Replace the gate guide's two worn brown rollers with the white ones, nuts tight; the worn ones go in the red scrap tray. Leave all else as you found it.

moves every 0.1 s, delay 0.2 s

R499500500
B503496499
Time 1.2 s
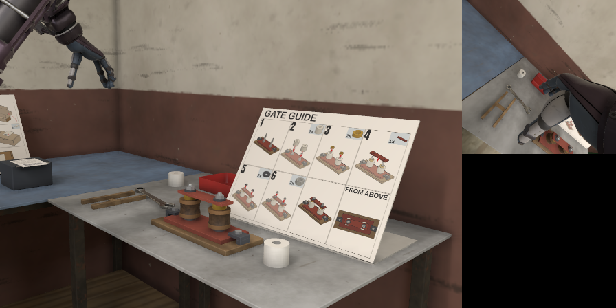C510 R414509538500600500570500572080t513490603i518589604m503590605r489590602l476588586e425453459

B509486497
B518473494
B526462492
B532454490
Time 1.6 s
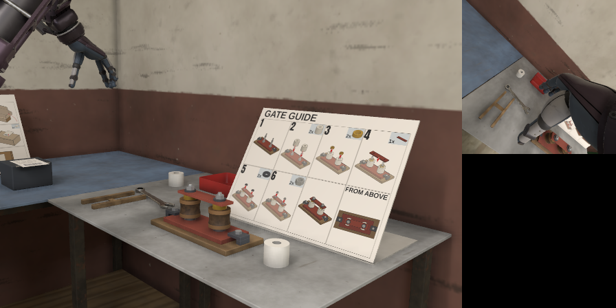C510 R416509537500600500570500571080t513490603i518589604m503590605r489590602l476588586e427453459

B533452490
B531455490
B525462492
B517474494
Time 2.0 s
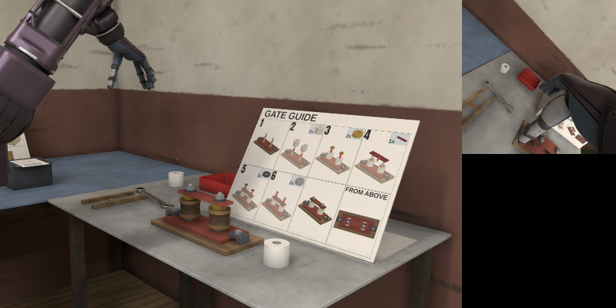C510 R443509531499600500572500569080t513490603i518589604m503590605r489590602l476588586e448453453

B508487497
hold
hold
hold
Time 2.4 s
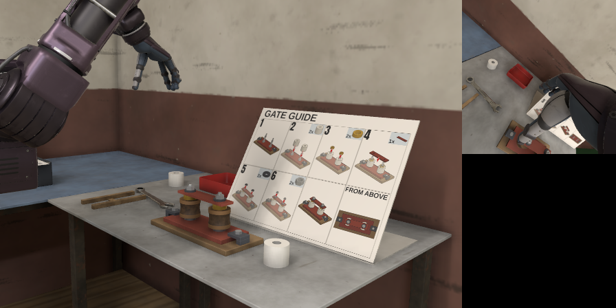C510 R455509527499600500573500568080t513490603i518589604m503590605r489590602l476588586e462453449

hold
hold
hold
hold
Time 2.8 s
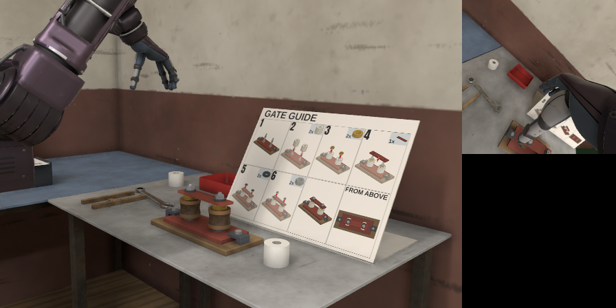C510 R454509528500600500573500568080t513490603i518589604m503590605r489590602l476588586e462453449

hold
Ri499500500m500496500r500499500
Ri498500500m500476497r500485501l500495502
Ri496500500m501455480r500459492l503472506
Ri496500500m501454466r502447467l506450491
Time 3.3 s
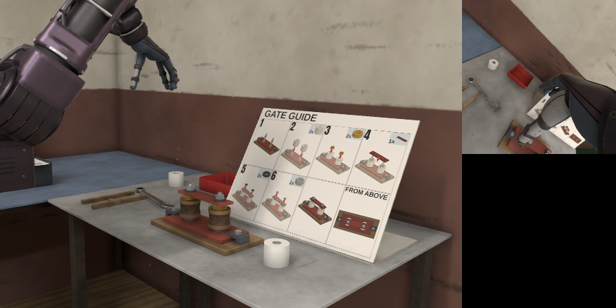C510 R454509528500600500573500568080t513490603i518589604m503589605r489590602l476588586e462453449

Rm501471462r502461457l506451467
Rr502483462l502472460
Rr501498482l501493474
Rm501499496l501501490
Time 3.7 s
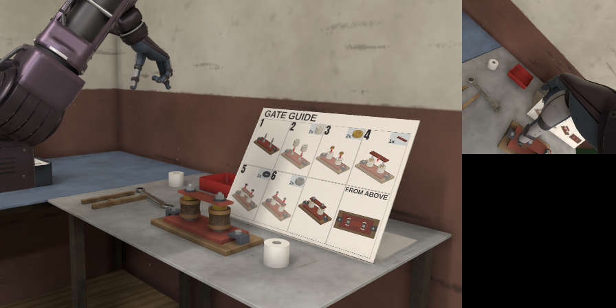C510 R454509528500600500573500568061t513490603i514588604m504539574r491536575l481539579e462453449

R500500500t500504501i500496501r500500498l501501496
R503500496500496500500t500509499i499489496
R507502491500493500500t500512495i500488492r500500499
R510517487500492500500t500513489i500490489
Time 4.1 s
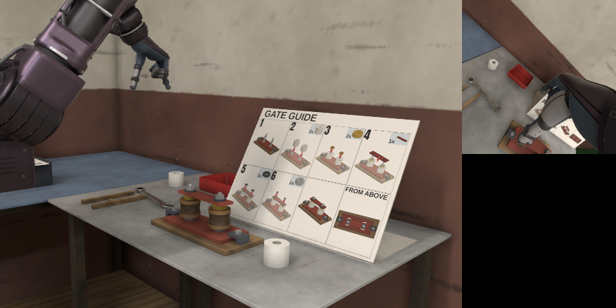C510 R454509528500600500573500568059t513490603i513587605m505536563r492534557l482532551e462453448

R511535487500494500500t500512488i501491489
R509551490t500512491i500490493
R507558493t501512495i501490496e512513510
R505561494t501510498i501491499e509515516
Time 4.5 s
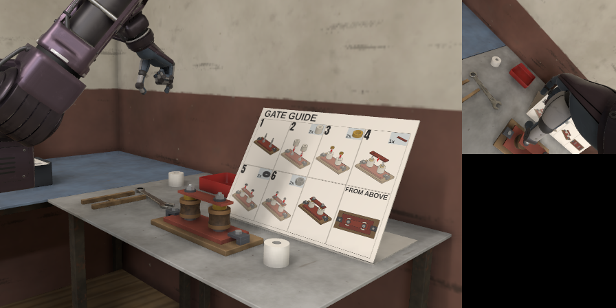C510 R458515523500600500567500574035t513506595i513571595m506536562r492534556l482533550e468455444

R505561493t501505499i501495500e515523518
R509558489500501500500t500501500i500497500e524533514
R514552484500504500500e526533508
R519539479500510499500t500501500i500499500
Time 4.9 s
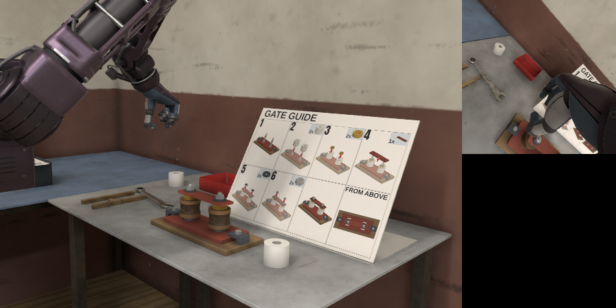C510 R461538521500600500566500575017t514518590i514560592m506536562r492534556l482533550e473462449

R521526476500515499500t500499500i500499500
R519515477500519499500t500505499i501494498m500500499r500500498l500500499
R517510480500520500500t500501500i500498500m500501500r500500499l500500501
R515507483500521500500t501506498i501495498m500500498r500500498l500500499
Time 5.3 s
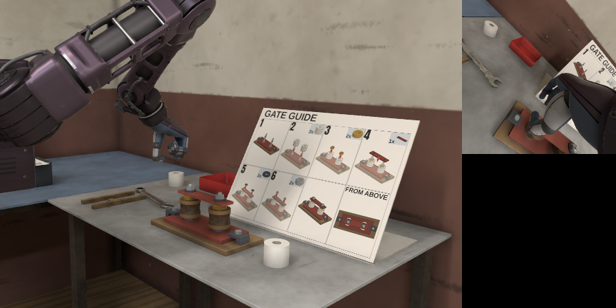C510 R468554513500600500574500567016t514518590i514558591m506536562r492534556l482533550e481472451

R515505485500521500500t500500501i499503501m500500501r500500501l500500501
R514503486499520500500e499498500
R514501488499519500500t500498501e495494502
R511499490499516499500e494493502
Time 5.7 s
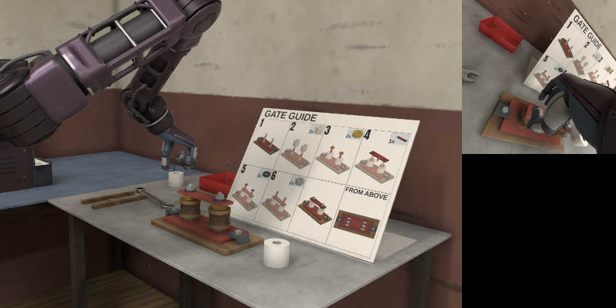C510 R474557506500600501590500545010t514522589i515554590m506536561r492534554l482533549e483473449

R508499493500512499500e497496501
R503500496
R501500499500502500500
hold
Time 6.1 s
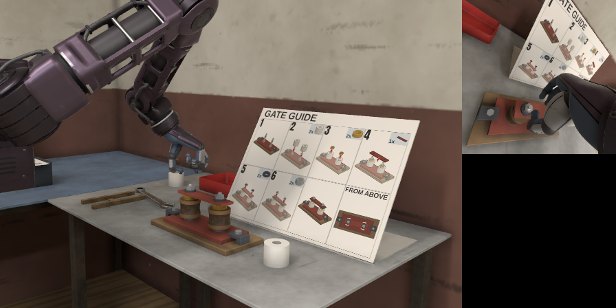C510 R479558502500600500597500524014t514521591i514558591m506536563r492534555l482533550e482472450

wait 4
R498499500
hold
R498499501
hold
hold
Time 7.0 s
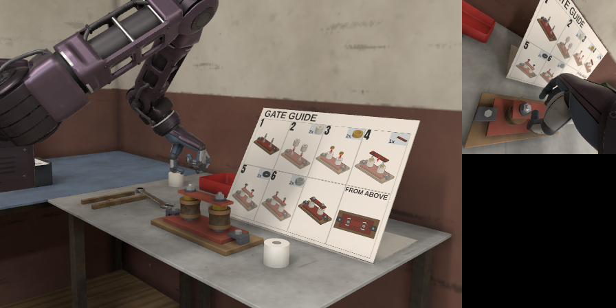C510 R480558502500600500597500523014t514521590i514558591m506536563r492534555l482533550e482472450

hold
R499506500
R499511500
R499516500
R499516501t500501500
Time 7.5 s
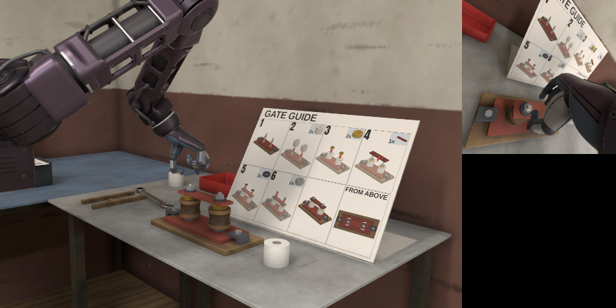C510 R480559502500600500597500523014t514521590i514558591m506536563r492534555l482533550e482472450

R499515501t500503499i500497499m500500499r500500499l500500499
R499513500t500505500i500495500r499500500l500499500
R499508500l500499500
R500504500i500496501r500500501l501500500
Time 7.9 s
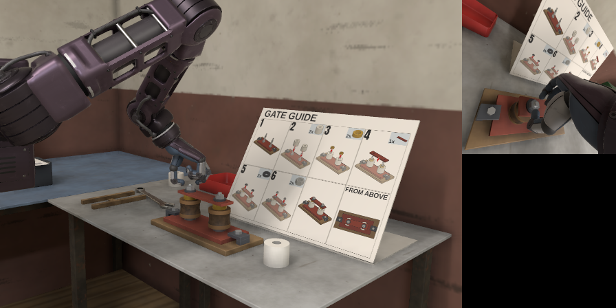C510 R480565502500600500597500523012t514522590i514557591m506536562r492534555l482533550e483476453

R500500501500498500500t500502500m500500501
R499499500500495500500i500501500
R499499500500485500500t500500499i500497498r500500499
R499500501500473500500t501505497i502492496m500500498r500500498l500500498e517509475
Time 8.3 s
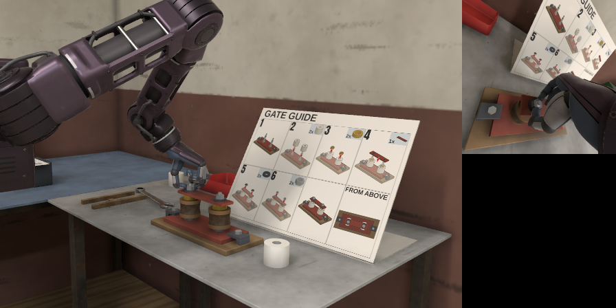C510 R480566502500600500597500524006t514525591i515553592m506536562r492534556l483533550e484478454

R499500501500460500500t501509495i502488494m500500497r500500497e532526457
R499500501500452500500t501510495i502489494l500500498e539541443
R499499501500448500500t501511495i502488494m500500497r500500498l500500498e533543440
R499499501500447500500m500500497r500500498e522534445
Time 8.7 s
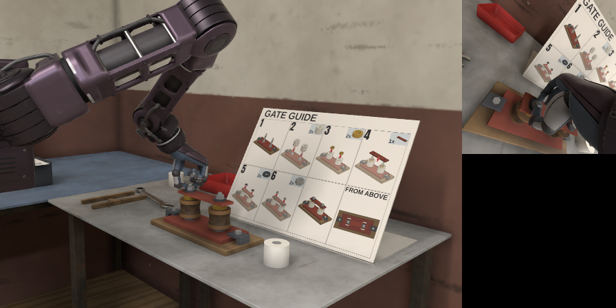C510 R480567502500600499581501559005t514526590i515552591m506536560r492534554l482533548e490481445

R499499501501447500500r500500498l501500498e512523456
R498500501501448500500t502511495m500500497r500500498
R498500501501455500500r500500498l500500498e501501485
R498499501501468500500t501509497i502490496e500501495
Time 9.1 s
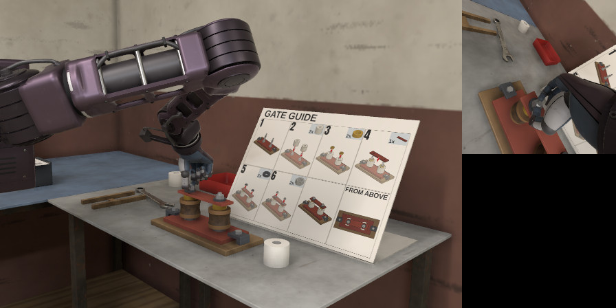C510 R480566503500600499524501597005t514526590i515552591m506536557r492533551l483533546e499494425

R498500500500495500500t500503499i500497499m500500501r500500501l500500501e504514493
R498500499500521500500t500499500i500501500e506524493
R498500498500541500500t500497500i500504500
R499500498500554500500t500496501m500500501
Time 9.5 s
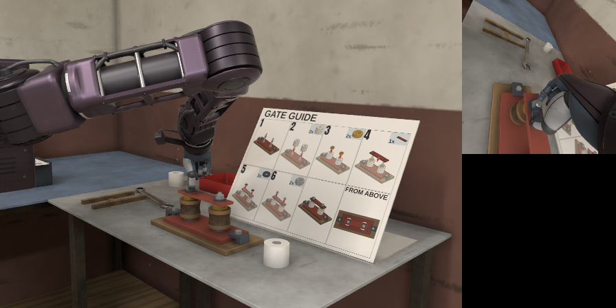C510 R480566503500600499495501600005t514526590i515552592m506536556r492533551l482533546e500495421

R499499499500561499500t500497500e497502537
R498499500501564499500t500499500e489483554
R497499501501564499500i499499499e478465566
R498499500500564499500e466453570
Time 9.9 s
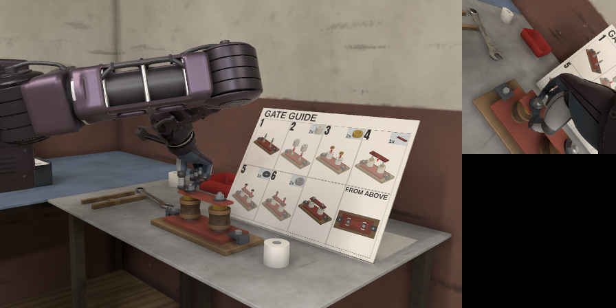C510 R480567502499600499561501580011t514523590i515556592m506536557r492533552l482533546e501502426

R498499500499564499500e456452568
R499498500499565498500i500501500e452461561
R498498500499558498500t501504500i500500501m500500505r500500504l500500504e458475547
R498498500499548499500e468486533
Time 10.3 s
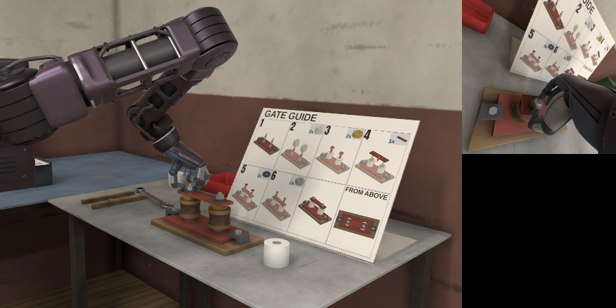C510 R479567502499600500600501508010t514523590i514556591m506536557r492533552l482533546e490487451

R499498500499532500500t501504500l500500503e479491520
R500499500500514500500i500500499
R500499500500493499500t500499500i500497499e494492501
R500500499500474499500t500503498i501493497m500500498r500501498l500500498
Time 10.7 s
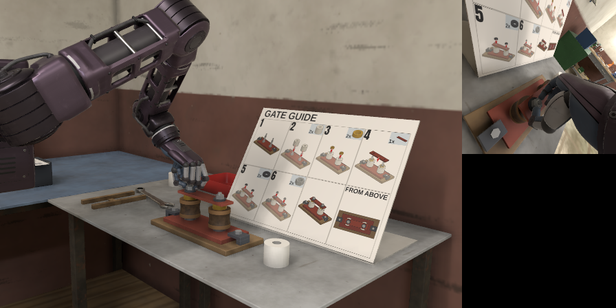C510 R479566502500600500588500453007t514526590i514556592m506536562r492533555l482533550e478480465

R500499499500458500500t501508496i502490496m500500497r500500497
R501500499500446500500t501511495i502489495l501500498
R501500500500439500500i502491495m500500497r500500498l501500498e525498461
R500500501500436500500t502512494i502490495m500500497r500500498e540516446
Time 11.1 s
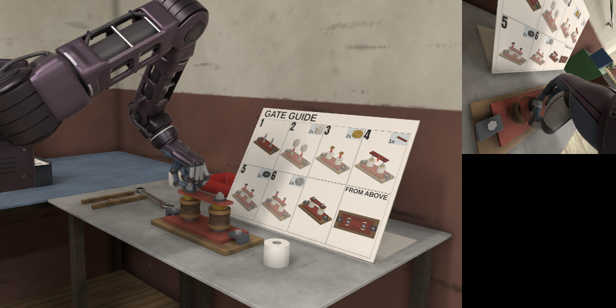C510 R480566502500600500599500488005t515526590i515552591m506536560r492534553l482533548e478477462

R499500501500436501500r500500498l500500498e549535433
R499500502500436501500m500500497r500500498l500500498e546546427
R499500502500437500500r500500498e533546433
R499500502500438500500e518531449
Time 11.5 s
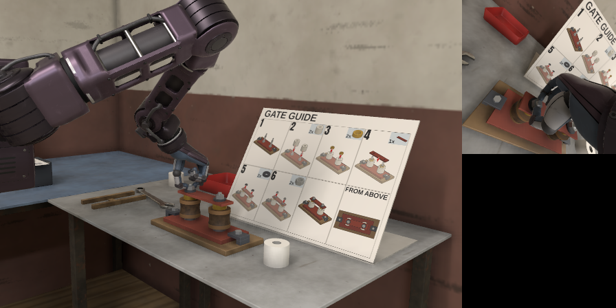C510 R480566502499600499575501566005t514527590i516552591m506536557r492533551l483533546e491481444

R498500502501444500500m500500498r499501498l500501498e507512468
R498500502501452500500e503506483
R498499502502466500500e502507492
R498499502501482500500m500501499r500501499l500501499
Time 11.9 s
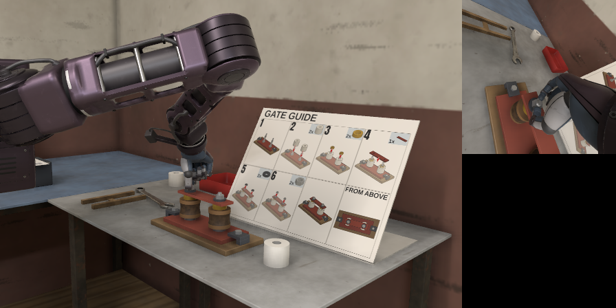C510 R480566503500600499508501600005t514527590i516552591m506536554r492534549l482533544e499493424

hold
hold
hold
R498500499499515500500t502507497i501494497e503512495
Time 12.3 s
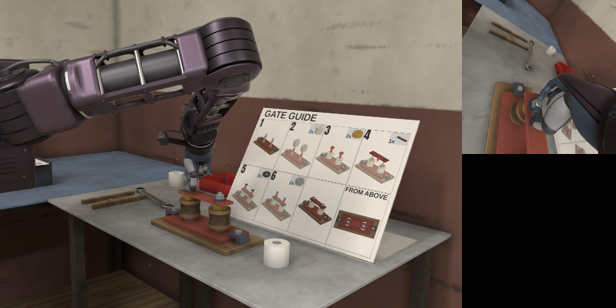C510 R480566503500600500485500599005t514526590i516552591m506537553r492535548l482535543e500494422

R498500499499530500500t500501500i500499500e505521495
R499500498500545500500t500498500i500502500
R499500498500555499500t500496500i500503500
R500500498501562499500e498504534
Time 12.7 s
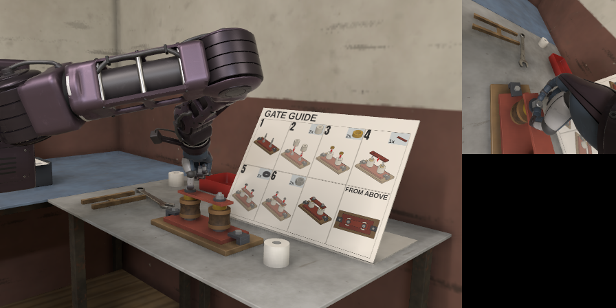C510 R480566503500600499508501600006t513526590i516552591m506537553r492535548l482535543e500498421

R499499500501565499500t500498500e490483552
R498499500500564499500e477464566
R498498500500564498500e466454570
R498498500499565498500i499501500m500499504r500499502l500500501e456454568
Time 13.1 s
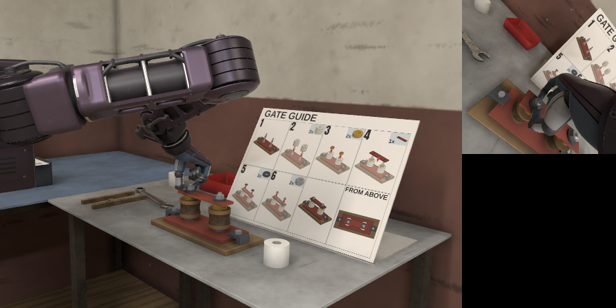C510 R480567502498600500576501565011t513523590i516555591m506537553r492535548l482535543e500499432

R499498500499565498500e454464559
R499498500499559498500t501504501i499496501m499500509r500499508l500498507e459476547
R499498500500548498500e469487533
R499498500500532499500r500500505e479492521
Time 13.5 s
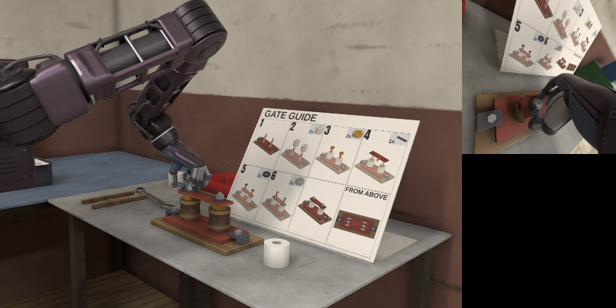C510 R480567502499600500599501487010t513523590i515556591m506536556r492534549l482535544e486484456

R500498500500514499500t501498500i501495500e487493510
R500499500500493499500t501500499i501497499
R500499500500474500500t501506497i501493496m500500498r500500498l501500498
R500499500500458500500t501512494i502490493e505488483
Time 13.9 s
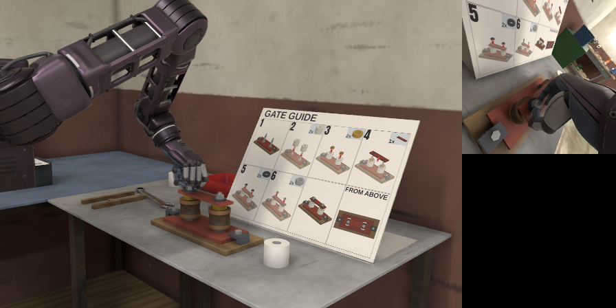C510 R480566502500600500588500453008t514524591i515552593m505537562r492534555l482533550e477479465

R501499500500446500500t501513494i502489493m501500497r500500497e514490472
R500499500500439500500t501514494i502488494m500500497l501500498e525498461
R500499501500436500500r500500498e541516445
R499499501500437500500m500500497r500500498l500500498e547534435
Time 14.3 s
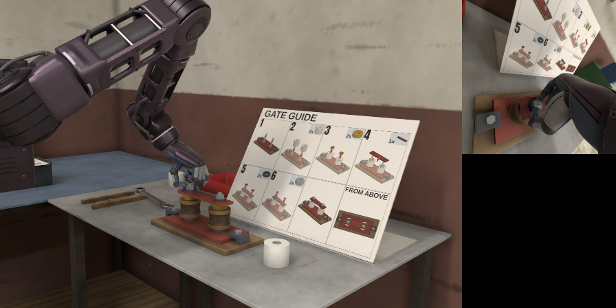C510 R480567502500600500600500508006t514525590i515551591m505537560r492534553l482533548e479476460

R499499501500437500500r500500498l500500498e544545429
R499499501500438500500e534545431
R499500501500438500500i503487493m500500498r500500498l500500498e519532447
R499500501500443500500e508514466
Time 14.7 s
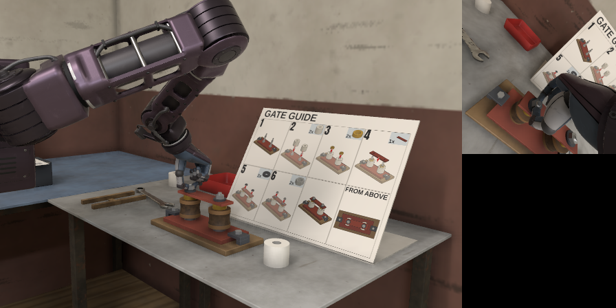C510 R480566502500600499561501579005t514526591i515551592m505537556r492534551l482533546e495485437

R499500501501451501500e503505481
R498499501501472501500t502506497i496492495e503510490
R497499500501502501500t502500500i495498499m500500501r500500501l500500501e506522490
R498500498500528500500t502497500i496502500e506527494
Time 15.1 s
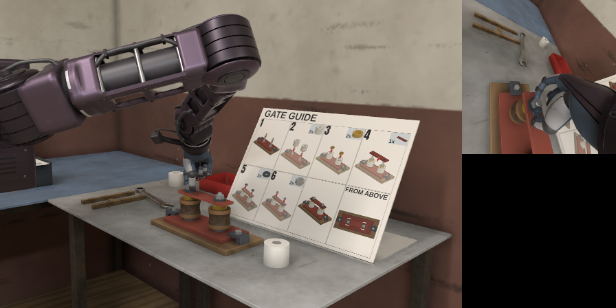C510 R481566503500600499494501600004t512527590i522550592m505537555r492533549l482533544e499493423

R499500498500547500500t501496501i499504500
R500499498500558499500t501495502i500504500
R499499499501563499500t500498500e496496541
R498499500501564499500i500501499e486475558
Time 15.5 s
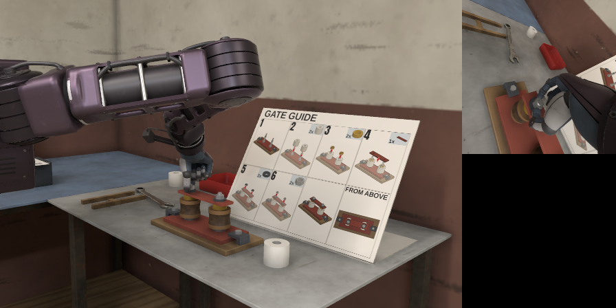C510 R480567502499600499531502595009t513524591i517555593m505537556r492533550l482533545e501501421

R497499501500564499500t500500499i499502499m500500501r500500501l500500501e474458568
R497499501499564499500i498501499m500500504r500500503l500500502e461450571
R498499500499564498500m500500505l500500503e454455565
R499499499499563498500t501505500i498495500m500500505r500500504l500500504e453465556
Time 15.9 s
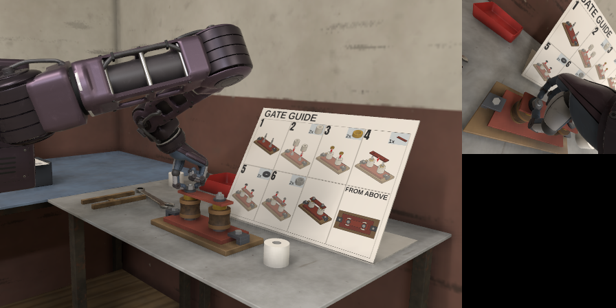C510 R480566502499600500591501540012t513522591i517557592m505537556r492533551l482533546e497495440

R499498499499555499500i499495500e462479541
R499498500500543500500i500495500m500500502e473488528
R499499500500524500500t500498500i500495500e483493516
R500499500500506500500i500499499
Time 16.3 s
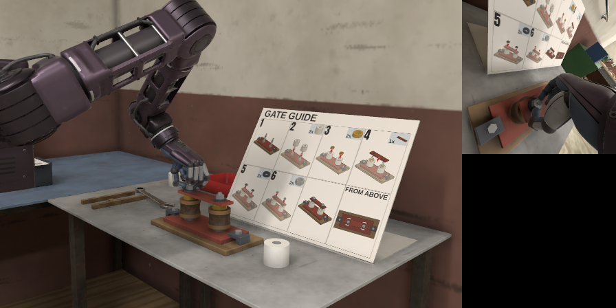C510 R480566502500600500594500466007t514525591i515553592m505537562r492533555l482533550e481481461

R500500500499485500500t501503498i501496498m500500499l500500499e496491497
R500499500499468500500t502509496i502492495m500500497r500500498l501500498
R500499500500452500500t501512494i502489494
R500499500500443500500t501511495m500500497r500500497l501500498e520493467
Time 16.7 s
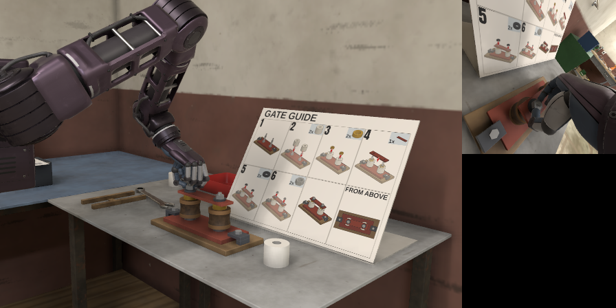C510 R480566502500600500593500464007t514524590i515551591m505537562r492533555l482533550e477479465

R500499500500438500500t501513494i502488494m500500497l501500498e532505454
R499499501500436500500r500500498e545524440
R499499501500437501500m500500497r500500498l500500498e548540430
R499499501500437501500r500500498l500500498e541547428
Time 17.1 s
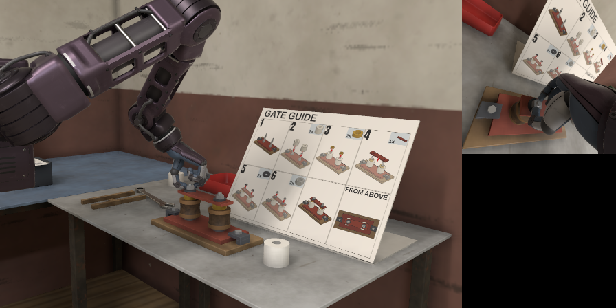C510 R480566502500600499593500537006t515526590i515551591m505537558r492533552l483533547e483476454

R499500501500438500500e528543437
R499500500500440500500t500512494m500500498r500500498l500500498
R499500501501447500500e505508474
R499499501501457501500t500510495i502488494m500500498e503508485
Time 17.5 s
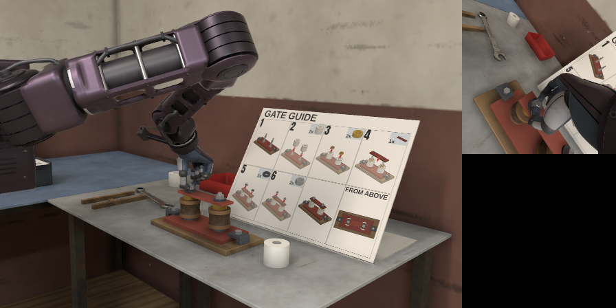C510 R480566503500600498536501593005t515526590i515551591m505537555r492533550l483533545e498491429

R499500500501482501500t500505498i501495498m500501500e505518489
R499500499501511500500t501500500i500501500m500500501r500500501l500500501e506523490
R499500498500535500500t501497500i500503500
R499500498500551500500t500495501i499504500
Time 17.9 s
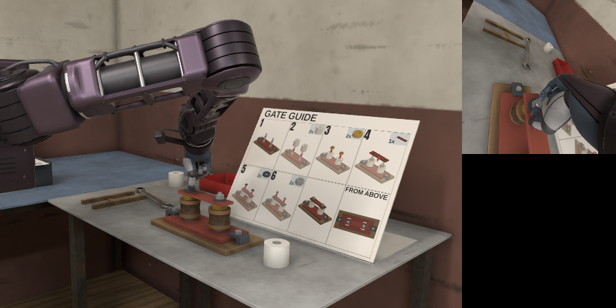C510 R480566503500600499493501600006t515526590i515551592m505537554r492533549l482533544e500495421

R499499499500560500500t500496500
R498499500501563499500e494495546
R497499500501564499500i500500499e483472561
R497499500500564499500m500500503r500500502l500500501e470454569
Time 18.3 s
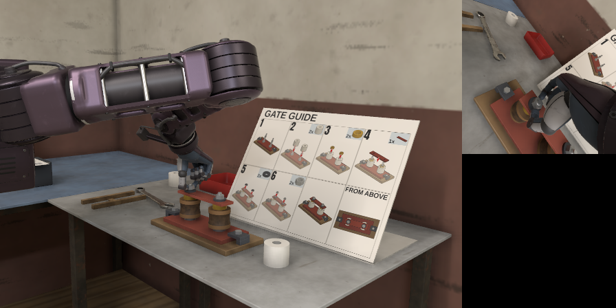C510 R480566502499600499556501583012t515522591i514556592m505537555r492533550l482533545e501501425

R498499500499565499500t499500500i500501500m500500505r500500503e458449570
R498499500499564499500m500500505l500500503e453457563
R498499500499561499500t500505500i501495500m500500505r499501504l500500505e455470553
R499498500499551499500t500505500l500500504e465483537
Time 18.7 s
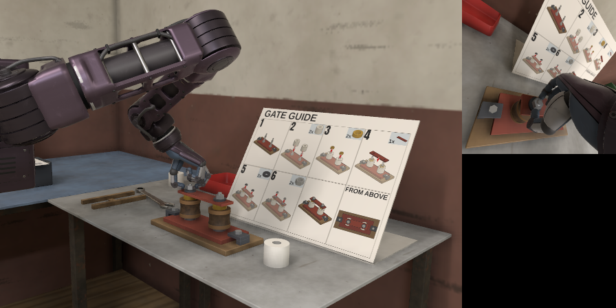C510 R480566502499600501599501514012t515522590i514556591m505537558r492533552l482533546e492488448

R499498500499538499500e475490525
Rt500499500i500499500e485493513
R499499500499500500500t500503498i500496498m500500499r500500499l500500499e492492504
R500500499500479500500t501508495i501491495m500500497r500500497l500500498e498490494
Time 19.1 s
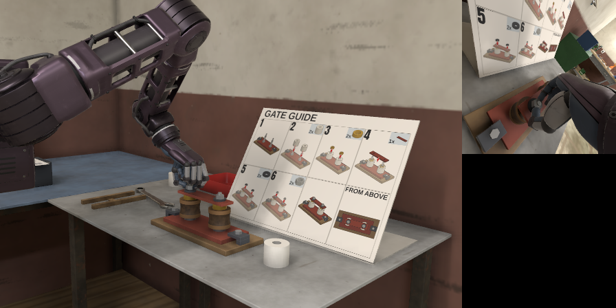C510 R480566502500600500589500454007t514525591i515552592m505537562r491534555l482533550e478480464

R500500500500463500500t501512494i502489494l501500498
R501499500500449500500m500500497l501501498
R501499500500441500500t501513495i502489495m500500497r500500498l501501498e523496463
R500499501500437501500r500500498e538511448
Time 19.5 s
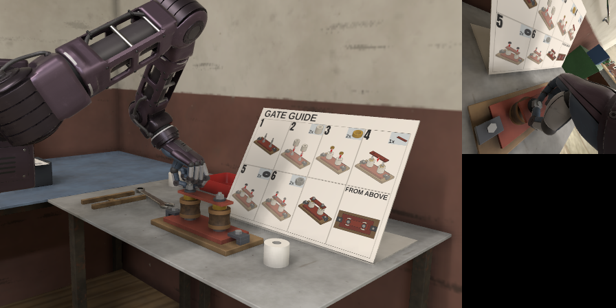C510 R480566502500600500598500483006t515525590i515551591m505537559r491534553l482533548e477477463

R499499501500436501500m500500497r500500498l500500498e548530435
R499500501500437500500r500500498l500500498e547543429
R499500501500437500500e537547431
R499500501500439500500m500500498r500501498l500500498e524539441
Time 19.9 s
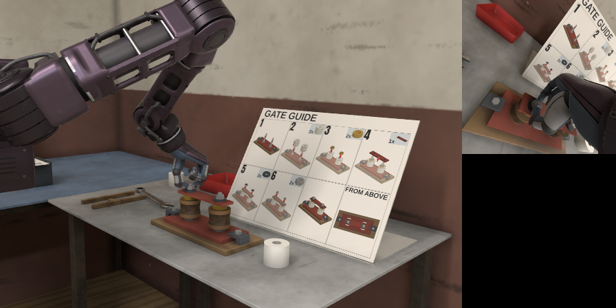C510 R480566502499600499579501561005t514526591i515551592m505537556r492534551l482534546e489480445

R499500501500442500500
R499500501501450500500e503506479
R499500501501460500500t502511494i503487493m500501499r500501498l500501499e503508487
R499499501501477501500
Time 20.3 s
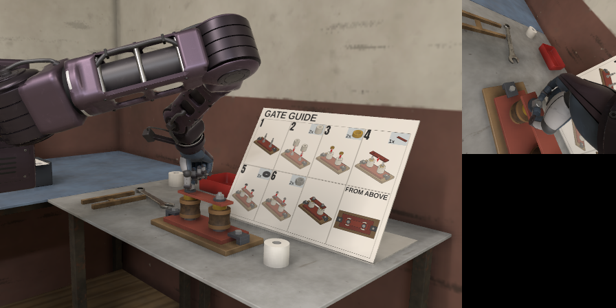C510 R480566503500600498513501599005t514527591i515552592m505537554r492535549l482534544e499493424

hold
R498499500500498500500
hold
hold
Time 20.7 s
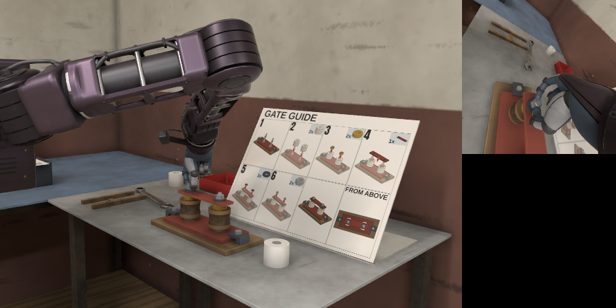C510 R481566503500600500485500599005t514527590i521551592m505538553r492535547l482535543e500495421

hold
R497500499500514500500t502506498i497493496
R497501498499530500500t500499500i500499500
R498501498500545500500t500498500i501502500
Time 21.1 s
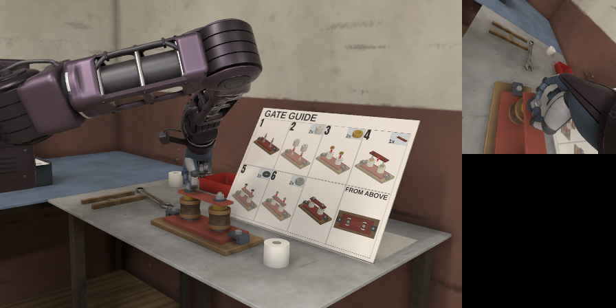C510 R481566503500600500485500599005t513527590i521551592m505538553r492535547l482535543e500495421

R499500499500553500500t500495501i502504500
R499499500501556499500
R498499500501557499500t500498500i500503500e494496542
R497500500501557499500t501499500i497502500m500499504r500498502l501498502e484475554
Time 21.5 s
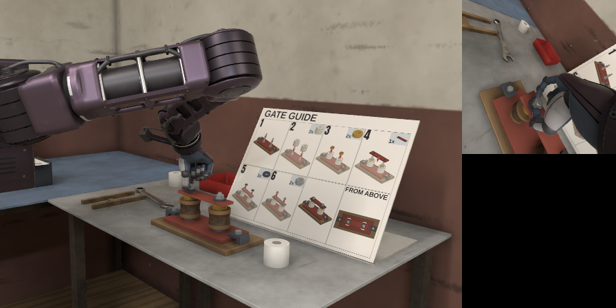C510 R480566502499600499541501591009t513524591i522554592m505538553r492535547l482535543e500498423

R498499501500557499500i495502500m500500505r500499505l500499505e471459563
R499498501499557499500i494501500m500500505r500499504l500500504e460453564
R499498500499556499500t501505500i495495500m500500506r500500506l500500505e454457559
R499498500500546498500e457467546
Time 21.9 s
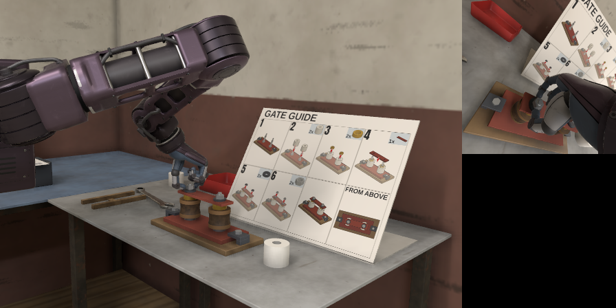C510 R480566502499600500592501540012t514522591i519557592m505537557r492534550l482533546e495491442

R500498500500534498500i499495500e470481530
Rt500499499i500499499
R500499500500503499500t500503498i501495497m500500499
R500499500500486499500t501508496i502491495m500500497r500500498l500500498
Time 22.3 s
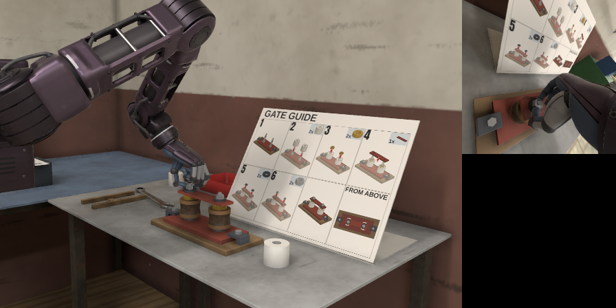C510 R480566502500600500599500486007t514525591i515553593m506537562r492534555l482533550e481479459

R500499500500473500500t501512494i502488494l501500498
R501499500500460500500i502490495m500500497r500500497
R500499500500451500500t501513494i502489495m500500497l501500498e526506461
R500499501500446500500r500500498e538523447
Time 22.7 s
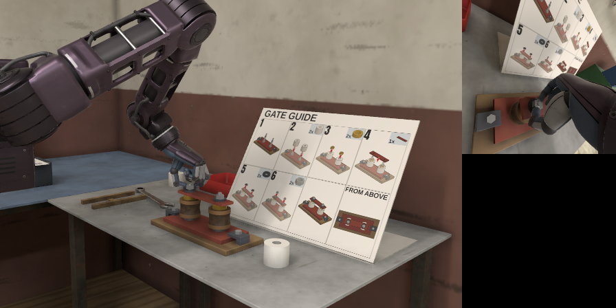C510 R480566502500600500600500507006t514525590i515551591m506537559r492534553l482533548e481477458

R500499501500445501500m500500497r500500498l500500498e543539436
R500499501500445500500t502513493r500500498l500500498e538547434
R500499501501445500500e524538443
R500500501501446500500i502489494m500500498r500500498l500500498e513525455
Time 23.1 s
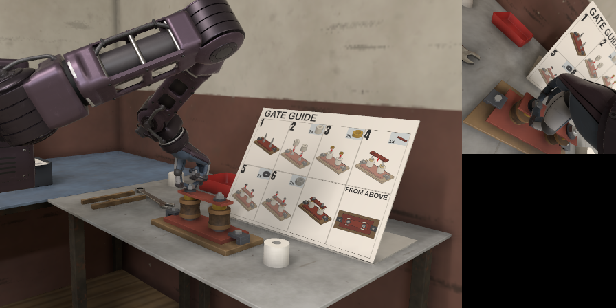C510 R480566503499600499572501570006t514525591i515551592m506537556r492534551l482533546e493484440

R499500501500447500500
R499499501500455500500e501501485
R499499502501467500500t501510495i502490495m500501499r500501499l500501499e502505491
R499499500501493501500t500504498i501496498m500501500r500501500l500501500e505517490
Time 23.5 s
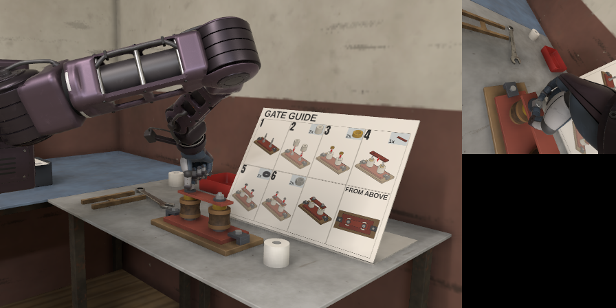C510 R480566503501600499509501600005t515526590i515551592m506537554r492534549l482533544e499494423

R499499499500519501500t500499500i500501500m500500501r500500501l500500501e505520494
R499500498499539500500t500497500i500503500
R499500499500552499500t500495501i499504500
R498499499501560499500t500496500
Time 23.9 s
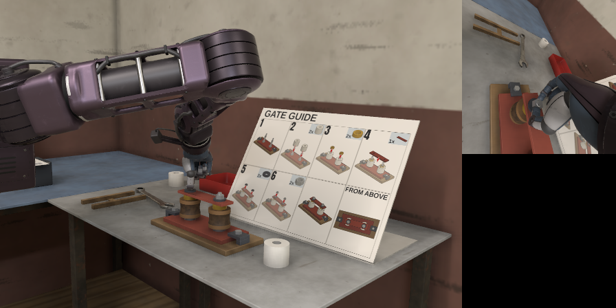C510 R480566503500600499507501600007t515526590i515553592m506537554r492534549l482534544e501498420

R497499500501563499500t500498500e492490549
R497499500500564500500i500501500e480467563
R497500501499564499500m500499504r500500502l500499502e467452571
R498499500499564498500m500500505r500499502l501499502e456450569
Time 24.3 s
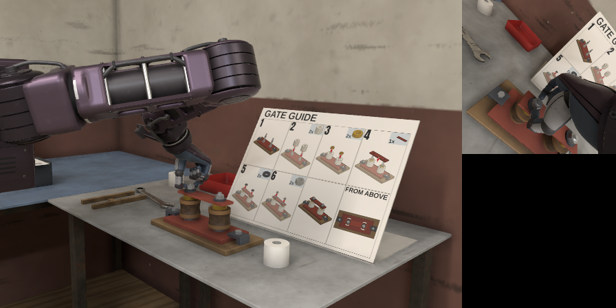C510 R480566502499600500574501567012t515522590i514556592m506537554r492534550l482533545e500501430

R498499499499565498500m500500505r499501504l501499502e452459562
R499498499499560499500t500505500i501495500m500500505r499500505l500500504e457472548
R499498500499550499500e467484535
R499499500499533500500i501495500r500500502e477491522
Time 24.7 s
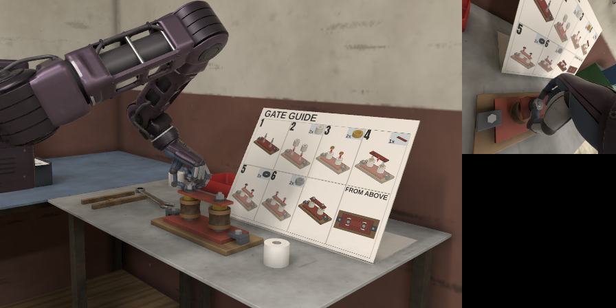C510 R480566502500600501599500489012t515522590i514556592m506537559r492534552l483532547e486484455

R499499500500515500500t499498500i500495500
R499499499500495500500t500502498i500496498e493491501
R500499499500476500500t501507496i501492495m500500498r500500498l501500498e499489493
R499499500499459500500t501513494i502489493m500500497
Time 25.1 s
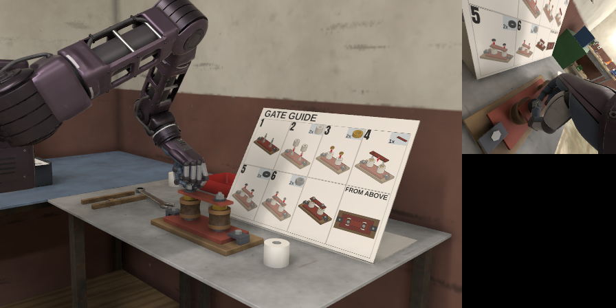C510 R480566502500600500588500453007t514524591i515551593m506536562r491534555l482533550e477480465

R500499500500447500500i502490494r500500497
R500499500500440500500t501513494i502488494m500500497l501500498e525498461
R500499500500437500500m500500497r500500498e540515446
R499499501500436500500t502513494r500500498l500500498e549534433
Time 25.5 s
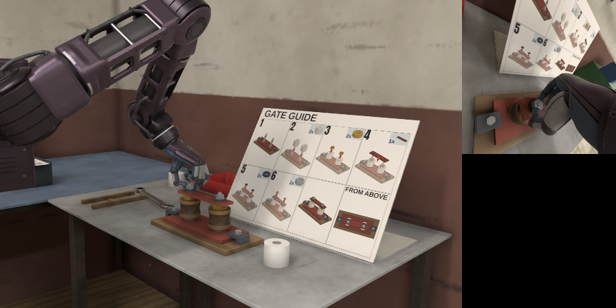C510 R480566502500600500600500506006t514525590i515550591m506536560r492534553l482533548e479475460

R499499501500437501500m500500497r500500498l500500498e546545428
R500499501501438500500e535547431
R499500501501439500500m500500497r500500498l500501498e521534445
R499500501501443500500e508514465
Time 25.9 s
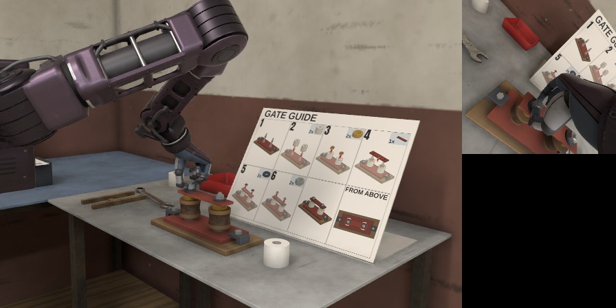C510 R480566503499600499562501578005t515525590i515551592m506536556r492534551l482533546e494485437

R499500501500451500500e503506481
R499499501501467500500t501508497i502491496r500500499e503511489
R499500500501497500500t500502499i500498499m500500501r500500501e506522489
R500500498500523500500t500498500i500501500l500500501e506523492
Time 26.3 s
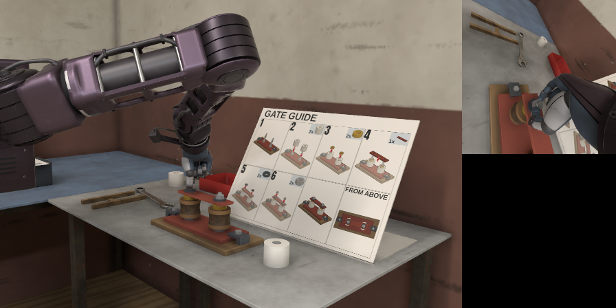C510 R480566503501600499497501600005t515525590i515551592m506536554r492534549l482534544e499493423

R499500498500544500500t500496501i499504500r500500501
R499499498501556500500t500495501i499504500
R498499500501562500500t500498500e496497539
R498499500501564499500e487476556
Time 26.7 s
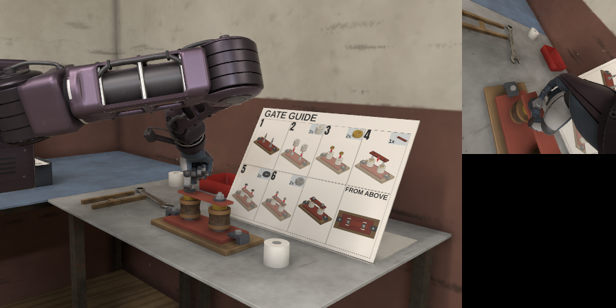C510 R480566502500600499528501596009t515523591i515554592m506536555r492534550l482534545e501500421

R497499501500564499500i500500499e475458568
R498499500499564499500i500501500m500500503r500500502l500500501e464453569
R498499500499565499500i500501500m500500505r500500503e456456566
R499499499499565498500t500502500i500497500m499500507r500500505l500499505e453465558
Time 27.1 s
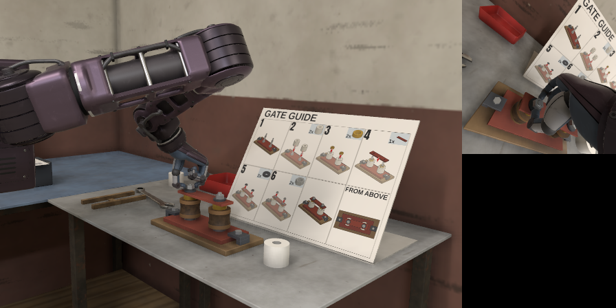C510 R480566502499600500589501545011t515522590i514556592m506536555r492534550l482534545e497494439

R498498500499557498500t500505500i501494500e460477545
R499498500499546499500e470487531
R499498500500528500500i501494500e481493518
R500499500500510500500t500500499i500496498e488493508
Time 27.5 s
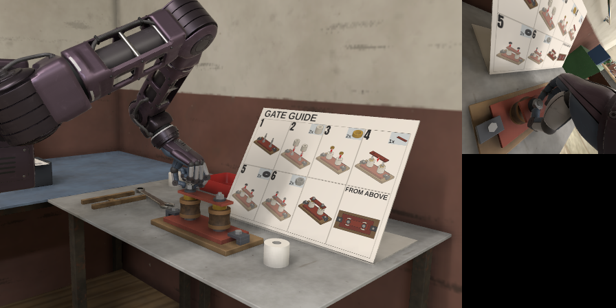C510 R480566502500600500595500468007t514524591i515553592m505536562r492533555l482533550e482481461

R500499499500489500500t501506497i501493495m500500498r500501498l501501498
R500499500500471500500t501511494i502489492m501500497r500500497
R500499500500455500500t501512494
R500499500500444500500t501513494i502488494m500500497r500500498l500500498
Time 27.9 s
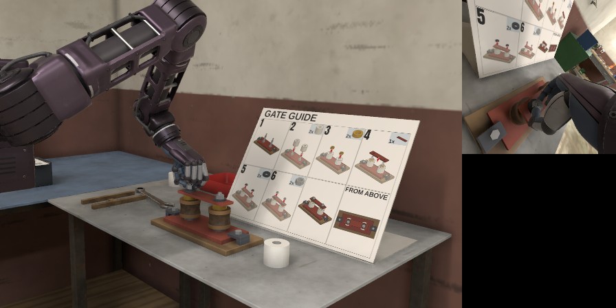C510 R480566502500600500592500462006t515525590i515551591m505536561r492534554l482533549e476478465

R500499500500438500500t502513494m500500497r500500498l500500498e527500458
R500499501500436500500r500500498e542519443
R499499501500437500500m500500497r500500498l500500498e548538433
R499499501500437500500e544547428
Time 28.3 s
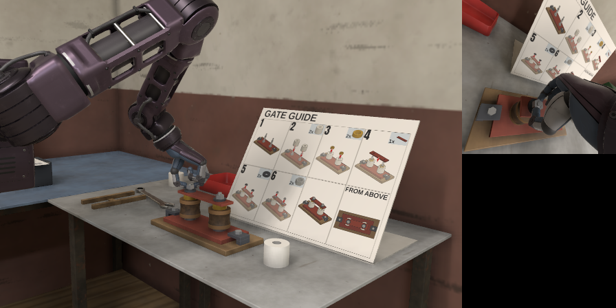C510 R480566502500600500594500533005t514525591i515551592m505536557r492534552l482534547e482476454

R500499501501438500500m500500497r500500498l500500498e531546434
R499500501500440500500e517528450
R499499501501446500500e506511470
R499499501501454500500m500501499r500501499l500501499e502506485
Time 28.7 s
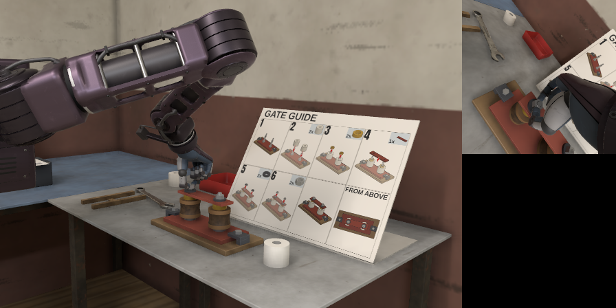C510 R480566503500600499540501592005t515526590i515551592m505536554r492534550l482534545e498490430

R499499501501468501500e503509490
R500499501501484500500
R500499501501495500500
Rm500501500r499501499l500501499
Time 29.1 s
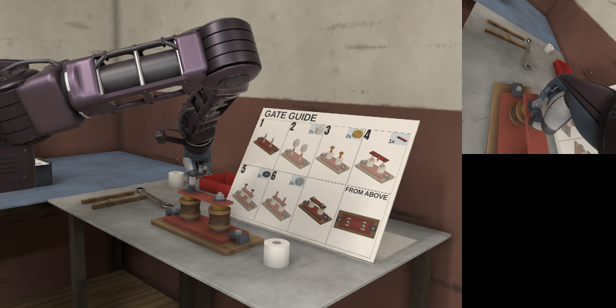C510 R480566503500600499486501599006t515526590i515551592m505537553r492534548l482534544e500494422

hold
R499499500500503500500t501510495i502491495r500501499
R498500499499515500500t500503499i500497499r501500500l500499500e502508497
R499500498499529500500t500499500i500501500m500499500r501499501e504517496
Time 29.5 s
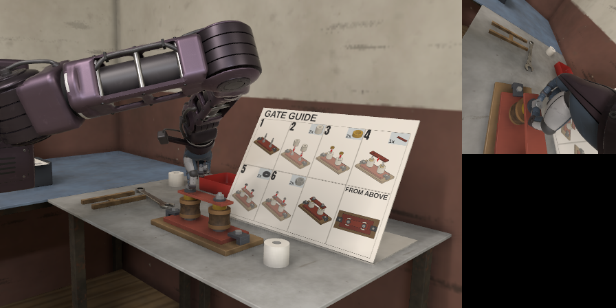C510 R480566503500600500485500599006t515525590i515551592m505538553r491535547l482535543e500496421

R499499498500544500500t500496501i499503500l500499501
R499499498501555500500t500495500i499504499
R498499499501561499500i500503499e497502537
R497499500500563499500t500499500e489481554
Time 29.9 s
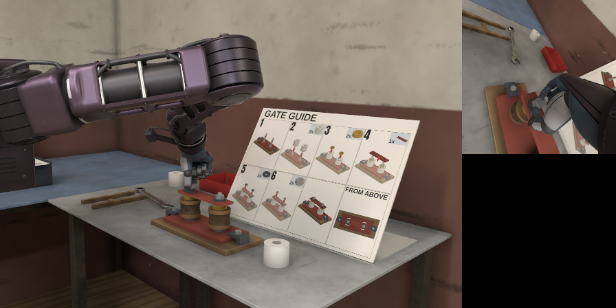C510 R480566502500600499526501597009t515524591i515554593m505537553r492534548l481534543e501500421

R496499500500563499500e477461566
R497499500500564499500t500501500i500501500m500499504r499500503l500500501e465453570
R498499499499564499500m500500505l500500503e456454566
R499499499499565499500m500500505l500499502e453463559
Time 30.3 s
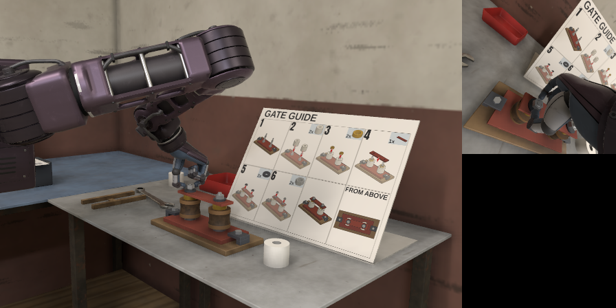C510 R480566502499600500588501547012t515522591i515556592m505537553r492534548l481534544e498495438

R498499499499558499500t500505500i500495500m500500507r500500505l501499505e459475546
R498499500499548499500l501499504e468486534
R498499500499532500500i500495500e479492520
R499499500499514500500t500498500e487493510
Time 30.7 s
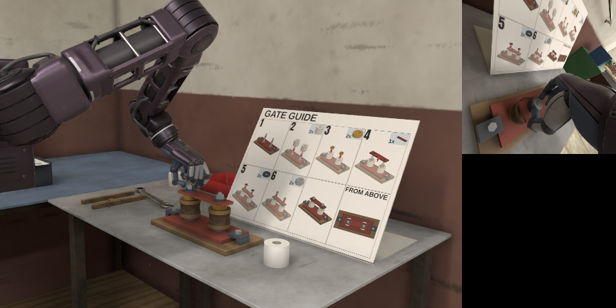C510 R480566502500600501595500469009t515524591i515555592m505536560r492534553l482533548e482481460

R500499499499493500500t500502498i501496498m500500499
R500499499500473500500t501507496i502492495m500500497r500500497l500500498
R500499500500457500500t501512494i502488493e505487482
R500499500500445500500i502490494m500500497l501500498e514490471
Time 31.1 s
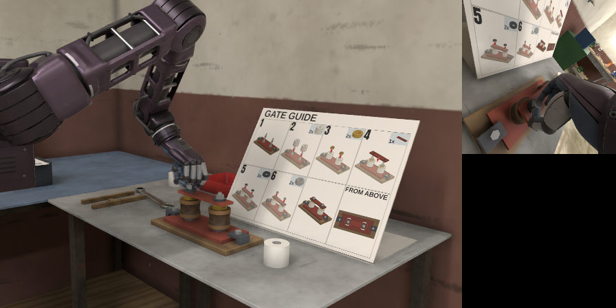C510 R480566502500600500591500458007t515525590i515552592m505536562r492534555l482533550e476478465

R500499500500439500500t501512495i502489495m500500497r500500498l501500498e525498460
R500499501500437501500r500500498e541516445
R499499501500437500500i502488494m500500497r500500498l500500498e548534435
R499500501500437500500t502512494r500500498l500500498e546546429
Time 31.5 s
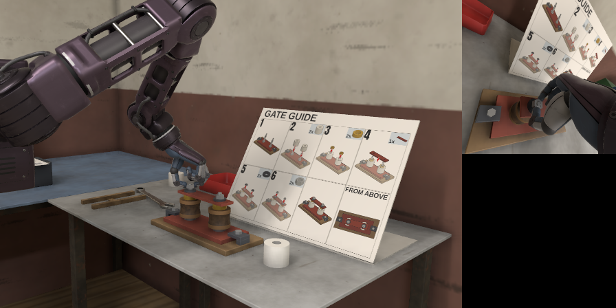C510 R480566502500600500596500529005t514526590i515551591m506536558r492534552l483533547e481475455

R499500501501438500500e534547433
R499500501500439500500m500500498r500500498l500500498e519532448
R499500501500443500500e508514466
R499500501500452500500e503507482
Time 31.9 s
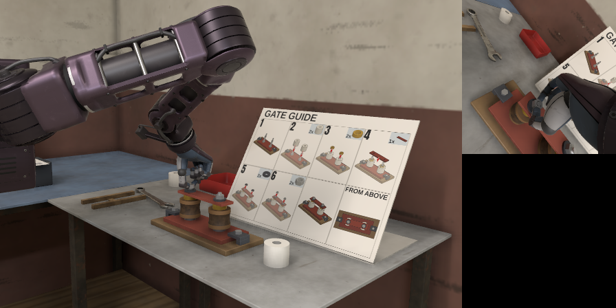C510 R480566503500600499543501590005t514526590i515551591m506536556r492534550l482533545e497489431

R499499501501472501500t501507497i501493497e504513488
R498500499501502501500t500501500i500499500m500500501r500500501l500500501e506523490
R499500498500528500500t500498500i500502500e506522494
R499500498500546500500t500495500i500504500
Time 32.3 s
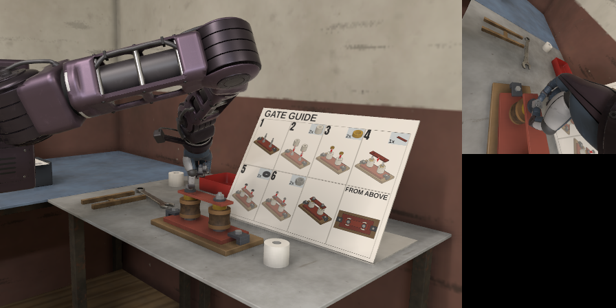C510 R480566503500600499492501600005t514526590i515551592m506536554r492534549l482533544e500494422

R499499499501557500500
R498499500501563499500t500498500e495494543
R497499500500564499500e484472560
R497499500500564499500i499500499e472455569
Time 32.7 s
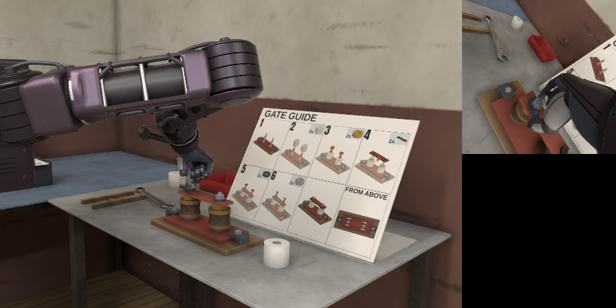C510 R480566502499600499550501587012t514522590i515556592m506536555r492534550l482533545e501501423

R498499500500564499500i499501500m500500501r500500501l500500501e461451568
R498499500499564498500m500500504r500500502e452455566
R499499500498563498500t500504500i500495500m500500507r500500506l500500505e448462558
R499498500499555499500i501495500e453472545
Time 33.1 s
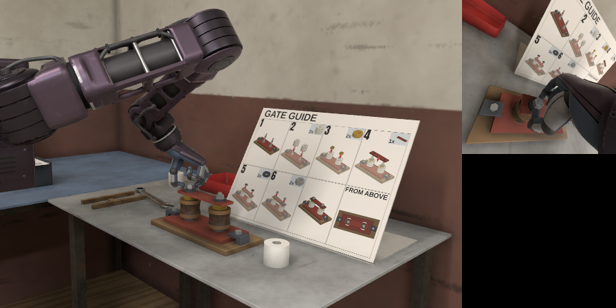C510 R479566502499600501598501521011t514522590i514556592m506536556r492534550l482533545e493488447

R499498500500544499500t501504500i501495500e468486529
R499498500500524499500t500500499i500499499
R500499500500506500500t501504498i501494497m500500499r500500499l500500499
R500499500500485500500t501509495i502490494m500500497r500500497l501500498
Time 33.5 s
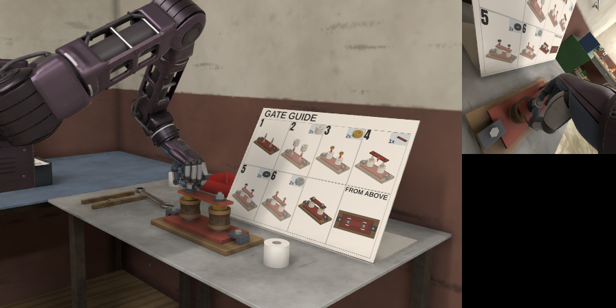C510 R479566502500600500590500456006t514525591i515553592m506536562r492534556l482533550e476478464

R500499500500468500500t501511495i502489494
R500499500500453500500t501512495i502489495m500500497l501500498
R501499500500443500500m500500497r500500498l500500498e521494466
R500499501500438500500t502513494i502489494r500500498e536509453
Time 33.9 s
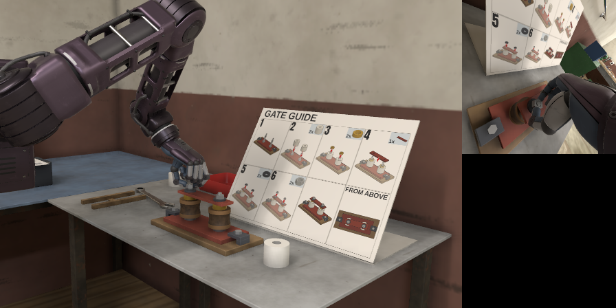C510 R480566502500600500598500478005t514526590i515551591m506536559r492534553l483533548e476476463

R499499501500436500500m500500497r500500498l500500498e548528439
R499500501500437500500e549543430
R499499502500437500500m500500497r500500498l500501498e540548429
R499500502500438500500e525537440
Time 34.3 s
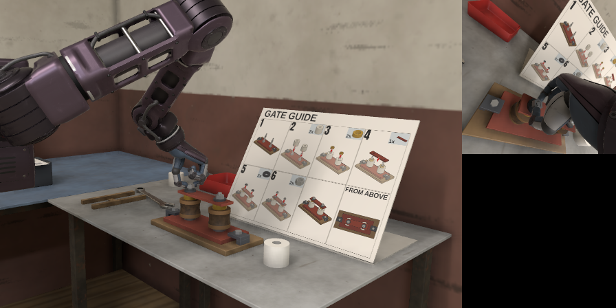C510 R480565502500600500583501556005t514526590i515551592m506536556r492534551l482533546e488479447

R499500501500439500500
R498500501500447500500i502488494m500501499r499501498l500501498e501498479
R498499502501458500500t501510495i502489495l500500499e501501489
R498499501501484501500t501504498i501495498r500500499e505514490
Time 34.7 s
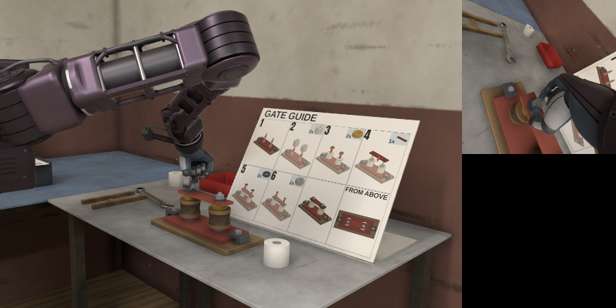C510 R480566503500600499516501599005t514526590i515552591m506536554r492534549l482534544e499492425

R498500499500512501500t500499500i500501500m500499501r501499501l500500501e507524491
R498500498499535500500t500497501i499503500l500500501
R499500498500550499500t500496500i499504500r500500501
R499499499501560499500
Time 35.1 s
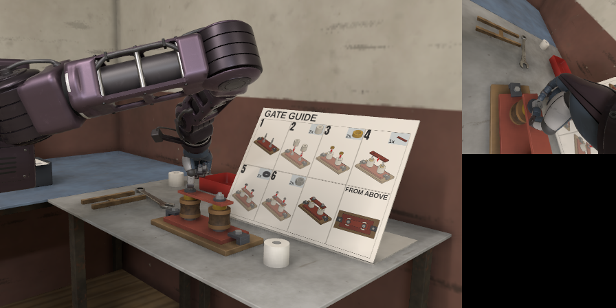C510 R480566503499600499504501600006t514526590i515553592m506537554r492534549l482534544e500495421

R498499500501563499500e493491546
R498499500500564499500i500500499e481469562
R498499500499564499500e467453570
R498499500499565498500m500500503r500500502l500500501e456452570
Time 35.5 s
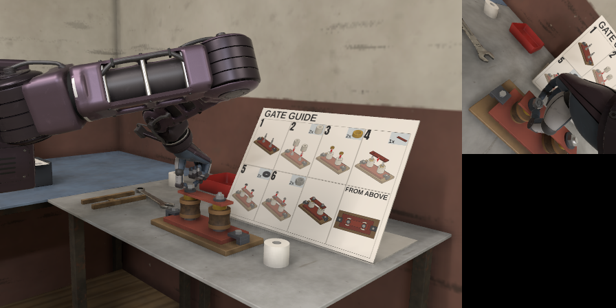C510 R480566502499600500571501570011t514522590i514556592m506536554r492534549l482534544e500499430

R498499500499565498500i500501500m500500505r500500503l500500502e449457564
R498498500499562498500t500504500i500496500m500501508r500500506l501498506e447465555
R499497500500551499500i500500501e456477539
R499498500500537499500i500501500
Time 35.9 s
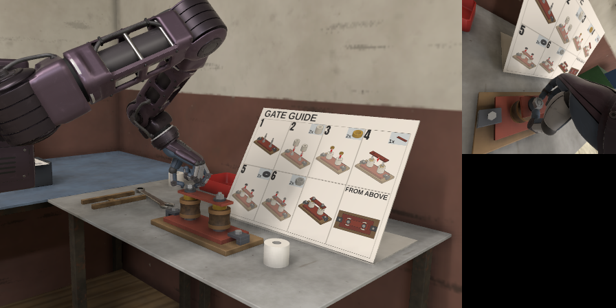C510 R479566502499600500600501494011t514522590i514557591m506536558r492534551l482534546e486482455

Rt501503500l500500501
R500499500499500500500
R501499500499480500500t500501500
R501499500500463499500t500500499i500497499m500500499
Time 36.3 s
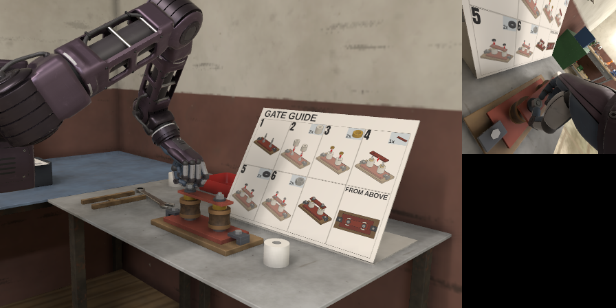C510 R479565502500600500589500454008t514526590i514557591m506537563r492534555l482532550e475477465

R501500499500449500500t500504497i501493497m500500497r500500498l500500498e517494473
R501500499500441500500t501509495i502489495e526498462
R501500500500437501500t501511495i502490496m500500497r500500497l501500498e539512449
R500500501501436501500t501512495i502490496m500500497l501501498e548530436
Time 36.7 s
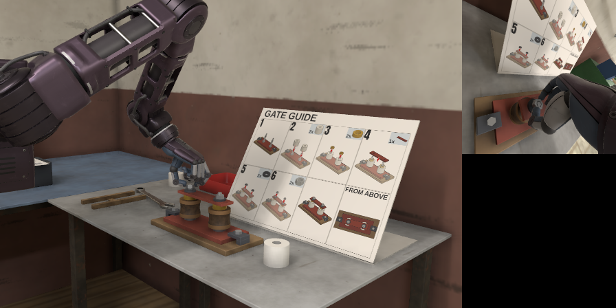C510 R480565502500600499600500503007t515526590i515554590m506537561r492534555l482533549e477475460

R500499501501436501500r500500498e548544428
R500500501501437500500m500500497r500500498l500500498e538548430
R500500501500438499500r500500498l500500498e524540442
R499500501500441500500m500500497r500500498
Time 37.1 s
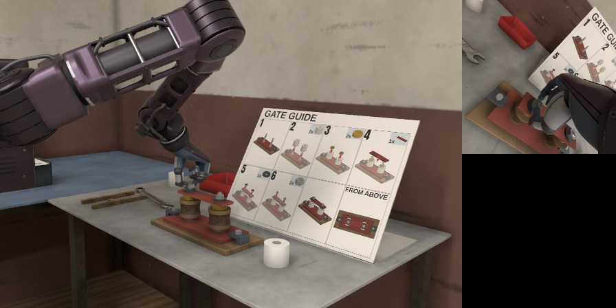C510 R480565502499600499566501575006t514526590i515553590m506537557r492534552l483533547e493483439

R499500502501449500500e504509478
R499500502502460500500m500500498r499500498l500500498e503509488
R499500502502476500500
hold
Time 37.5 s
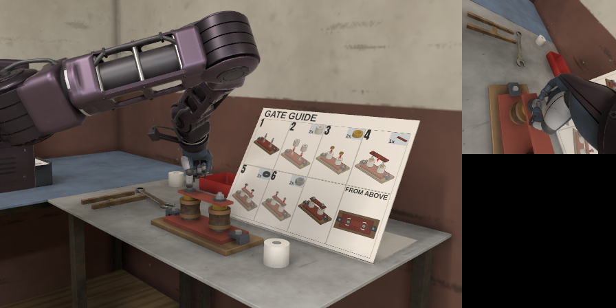C510 R480565503500600499499501600006t514526590i515553591m506537554r492534550l483533545e499492423

R499500502500498500500t502512494m500501499r500501499l500501499
hold
R499500501
hold
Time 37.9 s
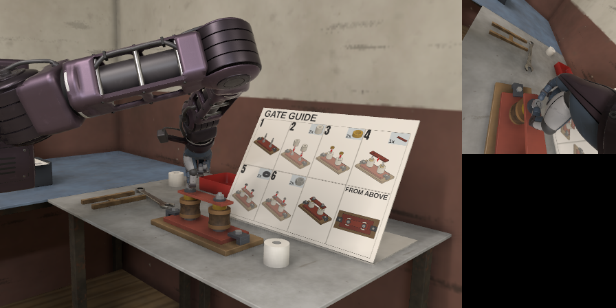C510 R480565503500600500485500599007t514526590i515553591m506538553r492534548l482534543e500494421

R499500500500508500500t501506498i500495498
R499500499499521500500t500499500i500499500
R499501499499536500500t500497500i500502500
R499501499500547500500t500497501
R500500499501553499500t500498500i500502500
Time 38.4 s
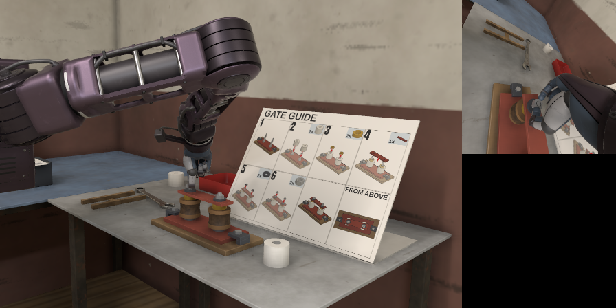C510 R480565503500600499495501600007t514526590i515553591m506538553r492534548l482534543e500494421

R499499499501555499500
R497499500500555499500e490487547
R496500500500555499500e478466558
R498499500499550499500t501504501i500496501m500499510r500499507l500499507e470457557
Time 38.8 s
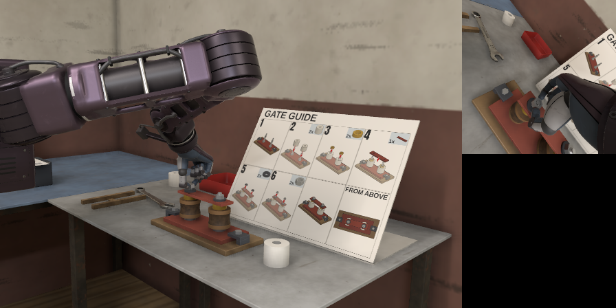C510 R481565502499600500557501582010t514524590i515556591m506538553r492534548l482534543e500498428

R500499499499540499500e471464544
R500499499499525499500t500504500i500496500e478475528
R500499499500509499500t500498500i500499500e486484514
R500499500500494499500t500503497i500496497m500500499l501500500
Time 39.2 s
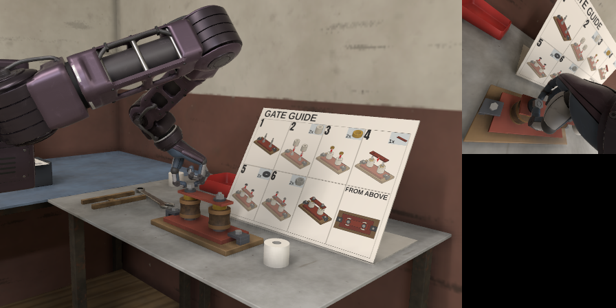C510 R480565502499600500595501531006t515526591i515554592m506537560r492533553l482533548e491486447

R500499500499479500500t501508495i502491495m500500497r500500498l501500498
R500500500499466500500t501513494i502489494e514504471
R499499501500455500500t501512495m500500497r500500497e524519455
R499499501500449500500i502489495m500500497l500500498e529533444
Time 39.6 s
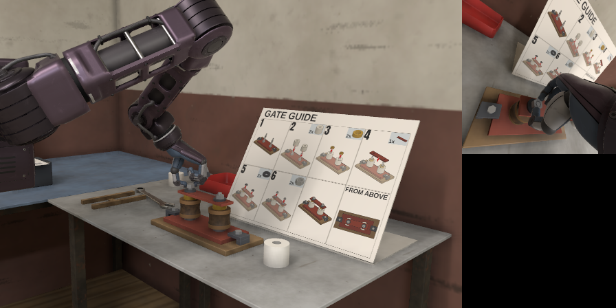C510 R480565502500600500594500533006t515526590i515552591m506537561r492533555l482533550e489482449

R500499501500446500500t501512494r500500498e525535443
R499500501500446500500m500500497r500500498l500500498e516528452
R498500501500446500500r500500498l500500498
R498500501500451501500e502502479
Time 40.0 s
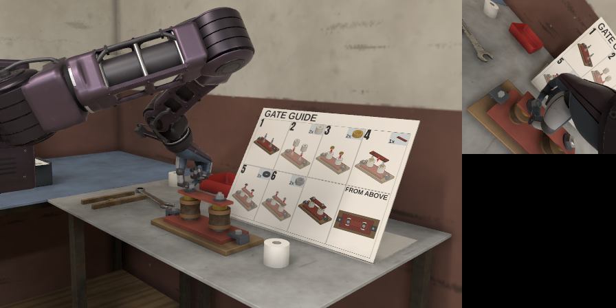C510 R481565502500600499556501583005t515527590i516552591m506537558r492533552l482533547e498491430

R498499501501461501500i501488494m500500498r500500498l500501498e500501491
R498499500501482501500t500506497i500494497m500500499r500500499l500500499e502508493
R498500499500509500500t501500500i500499500m500500501r500500501l500500501e504517495
R498500498499531499500t500498500i500502500e506523496
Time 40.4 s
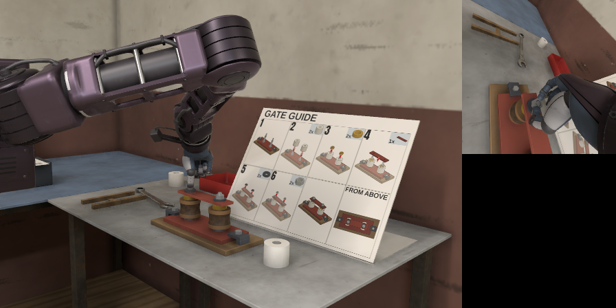C510 R481565503500600499496501600005t515527590i516552592m506537555r492533550l482533545e499494421

R498500498500548499500t500495501i500504500m500500501
R499499499501558499500t500496501e501510525
R498499500501563499500t500498500e494491545
R498499500500564499500e484470560
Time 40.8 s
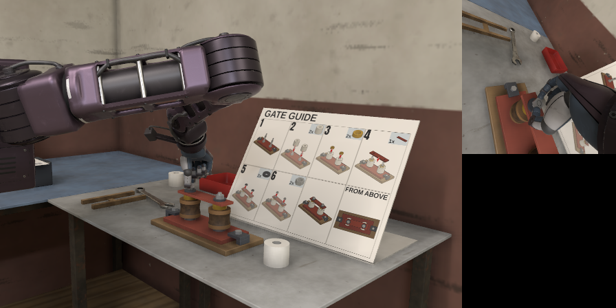C510 R480565502500600498524502597008t515525590i516555592m506537556r492533551l482533546e501501421

R497499500500564499500m500500502r500500501l500500501e471455569
R498499501500564498500t500499500i499500500m500500504r500500502l501499502e461452569
R498499500499564498500m500500505e454458564
R499498500499563499500t500505500i499495500m499500505r500501504l500500503e455469553
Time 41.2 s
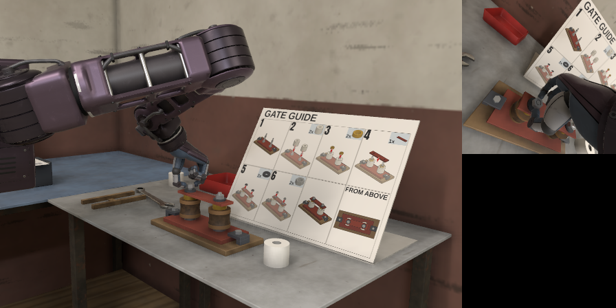C510 R480565502499600500588501548011t515523590i516557592m506537556r492533551l482533546e496493441

R499498500499554499500t500505500e463481539
R499498500500541499500i500495500l500500502e473489527
R499499500500522499500t500498500i501495500e483492515
R500499500500504500500t500500498i500497498
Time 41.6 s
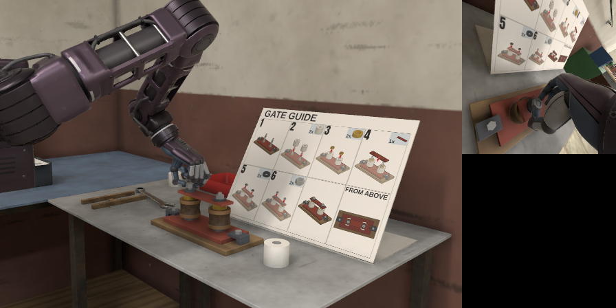C510 R480565502499600500596501471007t514525591i515553592m505537562r492534555l482533549e481480461

R500499500499483500500t501506497i501493496m500500498r500500498l500500498e497491496
R500499500500466500500t502512494i502490493m500500497
R500499500500451500500t502512495r500500497l501500498
R501499500500442500500t501513494i502489494m500500497l501501498e520494465
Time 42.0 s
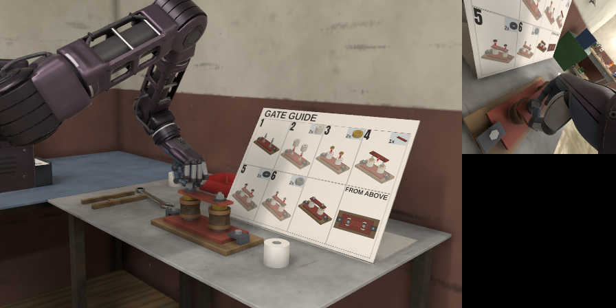C510 R480565502500600500592500460006t514525590i515551591m505537562r492534555l482533550e477478464

R500499501500438500500r500500498e534508453
R499499501500437500500m501500497r500500498l500500498e546526439
R499499501500437501500i502488494r500500498l500500498e548542430
R499499501500437500500e540548429
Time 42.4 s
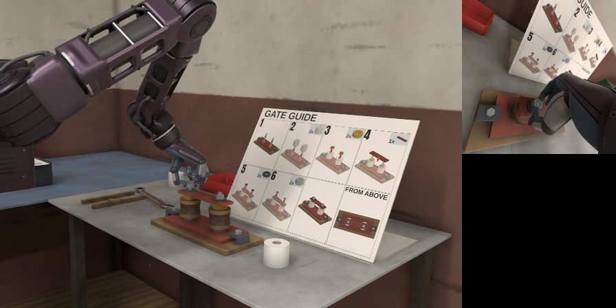C510 R480565502500600499595500530005t515526590i515551591m505537558r492534552l483534547e483476452

R499500501501439500500m500500497r500500498l500500498e526543439
R499500501500441500500e512522458
R498500501500448500500r499500498l500501498e505508474
R498499501501459500500t501510495i502489494m500500499e502504488
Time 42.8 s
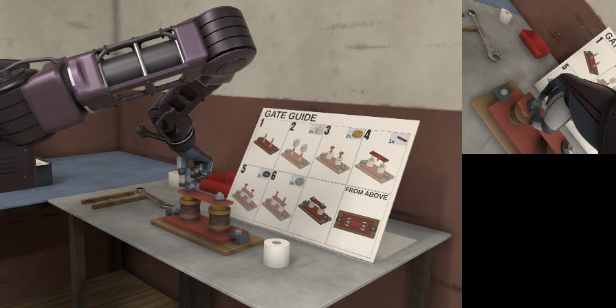C510 R480565503500600499543501590005t514526590i515551592m506537556r492534550l482533545e498491428

R498500500501485501500t501504498i501495498r500501500l501500500e504513491
R499500499500514501500t501499500i500501500m500500501r501500501l500499501e506523492
R499500498500537500500t501497501i500503500
R499499498500551499500t500495500i499504499
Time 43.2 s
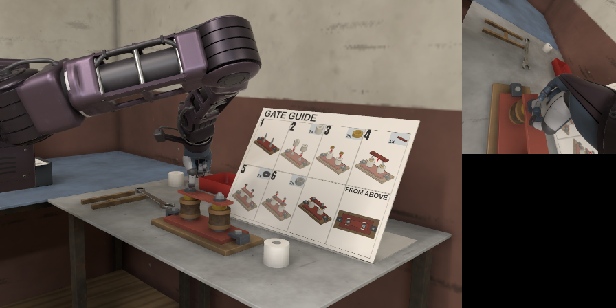C510 R480565503500600499492501600005t514526590i515552592m506537554r492534548l482534543e500494421

R498499499501560499500t500496500i500503500e499504531
R498499500501564499500t500498500i500501500e492487549
R498499501501565499500e480467563
R498499501500565499500e468454570
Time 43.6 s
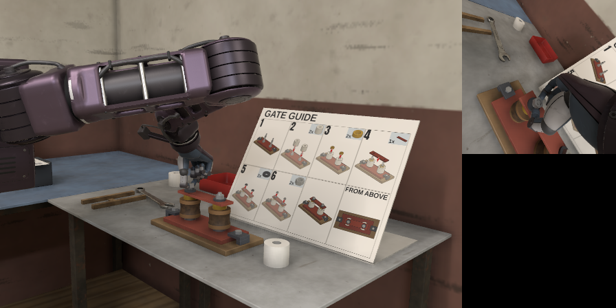C510 R480565502499600499548502588011t514522590i514556592m506537555r493534549l482533544e501501425

R499498500499564498500i500501500m500500502r500500501l500500501e458454568
R499498499499565498500m500500504r499500503e451458562
R498498500499561498500t500505500i500499500m500500507r499500506l500500506e450466553
R499498501500551498500i500499500e458477540
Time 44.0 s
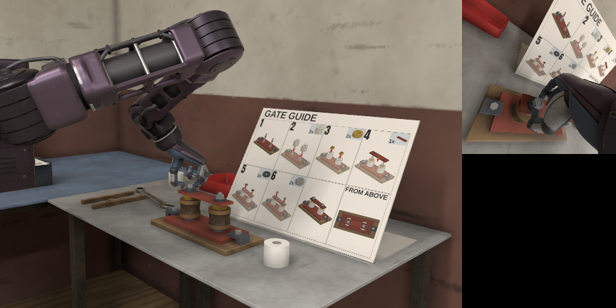C510 R480566502498600500597502524012t515522590i514556592m506537555r493534549l482533545e491487449

R499497501500536498500e471487525
R500498500
R500499499500498500500t500499499i500497499
R501499499500478500500t500504497i501493497m500500498r500500498l501500498
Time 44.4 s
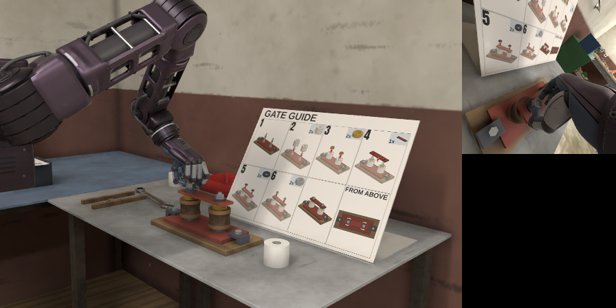C510 R479565502500600500591500458008t514526591i515556592m506537562r492534555l482533550e476477465

R501499500500461500500t501509495i502489495m500500497e505489484
R501499500500448500500t501511495i502490495r500500497e517494472
R501499500500440500500t501512495i502490496m500500497l500500498e528500461
R500500501500437500500t500513494i502489495m500500497r500500498e542516447
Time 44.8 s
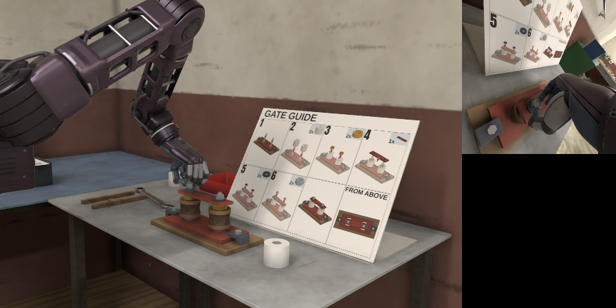C510 R480565502500600500597500476006t515525590i515552590m506537560r492534554l482533549e476475462

R500500502500436500500r500500498l500500498e548533436
R499500503501437501500i502488494m500500497r500500498l501500498e547547428
R499500502501438500500e536548432
R500501502501440500500t499510495m500500498r500500498l500500498e520533447
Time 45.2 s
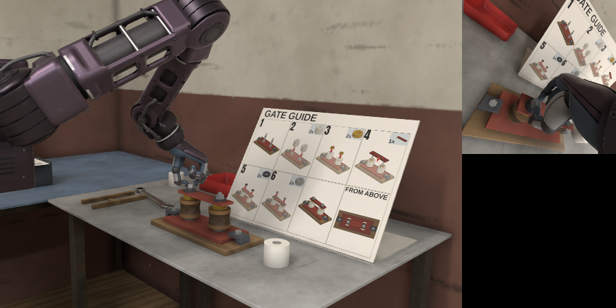C510 R480565502500600499584501554005t515527590i515553591m506537557r492534552l482533547e489480444

R499501501500442500500i503488493m500500498r500500498e507511467
R499501501500451500500e502503482
R501500501501462500500t496510495i503487492m500501498r500501498l500501499e502506490
R503498501501478501500t496511495i501487493l500501499
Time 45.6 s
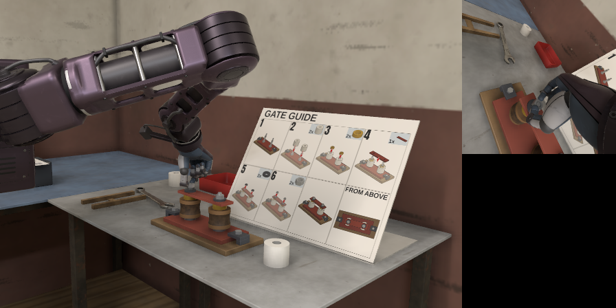C510 R480565503500600499520501598005t519527590i515553592m506537554r492534549l482533545e499492424

R503497501
R503497501
hold
hold
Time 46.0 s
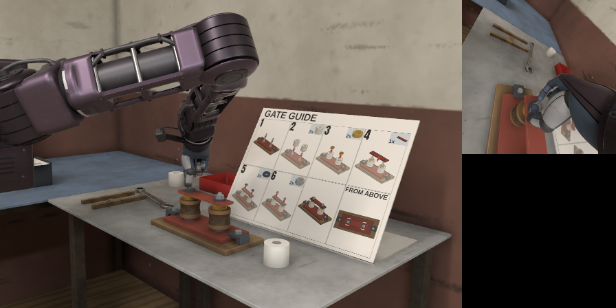C510 R479565503500600500484500599004t519528590i515552592m506538553r492534548l482534544e499493421

hold
R504499501
R504493502
R503488504500503500500
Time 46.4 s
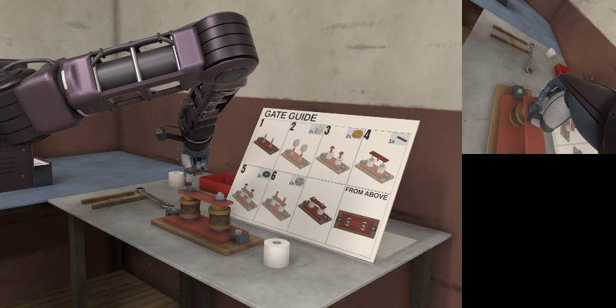C510 R479564503500600500484500599003t519529590i515551592m506538553r492534548l482534544e499493421

R503489513500506500500t498512493i502490495r500501499l500501499
R499496523499510501500t500510496i500496500
R497505531499513500500t499497503i498504505m500499502r500500501l500500501
R497506523500510500500t499500503i499500504m500499510r500499509l501498507
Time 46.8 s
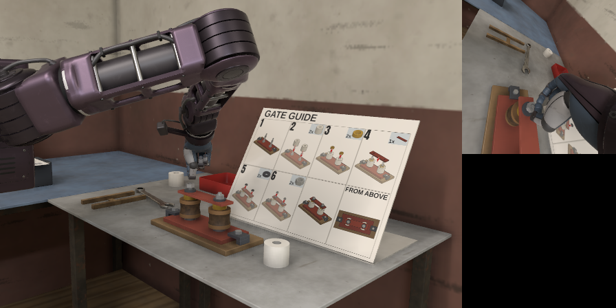C510 R481561504500600501487499599000t515533588i517542587m506538553r492535548l482534543e499491422

Rt500502502
Rt500502499i500499500
R499500499t501507496i501494496m500500501r499500500l500500501
Rt501506497i501494497m500500497r500500497l500500498
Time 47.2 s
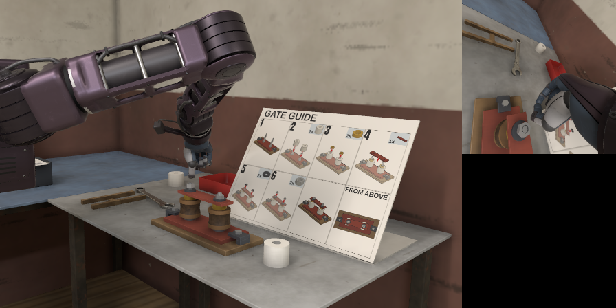C510 R480562513500600500499500600000t515533591i516544592m506536560r492534554l482533548e498491431

Rt500503499i500497499m500500498r500500498l500500498
R499499500500503500500t500500499i500500499
R499498498500507500500t500494500i499507500m499500501r500500501l500500501
R499498497500512500500t500488501i499513500m499500502r500500502
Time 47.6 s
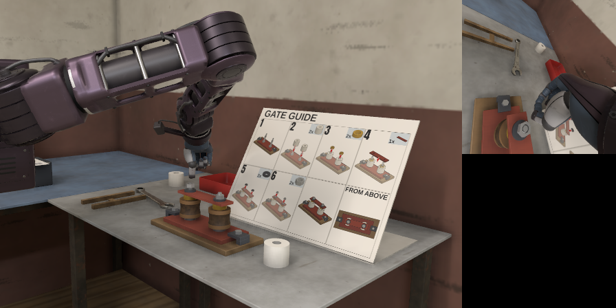C510 R480563513500600500499500600000t515534590i516543592m506537560r492534553l482533548e498491431

R499498497500517500500t499487501i498513501
R498499497500520500500i499509500m500500502l500500501
R498498497500521499500t500496500l500500501
R498498497500521499500
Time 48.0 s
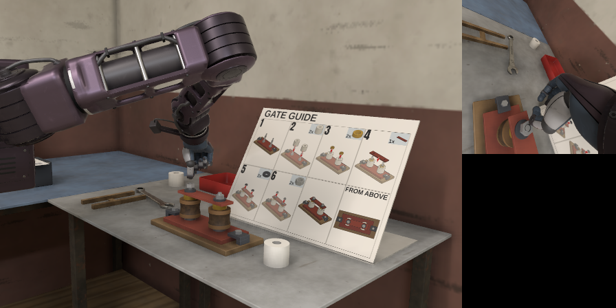C510 R480562512500600500513500599008t514525591i515554592m505537561r492534555l482533549e498492430

R498498497500521500500
R499499496500521500500
R499499496500522500500
R499498496500521500500e495495513
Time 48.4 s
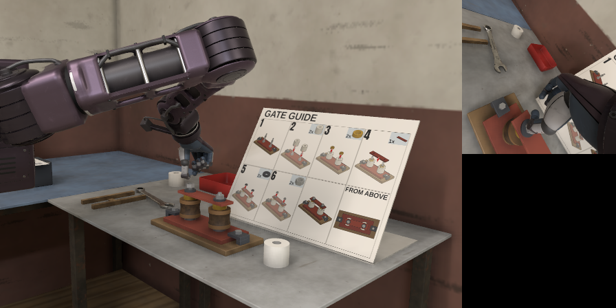C510 R480561511500600500540500592013t514521591i514558591m505536563r492534555l482533550e498493432

R498498497499521500500e495494515
R498498497499521499500
R498499497500521499500e494494516
R498499496500521500500e489485518
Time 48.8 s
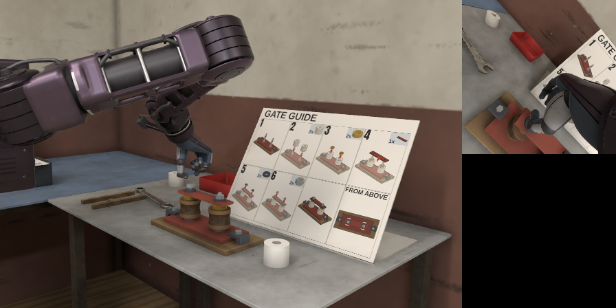C510 R480561509500600500564500577013t514521591i514558591m505537563r492534555l482533550e497491436

R499498496500521500500e484477520
R498498497499522500500e481473522
R498498497499521500500e478474522
R499498497500522500500e478475521
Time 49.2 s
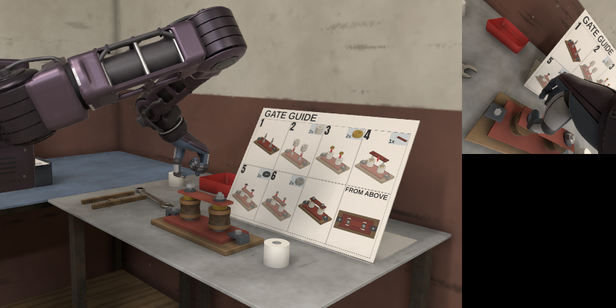C510 R480561508500600500583500556013t514521591i514558591m505537563r492534555l482533550e493487443

R499498496500521499500e479480519
R499498496500522499500e479483520
R498498496499521500500e483489517
R499498497500521500500
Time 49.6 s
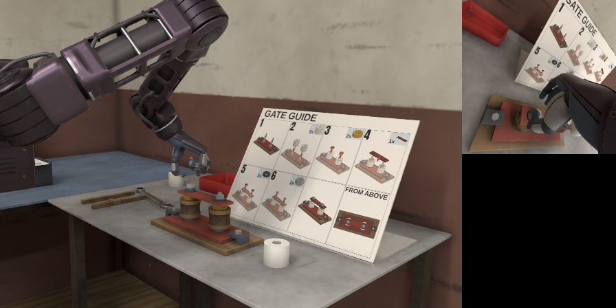C510 R480560506500600501595500530014t514521591i514558591m505537563r492534555l482533550e485477451

R499498497500521500500
R499499497500521500500e488496513
R498498497499521500500e484492514
R498498497499521500500
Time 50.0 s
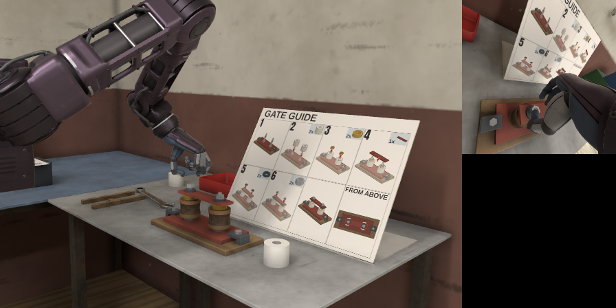C510 R480560505500600501600500502014t514521591i514558591m505537563r492534555l482533550e481475456

R498498496499521500500e489497510
R499499496500521500500e487495511
R499498496500520500500e487495510
R498498498500517500500
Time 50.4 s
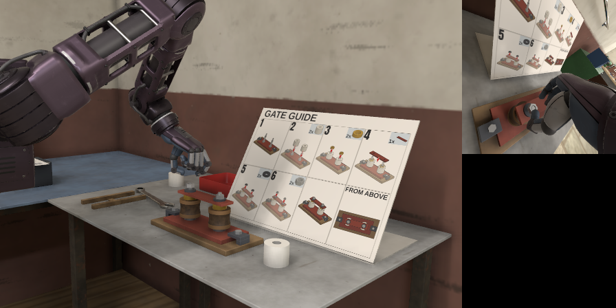C510 R479559503500600500597500474014t514521591i514558591m505537563r492534555l482533550e476473461

R498499498500513500500
R499499499500508500500
hold
hold
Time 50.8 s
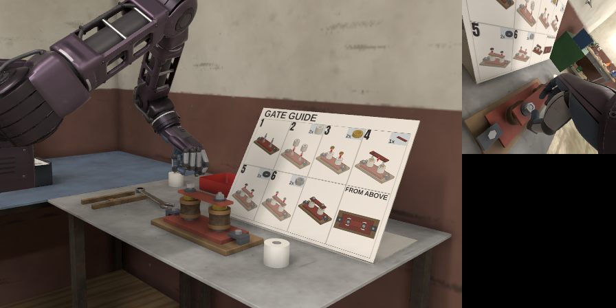C510 R479559502500600500588500452014t514521591i514558591m505537563r492534555l482533550e472472464

hold
R499506499
R499513499t500501499
R499517499t500501500i500499500
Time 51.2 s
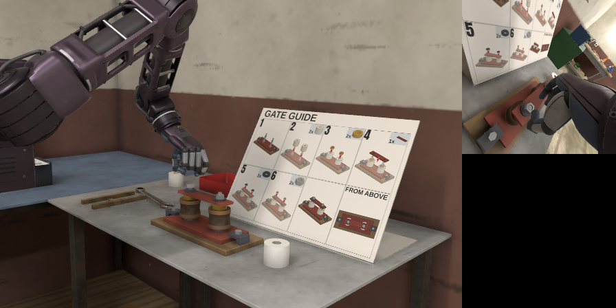C510 R479559502500600500586500450014t514521591i514558591m505537563r492534555l482533550e472472464

R499516500t500505500i500495500
R499510500500499499500
R500505500i500495500
R500501499500498500500i500495500
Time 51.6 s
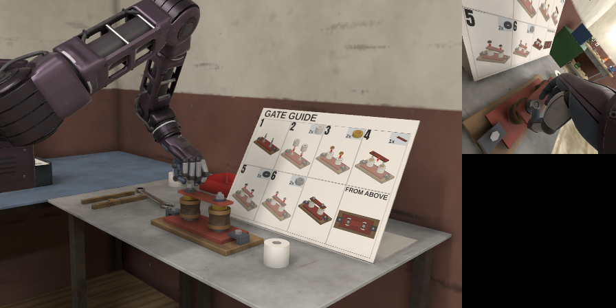C510 R479565502500600500587500450010t514523591i514556592m505536563r492534555l482533550e473475466

R500500499500494500500t500497500i501495500
R500499500500481500500i500499500
R500499500500465500500t501504498i501496498m500500499
R500500500500451500500t501510495i501493495m500500497r500500498l500500498e519497473
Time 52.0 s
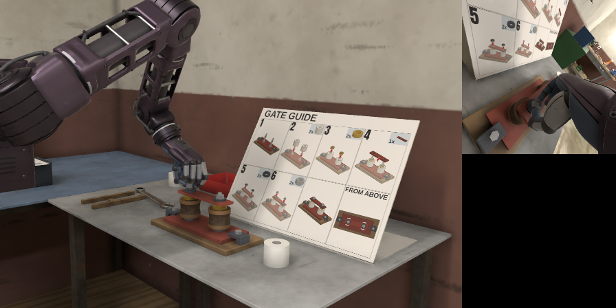C510 R480565502500600500589500455007t514524591i515551592m505536563r492534555l482533550e474476466

R500499500500442500500t501513494i502489493l501500498e532505461
R500500501500438500500t501511495m500500497r500500497e540513451
R500499501500437500500t501512495i502488493m500500497l501501498e546526439
R499500501500436501500r500500498e547540430
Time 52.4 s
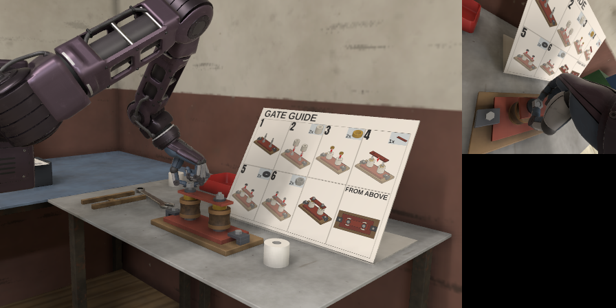C510 R480565502500600499598500519006t515525590i515551591m505537560r492534554l482533548e480475457

R499499501501437501500m500500497r500500498l500500498e540547428
R499499501501439500500i503487493r500500498l500500498e526539439
R499500500501441500500
R499500501500448500500m500500498r500500498l500500498e503503477
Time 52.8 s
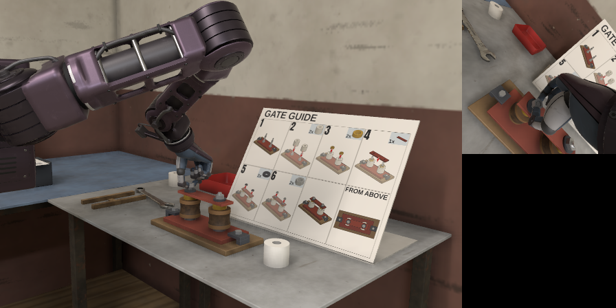C510 R481565502500600499552501585005t515526590i515551591m505537557r492534551l482534546e496487433

R499499501501457501500e502503487
R499498501501473501500e503509493
R499496500501487501500m500501498r500501498l500501499
Re502506495
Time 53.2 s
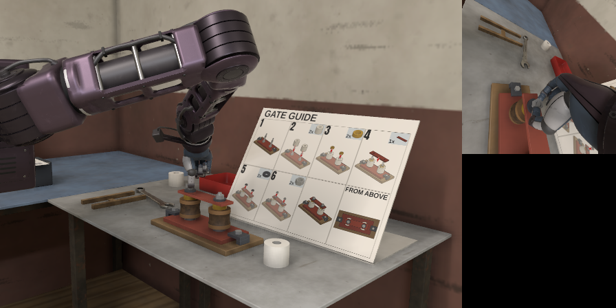C510 R480565503500600499490501599005t515526590i515551592m505537554r492534549l482534544e499492423

hold
hold
R499499500r499501499
hold
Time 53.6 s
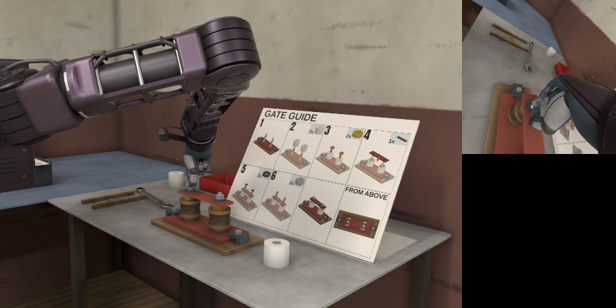C510 R480564503500600500484500599006t515526590i515551592m505538553r492535548l482535543e500494421

R499497500
R499491501
R499486504500502500500
R498485512500505499500
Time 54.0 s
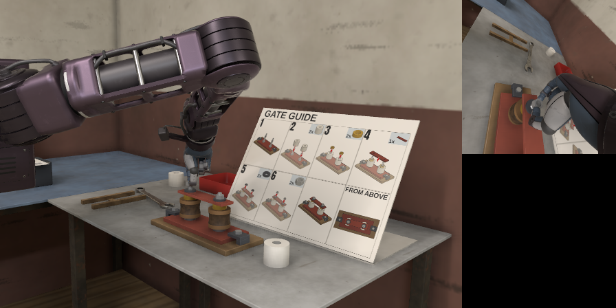C510 R481564503500600499484500599006t515526590i515551592m505538553r491535547l482535543e499494421

R497491521500509500500
R498501530500513500500
R498512537500516500500
R498521541500518499500
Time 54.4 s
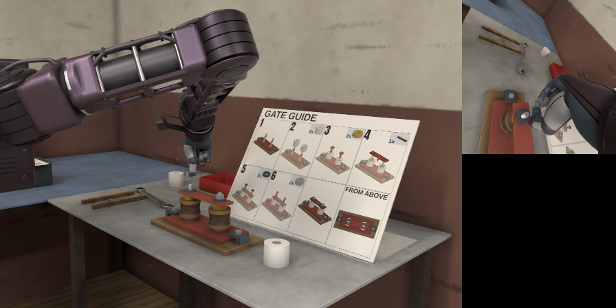C510 R480560508500600499492500600006t515526590i515551592m505538553r491535547l482535543e499491424

R498526544501519499500
R498531545501520499500
R498534545501520500500
R498537543501519500500
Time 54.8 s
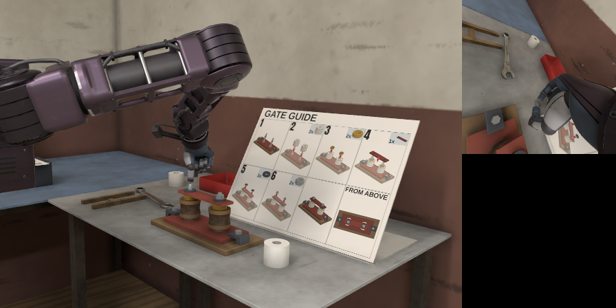C510 R480568524500600499516501599006t515526590i515551592m505538553r491535547l482535543e497495441

R498538540501518499500
R498534532501514499500
R498529523501510499500
R499523512500506499500
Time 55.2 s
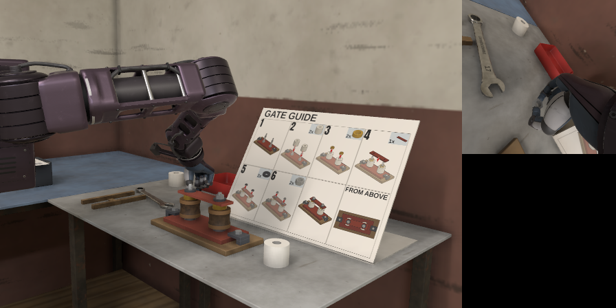C510 R480582540500600499539501592006t515526590i515551592m505538553r491535547l482535543e492507458

R499517504t500508497i501491495
R499509500t500502499i500498499e501516498
R500503500t500498500i500501500e502511497
Rt500496501i500504500e502506496
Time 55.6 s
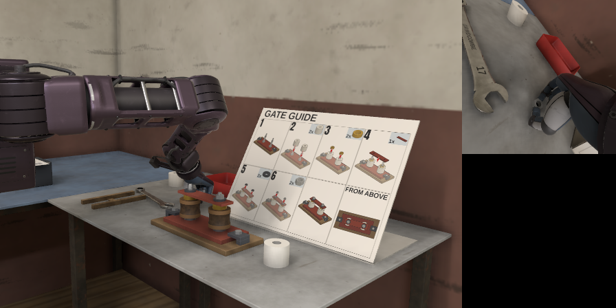C510 R480590544500600499545501589006t514525590i515551592m505538553r491535547l482535543e487515466

R499501500500499500500t499493500i499508500m500500501r500500501l500500501
Rt499491499i498513500m500499505r500500503
R499501500500500500500t499490500i498513500m500498506r500499503l500499504
Rt499491500i498511500m500499506r500499505l500499503
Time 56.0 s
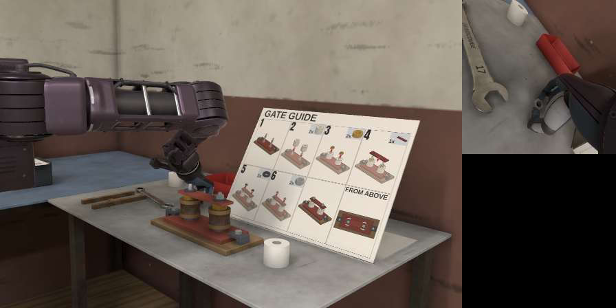C510 R480590545500600500545500589013t514521590i515555591m505538553r491535547l482535544e488517465

Rt500497501m500500506r500498505l501498505
Rt500501500i500498500m500501504r500499505
Rt500507499i501490499m500501500r500500501l501500501
Rt501512498i502485497m500500497r500500498l500501498
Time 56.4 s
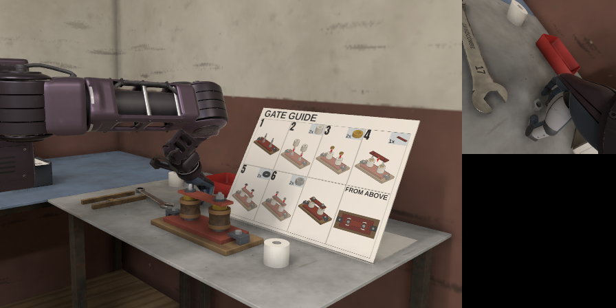C510 R480590545500600500545500589026t513513590i513567590m505536561r491534553l482533548e488518465

R498494499t501512498i502487497l501500498
R498483499t501510498i501490497m500500497r500500498l501500498
R500469495500502500500t501507499i501494499m500500497r500500498l501500498
R502464491500504500500t500495501i499507504m500500502r500500503l500500503
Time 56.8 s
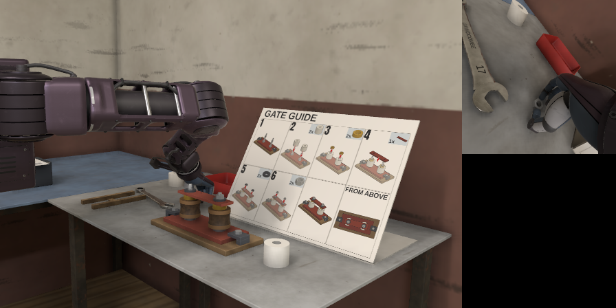C510 R480589544500600500545500589007t514524588i515552588m505536559r491533552l482533547e488517465

R501474492t500493502m500500502r500501503l500500503
Rt500493502
Ri499503501m500500503r500500502l500500501
Rl500500501
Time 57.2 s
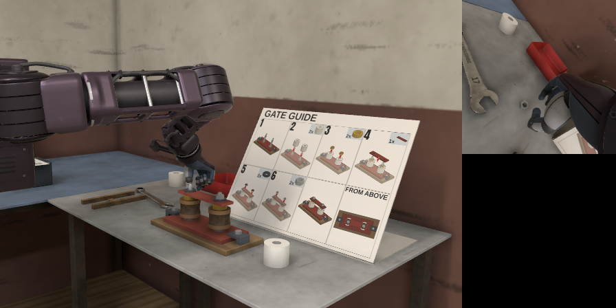C510 R480578542500600500548500588011t514523589i515556591m505536559r492534554l482533549e490510461

R499498499
R500494498500501500500
R503486491500504500500
R506475477500510500500
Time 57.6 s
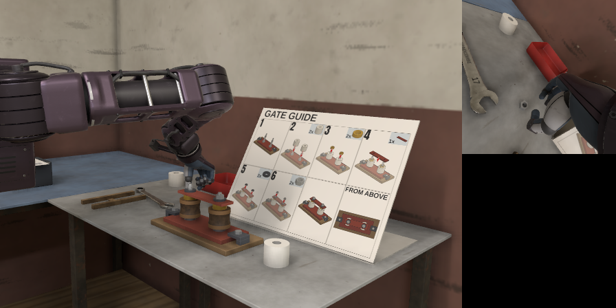C510 R480578542500600500548500587013t514521590i514558592m505536562r492534556l482533550e490510461

R510468462500516500500
R512469454500519500500
R512475451500520500500
R513480451500520500500
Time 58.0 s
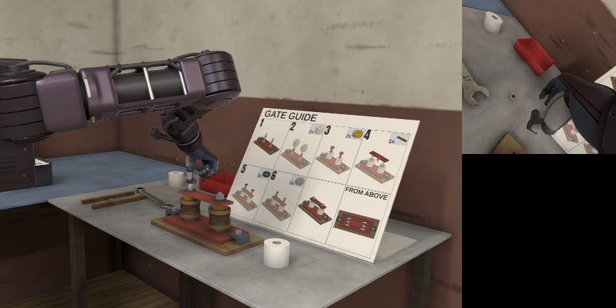C510 R483569532500600500561500580013t514521590i514558592m505536562r492534556l482533550e493504455

R512484452499520500500e505477469
R513487452499520500500e500471472
R512490452499520500500e498469472
R513492451499521500500e497472471
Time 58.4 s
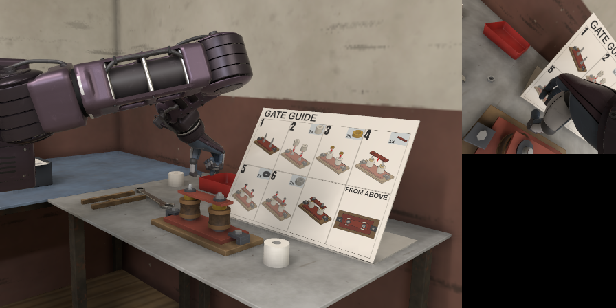C510 R489561514500600501579500561013t514521590i514558592m505536562r492534556l482533550e497497441

R513494451499520500500e497479471
R513495453499520500500e497482471
R510497459499517500500e497486475
R508498468499514500500e497490481
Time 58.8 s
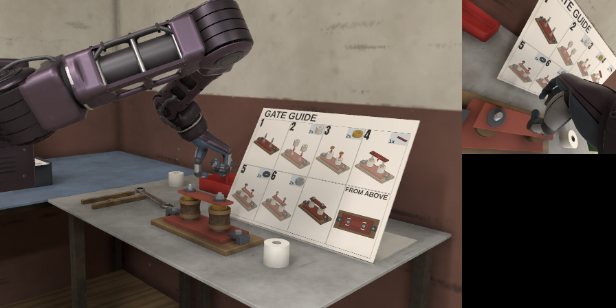C510 R494559495500600501592500539013t514521590i514558592m505536562r492534556l482533550e496487430

R505500479499509500500
hold
R500500497
hold
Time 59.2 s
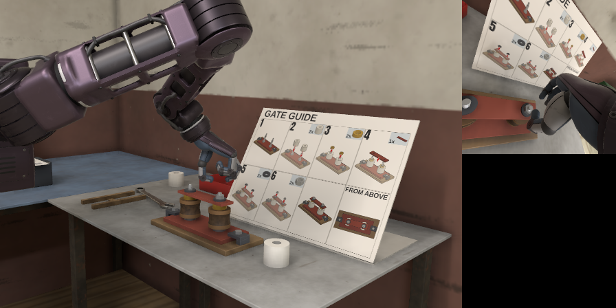C510 R497558484500600501597500523013t514521590i514558592m505536562r492534556l482533550e496483422

hold
R499505501499500499500
R499511501
R499515501
R499515500i500499500
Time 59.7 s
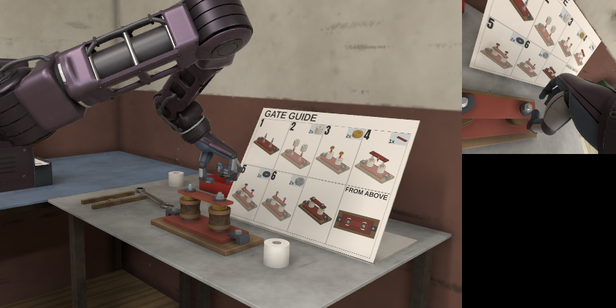C510 R497559484500600500597500522013t514521590i514558592m505536562r492534556l482533550e496483422

R499514500t500503500i501497499m500500499r500500499l500500499
R499513500t500504500i500495500m500501500r500501500l501500500
R499508500t500504500i500495500r500501500l501500500
R500504500500499500500t500503500i500496500m500500501r500500501l500500501
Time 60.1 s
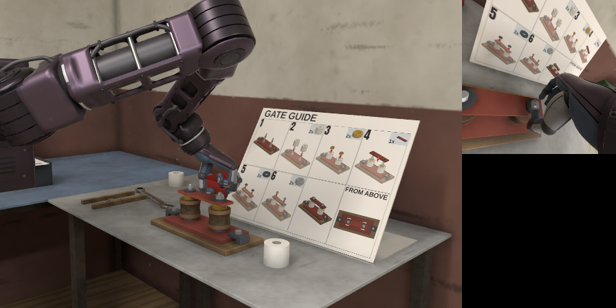C510 R497565484500600500597500522011t514522590i515556591m505536562r492534555l482533550e497487424

R500500500500498500500i501495500
R500499501500495500500t500502500i500501500
R499499501500484500500t500502499i501497499m500500499r500500499l500500499
R499500501500470500500t500507497i501492496m500500497r500500497l500500498e505514466
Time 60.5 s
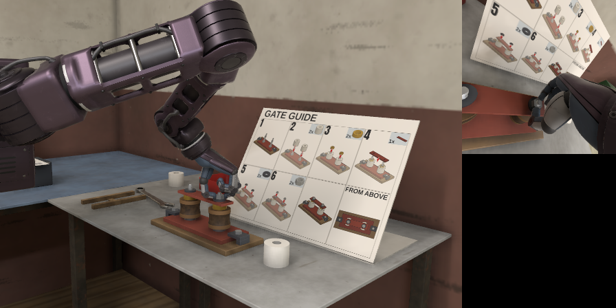C510 R497567484500600500597500524006t514525590i515552592m505537562r492534556l482533551e498488425

R499500501500455501500t501511494i502488493l501500498e507531445
R500500501500446501500t501510495m500500497l501500498e504541439
R500499501500444500500t502512495i503487494m500500497r500500498l501500498e499535447
R499499501500445500500r500500498
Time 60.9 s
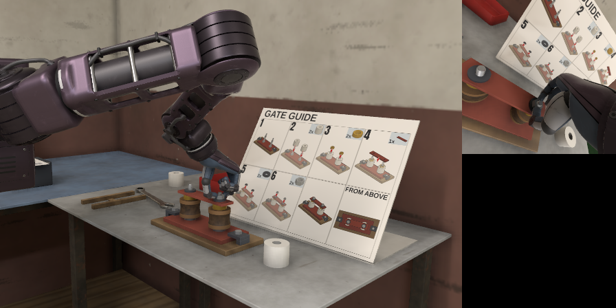C510 R497567484499600499578501562005t514526590i515552591m505537560r492534554l482533549e499493414

R499499501501453500500m500500497r500500498l500500498e496508479
R498499501501461500500t502510495i497488493r500500498e498506489
R497500500501487500500t502504498i496494497m500500499r500500499e500512493
R497500499500516500500t501499500i499501500m500500502r500500501l500500501
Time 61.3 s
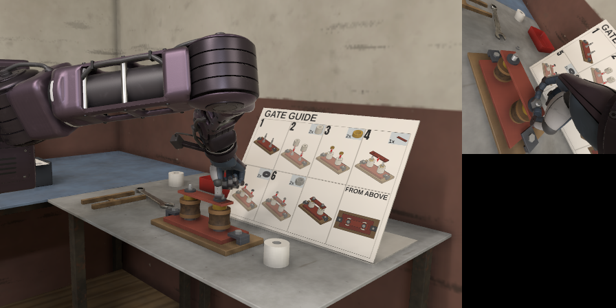C510 R498567484500600499522501598004t512527590i522550592m505537557r492534552l483533547e498501399

R498500498500540500500t500497501i502502500m500500502
R498500498500553500500t500496501i502504500
R498500499501560499500e507498534
R498500500501563499500t500499499i499503499m500500501r500500501e506483552
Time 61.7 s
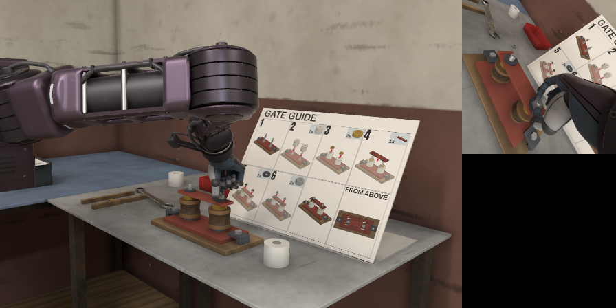C510 R497567484500600499543501590007t513525590i520553592m505537558r492533552l482533547e499505398

R497500501500563499500t501500499l500500501e500463568
R497499501499564499500m500500501e487444582
R498498501499564499500i499501500m500500501r500500501e475441582
R499498500499565498500t500499500i498501501m500500501e466449577
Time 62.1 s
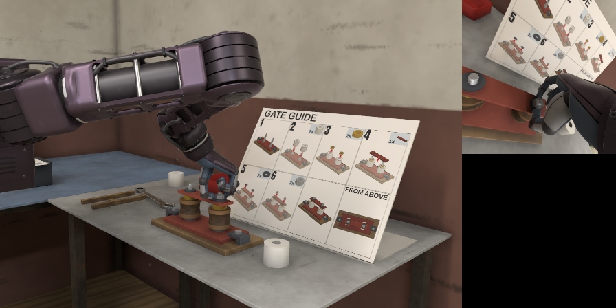C510 R497567484499600500595501531010t513523590i520556591m505537559r492533553l482533548e501499415

R499498499499560499500t501504501i495496501m500500504r500500502l500500502e465463564
R499498499499549499500m500500503e468473549
R499498500499533499500i498495500e475482533
Rt500498500i500495500
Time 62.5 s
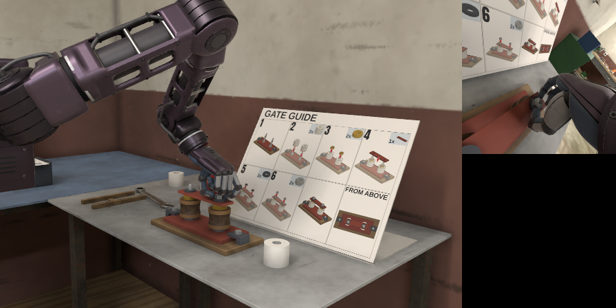C510 R496567484500600500588500453009t514524590i516555592m505536561r492533554l482533549e490481443

R500499500500496500500i500499499
R501499500500476500500t501503498i501495498m500500499l500500499
R500499500500459500500t501509496i502491495m500500497r500500498l501500498
R500500500500447500500t501513494i502489494e514499465
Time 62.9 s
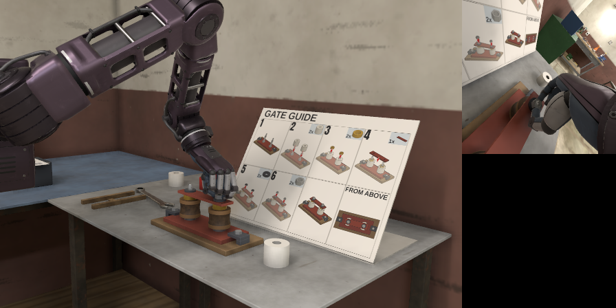C510 R497567484500600500581500441008t514524591i515552592m505536562r492533555l482533550e484476451

R499500500500440501500t501512494m500500497r500500497l501500498e525511447
R499500500500437501500t501513494i502488494m500500497l500500498e533528429
R499500501500437500500r500500498e532542418
R499500501501437500500m500500497r500500498l500500498e523550416
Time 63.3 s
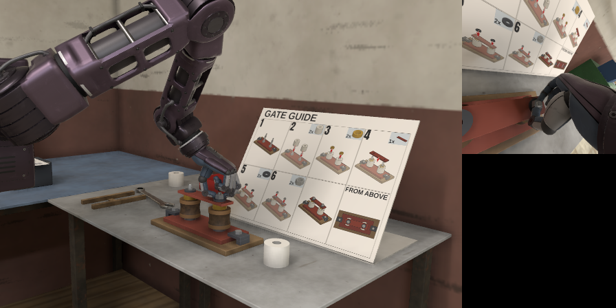C510 R497567484500600499600500507006t515525590i515551591m505537559r492533553l483533548e489476439

R499500501501438500500r500500498e512549424
R499500501500440500500e503533444
R499500501500445500500m500500498r500500498l500501498
R499500501500452500500e497504482
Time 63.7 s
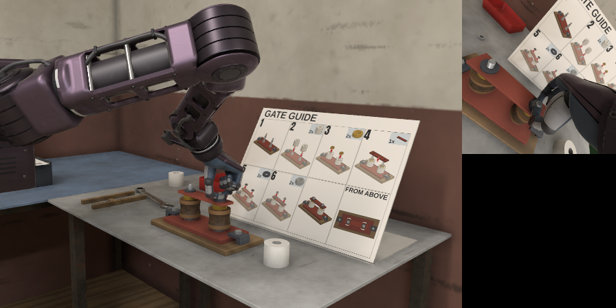C510 R498567484500600499563501578005t515526590i515551591m506537555r492533550l482533546e498492410

R499500501501463500500e499508490
R499500500501478500500m500501499r500501499l500501499
R499500500501490500500
hold
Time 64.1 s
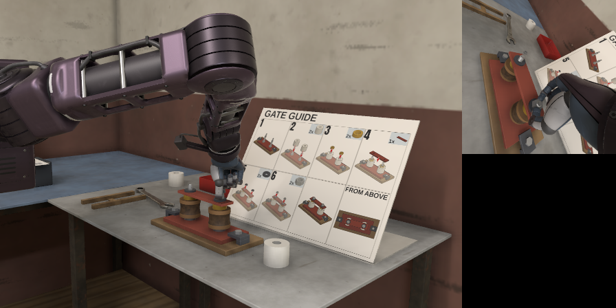C510 R498567485500600499509501600005t515526590i515551592m506537554r492533549l482534544e497496401

R499500500500500500500
Rt501511494r499501499
R498500499500510500500t500506498i501494497e501508496
R498500499499524500500t500499500i500500501r500499500e502516494
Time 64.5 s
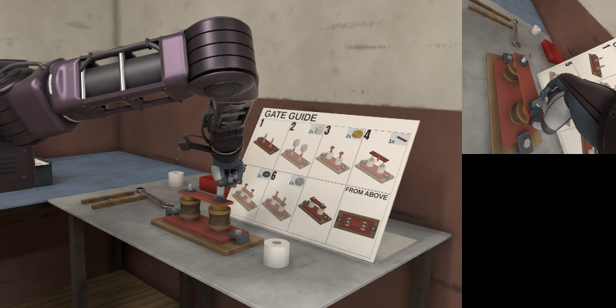C510 R498567485500600500505500600006t515526590i515551592m506538553r492534548l482535543e498497400

R498500498500538500500t500497500i500502500r501499501e503521497
R499500498500550500500t500495500i499504500e505521509
R499500498501559499500
R499500500501564499500t500498500e508496545
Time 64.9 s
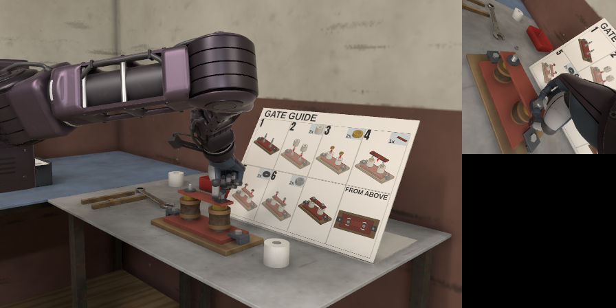C510 R497567484500600499538501593008t514524590i515554592m506538553r492534548l482535543e498501399

R497499501500564499500e503473563
R496499502499563499500e491448578
R498499501499564499500e478440582
R499499499499564498500i500501500e468447577
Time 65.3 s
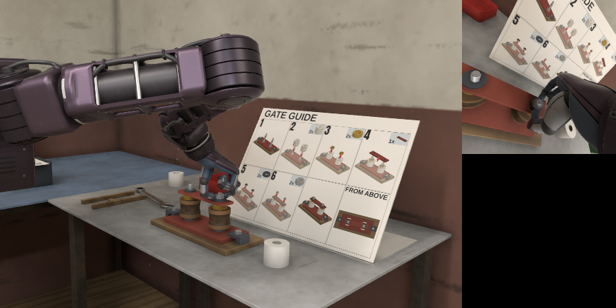C510 R497567484499600500593501536012t514522590i514556592m506538553r493534549l482535543e501501413

R499499499499562499500t500505500m500499509r499500507l500498507e465460567
R498499499499553499500i500500501e466471554
R499498500499539499500i500500501e472480538
Rt500503500
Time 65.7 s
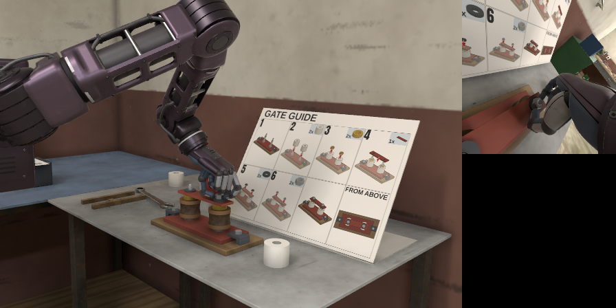C510 R496567484500600500590500456010t514523591i514556591m506536557r492533552l482533546e491481442

R500499500500502500500t500500499i500498499
R500499500500481500500t501504497i501494497m500500498r500500498l501500498
R501499500500464500500t502508495i502490495m500500497
R501499500500450500500t502511495i502490495r500500497e511495469
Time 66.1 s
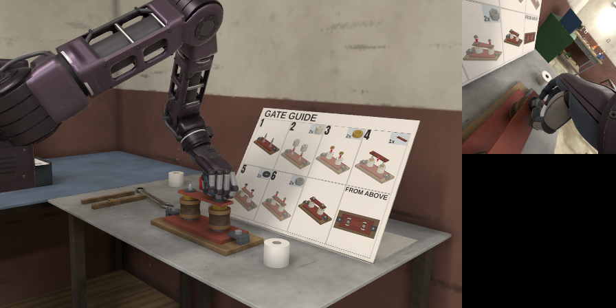C510 R497567484500600500578500438008t514525591i515555591m506536562r492534555l482533550e484476452

R500499500500441501500t501512495i502490496m500500497l501500498e523507450
R500499501500437501500t501513495r500500498e533524432
R500499501501436501500m500500497r500500498l500500498e533539419
R500499502501437500500t502512494r500500498l500500498e526549416
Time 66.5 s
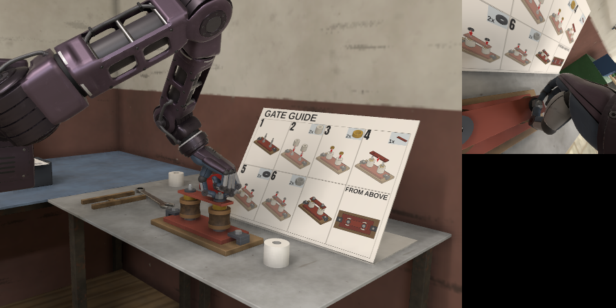C510 R497567484500600499600500500005t514526590i516552590m506537558r492534553l483533548e488475441

R500500502501438500500i501489495m500500497r500500498e515551422
R500500502500440500500r500500498l500500498e506543436
R499500501500442500500
R499500502501450500500m500501498r500501498l500501498e497510476
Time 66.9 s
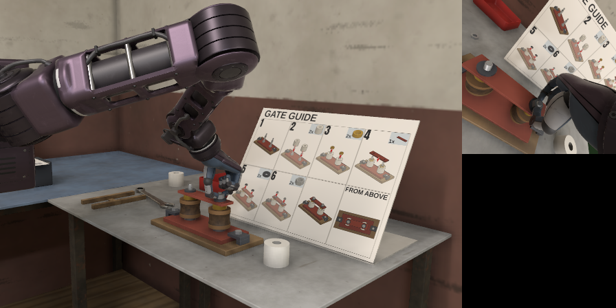C510 R497567484499600499568501574005t514526591i515552591m506537555r492533550l482533545e498491411

R499499502501459500500t502510495i502491496e499511486
R498499501501486500500t501504498i501496498m500500499r500500499l501500500e501520489
R498500500500516500500t500499500i500501500m500499501r500499501l500499501e503523491
R498500499500541500500t500497500i499503500
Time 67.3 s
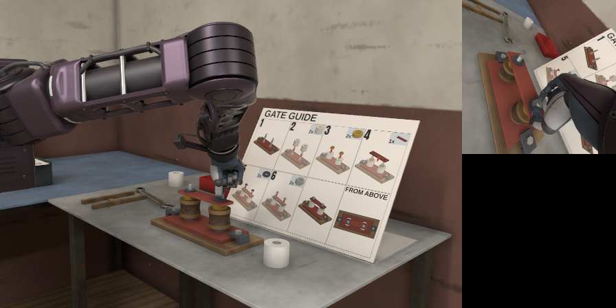C510 R498566485500600499512501599006t514526591i515552591m506537553r492534548l482534543e498498400

R498499498500555499500t500496501i499504500
R498499499501561499500t500497500
R498499500501564499500e506490551
R497501501500564499500e499461570
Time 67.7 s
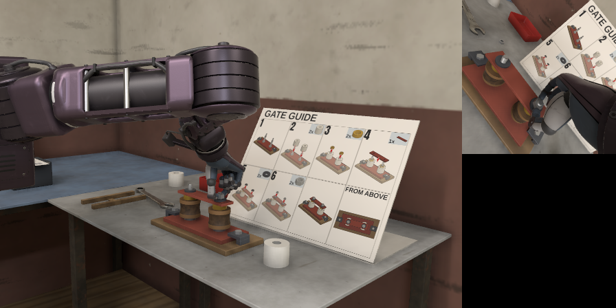C510 R497567484499600499561501579010t514523591i514556591m506536554r492533549l482533544e499505401

R498499501499564499500e485438583
R499498500499565498500m500500502r500500501l500500501e473435584
R499498499499565498500e465449576
R499498499499559498500t501505500i500501501m500500508r500501506l500500505e464464562
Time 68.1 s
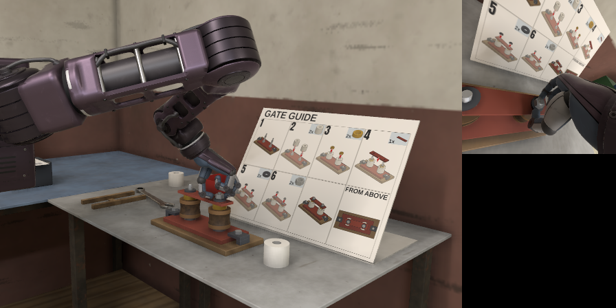C510 R496567484498600500600502509011t514523590i514556591m506536554r492533549l482533545e499493424

R500497499499548499500e468475547
R500497500499532499500e476483531
R500498500499514499500t500498500i500499500
R500499500500493499500t500501498i500496498m499500500
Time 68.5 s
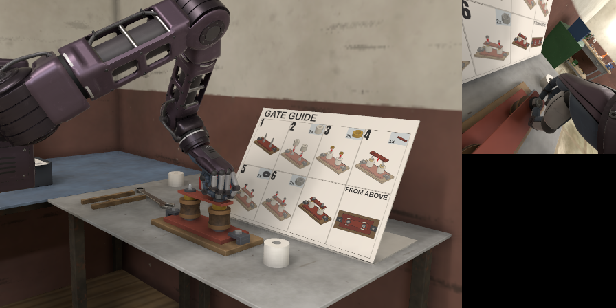C510 R496567484500600500581500441008t514526591i514557592m506536562r492534555l482533549e487478448

R501499499500474500500t500506497i501492497m500500498r500500498l501501498
R500499499500458500500t501511495i502488495m500500497
R500499499499447500500t502512495r500500497e516500462
R500499500500440500500t502513494i502491496m500500497l500500498e528515443
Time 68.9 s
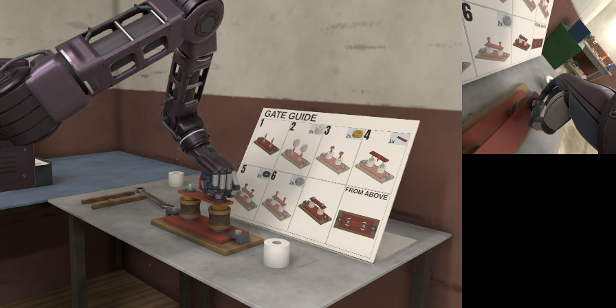C510 R497566484500600500588500453006t514525590i515553590m505536561r492534554l482533549e484475450

R500500501500436501500r500500498e536533424
R500500501501435501500i502490496m500500497r500500498l500500498e532546415
R500500502501436500500m500500497r500500498l500500498e522551416
R500499502501438499500r500500498e511549426
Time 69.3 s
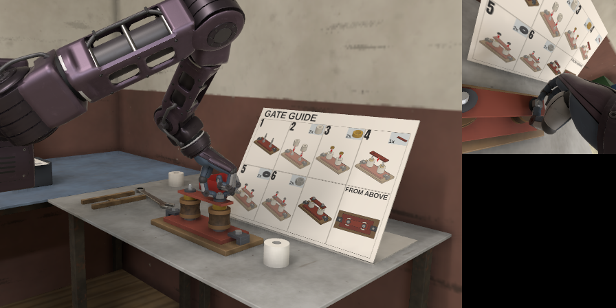C510 R497566484499600499596501529005t514527590i516552590m505536558r492534552l482533546e493479431

R500500502500441499500e502534446
R500500502500445500500i501490495m500500498r500500498l500501498e498518465
R499500502501453500500e498511481
R499499502501468500500t502508497i501493497l500500499e500514488
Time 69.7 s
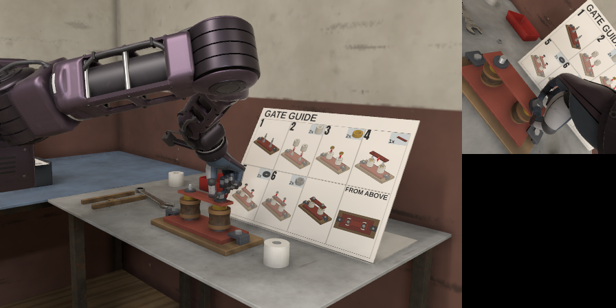C510 R497566484500600498546501589005t513527590i516552591m505536555r492534550l482534545e498496404

R499500501501498500500t500502499i501498499m500500501r500500501l500499501e501519491
R499500499500526500500t500499500i501502500e502519496
R498500499500546499500t499497500i500504500
R499499499500556499500t500497500
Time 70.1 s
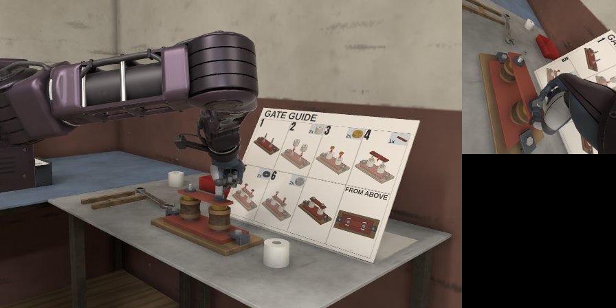C510 R497566485499600499520501598005t513526590i515552591m505536554r492534549l482534544e498501399

R499499500501561499500e507497540
R498499500500563499500e505482556
R497500501499563499500e495455574
R497499501499564498500m500500501e481439584
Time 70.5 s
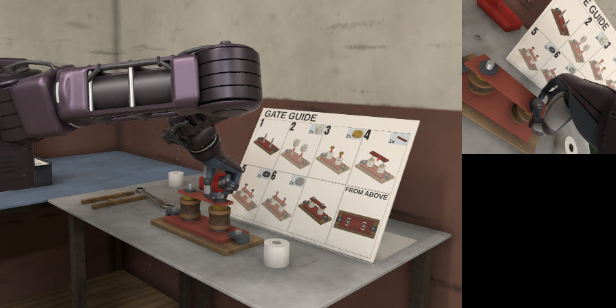C510 R497567484499600500580501560010t513524590i515556591m505536555r492534550l482533544e500504405

R499497500499564497500t500499500m500500502r500500501l500500501e471442580
R499497499499564498500t501502500i499498501m500500507r499500506l501499506e468460568
R500497499499556499500t501505500i499501501e471474552
R500498499499545499500t501504500
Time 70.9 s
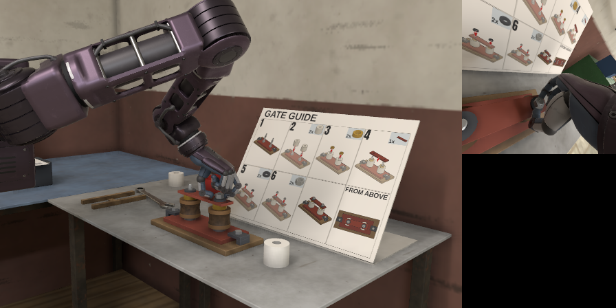C510 R496567484499600500598501482011t513523590i515557591m505536556r492534550l482533545e495486434

R500498500499525499500t501503500e489495519
R499499500499507499500t501500499i501497499l500501500
R500499500500487499500t501504497i501492497m500500498r500500498l500500498
R500499499500470500500t501509495i502488495m500500497
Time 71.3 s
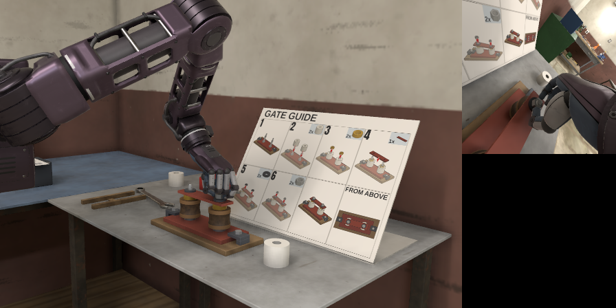C510 R496566484500600500577500436008t514526591i514557592m505536562r491534556l482532550e488480448

R501499499500454500500t501511495i502489495r500500497l501500498
R501499500500444500500t501512495m500500497l501500498
R500499500500438500500m500500497r500500498e518506448
R500499501500437501500i501490496r500500498l500500498e526526430
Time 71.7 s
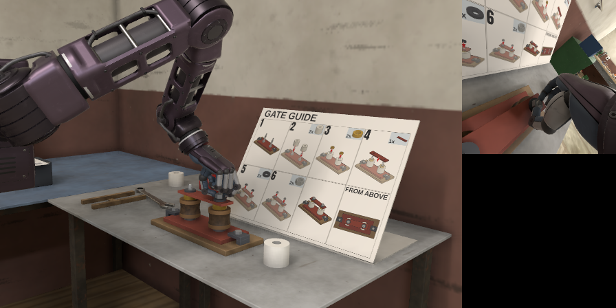C510 R497566484500600500597500474005t514526590i515552590m505536559r491534553l483533548e488478444

R500500502500436501500m500500497r500500498l500500498e526543419
R500500502500436500500r500500498e518550420
R500500502501439499500e508547432
R500500502500442500500m500501498r500501498l500501498e501530451
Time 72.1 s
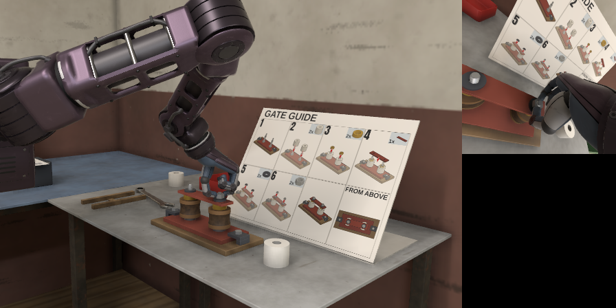C510 R497566484499600499584501554005t514527590i515552591m505536556r491534551l482533546e496485420

R499500502501448500500e498516471
R499499502501455500500e498510484
R499499502501468500500i502490495m500501499r500501498l500501499e500511491
R499499502501483500500
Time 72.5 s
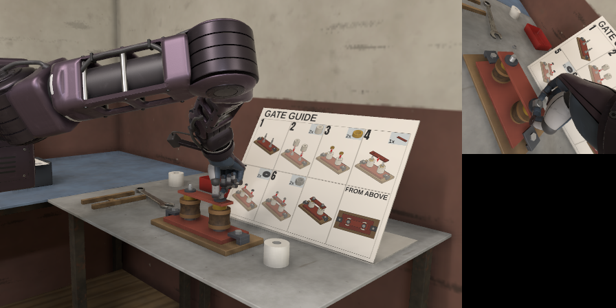C510 R497566484500600499527501596005t514527590i515552591m505537554r492534549l482534544e498497401

hold
hold
hold
R498500500499516499500t501506497i501495497e501510497
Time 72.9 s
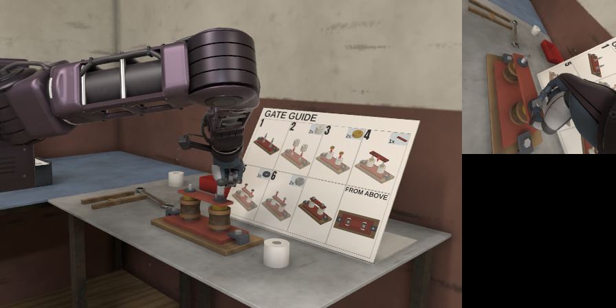C510 R498566485500600500505500600006t514526590i515552591m505538553r492535547l482534543e498500399

R499500499499532499500t500501500i500499500e502517496
R499500498499547499500t500498500i499502500
R499500498500556499500t500496500i499503500
R499499499501562499500t500496500e507496537
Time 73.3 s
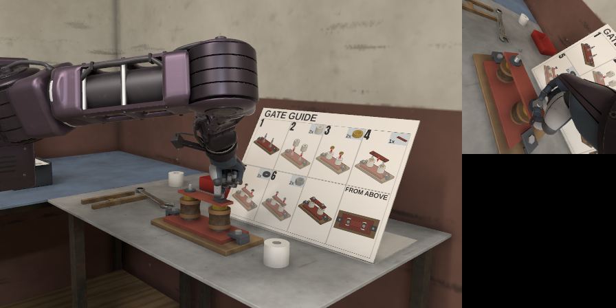C510 R497566484500600499530501595006t513526590i515553591m505538553r492535547l482534543e498503398

R499499500501565499500i500501500e505483555
R497499501500565499500e497458571
R498499501499565498500e484441582
R499497500499565497500e472440582
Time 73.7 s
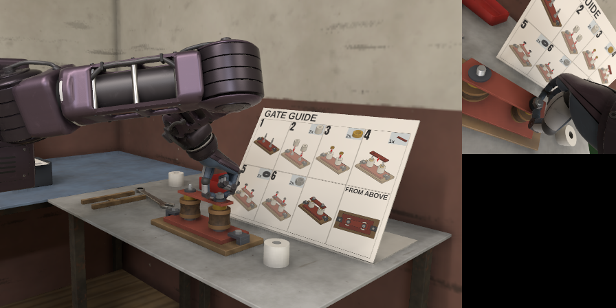C510 R497567484498600500589502546012t513523590i514556591m505538553r492535547l482534543e501502410

R500497500499565497500t501501500m500499503r500499502l500499502e468456572
R500497500499558497500t501505500m500498510r500499508l501498507e470471557
R500498500499547498500r500499508e479486539
R500497500500530498500
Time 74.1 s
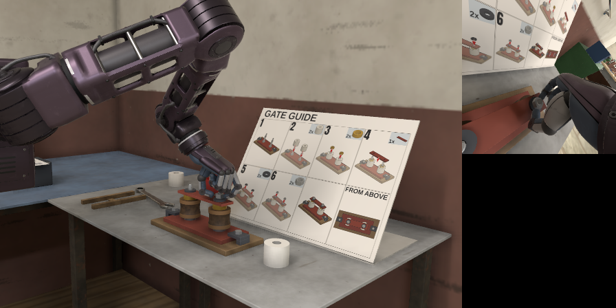C510 R496567484499600500593501464011t514523590i514556592m505538554r492535548l482534544e493483439

R500499500500512499500t501500499i500498499m500501502
R501499499500491499500t501504498i501494498m500500498r500500499l500501499
R501499500500472500500t502509496i502490496r500500497l500500498e500492489
R501499499500455500500t501512494i502489495m500500497
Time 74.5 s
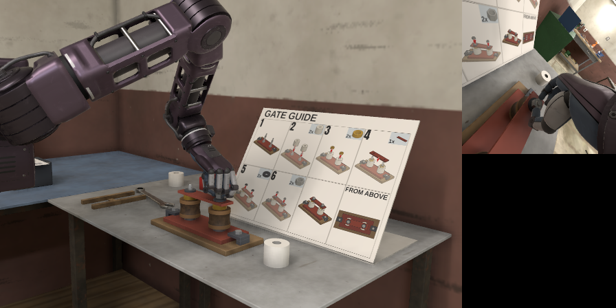C510 R497566484500600500576500435008t514525591i515555591m505536562r492534556l482532550e488479449

R501499499500445500500i501492496m500500497l501500498
R500499500500439500500t502513494i502491496r500500498l501501498e516503451
R500499501500437500500m500500497r500500498e525523433
R500499501500436500500r500500498l500500498e528541419
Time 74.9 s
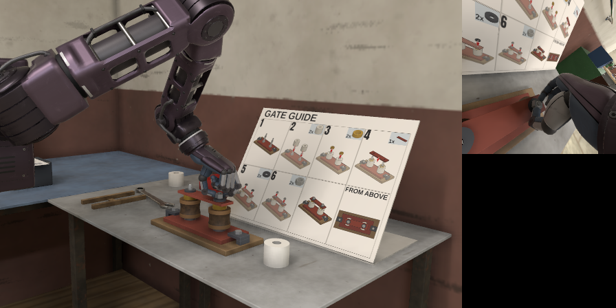C510 R497566484500600500599500489006t514526590i515551590m506536559r492534553l483533548e489477441

R500499502501436500500i501490495m500500497r500500498l500500498e521551416
R500499502501438500500r500500498e510548427
R499499502501440500500e501533447
R499499501500445500500m500501498r500501498l500501498e498517466
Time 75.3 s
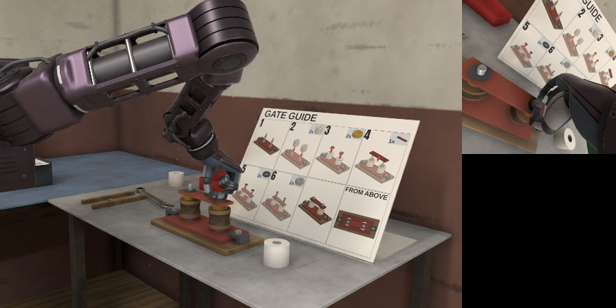C510 R498566484499600499575501566005t514526590i516552591m506536556r492534550l482533545e498489415

R499499502501453500500e498511481
R499499501501471500500t502507497i501493497m500500499r500500499l500500499e500515488
R498499500501501500500t500501500i500499500m500499501r500499501l500499501e501520492
R498500499500528499500t500498500i500502500l500500501e503522496
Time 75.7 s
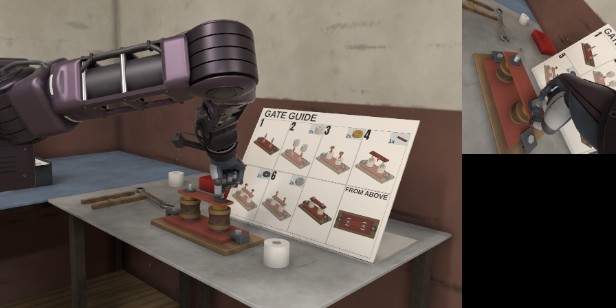C510 R498566484500600499517501599005t514526590i516552591m506537554r492535548l482534543e498497400

R498500498500549499500t500496500i500503500l500500501
R499499498501559499500t500497500
R498499500501563499500e508496542
R497499501501563499500e504475559
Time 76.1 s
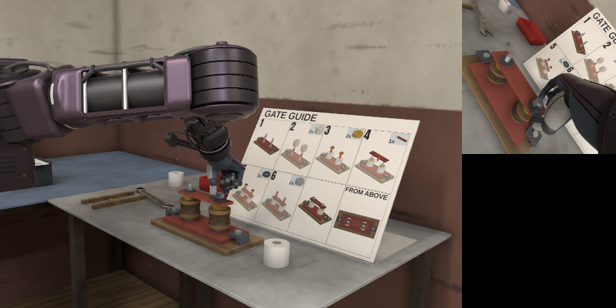C510 R497566484500600498552502585009t514524590i515555591m506536555r492534549l482534544e499505399

R496500502500564499500e492446579
R498498501499564498500e478435585
R500497500498565498500e468441581
R499497499499563499500t501505500i499501500m500500508r500500506l500499506e464457569
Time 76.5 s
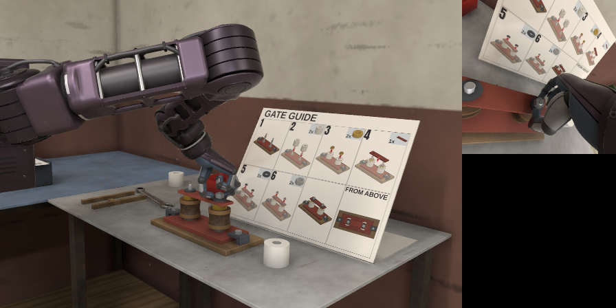C510 R496567484498600500598502519010t514523590i515556591m506536555r492534549l482534545e500497419

R499498499499554499500e466469554
R499498499500542499500i499501501e471479540
R500498500t500499499i500499500
R501498500500504499500t501503497i501495498m500501499r500500499l501501499
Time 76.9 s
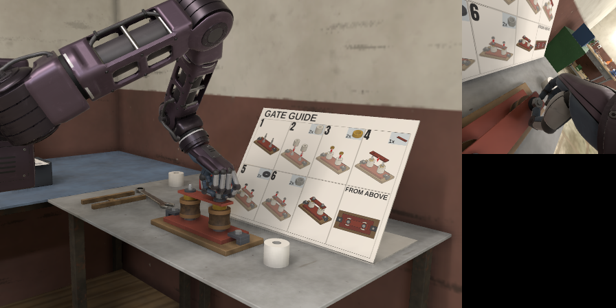C510 R496566484499600500584500446008t514526591i515556591m506536561r492533554l482532550e488479446

R501499499499483500500t501508496i502490496m500500497r500500497l501500498
R501499499499467500500t502512495i502489495l501500498
R501499499500452500500m500500497l501500498e510495471
R501499500500442500500t501513494i501491496m500500497r500500498l501500498e521505453
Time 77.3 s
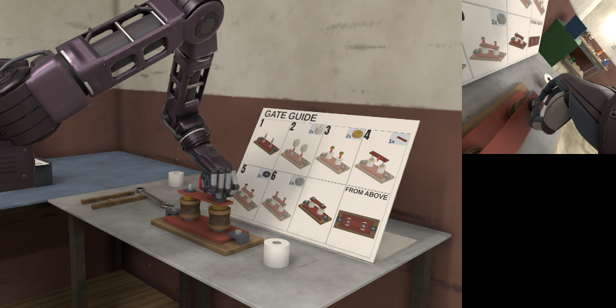C510 R497566484500600499585500447006t515526590i515552590m506536560r492534553l482533549e484475450

R501500500500437501500r500500498e532523433
R500500501500436501500m500500497r500500498l500500498e534539419
R500500501501436500500r500500498l500500498e527548415
R500500502501436500500m500500497r500500498l500500498e516551420
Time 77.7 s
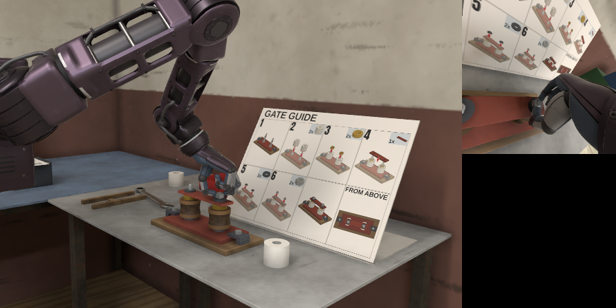C510 R497566484499600499598501518005t514526590i515552590m506536557r492533551l483533547e491477435

R500500502501439500500e506545435
R500500501500441500500
R500500501501449499500t502512494m500501499r499501499l500501499e497512474
R500499502501457499500t502510495i502490496m500501499e499512485
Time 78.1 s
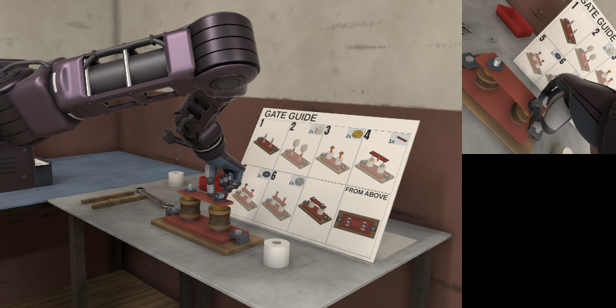C510 R497566484499600499554502584005t514527590i515552590m506536554r492533549l483533545e498495406

R499499501501483500500t501505498i501496498r500500499e501520488
R499500500501513500500t500499500i500501500m500499501r501499501l500499500e502521493
R498500499500538500500t499497500i499503500m500499501
R498499499500552499500t500497501r500500501
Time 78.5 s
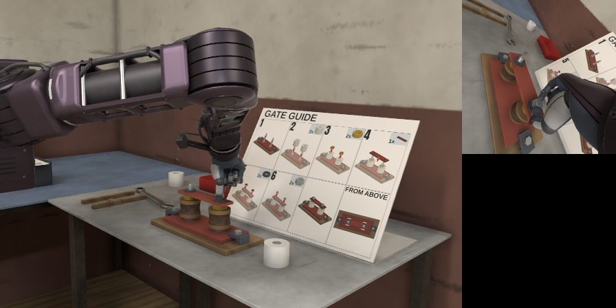C510 R498566484500600499515501599005t514527590i515553590m506537553r492534548l482534544e498500399

R498499500501558499500t500498500
R498499500501562499500t500499500e507489546
R498500500500563499500e501468564
R497499501499563499500e488445579
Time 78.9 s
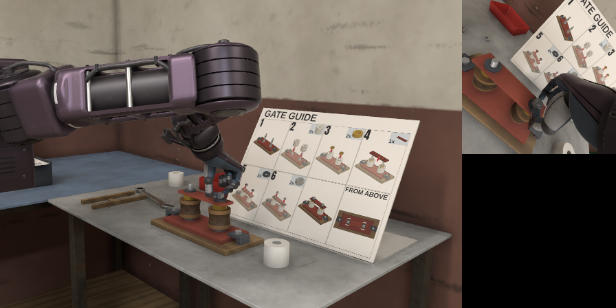C510 R497566484499600499574501568009t514524590i514556591m506536554r492533549l482533544e500504404

R498499501499563498500t500499500m500500502r500500502l501500501e476441582
R498498500499564498500t500498500m500500505l500500501e467448577
R499498499499561499500t501505500i500498501m500500508r499500506l500500506e464461565
R499498499499551500500t501505500i500501501e466471550
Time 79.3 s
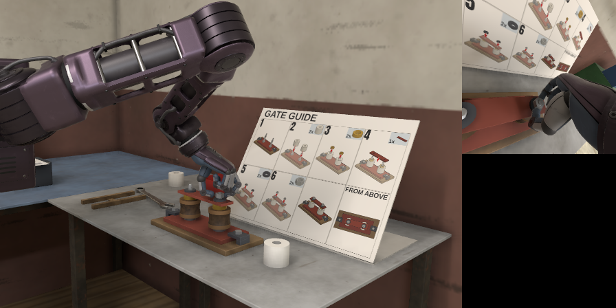C510 R496566484499600500600501492010t514524590i514556591m506536555r492533550l482533545e497488430

R500498500499536500500t501504500e474481534
R500498500t500499499i500499499
R500498500500498500500t501503498i501494498m500500499r500501499l500500499
R501499499500478500500t501508496i502490496m500500497r500500497l501500498
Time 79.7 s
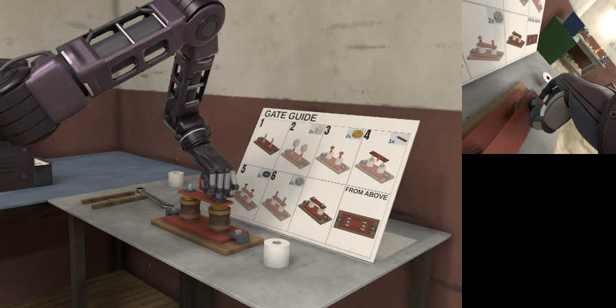C510 R496566484500600500578500437008t514526591i514556592m506536562r491533555l482533550e485476450

R501499499500461500500t501511495i502489495
R501499499500448500500t501511495m500500497r500500498l501500498e513497465
R500499500500440500500t501513494i501491496m500500497r500500498l501500498e525511447
R500500500500437500500t502513494r500500498e534529429
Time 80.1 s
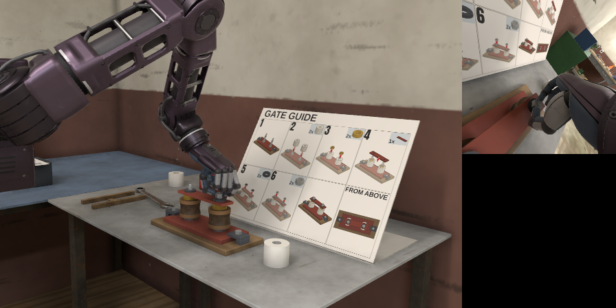C510 R497566484500600499594500465006t514526590i515551590m506536560r491533553l482533548e485474448

R500500501500436501500i502490496m500500497r500500498l500500498e533543418
R500500501501437500500r500500498l500500498e524550416
R500500502501437500500e513551423
R500500501500439500500i502489495m500500498r500501498l500501498e504542439
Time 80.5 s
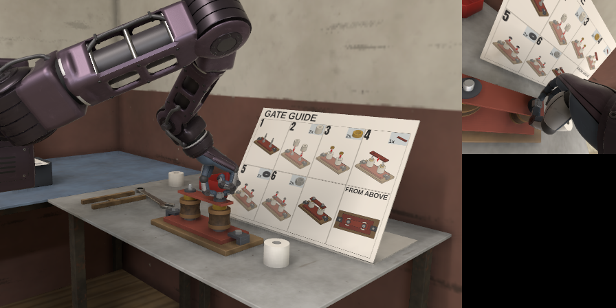C510 R497566484499600499590501544005t515526590i515552591m506536556r492533551l483533546e495482424

R499500502500443500500
R499500502501451500500e497510478
R499499502502461500500m500501499r500501498l500501499e499512488
R499499502501476500500
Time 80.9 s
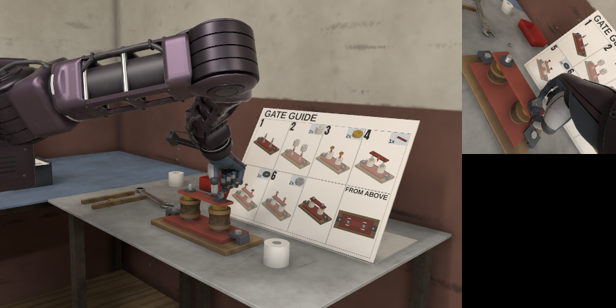C510 R498566484500600498533502594005t514527590i516552591m506536554r492534549l482534544e498497402

R499499501501489500500
hold
Rt502511495i501491495m500501499r500501499l500501500
Rt502507497i500494497
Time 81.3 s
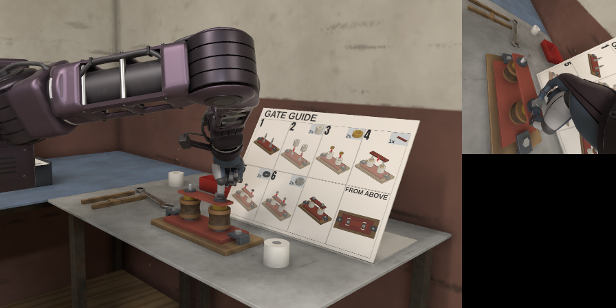C510 R498566485500600500505500600005t514527590i516552591m506537553r492535547l482534543e498500399

R498500500499509500500t501504498i500497498e500505497
R498500499499525500500t500500499i501500500m500499501r500499500l500499500
R498501498499541500500t500498500i501502500m500499501e503515500
R499500498500553499500t500495501i500504500
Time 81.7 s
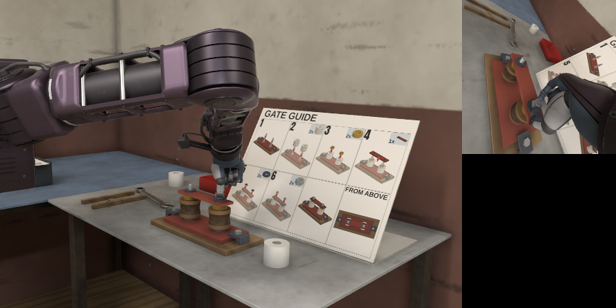C510 R498566485500600499512501599006t514526590i515552591m506538553r492536547l482535543e498500398

R499500499501560499500
R499499500501563499500t500498500e507491546
R497500501500564499500e502468564
R497499501499564499500m500499503r500500501l501499502e489444579
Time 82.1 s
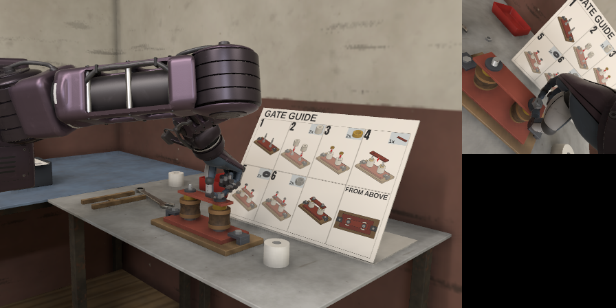C510 R497566484499600499572501569012t514522591i516556591m506537553r492535547l481534543e500504403

R498498501499565498500i499500501m500500505r500499505l501499504e476438584
R499497500499564498500t500499500m500499506r500499504l501499504e469449575
R499498499499561499500t500505500i499496500m500500507r500500507l500499505e469465562
R499498499499550499500i500495500r500500505l500500504e476481544
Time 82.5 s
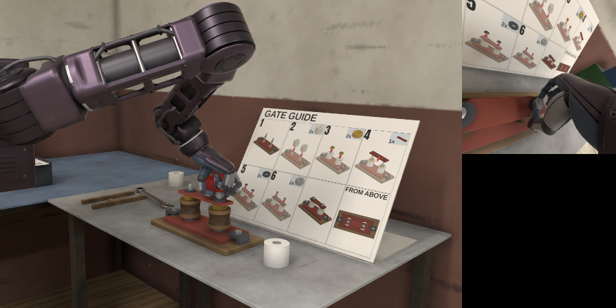C510 R497566484499600500600501492011t514523590i515557592m506537557r492534550l482533545e497488429

R499499499499535499500i500495500
R499499500t500498500i500495500e493498512
R500500500500497500500t501499499i501498499e498497501
R500499500500478500500t501505497i501495497m500500498r500500498l500500499e500493491
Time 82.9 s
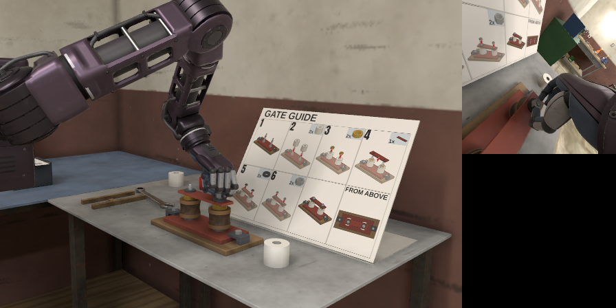C510 R496566484501600500578499438006t514525591i515552592m506536563r492534555l482533550e488479447

R500499500500462500500t502511495i502491495m500500497l501500498
R500499500500449500500t501513494i502490494r500500497
R500499500500441500500t501513494i502489494m500500497l501500498e513499456
R500499501500437501500t502513494m500500497r500500498l500500498e522517437
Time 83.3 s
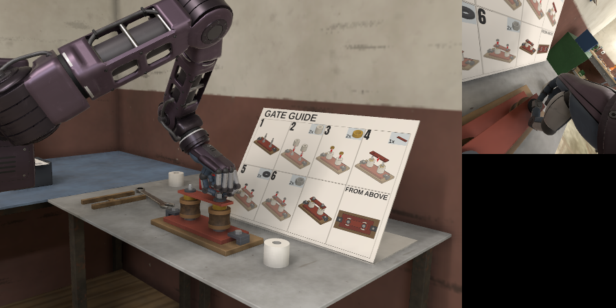C510 R497566484500600500594500466006t514525590i515551591m506537561r492534554l482533549e488478445

R499499501500437501500r500500498e526536423
R499499501500437500500m500500497r500500498l500500498e523550417
R499499501500438499500e513550425
R499499501500442500500i502488494m500500497r500500498l500501498e504541441
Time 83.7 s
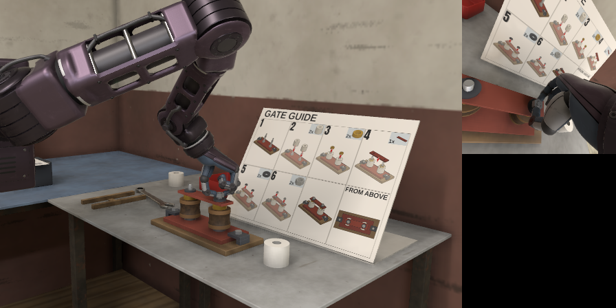C510 R497566484499600499589501545005t514526590i515551591m506537557r492534551l482533547e495482424

R499500501500445500500
R499499501501453500500e497511478
R499499501501462500500t501510495i502490495m500501499r500500499l500500499e499512487
R498499500501490501500t501504498i501496498m500501500e501520489
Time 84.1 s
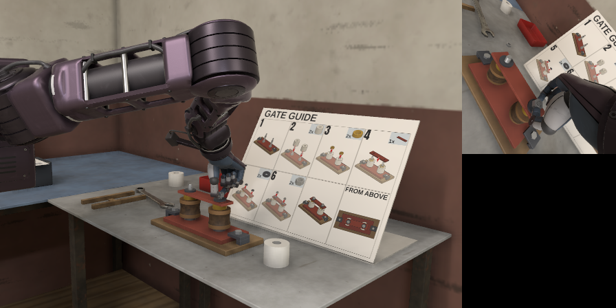C510 R498566485501600498533501594005t514526590i515551592m506537554r492534549l482534545e498497402

R498500498500519501500t500499500i500501500m500500501r500500501l500500501
R498500497500543500500t500497500i500503500r500500501l500500501
R498499498500554499500t500495501i500503500
R499499499501560499500t500497500i500502499
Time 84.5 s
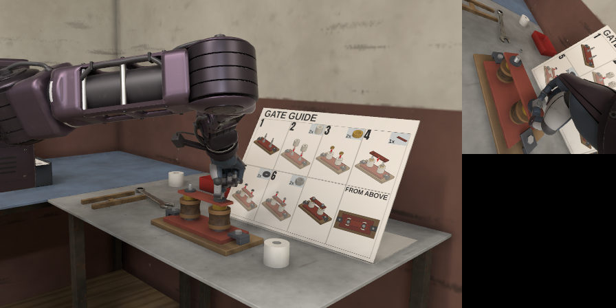C510 R497566484500600499529501596007t514526590i515553592m506537554r492533549l482534545e498502398

R498499500501563499500e506487552
R497500501500564500500i499500499e499464568
R497499502500564499500e486443580
R499498501499564498500m500500501r500500501e474441581
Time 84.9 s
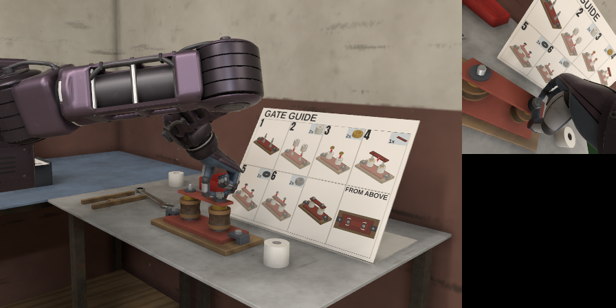C510 R497566483499600500588501548011t514522590i515556591m506537555r492534550l482534545e501502409

R499498500498565498500i500501500m500500503r500500502l500500501e466451576
R499498499499558499500t500505500i500496500m499500507r500500506l501499505e465464561
R499498499499548499500e468474547
R499498500500532499500e476483531
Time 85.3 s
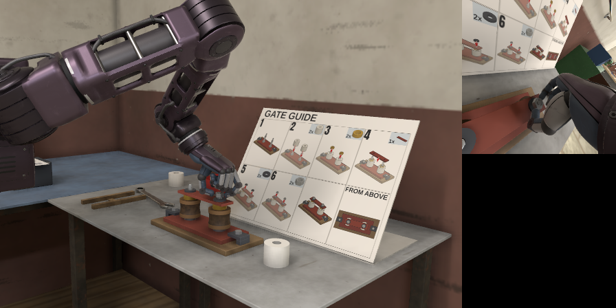C510 R496566484499600500594500467012t514522590i514556591m506537557r492533551l482534546e493483438

R499498500500514499500t500498500i500495500m500500502l500500501
R500499500500493500500
R501499499499474500500t501501499i501498499r500500499
R501499500499458500500t501508497i501494496m500500498r500500498l500500498
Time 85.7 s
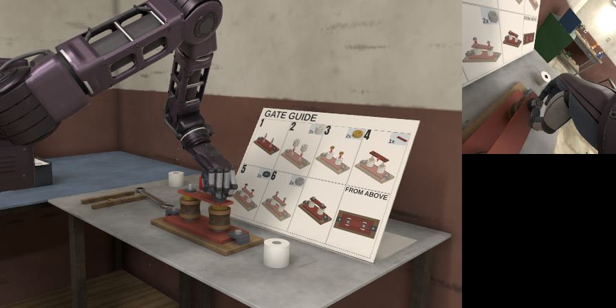C510 R496566484501600500577500436007t514524591i515552592m505536562r492533556l482533550e484475451

R500499500500446500500t501513494i502491494m500500497r500500497e515500462
R499500501500440501500t501513494i502490494e528515442
R499500501501437501500t501513494i502489494m500500497r500500497l501500498e535533425
R500499501501437501500m500500497e532546416
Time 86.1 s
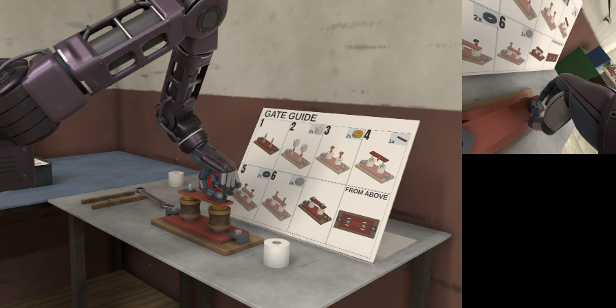C510 R497566484500600499599500488006t514525590i515551591m505536560r492533554l482533548e486474444

R499499501501436500500r500500498l501500498e522552416
R499499501500438499500m500500497r500500498l500500498e511550427
R499500501500440499500e502537445
R499500501500445500500m500500497r499500498l500500498
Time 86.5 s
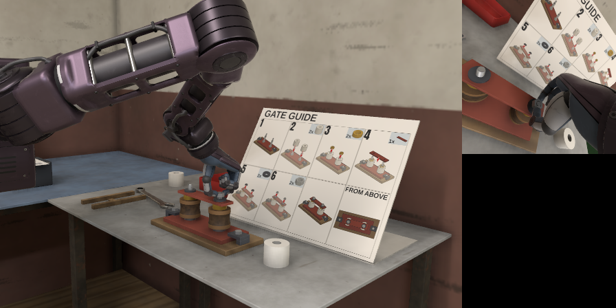C510 R498566484499600499576501565005t513526590i515551591m505536557r492533551l483533546e498488415

R499499501501453501500e498512480
R499499501501468501500t502508497i502492497r500500499e500515487
R498499499501498500500t500502499i500498499m500500501r500500501l500500501e501521489
R498499498500526499500t500498500i500501500e502518496
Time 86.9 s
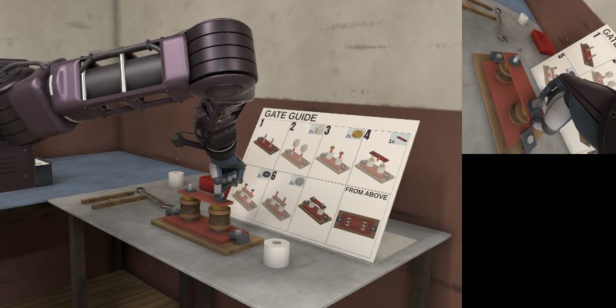C510 R498566485500600499518501598005t513526590i515551591m505536554r492533549l482533544e498497400

R498500498500547500500t499496501i499503500r500500501
R499499498501557500500t500495501
R499499499501561499500t500498500i500501499e507495540
R498499500501563499500e504477557
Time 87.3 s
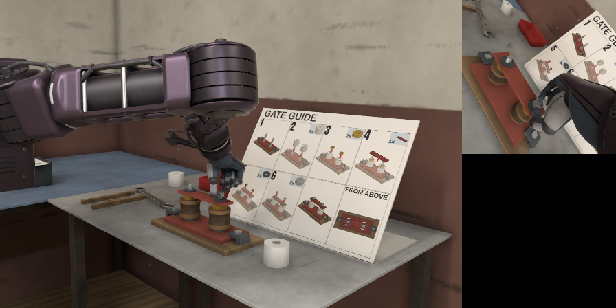C510 R497566484499600498550502587009t513524590i515555592m505536555r492533550l482533545e499504399

R497500502500564499500e495454574
R497499501499564499500e481440583
R499498500499564498500e471443580
R499497499499564498500t502503500i500501500m500500507r500501505l500500505e465455572
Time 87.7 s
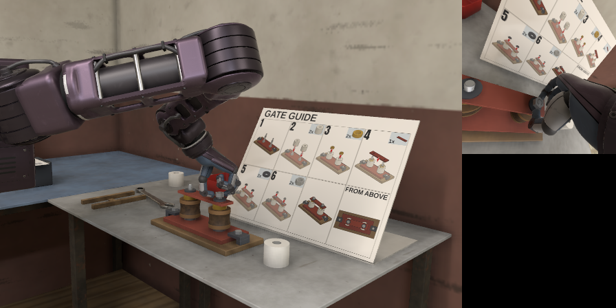C510 R497566484498600500597502523011t513523590i515555591m505536555r492533550l482533545e500496418

R499498499499556498500t502504500e465468558
R499498500499545499500t501504500e469477544
R500498501500526499500t500501500e479486525
R500498501500508499500t500501499i500497500
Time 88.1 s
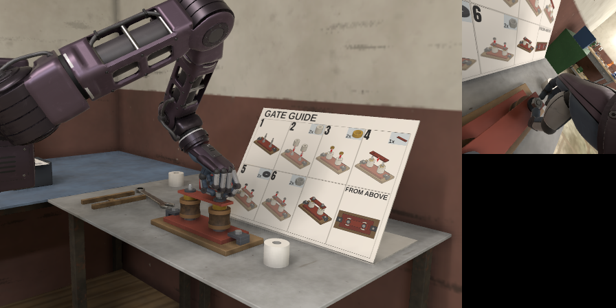C510 R496566484500600500586500448009t515525590i515556591m505536561r492534554l482533549e489479445

R500499500500487500500t501506497i501493498m500500498r500500498l500500498
R500499499500470500500t501510495i502489495m500500497
R501499499500454500500t501511495i502490495r500500497l501500498e511496472
R501499499500443500500t501512495i502491496m500500497l501500498e520504455
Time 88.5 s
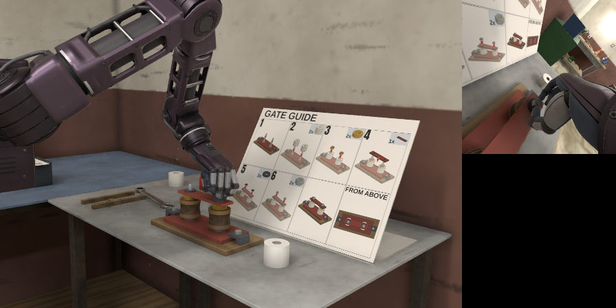C510 R497566484500600500583500445006t515526590i515553590m505536561r492534554l482533549e484475451

R501499500500437501500r499500498e531520436
R500499501500437501500t502512494i501491496m500500497r499500498l500500498e534537422
R500499501501437500500r500500498l500500498e529548416
R500499502501436500500m500500497r500500498e519552418
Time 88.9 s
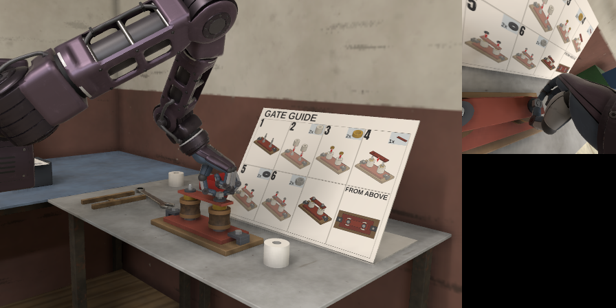C510 R497566484499600499599501515005t514527590i516552590m505536557r492534552l483533547e490476436

R500499502501438499500e508547431
R500500502500441500500i502490495m500500498r500501498l500501498e501532451
R499499502501447500500
R499499502501455500500e499513483
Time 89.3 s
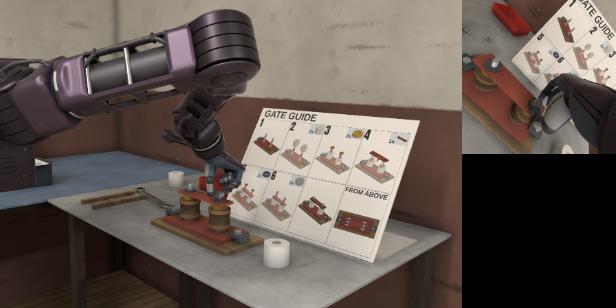C510 R497566484500600499557501582005t514527590i515553591m505536554r492534550l482533545e498494407

R499499502502469500500m500501499r500501499l500501499
R499499501501483500500
hold
R499499501
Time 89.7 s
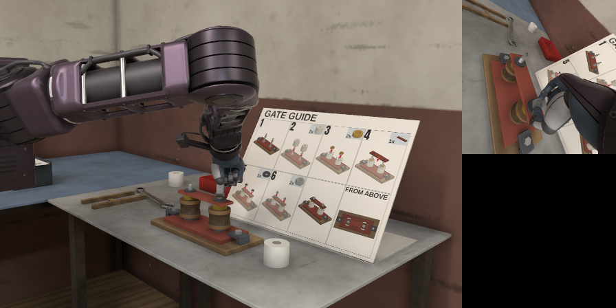C510 R498566484500600499508501600005t514527590i515552591m505537553r492535548l482534543e498499399

hold
R499499501500503499500t502509496i501492497r500501499e500504498
R498499500500517499500t500503499i500497499r500500499e500510495
R498500499500533500500t500499500i500501500r500499500e501516497
R499500498500547500500t500497500i500503500r500500501
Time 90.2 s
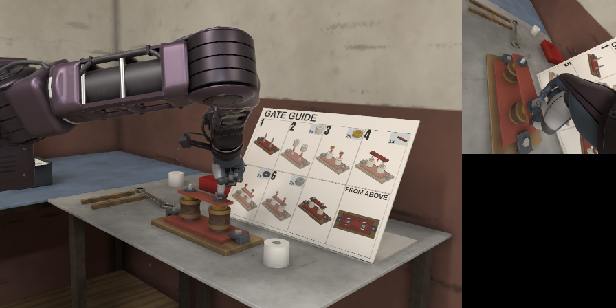C510 R498565484500600499506501600005t514527590i515552591m505537553r492536547l482535543e498500399

R499499498500555499500i500503500
R499499499500560499500e508495536
R498499500500562499500e505478555
R497500501500563499500e497458571
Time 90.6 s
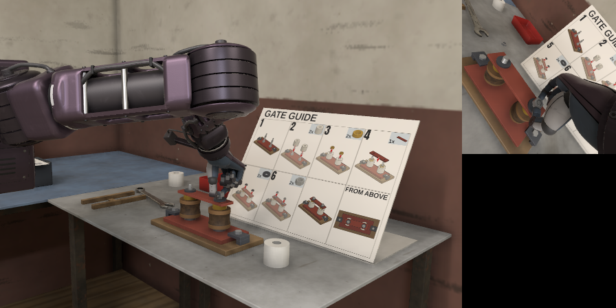C510 R497566484499600499556501583009t514525590i515556591m505537553r492536548l482535543e499504401

R498499501499564499500t500499500m500499503r500499502l500499502e484443580
R499499500499565498500m500499506r500498503l500498504e473443580
R499498499499564498500m500499508r500498507l501498505e465452573
R498498499499558499500t501504501i500496501m500500507l501499505e464465561
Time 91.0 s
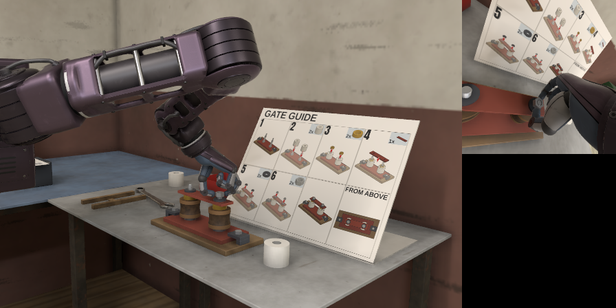C510 R497566484498600500599501516010t514524590i515556591m505537553r492536548l482535543e499491425

R499498500499547499500e468475546
R500498500499530500500t501504500i500496500l500500502e478485529
R500498500499512500500t500498500i500495500
R500499499500491500500t500498499i500495500
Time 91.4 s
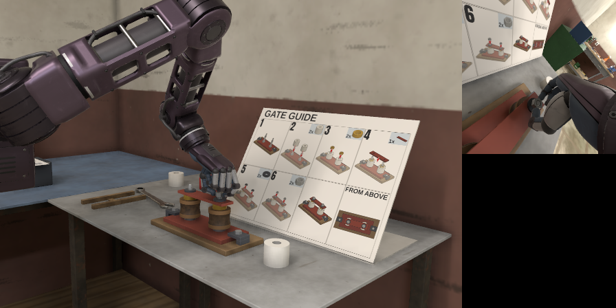C510 R496566484500600500583500444007t514525591i515553592m505536562r492534555l482533549e486477448

R500499499500472500500t501502498i501497498
R500499499500456500500t501509496i501494496m500500498r500500498l500501498e508495474
R500499500500444500500t501514494i502491494m500500497l501500498e517502459
R500499500500438500500t501514494i502490494r500500497e529517440
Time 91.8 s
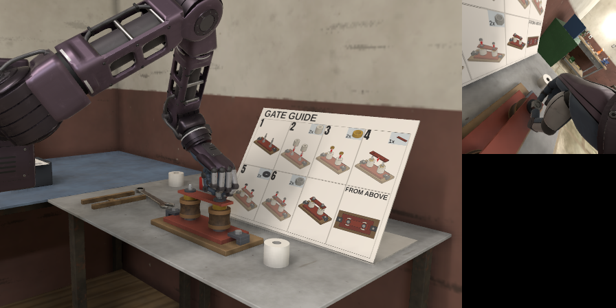C510 R497565484500600500584500446008t515523591i515550592m505536562r492534555l482533550e484474449

R500499501500437500500t501514494i502489494m500500497l501500498e535534425
R500499501500437500500m500500497r500500498l500500498e531547417
R499499501501437500500r500500498l500500498e521552417
R499499501501438500500m500500497r500500498l500500498e510549427
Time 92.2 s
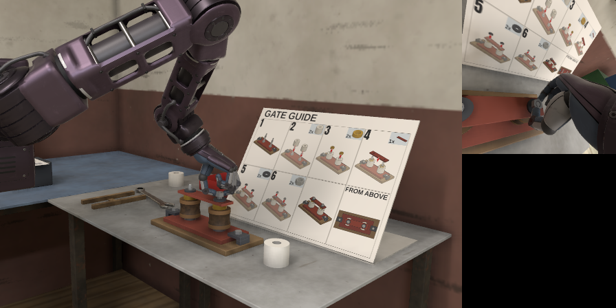C510 R497565484500600499598501520005t514525591i515551591m505536559r492534553l483533548e493479430

R499500501500441500500e502535446
R499500501500446500500i503487493m500500497r500500498l500500498
R499499501501453500500e498513481
R499499500501471500500t501507497i501492496m500500499e500517487
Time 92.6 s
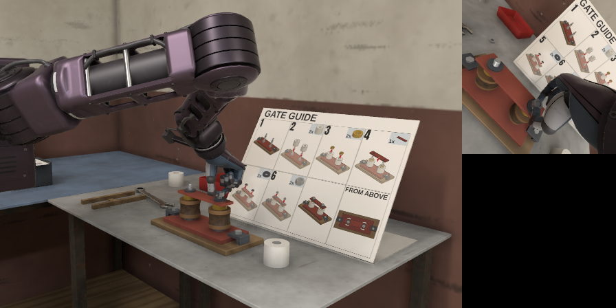C510 R498565484500600499553501585005t514526591i515551592m505536556r492533550l483533545e498496403

R498499499501501500500t501501499i500498499m500500501r500500501l500500501e501521491
R498500498500528500500t501498500i499502500e502516497
R498500498500548500500t500496500i499504500
R499499498500557500500t500495501
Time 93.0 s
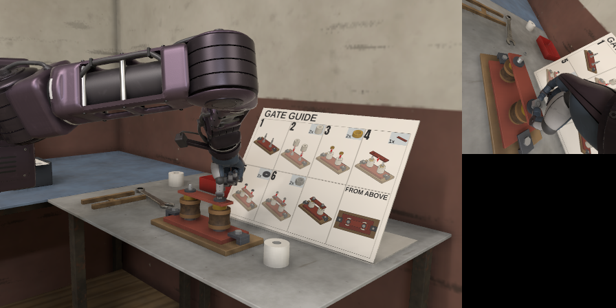C510 R498565485500600499516501599005t514526591i515552592m505536554r492533549l482533544e498501398

R499499499501562499500t499497500e507493541
R498499500501564499500t500499500i500500499e504476558
R497499502500564499500e494453574
R498498502500564499500i500501500m500500503r500500502l500500501e480440582
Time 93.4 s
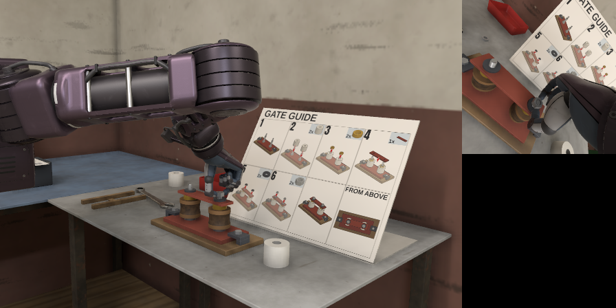C510 R497565483499600499575501567012t514522591i514556592m505536555r492533550l482533545e500503406

R499498500499565498500m500500505e470443579
R499498499499564498500t501505500i501495500m500500507r499500505l500500505e464455571
R499498499499555499500l500500504e466469557
R499498500500543499500e470478542
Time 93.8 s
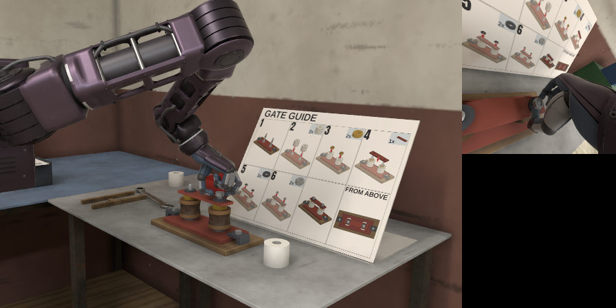C510 R497566484499600500599501490012t514522591i514556592m505536558r492533552l482533546e495484434

R500498501500524499500t500498500i500497500e481487524
R500498500500507499500t500503498i500496498m500500499r500501500
R500499500500485500500t501508496i501492496m500500497r500500498l500500498
R500499499499468500500t501513494i502489494l501500498
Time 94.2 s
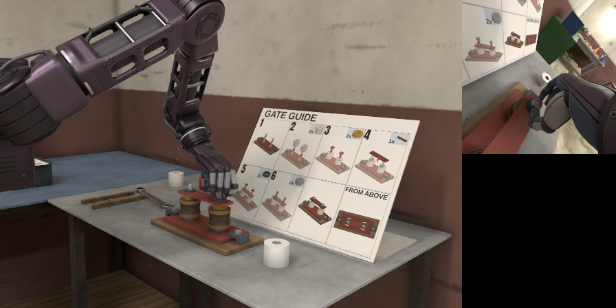C510 R496565484500600500577500437007t514524591i515552592m505536562r491533555l482533550e484475451

R501499500499452500500m500500497r500500497e510496470
R501499500500443500500t501513494i502489494m500500497l501501498e521506453
R500499500500438501500r500500498e532522434
R500499501501436501500m500500497r500500498l500500498e535538419
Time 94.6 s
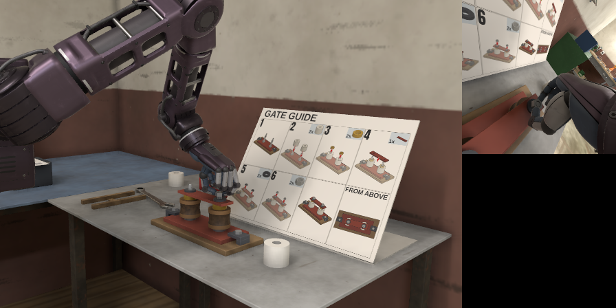C510 R497565484500600499594500467006t515525591i515550591m505536559r491533553l482533548e485473446

R499499501501437500500r500500498l500500498e528549416
R499499501501436500500e517553419
R499499501500439500500i502488494m500500498r500500498l500500498e507547434
R499500501500442500500
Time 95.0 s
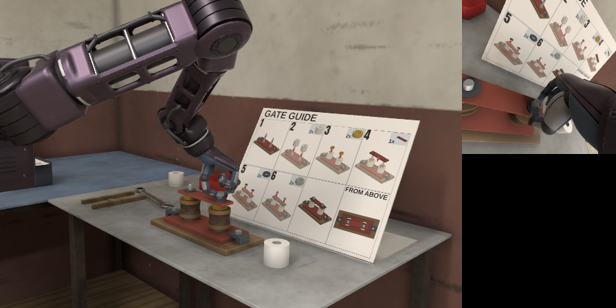C510 R497565484499600499588501547005t515526591i515551591m505536556r492534551l482533546e496485419

R499499501501449500500e497514472
R499499501502456500500i503487493m500501499r500501498l500501499e499515484
R499498501502470500500
R499496501e501512494
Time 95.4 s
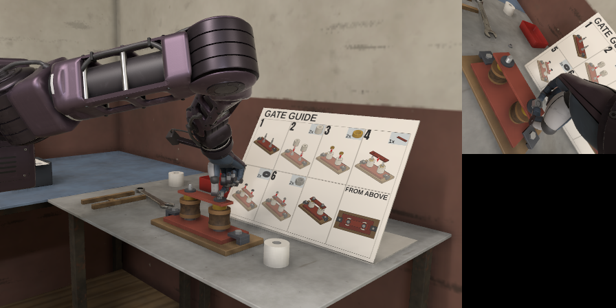C510 R498565484500600498532502595005t514526590i515551592m505536554r492533549l482533544e498496401

R498496500500496500500
hold
hold
R499498500t505512494i497488492m500501499r500501499l500501499
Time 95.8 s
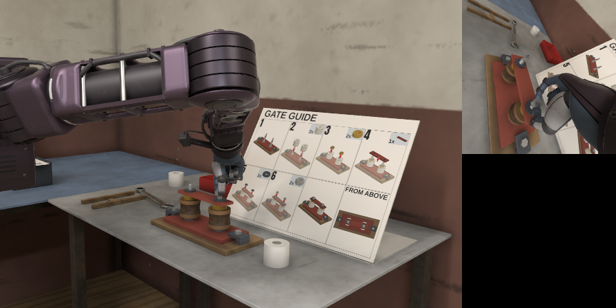C510 R498564485500600500505500600004t513527590i521550592m505537553r492534548l482534543e498501398

R500494498500501500500
R503489496500503500500
R508490491500507500500i494488492r500501500
R515494487500511500500e495509481
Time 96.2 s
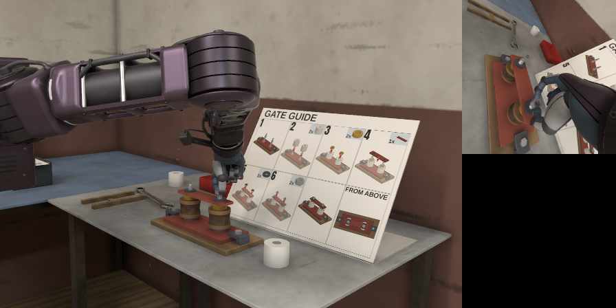C510 R498564485500600500505500600004t513527590i524549592m505538553r492535547l482535543e498501398

R521500482500515500500t506512493
R526504478500518500500i502489494
R528506476500520500500
R529509475500520500500
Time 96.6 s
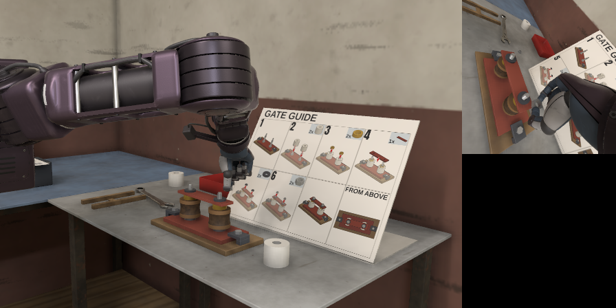C510 R503561480500600500518500598006t516525591i515550592m505538553r492536547l481535542e496503392

R529511475500520500500
R529512475500520499500
R529512475500520499500
R529513476499520499500
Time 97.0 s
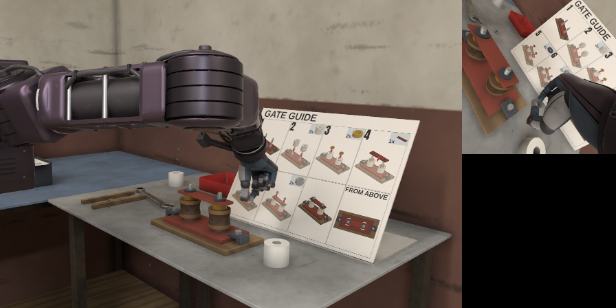C510 R515565470500600500543500590006t517525590i515551592m505538553r492536547l481535542e493507384

R529514475499520500500t500513494
R529515476500520500500
R529517475500521499500
R529518475500521499500
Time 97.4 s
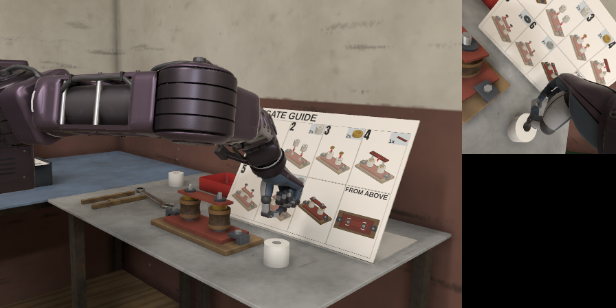C510 R526570461500600500565500576006t517525590i515551592m505538553r492536547l481535542e491511380

R529521475499520499500
R529523476500519500500
R524525481500516499500
R518525485500513499500
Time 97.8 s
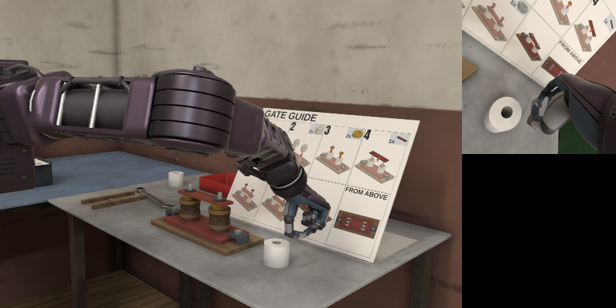C510 R538577451500600500583500555006t517525590i515551592m505538553r492536547l481535542e491513379

R509522492
R503518496500503500500t500510496i502491495
R500510500t500503499i501497499
Rt500499500i500501500
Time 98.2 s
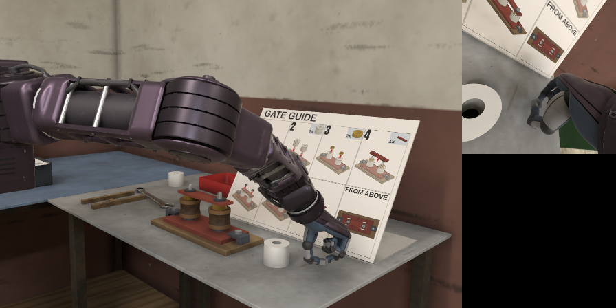C510 R546586444500600500592500540006t517525590i515551592m505538553r492536547l481535542e492515381

Rt500497500i499503500
Rt500495500i499505500
Rt499493500i499508499m500499504r500500501l500499503
R499500500t498497500i499506500m500500505r500498505
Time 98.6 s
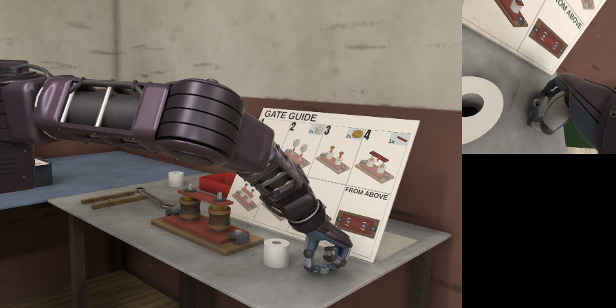C510 R546589444500600500592500539008t517524591i515552592m505538553r492536547l481535542e493516382

Rm500500505r500499504l501498505
Rm500500505l500499502
Rt499501500m500499504r500498503l501498503
R498494501t498492500i499508499m500499504r500498503
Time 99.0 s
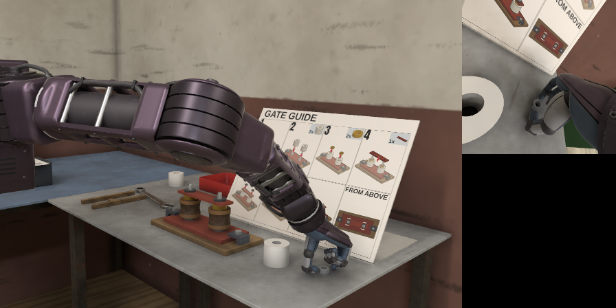C510 R546589444500600500592500539017t515519591i514559592m505538557r492534551l482534546e493516382

R497484502l501499502
R492475507500499500500i499507500
R483469514499497500500r500501501l500500501
R473468523499495500500
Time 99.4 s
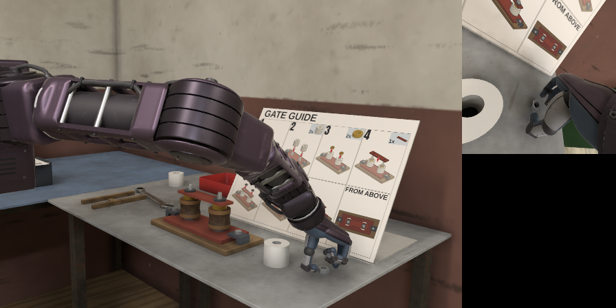C510 R545587444500600500592500539024t513514591i513565591m505537562r492533554l482532549e492515382

R466468530500494500500
R461471534500493500500l500501501
R458473536500493500500r500500501
R457476537500492500500
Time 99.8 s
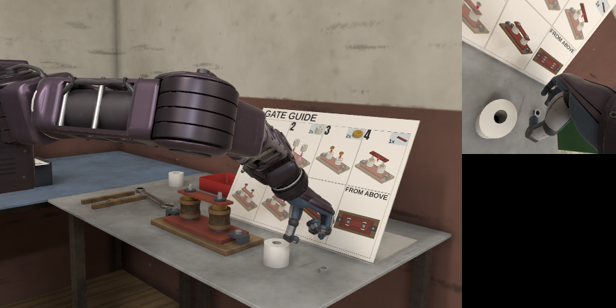C510 R537575452500600500590500544028t513512591i513567592m505537562r492533555l482532549e492513380

R457477537500492500500
R456480537500492500500
R455482538500493501500
R454484539500492501500
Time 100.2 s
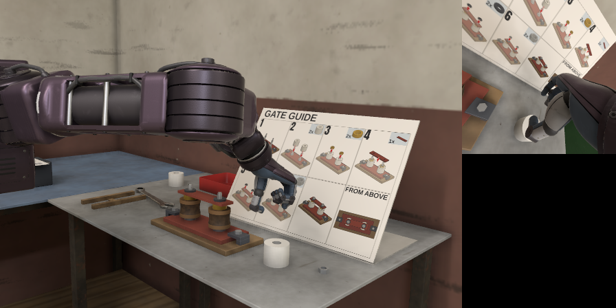C510 R521566465501600500585499553028t513511591i513567592m505537562r492533556l482533550e494510386

R454487540500492501500
R455493539500492500500e509484546
R456500537500492500500e506481549
R463509531500493500500e503487546
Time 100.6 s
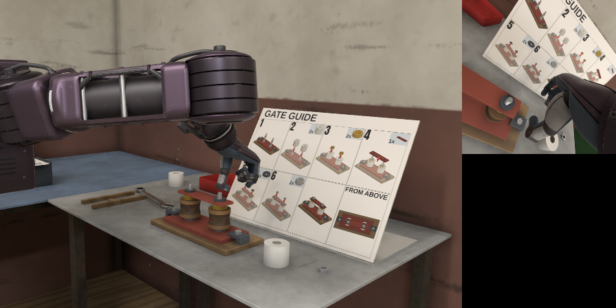C510 R504560480500600500579500561028t513511591i513567592m505537562r492533556l482533550e499506399

R473520523
R484526513500498501500
R493526505
R497519501500499500500t501505500i501495500
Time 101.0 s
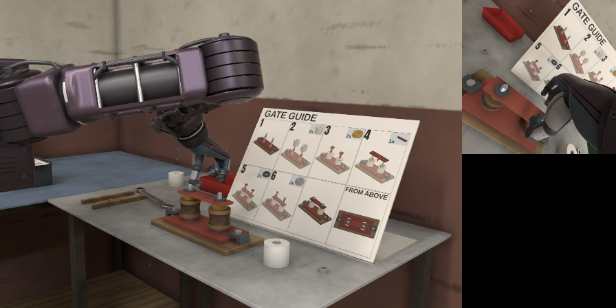C510 R490562492501600500574500567028t513511591i513567592m505537562r492533556l482533550e501501417

R499510500
Ri501495500
Ri500495500
Rt500501500i500495500
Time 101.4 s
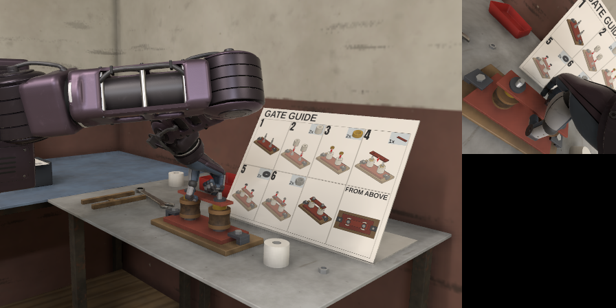C510 R489570493500600499573500568023t513515591i514564592m505537562r492533556l482533550e502506420

Ri501495500
Rt500500499i501497498r500500499l500500499
Rt500505498i501494497m500500497r500500498l500500498
Rt500509498i501491496r500500497
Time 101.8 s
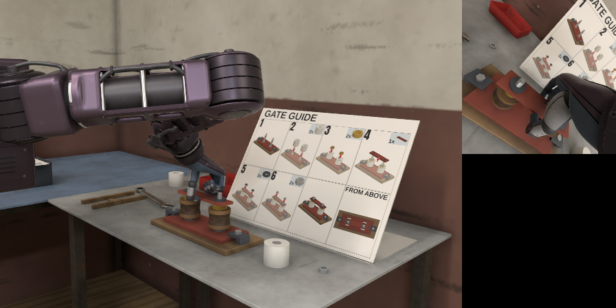C510 R489570494500600499573500568020t514516591i514560592m505537562r492533556l482533550e502506420

Rl501500498
Rt501510498i502489497m500500497r500500498l501500498
R499498500t501510497r500500498
R499491500m500500497r500500498l500500498
R498484500t501510497m500500497r500500498l500500498
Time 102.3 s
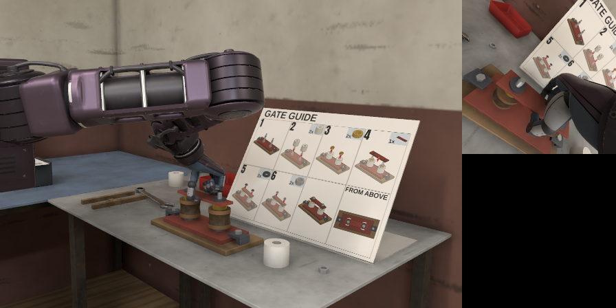C510 R489570494500600499573500568018t514517591i514559591m505537559r492533553l483533548e502506420

R498479501
R497478502i502488495m500500498r500500498l500500498
R493481506e497482506
R486484513500499500500m500501498r500501498l500501498e495476518
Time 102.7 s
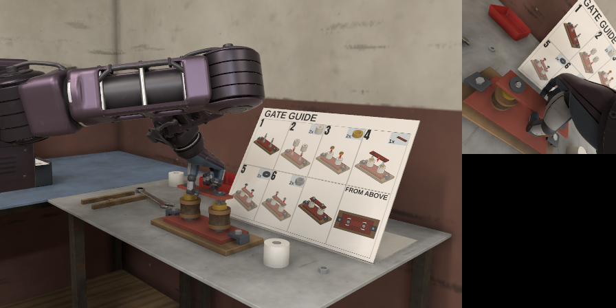C510 R488566494500600499573500568017t514518591i514559592m505537555r492533550l482533545e501503419

R475489523500498500500e491470535
R466492531500497500500e487473547
R460496537500497500500e482475556
R459499538500497500500r499501499l500501499e479483557
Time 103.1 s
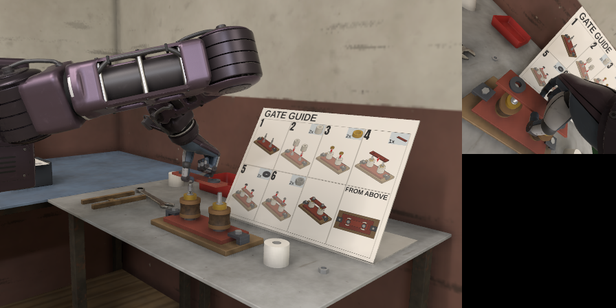C510 R484560498500600500572500569018t514518591i515559592m505538553r492534548l482534543e500495426

R459502538500497500500e475485556
R458504538500497500500e471489554
R458505538501497500500e470495551
R458507538501496500500e471504547
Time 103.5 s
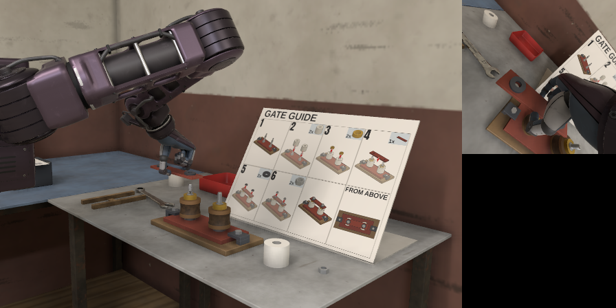C510 R469560512500600499570500572018t514518591i515559592m505538553r492535547l482535543e492487448

R459509538501496500500r500501500
R459512538500497500500
R460514537500497500500e472524539
R460517536501497500500e477538535
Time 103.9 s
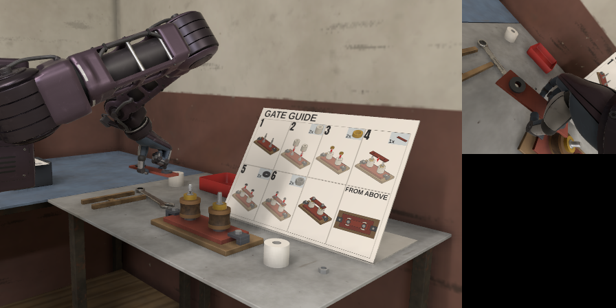C510 R454563527500600499566500575018t514518591i515559592m505538553r491535547l482535542e481488467

R461520536501497500500e481550530
R463522535501497500500e479557527
R465525533501497500500e475558524
R467526531501497500500
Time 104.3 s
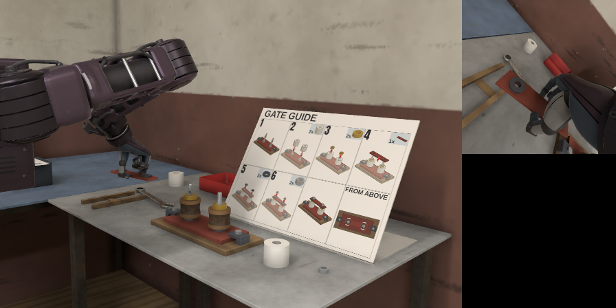C510 R439570541500600499563500577018t514518591i515559592m505538553r491536547l482535542e471500481

R473524525e474542513
R480518518501498499500e479534508
R489511509
R497504503
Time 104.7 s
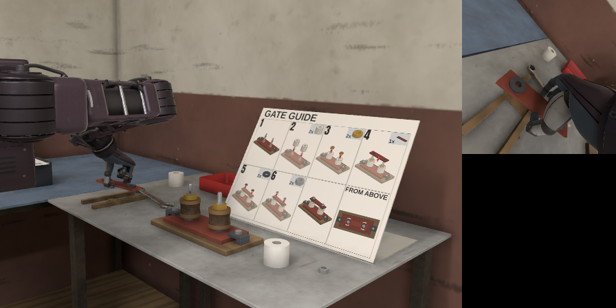C510 R426579554500600499561501580018t514518591i515559592m505538553r491536547l482535542e460518489

hold
hold
hold
hold
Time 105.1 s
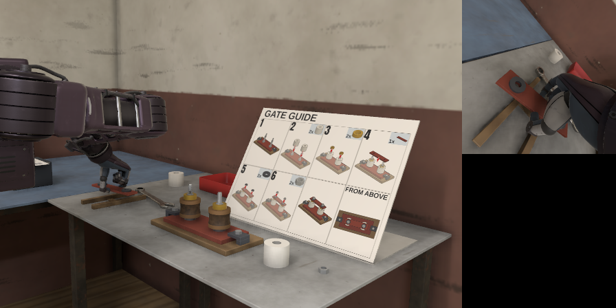C510 R423582556501600500560500580018t514518591i515559592m505538553r491536547l482535542e457524490

hold
R500499498
hold
hold
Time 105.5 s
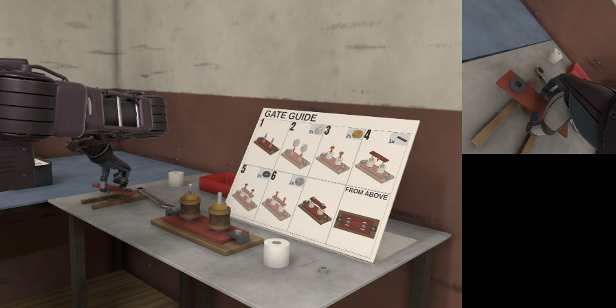C510 R424582556501600500560500580018t514518591i515559592m505538553r491536547l482535542e457524490

hold
R499504500
R498509499
R498513499500500501500e498513499
R499513499t501507498i500491497e499515498
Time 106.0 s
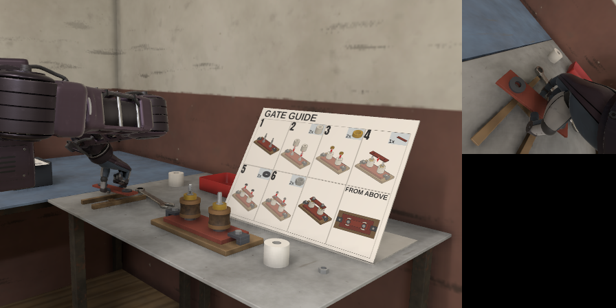C510 R424583556501600500560500580018t514518591i515559592m505538553r491536547l482535542e457525490

R500508500t500503499i500497499
Rt500499500i500501500
Rt499497500i501503500
Rt498494500i500505500
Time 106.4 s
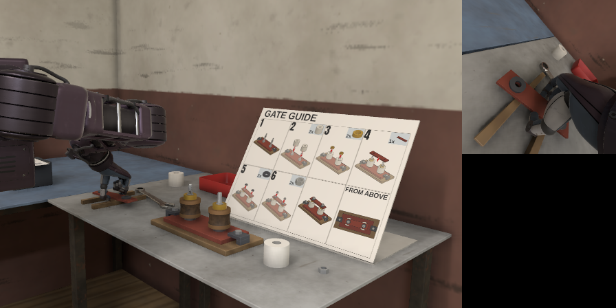C510 R423588556500600500560500580018t515518591i514559592m505538553r491536547l482535542e457529489

Rt499492500i499508499m500499504r500500501l500499503
Rt499496499i499506499m500500505r500498505
Rt500499499i499502499m500500505r500499504l500498505
Rt500502500m500500505l500499502
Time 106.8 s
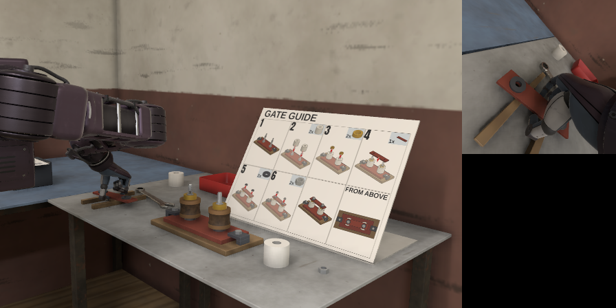C510 R423588556500600500560500580026t513512591i514565592m505538553r492536547l482535543e457529489

Rt500501500m500499504r500500502l500500501
Rt500501500m500499504l501500501
Rr500500502
R500496499r500500502l500500501
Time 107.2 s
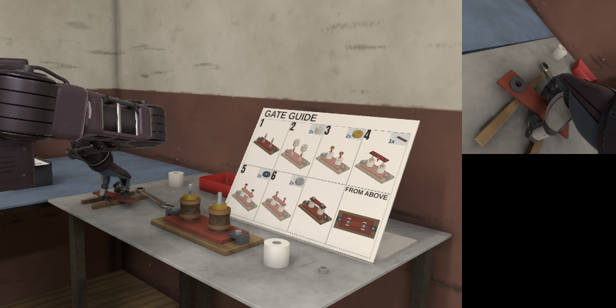C510 R423588556500600500560500580028t513512591i513567591m505537560r492535552l481533547e457529489

R500488499l500500501
R500482499r500500502l500500501
R499480500l500500501e502484502
R499485500l500500501e501484502
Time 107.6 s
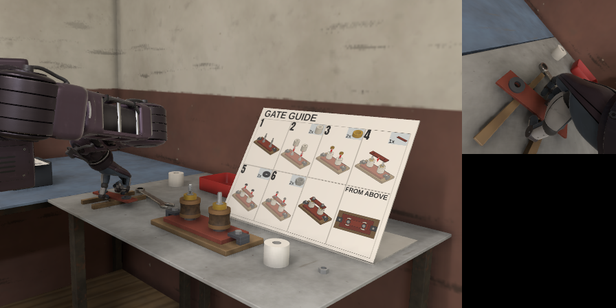C510 R423586556500600500560500580027t513512591i513567591m505536562r492534554l482533548e457528489

Re499491502
hold
Rl501500501
hold
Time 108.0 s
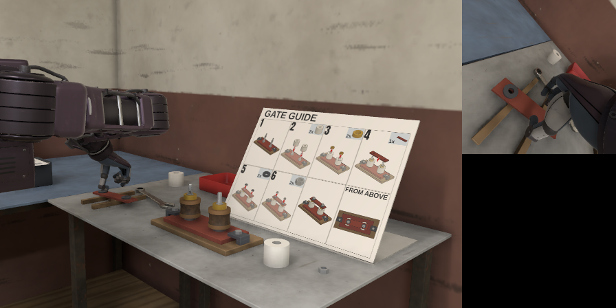C510 R423580556500600500560500580027t513512591i513567591m505536562r492534555l482533549e458523490

hold
Rt501499503i500503504m500500503
Rt501493510i501510511m499504519
Rt502485513i502517513m498524537
Rt499480510i504518508m499544538
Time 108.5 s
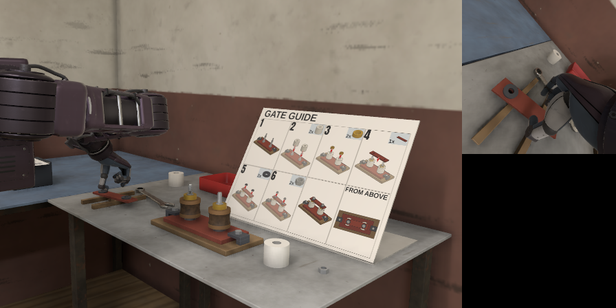C510 R423580556500600500560500580028t513512592i513569594m505536564r492534555l482533550e458523490

Rt499484504i505509503m499545524
Ri505503500m502533507
Rt499497499i503501500m502517500
hold
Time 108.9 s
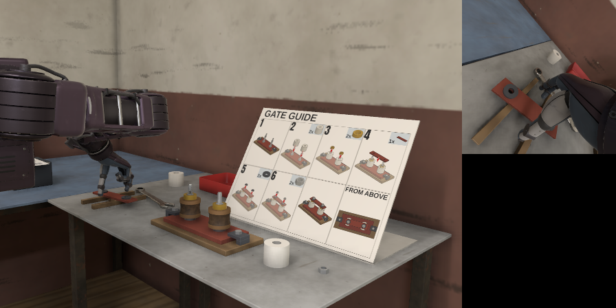C510 R423580556500600500560500580079t513491604i518588605m504579606r492534555l482533550e458523490

hold
hold
R505493494t500509501i500495501m500493500
R512488487t500517501i500488501m500487500e517484493
R524483476i500487500m500487500e531476485
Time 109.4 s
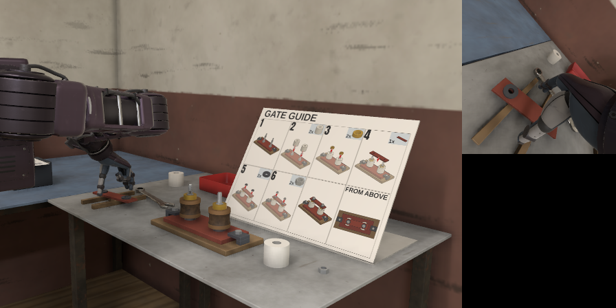C510 R423580556500600500560500580080t513490603i520589604m506590605r492534555l482533550e458523490

R533483467t500513500i500489500m500488500e539474478
R540482460i500489500m500488500
R544482458t500507500i500495500m500489500e542464465
R544485457i500496500m500495500e537459462
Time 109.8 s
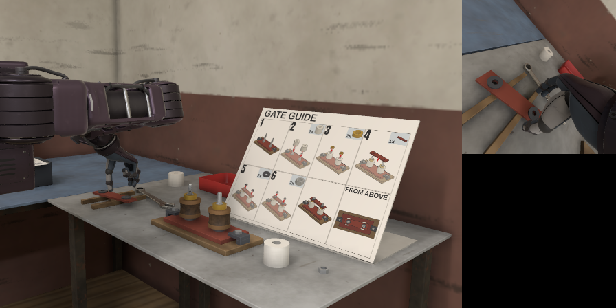C510 R431575548500600501560500580056t513506604i520575605m505576605r492534555l482533550e468516485

R545485456t500501500e535465457
R544486455t500505500i500497500m500499500e536480451
R545486455t500501500i500496500m500498500e536488445
R545487456t500503500i500498500
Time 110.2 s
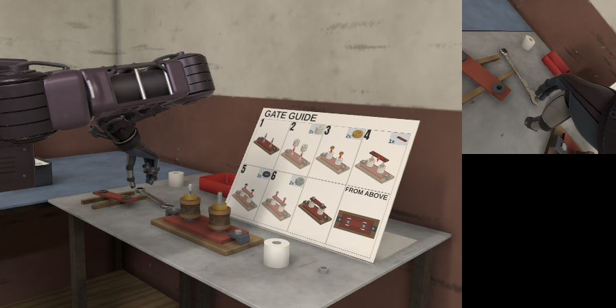C510 R448569532500600501560499580042t513513604i519569605m505567605r492534555l482533550e483503470

R545489457t500499500m499500500
R545490456i500499500m500499500
R544490456m500500501
R544491456m501500500
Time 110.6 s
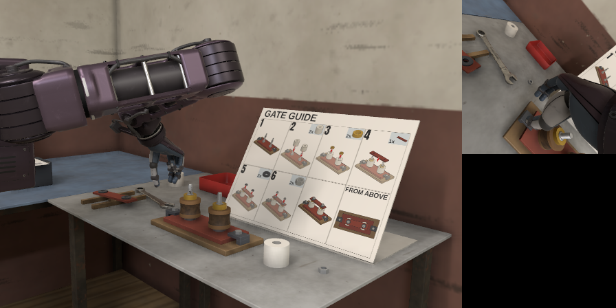C510 R465564515500600501560500580038t513515604i519566605m505565605r492534555l482533550e496499448

R544493457
R543496458e500502435
R540499461
R531505469m499500500
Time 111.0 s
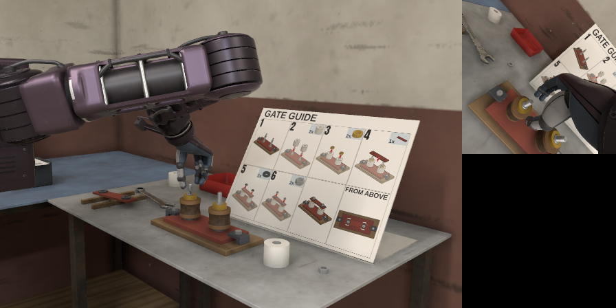C510 R483561498500600501560500580039t513514604i519565605m506565605r492534555l482533550e501499421

R522512478
R512518489
R504520496t500505500i500495500m500495500
R499515500
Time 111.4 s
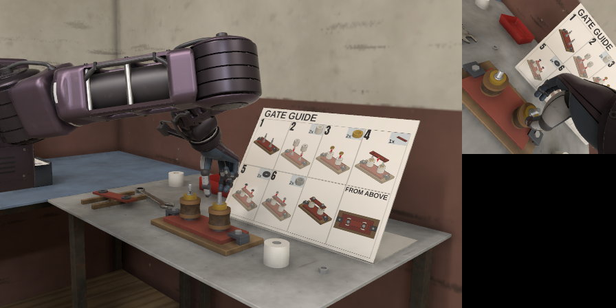C510 R496563485499600500560500580039t513514604i519565605m505565605r492534555l482533550e499502403

R499507501500501499500i500495500m500495500
Rt500504500i500495500m500495500
R499499500500500500500t500504500i500495500m500495500
Ri500495500m500495500
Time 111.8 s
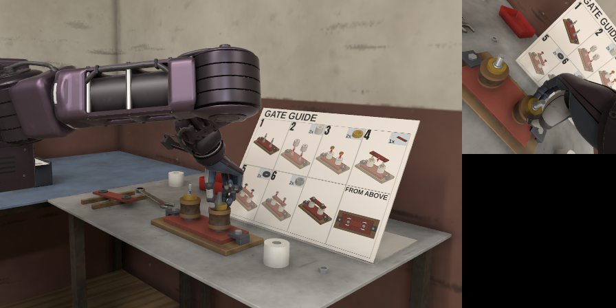C510 R497568484500600500560500580030t513518604i519560605m505561605r492534555l482533550e500505402

Rt500501500i500499500m500495500
Rt500499500m500495500
Rt500504499i500496499m500499499
Rt501509498i500494498m500498498r500500498l500500498
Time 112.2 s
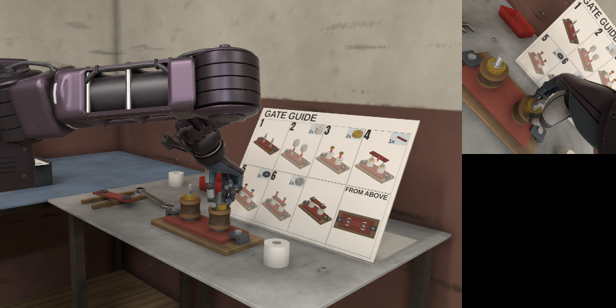C510 R497568484500600500560500580024t513520605i520557606m505556605r492534555l482533550e500505402

Rt501510498
Ri499494499m500497499r500500497
Rl500500498
Rr500500498
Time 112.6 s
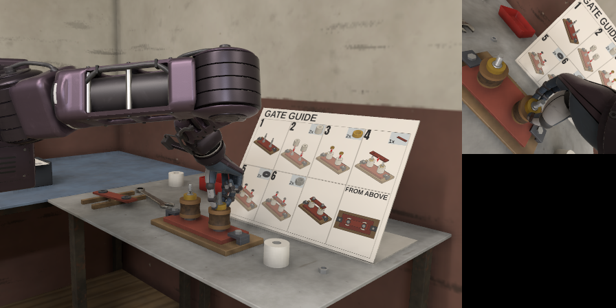C510 R497568484500600500560500580022t513521604i520556605m505555605r492534554l482533549e500505402

R498499501m500496499r500500498l501500498
Rt501509498i499493498r500500498l501501498
Rr500500498
Rr500500498l500500498
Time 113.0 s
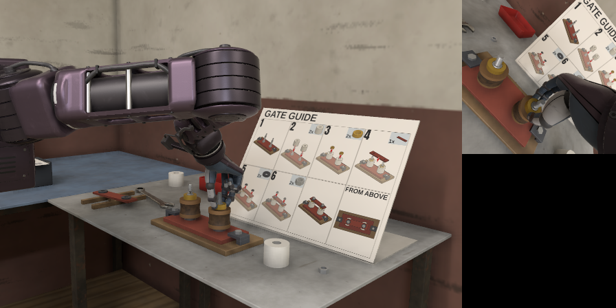C510 R497568484500600500560500580022t513521604i520556606m505555605r492534551l482533546e500505402

Rt501510498r500500498l500500498
Rr500501498
R498494501
R498485501i499493498r500501499l500501499
R498476500t502511497m500496498r500501499
R499472499
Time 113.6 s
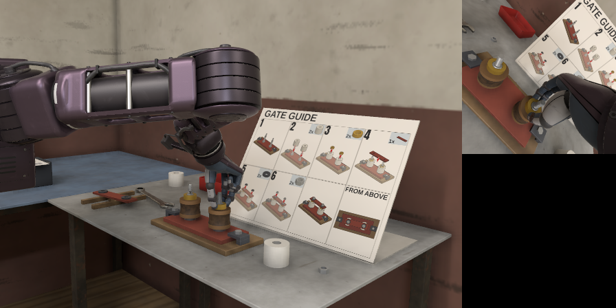C510 R497568484500600500560500580022t512521604i520556606m505555605r492535548l482534544e500505402

R504475495500503499500
R511484488500507499500
R520495478500511500500i499492498e493500478
R528505469500515500500t502512497m500496499e491506472
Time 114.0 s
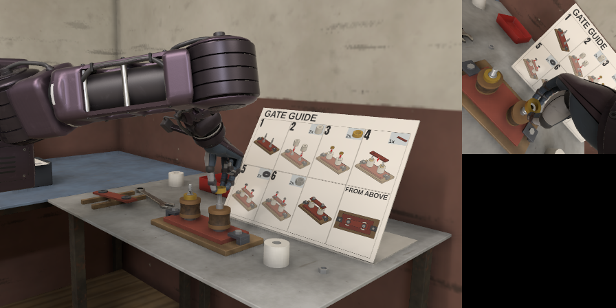C510 R497558484500600500561500579021t513521604i520556606m505554605r492536547l482535543e499501400

R533512464500518500500e490512469
R535517461500520500500
R535519461499520500500
R535520461499520500500
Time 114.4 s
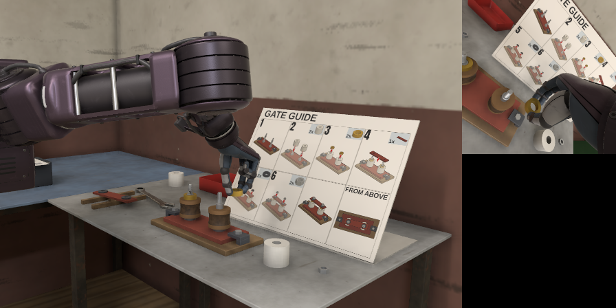C510 R507559473500600501574500567021t513521604i520556606m505554605r492536547l482535543e496503390

R530518466499517499500
R523514474500513499500
R514509484500509499500
R507504493
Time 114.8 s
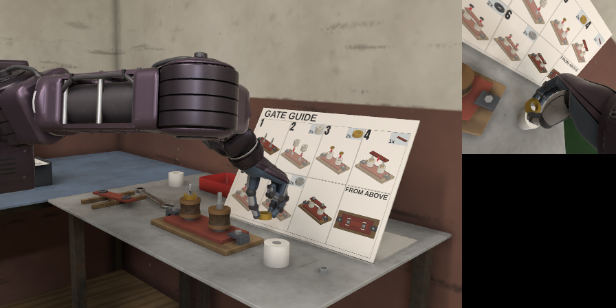C510 R521567459500600500589500546021t513521604i520556606m505554605r492536547l482535543e492510381

R501501499
hold
hold
R499505500
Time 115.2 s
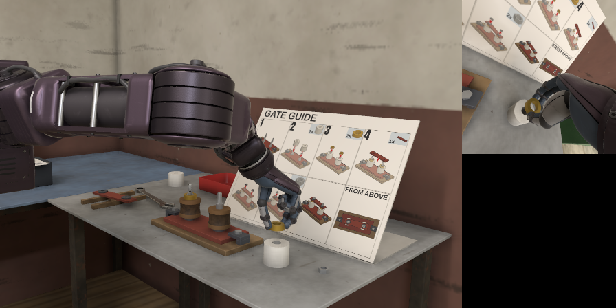C510 R525569454500600500592500539021t513521604i520556606m505554605r492536547l482535543e491511379

R499511500
R499515500
R500514500t500509498i499494498m500497499
R500510500t500503500i500498500m500499500
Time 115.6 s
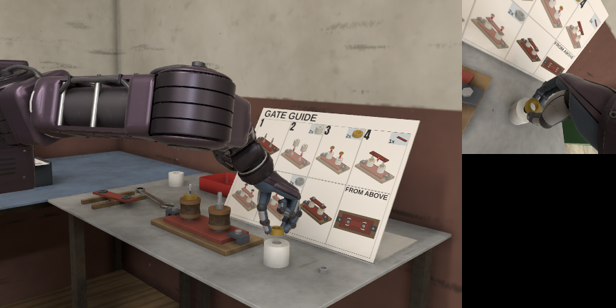C510 R525572454500600500592500539021t513521604i520556606m505554605r492536547l482535543e491512379

Rt500499500i500501500m500501500
Rt500497500i500503500m500503500
Rt500495500i500505500m500505500
Rt500492500i500509500m500510500r500500501l500500502
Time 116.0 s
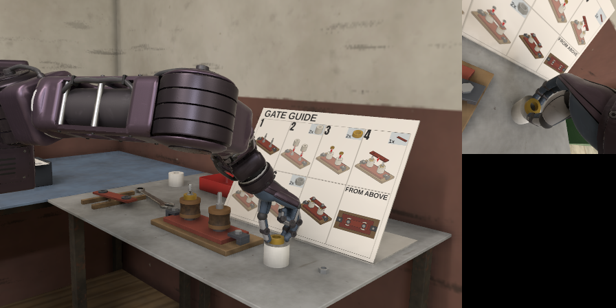C510 R525575454500600500592500539024t513519604i520557606m505555605r492536547l482535543e491512380

Rt500495500i500507500m500508500r500498505l500499503
Rt500498500i500504500r500499504l500498505
Rl500499503
Rr500500502l500500503
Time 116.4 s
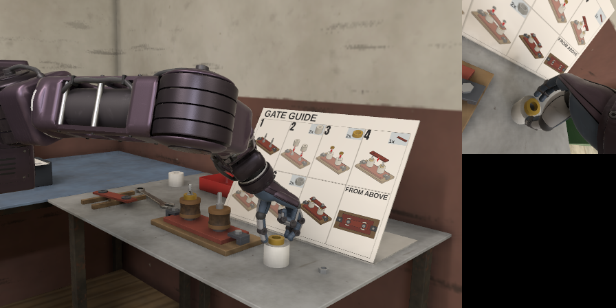C510 R525575454500600500592499539039t513513604i520565606m505564605r492535550l482534545e491512380

R498495501t500492500i500508500m500508500l500500501
R497488502l500500501
R493483507r500500502l500500501
R486483516
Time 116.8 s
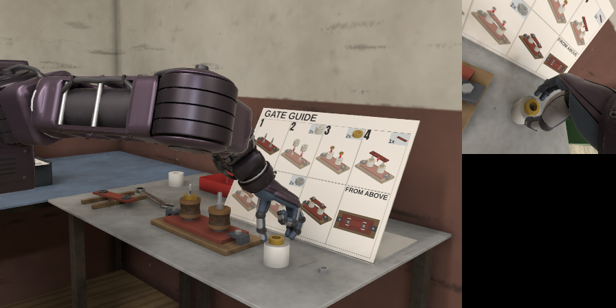C510 R525574454501600500592499539046t513510605i520569606m505569605r492534553l482533548e491512380

R476484526r500500502l501499502
R468486535
R462488541
R460491544
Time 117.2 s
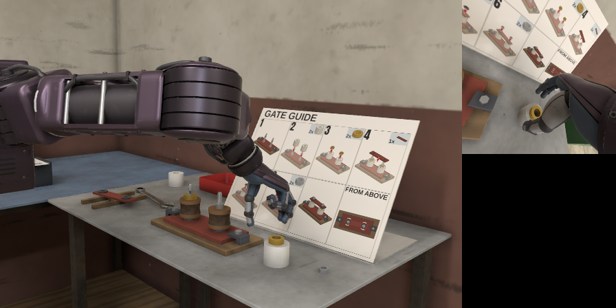C510 R519568461501600500592499539055t513506604i520573606m505573605r492534555l482533550e493510383

R461493543e514480554
R464497540e509474557
R470501532e504475550
R479507521e501483536
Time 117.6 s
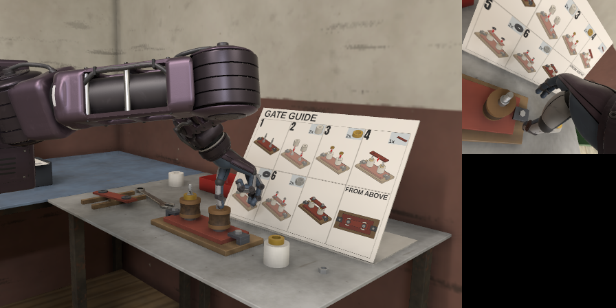C510 R504565477501600500592499539055t513505604i520573606m505573605r492534555l482532550e499505401

R489512511500500501500e500493522
R495517504e501502513
R498516502t500505500i500497500m500495500
R499509500
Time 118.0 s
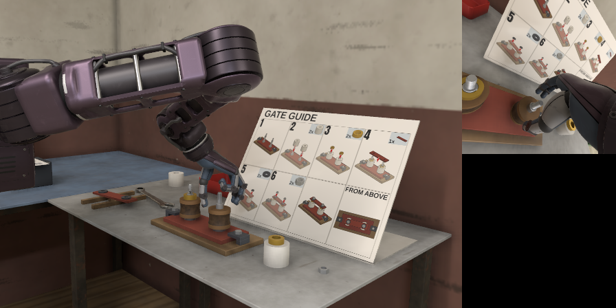C510 R497568484500600500592500539055t513505604i520573606m505573605r492534555l482532550e500497417

Rt500505500i500497500m500495500
Rt500505500i500496500m500495500
Rm500495500
Rt500499500i500496500m500500501
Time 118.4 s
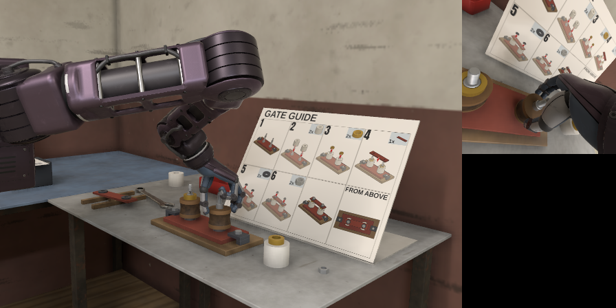C510 R497571484500600500592500539047t513510604i520570606m505568605r492534555l482532550e501499419

Ri500495500m500501500
hold
Rt500504500i500499499m500497499
Rt501512499i499498499m500494499r500500499l500501499
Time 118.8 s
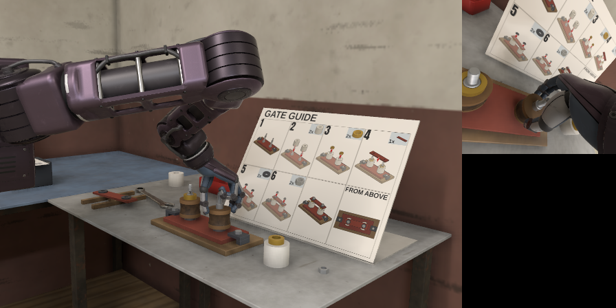C510 R497571484500600500592500539045t513509604i520566606m505567606r492534555l482532550e501499419

Rt501517498i499495499m500492498r500500497l500500498
Ri499493499
Rt501516498i499491499m500491498l501500498
R499498500r499500498l501500498
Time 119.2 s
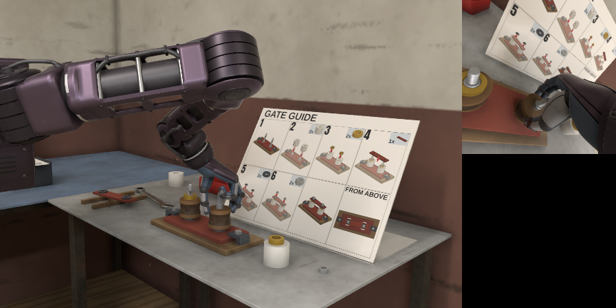C510 R497571484500600500592500539042t513512604i520567605m505566605r492534553l482533549e501499419

R499489500r499500498
R499479501r500500498l500500498
R498470501e495480493
R498466500t500516497r500500498l500500498e492472493
R499463500e490471493
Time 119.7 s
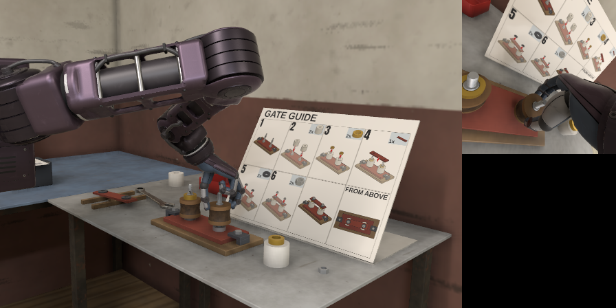C510 R497568484500600500592500539041t513511605i520566605m505565605r492534551l483533547e500497418

R499464500e491476491
R499469501r500501498l500501499e493482492
R499474501e493483494
R499484501e495488497
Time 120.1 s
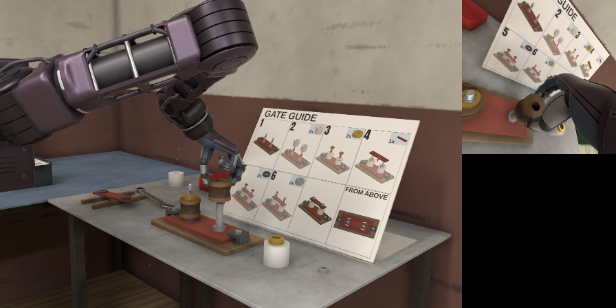C510 R497555484500600500592500539041t513511604i520566605m505565605r492534549l482533545e497487415

hold
Rr500501499l500501499
R499500500
hold
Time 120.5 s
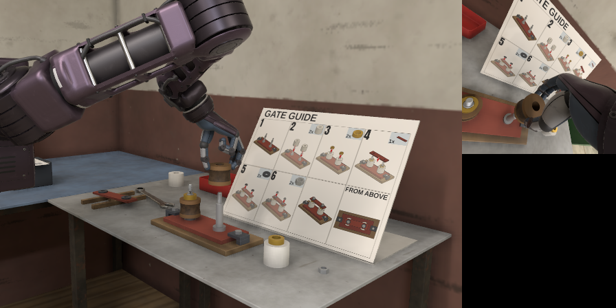C510 R497548485500600500592500539041t513511604i520566605m505565605r492535548l482534544e495483414

hold
B500501501
B502509508
B505524520
B507540534
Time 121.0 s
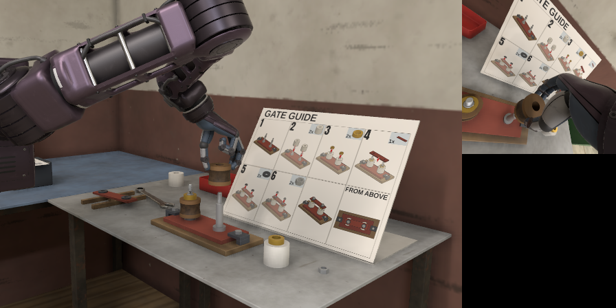C510 R497548485500600500592500539041t513511604i520566605m505565605r492536547l482535543e495483414

B509551543
B509553546
B508548541
B506536531
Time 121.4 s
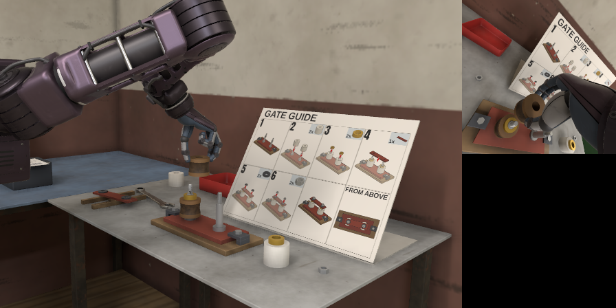C510 R482548510500600500588500548041t513511604i520566605m505565605r492536547l482535543e489482436

B504519517
hold
hold
hold
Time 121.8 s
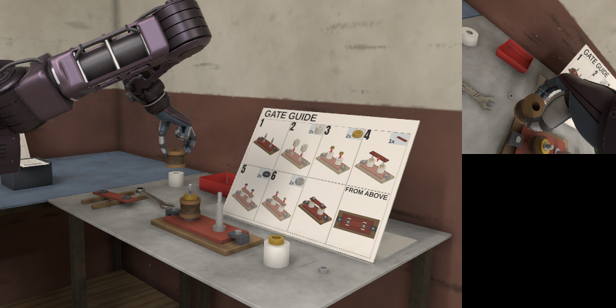C510 R469548529500600499584500555041t513511604i520566605m505565605r492536547l482535543e480483457

hold
hold
hold
hold
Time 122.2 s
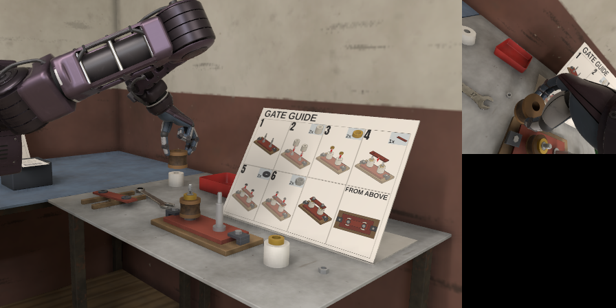C510 R470548527500600500584500554041t513511604i520566605m505565605r492536547l482535543e481483457

R505502509500499499500
R512505520501498499500
R520510534501497498500
R526512542502496497500
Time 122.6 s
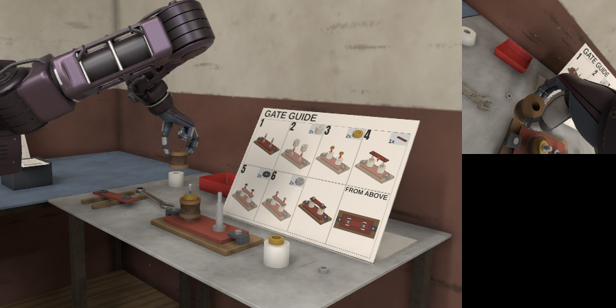C510 R471549529500600500583500555041t513511604i520566605m505565605r492536547l482535543e481483457

R530514547502496497500
R532514549503496497500
R532514550503495497500e499523531
R532514550504495496500
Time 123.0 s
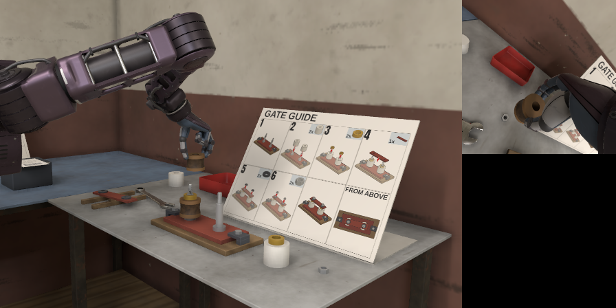C510 R481554545503600502581497559041t513511604i520566605m505565605r492536547l482535543e481487467

R532514549504495496500
R532514549504496496500
R531513548503496496500
R528513545503496497500
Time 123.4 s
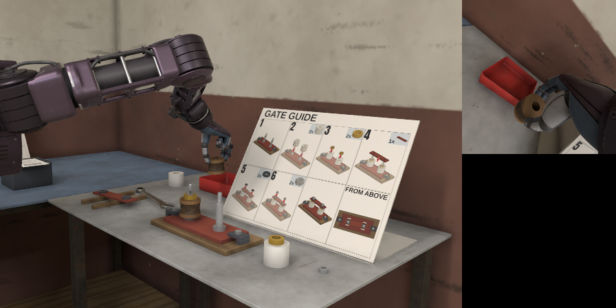C510 R494559564506600505577492564041t513511604i520566605m505565605r492536547l482535543e479495480

R522509536503496497500
R516507526
R509502514502499498500
hold
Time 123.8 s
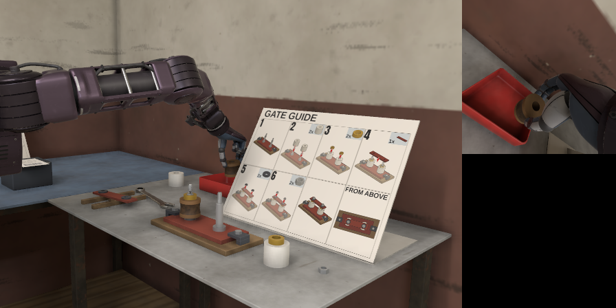C510 R505564580509599508573488567041t513511604i520566605m505565605r492536547l482535543e474505494

hold
R499499500i500493499
hold
hold
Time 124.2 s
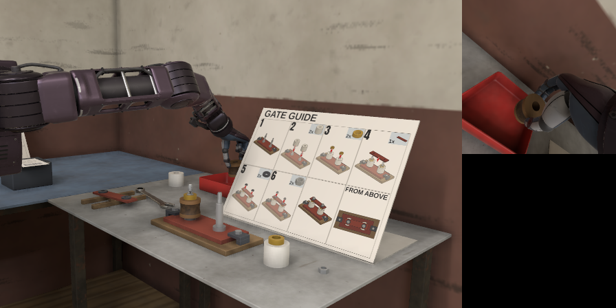C510 R506565582510599510573486567041t513511604i520566605m505565605r492536547l482535543e472508497

R498507500
R498515500
R498522500
R499522500
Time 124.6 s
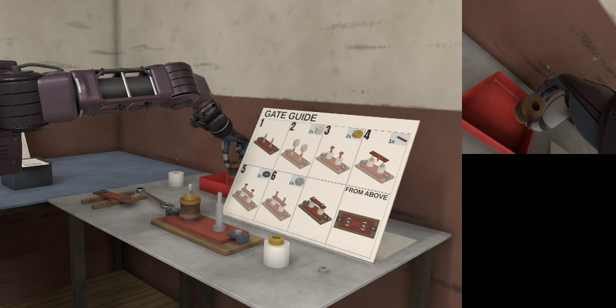C510 R506566582510599510572486567041t513511604i520566605m505565605r492536547l482535543e472508498

R498521500
R498518499t501512499i499495500m499494499
R498512499t500504500i500498500m500498500
Rt500499500i500501500m500501500
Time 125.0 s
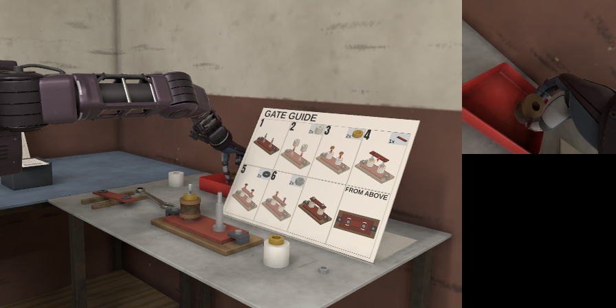C510 R506575582510599510573486567041t513511604i520566605m505565605r492536547l482535543e471513499

R499500500t500497500i500503500m501503500
Rt500495500i500505500m500505500
Rt500494500i500507500m500507500r500500503l500500501
Rt500496500i500505500m500505500r500499503l500499504
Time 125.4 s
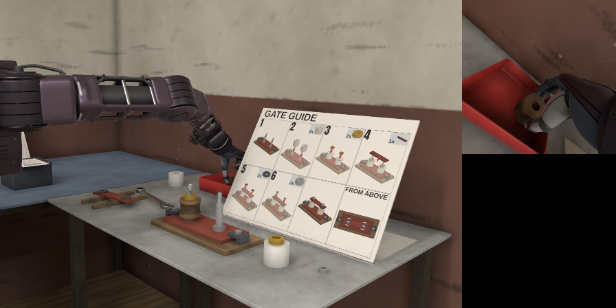C510 R506577582510599510573486567046t513509604i520568605m505568605r492536547l482535543e471515499

Rt500499500i500502500r500498506
Rr500500504l500499502
Rr500500503l501499503
R499493500t500506500i499495500m500495500r500500503l501499503
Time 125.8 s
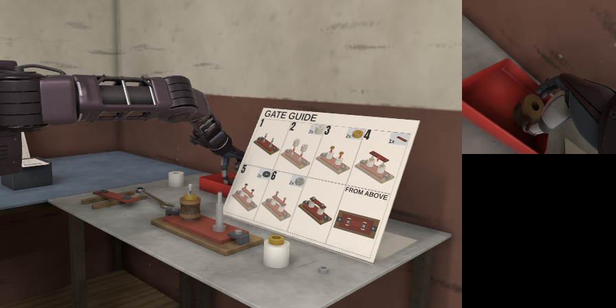C510 R506577582510599510573486567056t512505604i520573605m505573605r492534551l482534547e471515499

R499483499
R498469498i500495500m500495500
R497456496t500505500i500495500m500495500l500500501
R495447492i500498500m500498500
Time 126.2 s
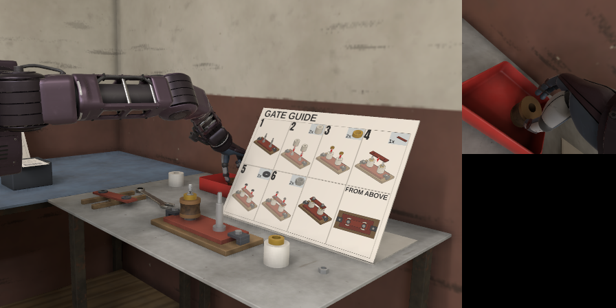C510 R506574582510599510573486567047t513510604i520569605m505569605r492534555l482533549e471514499

R494442486499499501500i500498500m500498500
R492442477t500503500i500498500m500498500
R489445468498500501500t500499500i500499500m500499500e510460465
R485453459498500501500t500499500e511464458
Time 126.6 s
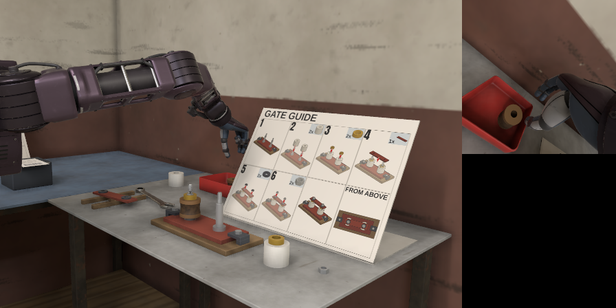C510 R505554579510599510572486568040t513513604i520566605m505566605r492534555l482533550e474502493

R483463451498500502500t500499500e511470452
R481474445498500503500
R480484441497500503500
R479494439497500503500
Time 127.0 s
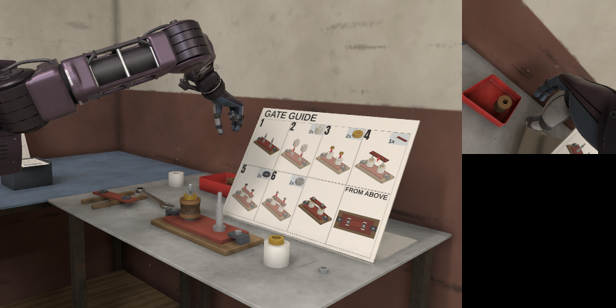C510 R500537563509599508572488568039t513513604i520565605m505565605r492534555l482533550e478489478

R479502439497500503500
R479510439497500503500
R480516440496500503500e504512447
R480522441496500503500e502518449
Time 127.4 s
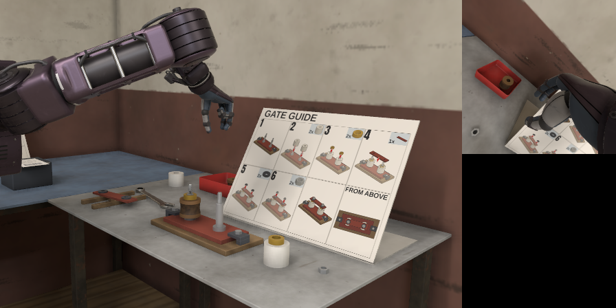C510 R492535540505600506573492568039t513513604i520565605m505565605r492534555l482533550e482486456

R481527444497500503500e500524450
R482534448497500503500e499531453
R484541452e496534458
R486545461498500502500e496536464
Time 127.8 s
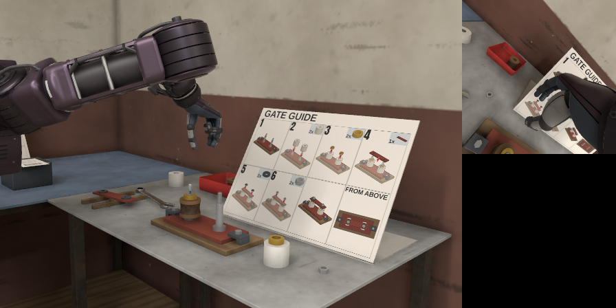C510 R485544517502600503573496569039t513513604i520565605m505565605r492534555l482533550e483493436

R489546473e496534477
R494541485e498526489
R497535493e500517495
R499522498499500500500t500505500i500495500m500495500e501509500
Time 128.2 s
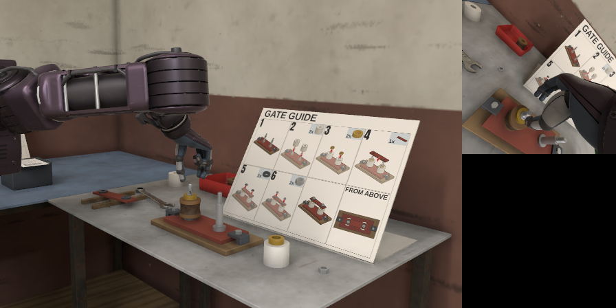C510 R480560504500600501573499569039t513513604i520565605m505565605r492534555l482533550e482506423

R499511500
Rt500505500i500495500m500495500
Rt500504500i500494500m500495500
Rt500504500i500494500m500495500
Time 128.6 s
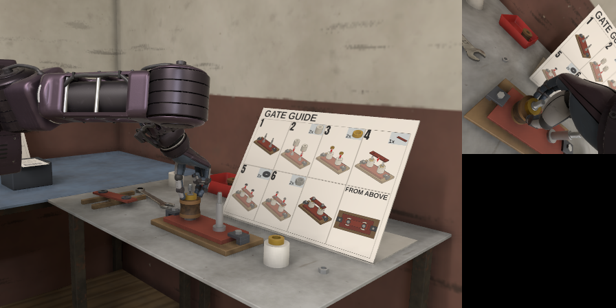C510 R480568502500600500573500569031t513517605i520561606m505561605r492534555l482533550e482510422

Rt500504500i500494500m500495500
Rt500499500i500499500m500495500
Rt500499500m500495500
Rt500504499i500497499m500499499
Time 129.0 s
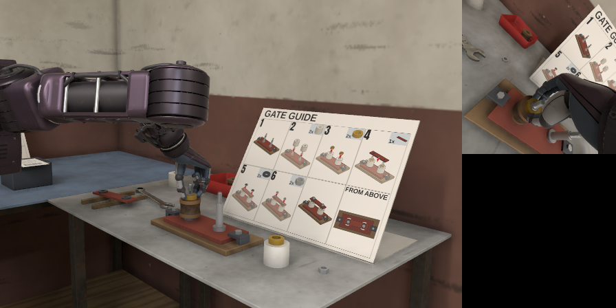C510 R480568502500600500573500569024t512519605i520557606m505556606r492534555l482533550e482510422

Rt501510499i499494499m500498499r500500499l500500499
Rt501511498i499493499m500497498r500500497l500500498
R499498501m500496498l501500498
R499490501t501510498i499493498m500495498l501500498
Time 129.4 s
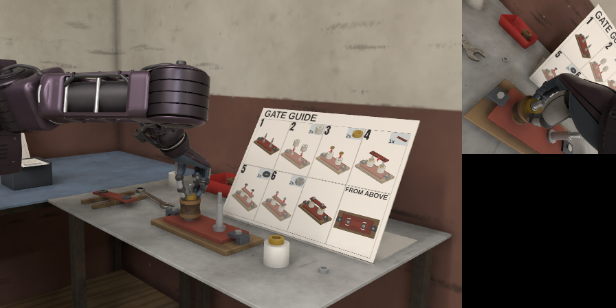C510 R480568502500600500573500569023t512520605i520556606m505554605r492534555l482533550e482510422

R499480501r500500498l501500498
R498474501r500500498
R498475504t501511498i499493498r500500498l500500498
R496482513500499500500r499500498l500500498
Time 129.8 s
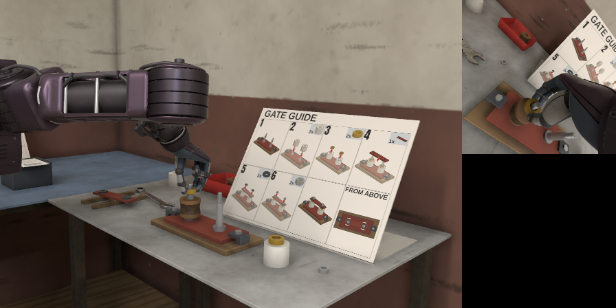C510 R480564503500600500573500569022t512520605i520555606m506553605r492534552l483533547e482510422

R495489525500498500500r499500498
R492495540500496500500r500500498l500501498
R490499552500495500500e510477556
R488503559500494500500
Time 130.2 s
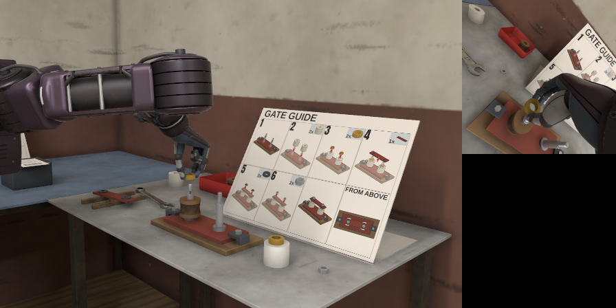C510 R479557509500600500571500570022t512520605i520555606m506553605r491534549l482533545e483506426

R487505561500494500500t501512497i499492498r500501499l500501499
R486506561500494500500t501514497
R487507561501494500500
R487507561501494500500m499495499r499501499l500501499
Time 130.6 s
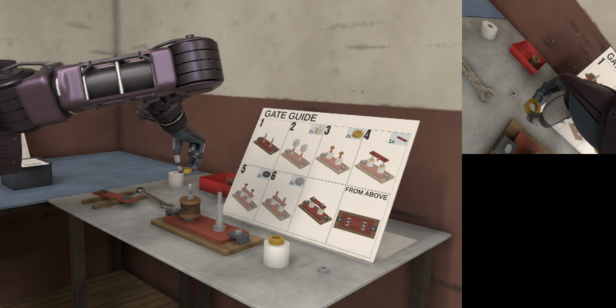C510 R475559531500600499566501575021t512520605i520555606m506553605r492534548l482534544e486498449

R487508562501494500500e486501558
R487508562501494500500
R487508561501494499500
R487508561501494499500
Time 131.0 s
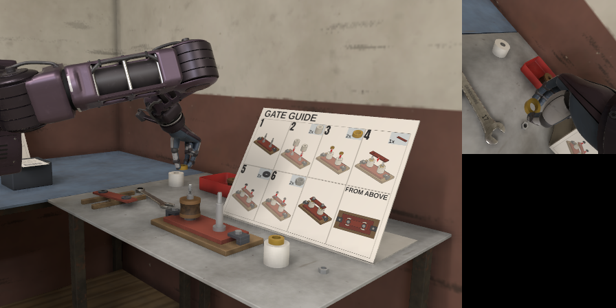C510 R470562554499600499560501580021t512521605i520555606m505553605r491535547l482535543e483498473

R488509560501494499500
R488509560501494500500
R488509561501494500500
R488508560501494499500
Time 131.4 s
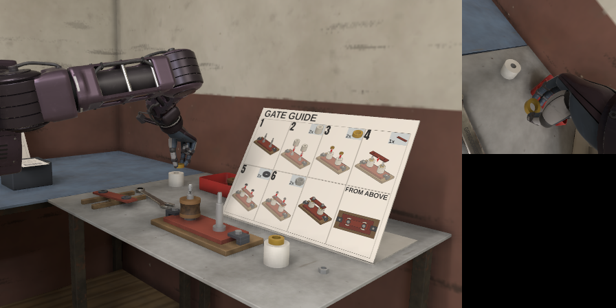C510 R466565578500600499553501585021t512521605i520555606m505553605r491535547l482535543e474501493

R489507556501495499500
R491506545501496499500
R494504532502497499500
R497502517
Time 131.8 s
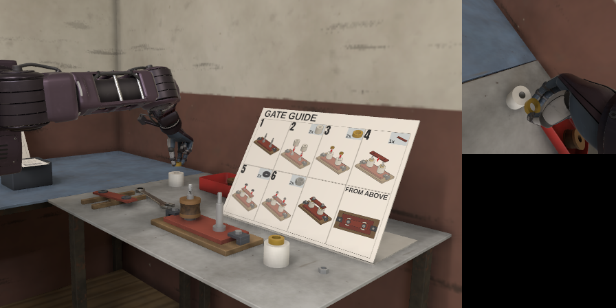C510 R461569600499600499547502588021t512521605i520555606m505553605r491535547l482535543e459510511

hold
hold
hold
hold
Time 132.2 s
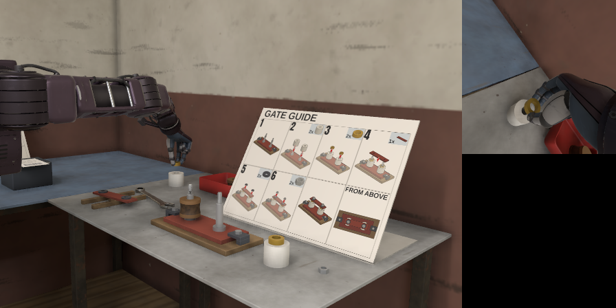C510 R460570606500600500545500589021t512521605i520555606m505553605r491535547l482535543e449515518

hold
hold
R500499499
hold
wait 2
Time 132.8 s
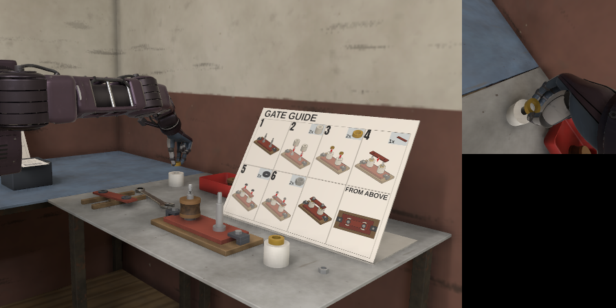C510 R461570606500600500545500589021t512521605i520555606m505553605r491535547l482535543e449515518

R499505499i498491497m500496498r500501500
R499511499
R499516499
R499515499t501510497i499493498m500497499e498513502
R498509499t500504500i500498500m500499500e499512501
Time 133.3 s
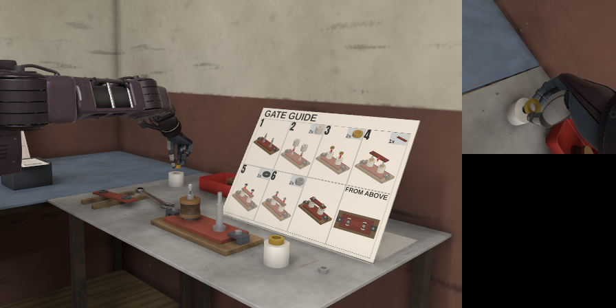C510 R461572606500600500545500589021t512520605i520555606m505553605r491536547l482535543e449516518

Rt500499500i500501500m500501500e500507500
R499500499500500500500t500497500i500503500m500503500
Rt500495500i500505500m500505500
Rt501491499i500510499m500511500r500500501l500499503
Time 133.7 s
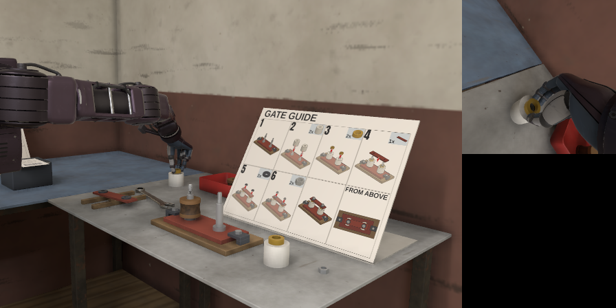C510 R460575606500600500545500589024t512519605i520557606m505554605r491536547l482535543e449520518

R499499500t501495500i500508500r500497503
Rt501498500i500504500r500498506l501498505
Rt500501500r500499504l500500503
Rr500500502l500500503
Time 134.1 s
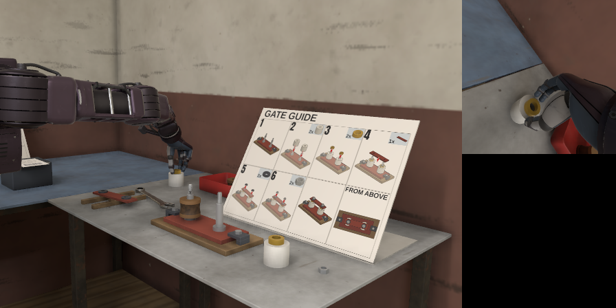C510 R461576606500600500545500589040t513512605i520565605m505564605r491535549l481534545e449520518

R500494496t500493500i500508500m501508500r500500502l500500501
R501485489l500500501
R504478476500501500500
R507477460500502500500m500502500r500500502l501500501e547479464
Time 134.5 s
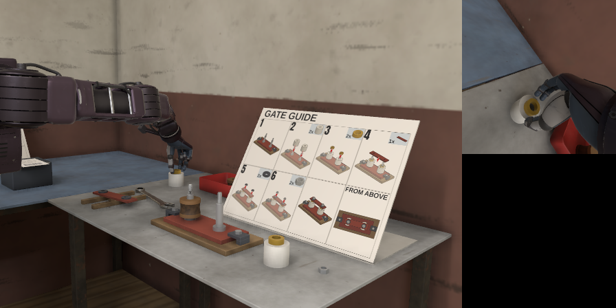C510 R461574605500600500545500589046t513510605i520569606m505569605r491534553l481534548e449520518

R510480447500503500500
R511484440500503500500
R511487438499503501500
R511490436499503501500l500499501
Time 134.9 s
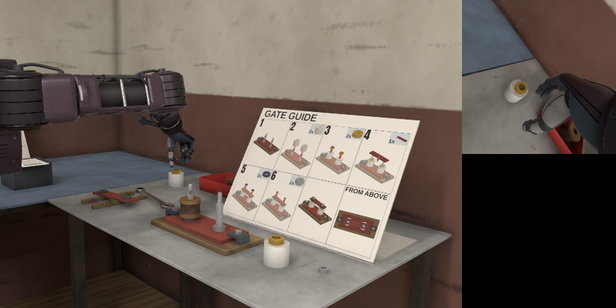C510 R464567590501600501548499588055t513506605i520573606m505573605r491534555l482534549e465512506

R511492435499503501500
R511494435499503500500
R511496435499503500500
R511496435499503500500
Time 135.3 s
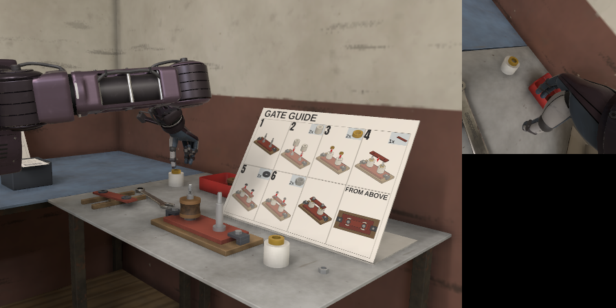C510 R468563566500600501551499586055t513505605i520573606m505573605r492534555l482533550e479507485

R511498435498503500500
R512499435498503501500
R512500436499503500500
R512501435499503500500
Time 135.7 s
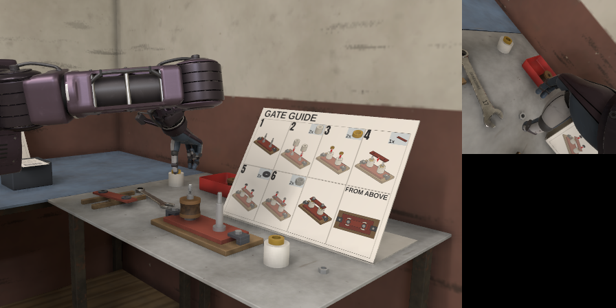C510 R473562541501600501555499584055t513505605i520573606m505573605r492534555l482533550e486506462

R511503437499503500500
R511506439499503501500
R509508447499503500500
R506511460499502500500
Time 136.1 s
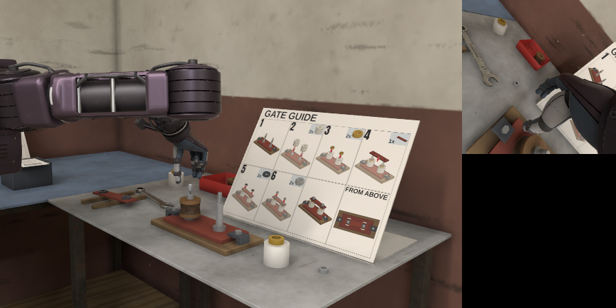C510 R477563517500600501558499582055t513505605i520573606m505573605r492534555l482533550e486509437

R503516476
R502521489
R501518498t500503500i500496500m500495500
R500511500500501500500
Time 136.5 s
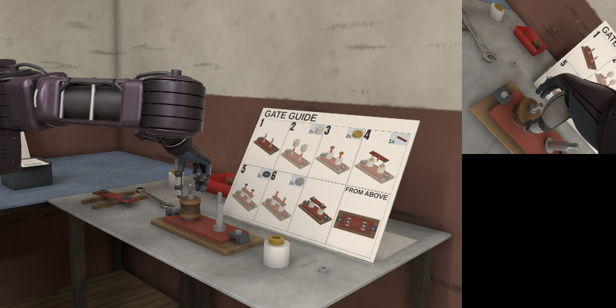C510 R480568503500600500560500580055t513505605i520573606m505573605r492534555l482533550e480514419

R499503501t500503500m500495500
R499500500500500500500t500503500i500496500m500495500
R499499501t500503500i500496500m500495500
Rt500503500i500495500m500495500
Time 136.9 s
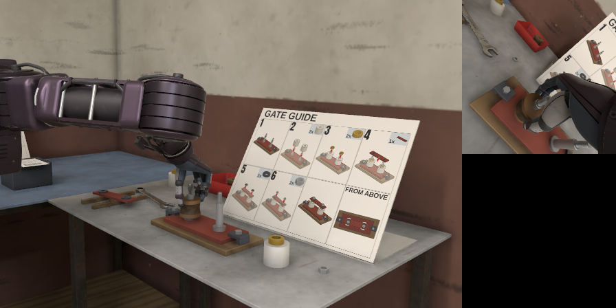C510 R480571502500600500560500580048t513508605i520569606m505568605r492534555l482533550e480515418

Rt500504500i500500499m500500499
Ri500498499m500498499
Rt500509499i500496500m500495499r500500498l500501498
Rt501514498i499492499m500492498l501500498
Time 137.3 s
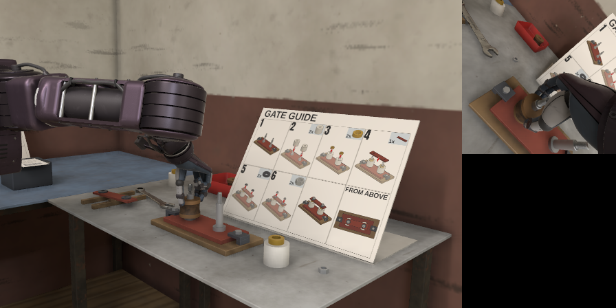C510 R480571503500600500560500580044t513510605i520567605m505566605r492534555l482533550e480515418

Rt501514498m500492498r500500497
Rt501516498i499491499m500490498l501500498
Rr500500498
Rr500500498l500500498
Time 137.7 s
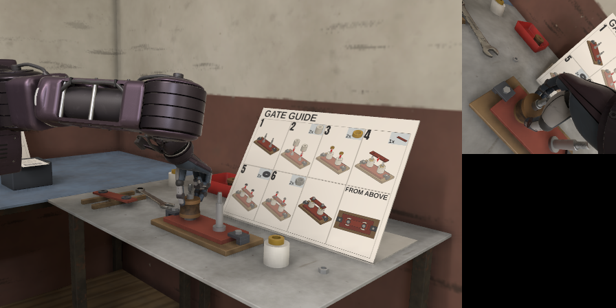C510 R480571503500600500560500580041t513511605i520566605m505565605r492534553l482533548e480515418

Rr500500498l500500498
hold
Rr500500498l500501498
R498500501
hold
Rr500501498l500501499
hold
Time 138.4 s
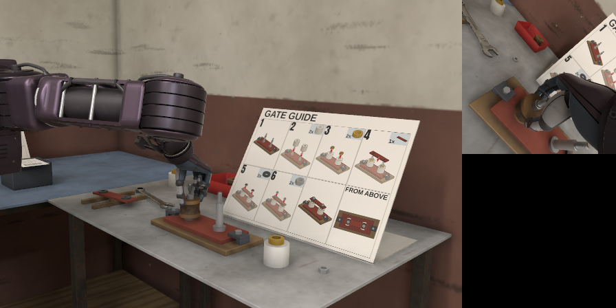C510 R480571503500600500560500580041t512511605i520566605m506564605r492534549l482534544e480515418

R499498500
R499490500
R499480500t503516498r500501499l500500499
R498473501
R498470501
R499470500
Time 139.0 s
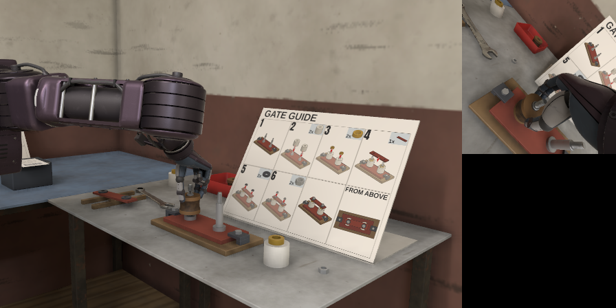C510 R480568503500600500560500580041t512511605i520566605m506564605r492535547l482535543e480514418

R499470500
R500473502
R500477506
R502484516
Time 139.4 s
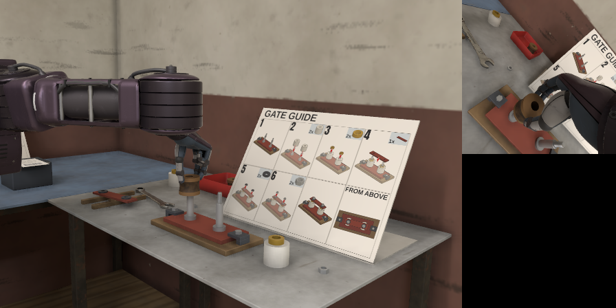C510 R480557503500600500560500580041t514511605i520566605m506564605r492535547l482535543e480512417

R504492528501499499500e509487525
R506499542e513486539
R508503551502499498500t500516497m499492498r499501500e513488547
R508507557502499498500e512491552
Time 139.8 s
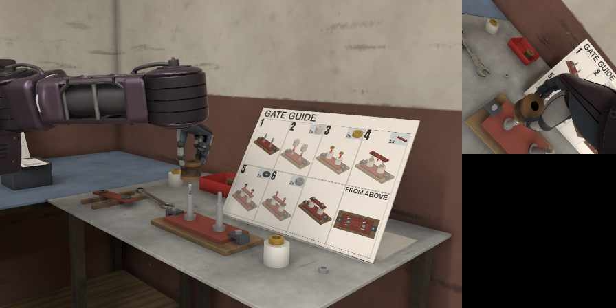C510 R481551508500600500560500580041t514511605i520566605m506564605r492535547l482535543e482509423

R509509560503498498500e508494555
R509510560503498498500e505498553
R509511560503498498500e501500554
R509511559503498498500
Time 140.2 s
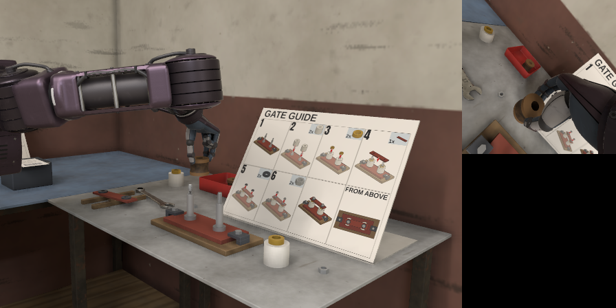C510 R485553528502600502558497581041t513511604i520566605m505564605r491536547l481535543e486505442

R509512560503498498500
R509512559503499498500
R509512559503499498500
R509512559503498498500
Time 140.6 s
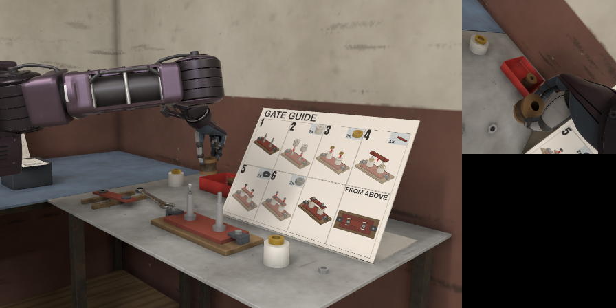C510 R489557551504600505556494583041t513511604i520566605m505564605r491536547l481535543e486505463

R509511559504498498500t499516498
R509510557
R508510554503499498500
R506508543503499498500
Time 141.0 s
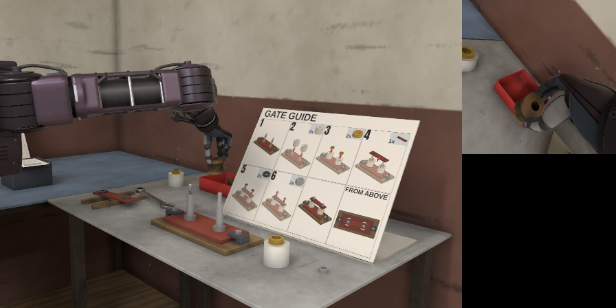C510 R493561574505600508554490584041t513511604i520566605m505564605r491536547l481535543e480509484

R504506532
R503502517
R501501506501500499500
R500500500
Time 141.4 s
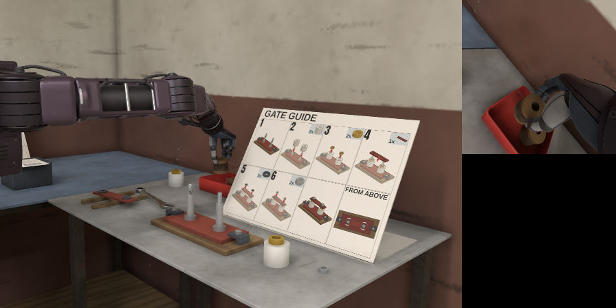C510 R496564591506599511553487584041t512511604i520565605m505564605r491536547l481535543e470515500

hold
hold
R498508500
R497516500t502516498m501492498
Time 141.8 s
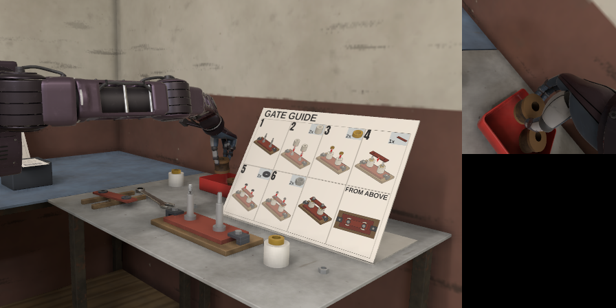C510 R496565593507599512552486584041t512511604i520565605m505564605r491536547l481535543e468516502

R497522499
R498521500
R498521499
R499519500t501513498i500494499m500494498
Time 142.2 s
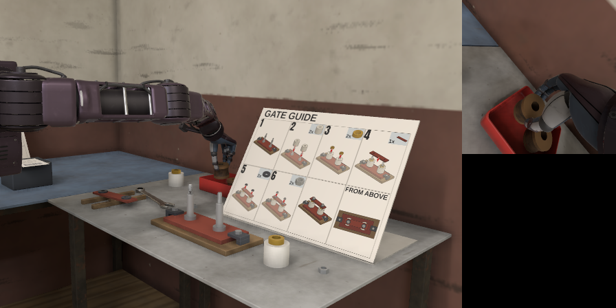C510 R496570593507599512553486584041t512511604i520565605m505564605r491536547l481535543e468519503

R499512499t500504500i500498500m500498500
R499505500t500499500i500501500m500501500
Rt500497500i500503500m500503500
Rt500495500i500505500m500505500
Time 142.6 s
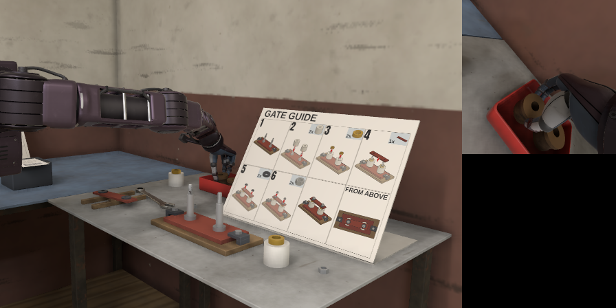C510 R496577593507599512552486584042t512510604i520565605m506564605r491536547l481535543e466523504

Rt500494500i500508500m500510500r500499504l500500502
Rt500497500i500505500m500507500r500499503l500499502
Rr500498506l501498505
Rt500501500r500500503l501499503
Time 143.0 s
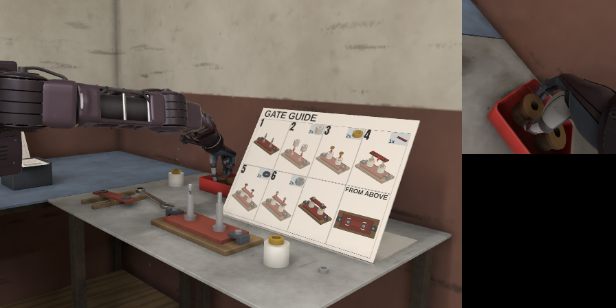C510 R496578593507599512553486584052t512505605i520571606m506570606r491536548l481535543e466523504

Rm499499500r500501503
R497495500t501504500i500499500m499498499r500499503l500500503
R495488501t501508500i499497500m500496499r500499501l500500502
R486483504499499500500t500501500i500499500m500499500r500499502l500499502
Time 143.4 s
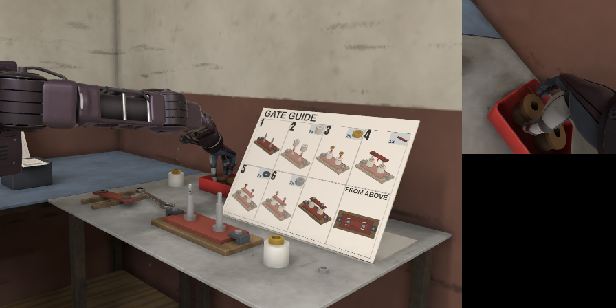C510 R496578593507599512552486584056t512505604i520573606m506574606r491535553l482533547e466523504

R474484509497498501500t500498500m500501500l501500501
R459488515496497502500i500501500
R448490520495496503500m500501500
R442492521495496503500
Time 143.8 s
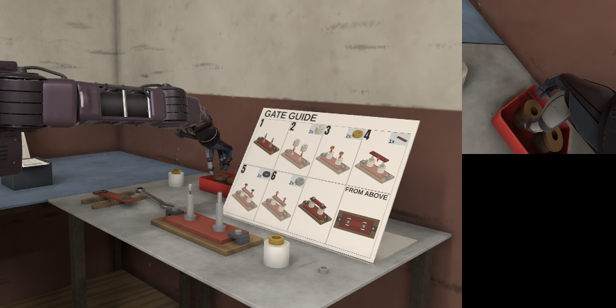C510 R492573595507599510552488585051t513508605i520572606m505572605r491534555l482533550e466520505

R442494521494496503500
R449495518495496503500
R460496514496497502500
R474497508497498501500
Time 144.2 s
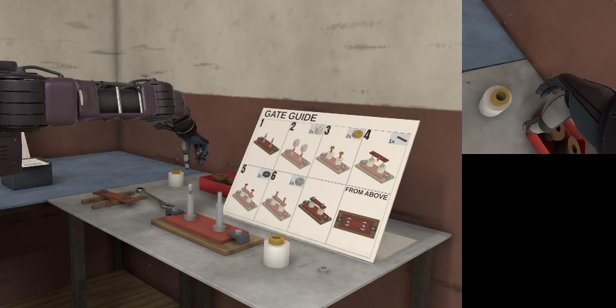C510 R471570602502600504548495588054t513506605i520572606m505573605r491534555l482533550e457518513

hold
R496499501
hold
hold
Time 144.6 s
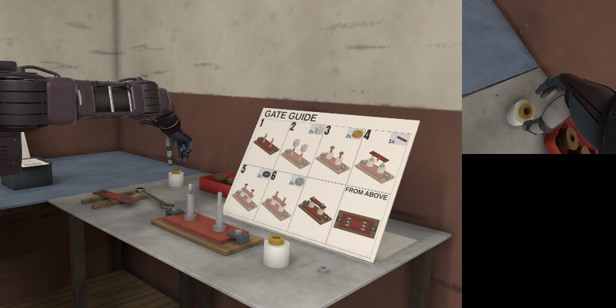C510 R460569606500600499545500589054t513506605i520572606m505573605r491534555l482533550e449517518

R499510499
R499520499
R499526500
R499524500t500505500i500496500m500495500
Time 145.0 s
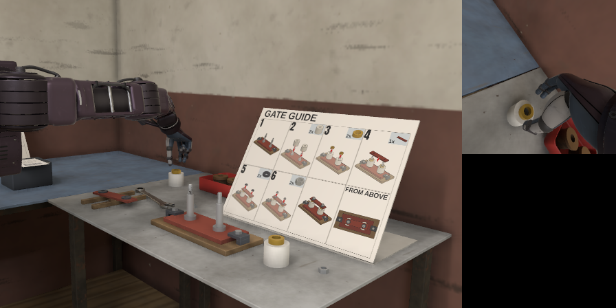C510 R460570606500600500545500589054t513506605i520572606m505573605r491534555l482533550e449518518

R499515500501501500500
R499506499t500505500i500496500m500495500
R499500499500500500500t500499500i500495500m500495500
Rt500499500i500495500m500495500
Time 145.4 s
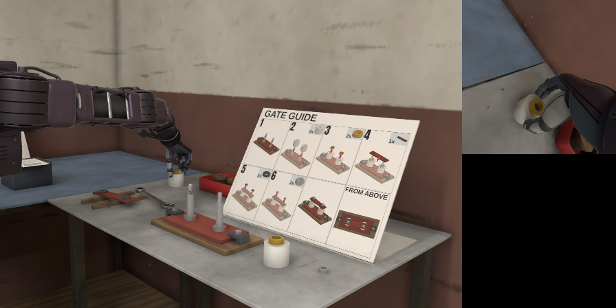C510 R460579606500600500545500589048t513509605i520569606m505569605r491534555l482533550e447523519

Ri500495500m500501500
Rt500503500i500499500m500499500
Rt501510499i500498499m500498499r500500499l500500499
Rt501516498i500495499m500493498r500500497l500500498
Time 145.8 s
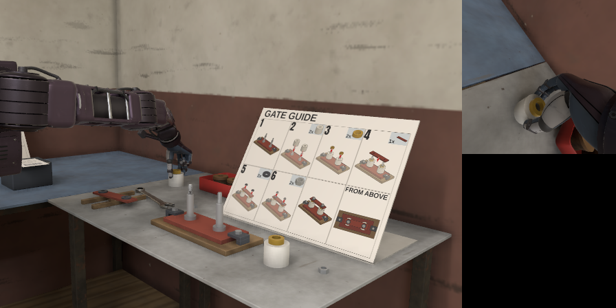C510 R460579606500600500545500589045t513508605i520565606m505566605r491534555l482533550e447523519

Rt501516498i499493499m500493498
Rt501516498i499491499m500491498l501500498
Rr500500498l501500498
Rr500500498
Rr500500498l500500498
hold
Rr500500498l500500498
R499499499
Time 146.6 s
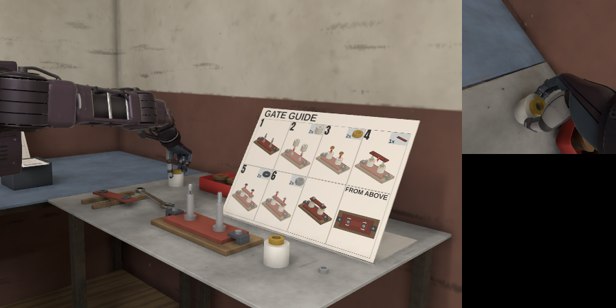C510 R460579606500600500545500589042t513511604i520565605m505565605r491534551l482533546e447523519

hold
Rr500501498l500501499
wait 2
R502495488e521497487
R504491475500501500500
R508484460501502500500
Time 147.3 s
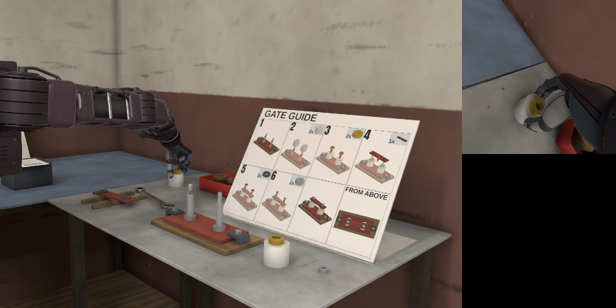C510 R460579606500600500545500589042t513511604i520565605m505565605r492535548l482534544e447523519

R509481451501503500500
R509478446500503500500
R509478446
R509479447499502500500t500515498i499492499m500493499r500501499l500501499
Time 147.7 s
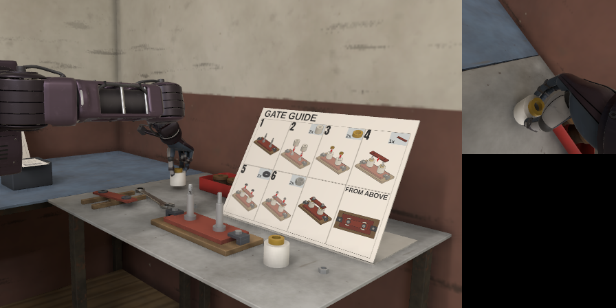C510 R463574591501600501548499588041t513511604i520565605m505564605r492535548l482534544e464518507

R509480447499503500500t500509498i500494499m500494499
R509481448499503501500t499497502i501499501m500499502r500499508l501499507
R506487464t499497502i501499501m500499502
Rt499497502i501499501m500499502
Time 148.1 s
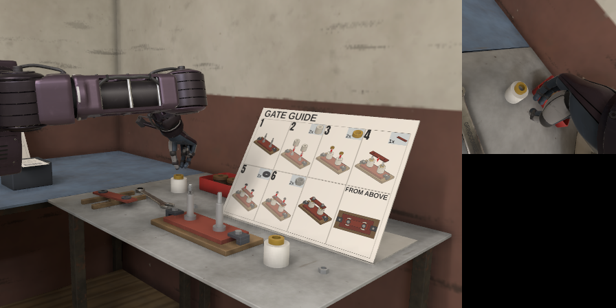C510 R467566571501600501551499586013t514529602i519554604m505555603r492535547l482535543e477511490

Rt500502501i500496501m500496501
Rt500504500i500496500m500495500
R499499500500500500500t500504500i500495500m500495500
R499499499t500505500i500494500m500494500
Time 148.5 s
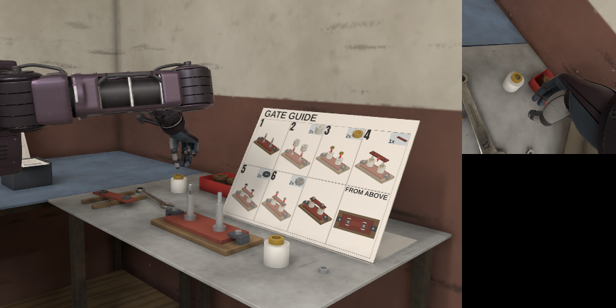C510 R468564565500600500551500586014t513526604i520553606m505553605r492534556l482533550e481509482

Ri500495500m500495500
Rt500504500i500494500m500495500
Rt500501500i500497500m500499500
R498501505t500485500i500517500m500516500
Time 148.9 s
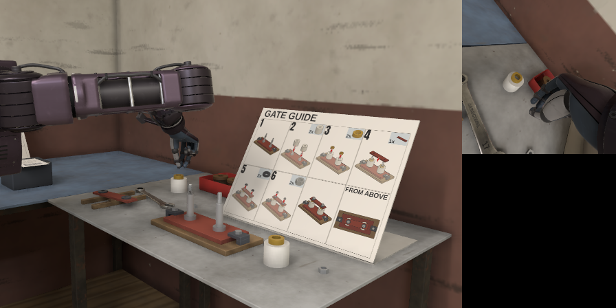C510 R468564565500600501551500586003t513531604i520547606m505546606r492534556l482533550e481509481

R496503513500499500500t500474500i500524500m500525500
R494506525500498500500
R492508534500497499500i499515499m500515499
R491509539500496499500
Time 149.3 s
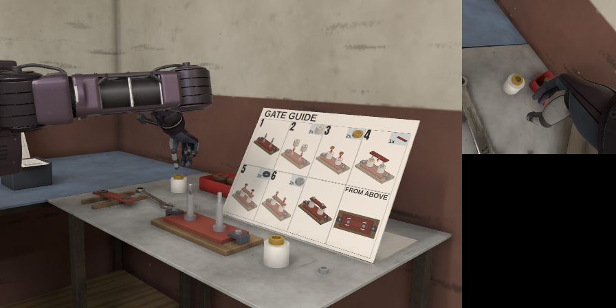C510 R468564568500600500551500586034t513516605i521562606m505563606r492534556l482533550e480509483

R491509539500496499500
R493507533500497500500m500501500
R494505525
R496502514501499500500
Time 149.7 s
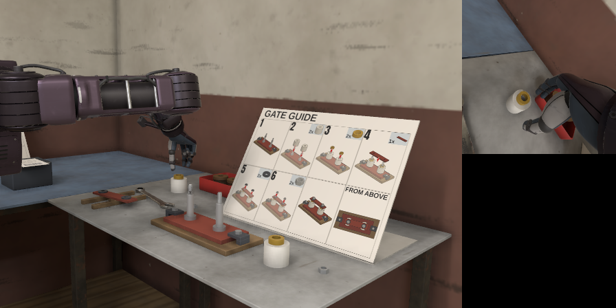C510 R465568582500600499546501589053t513506604i520572605m505573605r492534556l482533550e474512495

R497501506
hold
hold
R499510500
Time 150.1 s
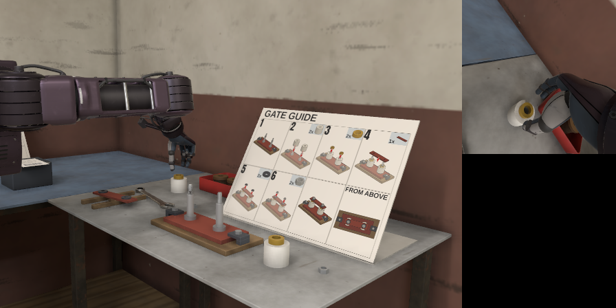C510 R464569587500600500545500589054t513506604i520572605m505573605r492534556l482533550e470514501

R500520500
R500526500
R499523500t500506500i500495500m500495500
R499515500
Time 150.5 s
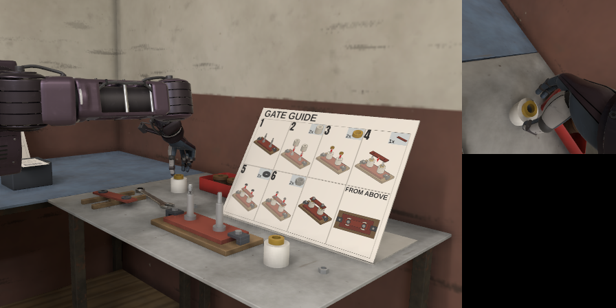C510 R464574587500600500545500589054t513506604i520572605m505573605r492534556l482533550e469516501

Ri500495500m500495500
R499500500t500499500i500495500m500495500
Ri500495500m500495500
Rt500501500i500499500m500499500
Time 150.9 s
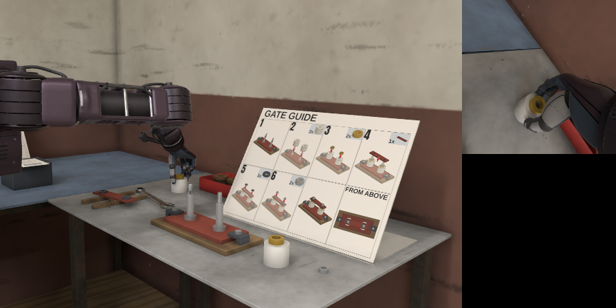C510 R464579587500600500545500589045t513510604i520568605m505568605r492534556l482533550e469520502

Rt500509500i500499500m500499500r500500499l500500499
Rt501516498i500497499m500498499r500500497l500500498
Rt501518497i500495499m500494498
Rt501515498i499494499m500493498l500500498
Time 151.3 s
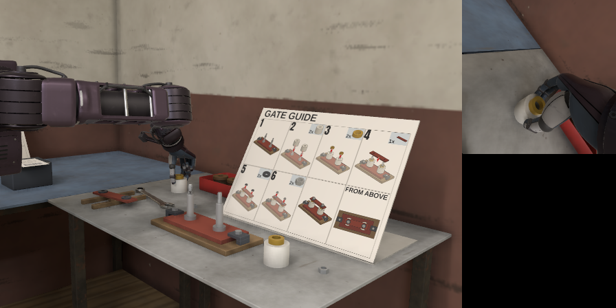C510 R464579587500600500545500589044t513510605i520566605m505566605r492534555l482533550e469520502

Rt501515498i499491499m500490498r500500498l501500498
Rr500500498
Rr500500498l501500498
hold
R500496494r500500498l500500498
R501491485
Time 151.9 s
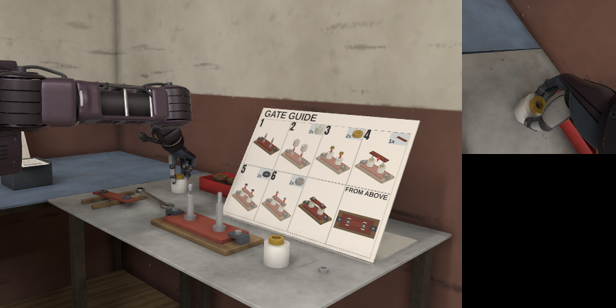C510 R464579587500600500545500589042t513512604i520566605m505566605r492534551l483533547e469520502

R504484474500501499500
R506479463500503500500r500501498l500501498
R508476456500503500500
R507477453499503500500
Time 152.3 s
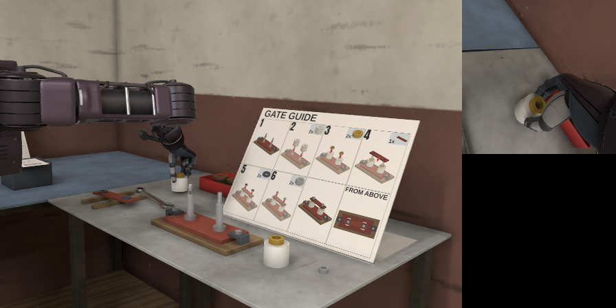C510 R465577583500600500546500589042t513511604i520566605m505566605r492534550l482533545e472517497

R508477452499503500500
R508479452499503500500r499501499l500501499
R508479451499503500500
R508480451499503500500
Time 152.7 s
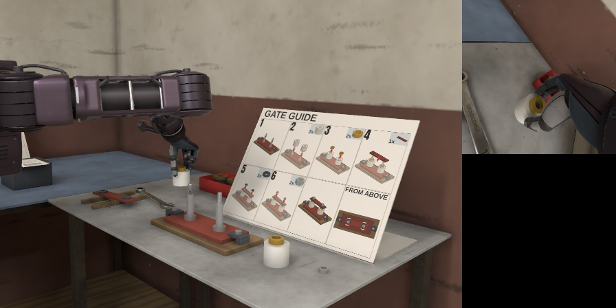C510 R468568565500600500549499587042t513511604i520566605m505566605r492534548l482534543e481511482

R508481451499503500500
R508481450500503500500
R508482450500503500500
R508483450499503500500
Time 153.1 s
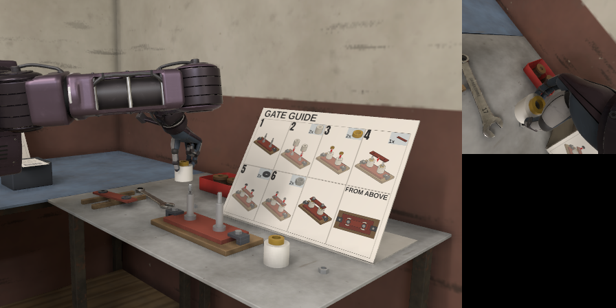C510 R472561547501600500553499585042t513511604i520566605m505566605r491535547l482535542e486508464

R508484450499503500500
R508485450499503500500
R508487449499503501500
R509489449499503500500
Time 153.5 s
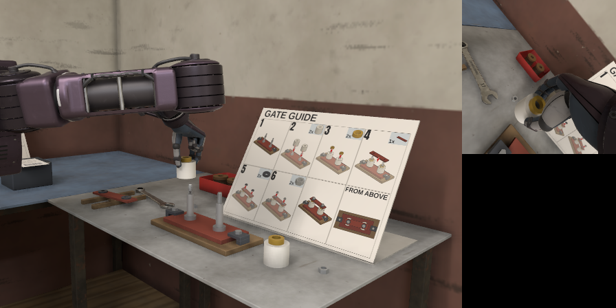C510 R475554528501600501556499583042t513511604i520566605m505566605r491535547l482535542e487507445

R508492455
R506496465499502500500
R503499478
R501500490
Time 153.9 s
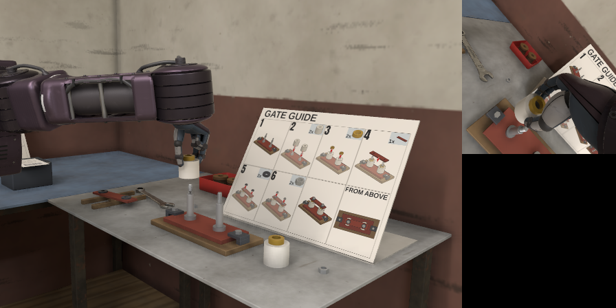C510 R479550509501600500559499581042t513511604i520566605m505566605r491535547l482535542e482510424

hold
hold
hold
hold
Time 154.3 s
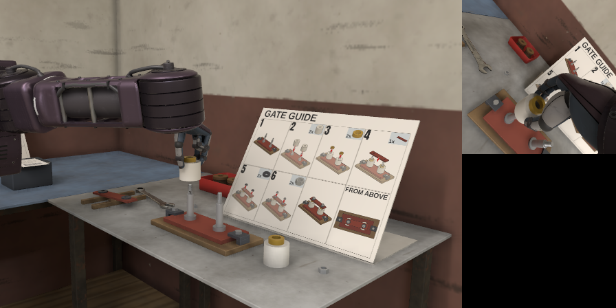C510 R480550503500600500560500580042t513511604i520566605m505566605r491535547l482535542e480511418

hold
R499500501
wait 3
R499507500
R498515500
R498522500
R499522500
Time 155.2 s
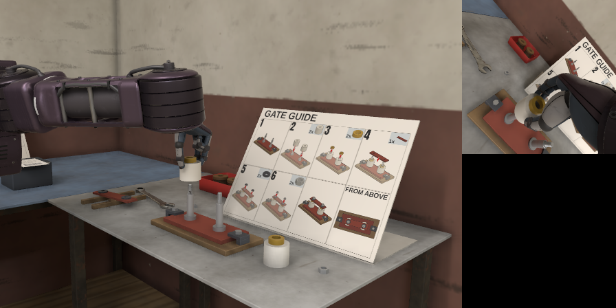C510 R480551503500600500560500580042t513511604i520566605m505566605r491535547l482535542e480511418

R499522500
R499522500
R499523501
R499522501
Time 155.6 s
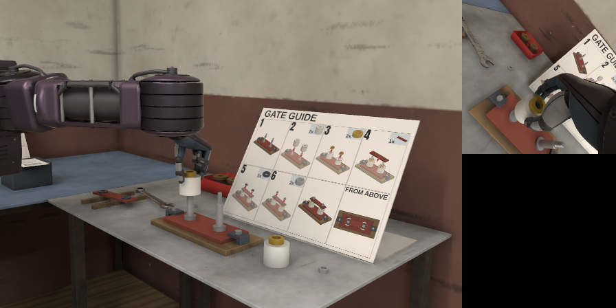C510 R480560503500600499560500580042t513511604i520566605m505566605r491535547l482535542e480513418

R499521501
R499519500t501512499i499494500m500494499r500501500
R499512500t500504500i500498500m500498500
Rt500499500i500501500m500501500r500499500
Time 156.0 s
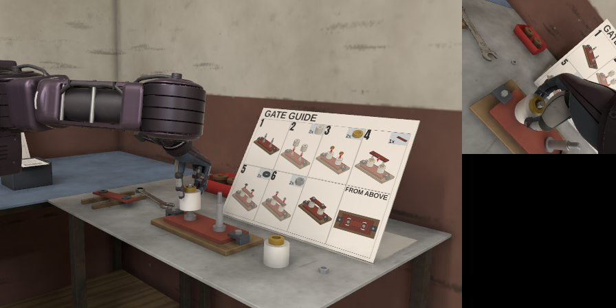C510 R480568503500600499560500580042t513511605i520566605m505566605r491535547l482535542e480515418

R499500501t500497500i500503500m500503500r500499500
Rt500495500i500505500m500505500
Rt500495500i500506500m500506500r500499503l500498502
Rt500497500l500498504
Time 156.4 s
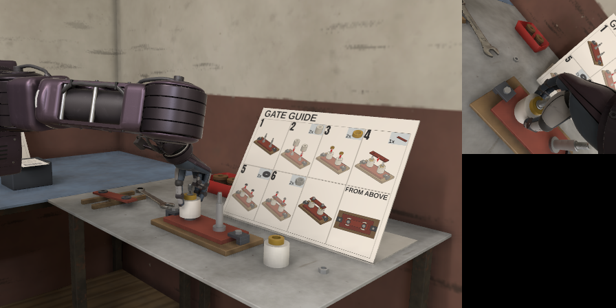C510 R480572503500600500560500580045t513509605i520567605m505567605r491535547l482535542e481516419

Rr500499506l500499503
Rl501499505
hold
R499494500r500500503
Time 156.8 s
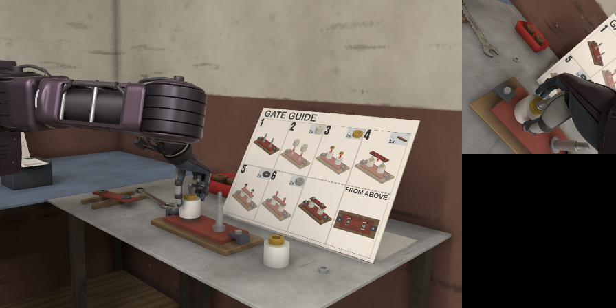C510 R480572503500600500560500580055t513505605i520573605m506573605r491534550l482533545e481516419

R499484500
R499474500l500500501
R499469500
R499468501
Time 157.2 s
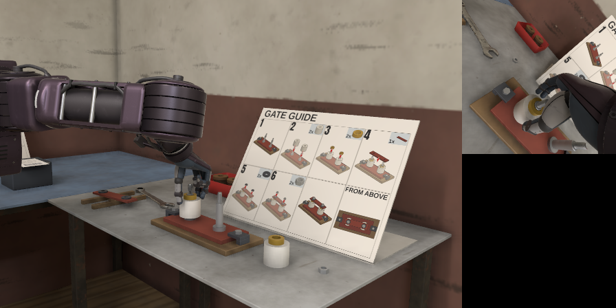C510 R480569503500600500560500580055t513505605i520573605m506573605r491533555l482532549e480515418

R499471501
R499480501500500500500
R499490500
hold
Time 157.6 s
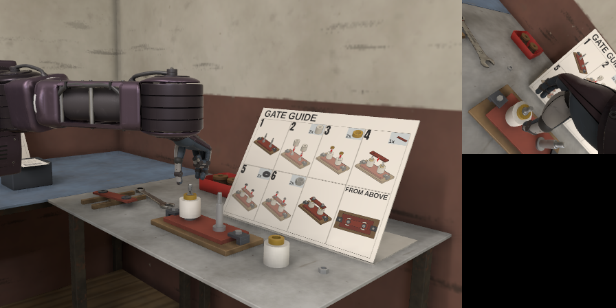C510 R480558503500600500560500580055t513505605i520573605m506573605r491534555l482532550e480513418

hold
hold
B500496497
B498486488
B496472476
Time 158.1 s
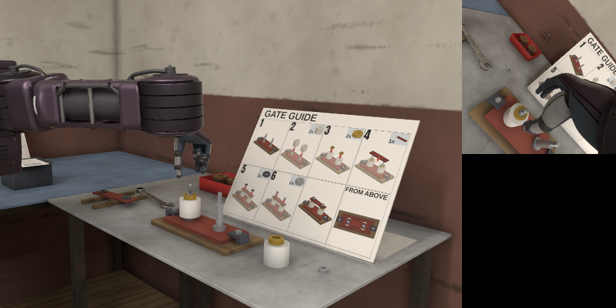C510 R480555503500600500560500580055t513505605i520573605m506573605r491534555l482532550e480513417

B494460465
B493453459
B492452458
B493456463
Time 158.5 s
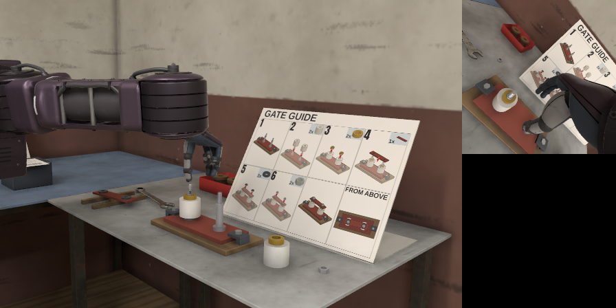C510 R488555490500600500564500576055t513505605i520573605m506573605r491534555l482532550e484513404

B495467472
B498482484
hold
hold
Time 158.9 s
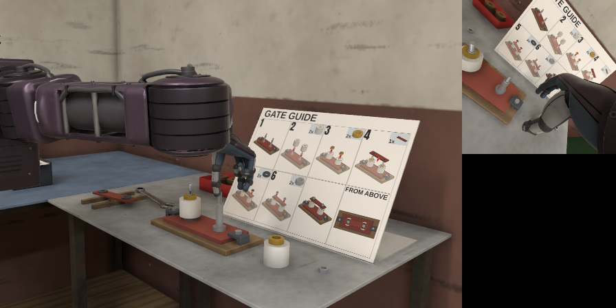C510 R504555463500600500572500569055t513505605i520573605m506573605r491534555l482532550e490513379

hold
R501500499
hold
hold
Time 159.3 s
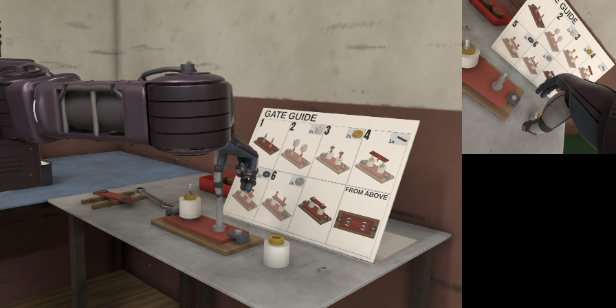C510 R504555462500600500573500569055t513505605i520573605m506573605r491534555l482532550e490513377

hold
R500500501500501500500i500499500
R505503499500504500500t500503500i500498500m500498500
R511508496500508500500t500508500i500496500m500496500r500501498l500501499
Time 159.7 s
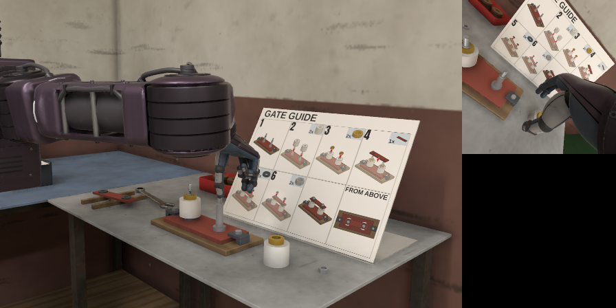C510 R504555461500600500573500569055t513505605i520573605m506573605r491534555l482532550e490513377

R518513494500513500500t500501500i500501500m500499500r500501500l500500501
R523515493500517500500i500501500m500501500r500500501l500500501
R526517493500520500500
R527518492500521499500
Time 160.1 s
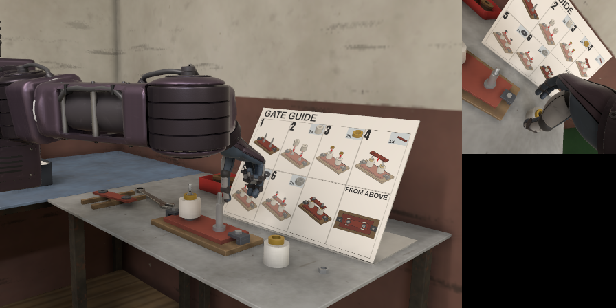C510 R508558460500600500579500561048t513510605i520571605m505571605r492534554l482533549e490513377

R526518492500520499500t500499500
R525517492500519499500
R520513493500516500500
R514510495499511500500
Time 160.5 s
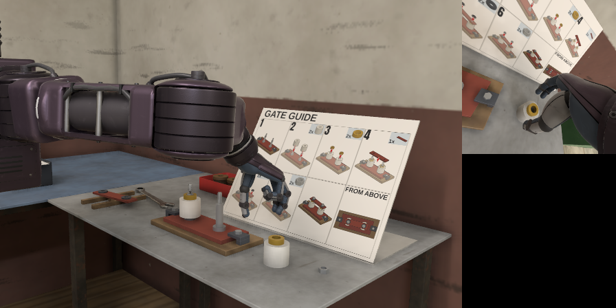C510 R519565457500600500592500539053t513507605i520572605m506572605r492534556l482533550e492515380

R507505498500506499500
hold
hold
hold
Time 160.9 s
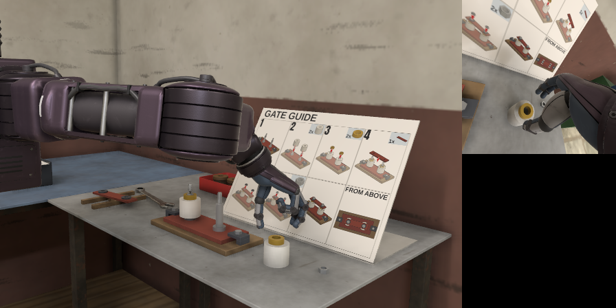C510 R525569454500600500597500523053t513506605i520572605m506572605r492534556l482533550e493515382

hold
R499510501
R499520500499500501500
R498526500
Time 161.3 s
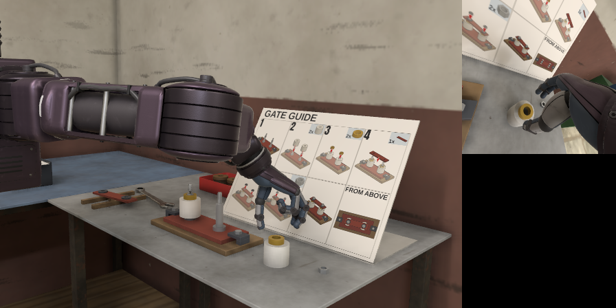C510 R525569455501600500597499523053t513506605i520572605m506572605r492534556l482533550e493515382

R499523500500500500500t500504500i500495500m500495500
R499515501
Rt500504500m500495500
Rt500504500i500495500m500495500
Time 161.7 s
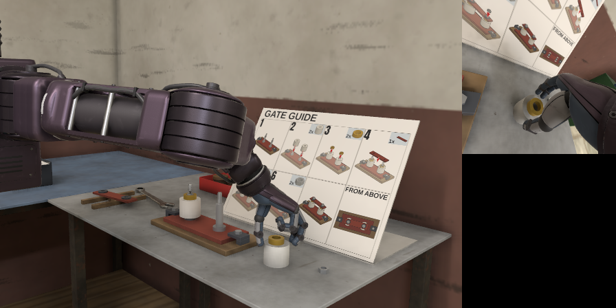C510 R525578454500600500597500522050t513508605i520570605m506570605r492534556l482533550e494517383

Rt500499500i500495500m500495500
Ri500498500m500499500
Rt500506499m500498499r500500499l500500499
Rt501514499i499497500m500497499r500500497l501500498
Rt501518498i499495499m500494498
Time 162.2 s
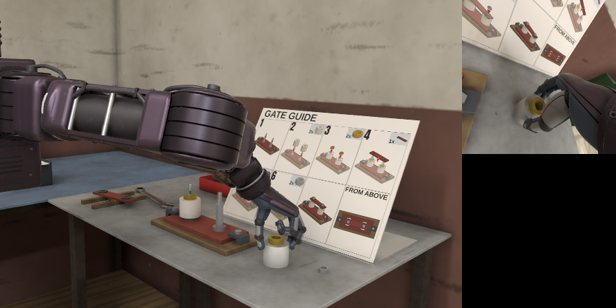C510 R525579454500600500597500522045t513508605i520565606m505565606r492534556l482533550e494518383

Rt501515498i499493499m500493498l501500498
Rt501515498i499491499m500490498r500500498l501500498
Rr500500498
Ri499491499r500500498l500500498
Rr500500498l500500498
R496495503
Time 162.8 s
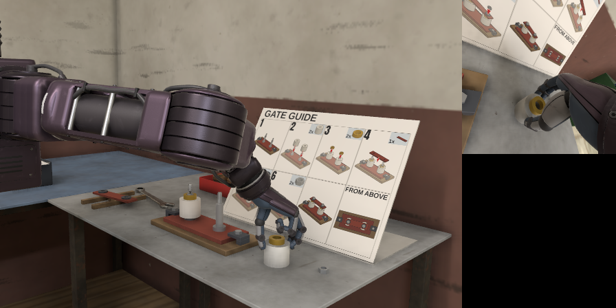C510 R525579454500600500597500522041t513511605i520566606m505565605r492534552l483533547e494518383

R491487509r500500498l500500498
R485476517
R479466523
R477462526m500492498r500501498l500501499
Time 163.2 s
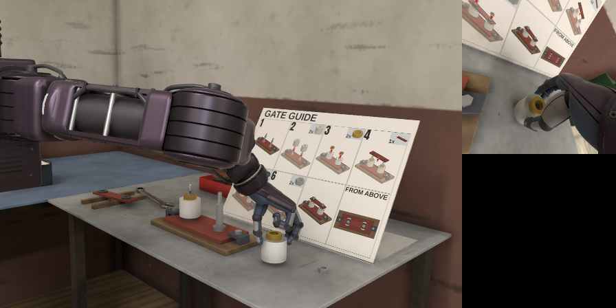C510 R523576456500600500597500522041t513511605i520565606m505565605r492533550l482533545e494518384

R477464525e510461525
R478467523e507449528
R476467525e504447531
R473467528e500450536
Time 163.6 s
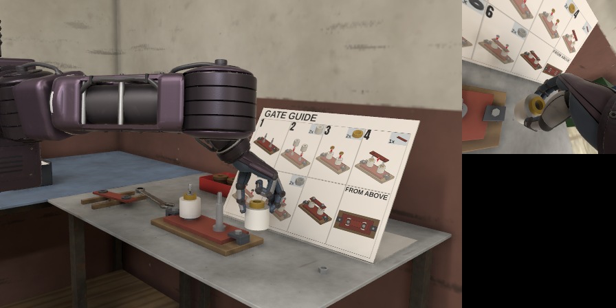C510 R515563466500600500597500523041t513511605i520565606m505565605r492534548l482534544e498511392

R470470533e498452542
R468478534t500516497r500501499l500501499e493454547
R471489531e492462544
R477497524e491471537
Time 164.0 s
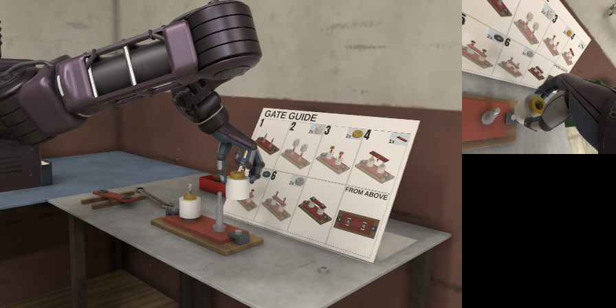C510 R505552477500600500597500522041t513511605i520565606m505565605r492534548l482534544e499491406

R486501514e494485522
Re497494509
hold
hold
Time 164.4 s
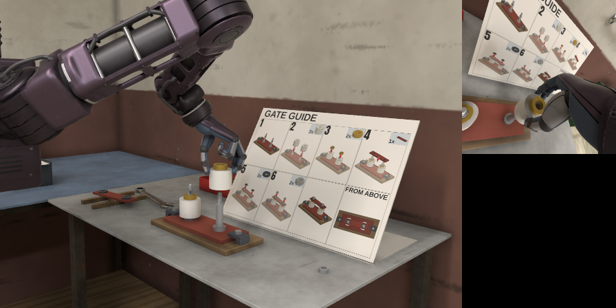C510 R497550485500600500597500522041t513511604i520565606m506565605r492535547l482535543e495479420

hold
R498507501e499498504
R498515501e499497509
R498521500e501502511
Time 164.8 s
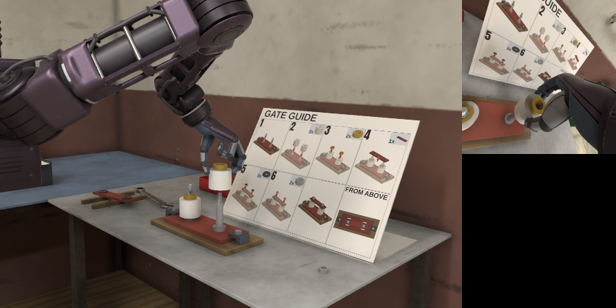C510 R497551485500600500597500522041t512511604i520565606m506565605r492535547l482535543e495479421

R498522500e504508510
R499523500e506512509
R499522500
R499522500
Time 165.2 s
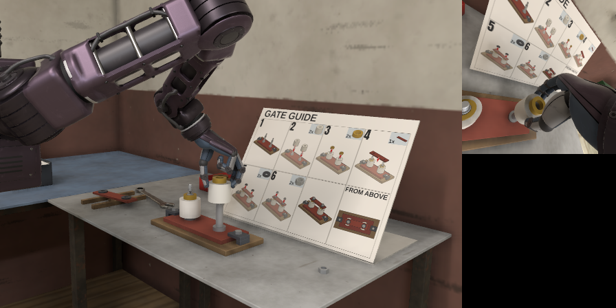C510 R497559485500600500597500522041t512511604i520565606m506565605r492535547l482535543e496479425

R498521500
R499520500
R499519500t501512499i500494499m500494499r500501500
R499512500t500504500i500498500m500498500
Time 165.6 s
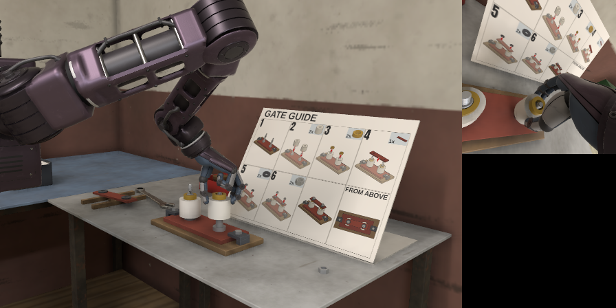C510 R497567485500600500597500522041t512511604i520565606m505565605r492535547l482535543e498485428

Rt500499500i500501500m500501500r500499500
Rt500497500i499504500m500503500r500499500
Rt500495500i500505500m500505500
Rt500494500i500508500m500508500r500500503l500500502
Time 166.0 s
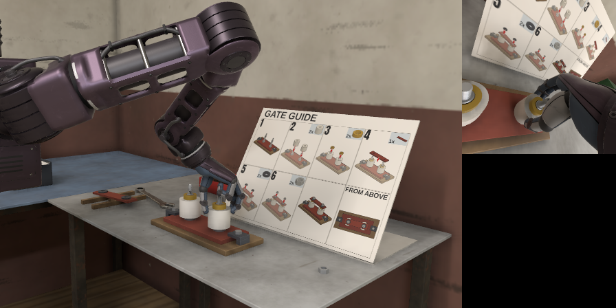C510 R497571485500600500597500522044t512509605i520566606m506566606r492535547l482535543e499488430

R499500500t500497500i500505500m500506500r500499503l500499503
Rm500503500r500499506l501498505
Rt500501500l500499503
hold
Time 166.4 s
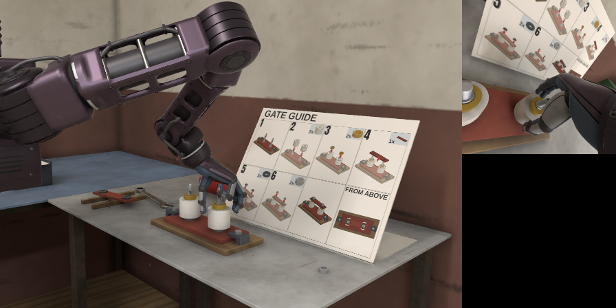C510 R497571485500600500597500522056t512504605i520573606m506573606r492534550l482534545e499488430

R499495500r500500502l500500501
R499487500r500500502l501500503
R499478501
R499472501
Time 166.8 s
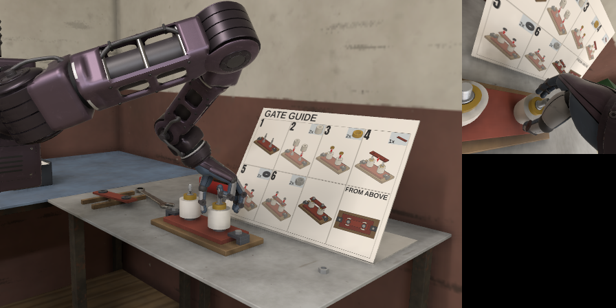C510 R497571484500600500597500522055t512505605i520574606m506573606r492534554l482533548e499488430

R498471501e492481489
R499475500e492483491
R499482500
hold
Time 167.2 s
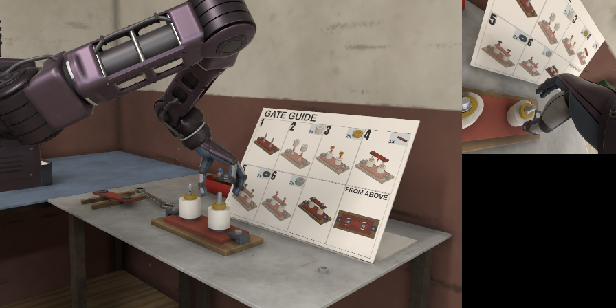C510 R497561485500600500597500522055t512505605i520574606m506573606r492534555l482533550e497482426

hold
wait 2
Rt500498500i499502500m499495499
Rt500494500i497507500m499481491
Rt501488500i495512499m499469476
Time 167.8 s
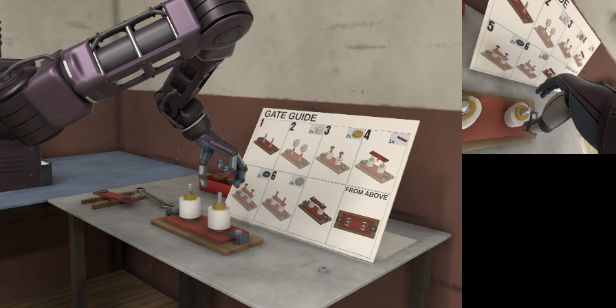C510 R497557485500600500597500522055t512505605i520574606m506573606r492534555l482533550e496479425

Rt501486499i495512499m500470466
Ri495509498m501482467
Rt500495499i497504499
Rm500498491
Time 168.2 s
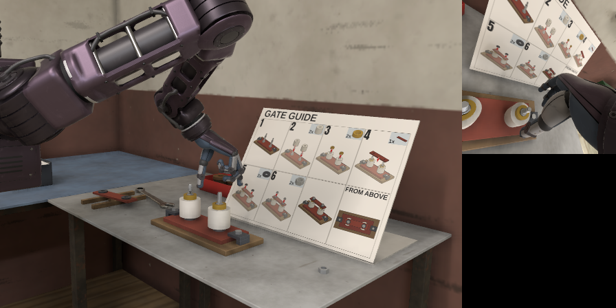C510 R497557485500600500597500522057t513494605i515585605m504543584r492534555l482533550e496479425

Rm500499497
R497500502t500505501i500495501
R490502508500498500500t500510499i500489497m500500499
R481504517500495500500t500513494i500489496
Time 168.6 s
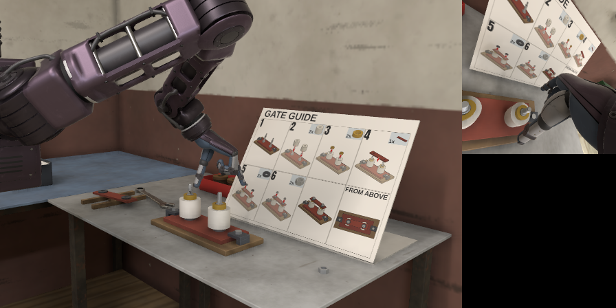C510 R497557485500600500597500522060t513490603i513589604m505536563r492534555l482533550e496479425

R471507528500492500500t499513488i500486486
R463509536500490500500t500511488i501490489
R457511541500489500500t500505497i500499499e488502554
R455511543500488500500t500505499i500497500m500500498r500500499l500500499e479497557
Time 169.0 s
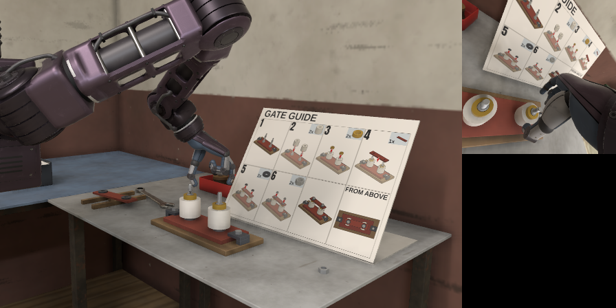C510 R491559490500600500596500528039t513504599i513574599m505536563r492534555l482533550e495479432

R455511542500488500500t500502498i500501499m501500500r499500500l500499500e473495556
R455511542500488500500t500503498i501495496m500500499l500500499e476505550
R455511542501488501500t500505499i501494497m500500498r500500498l500500498e479513544
R455512542501487501500t500498499i500499498m500500501r500500501l500500501
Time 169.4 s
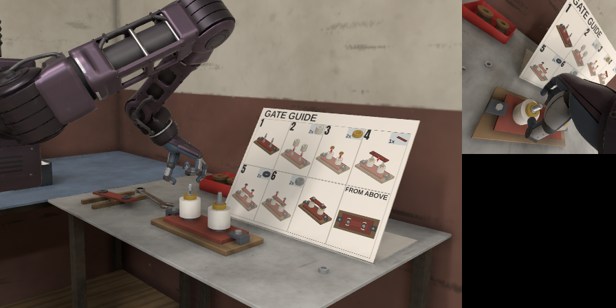C510 R475563506500600499591500542029t513511593i513568594m505536561r492534555l482533550e488479454

R456512542501487500500t500499498l500500501
R455512542501488500500i499503500m500500502
R455513543501488500500e478529535
R455513542500488500500e485541530
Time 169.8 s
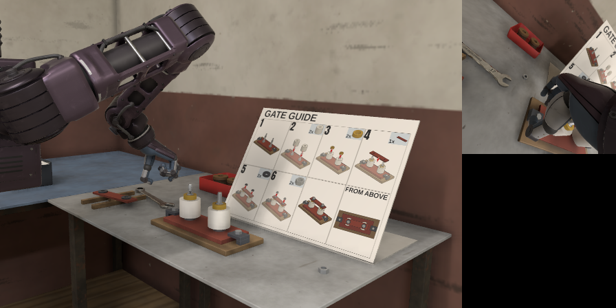C510 R458568522500600499583500556027t513511591i513566591m505536562r492533555l482533550e479484471

R456514542500488500500e487551527
R457514541501488500500e484554524
R458514540501488500500e480553521
R461513538501489500500e476549519
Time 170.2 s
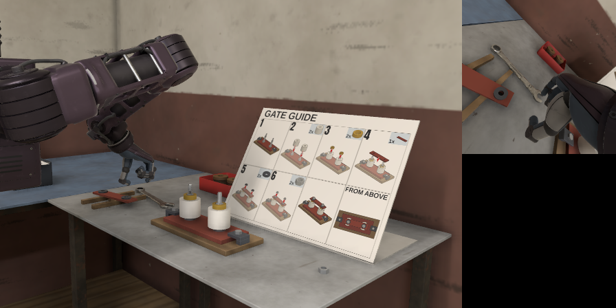C510 R441573539500600499573501569028t513511590i513568592m505536563r492534556l482533550e471498484

R469511530501491500500
R477509522501494500500e481529509
R488504512
R495502504501499500500
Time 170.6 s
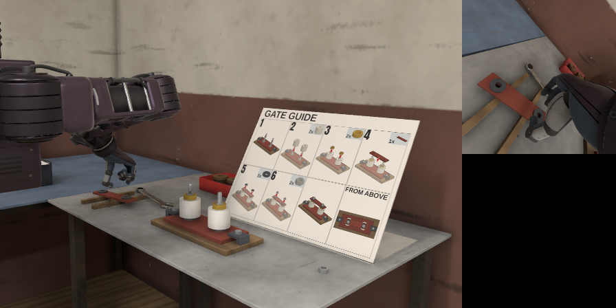C510 R426578553500600499562501578028t513511590i513568592m505536563r492534556l482533550e462516491

hold
R501500499
hold
hold
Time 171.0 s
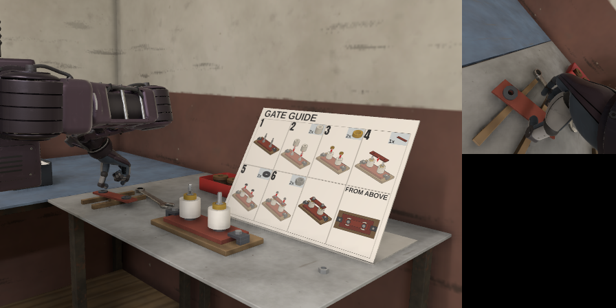C510 R423579556500600500560500580028t513511590i513568592m505536563r492534556l482533550e459520493

hold
R500500499
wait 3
R499508499i500499500
R499516498500501500500t500501500e499514499
R499521499e497522499
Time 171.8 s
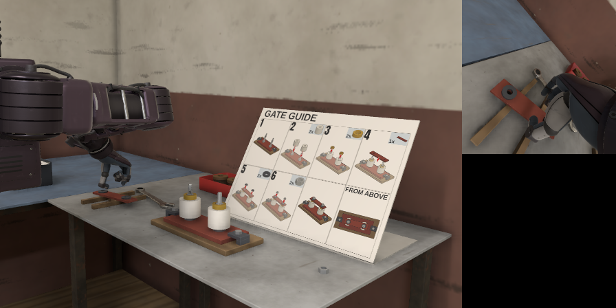C510 R424579556500600500560500580028t513511590i513568592m505536563r492534556l482533550e459520492

R499519499t501505500i501495500
R500512500
R499506499i501495500
Rt500502500i500495500
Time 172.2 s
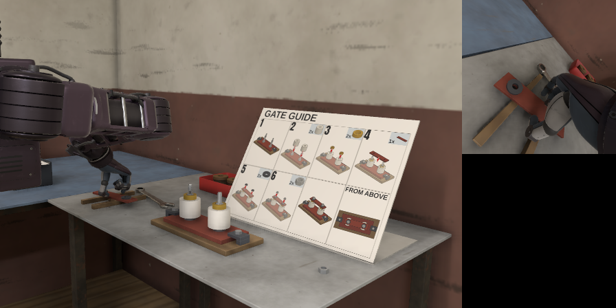C510 R424586556500600500561500579026t513513590i513566592m505536563r492534556l482533550e459526492

Ri500495500e500506499
Rt500501500i500499500
Ri501497499m500500499r500500499
Rt500505499i501493497m500500497r500500498l500500498
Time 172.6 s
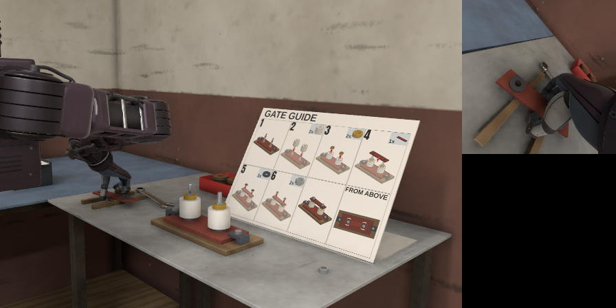C510 R424588556500600500561500579019t514516590i514561592m505536563r492534556l482533550e459527492

Rt500508498i501490496r500500497l501500498
Rm500500497
Rt501510497i502489496m500500497r500500498l501500498
Rr500500498
R500495499t501510497m500500497r500500498l500500498
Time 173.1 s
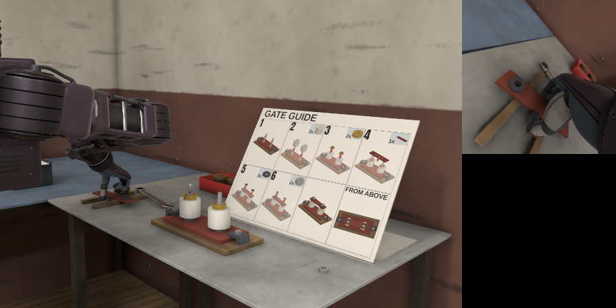C510 R424588556500600500561500579018t514517590i514559591m505536559r492533553l483533548e459528491

R502488498r500500498l500500498e504485501
R507481493500501500500e510476499
R514476485m500500498r500500498l500500498e519470494
R523473477500502500500e527466488
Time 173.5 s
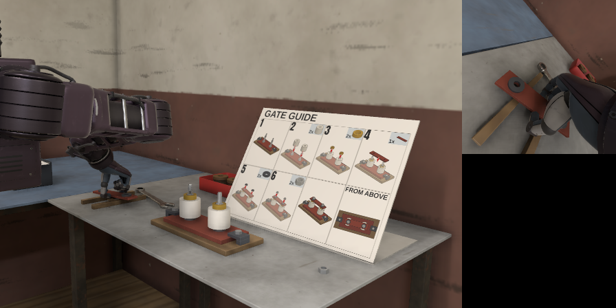C510 R424585555500600500561500579017t514518591i514559591m505537556r492533551l482533546e459527492

R530472472500502500500
R533474468500503500500i502488496m500501498r500501498l500501499e533467478
R535475466e532463474
R536476466499503500500e526452472
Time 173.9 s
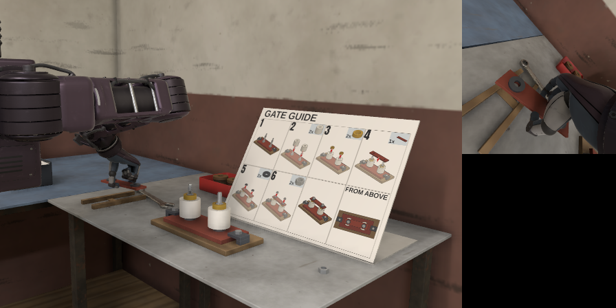C510 R433576547500600500563500578017t514518591i514559592m505537554r492533549l482533544e468515488

R536478466499503500500e520447470
R536479465499503500500e518452467
R536481464499503500500e522465462
R536483464499503500500e528483458
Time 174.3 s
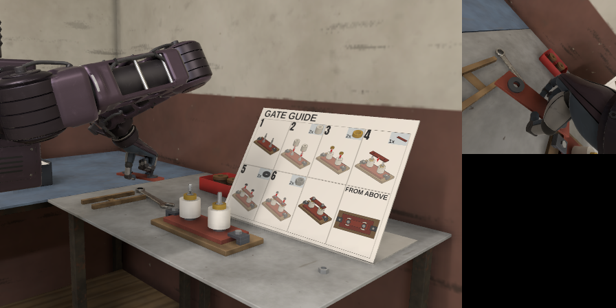C510 R447568534500600500565500576017t514518591i514559592m505538553r492534548l482534544e479498477

R537484464500503500500e529492454
R538486464
R538488463500503500500
R537491464499503500500
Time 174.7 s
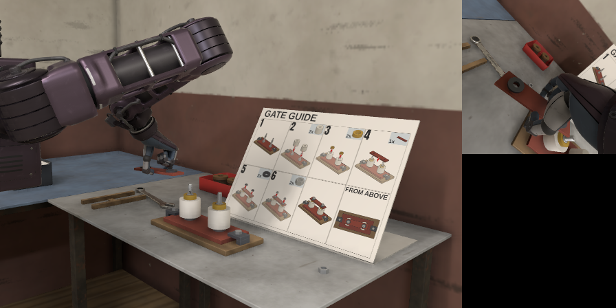C510 R461561520500600500568500573017t514518591i514559592m505538553r492534548l482534544e489490462

R537493464499503499500
R537498464499503499500
R536502465e511505448
R532505468500503500500e508507452
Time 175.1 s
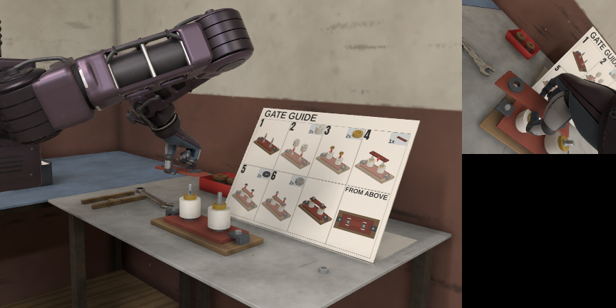C510 R476558506500600500571500571017t514518591i514559592m505538553r492534548l482534544e497488441

R525505475
R516504484
hold
R501500499
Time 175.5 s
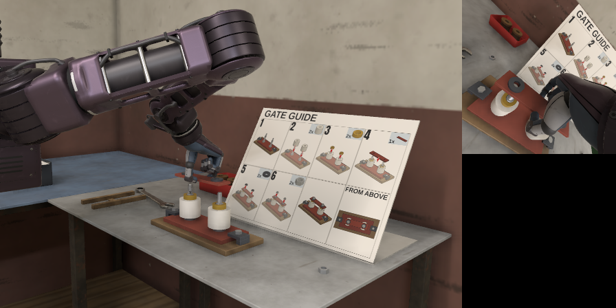C510 R488561494500600501573500569017t514518591i514559592m505538553r492534548l482534544e501491423

hold
hold
hold
hold
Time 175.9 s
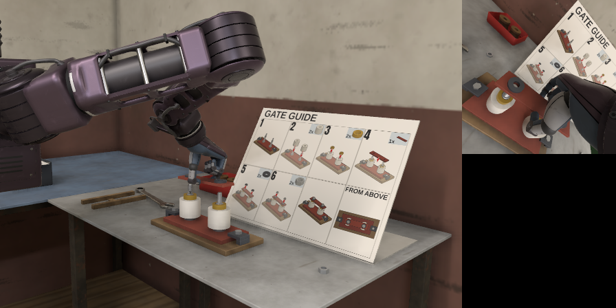C510 R489561494500600500573500569017t514518591i514559592m505538553r492534548l482534544e501492420

R498499500
hold
hold
R498498501
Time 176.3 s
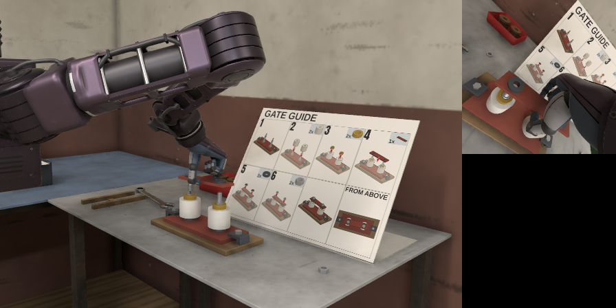C510 R489561493500600500573500569017t514518591i514559592m505538553r492534548l482534544e501492420

hold
hold
R499503499501501501500
R499506498502501502500
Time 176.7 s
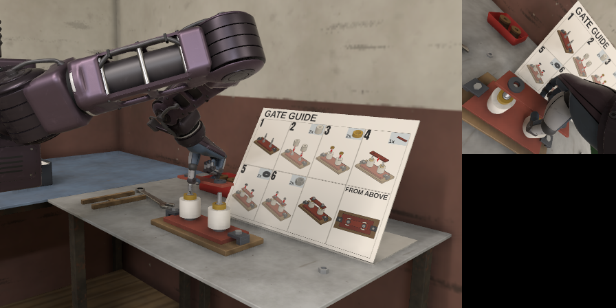C510 R489561494500600500573500569017t514518591i514559592m505538553r492534548l482534544e501492421

R499506498502501502500
hold
hold
hold
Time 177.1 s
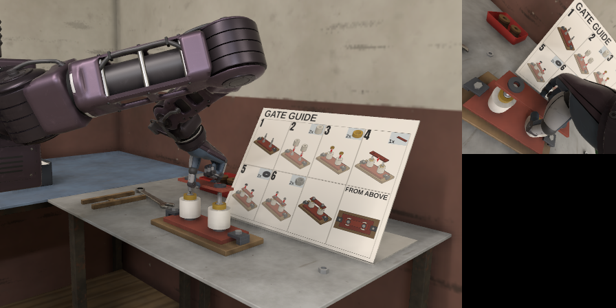C510 R489563493498600502574500568017t514518591i514559592m505538553r492534548l482534544e501494420

hold
hold
hold
hold
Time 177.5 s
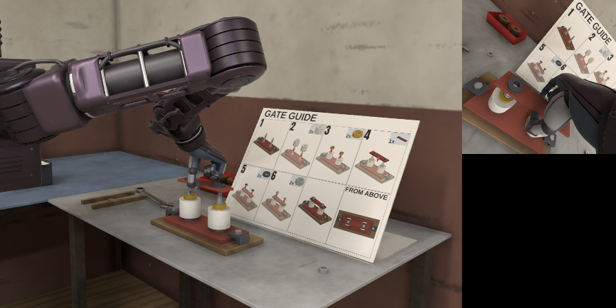C510 R489563493498600502574500568017t514518591i514559592m505538553r492534548l482534544e501494420

hold
hold
R499500501
R499502501
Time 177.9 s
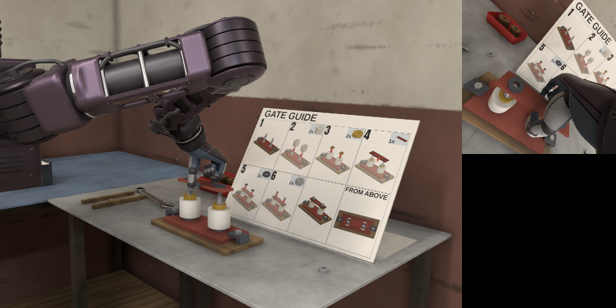C510 R489563493498600502574500568017t514518591i514559592m505538553r492534548l482534544e501494420

R499505501
R498506501
R498505500
R499505500
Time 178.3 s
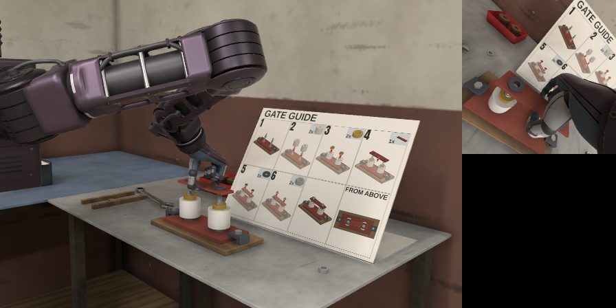C510 R489565493498600502574500568017t514518591i514559592m505538553r492534548l482534544e502495420

R499503500
hold
hold
R498502500
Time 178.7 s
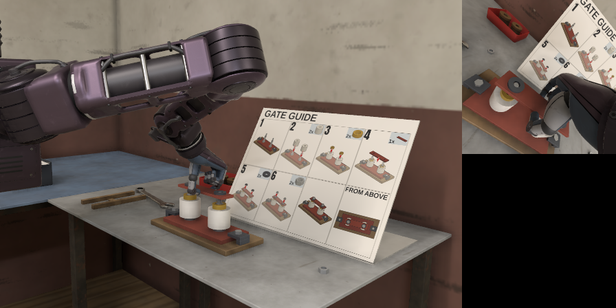C510 R489567493498600502574500568017t514518591i514559592m505538553r492534548l482534544e502496421

R498505500
R499508500
R499508500t501507498i501491496r500501500l500501499
R499505500t500502499i500497499l500501500
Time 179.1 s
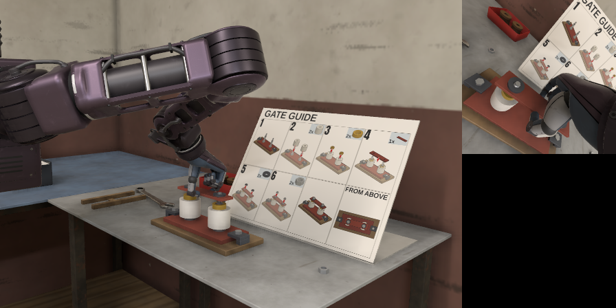C510 R489568493498600502574500568017t514518591i514559592m505538553r492534548l482534544e502497421

Rt500499500i500501500r500499500l500500501
Rt499496500i500503500r500499500l500499501
R499499500500499500500t499495500i500504500l500499500
Rt499493500i499507499m500499504r500500503l500500501
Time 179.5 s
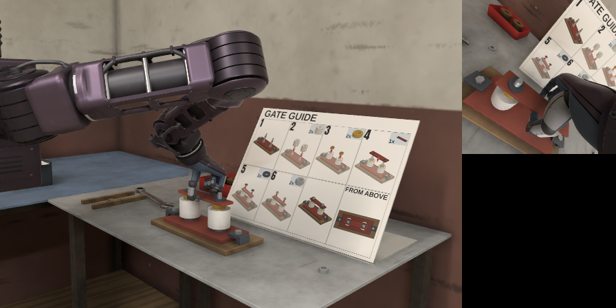C510 R489570493498600502574500568019t514517591i514561592m505538553r492534548l482535544e503499422

R499500500500500500500t499497500i499505499m500499506l500500501
Rm500499507r500501505l501499505
Rm500500505r500500504
Rm500500504l500500503
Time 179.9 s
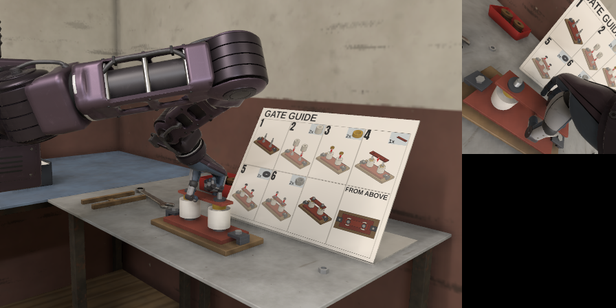C510 R489570493497600502573500568028t513511591i513567592m505536557r492534550l481534545e503499421

Ri500499500l500500501
Rr500500502l500500501
R499494501t501505500i501495500
R498483502
R497474509500498500500i501495500l500500501e495480502
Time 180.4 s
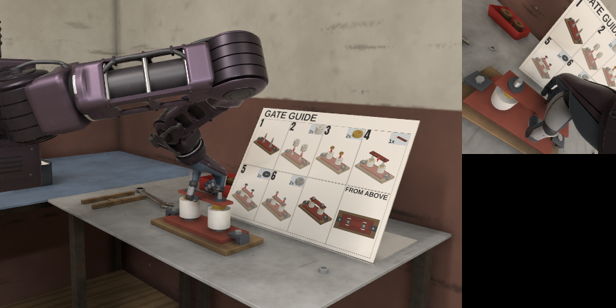C510 R489570493498600502573500568027t513512591i513567591m505536562r492534554l482533549e503499421

R495470521500496500500i500495500
R493476536499493499500t500501500
R490487550499490499500t500499500i500499500
R489500558499488499500t500501499i501497499
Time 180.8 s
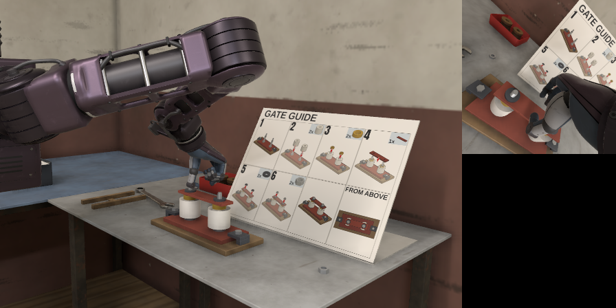C510 R488562497497600502572500570019t514516591i514561591m505536562r492534555l482533550e501493423

R488511560500488499500t500503500i500499500
R488521558500489499500t500503499i500497499
R488528555500489499500t501507498i501494498m500500498r500500498l501500498
R490534551500490499500t500501500i500499500m500501500r499500500l501500500e486523547
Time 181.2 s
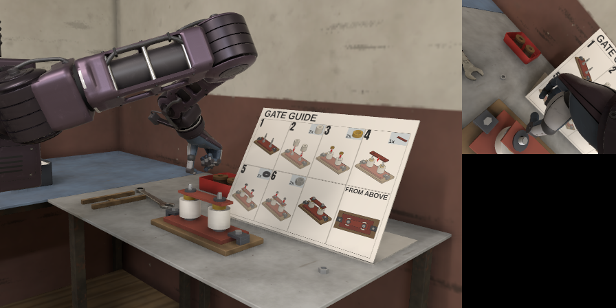C510 R485560517498600500561501579017t514518590i515558591m505536562r492534555l482533550e498491441

R491538546500491499500i499502501m500500501
R492536538501492499500t500499501i499504502r500500501l500500501
R494530527501494499500
R496520516i500501500
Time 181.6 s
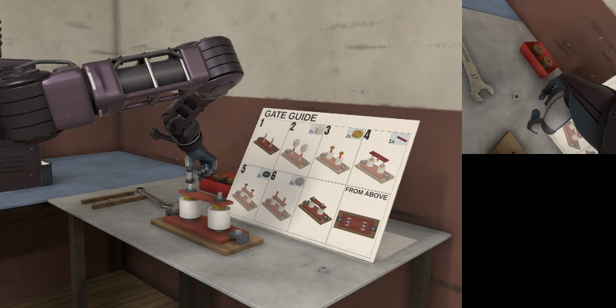C510 R481572537499600499550501587012t514521590i514556591m505537562r491534555l482533550e493499459

R498510506
hold
hold
hold
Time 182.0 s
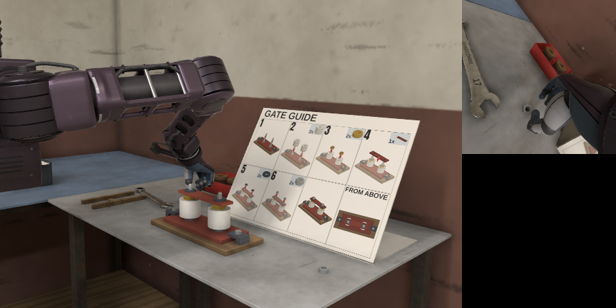C510 R480581545500600499545501589013t514521590i514558592m505536563r492534555l482533550e490506466

R499500500
R499503500500499500500
R499508499500498500500
R499513499500498500500
R499514499
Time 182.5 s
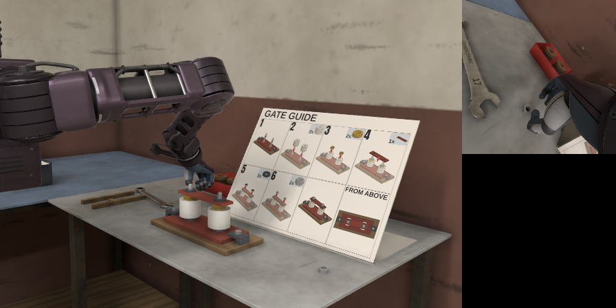C510 R480581545500600500545500589013t514521590i514558591m505536563r492534555l482533550e490507466

R498514500500499500500
R498513500
R499511500t500505500i500495500e501513500
hold
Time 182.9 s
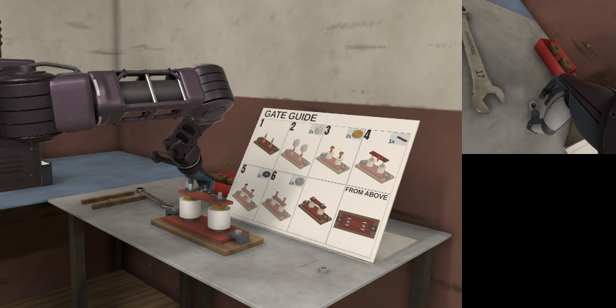C510 R480587544500600500543500590013t514521590i514558591m505536563r492534555l482533550e490511467

hold
Ri501495500
Ri501495500
Rt500498500i500499500
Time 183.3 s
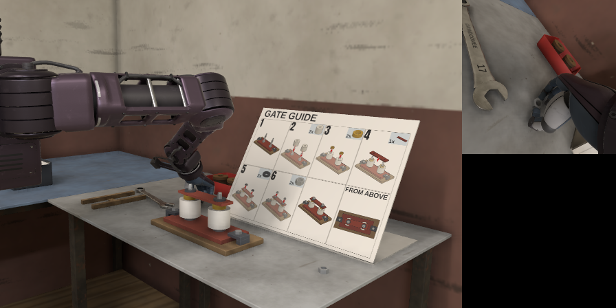C510 R480590544500600500543501590007t514525590i515554592m505536563r492534555l482533550e490514467

Rt500501498i500498498m500500499r500500499l500500499
Rt501505497i501496497m500500497r500500497l500500498
Rt501508496i501493496
Ri501494497m500500497l501500498
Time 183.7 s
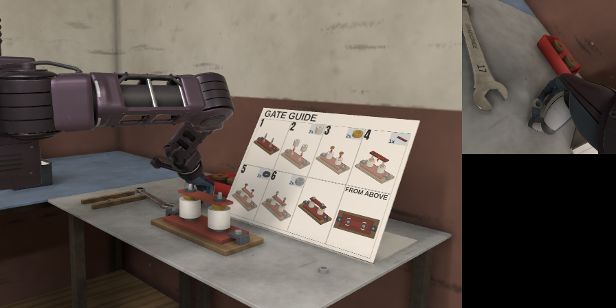C510 R480590544500600500543500590007t514524590i515552592m505536563r492534555l482533550e490514467

Rt501507498i501492497m500500497r500500498l501501498
R499498499r500500498
R499492492500502499500m500500497r500500498l500500498
R499484484500504499500t501508497r500500498l500500498
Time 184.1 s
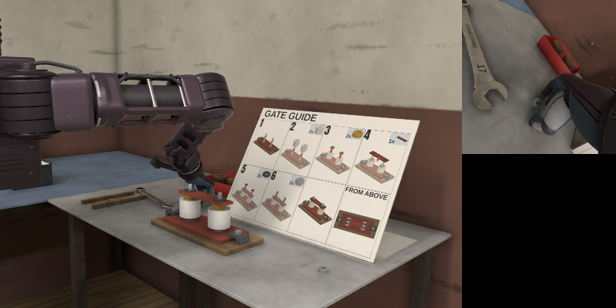C510 R480590544500600500543500590005t514526589i515551591m505536559r492534552l483533547e490514467

R499474473500507500500
R500467466500509500500m500500498r500500498l500500498
R500462460500510500500
R500461458500511500500
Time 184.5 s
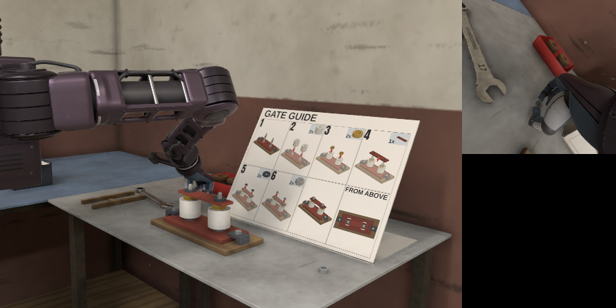C510 R480584539500600500547500588005t514526590i515551591m505536556r492534550l482534545e493510462

R500462456499511500500m500501498r500501499l500501499
R500464455499512500500
R500469454499512500500
R500475455499512500500e503480466
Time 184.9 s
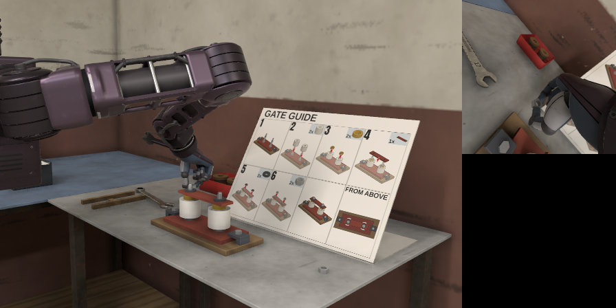C510 R480570523500600501559499581005t514526590i515551592m505537554r492534548l482534544e498500449

R500484462499510500500r499501499l500501499
R500492471499508500500
R499498484
hold
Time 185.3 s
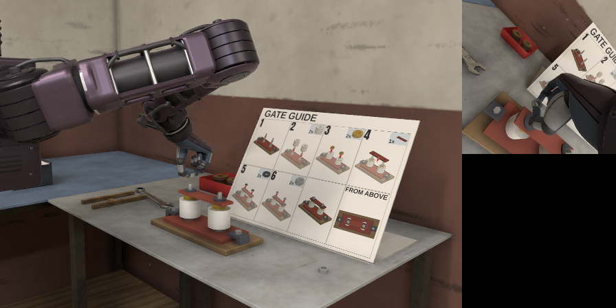C510 R481560507500600501570499571006t514526590i515551592m505537553r492535548l482535543e500492436

R499500499
R499500500499500500500
hold
hold
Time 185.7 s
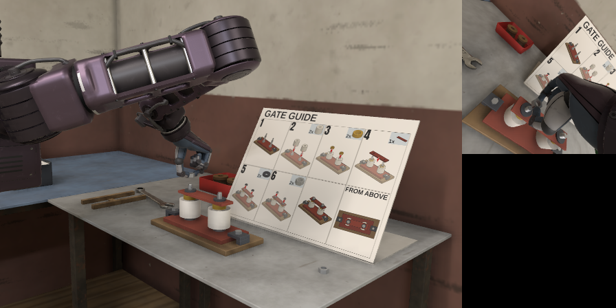C510 R481560503500600500573500568006t514526590i515551592m505537553r491535547l482535542e500492434

R498505500
R498510499
R498515499
R498514500
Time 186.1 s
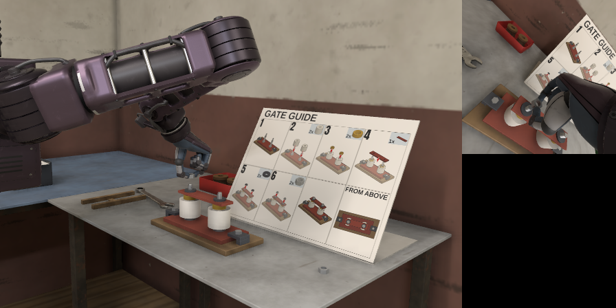C510 R481561502500600500573500568006t514526590i515551592m505537553r491535547l482535542e500492434

R498510500
hold
hold
hold
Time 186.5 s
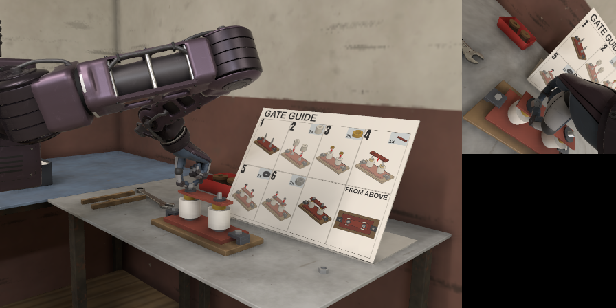C510 R481565502500600500573500568006t514526590i515551592m505537553r491535547l482535542e501496435

R499500500500516500500t501511496i502489494r500501500e491483519
R500499501500533501500t502512495i503488493e479467539
R499499501499550500500i503487493e465456557
R499499501499557500500e455457560
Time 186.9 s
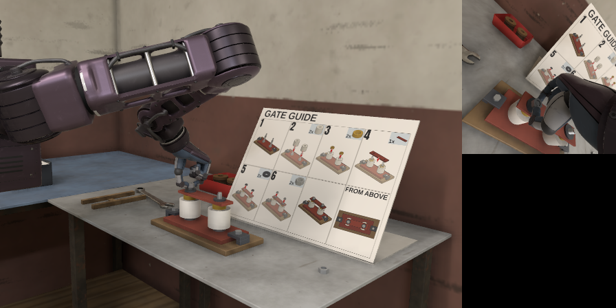C510 R481565502500600500581500559006t514526590i515551592m505537553r491536547l482535542e500494437

R499499501499561499500e450464558
R499499502500560499500e455477548
R499499502500552499500t506513494e467490535
R500499503500537499500t505511495i494492495
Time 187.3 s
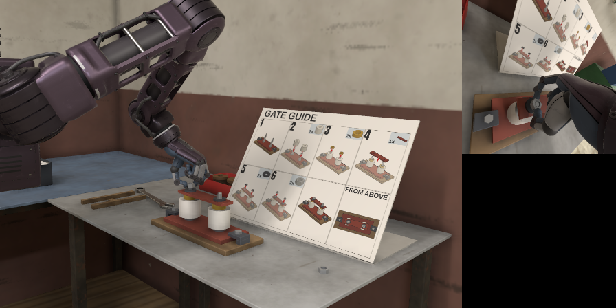C510 R480565501499600499599501490004t511525591i524548591m505537553r491536547l482535542e485478458

R501500503500504499500t502504499i496497498
R501500502500473500500t500499500i501501500
R502500501500450500500t500497500i505502500
R502500501500440501500t500495500i505504500e523496465
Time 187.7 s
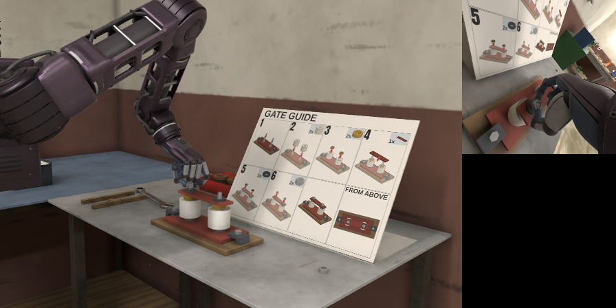C510 R480565502500600500591500458005t511525591i520549591m505537553r491536547l482535542e477476467

R501500500500436501500t500496499e534506453
R500500500500435501500t500498499i499505500m500499503r500499502l500499502e546523439
R499500500501436500500t502499499i494505500m500500505r500498503l500499503e549539430
R500499501501437500500t502502500i492504501m500499506r500498505l501498505e543548426
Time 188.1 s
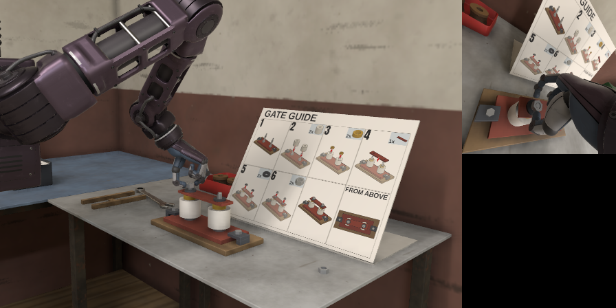C510 R481565502499600499594501534012t511520591i526552591m505537553r491536547l482535542e484474456

R501499501501438500500t503502500i493502500m500500505r500500504l500499503e531546431
R501499502501439500500t502504500i494496500m500500505r500499505l501499505e516530448
R500499502501447500500t502505500i497495500e507516468
R500499503502458500500t501505500e504512481
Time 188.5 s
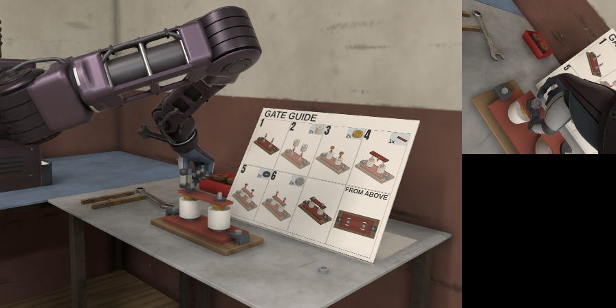C510 R481565502500600498540502592012t514522590i517557592m505536559r492534552l482534547e500489430

R500498503502476500500i500497500r500500501
R500499502501494500500t500501500i500500499
R499499500500515500500t500501499i501496498l500500499
R498500499500532500500t500505497i501493496m500500497r500500498l500500498
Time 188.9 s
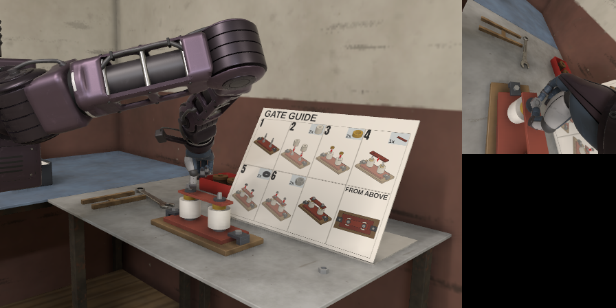C510 R481565503500600500493500600006t515526591i515553592m505537562r492533555l482533550e502495422

R498500499500548500500t501507496i502491496
R498499499501558500500t501508496i501491496r500500497l501500498
R497499500501562500500t503509495i502491495m500500497l501500498e494494546
R496499501500564499500t503510495i501491495r500500498e482473564
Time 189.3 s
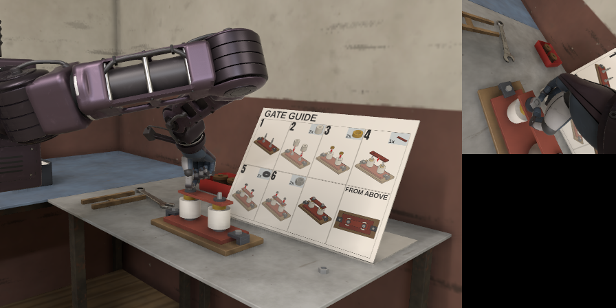C510 R482566502499600499537501593005t513526590i516550591m505537560r492533554l482533548e502498423

R496499502499564499500t504513494i502489495m500500497r500500498l500500498e469455572
R497499502499564498500m500500497r500500498l500500498e457452571
R497499502500564498500r500500498e450456564
R498500503499563498500i502490495m500500498r500500498l500500498e447465557
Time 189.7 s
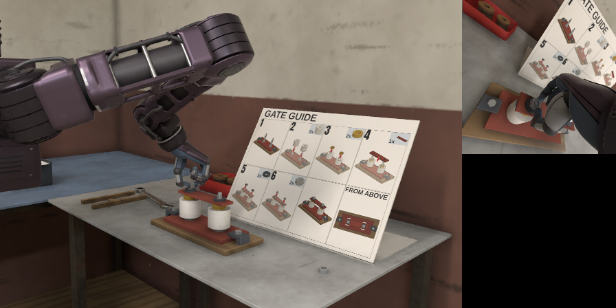C510 R481566501498600499594502535004t511526590i515549591m505537557r492533551l482533546e497490444

R498499504500555499500e456478543
R499499505500542499500t506510495i502492496m500500499e473492527
R501499505501511499500t503504499i501497499
R502499505500477500500t501499500i500501500m500500501r500500501l500500501
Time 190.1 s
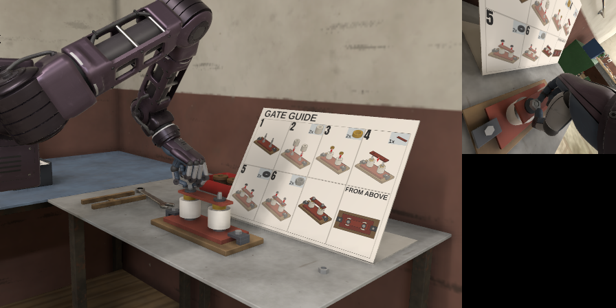C510 R480565501499600500592500461003t510527590i516548591m505537554r492533549l482533544e479477465

R502500505500452500500t501496500i499503500
R502500503500441500500t501495499i499505499e521496467
R501500502500437500500t503494500i499507499m500500503r500500503l500500502e532505456
R500500501500437500500t504496500m500500505l500500503e545521442
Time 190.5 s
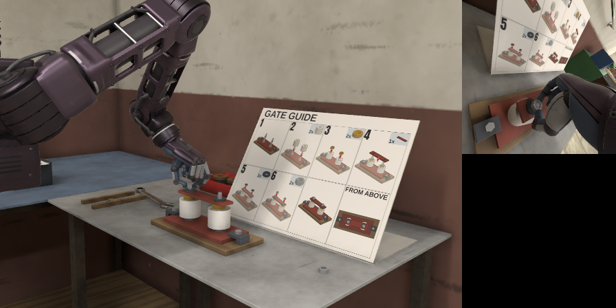C510 R480566502500600500600500491007t509524590i515551592m505537555r492533550l482533545e478474464

R499500500500436500500t504499501i499503501m500500505e549537431
R500500500501436500500t503502500m500500504r500500502l500500502e544547425
R501499500501437500500m500500503e532546429
R501499501501439500500t501504500i500497500r500501503l501500502e517531446
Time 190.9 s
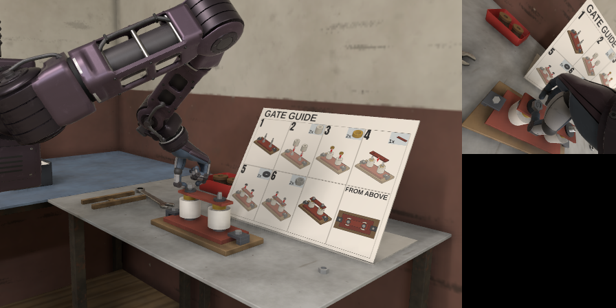C510 R481566503500600499574501568014t513520591i514557591m505537560r492533552l482533548e493481444

R500499502501447500500t501505500i501495500e507517467
R499499503501457501500t500504500e503511483
R499499503501475501500t500503500i501495500
R500499502501492501500t500501500i501495500
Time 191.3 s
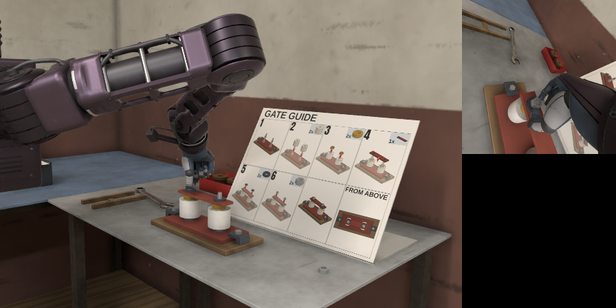C510 R481566503501600499508501600008t515524591i515554592m505537562r492534555l482533550e501493424

R500500500500513500500t500499499i500499499
R499500499499531500500t500504497i501495497m500500499r500500499l500500499
R499500499500547500500t500510495i501491494m500500497r500500497l500500498
R499500499500557499500t501511495i502488493
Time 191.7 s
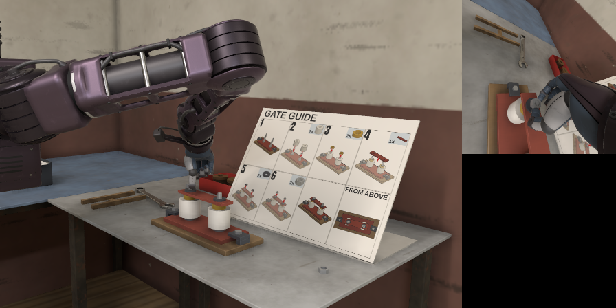C510 R481565503500600499504501600007t515524591i515551592m505537562r492534556l483533550e502495422

R499499499501562499500i502489494m500500497l500500498e494497546
R498499500500563499500t502512495i503488494m500500497r500500498l500500498e484475560
R497500500500563499500i502488494r500500498e471458569
R497500501499564499500m500500497r500500498l500500498e459453571
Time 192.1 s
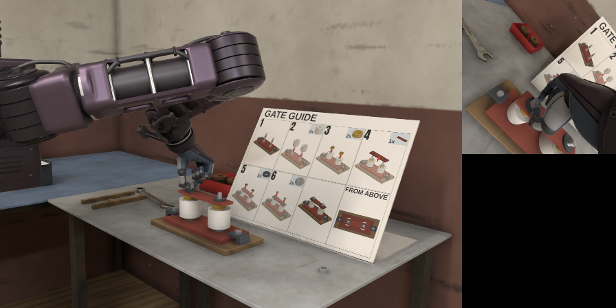C510 R481566502499600500570501572005t514525590i516550591m506537559r492534553l482533548e502498431

R498500501499564499500r500500498e451457565
R499500500499564499500e448464556
R500500501500556499500m500500498r500500498l500501498e456476543
R500500501500546500500
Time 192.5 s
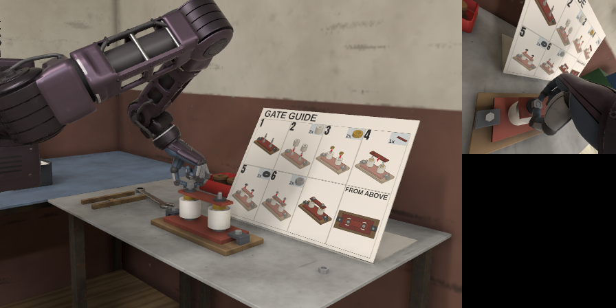C510 R480566502500600500600500497006t513525591i515550592m506537555r492534550l482533545e489482456

R501500502500528500500
R501500501m500501499r499501499l500501499
hold
hold
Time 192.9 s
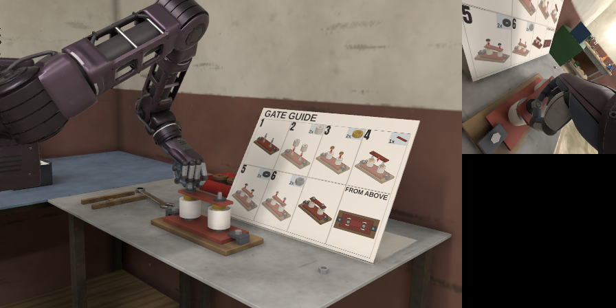C510 R480566502500600500585500447006t513525591i515550592m506537554r492534549l482534544e478478467

R501500502500482501500t502508497i501492496e498493495
R500500502500463501500t500501499i500499499
R501500501500447501500t500498500i500502500m500499500r501499500
R501500501499441500500t500496500i500504500e523496466
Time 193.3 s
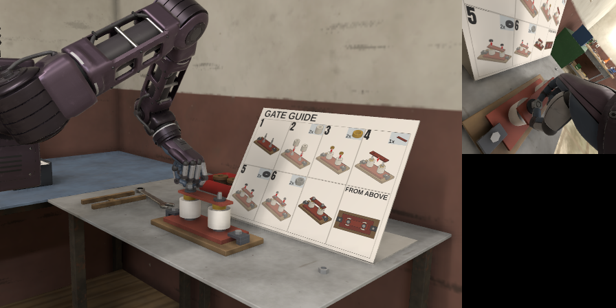C510 R480566502500600500591500457006t513525591i515550592m506538553r491535548l482535543e477477467

R501500500499437500500t500495500i500504500e534507455
R500500500500436501500t499497500e546524440
R500500500500436501500t499498500e549537429
R500500500501436500500t500501500i499502500m500500504r499500503l500499503e544547424
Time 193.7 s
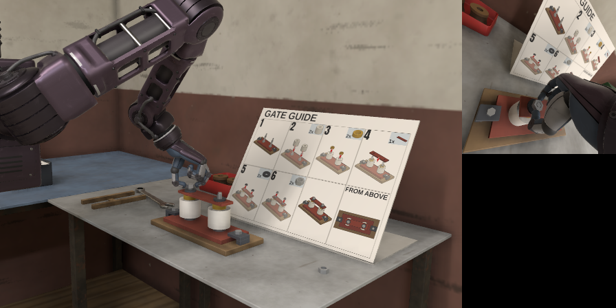C510 R481566502500600499594500533012t513521591i515554592m506537553r492534548l482535543e484475456

R500500501501437500500t501502500m500500505e531546431
R500500501500439500500t502505500i500494500m500500509r499500507l501498506e516530449
R500499502501448500500t502505500i501494500r500500505e507517467
R500498503501459500500t501505500e503510482
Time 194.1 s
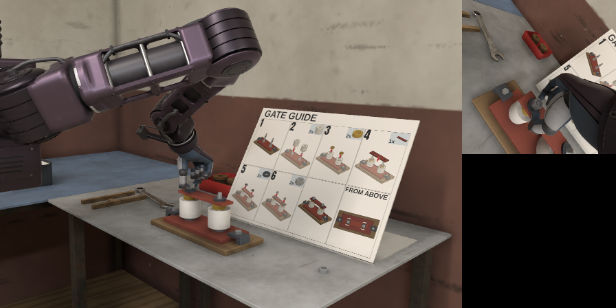C510 R481566503500600499540501592013t513521591i514556592m506537557r491534551l482534546e500490430

R499499503501477501500i500500499
R499499501501494501500t500498500i500498499
R499500499500515501500t500502498i501494497m500500499
R499500499500531500500t501508496i502489495m500500497r500500498l500500498
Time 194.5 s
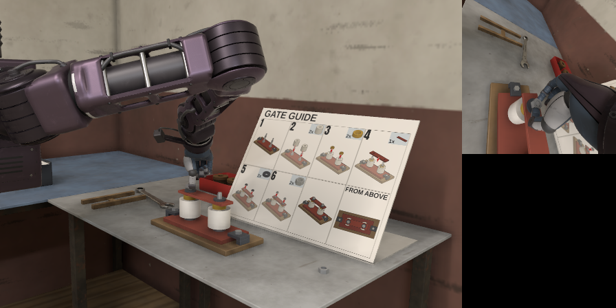C510 R481566503500600499494501600007t514525591i515553592m506537563r492534555l482533550e502495422

R499500499500547500500t501512494i503486492
R499499499501557500500m500500497r500500497e500506529
R498499499501563500500t502512495i503486493m500500497l501500498e492489549
R497499500500564499500r500500498e480468565
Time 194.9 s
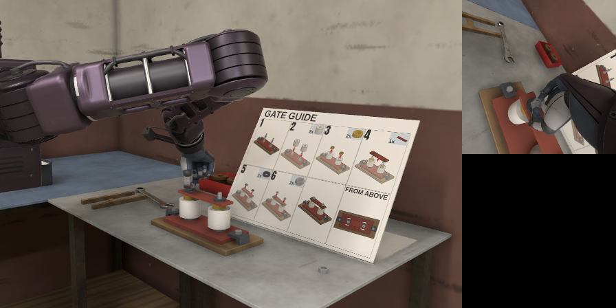C510 R481566503499600499537501593006t514525590i515551592m506537560r492534553l482533548e502498423

R497499500499564499500m500500497r500500498l501500498e467455572
R497500500499564499500t502512494r500500498l500500498e456453571
R497500501499564498500e449458564
R498499501499564498500m500500498r500500498l500500498e447467556
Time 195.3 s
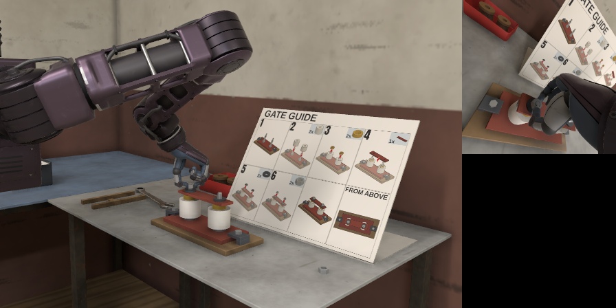C510 R481566502498600500594502535005t514525590i515550592m506537557r492533551l483533546e497489444

R498499501500556498500e460482540
R499498502500542499500t502510496i502490495m500500498e475493525
R499499502500509500500t501504499i501496498m500500501l500500501
R500499502500477500500t500499500i500501500r500500501e497489494
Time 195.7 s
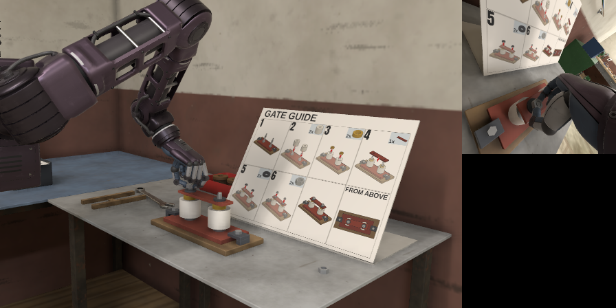C510 R480566502500600500592500460005t514525590i515550592m506537554r492533549l482533544e479477465

R501499501500452500500t500496501i500503499e509490480
R501499500500442499500t500494501i500504499e521495468
R500500500500438500500e532504457
R500500500500436500500t500498499e543519443
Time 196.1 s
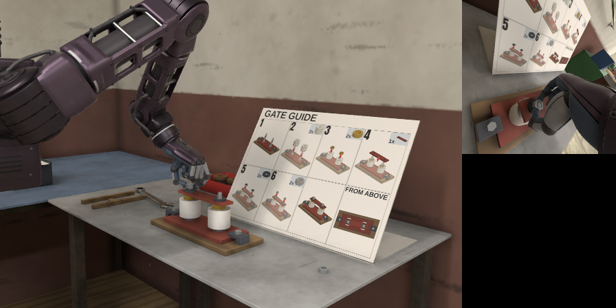C510 R480566502500600500600500491009t514523591i515552592m506537556r492533550l482533545e478474464

R500500500500436501500t500502499i499503500m500500503r500500502l500500501e549535431
R500499500501437500500m500500505l500500503e545546425
R501499501501438500500r500501504e533545431
R501500501501439500500t501503500i501496500m500500504r500501504l500500504e518531447
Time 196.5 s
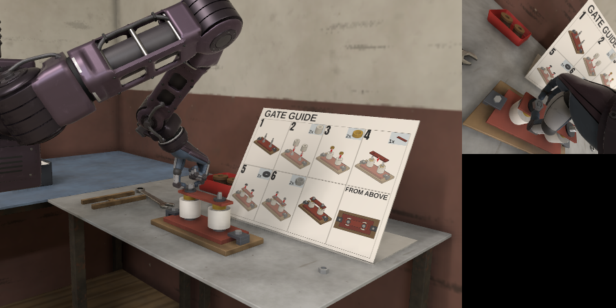C510 R480566502499600499574501568013t514521590i515556592m506537557r492533551l482533546e492480445

R501500502501447500500t501505500i501495500e508516466
R500499503501458500500i501495500e503509482
R499499503501476501500i499500500
R499499502501492501500t500499500i500499499
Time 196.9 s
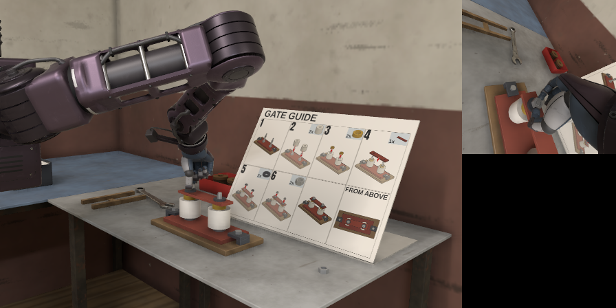C510 R481566503501600499508501600008t514525590i515554592m506536562r492534555l482533550e501492424

R499500500500513500500t500503498i501494497m500500499r500500499l500500499
R499500499499530500500t501509496i502489495m500500497r500500497l501500498
R499500499500547500500t501511494i502488494
R499499499501557500500m500500497l501501498
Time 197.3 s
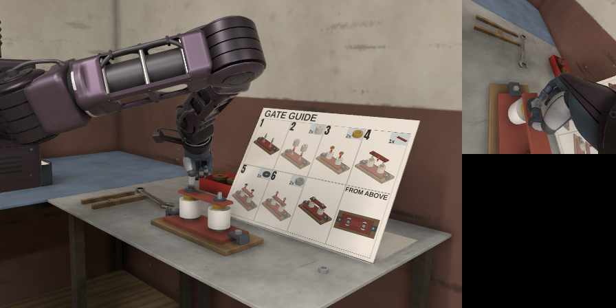C510 R481566503500600499504501600006t514525590i515552591m506536561r492534555l482533550e501494422

R498499499501562499500t501512495i502488494m500500497r500500498l501500498e495497545
R497500500500564500500r500500498e483475562
R497500500499564499500m500500497r500500498l500500498e469458571
R497500500499564499500r499500498l500500498e458454570
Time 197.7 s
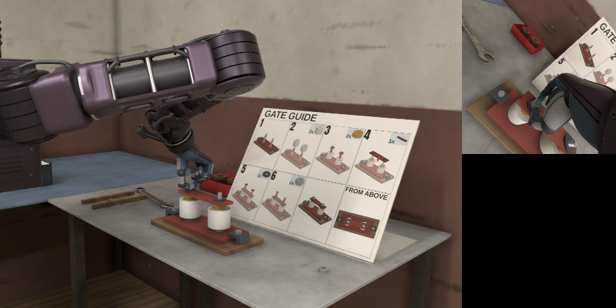C510 R481566502499600500570501572005t515526590i515551591m506537558r492534552l483533547e502497431

R498500500499564499500e450458564
R498500501499563499500m500500498r500500498l500500498e449467555
R498499501499556499500e456478543
R499499502500545499500t502511495i502490495e471491529
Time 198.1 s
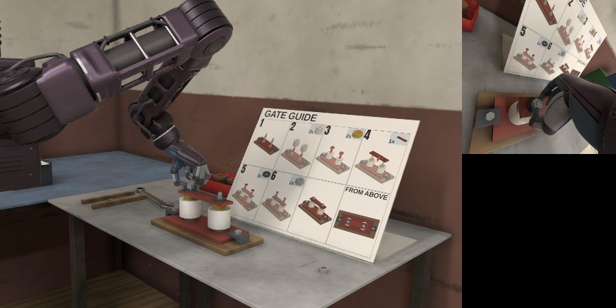C510 R480566502499600500600501497006t514525590i515551591m506537555r491534550l482533545e488482456

R499499502500514499500t501504498i501495498m500500501l500500501
R500500502500480500500t501499500i500501500r499500501
R501500501500453500500t501497500i500503500
R501500500500442500500t500495501i500504499e521496468
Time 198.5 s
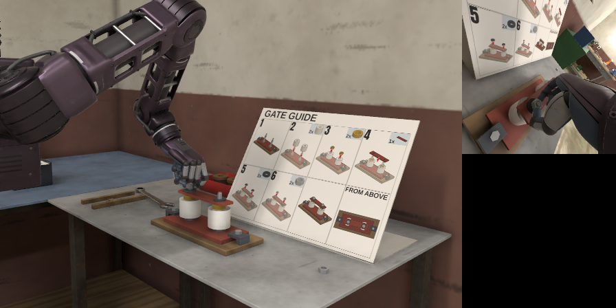C510 R480566502500600500590500457006t513526590i515551592m506537554r492534548l482533544e476476468

R500499500500438500500e530502458
R500499500500437501500t499498500e543518444
R500500500500436501500t500501499i499502500m500500503r500500502l500500501e549534432
R500500500501436500500m500500505r500500503e546545425
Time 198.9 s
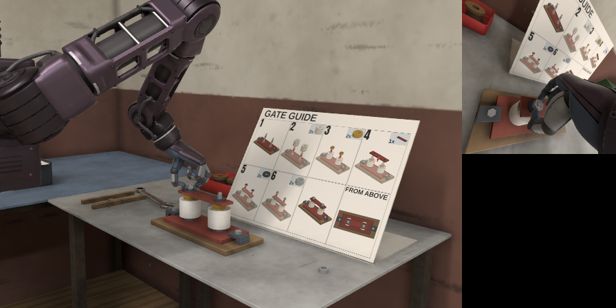C510 R480566502500600499595500530012t514521591i515555591m506537555r491534549l482533545e483474457

R501500501501437500500m500500505r500500503l500500501e534547430
R501500501501438500500t501502500i500498501m499500505r500500505l501500504e519533445
R501500502501446500500t501505500i500496500e509518464
R500499503501457500500i501495500e504509480
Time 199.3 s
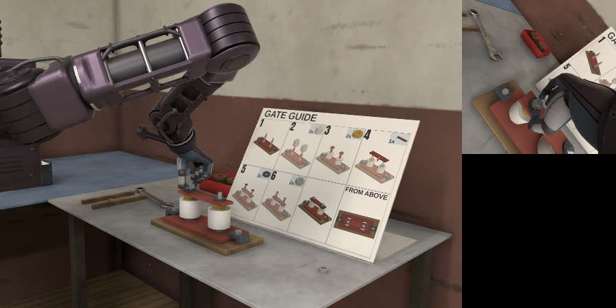C510 R480566503500600499542501591012t514522590i514557591m506536560r491534552l482533546e499488432

R500498503501474500500i501495500m500500501
R500499502501491501500t500498500i500499500
R499500500500511501500t500504498i500496498m500500499r500500498l500500499
R499500499500529500500t501509495i501492495m500500497l500500498
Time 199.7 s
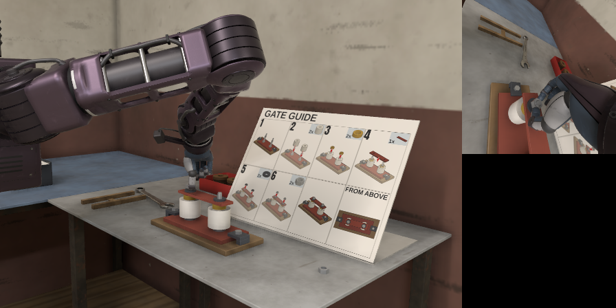C510 R481566503500600499493501600007t514525591i515552592m505536562r491534556l482533550e501493423

R498500499500545500500t501512494i502490494r500500497
R499499499501556499500m500500497l501500498
R498499500500562499500t502512495i502488495m500500497r500500498l501501498e496498543
R497499500500564499500r500500498e484477561
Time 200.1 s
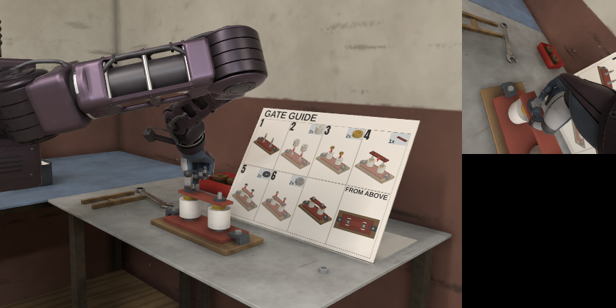C510 R481566503499600499533501594005t514526590i515552591m505536560r491534553l482533548e502497424

R497499501500563499500m500500497r500500498l500500498e471459569
R497500501500564499500i502489494r500500498l500500498e459454570
R498500501499564499500e451457565
R498500501499564499500t503512494m500500498r500500498l500500498e449466557
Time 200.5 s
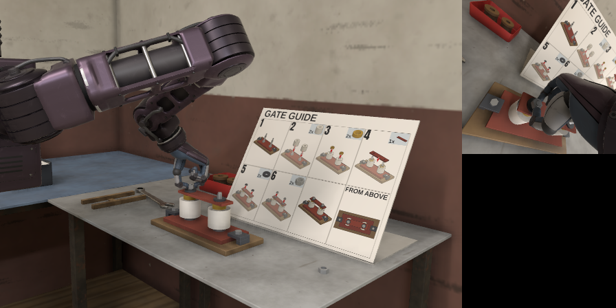C510 R480566502499600500592501539005t513526590i515551592m505536556r492534551l482534546e497491443

R499499501499557499500e455476544
R499499502500547499500e470490529
R500498502500530499500m500501499r500501498l500501499
R501498502500515499500
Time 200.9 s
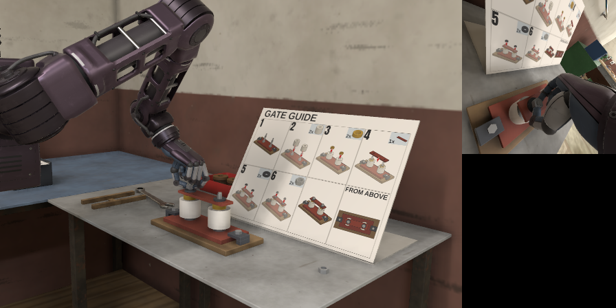C510 R480566502499600500593501463005t514526590i515551592m505536554r492534549l482534544e480477465

hold
hold
R500498501500481500500t503511495i502490494m500501499r500501500
R500498501500461500500t501505498i501495498
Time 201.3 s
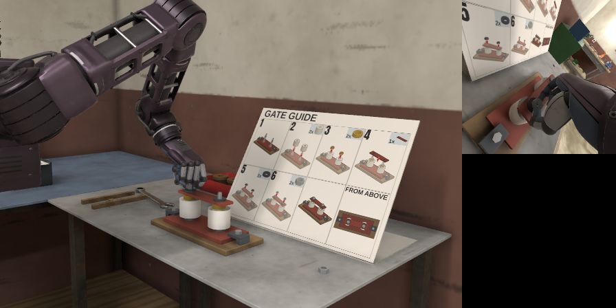C510 R479566502500600500584500446005t513526590i515551592m505537553r492534548l482535543e476477469

R500498501500445500500t500499500i500501500m500499500r500499500
R501498501500440500500t499497501i500503500m500499501r500499500e521494466
R500498501500437500500t499495500i500504499e532504455
R500499500500436500500e546522440
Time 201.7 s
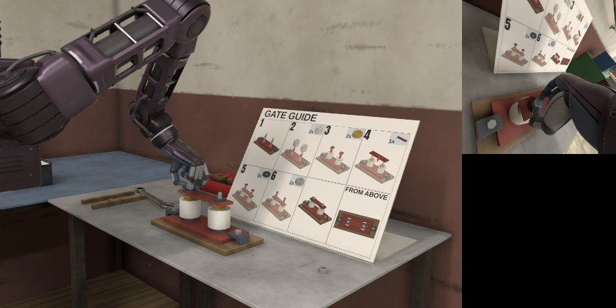C510 R480566502500600500600500494006t514526590i515552592m505537553r492534548l482535543e478474464

R500500500500436500500e550538430
R501500500501437500500t500501500e544547425
R501500501501438500500t501501500i500501500m500500504r500500503l500500502e531545432
R500500501500440500500t501504500i500496500m500500509r500500508l501498507e516529450
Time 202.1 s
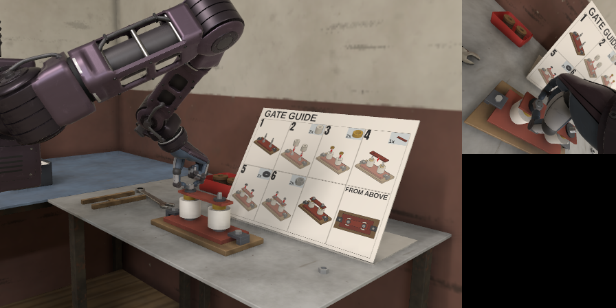C510 R480566502500600499571501570012t513521590i515556591m505537554r492534548l482535543e493481444

R500500502500448500500t501505500i500495500e507514469
R500499503501459501500m500500505e503508484
R499499503502477501500t501501501i500501500
R499499501501494501500t501502499i501496498
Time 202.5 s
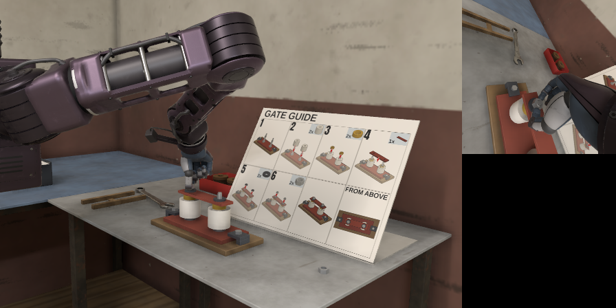C510 R480566503501600499505501600008t514525590i515554592m505537562r492534555l482533549e501492424

R499500500500515500500t501508496i502492496m500500497r500500497l500500498
R499501499499533500500i502491496
R499500499500548500500
R499500499500558500500t501509496i501491495m500500497r500500498l501500498
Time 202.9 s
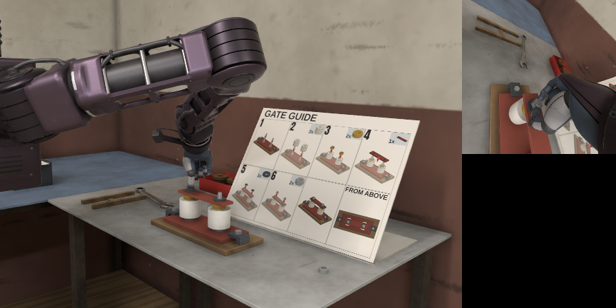C510 R480566503500600499504501600006t514525590i515552591m505537561r492534554l482533549e502494422

R498500499500563500500t501510495i501489494r500500498e494494546
R497500500500564499500m500500497r500500498l501500498e481472564
R497500500500564499500t501510495m500500497r500500498l500500498e468456571
R497500500499564498500r500500498e458455570
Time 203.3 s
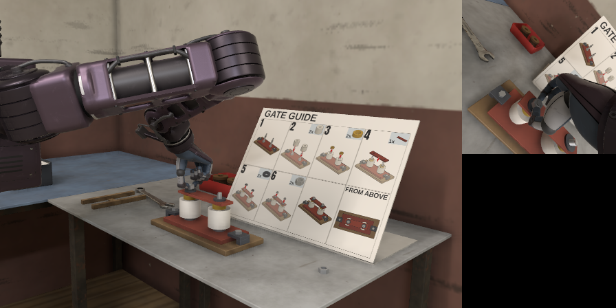C510 R480566502498600499571502571006t515526590i515552591m505537557r492534552l483533547e502498431

R498500499499564499500e450458563
R498499500499563499500m500501498r500500498l500501499e449468554
R498499500500556499500e457478541
R498499501500543499500t501508497i502491496
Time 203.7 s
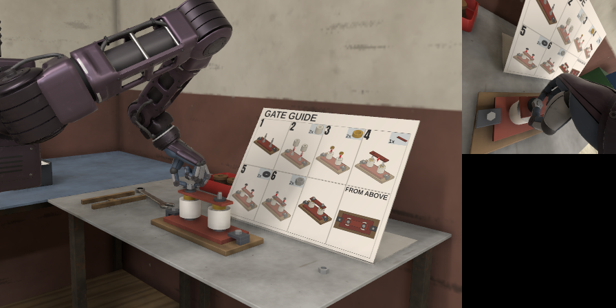C510 R480566502499600500600501496006t515526590i515552591m505537555r492534550l482533545e488482457

R498499501500511499500t500503499i500496499m500499501r500500501e488495509
R499499501500478499500t500499500i500501500l500499501
R500499500500452500500t500496501i499503500
R500499500500441500500e522495468
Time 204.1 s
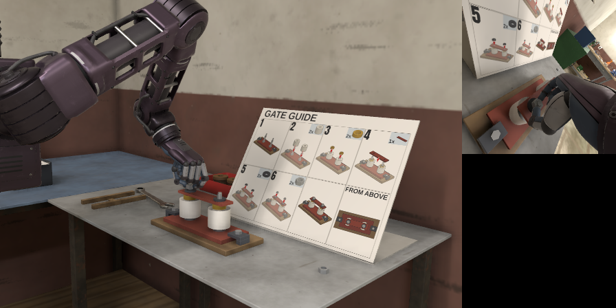C510 R480566502500600500591500458006t515526590i515552591m505537554r492534549l482534544e477477467

R500499500500437500500t500498500i500502500e532504457
R500500500500437500500i500501500m500500503r500500502l500500501e545521444
R500500500500437500500i500501500m500500504e549537432
R501500500501437500500m500500504l500500501e545546425
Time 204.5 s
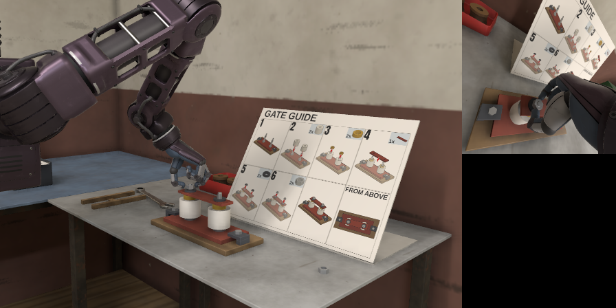C510 R480566502500600500595500532011t515522591i514555591m505537555r492534550l482533545e483474457

R501500501501438500500m500500504r500500502l500500501e533546430
R501500501501439500500t500503500i500497500m500500504r500500504l500500504e518531446
R501499502501447500500t500505500i500495500e507516467
R500499503501457501500e503509481
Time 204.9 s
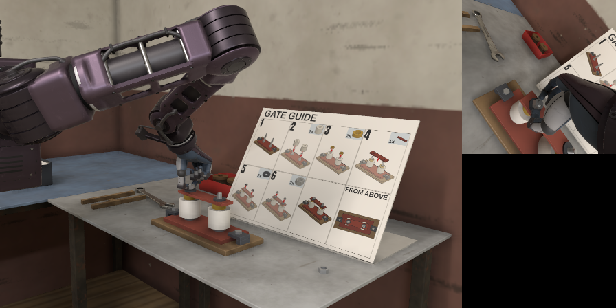C510 R480566502500600499541501591011t515523590i514556591m505536560r492534552l482533546e499489431

R500499503501476501500t500502500i500501500
R500499502501493500500t500502498i501497498
R499500500500513500500t501507496i502493496m500500498r500500498l501500498
R498500500499530500500t501509496i502491496m500500497
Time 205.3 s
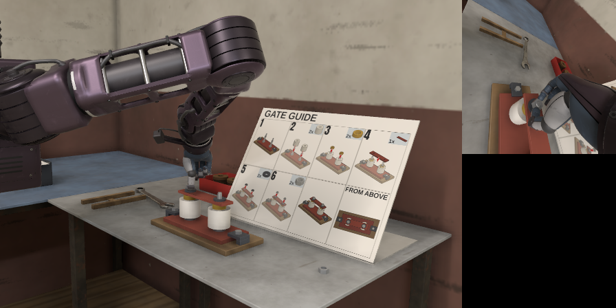C510 R480566503500600500493500600007t515525591i515554592m505536562r492534555l482533550e501494422

R499500499500546500500t501506498i501495498r500500497
R498500499500557500500t501507497i500493497m500500497l501500498
R498500500501563500500t501508496i500492496m500500497r500500498e495496545
R497500500500564500500t501509496i501491496r500500498l500500498e483475562
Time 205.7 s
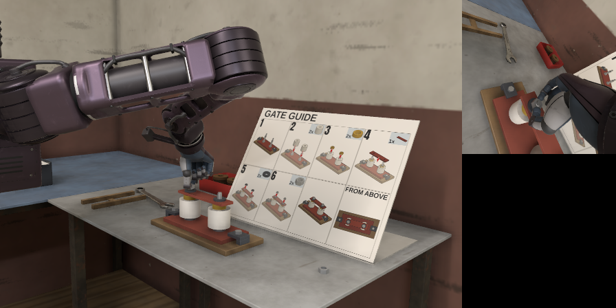C510 R481566503500600499535501594006t514526590i516553591m505536559r492534553l483533548e502497424

R497500500500564499500t501510495i502490495m500500497r500500498l500500498e470459570
R497500500499564499500r499500498e458455570
R498500500499564498500t502512495i502488495m500500498r499500498l500500498e450458565
R498500500499564499500m500501498r500500498l500501498e447464557
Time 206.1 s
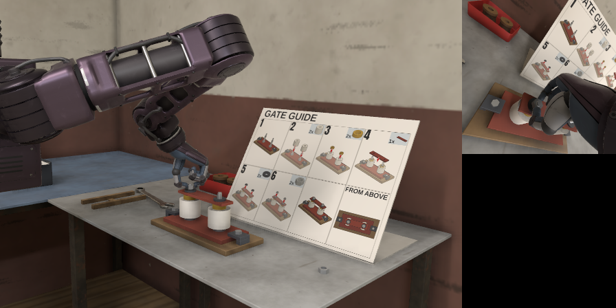C510 R480566502498600500593501537006t514526590i515553591m505536556r492534551l483533546e497490444

R498499500499557499500e454476544
R498499501500544499500t501510495i502490495
R499500501500513499500t500504498i501496498
R500500501500480499500t500499500i500500499m500499501r499500501l500499501
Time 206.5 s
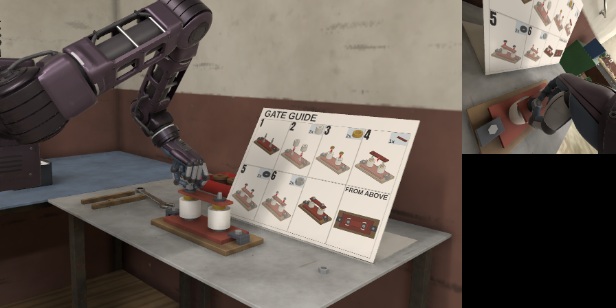C510 R479566502499600500592501461005t515527590i515552592m505537553r492533549l482534544e479477465

R500500501500454500500t500496500i500503500
R500499500500442500500e519494469
R500499499500438500500e530502458
R500500500500437500500e542518446
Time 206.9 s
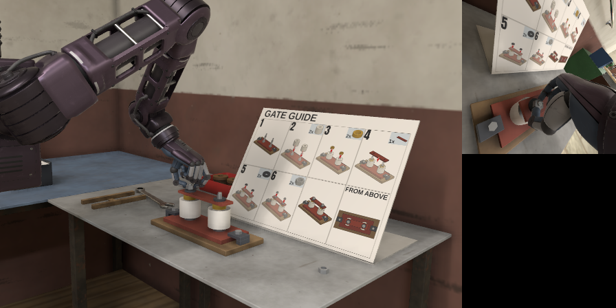C510 R480566502500600500599500489008t515524590i515554591m505537554r491533549l482533544e478475465

R500500501500436500500e549535433
R500500501501436500500i500501500m500500502r500500501l500500501e546546425
R501500500501438500500m500500505r500500502l500500502e534546429
R501500500500439500500t500502500i500498500m500500508r500500505l500500505e519533444
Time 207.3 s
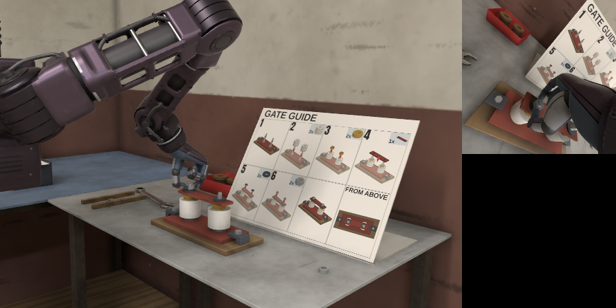C510 R480566503500600499575501567010t515523590i515555592m505536554r491533549l482533544e492480446

R501499502501447500500t500504500i500495500r500500505e508518464
R500499503501457501500i499500500e503509481
R500499503501474501500t500504501i500501500e502507491
R500499502501490501500t500501499i501497498
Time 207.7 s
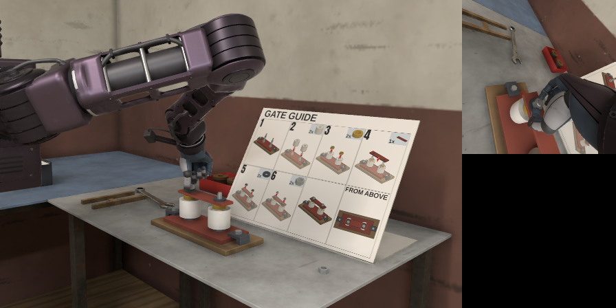C510 R480566503501600499509501600007t515525590i515554592m505536562r491533554l482533549e501493425

R500500501500511500500t500506497i501491496m500500498r500501498l501500499
R499500500500529500500t501510494i502487494m500500497r500500497l501500498
R499500500500545500500t501509496i502490496
R499500499500556500500t501510495m500500497r500500498l501500498e501509526
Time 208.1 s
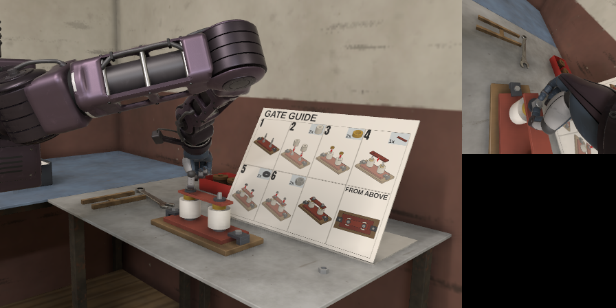C510 R480566503500600499502501600006t515526590i515552591m505536561r491534554l482533549e502495422

R498500499500562500500t501511495i502489495m500500497r500500498l501500498e495497545
R497500500500564500500r500500498e485478560
R497500500500564499500t501512494i502488494m500500497r500500498l500500498e472462569
R497500500499565499500r500500498l500500498e460454571
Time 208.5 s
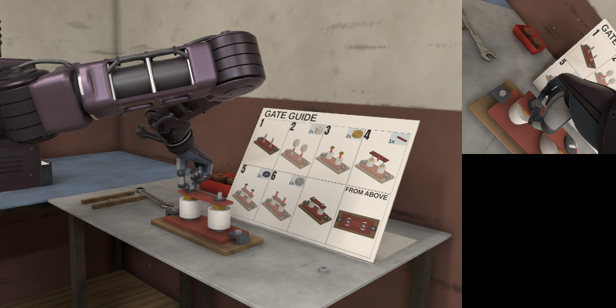C510 R480566502499600500568501573005t515526590i515552591m505536558r492534551l483533547e502498431

R497500500499564499500e451456566
R498500500499564499500t501511495m500500498r500501498l500501498e447463558
R498500500499557499500e453475544
R498499500499548499500
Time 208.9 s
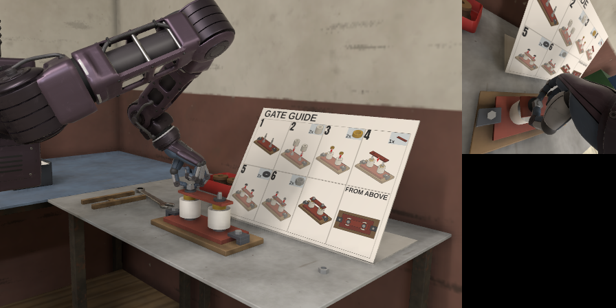C510 R480566502499600500600501499005t515527590i517552591m505536555r492533549l482533545e489483456

R498499500500531500500m500501499r500501499l500501499
hold
R499500500500504500500
hold
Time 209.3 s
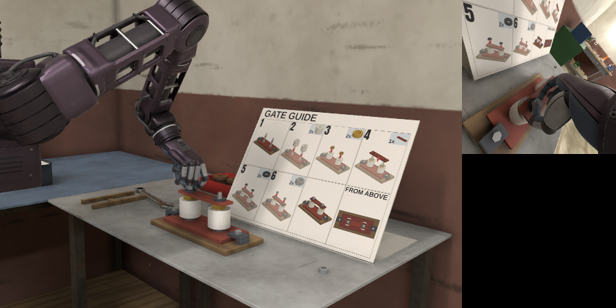C510 R479566502500600500585500447005t515527590i517552592m505537553r492535548l482534543e477478468

hold
R499500500500481500500t501507497i500492496r500501500e499492495
R500499500500461500500t500502499i500498499r500501500
R500499500500445500500t500498500i500501500r500499500
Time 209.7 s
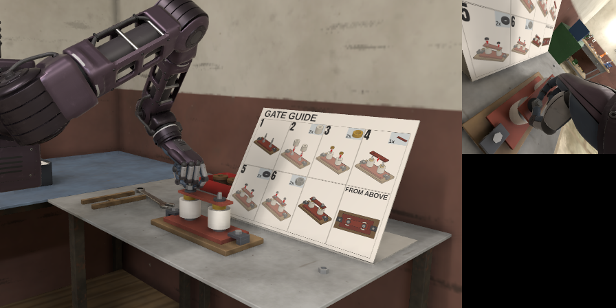C510 R479566502500600500584500446005t515527590i517552592m505537553r492535548l482535543e477478468

R500499500500440500500t499496501i500504500r500499500e523497466
R500500500500437500500t499496500i500504500e535507455
R500500501500437501500e546524441
R500500501501437501500t500499500e548538430
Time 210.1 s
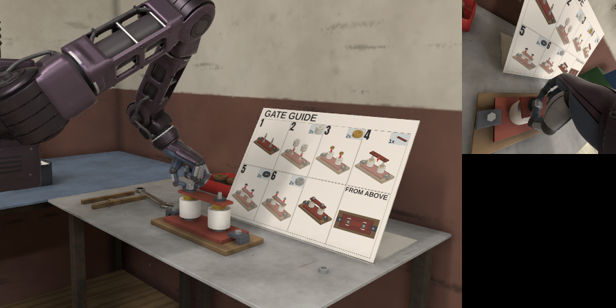C510 R480566502500600499599500515009t515524591i516554592m505537553r492535548l482534543e481474461

R500500501501438500500i499501500m500499504r500500503l500499501e543547426
R501499501501438500500m500500505r500499503l500499504e530545432
R501500501500440500500t501505500i499495500m500499509r500499508l501498507e516528449
R501500502501448500500t500505500m500500506e506513469
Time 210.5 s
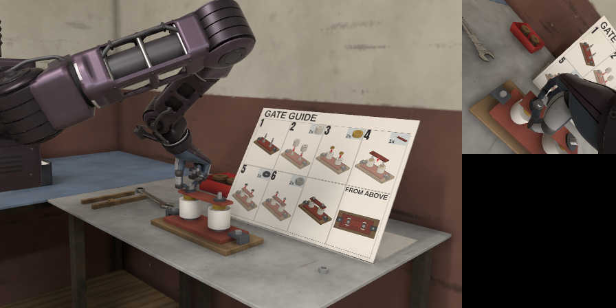C510 R480566502500600499555501583012t514522591i516556592m505537555r492534549l482534543e497486437

R500499503502459501500e503508483
R500499503502477501500t500499499i500498499
R500499502501495501500t500505497i501494497m500500499r500501499l500501499
R499500500499516500500t501510495i502491495m500500497r500500497l500500498
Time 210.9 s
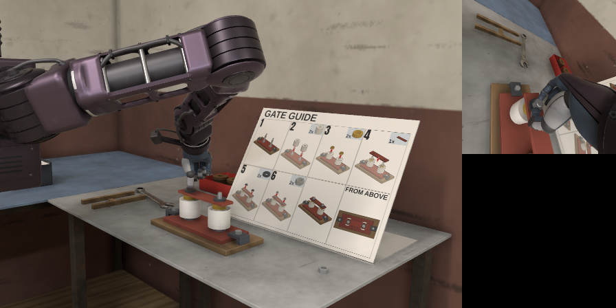C510 R480566503500600499494501600007t514525591i515553592m505536562r492533556l483532550e501494423

R499500499499533500500t501513494i502489494
R499500499500548500500i502488494m500500497l501500498
R499500499501558500500t502513494m500500497r500500498l501500498
R498500499500563500500r500500498e494495547
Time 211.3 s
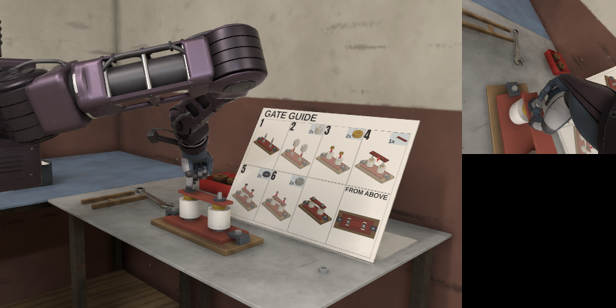C510 R481566503500600499518501598006t514526590i515552591m505537559r492534553l482532548e502496423

R497500500500564500500m500500497r500500498l500500498e482473563
R497500500499564499500e469456571
R497500500499564499500m500500498r500500498l500500498e458454570
R497500500499565499500m500500498r500500498l500501498e450458565
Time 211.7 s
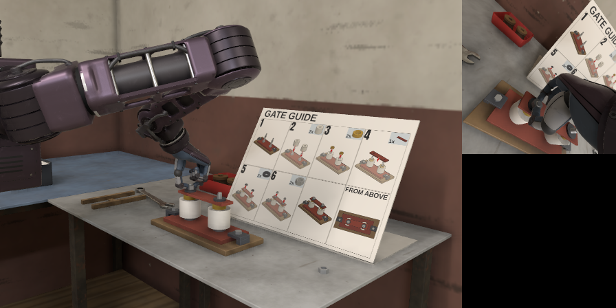C510 R480566502498600500584501555006t515526590i515552592m505537556r492533551l483533546e500495438

R498500500499564499500e447465556
R498499500499556499500e456478542
R498499501500543499500t501510495i501490495m500501499r500501499e470490528
R499499501500511499500t500504498i500496498
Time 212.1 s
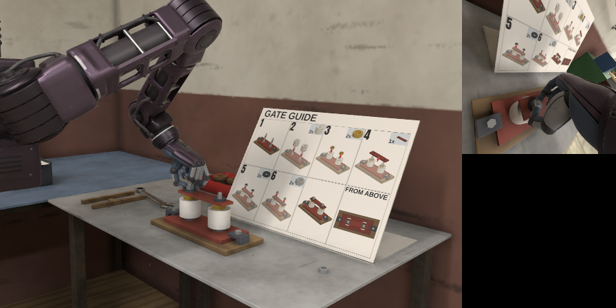C510 R480566502499600500597501476006t515526590i515552592m505537554r492533549l482533544e483479461

R499499501500477499500t500499500i500501500m500500501r500500501e497490495
R500499500500452500500t499496500i500503500m500499501r500499501e509490480
R500500500500441500500i500504500e521495468
R500500500500438500500e536507455
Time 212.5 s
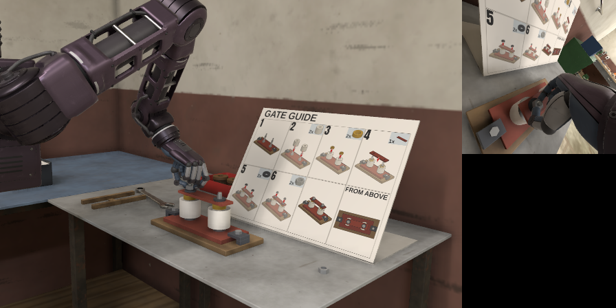C510 R480566502500600500596500472007t515526590i515553592m505537554r492534549l482534544e476475467

R500500500500437501500t500499500i500502500m500500502r500500501l500500501e548524441
R500500501501437501500m500500505r500500502e551539430
R501500501501437500500m500500505r499501504l500499504e545547425
R501499501501437500500m500500505e532545430
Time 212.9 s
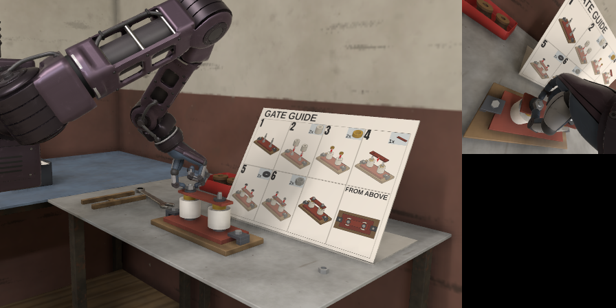C510 R480566502499600499586501551011t514522590i515556592m505536555r492533550l482534544e488477452

R501500501500438500500t500504500i500495500m500500504r499501504l500499505
R500500502501447500500r500500503l500500503e506510468
R500499503502459500500t500504500i500495500e502505483
R500498503502477501500t500499500i500499499
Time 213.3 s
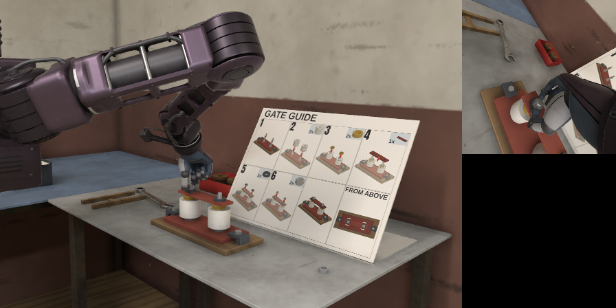C510 R480567502500600498520502598009t514524590i515555592m505536561r491534554l482532549e501492427

R500499502501494501500t501503498i501496497m500500499r500500499
R499500500499515500500t501508496i502492496m500500498r500500497l500500498
R499500499499532500500t501512494i502489494m500500497l501500498
R499500499500548500500t501511495m500500497
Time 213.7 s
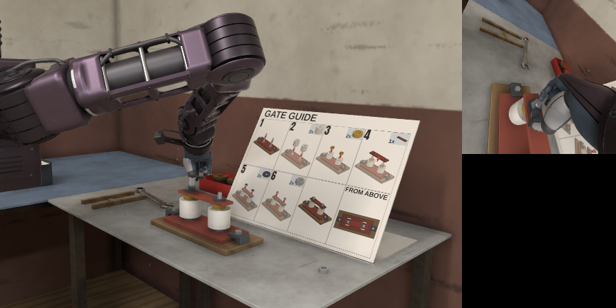C510 R480566503500600500495500600007t515525590i515552591m505536562r492534555l482533550e501493423

R498500499501558500500t501512495i502488494m500500497r500500498l501501498
R498500499500563500500m500500497r500500498e493496548
R497500500500564500500r500500498l500500498e481473563
R497500500499565499500m500500497r500500498l500500498e468458571
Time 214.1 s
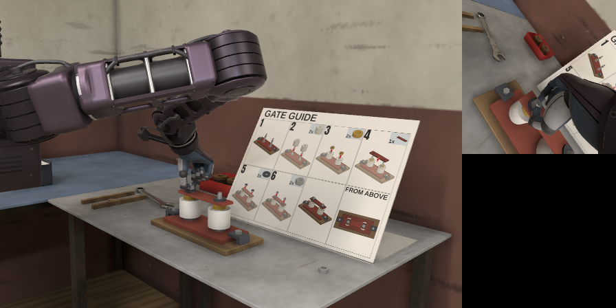C510 R481566503499600500555501584005t515526590i515552591m506536558r492534552l483533547e502498427

R497500500499565498500e457455570
R497500500499564499500m500500498r500500498l500500498e449459564
R497500500500563499500e450468554
R497500500500556499500m500501498r500501498l500501499e458480541
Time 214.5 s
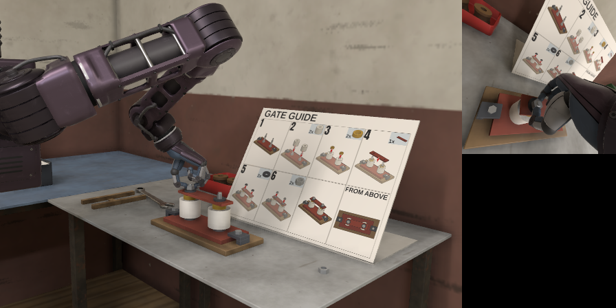C510 R480566502499600500599501515005t514526590i515552591m506536555r492534550l482533545e492486451

R498500501500542499500t501509496i502490495m500501499
R498500501500510499500t500503499i500496499r500500501l500501500e488495509
R499500501500477499500t500499500i500501500m500499501l500499501
R500500501500452500500t500496501i500503500r500499501e509491481
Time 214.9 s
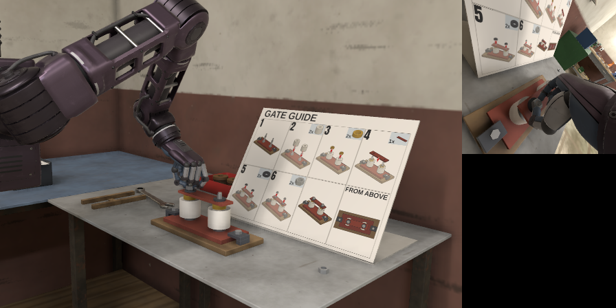C510 R480566502499600500588501452006t514526590i515552591m506537553r492534548l482534544e477477467

R500500500500441500500e523496467
R500499500500438500500i500502500e532503457
R500499500500437500500t500499500e543519444
R500500501500437500500t500500499e549534432
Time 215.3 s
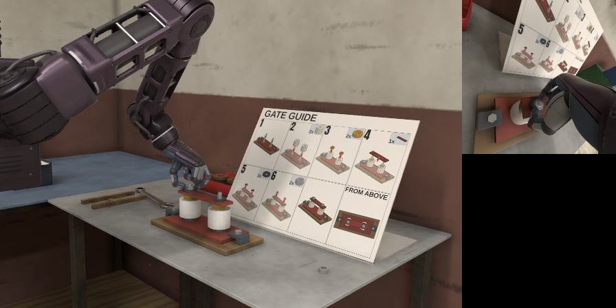C510 R480567502500600500599501512010t514523591i515555591m506536554r492533549l482533545e480474461

R500500501501436500500i500501500m500500504r500500503l500500501e546545425
R501500501501437500500m500500505l500500503e534546429
R501500500501440500500t500503500i500497500m500501508r500501506l501500505e518530446
R501500502501447500500t500504500i500495500e507515467
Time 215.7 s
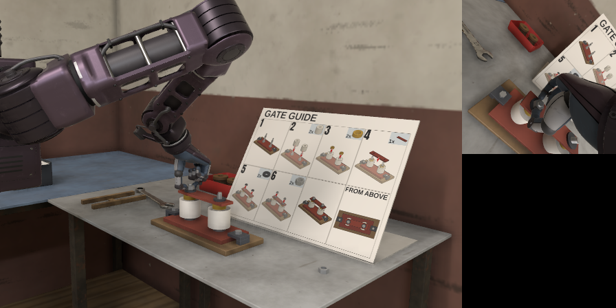C510 R480567503500600499558501582010t514523590i515556592m506536556r492533551l482533545e496485438

R500499503501459501500i500497500e503506482
R500498503501476501500t500503501i500501500l500500501
R500498502501493501500t500502499i500497498
R500500500500513500500t500507496i501492496m500500497r500500497l500500498
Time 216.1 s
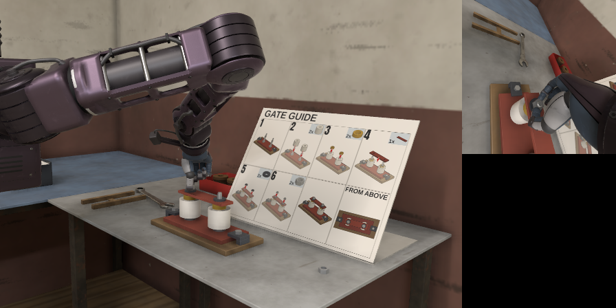C510 R480567503500600499497501600007t514525590i515553592m506537562r492534556l483533550e501493424

R499501500499530500500t501511494i502488494
R499501499500546500500
R499500499500557500500t501512495i502488495m500500497r500500498l501500498
R498500499500563500500t501511495r500500498e494497546
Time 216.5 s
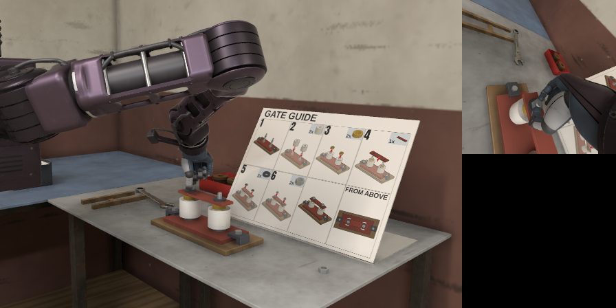C510 R481567503500600499517501598006t514526590i515552591m506537560r492534553l482533548e502495423

R497500500500564500500m500500497r500500498l500500498e483474561
R497501500500564499500m500500497r500500498l500500498e469459571
R497501500499564499500e458455570
R497500500499564499500i502488494m500500498r500500498l500500498e450459565
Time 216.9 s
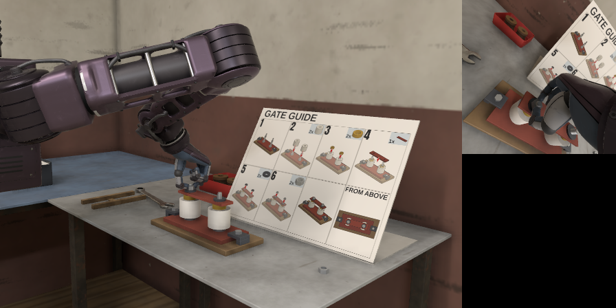C510 R480566502498600500583501556006t514526590i515552591m506537557r492534551l483533546e500495437

R497500500499564499500m500500498r500500498e449468556
R497500500499556499500e457479542
R498500501500546499500e471492529
R498500501500528500500m500501499r499501499l500501499
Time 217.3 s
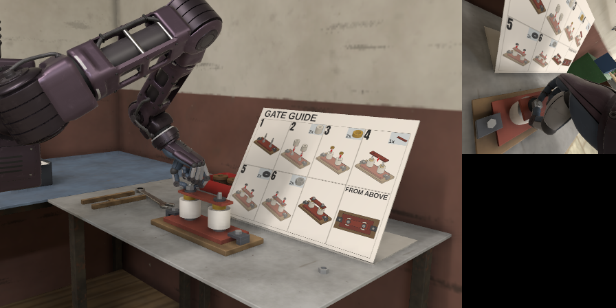C510 R480567502500600500597500476005t514526590i515552591m506537554r492534549l482533544e484479461

R498500501500513500500
hold
hold
R499500500500481500500t501509496i502490494r500501499l500501500
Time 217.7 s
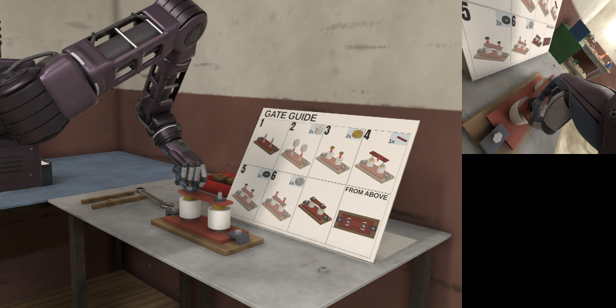C510 R480567502500600500584500446006t514526590i515552592m506538553r491535548l482534543e476478469

R499500500500461500500t501504499i501495498
R500500500500445500500t500499500i500501500r500499500l500499500e513491476
R500500501500440500500t499497500i499503500r500499501l500499500e522496467
R500500500500437500500t499495501i500504500e532504456
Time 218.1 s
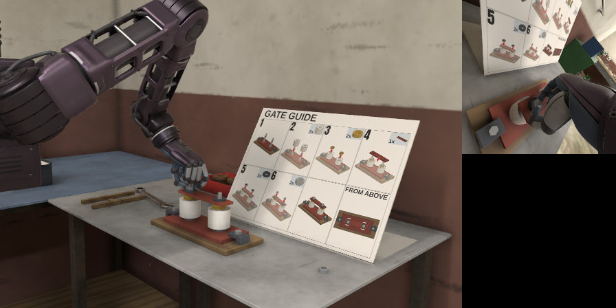C510 R480567502500600500597500474006t515526590i515552592m506538553r491536547l482535543e477476466

R500499500500436500500i500503500e544520442
R500499500500436500500t500499500e549536430
R501500501501437500500e544546425
R501500501501438500500m500499503r500500502l500500502e531544431
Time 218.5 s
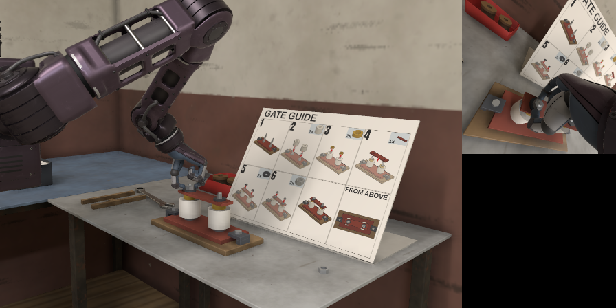C510 R480567502500600499584501554012t514522591i515556592m506538553r491534548l481534543e488477451

R501500501501440500500t500505500i500495500m500498509r500499507l501499507e516527448
R500499502501449500500e506512469
R500499503501459501500i500499500e502505485
R500499502501477501500t500500499i501497499
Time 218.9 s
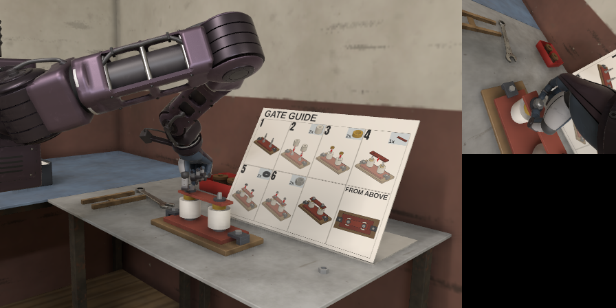C510 R480567502500600499519501598008t514524591i514555592m506536558r492534552l482533547e501492427

R501499502501493500500t501508495i502491495m500501499r500501499l500501499
R500500501500509500500t502515492i503485492m500500497r500500497l500500498
R499500500499518500500l501500498
R499500499500527500500t501516493i502486492m500500497r500500498l501500498
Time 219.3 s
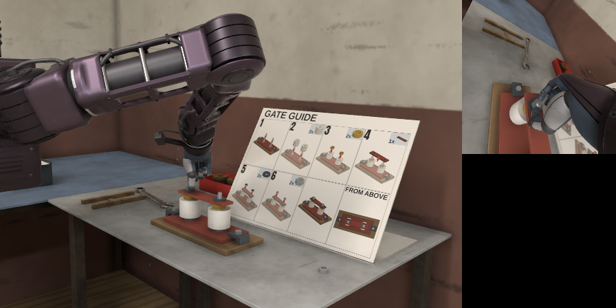C510 R480567503500600500492500600006t515525590i515552591m506536561r492534555l482533549e501493423

R498500499500533500500t502517491i502485490m500500497r500500498l501500498
R498500499500537500500r500500498
R498500500500538500500m500500497r500500498l500500498
R499500500500537500500r500500498l500500498e498499526
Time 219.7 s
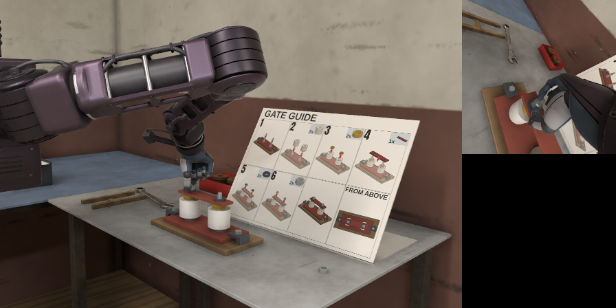C510 R481567503500600500528500596006t515526590i516552591m506536557r492534552l483533547e502497423

R498500500500537500500e495495532
R498500500500537500500m500501498r500501498l500501498e490484537
R498500500500538500500e484476542
R498500500500538500500e478468544
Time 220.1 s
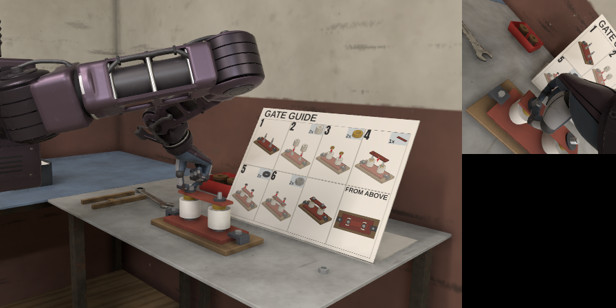C510 R480567502500600500569500572005t516526590i515552591m506536555r492533550l482533545e502498432

R498500500499538500500e473467544
R498500500499537500500t499515491m500500499r500501499l500501499e468467543
R498500500499537499500e467471540
R498500500500537499500e468478535
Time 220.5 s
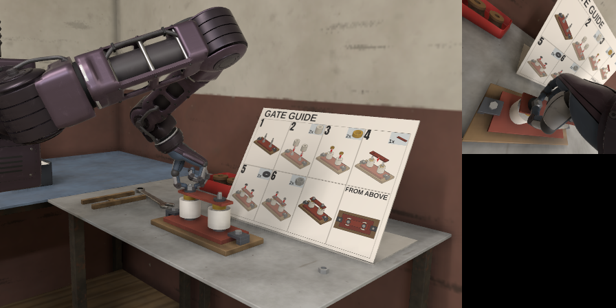C510 R480567502499600500595501531006t517526590i515552591m506537553r492534548l482534544e495487448

R498499500500537499500e470484531
R498499501500532500500e478491523
R498499501500525500500
R498499501500515500500
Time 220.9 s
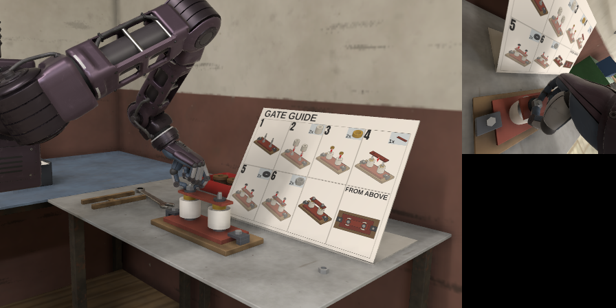C510 R480567502500600500599500485006t516526590i515552591m506537553r492535547l482535543e483478461

hold
Rt500514493i503485491r499501499
Rt500511495i503488493
Rt500513494i503486492
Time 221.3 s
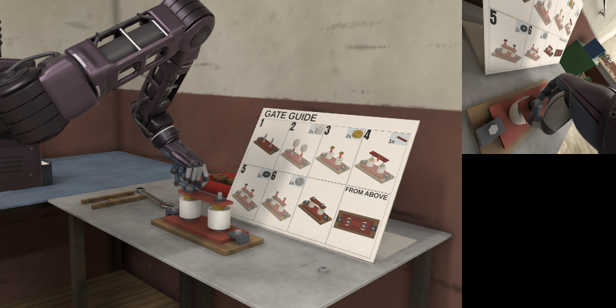C510 R480567502500600500595500468006t515526590i515552591m506537553r492535547l482535543e480478465

R499500501500494500500t500507497i500492496
R500500500500480500500t501501500i499498499r501500500
R500500499500463500500t501498500i499502500
R501499499500450500500t500495501i499504500e512490473
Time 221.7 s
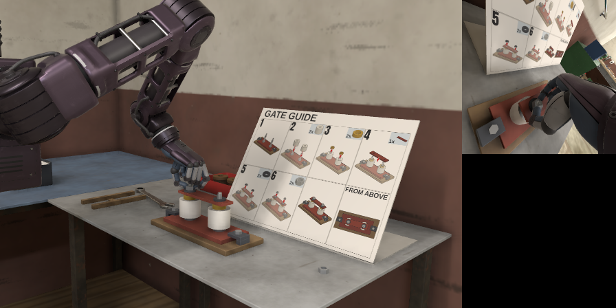C510 R480567502500600500596500472005t515526590i515552591m506537553r491536547l482535543e480478465

R500500500500443500500i499504500e523498461
R500500500500440500500t500498500e538517446
R500500500501446500500t499501499i501495500m500499510r499498509l500498507e543533439
R502499500501457500500t499501499i501495500e531528448
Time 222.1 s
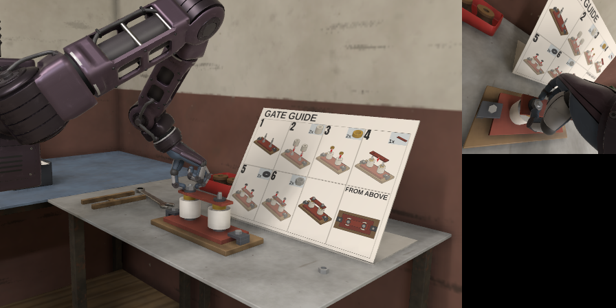C510 R480567502500600499593501537012t515522591i514556591m506537553r492536547l482535543e485475456

R501499501501473500500t499500500
Rt500502499i500499499r500500502
R498500501500502500500t501508498i501495497m500500499r500500499l501500500
R499500500500512500500t501514494i502489493m500500497r500500497l501500498
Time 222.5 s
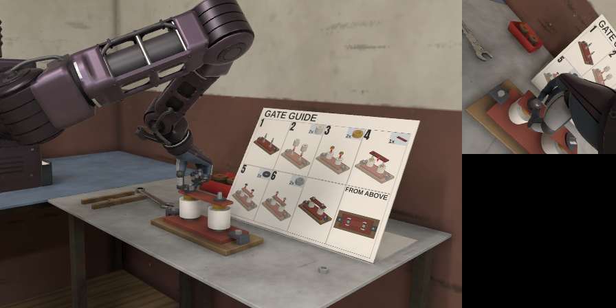C510 R481567502500600500563500578009t515523590i515552592m506536562r491534555l482533549e496484437

R499500499500519500500t502517492i503485491
R499500499500524500500m500500497l501500498
R499500500500525500500t502517492i503484491m500500497r500500498l501500498
R500500500500522500500t502517491i504483490r500500498
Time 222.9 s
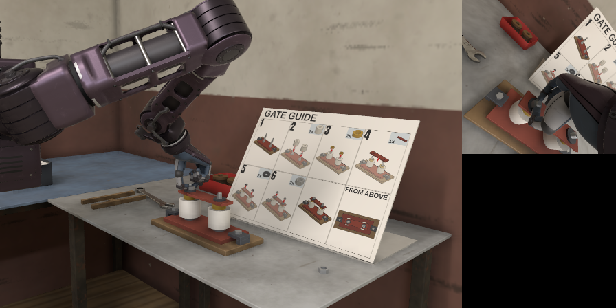C510 R480567502500600500574500567005t515526590i515552591m506536560r491534553l482533548e496485439

R500500500500515499500m500500497r500500498l500500498
R500500500500508499500r500500498l500500498
hold
Rm500500498r500501498l500501498
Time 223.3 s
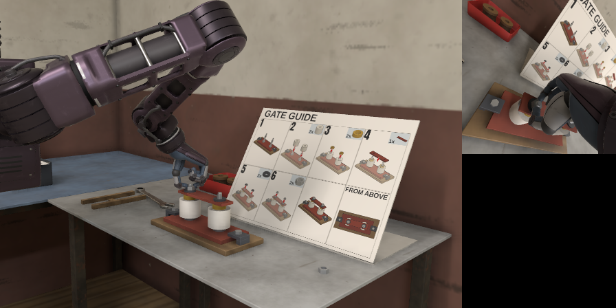C510 R480566502500600500589500546005t515526590i515551592m506536556r492534551l482533546e494485446

hold
R500501500500501500500e498497503
R499501499500511500500m500501499r500501498l500501499e489488514
R499501499500522500500e478480527
R499501499499528500500e476481529
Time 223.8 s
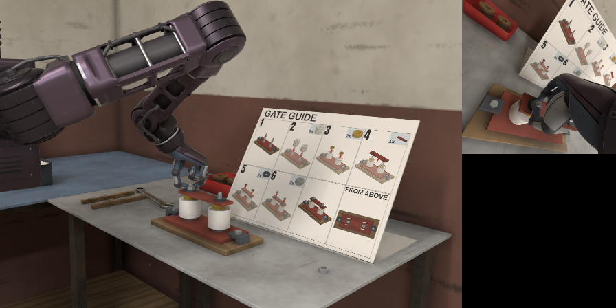C510 R480566502500600500590500544005t515526590i515551592m506536554r492535549l482534544e494485447

R499501499499525500500e477484526
R499501499500516500500
hold
R500501499500502500500
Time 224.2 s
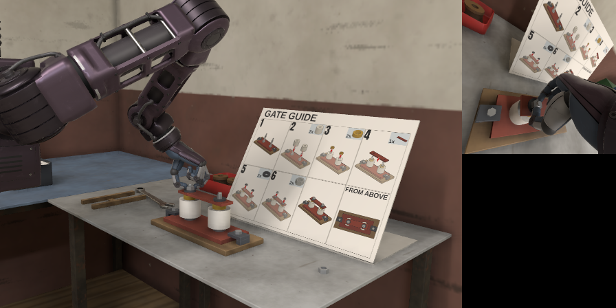C510 R480566502500600500599500516006t514526590i515551592m506537553r492535547l482535543e486478456

hold
hold
R499500500
hold
hold
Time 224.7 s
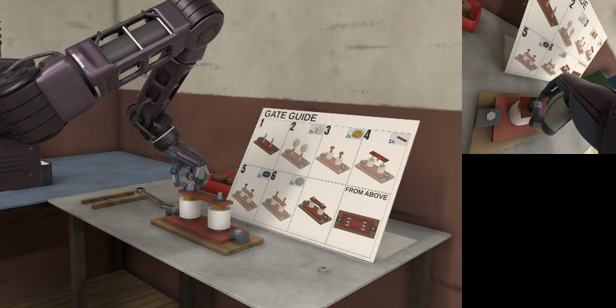C510 R480566502500600500600500509006t514526590i515551592m506537553r492535547l482535543e484477458

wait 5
Rt503514493i503487492r500501500
R500501499500501500500t501505498i501495498
Rt500499500i500501500r500499500
R499501499500500500500t500496501i500503500r500499500
Rt499494501i499506500
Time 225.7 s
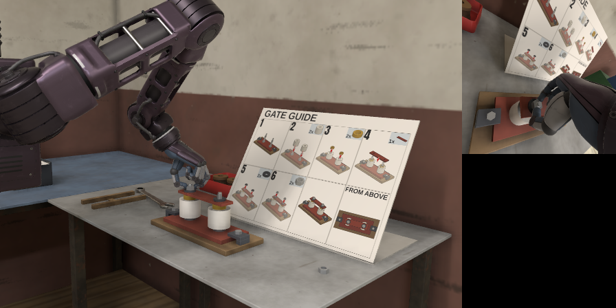C510 R480566502500600500600500509006t514525590i515551592m506537553r492536547l482535543e484477458

Rt500493502i499508500m500499504r500500503l500500502
Rt500497500i499506500m500499506r500499503l500499503
Rt501500499i500503500m500499506r500499506l500498505
Rm499500505l500499503
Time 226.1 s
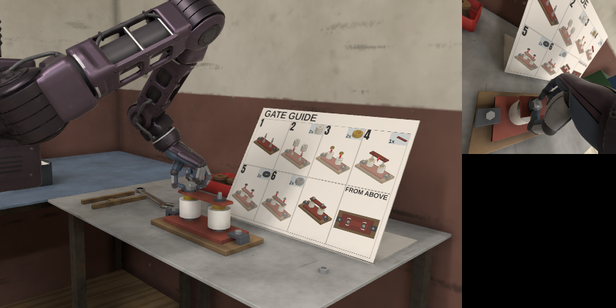C510 R480567502500600500600500509015t513519592i514558592m506537555r492535549l482535544e485478458

R500495500i500499500m499500504r500500505l501499504
R501487499t500501500r500500502
R506482494500499500500r500500502
R514483486500498500500l500500501
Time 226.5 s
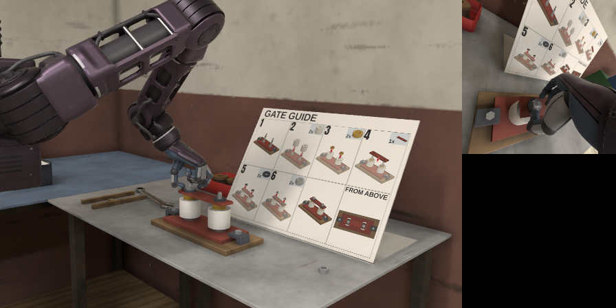C510 R481566502500600500600500509015t514520590i514559592m505536562r492534555l482533548e485477458

R525488476500496500500
R535491468500495500500
R541495463500494499500
R544499461500494499500e522515433
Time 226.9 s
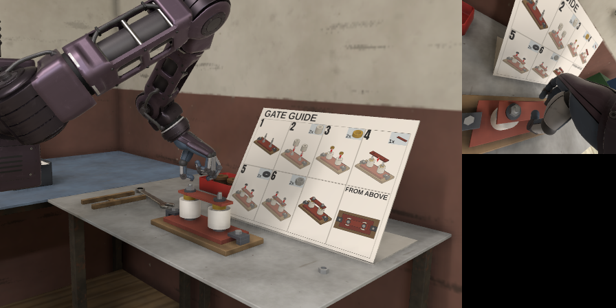C510 R487560496499600500599501513014t514521591i514559592m505536562r492534556l482533550e487474448

R545503460500494499500e523530426
R545505461500494500500e520544422
R545508460500494500500e512550424
R544511461499494499500e504553431
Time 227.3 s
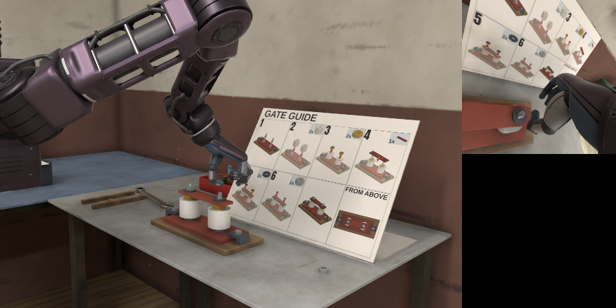C510 R504560481500600500598500521014t514521591i514559592m505536562r492534556l482533550e495479423

R543514461499494499500e496550439
R543516461500495499500e490547447
R542518463500495499500e487541455
R542522463500495499500e487534466
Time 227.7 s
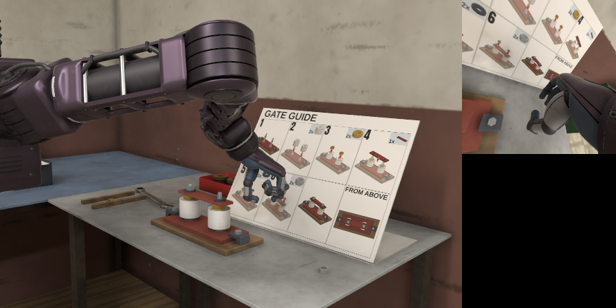C510 R522565466499600500596501529014t514521591i514559592m505536562r492534556l482533550e498498396

R540525464500494499500e488526474
R537527467500495499500e491517482
R531525472500495499500
R523521481
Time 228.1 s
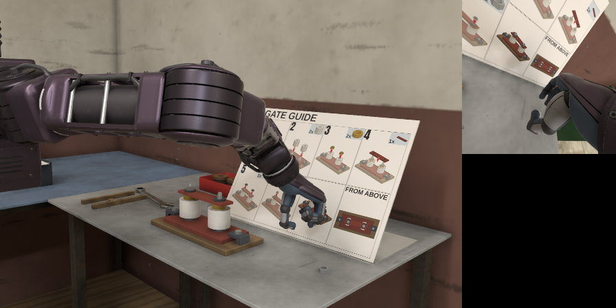C510 R538573451500600500594500535014t514521591i514559592m505536562r492534556l482533550e493511382

R514514488500498500500
hold
hold
R499499501
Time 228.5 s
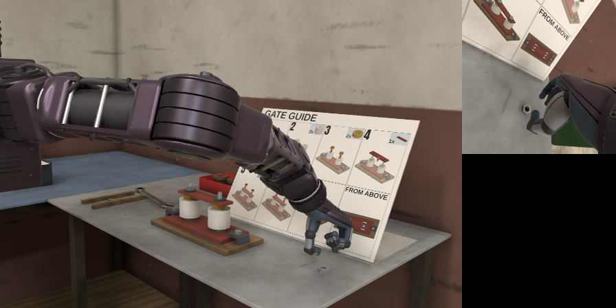C510 R546581444500600500592500539014t514521591i514559592m505536562r492534556l482533550e492514380

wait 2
R499500501
R498503501500503500500
R498508501500508500500
R497512501501511499500
R497514501500510499500
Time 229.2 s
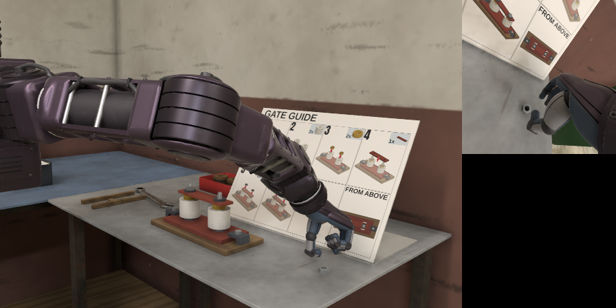C510 R546582444500600500593500537014t514521591i514559592m505536562r492534556l482533550e492514380

R498514501500506500500
R499514500
R499511500500501500500t501505500i501495500
hold
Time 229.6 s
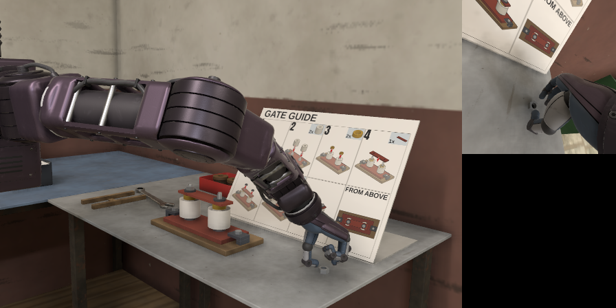C510 R546587444500600500596500526014t514521591i514559592m505536562r492534556l482533550e493515383

Rt500504500i500495500
Rt500502500i500495500
Ri501495500
Rt500497500i501497500
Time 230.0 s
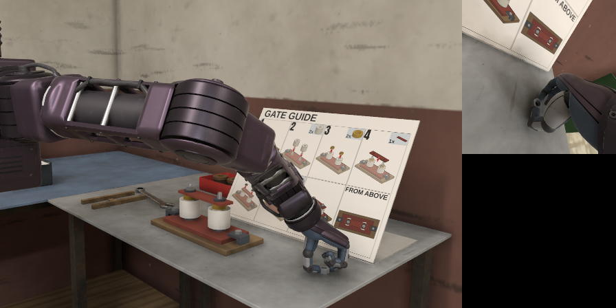C510 R546589444500600500597500526007t515525591i515554592m505536562r492534556l482533550e494516384

Rt500500498i501498498m500501500r500500499
Rt500505497i500496497m500500498r500500497l500500498
Rt501509496i501494496m501500497l501500498
hold
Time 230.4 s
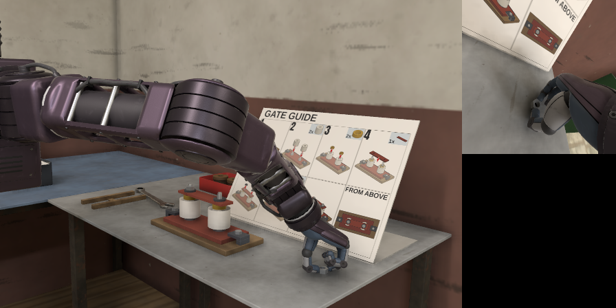C510 R546589444500600500597500526007t515523590i516551591m505536562r492534555l482533550e494516384

Rt501508498i501492497m500500497r500500498l501500498
R498499501m500500497r500500498
R491494507500496500500r500500498l500500498
R483489515500493500500t501508497m500500497r500500498l500500498
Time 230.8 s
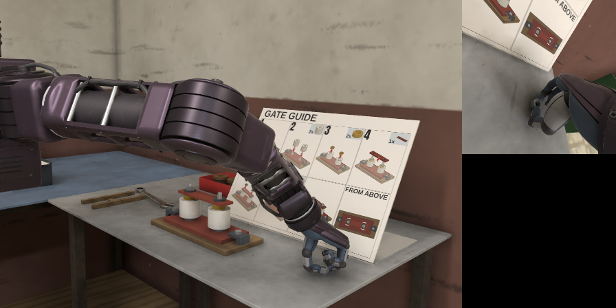C510 R546589444500600500597500526005t515526590i515551591m505536559r492534552l483533547e494516384

R472481524500488500500
R464476530500485500500m500500497r500500498l500500498
R458472534500482500500
R457471536500482500500
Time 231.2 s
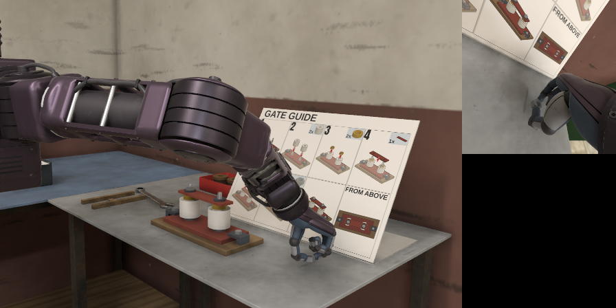C510 R538584450500600500593500536005t515526590i515551592m505536555r492534550l482533545e494515383

R457471536500481500500m500501499r500501498l500501499
R456472537500481501500
R456473537500481501500
R456473537500482501500e509485520
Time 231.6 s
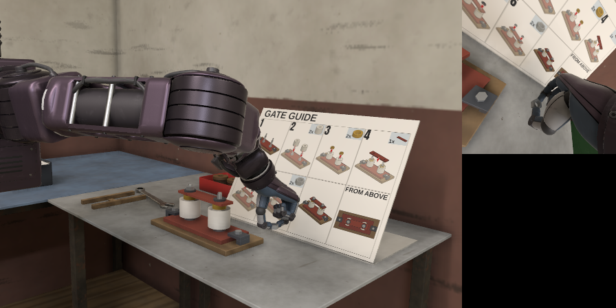C510 R522574463501600500582499557005t515526590i515551592m505537553r492534548l482533544e494513384

R458474536500482500500r499501499l500501499
R460477533500483500500
R467482527500486500500
R475488520500489501500
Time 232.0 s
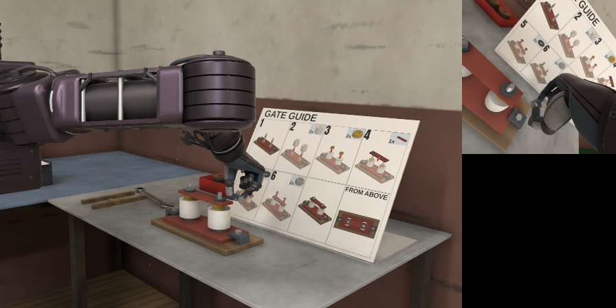C510 R506564477501600500566499575006t515526590i515551592m505537553r492535547l482534543e498508392

R487493511
hold
R498499501
hold
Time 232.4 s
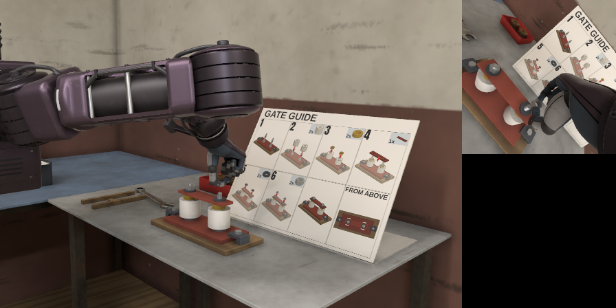C510 R498559484500600500556500583006t515526590i515551592m505537553r491535547l482535543e500504399

hold
R499505501
R499511501
R499514500
R499513500
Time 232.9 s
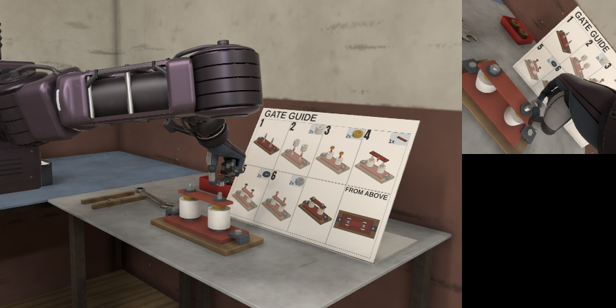C510 R498560484500600500556500583006t515526590i515551592m505537553r491535547l482535543e500504399

R499508500
hold
hold
hold
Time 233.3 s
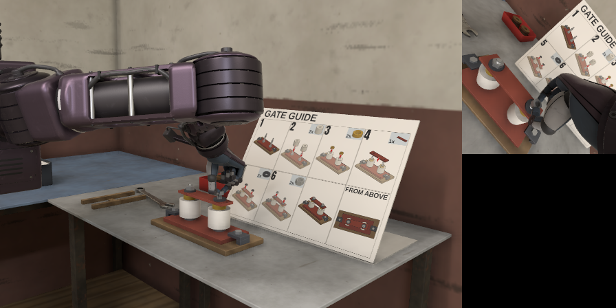C510 R498565484500600500556500583006t515526590i515551592m505537553r491535547l482535543e500507400

R498500500500516500500t501509496i502490494r500501500
R498501499500532500500t501511495i503488493
R497501499500545500500t501512495e507488539
R496501500500549500500e503465555
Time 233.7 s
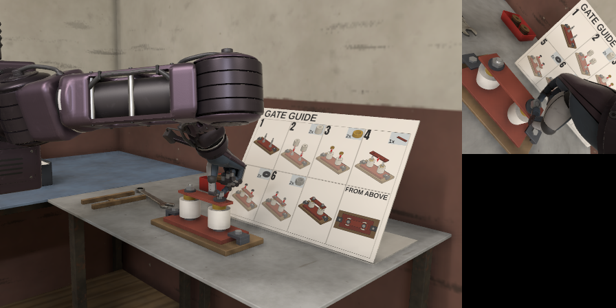C510 R498565484500600500560500580006t515526590i515551592m505537553r491535547l482535542e501507401

R495501501499554500500e492439573
R496500500499558499500e480433580
R498500500499561499500t505511495i495488493e472444576
R498500500499561499500e469460567
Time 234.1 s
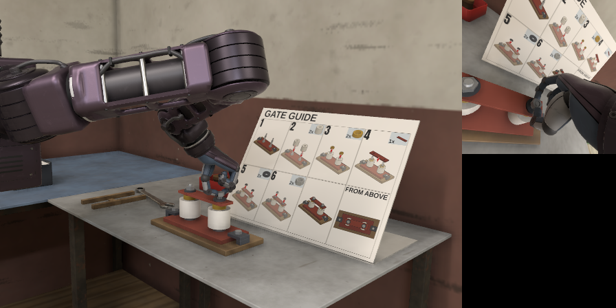C510 R497565484499600501596501529004t512527590i522550592m505537553r491536547l482535542e502495420

R498500500499554499500e470472554
R498499500499542500500t505511495i497487492e475481539
R499499500500514500500t502505498i498493496e484486518
R499499500500482500500t499500500i501500500
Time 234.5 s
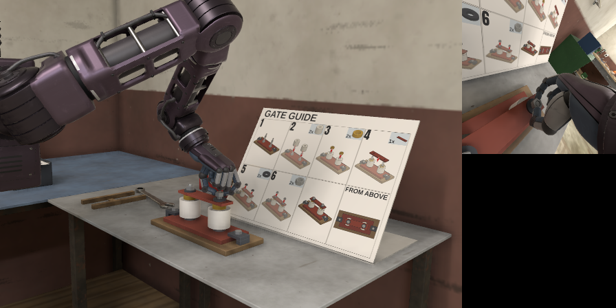C510 R497565484500600500589500455005t513526590i521550592m505537553r491536547l482535542e491478445

R500500500500455499500t498498500i505502500
R500500500500443500500t498496500i503504500e513499461
R500500500500438500500t499496500i502504500e522510445
R500499500500437500500i500504500m500500501r500499501l500500501e526522430
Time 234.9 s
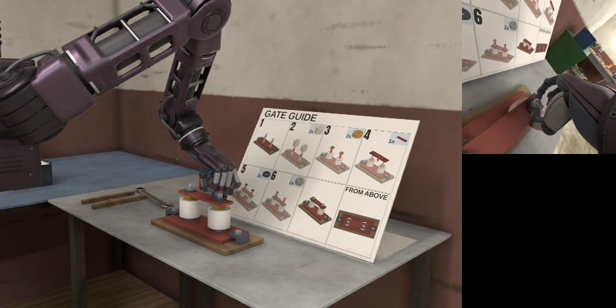C510 R497565484500600500593500464007t514525590i520551592m505537553r491536547l482535542e488474447

R500499501500437500500t501500500i498503500m500499504l500499503e523529423
R500500501500437500500i495502500m500500505r500498505l501498503e515534424
R500499501501441500500i494501500m500500505l501499504e507531435
R500500501501446500500t501500500i496500500m500500505e502525450
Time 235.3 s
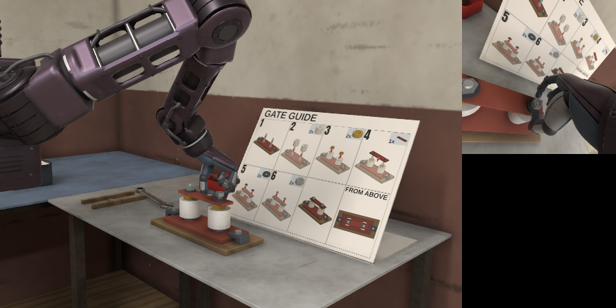C510 R497565484500600499590501544013t513521590i521556592m505537554r492535548l482534543e496480423

R500500501501451500500t501505500i497495500m500500505r500500505l500500504
R500500502501458500500
R500498503501465500500i499499499e501510490
R500498503
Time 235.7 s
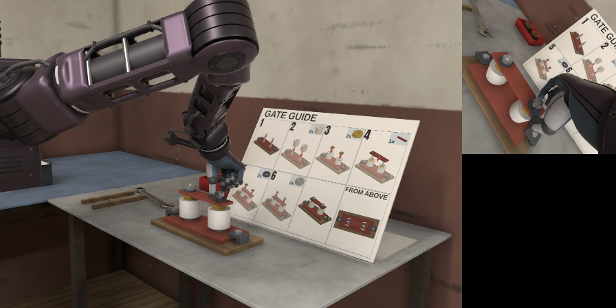C510 R497566484500600499537501593011t514523590i515557592m505537561r492534553l482533548e498489404

R499499501501496500500t500499499i501496498e502512494
R499500500500516500500t501505497i502491497m500500498r500500498l500500499e503521491
R498501499500531500500m500500497l501500498e505531489
R499500499500547500500t501504498i501494498r500500497e507533500
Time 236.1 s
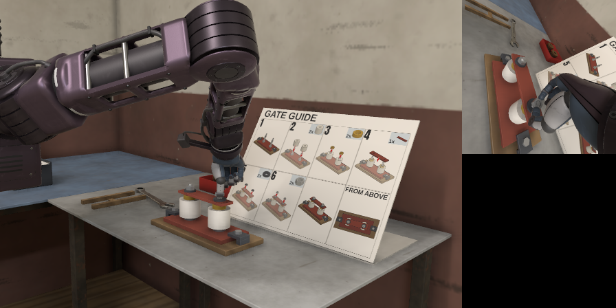C510 R498565484500600500508500600008t514526591i515555591m505537563r492534556l482533550e498492402

R499500498500557500500t501505498i501493497m500500497l501500498
R499500499500563500500t501506497i501491496m500500497r500500498l500500498e510502538
R498500499500565499500t500507497i501490495r500500498e506479559
R497500500500564499500t500508497i501489495m500500497r500500498l500500498e496455574
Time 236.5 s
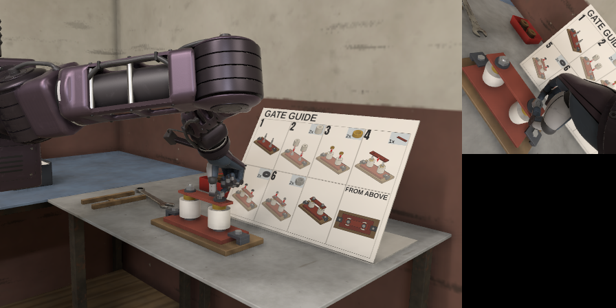C510 R498565484499600499557501582006t515526589i515553591m505537560r492534553l483533548e500502402

R497500500500564499500t500510496i502489494r500500498e482441583
R498499499499564499500m500500498r500500498l500501498e471444581
R498499499498563499500t501511495i502487494m500500498r500500498e465456572
R498499500499555499500m500500498r500501498l500501498e466468558
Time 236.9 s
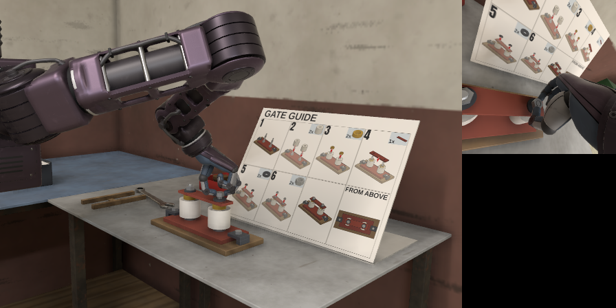C510 R497566484498600501599501512006t515526590i515553591m505537556r492534551l482533546e500489427

R498499500500542499500t501509497i502490496e470477543
R499499500500511499500t500504499i501496499m500500501r500500501l501500500
R500499500500478499500t500499500i500501500l500500501
R501499500500452499500t499497501i499504500e509497472
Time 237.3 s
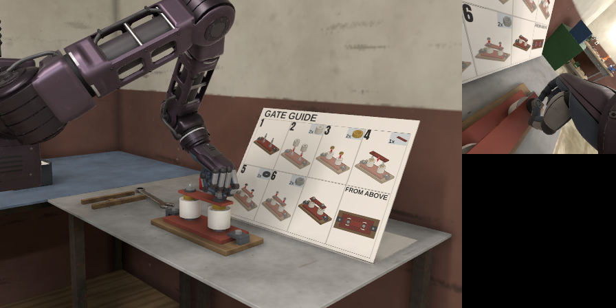C510 R497566484499600500583501444005t515526590i515552591m505537554r492534548l482534543e488475449

R501500499500441500500t499497501e519505455
R500500500500437500500e526515439
R500499500500436500500t500499499e525522429
R500499501501435499500t500500499m500500502r500500501l500500501e521530422
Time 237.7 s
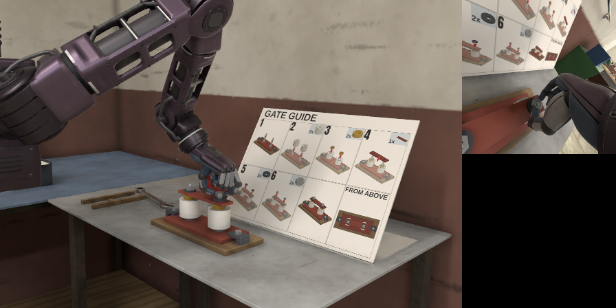C510 R497566484500600500599500487010t515523591i515555591m505537555r492534550l482534544e490474442

R500499501501436499500i500501500m500500504r500500502e514533424
R500499501501441499500m500500505e507532435
R500499501500447500500t500499500m500500505r500500502l501498503e501525454
R500500502500453500500t500505500i500495500m500500504r500500504l501499505
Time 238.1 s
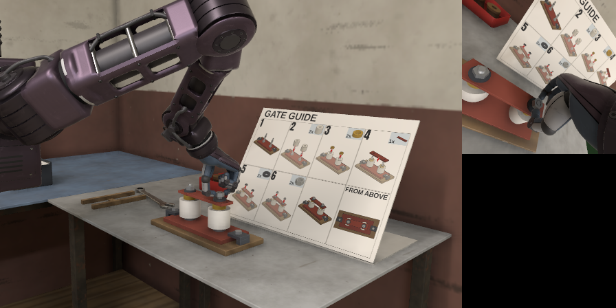C510 R497566484500600499576501565011t514523590i514556591m505537557r492534551l482534545e497483415

R500499503501459500500i500499500
R500499503501468500500t500504500i500500499e501509491
R500499502501483500500t500501500i500502499
R500500501501499500500t500501499i501495499m500500499l500500499e502512493
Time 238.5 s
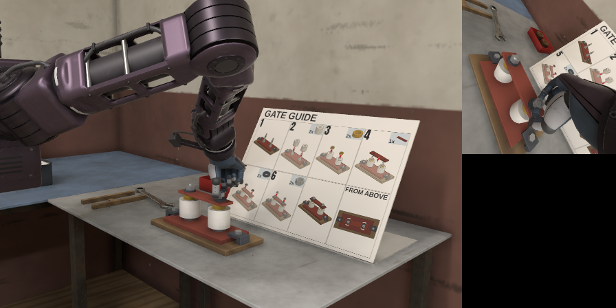C510 R497566484500600499522501598007t514526590i514555592m505537562r492534554l482533550e498490403

R499500500500519500500t501506497i502490497m500500497r500500498l500500498e503521491
R498500499499535500500t501511494i502486494e506533491
R499500499499550500500m500500497r500500497l501500498e508532503
R499499498500559499500m500500497l501500498
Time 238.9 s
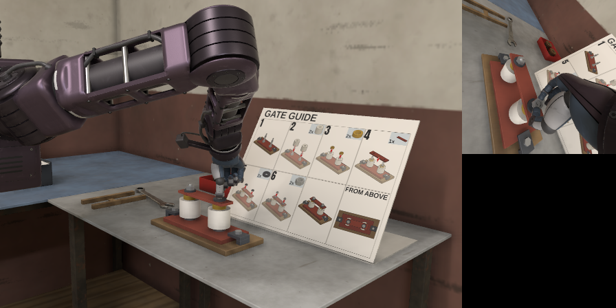C510 R498566484500600500516500599006t514526590i515553591m505537561r492534555l482533549e498495401

R498499499501563499500i502488495r500500498e509498543
R498500500501564499500m500500497r500500498l500500498e505475561
R497500500500563500500i502488494r500500498l500500498e493451576
R498500500499564499500m500500497r500500498e480441583
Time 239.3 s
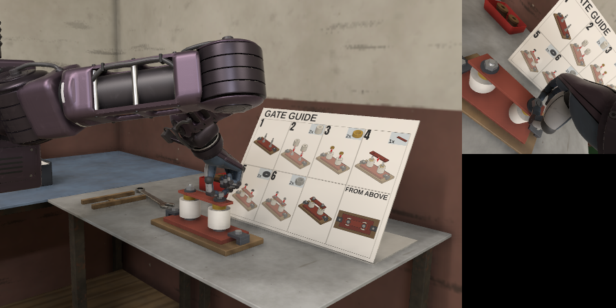C510 R497566484499600499577501564005t515527590i515553591m506537558r492534552l483533547e502502407

R498500499499564499500e469446580
R498499499499562499500m500500498r500501498l500500498e465459569
R498499499499553499500e466470555
R498499500499541499500e472480540
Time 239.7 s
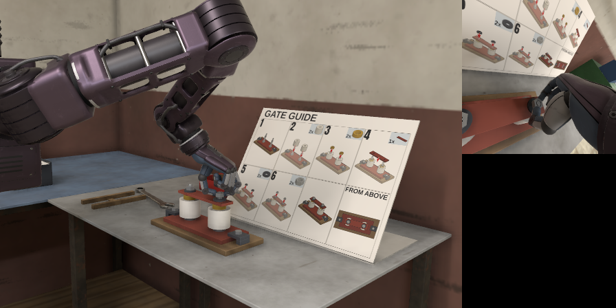C510 R497566484499600501599501487005t515527590i515552591m506537555r492533550l483533545e496483436

R499499500500523499500m500501499r499501499l500501499
hold
R499499499500502500500
hold
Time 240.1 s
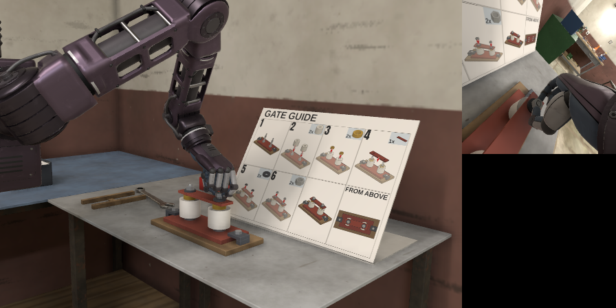C510 R497566484500600500577500436005t515526590i515552591m506537553r492535548l482533543e486475452

Rr500501499l500501500
Rt501511496i502490495
R499499500500489500500t500505498i501495498e498495497
R500498500500472500500t500499500i500501500r500499501l500499500
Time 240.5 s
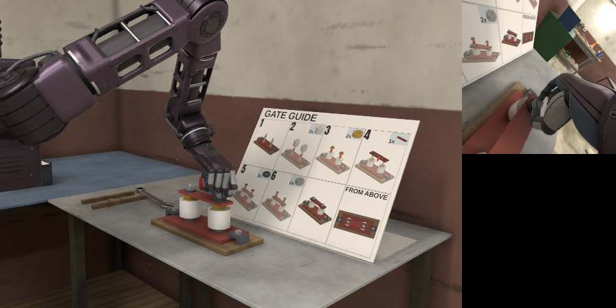C510 R497566484500600500575500434006t515526590i515552591m506538553r491535548l482534543e486475452

R500498500500455500500t500497501i500502500e507494476
R500499500500444500500t499496501i499504500e518502460
R500500500501438500500e525512445
R500500500501437500500t500499499e526521433
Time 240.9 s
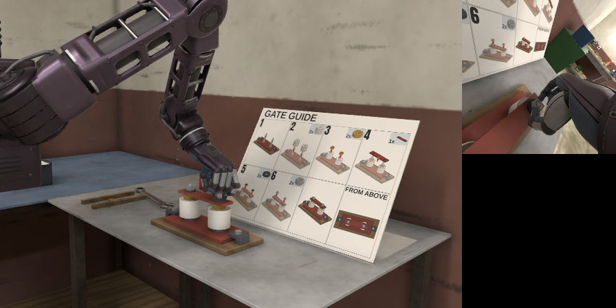C510 R497565484500600500592500460008t515525590i515552591m506538553r492535548l482534543e486473448

R500499501501437500500t500500499i500501500m500499503r500500502l501500501e523528425
R500499501501436499500i500501500m500499506r500498503l501499504e516533424
R500499501501439499500m500498506r500499505e509532431
R500500501500444500500m500500505
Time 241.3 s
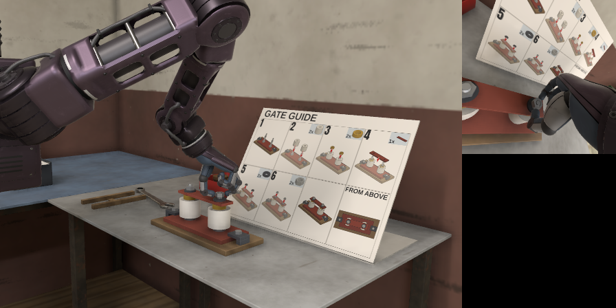C510 R497566484499600499592501539012t515522590i514556591m506538553r492535548l482534543e496479425

R500499502500450500500t500504500i500495500m500500505r500500504l500500504
R500499503501457500500i500495500
R500499503502466500500t500504501i500501500r500500502e501512487
R500499502501481500500i500502500
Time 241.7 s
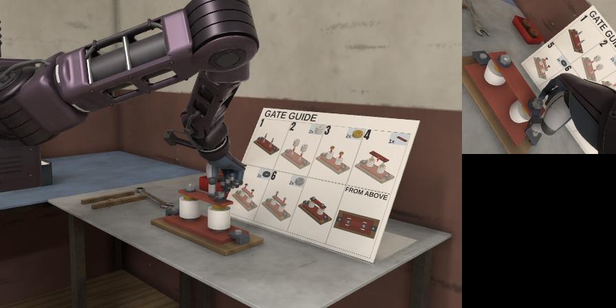C510 R497566484500600498540501592011t514523590i514556591m506536560r492533553l482533548e498488405

R499499501501497500500t500499500i501497499e502511494
R499500500499515500500t500504497i501491497m500500498r500501498l500500499e503519492
R499501499499531500500t501509495i502487495m500500497r500500497l500500498e505527493
R499500499500546500500t501511495i502488494l501500498
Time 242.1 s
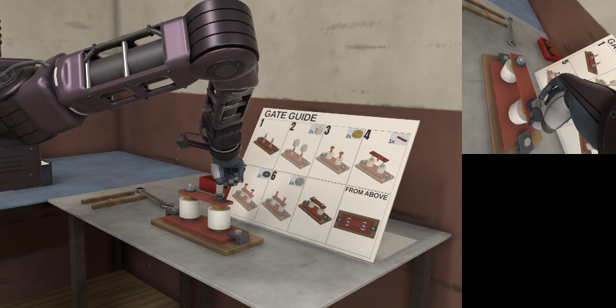C510 R498565485500600500512500599008t514525591i515555592m506536563r492533555l482533550e498491402

R499499498501556499500i502488494m500500497r500500498l501500498
R498499499501561499500t501510496m500500497r500500498l501501498
R498500500500563500500r500500498e505485558
R497500500500563500500m500500497r500500498l500500498e496465571
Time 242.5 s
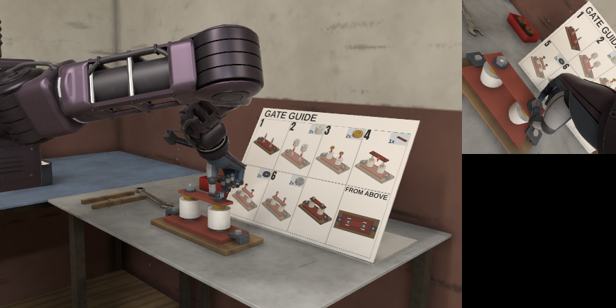C510 R498566484500600499560501580005t515527590i515552591m506536560r492534553l482533548e500499404

R498500500500563499500r500500498l500500498e483450579
R498500500499563499500e472451577
R498500500499563499500m500500498r500501498l500500498e465458571
R498500500499554500500e466469556
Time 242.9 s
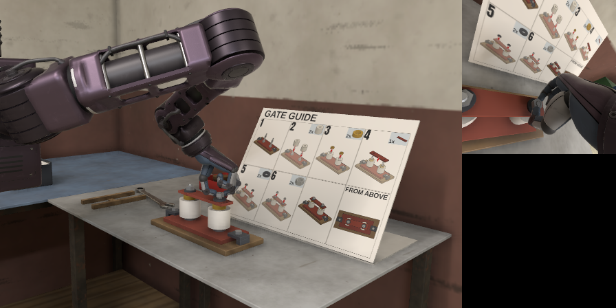C510 R497566484499600501599501510005t515526590i515552591m506537556r492534550l482534546e500488428

R498499500500540499500t500509496i502490495l500500499e471477540
R499499500500509500500t500503499i501496499m500500501r500499500
R499499500500476500500t500499500i500501500r500499501l500500501
R500499500500451500500t500497501i500503500e509496472
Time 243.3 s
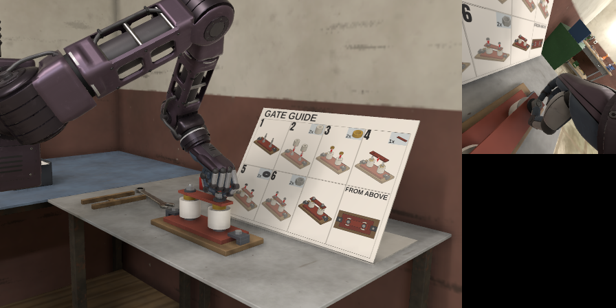C510 R497566484500600500582500443005t515526590i515552591m506537554r492534548l482534544e488475450

R500500499500441499500t499496501i499504500e518504456
R500500500500438500500e525515441
R500499500500436500500t500499499e526524428
R500499501500436500500t500500499i500501500m500500503r500500502l500500501e522530422
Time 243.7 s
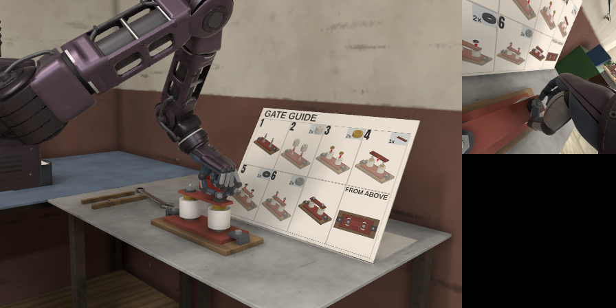C510 R497566484500600500599500487009t515523591i515554591m506537555r492534549l482534545e489474442

R500499501501437500500m500500505r500500503e514533425
R500500501501442500500i500501500m500500505l501498503e506529438
R501499501501447500500m500500504
R500500502501452500500t500505500i501495500r500500504l500500504
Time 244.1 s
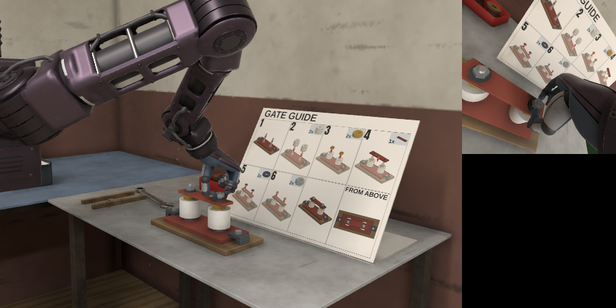C510 R497566484499600499577501564011t515522590i514556592m506536558r492533551l482534545e497483416

R500499503501458500500i500497500l500501503
R500499503501468500500i500501500e501510490
hold
R500499501501500500500t500501499i501496499e502514492
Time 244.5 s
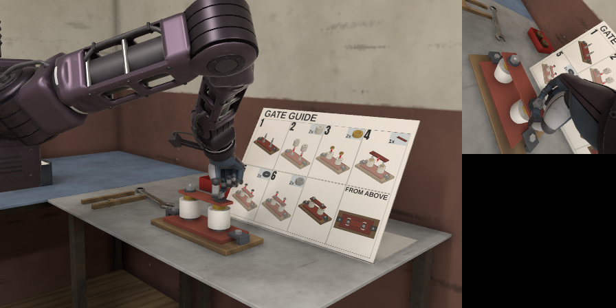C510 R497566484500600499522501598007t515525590i515554592m506536562r492533555l482533549e498490403

R499500500500519500500t501506497i502489496m500500498r500500498l500500498e504524489
R499501500499535500500t501510494i502485493m500500497e506532492
R499500499499549499500i502489494r500500497l501500498e508532503
R499499499500559499500t501511495i502488494m500500497l501500498
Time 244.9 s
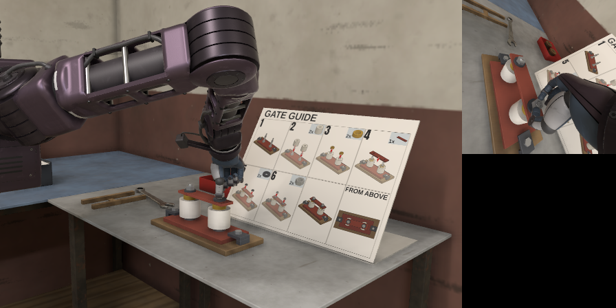C510 R497566485500600500516500599006t515526590i515553591m506536562r492533555l482533550e498495400

R499499499501563499500m500500497r500500498e509498542
R498500500501564499500r500500498l500500498e505475561
R497500500500564499500m500500497r500500498l500500498e493450577
R498500500500564499500e479441583
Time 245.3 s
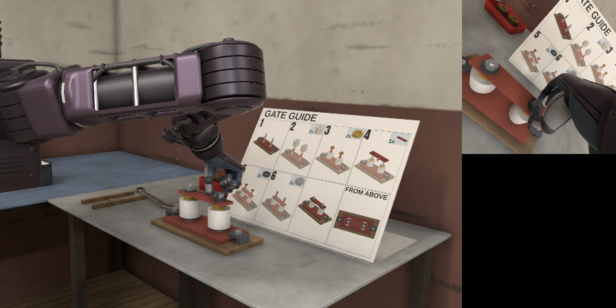C510 R497566484499600499576501565005t516527590i515552591m506537558r492533552l483533547e502502407

R498500499499564499500m500500498r500500498l500500498e469445579
R498499499499562499500e465459569
R498499499499554499500m500501498r500501498l500501498e467470555
R498499500499537499500t500508497i502491496m500501499l500501499e472478538
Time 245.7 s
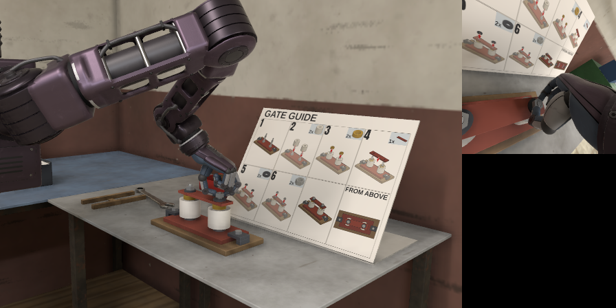C510 R497566484499600501599501487005t515527590i515552591m506537555r492533550l482533545e496483436

R499499500500502499500t500502499i501497499m500500501r500500501l500500501
R500499499500470500500t500499500i500501500m500499501
R500499499500448500500t499496500i499504500e512497467
R500500499500440500500t499497500e521506451
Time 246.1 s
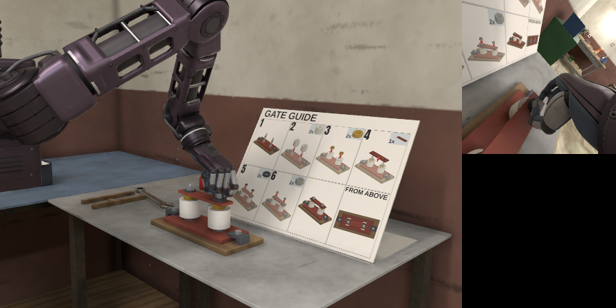C510 R497566484500600500582500443005t515527590i515552591m506537554r492534549l482534544e486474451

R500499500500437500500e527517437
R500499501501436500500e526525426
R500499501501436500500m500500503r500500502l500500501e520531423
R500500501501437499500m500500505r500500503l500500502e512533426
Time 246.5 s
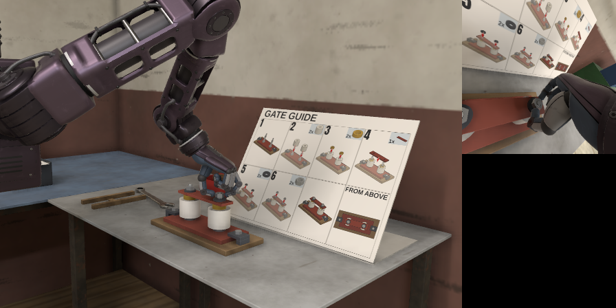C510 R497566484499600499599501512010t515523590i514556591m506536554r492533550l482533545e492476435

R500499501501443499500t500499500i500501500m500500505l500500503
R500499502501448500500m500500505r499501503
R500499502500454500500t500505500i501495500m499500504r499500503l500500503
R501499503501459500500t500505500i501495500
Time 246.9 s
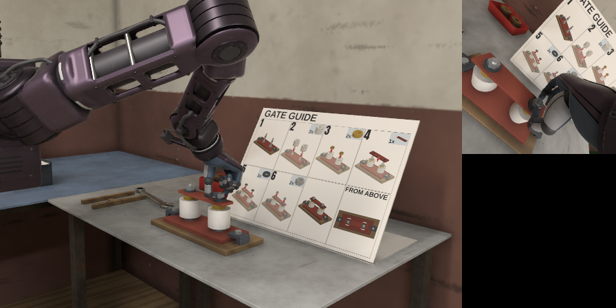C510 R497566484500600499560501580011t515523590i514556591m506536559r492533553l482533547e498486410

R501499503502470500500r500500501e502512491
Rt500502500i500502500
R499499500500504500500t500502498i500497498m500500499e502515492
R498500500499522500500t500506497i501492496m501500498r500500498l500500498e503523491
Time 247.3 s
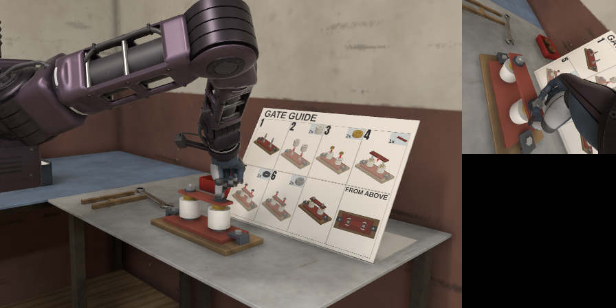C510 R498566485500600500511500599006t515525591i515553592m505536562r491533555l482533550e498491403

R498500500499538499500t501511494i502487493m501500497l501500498e506534493
R499500499500551499500i502488494m500500497r500500497e508531507
R499499499501560499500t502511495m500500497l501501498
R498499499501564499500m500500497r500500498e509494546
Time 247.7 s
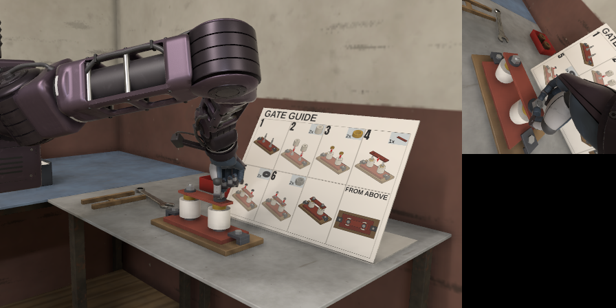C510 R497566484499600499531501595005t514526590i515553591m505536560r492534554l482533548e499499400

R497500500500565500500i502488494r500500498l500500498e503469566
R497500500500564500500m500500497r500500498l500500498e490446580
R498500500499563499500e477440583
R498499500499564498500m500500497r500500498l500500498e468448578
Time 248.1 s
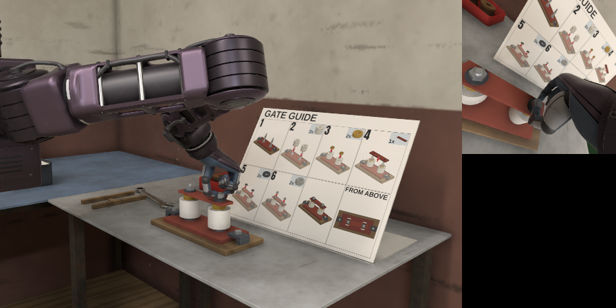C510 R497566484499600500590501543005t515527590i515552591m506536557r492534552l482534546e502499415

R498499500499561499500e465461567
R498499500499552499500e467472552
R499499500499537499500m500501499r500501498l500501499e474481536
R499499500500521499500
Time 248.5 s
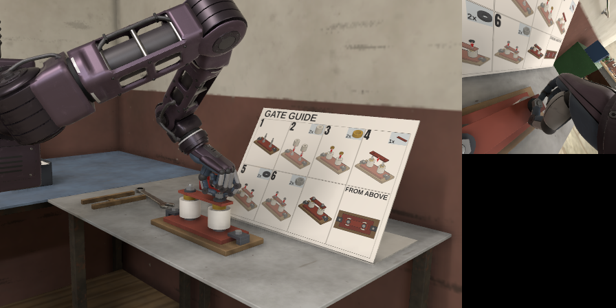C510 R497566484500600500593501464005t515527590i515552591m505536554r492533549l482534544e492479443

hold
hold
hold
hold
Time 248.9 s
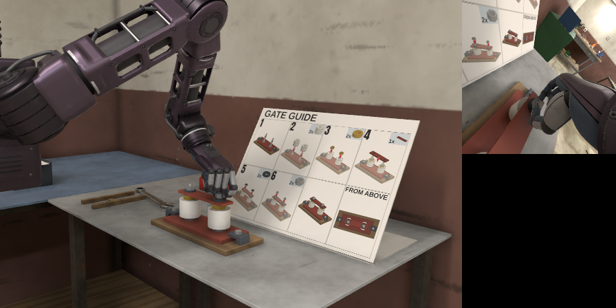C510 R497566484500600500575500434005t515526590i515552591m505537553r492534548l482535543e486475452

R499499500500481500500t500507497i501493497r500501500
R500499500500461500500t500501500i500499500r500501500
R500499500500445500500t500498500i500502500r500499500e511497467
R500499500499441500500t500496501i500504500r500499500e520506453
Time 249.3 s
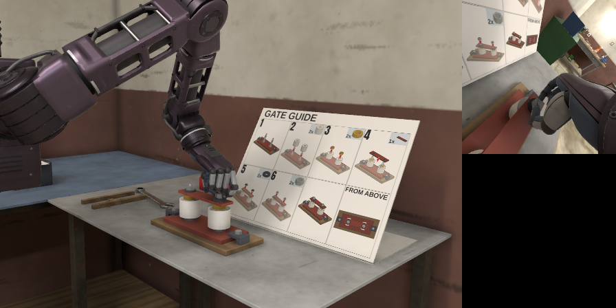C510 R497566484500600500584500446005t515526590i515552591m505537553r492535548l482535543e486475452

R500500500500438500500e526516439
R500499501500436500500e526524428
R500499501501436500500t500499499e521530422
R500499501501437500500t499500499i499501500m500499504r500500503l500500501e513533426
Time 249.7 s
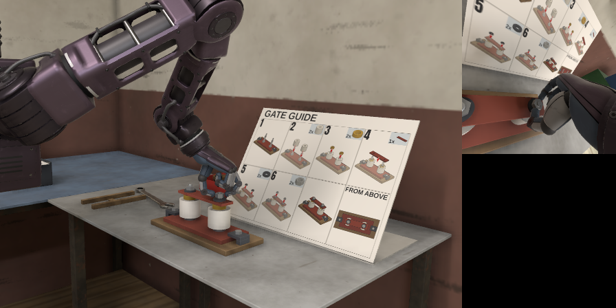C510 R497566484500600500598500520011t515523591i515555591m505537553r492534548l482535543e492476436

R500500501501442500500m500499506r500499503l500498504e506530438
R500500501500448500500t499500500m500499506r500500506
R500500502500453500500t500505500i501495500m500500506r500500506l501499506
R500499502501459500500
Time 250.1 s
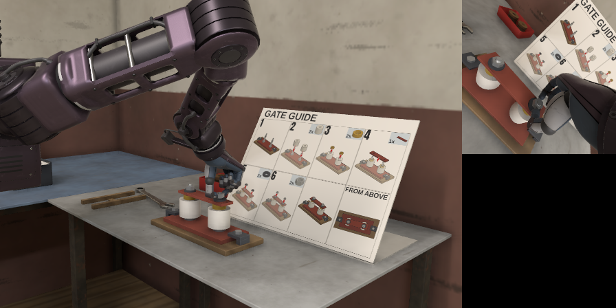C510 R497566484500600499554501584011t515523590i514556591m505536557r492533550l482534545e498486410

R500499503502469500500e501511490
Rt500499500i500499499e502511493
R499499501500502500500t500504498i501495497m500501499r500500498l500500499e502513492
R498500500499521500500t501509495i502491495m500500497l500500498e504523490
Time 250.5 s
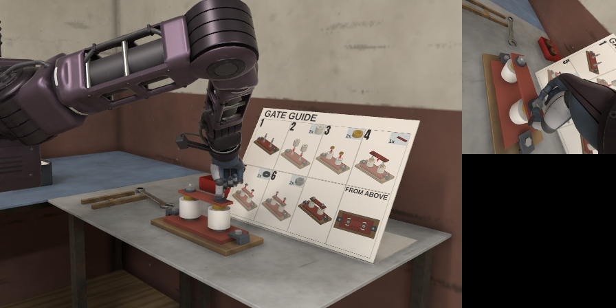C510 R498566485500600500508500600006t515525591i515553592m505536562r492534556l482533550e498491403

R498501499499537500500t501506497i501495498r500500497e506533491
R499500499500551499500m500500497l501500498e508531504
R499499499501560499500t501506498i500494498m500500497r500500498l501500498
R498499500501563499500t501506497i501492496r500500498e509496544
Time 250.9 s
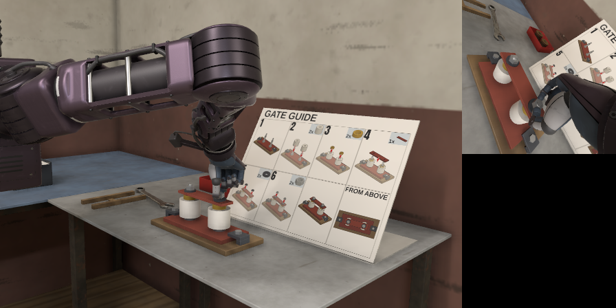C510 R497566484499600499537501593006t514526590i516553591m505536559r492534553l482533548e499499400

R498499500501564499500t500508497i501491496m500500497r500500498l500500498e504472562
R497500500500564499500t501509496i502490495r500500498l500500498e492449578
R498499500499564499500t501510495i502489494m500500498r500500498e478441583
R498499499499564499500m500500498r500500498l500500498e469447579
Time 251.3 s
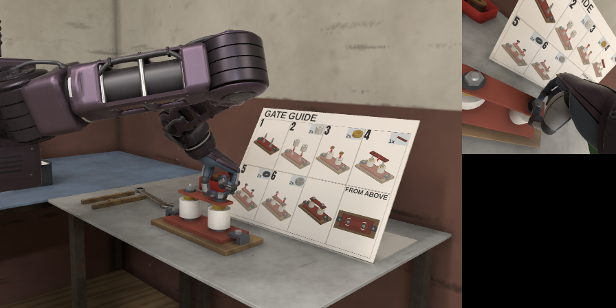C510 R497566484499600501593501536005t515526590i515552591m506536556r492534551l483533546e502499414

R498499500499561499500t501511495i502488494m500501498r499501498e465459568
R498499500499553499500e466470554
R498498500499535499500t500508497i501492497r500500499e472479536
R499498500500501499500t500502499i500498499m500499501r500499501
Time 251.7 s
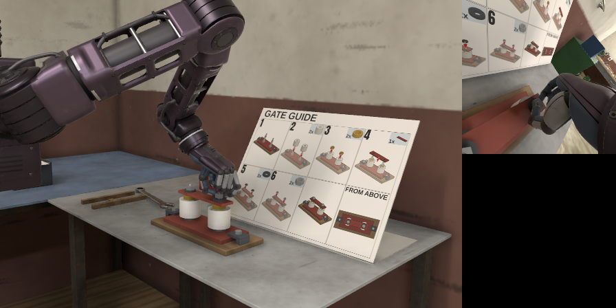C510 R497566484499600500591501458005t516527589i515552591m506537553r492534549l482533544e493480443

R500499500500468499500t500498500i500502500r501499501l500500501
R500499500500447500500t500496500i500503499e513498466
R500499499500440500500i500503500e522507450
R500499500500437500500e528518435
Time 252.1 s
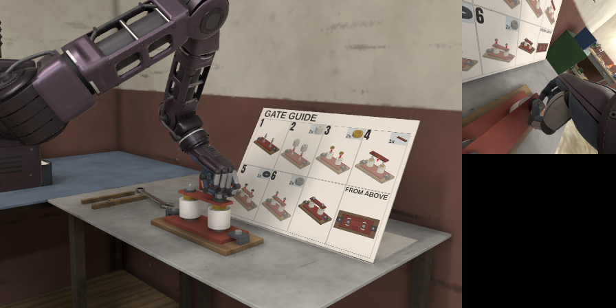C510 R497566484500600500593500464007t516525590i515553591m506536554r492533549l482533544e486474449

R500499501501436500500t499500500e525525427
R500500501501435500500t499500500i499501500m500500504r499500503l500500501e519531422
R500499501501438499500m500500505e511531428
R500499500501444499500m500500505l500500501e505530441
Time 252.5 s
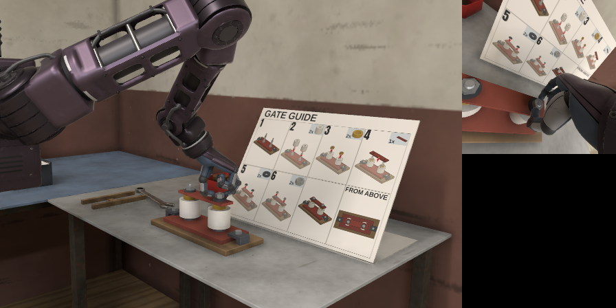C510 R497566484499600499590501544010t515523590i515556591m506536554r493533549l482533545e495479428

R500499501500448500500t499499501m500500505r500500502l500500501e501523458
R501500502500454500500t500504501i501495501r500501504l500499504
R501499503501460500500i500500501e500510487
R500498503502472500500i500501500r500501502e501509492
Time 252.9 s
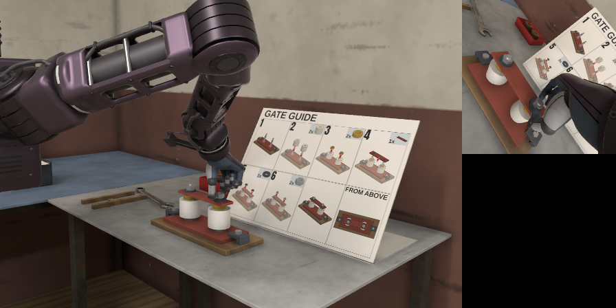C510 R497566484500600499537501593011t515523590i514557591m506536561r492533553l482533546e498489406

R500499502501487500500t500501500
R499500501500506500500t500502498i501493498r500500499e502514493
R498501500499525500500t500507496i502488496m500500498r500500497l501501498e504526491
R498501499500542500500t501511494i503485494m500500497e506537494
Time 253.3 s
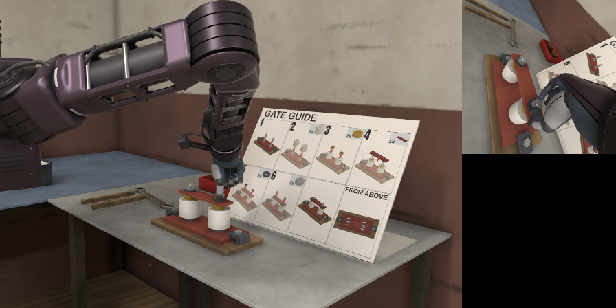C510 R498566485500600500508500600008t515525591i514557592m506536562r492534555l482532550e498492402

R500500499500555499500i502489494e509530509
R499499499501562499500t502511495i502488494m500500497r500500498l500500498
R498499499501564499500m500500497r500500498e508488550
R497500500500564500500r500500498l500500498e500463569
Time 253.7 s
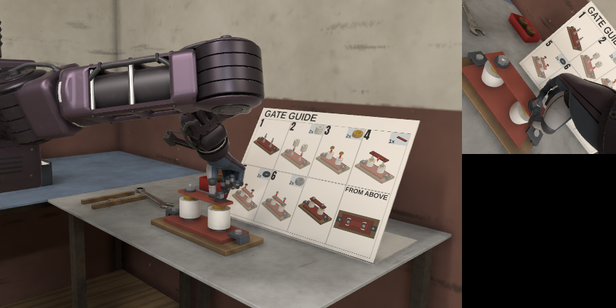C510 R497566484499600499559501580005t515526590i516552591m506536559r492534553l483533548e500502401

R497500500499564500500m500500497r500500498l500501498e487442582
R498499500499564499500e475442583
R498499500499564498500m500500497r500500498l500501498e467451576
R498499499499559498500e465464563
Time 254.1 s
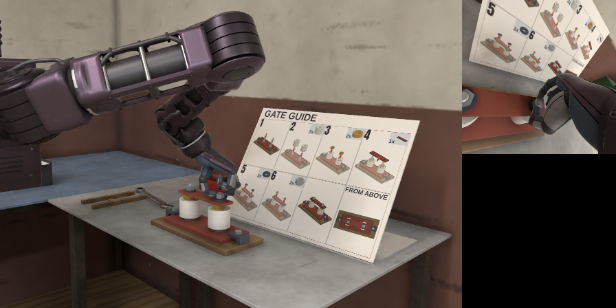C510 R497566484498600500600502510004t515527590i517552591m506536556r492534550l482534545e501492424

R498499500499549499500e468473549
R499499500500523500500t501505498i500493497e476481528
R499499500500489500500t499500500i499500500m500500501r500500501l500500501
R500499500500460499500t500498500i500502500e505494480
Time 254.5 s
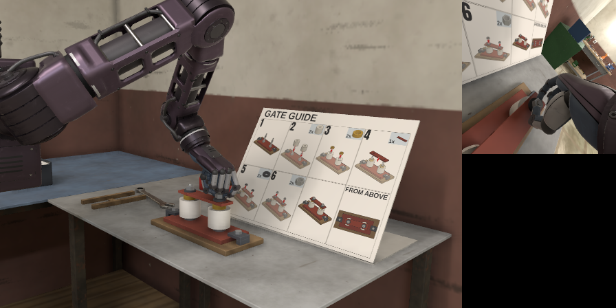C510 R497566484500600500581500442004t515527590i517552591m506536554r492534549l482534544e489477449

R500499500500444499500t499496501i500504500e517502461
R500499500500438500500e525511445
R500499500500436500500e526520432
R500499501500437500500t500500499i500501500m500500501e524527424
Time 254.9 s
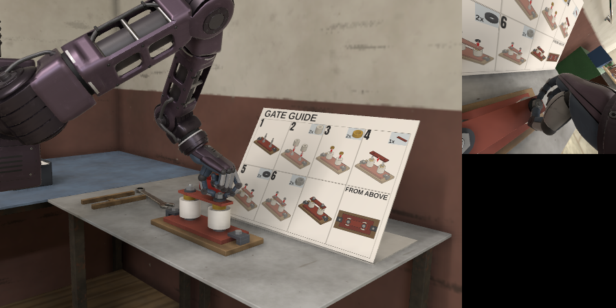C510 R497566484500600500599500489009t515524590i517555592m506536554r492534550l482534545e489474445

R500499501501437500500t500500499i499501500m500500504r500500502l500500501e517532423
R500499501501439500500i498501500m500500505e509531431
R500499501501444500500t500499500m500500505l501498503
R500500501501450500500t500503501i498497500m500501505r500500504l501498505
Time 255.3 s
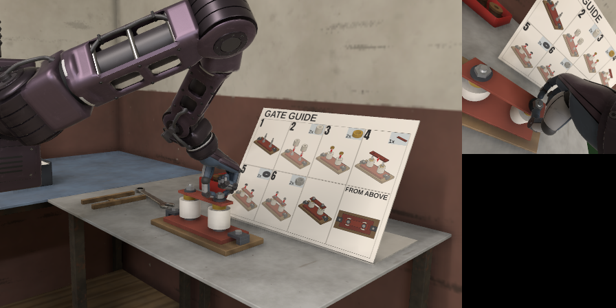C510 R497566484499600499575501566011t514523590i517556592m506536557r492534551l482534545e497483419

R500499502501456500500t500504501i499495500
R501499503501463500500i500495500e501512487
R501499503501477500500t500503500i500501500
R500499502501492500500t500501498i500497498l500501500e502510494
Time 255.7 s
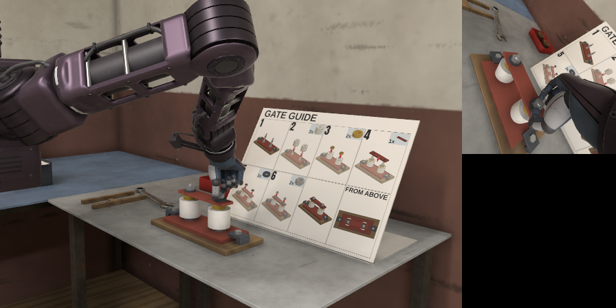C510 R497566484500600499521501598008t514525591i515554592m506537562r492534555l483532550e498490404

R498500500500512500500t501506496i502493496m500500497r500500498l500500498e503519490
R498501500499530500500t501511494i502488494e505530490
R499501499499547499500r500500497l501500498e507535499
R499499499500557499500t502511495i502488495m500500497l501500498
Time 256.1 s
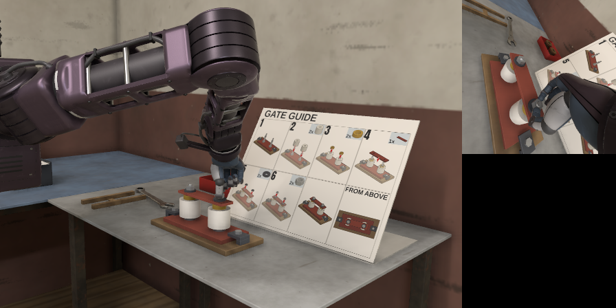C510 R497566485499600499517501599006t514526590i515552591m506537561r492534554l482533549e498494401

R499499499501563499500r500500498
R498499500501564499500i502488494m500500497r500500498l500500498e507484555
R497500500500564499500m500500497r500500498l500500498e497458574
R497500500500564499500e483440584
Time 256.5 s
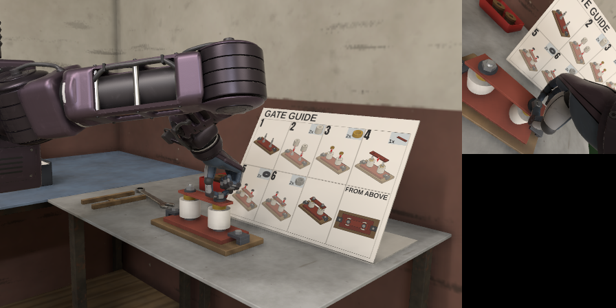C510 R498566484499600500579501562005t515526590i515552591m506537558r492534552l483533547e502503406

R497500500499564499500m500500498r500500498l500500498e472443582
R497500500499564499500m500500498e466454574
R498499500499557499500e466467560
R498499500500546499500t500511495m500501498r499501499l500501499e469477545
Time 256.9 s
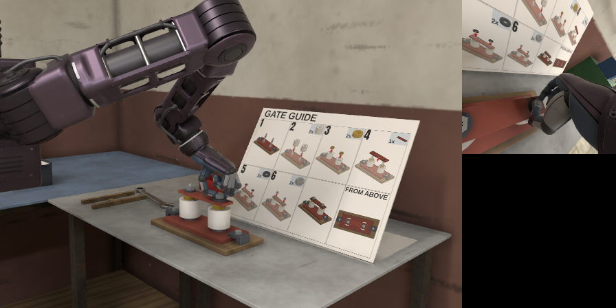C510 R497566484499600500599501483005t515526590i515552591m506537555r492534549l483533545e497485434

R498499500500529499500e479487527
hold
R499499500
Rr500501499l500501499
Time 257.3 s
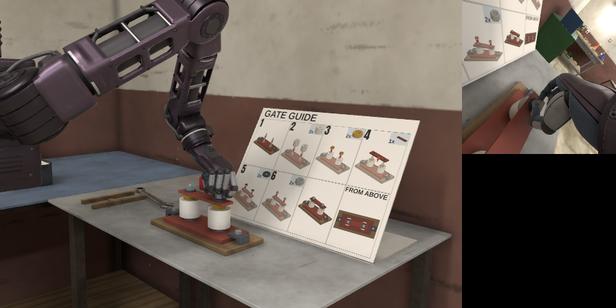C510 R497566484500600500576500435006t515526590i515552591m506538553r492534548l482534544e486475452

hold
R499499500500493499500t500507497i502493496
R499499500500477500500t500501500i500499500r500499501l500499501
R500499500500459500500t500498500i500502500l500499501e507495479
R500499500500446500500t500496501i499504500e515500464
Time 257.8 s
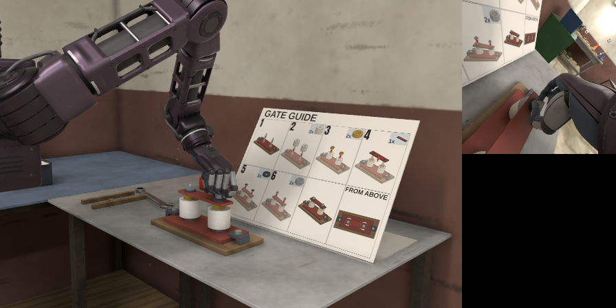C510 R497566484500600500579500439006t515526590i515552591m506538553r492535547l482535543e486475453

R500500500500440500500e522509450
R500500500500436500500e526518435
R500499501501436500500t499499499i500501500m500499503r500500501l501500501e525526426
R500499501501436500500t499500499i500501500m500499506r500500502l500500503e519531422
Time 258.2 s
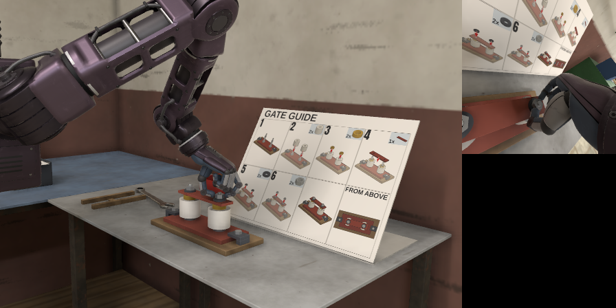C510 R497566484500600499600500505011t516523591i514556591m506538553r492534548l482534544e490475441

R500499501501438500500m500498506r500501504e511532428
R500500501501444500500m500499506r500500504e504528444
R500499501501450500500i500499500m500500505r500500505l501499504
R500499502501456500500t500504500i501495500
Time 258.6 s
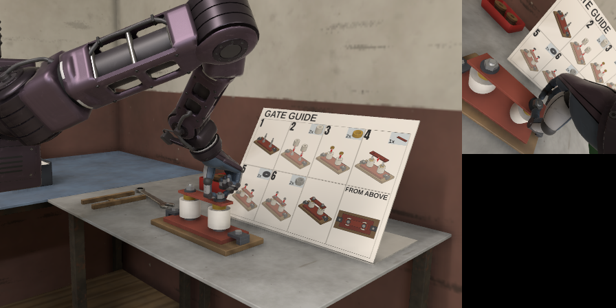C510 R497566484500600499564501577011t515523590i514557591m506536558r492534551l482533546e498485414

R500499503501461500500
R500499503501474500500i501495500e501508494
R500499502501489500500t500501501i500501500
R499500501500509500500t500503498i500496498m500500499r500500499l500500499e503517491
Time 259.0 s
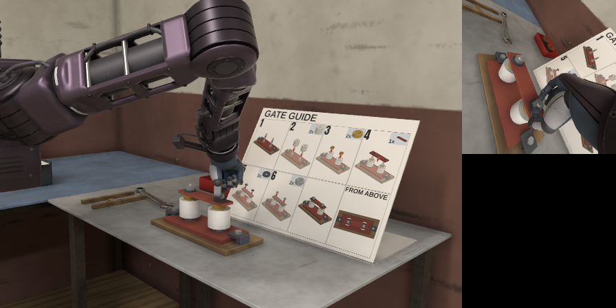C510 R497566485500600499513501599007t515525590i515553592m506537562r492534555l482532550e498490403

R499500500499526500500t500508496i501492496m500500497r500500497l500500498e505527490
R499500499499542500500t501511494i502488494
R500499499500553499500m500500497l501500498
R499499499501560499500t501511496i502487494m500500497r500500498l501501498
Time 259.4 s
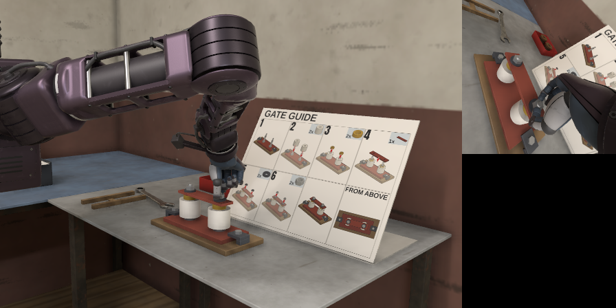C510 R497566485499600499528501596006t514526590i515552591m506537561r492534554l482532549e499496401

R499500499501563499500r500500498e507493549
R498500500500564499500t501512495m500500497r500500498l500500498e501475566
R497500500499563499500i503487493r500500498l500500498e489457578
R497500499499564499500e477449580
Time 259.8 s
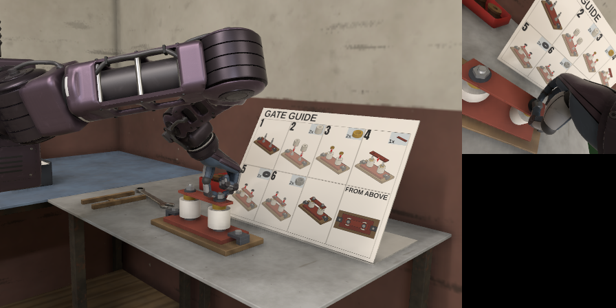C510 R497566484499600500587501548005t515526590i515552592m506537557r492534551l483533546e502499411

R497500499499564499500m500500498r500500498l500501498e468453575
R498500500499559499500e465463564
R498500501499549499500e467474550
R499500501500523500500t501506498i497492496e476481528
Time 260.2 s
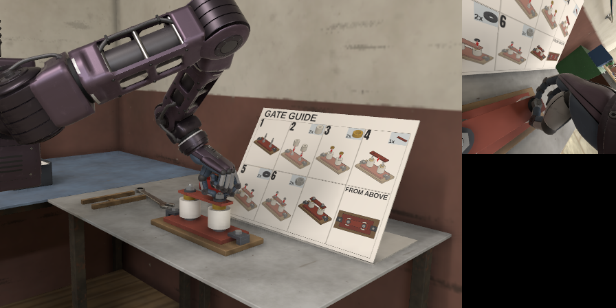C510 R497566484500600500595500468005t514526590i521551592m506537555r492534549l482534544e495482439

R500500501500489500500t501500500i499500500m500500501r500500501l500499501
R500500500500460500500t501498500i501502500e505494480
R500499499500444500500t500495500i501504500l500500501e516502461
R500499500500439500500i501503500e524511445
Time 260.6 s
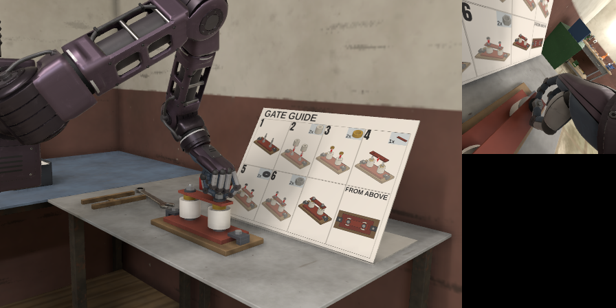C510 R497566484500600500588500453005t514526590i520551592m506537555r492534549l482533544e486474451

R500499500500437500500i500503500e526520433
R500499501501437499500t500499500i498502500m500500504r500500502l500500501e524528426
R500500501501437499500i496502500m500500505l500500503e517531425
R500500501501439499500i495501499m500500505e509530432
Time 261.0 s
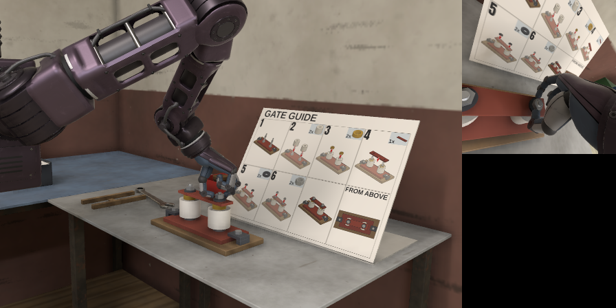C510 R497566484499600499595501530012t514522590i521556592m506537555r492534550l482534545e494477433

R501500500500445500500m500500504r500500502l500500503
R501499501500450500500t501503500i497496499r500500504l500499503
R500499502500456500500t501505500
R500499503501463500500i499495500e501511488
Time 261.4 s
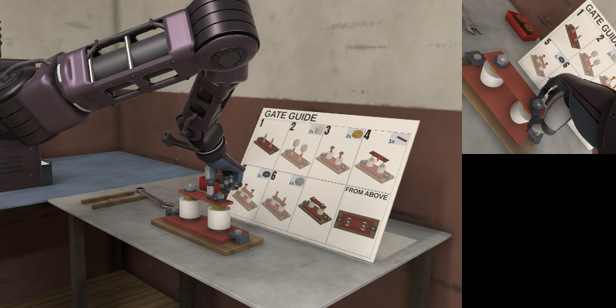C510 R497567484500600499547501588012t514522590i516557591m506537561r492534552l482533548e498487409

R500499503501477500500i499501500e502511493
R500499502501492500500t500501499i501498499
R499500500500512500500t500506497i501493497m500500498r500500498l501501498e502517491
R498500500499530500500t501510495i502489495m500500497e505529489
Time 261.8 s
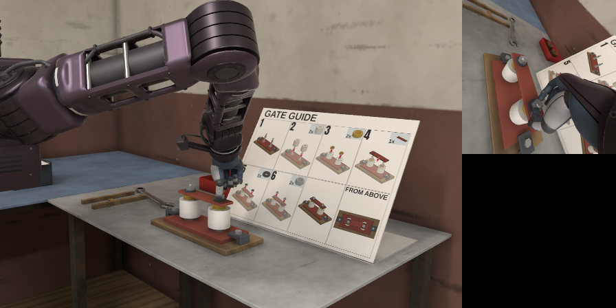C510 R498566485500600500507500600008t515525591i515554592m506537562r492534555l482532550e498492403

R499500499500547500500t501509496i501492496r500500497e507537497
R500500499500558500500t502509496i502491496m500500497l500500498
R499500499501563499500t501510495i502490495m500500497r500500498
R498500500501564499500r500500498l500500498e507483556
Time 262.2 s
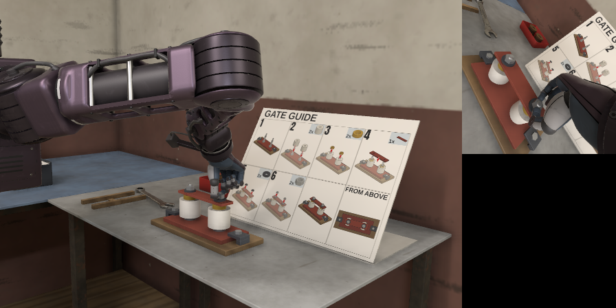C510 R497567484500600499548501588006t515526590i515553591m506537559r492534553l482533548e500501400

R497500501500563500500t501512495i502488494m500500497r500500498l501500498e497458573
R497500500499564500500r500500498e483440584
R497499500499564499500m500500498r500500498l500501498e472443582
R497499500499564498500t501511495m500500498r500500498l500500498e465454574
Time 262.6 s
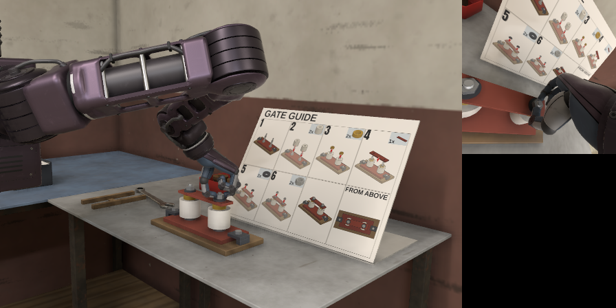C510 R497567484498600500597501525006t515526590i515553591m506537556r492534551l482533546e502497419

R498499500499556498500e466468559
R498499500499544499500t500509496i502489495m500501499l500500499e470477544
R499499501500513499500t500504498i501495498m500501500l500501500e480483521
R500499501500480500500t500499500i500501500m500500501r500500501l500500501
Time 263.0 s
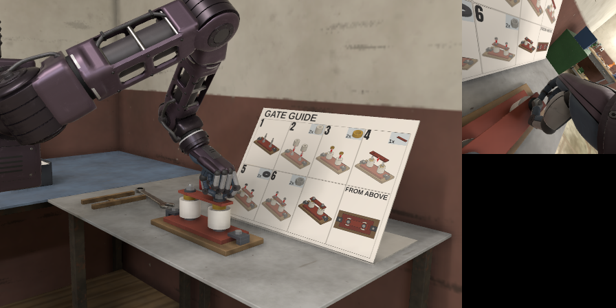C510 R497567484500600500586500449005t516527590i515553591m506537554r492534549l482533544e491479446

R500499500500453500500t500497501i499503500l500500501e508495474
R500499499500442500500t499496501e520504456
R500500500500438500500t500497501e526514441
R500500500501437500500t500499500i500501500e526523430
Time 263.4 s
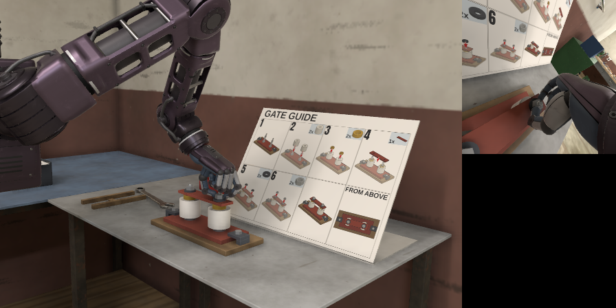C510 R497567484500600500597500475008t515525591i515554591m506537554r492534549l482534544e487474448

R500499501501437499500t500500499i500501500e522529424
R500499501501437499500m500500503r500500502l500500501e515531424
R500499501501441499500t499499500m500500505r500500503l501498502e507530435
R500500501500446500500m500500505l500499504
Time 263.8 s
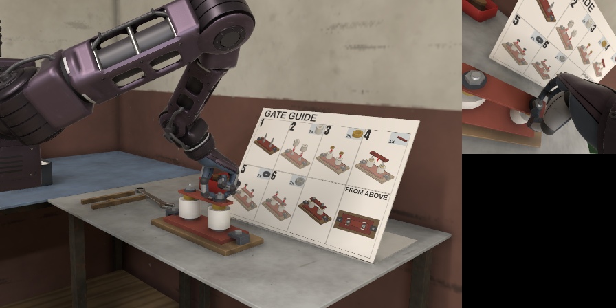C510 R497567484500600500584501554011t515523590i515556592m506537555r492534549l482534545e496481424

R500499501500452500500t499505500i500495500m499500505r499500505l500499505
R500499503501457500500t500505500
R501499503502466500500i500495500e501511489
Rt500499499i500499499
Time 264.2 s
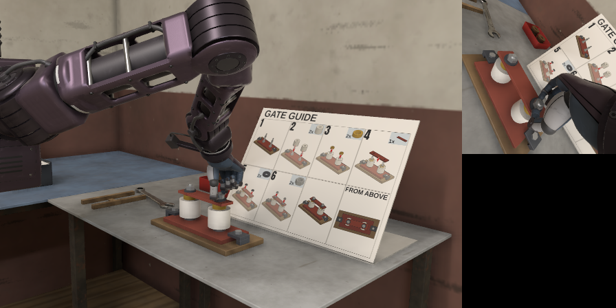C510 R497567484500600499529501596008t514524591i515555592m505537561r492533554l482532549e498489405

R500499501500498500500t501504497i501496497m500500499r500500499l500501499e502511494
R498500500499518500500t501509495i502491495m500500497r500500497l501500498e503521492
R498501500499535500500t501512494i502489494e506534491
R499500499500550500500t502511495m500500497l501500498e507532503
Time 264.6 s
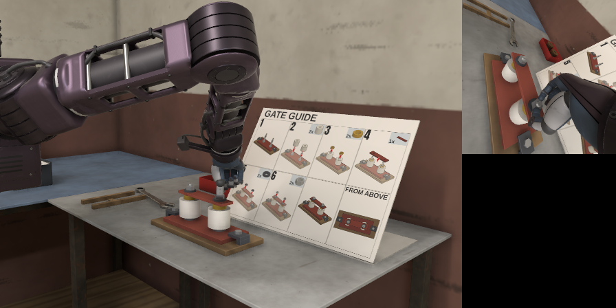C510 R498567485500600500511500599006t514525590i515552591m505536561r491534555l482533550e498492402

R499499499501560499500t502511496i502489495m500500497r500500498l501500498
R499499499501564499500r500500498e508499544
R498499500501564499500m500500497r500500498l500500498e505479560
R497500500500564500500i502488494r500500498l500500498e493454577
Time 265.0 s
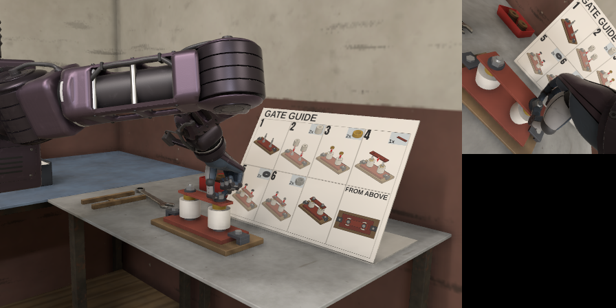C510 R497567484499600499569501572005t515526590i515552591m505537557r491533552l483533547e501502404

R497500500499564499500e480443584
R498499500499565499500t501511495m500501498r500500498l500501498e471449579
R498499499499563499500e470465566
R498499500499553499500e472476550
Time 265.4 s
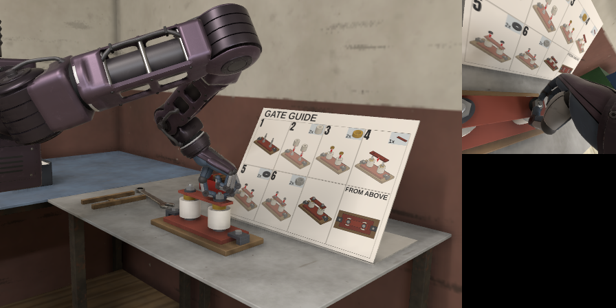C510 R497567484499600500600501497005t515527590i515552591m505537555r492533550l482533545e499489429

R498499500499540499500r500501499l500501499e476482537
R498499500500523499500
hold
hold
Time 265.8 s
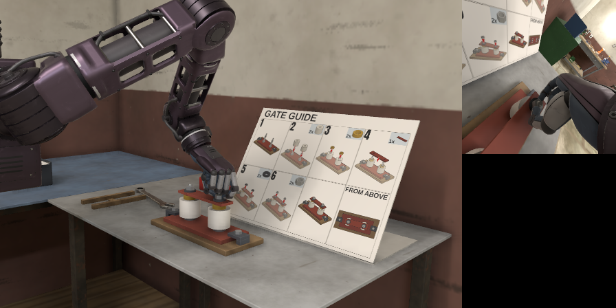C510 R497567484500600500578500438005t515526590i515552592m505538553r492534549l482534544e489478450

R499499500500497500500r500501499
R499499500500484500500t500505498i501494497e498494496
R499499500500467499500t500499500i500501500r500499500
R500499500500451499500t500497500i500502500r500499501
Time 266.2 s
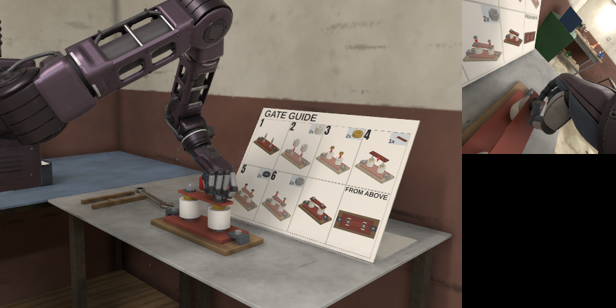C510 R497567484500600500577500436005t515526590i515552592m505538553r492535548l482534543e488477452

R500499500500443500500t499496500i499504500e515500459
R500499500500438500500e523511443
R500500500500437500500i500502500e526522430
R500500500500437500500i500502500m500500502r500500501l500500501e522529424
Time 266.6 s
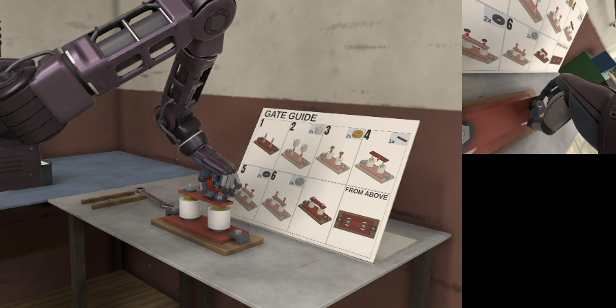C510 R497567484500600500600500496010t515523590i514555592m505538553r492534549l482534543e490474443

R500499501500438500500i500501500m500499505r500500502e515532425
R500499501501442500500m500500505r500501504l501499504e507529436
R501500501501446500500m500500505r500500504e502524451
R501500501501453500500t500505500i500495500m500500505r500500505l501499505e499516468
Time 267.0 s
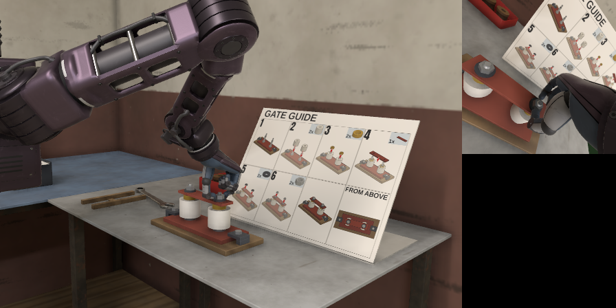C510 R497567484500600499571501570012t514522590i514557592m505537556r492534550l482534544e498484417

R501499503501461500500
R500498504501474500500i500497500e500507491
R500498502501488500500t500499500e501509493
R499499501501503500500t500504498i501494497m500500499r500500499e502514492
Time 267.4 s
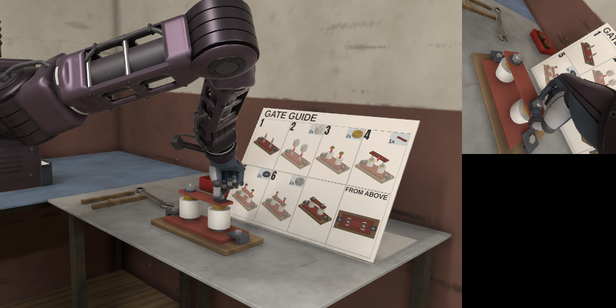C510 R497567485500600499520501598007t514525591i514554592m505537562r492534555l483533549e498490404

R499501500500516500500t501512494i502488493m500500497r500500497l500500498e504521491
R499501500499526500500t502515493i503486492e505525494
R499500500500532500500t503515492i503486492m500500497e506528497
R499500500500536500500t502516492i503485491m500500497r500500498l500500498
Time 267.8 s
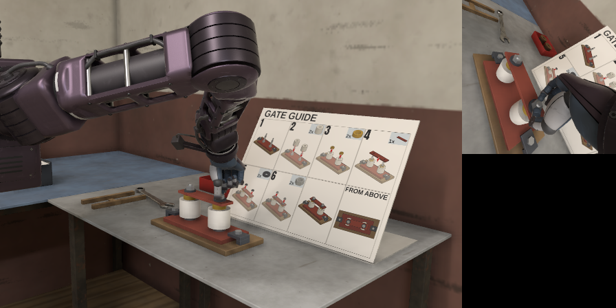C510 R498567485500600500526500597006t514525590i515552591m505537560r492534554l482533549e499495401

R498500500501538500500t502516491r500500498
R498500500500537500500t501517491i503483490m500500497r500500498l501500498
R498500500500537500500i503483490r500500498l501501498
R498500501500537500500e503489538
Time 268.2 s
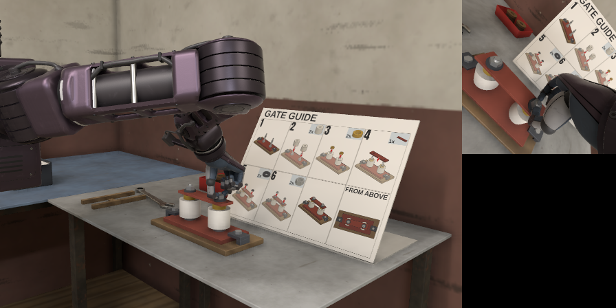C510 R498567484500600500567500575005t515526590i516552591m505537557r492534551l482533547e501502403

R497500501500538500500m500500498r500500498l500500498e500478543
R497500501499537500500e495467549
R498500501499537500500e489461551
R498500500499535499500t502517490m500501499r500501499l500501499e485462549
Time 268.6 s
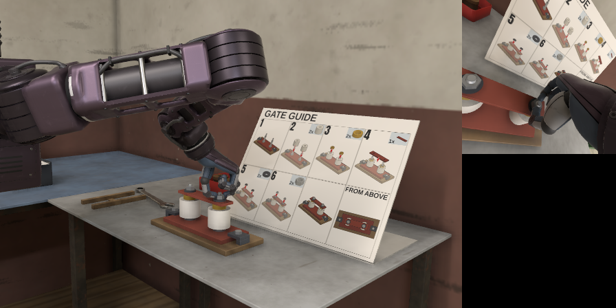C510 R497566484500600501594500535005t515526591i515552592m505537554r492534549l483534544e502499416

R498500500499531499500e483469542
R498500500499523499500e486479531
R498500500500513500500
Rr499501499l500501499
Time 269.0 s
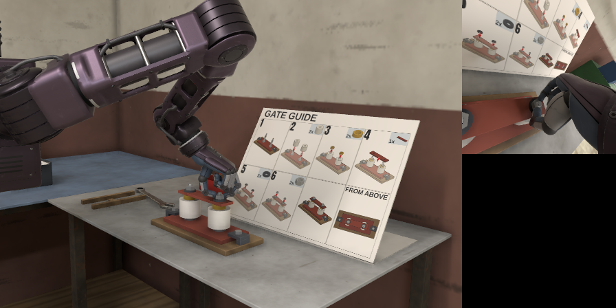C510 R497566484500600500600500493006t513526591i515552592m505538553r492534548l482534543e498485434

hold
hold
Rt503510495i502489494e497496504
Rt500501500i500499500r501500501l500499500
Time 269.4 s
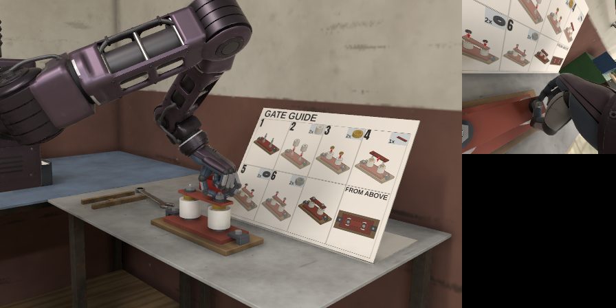C510 R497566484500600500599500487006t512526591i515552592m505538553r491535547l482535543e496483437

Rt500498500i500502500e495492506
Rt500495501i500504500
R499500500t500493500i499507500m500500502r500499501l500500501e496494504
Rt501495500i499507499m500499505r499500503l500499503
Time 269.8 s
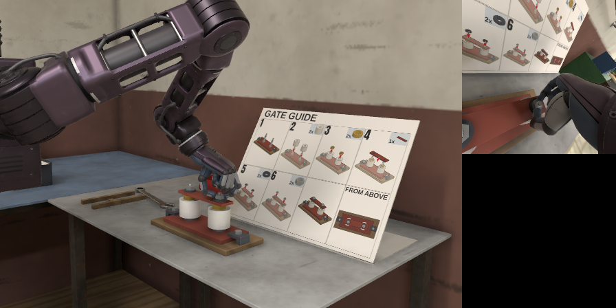C510 R497567484500600500599500486008t512525591i515553592m505538553r492535548l482535543e495481438

Ri499504499m500498506r499499503l501498504
Rt502500500i500501500m500499506l501499505
Ri500499500m500500505r500498503l500500503
R499498500l500500503
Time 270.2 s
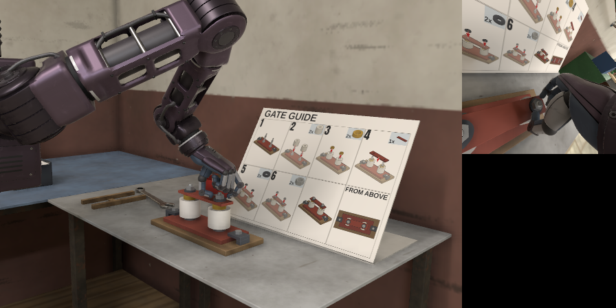C510 R497567484500600500599500486016t513519591i514560591m505536558r492535551l482533546e494480440

R499492500r500499502e500492500
R499483500r500500502e500483500
R499474500e500475499
R499470500l500500501e499472498
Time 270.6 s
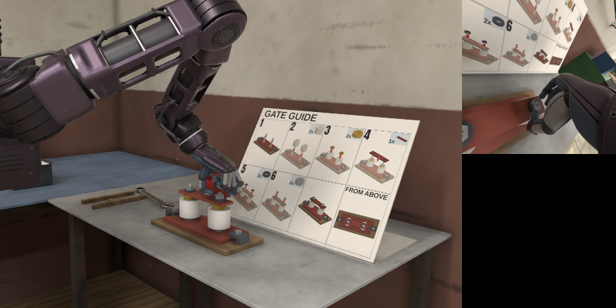C510 R497565484500600500599500486015t514520591i514559591m505536562r492533553l482533549e494479439

R499470500r500501501e499472497
R499474500e500475499
R499475500e500476500
R499478501e501478501
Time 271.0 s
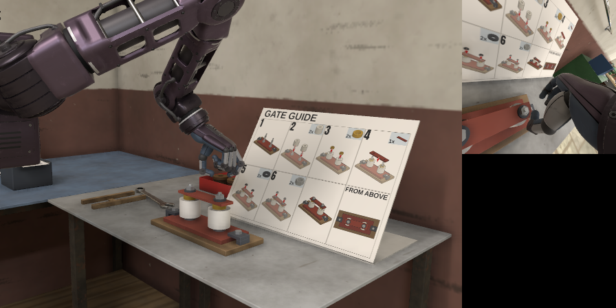C510 R497554484500600500599500486015t514520591i514559591m505536562r492533555l482533550e493469439

R499484501e501483503
hold
hold
hold
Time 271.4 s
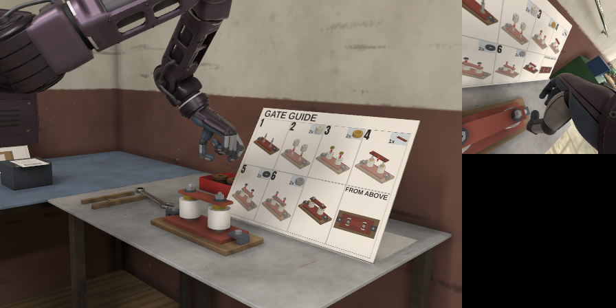C510 R497547484500600500599500486015t514520591i514559591m505536562r492534555l482533550e494460439

hold
R498499500
hold
R494503508500498500500
R488507518500495500500
R480513531500491500500
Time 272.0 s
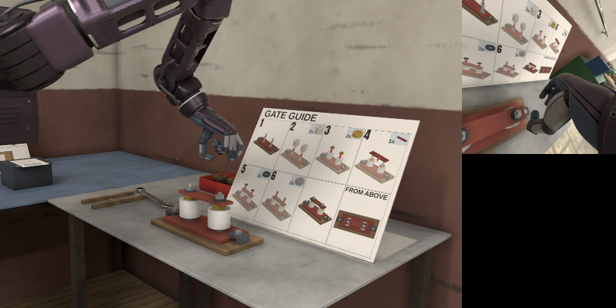C510 R497547484500600500599500486015t514520591i514559591m505536562r492534555l482533550e494460440

R474517541500489500500
R470521547500487500500
R468522550500486500500
R468522550500486500500e480521546
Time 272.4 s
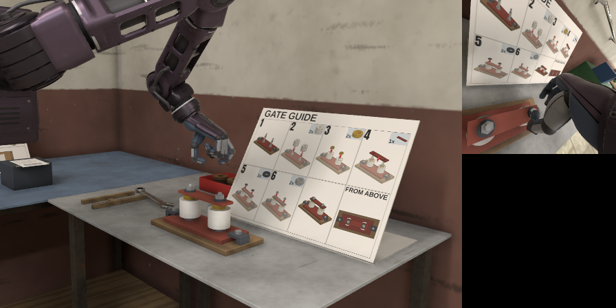C510 R491551494500600500600500496015t514520591i514559591m505536562r492534555l482533550e492463450

R468522550501486500500e476519544
R468522550501486500500e475522541
R468522551501486500500e475526537
R468522551501486500500e481536530
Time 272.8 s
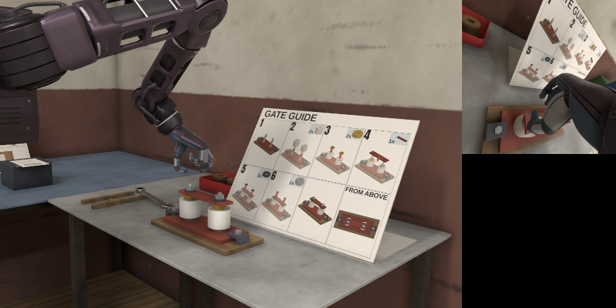C510 R479560513500600499599500514015t514520591i514559591m505536562r492534555l482533550e484471468

R468522551501486500500e485545524
R469522550501486500500e487553519
R469522550501486499500
R470521548501486499500
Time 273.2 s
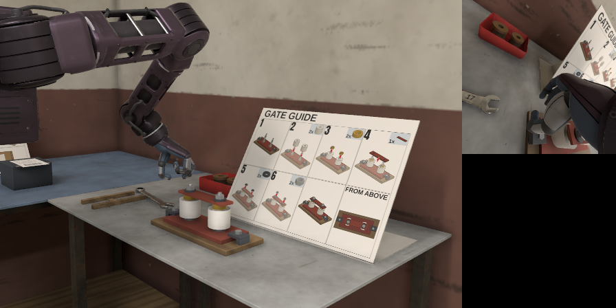C510 R467569533500600499595501532015t514520591i514559591m505536562r492534555l482533550e476484481

R471519547501487499500e475554511
R476516539501489500500e480554505
R484514528501492500500e481544504
R492507516e487518503
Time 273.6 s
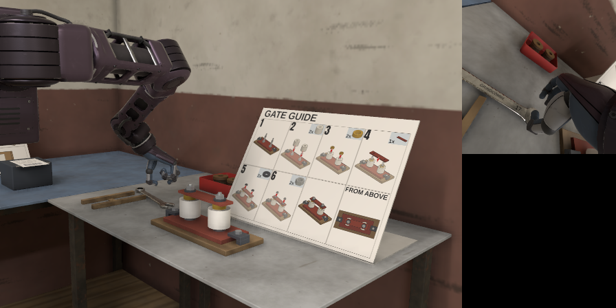C510 R455576552500600500587500549015t514520591i514559591m505536562r492534555l482533550e467501488

R496503507
hold
hold
hold
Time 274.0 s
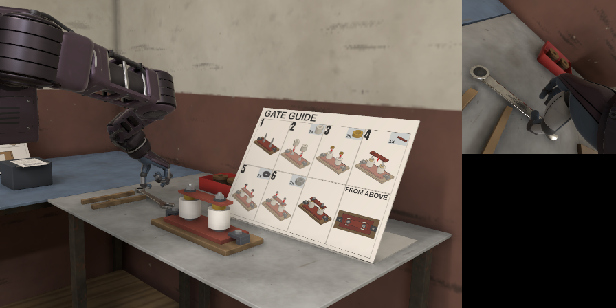C510 R451580559500600500584500555015t514520591i514559591m505536562r492534555l482533550e461512489

hold
hold
R500500499
hold
hold
R500499499
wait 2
R498506501e497509499
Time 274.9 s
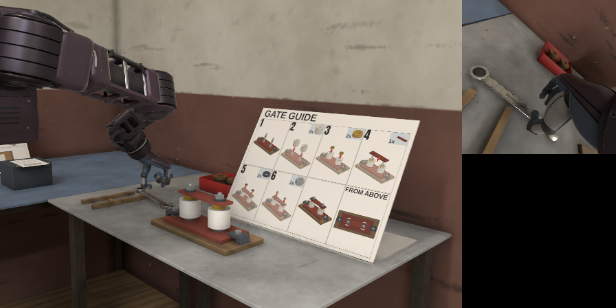C510 R452581559500600500584500555015t514520591i514559591m505536562r492534555l482533550e461513489

R498512501e494517499
R497517501e493522496
R498517500e493521496
R499517500500499500500e493519497
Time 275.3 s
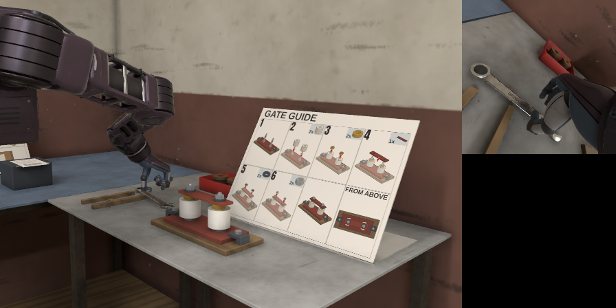C510 R451583560500600500584500555015t514520591i514559591m505536562r492534555l482533550e461515489

R499515500t500505500i500495500e493516497
R499510500500500500500e494513498
Re497508498
Rt500498500i501495501
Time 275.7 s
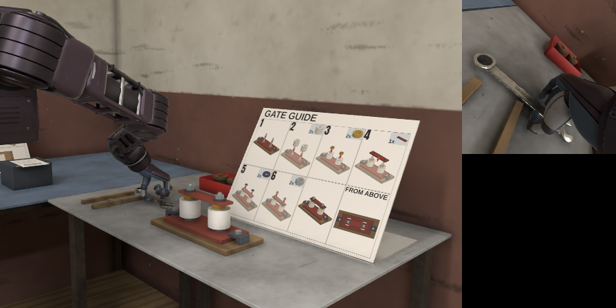C510 R451590560500600500583500555012t514522591i514557591m505536562r492534555l482533550e458523487

hold
Ri501495501e500505498
Rt500499500i500499500
Rt500503499i500498499l501500499
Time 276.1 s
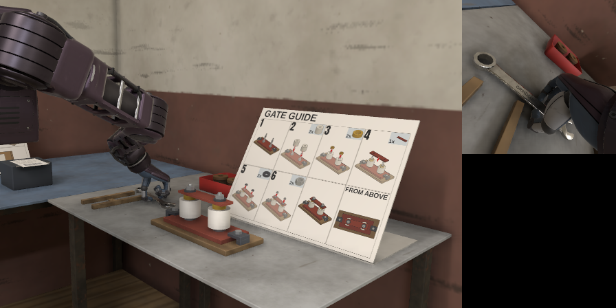C510 R451590560500600500584500555010t514522591i515552592m505536562r492534555l482533550e457524487

Rt500506498i500497498m500500498r500500498l501500498
R499501499t501506498i501496498m500500497
Rt501506498i501494498r500500497l501500498
Rm500500497l500500498
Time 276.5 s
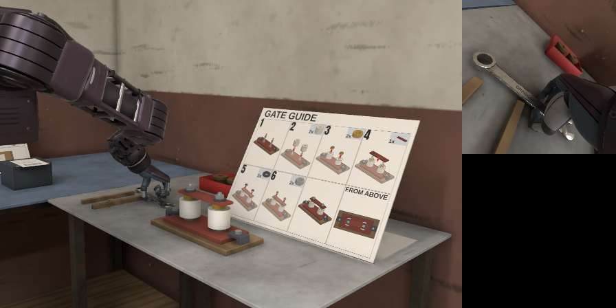C510 R451590560500600500584500555007t514524590i515551591m505536561r492534554l482533549e457526486

Rm500500497r500500498
Rr500500498l500500498
R500497499
R500490499m500500497r500500498l501501498
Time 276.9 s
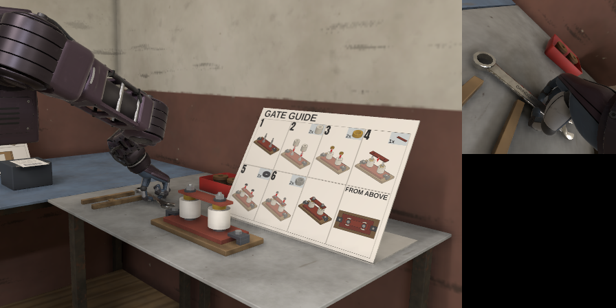C510 R451590560500600500584500555006t515525590i515551591m505537557r492534552l482533547e457526486

R500483500
R499480500t500502499i501495498r500500498l500500498
R500478499
R501477498m500501500r500501499l500501500
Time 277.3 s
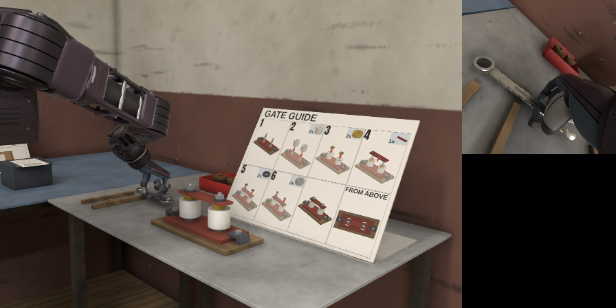C510 R451586560500600500584500555006t515525590i515550592m505537554r492534550l483534545e459524486

R505474493500501500500e516476500
R510469486500502500500t500506497i500493497l500501500e524462498
R517466478500503500500e531451494
R520465473499504500500i501493497m500500499r499501499l500501499e530451491
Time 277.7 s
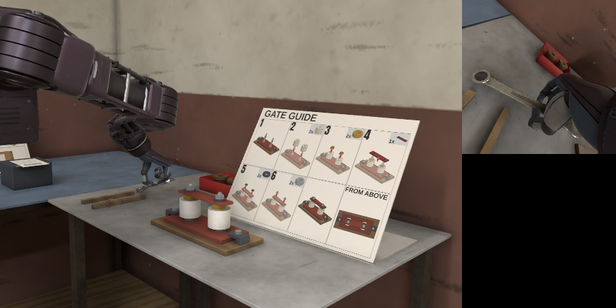C510 R452577558500600500584500554006t514525591i516550591m505537554r492534549l482534544e463519486

R522467470499504500500e529454486
R522468469499504500500
R520476472500504500500
R516486478e511464489
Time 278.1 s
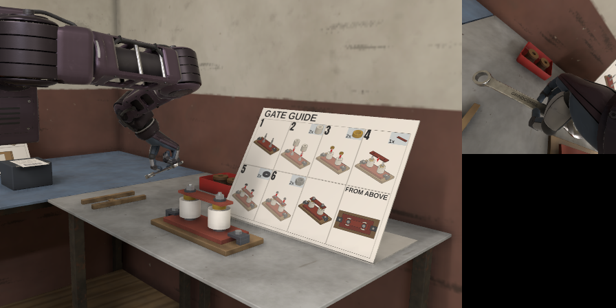C510 R460565548500600500586500551006t514524591i515549591m505537553r491535548l482535544e474501483

R511498486499502500500e502469496
R505508493t501507496r500501499l500500499e495481503
R500515498e494497505
R499518499
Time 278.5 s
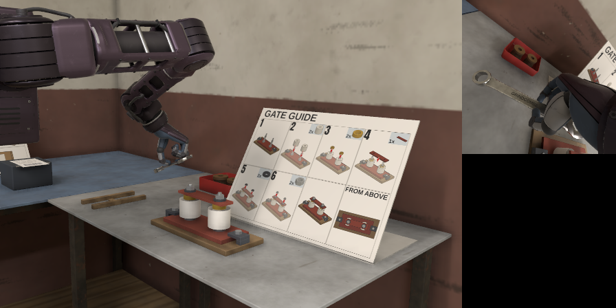C510 R466561541500600500588500548006t514524591i515549591m505537553r491535548l482535543e480488478

R499518500
R499519499
R499519499
R499519500
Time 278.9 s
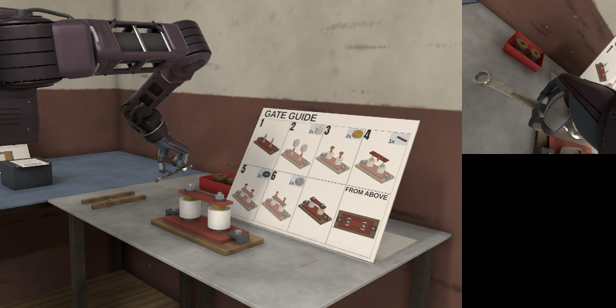C510 R466568541500600499588500547006t514524591i515549591m505537553r491536547l482535543e478489480

R499518500
R499518500e500518499
R499514499
hold
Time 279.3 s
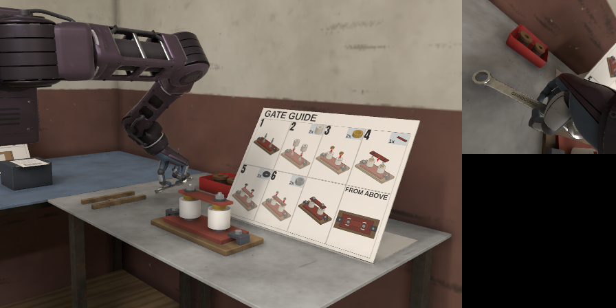C510 R466575541500600499588500547006t514524591i515549591m505537553r491536547l482535543e477495481

hold
R498499500
hold
hold
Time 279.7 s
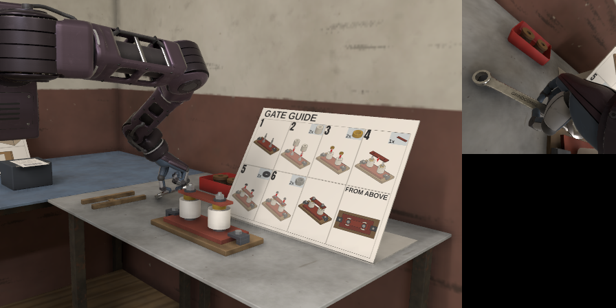C510 R466578540500600500588500547006t514524591i515549591m505537553r491536547l482535543e477499481

R500503499i501495498
R501507499
R501511499
R501511500
R500511500e501513498
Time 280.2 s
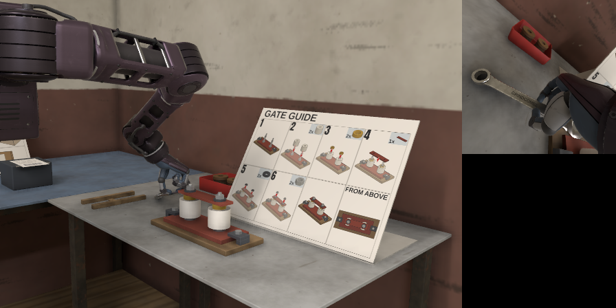C510 R467580540500600499588500547006t514525591i515549591m505537553r491536547l482535543e477500481

R499511500e500515499
R499511499e500514499
R500509500t501506497i501496499
R499507500501501500500t500502499i500499499
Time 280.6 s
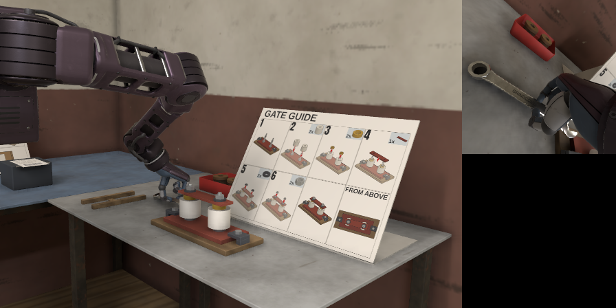C510 R467585540500600499588500547006t514525591i515549591m505537553r491536547l482535543e477504480

Rt500499500i500501500
R499501500500500500500t500496501i500502499
Rt500494501i500503499
Rt500491500i499509499m500499504r500498502l500499503
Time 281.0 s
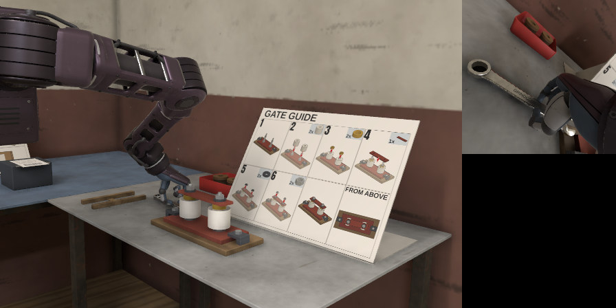C510 R467587540500600500589500546007t514525591i515551592m505537553r491536547l482535543e477507480

Rt500497499m500499506r500498503l500499502
Ri499505500m500499506r500498505l500499504
Rm500500505l501498503
Rt500501500l501498503
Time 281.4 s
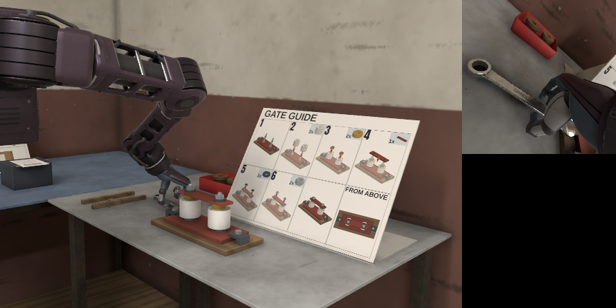C510 R467587540500600500588500547018t514517591i515559591m505536558r491534549l481534545e477507480

Rt500501500m500500502r500500502l501499502
Rl501499502
R499496500m500500501r500500502
R499490500r500500502l500500501
R499484500
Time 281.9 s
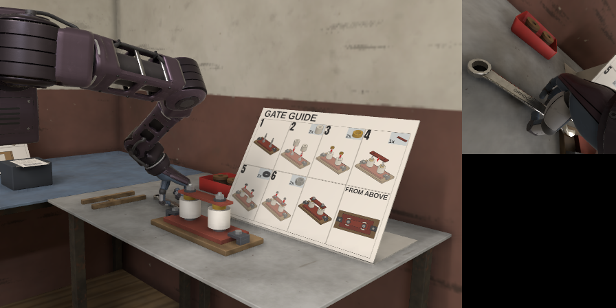C510 R467587540500600500588500547016t514519590i514559591m505536562r491534553l482532549e477507480

R499483499l500501501
R499486499
hold
hold
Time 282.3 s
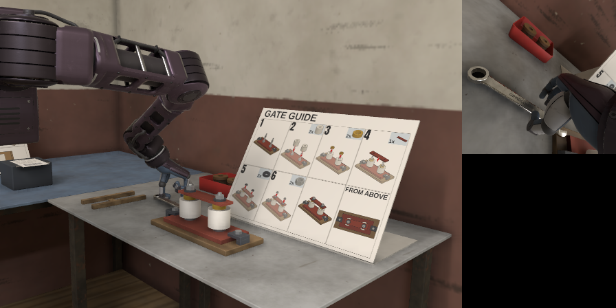C510 R467582540500600500588500547016t514520590i514559591m505536562r491534555l482533550e478503480

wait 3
R498499500
hold
hold
R499500500
hold
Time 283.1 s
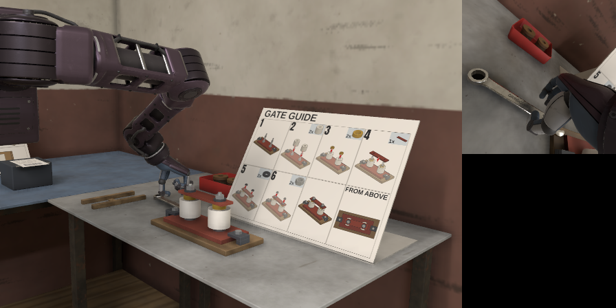C510 R467581540500600500588500547016t514520590i514559591m505536562r491534555l482533550e478502480

hold
Rt500499501i500501502m500500501
Rt501495507i500507509m500501510
Rt500485513i501518513m499511528
Rt501476512i503525510m499537540
Rt501475506i505521504m500549532
Rt499484501i505511500m501538516
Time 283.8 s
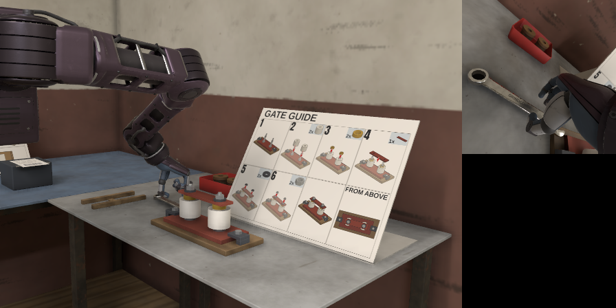C510 R467581540500600500588500547025t514514597i514567600m505537573r491534555l482533550e478502480

Rt498493499i503504500m501522502
Rt498497500m501510500
hold
Rm500503500
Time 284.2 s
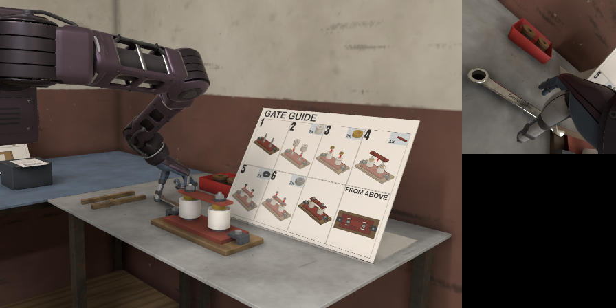C510 R467581540500600500588500547080t514491604i519588604m505583606r491534555l482533550e478502480

Rt500512502i501489501m500489500
R499500500500499499500t500514502i501488501
R498501500499498498500i500489500m500489500
R498502500499497498500i500492499m500489499
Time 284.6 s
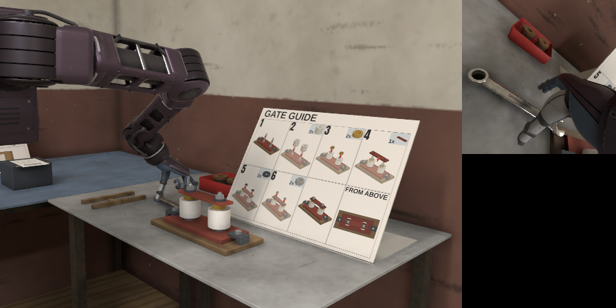C510 R467581540500600500588500547080t513491603i520586605m505587606r491534555l482533550e478502480

R498502500499497498500t500503499i500491500m500489500
R499502500499498498500t500502498i500489500m500488500e499505500
R498502500499498497500t500507499i500488500m500488500e498506501
Rt500510500m500489500
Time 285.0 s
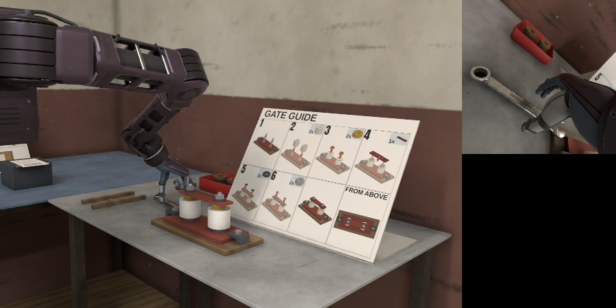C510 R467581541502600499587499550054t513504605i520571606m505572605r491534555l482533550e477502480

R498502500500498498500t500511500i500494500m500494500
R499501500499497498500t500511500i500496500m500496500e500505499
R499502500t500501499m500498499
R499501500t500505499i500495499m500495499r500500499l500500499
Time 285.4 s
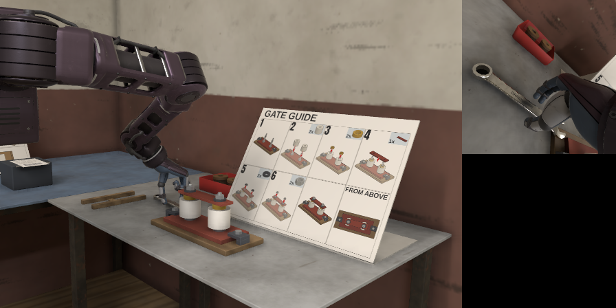C510 R467582541505600498586497552033t513513605i520559606m505559606r491534555l482533550e477504481

R499502499t500501500i500499500m500499500r500500501l500499500
R499502499t500506499i500498499m500498499r500500499l500500499
R499502499t499503500i500502500m500502500r500500501l500500501
R499502500
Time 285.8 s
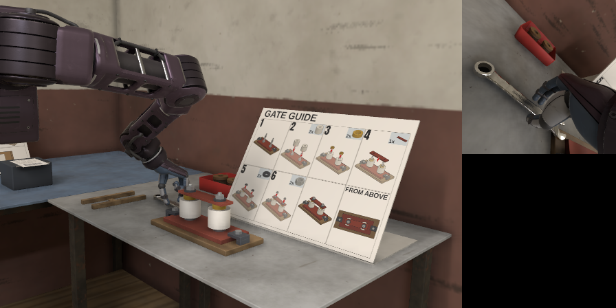C510 R466583541506600497584496554024t513519604i520555605m505555605r491534555l482533550e477506480

Rm500502501
R499502500
hold
R499502500
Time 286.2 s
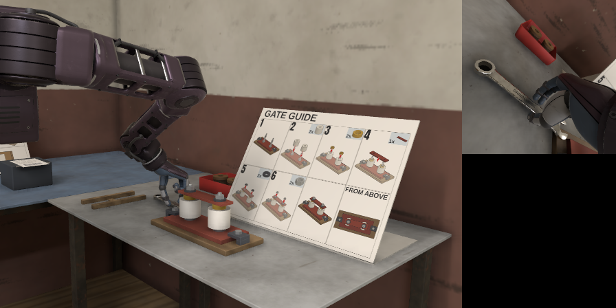C510 R467584541506600497584496554022t512521604i520557605m505557605r491534556l482533550e477506480

R499501500
R499502500
hold
hold
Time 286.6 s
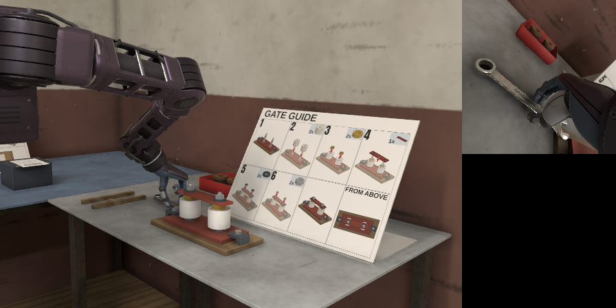C510 R466585541506600497584496554023t512521604i520557605m505557605r491534556l482533551e477507480

hold
Rt500504500i500496500m500495500
hold
Ri500496500m500495500
Rt500503500i500495500m500494500
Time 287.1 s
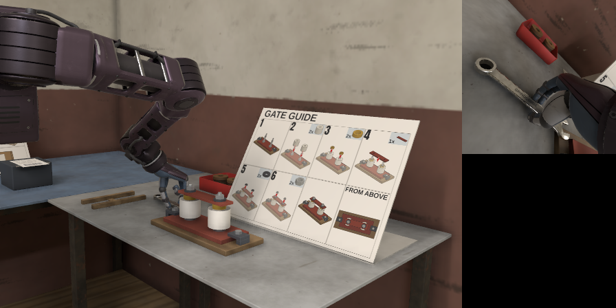C510 R467585541506600497584496554021t512522604i520556605m505556605r491534556l482533551e476507480

Rt500498500i500495500m500500499
Rt501503500i500499500m500498499l500500499
Rt501512496i499497498m500495497r500500498l501500498
Rt502521493i498494497m499491496
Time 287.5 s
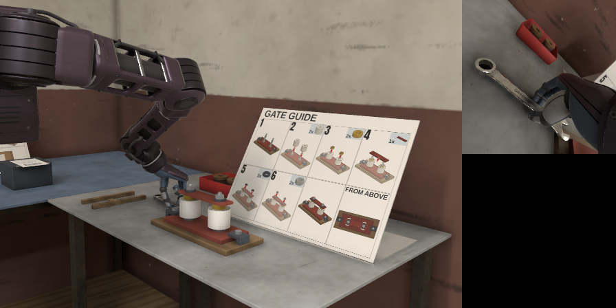C510 R467585541506600497584496554015t512524604i520552606m505552606r491534556l482533551e476507480

Rt502521493i498492497m499491496r500500497l501500498
Ri499490497m499490496l501500498
Rr500500498
Ri499490497r500500498l500500498
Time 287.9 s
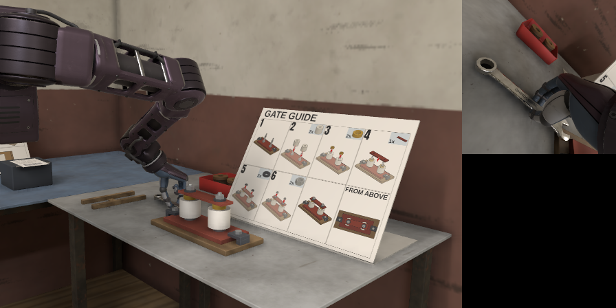C510 R467585541506600497584496554013t513526604i519552605m505552605r491534554l482533549e476507480

Rm500489495r500500498l500500498
R499497499
R499494499r500500498l500500498
R499492500
R499491500
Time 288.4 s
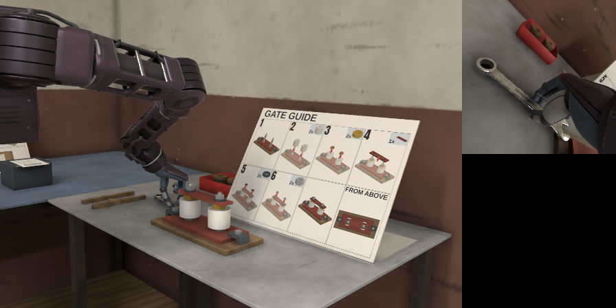C510 R467585540506600497584496554013t513526604i520551605m505551605r492533551l482533546e476507480

R499492500m499490496r500501498l500501499
hold
hold
hold
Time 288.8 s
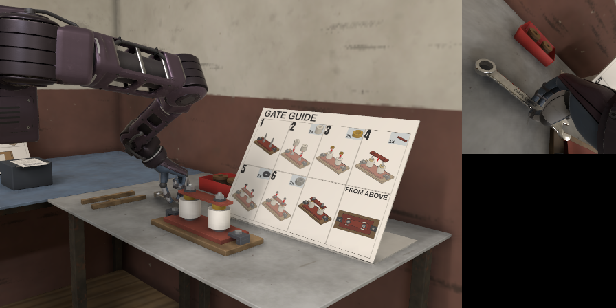C510 R467582541506600497584496554013t513526604i520551605m505551605r492534549l482533544e477505480

R499489499
R499479499e503482500
R499470500t501519493m500490495r500501499l500501499e502471501
R499468500e501469502
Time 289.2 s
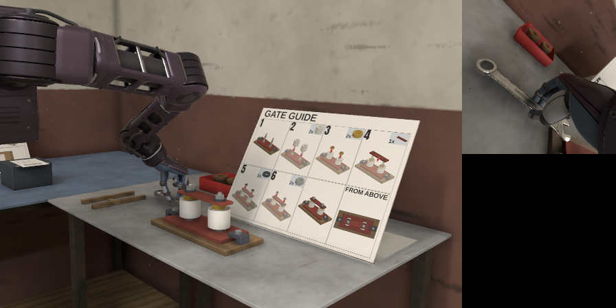C510 R467580540506600497584496554013t513526604i520552605m505551605r492534548l482534544e477504480

R498466500e498466502
R499467499e498465500
R499466500e497466499
R499467500e497468497
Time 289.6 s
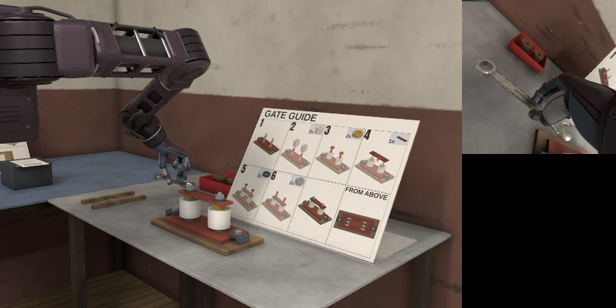C510 R466568540507600497584496554013t512526604i520551605m505551605r492535547l482535543e478493480

R498469500e495470498
R499475500
R498485500
hold
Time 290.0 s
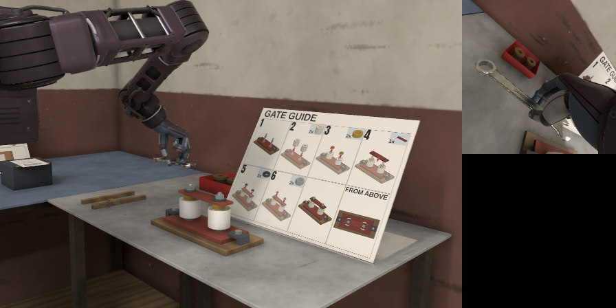C510 R467556540506600497584496554013t512526604i520551605m505551605r492535547l482535543e477480480

R499498499
hold
hold
B496498500
B486491500
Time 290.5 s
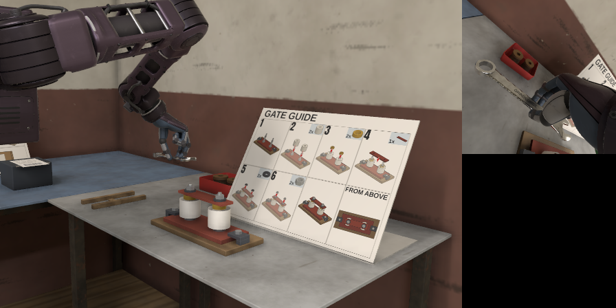C510 R466553540506600497584496554013t512526604i520551605m505551605r492535547l482535543e476477479

B473482500
B462474500
B456471499
B457472499
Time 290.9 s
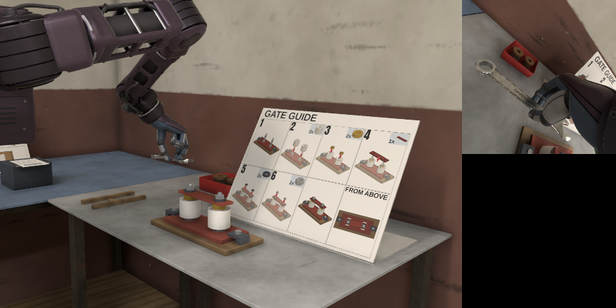C510 R465554536506600497584497554013t512526604i520551605m505551605r492535547l482535543e475477473

B466478500
B480487500
hold
hold
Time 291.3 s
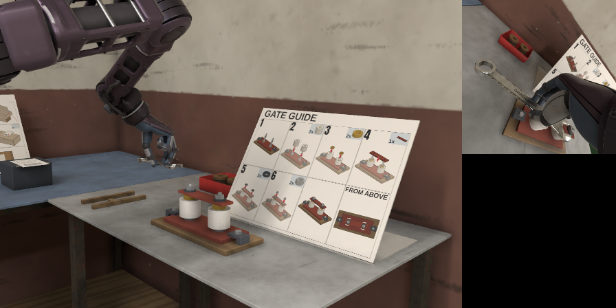C510 R460553514507600498584496553013t512526604i520551605m505551605r492535547l482535543e470477454

hold
hold
hold
hold
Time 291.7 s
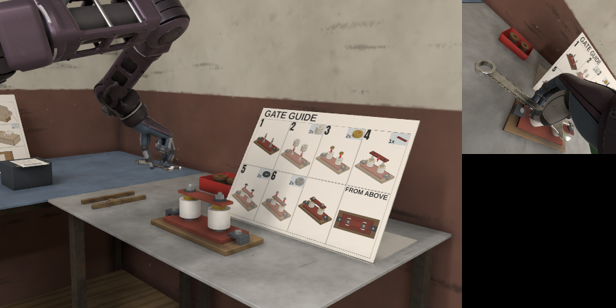C510 R460554514506600497584496553013t512526604i520551605m505551605r492535547l482535543e470477452

hold
hold
R508498494500497500500
R518497488500494500500
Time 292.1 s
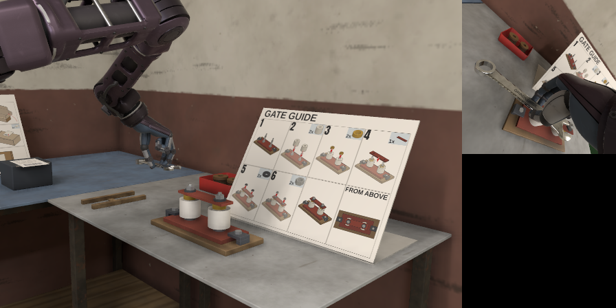C510 R460553513506600497584496553013t512526604i520551605m505551605r492535547l482535543e470477452

R529496481501491501500
R535496477501490501500e533500462
R539496475501489501500e536504455
R539497475501488501500
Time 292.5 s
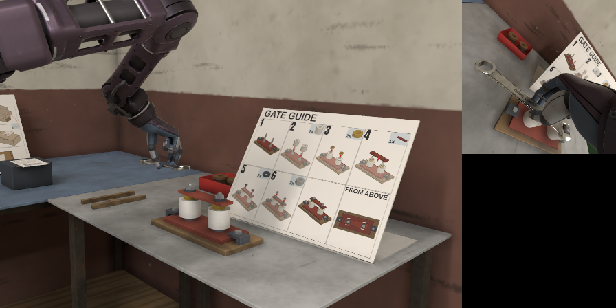C510 R466553509506600498581496559013t512526604i520551605m505551605r492535547l482535543e475476446

R539498475500488501500
R538498476500488501500
R539498476500488501500
R538499476501488501500e518510453
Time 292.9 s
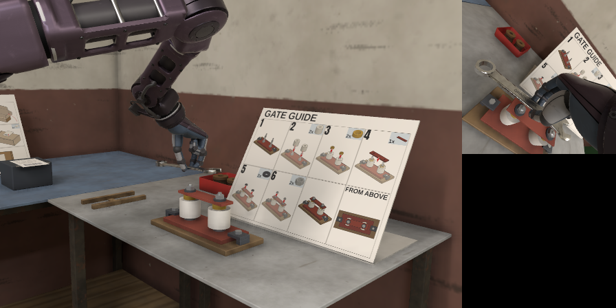C510 R481552500505600500571497571013t512526604i520551605m505551605r492535547l482535543e487476429

R539500476501488501500e516514452
R539501475501488501500e513518455
R539501476500489500500
R539502476500488500500e505509467
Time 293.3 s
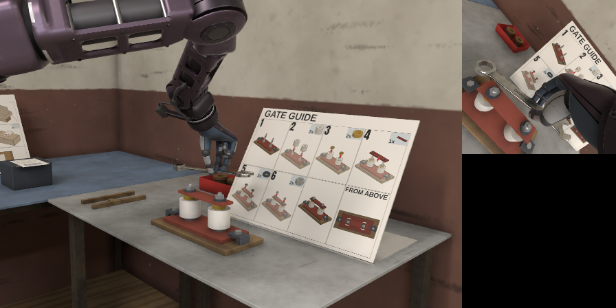C510 R496552491503600501558498581013t512526604i520551605m505551605r492535547l482535543e494479411

R538502477500488501500e503508471
R537503477500488501500
R531502480500491500500
R524501485500493500500
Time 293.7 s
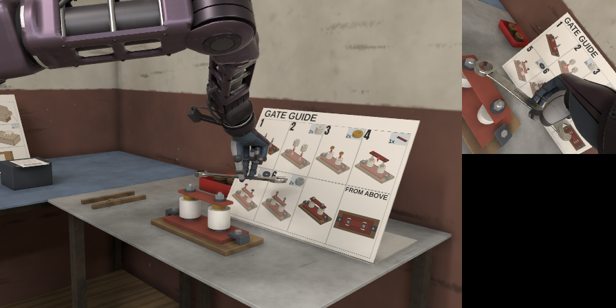C510 R512553481502600501545498589013t512526604i520551605m505551605r492535547l482535543e497483398

R512500492500496500500
R504499497
hold
hold
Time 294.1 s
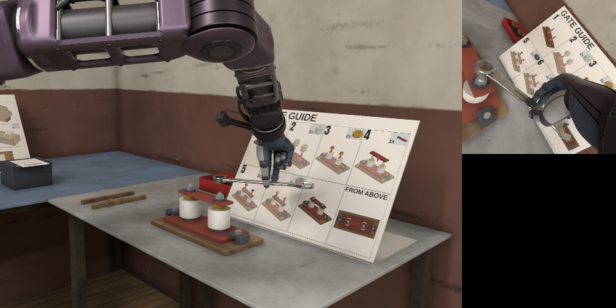C510 R522554475500600502536498593013t512526604i520551605m505551605r492535547l482535543e497485393

hold
hold
R499504500501499501500
R500510500501499503500
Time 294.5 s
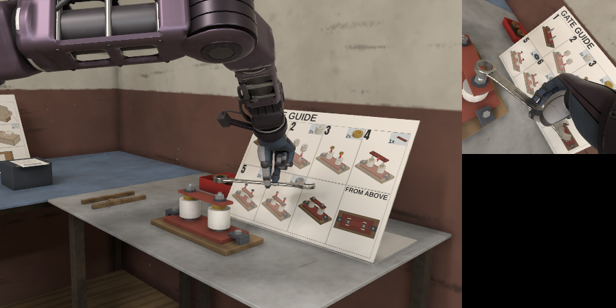C510 R522554475501600502536498593013t512526604i520551605m505551605r492535547l482535543e497485393

R501514499502499504500
R500514500502500504500
R500512500501500503500
R499509500
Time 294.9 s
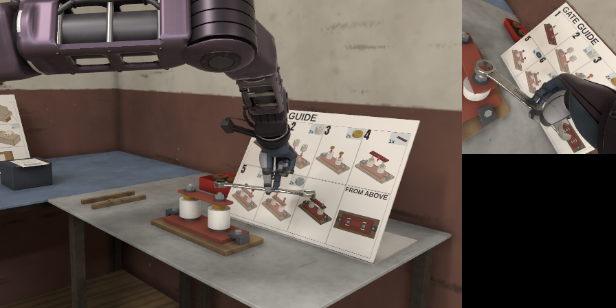C510 R523558475497600504535498594013t512526604i520551605m505551605r492535547l482535543e497488393

R498507500
R498507500
R498505500
R497501501
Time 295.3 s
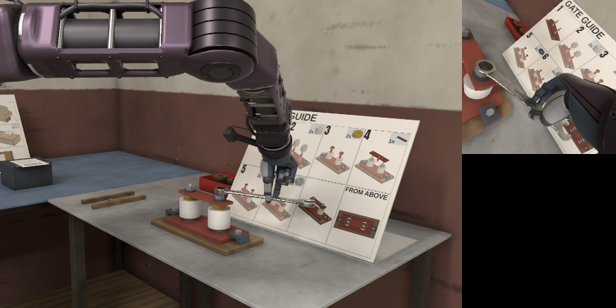C510 R523562475495600504535498594013t512526604i520551605m505551605r492535547l482535543e497491394

R496499501
R496498501500499499500
R498499501
R500499501500499499500
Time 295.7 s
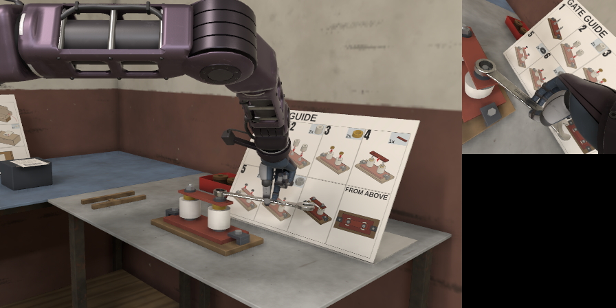C510 R522563475495600504535498594013t512526604i520551605m505551605r492535547l482535543e498492394

R501499501
R501499501500499499500
R500499502
R499499502499499499500
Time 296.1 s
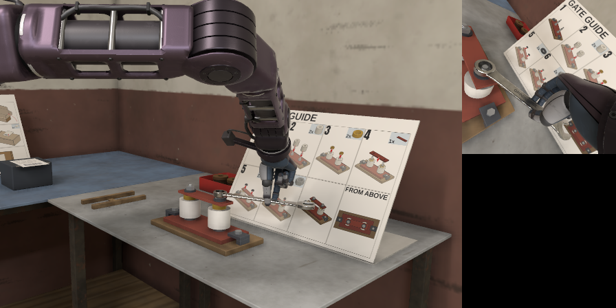C510 R522563476496600504534498594013t512526604i520551605m505551605r492535547l482535543e498492395

R498499502499500499500
R497499500
R497499499500501499500
R498499497500501498500
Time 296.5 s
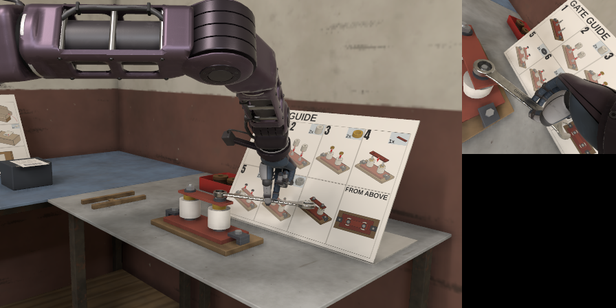C510 R522564476497600503533498594013t512526604i520551605m505551605r492535547l482535543e498492396

R499499496
R499500496500502499500
R498500496
R497500497500502499500
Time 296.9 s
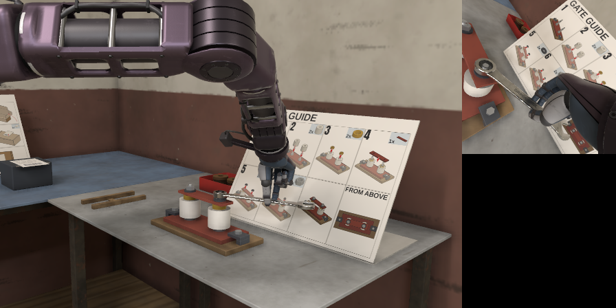C510 R522564475499600503534498594013t512526604i520551605m505551605r492535547l482535543e497491395

R496499498
R496499499499501499500
R498499500499500499500
R499499501499499499500
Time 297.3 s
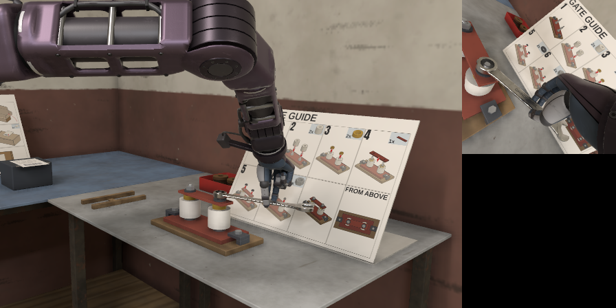C510 R522564474499600503536497593013t512526604i520551605m505551605r492535547l482535543e497491394

R500499502
R501499502500498499500
R500499503
R498499503500499499500
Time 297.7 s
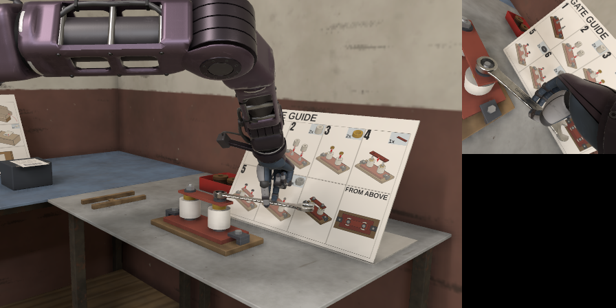C510 R522564475500600502535498594013t513526604i520551605m505551605r492535547l482535543e497490395

R498499501
R498500500499500499500
R498499499
hold
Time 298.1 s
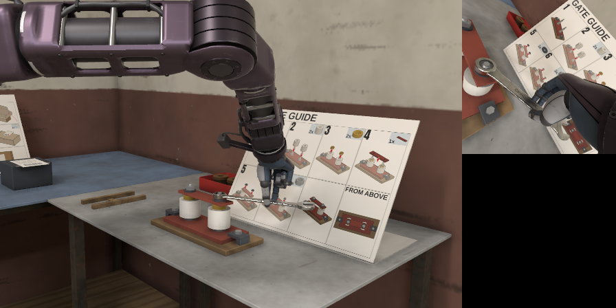C510 R522564476501600502534498594013t512526604i520551605m505551605r492535547l482535543e497491395

hold
R499499500
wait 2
Rt500510497i499495498m500495498
Rt501500500i500499500m500499500
Rt500498500i500502500m500502500
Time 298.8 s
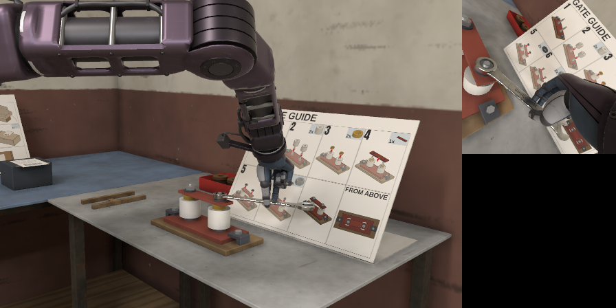C510 R522564475502600501534498594013t512526604i520551605m505551605r492535547l482535543e497491396

Rt500496500i500504500m500504500
Rt500491500i500512500m500511500r500500501l500500501
R499500499500501500500t500479500i500522500m500520500l501498502
R504505496500507500500t500473501i500530500m500528501r500499505l501498504
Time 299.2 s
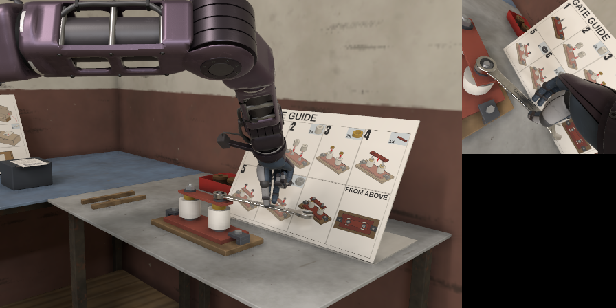C510 R522564475502600501534498594019t512523604i520554605m505554605r492535547l482535543e497490396

R509511492500513501500t500477500i500526499m500527500r500499504l500499503
R512515488499518501500t500483498l500500502
R511514485499519501500m500509499r500500502l500501503
R503510479499513500500
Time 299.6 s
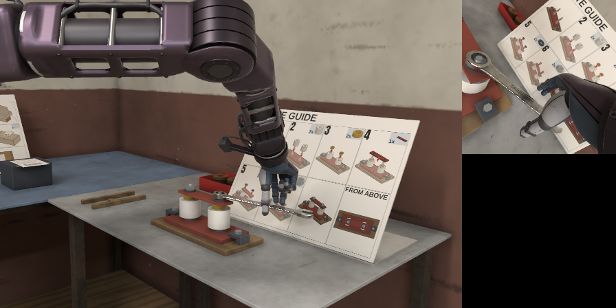C510 R525567473501600501544499590078t512495605i520587605m505584606r492534551l482533546e497491395

R495505474500506500500r500500502l500500502
R489502469e498506465
R486500469500501500500r500500502e497505464
R483500472499506500500l500500501
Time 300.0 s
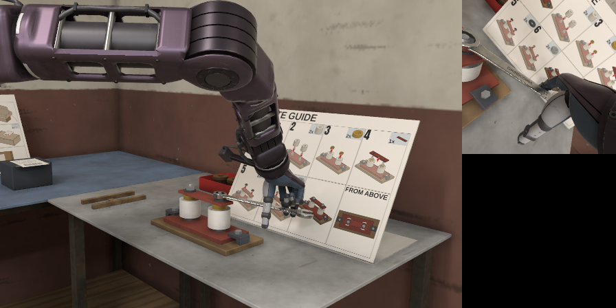C510 R526570465500600500557500582080t512489603i520589604m505590605r492534553l482534549e497494390

R480500476499512500500i499500500
R477500480500518500500l501499501
R476500483500520500500
R475499487500521500500
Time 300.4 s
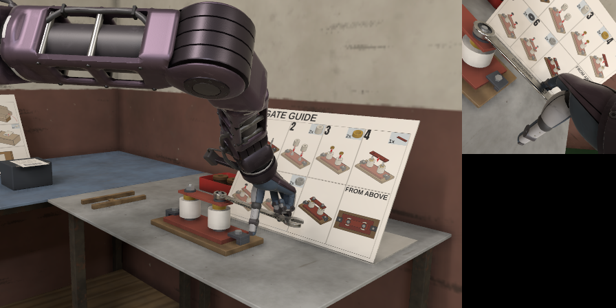C510 R519570455500600500565500576080t512489603i520591604m505590605r492534555l482533550e496496378

R474500488500521500500i499497501
R472500489500521501500i499496502
R472500489500519501500i499495502e501502504
R470500489500512500500i499495502e500502503
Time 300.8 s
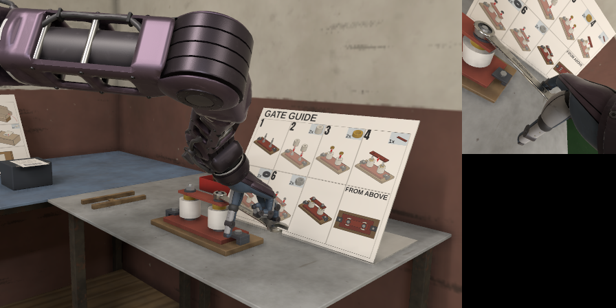C510 R511570450501600500584499555080t512489603i520592603m505590605r492534555l482532550e495499374

R468500488i499493502e499502499
R466501488i499493503
R466501490499500501500i500494502
R466500494499501501500i500493503
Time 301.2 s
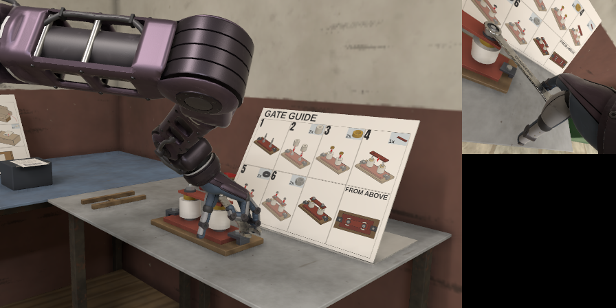C510 R500570445501600501591499542080t512489603i519592603m505590605r492534555l482532550e495500375

R466501500499503501500i500491503e506495521
R471502504500507501500i500489504e510474545
R478501506499512501500i501488504
R482501506499516501500e501452575
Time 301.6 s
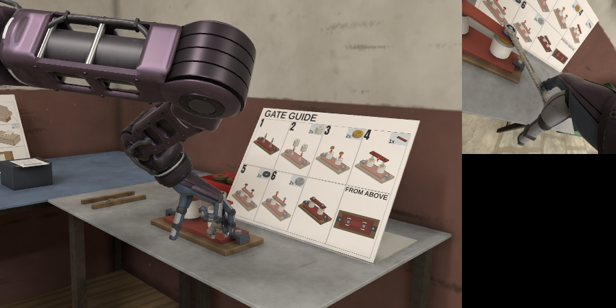C510 R489570444501600501592499539080t512489603i518593603m505590605r492534555l482532550e495501377

R481501508498519501500i502488504e493456580
R481500509498520500500i503488504e485463579
R479500511498521501500e482478565
R480501510499519501500e482487552
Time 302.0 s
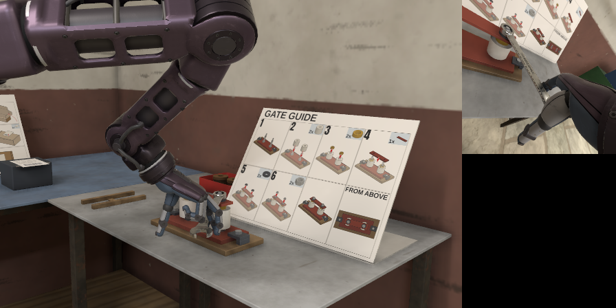C510 R483570446501600501599499517080t512489603i518591604m505590605r492534555l482532550e497485402

R480501510500518501500i502488504e483493542
R483501509499512501500i502488504e487495530
R488501506499506501500i501487504
Ri501486504
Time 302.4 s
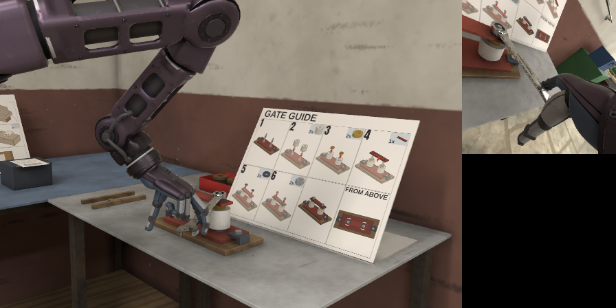C510 R478570449501600501600499491080t512489603i520591603m505590605r492534555l482532550e490478423

hold
R495501502500499501500i500486504
Ri500486504
R495501503
R493501504500501501500i499485504
R491501505500502501500e495499509
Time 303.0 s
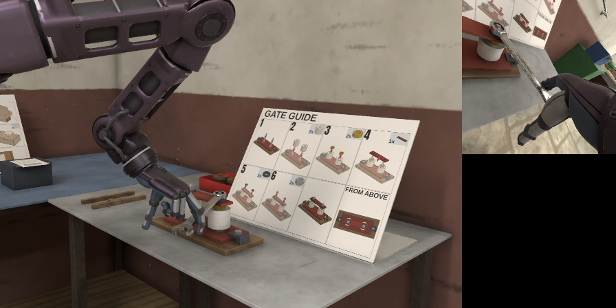C510 R476570450501600500599499487080t512489603i521591604m505590605r492534555l482532550e489478427

R489501506500503501500e492498513
R489501507500503501500i500485504e491494515
R489501506499504501500i500485504e491497514
R490501506499504501500e492496513
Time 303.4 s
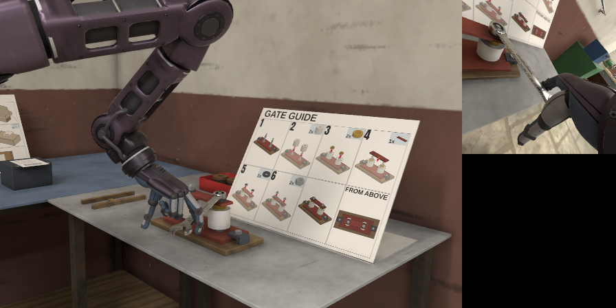C510 R475570451501600500599499484080t512489603i520590604m505590605r492534555l482532550e487477430

R490501506500504501500e492496512
R490501507500504501500e491496513
R490502507500504501500e492498512
R489501508500504501500e493500510
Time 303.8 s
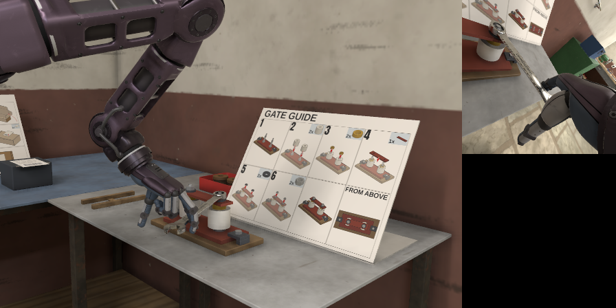C510 R473570452501600500597499477080t512489603i520589604m505590605r492534555l482532550e484475434

R489501508500503502500i500484504e495501507
R489501508500503501500
R490501508500503501500
R490502508500504501500i500484504
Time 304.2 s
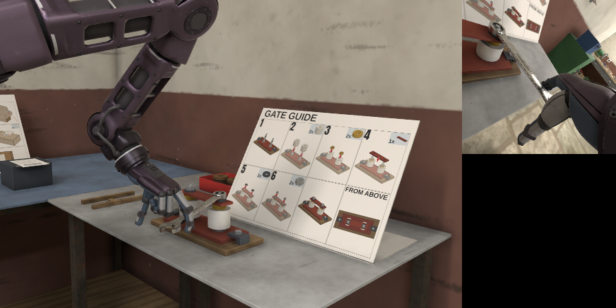C510 R472570454501600500596499471080t512489603i520591604m505590605r492534555l482532550e482475438

R490502508500504501500
R490501508500504501500
R489501509500503502500
R489501509500503502500
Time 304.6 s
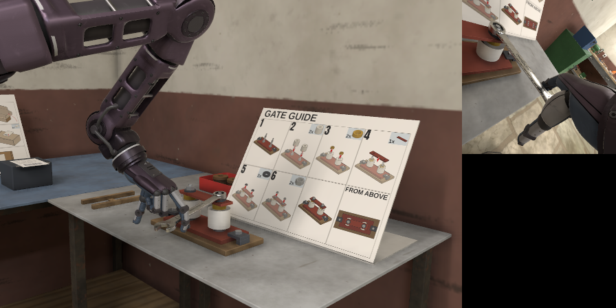C510 R470570455501600500594498465080t512489603i520590604m505590605r492534555l482532550e480476440

R491502508500503501500e494500508
R491502509501504501500i500484504e491498510
R490502509501504501500e490496511
R489501510500504501500i500483504e492497509
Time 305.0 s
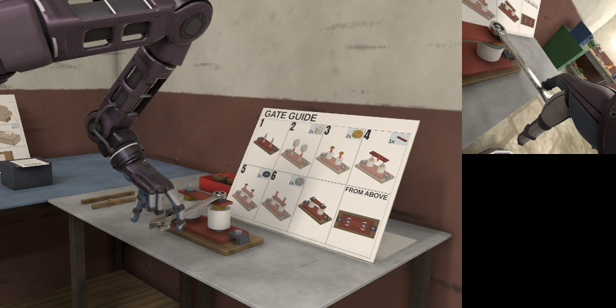C510 R468570457501600499592499460080t512489603i520590604m505590605r492534555l482532550e479476442

R489501510500503501500e493499508
R490502510500503501500e494501507
R492502509501504502500i501487503
R492501510501504502500i501487503
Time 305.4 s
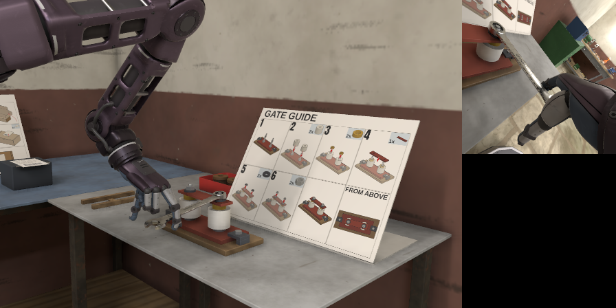C510 R466570459501600499589498454080t512489603i520588605m505590605r492534555l482532550e476475445

R491501510500504501500
R490501511500503501500
R491502510500503501500
R493501510501504501500
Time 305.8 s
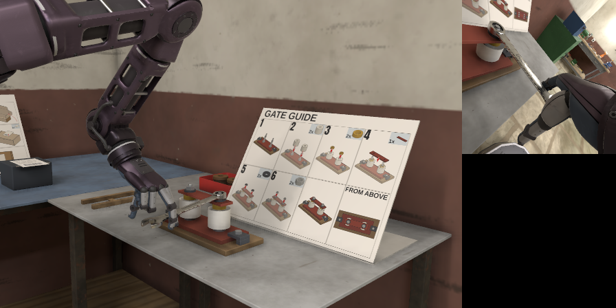C510 R465570461501600500586499449080t512489603i520588604m505590605r492534555l482532550e475475446

R493501510501504501500
R493501511501504501500e494500506
R492501511500503501500e491499508
R492501511500503501500e492498507
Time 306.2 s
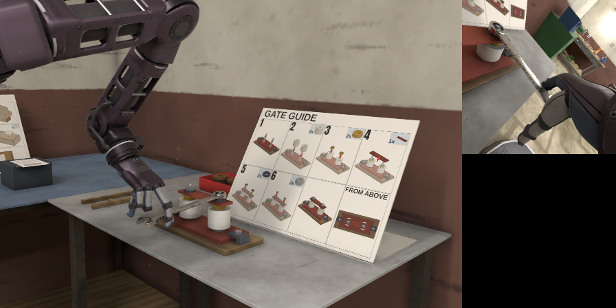C510 R463570463501600500582499443080t512489603i520587605m505590605r492534555l482532550e474476448

R493501511500504501500
R494501511501504501500
R495501510501504501500
R494501510501504502500
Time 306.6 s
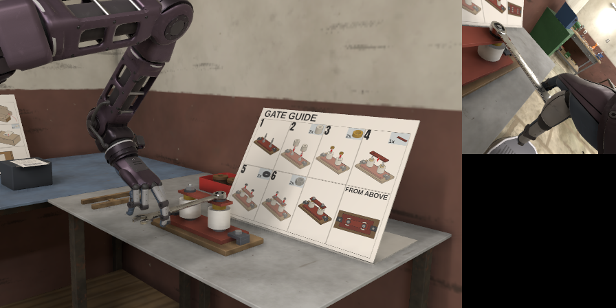C510 R462570465501600499579499439080t512489603i520585605m505590605r492534555l482532550e471476450

R493501511501504501500
R493501512501503501500
R494501511500503501500e500507502
R494502511500504501500e502509501
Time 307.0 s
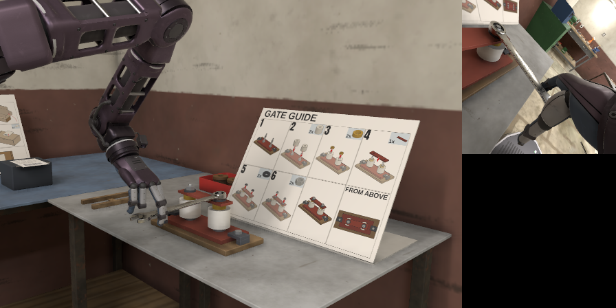C510 R461570467501600500575499434080t512489603i520586605m505590605r492534555l482532550e471477451

R494502512501504501500e500507502
R494501513501504501500
R493501514501503501500
R493502514501503501500
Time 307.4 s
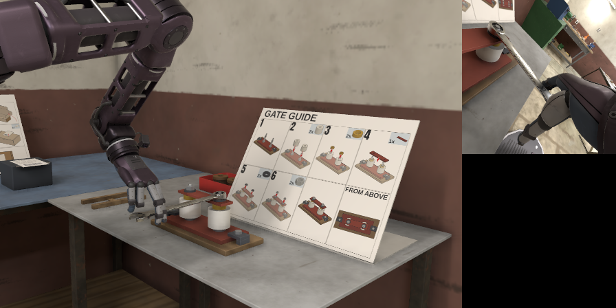C510 R460570469501600499571498429080t512489603i520590603m505590605r492534555l482532550e471480451

R493502514501503502500e494500505
R493502515501503502500
R493501516501502501500
R492502516501501501500i502478507m500499500
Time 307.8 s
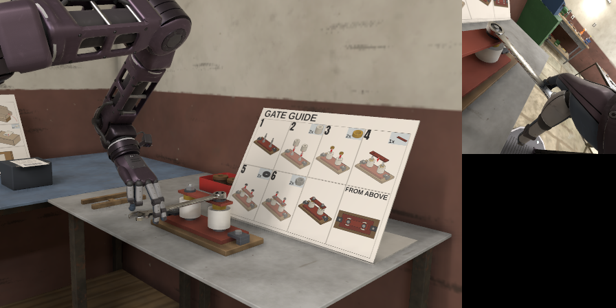C510 R460570471501600499566498425080t512489603i519597601m505590605r492534555l482532550e470480453

R491503515
R490503516m500495501
R499500503500500500500i503475509m500493501
Ri503475509m500490502
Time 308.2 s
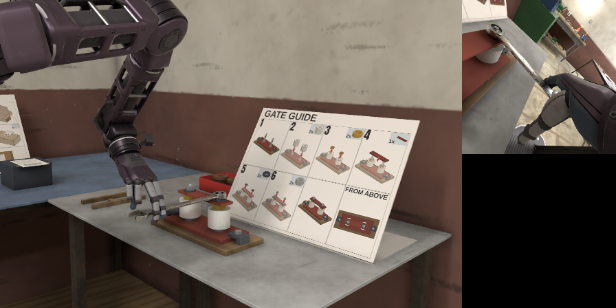C510 R459570473502600499563498422080t512489603i519601598m505595604r492534555l482532550e468481454

R499501503i502475509m500490502
Ri501478507m500493501
hold
Rm499493501
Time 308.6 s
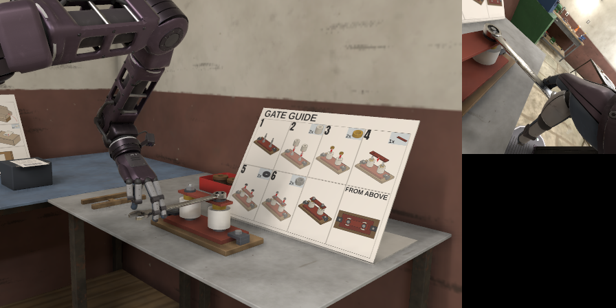C510 R460570472503600498562496422080t512489603i521597601m506591605r492534555l482532550e469480453

hold
R494502511
R491502514
R489502517e487499510
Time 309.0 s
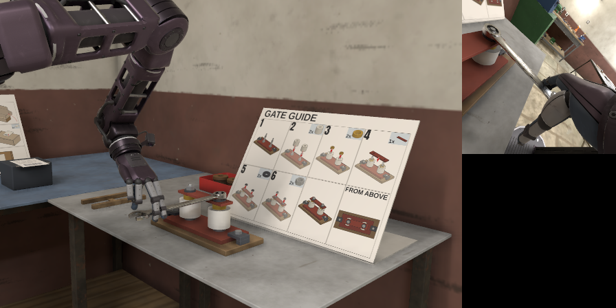C510 R460569471503600498562496422080t512489603i521596601m505589605r492534555l482532550e469480453

R487502519m500494502e486498510
R488502518m500492502e489499508
Rm500489502
Ri501473509m499486503
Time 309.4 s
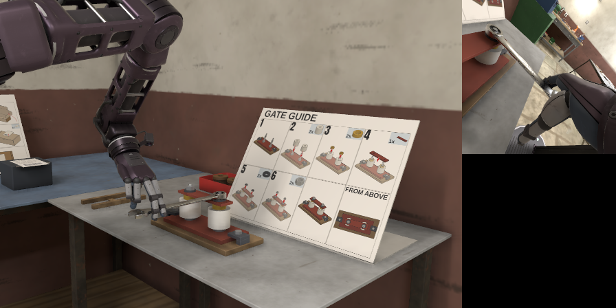C510 R459569473504600497562496421080t512489603i521602598m505595604r492534555l482532550e466479455

R491503514i501473510m499484503
Ri501474510m499483503
R493503511i501475509m500481503
R498503505i501474510m500480503
R503503499t500508501i500480509m500487503e512501491
R507502495t500512502i499486507m500494502e515500488
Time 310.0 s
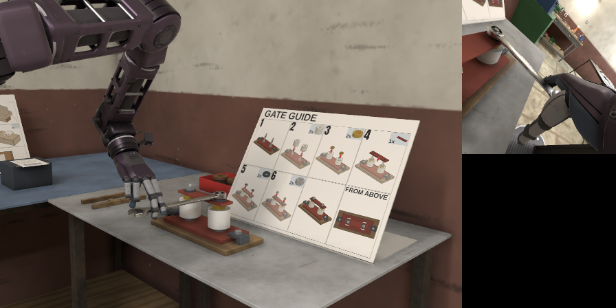C510 R459569474503600497562496421080t512489603i521604597m505597603r492534555l482532550e465479456

R509501494t500512501i499490505m500498501e513499489
R510500497501499500500t500512500e509498492
R509499499502500500500t500510500e506496494
R509497500t500511500e502493496
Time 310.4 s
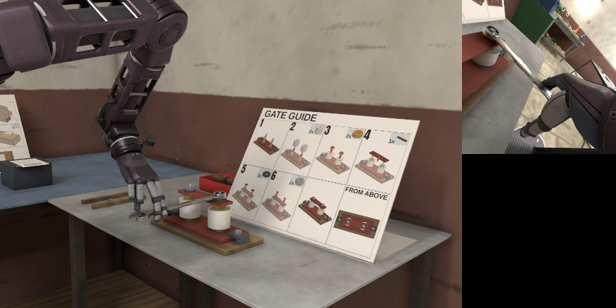C510 R461569471503600498562497422080t512500605i519595602m505590605r492534555l482532550e469479453

R508496500502501499500t500504500i501496502m500498500e500491497
R508496500t501512499i500492502m500490500r500500499l500501499e501494497
R507496500502500499500t501512498i500489502m500489500r500500498l500500498e502496497
R508496500502500499500t500504500i500493500m500495500r500500501l499500500
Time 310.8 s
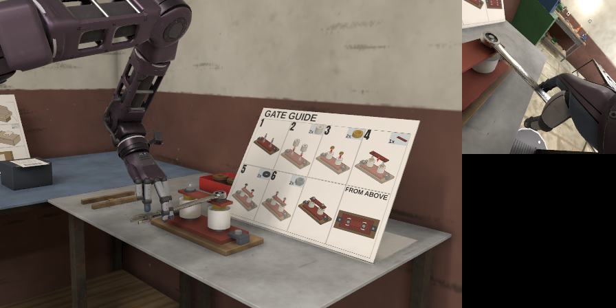C510 R465569470503600500562498422065t512511605i520589604m505589605r492534555l482532550e471477451

R508496499i500490500m500488500l500500501
R508496499501501499500i500491499m500488500
R508496499501501498500i500490499
R508496500i500490500m500493500
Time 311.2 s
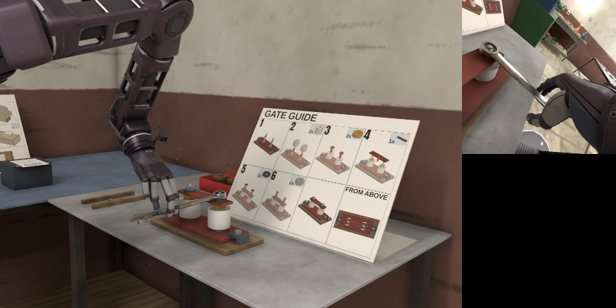C510 R469567470505600502562499421048t513518604i520578606m505579606r492534555l482533550e472475449

R508495500501501499500i500495500m500495500
R507496500501501499500i500495500m500495500
R507496499t500506499m500497499r500500499l500500499
R507496499501500498500t500499500i500499500m500498500l500499500
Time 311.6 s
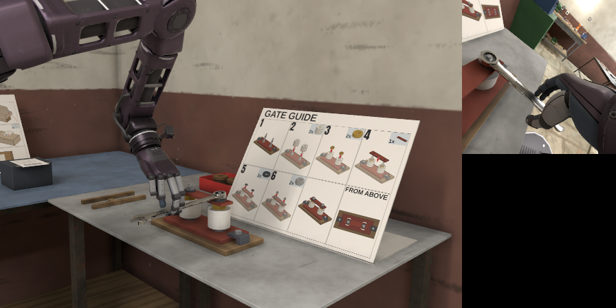C510 R472566470506600503561498421037t513516605i520566605m505566606r492534556l482533550e473474447

R507496499502500498500t500499500i500499500l500499500
Rl500500501
hold
Rl500501500
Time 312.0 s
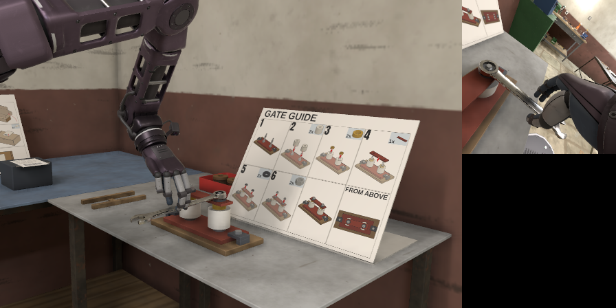C510 R476564470508600505560499420033t513517604i520564605m505563605r492534555l482532550e474472446

hold
Rt500503500i500498500m500497500
R499500499499501499500t500505500i500495500m500495500
R498501497497501498500m500495500
R497502497t500501500i501500500m500499500
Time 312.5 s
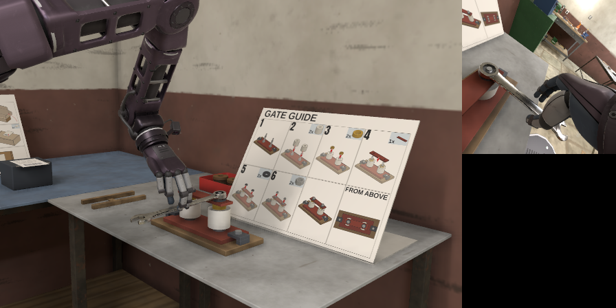C510 R476564470509599505560499420032t513517605i520562605m505562606r492534555l482533550e474472445

R497503499t500507499i500497500m500496499l500500499
R498504500t500502500i500499500m500498500l501500500
R499505500t501508498i499495499m500495498r500500499l500500499
R499504500t500498500i500499500m500501500r500500501l500499500
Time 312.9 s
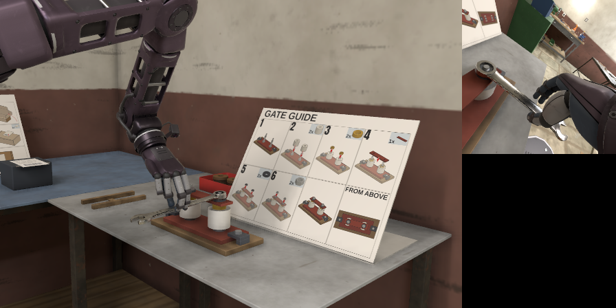C510 R476565469510599503559496420023t513523604i520559605m505557605r492534555l482533550e473473447

hold
Rt500496501l500500501
hold
Rt500499500
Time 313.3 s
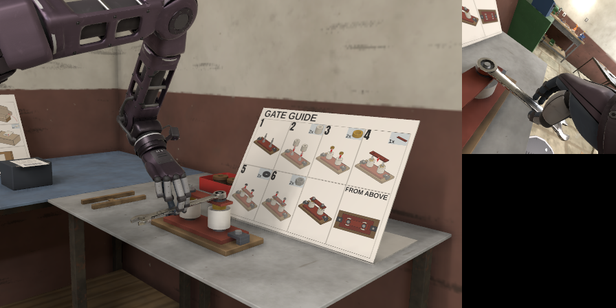C510 R476566469510599502559496420022t513522604i520557605m505557605r492534556l482532550e473474447

Rt500506500i500495500m500496500
Rt500506500
R499500499i500495500m500495500
Rt500499500i500495500m500495500
Rt500499500i499500500m500495500
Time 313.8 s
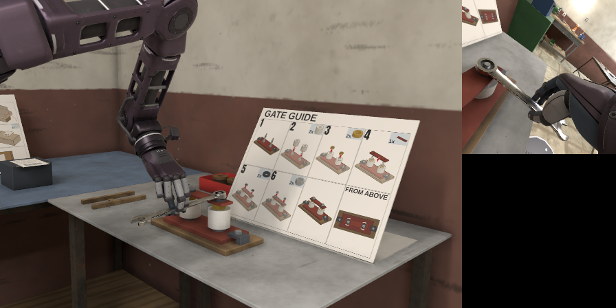C510 R476566469510599503559496420016t513525605i520553605m505554605r492534556l482533550e473474447

Rt500504499i500499500m500500499
Rt501514496i499496498m500498498r500500498l500500498
Rt502521493i499491497m500494497
Rt502523492i498489496m500491496r500500497l501500498
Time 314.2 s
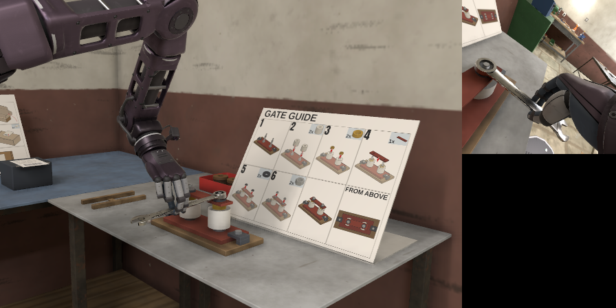C510 R476567469510599503559496420016t513524605i520552606m505552605r492534556l482533550e474474447

Rt502521492l501501498
Rr500500498
Rr500500498l500500498
Rr500500498l500500498
hold
R499498499500500499500r500500498l500500498
R499496499501500498500
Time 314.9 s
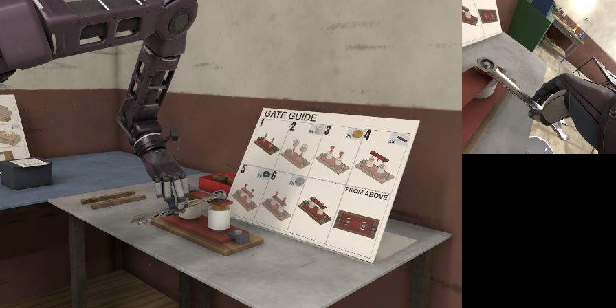C510 R476567469510599503559496420013t513526604i519552605m506552605r492534551l482534546e473474447

R499496499502500497500r499500498l500500498
R499497500502500497500
R499497500
R499497500r500501499l500501499
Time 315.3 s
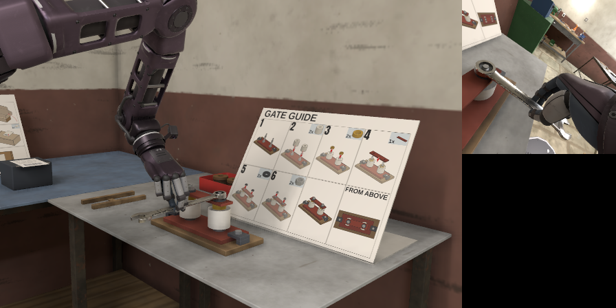C510 R476566468513599504559496420013t513527604i519552605m506552605r492534549l482534544e473473447

R498497499
R497497499
R498497500
R499497500r500501499
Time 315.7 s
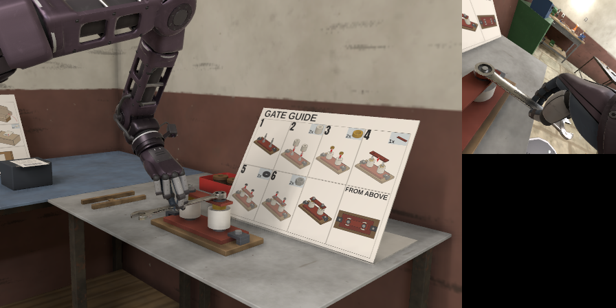C510 R476565468514599505559495420013t513527604i519552605m506552605r492535548l482535543e473473447

R500497500
R500497501
R499497501
R498497500
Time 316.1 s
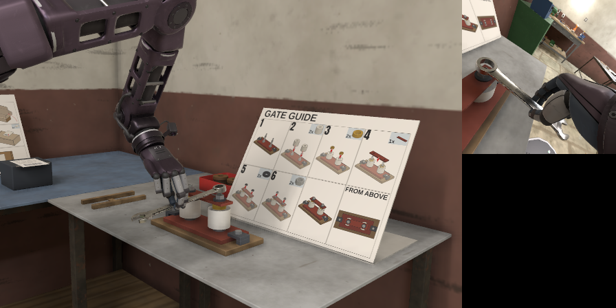C510 R476564468514599505559495420013t513527604i520552605m506552605r492535547l482535543e473472447

R497497499
R497497498
hold
R499497500
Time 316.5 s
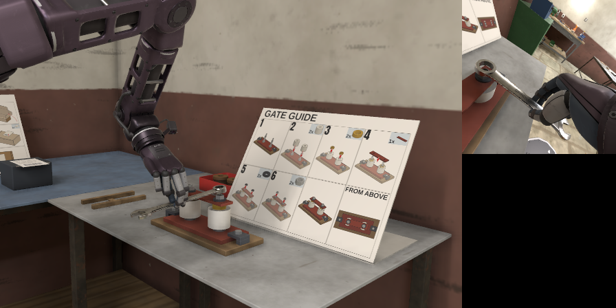C510 R476563468514599505559496420013t513527604i519552605m506552605r492536547l482535543e473471447

hold
hold
R499499500
hold
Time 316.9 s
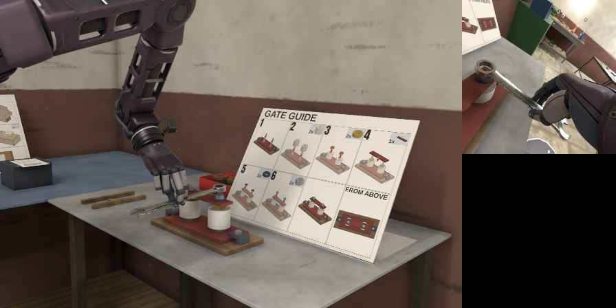C510 R475563468514599505559496420013t513527604i519552605m506552605r492536547l482535543e473471446

hold
R500491500500499499500
R500484501500496500500
R502482503500490501500
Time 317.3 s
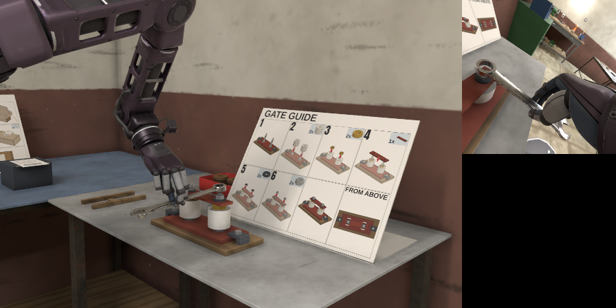C510 R476563468514599505559495420013t513527604i519552605m506552605r492536547l482535543e473471446

R503487504499483502500
R505491505498480502500e499488494
R505494505498479502500
R505495506498479502500
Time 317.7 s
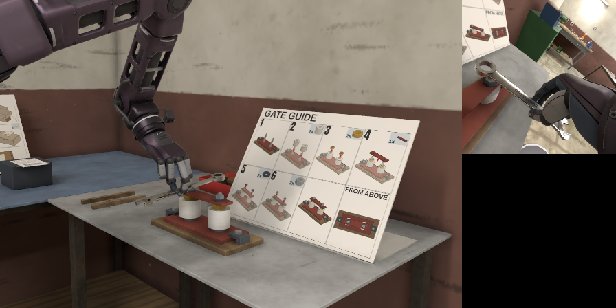C510 R477557470511599506571496430013t513527604i519552605m506552605r492536547l482535543e473466444

R505496505498479502500
R506496506498479502500
R506496506498479501500
R505497506498478501500
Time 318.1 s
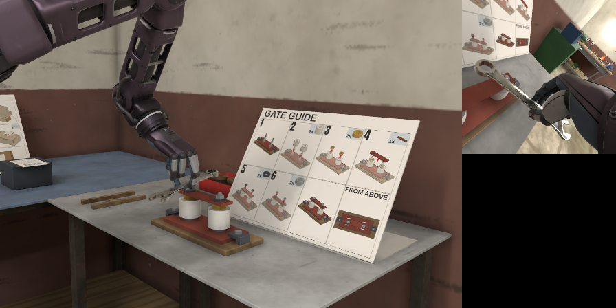C510 R479556472507600505588497452013t513527604i519552605m506552605r492536547l482535543e473463441

R504497505498479501500e511502487
R505497505498479501500e513503485
R505497506497479501500e514504484
R505497506497479501500e513504484
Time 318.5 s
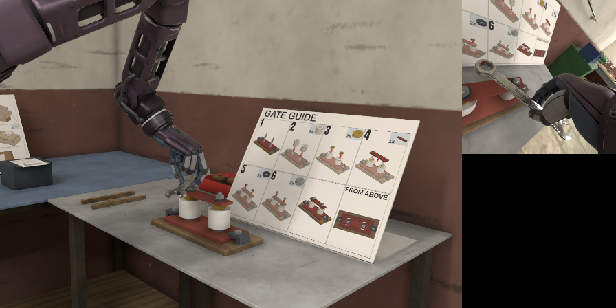C510 R481555474504600504598497479012t513527604i519552605m506552605r492536547l482535543e476462438

R504497506497479500500e512504484
R504497505498482500500e508501487
R503497504499486500500e504498491
hold
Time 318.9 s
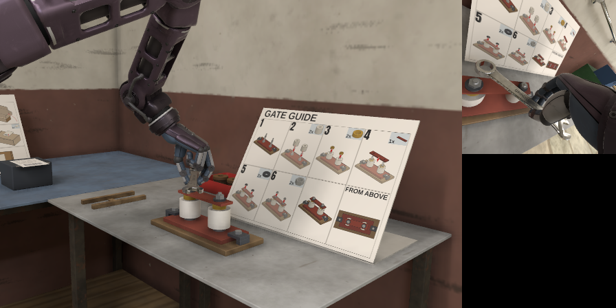C510 R484554476502600501600498507013t513527604i519552605m506552605r492536547l482535543e481463432

R499498501500497500500
hold
hold
hold
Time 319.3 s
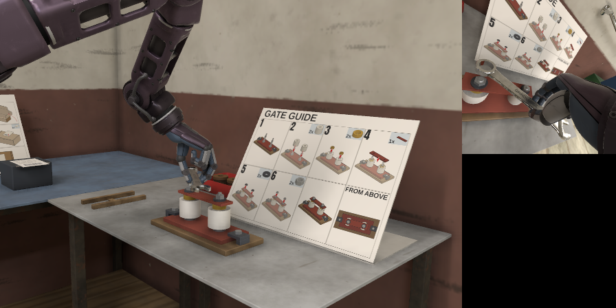C510 R485553477502600500599498516013t513527604i519552605m506552605r492536547l482535543e482463429

R499505499501500500500
R499511499503499500500
R499515498503498500500
R499514498503498500500
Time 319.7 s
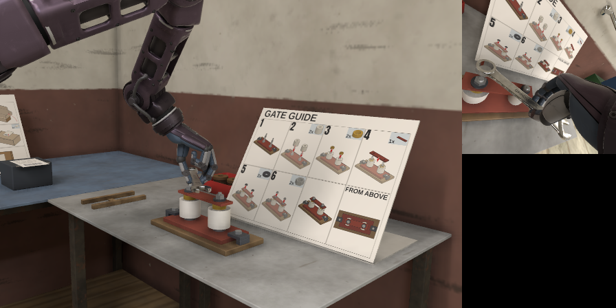C510 R485555477502600501599498517013t513527604i519552605m506552605r492536547l482535543e482463429

R499513498503499501500t503520493i499489496m498491496
R498510499e507514497
R498509499501500500500e508515496
R499507500e506515498
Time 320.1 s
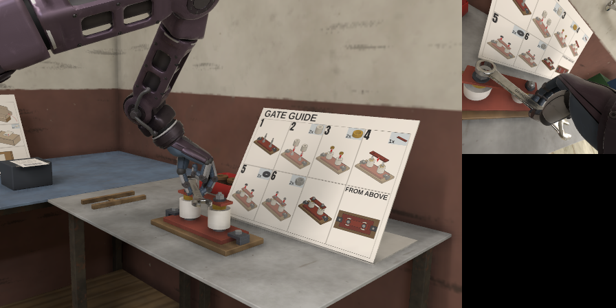C510 R485560476501600505598498518013t513527604i520552605m505552605r492536547l482535543e484468429

R499505501
R498502502
R498500503499500500500
hold
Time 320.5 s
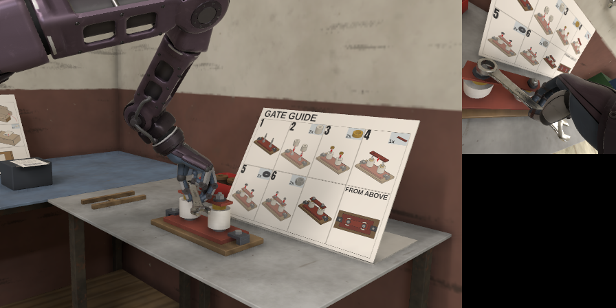C510 R485563476501600505598498519013t513526604i520552605m504552604r492536547l482535543e487473428

hold
R500499499499499499500
R501499498
R501499498
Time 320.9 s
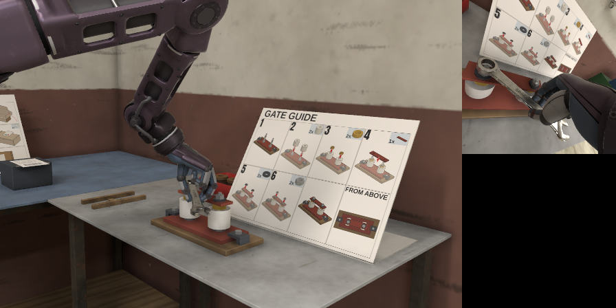C510 R485563477501600504598498519013t513526604i520552605m504552604r492536547l482535543e486473429

R501499500499499500500
R500500502
R499500503t502520492m501492497
hold
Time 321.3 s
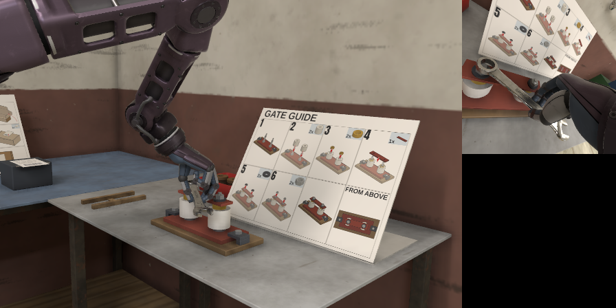C510 R486563476501600503598498520013t513526604i520552605m504552604r492536547l482535543e486473428

R497499501499501499500
R496499499
R495499498499501500500
R495499497499501500500
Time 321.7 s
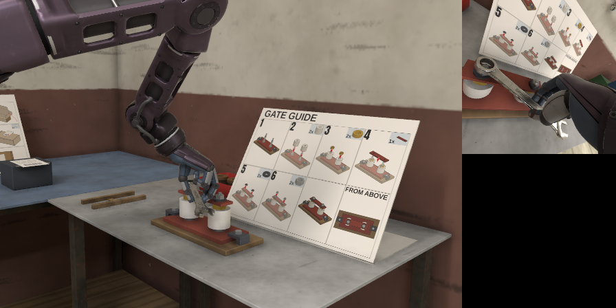C510 R486564477502600502598498520013t513527604i520552605m505552605r492536547l482535543e486473429

R495499498499502500500
R495500500
R496500501499501500500
R497499502
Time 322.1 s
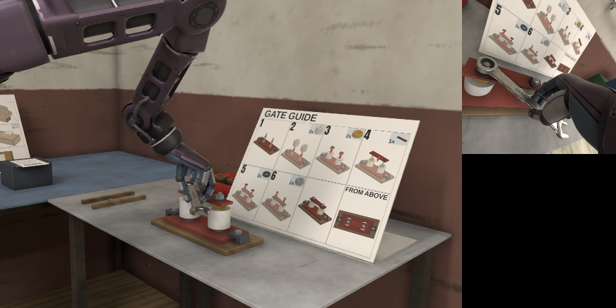C510 R484564476502600501598498518013t514527604i521552605m506552605r492536547l482535543e486473430

R499499501499500499500
R500499500
R501500499499499500500
R502499499499498500500
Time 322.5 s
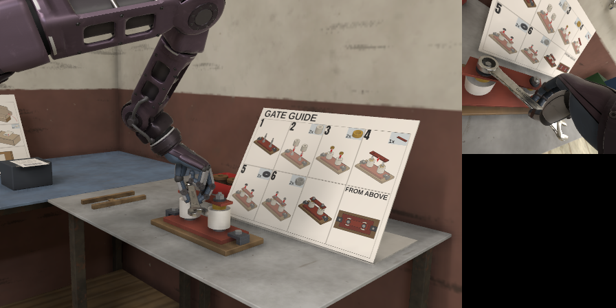C510 R484564476502600500598498517013t513527604i520552605m505552605r492536547l482535543e485473431

R502499500
R501499502499499499500
R499500501
R498500500499500500500t502519493m499490496
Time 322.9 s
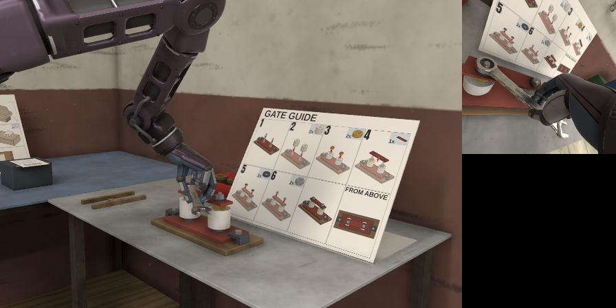C510 R485564477502600499598498519013t513527604i521552605m506552605r492536547l482535543e485473431

hold
R498499500
hold
hold
Rt501510497i499494498m500495498
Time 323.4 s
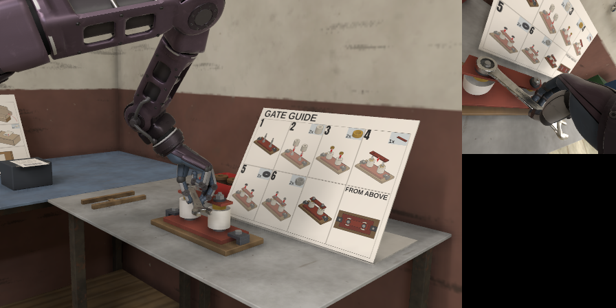C510 R485564477502600498598498519013t513527604i521552605m505552605r492536547l482535543e485473431

R498499500500501499500t500501500i500499500m500499500
Rt500498500i500502500m500502500
R498499500500500500500t500496500i500505500m500505500
Rt500491500i500511500m500511500r500500501l500500501
R499500499500501500500t500479500i500522500m500521500r500498503l501498502
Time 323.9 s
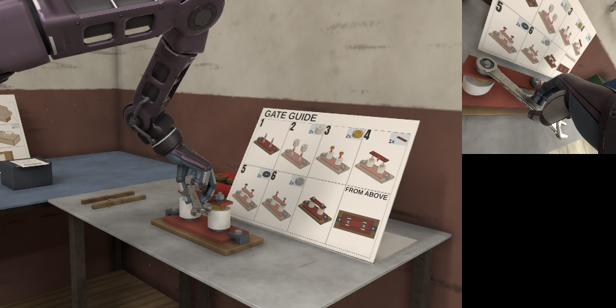C510 R485564477503600498598498518016t513524605i521553605m505553605r492536547l482535543e485473432

R499505494501506500500t500470500i500530500m500525501r500499505l500499504
R498510488501512501500t500474499i499526499m500526500r500499503l500499503
R496514483501516502500t500483498r500500502
R494514483501517501500i499507498r500500502l500500501
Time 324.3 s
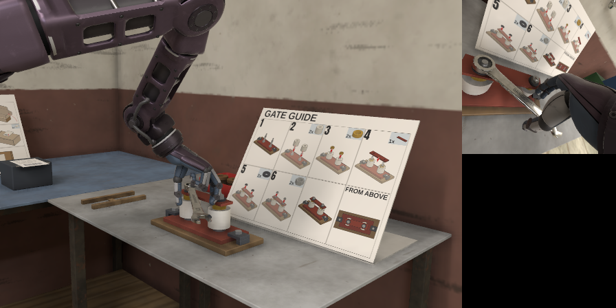C510 R485565475502600498599498514065t513500606i521580606m505576606r492534551l482533546e485474432

R486511485501513501500i500502499m500503499l500500501
R478506489501507500500l500500501e493501512
R472502492r500500502l500500501e487493518
R469500494500501500500l501500501e484494521
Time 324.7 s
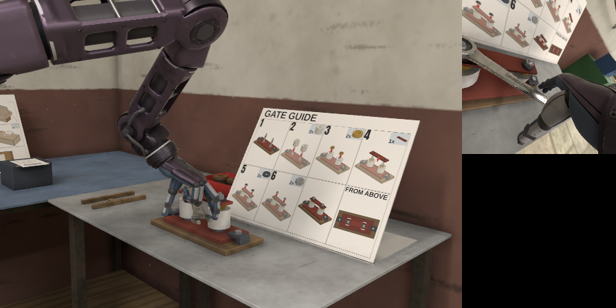C510 R482570469500600500600500495080t513490603i520589604m505589605r492534553l482533547e486479432

R467500495r500500502l501500501
R467500497l501500502
R468500500e483500522
R468500502i500498501e475495527
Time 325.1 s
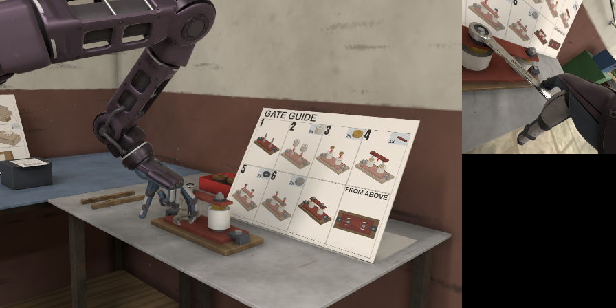C510 R470570467500600500600500493080t513489603i520590604m505590605r492534555l482533548e481477439

R467500505e473493527
R467500507i499496501e478502522
R469499510e484509517
R470500513500501500500i499495501e484509517
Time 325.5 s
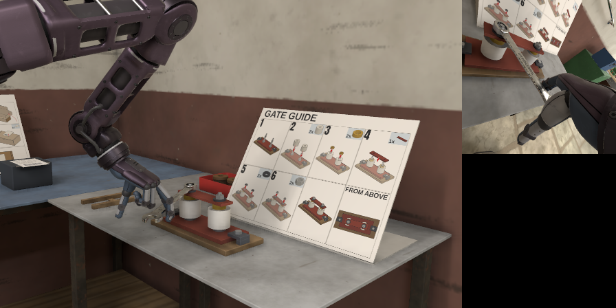C510 R459570468500600500600500493080t513489603i521592603m505590605r492534555l482533550e473476448

R472500516500502500500e480505518
R473500518500503500500i500493502e477502518
R475500518500503500500i500490503e478501516
R478500516500502500500i501488504e481502513
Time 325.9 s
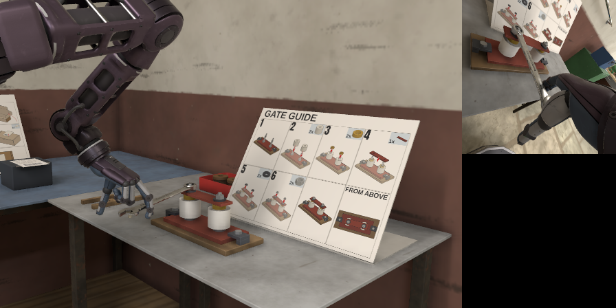C510 R448570473500600500600500491080t513489603i519591603m505590605r492534555l482533550e466479455

R486500510500501500500i501487504e487501508
R492500505i501487504
Ri501489503
Ri501490502
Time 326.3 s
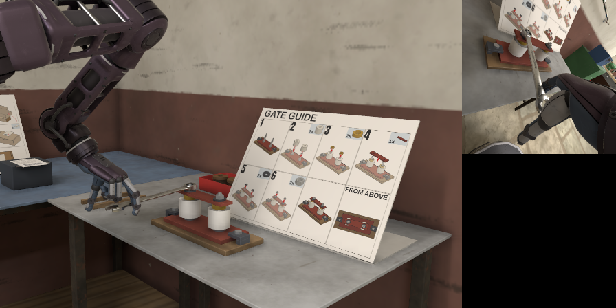C510 R442570477501600500599499488080t513489603i519586605m505590605r492534555l482533550e459479460

hold
R501499498i502492501
R506496493
R509488491t500505501i501500500m500495500
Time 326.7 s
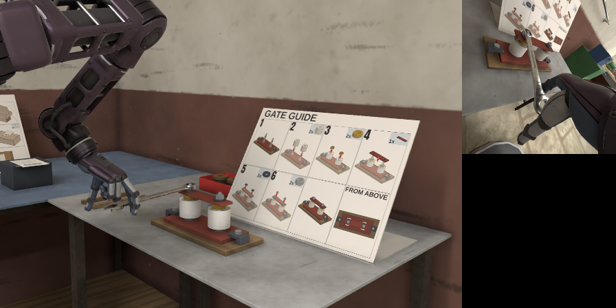C510 R442570477500600500599500488080t513489603i519582606m505590605r492534555l482533550e459479460

R508477495500499500500i500505499
R507474501500495500500m500495500
R507481504500488500500t500505501i500501499m500499500
R508490506500482500500t500511502i500495501m500497501r500500498l500500499e513493488
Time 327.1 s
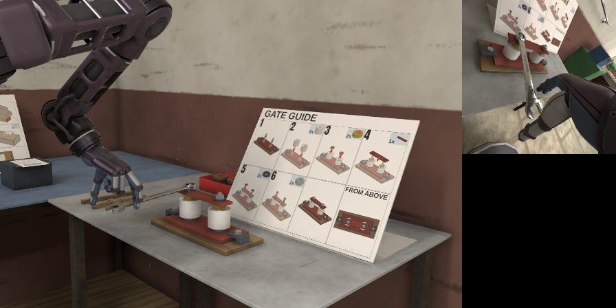C510 R444565475500600500599500489077t513494604i520582606m505585605r492534555l482533550e462475457

R510494507500479500500t500504501i500499500m500498500r500499500l500499500e518499486
R512495508500479500500t500498500i500501500e518499485
R513496508500479500500r500500501l500500501e511491487
R512496508500478499500e507487488
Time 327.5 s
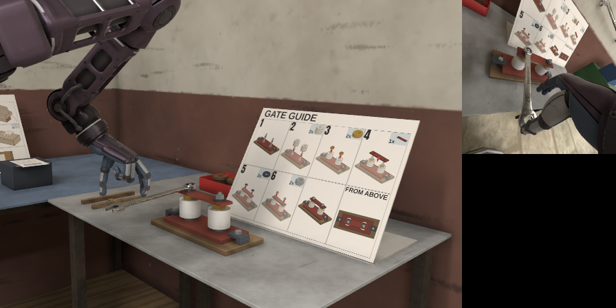C510 R448560478500600500599500512068t513501606i520580606m505583605r492534555l482533550e466471452

R512495508500479499500t500499499
R509496506500479500500
R505497503500479500500
R501499501500478500500e518504483
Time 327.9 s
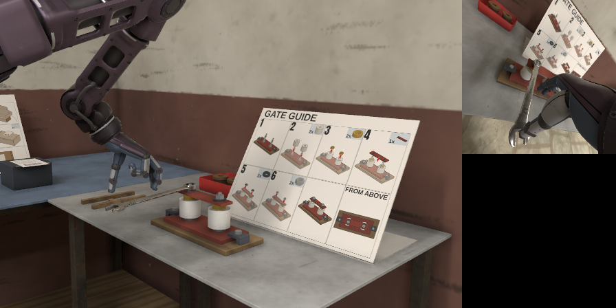C510 R453559481500600499592500540073t513496605i520582606m505582605r492534556l482533550e470467447

R499500500500479500500e525514479
R499500500500479501500e529520475
R500500500500479500500e526518475
R500500500501478500500
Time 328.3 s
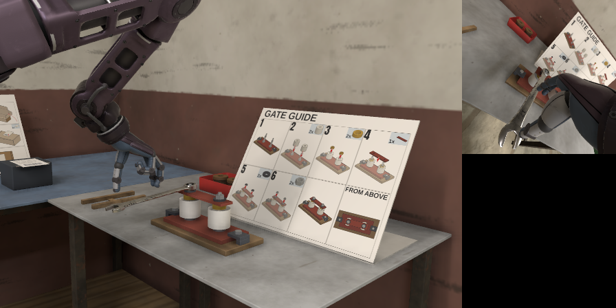C510 R454559481500600499577500564074t513496604i520582606m505582605r492534556l482533550e476468441

R499501501501479500500e517510478
R500501502500479500500e518514476
R502503503500479500500e520521473
R504504504500479500500e519522472
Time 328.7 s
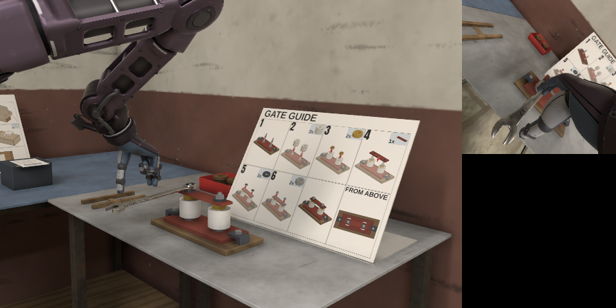C510 R454559481500600500556500583074t513496604i520582606m505582605r492534556l482533550e484473432

R504505504500479501500e515522474
R503505504500479500500e514522474
R503505504500479500500e511519477
R503508504501481500500e508519482
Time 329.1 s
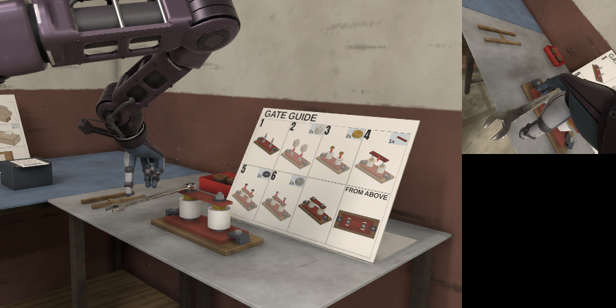C510 R456560483500600499530501595074t513496604i520582606m505582605r492534556l482533550e491481422

R502513504501486500500e505517490
R499518504500491500500e503519497
R495522506e499521507
R489518512e496519515
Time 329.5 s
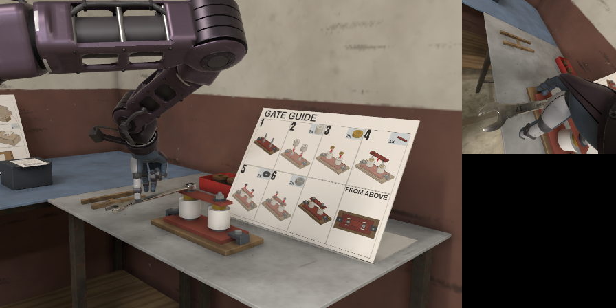C510 R457564484500600500508500600074t513496604i520582606m505582605r492534556l482533550e494488416

R484511519e493513524
R480502525e490505529
R479499528e487501532
R481499528t502503501
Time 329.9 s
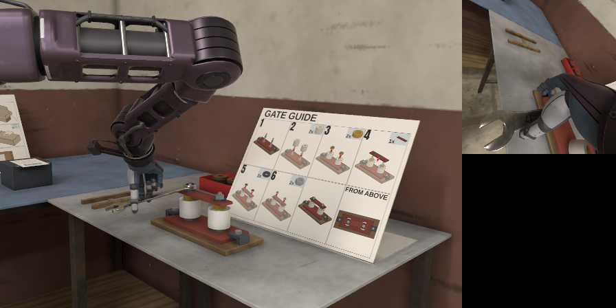C510 R453570489500600499506501600075t512494604i520582606m505582605r492534556l482533550e493494421

R483500529t505507502
R486500524t507509503
R491500516t508511503
Rt509513504
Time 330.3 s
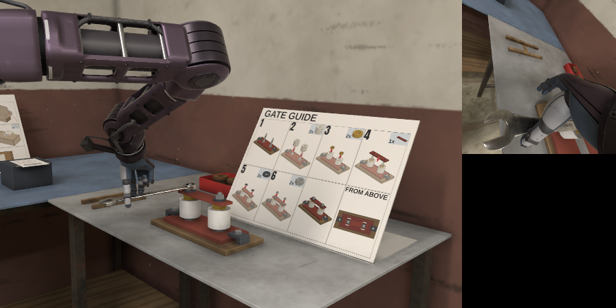C510 R447570498500600499506501600080t508489602i520582606m505582605r492534556l482533550e488495431

Rt510515504
Rt511517504
Rt511519504
R497500506t512520504
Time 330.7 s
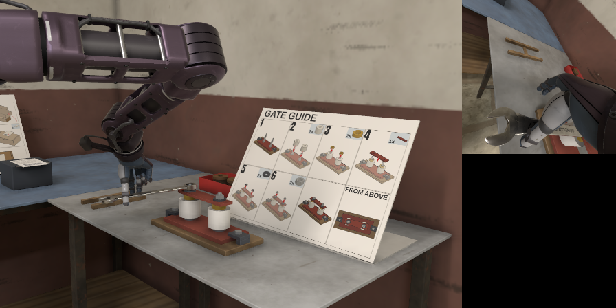C510 R446570500500600499506501600080t508488602i520582606m505582605r492534556l482533550e487495434

R496500508t512520504
R495500510t512520503
R495501511t511521503
R495501511t511522503
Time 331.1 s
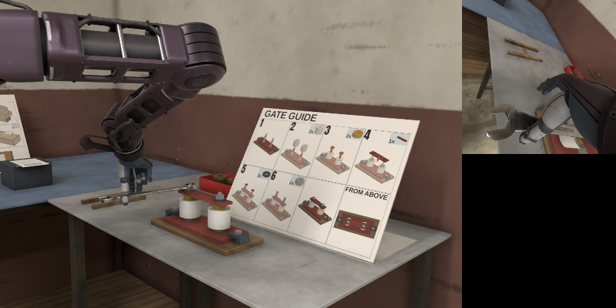C510 R446570501500600499506501600079t511491603i520582606m505582605r492534556l482533550e487495435

R495500511t511522503
R495500510t511523503
R496500511
R496501511t510523503
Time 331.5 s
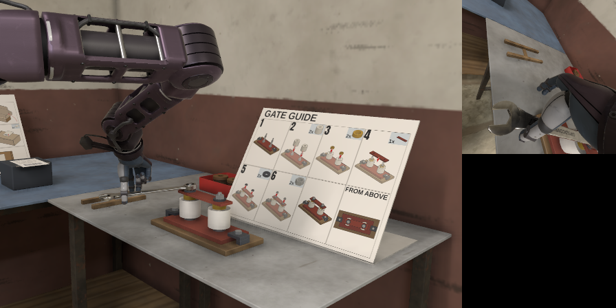C510 R445570503500600499506501600076t512493604i520582606m505582605r492534556l482533550e485495437

R496501512
R496501512
R496500512t508522502
R496501512t508523502
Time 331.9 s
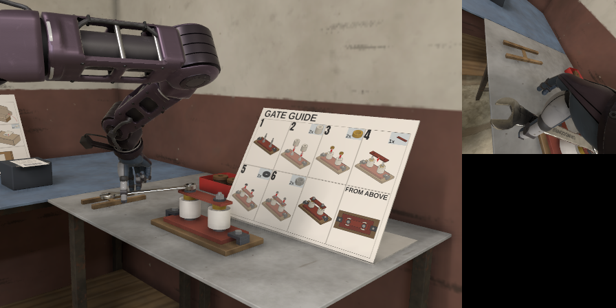C510 R445570506500600499506501600075t514495604i520582606m505582605r492534556l482533550e484495438

R496501512
R497501512t507523502
R497501512
R498501512
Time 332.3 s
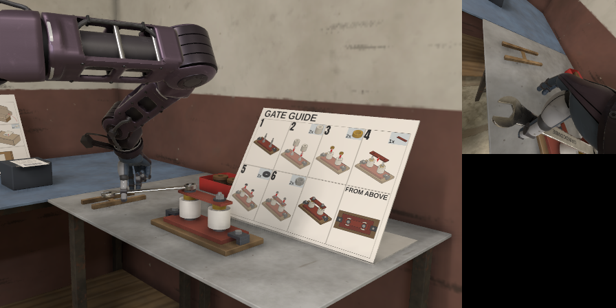C510 R444570508500600499506501600075t514495604i520582606m505582605r492534556l482533550e483495440

R498501512501502500500t506524501
R499501512501504500500
R499501513500505500500
R500501513500506500500
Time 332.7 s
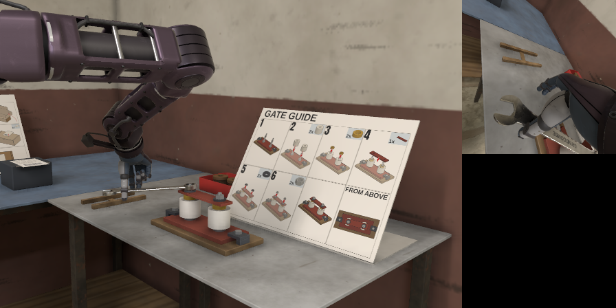C510 R444570510500600500506500600073t514496605i520582606m505582605r492534556l482533550e482495442

R501501513500506500500t505523502
R501501512501506500500t505523502
R501501513500506499500
R501501513500506499500
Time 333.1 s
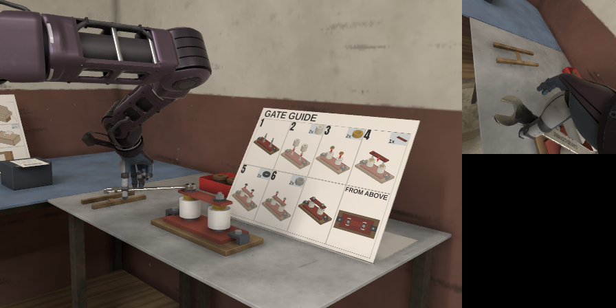C510 R445570513499600499513501599074t514495604i520582606m505582605r492534556l482533550e481496443

R502501513500506500500t505526502
R502501513501506500500
R503501513501506500500t506527502
R503501513500506499500
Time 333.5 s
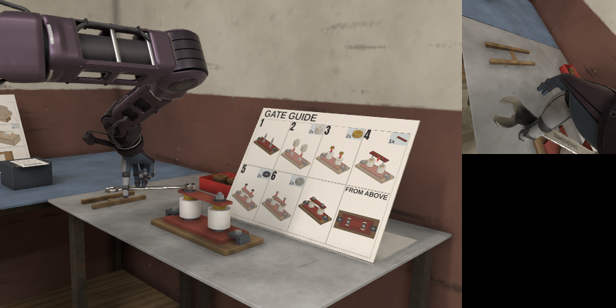C510 R445570515499600499519501598076t513494604i520582606m505582605r492534556l482533550e479497445

R503501513500506499500t506528502
R503501513500506499500
R504501513500506500500t505528502
R504502513500506500500
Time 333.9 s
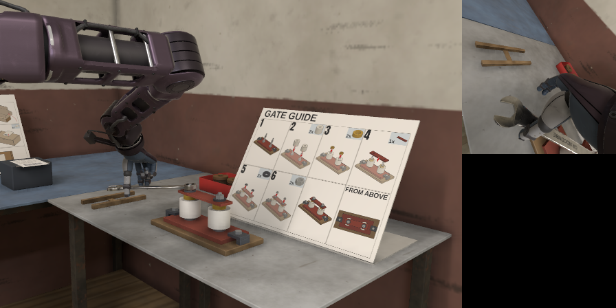C510 R446570517500600500526500597076t513494604i520582606m505582605r492534556l482533550e478497447

R504502513500506500500
R505502513500506500500
R505501513500507500500
R506501513500507499500
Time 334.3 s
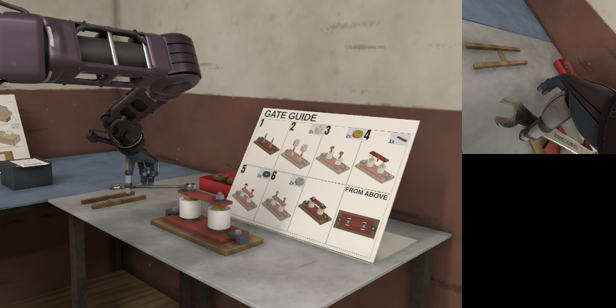C510 R447570519500600499532501595076t512494604i520582606m505582605r492534556l482533550e476498448

R506501514501506499500
R506502514501506499500t506527502
R506502513500506500500
R507502513500506500500
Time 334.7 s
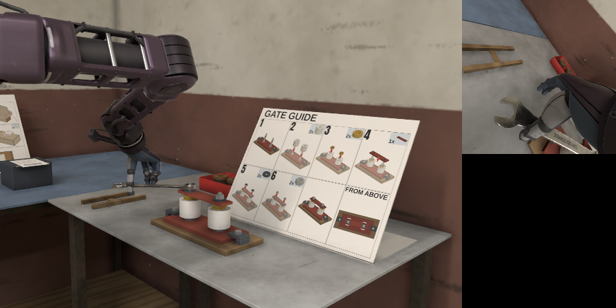C510 R448570522500600500539500592076t512494604i520582606m505582605r492534556l482533550e475499449

R507501513500506500500
R507502513500507499500t507527502
R507502513500507499500
R507502513500506499500
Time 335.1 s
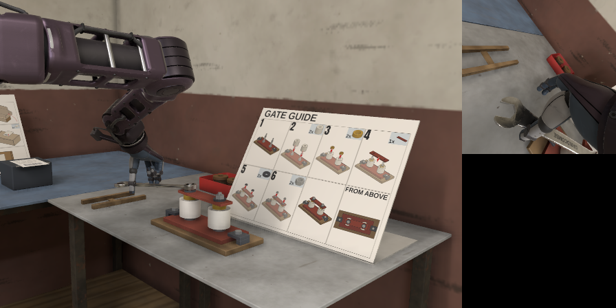C510 R450570524499600500545501589076t512494604i520582606m505582605r492534556l482533550e474499451

R508502513500506500500
R508502513500506500500t507528503
R508502512500507499500
R508502513
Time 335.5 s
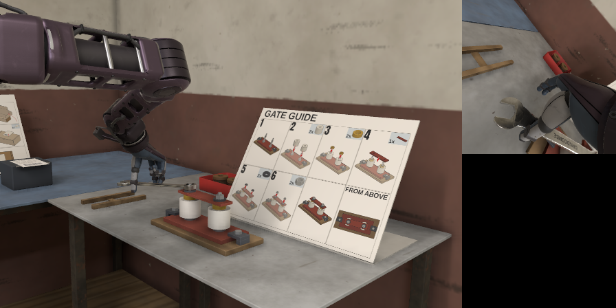C510 R451570526499600499551501586077t512493604i520582606m505582605r492534556l482533550e472500452

R508502513
R508502514t508532503e497508502
R508502513t508533503e499511499
R508502513501502500500t508534503e498511501
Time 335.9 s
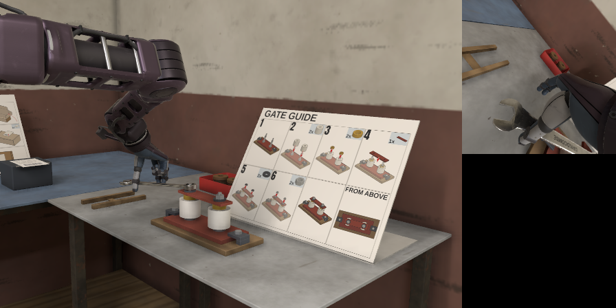C510 R452570528500600499554501584080t511489603i520582606m505582605r492534556l482533550e470500454

R509502513t508534503e498509501
R509503514t508533502e497509501
R509503513e497510501
R509503513t507534502e496508503
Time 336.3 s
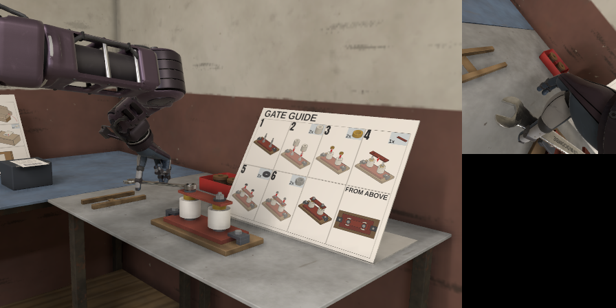C510 R454569530499600500555500584079t512491603i520582606m505582605r492534556l482533550e470504453

R509502513e496508503
R509502514500501499500e496509501
R501503503500501500500e501498500
hold
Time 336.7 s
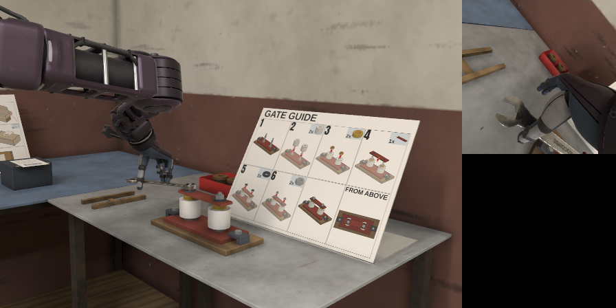C510 R454569531499600500555501584079t513490603i520582606m505582605r492534556l482533550e470507453

Rt506535502
hold
R504502506500501499500
Rt505530501
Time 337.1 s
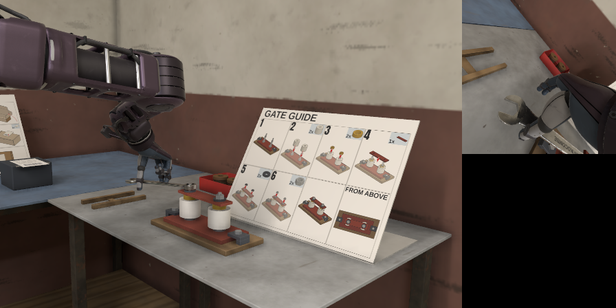C510 R454569530499600500554501584075t513494604i520582606m505582605r492534556l482533550e470506453

R505503507
R507503509t505529501
R509503511t505528501e496508503
R510503513e496510502
R510503514500502499500e495509502
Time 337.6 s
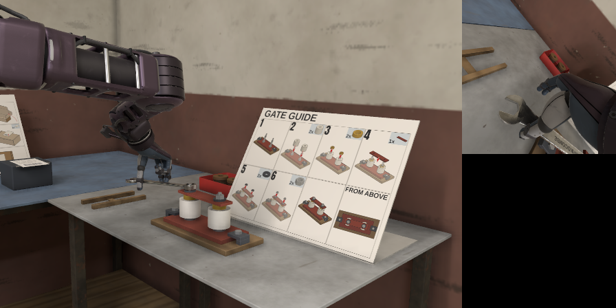C510 R454569531499600500554501584074t513495604i520582606m505582605r492534556l482533550e470506453

Rt504531502
hold
hold
R504504503
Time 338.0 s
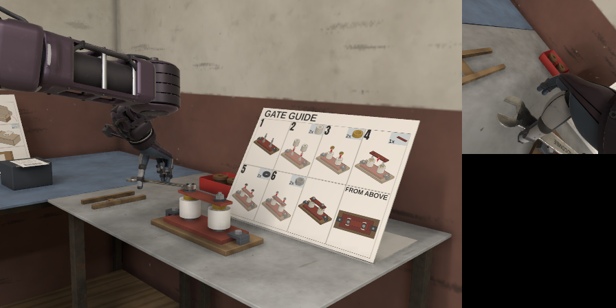C510 R454569532499600499555501584079t513490603i520582606m505582605r492534556l482533550e469509453

R499504495t502520504i500495500m500494500
R497503489t501509502i500489499m500488500
R496501486500501499500t500504501i500490500m500488500
R497499486500500498500t500502500i500490499m500488500
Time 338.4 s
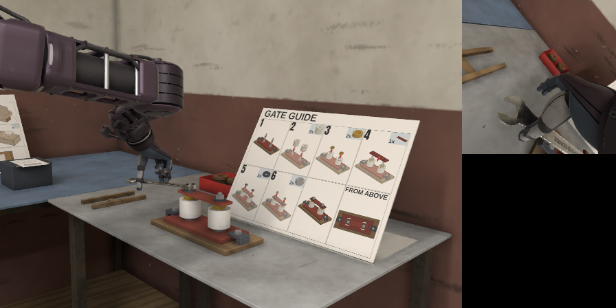C510 R454570530499600500555501584073t513493604i520579606m505580605r492534556l482533550e470509452

R500497488499500497500t499503500i500499500m500501500
R501495490499499497500t500511501i500496500m500498500r500500499l500500499
R503495491t500520501i499493500m500495499r500500497l500500498
R503496491499499498500t500504500i500495500m500495500r499500500l500499500
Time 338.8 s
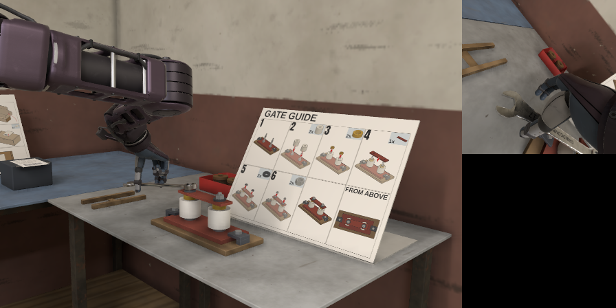C510 R453569526502600499555500583059t513498604i520570605m505570605r492534556l482533550e474508450

R503496491499500498500t500507499i500495500m500495500r500500501l500500501
R503496491499500497500t500498499i500499500m500499500r500500501l500500501
R503496492499499497500t500511499i500493499m500494499r500500498l500501498
R503495492t500503500i500499500m500499500r500500501l501500500
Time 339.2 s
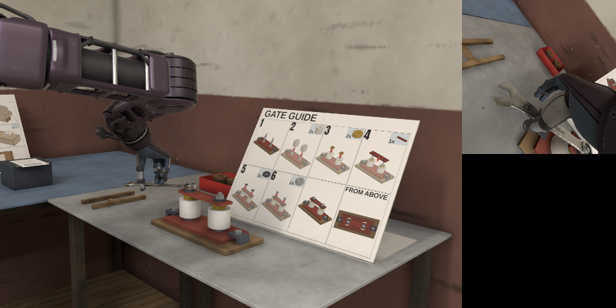C510 R455568522505600498554499584042t513509605i520564605m505564605r492534555l482533550e476506448

R502495492499499498500t500505500r500500501e505490496
R502495491499499498500t500505499i500500501m500499500r500500501l500500501e504486498
R502496491499499497500t500502500i500501500m500501500e502486500
R503496492i500501500
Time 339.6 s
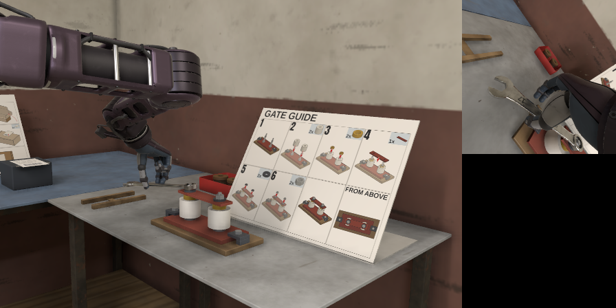C510 R456566519508600498553498585035t513514605i520562605m505562605r492534555l483533550e478504446

R503496492499500498500
R502497495
hold
hold
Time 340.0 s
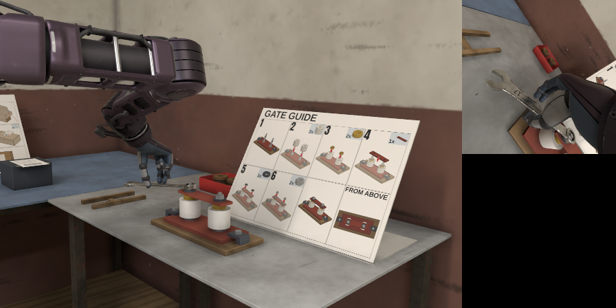C510 R458565516511599497553497585034t513516605i520562605m505563605r492534555l482533550e479500445

hold
R498500502501500499500t500505500i500495500m500496500
R497500505
R497502504501499499500t500505500m500496500
R498503502i500499500m500499500
R499505500t500508498i500496499m500496499r500500499l501500499
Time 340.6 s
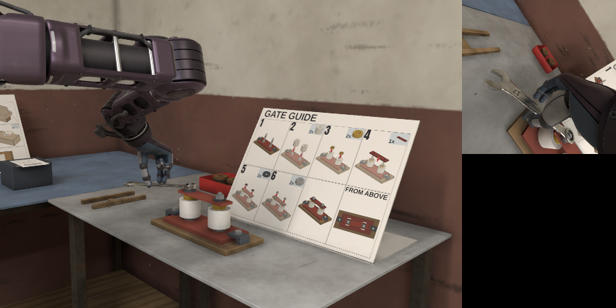C510 R458565516511599497553496585028t513519605i520559605m505560605r492534555l482533550e479500445

R499504500t500503499i500498500m500499500r500500501l501500500
Rt500508498i500495499m500496499r500500499l500500499
R499501500t500497501i500502501m500500501r500500501l500500501
Rt500496501
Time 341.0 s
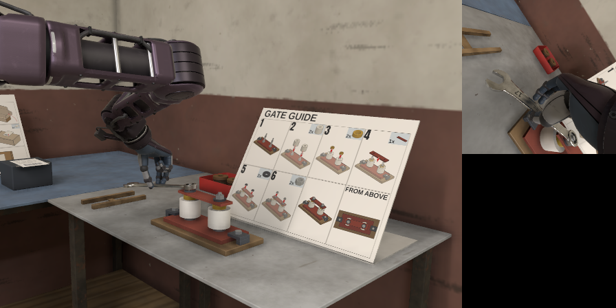C510 R458566517512599498552496585019t513524604i520555605m505557604r492534555l482533549e478501446

Rt500495501
Rt500498500i500501500
Rt500505500i500494500m500495500
R499499500500501500500
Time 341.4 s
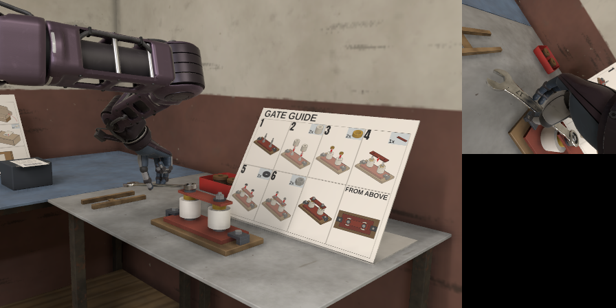C510 R458567517512599498552496585023t513521605i520557606m505557605r492534556l482533550e478501446

Ri500494500m500495500
R499500500500500500500t500499500i500493500m500495500
Ri500498500m500495500
R499500500t500506499i500496499m500498499
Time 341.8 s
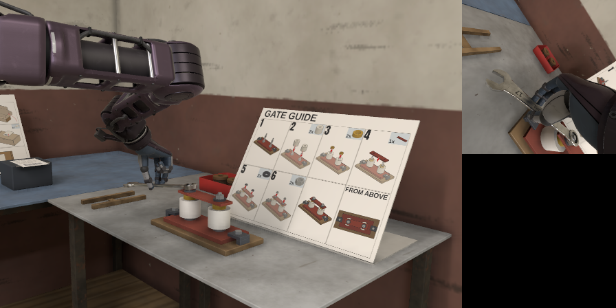C510 R458566517512599497553496585016t513524605i520552606m505552606r492534556l482533550e478501446

Rt501516496i499494497m500496497r500500498l500500498
Rt502523493i498490496m500493496
Rt502523492i498489496m500491496r500500497l501500498
Ri498488496l501500498
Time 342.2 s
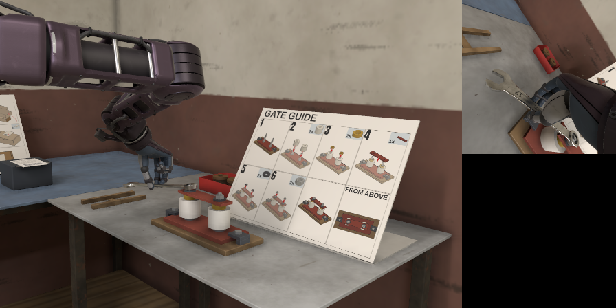C510 R458566517512599497552496585013t513524605i520551606m505551605r492534555l482533549e478501446

Rm499490496r500500498
Rr500500498l500500498
Rr500500498l500500498
R499499500500500499500
R499498500500500498500t503522492r500500498l500500498
R498497500499500498500
R499496500499500497500
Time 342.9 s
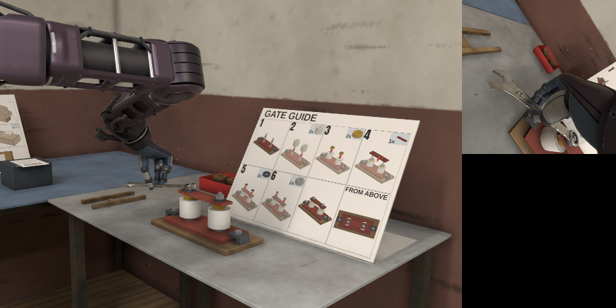C510 R458566517512599497552496585012t513525605i521550606m506550605r492533551l482533546e478501446

R499496500498500497500i497488495r500501498l500501499e497491504
R499497500e497488504
R498498500e496489505
R498497501e499493504
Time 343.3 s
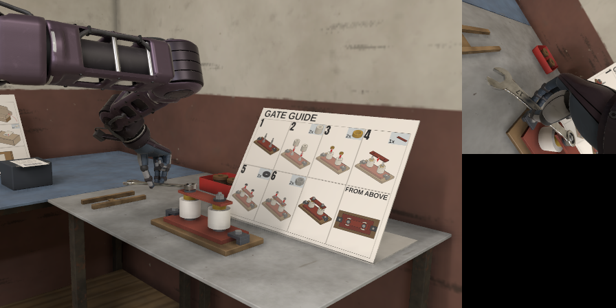C510 R458565517515599496552495585012t513525605i520551606m506551605r492534549l482533544e477499447

R497497501e498497502
R498497500r500501499l500501499e500498500
R499497499
R500497499
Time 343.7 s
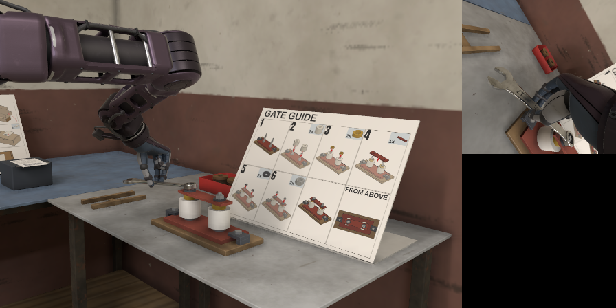C510 R458565517516599495552496585012t513525605i519550606m505550605r492534548l482534544e476497448

hold
R500497500
R498497500
R497497501
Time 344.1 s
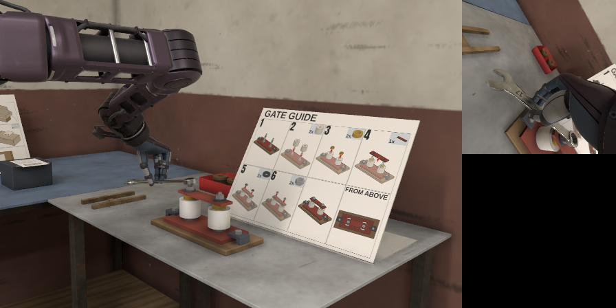C510 R458564517516599495552496585012t513525605i519550606m505550605r492535547l482535543e477496448

R497497501
R499497500
R500497499
hold
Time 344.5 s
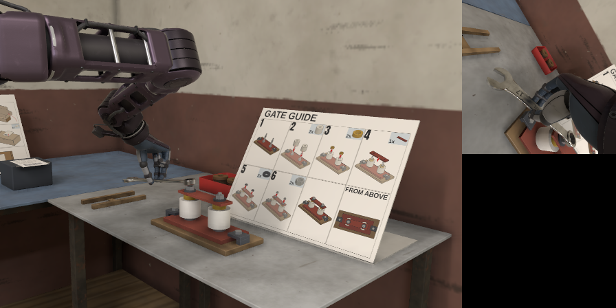C510 R457563518516599495552496585012t513525605i519550606m505550605r492535547l482535543e476496448

R499498499
hold
hold
hold
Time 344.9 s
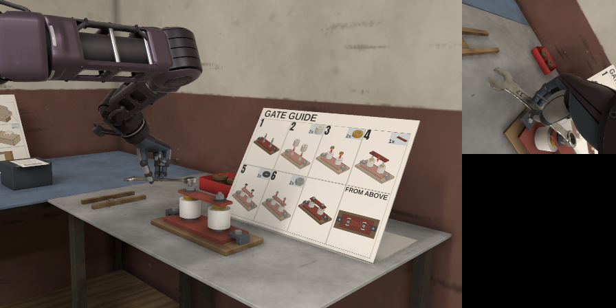C510 R458563517516599495552496585012t513525605i519550606m505550605r492535547l482535543e477495448

R498490501
R497482503
R493481513501500502500
R489488524501499504500
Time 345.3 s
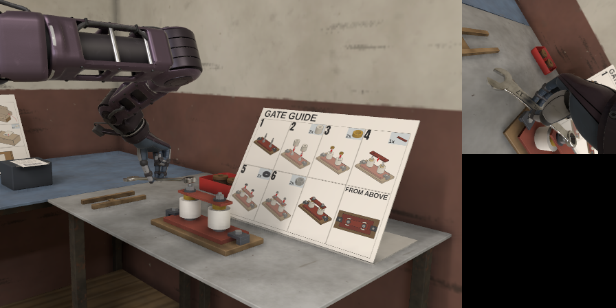C510 R458562517516599495552496585012t513525605i519550606m505550605r492535547l482535543e477495448

R484499536502499506500
R481507542502499507500
R480515544503500507500t502522491i499489496r499501500e471542522
R482520541502500506500e469551517
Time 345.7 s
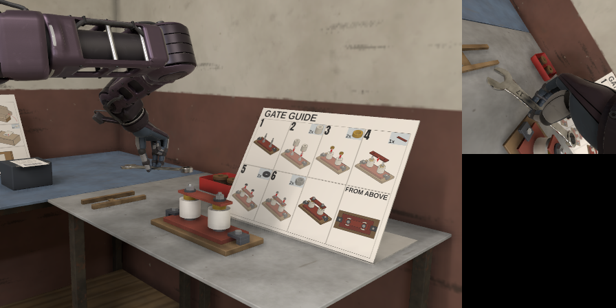C510 R454557525511599496552497586012t513525605i519550606m505550605r492535547l482535543e473493452

R486523532502500505500e470544514
R489519524502500504500e473527511
R493511513
hold
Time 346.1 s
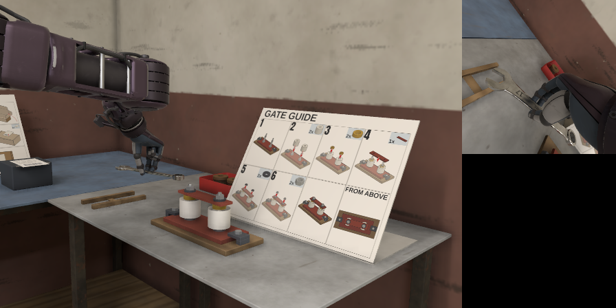C510 R448564541502600498552500586012t513525604i520550606m505551605r491536547l482535543e461508459

hold
hold
R500500499
B500500501
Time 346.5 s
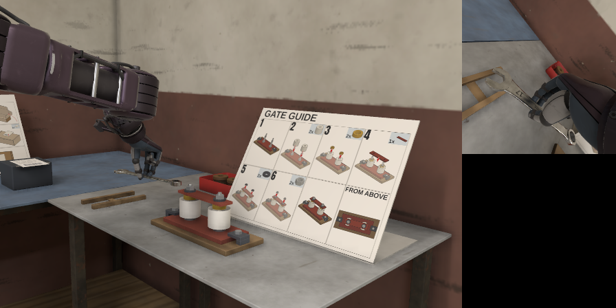C510 R446567544500600500552500586012t512525604i520550606m505551605r491536547l482535543e457512461

R501499497 B501501502
R503499495500501500500 B502502504
R505499493 B503502506
R506499492500502500500 B503503507
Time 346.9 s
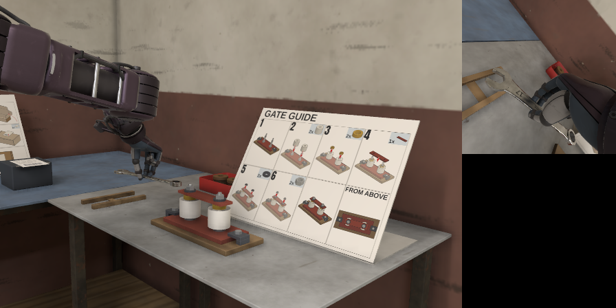C510 R446567544500600500552500586012t512525604i520550606m505551605r491536547l482535543e457512461

R507499490 B503503509
R509499488500502500500 B504504510
R509499486500502500500 B505504512
R512499484500503500500 B506506513
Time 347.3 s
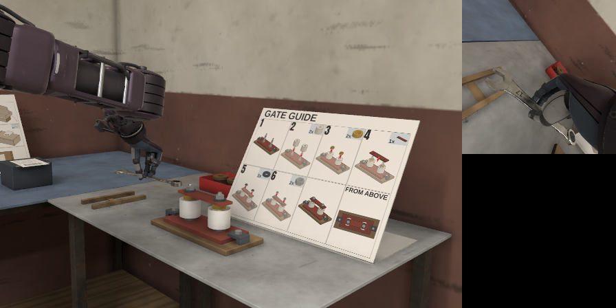C510 R446567544500600500552500586012t512525604i520550606m505551605r491536547l482535543e460512462

R513500483500504500500 B506506515
R514499482500504500500 B507506517
R514499481500504500500 B508506518
R516499479499504500500 B508507519
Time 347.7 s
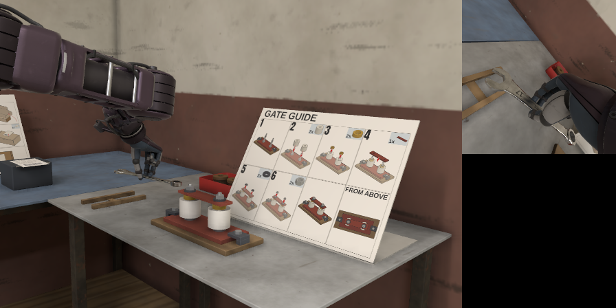C510 R446567544500600500552500586012t512525604i520550606m505551605r491536547l482535543e465512464

R517500478499504500500 B508508520
R518499477500504500500t503522492m499489494 B509509521
R519498475500505500500 B509509522
R520499474500505500500 B509509523
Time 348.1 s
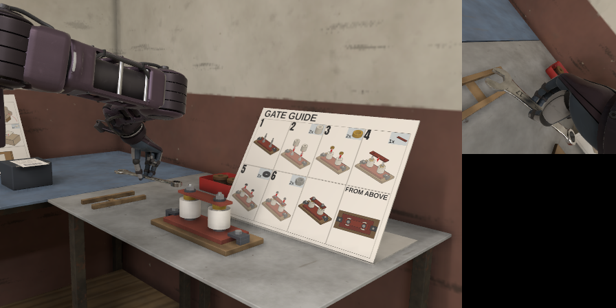C510 R446568545500600500552500586012t512525604i520550606m506551606r491536547l482535543e470511467

R520499473499505500500e521502479 B510509524
R520499472499505499500 B510509524
R522500473499505499500 B510509525
R522500472500505500500 B510510525
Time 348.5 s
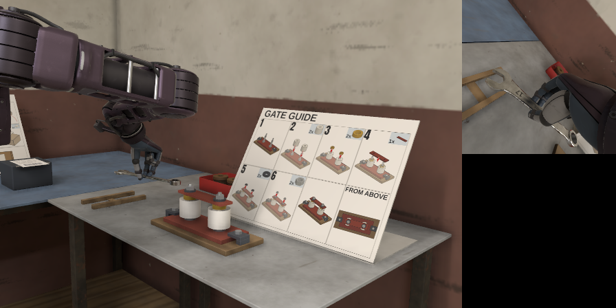C510 R446567544500600500552500586012t513525604i520550606m505550605r491536547l482535543e475511471

R522499471500505500500 B511510526
R521499471500506500500 B511510526
R522499471499506500500 B511510527
R522500470499506500500 B511511526
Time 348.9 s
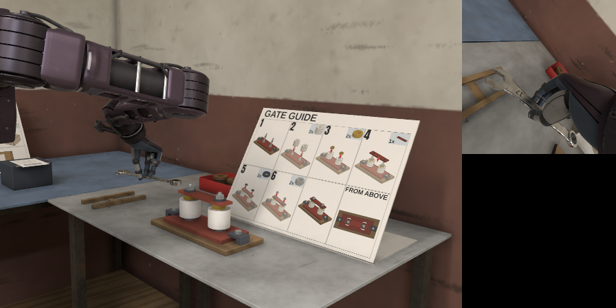C510 R446567544500600500551500586012t513525604i520550606m505550605r491536547l482535543e480511475

R522500471499505500500 B511510526
R521499471500505500500 B511510526
R522499472500505500500t503522492m499491495 B510510526
R522499472500506499500e517494475 B510510525
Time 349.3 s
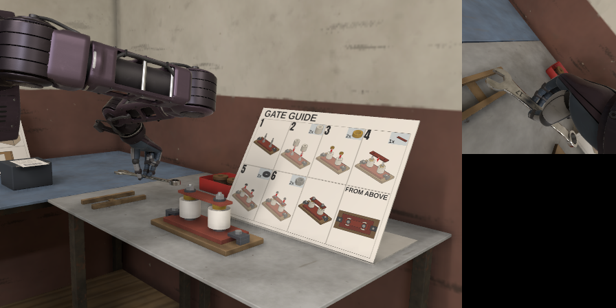C510 R446567545500600500551500586012t513525604i520550606m505550605r491536547l482535543e483511479

R521499473499506499500e516492476 B510509525
R520499473500505500500e515491476 B510509524
R520499474500505500500e515493475 B510509523
R519499474500505500500e514494475 B510509522
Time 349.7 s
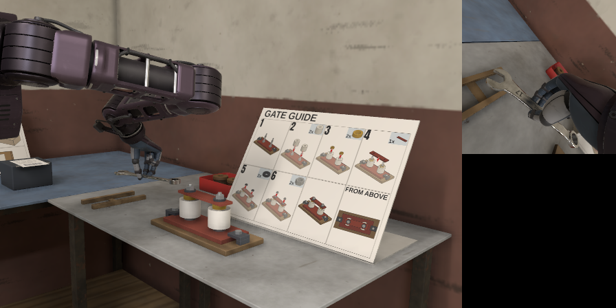C510 R446567545501600500551500586012t513525604i520550606m504550605r491536547l482535543e486509483

R518499476499505500500e513494476 B509508522
R517500477499504500500e512493477 B508508521
R517499478500504500500 B508508520
R516498479500504499500 B508507518
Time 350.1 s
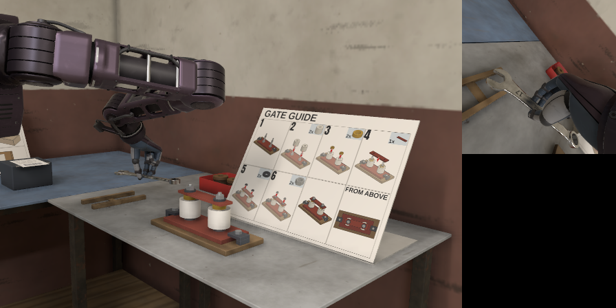C510 R446567545500600500551500586012t513525604i520550606m504550605r491536547l482535543e487507485

R514499481500504499500 B507507517
R513500483500503500500 B506506516
R512499484500503500500 B506506515
R510499485 B506505513
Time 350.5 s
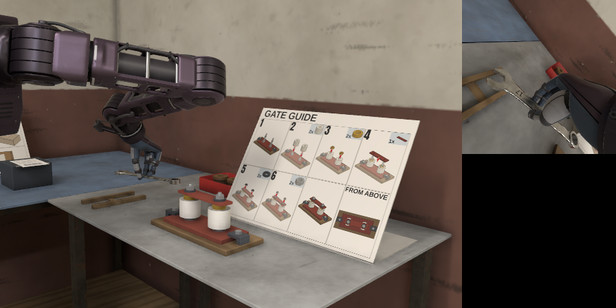C510 R446567545501600500551500586012t513525604i520550606m504550605r491536547l482535543e488505487

R509499487499503500500 B505504511
R508500489 B504503509
R507499491500502500500 B503503508
R505499492 B503503507
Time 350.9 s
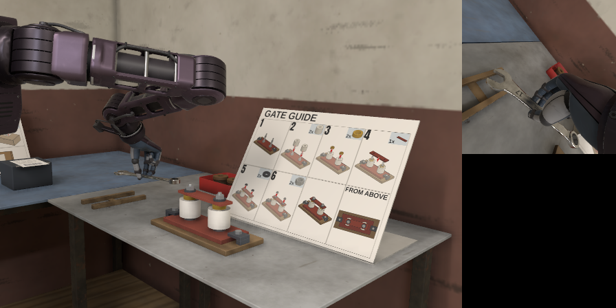C510 R445567545500600500551500586012t513525604i520550606m504550604r491536547l482535543e488505487

R502499494500501499500 B502502505
R501499496 B501501503
R501500498t502522492i498488496m501491497
hold
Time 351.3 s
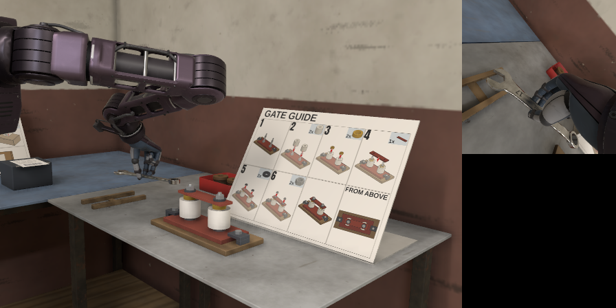C510 R445567545500600500551500586012t513525604i520550606m504550604r491536547l482535543e488505487

hold
hold
R489498506500504501500e493480525
R482496512500508501500e483461549
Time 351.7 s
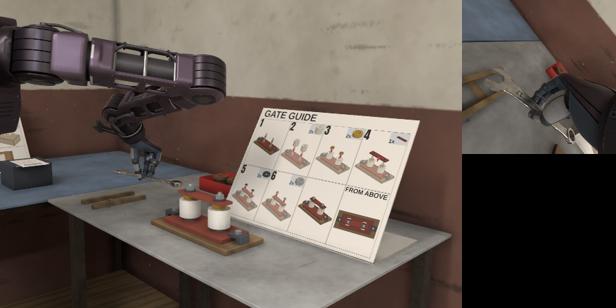C510 R446567544501600500551500586012t512525604i521550606m506551606r491536547l482535543e488505487

R475493519500514500500
R471492521500518499500m499490494e454448571
R469492520500521499500e443452568
R470492517500522499500e442460555
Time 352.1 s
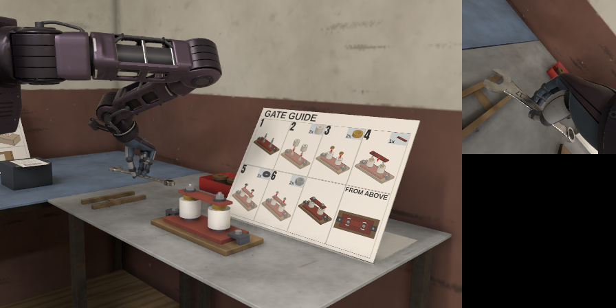C510 R440567548499600500559500581012t512525604i521550606m506551606r491536547l482535543e482494502

R472494512500522500500e448474540
R475495507500521500500e454481530
R478496503500521500500e459485523
R480497500499521500500e463488518
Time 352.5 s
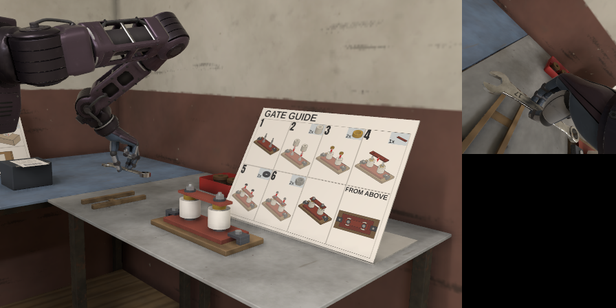C510 R429564555500600500579500561012t512525604i521550606m506551605r491536547l482535543e461479524

R482497498500521500500t504522492m498490496e463488515
R485498496500521500500e464487512
R487499493500521500500e470489509
R489499491500521500500e473490506
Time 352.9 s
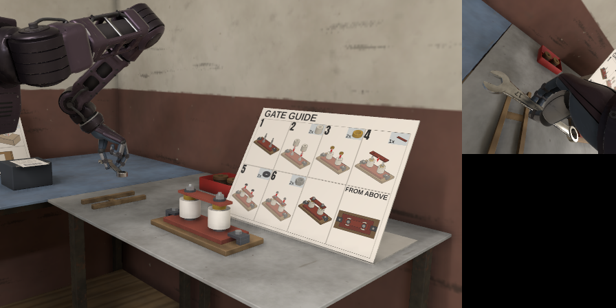C510 R422563556500600500593500537012t512525604i521550606m506551605r491536547l482535543e446474532

R491500490500522500500e478495505
R493501489500522500500e486499504
R494501488499521500500
R496502487499521500500
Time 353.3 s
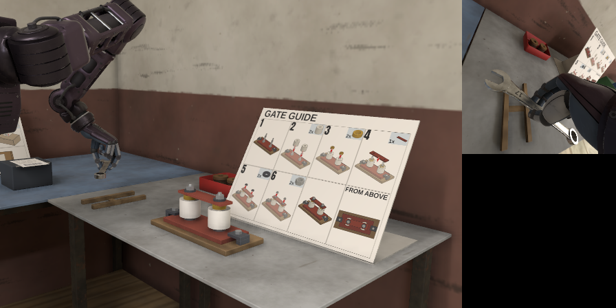C510 R418563553500600500600500509012t513525604i521550606m505551605r491536547l482535543e435470535

R497502487500521500500
R498503487500521500500
R499503488500521500500
R500503488500521500500
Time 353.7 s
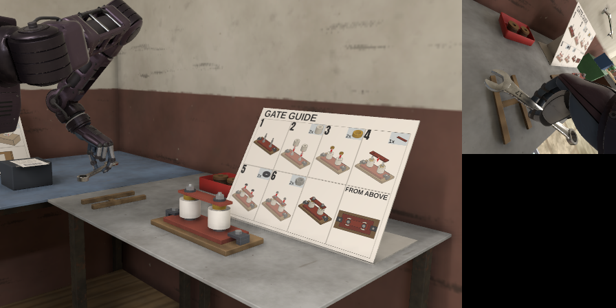C510 R416564549500600500598500481012t513525604i521550606m505551605r491536547l482535543e434472536

R501503489500522500500
R502503490500522500500
R502504491500521500500
R503504492500521500500
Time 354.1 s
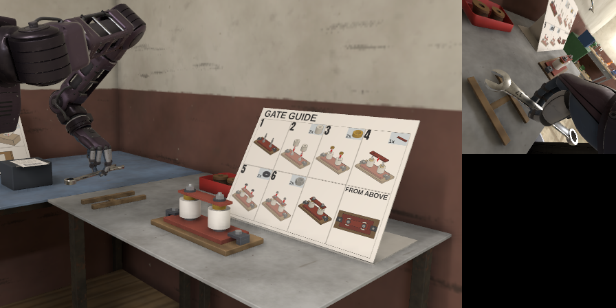C510 R417566544500600500589500454012t513525604i521550606m505551605r491536547l482535543e436475536

R503504492500521500500t504522492i497487495
R504504494500521500500
R505505495500521500500
R505505497500521500500e510506497
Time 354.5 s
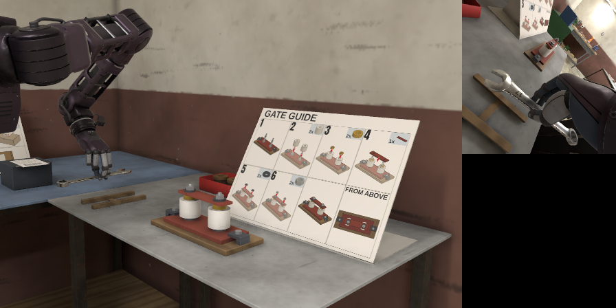C510 R418567541500600500572500431012t513525604i521550606m505551605r491536547l482535543e440477536

R506505499500522500500e511505496
R506504500500521500500
R507504501500521500500
R507504503500521500500
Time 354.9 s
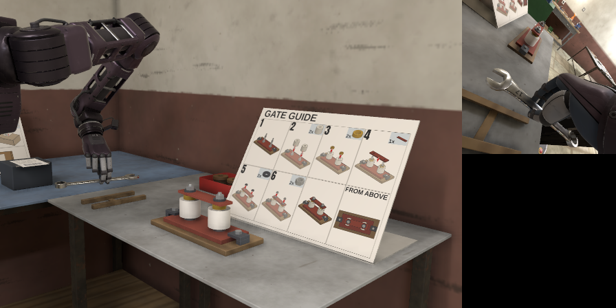C510 R420570540500600500550500413012t513525604i520550606m505550605r491536547l482535543e445480534

R508504504500521500500
R508504506500521500500
R509504507500521500500
R509505508500522501500
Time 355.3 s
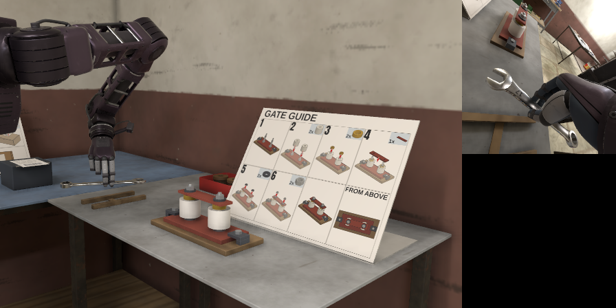C510 R423572541500600500523500403012t514525604i520550606m505550605r491536547l482535543e450483532

R510505509500522501500
R511504510500521501500
R512504511500521501500
R513504512500521501500
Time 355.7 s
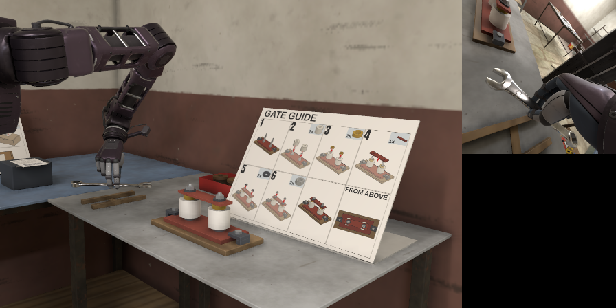C510 R427574545499600500495500400012t514525604i520550606m505550605r491536547l482535543e455486530

R514504512500521501500
R515504512500521501500
R517504512500521501500
R518504512500522501500
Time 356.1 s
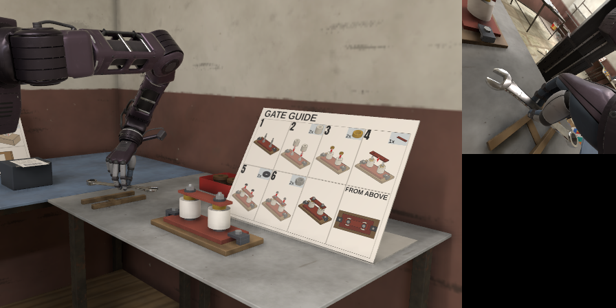C510 R433576549497600500467499406012t514525604i520550606m505550605r491536547l482535543e460490527

R519504512501521500500
R520504511501521500500
R522504510501521500500
R524504508501522501500t502522492m500492496
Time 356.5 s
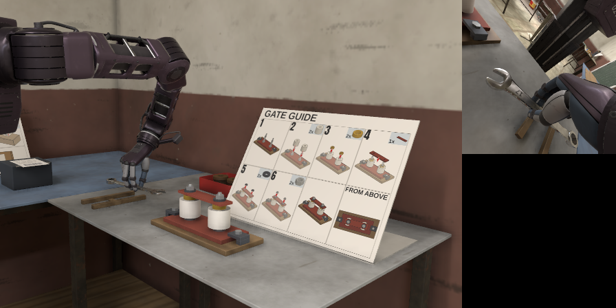C510 R440578554496600500442498419012t514525604i520550606m505550605r491536547l482535543e464494524

R523504506501520501500
R521504504501517501500
R515506502500512500500
R508510501
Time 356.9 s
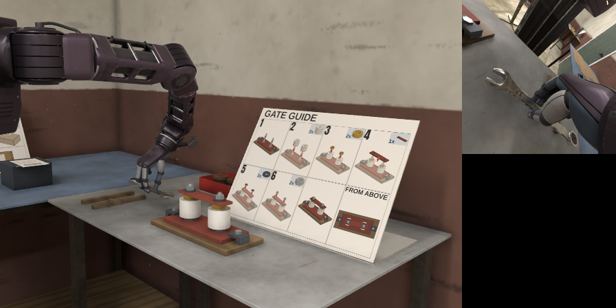C510 R449579558495600502421498438012t513525604i520550606m505550605r491536547l482535543e468498520

R502513500500502500500
R500514500t502521493
R499511499t501510497i499494498m500496498
Rt500499500i500501500m500501500
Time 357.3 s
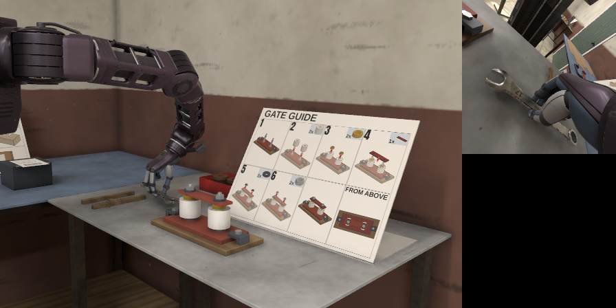C510 R453583559495600503415497447012t513525604i520550606m506551605r491536547l482535543e469502519

Rt500498500i500503500m500502500
Rt500496500i500505500m500504500
Rt500493500i500509500m500507500r500500501l500499502
Ri500509499r501497503l501498503
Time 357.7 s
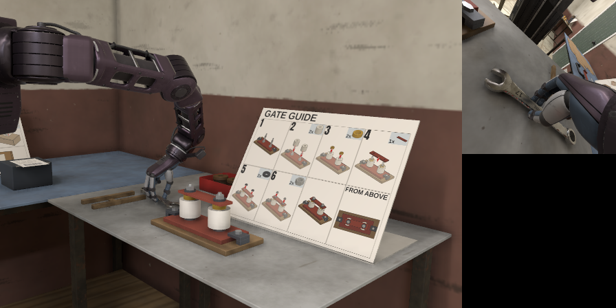C510 R453586558495600503415497447016t513524604i521552606m506552605r491536547l482535543e468504519

Rt500493500i499507499m500504500r500498505l501498504
Ri499502499r500499503l501498503
Ri500499500r500500502l501499502
Ri500498501r500500502l500500501
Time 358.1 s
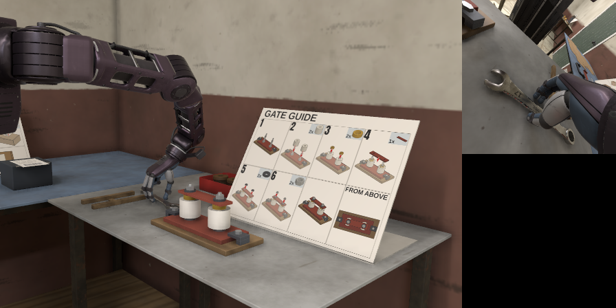C510 R453586558495600503415497447028t513519604i520561605m506559605r492534550l482533545e468504519

Ri500498501l500500502
R499498500r500500502
R499489500t500499501r500500502
R498480499t500500501l500500501
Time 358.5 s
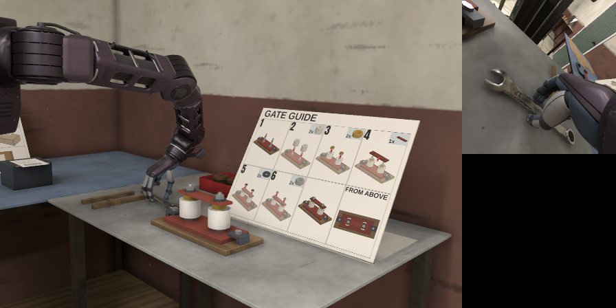C510 R453586558495600503415497447029t512517604i520560606m506559605r492534553l482533548e468504519

R495474497500497499500t500494501i501508501m500508501r500500502
R491474495500494499500t500481501i501521501m500522502r500500501
R484473493500488499500t500475498i500526499m499527500
R478472491499484499500t500479497m499523498
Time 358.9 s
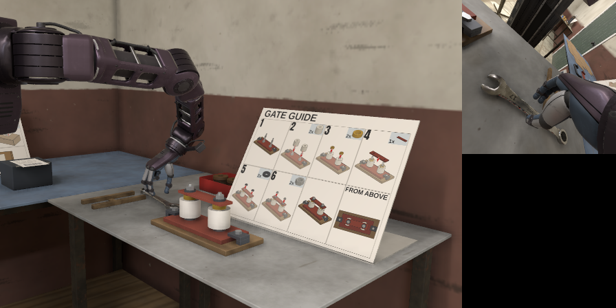C510 R453580558496600503416498446032t512515605i520560606m506560605r492534555l482532549e470500518

R474470490499481498500i499512497m500512498
R473470490499481498500t500496499m500505499e492473505
R473469490499481498500e490473506
R473469489499481499500e490474505
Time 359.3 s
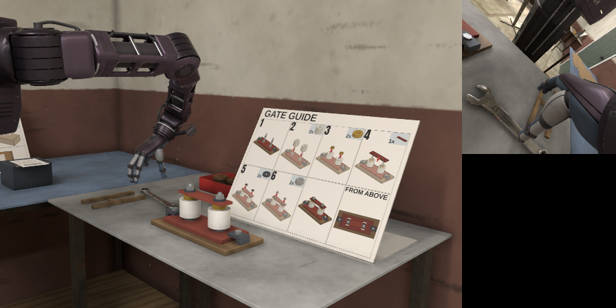C510 R446570555497600502427499431080t512491604i520586605m505588605r492534555l482532550e470490518

R474470489499481499500
R476472490499483499500
R480477492499486499500e488481505
R485483494500490499500e488481504
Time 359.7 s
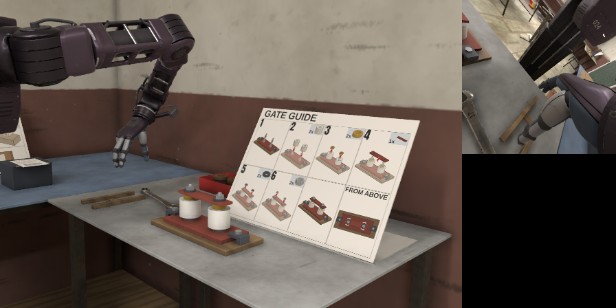C510 R436558552499600501447500415080t512489603i520589604m505589605r492534555l482532550e466480520

R491491496e492489503
R496496498
R499499499499500500500
hold
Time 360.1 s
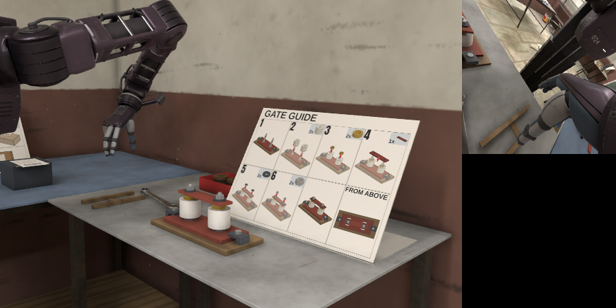C510 R430551549500600501460501408080t512489603i520589604m505589605r492534555l482532550e462473522

R499500500500499500500
hold
hold
hold
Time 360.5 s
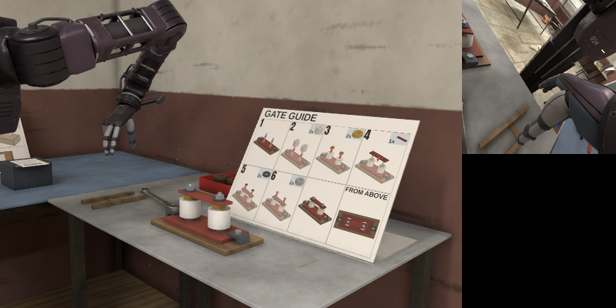C510 R430551549500600500460500408080t512489603i520589604m505589605r492534555l482532550e462474522

hold
hold
hold
hold
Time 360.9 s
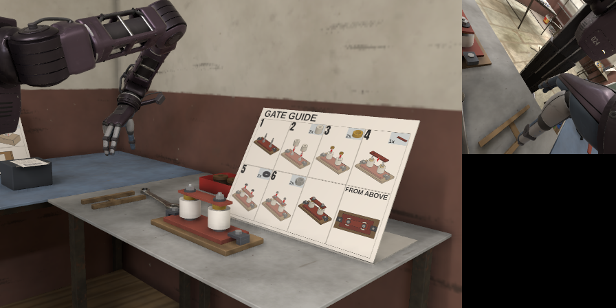C510 R430551549500600500461500408080t512489603i520589604m505589605r492534555l482532550e462474522

hold
hold
hold
hold
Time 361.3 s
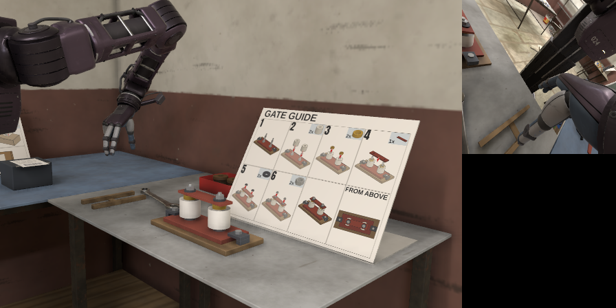C510 R430551549500600500461500408080t512489603i520589604m505589605r492534555l482532550e462474522

done
